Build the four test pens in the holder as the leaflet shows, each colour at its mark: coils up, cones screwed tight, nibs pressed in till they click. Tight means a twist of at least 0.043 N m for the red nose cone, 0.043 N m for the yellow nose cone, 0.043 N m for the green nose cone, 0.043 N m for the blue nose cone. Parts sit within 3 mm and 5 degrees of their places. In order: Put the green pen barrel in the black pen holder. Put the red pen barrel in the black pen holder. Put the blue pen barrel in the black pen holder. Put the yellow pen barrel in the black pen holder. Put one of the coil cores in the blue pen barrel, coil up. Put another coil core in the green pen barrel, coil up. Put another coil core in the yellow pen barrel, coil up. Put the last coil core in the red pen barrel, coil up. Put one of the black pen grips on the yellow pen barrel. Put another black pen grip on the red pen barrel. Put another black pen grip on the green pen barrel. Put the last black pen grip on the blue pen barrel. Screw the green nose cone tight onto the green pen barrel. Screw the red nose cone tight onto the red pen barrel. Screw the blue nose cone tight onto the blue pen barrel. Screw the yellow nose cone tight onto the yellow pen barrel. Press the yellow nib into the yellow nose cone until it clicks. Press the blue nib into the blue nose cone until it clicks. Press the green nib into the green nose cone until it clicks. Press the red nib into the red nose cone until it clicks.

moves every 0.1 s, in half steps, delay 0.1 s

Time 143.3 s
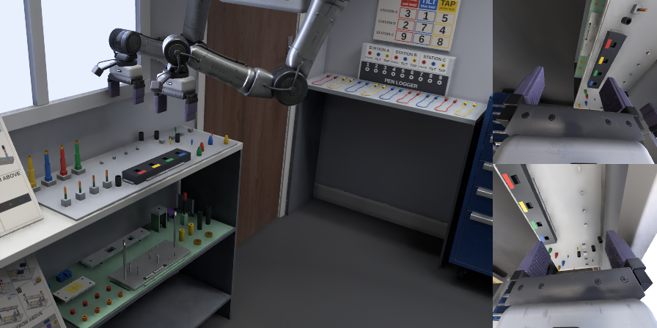C523 R416627661500600500416500555094e460597728 L462619606500600500416500555094e539596621

hold
R513500502 L507500508500506500500
R530500503 L519500521500518500500
R558500508 L533500532500528500500
R583502511 L537502534500530500500
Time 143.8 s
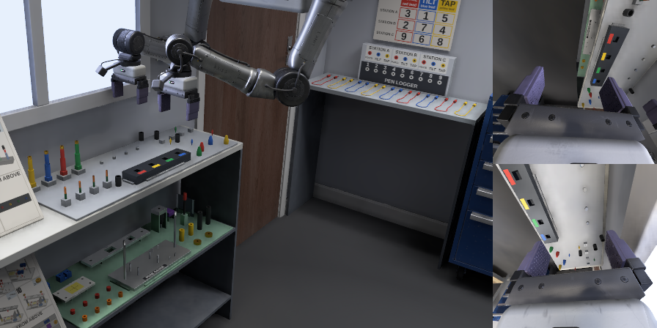C523 R420627662500600500416500555094e462597729 L464619609500600500421500562094e541597621

R598502512 L525500527500524500500
R602500512 L513502513
R589498510
R570500508
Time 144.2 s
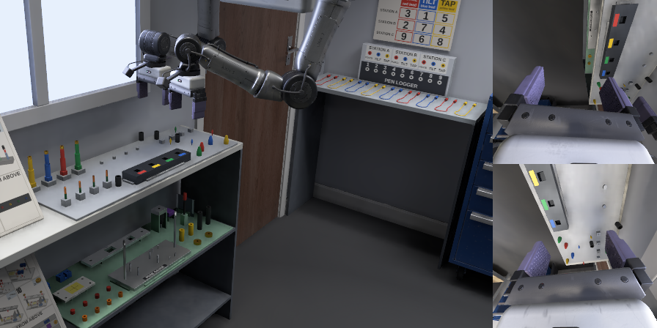C523 R441626664500600500417500555094e475595735 L469619614500600500431500572094e546599621

R543502505
R517500501
hold
R500500500
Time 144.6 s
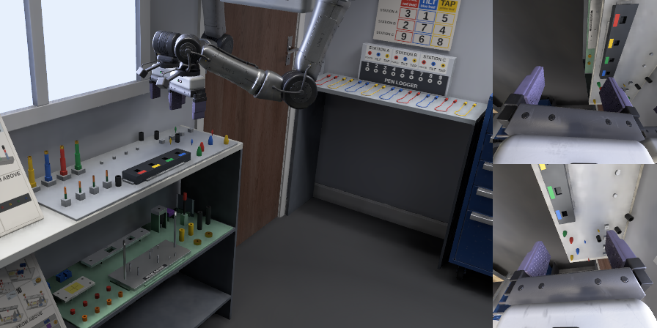C523 R449627665500600500417500555094e482594738 L469619614500600500430500572094e546599621

hold
B500500498
B500500492
B500500484
B500500476
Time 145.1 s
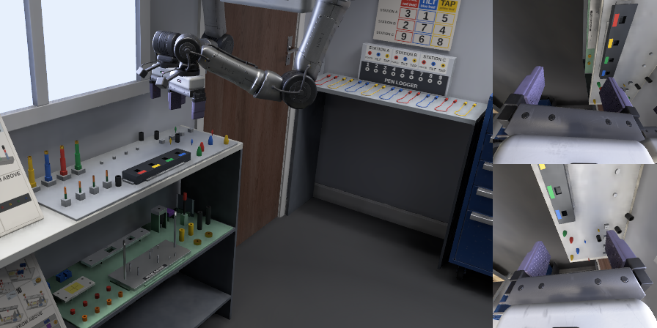C523 R449627666500600500417500556094e483594739 L468619614500600500431500572094e546599621

B499500469
B499500462
B499500454
B500500448
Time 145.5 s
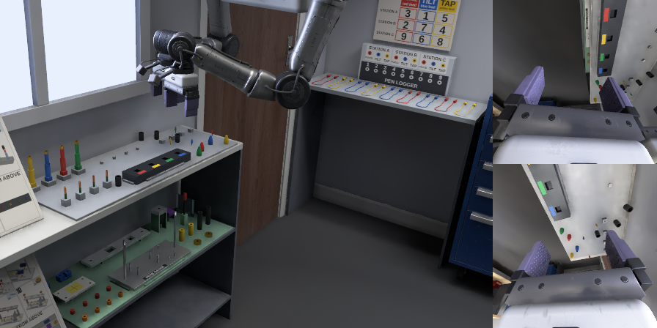C523 R448627673500600500422500563094e489594743 L463619620500600500438500578094e541599620

B500500441
B499500436
R500500500 B499500431
B499499427
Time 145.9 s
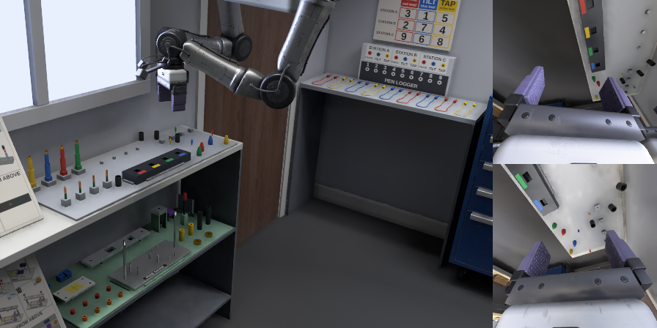C523 R449627687500600500434500575094e501594748 L455619632500600500452500588094e532599618

B499499422
B499500419
B499500417
B499499416
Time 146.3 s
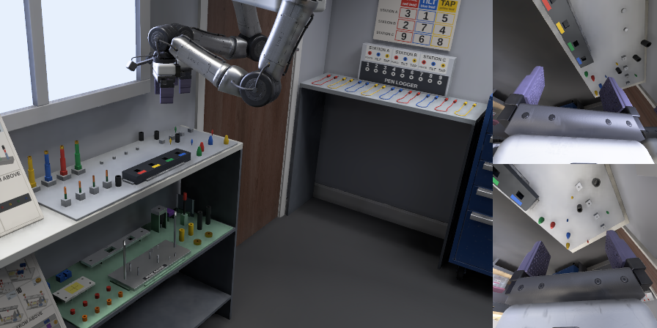C523 R454627705500600500453500588094e519594753 L447619650500600500473500596094e519599620

L498498501 B499499416
B499499416
B499499416
B499499417
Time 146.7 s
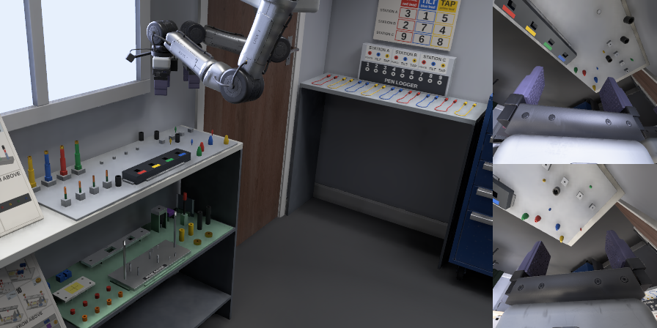C523 R464627723500600500476500597094e538594753 L443619671500600500497500600094e505599624

B499499419
B499499422
B499499426
B499500430
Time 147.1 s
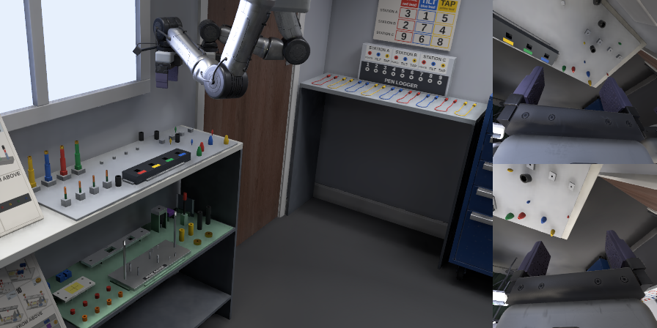C523 R477627737500600500500500600094e557594749 L445619692500600500522500598094e494599632

B500500435
B500499441
B500499447
B500499453
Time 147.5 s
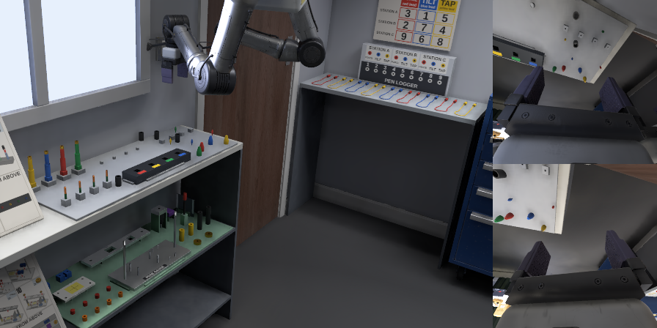C523 R490627746500600500519500598094e571594743 L450619708500600500540500592094e486599640

B499500460
B499500467
B500500475
B501500483
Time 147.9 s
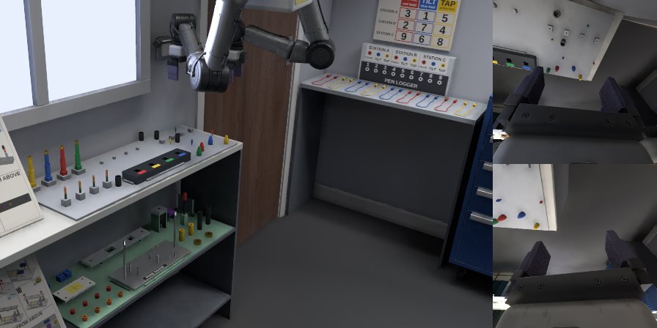C523 R500627751500600500531500595094e579594737 L455619718500600500551500586094e482599645

B500500491
hold
hold
hold
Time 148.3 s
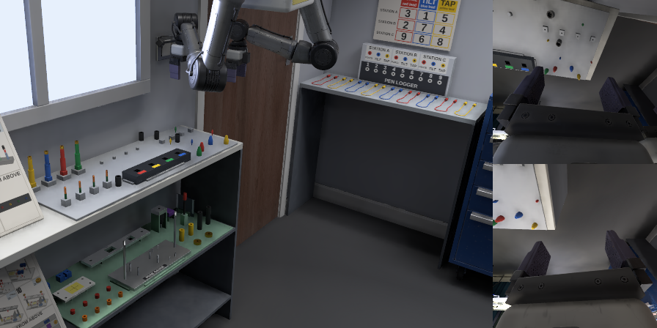C523 R502627752500600500535500594094e581594735 L456619720500600500554500584094e481599647

hold
hold
L491504485500500500460
L478508467501500502460
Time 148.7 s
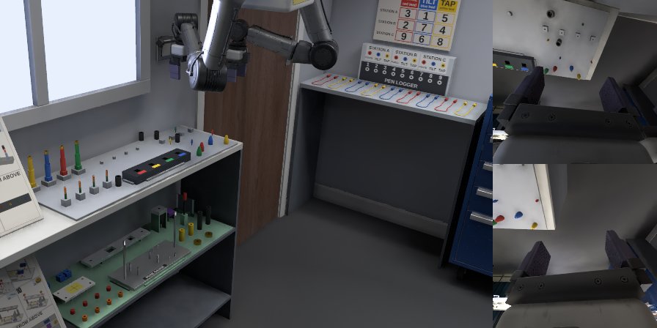C523 R502627752500600500534500594094e581594735 L456619720500600500554500584094e481599647

L462512444502500503460
L453516428502500503500
L444520417502500503460
L441522412502500503460
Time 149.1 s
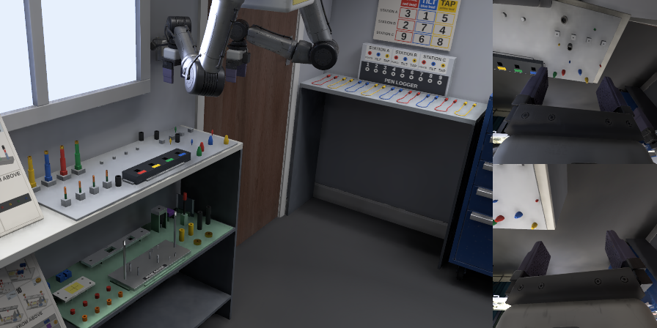C523 R502627752500600500534500594094e581594735 L449621710498600501554500584078e479600637

L441522409502500503460
L440520410502500503468
L440522410502500503500
L440522410502500503500
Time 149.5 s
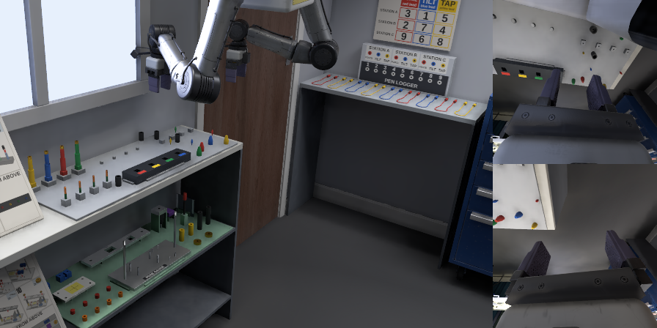C523 R502627752500600500534500594094e581594735 L436626691496600503554500584042e476600619

L441522409502500503500
L441522409503500505500
L440522410
L441522412502500503500
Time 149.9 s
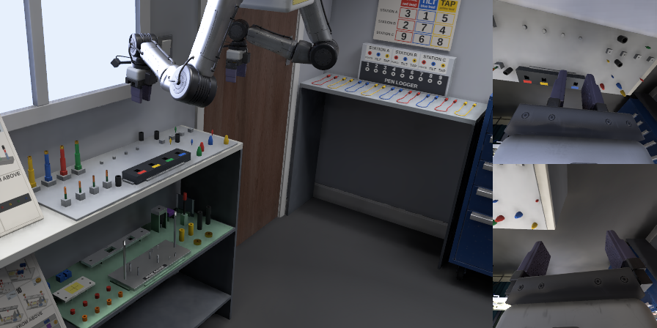C523 R502627752500600500534500594094e581594735 L424631671493600505554500584028e474597603

L441524412502500503500
L441524409503500505500
L440524410
L441524412500500504500
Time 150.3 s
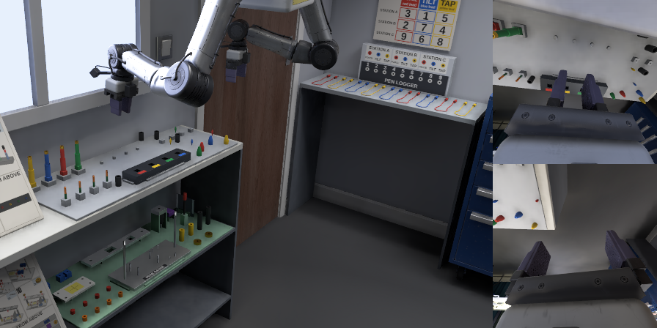C523 R502627752500600500534500594094e581594735 L411636652490599507554499584028e472592590

L441526412500500504500
L443528411503500505500
L448528419503500505500
L456528433502500503500
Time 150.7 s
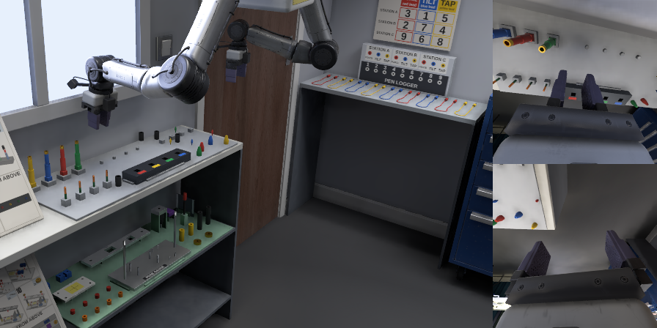C523 R502627752500600500534500594094e581594735 L398641634487599509554500584028e469586581

L470526457
L485524479501500502500
L496516493
L499506498
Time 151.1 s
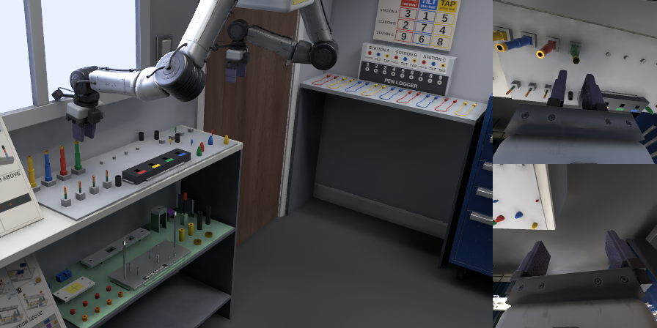C523 R502627752500600500534500594094e581594735 L391647623486598510554499584028e468584579

hold
hold
hold
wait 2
L491510508
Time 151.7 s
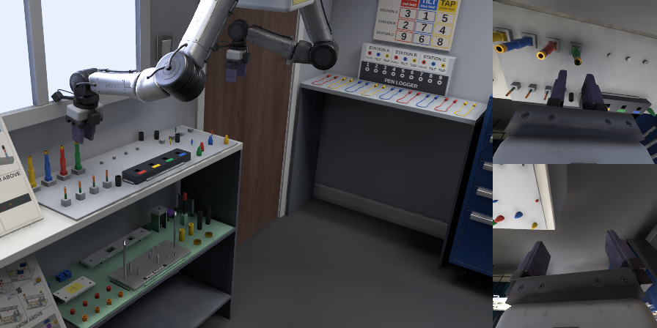C523 R502627752500600500534500594094e581594735 L391648623485598510554500584028e468585580

L480522514
L476534519
L479540515
L487540510
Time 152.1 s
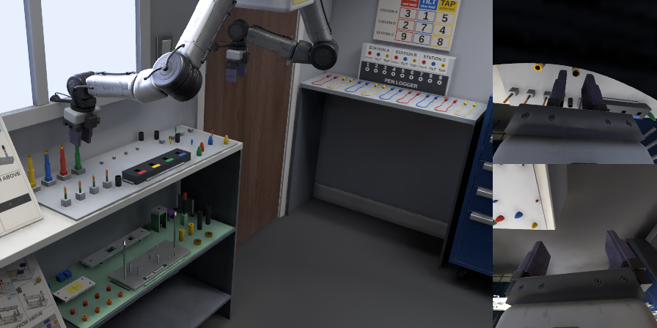C523 R502627752500600500534500594094e581594735 L388652626485598510554500584028e465586584

L495534503
L500524500
L500516500
L500508500
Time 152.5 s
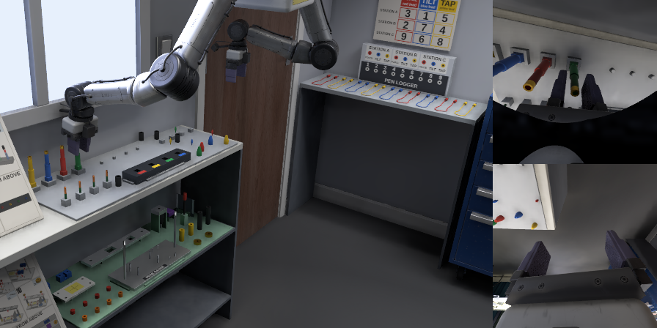C523 R502627752500600500534500594094e581594735 L386659627486598510554499584028e463587589

hold
hold
L500500500500500500479
hold
hold
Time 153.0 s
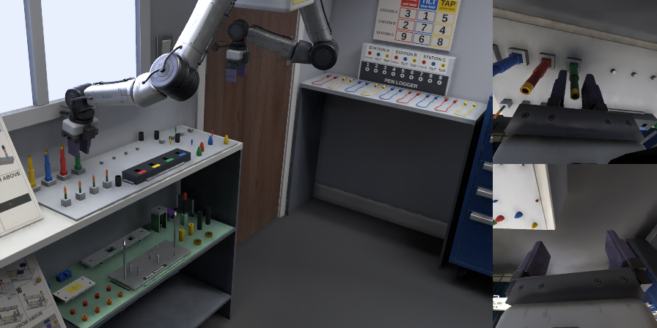C523 R502627752500600500534500594094e581594735 L386660627485598510554500584028e463588589

hold
hold
hold
L500500500
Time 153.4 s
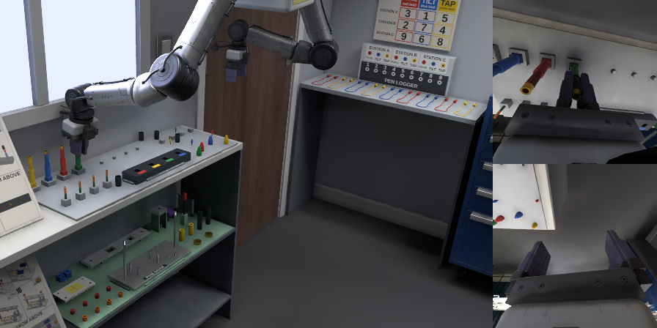C523 R502627752500600500534500594094e581594735 L386660627485598510554500584011e463588590

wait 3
L500482500
L501462502
L507442503500500500500
L517428506
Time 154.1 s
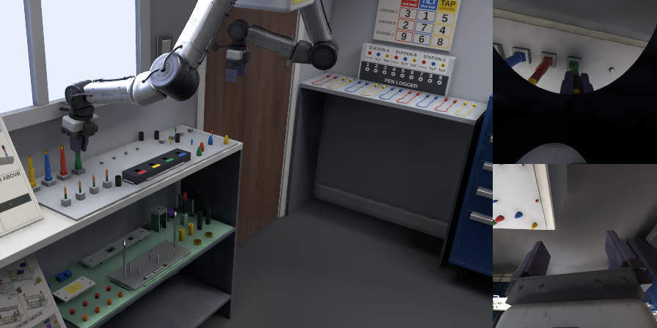C523 R502627752500600500534500594094e581594735 L386656627485598510554500584011e463587588

L542428512
L563438521
L582456528
L592470534
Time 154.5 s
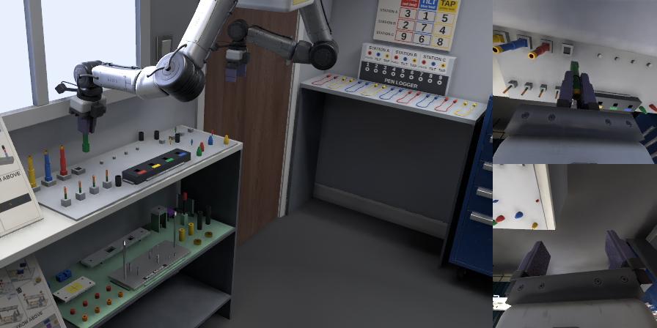C523 R502627752500600500534500594094e581594735 L394642629485598509554500584011e468585580

L599484534
L601494533
L599502534
L599508534
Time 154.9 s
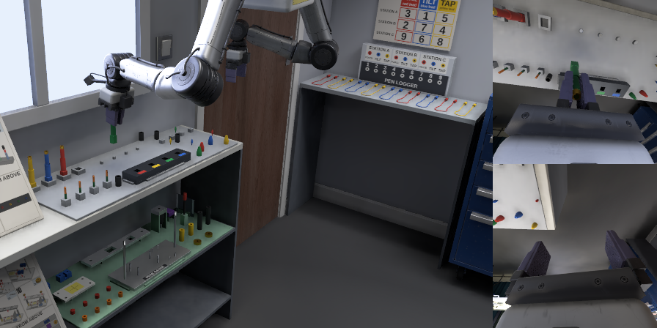C523 R502627752500600500534500594094e581594735 L414637636485598509554500584011e480586575

L599516534
L596522532
L590528530
L580532529
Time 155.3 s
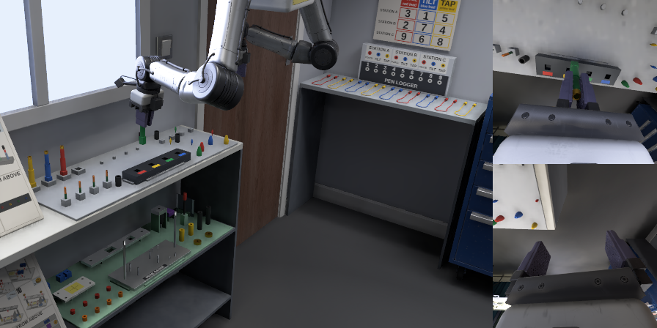C523 R502627752500600500534500594094e581594735 L435640643485598509554500584011e493588575

L564538522
L543540514
L522536506
L507526503
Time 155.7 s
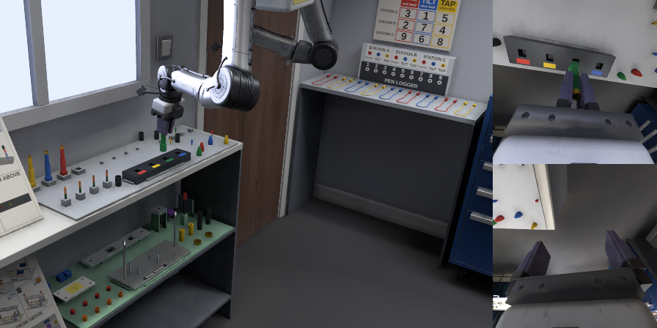C523 R502627752500600500534500594094e581594735 L449648648485598510554500584011e503590578

L500514500
hold
hold
hold
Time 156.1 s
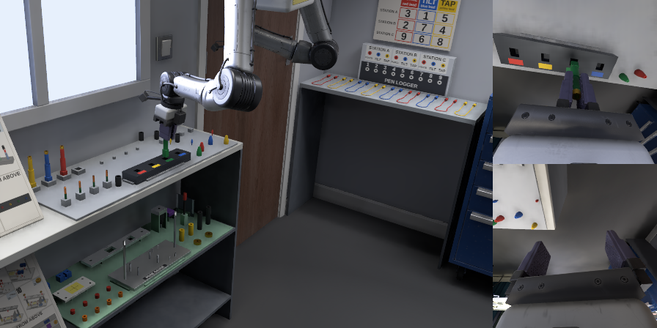C523 R502627752500600500534500594094e581594735 L450652648485598510554500584011e504591579

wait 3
L498500501
L497502502
L497504502
L498506501
L500506500
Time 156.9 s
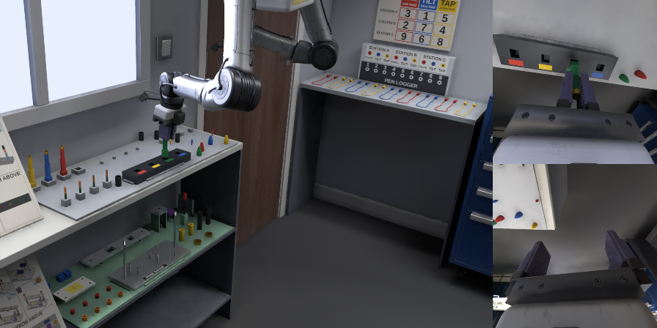C523 R502627752500600500534500594094e581594735 L449652649485598510554500584011e503591579

L500506500
L500504500
L500504500
L500506500
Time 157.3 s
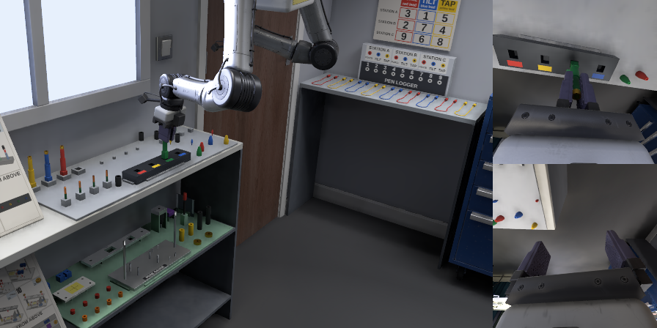C523 R502627752500600500534500594094e581594735 L449653649485598510554500584011e503591580

L500506500
L500506500
L500508500
L500510500
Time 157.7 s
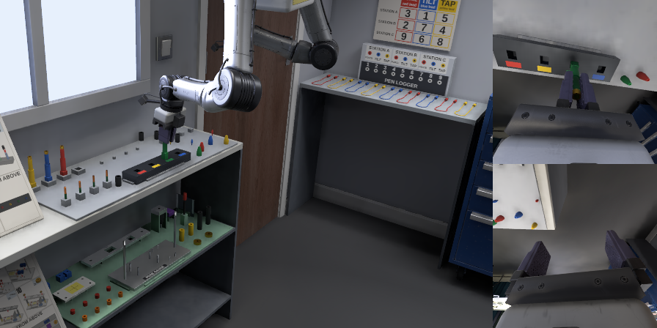C523 R502627752500600500534500594094e581594735 L449654649485598510554500584011e503591580

L500512500
L500512500
L500510500
L500508500
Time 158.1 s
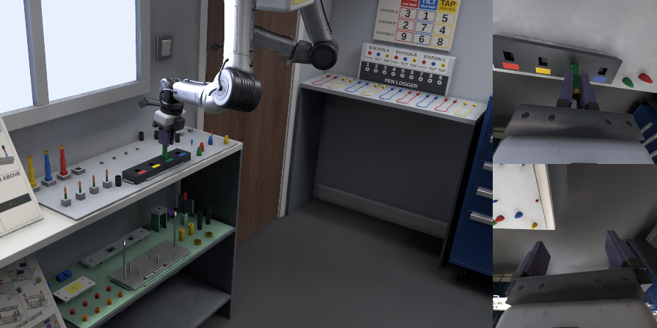C523 R502627752500600500534500594094e581594735 L449657649485598510554500584011e503592581

L500506500
L500506500
hold
hold
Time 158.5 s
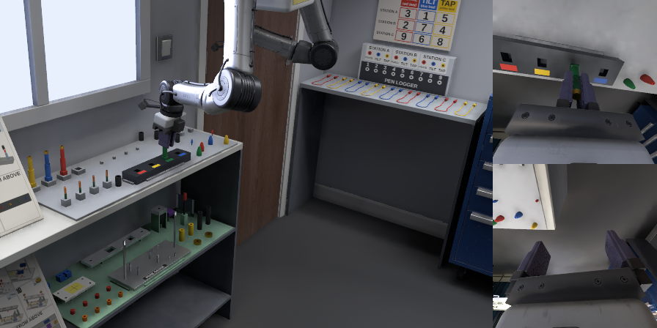C523 R502627752500600500534500594094e581594735 L449658649485598510554500584011e503592581

hold
L500502500500500500515
L500502500500500500511
hold
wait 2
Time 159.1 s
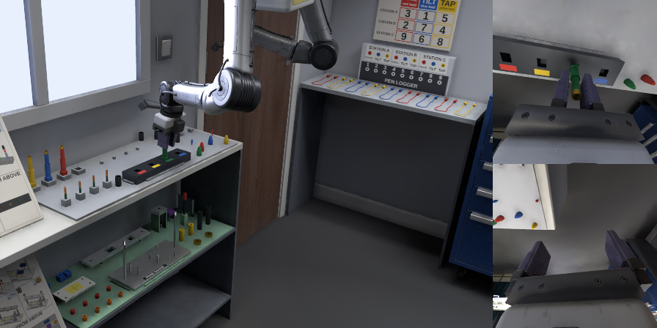C523 R502627752500600500534500594094e581594735 L449659649485598510554500584024e503592581

hold
L500490500
L500470500
L499444498500500500506
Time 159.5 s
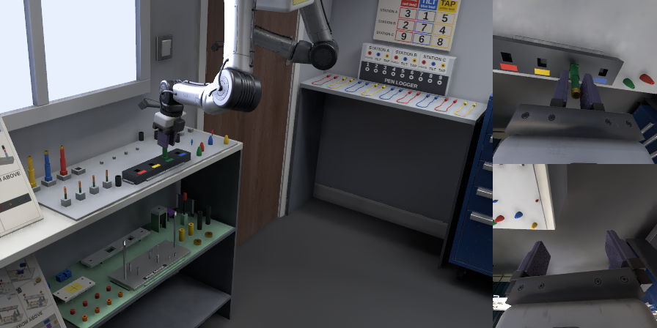C523 R502627752500600500534500594094e581594735 L449657649485598510554500584022e503592581

L499420498
L486420492
L465438481
L439462468
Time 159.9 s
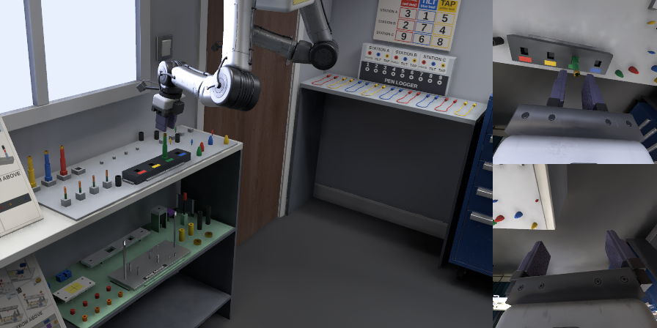C523 R502627752500600500534500594094e581594735 L448642647485598510554500584028e502590577

L416480457
L404492448
L399498444
L399502444
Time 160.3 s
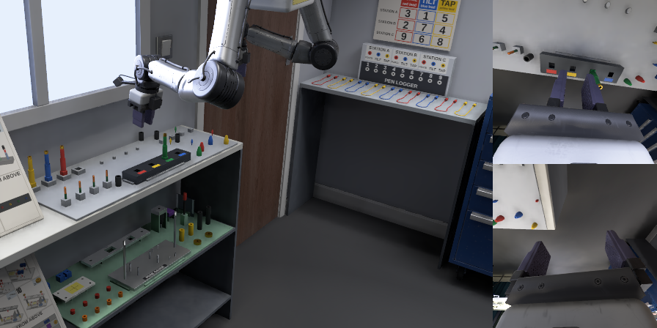C523 R502627752500600500534500594094e581594735 L430638638485598510554500584028e492586573

L400504445
L401506447
L403508446
L402508444500498500500
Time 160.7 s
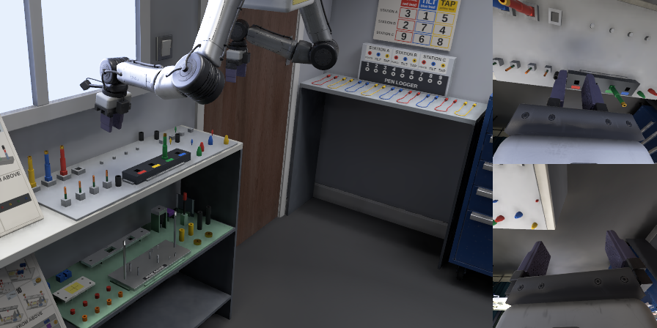C523 R502627752500600500534500594094e581594735 L409639626485598510554500584028e480583571

L402510444
L409514449
L423522457
L448528471
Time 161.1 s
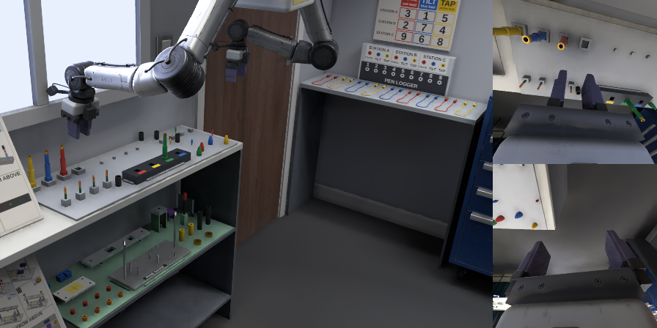C523 R502627752500600500534500594094e581594735 L388642615486598510554499584028e468580573

L474530488
L495526499498500501500
hold
hold
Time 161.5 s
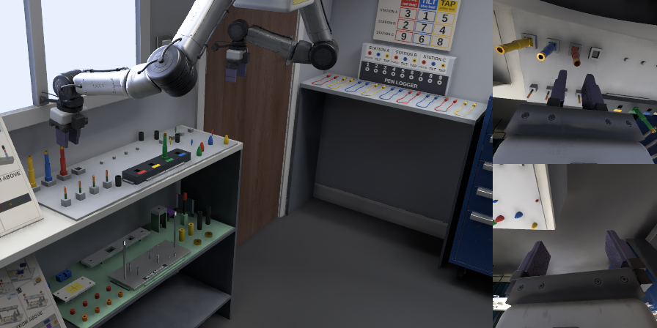C523 R502627752500600500534500594094e581594735 L383648612486598510554500584028e463581577

hold
hold
hold
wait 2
L491512505
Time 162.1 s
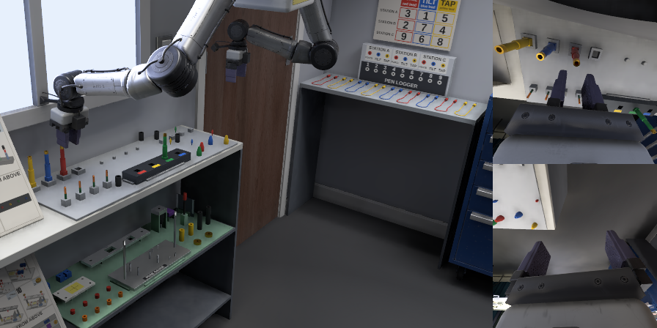C523 R502627752500600500534500594094e581594735 L383647612485598509554500584028e463581577

L481524511
L477534516
L482540513
L490540506
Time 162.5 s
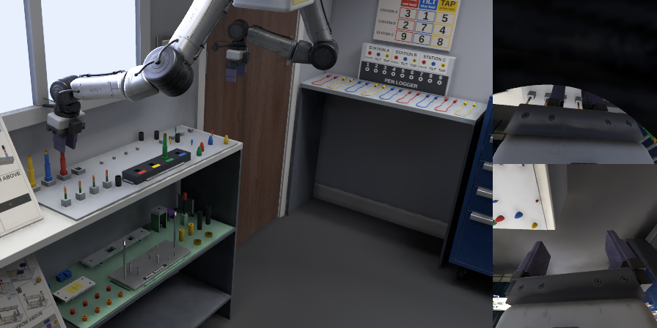C523 R502627752500600500534500594094e581594735 L380653615485598510554500584028e460582582

L497532502
L500524500
L500516500
L500508500
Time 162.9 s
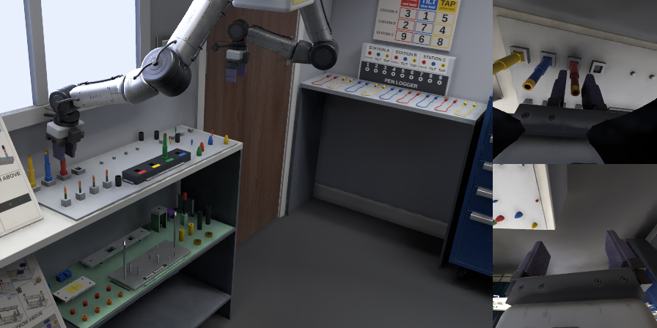C523 R502627752500600500534500594094e581594735 L379660615485598509554500584028e458584587

hold
hold
L500500500500500500479
hold
hold
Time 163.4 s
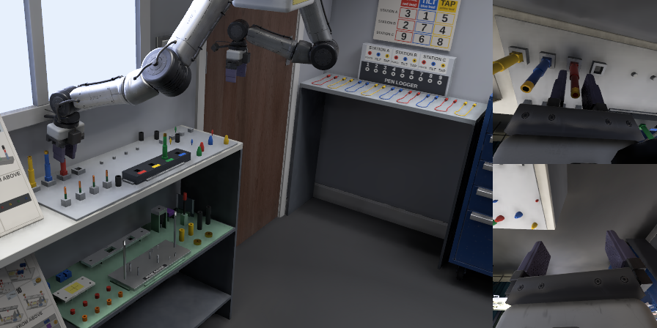C523 R502627752500600500534500594094e581594735 L379660615485598509554500584028e458584587

hold
hold
hold
L500500500
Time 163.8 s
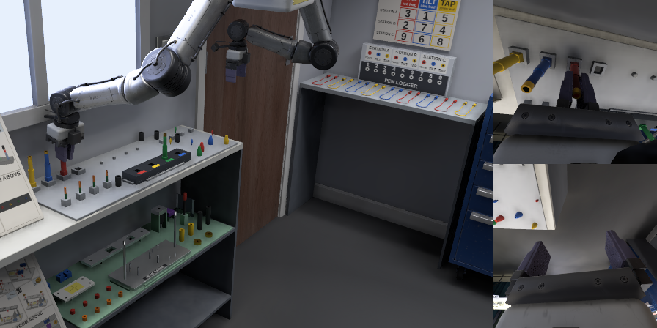C523 R502627752500600500534500594094e581594735 L379660615485598509554500584011e458584587

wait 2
L500484500
L500464500
L505440501
L517424501
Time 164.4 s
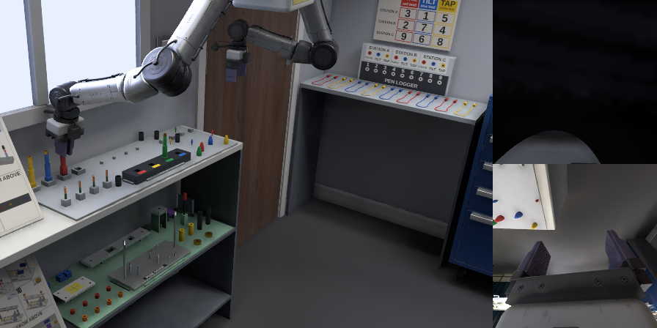C523 R502627752500600500534500594094e581594735 L379655615485598509554500584011e458583585

L539424503500498500500
L561434505
L583454511
L596472513502498499500
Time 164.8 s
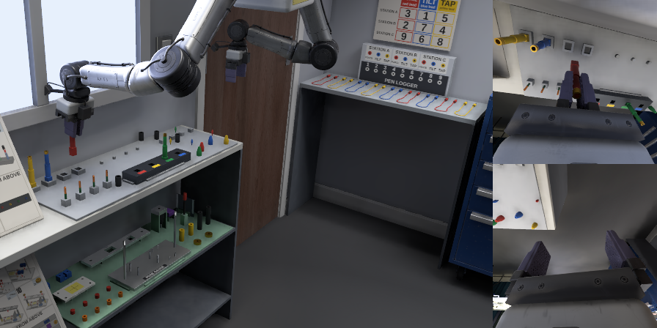C523 R502627752500600500534500594094e581594735 L389640616484598509553501585011e465580575

L603488513
L602500512
L602512512499498498500
L600522513
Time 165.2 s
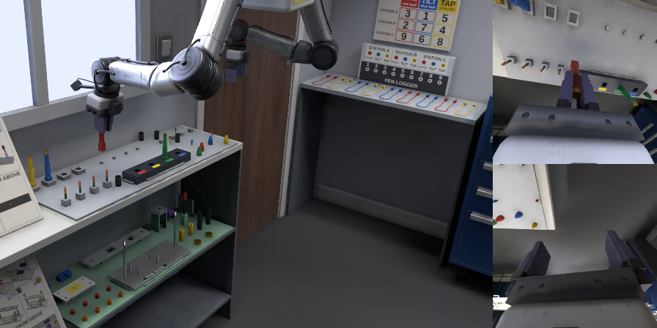C523 R502627752500600500534500594094e581594735 L410638619485598509552500586011e479579566

L593530512500498500500e570506493
L583536511
L562542507500498500500
L541544506
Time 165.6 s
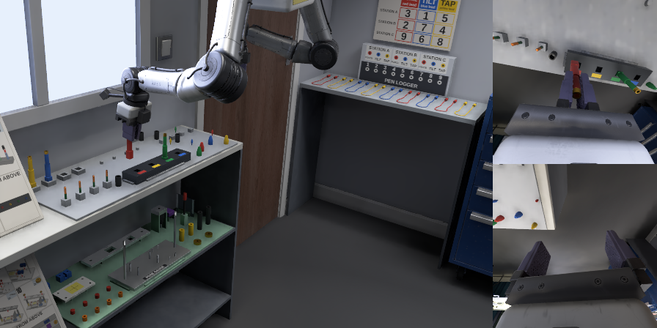C523 R502627752500600500534500594094e581594735 L429644621484598509551500586011e493579563

L520536502
L505526501
L499514498
hold
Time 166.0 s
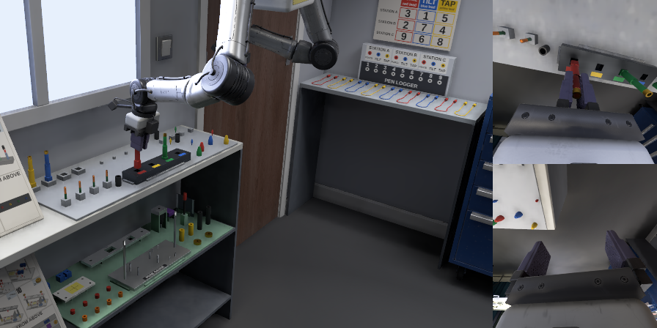C523 R502627752500600500534500594094e581594735 L433651622485598509550500587011e498581565

hold
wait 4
L500502500500504500500
L498504501500510500500
L497506499500510500500
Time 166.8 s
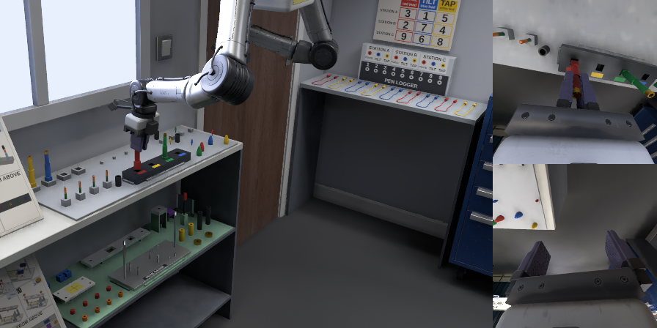C523 R502627752500600500534500594094e581594735 L433652622485598509552500586011e497581565

L497506499
L500506500
L501506502
L501506502
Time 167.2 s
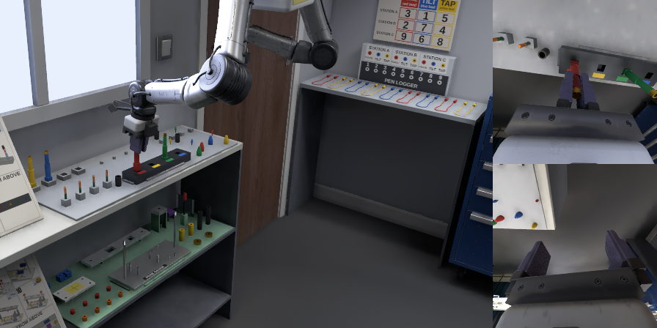C523 R502627752500600500534500594094e581594735 L432653622485598509555500584011e496581565

L500506500
L500506500
L500510500
L500510500
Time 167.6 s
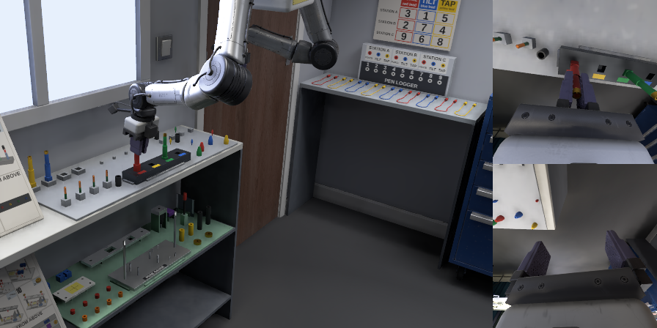C523 R502627752500600500534500594094e581594735 L432654622485598509555500584011e496581566

L500512500
L500512500
L500510500
L500508500
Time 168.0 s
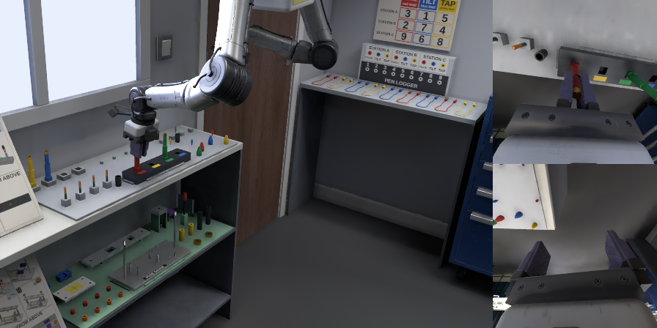C523 R502627752500600500534500594094e581594735 L432657622485598509555500584011e496582567

L500508500
L500506500
hold
L500502500
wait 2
L500502500500500500515
L500502500500500500511
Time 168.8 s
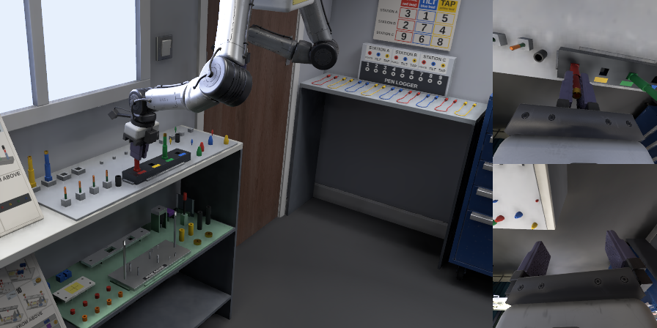C523 R502627752500600500534500594094e581593735 L432658622485598509555500584011e496583567

hold
hold
hold
hold
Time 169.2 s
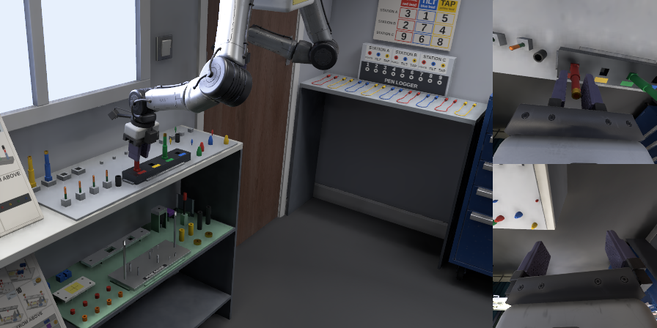C523 R502627752500600500534500594094e581594735 L432659622485598509555500584026e496583567

hold
hold
L500490500
L500472500
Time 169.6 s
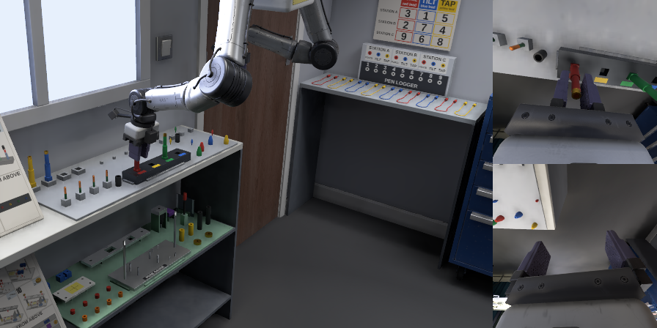C523 R502627752500600500534500594094e581594735 L432658622485598509555500584022e496583567

L499446498500500500506
L499422498
L488420495
L471438490
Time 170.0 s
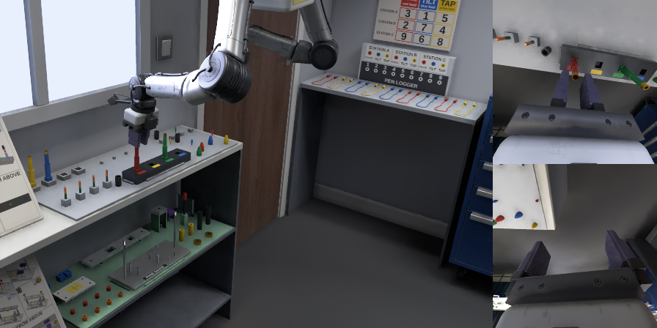C523 R502627752500600500534500594094e581594735 L432645621485598509555500584022e496579563

L442460481
L417478470
L401492463
L396500462
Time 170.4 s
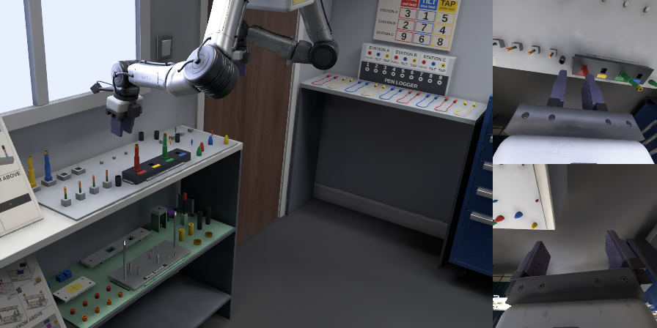C523 R502627752500600500534500594094e581594735 L418638616485598509555500584028e488576560

L395504460500498500500
L398506461
L398510461
L399514462
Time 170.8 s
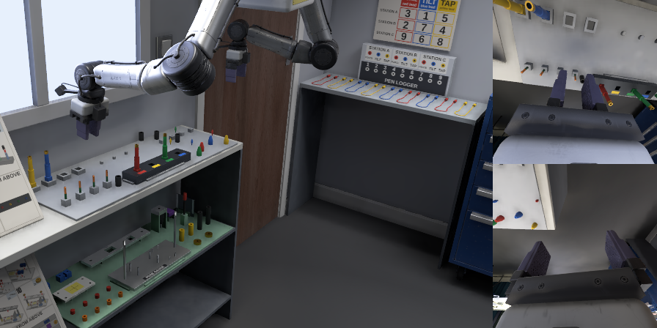C523 R502627752500600500534500594094e581593735 L396639608485598510554500584028e474575564

L407516465
L423522471
L448528479
L476532491
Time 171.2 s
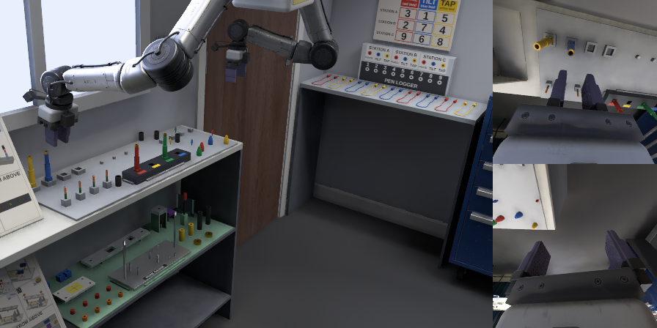C523 R502627752500600500534500594094e581593735 L378643601486598510554500584028e461576572

L495528499
hold
hold
hold
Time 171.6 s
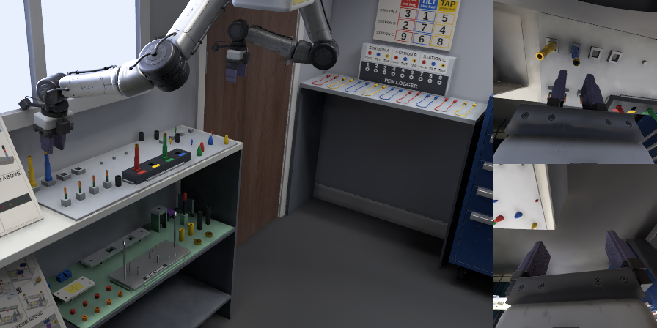C523 R502627752500600500534500594094e581594735 L376648601485598510554500584028e458577576

hold
hold
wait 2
L490512506
L481524511
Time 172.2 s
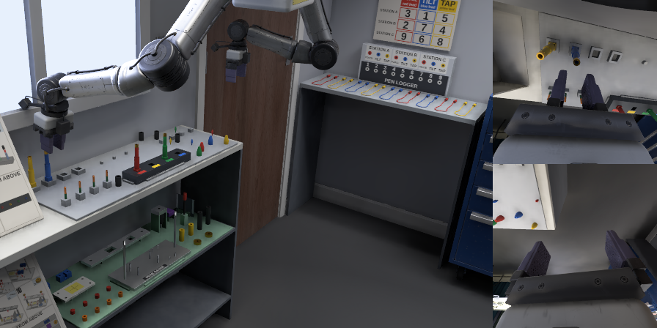C523 R502627752500600500534500594094e581594735 L376648601485598509554500584028e458577576

L478534518
L482540513
L488540507
L495534503
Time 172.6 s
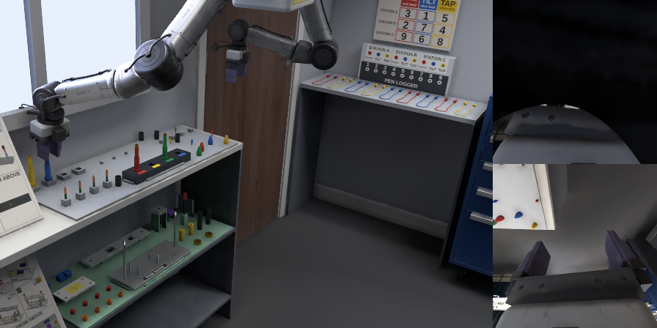C523 R502627752500600500534500594094e581594735 L372655603485598510554500584028e453579583

L500524500
L502516499
L500508500
hold
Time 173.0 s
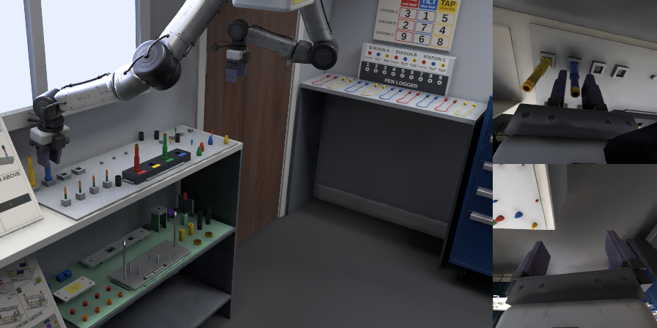C523 R502627752500600500534500594094e581594735 L372660604485598509554500584028e452580587

hold
L499500498500498500479
hold
L500500500
hold
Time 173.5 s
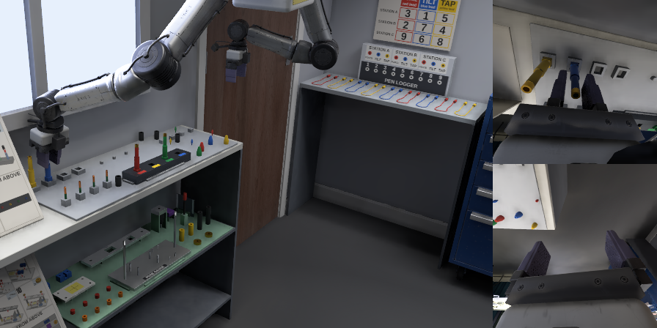C523 R502627752500600500534500594094e581594735 L371660604485598509553500585028e451580587

hold
hold
hold
hold
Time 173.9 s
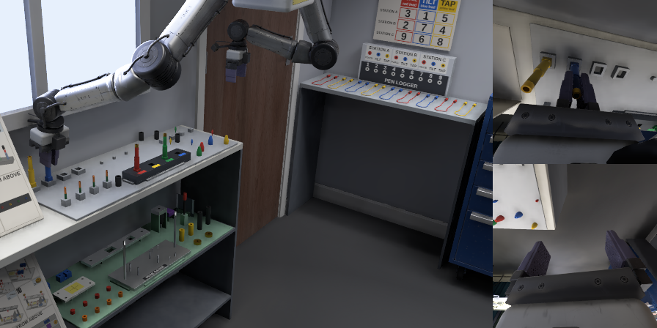C523 R502627752500600500534500594094e581594735 L371660604485598509553500585011e452580587

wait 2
L500480500
L501460502
L505436501
L511422507
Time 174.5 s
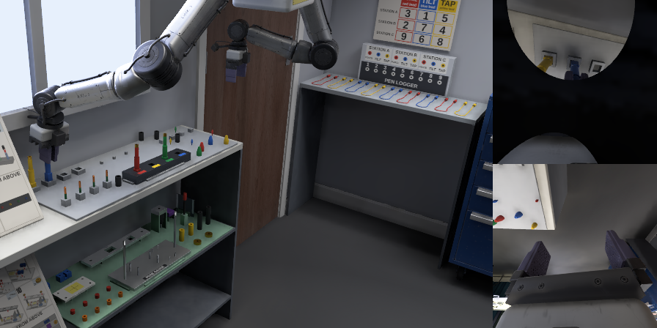C523 R502627752500600500534500594094e581594735 L372656604485598509553500585011e453579585

L531428521
L552446537
L574466551
L587478560
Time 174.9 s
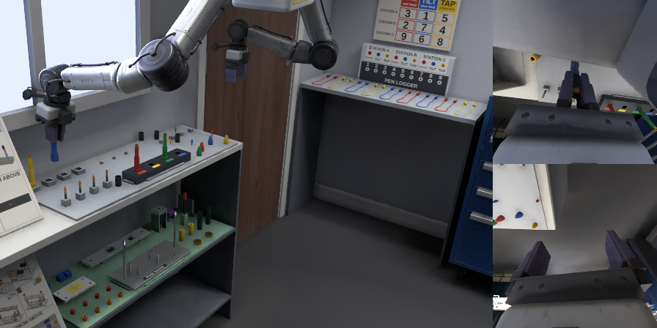C523 R502627752500600500534500594094e581594735 L378642608485598509553501585011e459577575

L592486562
L593492563
L593496563e553522499
L593498563
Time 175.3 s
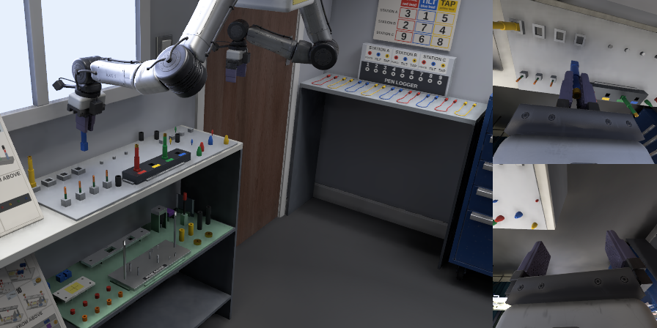C523 R502627752500600500534500594094e581594735 L396638620485598509553501585011e470579571

L593500563
L591502563
L592504564
L592504564
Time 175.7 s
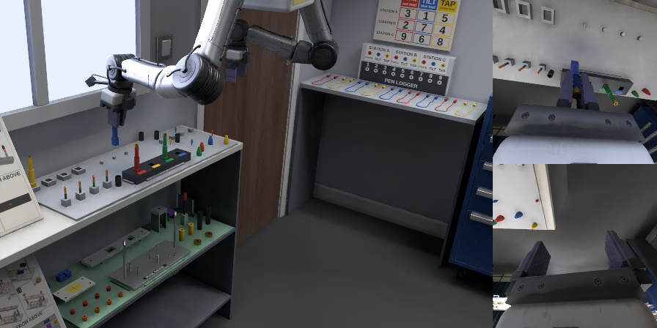C523 R502627752500600500534500594094e581594735 L416638634485598509553500585011e481584572

L592506562
L592506562
L590508561500498500500
L590512561
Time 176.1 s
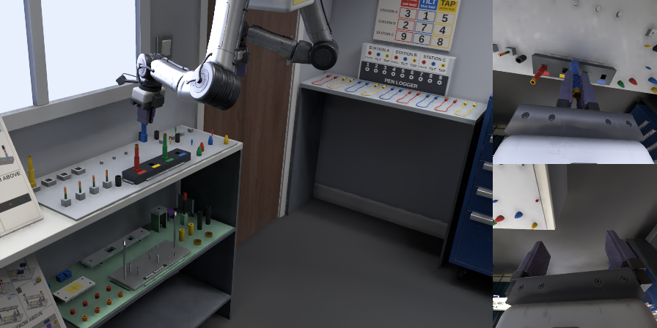C523 R502627752500600500534500594094e581594735 L436639647485598509553500585011e491589577

L586520558
L578526554
L555538537
L530544519
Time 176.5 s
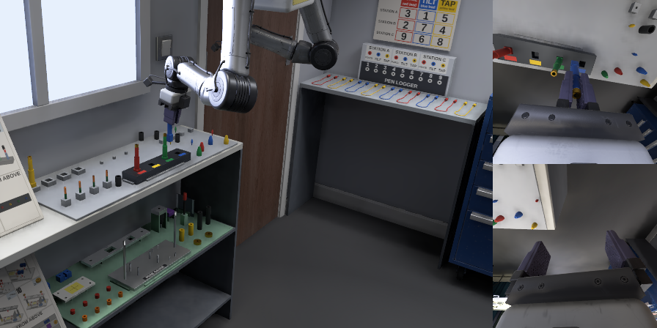C523 R502627752500600500534500594094e581594735 L454642660485598509552500585011e502594585

L511540507
L503530501
L500516500
hold
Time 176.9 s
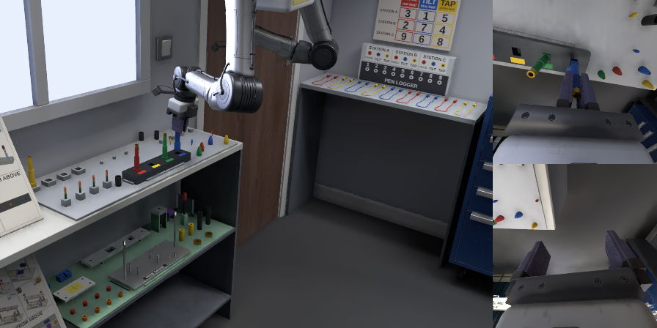C523 R502627752500600500534500594094e581594735 L458651662485598509552500585011e505595588

hold
L500500500
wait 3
L500502500
L502506499
L502508499
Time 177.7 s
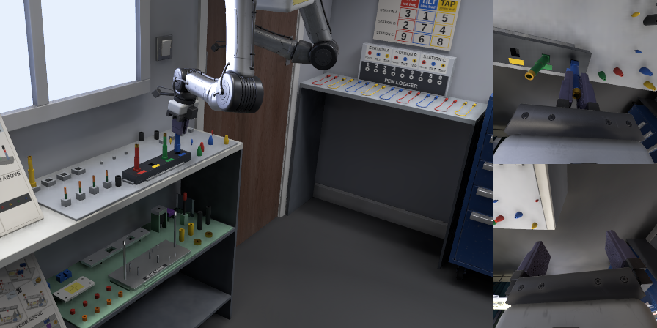C523 R502627752500600500534500594094e581594735 L458652662485598509552500585011e505595588

L502506499
L500504500
L500506500
L500506500
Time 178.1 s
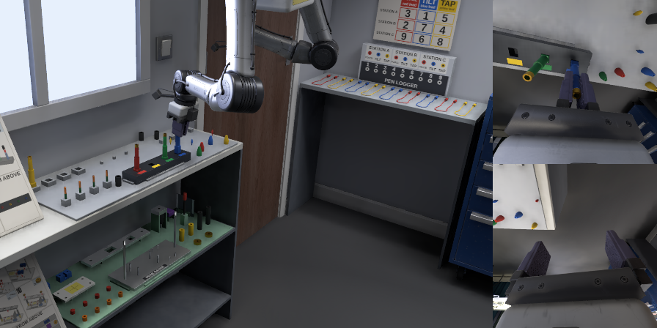C523 R502627752500600500534500594094e581594735 L458653662485598509552500585011e506595588

L500504500
L500506500
L500510500
L500512500
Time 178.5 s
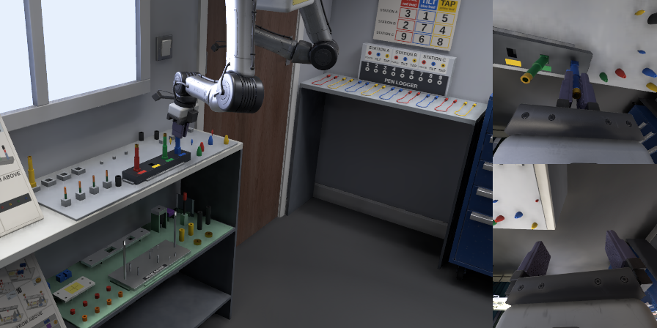C523 R502627752500600500534500594094e581594735 L458655662485598509552500585011e506595588

L500510500
L500510500
L500510500
L500510500
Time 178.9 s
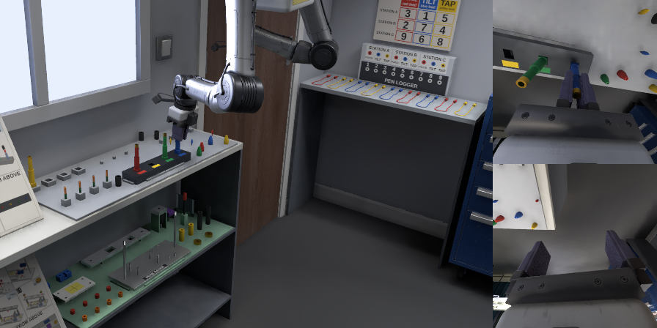C523 R502627752500600500534500594094e581594735 L458657662485598509552500585011e506595588

L500508500
hold
L500502500
hold
hold
L500504500500500500515
L500504500500500500511
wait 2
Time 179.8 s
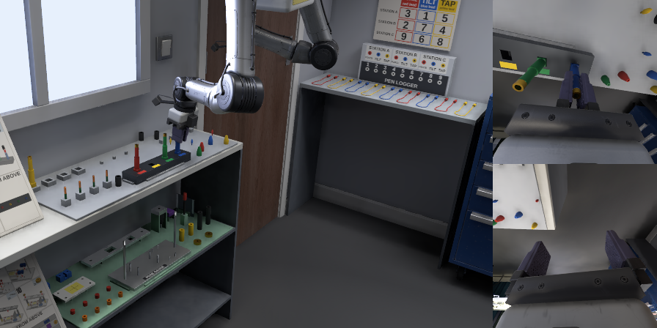C523 R502627752500600500534500594094e581594735 L458658662485598509552500585011e506595589

hold
L500500500
L500488500
L500472500
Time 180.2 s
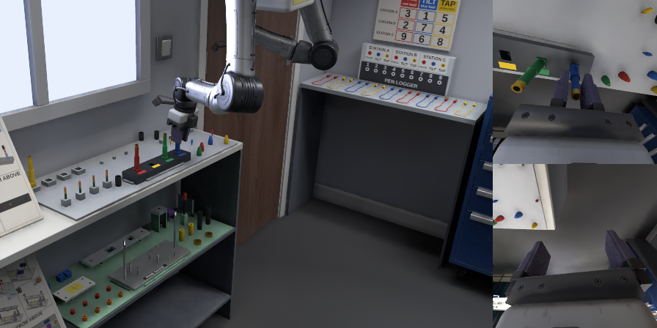C523 R502627752500600500534500594094e581594735 L458659662485598509552500585022e506596589

L499448498500500500506
L499424498
L488426491
L470452476
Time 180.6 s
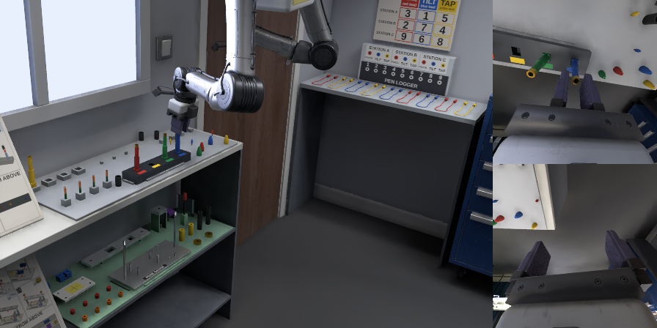C523 R502627752500600500534500594094e581594735 L458648662485598509552500585022e506595587

L445478458
L429492442
L418496432
L414498430
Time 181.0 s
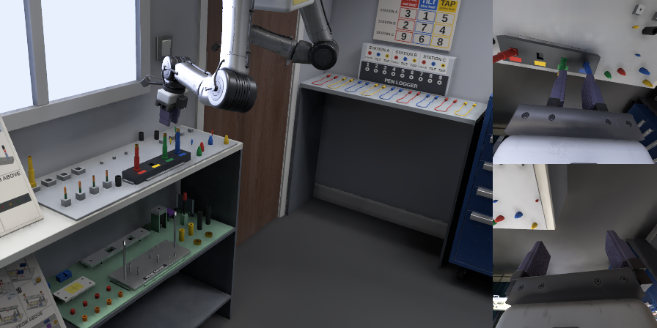C523 R502627752500600500534500594094e581594735 L448641654485598509552500585028e499592581

L415498432
L416500433
L415500432
L415498432500502500500
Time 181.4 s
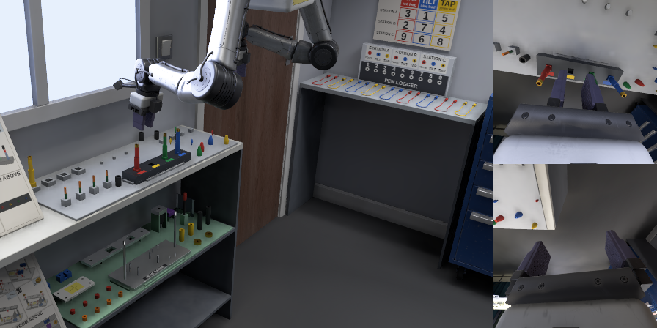C523 R502627752500600500534500594094e581594735 L430641639485598509553500585028e489586573

L417498431
L417500431
L415500432
L415498432
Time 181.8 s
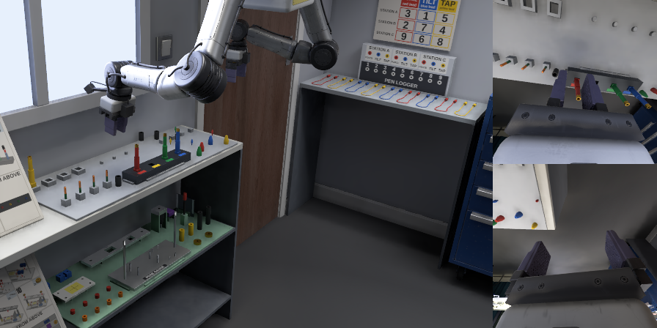C523 R502627752500600500534500594094e581594735 L412641624485598509553500585028e480581568

L415498432
L417500431
L417500431
L415498432
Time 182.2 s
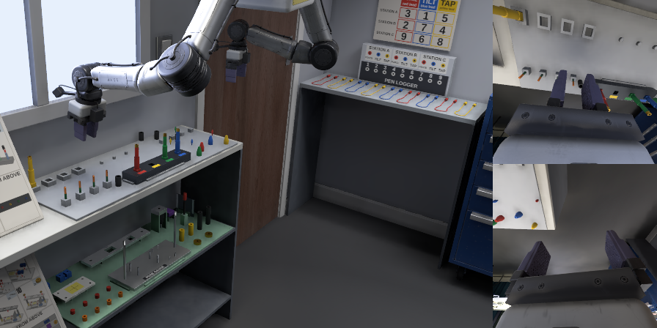C523 R502627752500600500534500594094e581594735 L394641610485598510553500585028e470576567

L415498432
L418500432
L430508441
L449518458
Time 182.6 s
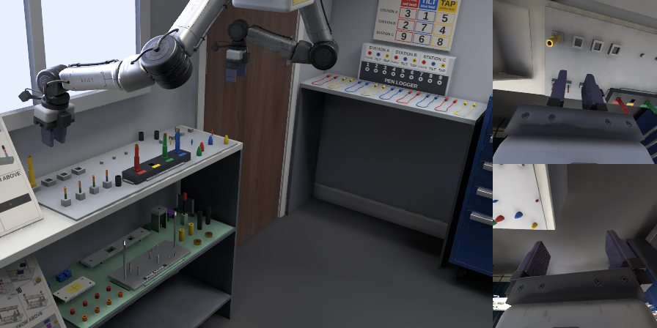C523 R502627752500600500534500594094e581594735 L376641595485598510553500585028e459573570

L470528476
L488534491
L497526499
L501514502
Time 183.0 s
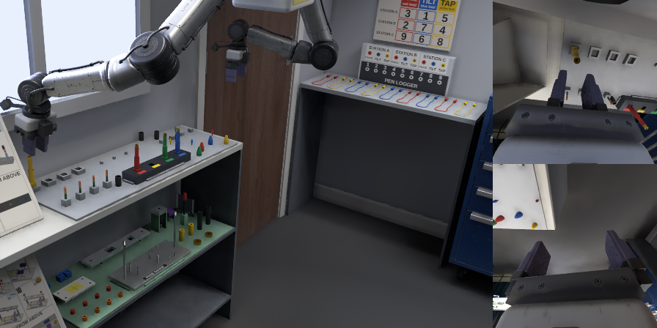C523 R502627752500600500534500594094e581594735 L368646589485598510553499585028e452573576

hold
hold
hold
hold
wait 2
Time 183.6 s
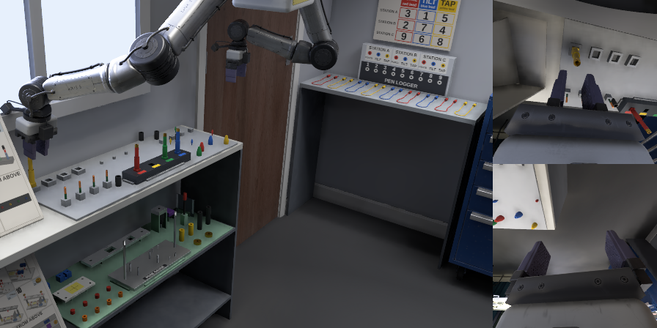C523 R502627752500600500534500594094e581594735 L369648589485598509553500585028e452574577

L491510505
L481522511
L477534516
L480540514
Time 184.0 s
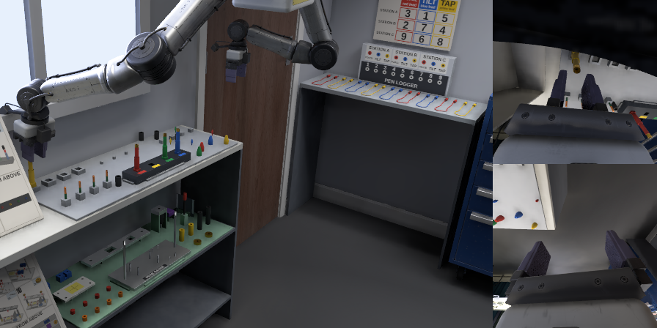C523 R502627752500600500534500594094e581594735 L366651591485598510553500585028e449574580

L488538507
L495532503
L498524501
L500518500
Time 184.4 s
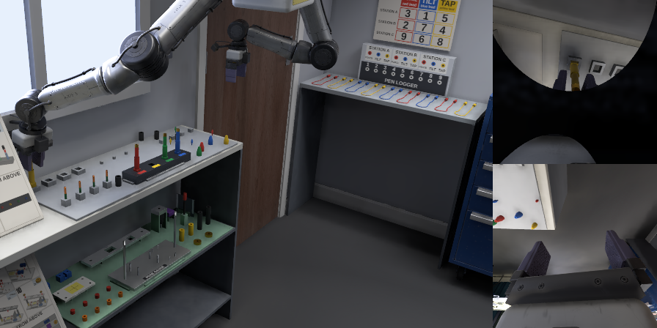C523 R502627752500600500534500594094e581594735 L364658592485598510553500585028e443575589

L500508500
hold
L501500497500500500479
hold
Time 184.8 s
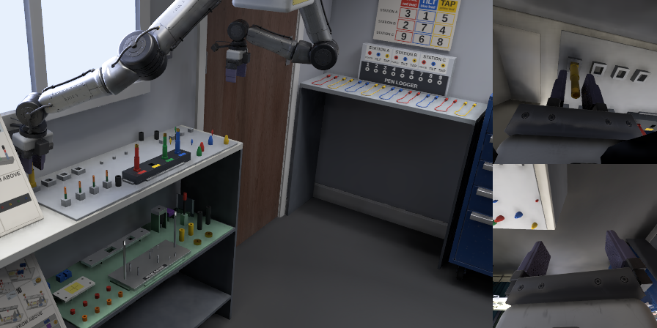C523 R502627752500600500534500594094e581594735 L364660592485598509553500585028e442575591

hold
hold
hold
hold
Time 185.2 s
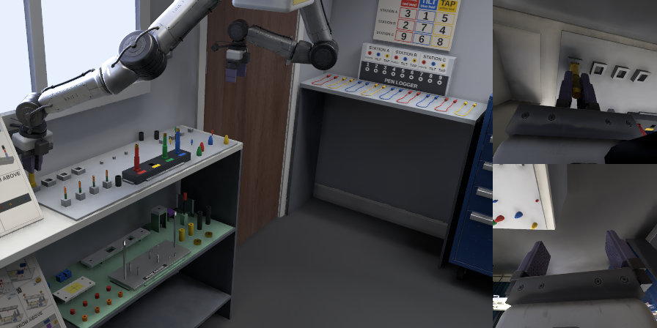C523 R502627752500600500534500594094e581594735 L364660592485598510553500585011e442575591

hold
hold
L500482500
L501464502
L505448501
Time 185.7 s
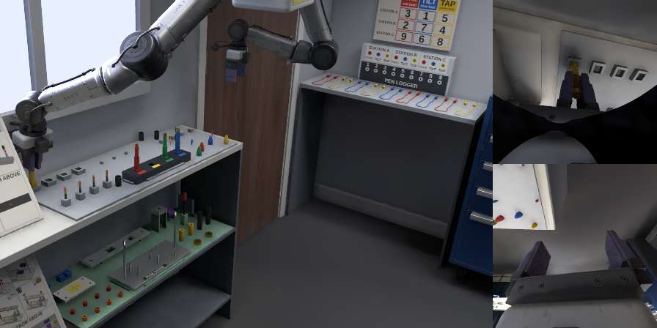C523 R502627752500600500534500594094e581594735 L364658592485598509553500585011e443575590

L514442508
L538446521
L563458535
L582474544
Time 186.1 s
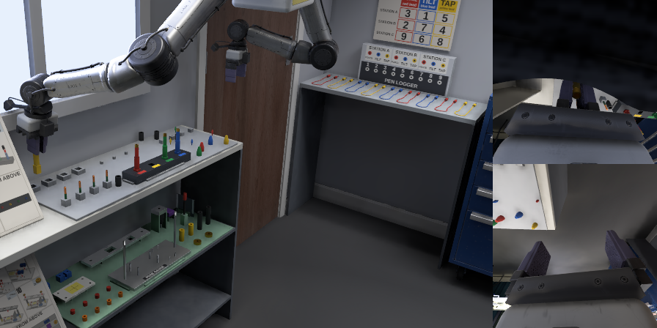C523 R502627752500600500534500594094e581594735 L369646595485598509553500585011e451575579

L588484550
L592488553
L593490552
L593492552
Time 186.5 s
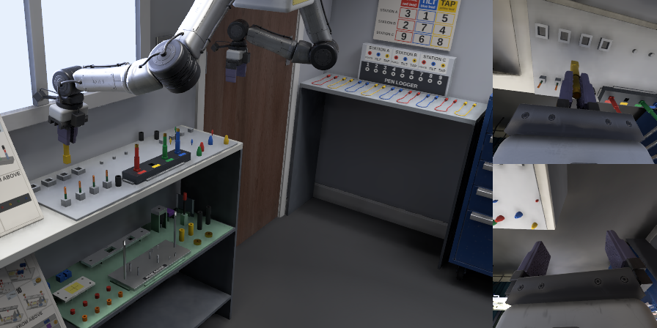C523 R502627752500600500534500594094e581594735 L388642605485598509553500585011e465576569

L592494553
L592496553
L593496552
L593498552
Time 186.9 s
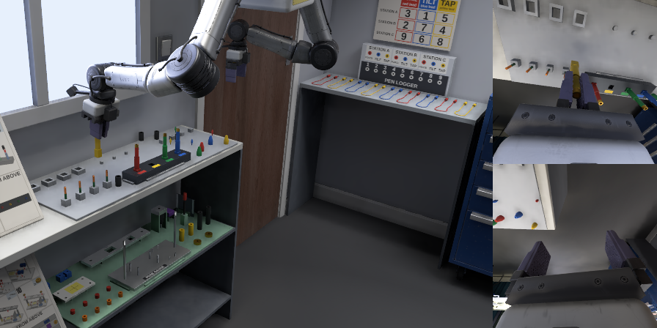C523 R502627752500600500534500594094e581594735 L408641616485598509553500585011e477577564

L592500553
L593502554
L591506551
L586514547
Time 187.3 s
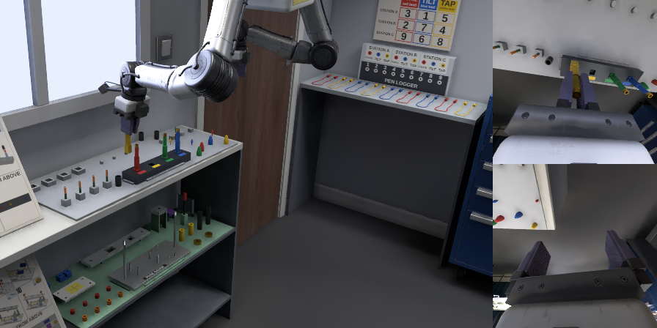C523 R502627752500600500534500594094e581594735 L427641627485598509553500585011e488579564

L573522541
L549534527
L524542514
L508538505
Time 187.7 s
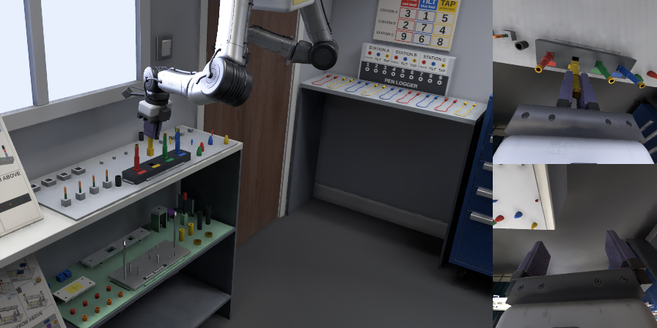C523 R502627752500600500534500594094e581594735 L441646635485598509553500585011e497583567

L501528502
L500514500
L500504500
hold
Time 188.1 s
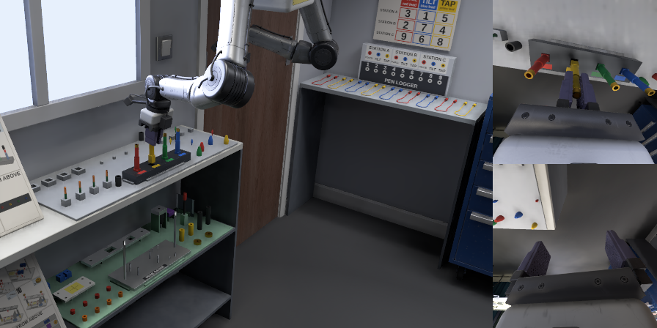C523 R502627752500600500534500594094e581594735 L441651635485598510553500585011e498585569

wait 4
L498502501
L496504500500504500500
L496506500500506500500
L497506499
L500506500500502500500
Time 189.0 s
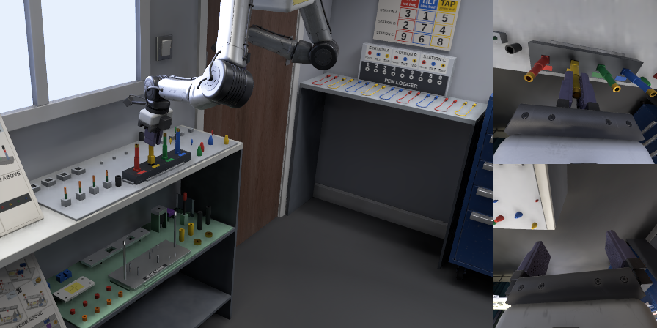C523 R502627752500600500534500594094e581594735 L441652635485598510555500583011e497585570

L502506499
L500506500
L500506500
L500508500
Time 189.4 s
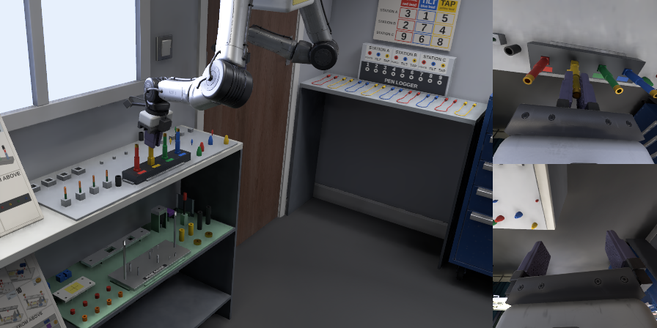C523 R502627752500600500534500594094e581594735 L441653635485598510556500583011e497585570

L500512500
L500518500
L500500500
hold
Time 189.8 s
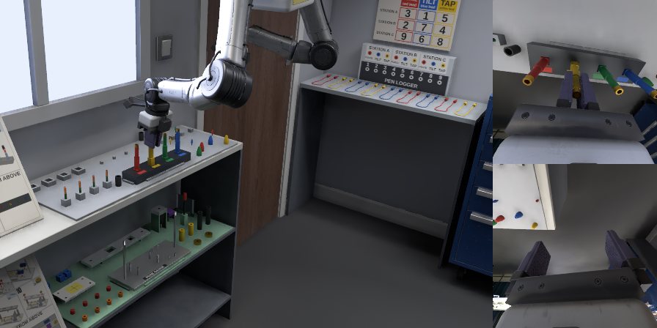C523 R502627752500600500534500594094e581594735 L441654635486598510556500583011e497585570

hold
hold
hold
hold
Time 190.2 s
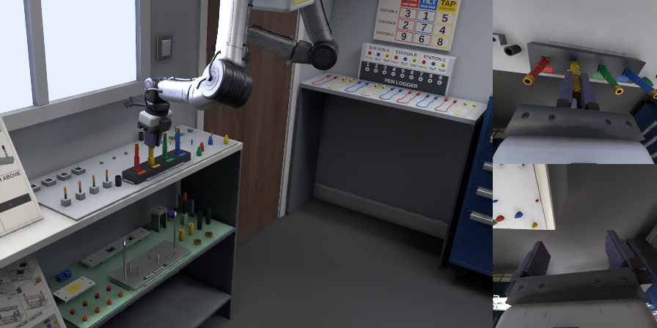C523 R502627752500600500534500594094e581594735 L440653635485598510556500583011e497585570

L502496499
L502492499
L500492500
hold
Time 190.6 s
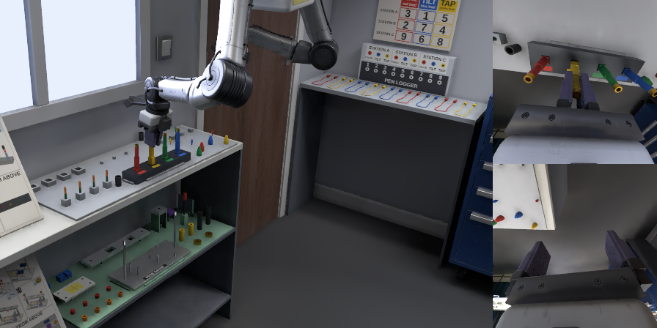C523 R502627752500600500534500594094e581594735 L441652635485598510556500583011e497585569

hold
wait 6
L500502500
L500504500
L500506500
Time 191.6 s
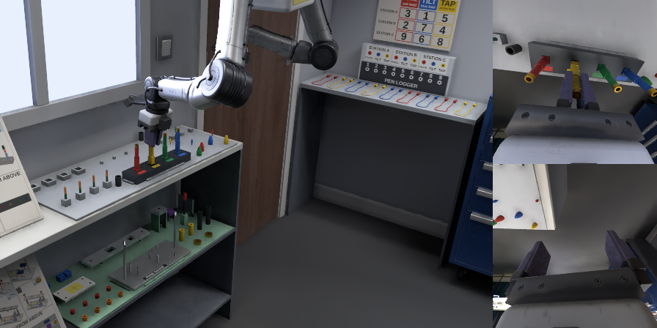C523 R502627752500600500534500594094e581594735 L441652635485598510556500583011e497585569

L500506500
L500506500
L500504500
L500506500
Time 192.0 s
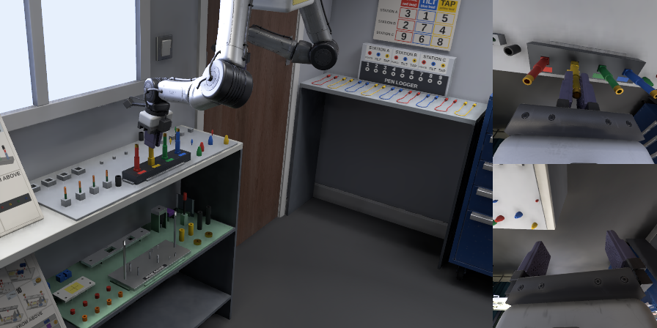C523 R502627752500600500534500594094e581594735 L441654635485598510556500583011e497585570

L500510500
L500512500
L500512500
L500510500
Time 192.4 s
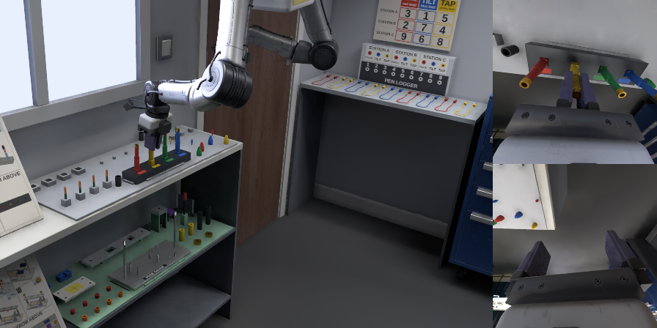C523 R502627752500600500534500594094e581594735 L440656635485598510556500583011e497585570

L502510499
L500510500
L500508500
L500504500
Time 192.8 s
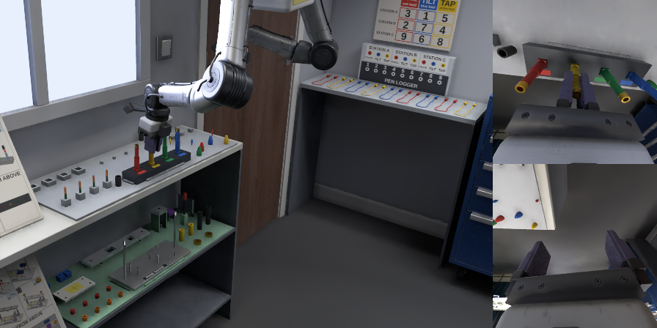C523 R502627752500600500534500594094e581594735 L441658635485598510556500583011e497586571

L500502500
L500504500
hold
hold
L500500500
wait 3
L500500500500500500514
L500500500500500500511
hold
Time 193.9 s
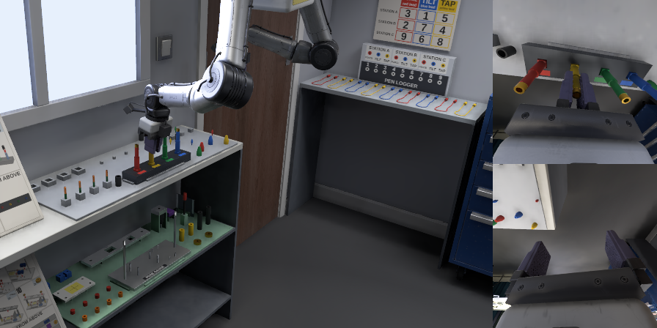C523 R502627752500600500534500594094e581594735 L441658635485598510556500583011e497586571

hold
L500494500500500500496
L500478500
L500454500
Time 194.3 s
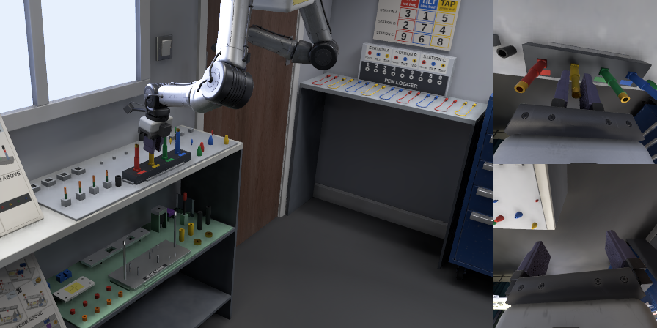C523 R502627752500600500534500594094e581594735 L441657635485598510556500583020e497586571

L499428498
L494418494
L484436481499500498500
L468466466497500495500
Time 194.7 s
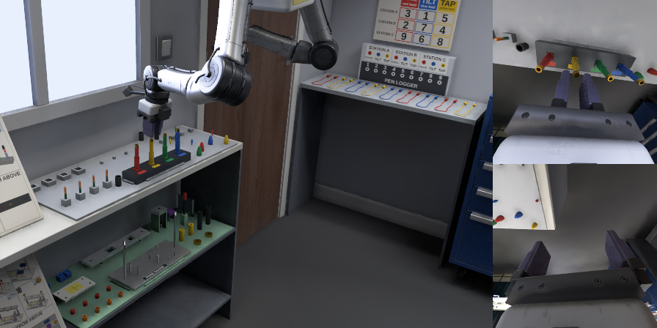C523 R502627752500600500534500594094e581594735 L440642634485598510556500583020e496582567

L447494443495498491500
L432514429492498491500
L428526422492498491500
L431534422494498490500
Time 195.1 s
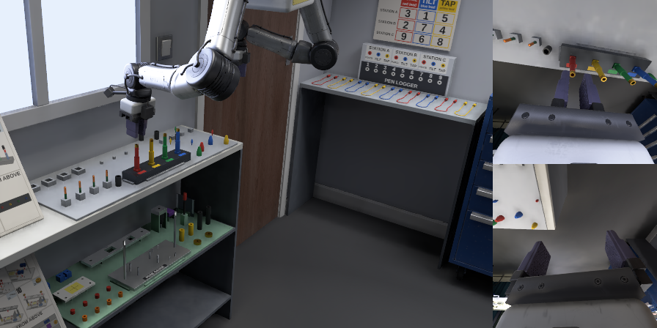C523 R502627752500600500534500594094e581594735 L428642622491599506555500583020e489578562

L434540423494498490500
L442548434494498490500
L458558453494498494500
L476560475495500496500
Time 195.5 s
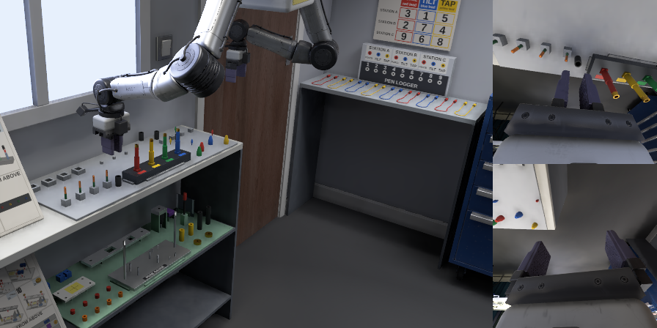C523 R502627751500600500534500594094e581594735 L415651607499600501554500584020e480576562

L492550491
L499534498500500500500
L500516500
hold
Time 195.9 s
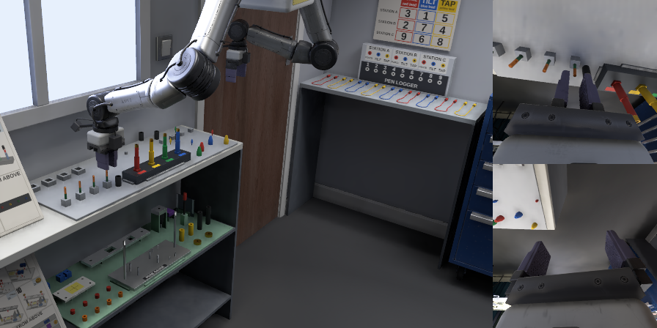C523 R502627752500600500534500594094e581594735 L413661604500600500554500584020e477579567

hold
hold
L502500499
hold
hold
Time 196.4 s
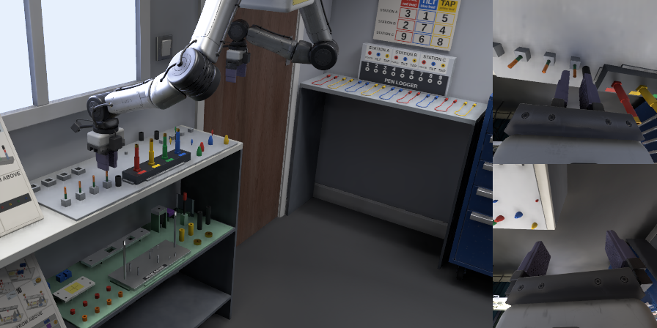C523 R502627752500600500534500594094e581594735 L413661605500600500554500584020e477580567

hold
L495510503
L490520506
L492520507
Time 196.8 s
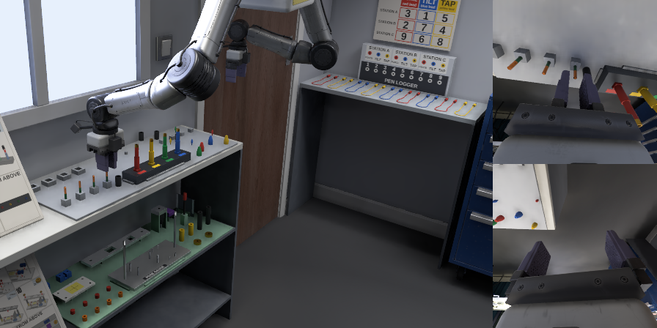C523 R502627752500600500534500594094e581594735 L413662605500600500554500584020e477580568

L497516502
hold
hold
hold
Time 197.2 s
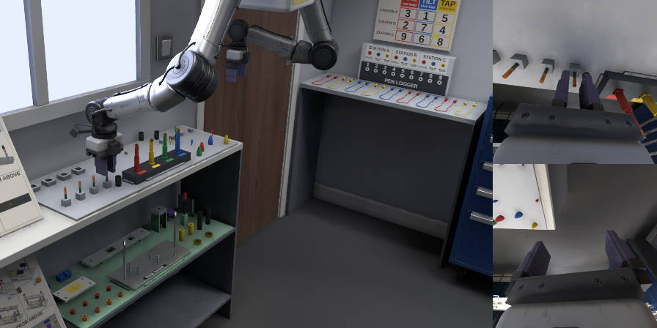C523 R502627752500600500534500594094e581594735 L412665605500600500554500584020e476582571

L502500499500500500480
hold
L500500500
hold
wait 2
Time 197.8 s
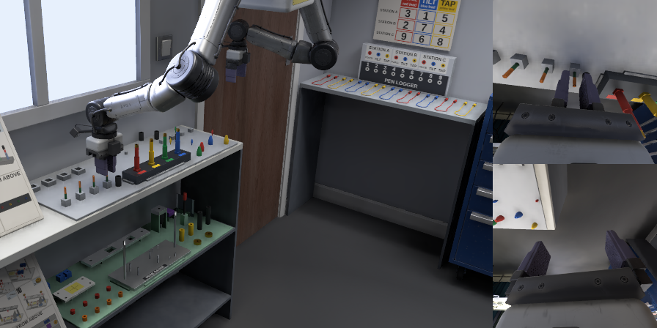C523 R502627752500600500534500594094e581594735 L412665605500600500554500584020e476582570

hold
hold
hold
hold
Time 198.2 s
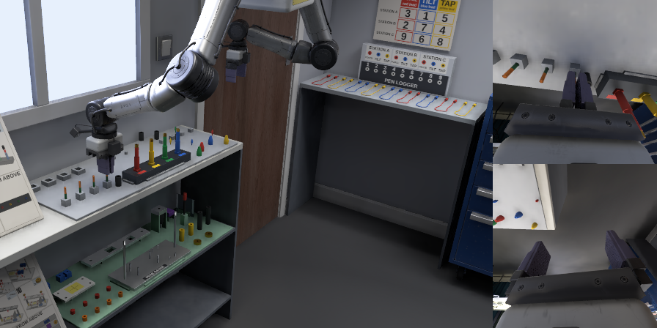C523 R502627752500600500534500594094e581594735 L412665605500600500554500584005e476582570

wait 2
L500482500
L500462500
L500436500
L502420503
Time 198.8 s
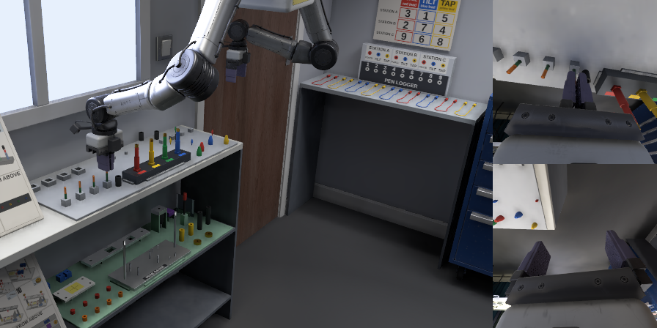C523 R502627752500600500534500594094e581594735 L412661605500600500554500584004e476580568

L513418518
L527426533
L542440554
L552454569
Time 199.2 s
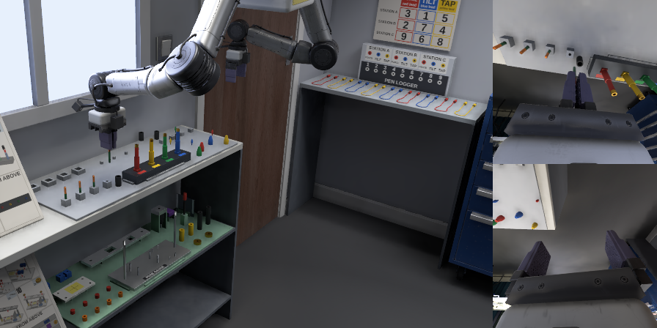C523 R502627752500600500534500594094e581594735 L415645609499600500554500584004e477574562

L560466581
L562472582
L563476583e520536534
L562480582
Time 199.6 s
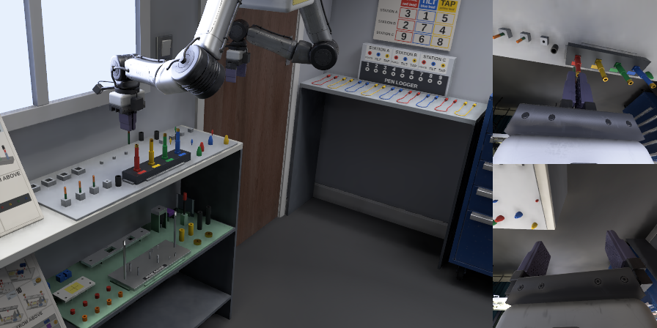C523 R502627752500600500534500594094e581594735 L427636625500600500554500584004e480578564

L563482583
L563484583
L563486583
L562488582
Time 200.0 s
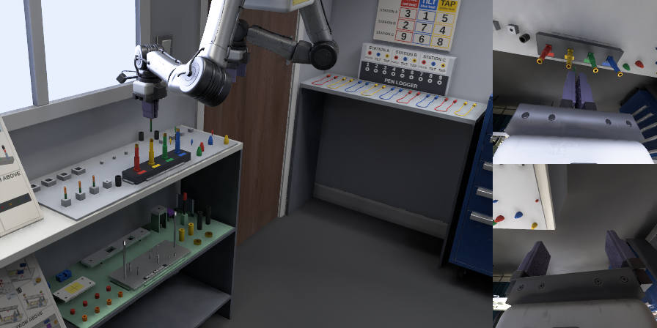C523 R502627752500600500534500594094e581594735 L440632642500600500554500584004e484586573

L558490577
L553496571
L541508553
L528518535
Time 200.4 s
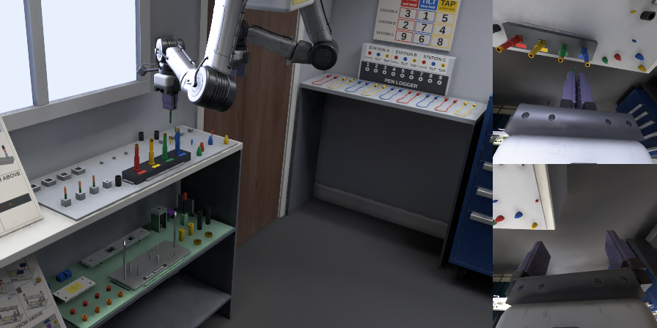C523 R502627752500600500534500594094e581594735 L453630659500600500554500584004e488593585

L512524516
L503524505
L500516500
hold
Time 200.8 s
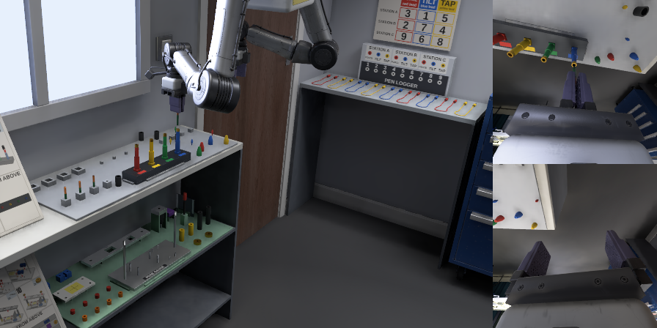C523 R502627752500600500534500594094e581594735 L456635664500600500554500584004e490595589

hold
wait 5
L501504497
L501506497
L499506498
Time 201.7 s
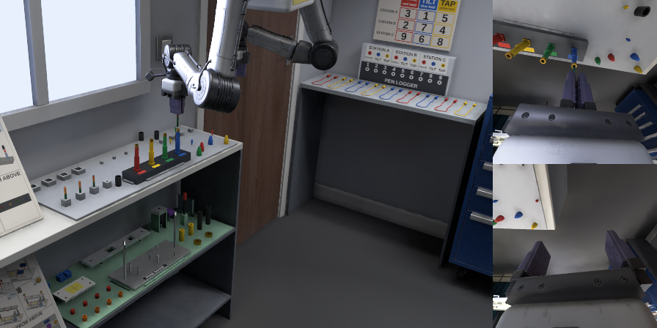C523 R502627752500600500534500594094e581594735 L456636663500600500554500584004e491595589

L500506500
L500506500
L500506500
L500504500
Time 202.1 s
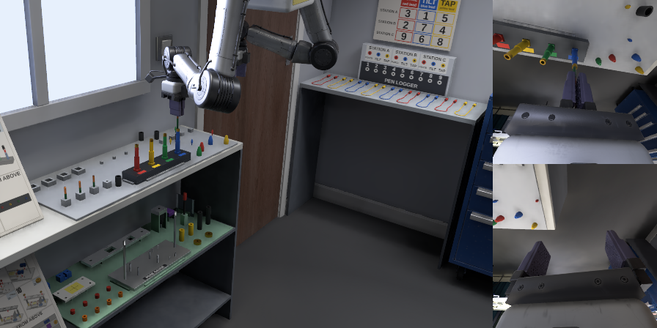C523 R502627752500600500534500594094e581594735 L456637663500600500554500584004e491595589

L500506500
L500510500
L500512500
L501512502
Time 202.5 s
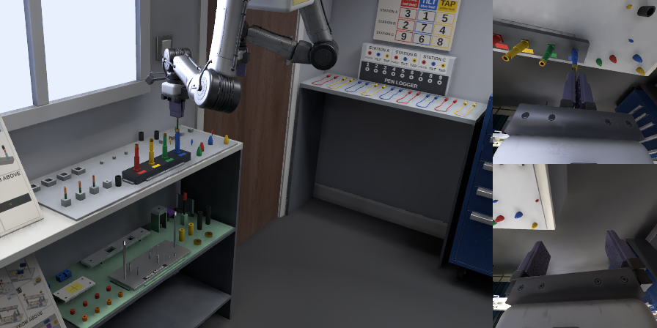C523 R502627752500600500534500594094e581594735 L456638663500600500554500584004e491595589

L500510500
L500510500
L500512500
L500512500
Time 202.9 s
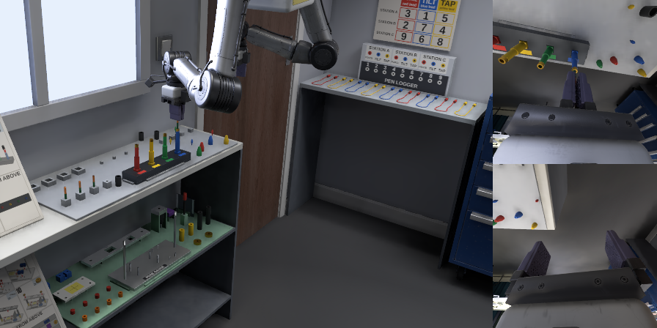C523 R502627752500600500534500594094e581594735 L456641663500600500554500584004e491595589

L500512500
L500512500
L500510500
L500510500
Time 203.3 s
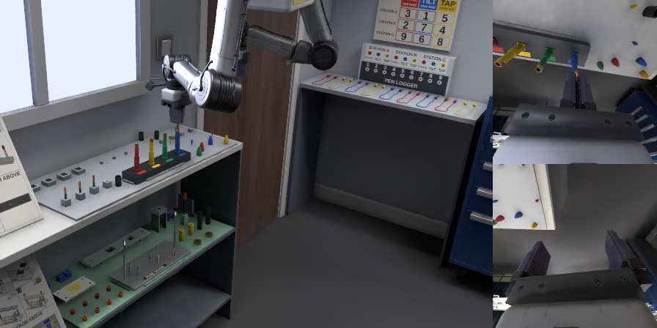C523 R502627752500600500534500594094e581594735 L456643663500600500554500584004e492596589

L500512500
L500512500
L500512500
L500512500
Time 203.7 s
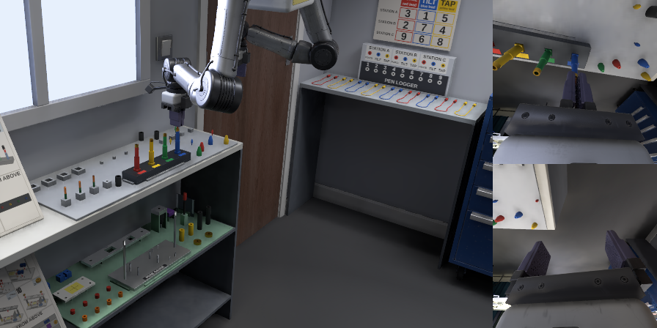C523 R502627752500600500534500594094e581594735 L456646663500600500554500584004e492596590

L500510500
L500506500
L500504500
L500504500
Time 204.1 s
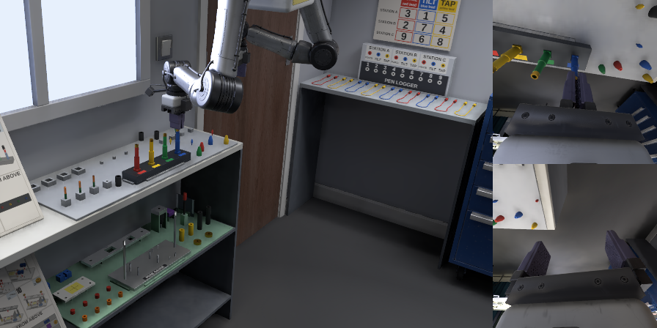C523 R502627752500600500534500594094e581594735 L456648663500600500554500584004e492596590

L500504500
hold
L500500500
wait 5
L500500500500500500514
L500500500500500500511
hold
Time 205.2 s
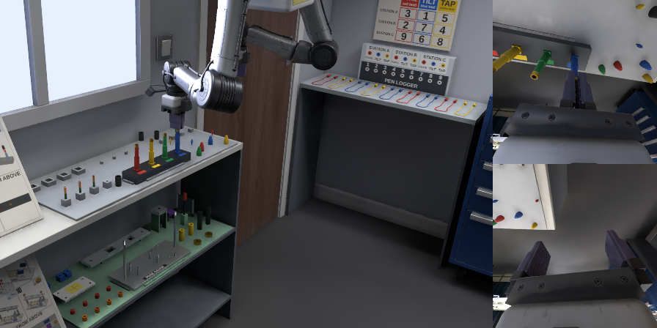C523 R502627752500600500534500594094e581594735 L456648663500600500554500584004e492596590

hold
hold
hold
L500490500500500500504
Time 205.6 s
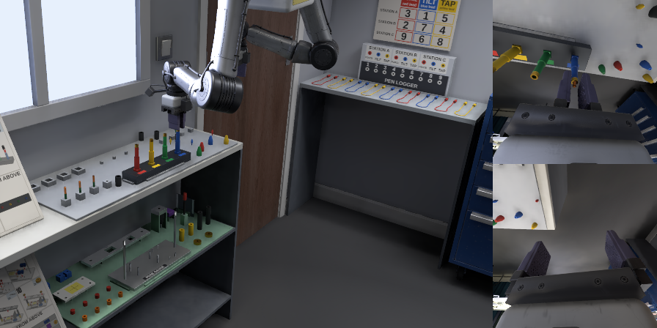C523 R502627752500600500534500594094e581594735 L456648663500600500554500584015e492596590

L500474500
L491462489
L478458471
L461466446
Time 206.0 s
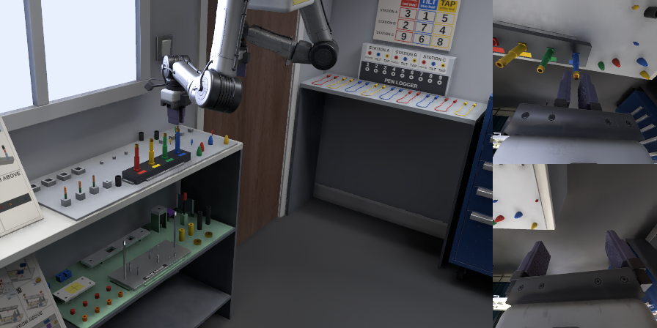C523 R502627752500600500534500594094e581594735 L455642662500600500554500584017e492595589

L446482425
L437498414
L435510410
L435516410
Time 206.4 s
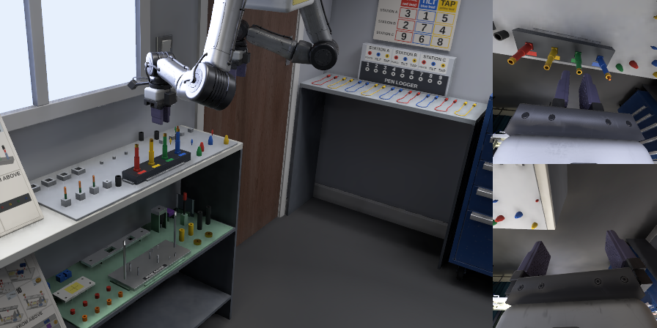C523 R502627752500600500534500594094e581594735 L444639646500600500554500584019e487589578

L437520409
L437524409500500500496
L436526412
L437528414
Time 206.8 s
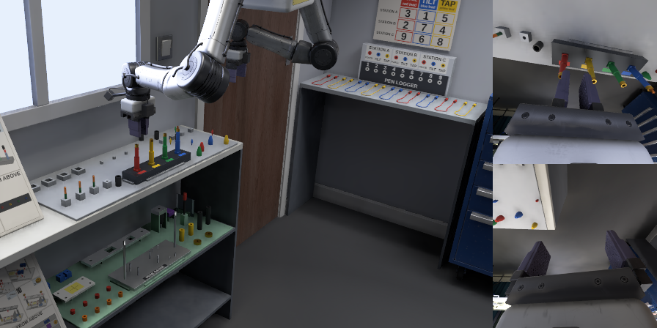C523 R502627752500600500534500594094e581594735 L430644627500600500554499584019e483581567

L437530414
L440534415498500501504
L438536416
L442538423
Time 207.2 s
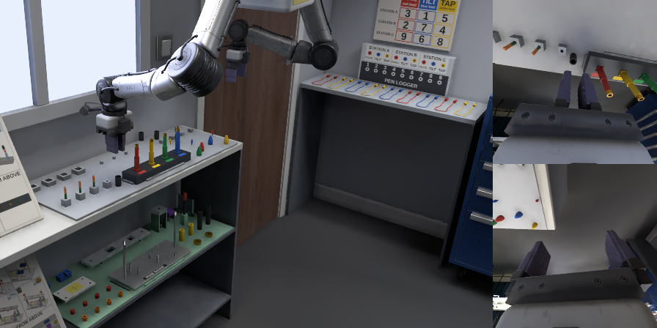C523 R502627752500600500534500594094e581594735 L417651608500600500554500584015e478575562

L448538428
L463536445
L480532470
L493524488
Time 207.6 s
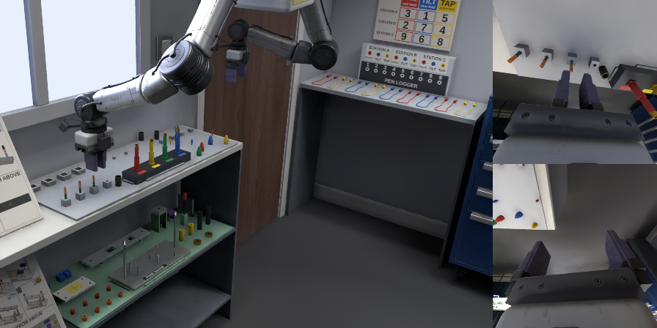C523 R502627752500600500534500594094e581594735 L407659595500600500554500584019e473575564

hold
L500502500
hold
hold
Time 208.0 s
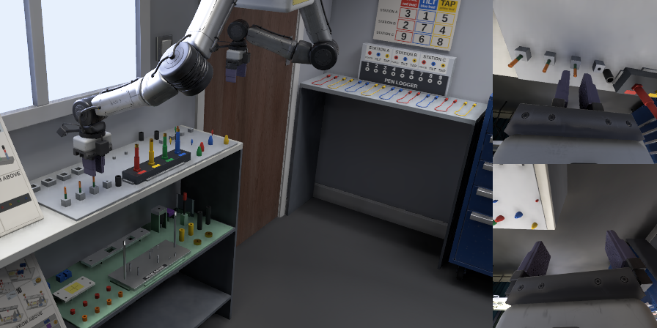C523 R502627752500600500534500594094e581594735 L407661594500600500554500584019e473576565

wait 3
L493510504
L489520509
L491520508
L497516502
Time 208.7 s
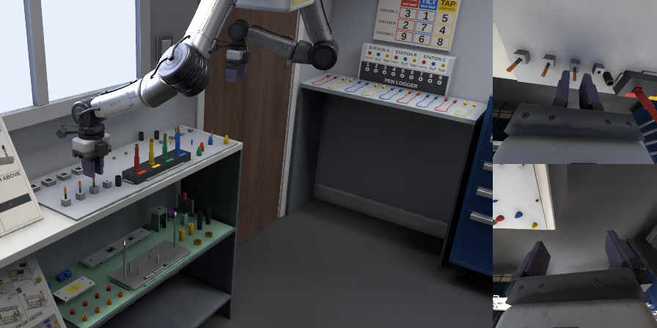C523 R502627752500600500534500594094e581594735 L405663595500600500554500584019e471577567

hold
L500502500
hold
L502500499500500500480
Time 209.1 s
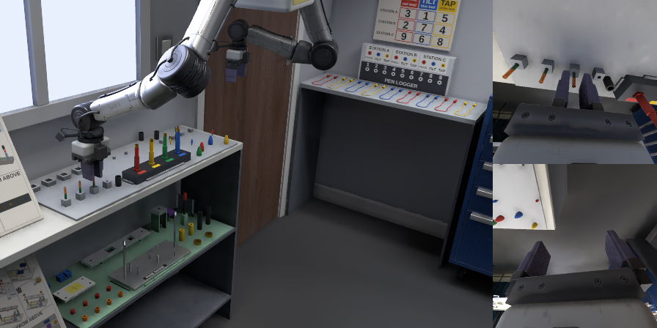C523 R502627752500600500534500594094e581594735 L405665595500600500554500584019e471578569

hold
hold
hold
hold
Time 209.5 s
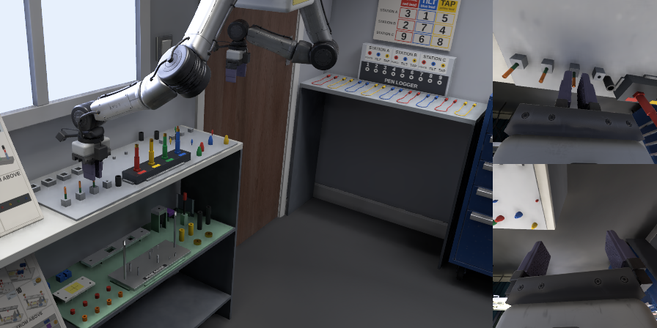C523 R502627752500600500534500594094e581594735 L405665595500600500554500584009e471578569

hold
hold
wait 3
L500482500
L500458500
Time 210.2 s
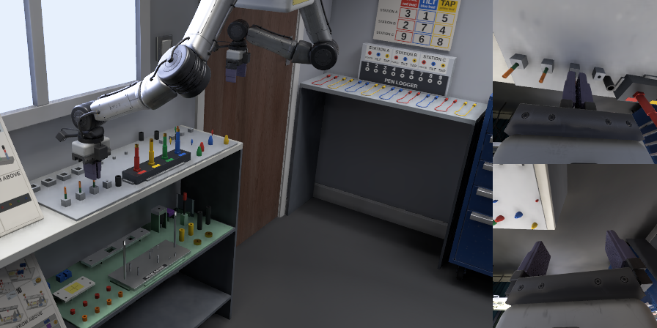C523 R502627752500600500534500594094e581594735 L405665595500600500554500584004e471578569

L501430502
L504412507
L518412522
L534424542
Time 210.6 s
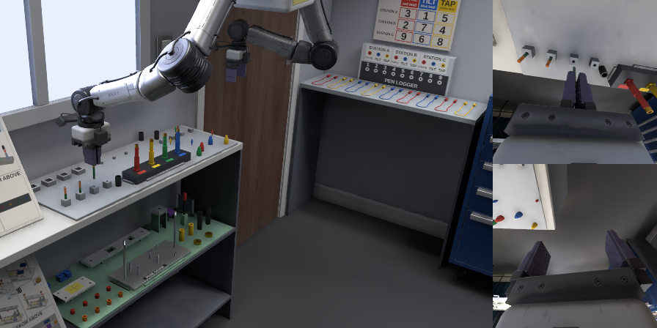C523 R502627752500600500534500594094e581594735 L405652596499600500554501584004e472572561

L550444565
L560456578
L566466584
L568474587
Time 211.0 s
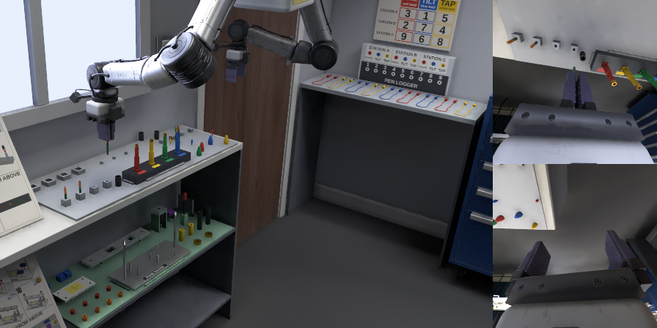C523 R502627752500600500534500594094e581594735 L415638608499600499554501584004e475569557

L568478587
L569480589
L568482587
L568484587
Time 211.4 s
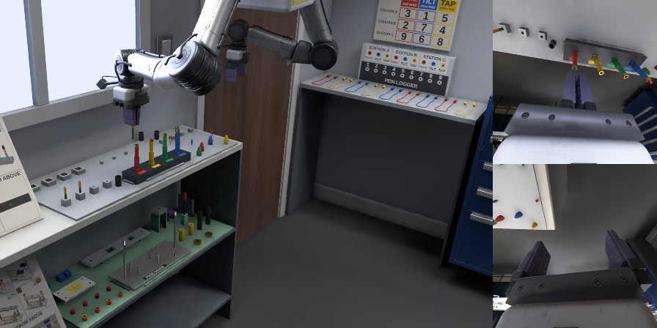C523 R502627752500600500534500594094e581594735 L429633626500600500554501584004e479575562

L564488585
L560494578
L548506562
L534516542
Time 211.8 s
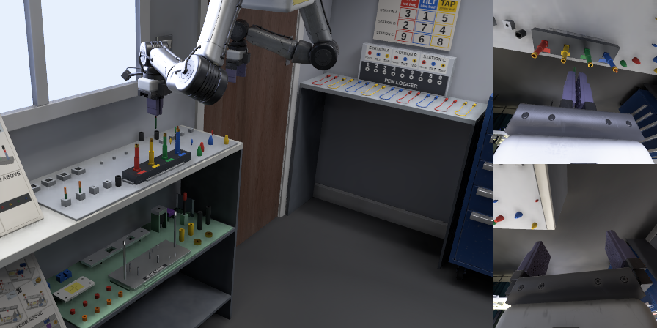C523 R502627752500600500534500594094e581594735 L443630644500600500554501584004e482585572

L517524520
L506524506
L500516500
hold
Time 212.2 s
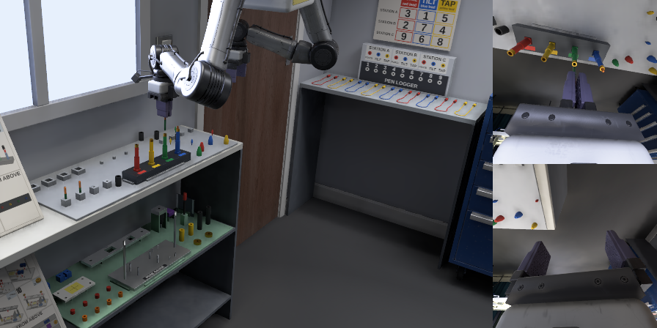C523 R502627752500600500534500594094e581594735 L448634650500600500554500584004e484588577

hold
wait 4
L500502500
L500504500
L500506500
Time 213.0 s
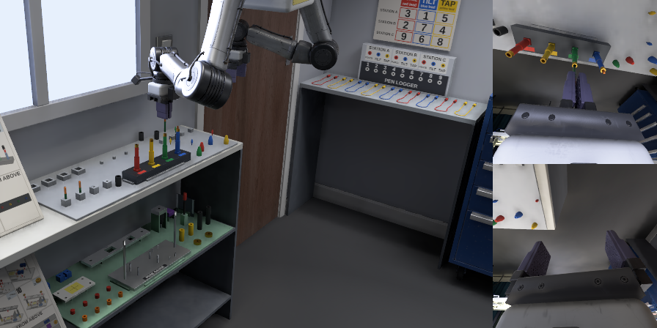C523 R502627752500600500534500594094e581594735 L448635650500600500554500584004e485588577

L500506500
L500506500
L500506500
L500506500
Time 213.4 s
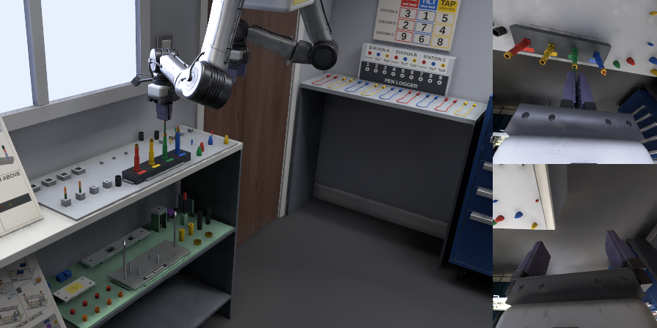C523 R502627752500600500534500594094e581594735 L448637650500600500554500584004e485588577

L501506502
L501506502
L500508500
L499510498
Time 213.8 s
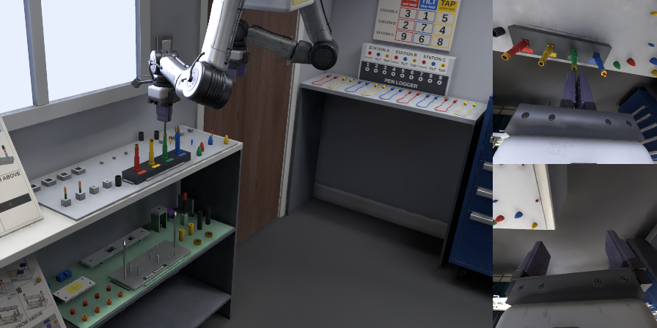C523 R502627752500600500534500594094e581594735 L448638650500600500554500584004e485589577

L500512500
L500512500
L500512500
L500512500
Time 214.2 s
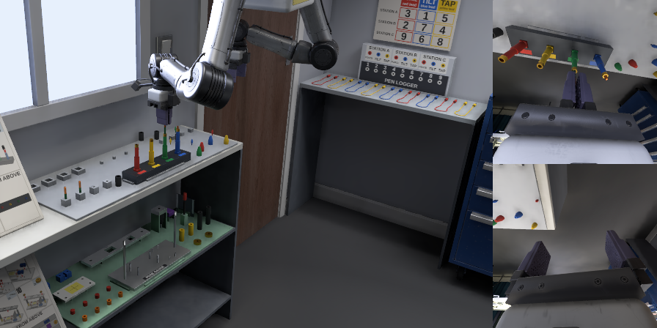C523 R502627752500600500534500594094e581594735 L448641650500600500554500584004e485589578

L500512500
L500510500
L500510500
L500512500
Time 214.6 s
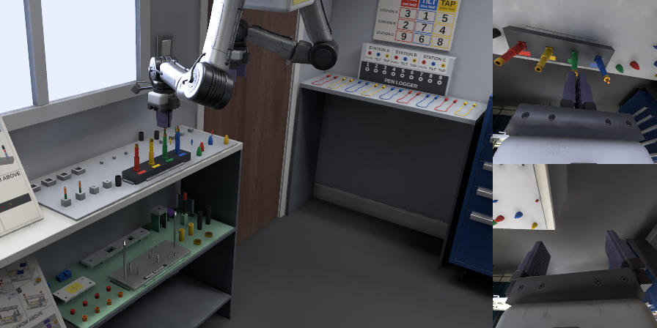C523 R502627752500600500534500594094e581594735 L448643650500600500554500584004e486589578

L500512500
L500512500
L500512500
L501510502
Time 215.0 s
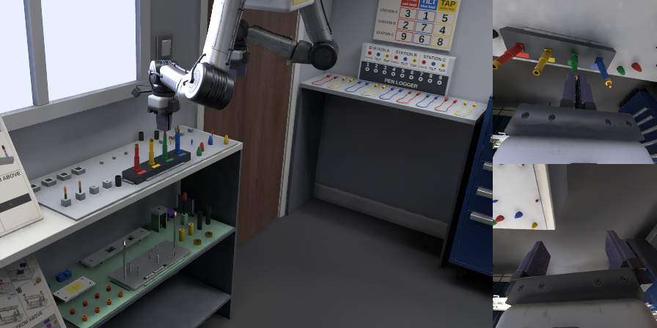C523 R502627752500600500534500594094e581594735 L448646650500600500554500584004e486589578

L500510500
L500510500
L500508500
L500506500
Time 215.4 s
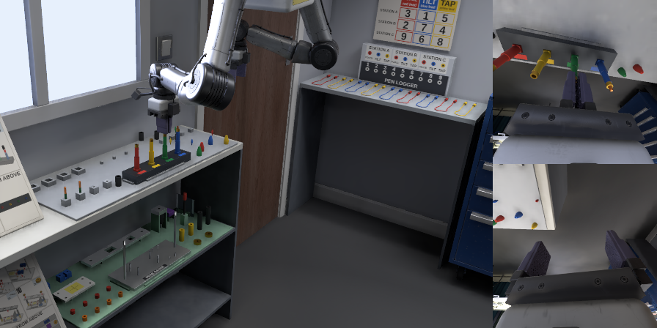C523 R502627752500600500534500594094e581594735 L448648650500600500554500584004e487590579

hold
L500500500
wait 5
L500500500500500500515
L499500498500500500511
hold
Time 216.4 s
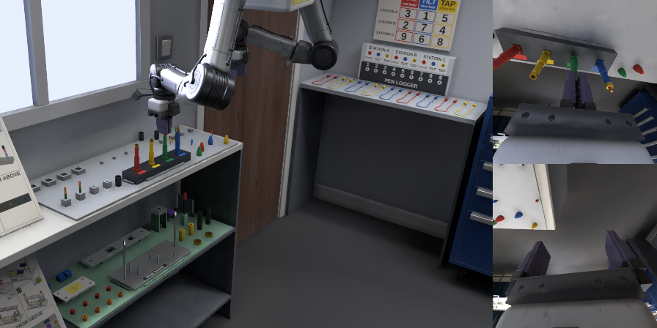C523 R502627752500600500534500594094e581594735 L448648650500600500554500584004e487590579

hold
L500500500500500500506
L500490500
L500472500
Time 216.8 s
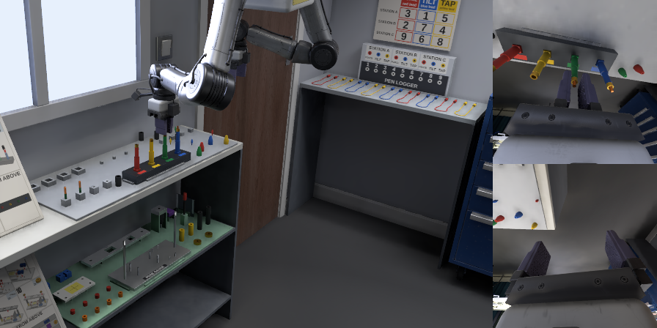C523 R502627752500600500534500594094e581594735 L448648650500600500554500584015e487590579

L491460489
L479458473
L462470448
L447484427
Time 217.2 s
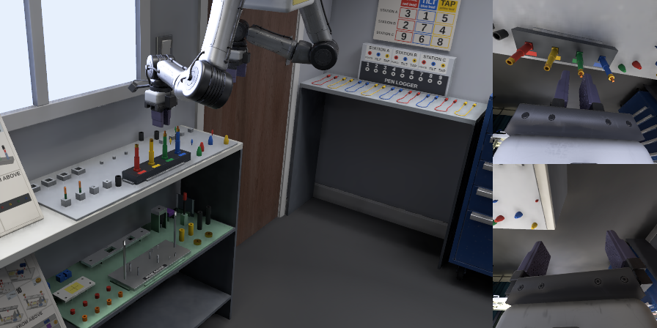C523 R502627752500600500534500594094e581594735 L445640646500600500554500584020e485588576

L438498416
L436508412
L437516414
L438520416500500500496
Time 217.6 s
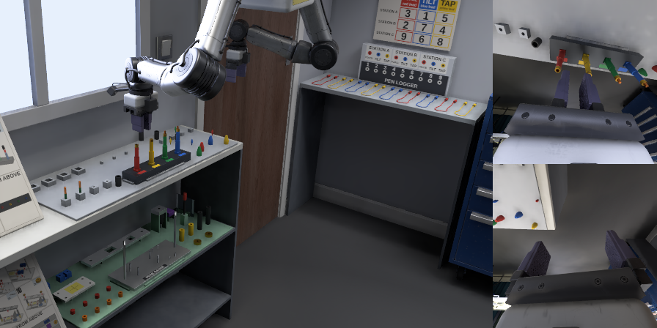C523 R502627752500600500534500594094e581594735 L432640628500600500554500584020e480579565

L438524416
L437526414
L438530416501498502514
L439532417
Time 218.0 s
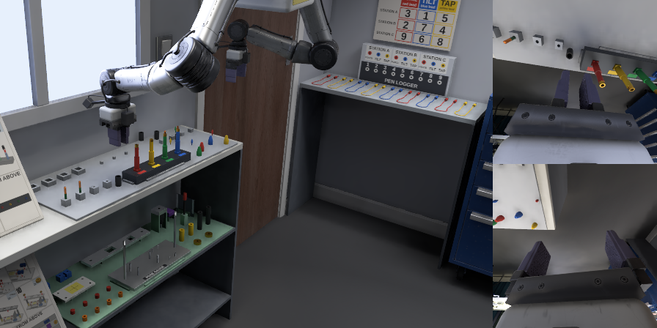C523 R502627752500600500534500594094e581594735 L419646610500600500554500584018e477572559

L440534419500500500504
L440536419
L443536424
L453538433
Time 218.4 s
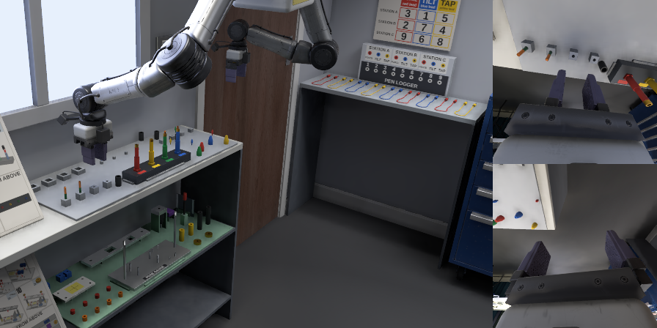C523 R502627752500600500534500594094e581594735 L406653593500600501554499584034e472570559

L467536452
L483532475
L494522494
hold
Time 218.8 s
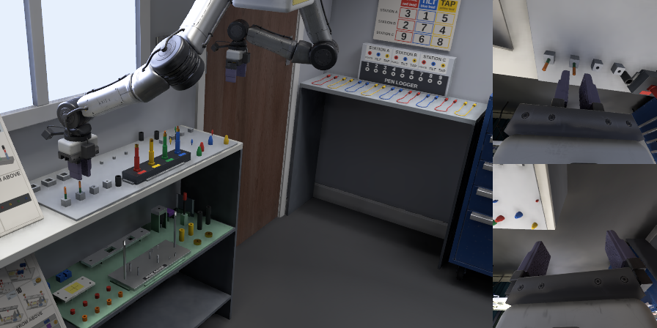C523 R502627752500600500534500594094e581594735 L400660584500600501554499584020e468572564

L500502500
hold
hold
hold
hold
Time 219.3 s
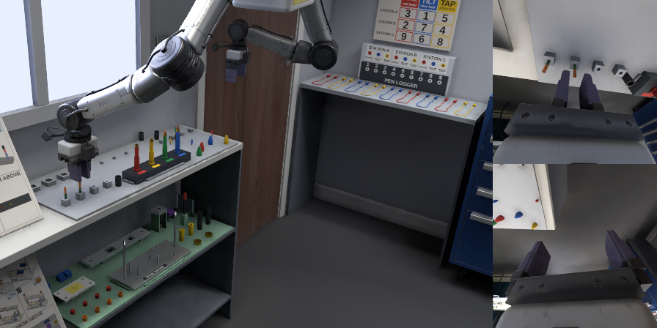C523 R502627752500600500534500594094e581594735 L400661584500600500554500584020e467573564

L495512503
L491522505
L492522507
L497514502
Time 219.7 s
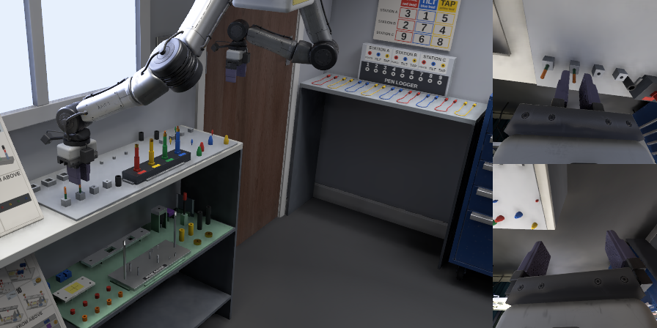C523 R502627752500600500534500594094e581594735 L399664585500600500554500584020e466574567

L500508500
hold
L500500500
L499500498500500500480
hold
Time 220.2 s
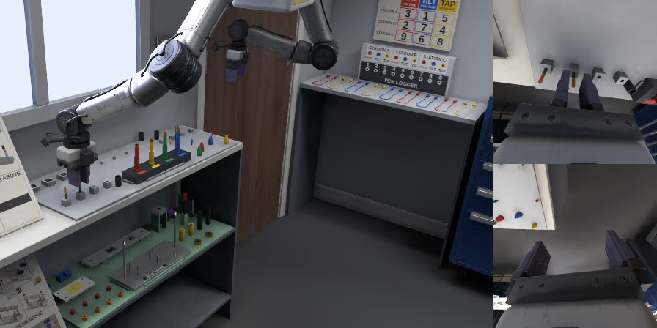C523 R502627752500600500534500594094e581594735 L398665585500600500554500584020e466576568

hold
hold
hold
hold
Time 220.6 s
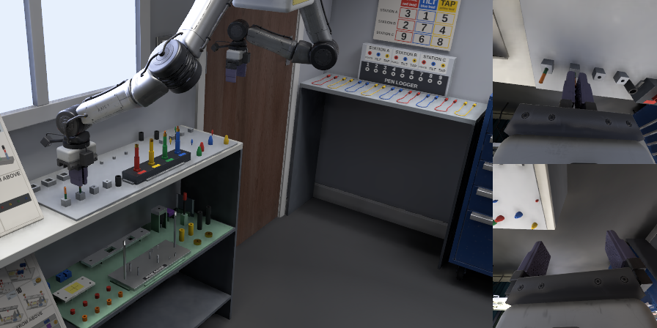C523 R502627752500600500534500594094e581594735 L398665585500600500554500584005e466576568

hold
hold
L500480500
L500458500
L503432501
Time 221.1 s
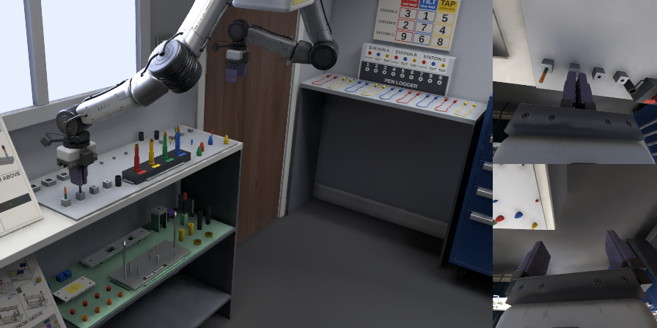C523 R502627752500600500534500594094e581594735 L398664585500600500554500584004e466575567

L505416504500500500500
L516414519
L530424538
L547440560
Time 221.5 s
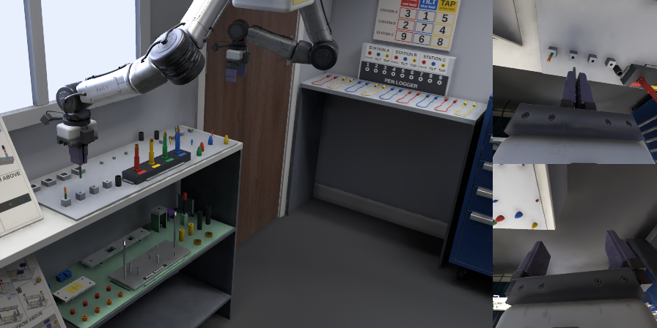C523 R502627751500600500534500594094e581594735 L400648586499600500554501584004e468567558

L557454573
L564466581
L566472584
L567476586
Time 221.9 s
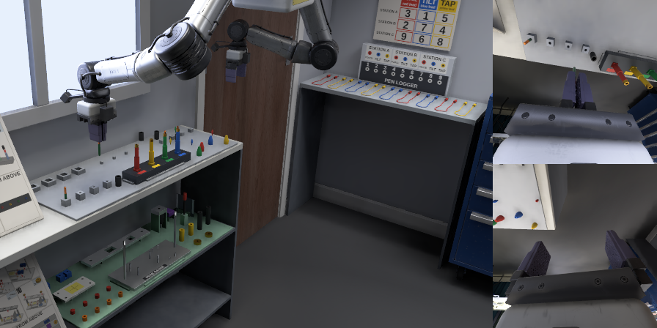C523 R502627752500600500534500594094e581594735 L411637600499600500554501584004e472563553

L567478586
L567482586
L566484584
L563488583
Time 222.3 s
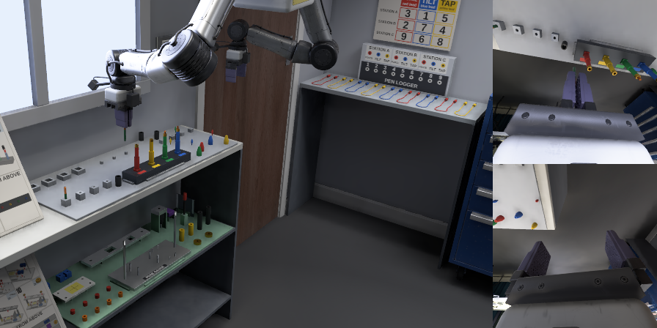C523 R502627752500600500534500594094e581594735 L425632618499600500554500584004e476568556

L557494576
L544506558
L530518538
L516524519
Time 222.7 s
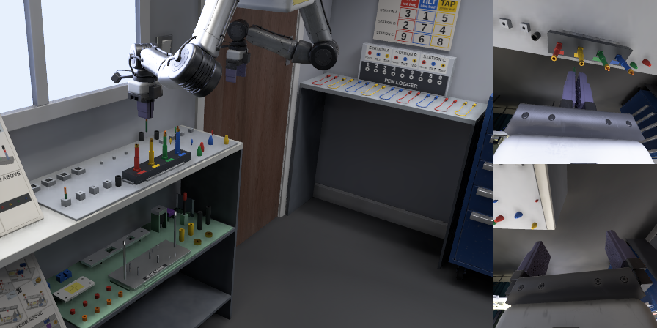C523 R502627752500600500534500594094e581594735 L437631634499600500554500584004e478577564

L506524506
L502516499
hold
hold
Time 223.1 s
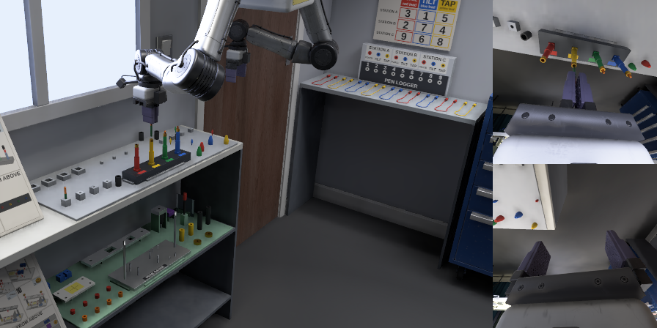C523 R502627752500600500534500594094e581594735 L439635636500600500554500584004e480579566

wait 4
L500502500
L500504500
L500506500
L500508500
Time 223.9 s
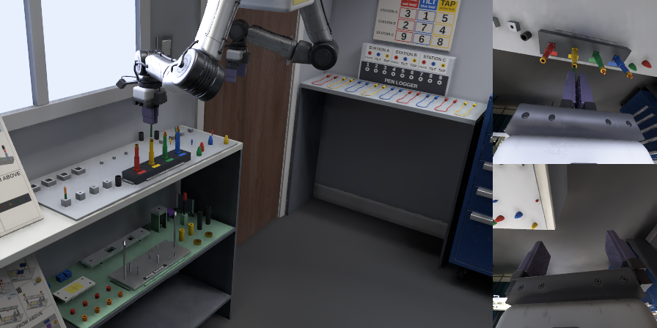C523 R502627752500600500534500594094e581594735 L439636636500600500554500584004e480579566

L500508500
L500506500
L500504500
L500504500
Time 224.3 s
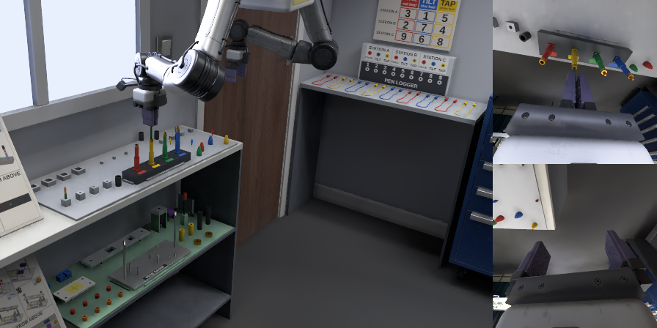C523 R502627752500600500534500594094e581594735 L439637636500600500554500584004e480580566

L500506500
L500510500
L500512500
L500512500
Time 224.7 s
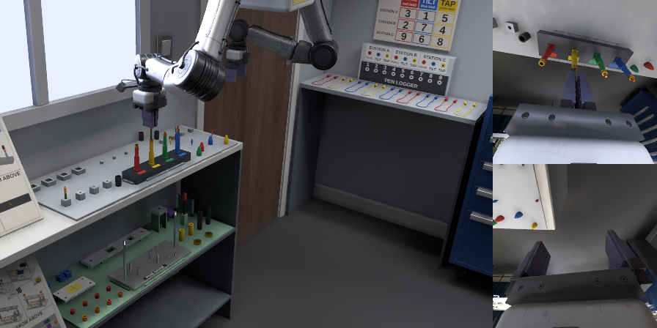C523 R502627752500600500534500594094e581594735 L439639636500600500554500584004e480580567

L500512500
L500512500
L501510502
L500510500
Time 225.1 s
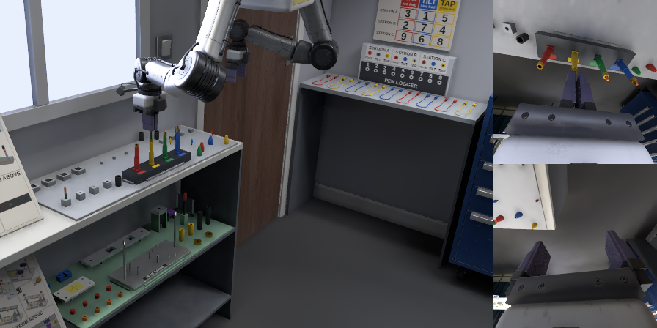C523 R502627752500600500534500594094e581594735 L439641636500600500554500584004e481581567

L500512500
L500512500
L500512500
L500512500
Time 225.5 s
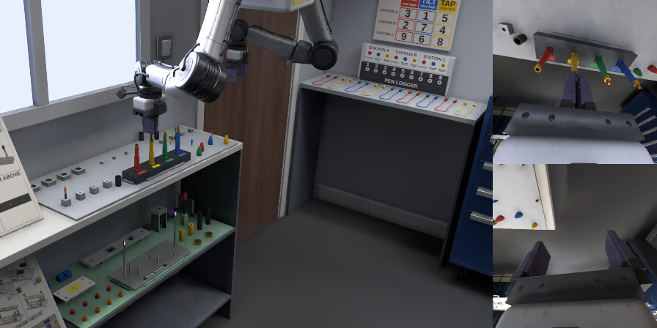C523 R502627752500600500534500594094e581594735 L439644636500600500554500584004e481581568

L500512500
L500510500
L500510500
L500512500
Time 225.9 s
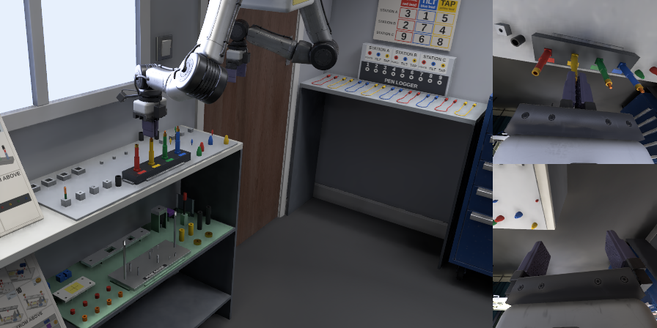C523 R502627752500600500534500594094e581594735 L439646636500600500554500584004e482582569

L500510500
L500508500
hold
L500504500
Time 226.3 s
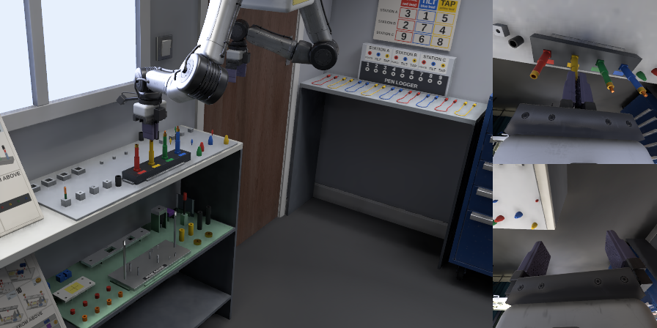C523 R502627752500600500534500594094e581594735 L439648636500600500554500584004e482582569

L500500500
hold
hold
hold
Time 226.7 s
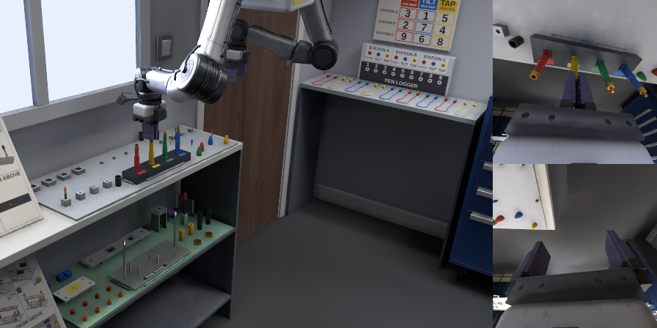C523 R502627752500600500534500594094e581594735 L439648636500600500554500584004e482582569

hold
hold
L500500500500500500514
L500500500500500500511
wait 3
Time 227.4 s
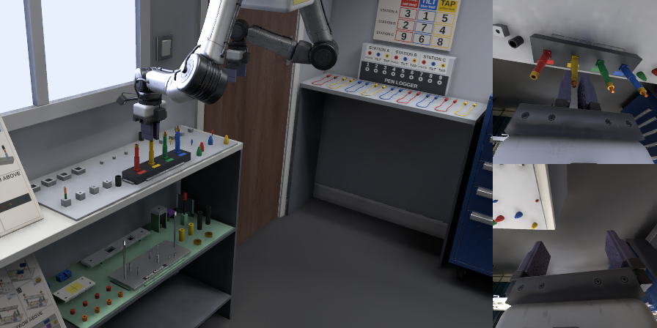C523 R502627752500600500534500594094e581594735 L439648636500600500554500584017e482582569

hold
L500492500500500500504
L500476500
L496458493
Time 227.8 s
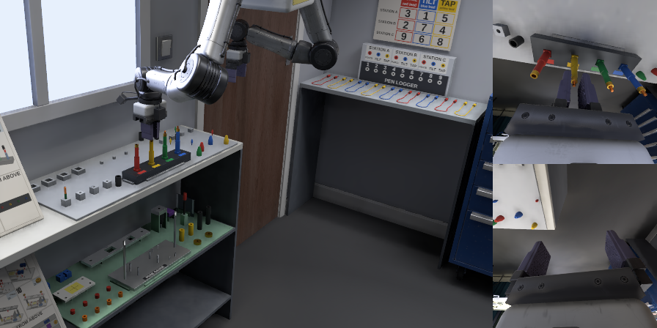C523 R502627752500600500534500594094e581594735 L439647636500600500554500584015e482582569

L487444482
L473446462
L455462440
L442482423
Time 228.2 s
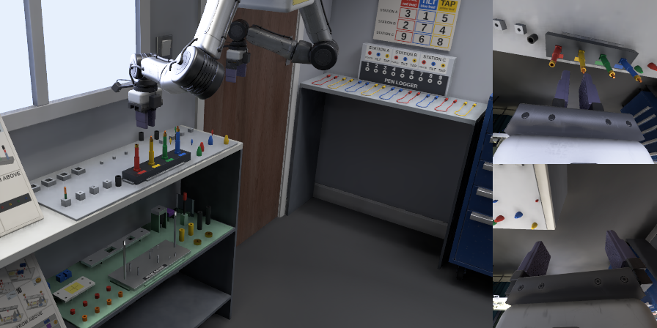C523 R502627752500600500534500594094e581594735 L435636631500600500554500584019e479577564

L437500414
L437512414
L437522414
L438528416
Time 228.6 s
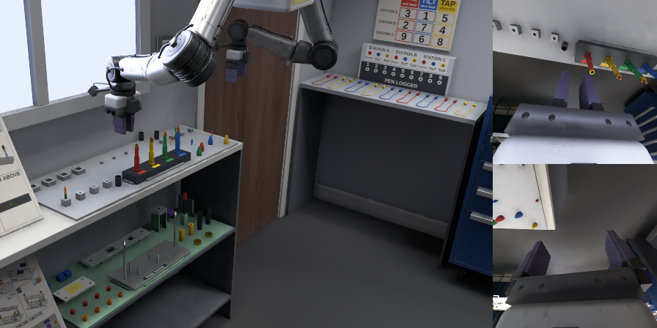C523 R502627752500600500534500594094e581594735 L422637613500600500554500584019e475568556

L438532416
L439536417
L440538419
L441542421
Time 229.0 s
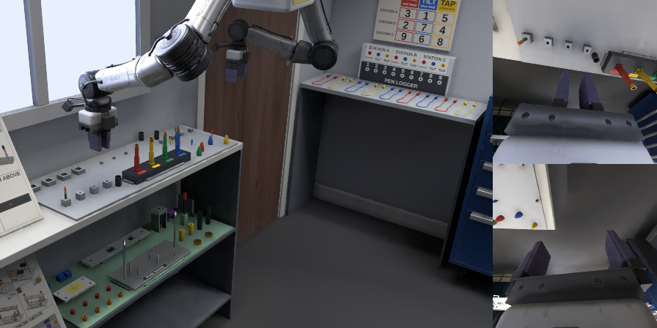C523 R502627752500600500534500594094e581594735 L409644595500600500554500584019e472564554

L442546423
L446548428
L452546435
L464542451
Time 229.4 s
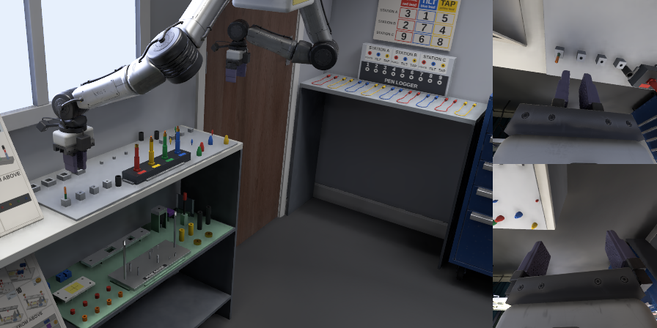C523 R502627752500600500534500594094e581594735 L397654579500600501554499584019e467567559

L481538472
L494528490
L499514498
hold
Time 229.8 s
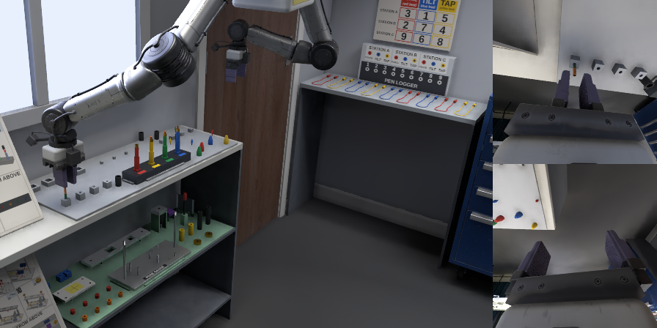C523 R502627752500600500534500594094e581594735 L393661573500600500554500584019e462571565

hold
hold
hold
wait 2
L495510503
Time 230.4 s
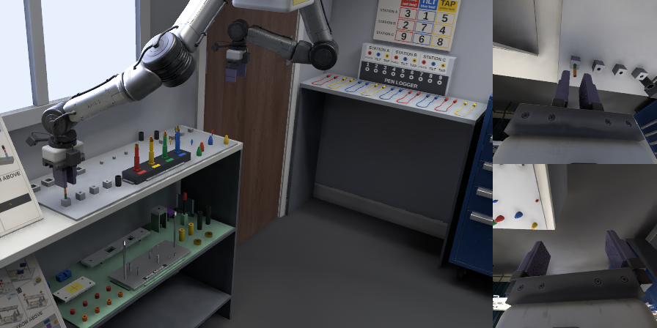C523 R502627752500600500534500594094e581594735 L393661573500600500554500584019e462571566

L491520508
L493522509
L499518503
hold
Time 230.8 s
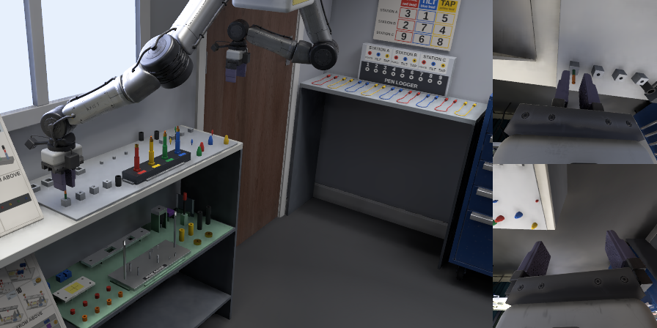C523 R502627752500600500534500594094e581594735 L392664574500600500554500584019e460573569

hold
L498500501
L500500500500500500480
hold
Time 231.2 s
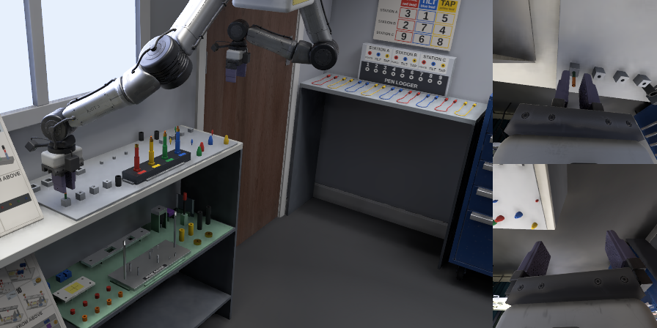C523 R502627752500600500534500594094e581594735 L392665574500600500554500584019e460574570

hold
hold
hold
hold
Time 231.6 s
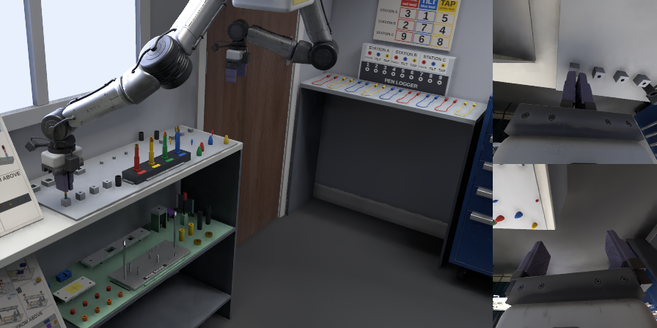C523 R502627752500600500534500594094e581594735 L392665574500600500554500584005e460574570

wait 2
L500484500
L500464500
L501442502
L504428507
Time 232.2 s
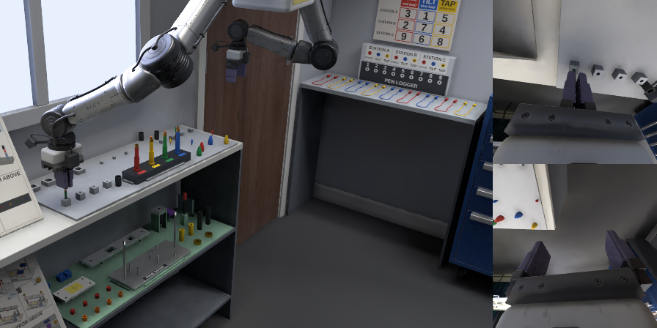C523 R502627752500600500534500594094e581594735 L392662574500600500554500584004e461572567

L519430524
L535440544
L550452561
L556458571
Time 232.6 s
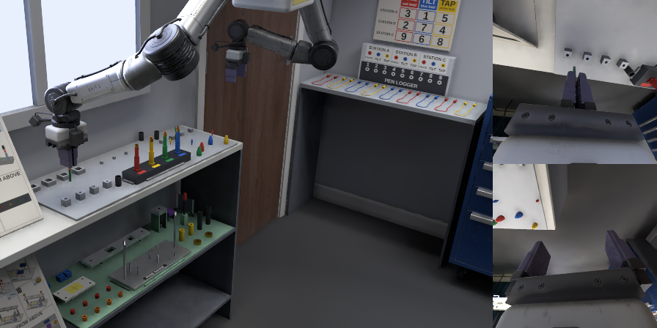C523 R502627752500600500534500594094e581594735 L396647579499600500554501584004e466564557

L559462576
L562466577
L563470579
L563472579
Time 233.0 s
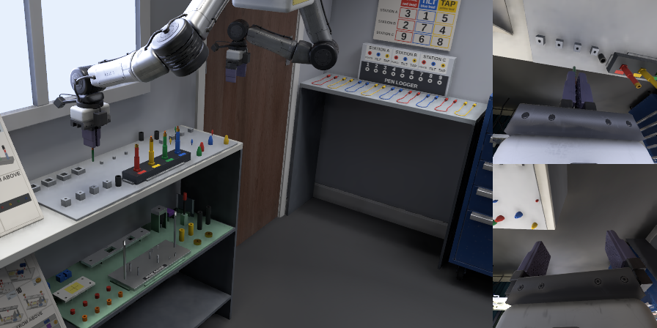C523 R502627752500600500534500594094e581594735 L408639595499600500554501584004e471561552

L561472580
L560474578
L558478575
L554486568
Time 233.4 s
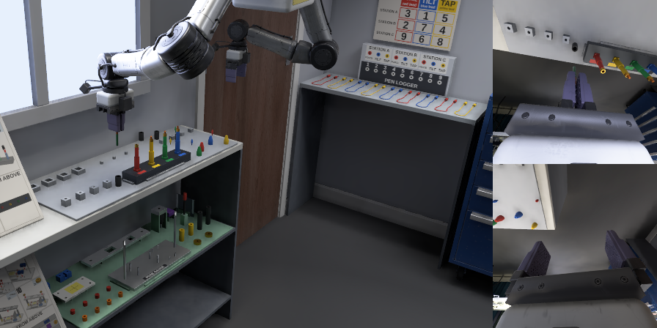C523 R502627752500600500534500594094e581594735 L421633611499600500554500584004e474563553

L540500551
L526514531
L512522516
L505522504
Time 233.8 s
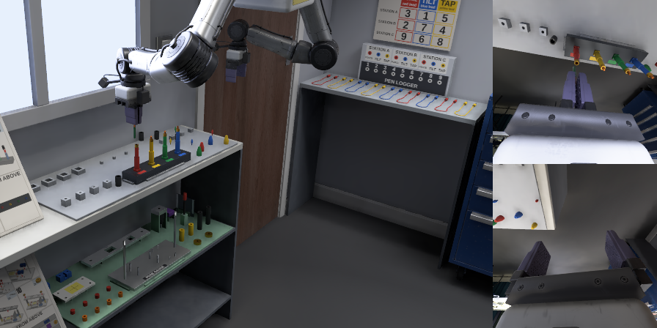C523 R502627752500600500534500594094e581594735 L430632622500600500554500584004e476569557

L500514500
hold
hold
L500500500
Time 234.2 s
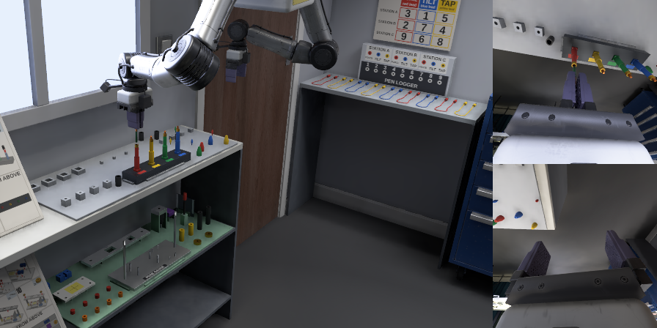C523 R502627752500600500534500594094e581594735 L430635623500600500554500584004e476570558

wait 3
L500502500
L500504500
L502506499
L501506497
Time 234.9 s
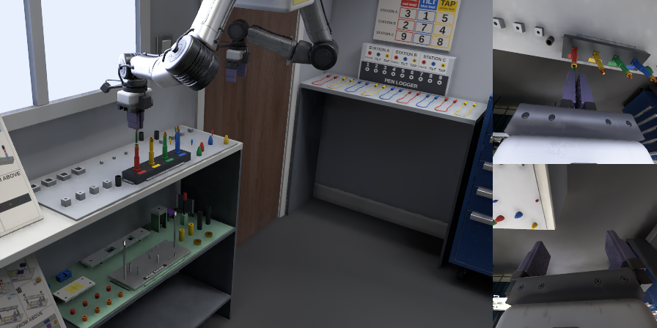C523 R502627752500600500534500594094e581594735 L431636623500600500554500584004e477570558

L499506498
L500506500
hold
L500504500
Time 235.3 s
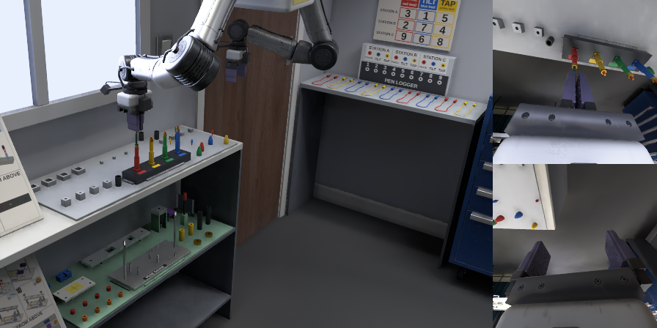C523 R502627752500600500534500594094e581594735 L431637623500600500554500584004e477571558

L500506500
L500510500
L500512500
L500512500
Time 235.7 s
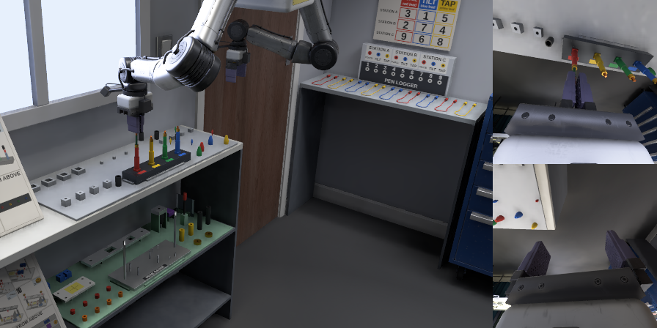C523 R502627752500600500534500594094e581594735 L431639623500600500554500584004e477571559

L500512500
L501512502
L501512502
L500510500
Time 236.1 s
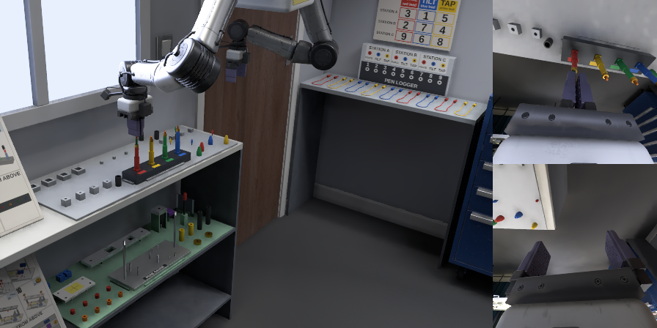C523 R502627752500600500534500594094e581594735 L431641623500600500554500584004e477572559

L499510498
L499512498
L500512500
L500512500
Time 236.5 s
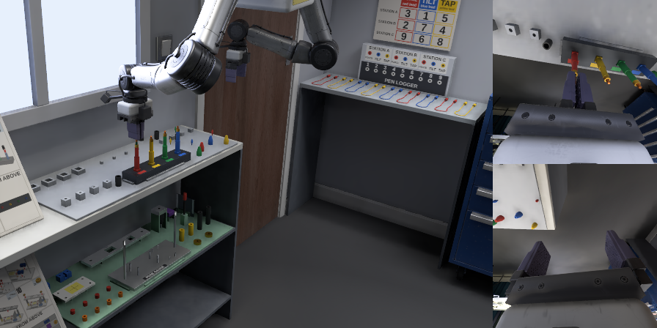C523 R502627752500600500534500594094e581594735 L431644623500600500554500584004e478573560

L500512500
L500510500
L500510500
L500512500
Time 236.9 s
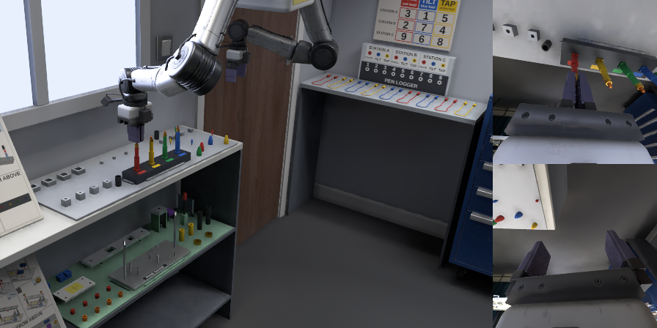C523 R502627752500600500534500594094e581594735 L431646623500600500554500584004e478574561

L500510500
L500508500
hold
L500504500
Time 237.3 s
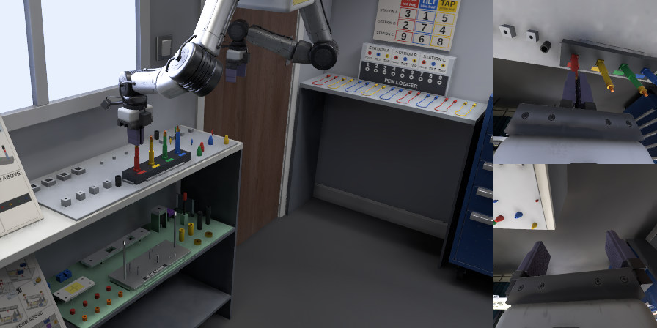C523 R502627752500600500534500594094e581594735 L431648623500600500554500584004e479575562

hold
L501504502
L501500502
hold
hold
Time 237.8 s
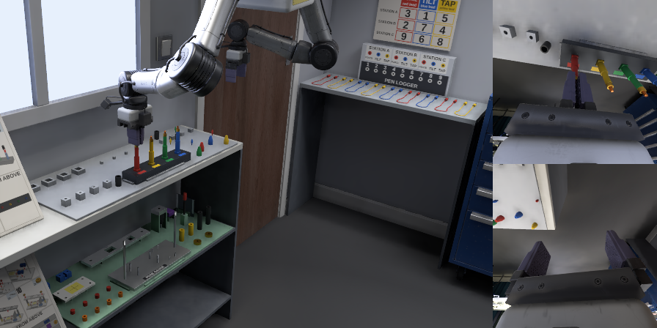C523 R502627752500600500534500594094e581594735 L431648623500600500554500584004e478575562

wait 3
L500500500500500500514
L500500500500500500511
hold
hold
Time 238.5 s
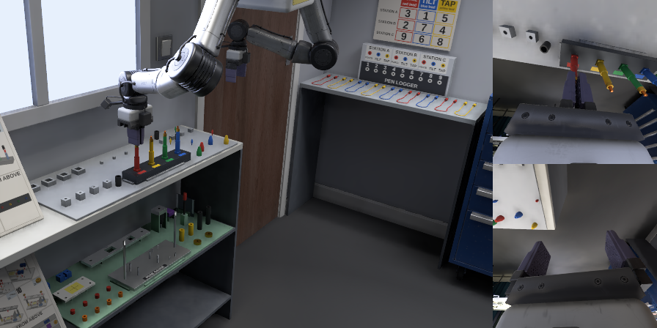C523 R502627752500600500534500594094e581594735 L431648623500600500554500584006e478575562

hold
hold
L500492500500500500516
L500478500
L498470513502500503500
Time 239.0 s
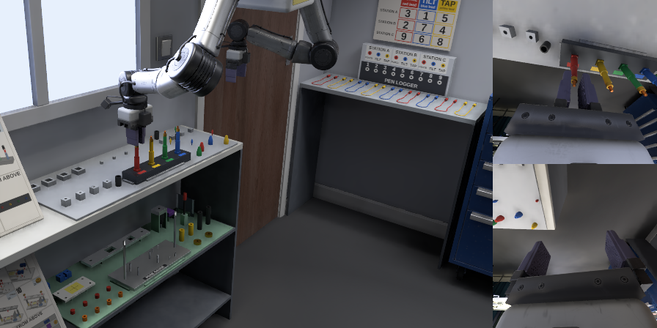C523 R502627752500600500534500594094e581594735 L431647623500600500554500584015e478575562

L496474537504500507500
L493486567506500510500
L491498591508500514500
L490510601508500514484
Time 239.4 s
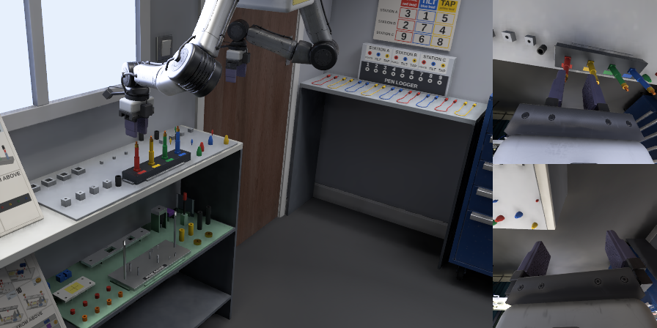C523 R502627752500600500534500594094e581594735 L430642630495600503554500584031e478577564

L489516604510500513500
L488520605510500513500
L489524604508500514500
L489526604508500514500
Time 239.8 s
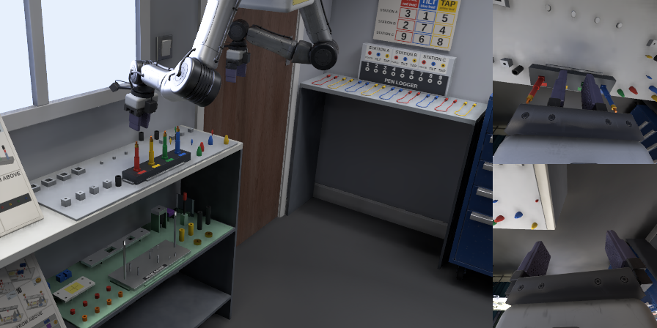C523 R502627752500600500534500594094e581594735 L427645652486599509554500584023e477588579

L491526603509500515500
L490528601509500515516
L490530601510500513500
L490532601510500513500
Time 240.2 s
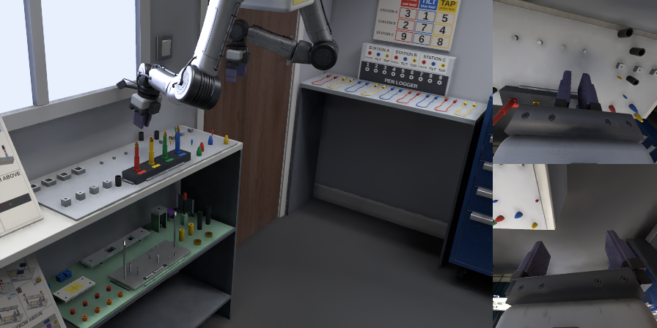C523 R502627752500600500534500594094e581594735 L425651674475596515554500584015e478596597

L491534598508500514500
L491536591508500514500
L492536581508500514500
L495532559506500510500
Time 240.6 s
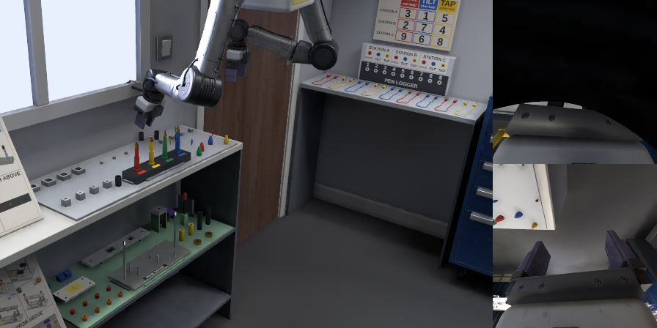C523 R502627752500600500534500594094e581594735 L423659695466592521553500584031e478600615

L498530532504500507500
L498522508
L500510500
hold
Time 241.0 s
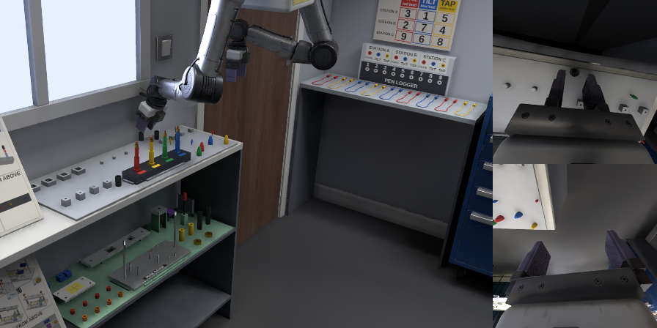C523 R502627752500600500534500594094e581594735 L422665704461589524554501584031e479601624

hold
hold
hold
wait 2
L497516502
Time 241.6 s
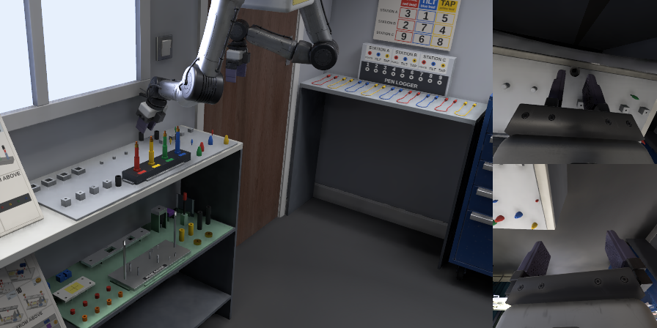C523 R502627752500600500534500594094e581594735 L422665703461589524554500584031e479601624

L494530501
L497534502
L498532501
L500526500
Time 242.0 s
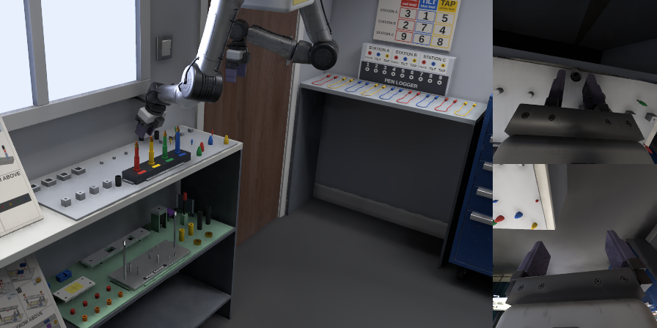C523 R502627752500600500534500594094e581594735 L422671704461589524554500584031e478601626

L500516500
L500508500
hold
hold
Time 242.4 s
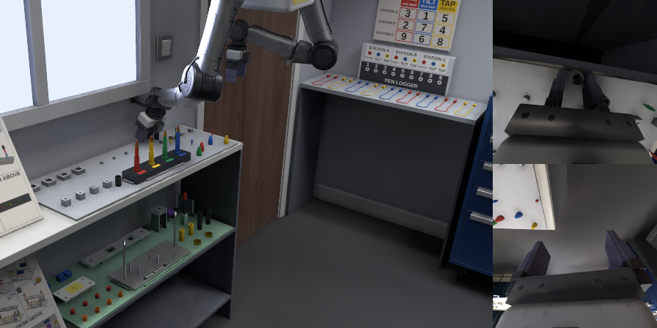C523 R502627752500600500534500594094e581594735 L421674704461589524554500584031e478601628

L500500500502500499478
hold
hold
hold
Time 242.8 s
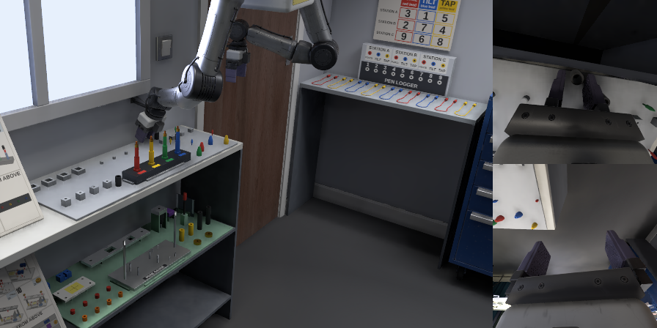C523 R502627752500600500534500594094e581594735 L421674704462589525554500584030e478600628

hold
hold
hold
hold
L500482500
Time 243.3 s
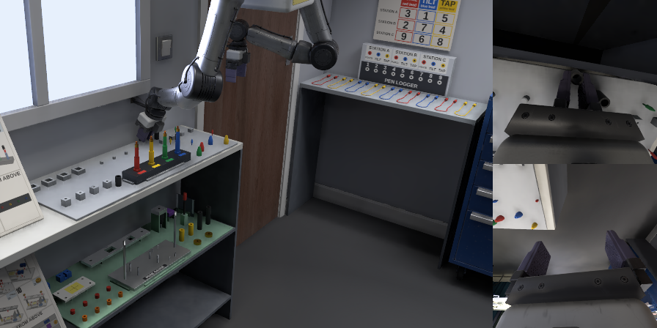C523 R502627752500600500534500594094e581594735 L421674704462589525554500584016e478601628

L503462498e498500478
L516446484e507502456
L530436468
L539432449
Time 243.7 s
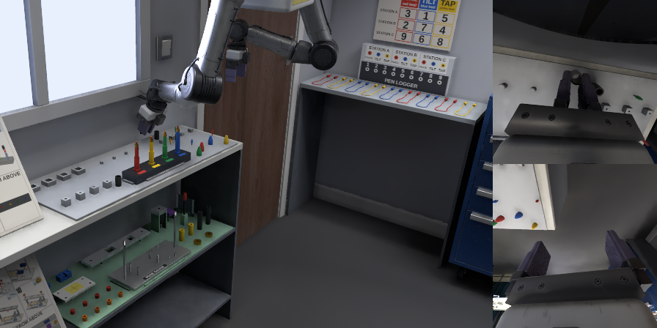C523 R502627752500600500534500594094e581594735 L424665702462589525554500584016e478601623

L540432434
L536438420
L534446412
L531454407
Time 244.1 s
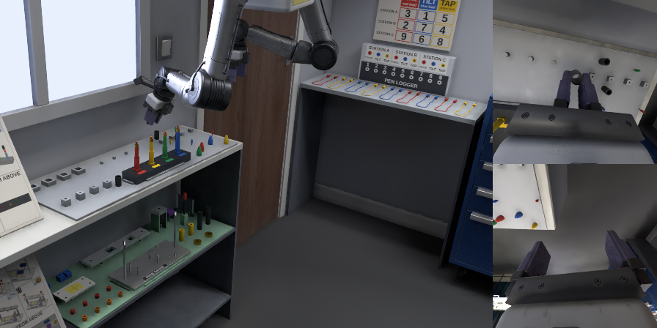C523 R502627752500600500534500594094e581594735 L432651687462589525554500584016e485600606

L528458407
L525464401e517458399
L524468400e514450399
L520474397e514442399
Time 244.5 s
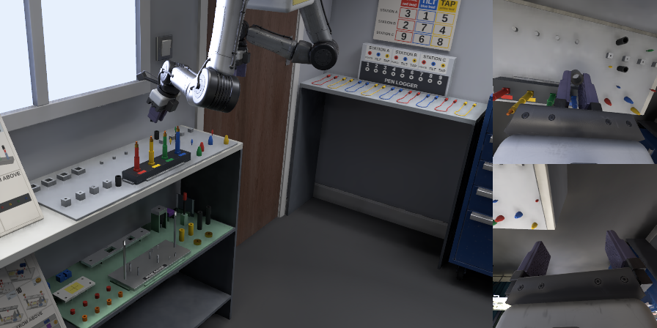C523 R502627752500600500534500594094e581594735 L438642667462589525554500584016e490593585

L519478395
L514484399
L511490405
L505500423
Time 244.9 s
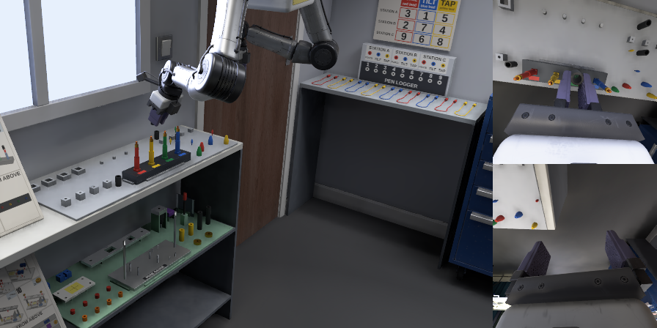C523 R502627752500600500534500594094e581594735 L442638645462589525554500584016e493580564

L500510442
L498518469
L497520490
L500514500
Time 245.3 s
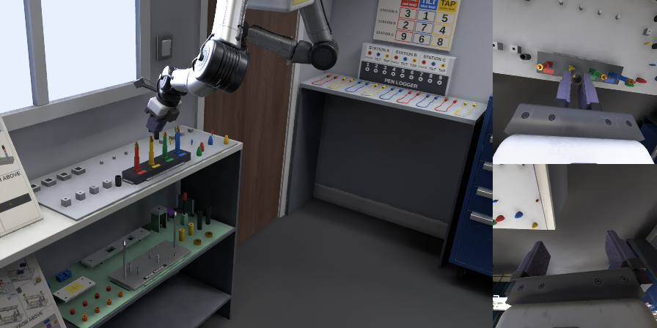C523 R502627752500600500534500594094e581594735 L442640635462589525554500584016e494571555

hold
hold
hold
hold
hold
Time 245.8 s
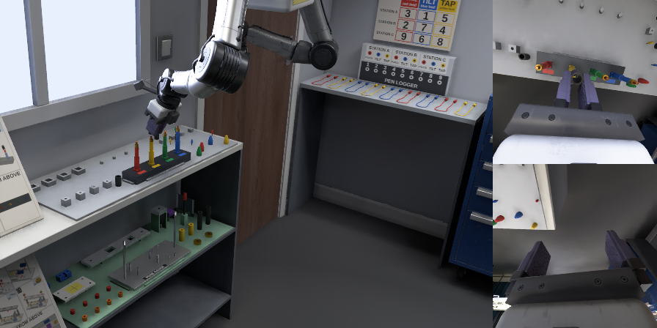C523 R502627752500600500534500594094e581594735 L442642635462589525554500584016e494571555

hold
L500502500
L499506498
L499508498
L500506500
L500506500
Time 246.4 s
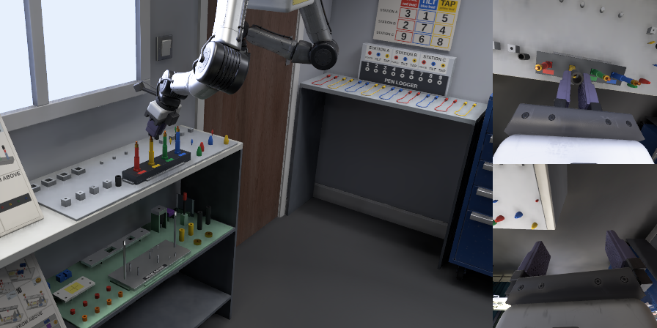C523 R502627752500600500534500594094e581594735 L442643635462589525554500584016e494572555

L500506500
L500506500
L502504499
L502506499
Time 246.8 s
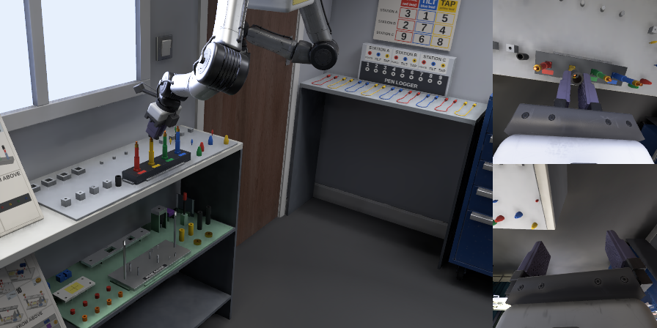C523 R502627752500600500534500594094e581594735 L442644635462589525554500584016e494572556

L499510498
L498510501
L500506500
L500506500
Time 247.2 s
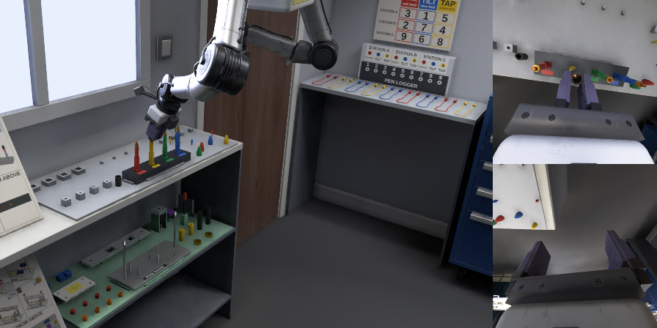C523 R502627752500600500534500594094e581594735 L442646635462589525554500584016e495573556

L500506500
L500506500
L500508500
L500510500
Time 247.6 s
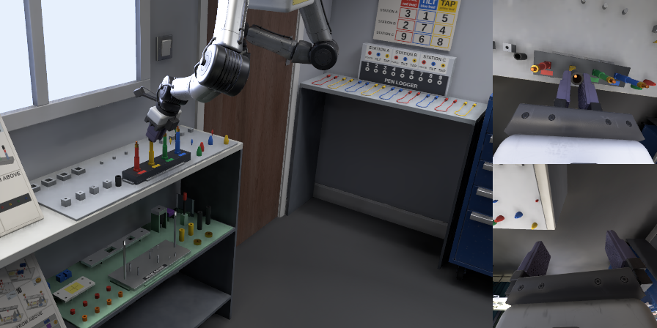C523 R502627752500600500534500594094e581594735 L442647634462589525554500584016e495573557

L500512500
L500512500
L500512500
L500510500
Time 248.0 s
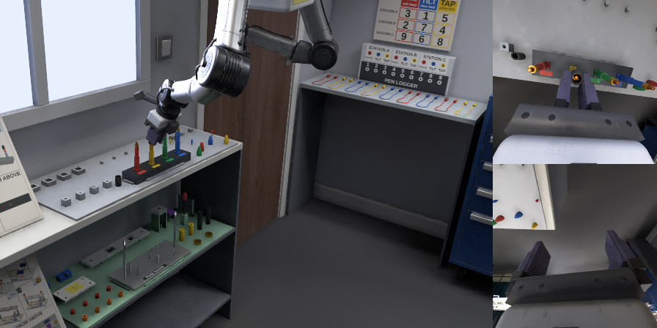C523 R502627752500600500534500594094e581594735 L442650634462589525554500584016e495574558

L500512500
L500512500
L500512500
L500510500
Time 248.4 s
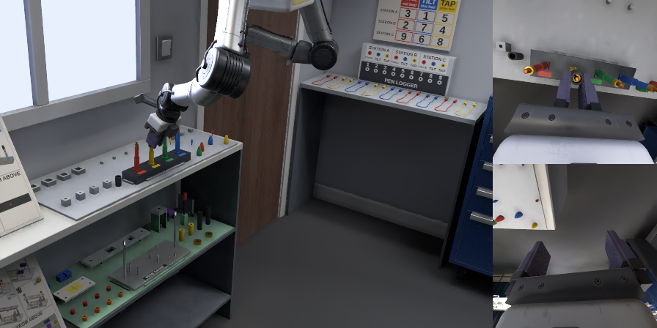C523 R502627752500600500534500594094e581594735 L442652635462589525554500584016e496575559

L500512500
L500512500
L500512500
L500510500
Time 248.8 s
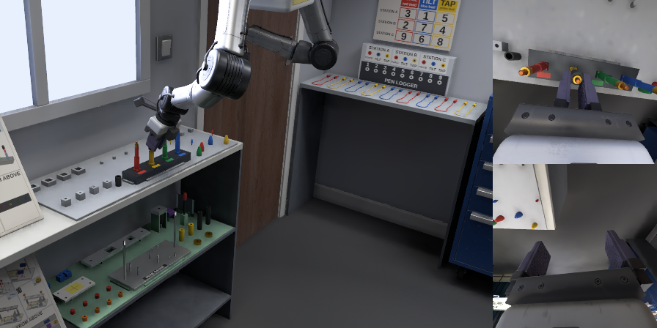C523 R502627752500600500534500594094e581594735 L442655635462589525554500584016e496576560

L500508500
hold
L500502500
hold
hold
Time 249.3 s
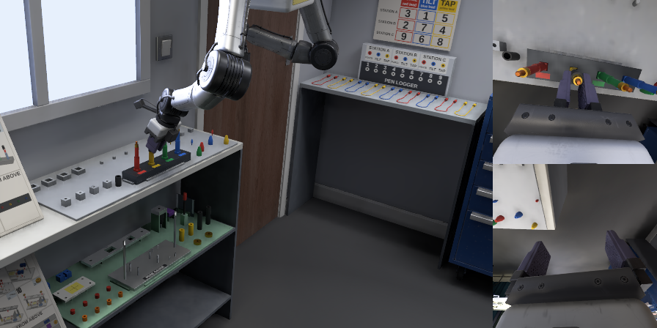C523 R502627752500600500534500594094e581594735 L442656635462589525554500584016e496577561

hold
L502502499500500500515
L502502499500500500512
hold
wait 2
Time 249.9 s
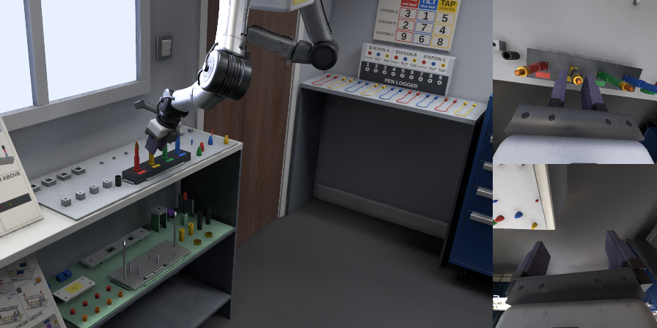C523 R502627752500600500534500594094e581594735 L442656634462589525554500584031e497577561

hold
L500488500
L500468500
L500448500500502500504
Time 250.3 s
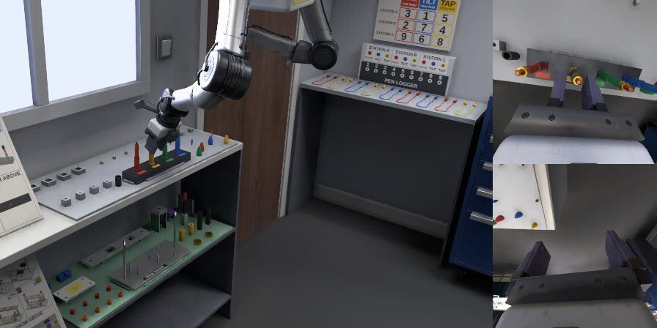C523 R502627752500600500534500594094e581594735 L442655635462589525554500584028e496577560

L502432499499506498500e476464468
L505436492499514498500e465454460
L504456484496524498500
L501478474495536496500
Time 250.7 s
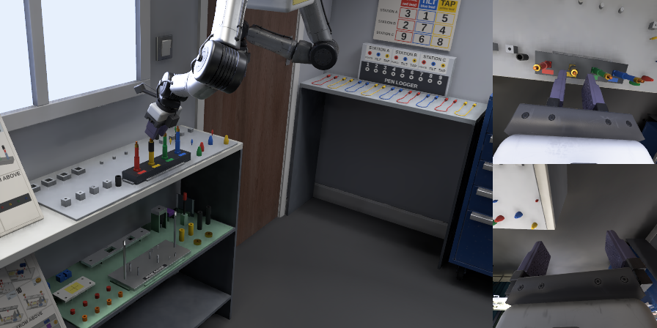C523 R502627752500600500534500594094e581594735 L442643634463589526558500582032e492570554

L489488465494544494500
L474500453493554492500
L463514445490564492500
L455526443489568493496
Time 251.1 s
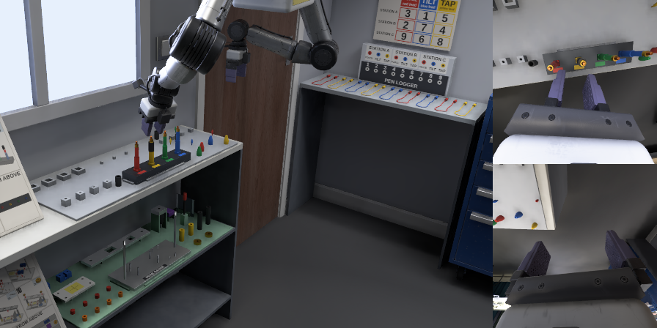C523 R502627752500600500534500594094e581594735 L441640627476592532580500559032e478556547

L451534445488570495500
L451540448486572496500
L451548457486572499515
L454556465487572501500
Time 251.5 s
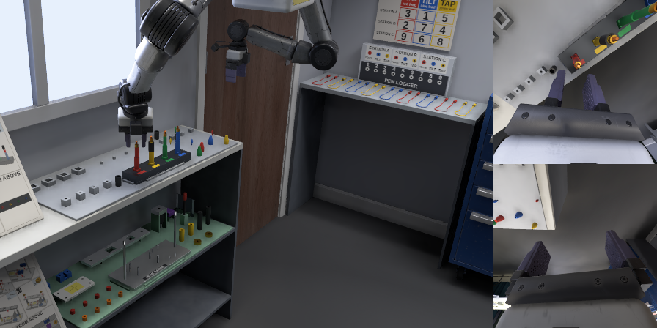C523 R502627752500600500534500594094e581594735 L431647615496595530599500512032e463549548

L465558476488566500504
L473552486489556502500
L480546493490546503500
L487540498493536504500
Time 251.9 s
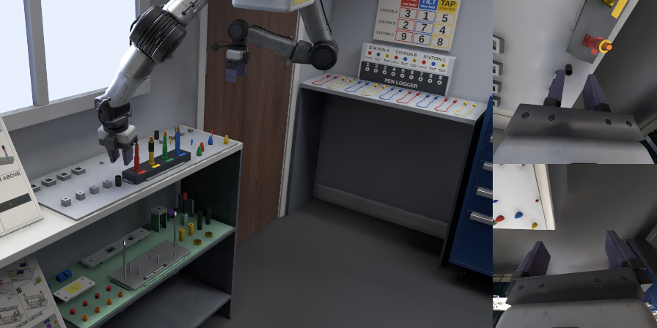C523 R502627752500600500534500594094e581594735 L422658609508597521594500466038e457556556

L492534502495526503500
L498528501497516502500
L499516503
L500504500498502501500
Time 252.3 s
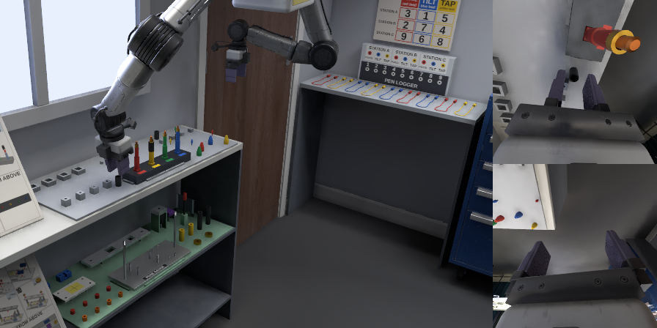C523 R502627752500600500534500594094e581594735 L420666610510598515585500447032e455561561

hold
hold
L500500500
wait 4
L501512506
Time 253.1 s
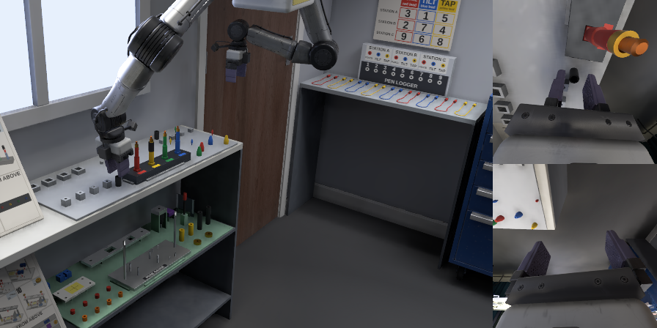C523 R502627752500600500534500594094e581594735 L420666610509598515584500446032e455562562

L504526511
L506532510
L503530505
L500524500
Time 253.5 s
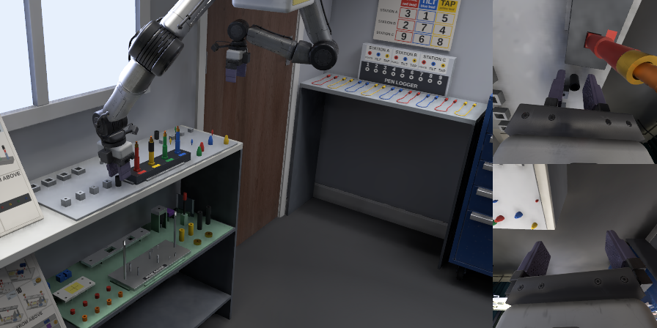C523 R502627752500600500534500594094e581594735 L421671611510598515584500446032e455565564

L500516500
hold
L499502498
L499500498500500500478
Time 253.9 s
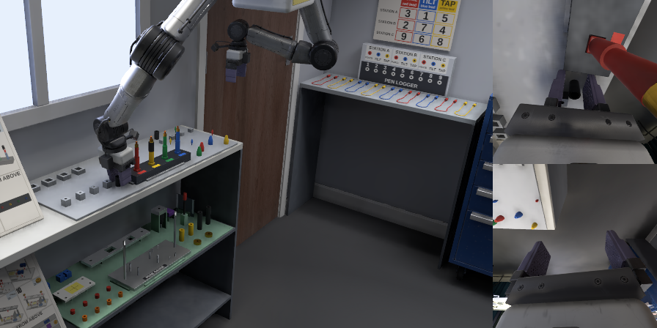C523 R502627752500600500534500594094e581594735 L421674611510598515584500446032e455568566

hold
hold
hold
hold
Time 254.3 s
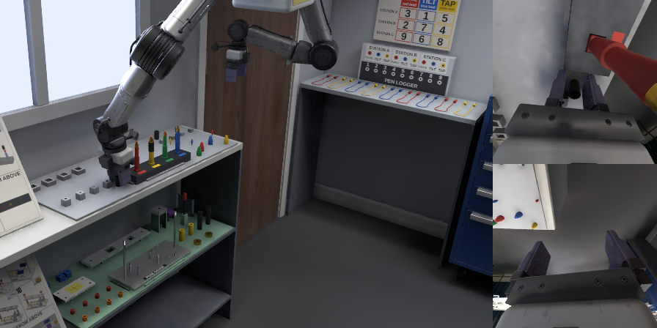C523 R502627752500600500534500594094e581594735 L421674611510598515584500446026e455568566

hold
hold
hold
L500482500
L502460499500498500500
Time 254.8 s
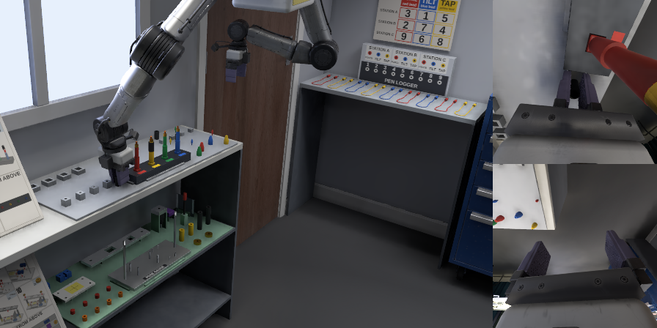C523 R502627752500600500534500594094e581594735 L421674611510598515584500446016e455568566

L503432493500486500490
L508414493500472500500
L514402501500464500500
L524402516502462499500
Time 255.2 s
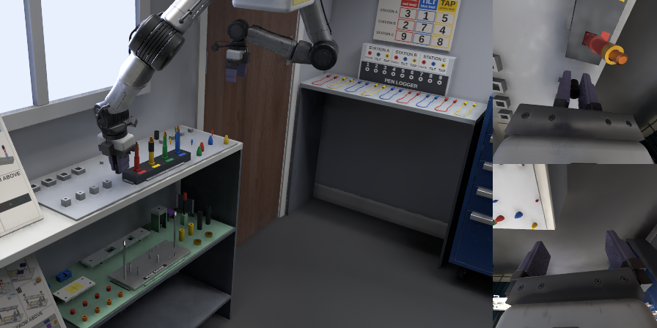C523 R502627752500600500534500594094e581594735 L422661610507599515589500455016e456559558

L530410535502462499500
L535426551502464499500
L533454560502466499500
L526478556500472500500
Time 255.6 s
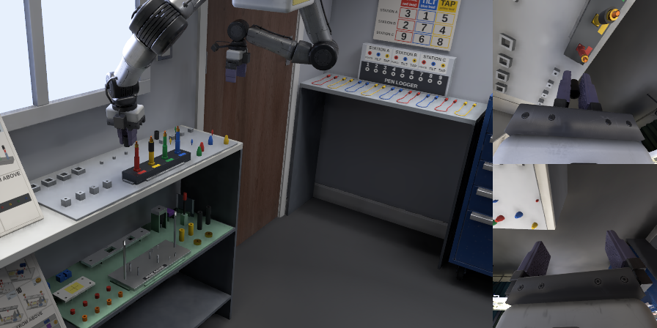C523 R502627752500600500534500594094e581594735 L428642617503598517598500481016e458549551

L518504538500482500500
L506516518
L499514503
L500506500
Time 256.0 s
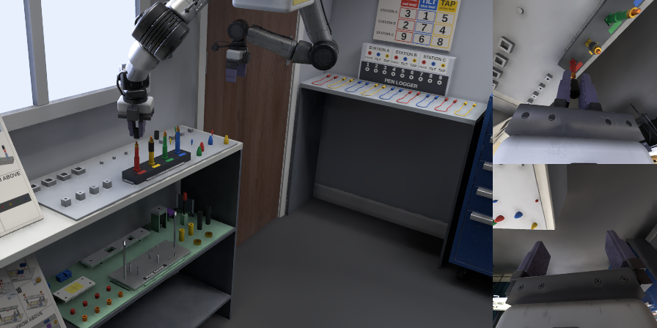C523 R502627752500600500534500594094e581594735 L432641625500598518600500495016e459553553

hold
L500500500500498500500
L500500500
hold
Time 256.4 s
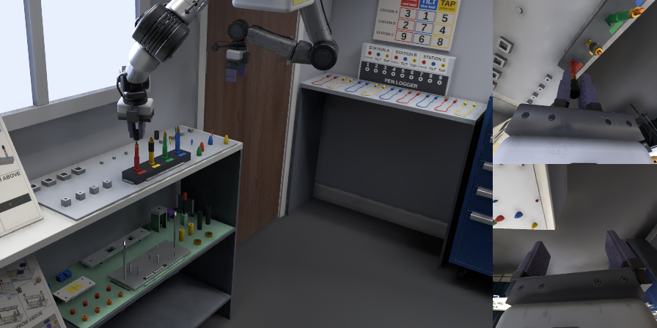C523 R502627752500600500534500594094e581594735 L431642625500598518600500496016e459554553

hold
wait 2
L498504501
L498506501
L499506503
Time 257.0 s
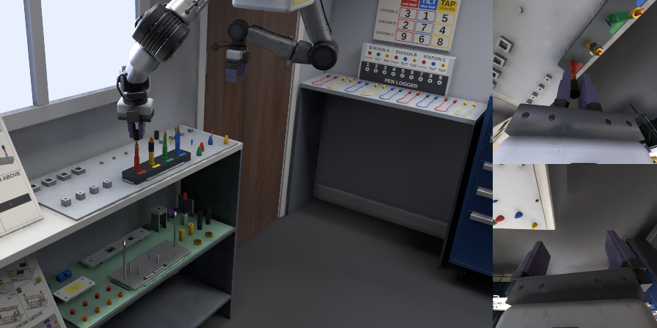C523 R502627752500600500534500594094e581594735 L431642625500598518600500496016e459554553

L500506500
L500506500
L499506498
L500504500
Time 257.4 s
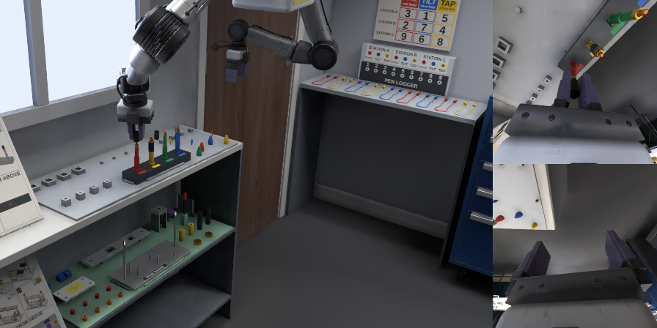C523 R502627752500600500534500594094e581594735 L431644625500598518600500496016e459555554

L500506500
L500508500
L500510500
L500508500
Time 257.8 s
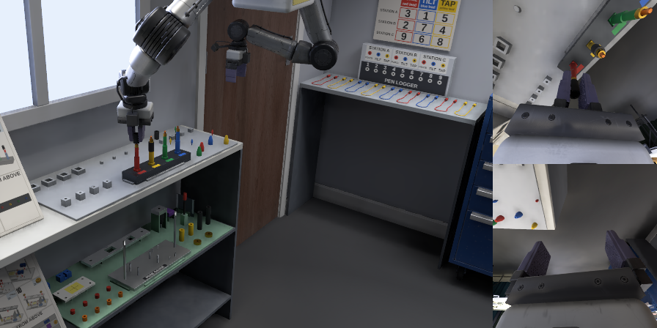C523 R502627752500600500534500594094e581594735 L431645625500598518600500496016e460556554

L500506500
L500506500
L500506500
L500508500
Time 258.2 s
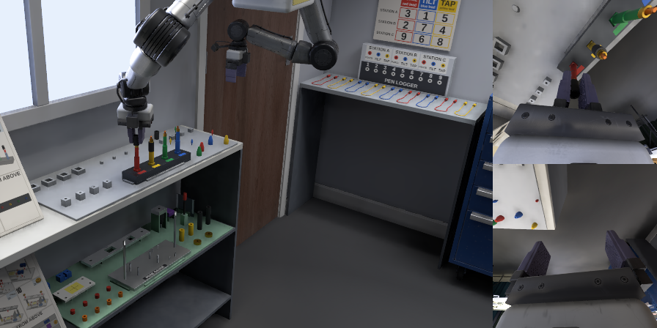C523 R502627752500600500534500594094e581594735 L431647625500598518600500496016e460556554

L502510499
L502512499
L500512500
L498512501
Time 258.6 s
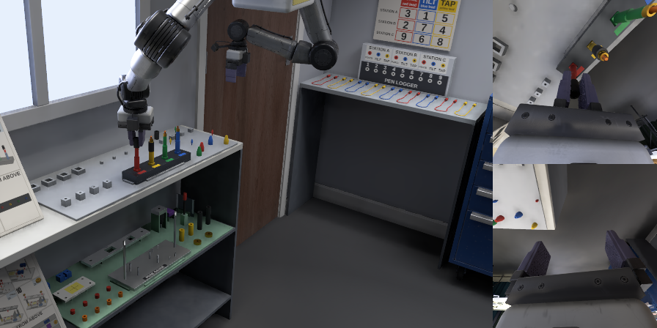C523 R502627752500600500534500594094e581594735 L431649625500598518600500496016e460558555

L500512500
L500512500
L500512500
L500510500
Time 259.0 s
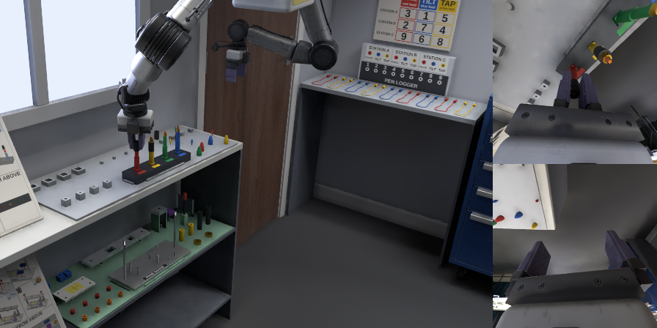C523 R502627752500600500534500594094e581594735 L431651625500598518600500496016e460559556

L500510500
L500512500
L500512500
L500512500
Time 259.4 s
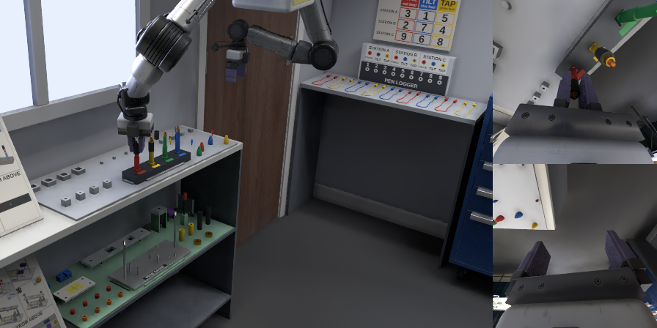C523 R502627752500600500534500594094e581594735 L431654625500598518600500496016e460561557

L500510500
L500508500
L500504500
L500502500
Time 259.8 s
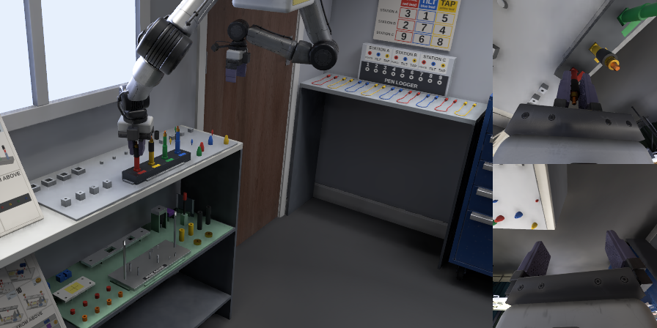C523 R502627752500600500534500594094e581594735 L431656625500598518600500496016e461562558

hold
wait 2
L500502500500500500515
L500502500500500500512
hold
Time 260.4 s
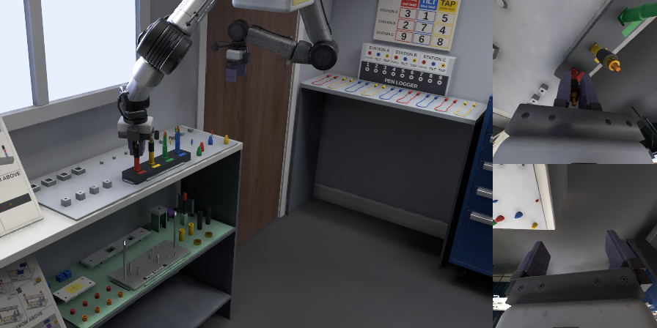C523 R502627752500600500534500594094e581594735 L431656625500598518600500496016e461562558

hold
hold
hold
L500488500
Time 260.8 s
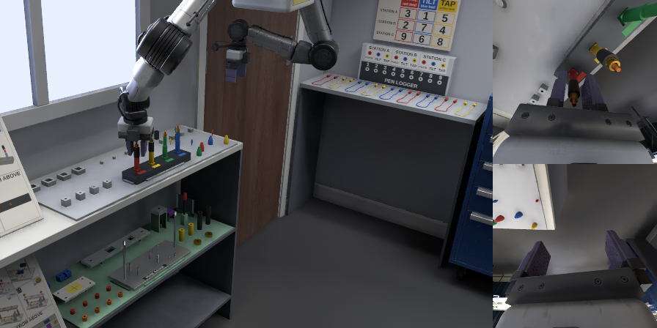C523 R502627752500600500534500594094e581594735 L431656625500598518600500496028e461562558

L500470500
L498450501500500500504
L499436505502498499500
L500442528502488499500
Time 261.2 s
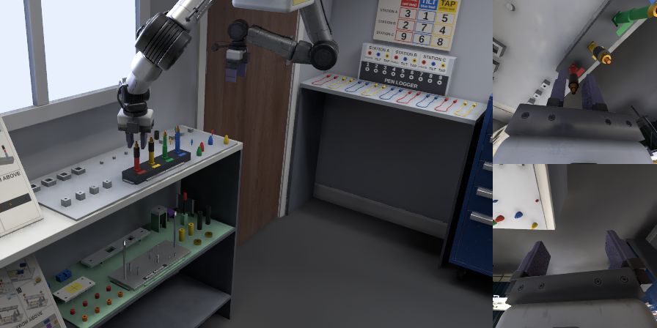C523 R502627752500600500534500594094e581594735 L431649625500598518600500496028e460559556

L502466562504476500500
L503488596506468499500
L504500609504466500500
L502504610505466501500
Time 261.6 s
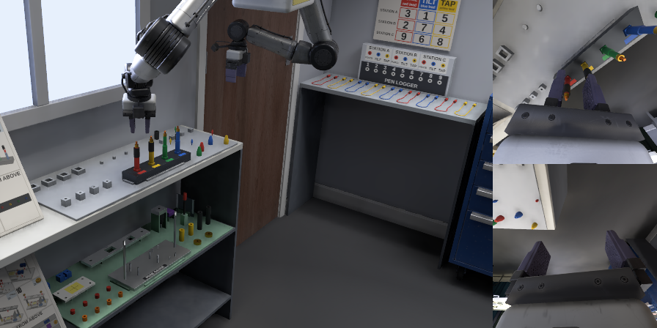C523 R502627752500600500534500594094e581594735 L432642640497598521599500514032e459562559

L504510609507466503500
L504512609507466503496
L502514610505466501500
L501516608504466502500
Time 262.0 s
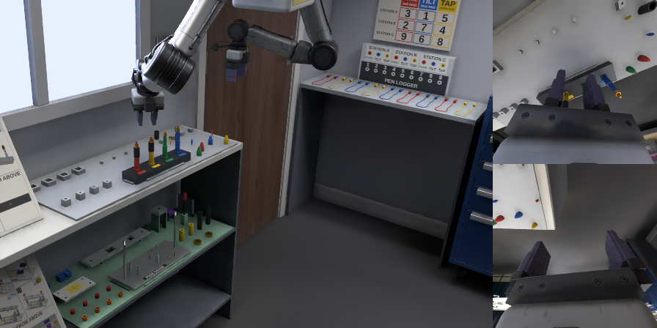C523 R502627752500600500534500594094e581594735 L432644663490597523592500539032e461578574

L503518607505466504514
L503522607505466504504
L502526606505466504500
L500530602505466504500
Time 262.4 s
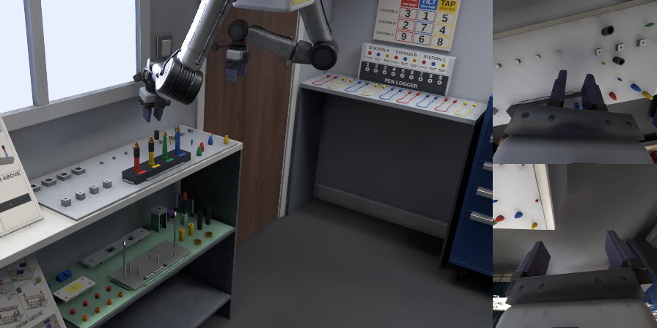C523 R502627752500600500534500594094e581594735 L433649686483596523579500561028e465592596

L503536598505466504500
L502544590503468505500
L502552573503470505500
L501552548503476505500
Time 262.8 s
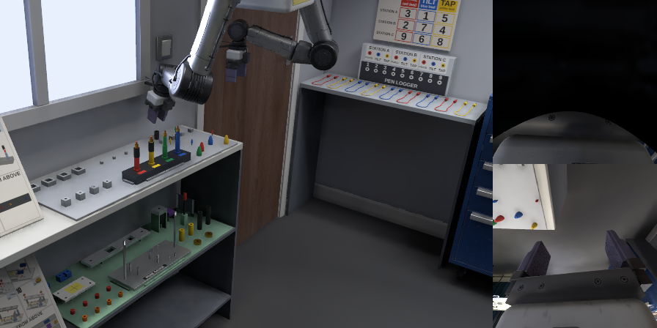C523 R502627752500600500534500594094e581594735 L433657706475595520562500578032e472599619

L501544521502484503500
L499530503501492502500e502498515
L499514498
hold
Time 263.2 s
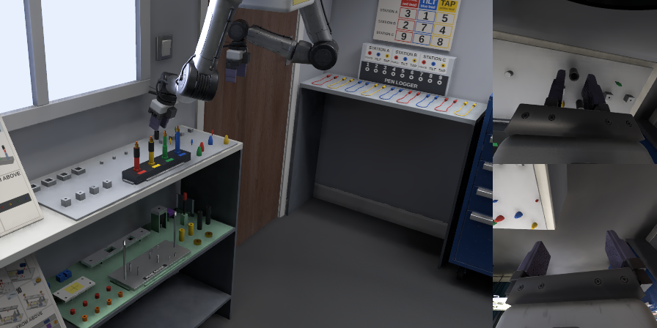C523 R502627752500600500534500594094e581594735 L433665711471594518553500585032e475600629

hold
hold
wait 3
L497514502
L493530504
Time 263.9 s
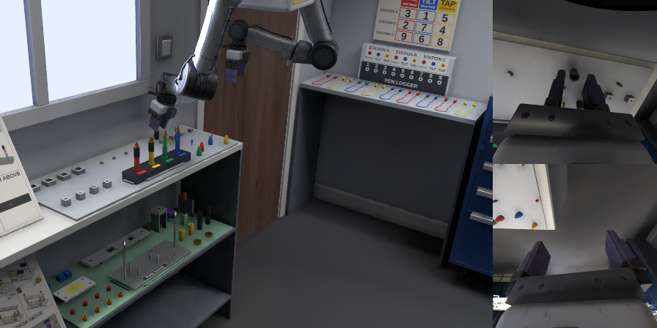C523 R502627752500600500534500594094e581594735 L433665711471594518554500584032e475600629

L496534505
L498532501
L500526500
L500518500
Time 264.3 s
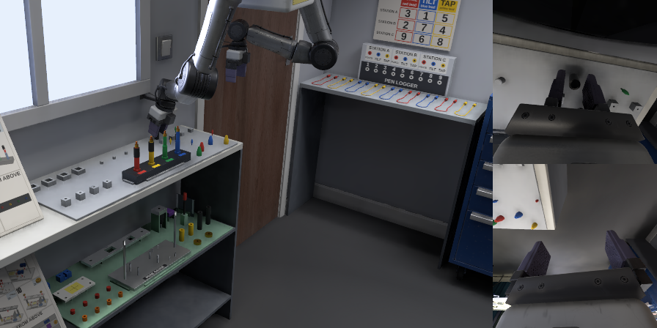C523 R502627752500600500534500594094e581594735 L432672711471594518554500584032e475599632

hold
hold
hold
L500500500500500500478
hold
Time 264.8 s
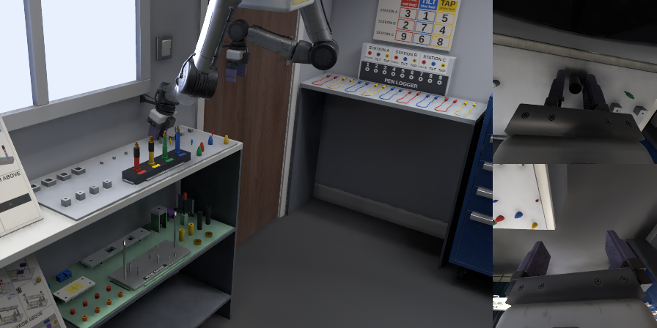C523 R502627752500600500534500594094e581594735 L432674711471594519554500584032e475599633

hold
hold
hold
hold
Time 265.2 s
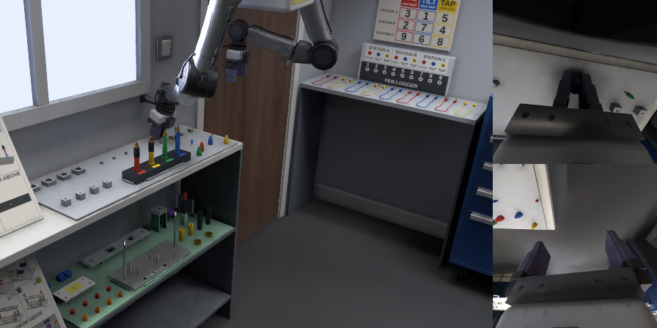C523 R502627752500600500534500594094e581594735 L432674711471594519554500584017e475599633

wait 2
L500484500
L502464496
L510454473
L521452448
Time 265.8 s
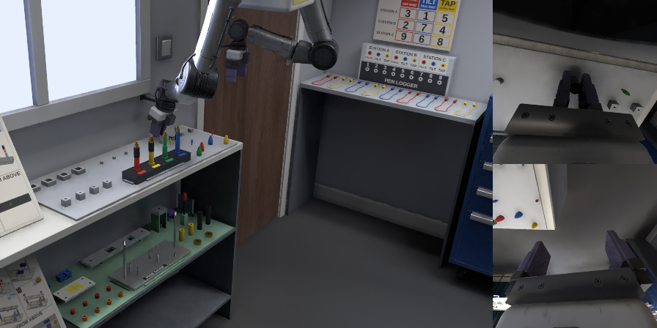C523 R502627752500600500534500594094e581594735 L432671711471594519554500584017e475599631

L526450426
L526450415
L526450410e513490397
L527452408
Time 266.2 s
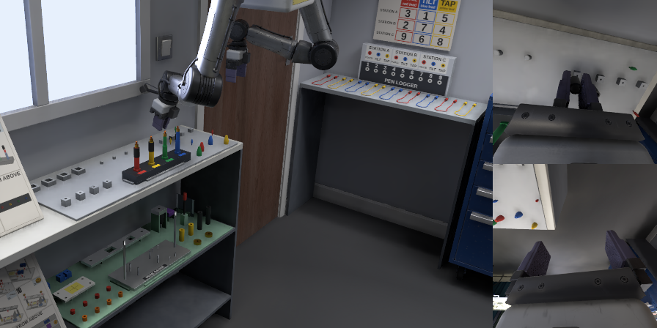C523 R502627752500600500534500594094e581594735 L437660697471594519554500584017e479600614

L524454407
L523454405
L522456403
L522458403
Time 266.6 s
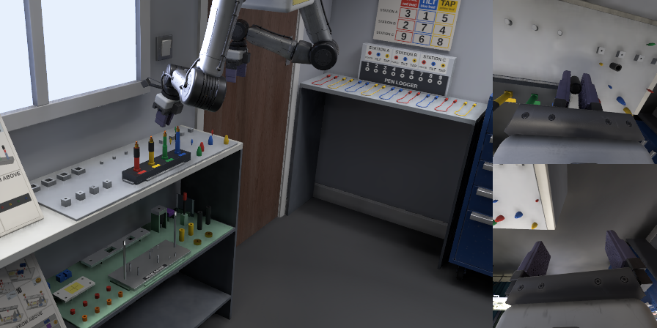C523 R502627752500600500534500594094e581594735 L442650678471594519554500584017e482595592

L521462406
L518466413e505446414
L512476426
L508488442
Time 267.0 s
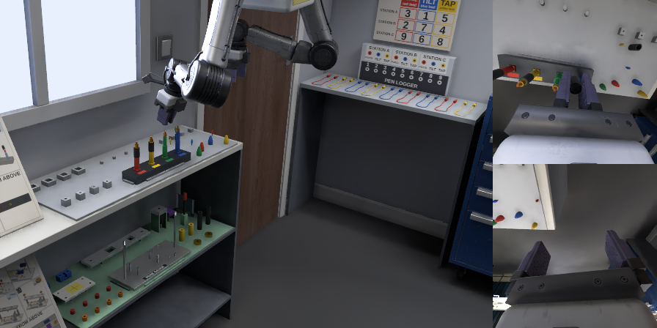C523 R502627752500600500534500594094e581594735 L447641658471594519554500584017e485585572

L502504468
L500516488
L500516500
hold
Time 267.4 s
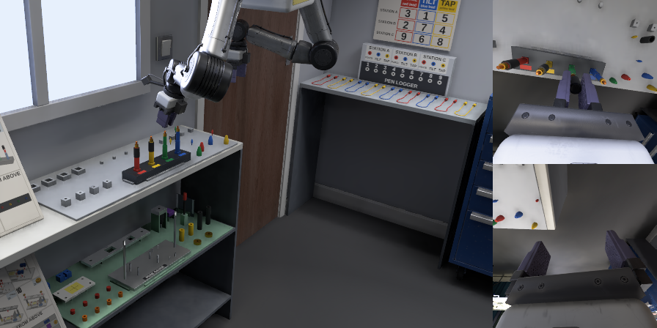C523 R502627752500600500534500594094e581594735 L448641650471594519554500584017e485580565

hold
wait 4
L499500498
L501502497
L502502496
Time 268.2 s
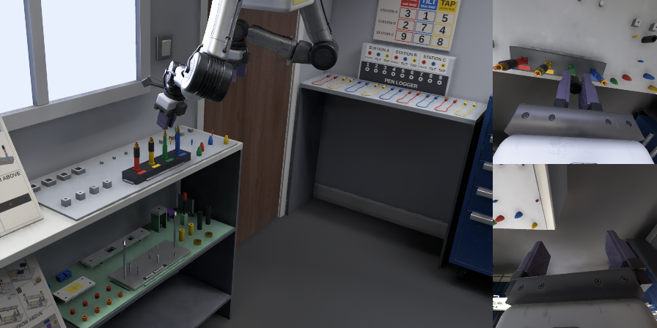C523 R502627752500600500534500594094e581594735 L448642650471594519554500584017e486580566

L501504497
L500504500
L500506500
L500506500
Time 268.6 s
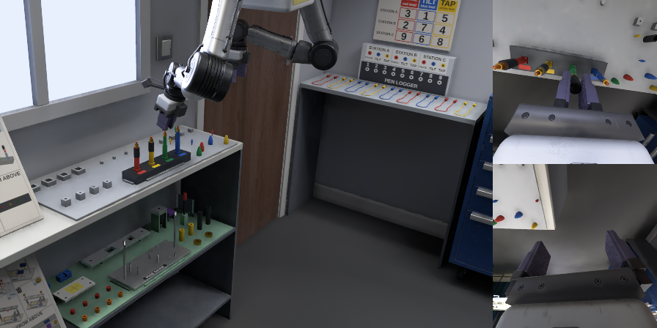C523 R502627752500600500534500594094e581594735 L448643650471594518554500584017e486580565

L500506500
L500504500
L500504500
L500506500
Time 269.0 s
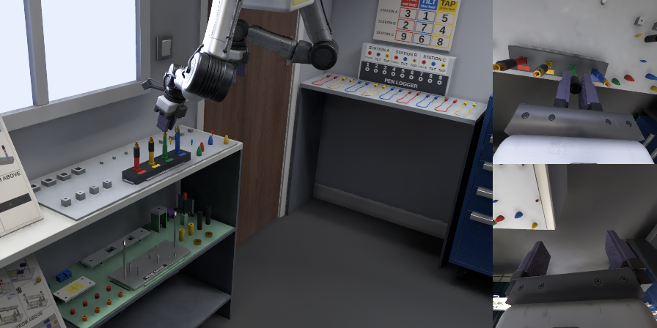C523 R502627752500600500534500594094e581594735 L448644650471594519554500584017e486580566

L500508500
L500510500
L500508500
L501506502
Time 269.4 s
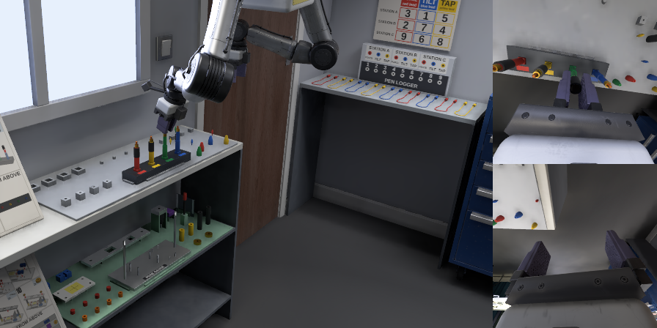C523 R502627752500600500534500594094e581594735 L448646649471594518554500584017e486581566

L501504502
L500506500
L499510498
L500512500
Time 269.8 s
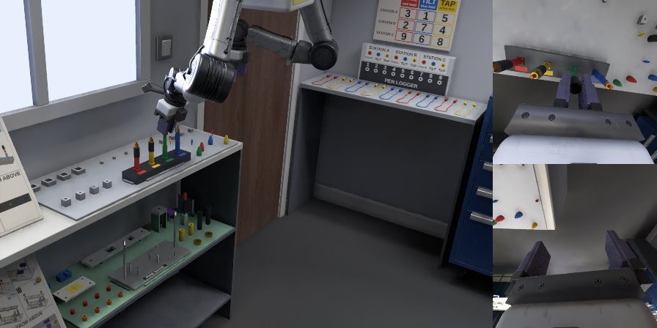C523 R502627752500600500534500594094e581594735 L448647650471594519554500584017e487581566

L500512500
L500510500
L500510500
L500512500
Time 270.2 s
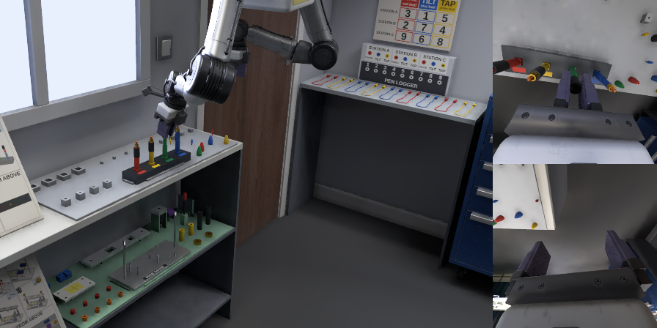C523 R502627752500600500534500594094e581594735 L448649650471594518554500584017e487582567

L500512500
L500512500
L500510500
L500512500
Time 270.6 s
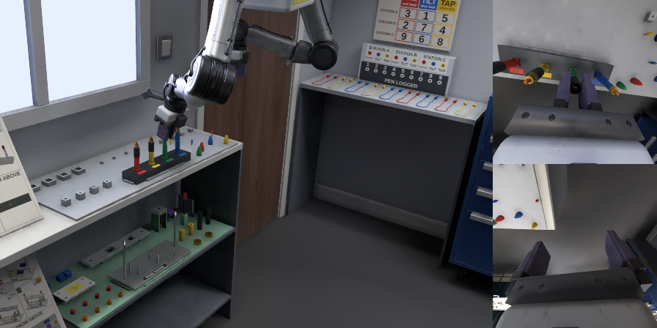C523 R502627752500600500534500594094e581594735 L448652650471594518554500584017e488583568

L500512500
L500512500
L500510500
L500510500
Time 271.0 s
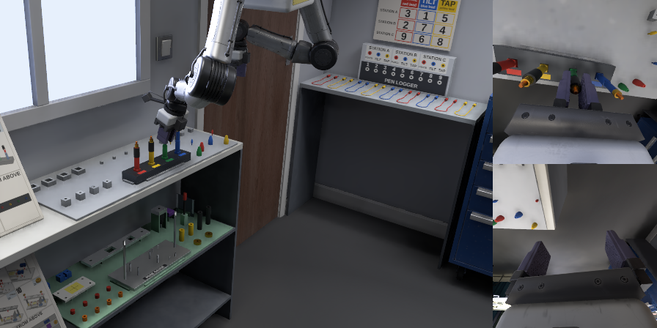C523 R502627752500600500534500594094e581594735 L448654650471594519554500584017e488583569

L500508500
hold
L500502500
hold
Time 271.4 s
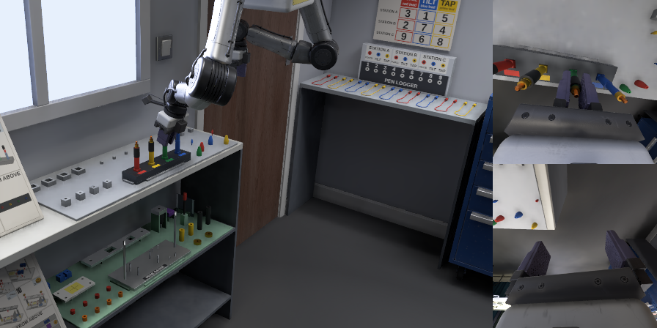C523 R502627752500600500534500594094e581594735 L448656650471594518554500584017e488584569

hold
hold
L500500500500500500515
L500500500500500500511
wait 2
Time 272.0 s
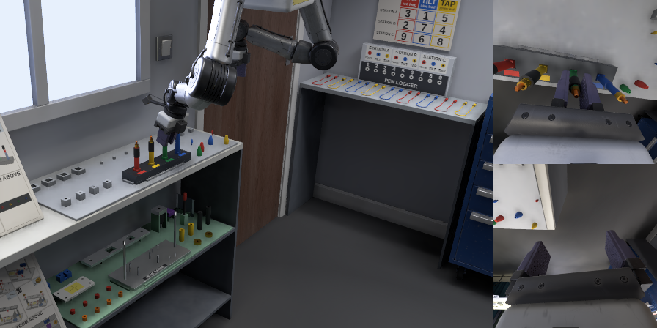C523 R502627752500600500534500594094e581594735 L448656650471594518554500584025e488584569

L500498500
L500482500
L500462500500500500504
L500440500
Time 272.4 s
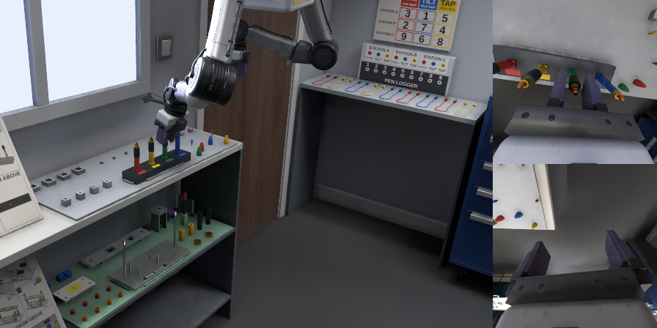C523 R502627752500600500534500594094e581594735 L448653650471594519554500584028e488583569

L500432507499500498500e481486488
L504450537496500493500
L507480570494500490496
L510502596493500488500
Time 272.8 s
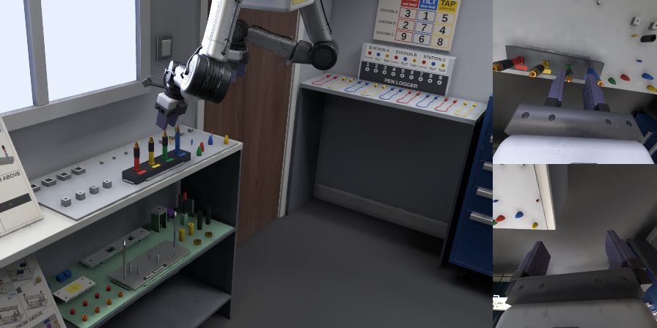C523 R502627751500600500534500594094e581594735 L448642654474595517554500584032e485582568

L510512603492500486500
L508518604490500487507
L510524603490500487504
L511530601492500486500
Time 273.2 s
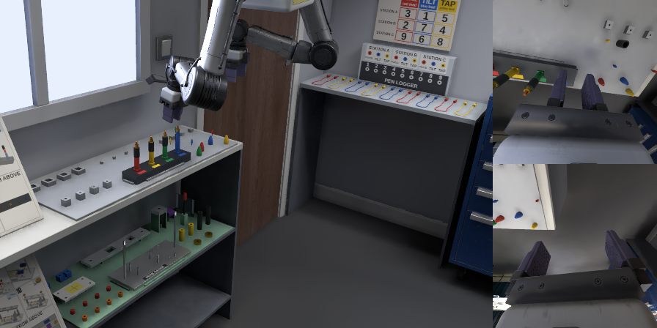C523 R502627752500600500534500594094e581594735 L451645676483598511554500584028e483594590

L510536599492500486500e485524609
L509544594493500488500e484518607
L510552587493500488500
L510560568493500488500
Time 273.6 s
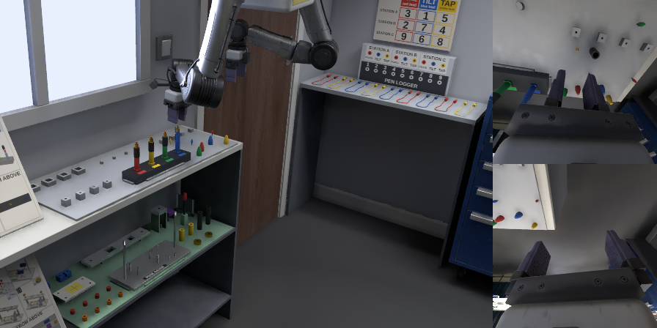C523 R502627752500600500534500594094e581594735 L453654697492600505553500584032e480600614

L506560550494500490500
L503552524496500493500
L501538509498500497500
L500520500
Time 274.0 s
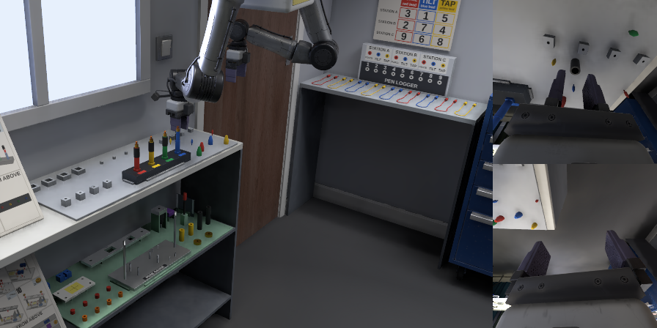C523 R502627752500600500534500594094e581594735 L454666706499600500554500584032e479601630

hold
hold
hold
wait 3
L498512501
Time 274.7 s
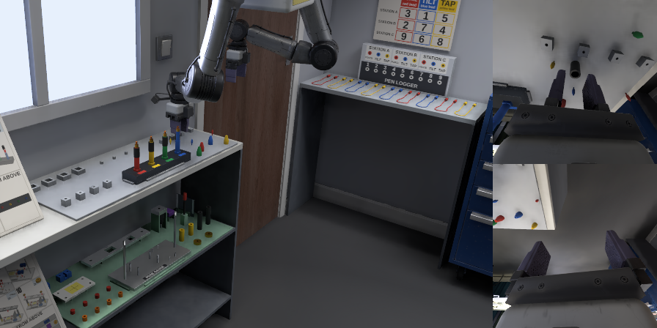C523 R502627752500600500534500594094e581594735 L454667706499600500554500584032e479601631

L496524500
L496530500
L498528501
L500520500
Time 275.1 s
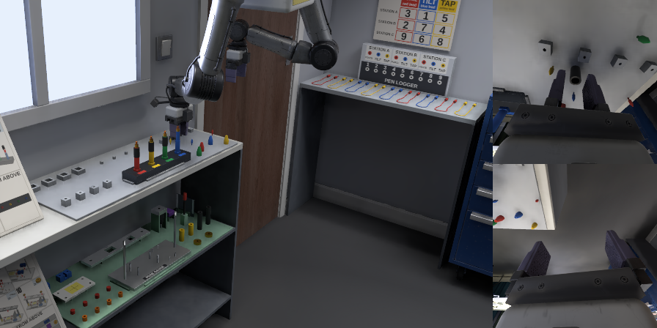C523 R502627752500600500534500594094e581594735 L453671706499600500554500584032e479601632

L500514500
hold
hold
hold
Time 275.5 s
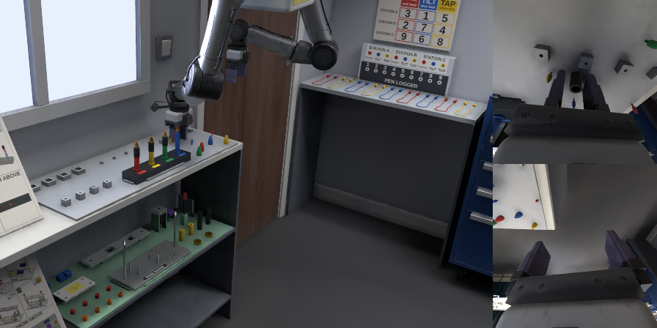C523 R502627752500600500534500594094e581594735 L453675706499600500554500584032e479601633

L500500500499500498478
hold
hold
hold
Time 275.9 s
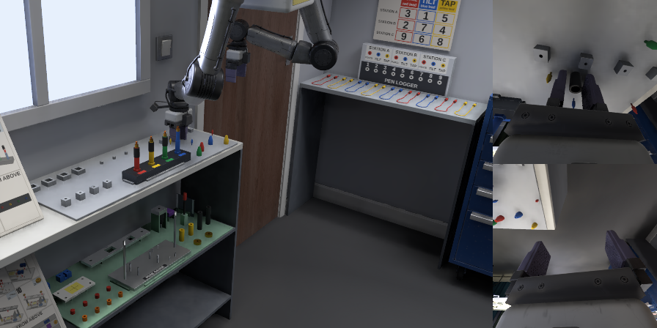C523 R502627752500600500534500594094e581594735 L453675706500600500554500584024e479601634

hold
hold
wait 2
L500484500
L501466497
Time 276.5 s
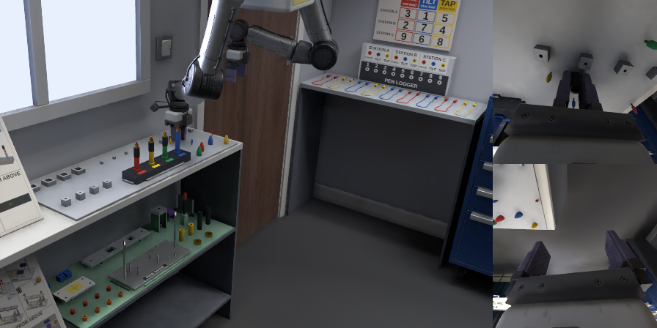C523 R502627752500600500534500594094e581594735 L453674706500600500554500584017e479601634

L503454482
L508446463
L511442440500500500500
L512440426e505496414
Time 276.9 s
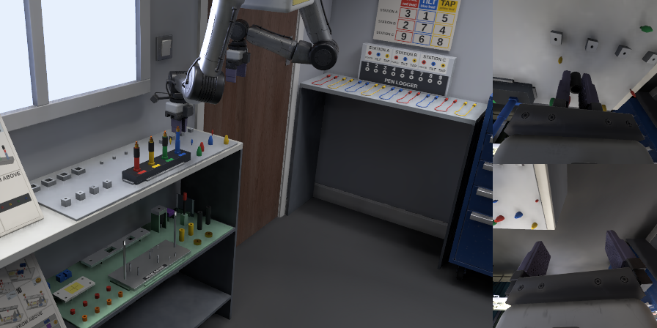C523 R502627752500600500534500594094e581594735 L454664701500600500554500584017e480601627

L510440419
L509442418
L511444417
L510446415
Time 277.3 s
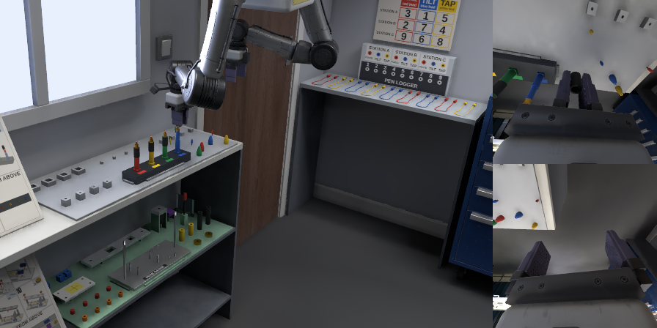C523 R502627752500600500534500594094e581594735 L456651684500600500554500584017e481600608

L507452417
L505458423
L503472435
L501486451
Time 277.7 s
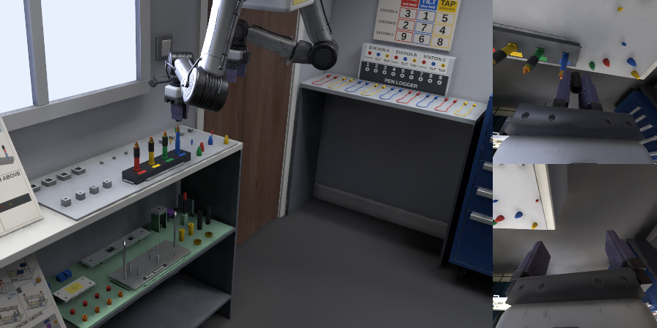C523 R502627752500600500534500594094e581594735 L458641667500600500554500584017e483595591

L500504472
L499516491
L502514499
hold
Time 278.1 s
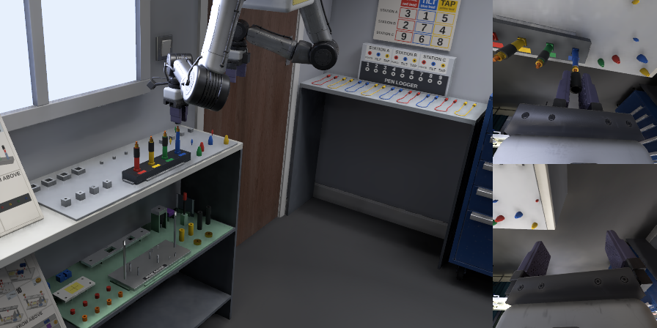C523 R502627752500600500534500594094e581594735 L458642662500600500554500584017e484592585

L500500500
hold
hold
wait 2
L500502500
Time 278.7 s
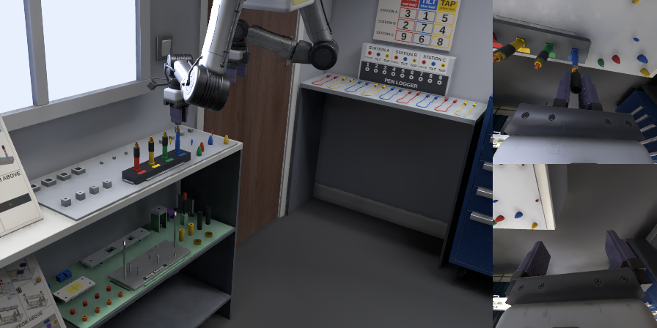C523 R502627752500600500534500594094e581594735 L458642662500600500554500584017e484592585

L502504499
L502506499
L500506500
L500506500
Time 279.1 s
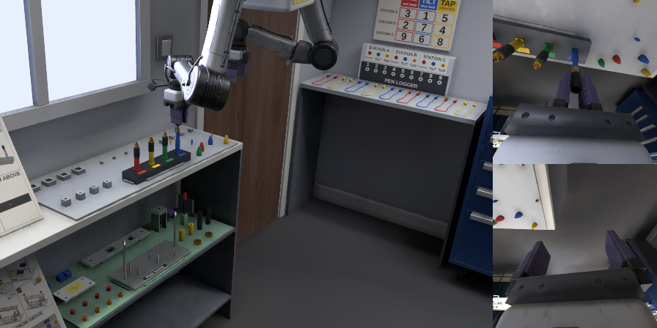C523 R502627752500600500534500594094e581594735 L458643662500600500554500584017e484592585

L500504500
L500504500
L500506500
L500508500
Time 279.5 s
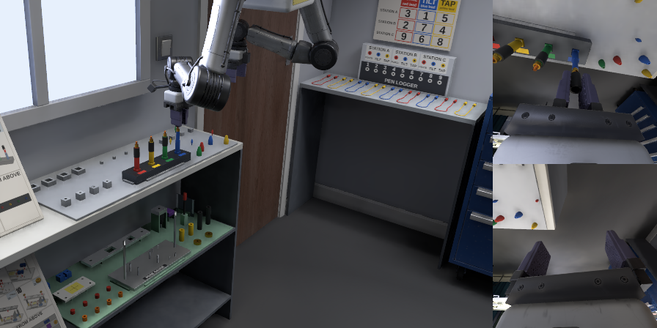C523 R502627752500600500534500594094e581594735 L458644662500600500554500584017e484593585

L500508500
L500508500
L500508500
L500506500
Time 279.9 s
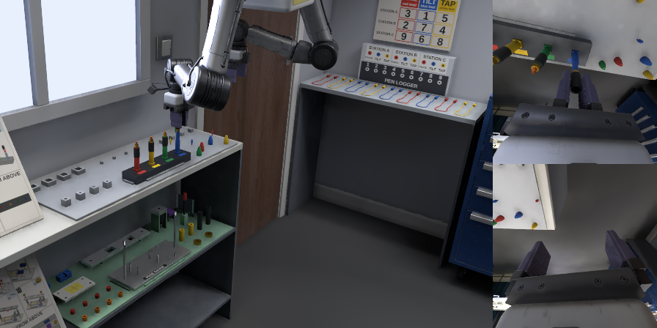C523 R502627752500600500534500594094e581594735 L458646662500600500554500584017e485593585

L500504500
L500506500
L500510500
L500512500
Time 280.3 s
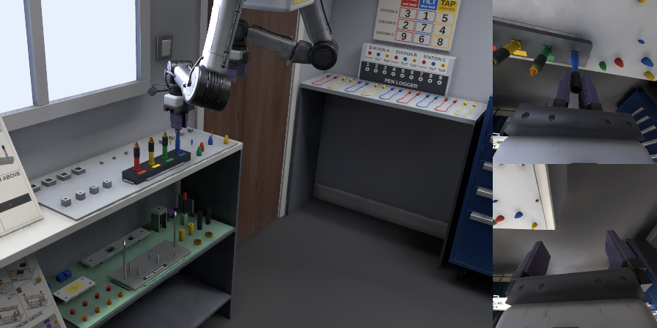C523 R502627752500600500534500594094e581594735 L458648662500600500554500584017e485593585

L500512500
L500510500
L500510500
L500512500
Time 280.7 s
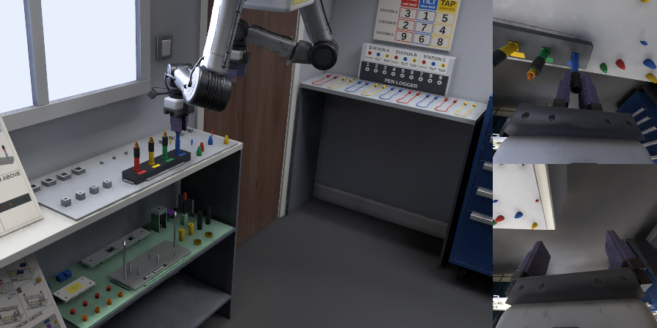C523 R502627752500600500534500594094e581594735 L458650662500600500554500584017e485593586

L500512500
L500512500
L500512500
L500512500
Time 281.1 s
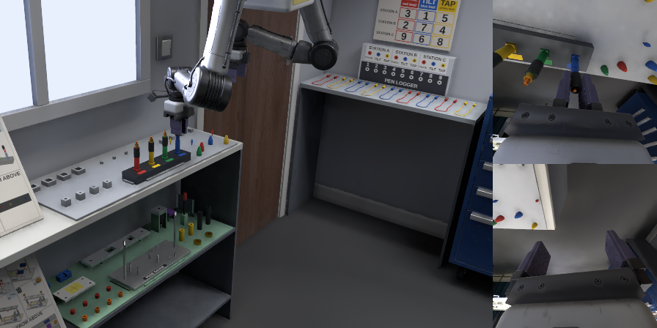C523 R502627752500600500534500594094e581594735 L458653662500600500554500584017e486593586

L500510500
L500510500
L500512500
L500510500
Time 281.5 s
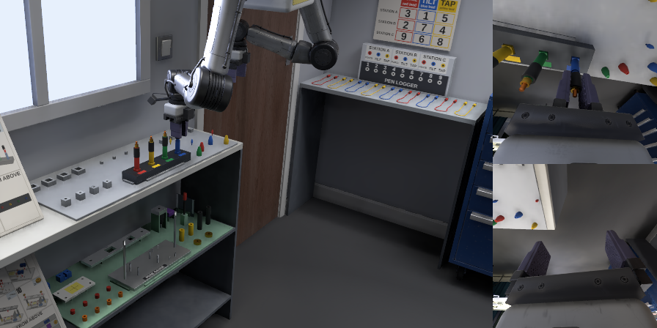C523 R502627752500600500534500594094e581594735 L458655662500600500554500584017e486594587

L500508500
hold
L500502500
L500502500
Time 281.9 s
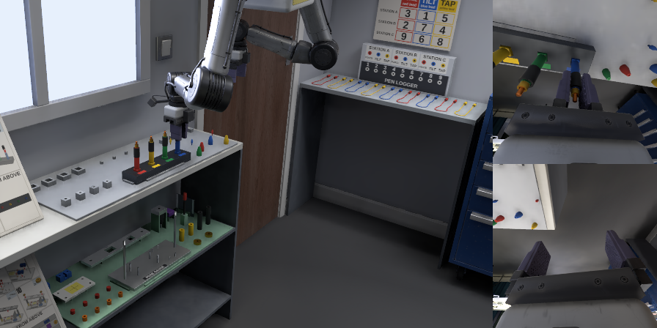C523 R502627752500600500534500594094e581594735 L458656662500600500554500584017e486594587

hold
hold
L500502500500500500514
L500502500500500500511
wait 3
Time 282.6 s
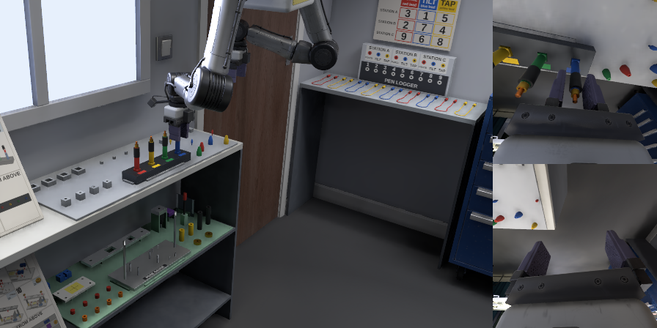C523 R502627752500600500534500594094e581594735 L458657662500600500554500584031e486594587

hold
L500490500
L500474500
L500454500500502500504e488492488
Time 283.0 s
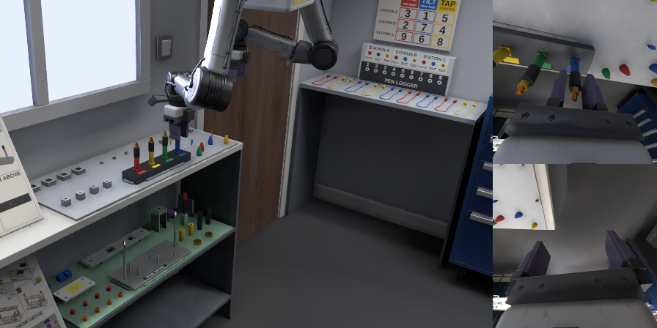C523 R502627752500600500534500594094e581594735 L458655662500600500554500584028e486594587

L500438500500504500500e483492487
L506442506500510500500e484494493
L519462517500520500500
L533486529500530500500
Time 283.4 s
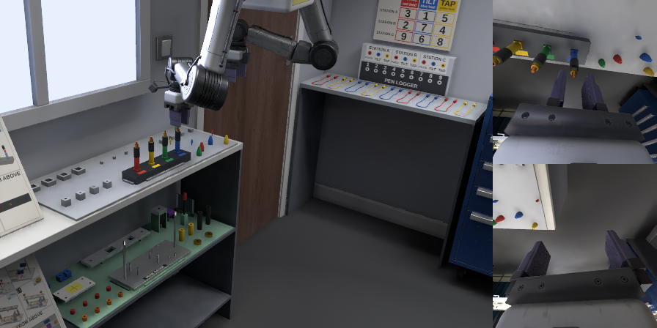C523 R502627752500600500534500594094e581594735 L459644663500600500558500581030e483592585

L541502538500536500500
L546520542500542500496
L549542543499550498500
L543560537500550500500
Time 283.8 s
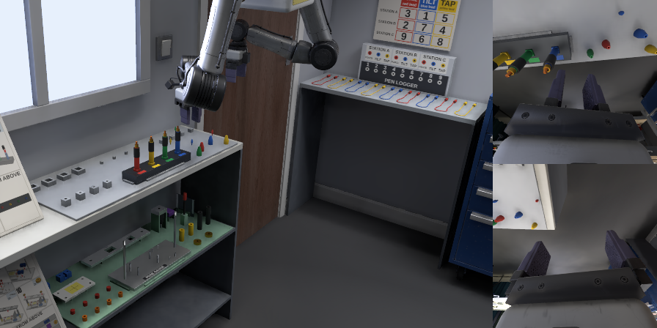C523 R502627752500600500534500594094e581594735 L468646671499600500579500561032e482594589

L530568527500546500514
L518566515500542500504
L509558507502536499500
L502548503502526499500
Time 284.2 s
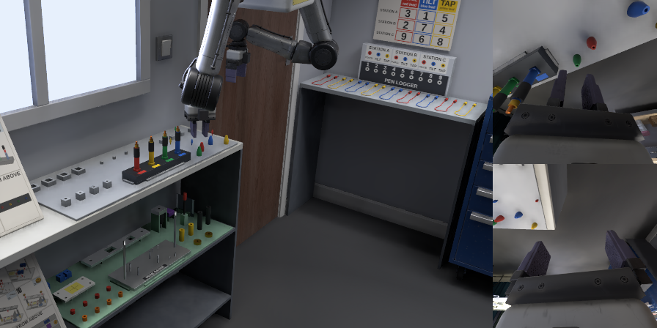C523 R502627752500600500534500594094e581594735 L474660676499600500595501532028e480596596

L501536502500516500500
L501524502500508500500
hold
L499502498
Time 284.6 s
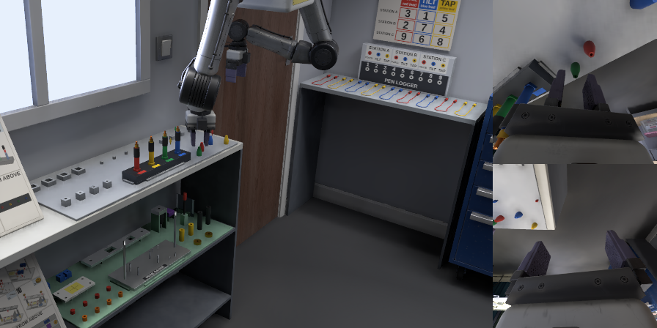C523 R502627752500600500534500594094e581594735 L474667677500600500598500521032e479597598

hold
hold
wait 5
L500516504
L500532507
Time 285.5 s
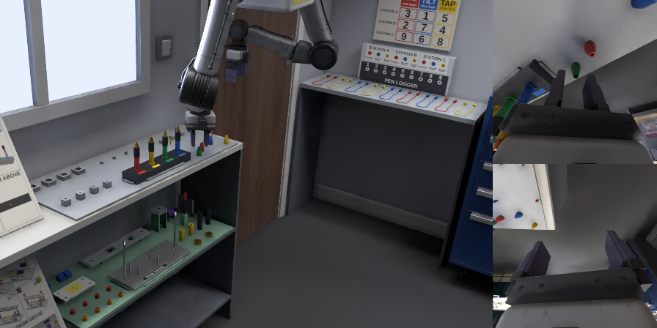C523 R502627752500600500534500594094e581594735 L474667676500600500598500522032e479597598

L501536506
L501532502
L500526500
L500518500
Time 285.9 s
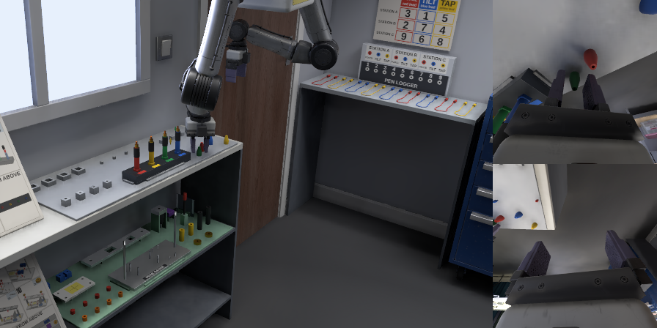C523 R502627752500600500534500594094e581594735 L474674677500600500598500522032e480598601

L500510500
hold
L500500500
L500498500500500500479
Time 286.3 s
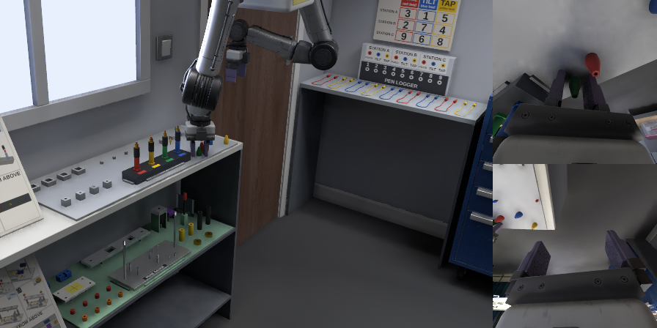C523 R502627752500600500534500594094e581594735 L474676677500600500598500522032e480598602

hold
L500500500
hold
hold
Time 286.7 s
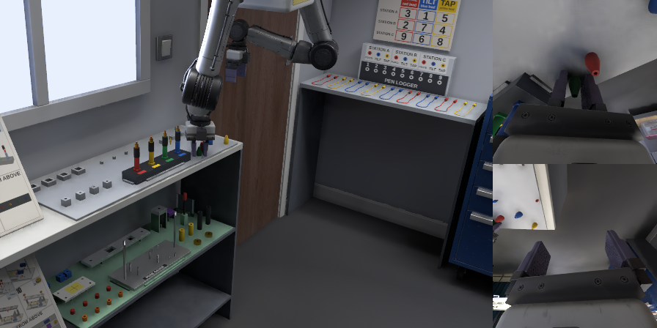C523 R502627752500600500534500594094e581594735 L474676677500600500598500522022e480598602

hold
hold
L500500500500500500494
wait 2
L500482500500498500500
L500462500500494500500
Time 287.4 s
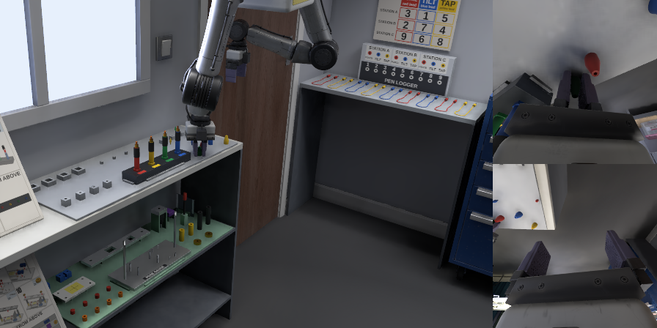C523 R502627752500600500534500594094e581594735 L474676677500600500598500522016e480598602

L495438496500484500500
L491420489500472500500e498490469
L484410481500466500500
L474410471500464500500
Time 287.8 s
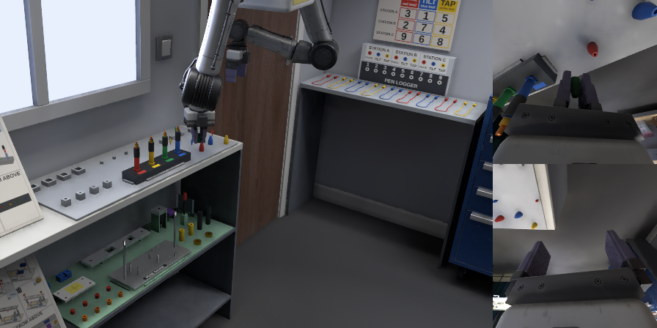C523 R502627752500600500534500594094e581594735 L473661676500600501593500536016e480597597

L465416460499462498500
L455428452499462498500
L447442443500464500500
L442456437498464501500
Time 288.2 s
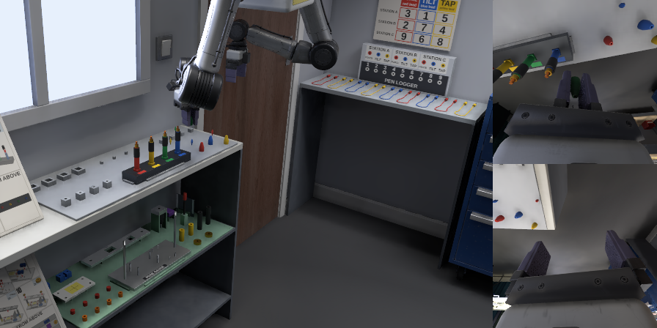C523 R502627752500600500534500594094e581594735 L465644667500600501580499560016e480593588

L441472432498464501500
L441486435500464500500
L449502444500468500500
L461514458500474500500
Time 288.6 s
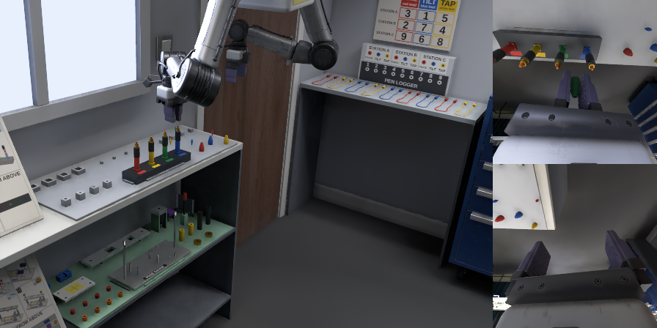C523 R502627752500600500534500594094e581594735 L452639654500600500562500578016e479587577

L480522477500484500500
L492524491
L500516500500498500500
hold
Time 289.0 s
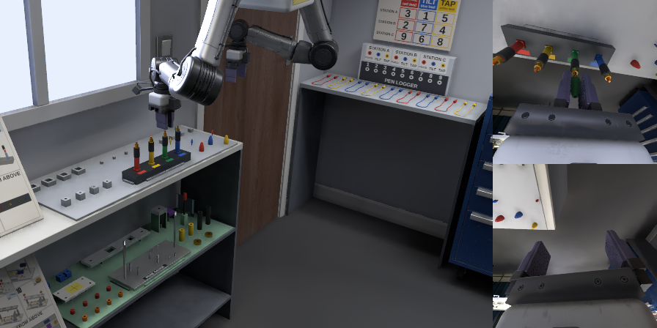C523 R502627752500600500534500594094e581594735 L449644649500600500554500584016e479585574

hold
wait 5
L499502498
L499506498
L499508498
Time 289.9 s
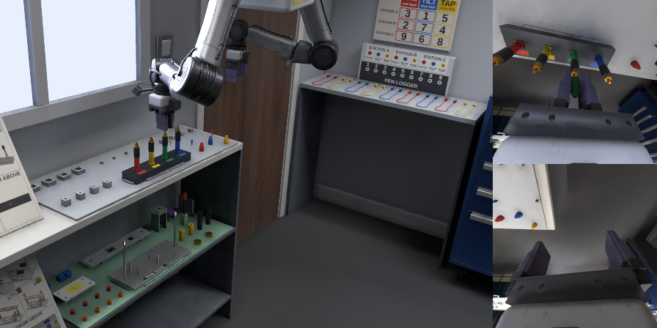C523 R502627752500600500534500594094e581594735 L449644649500600500554500584016e480585574

L500506500
L500506500
L500506500
L500504500
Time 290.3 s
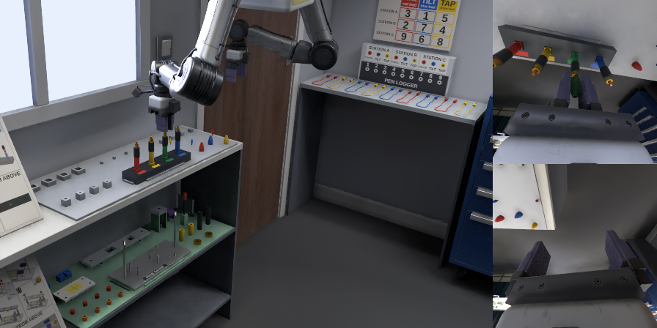C523 R502627752500600500534500594094e581594735 L448646649500600500554500584016e480586575

L500506500
L500510500
L501510502
L501506502
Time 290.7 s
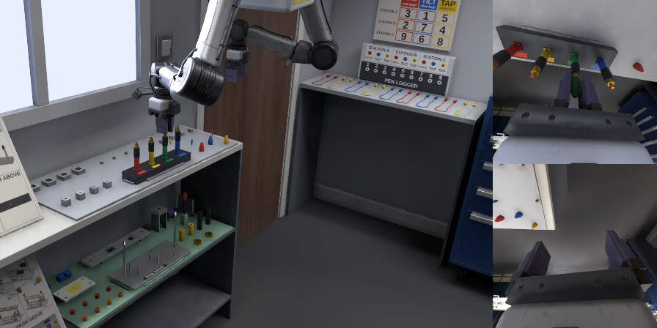C523 R502627752500600500534500594094e581594735 L449647649500600500554500584016e480586575

L500506500
hold
L500504500
L500504500
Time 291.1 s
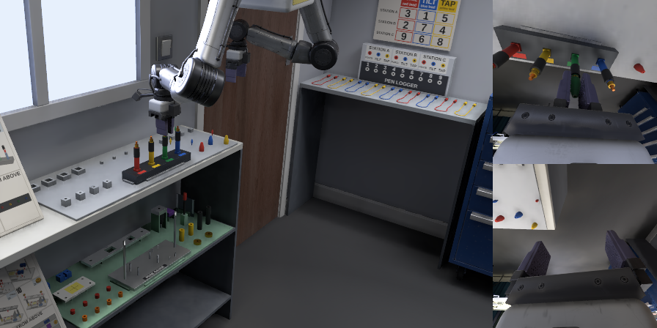C523 R502627752500600500534500594094e581594735 L449648649500600500554500584016e480586575

L500506500
L500506500
hold
L500502500
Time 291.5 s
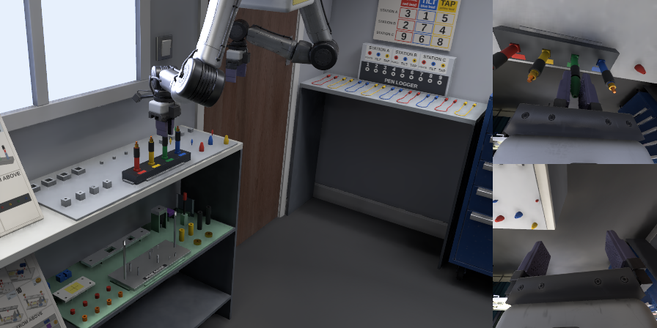C523 R502627752500600500534500594094e581594735 L449649649500600500554500584016e480586576

L500502500
hold
hold
L500502500498524501500
L500502500500550500500
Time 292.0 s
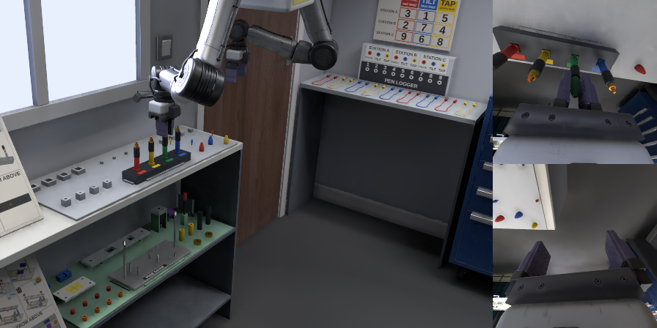C523 R502627752500600500534500594094e581594735 L449649649500600500554500584016e480586576

L500502500500578500500
L499502498500600500500
L499502498500610500500
L499502498500612500500
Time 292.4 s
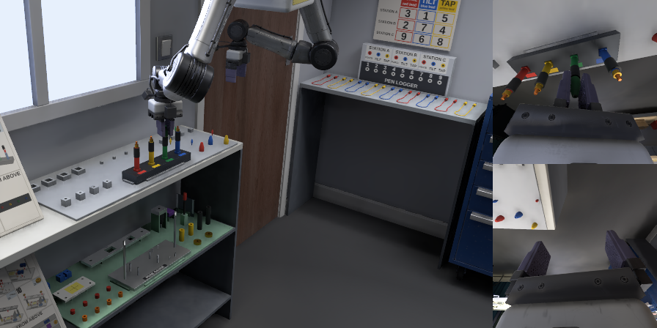C523 R502627752500600500534500594094e581594735 L449650649500600500589500546016e472583574

L500502500500612500500
L500502500500612500500
L497502499500612500500
L497502499500612500500
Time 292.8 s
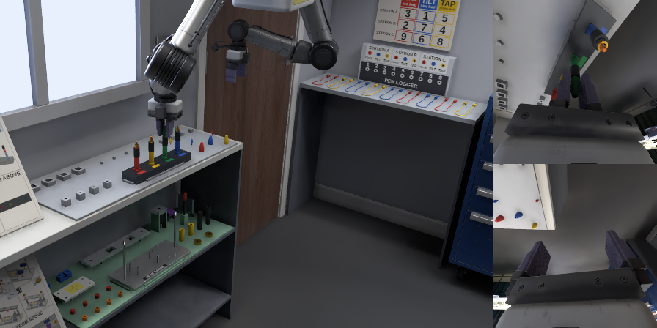C523 R502627752500600500534500594094e581594735 L449650649500600500594500466016e461577573

L500502500500612500500
L500502500500612500500
L500502500500612500500
L500502500502610499500
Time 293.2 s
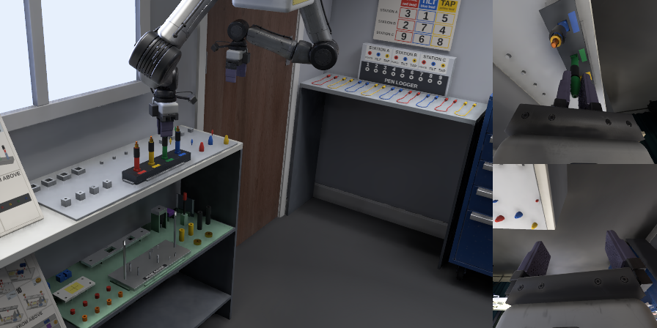C523 R502627752500600500534500594094e581594735 L449650649500600500538500408016e452572574

L500502500502612499500
L498502501500612500500
L498502501500612500500
L500502500500612500500
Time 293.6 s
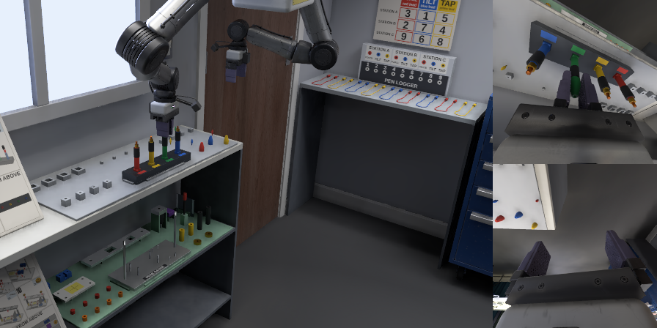C523 R502627752500600500534500594094e581594735 L449650649500600500458500409016e444567576

L500502500500612500500
L500502500500610500500
L501502502500610500500e456472528
L501502502500608500500e442460544
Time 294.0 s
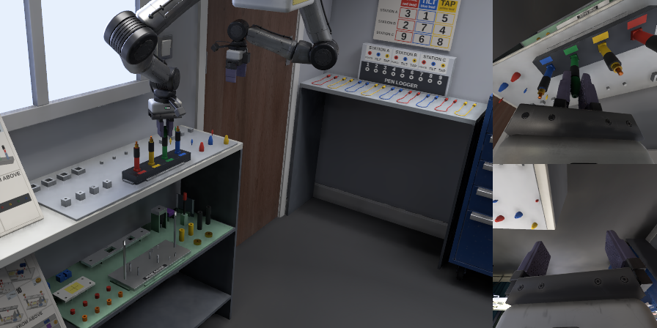C523 R502627752500600500534500594094e581594735 L449650649500600500405500469016e436562580

L499502503499590498500e438454556
L498502501499566498500e437450566
L500502500500536500500e457464549
hold
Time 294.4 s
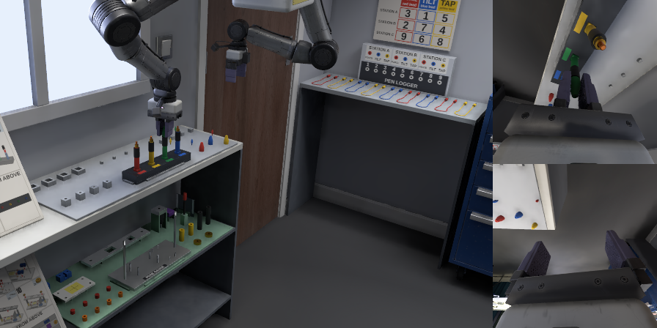C523 R502627752500600500534500594094e581594735 L449650649500600500406500534016e424552591

L500502500
hold
hold
L500502500500498500515
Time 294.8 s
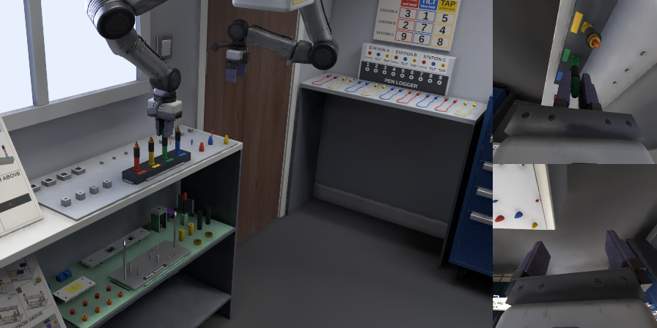C523 R502627752500600500534500594094e581594735 L449650649500600500408500539016e421550593

L500502500500498500507
hold
hold
L501500502500498500500
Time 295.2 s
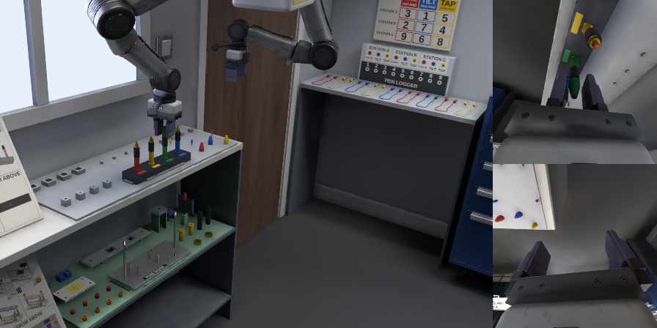C523 R502627752500600500534500594094e581594735 L448650649500600500408500538031e422550593

L501498502500484500500
L501496502500466500500
L500496500500436500500
L500498500500408500500
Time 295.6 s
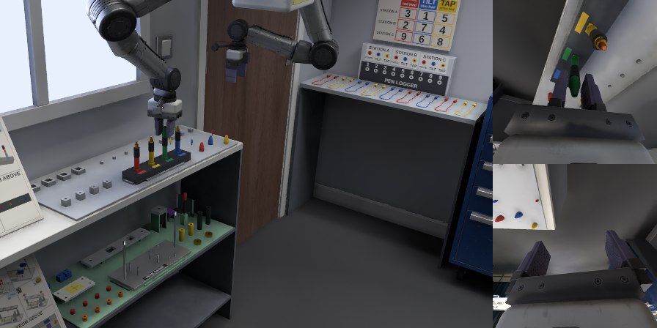C523 R502627752500600500534500594094e581594735 L449649649500600500402500521023e423551592

L502500499500394500500
L502500499500394500500
L500500500500394500500
L500500500500392500500
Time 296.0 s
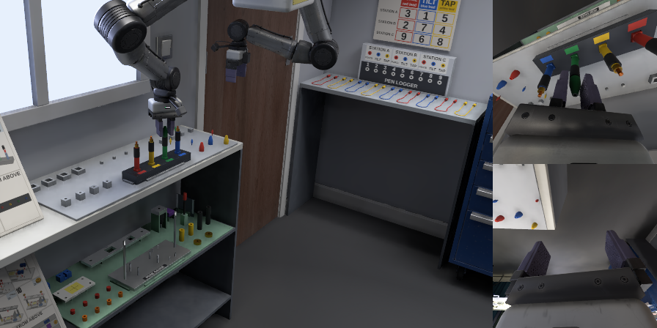C523 R502627752500600500534500594094e581594735 L449649649501600500415500448023e430557585

L500500500500392500500
L500500500498394501500
L500500500499394503500
L500502500501394502500
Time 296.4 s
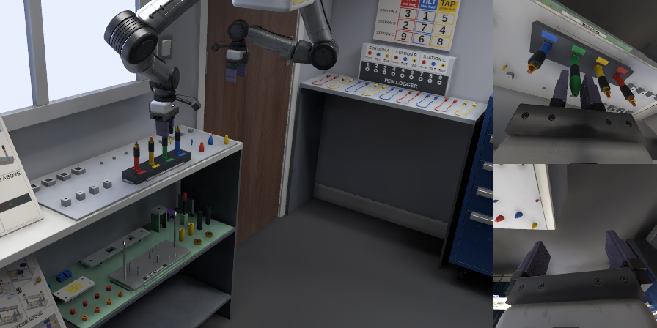C523 R502627752500600500534500594094e581594735 L449649649501600500477500403023e437562579

L500502500500392500500
L500500500500392500500
L501500502500394500500
L501500502500394500500
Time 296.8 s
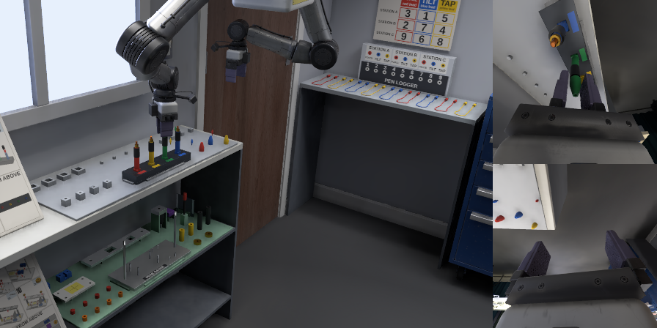C523 R502627752500600500534500594094e581594735 L449649649500600500554500416023e445567576

L500500500500394500500
L500500500500394500500
L500500500498394501500
L501500502498392501500
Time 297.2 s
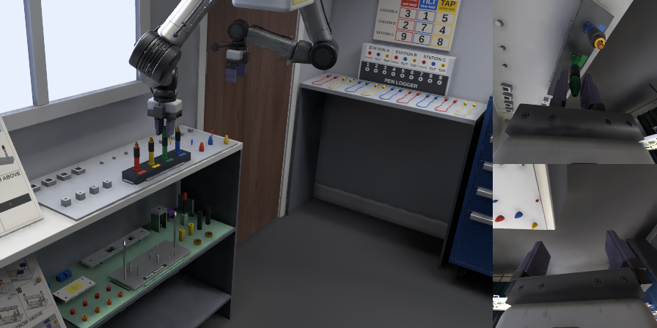C523 R502627752500600500534500594094e581594735 L449649649501600500598499478023e453572573

L500500500501392502500e536522495
L500500500501394502500
L500500500500394500500
L501500502500394500500
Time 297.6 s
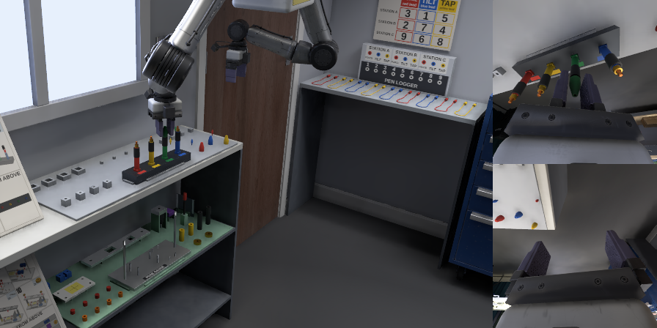C523 R502627752500600500534500594094e581594735 L448649649500600500584500554023e461577573

L500502500500392500500
L500500500500392500500
L500500500500394500500
L500500500498394501500
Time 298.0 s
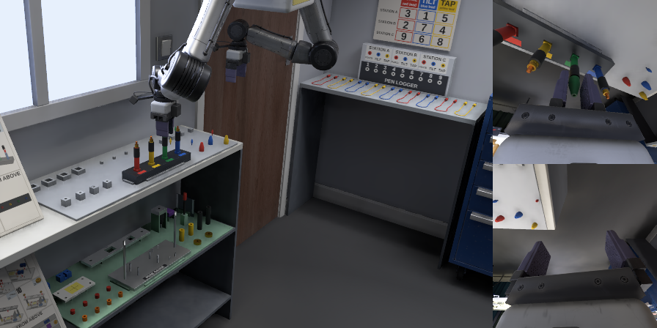C523 R502627752500600500534500594094e581594735 L449649649500600500520500598023e472583574

L501502502498392501500e558526519
L501500502500394500500
L500500500500394500500
L500500500500392500500
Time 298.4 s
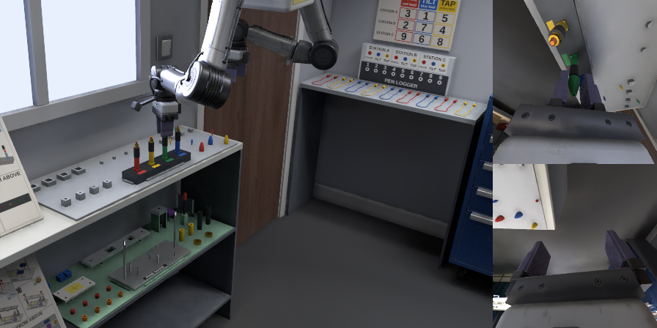C523 R502627752500600500534500594094e581594735 L448649649500600500445500583023e484588577

L501500502498394501500
L501500502498394501500e571526549
L500500500499394503500
L500500500499396503500
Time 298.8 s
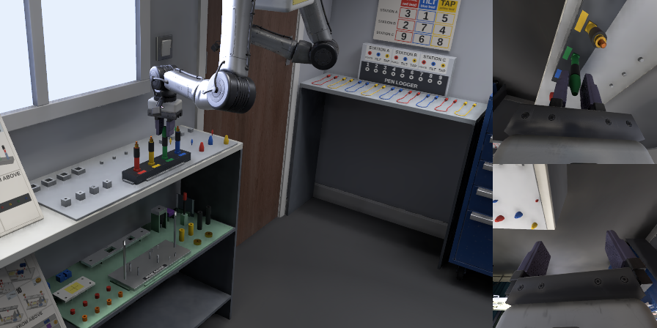C523 R502627752500600500534500594094e581594735 L449649649501600500402501519023e500595587

L501500502500414500500e554518556
L501500502500438500500
L497500499498466501500
hold
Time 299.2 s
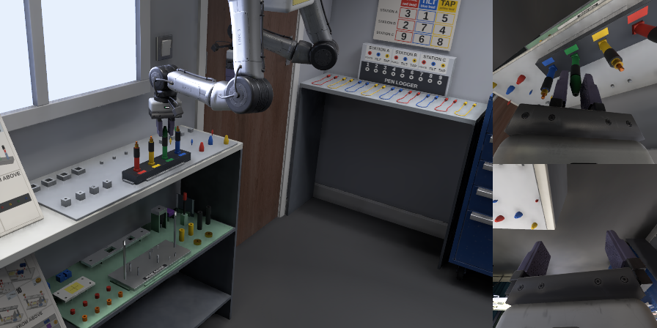C523 R502627752500600500534500594094e581594735 L449649649500600500407500463023e512598598

hold
L498500501500500500488
L500500500
hold
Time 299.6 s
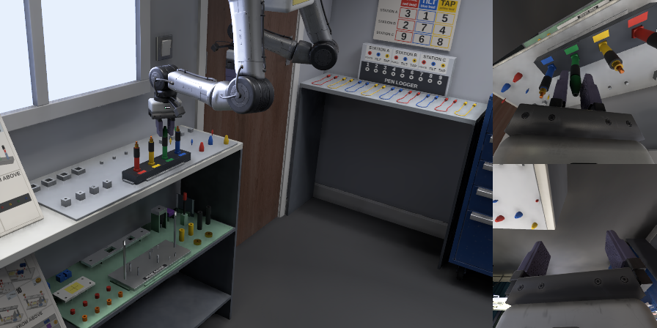C523 R502627752500600500534500594094e581594735 L449649649500600500408500461022e513599599

hold
hold
hold
L500500500500524500494
L500500500500550500500
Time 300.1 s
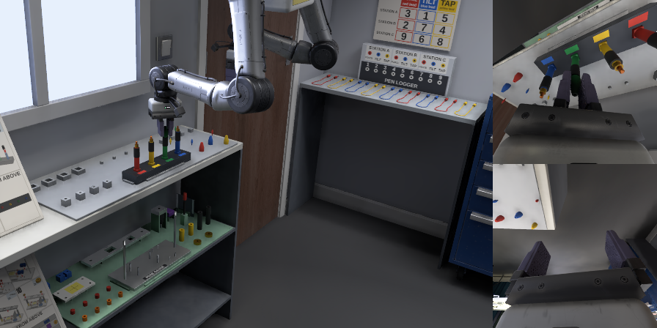C523 R502627752500600500534500594094e581594735 L449649649500600500408500461016e513599599

L497500499500578500500e447484443
L499500498502598499500
L499500498502606499500
L500500500500608500500e424474443
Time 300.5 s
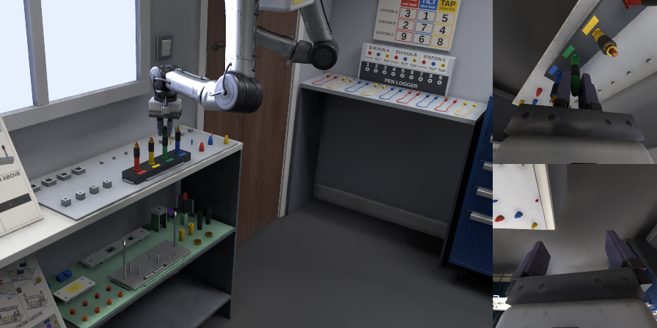C523 R502627752500600500534500594094e581594735 L449649649500600499401500513016e503596589

L498500501500608500500
L497500499502608499500
L498500501502608499500
L498500501503608501500
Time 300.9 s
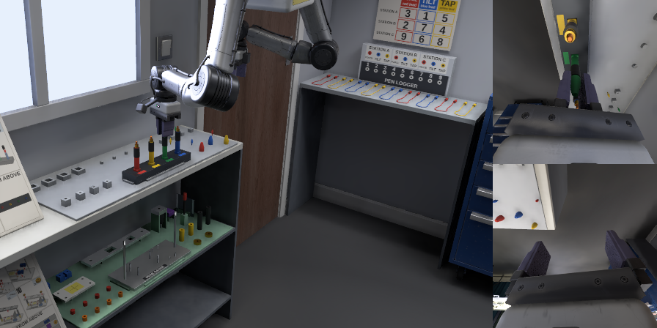C523 R502627752500600500534500594094e581594735 L449649649500600499440501580016e487590579

L498500501500608500500e433468477
L498500501500608500500
L498500501502608499500
L500500500502608499500
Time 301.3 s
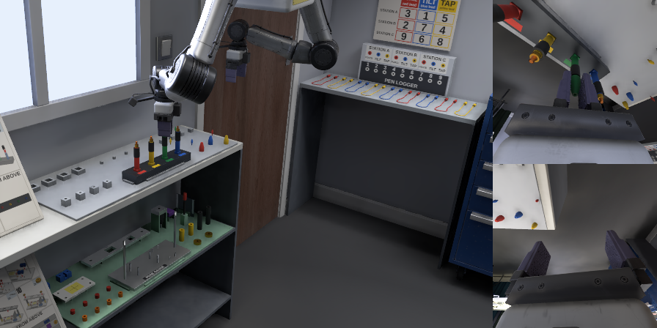C523 R502627752500600500534500594094e581594735 L449649649500600499516501599016e474583574

L500500500500608500500
L499500503500606500500
L498500501500608500500
L500500500502608499500
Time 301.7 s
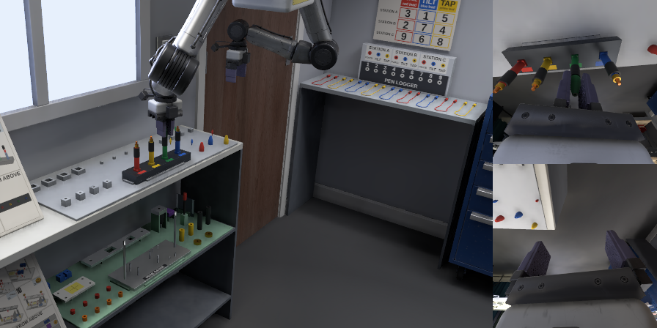C523 R502627752500600500534500594094e581594735 L449649649500600500582500558016e463578573

L500500500502608499500
L501500502500608500500e453474507
L501500502500608500500
L500500500500608500500
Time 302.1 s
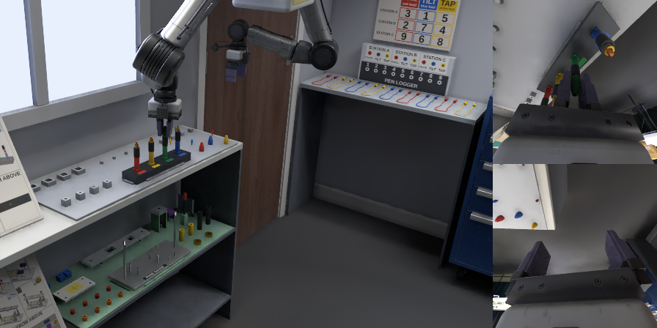C523 R502627752500600500534500594094e581594735 L449649649500600500598500482016e454573574

L500500500500608500500
L500500500499608498500
L500500500499608498500
L500500500500608500500
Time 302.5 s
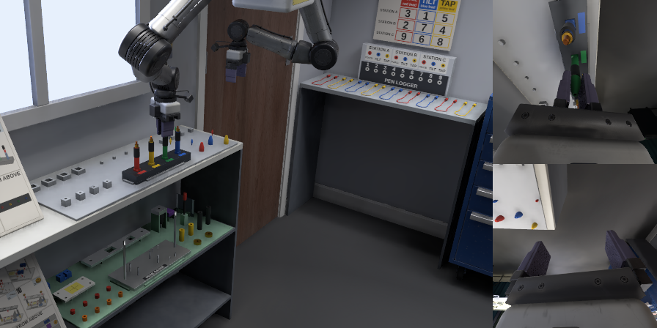C523 R502627752500600500534500594094e581594735 L449649649500600500556500417016e445568576

L500500500500608500500
L500500500500608500500
L500500500499608498500
L500500500499608498500
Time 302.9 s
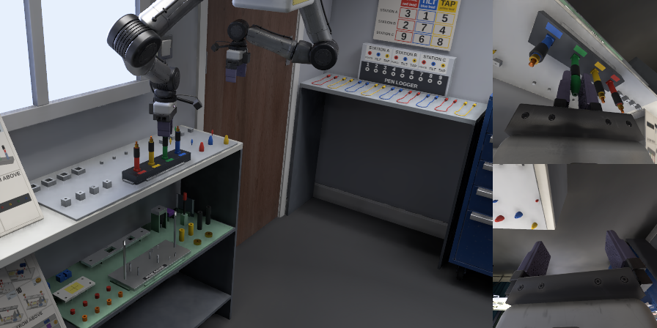C523 R502627752500600500534500594094e581594735 L449650649500600500479500402016e438563579

L500500500500608500500
L500500500500608500500
L500500500500608500500e459470533
L498500501500604500500
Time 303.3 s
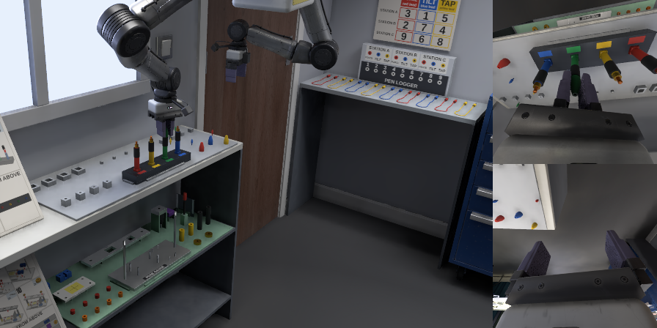C523 R502627752500600500534500594094e581594735 L449650649500600500415500447016e431558584

L497500499499586498500
L499500498499564498500
L500500500500536500500
L500500500
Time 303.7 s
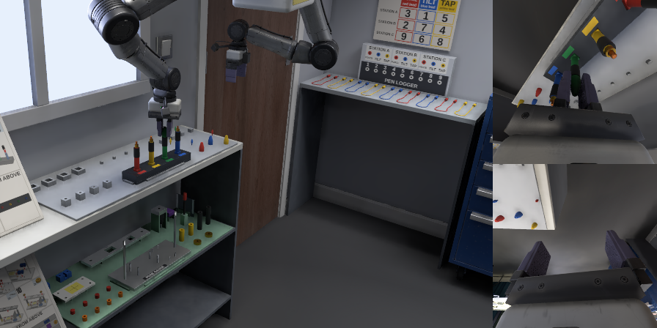C523 R502627752500600500534500594094e581594735 L449650649500600500400500508016e424552590

hold
hold
L500500500500500500515
L500500500500500500507
hold
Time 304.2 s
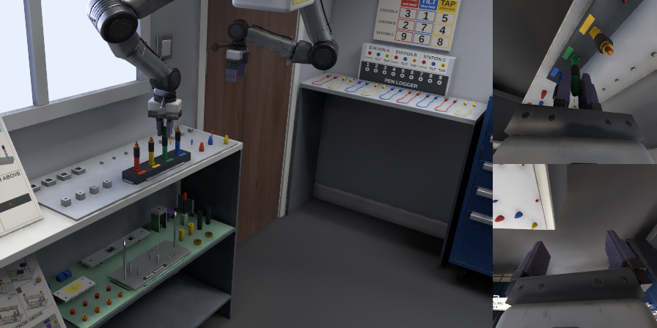C523 R502627752500600500534500594094e581594735 L449650649500600500401500513016e423552591

hold
hold
hold
L500500500500492500500
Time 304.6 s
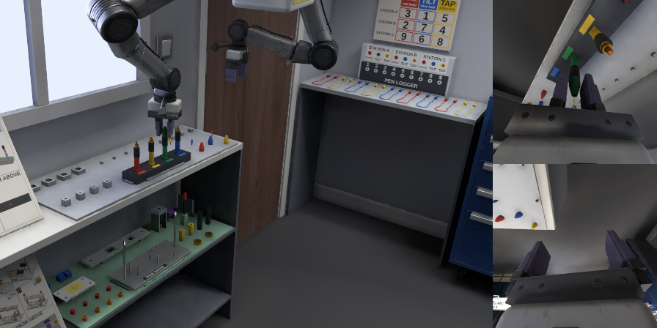C523 R502627752500600500534500594094e581594735 L449650649500600500401500513023e423552591

L500500500500476500500
L500500500500450500500
L500500500500420500500
L500500500500400500500
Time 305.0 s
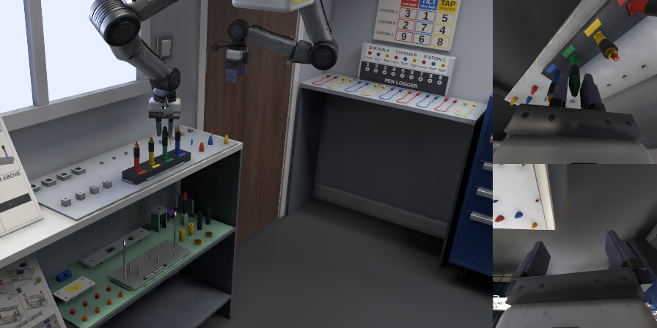C523 R502627752500600500534500594094e581594735 L449650649500600500401500487023e425554589

L502500499500394500500
L500500500498394501500
L500500500498394501500
L500500500501394502500
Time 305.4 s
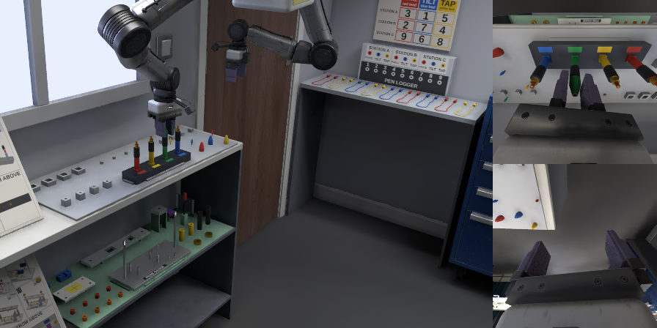C523 R502627752500600500534500594094e581594735 L449649649501600499439500421023e433559582

L500500500501394502500
L500502500500392500500
L500502500500392500500
L500500500500394500500
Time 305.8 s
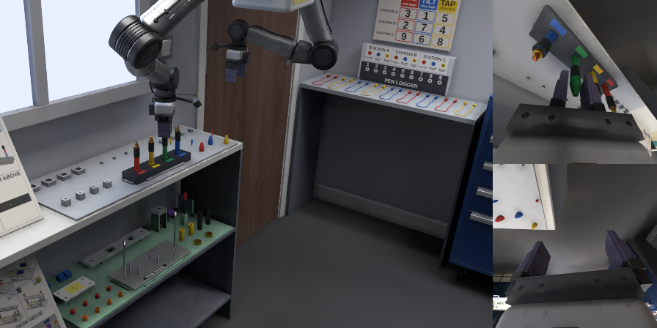C523 R502627752500600500534500594094e581594735 L449650649501600500513500401023e440564578

L500500500500394500500
L500500500498394501500
L501500502498392501500
L501500502501394502500
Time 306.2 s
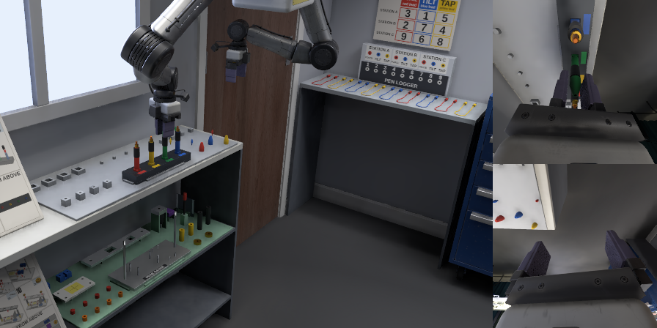C523 R502627752500600500534500594094e581594735 L449650649500600500580500439023e448569575

L500500500501394502500
L500500500500394500500
L500500500500392500500
L500500500500392500500
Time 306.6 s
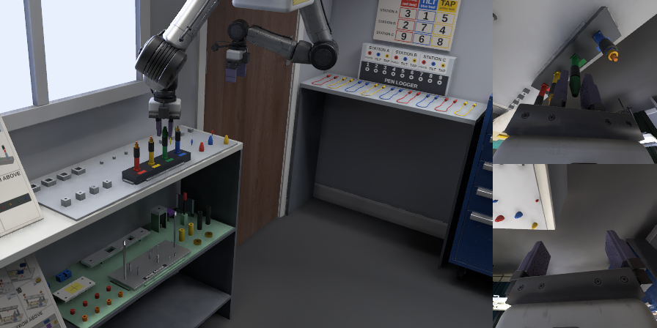C523 R502627752500600500534500594094e581594735 L448649649500600500599500514023e456574573

L502500499500394500500e539522500
L500500500500394500500
L498500501500392500500
L501502502500394500500
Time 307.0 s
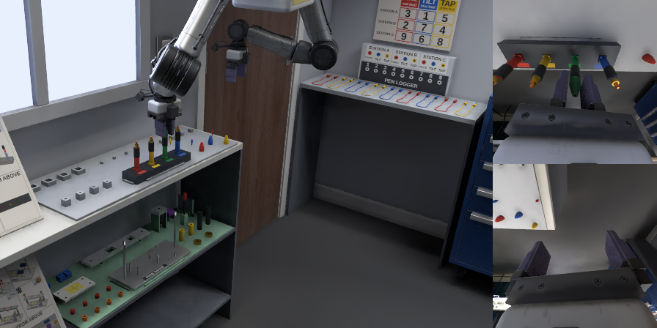C523 R502627752500600500534500594094e581594735 L448649649500600500559500580023e466579573

L501502502498394501500
L500500500498394501500
L500500500500392500500e558526515
L500500500500392500500
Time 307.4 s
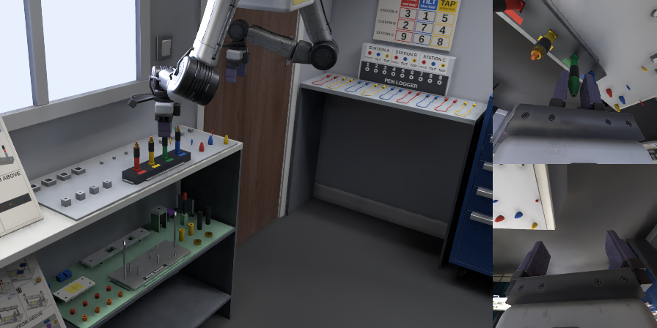C523 R502627752500600500534500594094e581594735 L449650649500600500485500599023e477585575

L500500500498394501500
L501500502498394501500
L503500501501394502500
L500500500501394502500e570526544
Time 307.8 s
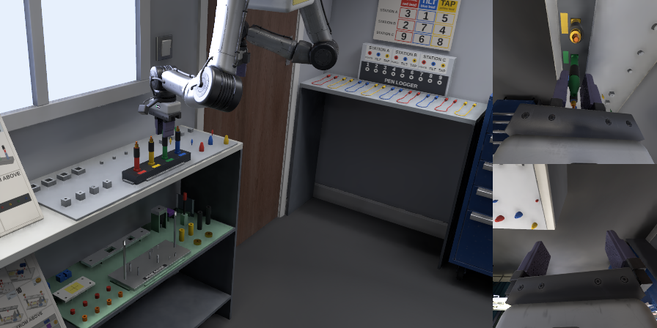C523 R502627752500600500534500594094e581594735 L449650649500600500419500559023e491592581

L500500500498394501500
L499500503498394501500e567522562
L501500502500394500500
L500500500500404500500e569516580
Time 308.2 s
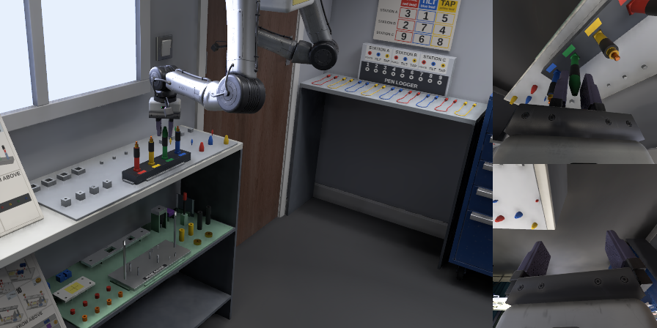C523 R502627752500600500534500594094e581594735 L449650649500600500401500484023e506597592

L498500501498424501500e567514593
L501500502498452501500e551508579
L501500502500478500500
hold
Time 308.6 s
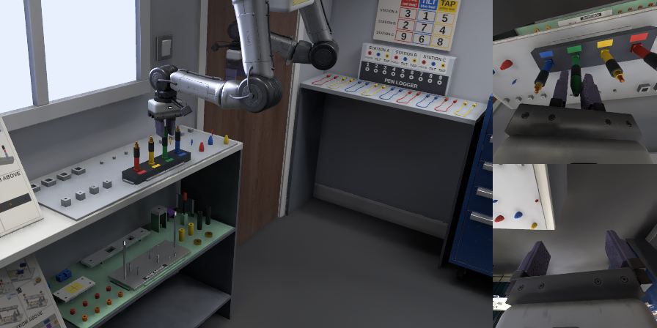C523 R502627752500600500534500594094e581594735 L449650649501600500420501439023e520600610

hold
L501500502498502501488
L501500502
hold
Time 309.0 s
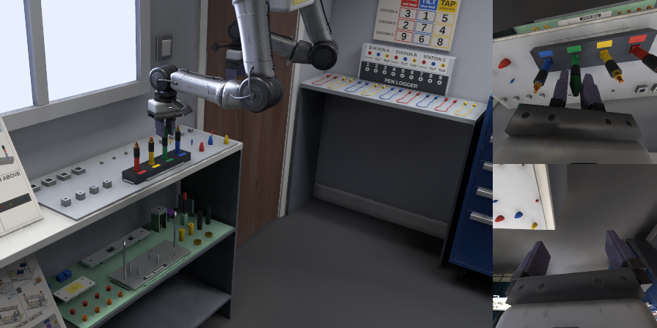C523 R502627752500600500534500594094e581594735 L449650649500600499421500439022e520600611

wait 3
L500500500500500500494
hold
hold
L500500500500524500500
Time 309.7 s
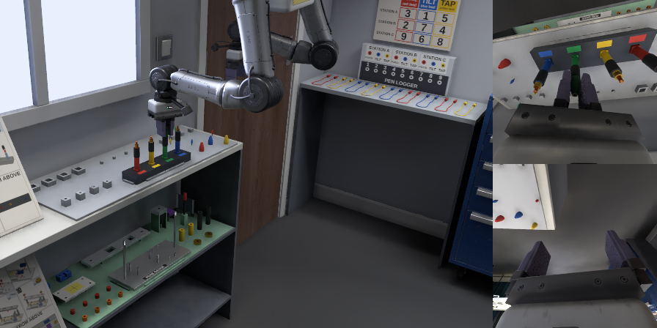C523 R502627752500600500534500594094e581594735 L449650649500600499421500439016e520600611

L500500500500550500500
L499500498502578499500e457494432
L500500500502598499500
L499500498502608499500e432482417
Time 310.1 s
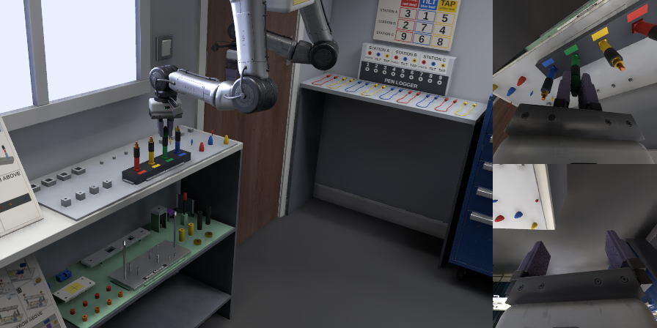C523 R502627752500600500534500594094e581594735 L449650649500600499402500478016e515599603

L498500501502610499500
L498500501500610500500
L498500501501610502500e422474439
L498500501503610501500
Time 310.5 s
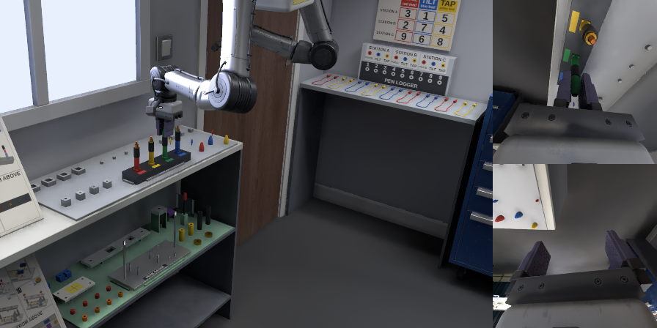C523 R502627752500600500534500594094e581594735 L449650649500600499417500555016e501595588

L497500499502610499500
L498500501502610499500
L498500501500610500500
L498500501500610500500
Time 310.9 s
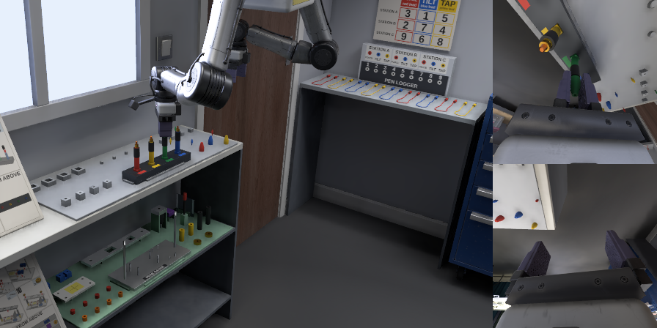C523 R502627752500600500534500594094e581594735 L449650649500600500483500599016e485589578

L498500501502610499500
L498500501502610499500e435468485
L500500500500610500500
L501500502500610500500
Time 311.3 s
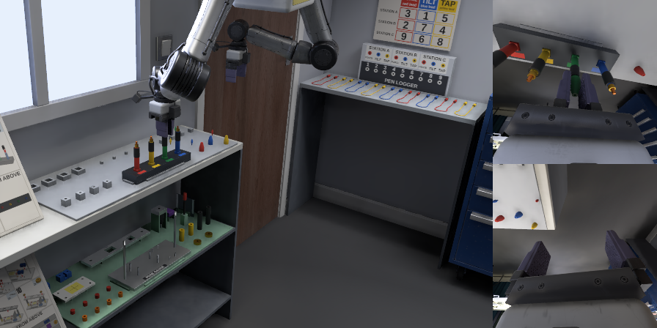C523 R502627752500600500534500594094e581594735 L449650649500600500560500580016e471582574

L501500502502610499500
L498500501502608499500
L498500501500610500500
L500500500500610500500
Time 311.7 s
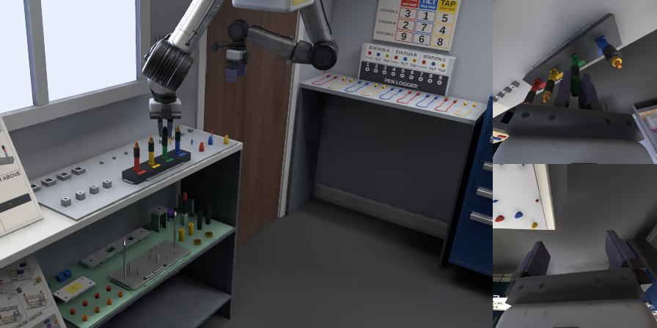C523 R502627752500600500534500594094e581594735 L449650649500600500599500512016e461577573

L500500500500610500500
L500500500502610499500
L500502500500610500500
L500502500500610500500
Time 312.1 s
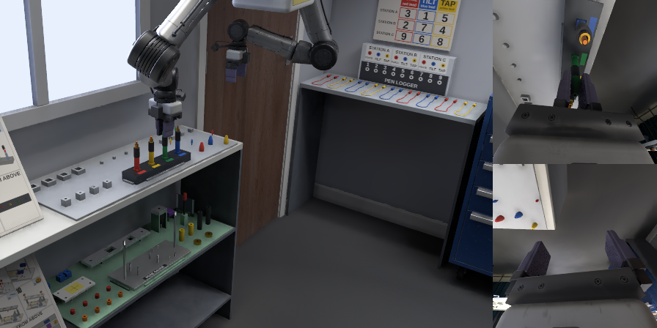C523 R502627752500600500534500594094e581594735 L449650649500600500577500436016e452572574

L501500502500610500500
L500500500499610498500e458474516
L500502500499610498500
L500502500500610500500
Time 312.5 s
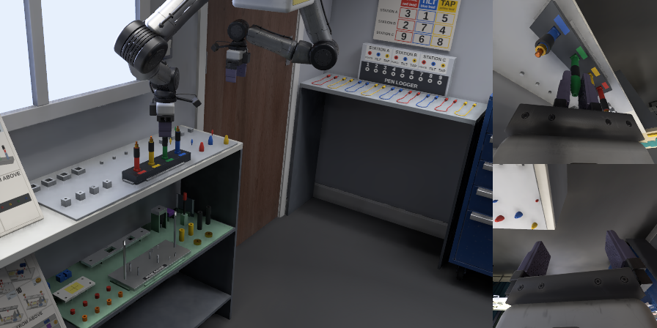C523 R502627752500600500534500594094e581594735 L449650649500600500506500400016e444567576

L500500500500610500500
L500502500500610500500
L500502500499610498500
L500502500500610500500
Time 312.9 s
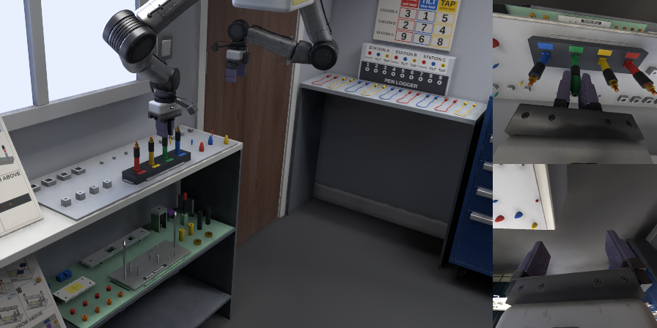C523 R502627752500600500534500594094e581594735 L449650649500600500432500427016e436562580

L500502500500610500500
L500502500500610500500
L500502500500606500500
L500502500500588500500
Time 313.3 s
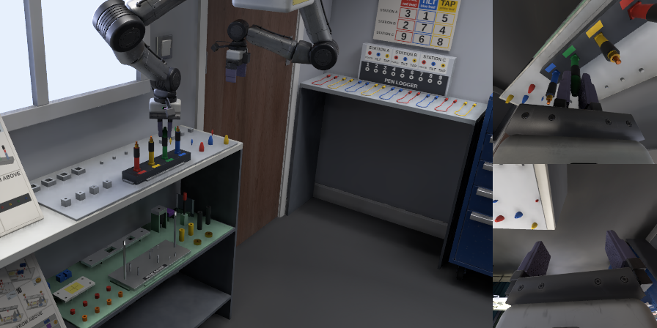C523 R502627752500600500534500594094e581594735 L449650649500600500400500499016e429556586

L498502501500564500500e464472542
L498500501500536500500
hold
hold
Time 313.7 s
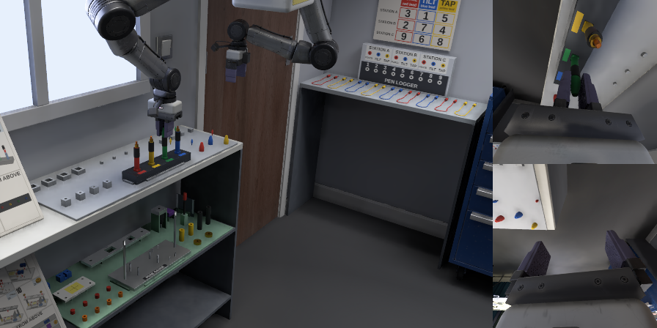C523 R502627752500600500534500594094e581594735 L449650649500600500408500538016e422551593

hold
L500502500500500500514
L500502500500500500507
hold
hold
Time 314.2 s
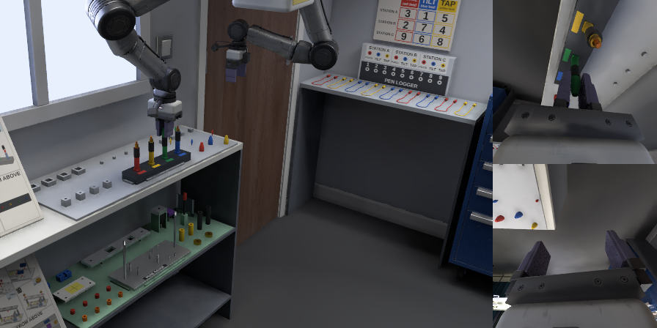C523 R502627752500600500534500594094e581594735 L449650649500600500408500538016e422551593

L500500500500498500500
L500498500500484500500
L500498500500466500500
L502500499500434500500
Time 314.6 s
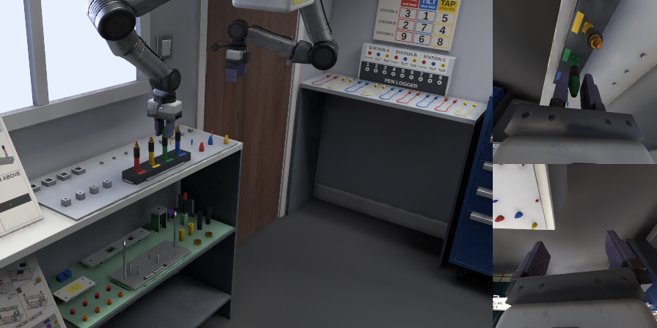C523 R502627752500600500534500594094e581594735 L448650649500600500406500534023e422551592

L500500500498408501500
L500500500498396501500
L500500500500392500500
L500502500501392502500
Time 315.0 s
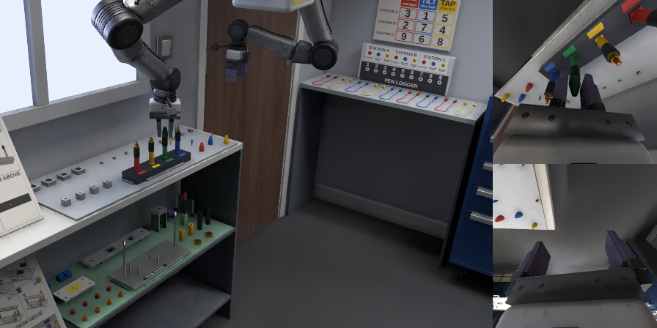C523 R502627752500600500534500594094e581594735 L449650649500600499403500475023e428556586

L500502500501392502500
L500500500500394500500
L500500500500394500500
L500500500500394500500
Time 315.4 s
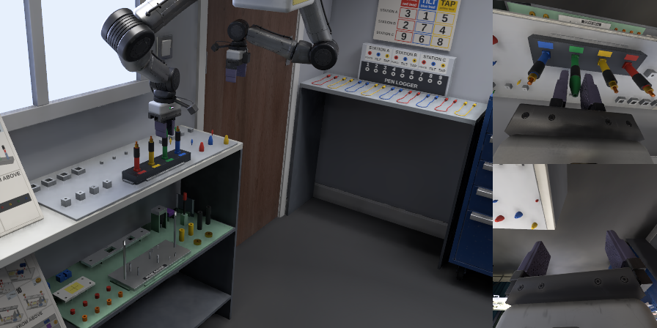C523 R502627752500600500534500594094e581594735 L449650649501600500451500413023e436562580

L500500500500392500500
L500500500500392500500
L500500500498392501500
L501500502498392501500
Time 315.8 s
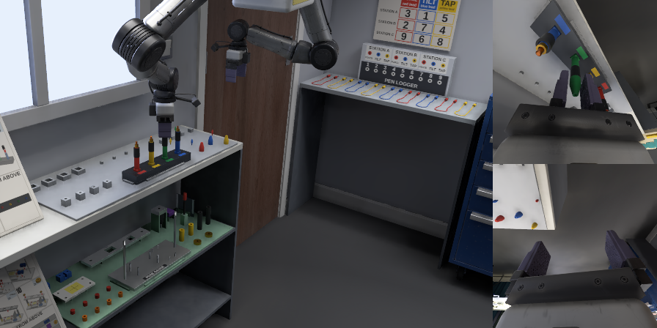C523 R502627752500600500534500594094e581594735 L448650649501600500527500404023e443566576

L501500502501394502500
L500500500501394502500
L502500499500392500500
L501500502500392500500e535520496
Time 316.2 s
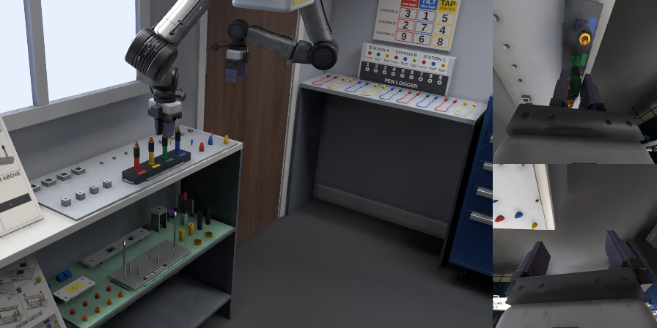C523 R502627752500600500534500594094e581594735 L449650649500600501588500452023e451571574

L500502500500394500500
L499502498498394501500
L500500500500392500500
L501500502500392500500
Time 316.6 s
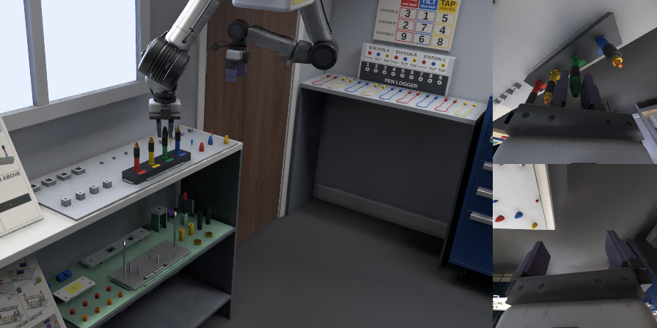C523 R502627752500600500534500594094e581593735 L449650649500600500596500529023e460576573

L500500500500396500500
L500500500500414500500
L500500500498436501500
L500500500498466501500
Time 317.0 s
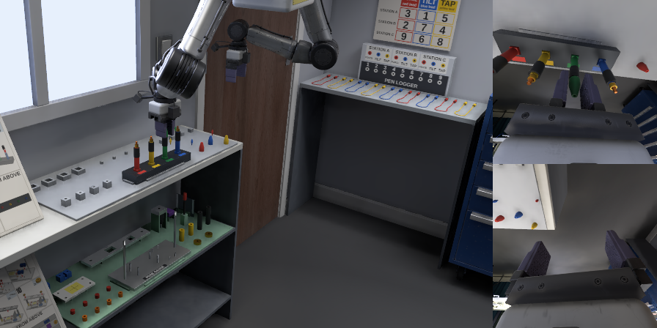C523 R502627752500600500534500594094e581594735 L449650649500600500552499586023e469581573

L500500500501488502500
hold
L500500500500500500488
hold
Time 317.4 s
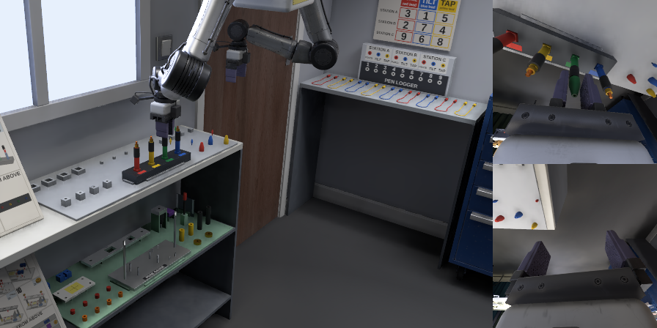C523 R502627752500600500534500594094e581594735 L449650649500600500538500593023e472582574

hold
hold
hold
hold
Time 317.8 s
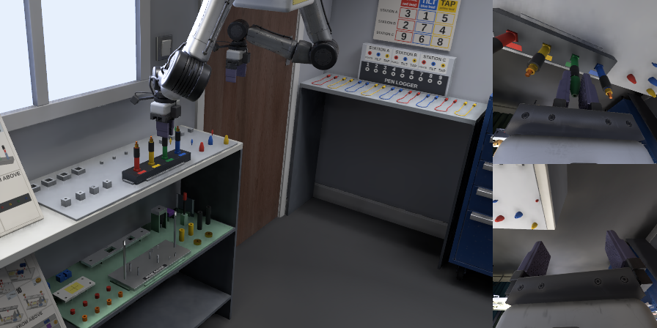C523 R502627752500600500534500594094e581594735 L449650649500600500538500593016e472582574

hold
L500500500500500500494
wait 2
L500500500500524500500
L500500500500550500500
L498500501500572500500
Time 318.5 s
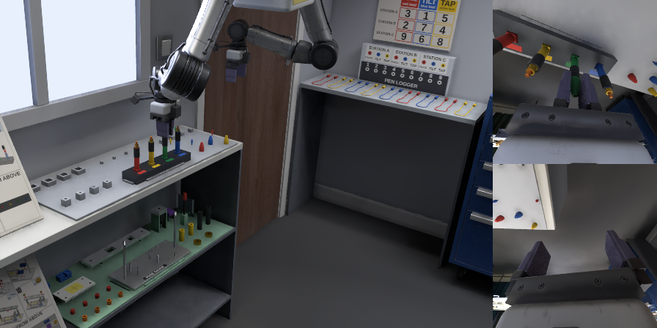C523 R502627752500600500534500594094e581594735 L449650649500600500543500590016e471582574

L500500500500584500500e454478497
L500500500500590500500
L500500500500592500500
L500500500499592498500
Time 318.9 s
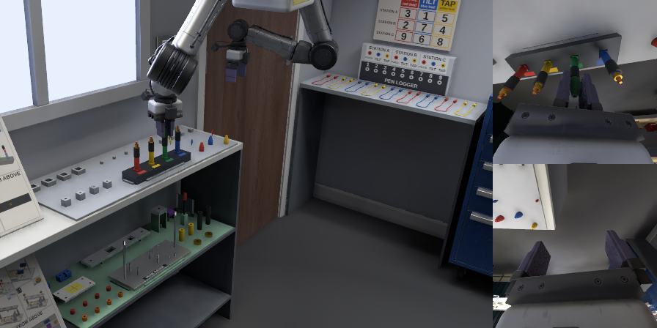C523 R502627752500600500534500594094e581594735 L449650649499600500586500551018e462578573

L500500500499590498500
L500500500500576500500
L500500500500560500500
L500500500500536500493
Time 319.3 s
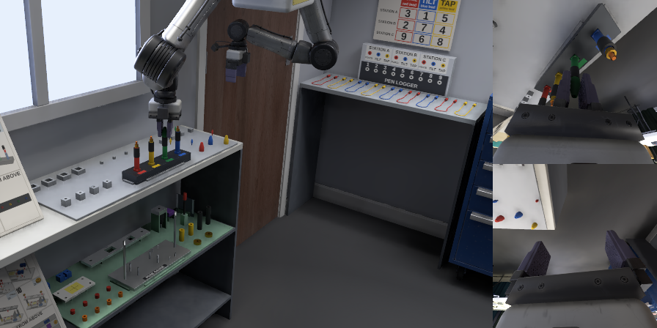C523 R502627752500600500534500594094e581594735 L449650649500600500600500491017e455574574

hold
hold
hold
hold
L499500498500500500515
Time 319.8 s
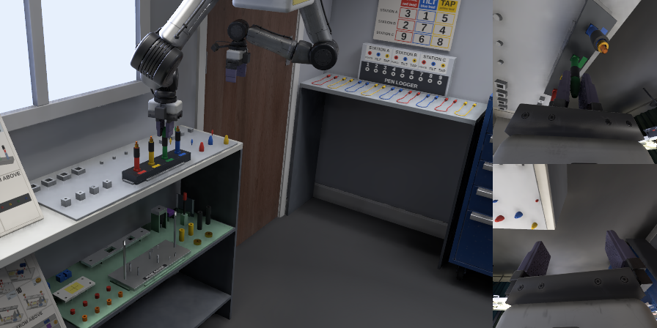C523 R502627752500600500534500594094e581594735 L449650650500600500597500476017e454573574

L499500498500500500510
hold
hold
hold
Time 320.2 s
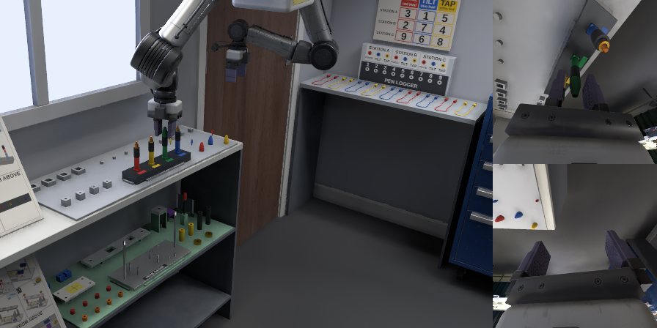C523 R502627752500600500534500594094e581594735 L449650649500600500597500476032e454573574

hold
hold
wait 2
L500480500
L501460502500500500505
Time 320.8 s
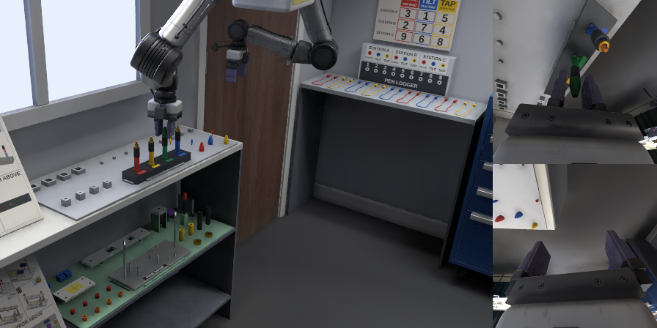C523 R502627752500600500534500594094e581594735 L449650649500600500597500476027e454573574

L502448503500494500500
L507448512500484500500
L520462525500474500500
L532482542500464500500
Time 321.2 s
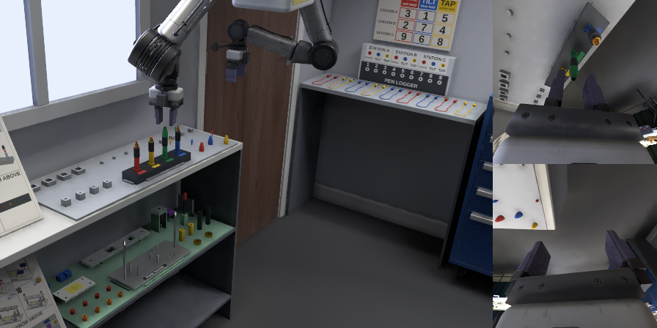C523 R502627752500600500534500594094e581594735 L450639651500600500599500483032e453571572

L545502560500454500500
L552516572500448500495
L559528579500442500500e545568571
L561538583500438500500
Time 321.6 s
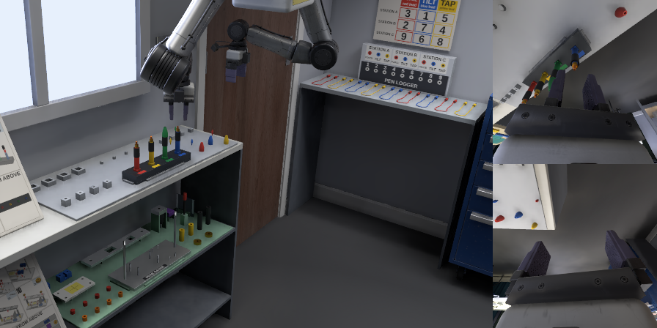C523 R502627752500600500534500594094e581594735 L459640664500600500598500518032e458581581

L560548581500436500503
L557556576500436500500
L548560562500442500500
L538560552501448502500
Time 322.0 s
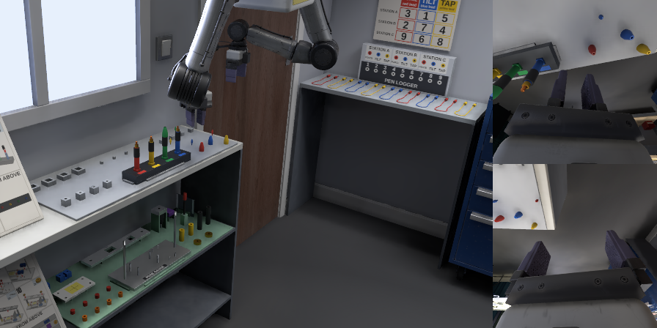C523 R502627752500600500534500594094e581594735 L472651681500600500580500561027e472594597

L526558536501456502500
L516552523501464502500
L508544509500476500500
L502534503500484500500
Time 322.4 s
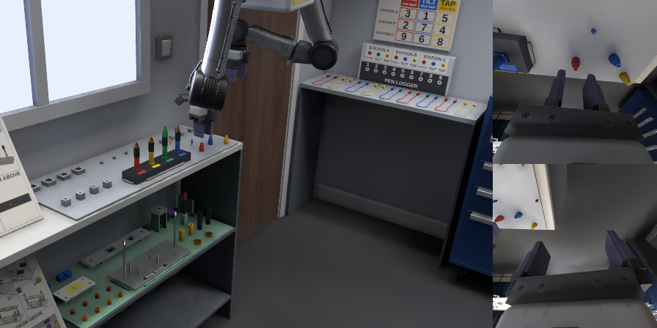C523 R502627752500600500534500594094e581594735 L477663687500600500558500582032e484600607

L500520500
hold
hold
hold
hold
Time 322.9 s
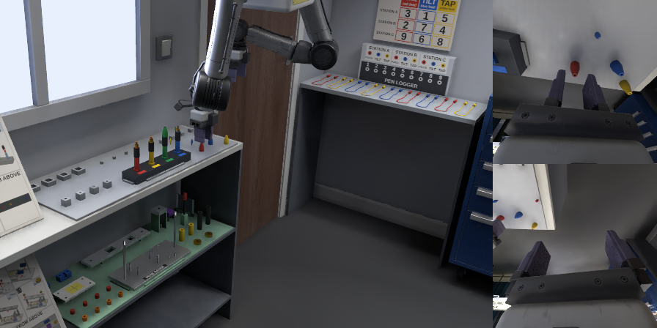C523 R502627752500600500534500594094e581594735 L477666688500600500554500584032e486601609

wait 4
L497516502
L492532502
L493536504
L497534502
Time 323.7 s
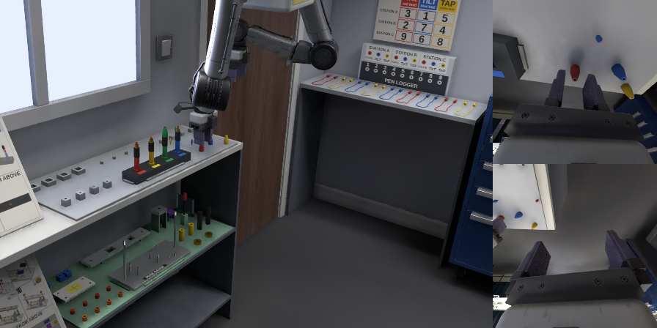C523 R502627752500600500534500594094e581594735 L476670688500600500554500584032e486601610

L500528500
L500518500
L500508500
hold
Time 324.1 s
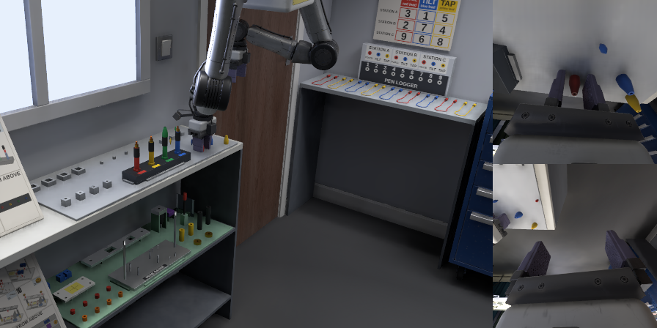C523 R502627752500600500534500594094e581594735 L476676688500600500554501584032e486601612

hold
L500500500500500500480
hold
hold
hold
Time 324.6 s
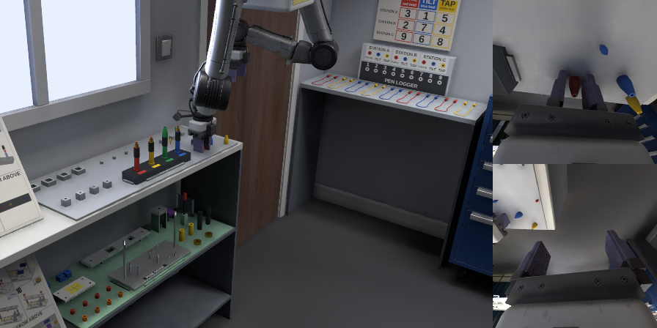C523 R502627752500600500534500594094e581594735 L476676688500600500554500584024e487601612

hold
hold
hold
L500500500500500500493
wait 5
L500482500e490498492
L499462498
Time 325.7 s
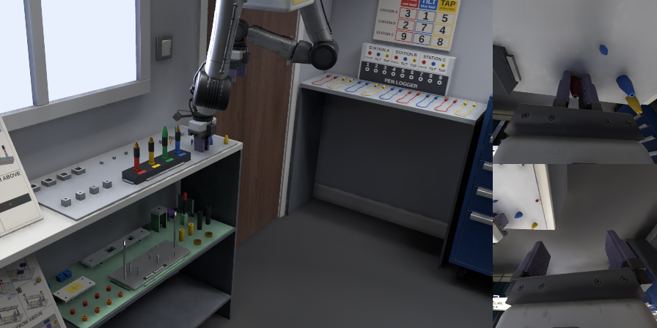C523 R502627752500600500534500594094e581594735 L476676688500600500554500584017e487601612

L492438491
L486420480
L476412463
L465418449
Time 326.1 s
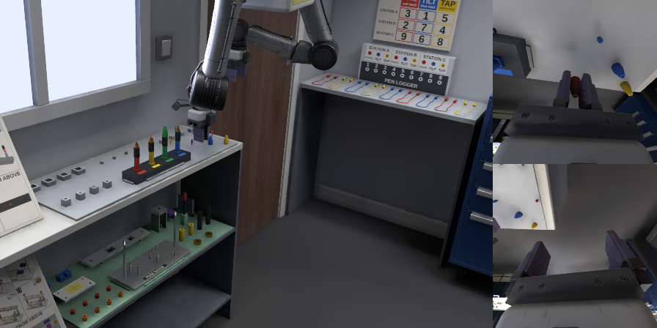C523 R502627752500600500534500594094e581594735 L474664686500600500554500584017e484600607

L457428435
L451436429e464468428
L447446422e464460424
L442456418e467456422
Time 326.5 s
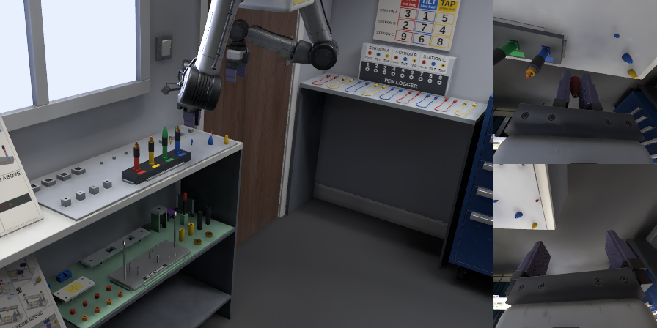C523 R502627752500600500534500594094e581594735 L466648674500600500554500584017e478595593

L443464415e472452421
L442470414e473446423
L442476414e476440424
L441482412
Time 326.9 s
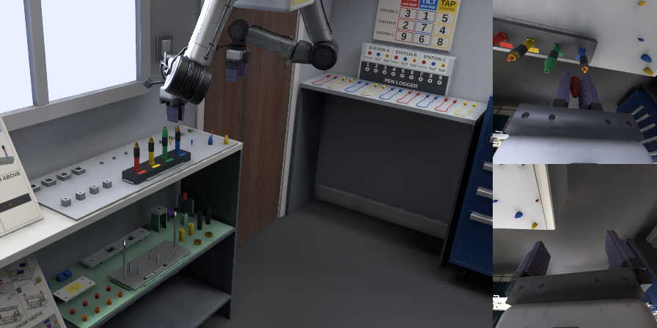C523 R502627752500600500534500594094e581594735 L454639656500600500554500584017e472585577

L441486412
L441492412
L442502414
L446510420
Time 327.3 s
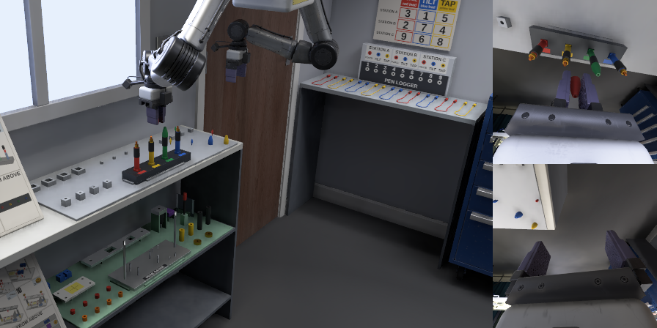C523 R502627752500600500534500594094e581594735 L441636637500600500554500584017e468571562

L458520437
L471528455
L486530476
L495524491
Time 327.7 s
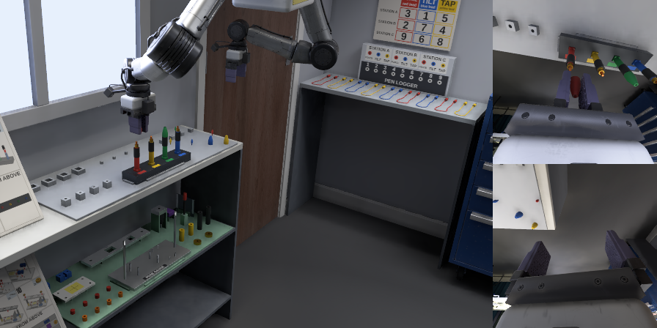C523 R502627752500600500534500594094e581594735 L432640623500600500554500584017e467563556

L500514500
L501506502
hold
hold
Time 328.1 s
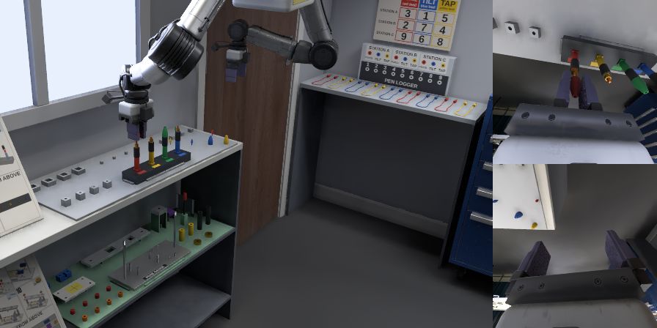C523 R502627752500600500534500594094e581594735 L432644622500600500554500584017e467564557

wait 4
L499504498
L499506498
L500508500
L500506500
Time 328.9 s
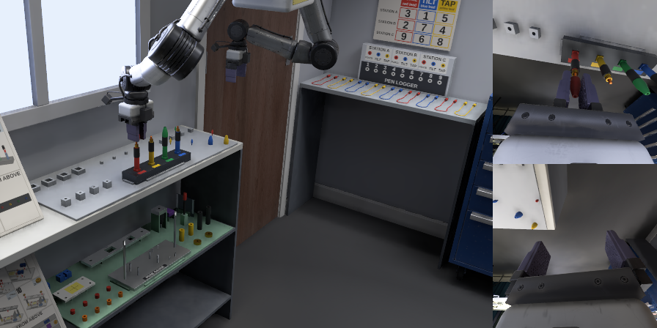C523 R502627752500600500534500594094e581594735 L431644622500600500554500584017e467565557

L500506500
L500506500
hold
L500506500
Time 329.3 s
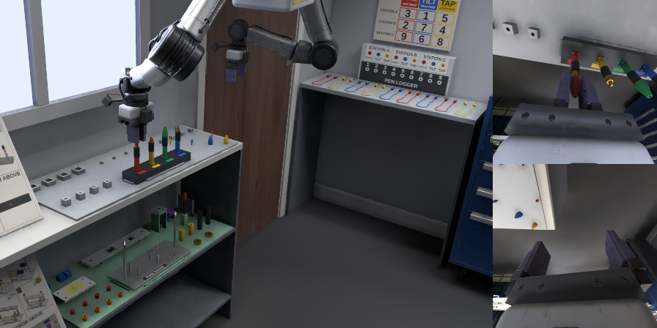C523 R502627752500600500534500594094e581594735 L431646622500600500554500584017e468565557

L500510500
L500510500
L500508500
hold
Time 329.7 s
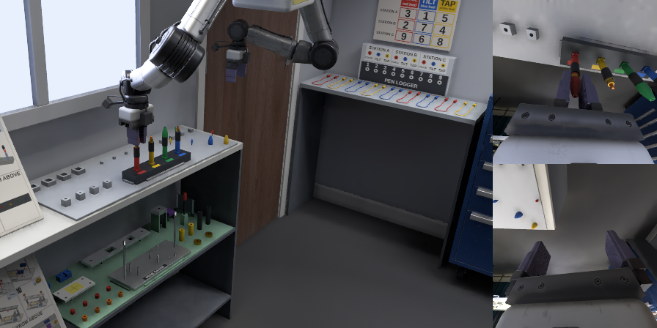C523 R502627752500600500534500594094e581594735 L431648622500600500554500584017e468566558

L500504500
L498504501
L500506500
L500506500
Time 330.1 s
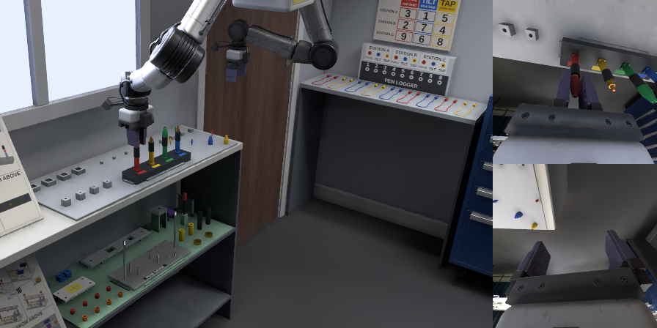C523 R502627752500600500534500594094e581594735 L431649622500600500554500584017e468567558

L500506500
hold
L500502500
L499502498
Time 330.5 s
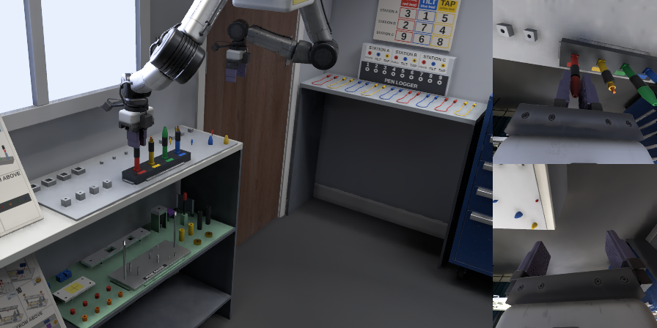C523 R502627752500600500534500594094e581594735 L431650622500600500554500584017e468567559

hold
hold
L500502500500522500500
L500502500500550500500
L500502500500578500500
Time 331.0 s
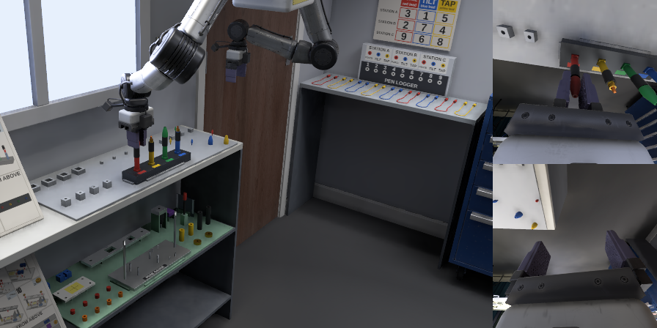C523 R502627752500600500534500594094e581594735 L431650622500600500559500581017e468567559

L500502500500598500500
L500502500500608500500
L502502499500610500500
L502502499500610500500
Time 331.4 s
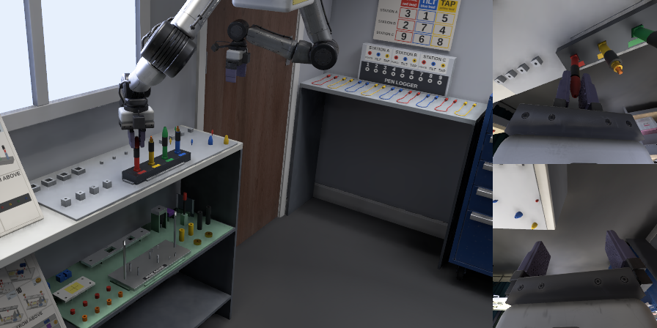C523 R502627752500600500534500594094e581594735 L431650622500600500596500527017e462563558

L500502500500610500500
L500502500500610500500
L500502500500610500500
L500502500500610500500
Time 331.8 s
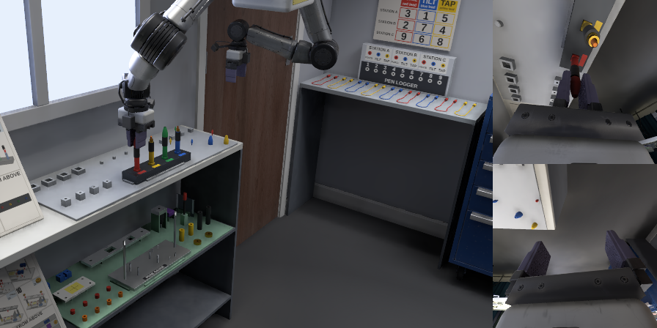C523 R502627752500600500534500594094e581594735 L431650622500600500586500449017e457559558

L500502500500610500500
L500502500500610500500
L500502500500610500500
L500502500500610500500
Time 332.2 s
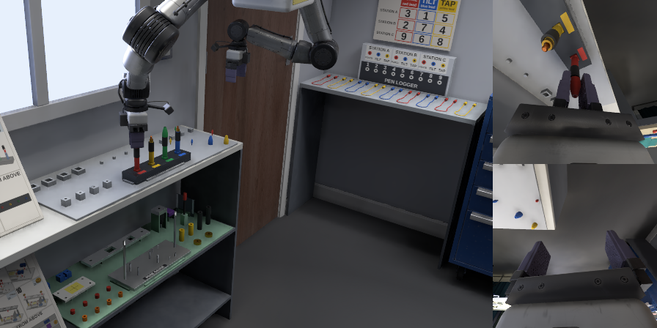C523 R502627752500600500534500594094e581594735 L431650622500600500522500402017e452556559

L500502500500610500500
L500502500500610500500
L500502500500606500500
L502502499500588500500
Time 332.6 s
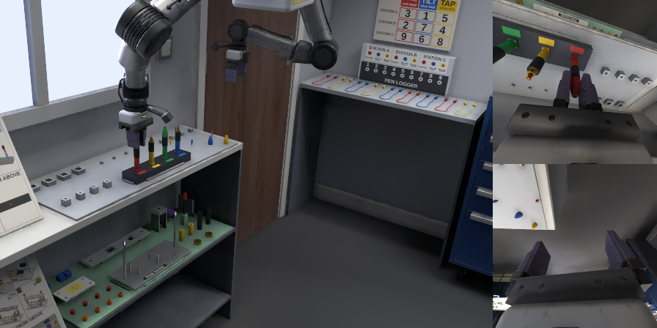C523 R502627752500600500534500594094e581594735 L431650622500600500444500417017e448553560

L502502499500564500500
L500502500500536500500
hold
hold
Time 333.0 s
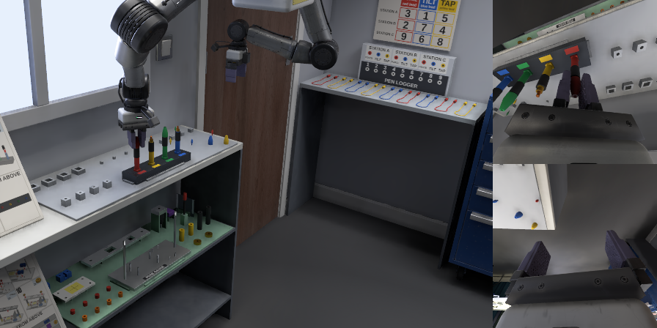C523 R502627752500600500534500594094e581594735 L431650622500600500412500453017e446551561

hold
L500502500500498500515
L500502500500498500506
hold
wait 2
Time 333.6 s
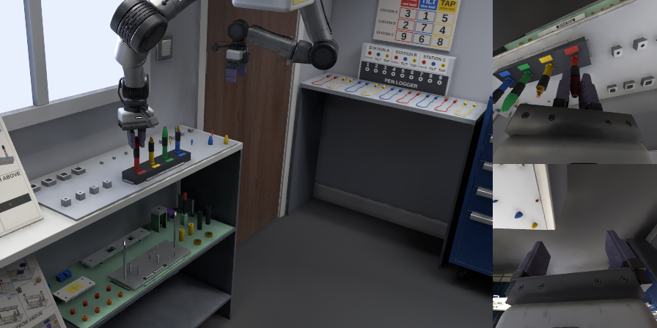C523 R502627752500600500534500594094e581594735 L431650622500600500411500454021e445551561

L501500502
L501498502500492500500
L501496502500476500500
L498494501500450500500
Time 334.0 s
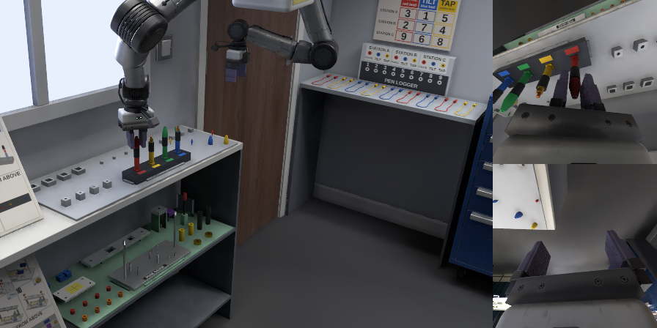C523 R502627752500600500534500594094e581594735 L431650622500600500412500452023e446551561

L500498500500420500500
L500500500500400500500
L500500500500394500500
L500500500500394500500
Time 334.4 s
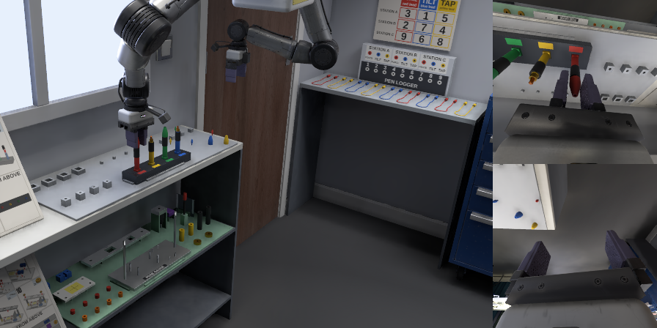C523 R502627752500600500534500594094e581594735 L431649622500600500449500414023e448553560

L500500500500394500500
L500500500500392500500
L500500500500392500500
L500500500500392500500
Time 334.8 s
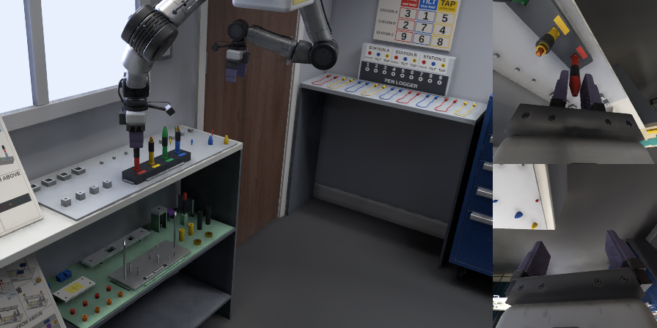C523 R502627752500600500534500594094e581594735 L431649622500600500525500403023e452556559

L500500500500392500500
L500500500500394500500
L500500500498394501500
L500500500498394501500
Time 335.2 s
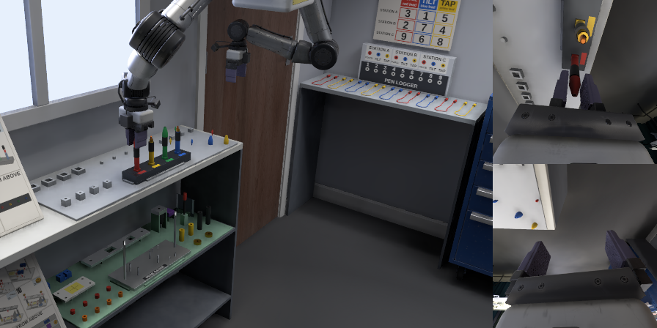C523 R502627752500600500534500594094e581594735 L431649622500600501586500450023e457559558

L501500502500392500500
L500502500500392500500
L500500500500394500500e521516499
L498500501500394500500
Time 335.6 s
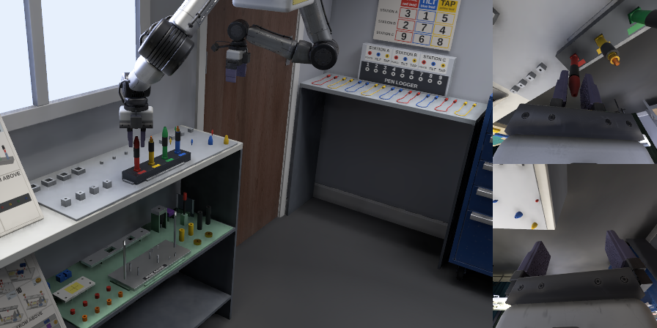C523 R502627752500600500534500594094e581594735 L431649622500600500596500526023e462563558

L498500501500392500500
L500502500500392500500
L502500499500394500500
L500500500500394500500
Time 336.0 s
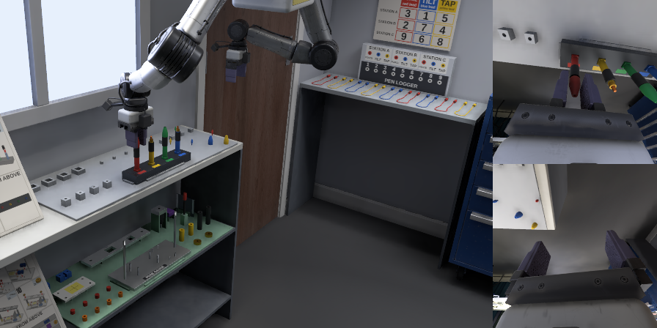C523 R502627752500600500534500594094e581594735 L431649622500600500549500587023e468567559

L500500500498392501500
L501500502498392501500
L501500502500394500500
L500500500500394500500
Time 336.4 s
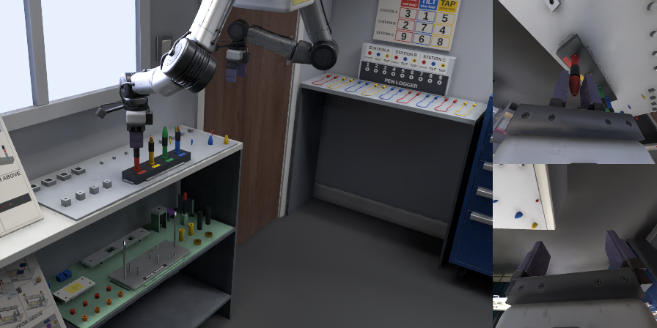C523 R502627752500600500534500594094e581594735 L431649622500600500472500596023e476574561

L500502500500392500500
L501502502498392501500
L501500502498394501500e549536536
L500500500500394500500
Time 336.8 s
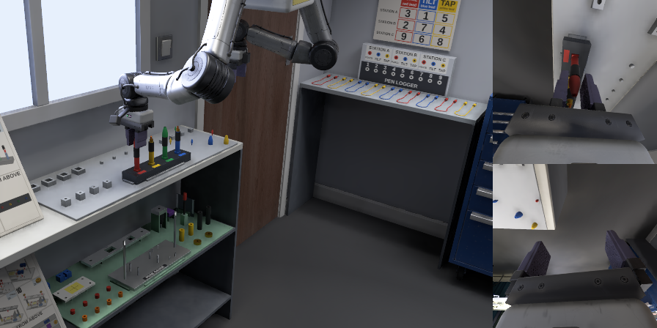C523 R502627752500600500534500594094e581594735 L431649622500600500412500548023e487582567

L499500498501394502500
L500502500498404501500
L501500502498424501500
L498500501498450501500e521516527
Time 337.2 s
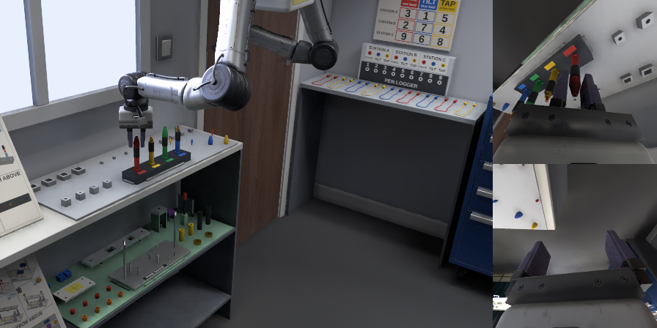C523 R502627752500600500534500594094e581594735 L431649622500600500403500474023e498590577

L500500500
L500500500500496500500
hold
L500500500500500500488
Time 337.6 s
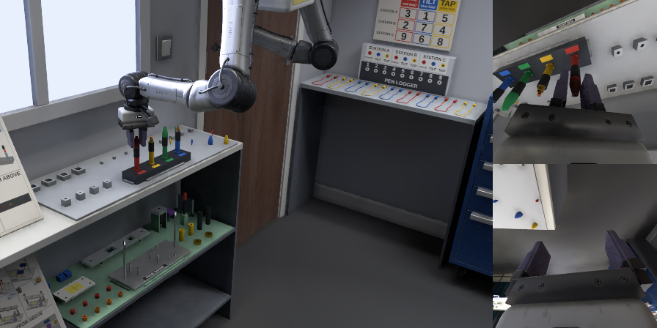C523 R502627752500600500534500594094e581594735 L431649622500600500412500453023e501592581

hold
hold
hold
hold
hold
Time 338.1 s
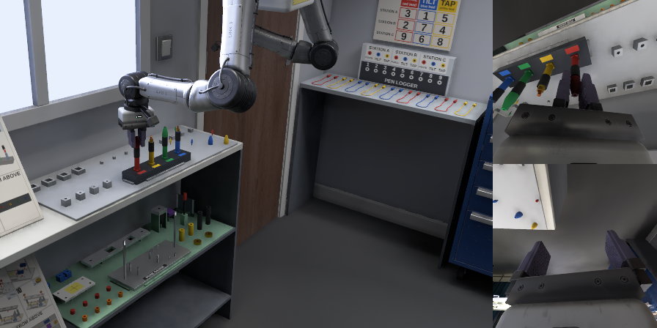C523 R502627752500600500534500594094e581594735 L431649622500600500412500453017e501592581

hold
L500500500500500500493
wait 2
L500500500500524500500
L500500500500550500500
L500500500500576500500
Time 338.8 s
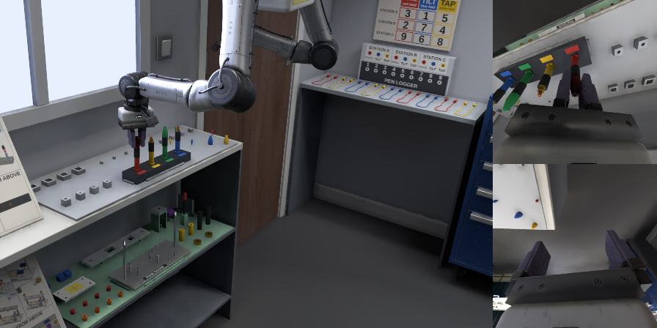C523 R502627752500600500534500594094e581594735 L431649622500600500409500459017e500591580

L500500500502596499500
L500500500502604499500e444458445
L499500498500604500500
L499500498500604500500
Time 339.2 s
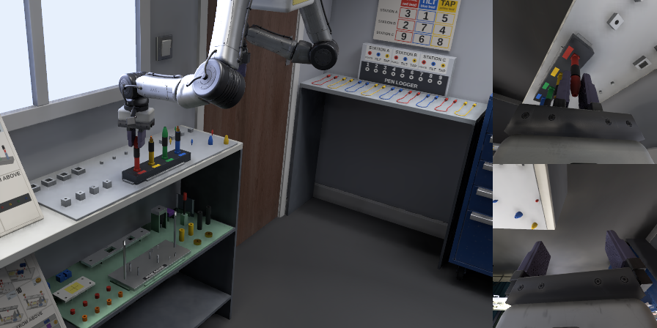C523 R502627752500600500534500594094e581594735 L431649622500600500403500523017e491584570

L500500500500606500500
L500500500500606500500
L500500500500606500500
L500500500502606499500
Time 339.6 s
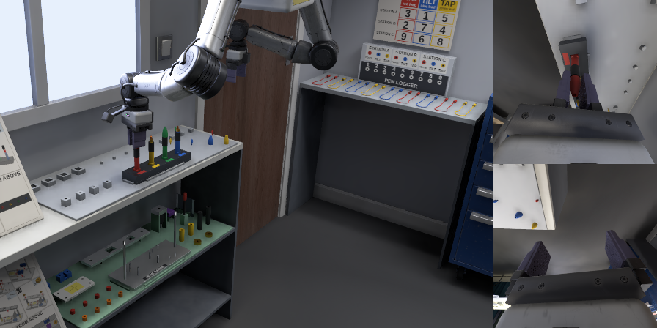C523 R502627752500600500534500594094e581594735 L431649622499600499447500585017e480576562

L498500501502606499500
L498500501500604500500
L500500500500606500500
L500500500500606500500
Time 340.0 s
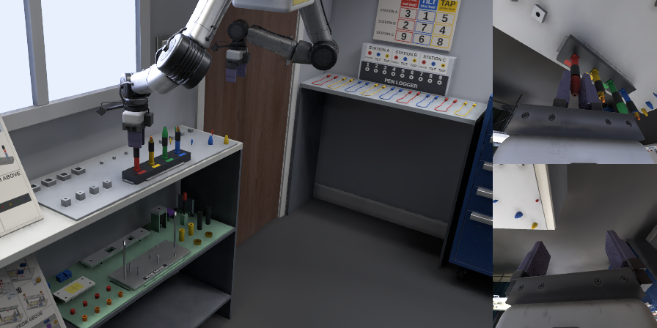C523 R502627752500600500534500594094e581594735 L431649622499600500522500598017e471569559

L500500500500606500500
L500500500499606498500
L500500500499606498500
L500500500500606500500
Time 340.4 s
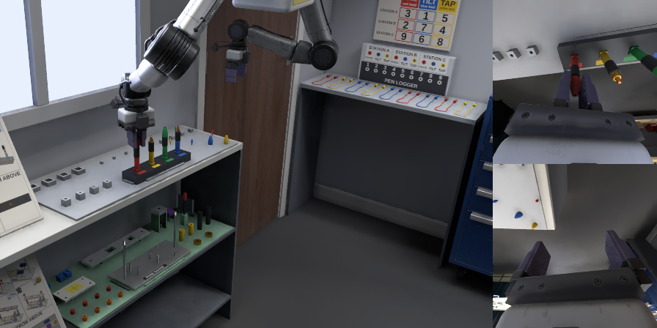C523 R502627752500600500534500594094e581594735 L431649622500600500584500554017e464564558

L500500500500606500500
L500500500500606500500
L500500500500606500500
L500500500500606500500
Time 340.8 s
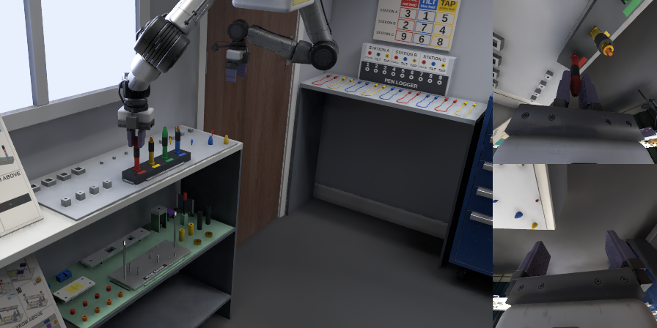C523 R502627752500600500534500594094e581594735 L431649622500600500598500479017e459560558

L500500500500606500500
L500500500500606500500
L500500500500604500500
L500500500500604500500
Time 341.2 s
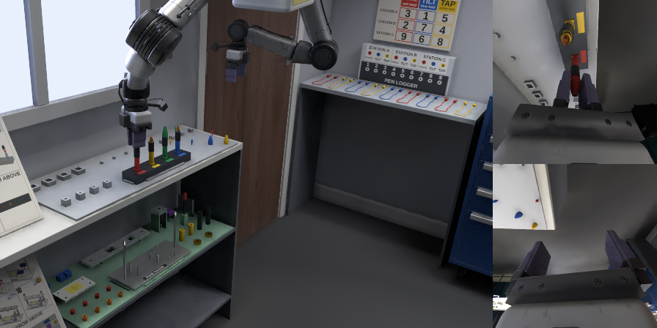C523 R502627752500600500534500594094e581594735 L431650622500600500554500416017e454557559

L500500500499606498500
L500500500499606498500
L500500500500606500500
L499500498500606500500
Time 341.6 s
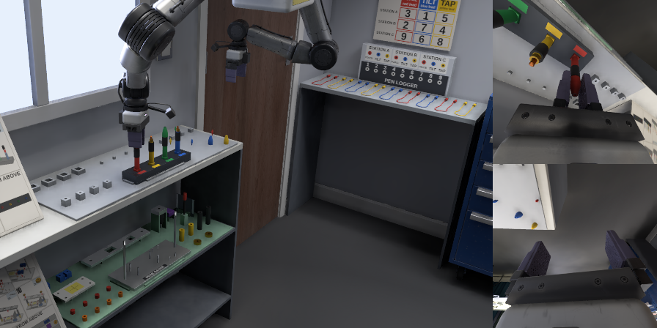C523 R502627752500600500534500594094e581594735 L431650622500600500480500402017e450554560

L499500498500604500500
L500500500500586500500
L500500500500564500500
L500500500500534500500
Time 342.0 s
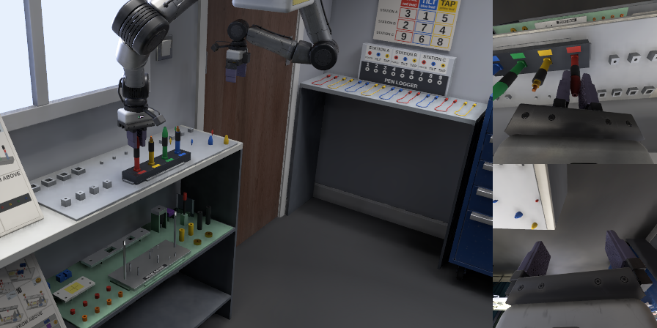C523 R502627752500600500534500594094e581594735 L431650622500600500420500440017e446552561

L500500500500512500500
hold
hold
L500500500500498500515
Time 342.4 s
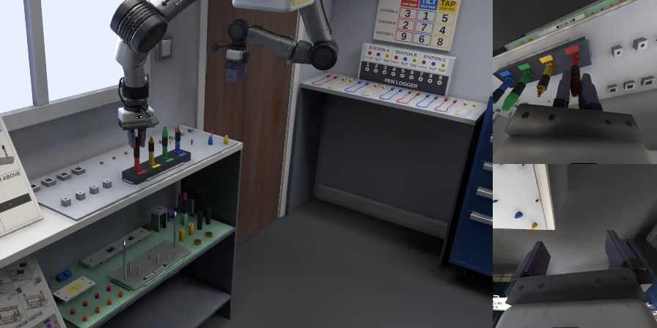C523 R502627752500600500534500594094e581594735 L431650622500600500411500454017e445551561

L500500500500498500506
L500500500500500500500
hold
hold
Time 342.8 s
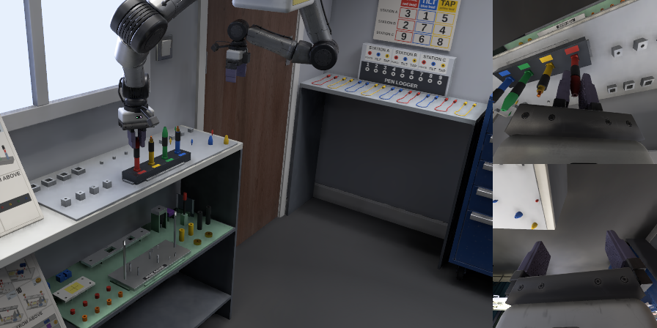C523 R502627752500600500534500594094e581594735 L431650622500600500411500454020e445551561

hold
L500500500500498500500
L500500500500484500500
L500500500500466500500
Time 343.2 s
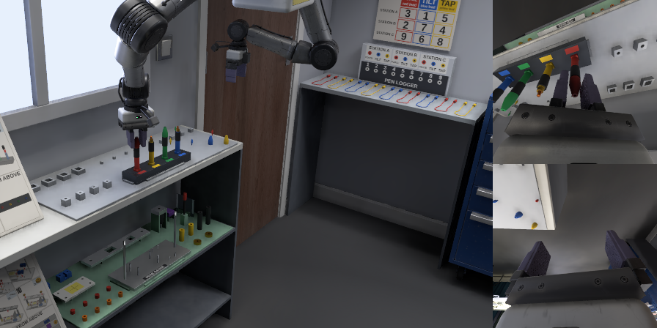C523 R502627752500600500534500594094e581594735 L431650622500600500412500452023e445551561

L500500500500436500500
L500500500500408500500
L502500499500394500500
L500500500500392500500
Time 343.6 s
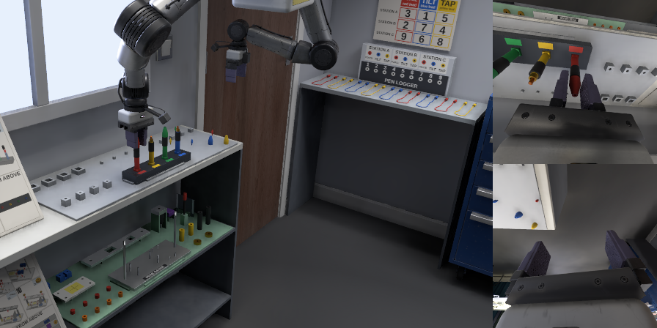C523 R502627752500600500534500594094e581594735 L431650622500600500449500414023e448553560

L500500500500394500500
L500500500500394500500
L500500500500392500500e514510496
L500500500500392500500
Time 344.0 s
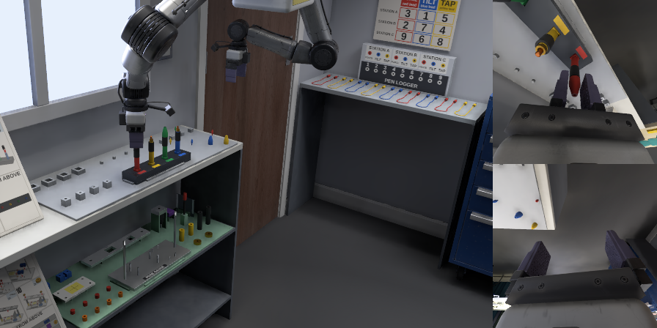C523 R502627752500600500534500594094e581594735 L431649622500600500525500403023e452556559

L498500501500394500500
L501500502500394500500
L500500500498392501500
L500500500498392501500
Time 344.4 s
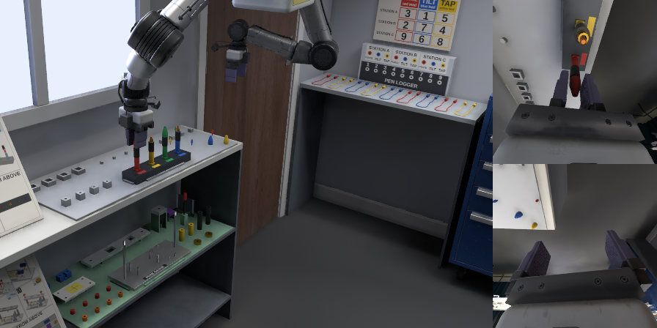C523 R502627752500600500534500594094e581594735 L431649623500600501586500450023e456558558

L500500500500394500500
L500500500500392500500
L500502500500392500500
L500502500500394500500
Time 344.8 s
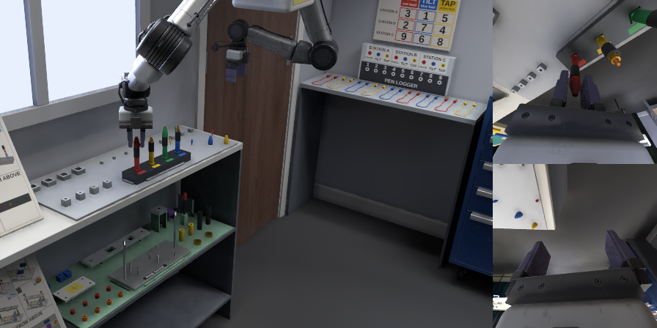C523 R502627752500600500534500594094e581594735 L431649622500600500596500526023e461562558

L500500500500394500500
L500500500500392500500
L500500500500392500500
L501500502500392500500
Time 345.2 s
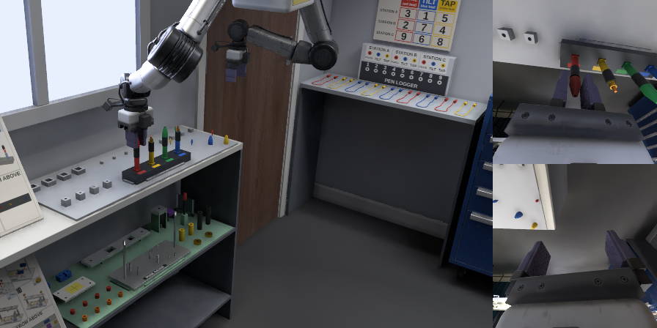C523 R502627752500600500534500594094e581594735 L431650622500600500549500587023e467567558

L500500500498394501500
L500500500498394501500
L500500500500392500500
L500500500501392502500
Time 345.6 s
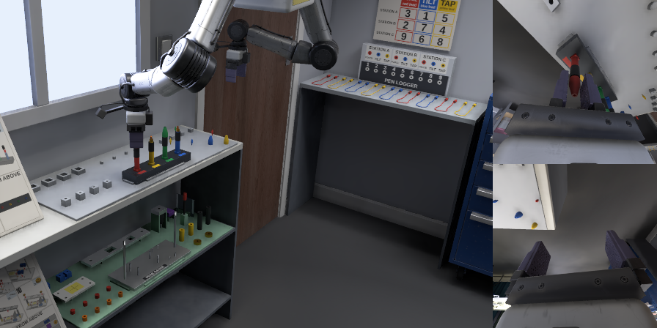C523 R502627752500600500534500594094e581594735 L431649622500600500473500596023e475573560

L501500502500394500500e544532523
L501500502498394501500
L498500501498394501500
L500502500500394500500
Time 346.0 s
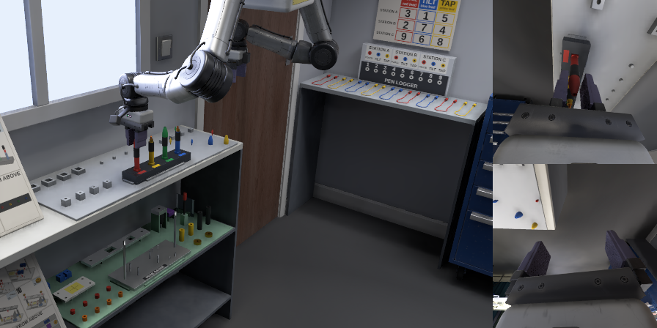C523 R502627752500600500534500594094e581594735 L431649622500600500412500548023e485580565

L500502500500394500500e552540544
L500500500498396501500
L500500500498412501500
L501500502500436500500
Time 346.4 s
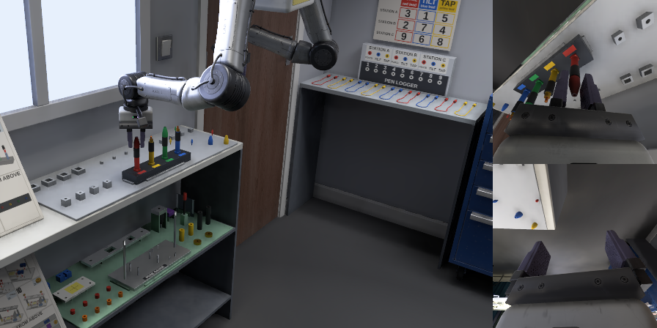C523 R502627752500600500534500594094e581594735 L431649622500600500404500474023e496588575

L500500500500466500500
hold
hold
L501500502500500500488
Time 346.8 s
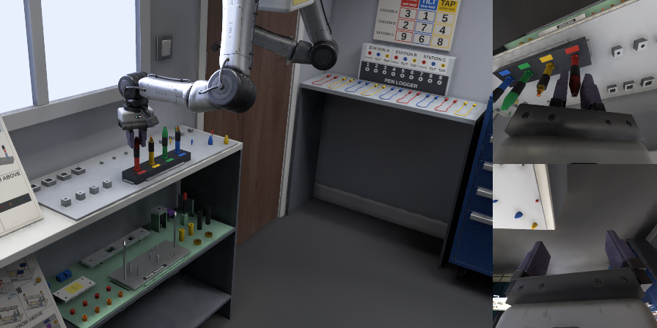C523 R502627752500600500534500594094e581594735 L431650622500600500412500453023e500592581

hold
L500500500
hold
hold
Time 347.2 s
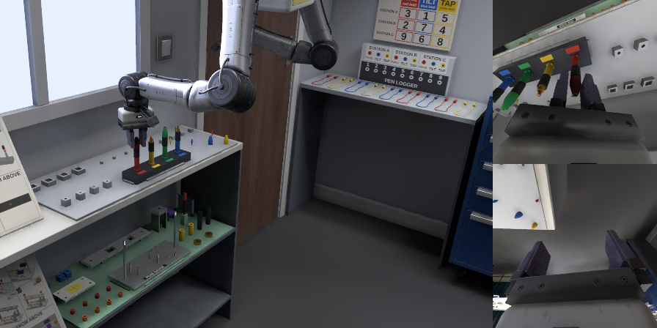C523 R502627752500600500534500594094e581594735 L431650622500600500412500453019e501592581

hold
hold
L500500500500502500493
hold
hold
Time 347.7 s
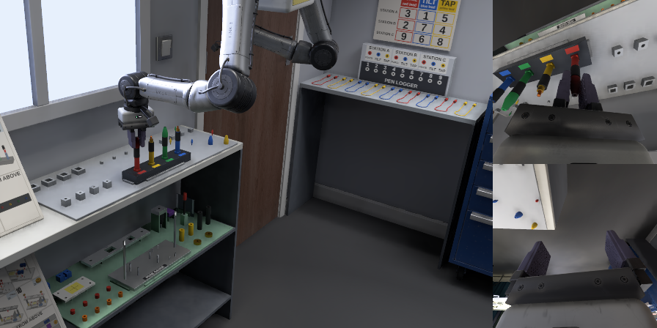C523 R502627752500600500534500594094e581594735 L431650622500600500411500454017e500592580

hold
L500500500500522500500e486488480
L500500500500548500500
L499500498500576500500
L500500500500596500500
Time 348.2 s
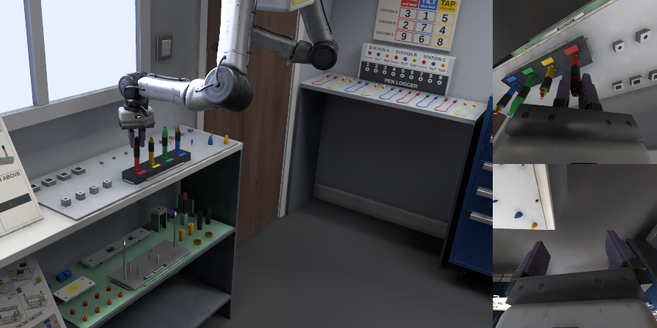C523 R502627752500600500534500594094e581594735 L431650622500600500405500469017e498590577

L500500500500604500500e446458448
L500500500500606500500
L499500498502606499500
L500500500502604499500
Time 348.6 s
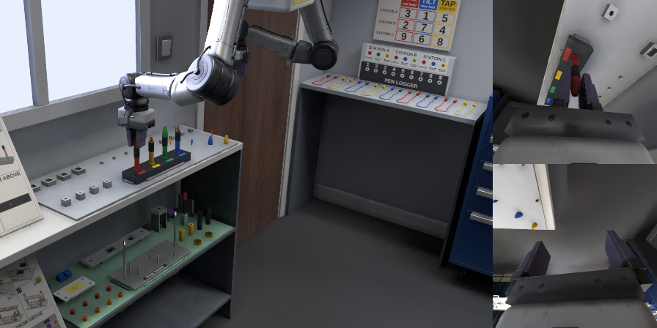C523 R502627752500600500534500594094e581594735 L431650622500600499409500542017e487582567

L500500500500604500500
L500500500500606500500
L500500500502606499500
L498500501502606499500
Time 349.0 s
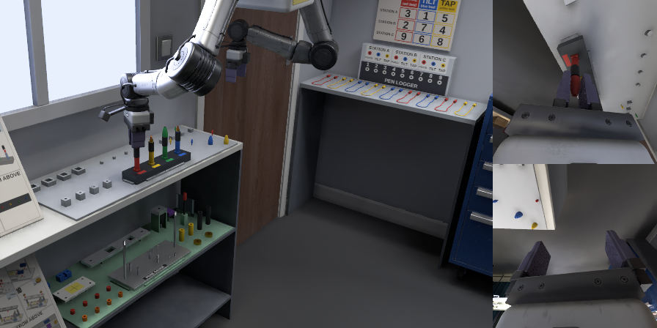C523 R502627752500600500534500594094e581594735 L431650622500600499464500593017e477574561

L498500501500606500500
L500500500500606500500
L500500500500606500500
L500500500500606500500
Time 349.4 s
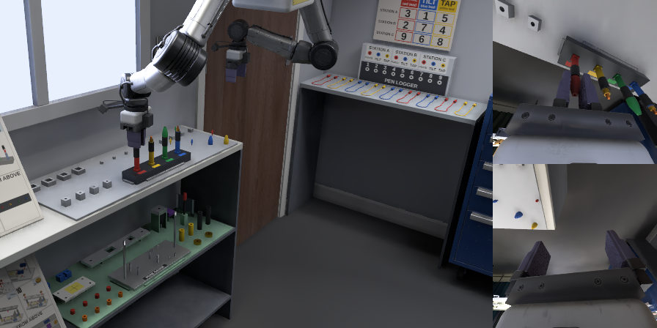C523 R502627752500600500534500594094e581594735 L431650622500600500541500591017e469568559

L500500500500606500500
L500500500500606500500
L500500500499604498500
L500500500499606498500
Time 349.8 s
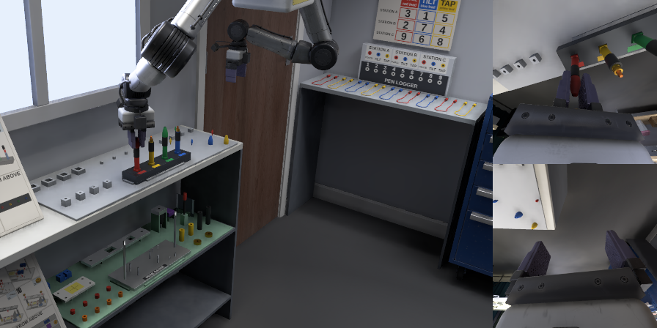C523 R502627752500600500534500594094e581594735 L431650622499600500593501536017e462563558

L500502500500606500500
L500502500500606500500
L500500500500606500500
L500500500500606500500
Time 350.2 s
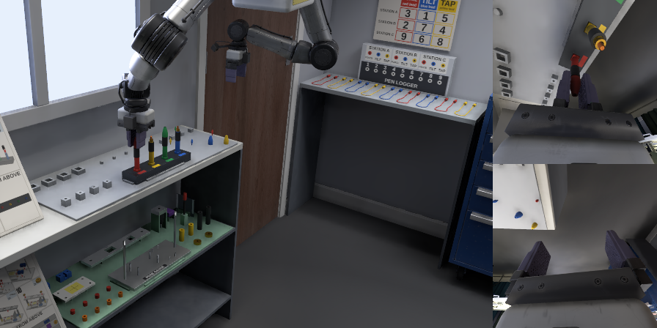C523 R502627752500600500534500594094e581594735 L431650622500600500592500460017e457559558

L500502500500606500500
L500502500500606500500
L500500500499606498500
L500502500500606500500
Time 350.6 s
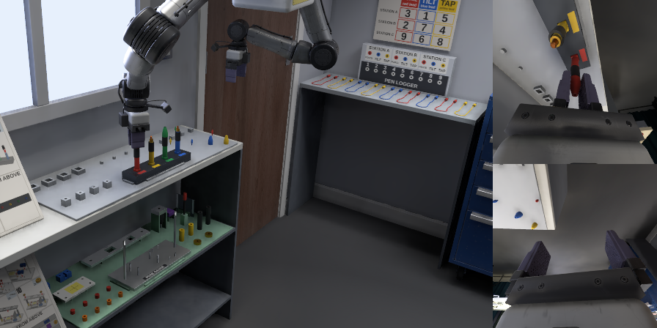C523 R502627752500600500534500594094e581594735 L431650622500600500537500407017e453556559

L500502500500606500500
L502502499500606500500
L500502500500606500500
L500502500500602500500
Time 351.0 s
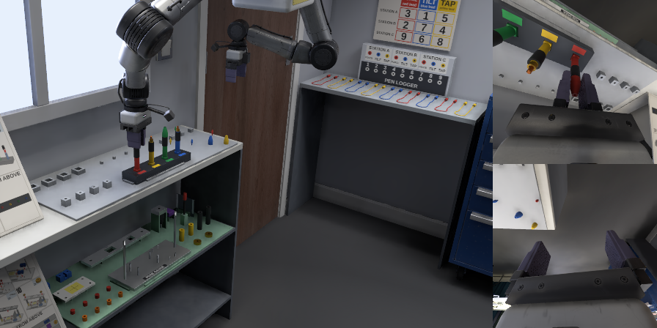C523 R502627752500600500534500594094e581594735 L431650622500600500461500408017e449553560

L500502500500584500500
L502500499500564500500
L502500499500536500500
hold
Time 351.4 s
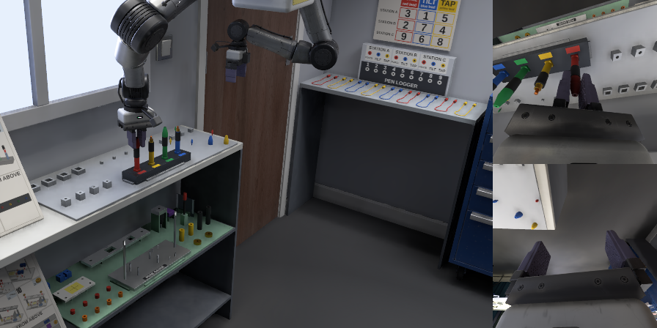C523 R502627752500600500534500594094e581594735 L431650622500600500414500449017e445551561

hold
L500502500499498498515
L500502500499500498506
L500500500500500500500
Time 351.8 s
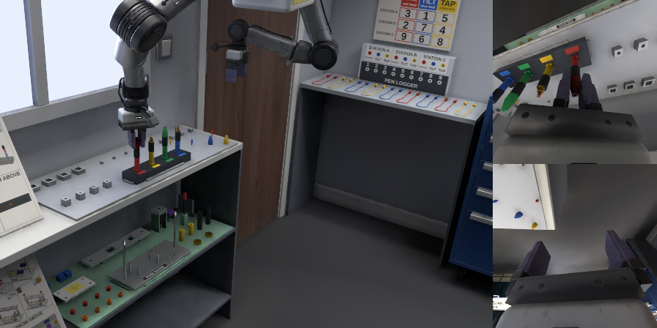C523 R502627752500600500534500594094e581594735 L431650622500600500411500453017e445551561

hold
hold
hold
L500500500500498500500
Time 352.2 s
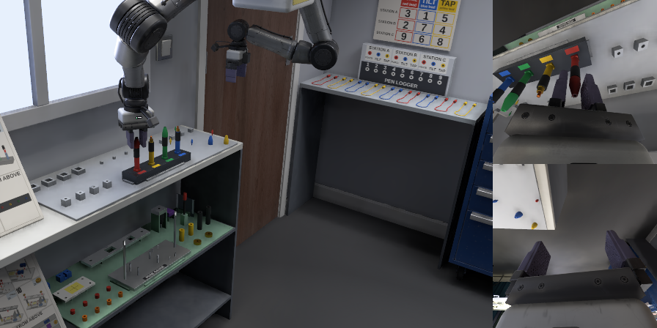C523 R502627752500600500534500594094e581594735 L431650622500600500411500454023e445551561

L500500500500484500500
L500500500500466500500
L500500500500436500500
L500500500498408501500
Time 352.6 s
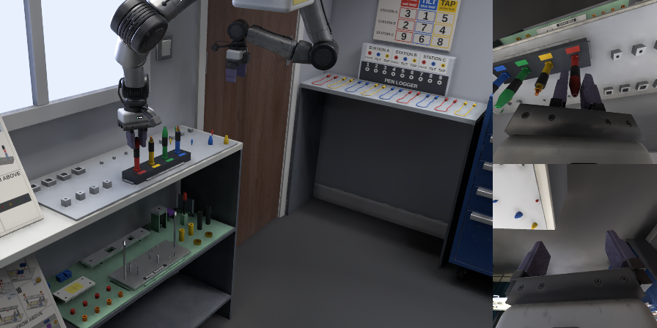C523 R502627752500600500534500594094e581594735 L431650622500600500418500443023e446551561

L500500500498394501500
L500500500500394500500
L500500500500394500500
L500500500500392500500
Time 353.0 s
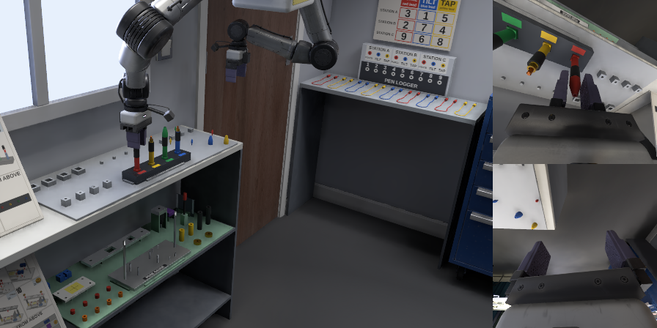C523 R502627752500600500534500594094e581594735 L431650622500600500476500403023e449554560

L501500502500392500500
L500502500500392500500e514510496
L500502500500392500500
L498500501498394501500
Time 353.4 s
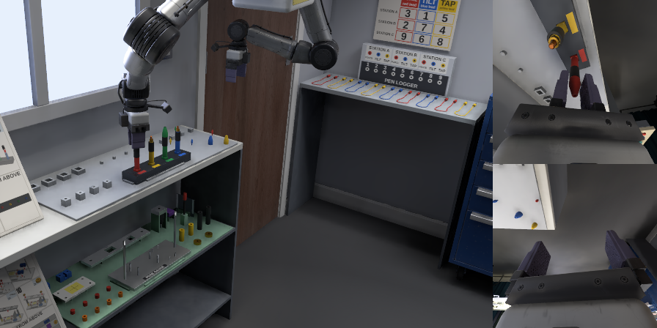C523 R502627752500600500534500594094e581594735 L431650622501600500552500415023e453557559

L500500500498394501500
L500500500500394500500
L500500500500392500500
L500500500500392500500
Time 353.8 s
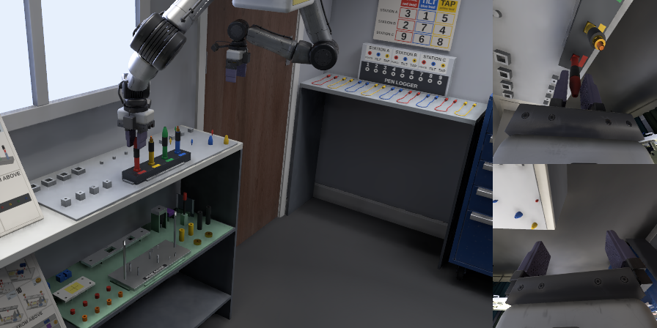C523 R502627752500600500534500594094e581594735 L431650622500600500597500477023e458560558

L501500502500392500500
L500500500500394500500
L500500500498394501500
L500500500498392501500
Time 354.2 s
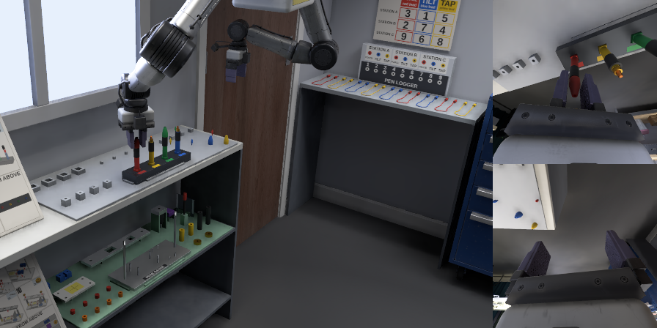C523 R502627752500600500534500594094e581594735 L431650622500600500585499553023e463564558

L502500499500392500500
L500500500500394500500
L500500500500394500500
L501502502500392500500
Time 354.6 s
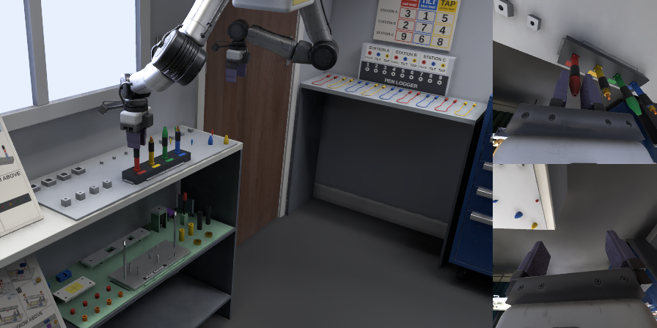C523 R502627752500600500534500594094e581594735 L431650622500600500522500598023e470569559

L500502500498392501500
L500500500498394501500
L500500500500394500500
L500500500500392500500e548534525
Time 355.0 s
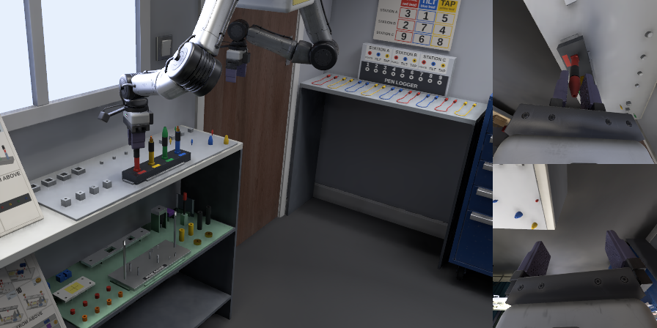C523 R502627752500600500534500594094e581594735 L431650622500600500446500584023e479576562

L500500500498392501500
L499500503498394501500
L501500502500394500500
L500500500500396500500e552538548
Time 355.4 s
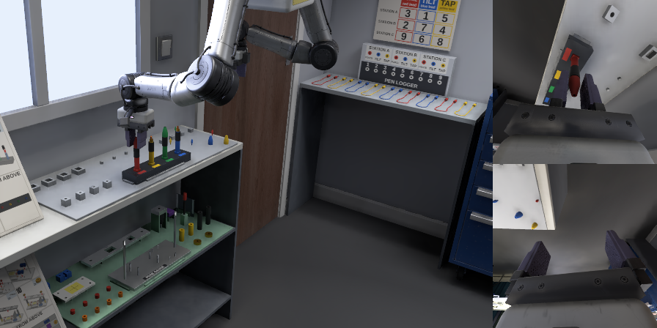C523 R502627752500600500534500594094e581594735 L431650622500600500402500520023e490584569

L500500500498414501500
L500500500498436501500
L500502500498466501500
hold
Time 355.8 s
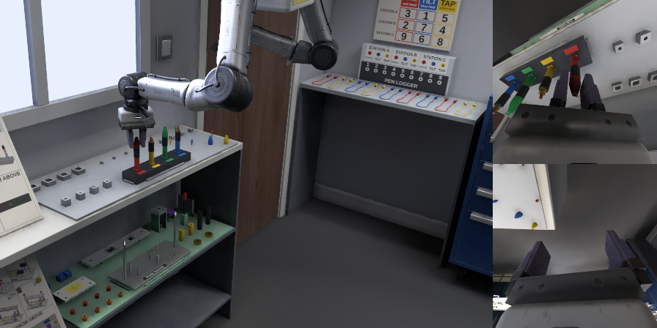C523 R502627752500600500534500594094e581594735 L431650622501600500409500458023e499591579

hold
L500498500500500500488
hold
hold
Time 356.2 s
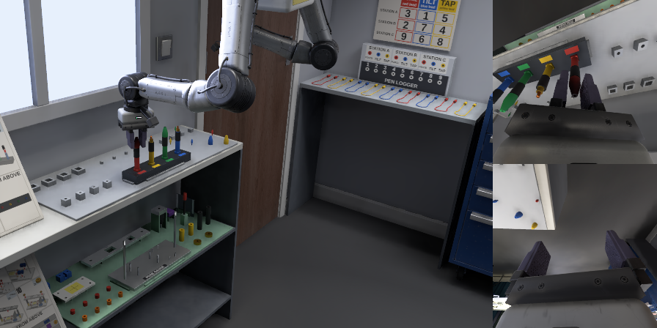C523 R502627752500600500534500594094e581594735 L431650622500600499412500453023e500591580

hold
hold
hold
hold
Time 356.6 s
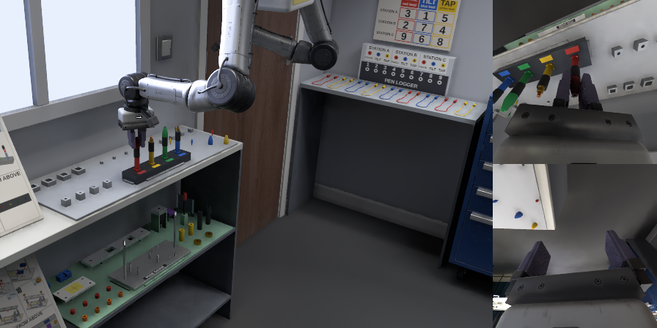C523 R502627752500600500534500594094e581594735 L431650622500600499412500453017e500591580

L500500500500500500493
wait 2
L498500501500524500500
L498500501500550500500e472478465
L500500500500576500500
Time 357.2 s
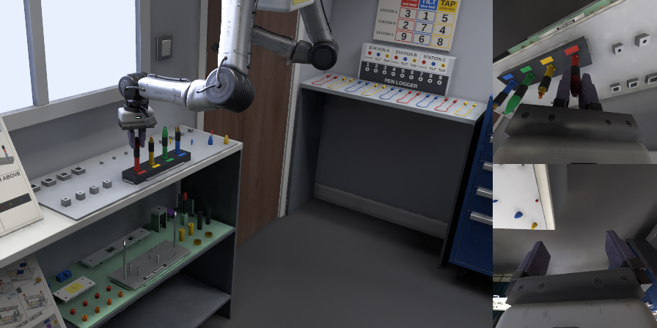C523 R502627752500600500534500594094e581594735 L431650622500600499407500464017e499591579

L500500500502594499500
L500500500502602499500
L499500498502604499500
L500500500500604500500e446458460
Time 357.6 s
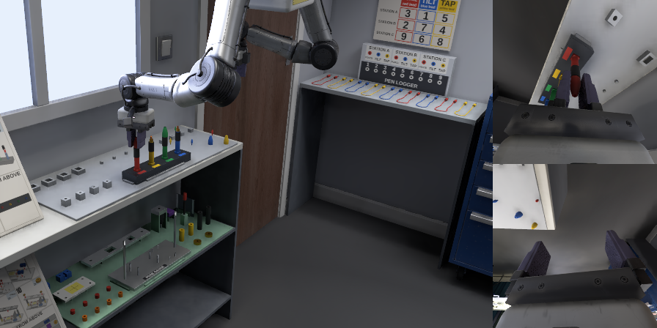C523 R502627752500600500534500594094e581594735 L431650622500600499405500531017e490584569

L500500500500604500500
L500500500502604499500
L500500500502602499500
L500500500500602500500
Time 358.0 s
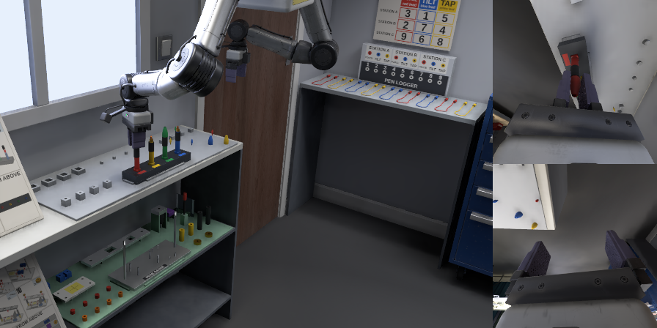C523 R502627752500600500534500594094e581594735 L431650622500600500454500589017e479575562

L500500500500604500500
L500502500500604500500
L500502500500604500500
L500500500500604500500
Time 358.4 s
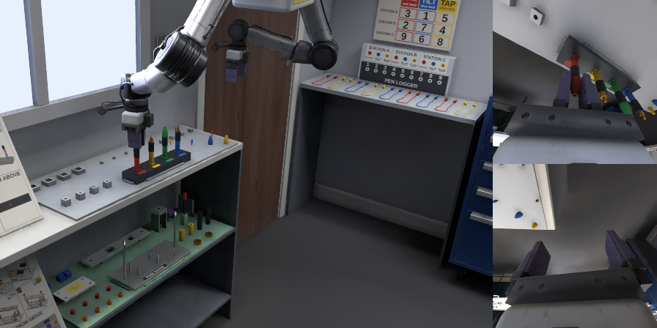C523 R502627752500600500534500594094e581594735 L431650622499600500528500596017e470569559

L500500500502604499500
L500500500500604500500
L500500500500604500500
L500500500499604498500
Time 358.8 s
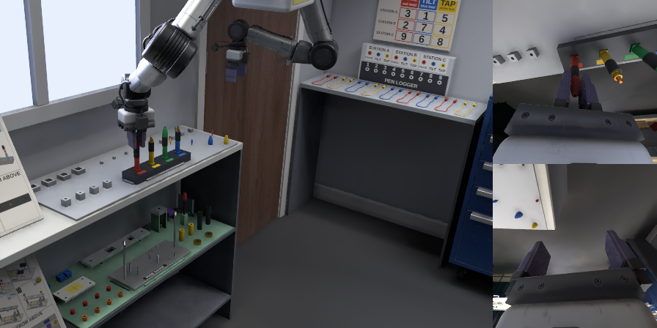C523 R502627752500600500534500594094e581594735 L431650622499600500586500550017e464564558

L500500500499602498505
L500500500500586500492
L500500500500564500500
L500500500500536500500
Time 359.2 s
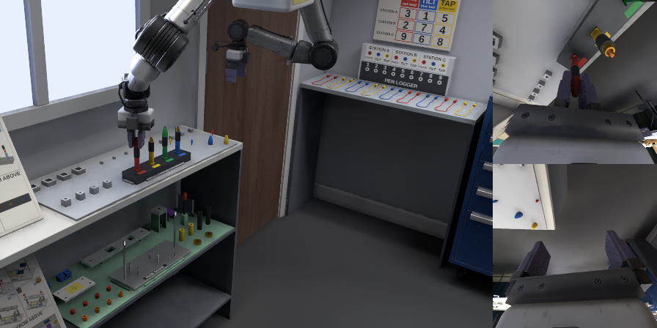C523 R502627752500600500534500594094e581594735 L431650622500600500599500485016e459561558

hold
hold
L500500500500500500504
hold
hold
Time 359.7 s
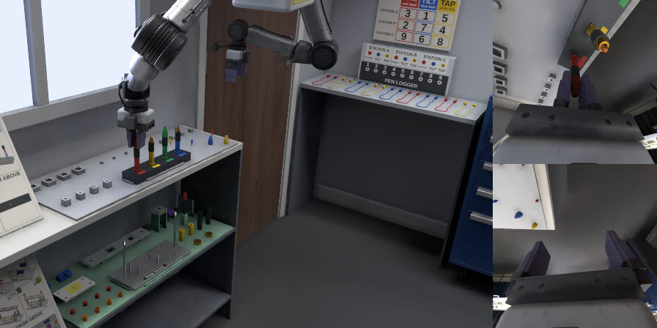C523 R502627752500600500534500594094e581594735 L431650622500600500597500475016e458560558

L500500500500500500514
L500500500500500500511
hold
hold
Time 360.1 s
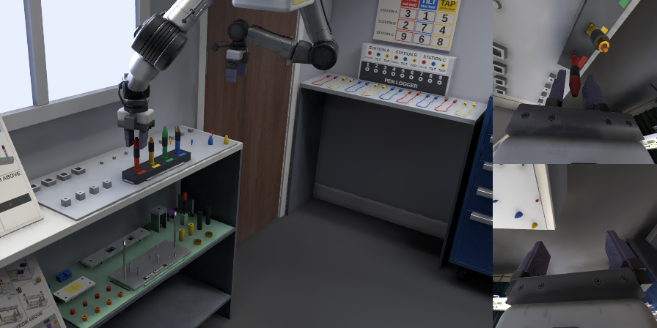C523 R502627752500600500534500594094e581594735 L431650622500600500597500476030e458560558

hold
hold
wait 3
L500482500
L501462502500500500504
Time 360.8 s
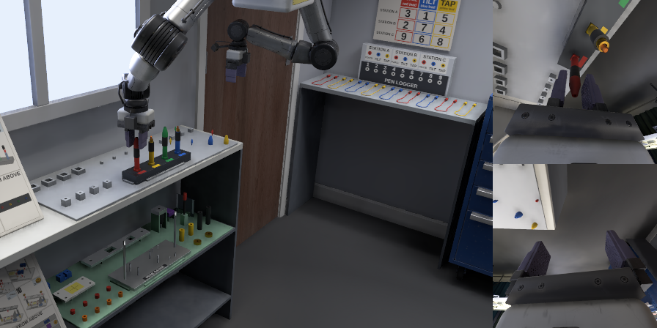C523 R502627752500600500534500594094e581594735 L431650622500600500597500476027e458560558

L503450505500496500500
L509450515500488500500
L527464542500478500500
L544480570500470500500
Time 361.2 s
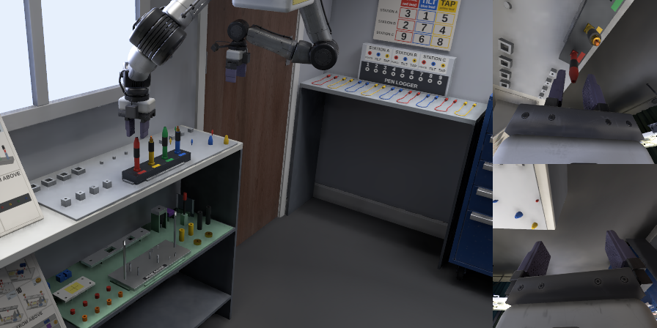C523 R502627752500600500534500594094e581594735 L432641624500600500598500479031e457556556

L555494588500464500500
L558502594500464500500
L560508593500464500500
L559512591500464500496e519574568
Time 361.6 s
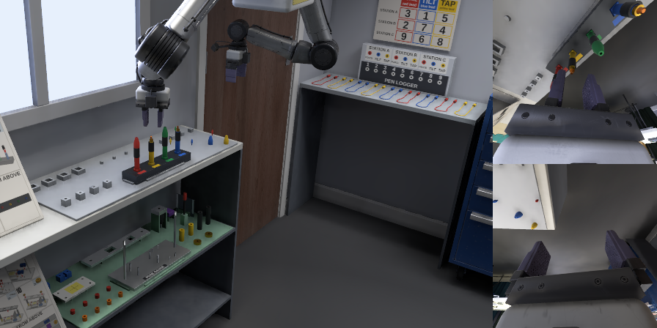C523 R502627752500600500534500594094e581594735 L443638641500600500600500504031e459568564

L557516592500464500500e522572573
L557518592500464500500
L560520593500466500506
L559522591500466500504
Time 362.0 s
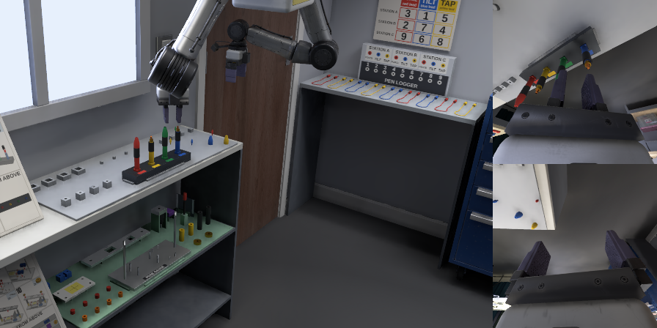C523 R502627752500600500534500594094e581594735 L455641660500600500595500530027e464583580

L557526589500464500500
L557528589500464500500
L557532589500466500500
L554536587501466502500
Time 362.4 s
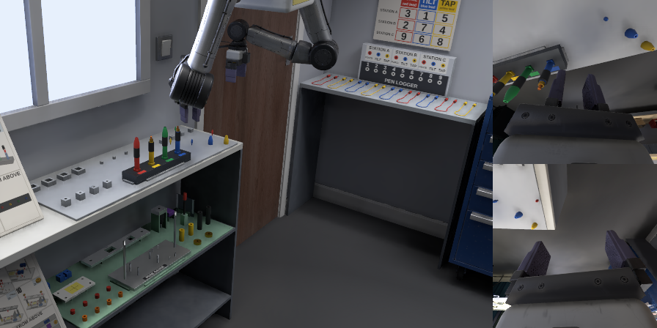C523 R502627752500600500534500594094e581594735 L467647679500600500584500554031e475596598

L553540585501464502500
L552546581502464499500
L544552570502466499500
L533556552501470502500
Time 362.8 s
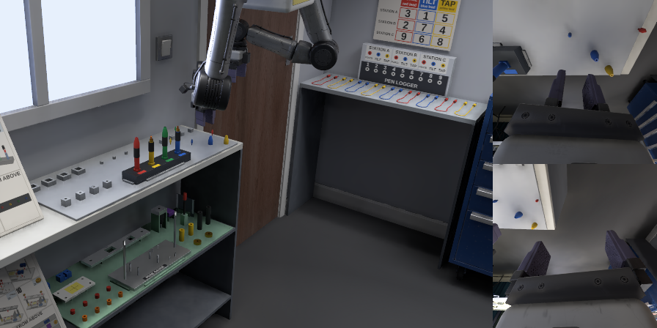C523 R502627752500600500534500594094e581594735 L479656698500600500567500574031e488602617

L519548528501478502500e521502536
L508536509500488500500
L498520501
hold
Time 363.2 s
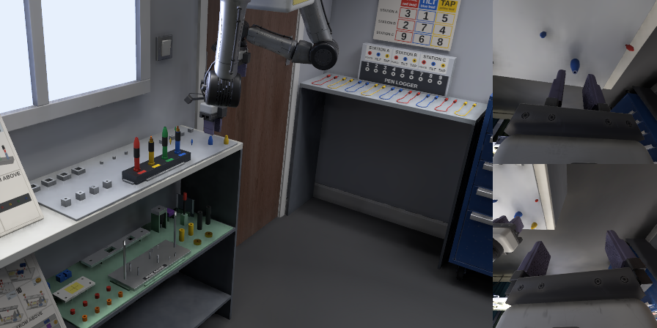C523 R502627752500600500534500594094e581594735 L484666705500600500554500584031e493603626

hold
hold
hold
hold
hold
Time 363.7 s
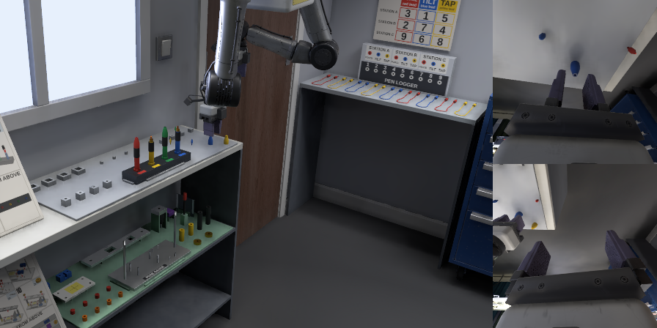C523 R502627752500600500534500594094e581594735 L484667705500600500554500584031e494603626

L497516502
L490532503
L492536502
L497534502
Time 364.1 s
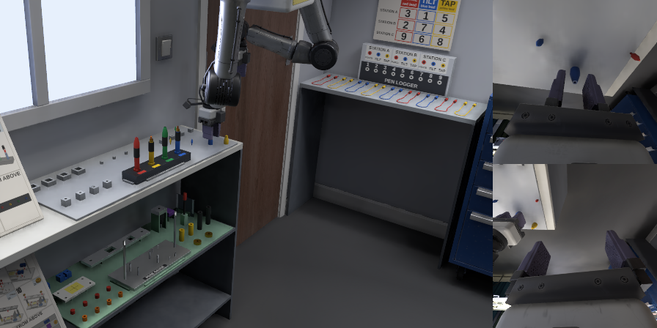C523 R502627752500600500534500594094e581594735 L482671706500600500554500584031e493603627

L500528500
L500518500
L500508500
hold
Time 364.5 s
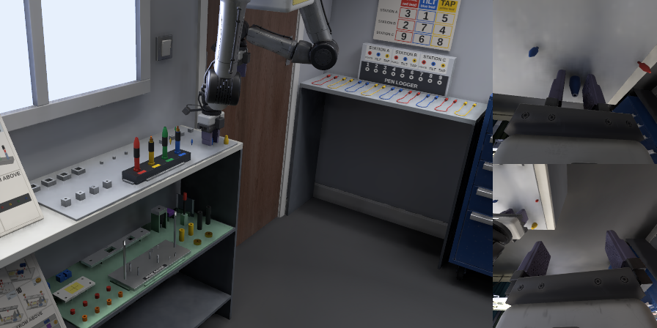C523 R502627752500600500534500594094e581594735 L482676706500600500554500584031e493603629

hold
L500500500500500500480
hold
hold
hold
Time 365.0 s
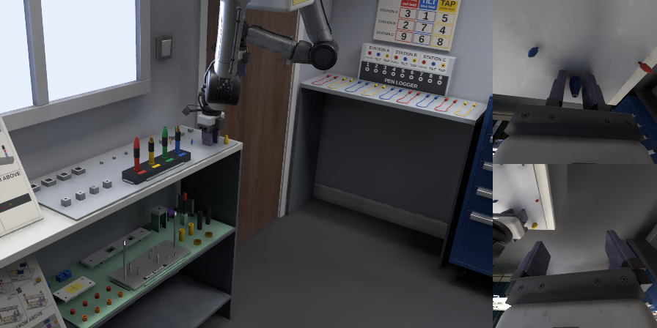C523 R502627752500600500534500594094e581594735 L482676706500600500554500584025e493603629

hold
hold
hold
L500500500500500500492
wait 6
L499486498
L497470495
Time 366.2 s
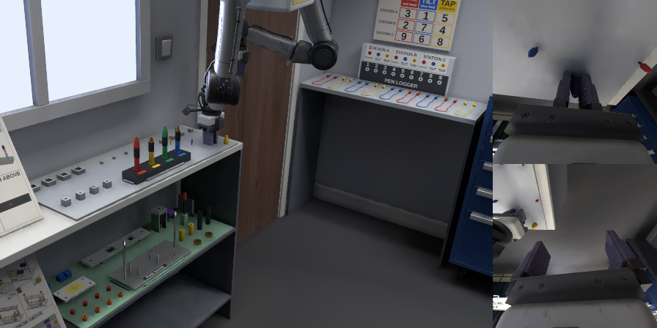C523 R502627752500600500534500594094e581594735 L482676706500600500554500584017e493603629

L487454475
L475444454
L462440436
L456438430e473490423
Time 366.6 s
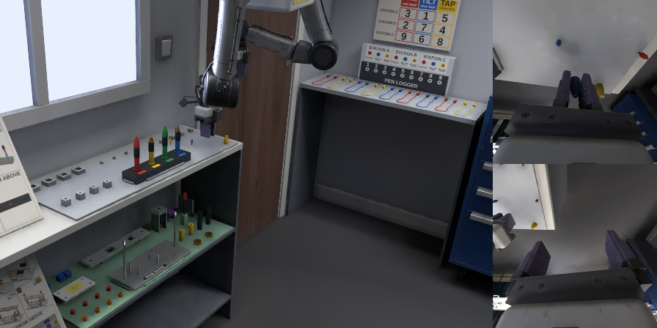C523 R502627752500600500534500594094e581594735 L479665699500600500554500584017e492603622

L456440426e469486421
L454442423
L454444423
L454446423
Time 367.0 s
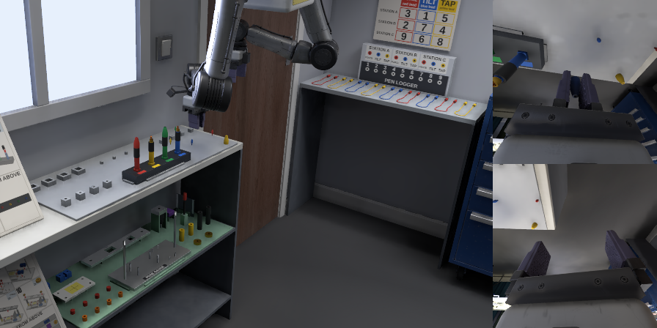C523 R502627752500600500534500594094e581594735 L469652683500600500554500584017e487600606

L455452424
L457458428
L463470438
L471484452
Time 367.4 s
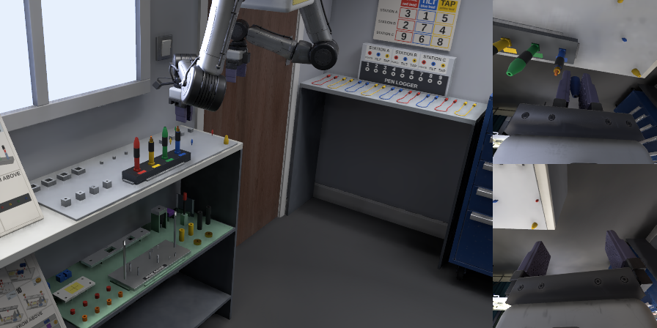C523 R502627752500600500534500594094e581594735 L460642668500600500554500584017e482594590

L484502472
L494516490
L500514500
hold
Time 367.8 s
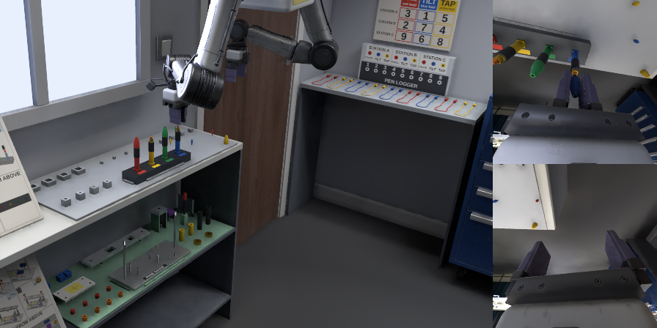C523 R502627752500600500534500594094e581594735 L457643663500600500554500584017e480591584

hold
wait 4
L500502500
L500506500
L500508500
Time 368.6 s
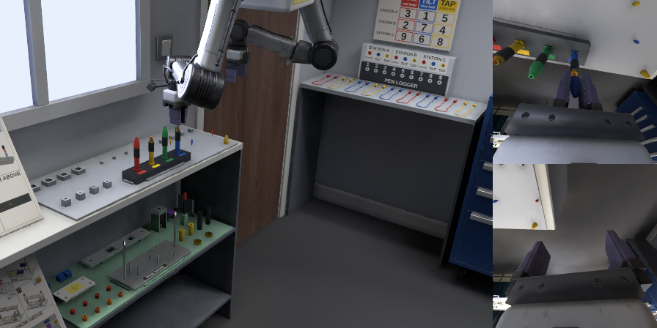C523 R502627752500600500534500594094e581594735 L457644663500600500554500584017e480592585

L500506500
L499506498
L499506498
L500506500
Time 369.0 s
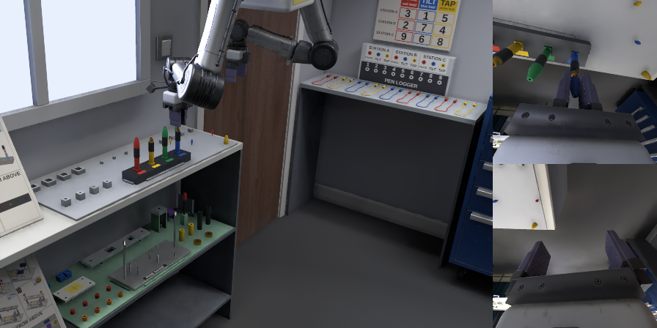C523 R502627752500600500534500594094e581594735 L457645663500600500554500584017e481592585

L500504500
L500506500
L500510500
L500510500
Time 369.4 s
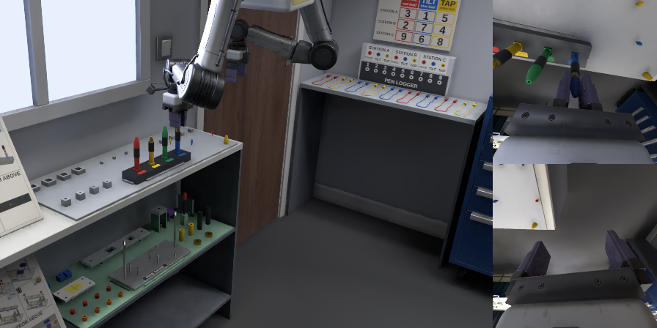C523 R502627752500600500534500594094e581594735 L457647663500600500554500584017e481592585

L500508500
L500506500
L500504500
L500504500
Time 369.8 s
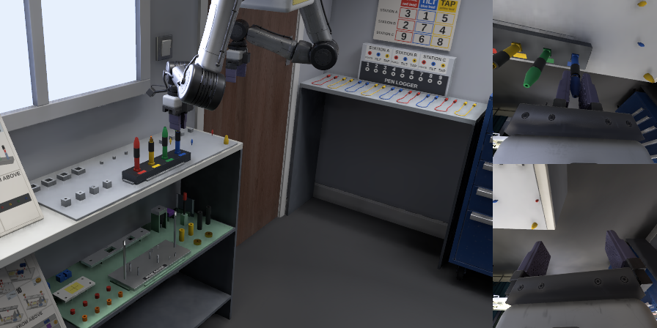C523 R502627752500600500534500594094e581594735 L457648663500600500554500584017e481592585

L500504500
L500506500
L500506500
L502504499
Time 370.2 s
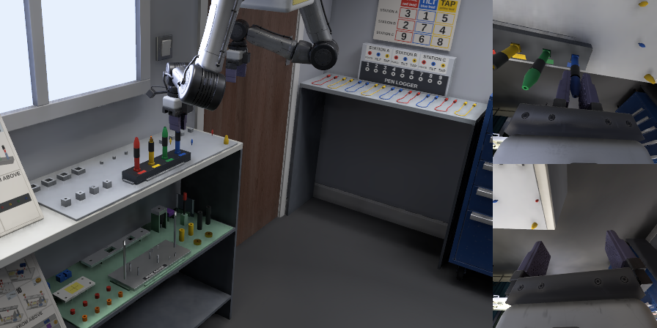C523 R502627752500600500534500594094e581594735 L457649663500600500554500584017e481592585

hold
L500504500
hold
hold
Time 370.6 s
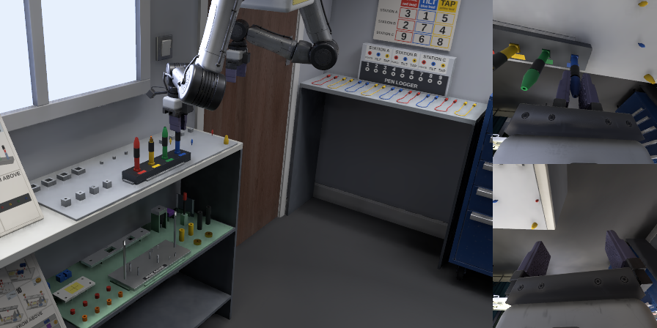C523 R502627752500600500534500594094e581594735 L457649663500600500554500584017e481592585

L500500500
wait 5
L501500497500522500500
L501500497500550500500
L499500498500576500500
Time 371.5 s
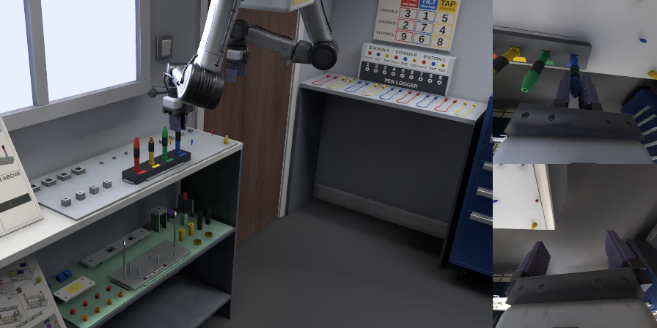C523 R502627752500600500534500594094e581594735 L458649663500600500563500578017e480592585

L498500501500594500500
L498500501500604500500
L497500499500606500500
L499500498500606500500
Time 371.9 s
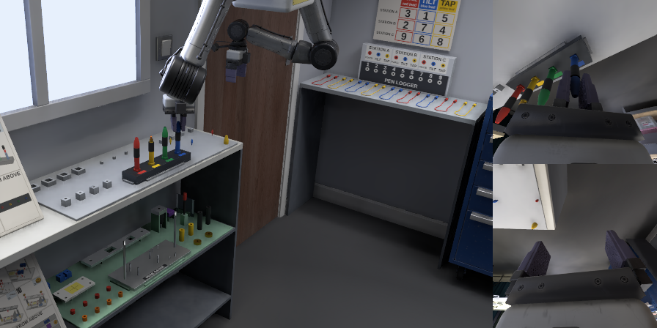C523 R502627752500600500534500594094e581594735 L457649663500600500598500519017e469587583

L500500500500604500500
L500500500500604500500
L498500501500606500500
L498500501500606500500
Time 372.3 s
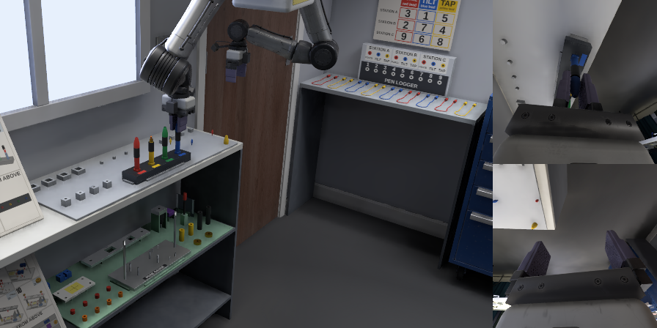C523 R502627752500600500534500594094e581594735 L457649663500600500584500445017e457582584

L498500501500606500500
L500500500500604500500
L500500500502604499500
L500500500502606499500
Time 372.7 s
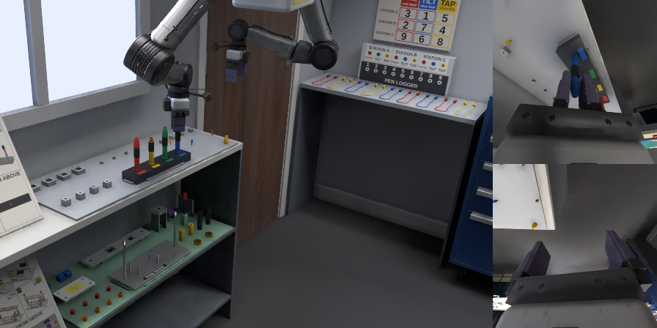C523 R502627752500600500534500594094e581594735 L457649663500600500521500402017e447577586

L498500501500606500500
L498500501500606500500
L500502500500606500500
L500502500500606500500
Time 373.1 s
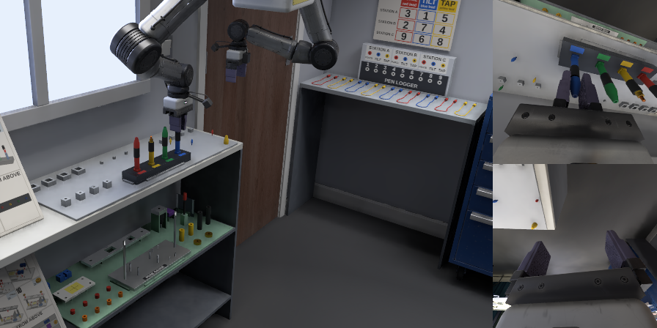C523 R502627752500600500534500594094e581594735 L457650663500600500446500416017e438571590

L500500500500604500500
L500502500499606498500
L500502500499606498500
L500502500499606498500
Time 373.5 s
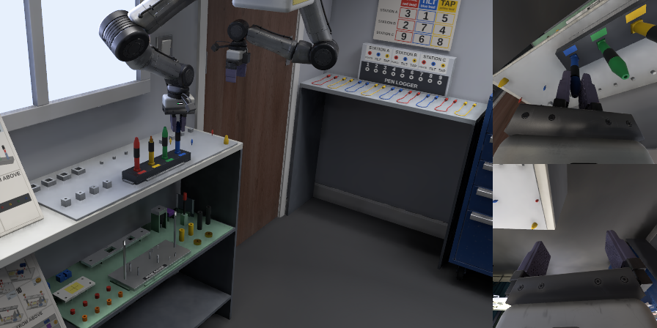C523 R502627752500600500534500594094e581594735 L457650663500600500402500479017e429564597

L500502500500602500500
L500500500500584500500
L500500500500562500500e471470545
L500500500500536500500
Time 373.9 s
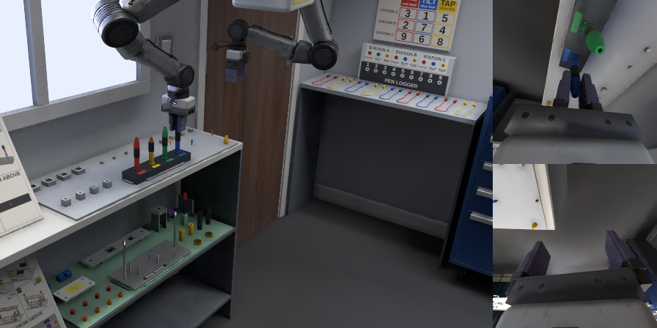C523 R502627752500600500534500594094e581594735 L457650663500600500410500544017e422558605

hold
hold
L500500500500498500514
L500500500500500500506
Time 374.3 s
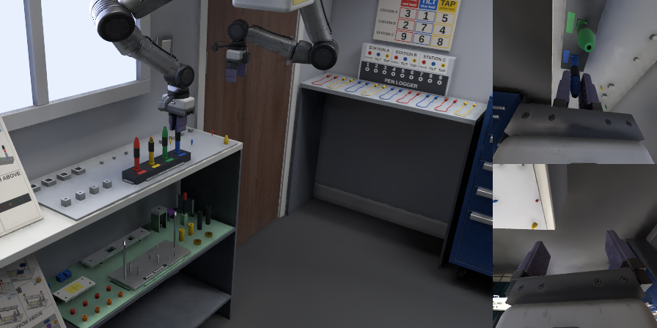C523 R502627752500600500534500594094e581594735 L457650663500600500416500554017e419555609

hold
hold
hold
hold
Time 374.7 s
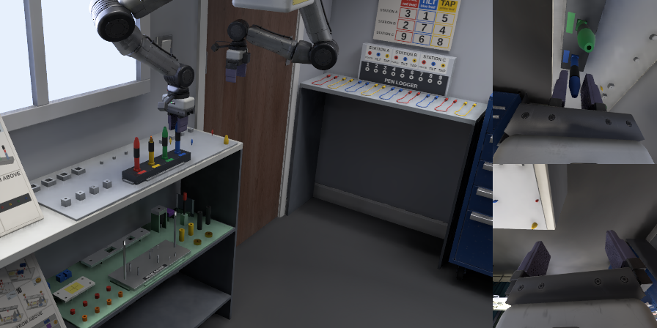C523 R502627752500600500534500594094e581594735 L457650663500600500416500554024e419555609

L500500500500496500500
L500500500500484500500
L500500500499466498500
L500500500499436498500
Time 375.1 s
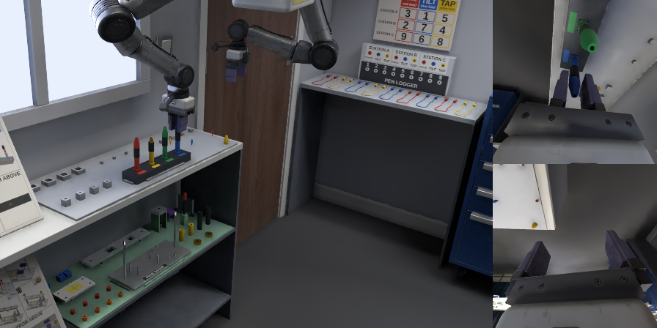C523 R502627752500600500534500594094e581594735 L457650663500600500412500547023e419555608

L500500500500408500500
L502500499500394500500
L500500500500392500500
L498500501499394503500
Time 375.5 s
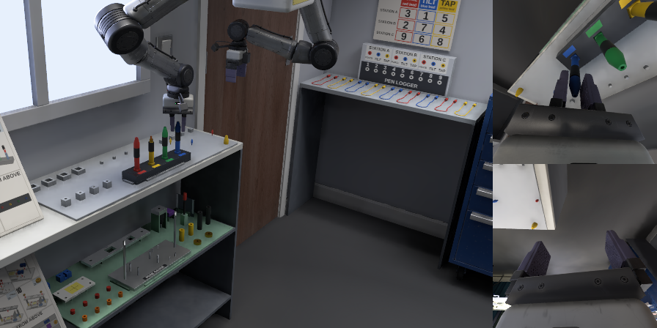C523 R502627752500600500534500594094e581594735 L457649663501600500402501481023e425561600

L500500500499394503500
L502500499500394500500
L500500500500394500500
L500502500500392500500
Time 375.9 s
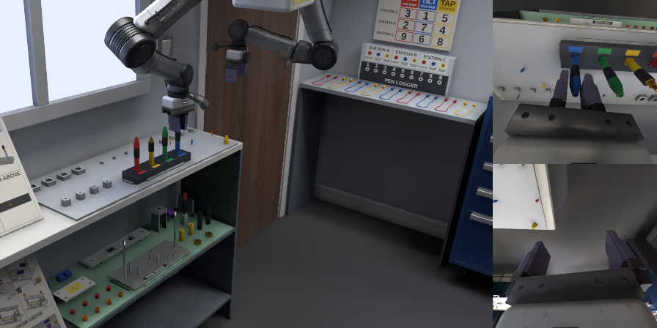C523 R502627752500600500534500594094e581594735 L457649663501600500444500417023e434568593

L501502502501392502500
L502500499501394502500
L500500500500394500500
L500500500500394500500
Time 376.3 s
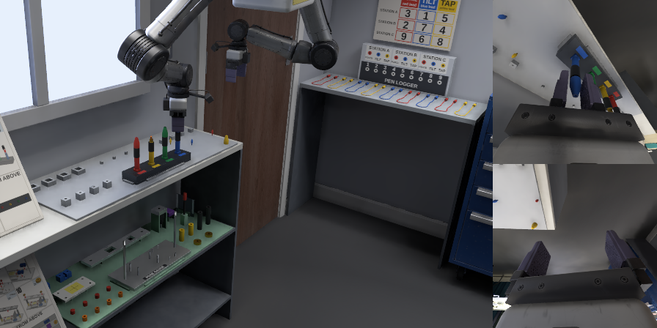C523 R502627752500600500534500594094e581594735 L457649663500600500519500402023e443574588

L501500502500394500500
L501500502500394500500
L500500500498392501500
L500500500498392501500
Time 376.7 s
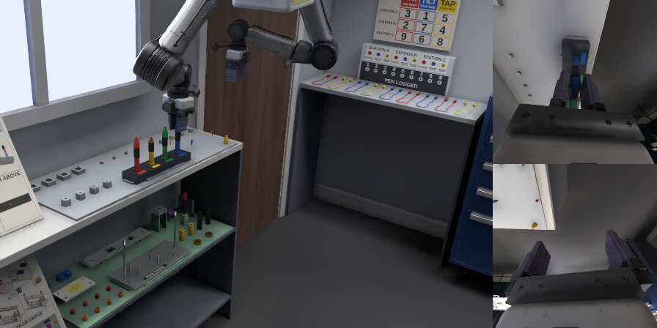C523 R502627752500600500534500594094e581594735 L457649663501600500583500445023e453580584

L501500502500394500500
L500500500501394502500
L500502500501394502500
L500500500500394500500
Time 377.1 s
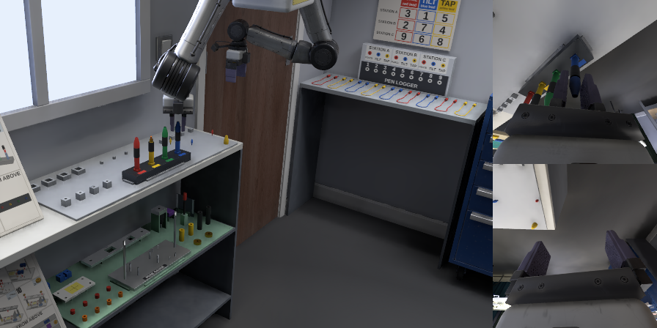C523 R502627752500600500534500594094e581594735 L457649663500600500598500520023e465585583

L500500500500392500500
L500500500498394501500
L503502501500394500500
L501500502500394500500
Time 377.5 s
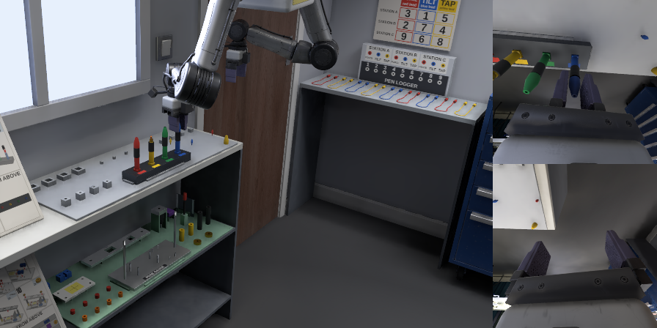C523 R502627752500600500534500594094e581594735 L457649663500600500554500584023e478591585

L500500500498394501500e571522525
L500500500498392501500
L500500500501394502500
L501500502501394502500
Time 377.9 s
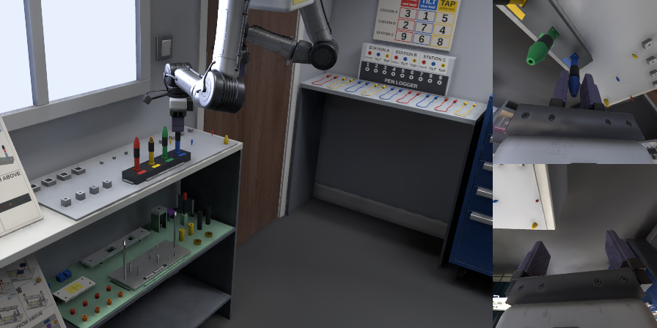C523 R502627752500600500534500594094e581594735 L457649663500600500478500598023e494596590

L501500502498394501500e576516553
L499500503498394501500
L498500501500394500500
L500500500500394500500e573502573
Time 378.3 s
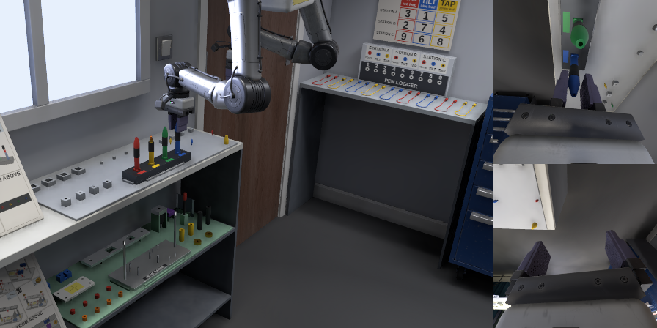C523 R502627752500600500534500594094e581594735 L457649663500600500415500553023e511599601

L500500500498396501500
L498500501498414501500
L501500502500438500500e536496549
L500498500499466503500
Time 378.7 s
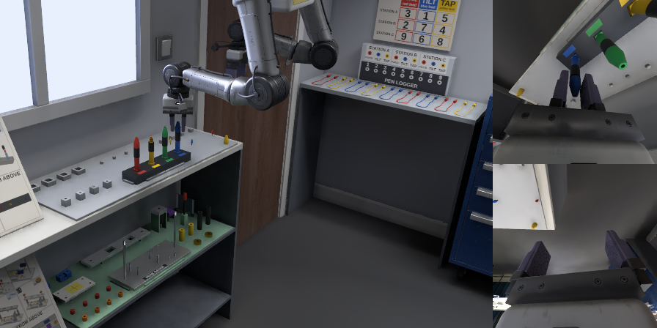C523 R502627752500600500534500594094e581594735 L457650663501600500401501487023e525599617

hold
hold
L499500503500502500488
hold
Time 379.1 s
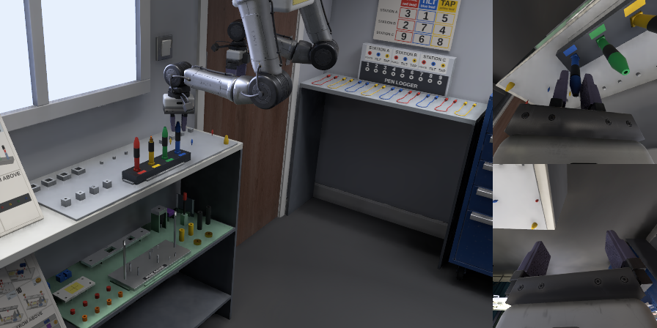C523 R502627752500600500534500594094e581594735 L457649663500600499403500478023e527599620

hold
hold
hold
hold
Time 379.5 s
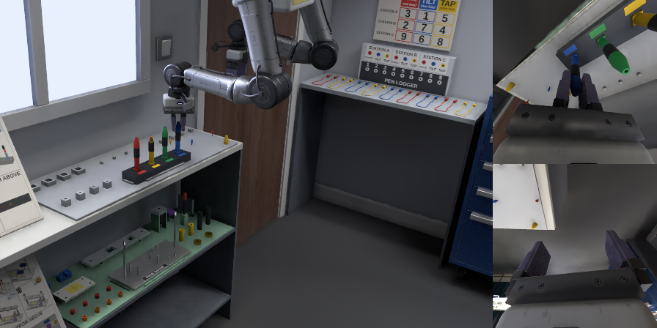C523 R502627752500600500534500594094e581594735 L457649663500600499402500478017e527599620

hold
L500500500500500500493
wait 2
L500500500500522500500
L500500500500550500500
L499500498502578499500e451504434
L499500498502596499500
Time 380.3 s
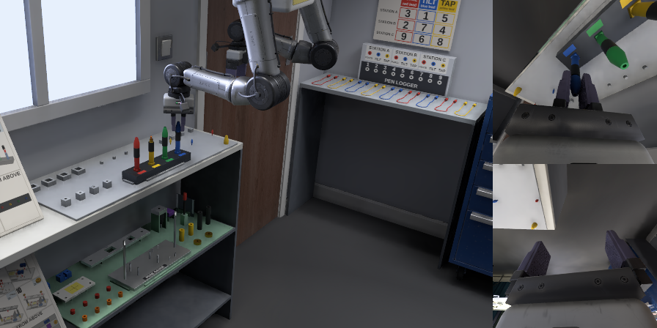C523 R502627752500600500534500594094e581594735 L457649663500600499400500495017e524599617

L499500498500606500500
L500500500500608500500e421494426
L498500501500608500500
L497500499502608499500
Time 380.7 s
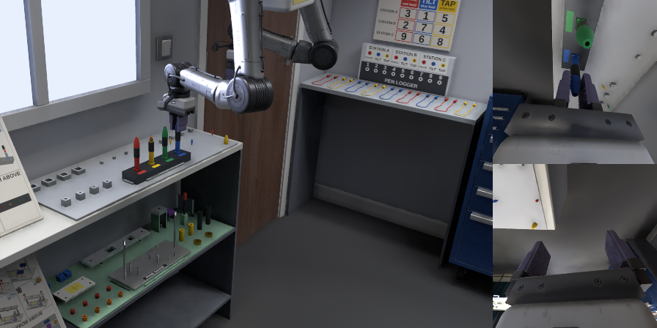C523 R502627752500600500534500594094e581594735 L458649663500600499423500564017e510599601

L498500501502608499500
L498500501500608500500
L498500501500608500500e415478462
L498502501502608499500
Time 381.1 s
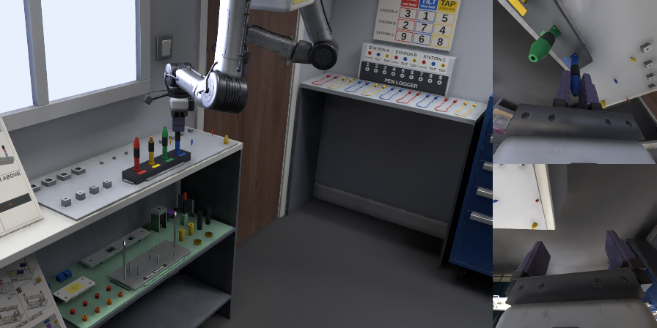C523 R502627752500600500534500594094e581594735 L457649663499600499492501600017e493596590

L498502501502608499500
L500502500502610499500
L500502500500608500500
L500502500500608500500
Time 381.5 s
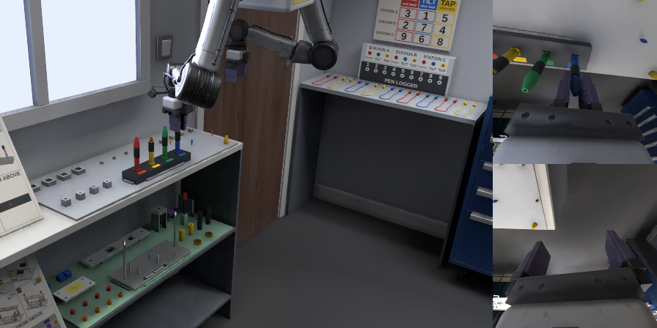C523 R502627752500600500534500594094e581594735 L457650663500600500566500575017e477590584

L501502502500608500500
L498502501499608498500
L498502501499608498500
L500502500500608500500
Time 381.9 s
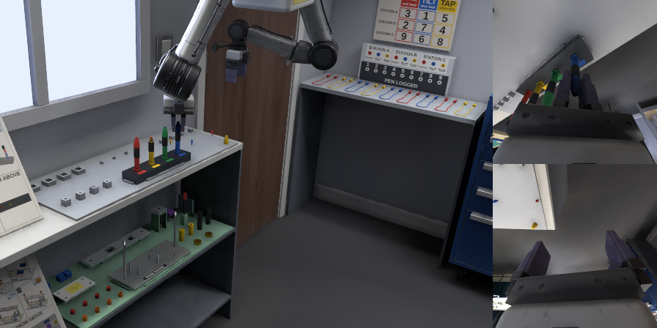C523 R502627752500600500534500594094e581594735 L457650663500600500600500505017e464585583

L500502500500608500500
L500502500500608500500
L499502503500608500500
L501502502500608500500
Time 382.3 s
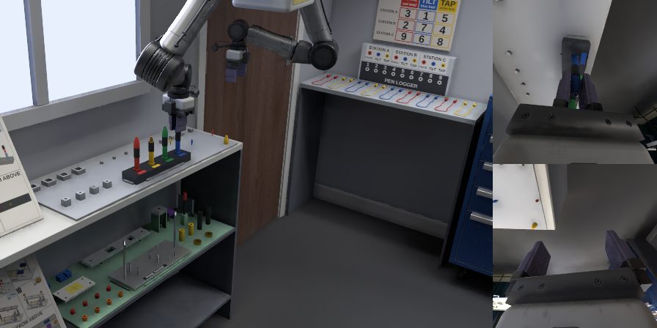C523 R502627752500600500534500594094e581594735 L457650663500600500573500432017e452579585

L500502500500608500500
L500502500502608499500
L500502500500608500500e450468525
L501502502500608500500
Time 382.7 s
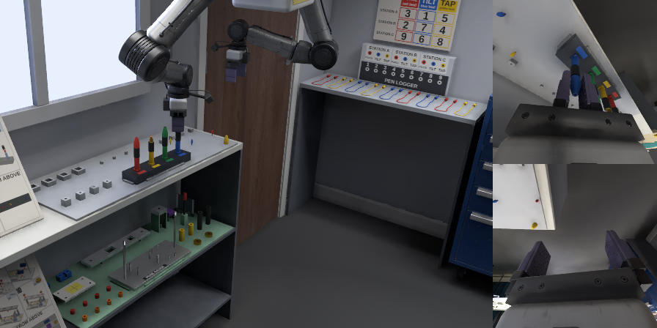C523 R502627752500600500534500594094e581594735 L457650663500600500502500400017e443574588

L499502503499608498500
L500502500499608498500
L500502500500608500500
L500502500500608500500
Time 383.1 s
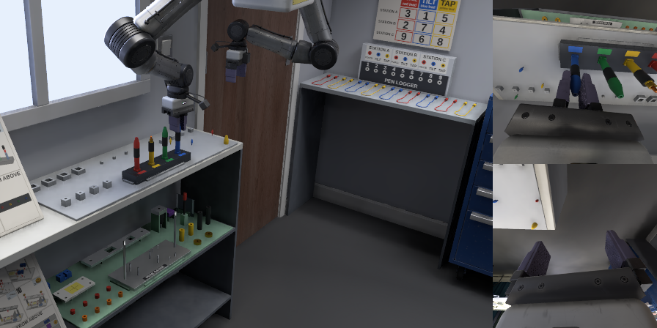C523 R502627752500600500534500594094e581593735 L457650663500600500430500429017e433567594

L501502502500608500500
L500502500500604500500
L500502500500588500500
L500502500500564500500
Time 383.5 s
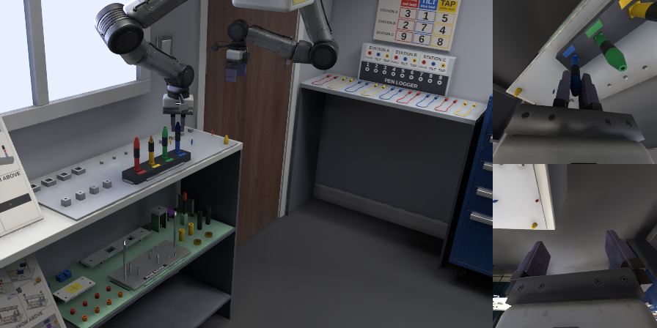C523 R502627752500600500534500594094e581593735 L457650663500600500400500500017e424560602

L498502501500534500500
L500502500500512500500
L501502502
hold
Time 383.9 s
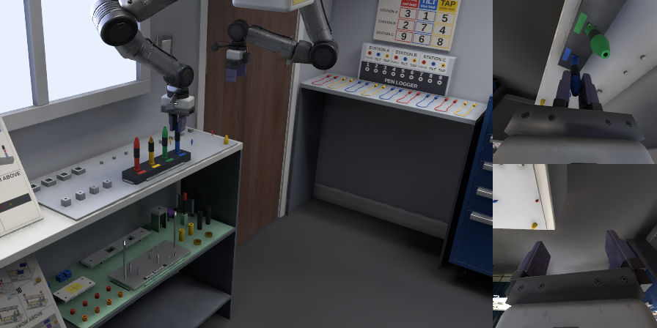C523 R502627752500600500534500594094e581594735 L457650663500600500405500530017e421557606

L501502502500498500515
L501502502500498500506
hold
hold
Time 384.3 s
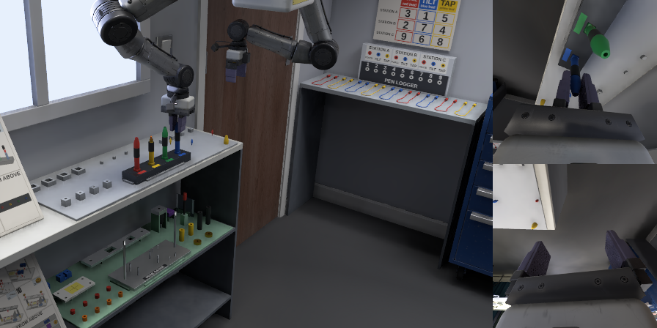C523 R502627752500600500534500594094e581594735 L457650662500600500405500530021e421557606

L502500503500498500500
L499498503500484500500
L499498503500466500500
L500500500500436500500
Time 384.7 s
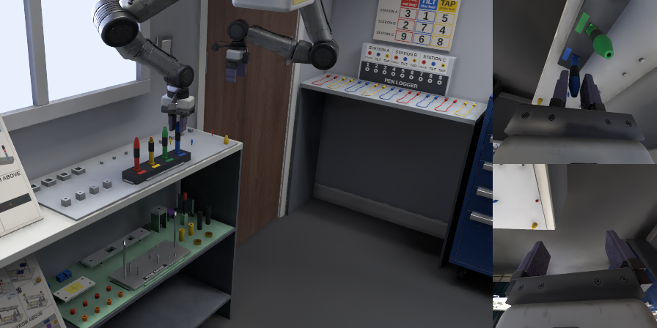C523 R502627752500600500534500594094e581594735 L457650663500600500402500522023e421557606

L502500499500408500500
L502500499500394500500
L500500500500392500500
L500502500500394500500
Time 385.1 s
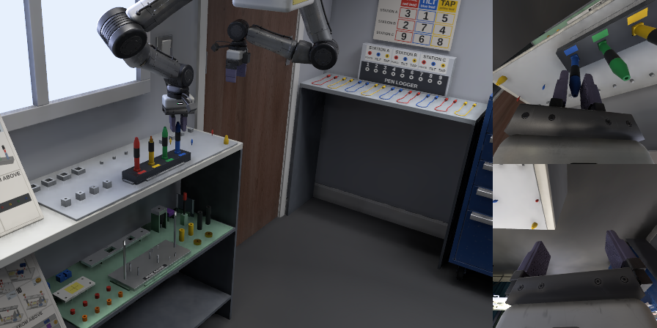C523 R502627752500600500534500594094e581594735 L457650663501600500410501457023e428563598

L500502500498394501500
L500500500499394503500
L500500500501392502500
L502500499500392500500
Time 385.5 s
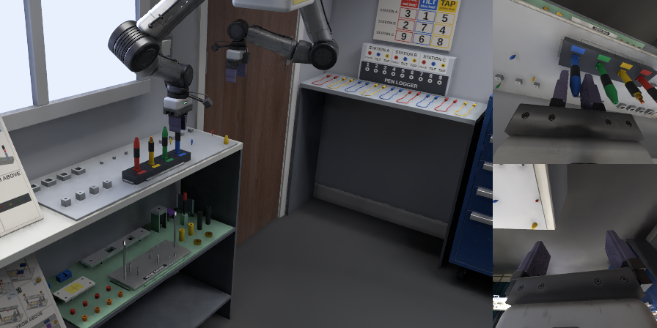C523 R502627752500600500534500594094e581594735 L457650663500600500467500406023e436570592

L500500500500394500500
L499500503501394502500
L500500500500392500500
L502500499500394500500
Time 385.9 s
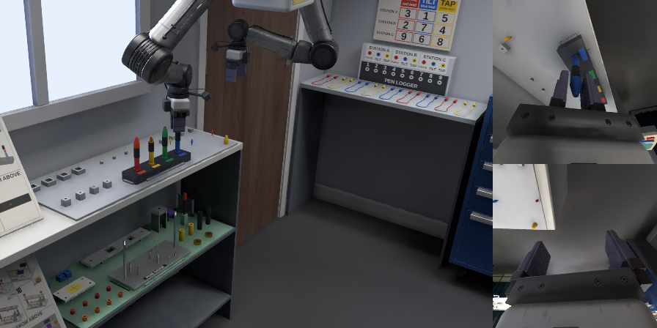C523 R502627752500600500534500594094e581594735 L457650663500600500544500410023e446576587

L500500500498394501500
L501500502498392501500
L501502502501392502500
L500502500501394502500
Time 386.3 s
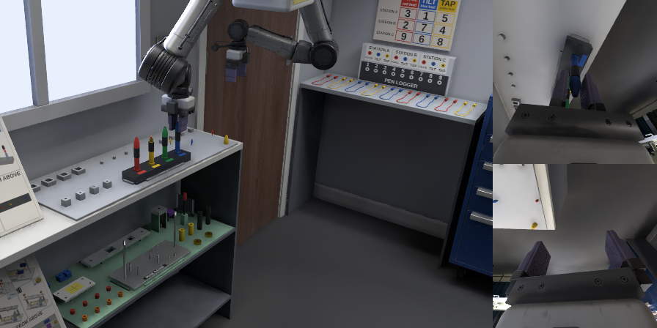C523 R502627752500600500534500594094e581594735 L457650663500600500595500468023e456581584

L499500498500394500500
L500500500500394500500
L501500502500394500500
L501500502500394500500
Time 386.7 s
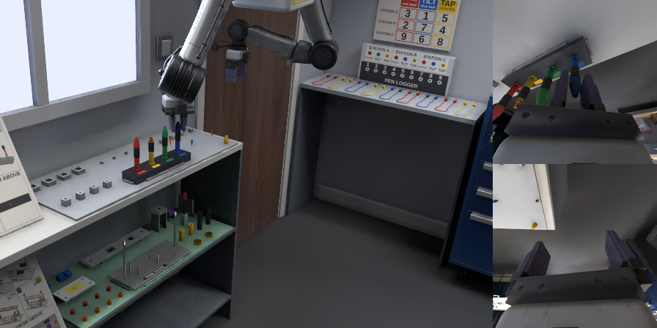C523 R502627752500600500534500594094e581594735 L457650663500600500589500545023e468587583

L500500500498392501500
L500500500498392501500
L501500502501394502500
L501500502501394502500
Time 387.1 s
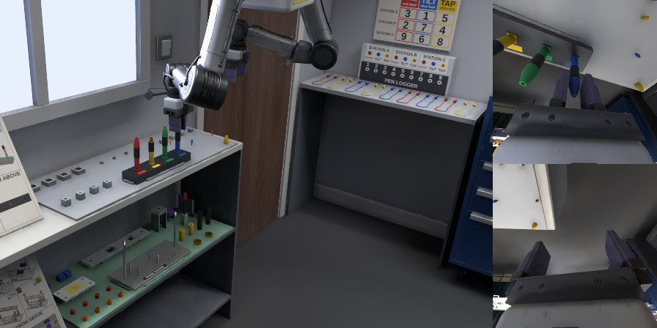C523 R502627752500600500534500594094e581594735 L457650663500600500531500595023e483593586

L500500500500394500500e573522533
L500500500500394500500
L500500500498394501500
L503500501498394501500e579514555
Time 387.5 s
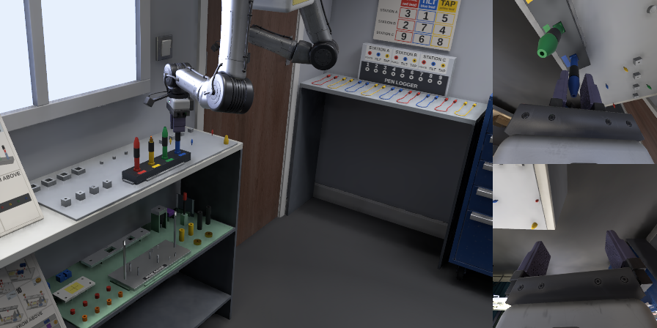C523 R502627752500600500534500594094e581594735 L457650663500600500454500589023e499597593

L501500502500394500500
L498500501501392502500
L501500502498392501500e570502575
L501500502498394501500
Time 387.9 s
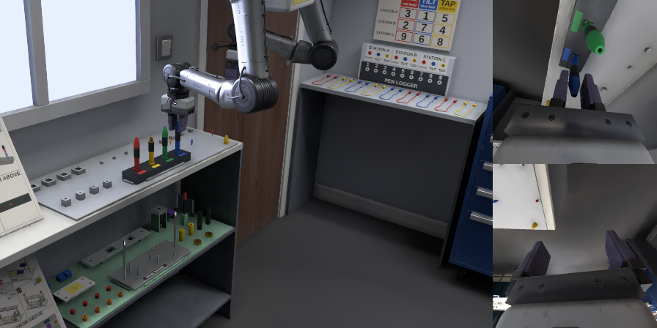C523 R502627752500600500534500594094e581594735 L457650663500600500404500529023e516600606

L498500501498398501500
L500500500500416500500e546492573
L501500502500436500500
L498498501499464503500
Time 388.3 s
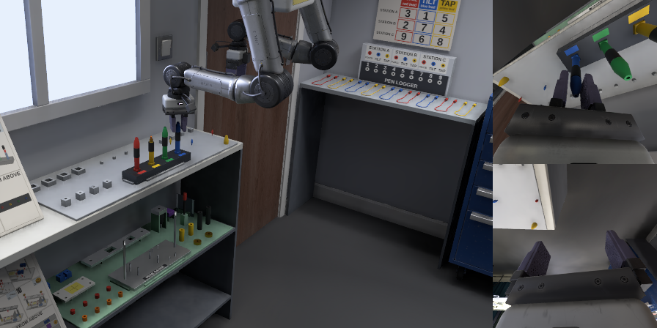C523 R502627752500600500534500594094e581594735 L458650663501600500407501462023e528598623

hold
hold
L500500500500502500488
hold
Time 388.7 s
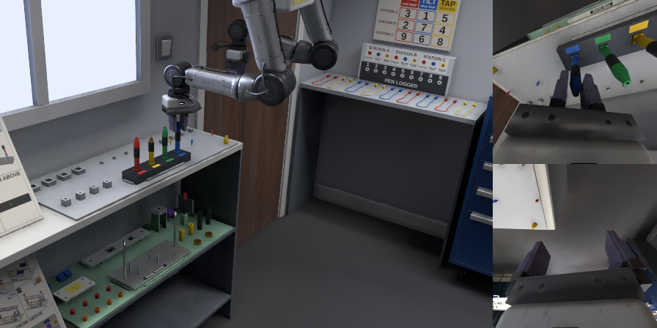C523 R502627752500600500534500594094e581594735 L457650663500600500412500453023e531598627

hold
hold
hold
hold
hold
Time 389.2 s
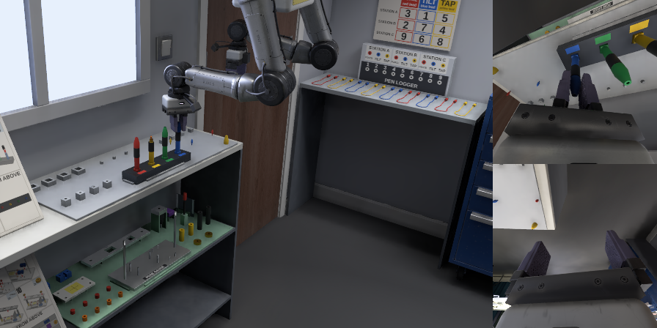C523 R502627752500600500534500594094e581594735 L457650663500600500411500453017e531598627

L500500500500500500493
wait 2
L500500500500524500500
L500500500500550500500e473508451
L497500499500578500500
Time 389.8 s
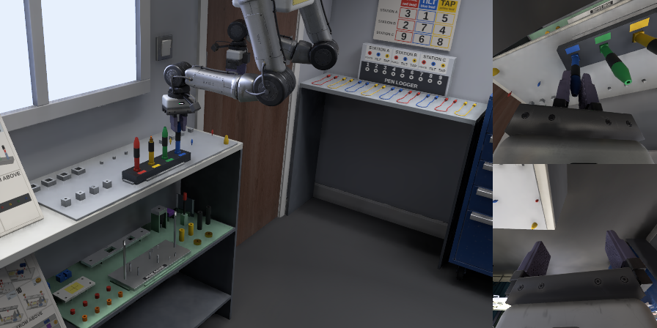C523 R502627752500600500534500594094e581594735 L458650663500600500409500459017e530598626

L497500499500598500500
L500500500502608499500e432504413
L500500500502610499500
L499500498500610500500
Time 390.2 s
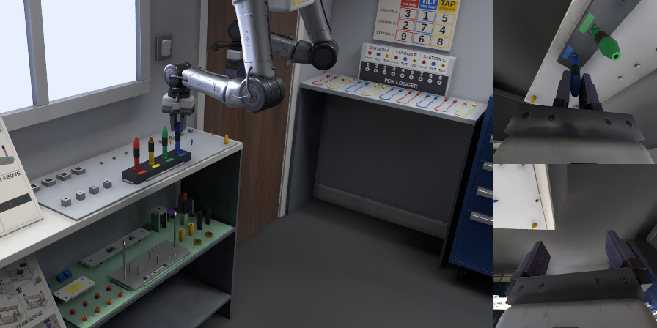C523 R502627752500600500534500594094e581594735 L457650663500600499403500524017e519600609

L498502501500610500500e417490431
L498500501500610500500
L497500499502610499500
L498502501502612499500
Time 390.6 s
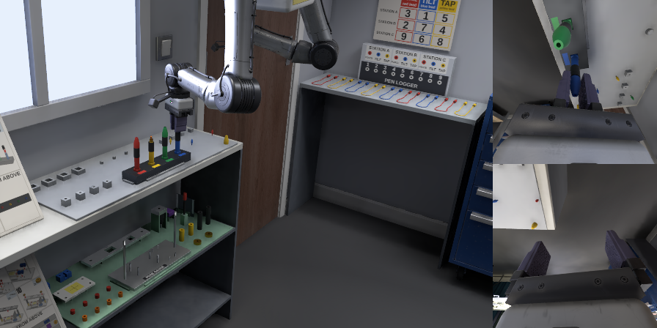C523 R502627752500600500534500594094e581594735 L457650663499600499451500587017e502598595

L498502501502612499500
L500502500500610500500
L500502500500610500500e418474476
L500502500500610500500
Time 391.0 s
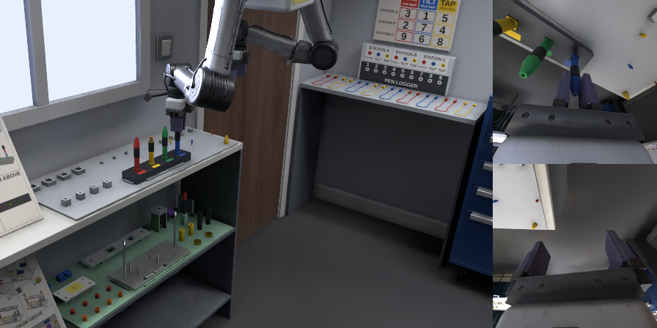C523 R502627752500600500534500594094e581594735 L457650663499600500530500595017e485593587

L498502501501610497500
L498502501499610498500
L498502501500610500500
L500502500500610500500
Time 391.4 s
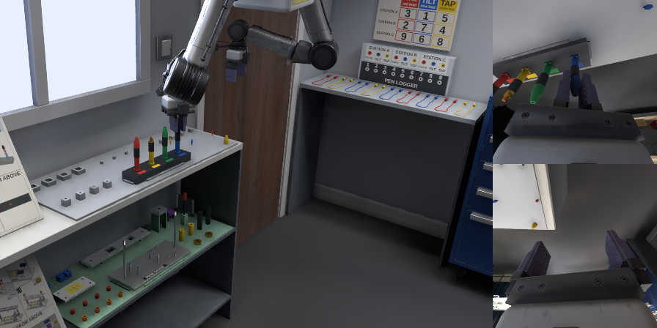C523 R502627752500600500534500594094e581594735 L457650663500600500590500544017e470588583

L500502500500610500500
L501502502500610500500
L501502502500610500500
L498502501500610500500
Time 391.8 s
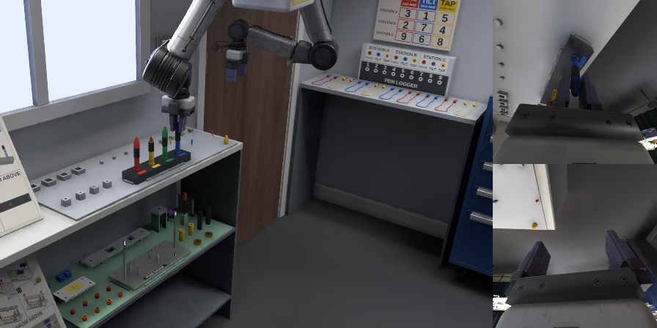C523 R502627752500600500534500594094e581594735 L457650663500600500594500465017e458582584

L498502501499610498500
L499502503499610498500
L501502502500610500500
L501502502502610499500
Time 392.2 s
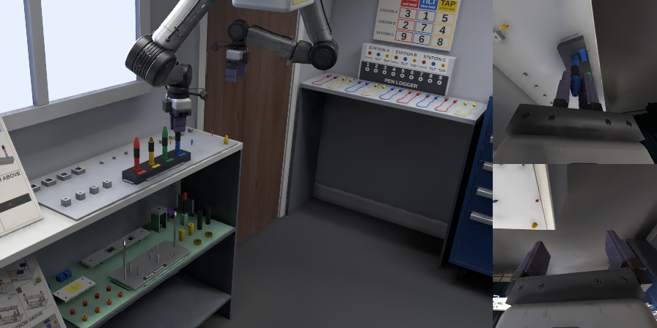C523 R502627752500600500534500594094e581594735 L457650663500600500539499408017e447576586

L500502500502610499500
L500502500500610500500
L501502502500610500500e452468533
L501502502500610500500
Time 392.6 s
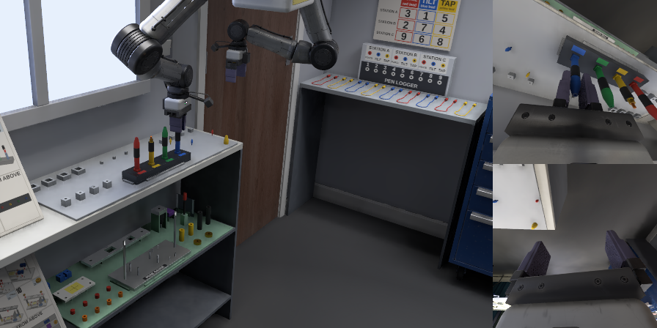C523 R502627752500600500534500594094e581594735 L457650663500600500460500408017e437570590

L500502500499610498500
L500502500500610500500
L501502502500610500500
L501502502500610500500
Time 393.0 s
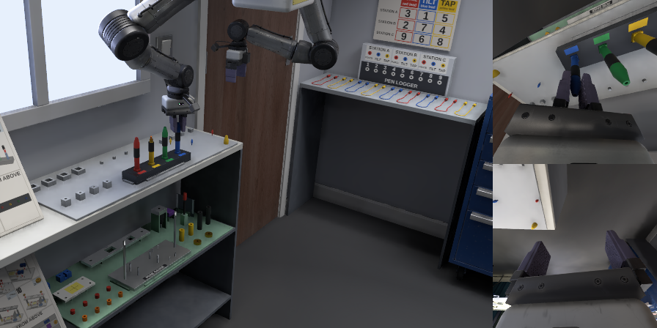C523 R502627752500600500534500594094e581594735 L457650663500600500406500466017e428563598

L498502501500608500500
L498502501500588500500
L498502501500564500500
L500502500498536501500
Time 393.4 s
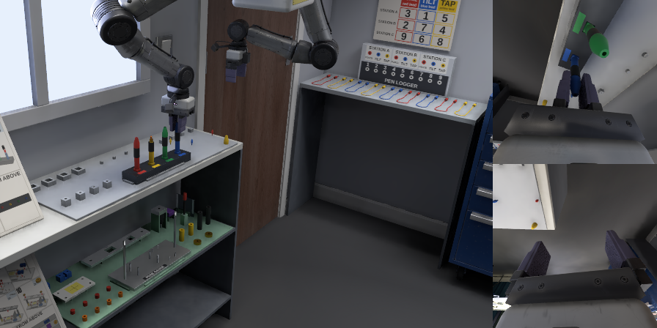C523 R502627752500600500534500594094e581594735 L457650663500600500408500539017e420556608

hold
L501502502500502500500
hold
hold
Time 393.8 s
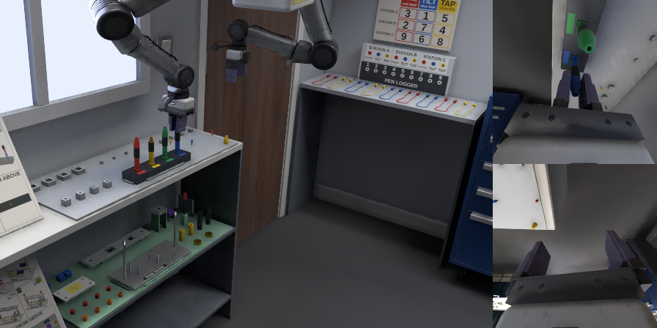C523 R502627752500600500534500594094e581594735 L457650663500600500416500554017e418554611

L501502502500498500515
L501502502500498500506
hold
hold
L499500503500498500500
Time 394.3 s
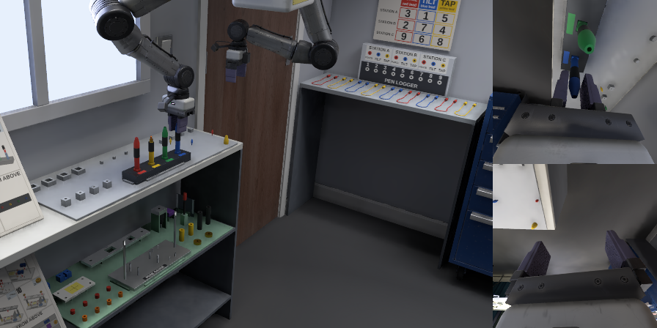C523 R502627752500600500534500594094e581594735 L457650662500600499415500553023e419554611

L499498503500484500500
L501498502500466500500
L502500499500434500500
L502500499500408500500
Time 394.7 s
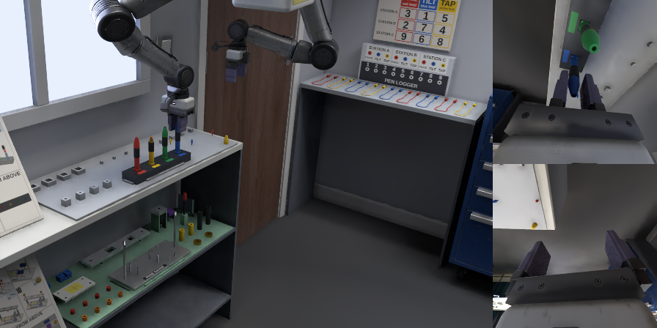C523 R502627752500600500534500594094e581594735 L457650663500600499410500543023e419555609

L500500500500396500500
L500500500501392502500
L500500500501392502500
L502500499501394502500
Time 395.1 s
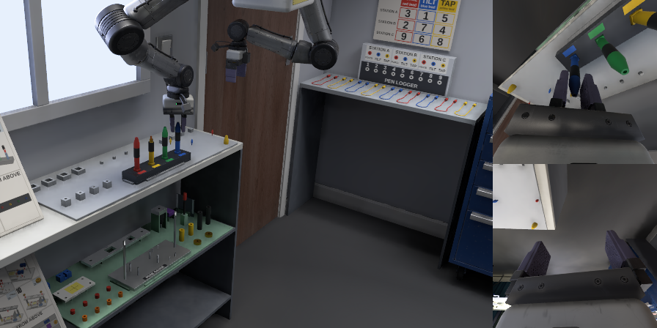C523 R502627752500600500534500594094e581594735 L457650663500600499404500471023e427562599

L500502500500394500500
L500502500500392500500
L500500500500392500500
L500500500501394502500
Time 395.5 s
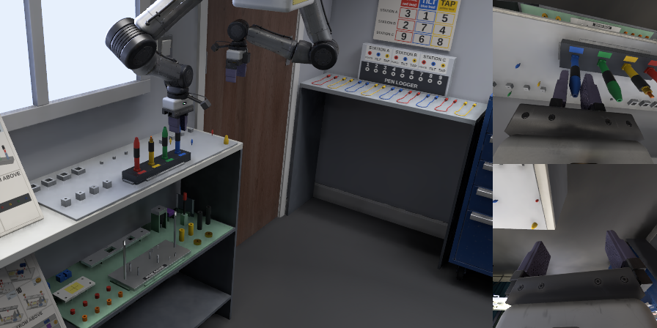C523 R502627752500600500534500594094e581594735 L457650663501600500453500412023e436569592

L501500502501394502500
L501500502500392500500
L500500500500392500500
L500502500500394500500
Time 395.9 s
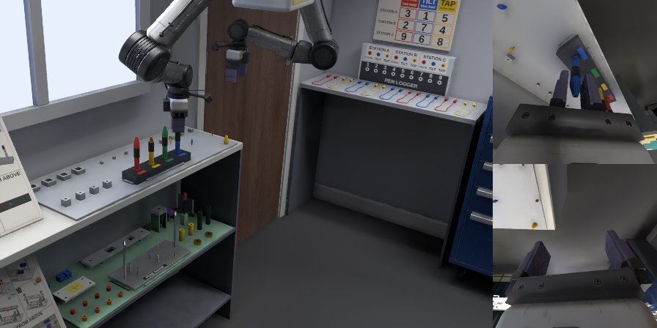C523 R502627752500600500534500594094e581594735 L457650663500600500530500405023e445575587

L500502500498394501500
L501500502500392500500
L501500502500392500500
L500500500500394500500
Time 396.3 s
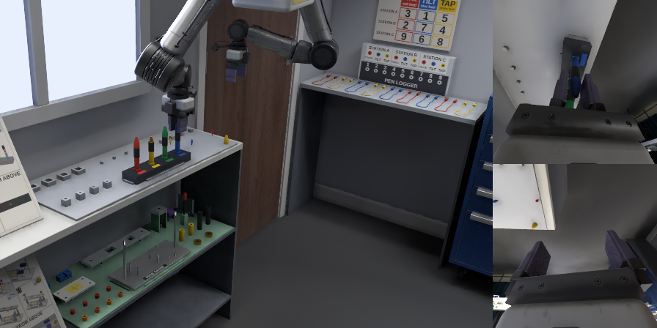C523 R502627752500600500534500594094e581594735 L457650663500600500589500455023e455581584

L500500500498394501500
L500500500499394503500
L501500502501392502500
L500500500500396500500
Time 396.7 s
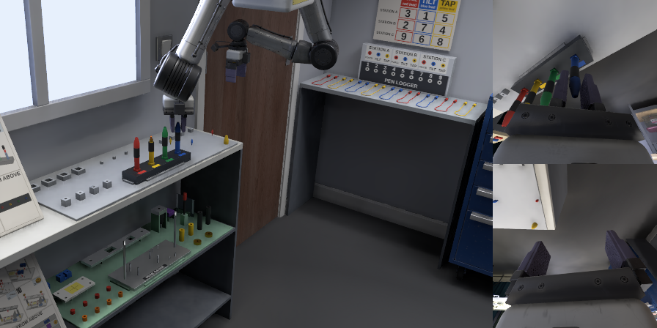C523 R502627752500600500534500594094e581594735 L457650663500600500595500531023e467587584

L500500500500414500500
L500500500500436500500
L500500500500464500500
L500500500
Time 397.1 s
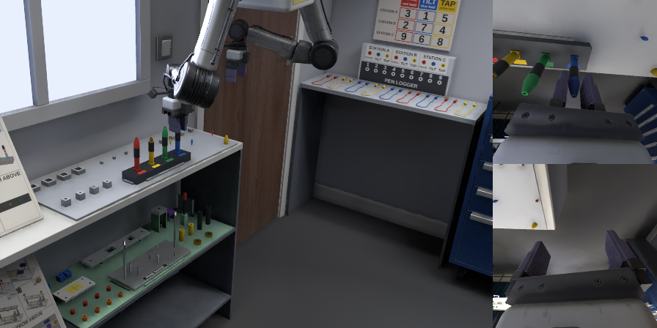C523 R502627752500600500534500594094e581594735 L457650663500600500558500582023e479591585

hold
L500500500500502500488
hold
hold
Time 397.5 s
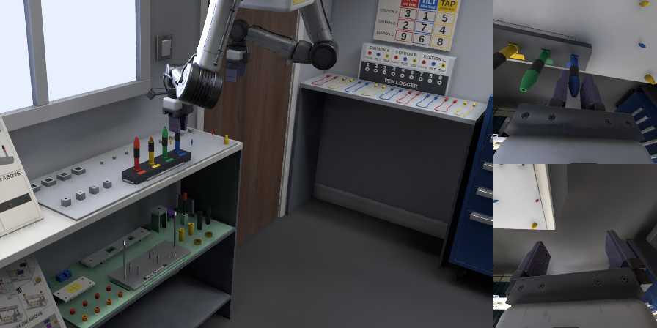C523 R502627752500600500534500594094e581594735 L457650663500600500553500585023e480591585

hold
hold
hold
L500500500500522500493
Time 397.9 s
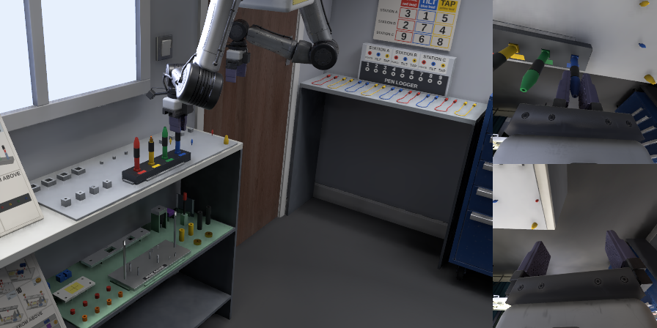C523 R502627752500600500534500594094e581594735 L457650663500600500553500585017e480591585

L500500500500548500500
L500500500500564500500
L500500500500572500500
L500500500500576500500
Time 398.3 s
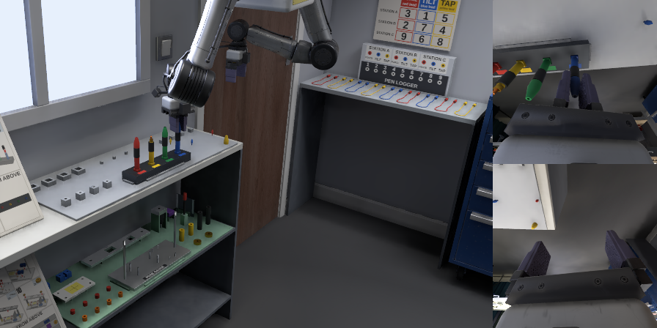C523 R502627752500600500534500594094e581594735 L457650663500600500579500561017e474590584

L500500500500576500500
L500500500500574500500
L500500500500574500493
L500500500500568500500
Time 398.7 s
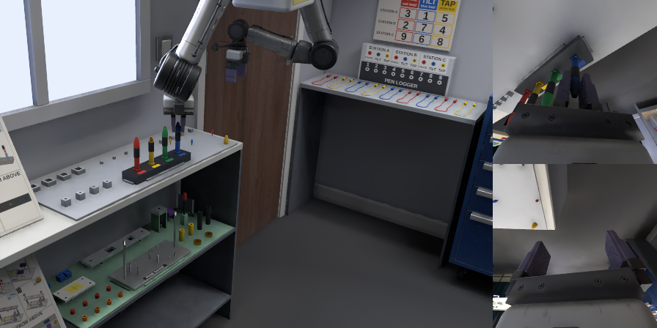C523 R502627752500600500534500594094e581594735 L457650663500600500600500510018e465586583

L500500500500558500500
L500500500500534500500
L500500500499512498495
L500500500500502500494
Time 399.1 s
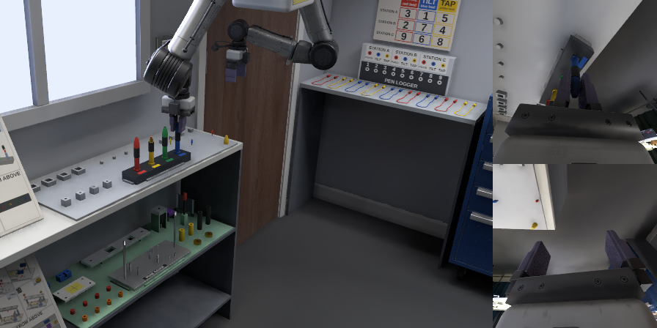C523 R502627752500600500534500594094e581594735 L457650663500600500597500476016e460583584

L500500500500500500500
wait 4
L500500500500500500515
L500500500500500500511
hold
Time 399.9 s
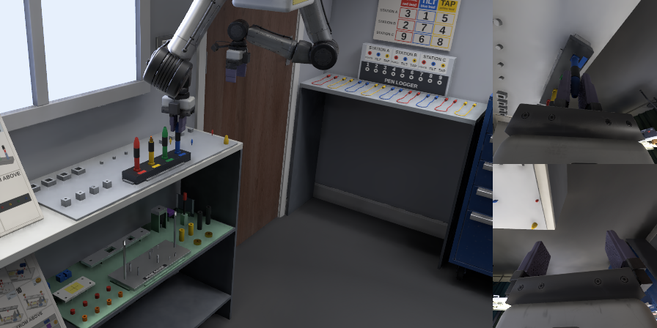C523 R502627752500600500534500594094e581594735 L457650663500600500597500475016e459583584

hold
hold
hold
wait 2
L500480500
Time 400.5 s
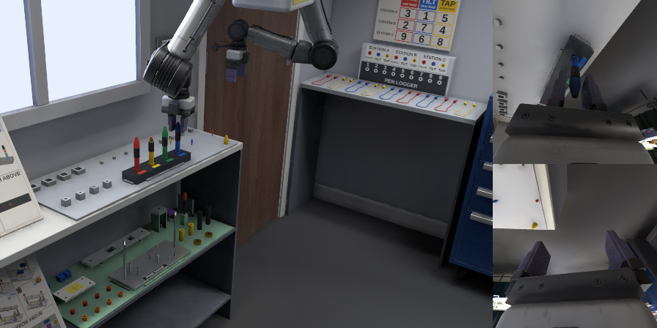C523 R502627752500600500534500594094e581594735 L457650663500600500597500475027e459583584

L500460500500498500505
L502444503500490500500
L509440511500482500500
L525456527500474500500
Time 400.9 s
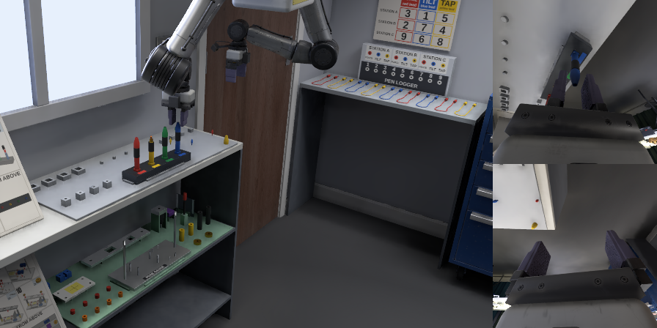C523 R502627752500600500534500594094e581594735 L457643663500600500598500478028e458582583

L540478544500466500500e518532538
L549500555500462500500
L548514558500462500500
L550522557500462500500
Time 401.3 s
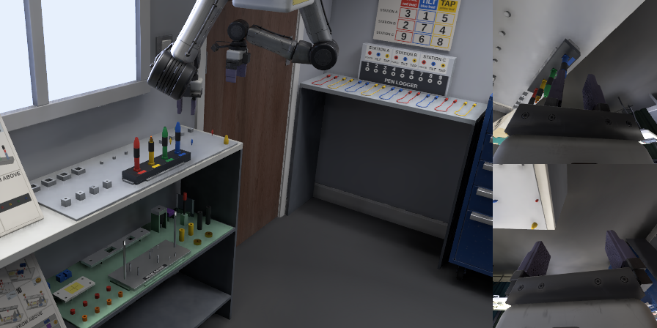C523 R502627752500600500534500594094e581594735 L465637671500600500600500501032e462587589

L549526555500462500495
L549530555500462500500
L549534555500462500500
L548536553500462500514
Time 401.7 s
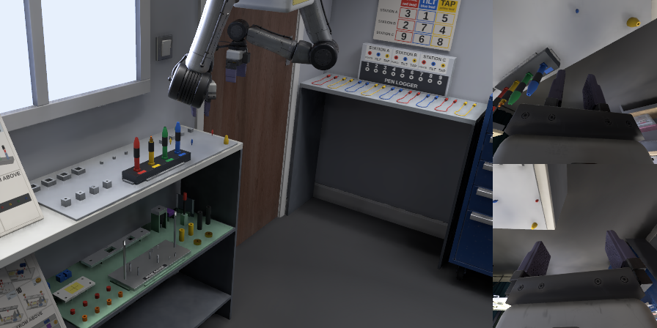C523 R502627752500600500534500594094e581594735 L475643683500600500596500529032e473596601

L547536551500462500505
L545538552501464502500
L545540552501464502500
L546542550502462499500
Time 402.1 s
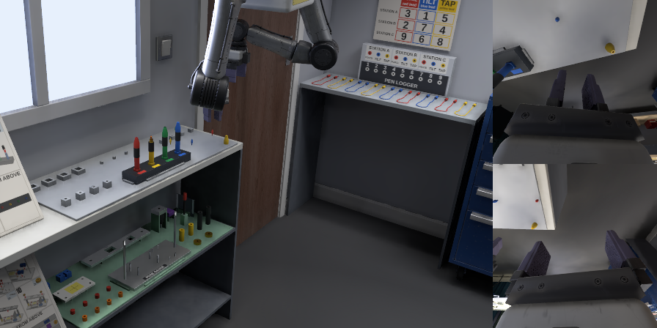C523 R502627752500600500534500594094e581594735 L485651694500600500584500555034e486601613

L544542546502462499500
L541544545501462502500
L536542541501464502500
L525538530500472500500
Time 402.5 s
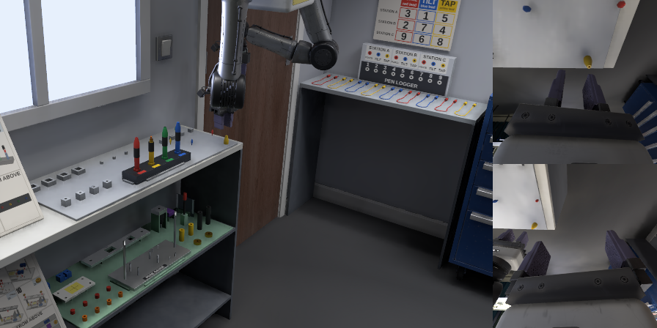C523 R502627752500600500534500594094e581594735 L494660704500600500565500576032e498603623

L511532514500482500500
L504520502
hold
L500500500
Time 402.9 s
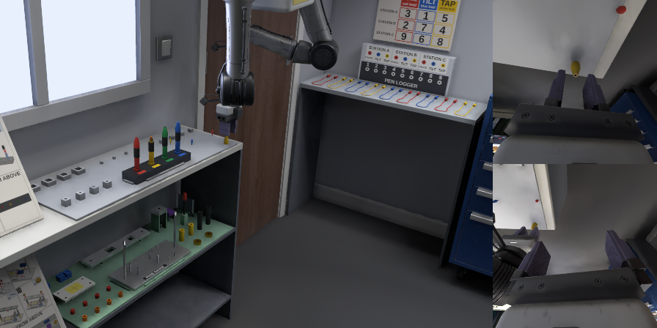C523 R502627752500600500534500594094e581594735 L498667709500600500553500585032e504603629

hold
hold
hold
hold
L495514503
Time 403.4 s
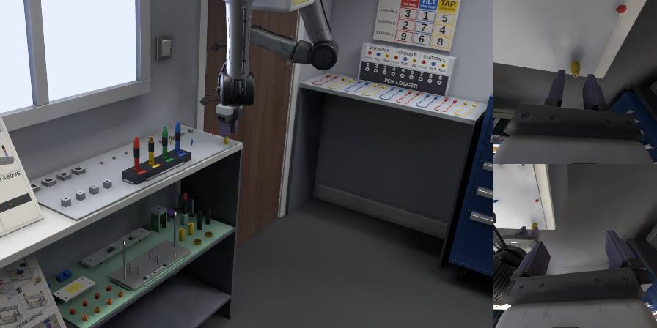C523 R502627752500600500534500594094e581594735 L498667709500600500553500585032e504603629

L491530505
L494536506e488498514
L499534503
L498526501
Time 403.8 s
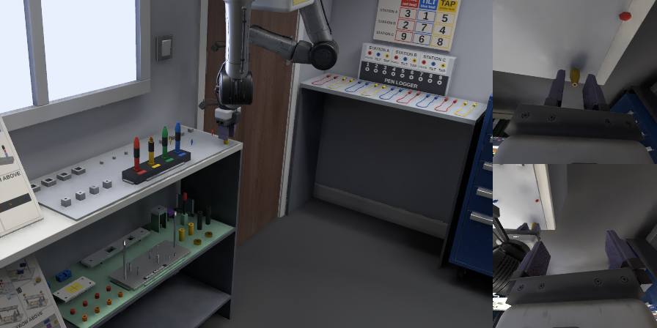C523 R502627752500600500534500594094e581594735 L497672709500600500553500585032e502603631

L500518500
L500508500
hold
L500500500
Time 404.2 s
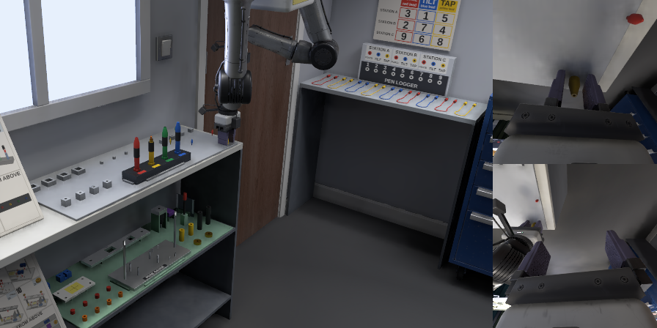C523 R502627752500600500534500594094e581594735 L496676710500600500553500585032e502603632

L500500500500500500479
hold
hold
hold
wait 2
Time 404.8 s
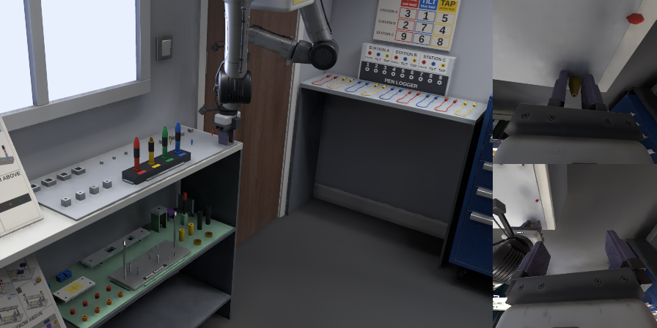C523 R502627752500600500534500594094e581594735 L496676710500600500553500585022e502603632

hold
hold
L500500500500500500493
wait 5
L500484500
L500464496
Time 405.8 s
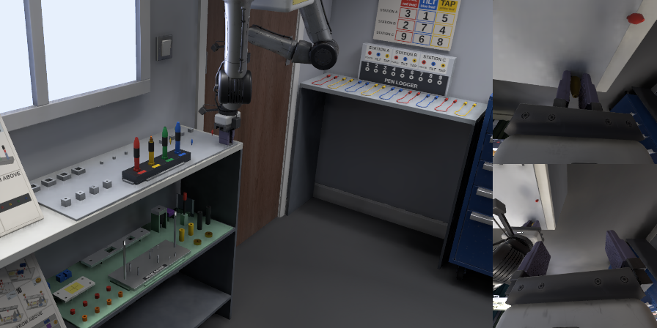C523 R502627752500600500534500594094e581594735 L497676709500600500553500585017e502603632

L494442482
L487428466
L474428448
L462434436
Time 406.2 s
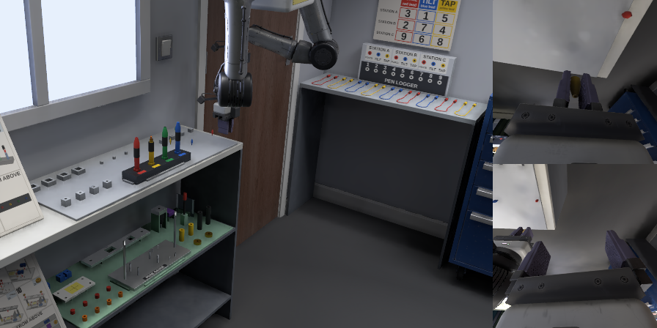C523 R502627752500600500534500594094e581594735 L495663705500600500553500585017e502603626

L452442426e470494425
L445448423e464490424
L441456421e464486424
L440460419
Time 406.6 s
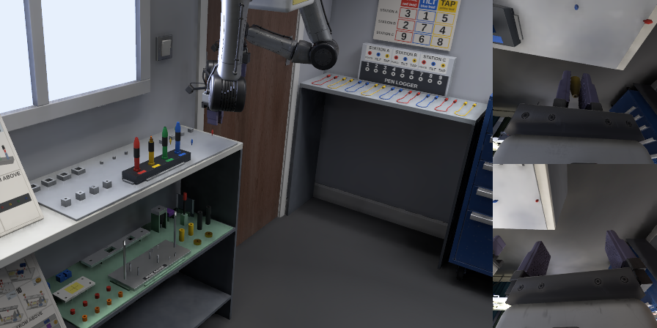C523 R502627752500600500534500594094e581594735 L484650689500600500553500585017e497602610

L438466418
L438470418
L438472418
L436476419
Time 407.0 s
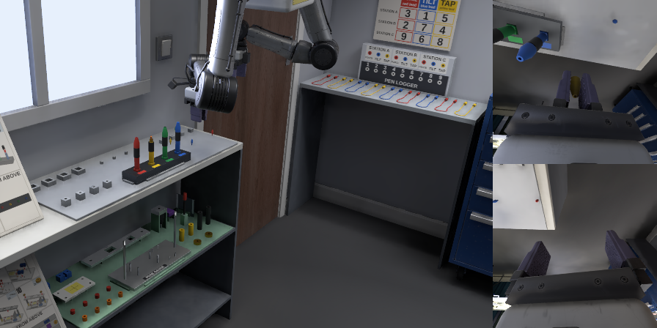C523 R502627752500600500534500594094e581594735 L472643672500600500553500585017e490597594

L435480418
L433482419
L433486419
L431490420
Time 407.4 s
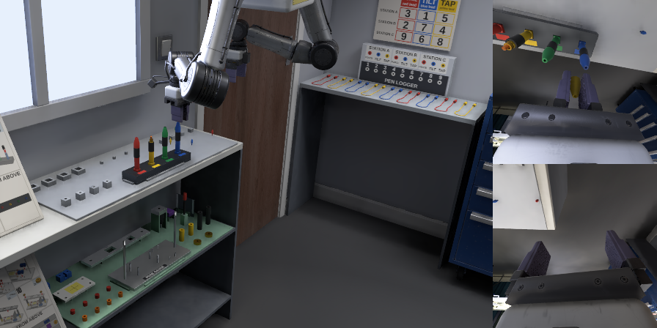C523 R502627752500600500534500594094e581594735 L458639655500600500553500585017e483589579

L434496423
L439502429
L450514446
L462522464
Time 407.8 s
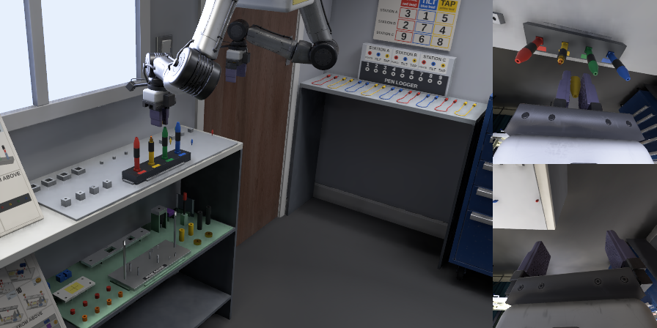C523 R502627752500600500534500594094e581594735 L444638639500600500553500585017e478579566

L478526483
L492522495
L500514500
hold
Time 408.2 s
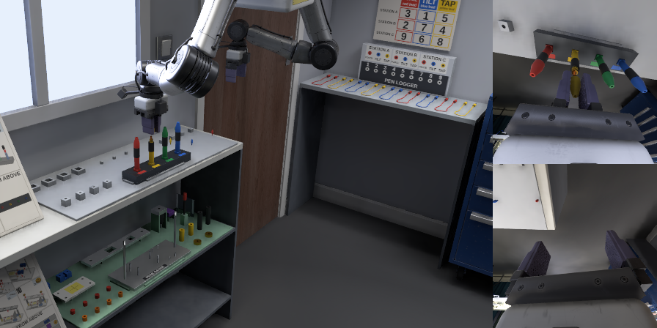C523 R502627752500600500534500594094e581594735 L440643636500600500553500585017e476577565

hold
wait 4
L500502500
L498506501
L498508501
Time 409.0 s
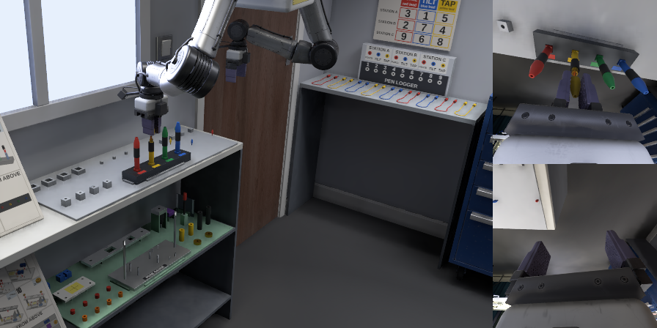C523 R502627752500600500534500594094e581594735 L440644636500600500553500585017e477577565

L498508501
L500506500
L500506500
L500506500
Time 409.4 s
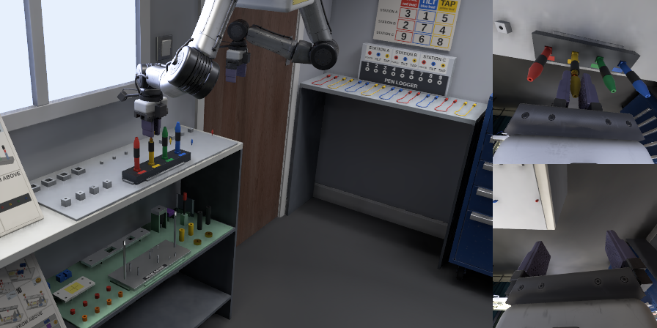C523 R502627752500600500534500594094e581594735 L440645636500600500553500585017e477578566

L500506500
L500506500
L500508500
L500508500
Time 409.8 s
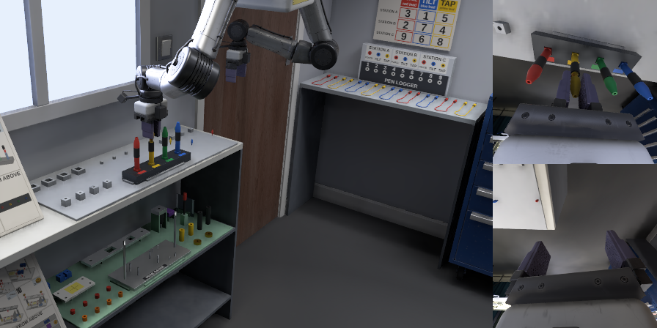C523 R502627752500600500534500594094e581594735 L440647636500600500553500585017e477578566

L500508500
L500506500
L500506500
L500504500
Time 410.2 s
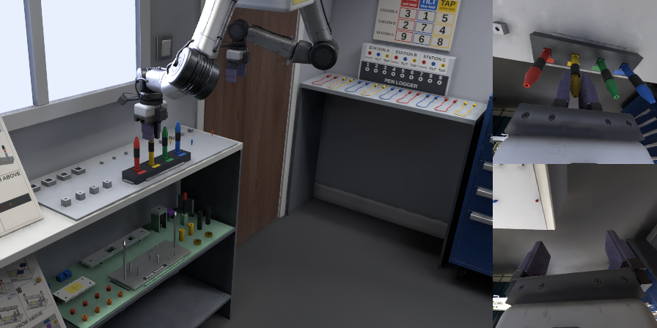C523 R502627752500600500534500594094e581594735 L440648636500600500553500585017e477579567

L500504500
L500506500
L500506500
L500504500
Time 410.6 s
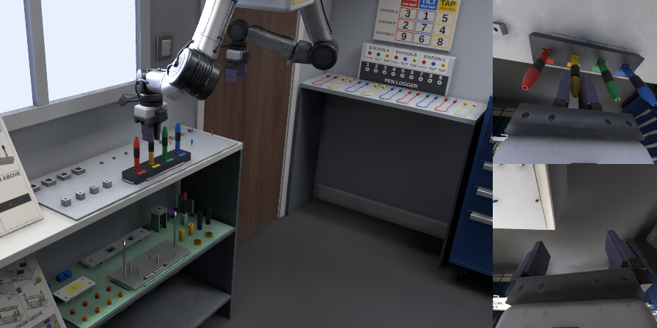C523 R502627752500600500534500594094e581594735 L440649636500600500553500585017e477579567

hold
L500504500
L500504500500500500504
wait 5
L502504499500522500500
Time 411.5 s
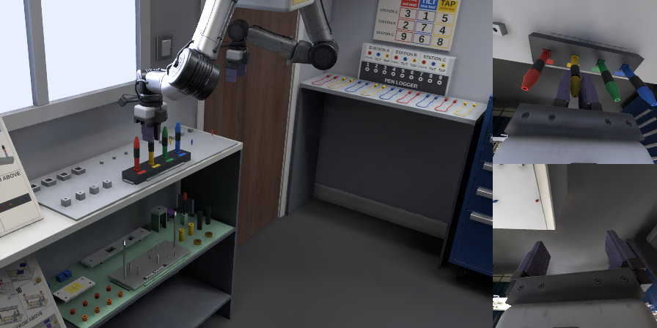C523 R502627752500600500534500594094e581594735 L440649636500600500553500585017e477579567

L502504499500548500500
L500504500500576500500
L500504500500594500500
L500504500500602500500
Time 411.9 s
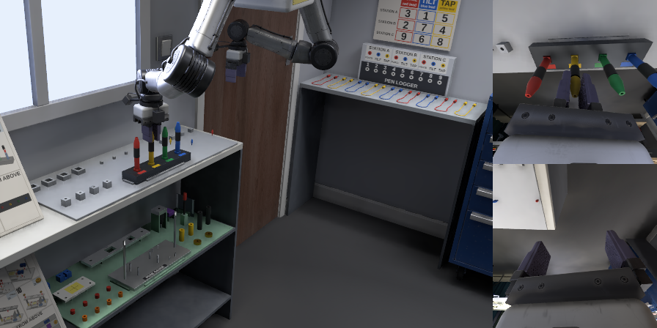C523 R502627752500600500534500594094e581594735 L440649636500600500577500564017e473577566

L501504497499604498500
L501504497499604498500
L501504497500604500500
L502504499500604500500
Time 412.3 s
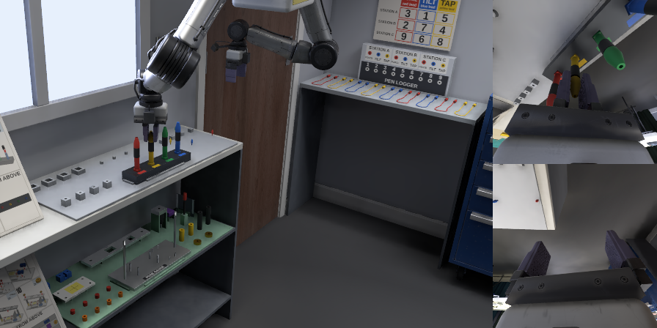C523 R502627752500600500534500594094e581594735 L440650636500600500600500494017e464571565

L502504499500604500500
L502504499500604500500
L502504499500604500500
L502504499499604498500
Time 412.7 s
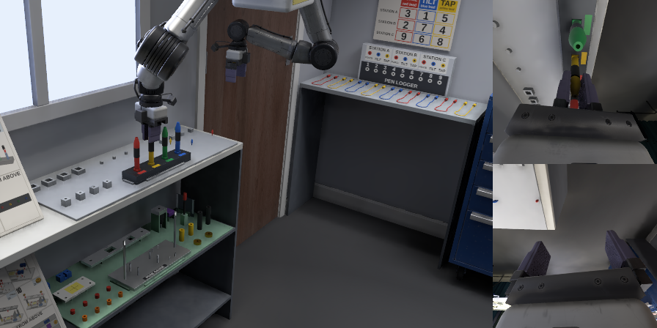C523 R502627752500600500534500594094e581594735 L440650636500600500568500427017e457567565

L500504500499604498500
L499504498500604500500
L501504497500606500500
L501504497500606500500
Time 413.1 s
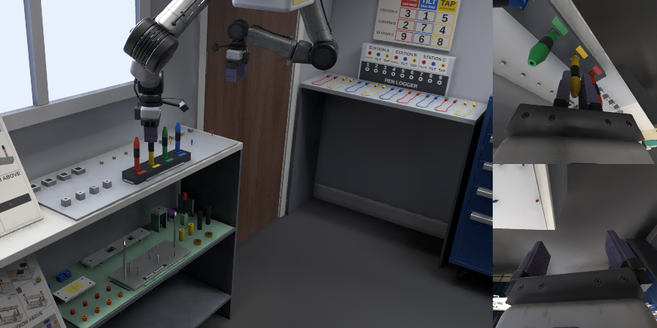C523 R502627752500600500534500594094e581594735 L440650636500600500499500400017e451563566

L502504499500604500500
L502504499499604498500
L500504500499600498500
L500504500500584500500
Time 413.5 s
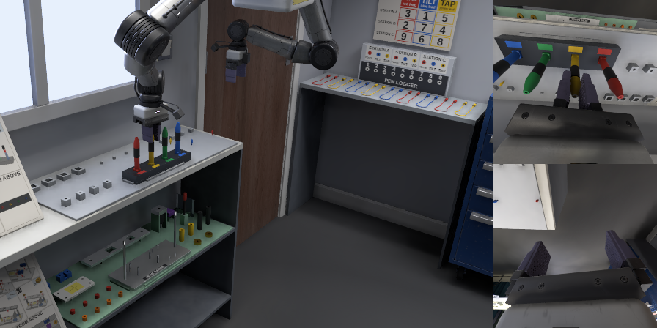C523 R502627752500600500534500594094e581594735 L440650636500600500430500428017e445559567

L502504499500564500500
L502504499500538500500
hold
hold
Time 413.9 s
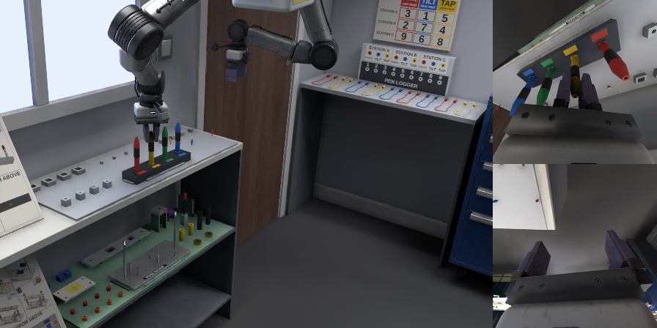C523 R502627752500600500534500594094e581594735 L440650636500600500405500468017e442557569

hold
L500500500
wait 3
L500500500500500500514
L500500500500500500507
hold
hold
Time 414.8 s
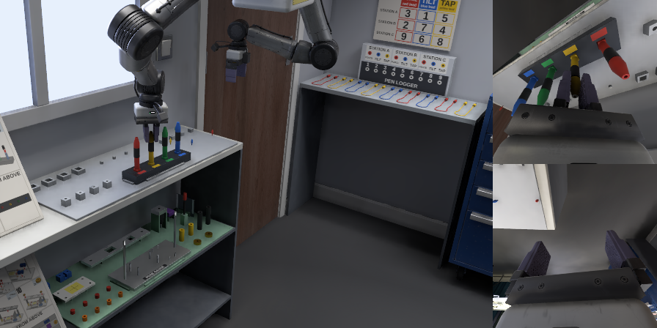C523 R502627752500600500534500594094e581594735 L440650636500600500405500469016e442557569

hold
hold
L502500499500494500500
L502498499500480500500
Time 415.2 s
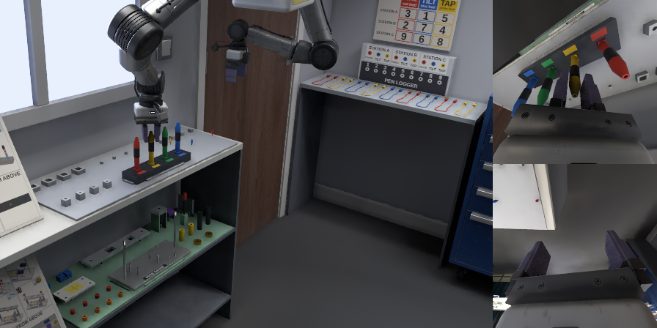C523 R502627752500600500534500594094e581594735 L440650636500600500405500469023e442557569

L502498499500458500500
L500500500500426500500
L500500500500402500500
L500500500500394500500
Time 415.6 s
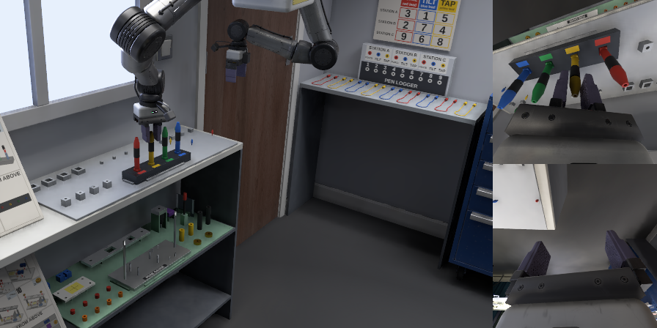C523 R502627752500600500534500594094e581594735 L440649636500600500419500441023e444558568

L500500500500394500500
L500500500500394500500
L500500500500394500500
L500500500500392500500
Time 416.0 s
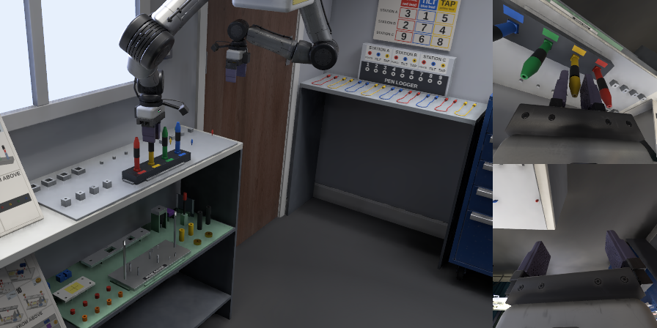C523 R502627752500600500534500594094e581594735 L440649636501600500484500401023e450562566

L500500500498392501500
L500500500498394501500
L501500502500394500500
L500500500500392500500
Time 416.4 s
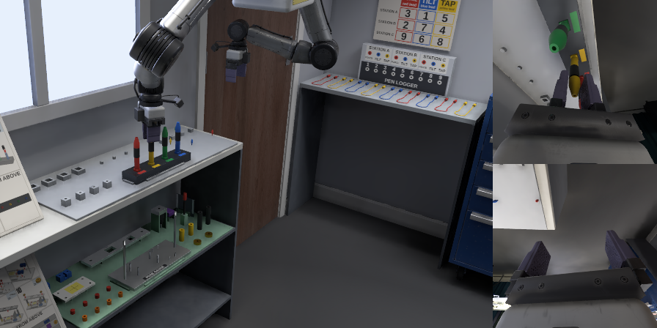C523 R502627752500600500534500594094e581594735 L440649636500600500559500419023e456566565

L500502500500392500500
L500502500500394500500
L500500500498394501500
L501500502498392501500
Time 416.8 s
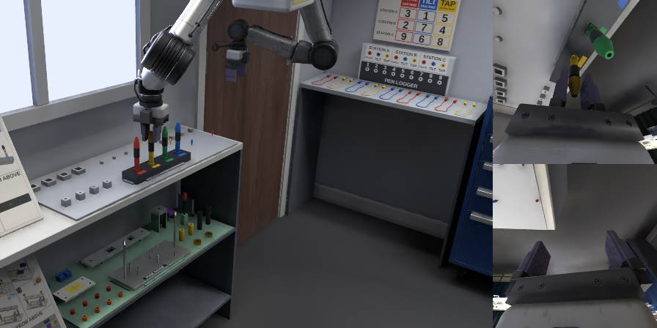C523 R502627752500600500534500594094e581594735 L440649636501600500599500485023e463570564

L501500502500392500500
L500500500501394502500
L499500498498394501500
L500500500500394500500
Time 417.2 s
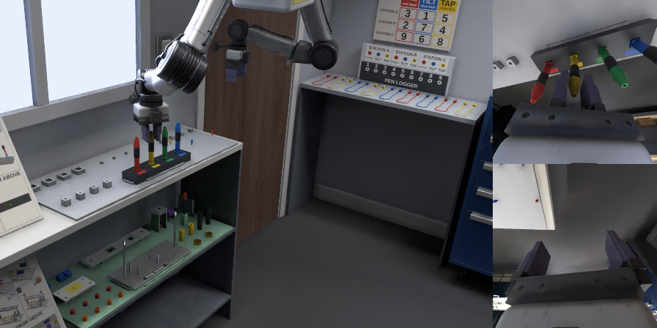C523 R502627752500600500534500594094e581594735 L440649636500600500580500560023e472576565

L501500502500392500500
L501500502500392500500
L500502500498394501500
L500502500498394501500
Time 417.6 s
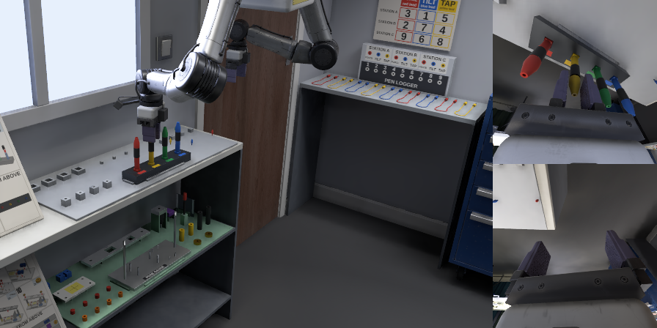C523 R502627752500600500534500594094e581594735 L440649636500600500513500599023e483582569

L500500500500394500500
L501500502500394500500
L500500500498394501500
L501500502498394501500
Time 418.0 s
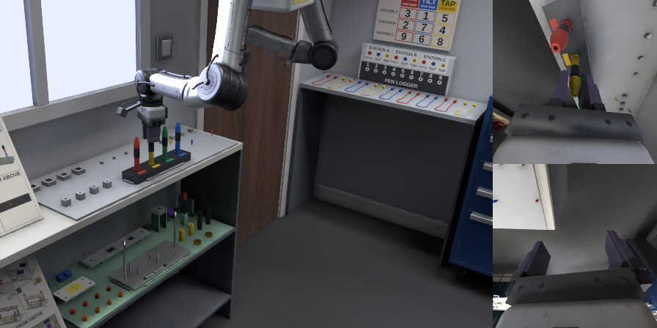C523 R502627752500600500534500594094e581594735 L440649636500600500439500579023e496590578

L500500500498394501500
L498500501501394502500
L499500503501394502500e552524583
L501500502498394501500
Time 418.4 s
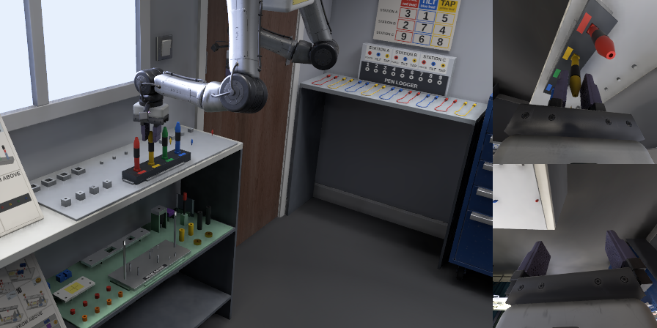C523 R502627752500600500534500594094e581594735 L440649636500600500401500512023e510597593

L498500501498394501500e539516593
L498500501500394500500
L498500501500400500500
L499498503498420501500e519502607
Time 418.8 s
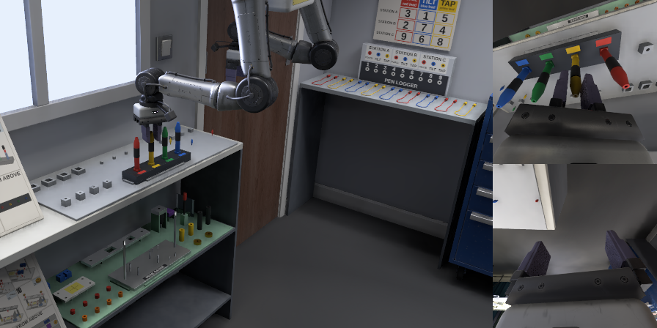C523 R502627752500600500534500594094e581594735 L440650636500600500421501438023e519600613

L499498503498446501500
L498500501498474501500
hold
hold
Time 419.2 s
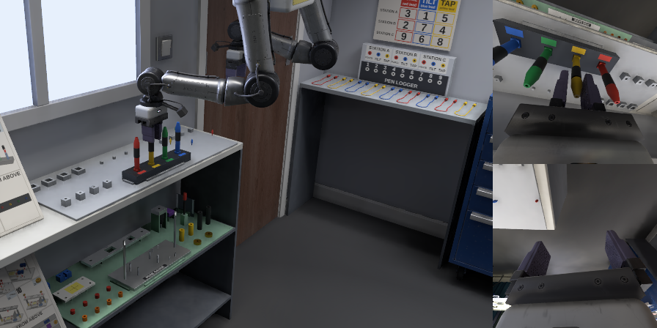C523 R502627752500600500534500594094e581594735 L440650636500600500455500411023e522600629

L499500503500502500488
hold
L500500500500500500500
hold
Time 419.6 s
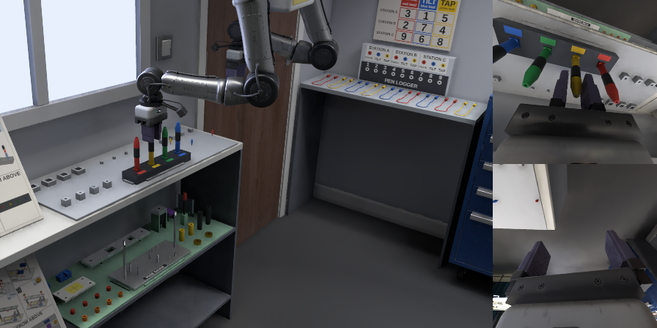C523 R502627752500600500534500594094e581594735 L440650636500600500454500411023e521600629

hold
hold
hold
L500498500500500500494
hold
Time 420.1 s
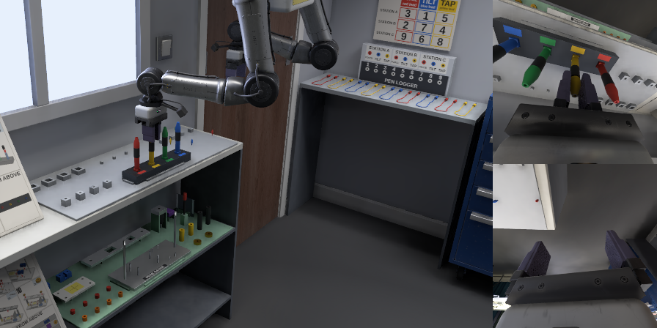C523 R502627752500600500534500594094e581594735 L440650636500600500455500411016e521600629

L500500500
hold
L500500500500508500500
L498500501500530500500
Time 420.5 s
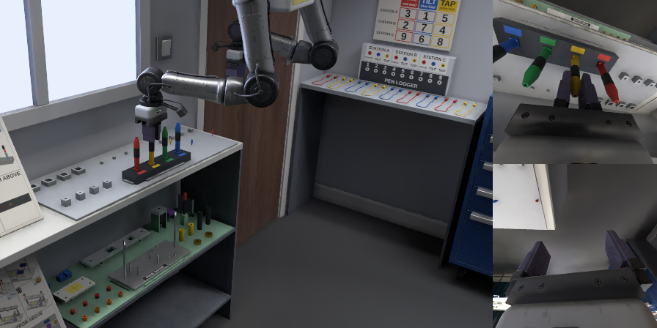C523 R502627752500600500534500594094e581594735 L440649636500600500454500411016e521600629

L500500500500558500500
L500500500502584499500
L500500500502602499500e478496399
L500500500502608499500
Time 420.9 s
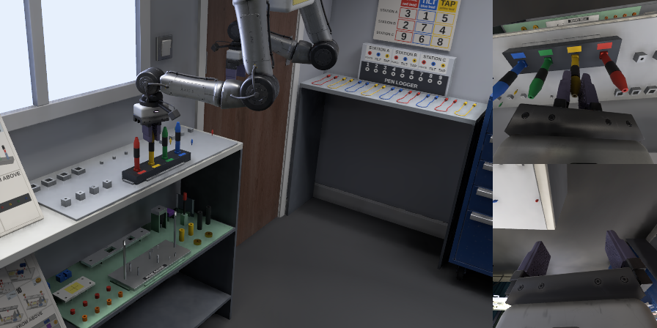C523 R502627752500600500534500594094e581594735 L440649636500600499418500443016e520601619

L499500498502610499500
L500500500502610499500e455480401
L500500500501610502500
L500500500503610501500
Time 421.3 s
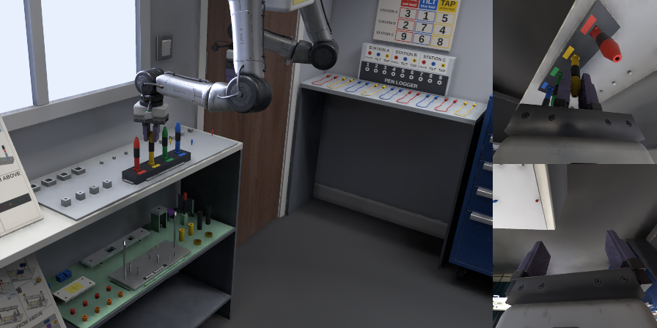C523 R502627752500600500534500594094e581594735 L440650636500600499402500521016e512598598

L498500501502608499500e437470421
L498500501500608500500
L498500501500610500500
L500500500502610499500
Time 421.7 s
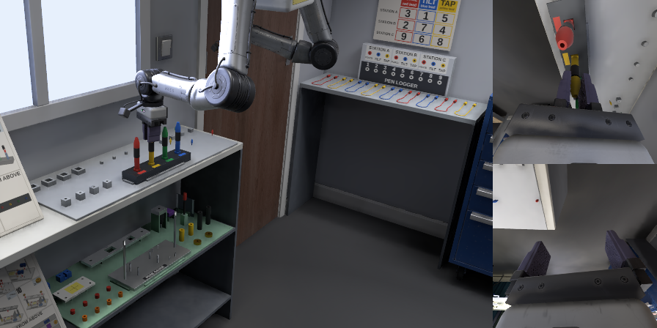C523 R502627752500600500534500594094e581593735 L440650636499600499448500585016e499592581

L500500500502608499500
L500500500502608499500
L500500500502610499500
L500500500500610500500
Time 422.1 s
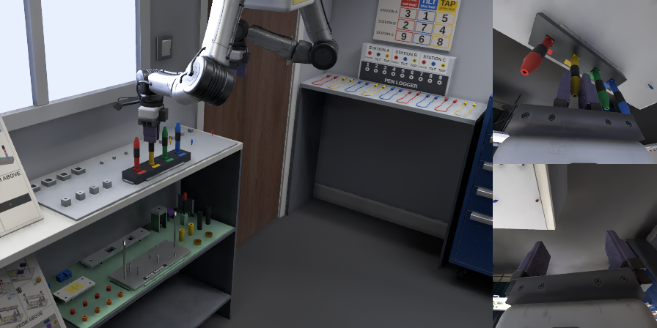C523 R502627752500600500534500594094e581593735 L440650636499600500525500597016e486584571

L500500500500610500500
L501500502499610498500
L500500500501610497500
L500500500502610499500
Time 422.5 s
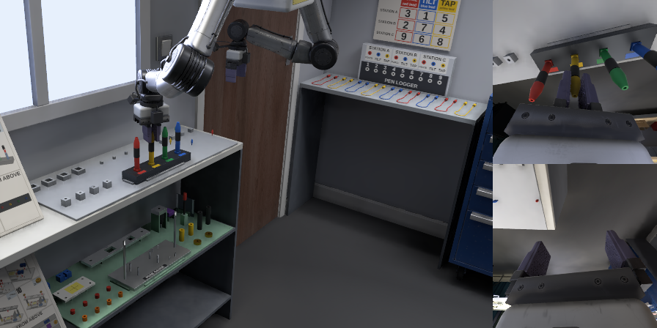C523 R502627752500600500534500594094e581593735 L440650636499600500588501548016e473577566

L500500500500610500500
L501500502500610500500
L500500500499610498500
L500500500499610498500
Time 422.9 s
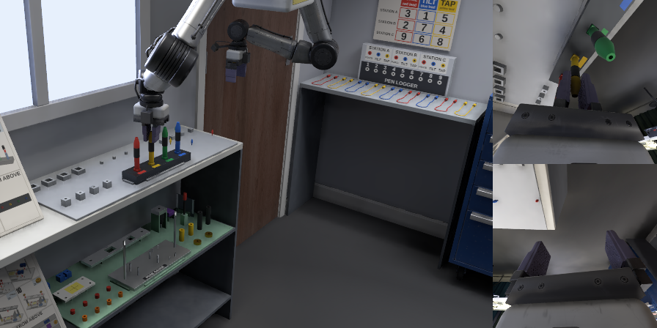C523 R502627752500600500534500594094e581593735 L440650636500600500595500469016e464571564

L500500500500608500500
L502500499500610500500
L500500500499610498500
L500500500499610498500
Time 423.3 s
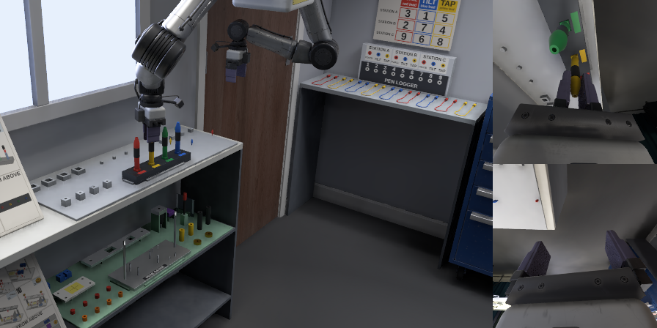C523 R502627752500600500534500594094e581593735 L440650636500600500543500410016e456566565

L500500500499610498500
L502500499502610499500
L500500500502610499500
L500500500500610500500
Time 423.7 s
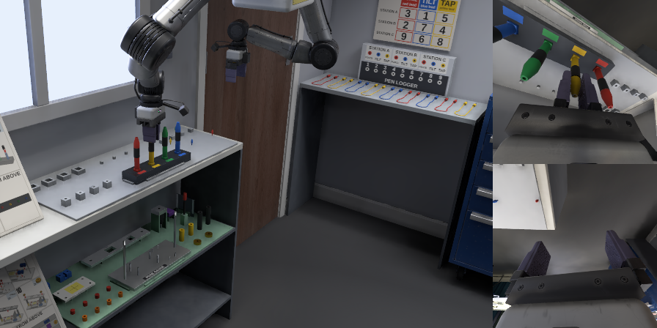C523 R502627752500600500534500594094e581593735 L440650636500600500464500407016e450562566

L500500500500610500500
L500500500500610500500
L500500500499602498500
L500500500499582498500
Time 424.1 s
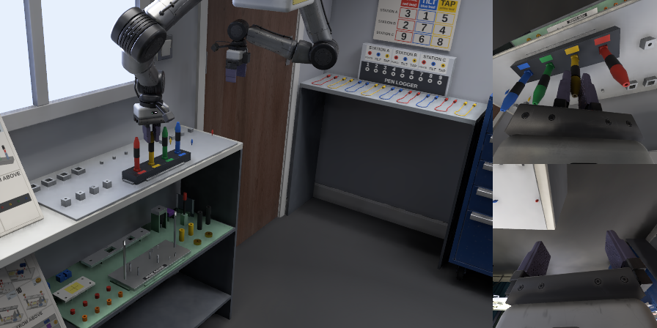C523 R502627752500600500534500594094e581593735 L440650636500600500408500461016e444558568

L500500500500556500500e478486511
L502500499500528500500
L500500500
hold
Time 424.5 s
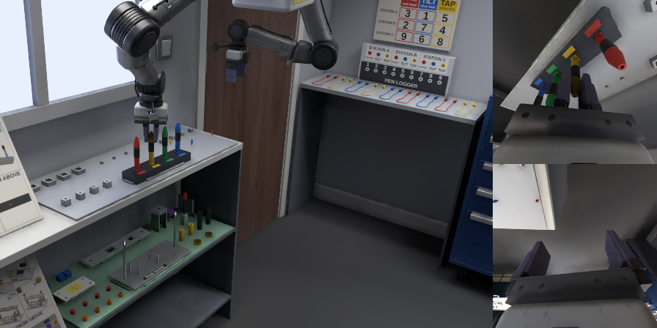C523 R502627752500600500534500594094e581594735 L440650636500600500400500495016e440555570

hold
L500500500500498500515
L500500500500500500507
L500500500500500500500
hold
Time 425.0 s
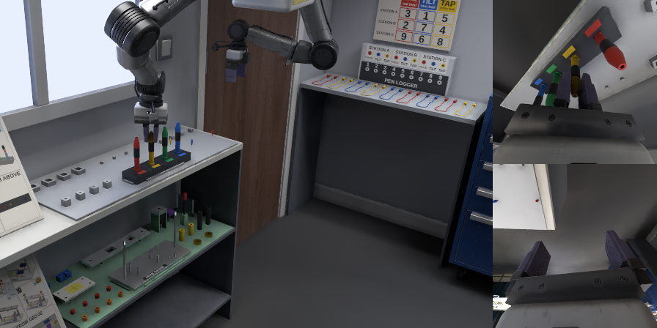C523 R502627752500600500534500594094e581594735 L440650636500600500400500495016e440555570

hold
hold
L500500500500494500500
L500500500500480500500
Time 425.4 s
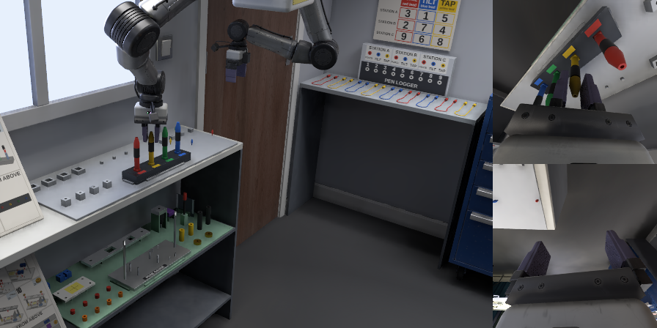C523 R502627752500600500534500594094e581594735 L440650636500600500400500495023e440555570

L502500499500458500500
L502500499500426500500
L500500500500404500500
L500500500500394500500
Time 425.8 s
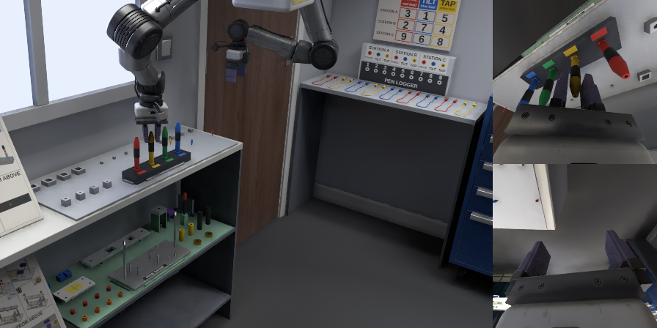C523 R502627752500600500534500594094e581594735 L440650636500600500407500464023e442557569

L500500500500392500500
L500500500500392500500
L500500500498394501500
L500500500498394501500
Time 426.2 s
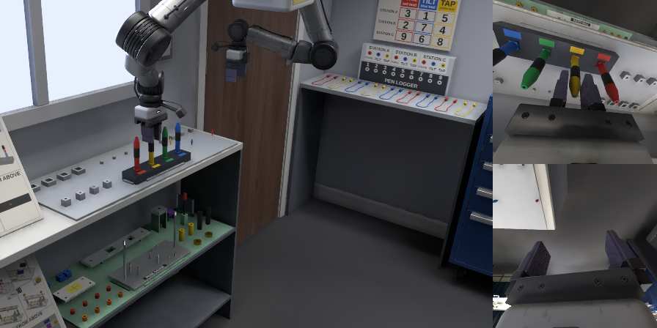C523 R502627752500600500534500594094e581594735 L440650636501600500460501408023e448561566

L501500502501394502500
L500500500501392502500
L500500500500392500500
L500500500500394500500
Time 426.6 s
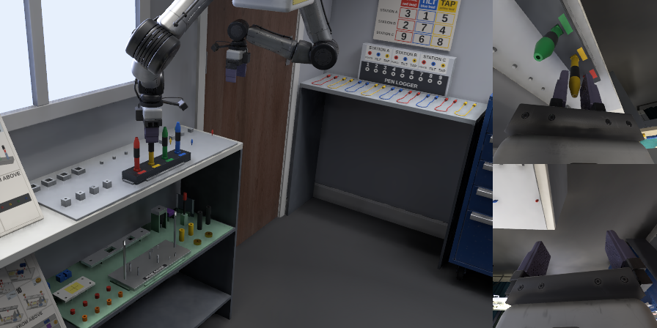C523 R502627752500600500534500594094e581594735 L440650636500600500537500407023e454564565

L500500500500394500500
L500500500500394500500
L500502500500392500500
L500502500500392500500
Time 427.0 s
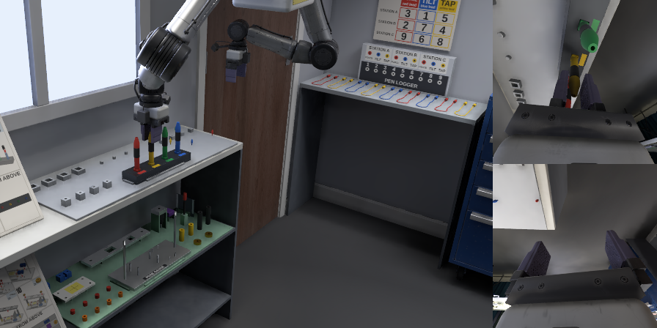C523 R502627752500600500534500594094e581594735 L440650636500600501592500460023e460569564

L500500500500394500500
L501500502500394500500
L500500500498394501500
L500500500500394500500
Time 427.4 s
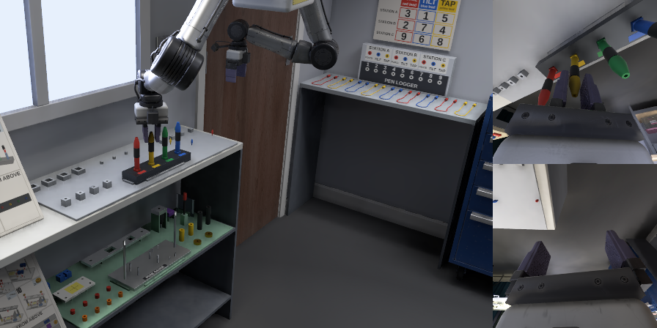C523 R502627752500600500534500594094e581594735 L440650636500600501593500538023e468574565

L498500501500392500500
L500500500500392500500
L501500502500394500500
L501500502500394500500
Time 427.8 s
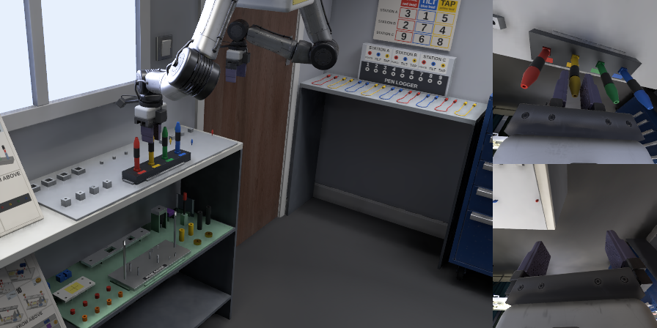C523 R502627752500600500534500594094e581594735 L440650636500600500538500592023e479580567

L500500500498394501500
L500500500498394501500
L500500500500394500500
L501502502500394500500
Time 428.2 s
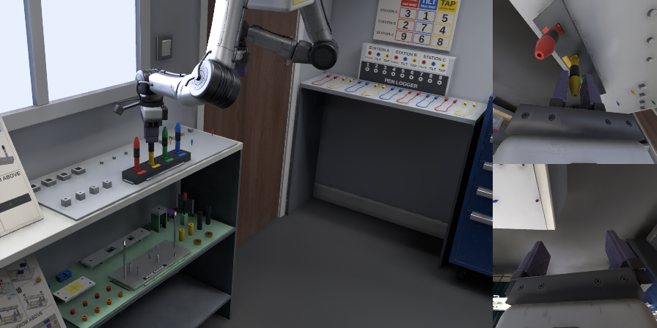C523 R502627752500600500534500594094e581594735 L440650636500600500461500592023e491587574

L501502502498392501500e560532558
L501500502498394501500
L500500500500394500500
L498500501500394500500
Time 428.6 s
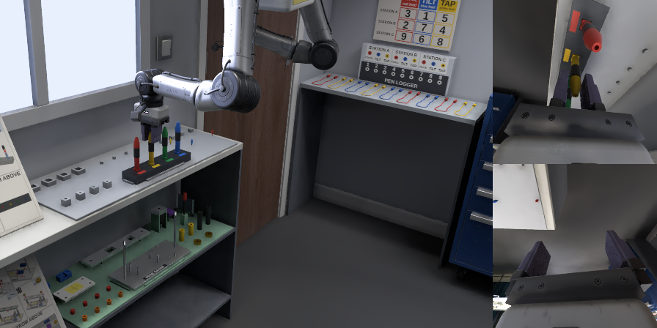C523 R502627752500600500534500594094e581593735 L440650636500600500407500537023e504594586

L500500500498394501500e550522584
L498500501498394501500
L498500501498402501500
L499500503500420500500e525508574
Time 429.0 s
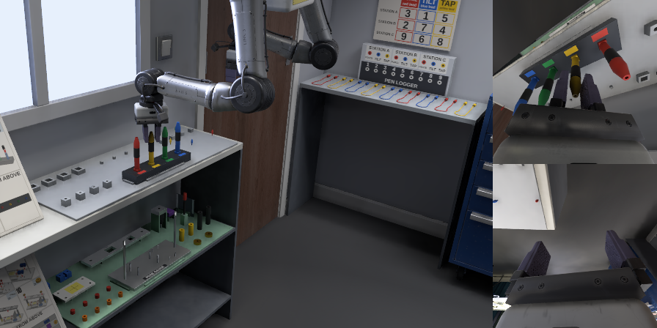C523 R502627752500600500534500594094e581593735 L440650635500600500408500460023e515599605

L499498503500446500500
L497498499498474501500
hold
L500500500
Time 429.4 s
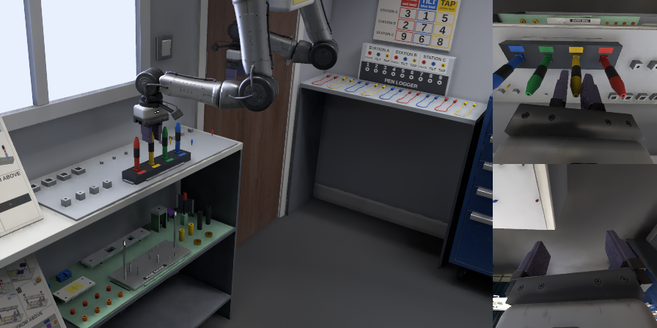C523 R502627752500600500534500594094e581593735 L440650636501600500433501426023e519600616

L500500500500500500488
hold
hold
hold
hold
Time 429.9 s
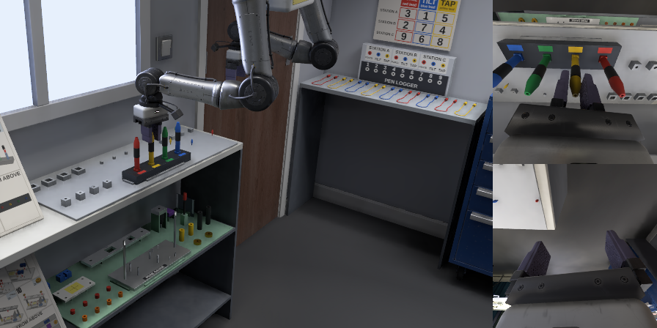C523 R502627752500600500534500594094e581593735 L440650636501600500434500425017e519600617

hold
L500500500500502500494
hold
hold
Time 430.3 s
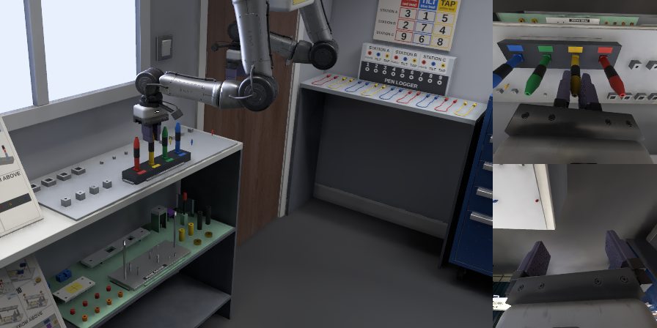C523 R502627752500600500534500594094e581593735 L440650636501600500433500426016e519600616

L500500500500522500500
L500500500500550500500
L500500500501578502500e476492424
L500500500502596499500
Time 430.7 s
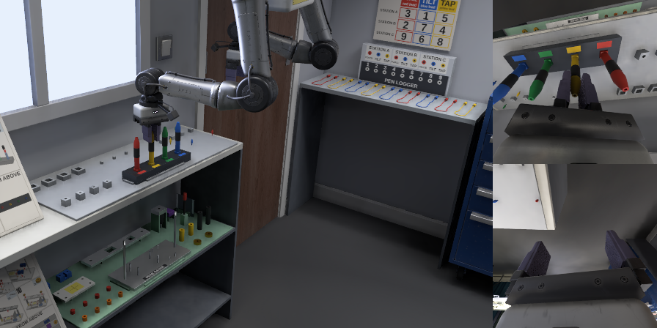C523 R502627752500600500534500594094e581593735 L440650636500600499417500444016e518600612

L500500500502606499500e455482404
L500500500502608499500
L500500500500608500500
L500500500500608500500e440470422
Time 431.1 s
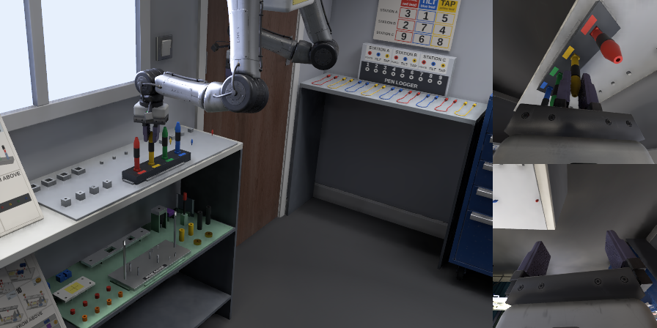C523 R502627752500600500534500594094e581594735 L440650636500600499402500519016e509597593

L500500500502608499500
L499500498502606499500
L500500500502606499500
L500500500500608500500
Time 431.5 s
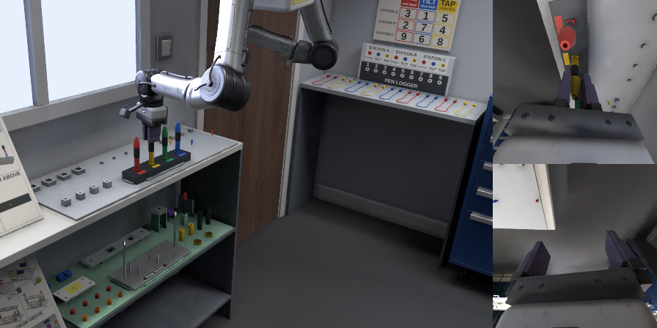C523 R502627752500600500534500594094e581594735 L440650636500600500445500583016e496590578

L498500501500608500500
L498502501502608499500
L500502500502608499500
L500500500500608500500
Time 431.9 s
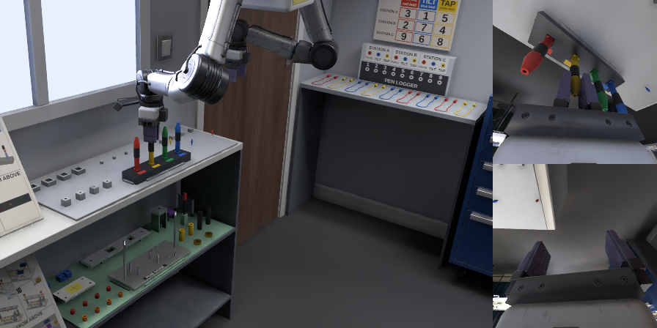C523 R502627752500600500534500594094e581594735 L440650636500600500521500598016e483583569

L501502502500608500500
L500502500499608498500
L500502500501608497500
L500502500502608499500
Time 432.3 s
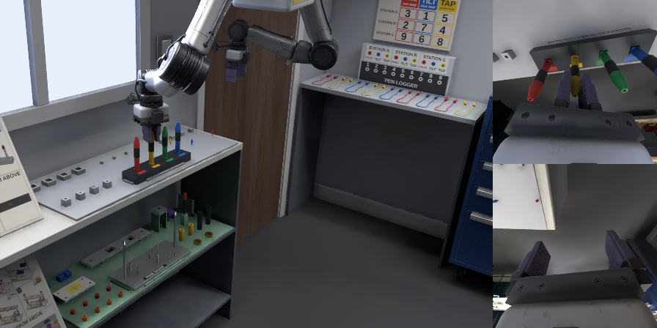C523 R502627752500600500534500594094e581594735 L440650636500600500585500553016e472576566

L500502500500608500500
L501502502500608500500
L501502502500608500500
L502502499500608500500
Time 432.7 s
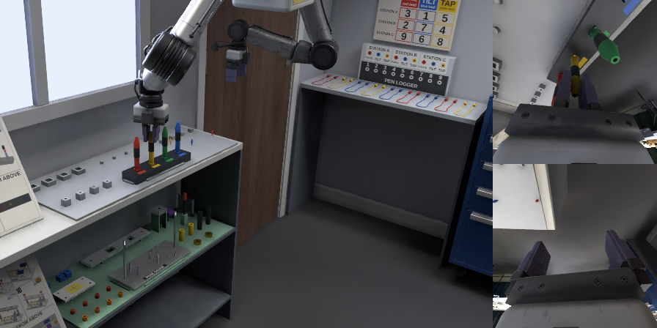C523 R502627752500600500534500594094e581594735 L440650636500600500597500476016e463570565

L502502499500608500500
L500502500499608498500
L500502500499608498500
L500502500500608500500
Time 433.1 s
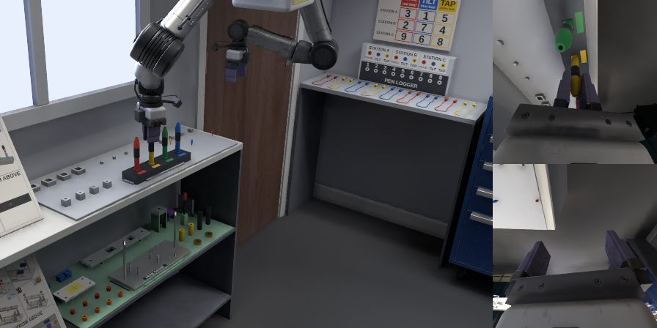C523 R502627752500600500534500594094e581594735 L440650636500600500551500414016e455566565

L502502499500608500500
L502502499500608500500
L500502500499608498500
L500502500499608498500
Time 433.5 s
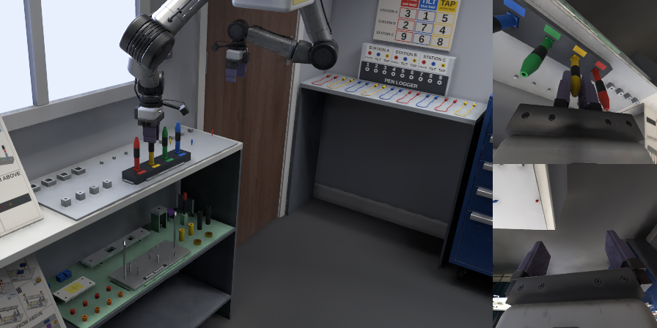C523 R502627752500600500534500594094e581594735 L440650636500600500474500403016e449562566

L500502500500608500500
L502502499500604500500
L500502500500588500500
L500502500500564500500
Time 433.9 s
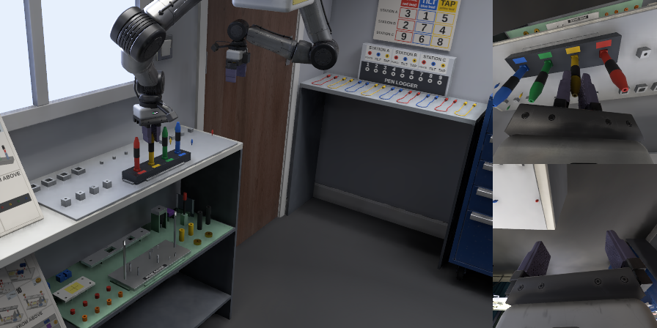C523 R502627752500600500534500594094e581594735 L440650636500600500414500449016e444558568

L500502500498534501500
L501502502498512501500
hold
L500502500
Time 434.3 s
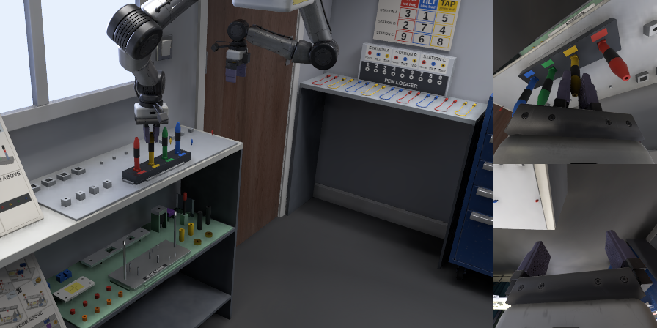C523 R502627752500600500534500594094e581594735 L440650636500600500405500469016e441557569

L500502500500500500515
L500502500500500500507
L500502500500498500500
hold
hold
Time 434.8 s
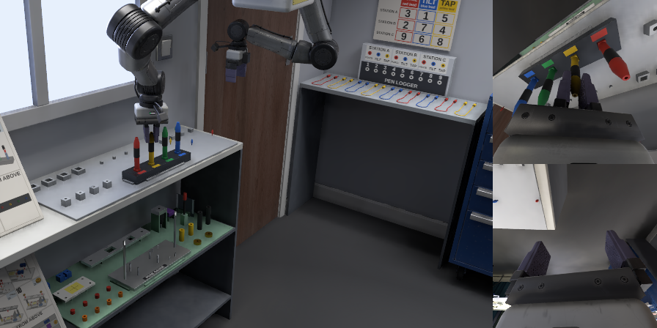C523 R502627752500600500534500594094e581594735 L440650636500600500405500470020e441557569

hold
L501498502500498500500
L500498500500484500500
L500498500500466500500
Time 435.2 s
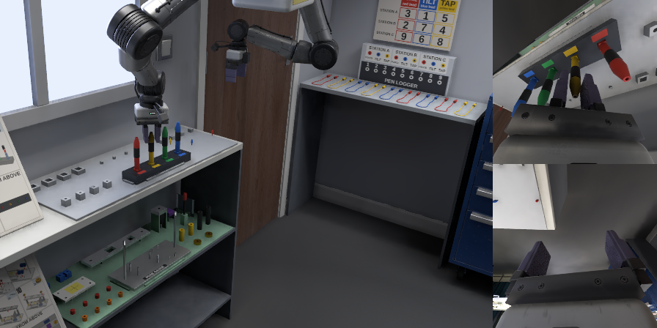C523 R502627752500600500534500594094e581594735 L440650636500600500405500468023e442557569

L500500500500434500500
L501500502500408500500
L500500500500396500500
L500500500500392500500
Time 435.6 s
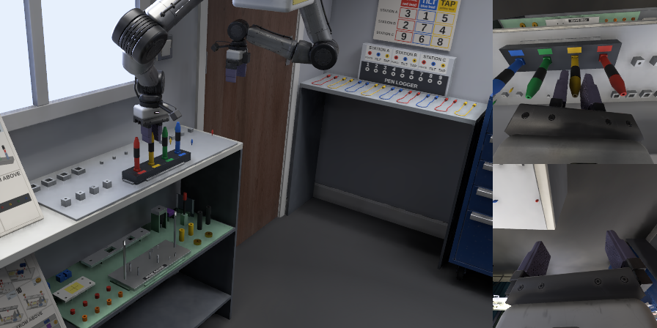C523 R502627752500600500534500594094e581594735 L440650636500600500435500424023e445559568

L500500500500392500500
L500500500500394500500
L500500500500392500500
L500502500498392501500
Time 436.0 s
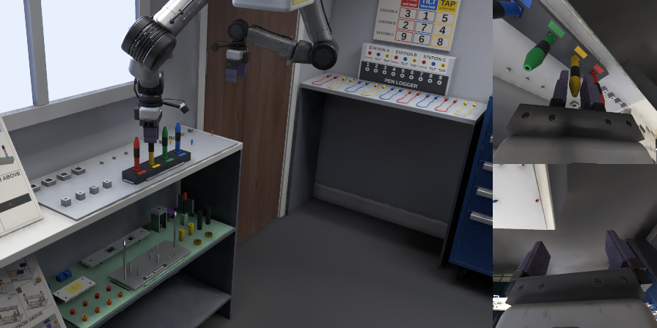C523 R502627752500600500534500594094e581594735 L440650636501600500509500400023e450562566

L500502500498394501500
L500500500500394500500
L500500500500392500500
L501500502500392500500
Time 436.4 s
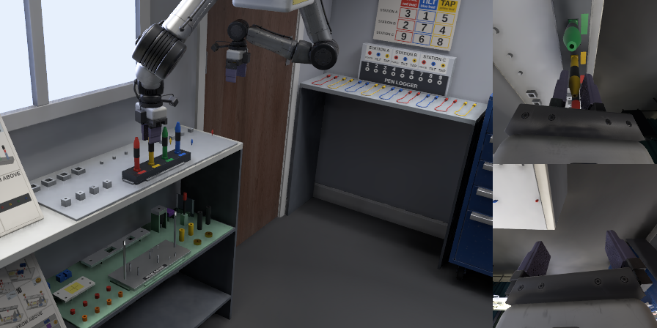C523 R502627752500600500534500594094e581594735 L440650636501600500577500436023e457566565

L501500502498392501500
L500500500498392501500
L500500500501394502500
L500500500501394502500
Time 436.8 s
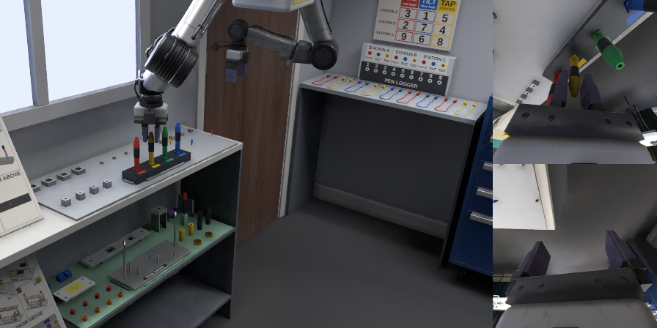C523 R502627752500600500534500594094e581594735 L440650636500600500599500510023e464571565

L500500500500392500500
L500500500500392500500
L500502500500392500500
L500502500500394500500
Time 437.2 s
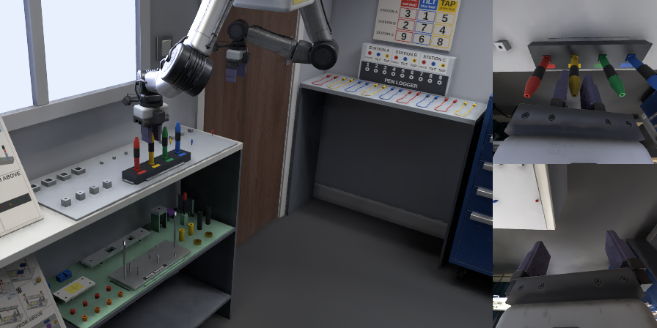C523 R502627752500600500534500594094e581594735 L440650636500600500562500578023e473577566

L501500502500394500500
L500500500498396501500
L500500500498414501500
L500500500500436500500e531518517
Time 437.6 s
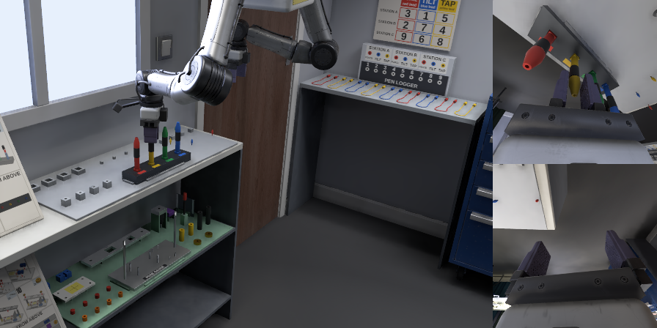C523 R502627752500600500534500594094e581594735 L440650636500600500490500600023e485583570

L500500500500466500500
L500500500500488500500
hold
L500500500500500500488
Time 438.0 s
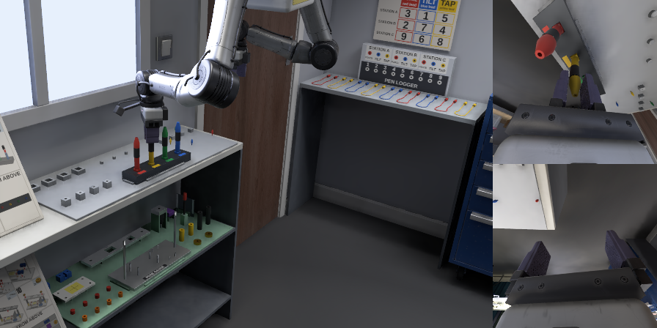C523 R502627752500600500534500594094e581594735 L440650636500600500469500595023e489586573

hold
hold
hold
hold
hold
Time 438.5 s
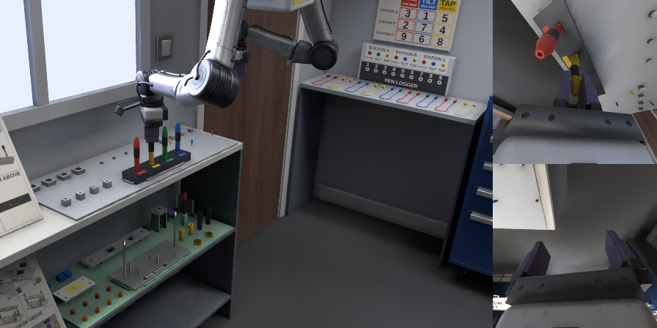C523 R502627752500600500534500594094e581594735 L440650636500600500469500595016e489586573

L500500500500500500494
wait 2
L498500501500524500500
L498500501500550500500
L500500500500572500500
L500500500500584500500
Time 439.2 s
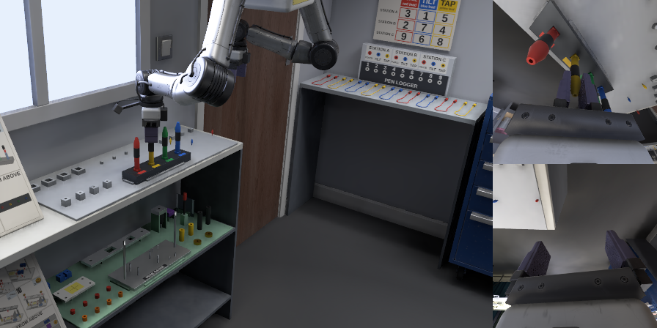C523 R502627752500600500534500594094e581594735 L440650636500600500492500600016e486585571

L500500500502590499500
L498500501502592499500
L500500500500594500500
L500500500500594500500
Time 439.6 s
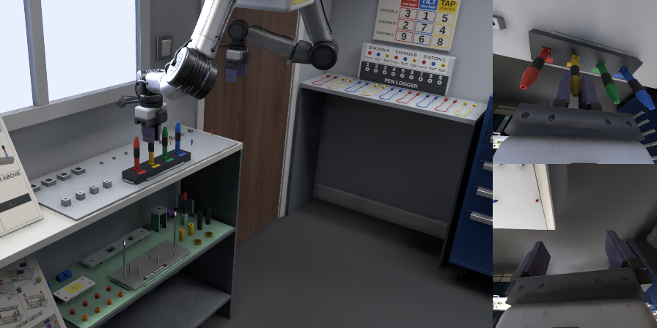C523 R502627752500600500534500594094e581594735 L440650636500600500555500583017e476579567

L500500500502594499500
L500500500502592499500
L500500500500592500500
L500500500500590500500
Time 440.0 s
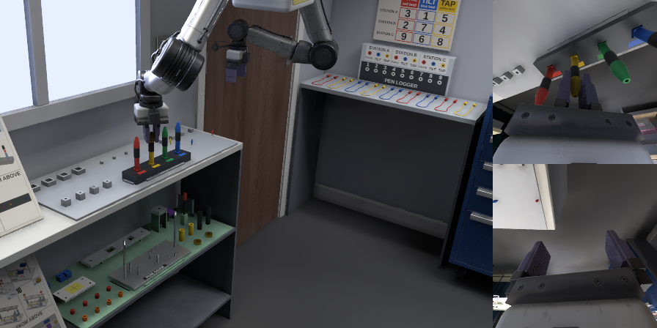C523 R502627752500600500534500594094e581594735 L440650636500600500596500529016e468573565

L500500500500578500500
L500500500500562500500
L501500502500536500500
L500500500500512500492
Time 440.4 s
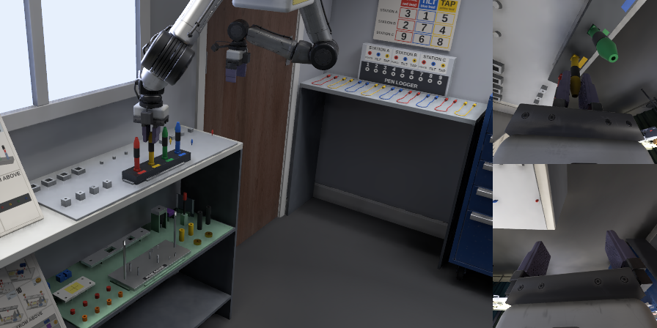C523 R502627752500600500534500594094e581594735 L440650636500600500598500478017e462570564

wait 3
L500500500500500500504
hold
hold
L500500500500500500515
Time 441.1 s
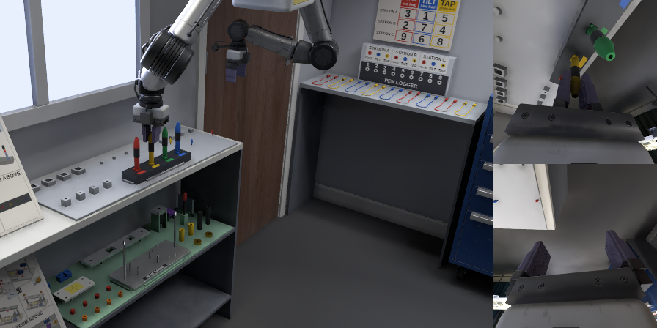C523 R502627752500600500534500594094e581594735 L440650636500600500597500476017e461569564

L500500500500500500510
hold
hold
hold
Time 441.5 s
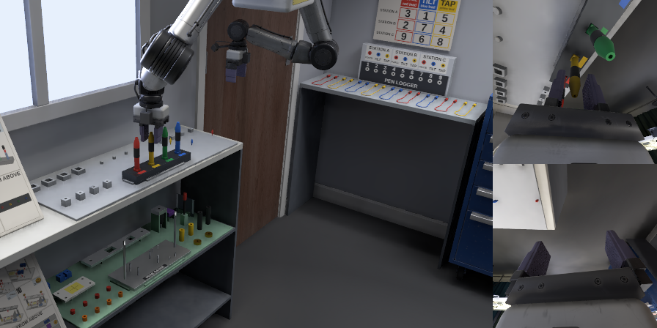C523 R502627752500600500534500594094e581594735 L440650636500600500597500476032e461569564

hold
hold
hold
L500480500500500500493
L500456500
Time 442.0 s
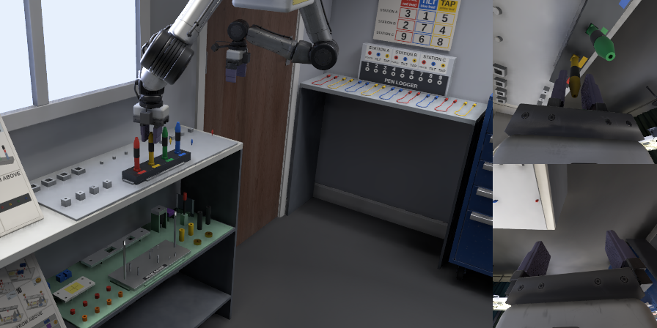C523 R502627752500600500534500594094e581594735 L440650636500600500597500476022e461569564

L500430500
L501416506
L503430521499492498500
L505458536499480498500
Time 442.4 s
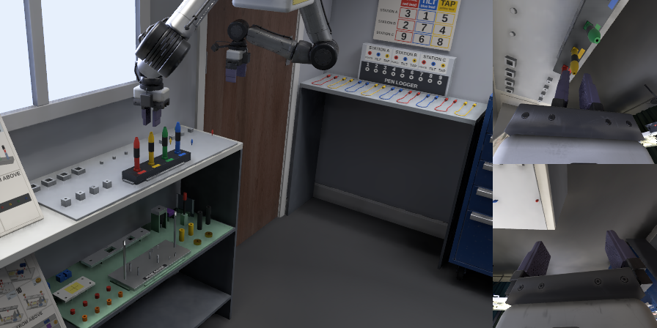C523 R502627751500600500534500594094e581594735 L440635637500600500597501477020e459564561

L507488551500470500500
L510508559500466500500
L509522562500464500500
L509528562500462500500
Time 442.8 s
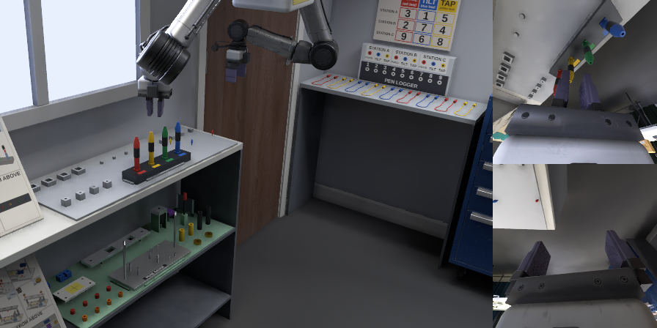C523 R502627752500600500534500594094e581594735 L442633648500600500600500498020e459571567

L509530562500462500500
L509532562500462500500
L509532562501462502500
L508534560501462502500
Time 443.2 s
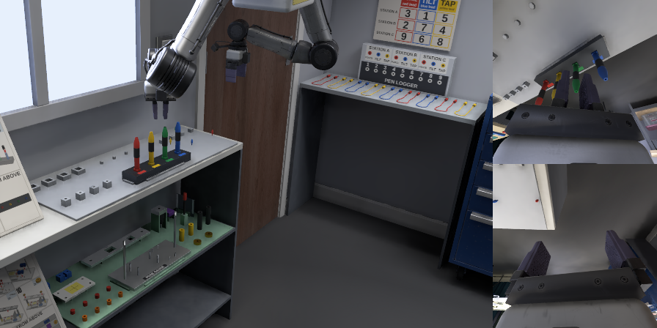C523 R502627752500600500534500594094e581594735 L444640661500600500596500527020e462582580

L510534559500462500500
L510536559500462500500
L510536559500462500500
L507536559500462500500
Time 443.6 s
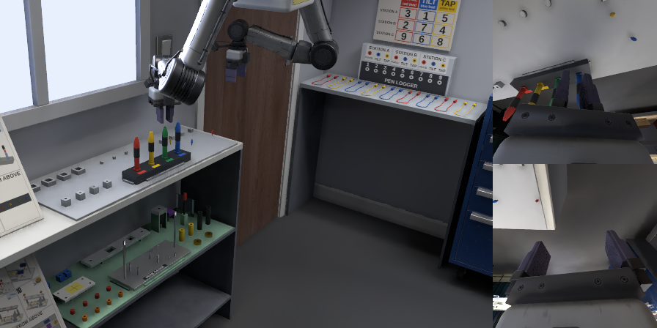C523 R502627752500600500534500594094e581594735 L446647674500600500585500553020e467591594

L507536559500462500500
L509536558501464502500
L509536555501464502500
L508538553500464500500
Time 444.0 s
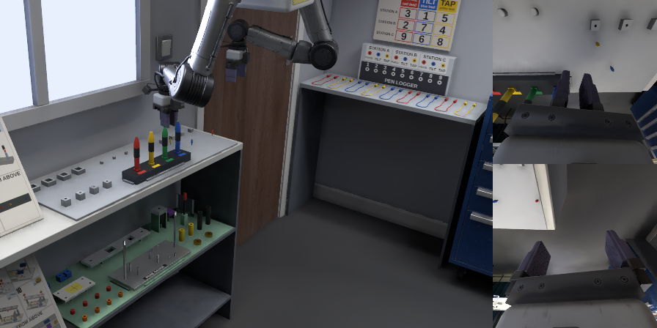C523 R502627752500600500534500594094e581594735 L447655686500600500567500574020e473597608

L507544554500472500500
L507548551501484502500
L505544532
L500534512500498500500
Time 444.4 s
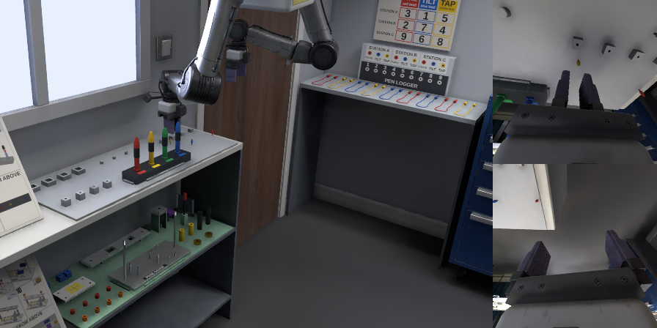C523 R502627752500600500534500594094e581594735 L449665697500600500553500585020e478600621

L500520500
hold
hold
hold
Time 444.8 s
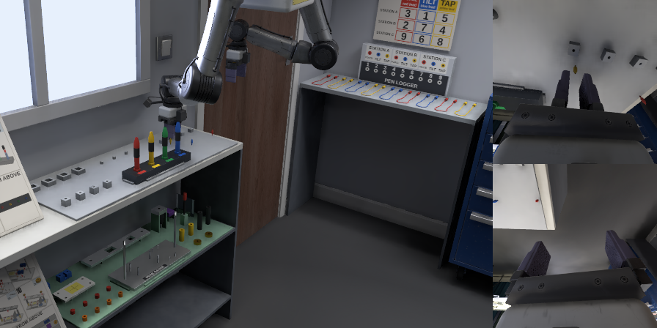C523 R502627752500600500534500594094e581594735 L449668698500600500553500585020e478600624

hold
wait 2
L496510500
L492520502
L493524504e490498511
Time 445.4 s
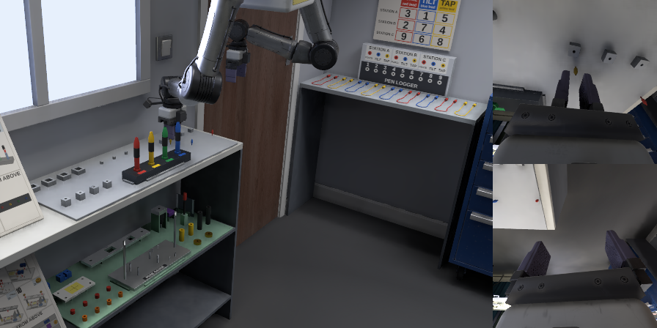C523 R502627752500600500534500594094e581594735 L448670697500600500553500585020e478600624

L497522502
L499516498
L500512500
hold
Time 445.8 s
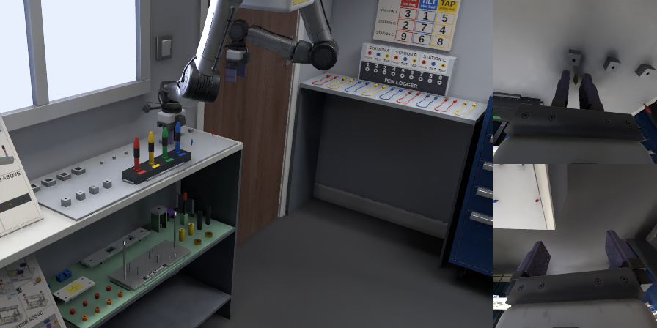C523 R502627752500600500534500594094e581594735 L448674698500600500553500585020e477600626

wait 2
L499500498500500500480
hold
L500500500
hold
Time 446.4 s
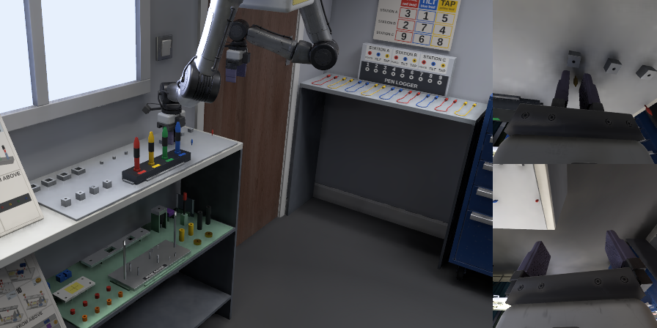C523 R502627752500600500534500594094e581594735 L448674698500600500553500585020e477600627

hold
hold
hold
hold
hold
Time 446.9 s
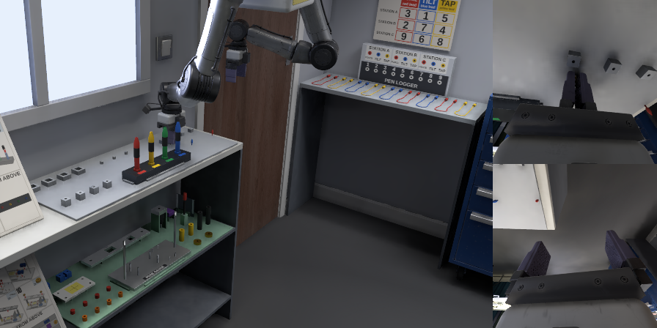C523 R502627752500600500534500594094e581594735 L448674698500600500553500585005e477600627

hold
L499484498
L499466494
L497448472
L494438447
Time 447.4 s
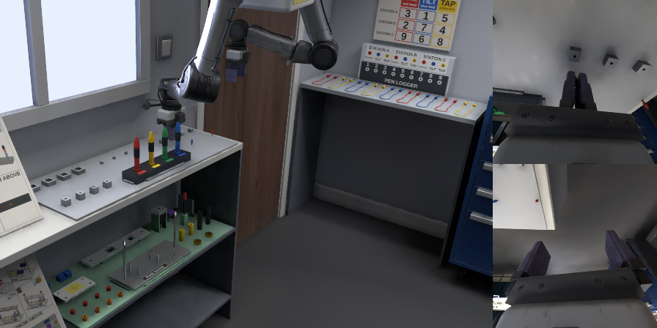C523 R502627752500600500534500594094e581594735 L448669697500600500553500585005e477600625

L493436425
L492438416
L491442410
L492446407
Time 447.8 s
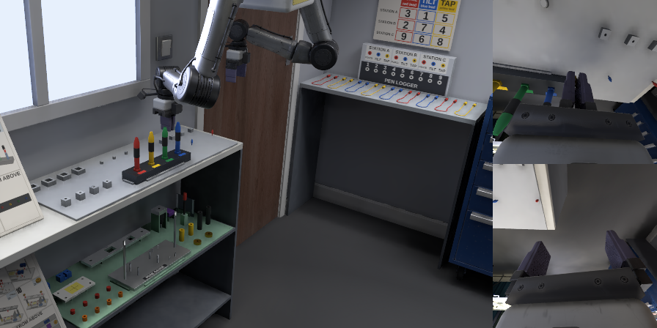C523 R502627752500600500534500594094e581594735 L446656681500600501553500585005e477599609

L490450404
L490452404e493462406
L489454402
L489456402
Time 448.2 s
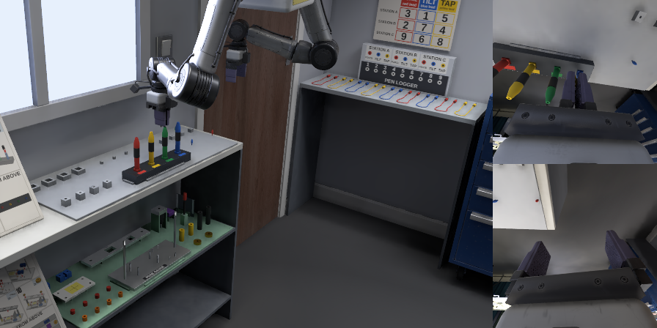C523 R502627752500600500534500594094e581594735 L444645661500600500553500585005e477593589

L491460406
L491466410
L491476422
L492490440
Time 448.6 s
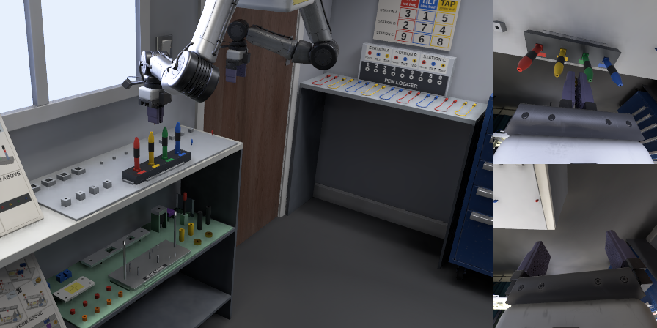C523 R502627752500600500534500594094e581594735 L442637642500600500553500585005e477582570

L497506467
L500518488
L502516499
hold
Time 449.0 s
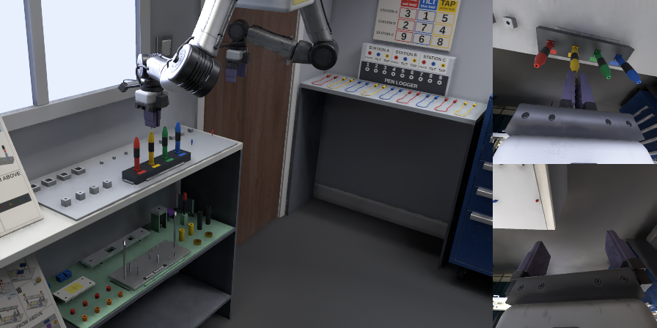C523 R502627752500600500534500594094e581594735 L441638635500600500553500585005e477576564

hold
hold
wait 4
L498504501
L498506501
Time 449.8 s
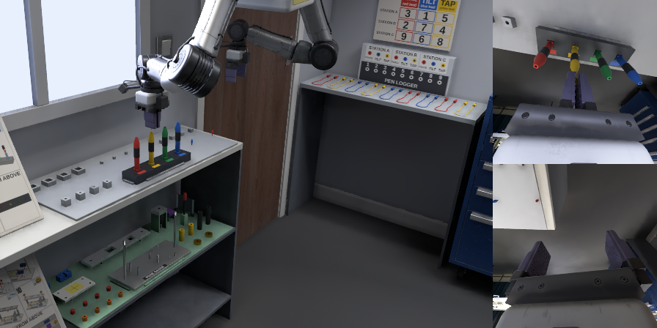C523 R502627752500600500534500594094e581594735 L441639635500600500553500585005e478576564

L498508501
L500506500
L500506500
L500506500
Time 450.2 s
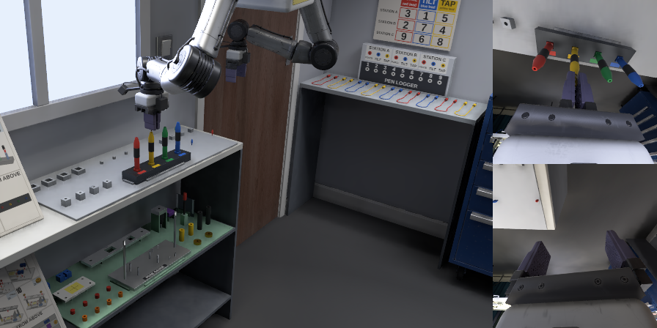C523 R502627752500600500534500594094e581594735 L441640635500600500553500585005e478577564

L500506500
L500504500
L499506498
L499506498
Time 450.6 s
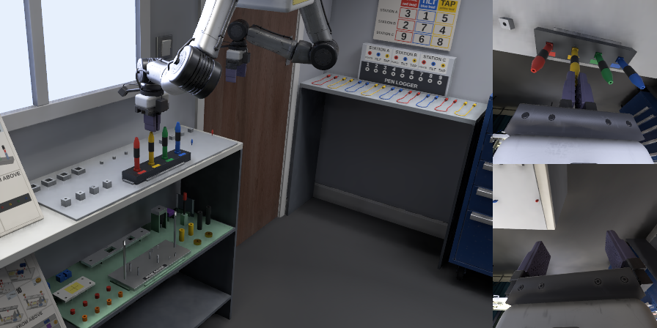C523 R502627752500600500534500594094e581594735 L441641635500600500553500585005e478577565

L500506500
L500506500
L500506500
hold
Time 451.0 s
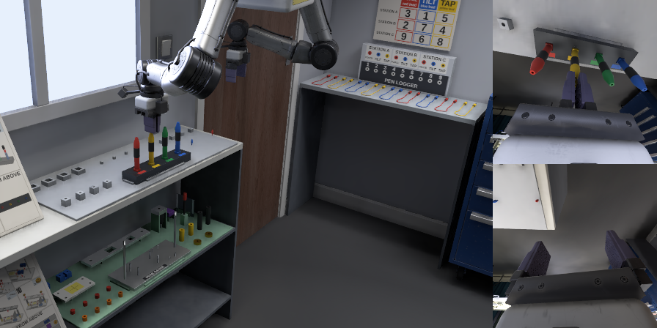C523 R502627752500600500534500594094e581594735 L441642635500600500553500585005e478578565

L502504499
hold
hold
hold
L500500500
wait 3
L500500500500500500514
L500500500500500500511
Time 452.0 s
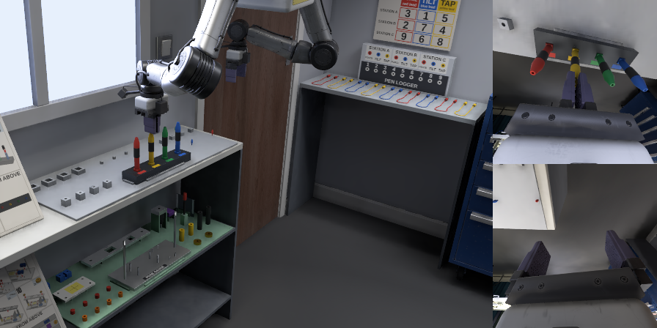C523 R502627752500600500534500594094e581594735 L441643635500600500553500585005e478578565

hold
hold
hold
hold
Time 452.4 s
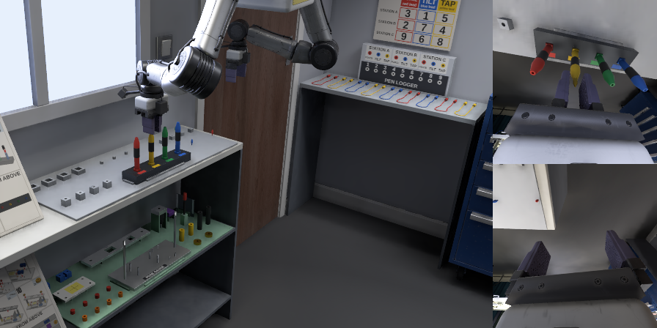C523 R502627752500600500534500594094e581594735 L441643635500600500553500585017e478578565

L500494500
L501480502
L503466501500500500503
L508452502
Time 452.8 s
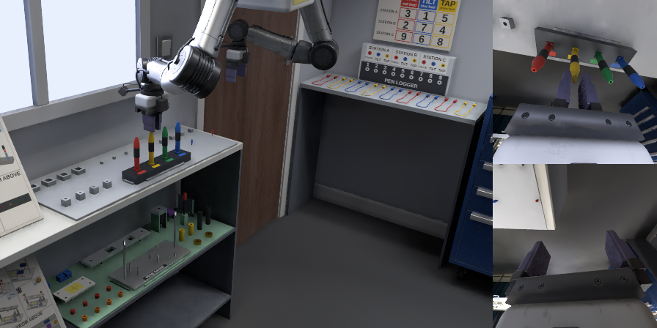C523 R502627752500600500534500594094e581594735 L441640635500600500553500585016e478577564

L516452511
L526468536
L532490562
L537508583
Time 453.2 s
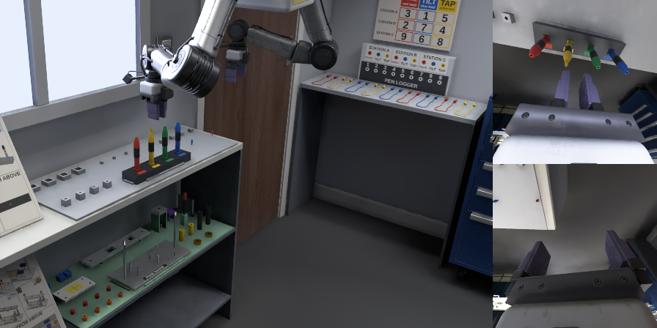C523 R502627751500600500534500594094e581594735 L445632640500600500553500585019e477577564

L540518590
L540524595
L539528593500500500497
L537532594500500500507
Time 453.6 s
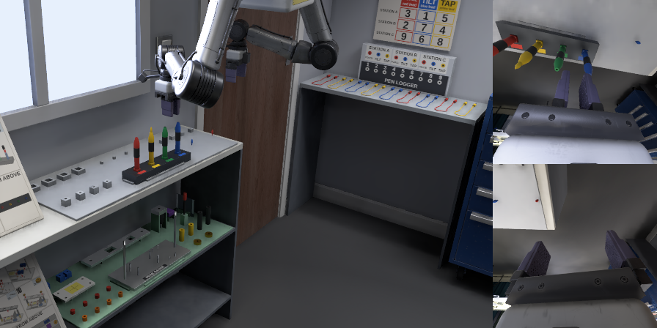C523 R502627752500600500534500594094e581594735 L453636659500600500553500585019e480589580

L536534592500500500515
L535536591
L535538591500500500496
L531542588
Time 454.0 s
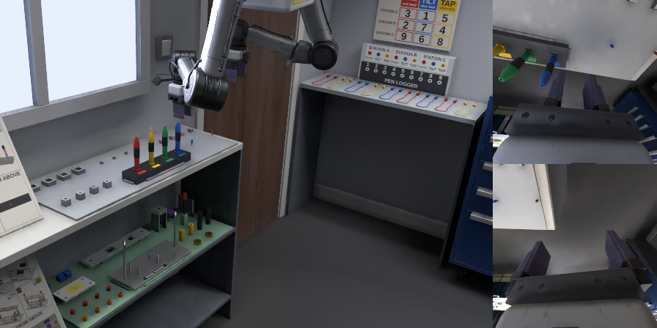C523 R502627752500600500534500594094e581594735 L461643679500600500553500585035e483597598

L528548586
L521560578
L513568562
L501570541
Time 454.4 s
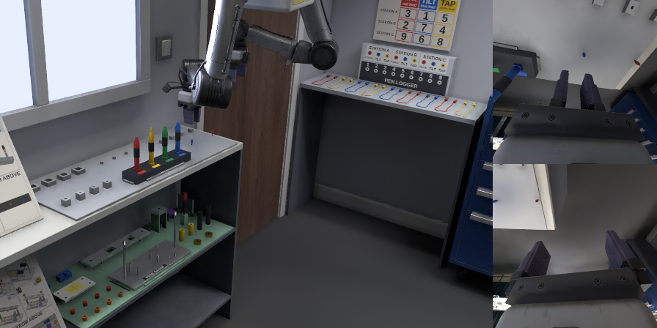C523 R502627752500600500534500594094e581594735 L466655697500600499553501585020e486602616

L493564523
L492550510
L494532501e492498507
L497514499e493498500
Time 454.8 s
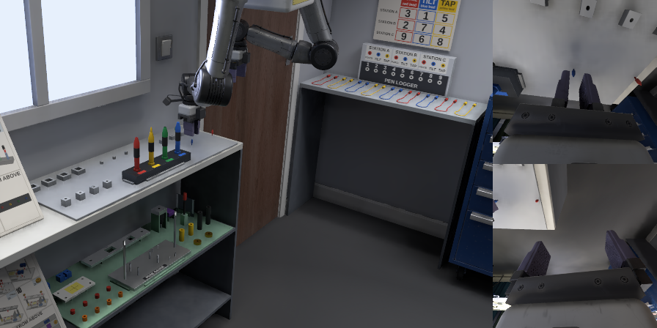C523 R502627752500600500534500594094e581594735 L465667701500600499553500585020e486602624

hold
hold
hold
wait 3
L497510502
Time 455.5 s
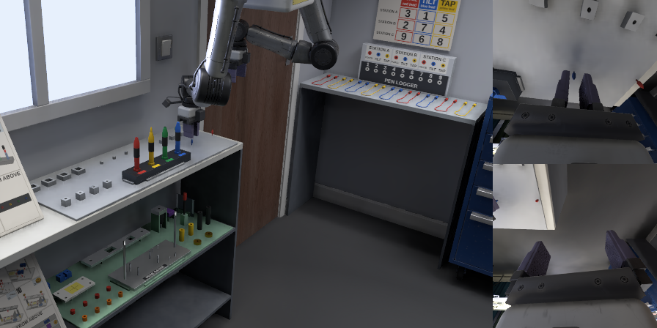C523 R502627752500600500534500594094e581594735 L465668701500600500553500585020e485602625

L493520504
L493524504
L498522501
L499516498
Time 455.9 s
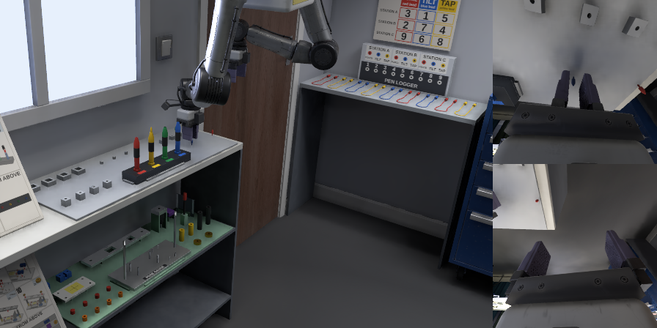C523 R502627752500600500534500594094e581594735 L464672702500600500553500585020e485602626

L499512498
hold
hold
hold
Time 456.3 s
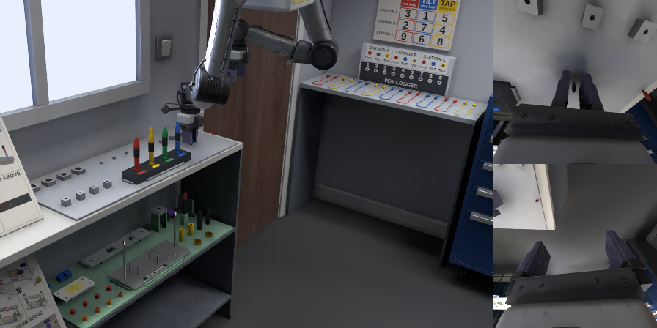C523 R502627752500600500534500594094e581594735 L464674701500600500553500585020e485602627

L500500500501500502480
hold
hold
hold
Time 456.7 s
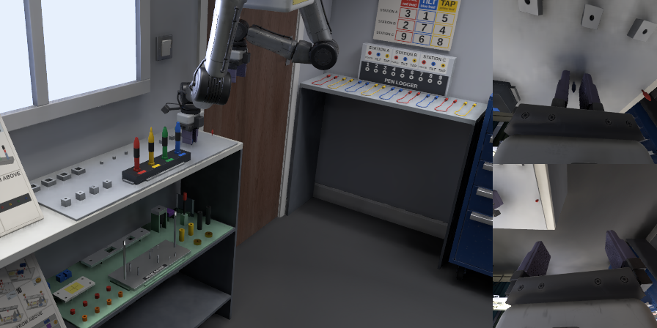C523 R502627752500600500534500594094e581594735 L464674702499600500553500585016e485602627

hold
hold
hold
hold
L499484498
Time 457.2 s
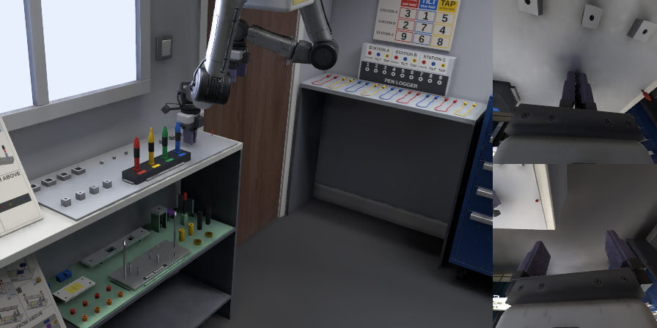C523 R502627752500600500534500594094e581594735 L464674702499600500553500585005e485602627

L499464494
L494444474
L489432451
L485426432
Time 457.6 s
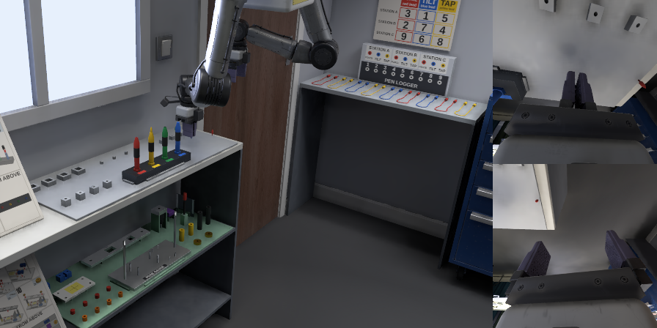C523 R502627752500600500534500594094e581594735 L463665698499600500553500585005e485602623

L484424426499500498500
L482424422e483484420
L482426422
L481430421
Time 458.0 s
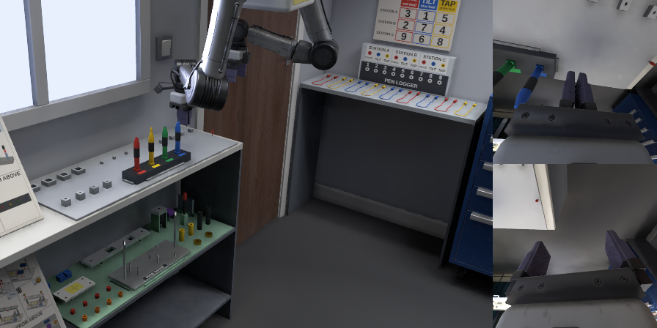C523 R502627752500600500534500594094e581594735 L459649682500600500553500585005e483599606

L483436424
L484452433
L486470445
L494494466
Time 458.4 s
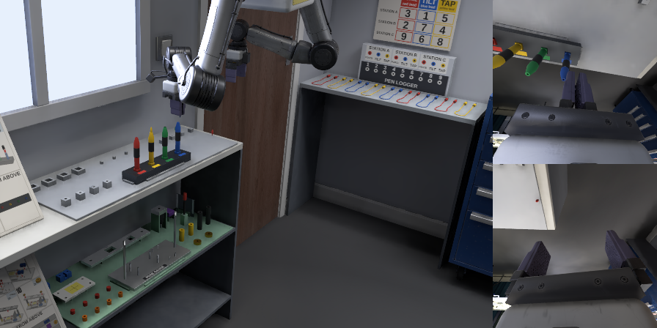C523 R502627752500600500534500594094e581594735 L456637667500600500553500585005e481594591

L497512488
L499514498
hold
L500502500
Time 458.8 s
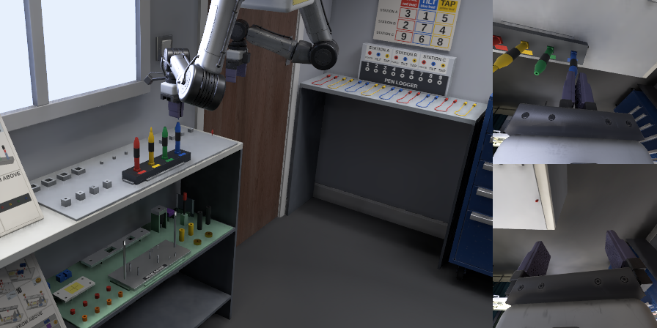C523 R502627752500600500534500594094e581594735 L455639664500600500553500585005e481593587

hold
hold
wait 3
L501504497
L501506497
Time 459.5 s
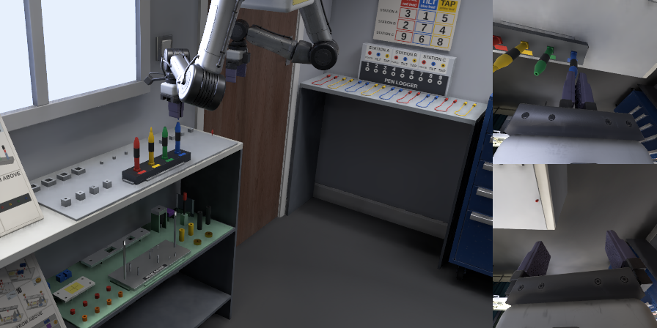C523 R502627752500600500534500594094e581594735 L455639664500600500553500585005e481593587

L501506497
L500506500
L500506500
L500506500
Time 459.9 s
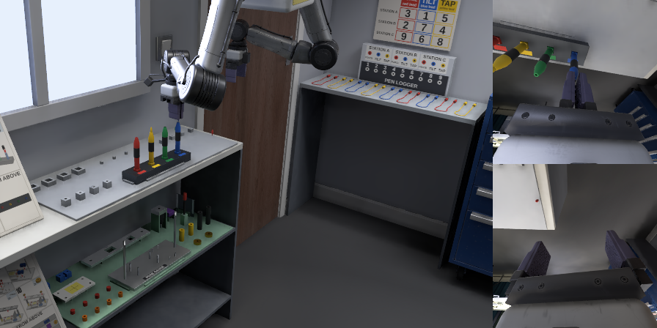C523 R502627752500600500534500594094e581594735 L455640664500600500553500585005e481593586

L500506500
L500506500
L500506500
L500506500
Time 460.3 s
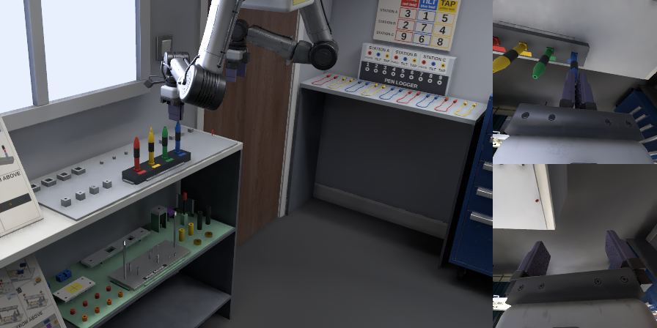C523 R502627752500600500534500594094e581594735 L455641664500600500553500585005e482593586

L500506500
L500506500
L500504500
L500504500
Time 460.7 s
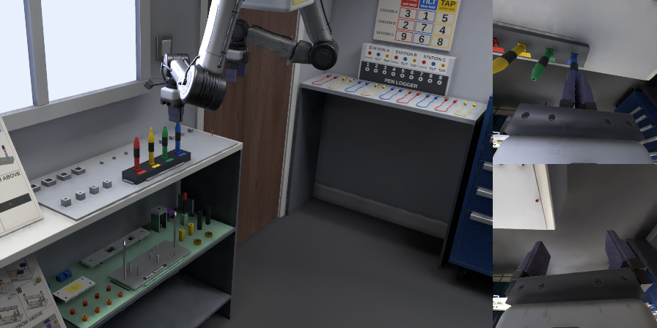C523 R502627752500600500534500594094e581594735 L455642664500600500553500585005e482593586

hold
L500504500
hold
hold
L500500500
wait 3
L500500500500500500514
L500500500500500500511
hold
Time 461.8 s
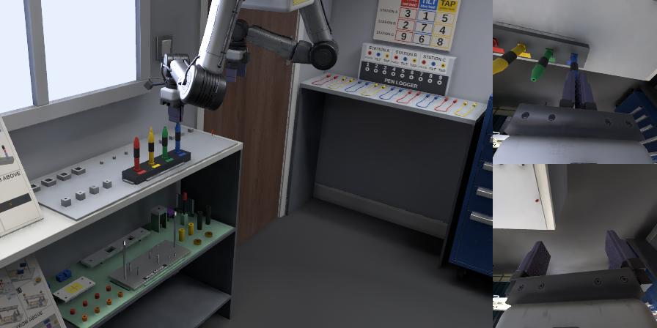C523 R502627752500600500534500594094e581594735 L455643664500600500553500585005e482593587

hold
hold
hold
L500494500
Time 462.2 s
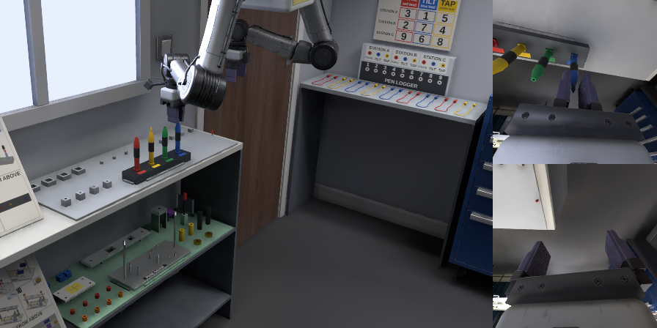C523 R502627752500600500534500594094e581594735 L455643664500600500553500585016e482593587

L502480499
L503466501500500500503
L504458507501500502500
L505462525502500503500
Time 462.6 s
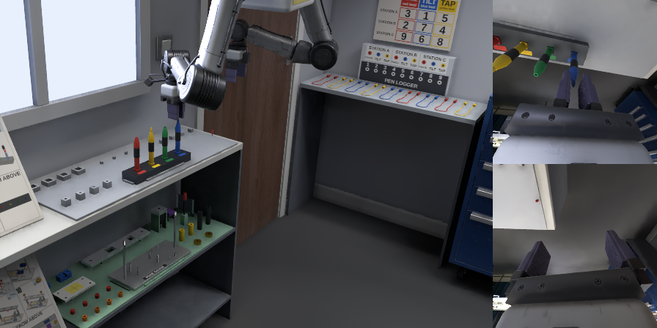C523 R502627752500600500534500594094e581594735 L456639664500600500553500585016e481593586

L501478553502500503500
L498500578502500503500
L492518593503500505500
L491532598504500507497
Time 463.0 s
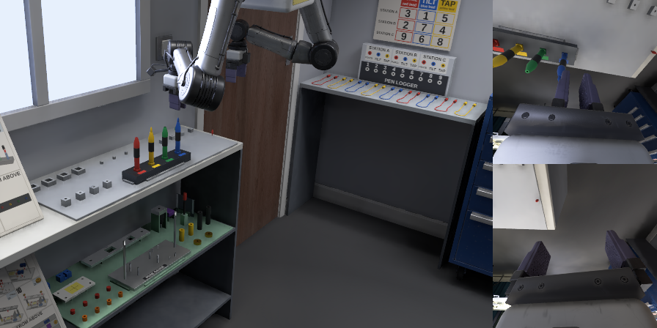C523 R502627752500600500534500594094e581594735 L456634674497600502553500585019e480596595

L488540598504500507500
L487544596503500505507
L486546594505500504500
L486548594506500506503
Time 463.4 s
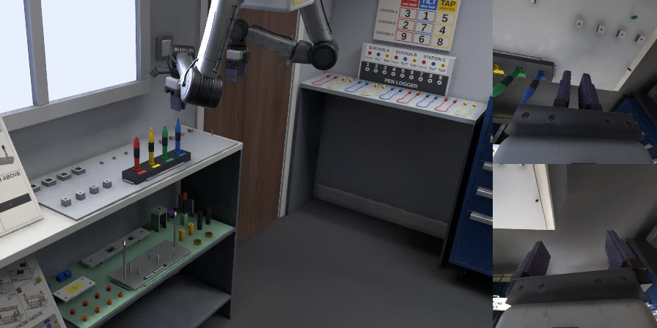C523 R502627752500600500534500594094e581594735 L453642695493600504553501585016e479600614

L487552592504500507500
L486554590503500505500
L483556589505500504500
L483554585506502506500e487484584
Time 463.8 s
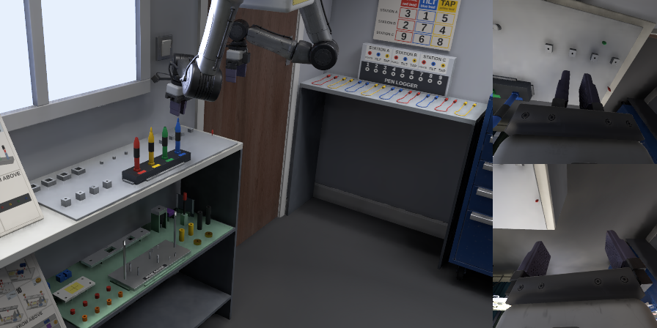C523 R502627752500600500534500594094e581594735 L451653714489599506553501585019e478600633

L486552574504502507500e486480578
L487548557503500505500
L490540534
L494528513503500501500
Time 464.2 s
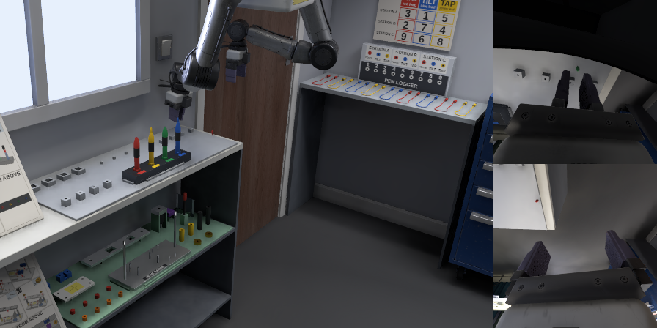C523 R502627752500600500534500594094e581594735 L447664730486599508553501585019e476596651

hold
hold
hold
hold
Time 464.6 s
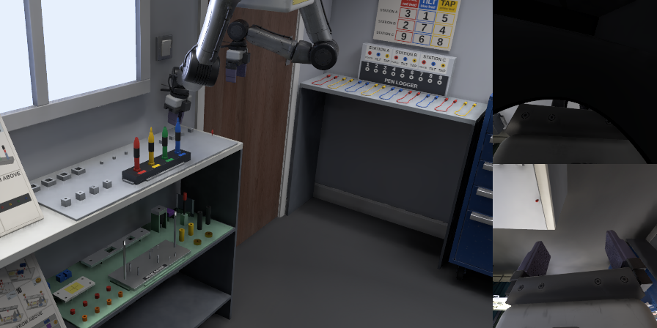C523 R502627752500600500534500594094e581594735 L447667732485598509553500585019e475595653

L500502500
hold
hold
hold
L497510502
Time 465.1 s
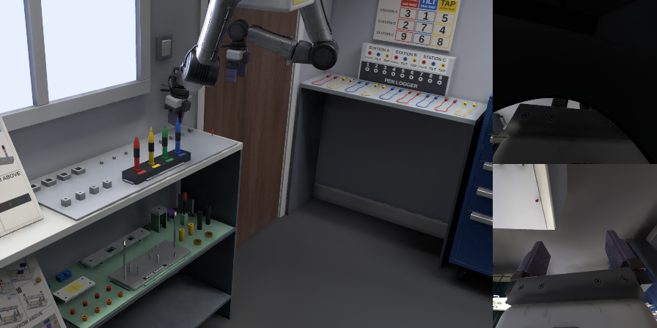C523 R502627752500600500534500594094e581594735 L447668732485598509553500585019e475595653

L494520501
L496522500
L499522498
L502518499
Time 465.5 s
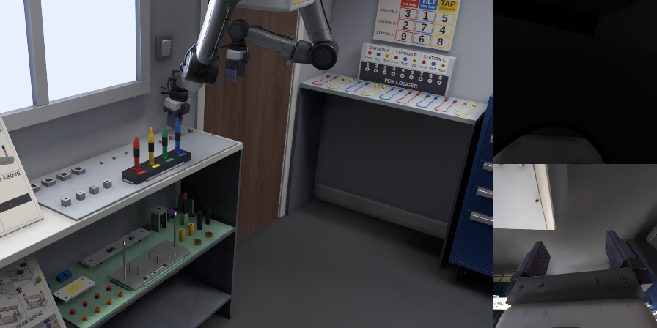C523 R502627752500600500534500594094e581594735 L446671732485598510553500585019e475595655

L500512500e491496505
hold
hold
hold
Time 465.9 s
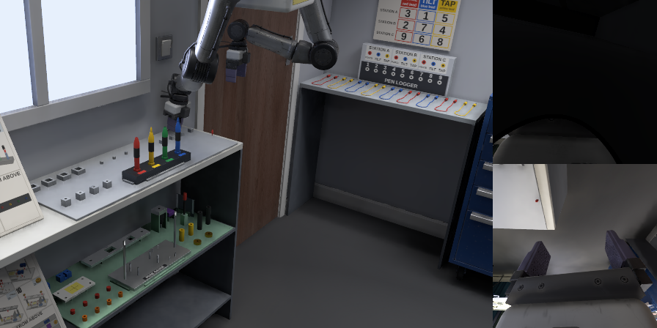C523 R502627752500600500534500594094e581594735 L446674732485598509553500585019e474594657

L501500502500500500480
hold
L500500500
hold
hold
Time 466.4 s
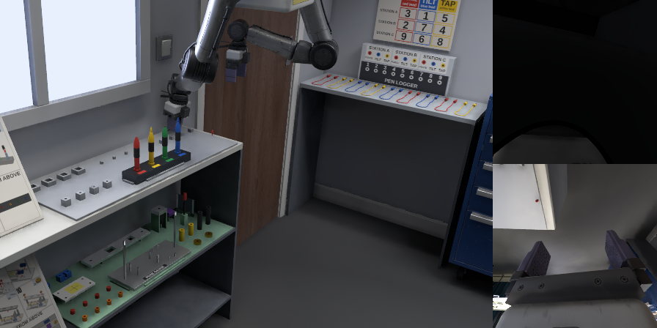C523 R502627752500600500534500594094e581594735 L446674732485598509553500585014e474594657

hold
hold
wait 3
L501484497
L503468489
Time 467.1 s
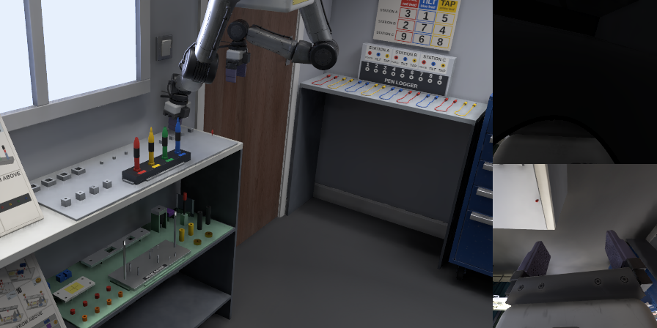C523 R502627752500600500534500594094e581594735 L446674732485598509553500585005e474594657

L504458460
L507454429
L508452407
L505452402e500514386
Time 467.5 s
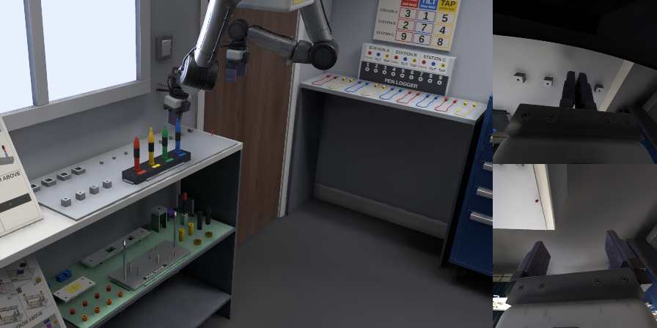C523 R502627752500600500534500594094e581594735 L447665725485598510553500585005e475598644

L503452398e496506388
L502454397e500500391
L503456396e502494394
L502456397
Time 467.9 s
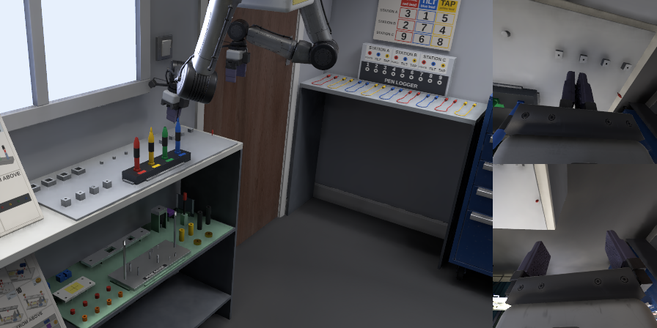C523 R502627752500600500534500594094e581594735 L448655703485598510553500585005e475600620

L501456395
L500458393
L500460393
L499460396
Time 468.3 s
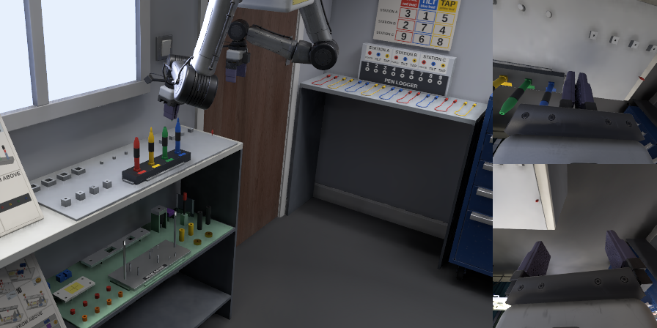C523 R502627752500600500534500594094e581594735 L448645681485598510553500585005e476596598

L498462399
L497468402e497446404
L497476416
L495488433
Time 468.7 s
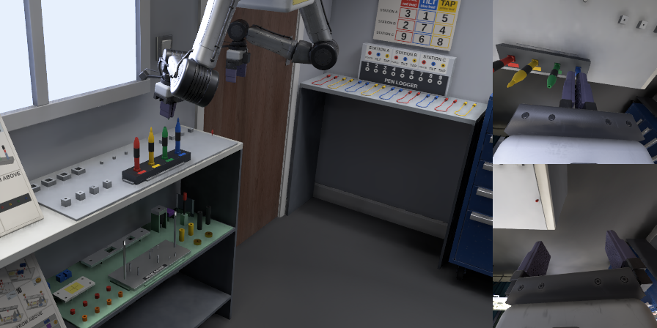C523 R502627752500600500534500594094e581594735 L448637660485598510553500585005e476586577

L496504463
L496516486
L497514499
hold
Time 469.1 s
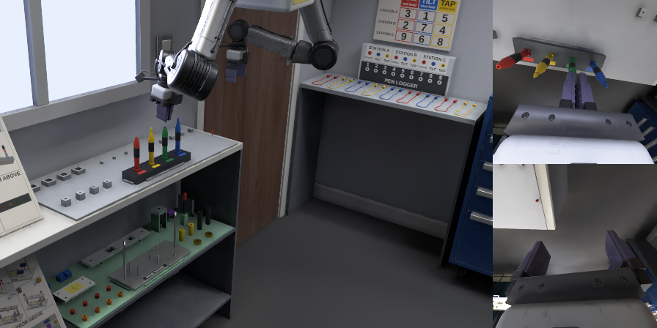C523 R502627752500600500534500594094e581594735 L447637651485598510553500585005e477580569

hold
hold
L500500500
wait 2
L500502500
L499506498
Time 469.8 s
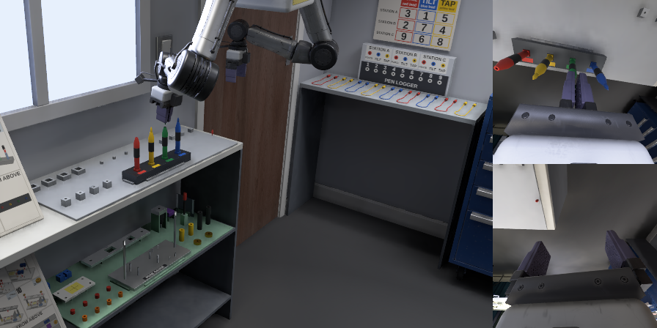C523 R502627752500600500534500594094e581594735 L447638651485598509553500585005e477581569

L501508497
L502506499
L500506500
L500506500
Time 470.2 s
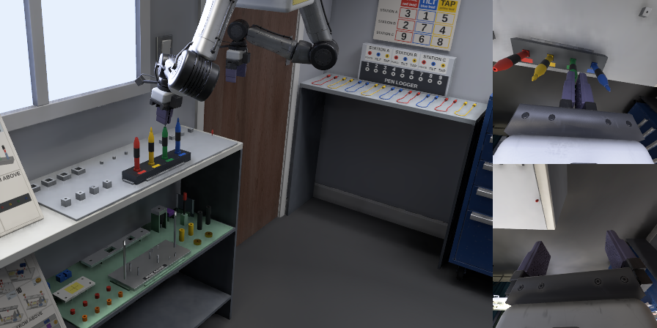C523 R502627752500600500534500594094e581594735 L447639650485598510553500585005e477581569

L500506500
L500506500
L500506500
L500506500
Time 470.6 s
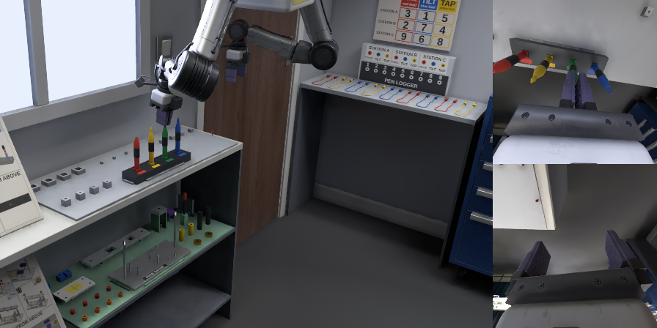C523 R502627752500600500534500594094e581594735 L447641650485598509553500585005e477581569

L500506500
L500506500
L500506500
hold
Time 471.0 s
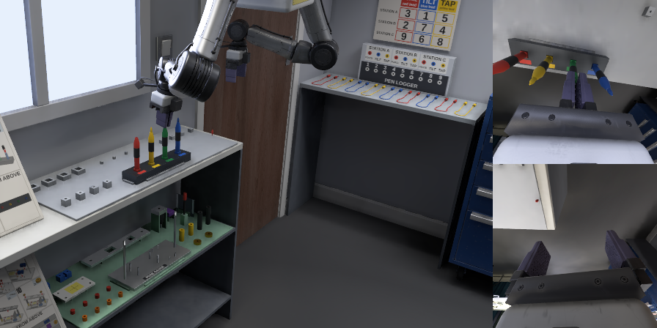C523 R502627752500600500534500594094e581594735 L447642650485598510553500585005e478581569

L500504500
hold
L500506500
hold
L500500500
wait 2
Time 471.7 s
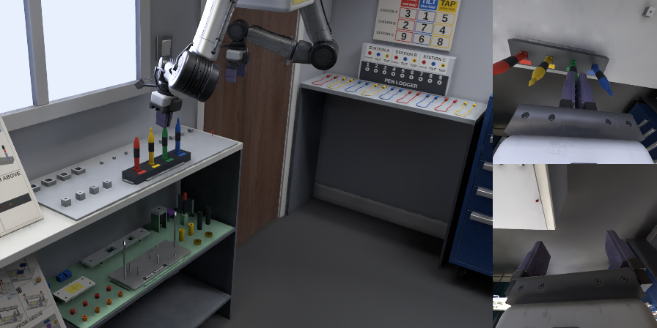C523 R502627752500600500534500594094e581594735 L447642650485598509553500585005e478581569

L500500500
hold
hold
L500500500500500500515
L500500500500500500511
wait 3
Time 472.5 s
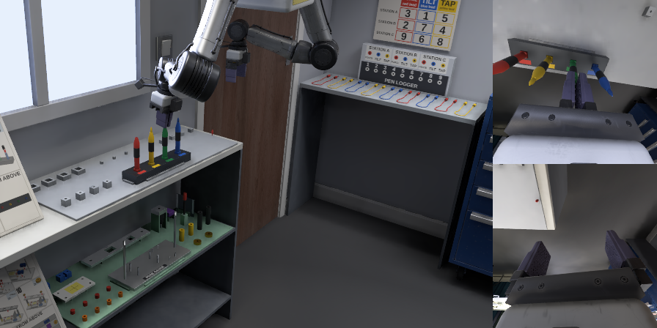C523 R502627752500600500534500594094e581594735 L447642650485598509553500585005e478581569

hold
hold
L502488499
L502468499500500500503
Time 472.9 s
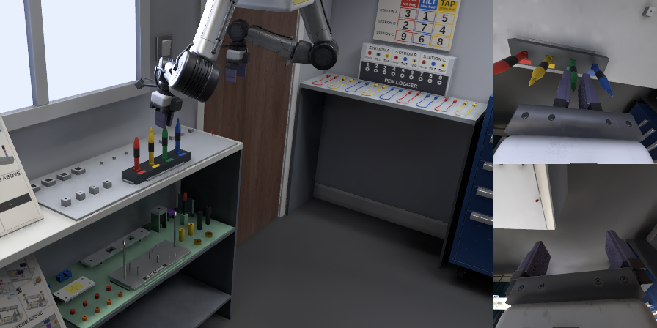C523 R502627752500600500534500594094e581594735 L447642650485598509553500585016e478581569

L503454505
L504450514
L515466537500502500500
L528492567501508502500
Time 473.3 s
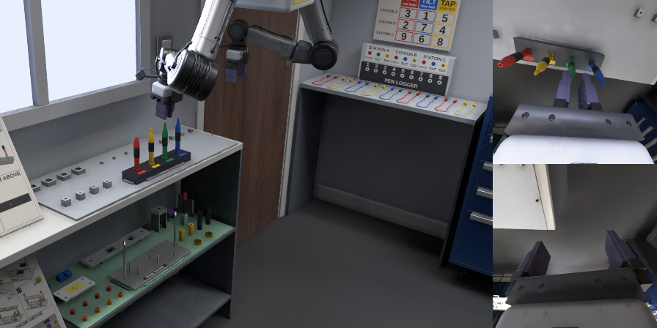C523 R502627752500600500534500594094e581594735 L447634652485598510553500585016e476580569

L540514590503514505500
L544528597503518505497
L544532597505522504500
L541536597506522506507
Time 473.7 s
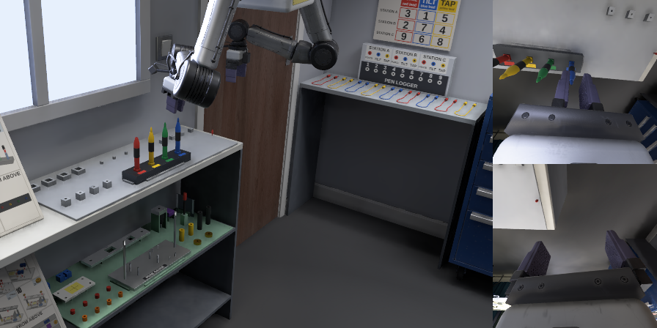C523 R502627752500600500534500594094e581594735 L455635668484598512561500579019e478590582

L543536596506522506500e508532577
L543538596505520504503e506528578
L543538596505520504500e509524578
L543540596508520505500e511520577
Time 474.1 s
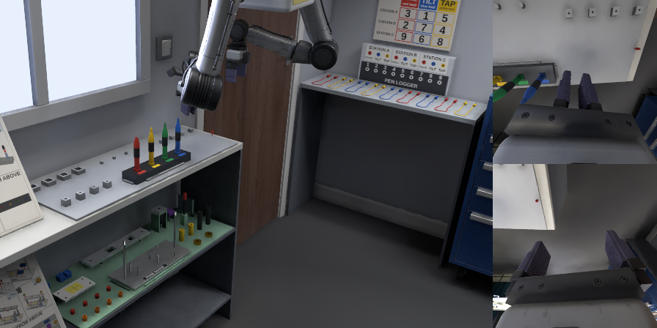C523 R502627752500600500534500594094e581594735 L464643689482597518573500569018e480597599

L544540595508522505500
L542542594507522503500
L542542594507522503500
L542544591507520503500
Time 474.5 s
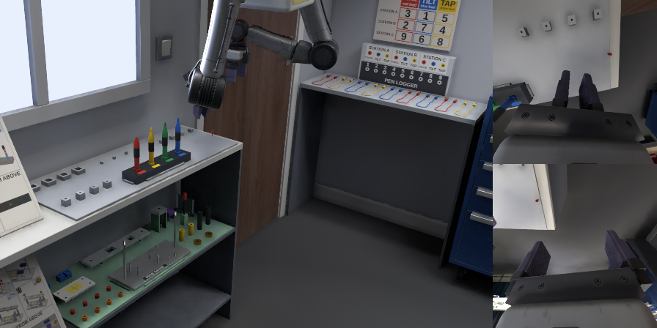C523 R502627752500600500534500594094e581594735 L473652710483595525582500557019e483601616

L539546582504516502500
L532546569503508501500
L520542546
L508536518
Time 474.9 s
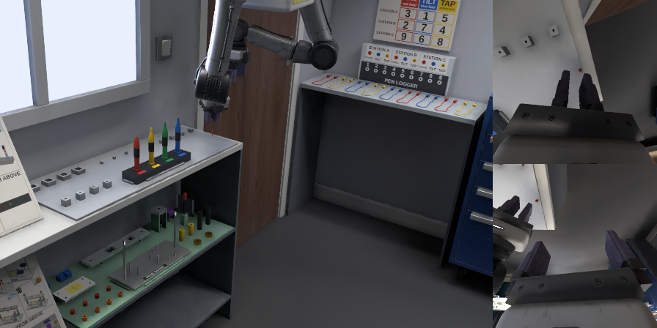C523 R502627752500600500534500594094e581594735 L481662727484594530588500547019e487602633

L501524502
hold
hold
hold
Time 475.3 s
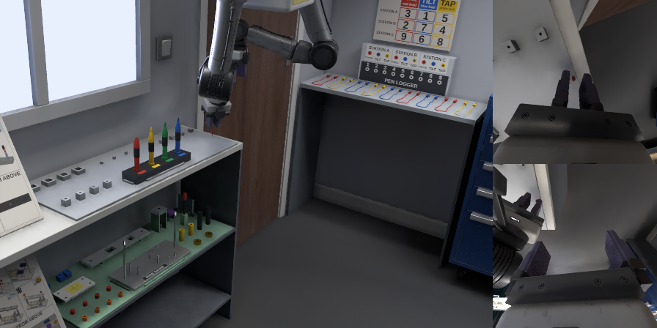C523 R502627752500600500534500594094e581594735 L482667730484594530588500547019e488602637

hold
hold
hold
L498512504e492498507
L497522507
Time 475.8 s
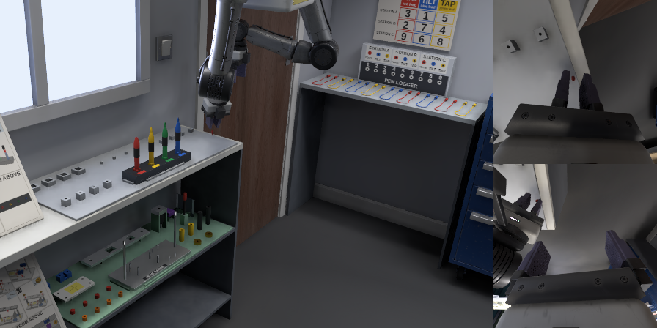C523 R502627752500600500534500594094e581594735 L482667730484594530588500547019e488602637

L497524507
L499522503
L497520499
L497514499
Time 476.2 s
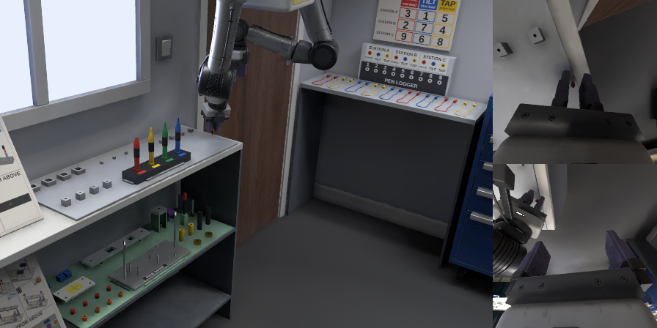C523 R502627752500600500534500594094e581594735 L482672731484594530588500547019e488601640

hold
hold
L501500502500500500480
hold
hold
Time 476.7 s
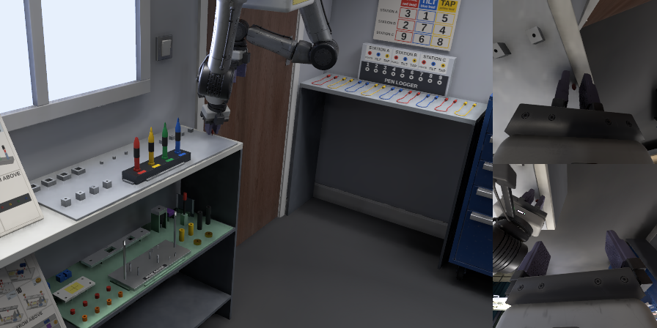C523 R502627752500600500534500594094e581594735 L481673731484594530588500547019e488601640

hold
hold
hold
hold
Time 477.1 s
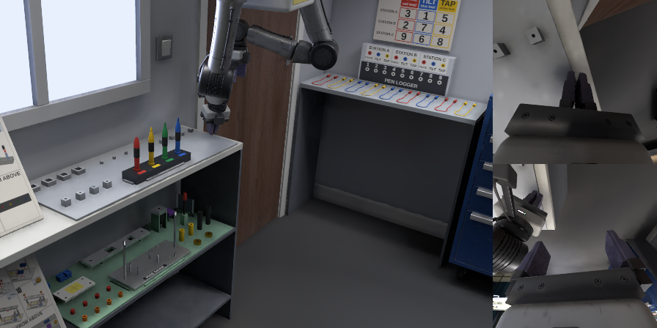C523 R502627752500600500534500594094e581594735 L481673731484594530588500547006e488601641

hold
L500484496
L495468487500498500500
L482458462500494500500
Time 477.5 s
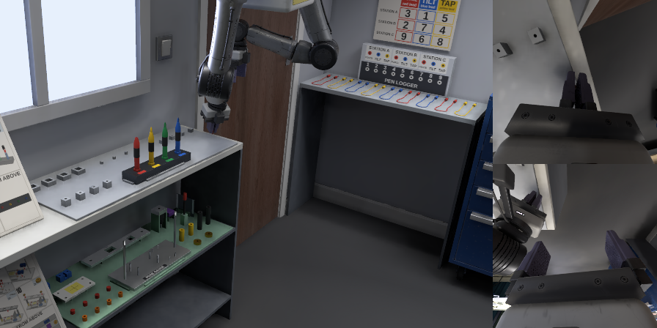C523 R502627752500600500534500594094e581594735 L481671731484594531588500547005e488601640

L467454433500490500500
L458452413500486500500e478500408
L455454408500486500500
L452454407500486500500
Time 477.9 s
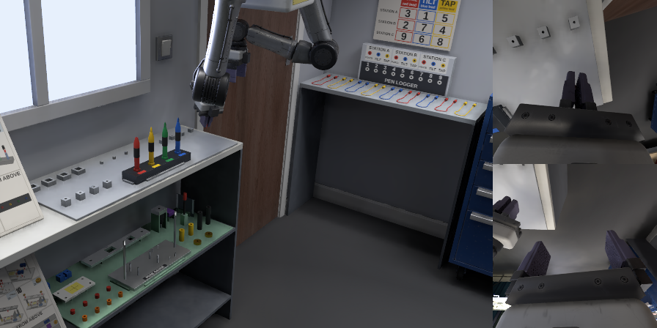C523 R502627752500600500534500594094e581594735 L475661716482594529584499554005e485602625

L453456405500486500500
L454458402498486501500
L452460403498488501500e478474408
L452460403500488500500e475468408
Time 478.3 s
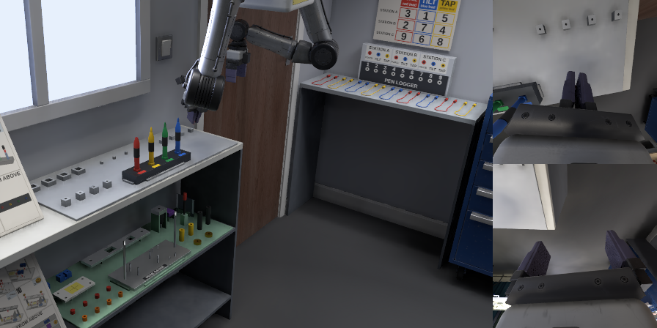C523 R502627752500600500534500594094e581594735 L465651696479594527579500562005e481599605

L451460401500486500500e478462408
L453462400500486500500
L452464403500488500500
L452466403500488500500
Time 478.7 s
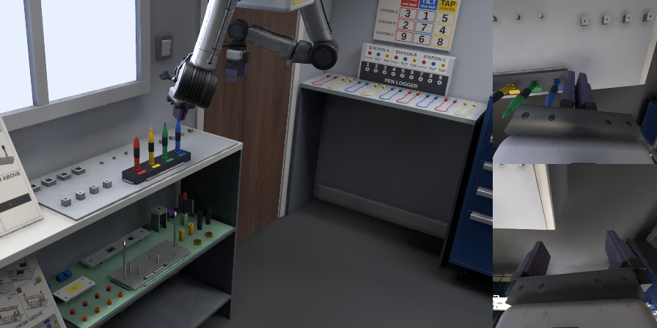C523 R502627752500600500534500594094e581594735 L455643675477594525572499569005e477591586

L451466401498486501500
L453468400498486501500
L451470401500488500500
L451474401500488500500e478418424
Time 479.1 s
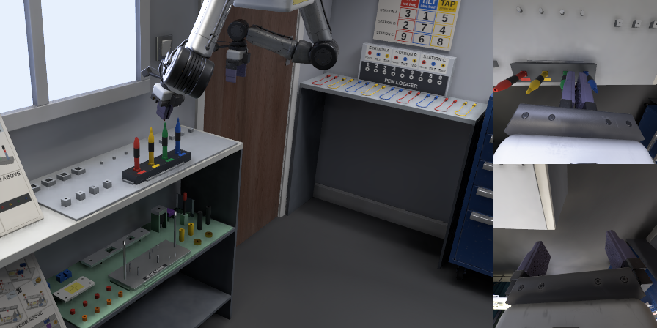C523 R502627752500600500534500594094e581594735 L444636654474594523565500576005e474579568

L451476399500486500500
L453484400500486500500
L455494408500488500500
L463510426500490500500
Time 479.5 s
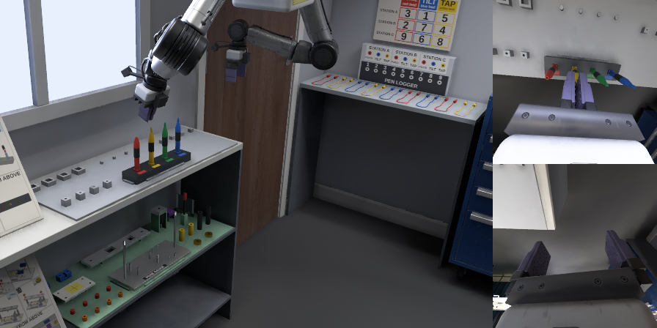C523 R502627752500600500534500594094e581593735 L434631633472594520558500582005e470561553

L474524448500490500500
L488530472
L497528490
L500516500
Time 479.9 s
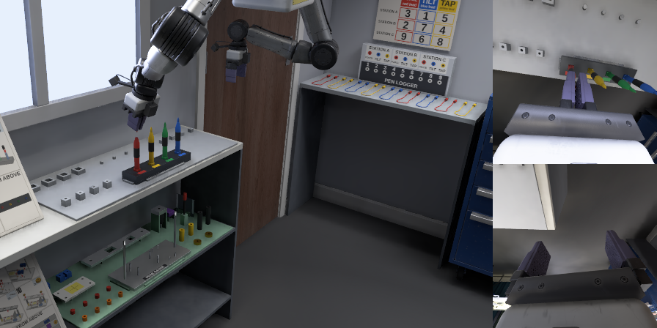C523 R502627752500600500534500594094e581594735 L429636624471594519553499585005e470554548

L500506500
hold
hold
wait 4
L500504500
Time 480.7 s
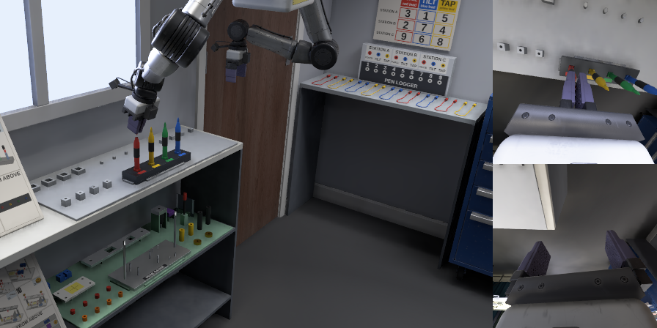C523 R502627752500600500534500594094e581594735 L429638624471594519553499585005e471555549

L497506499
L498506501
L500506500
L500506500
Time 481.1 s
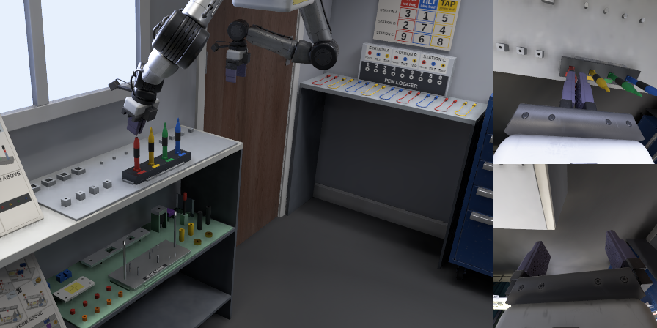C523 R502627752500600500534500594094e581594735 L429639624471594519553500585005e471556549

L500506500
L500504500
L500506500
L500508500
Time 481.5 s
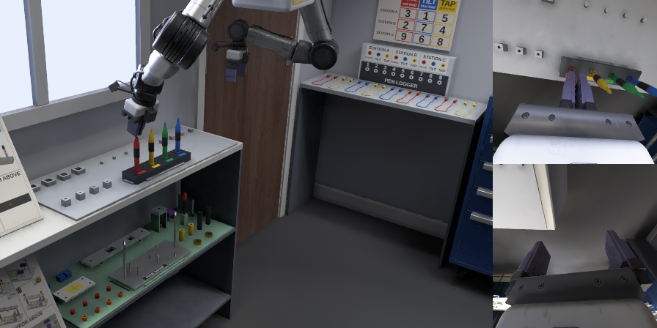C523 R502627752500600500534500594094e581594735 L429640624471594519553499585005e471556549

L500506500
L500506500
L500506500
L500506500
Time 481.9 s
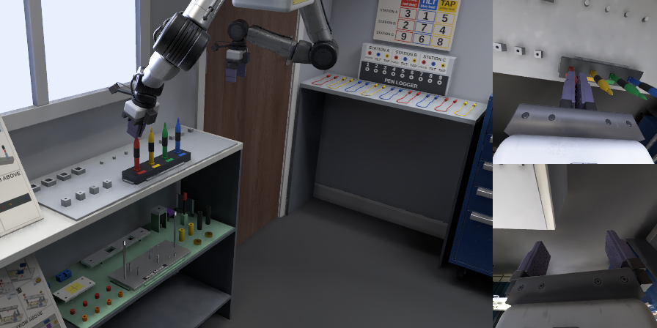C523 R502627752500600500534500594094e581593735 L429641624471594519553499585005e471557550

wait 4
L500500500
hold
hold
hold
L500500500500500500514
L500500500500500500511
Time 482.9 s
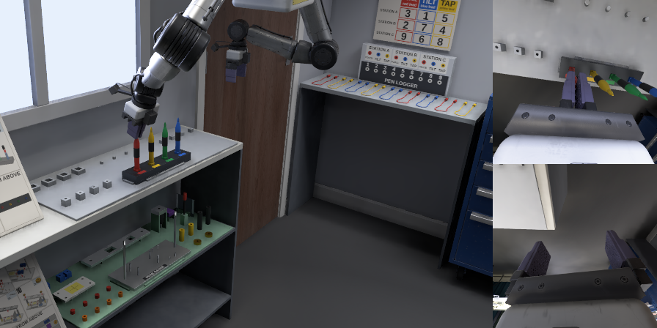C523 R502627752500600500534500594094e581594735 L429642624471594519553499585005e471558550

hold
hold
hold
hold
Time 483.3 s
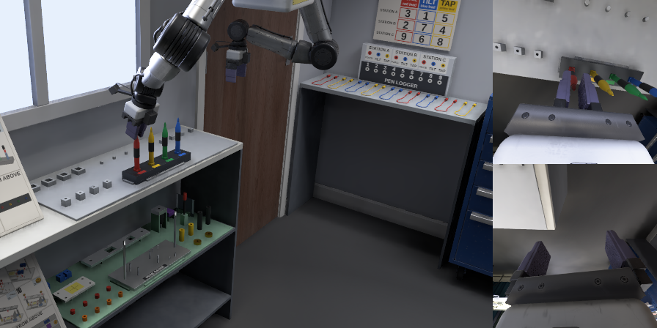C523 R502627752500600500534500594094e581594735 L429642624471594519553499585017e471558550

L500496500
L500482500
L506470499499500498521
L519460496496500493500
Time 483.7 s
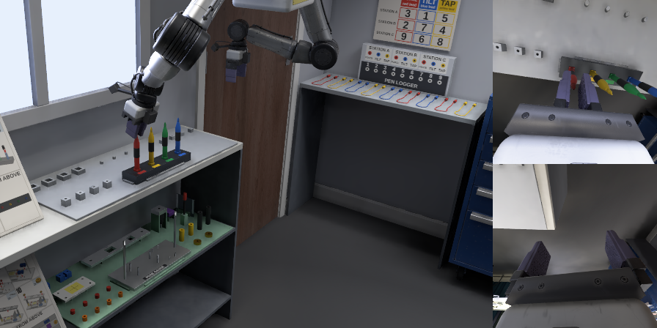C523 R502627752500600500534500594094e581594735 L429640624471594519553499585016e471557550

L540458497493500488500
L567464500487500482500
L585474503485500479500
L585484506487500478500
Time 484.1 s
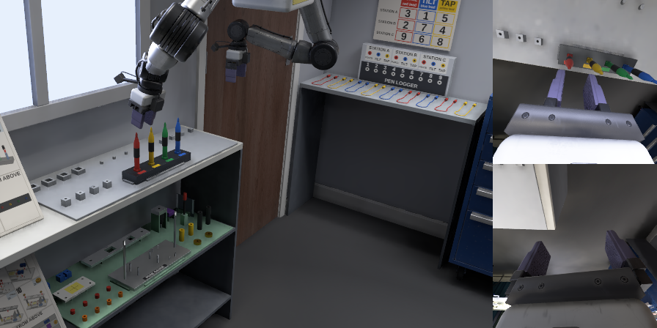C523 R502627752500600500534500594094e581594735 L437632623479597513553500585037e470551547

L569496506489500481500
L546506507492500486500
L525510506495500491500
L508506502497500495500
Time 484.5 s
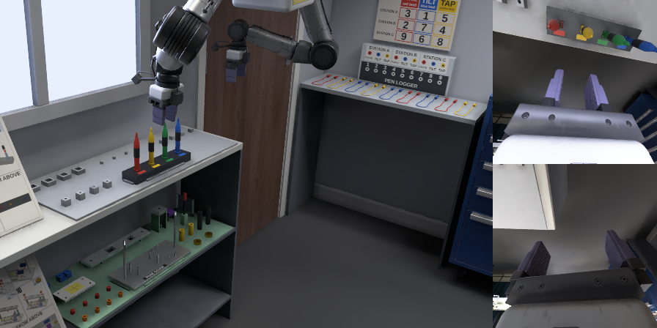C523 R502627752500600500534500594094e581594735 L452630624492600505553500585037e472554548

hold
L500500500
hold
hold
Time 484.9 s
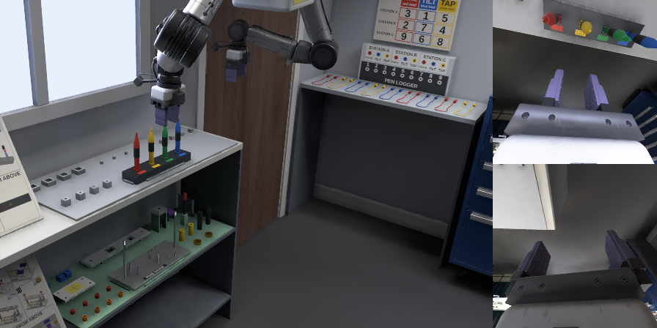C523 R502627752500600500534500594094e581594735 L453631625494600504553500585037e472555548

hold
hold
hold
hold
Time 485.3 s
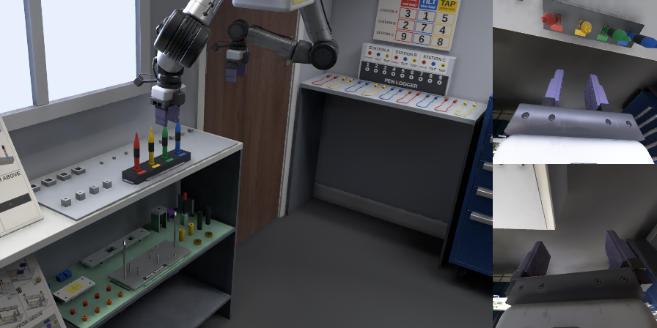C523 R502627752500600500534500594094e581594735 L453631625494600504553500585037e472555548

hold
hold
hold
hold
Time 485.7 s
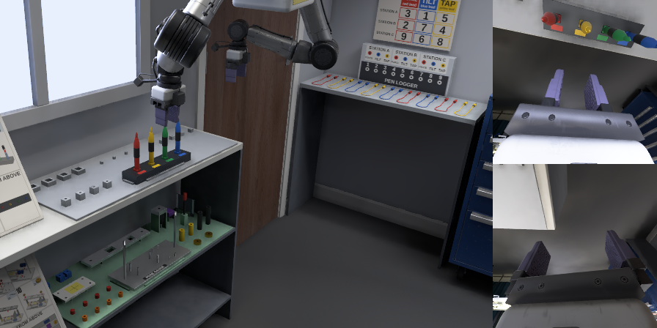C523 R502627752500600500534500594094e581594735 L453631625494600504553500585037e472555548

done
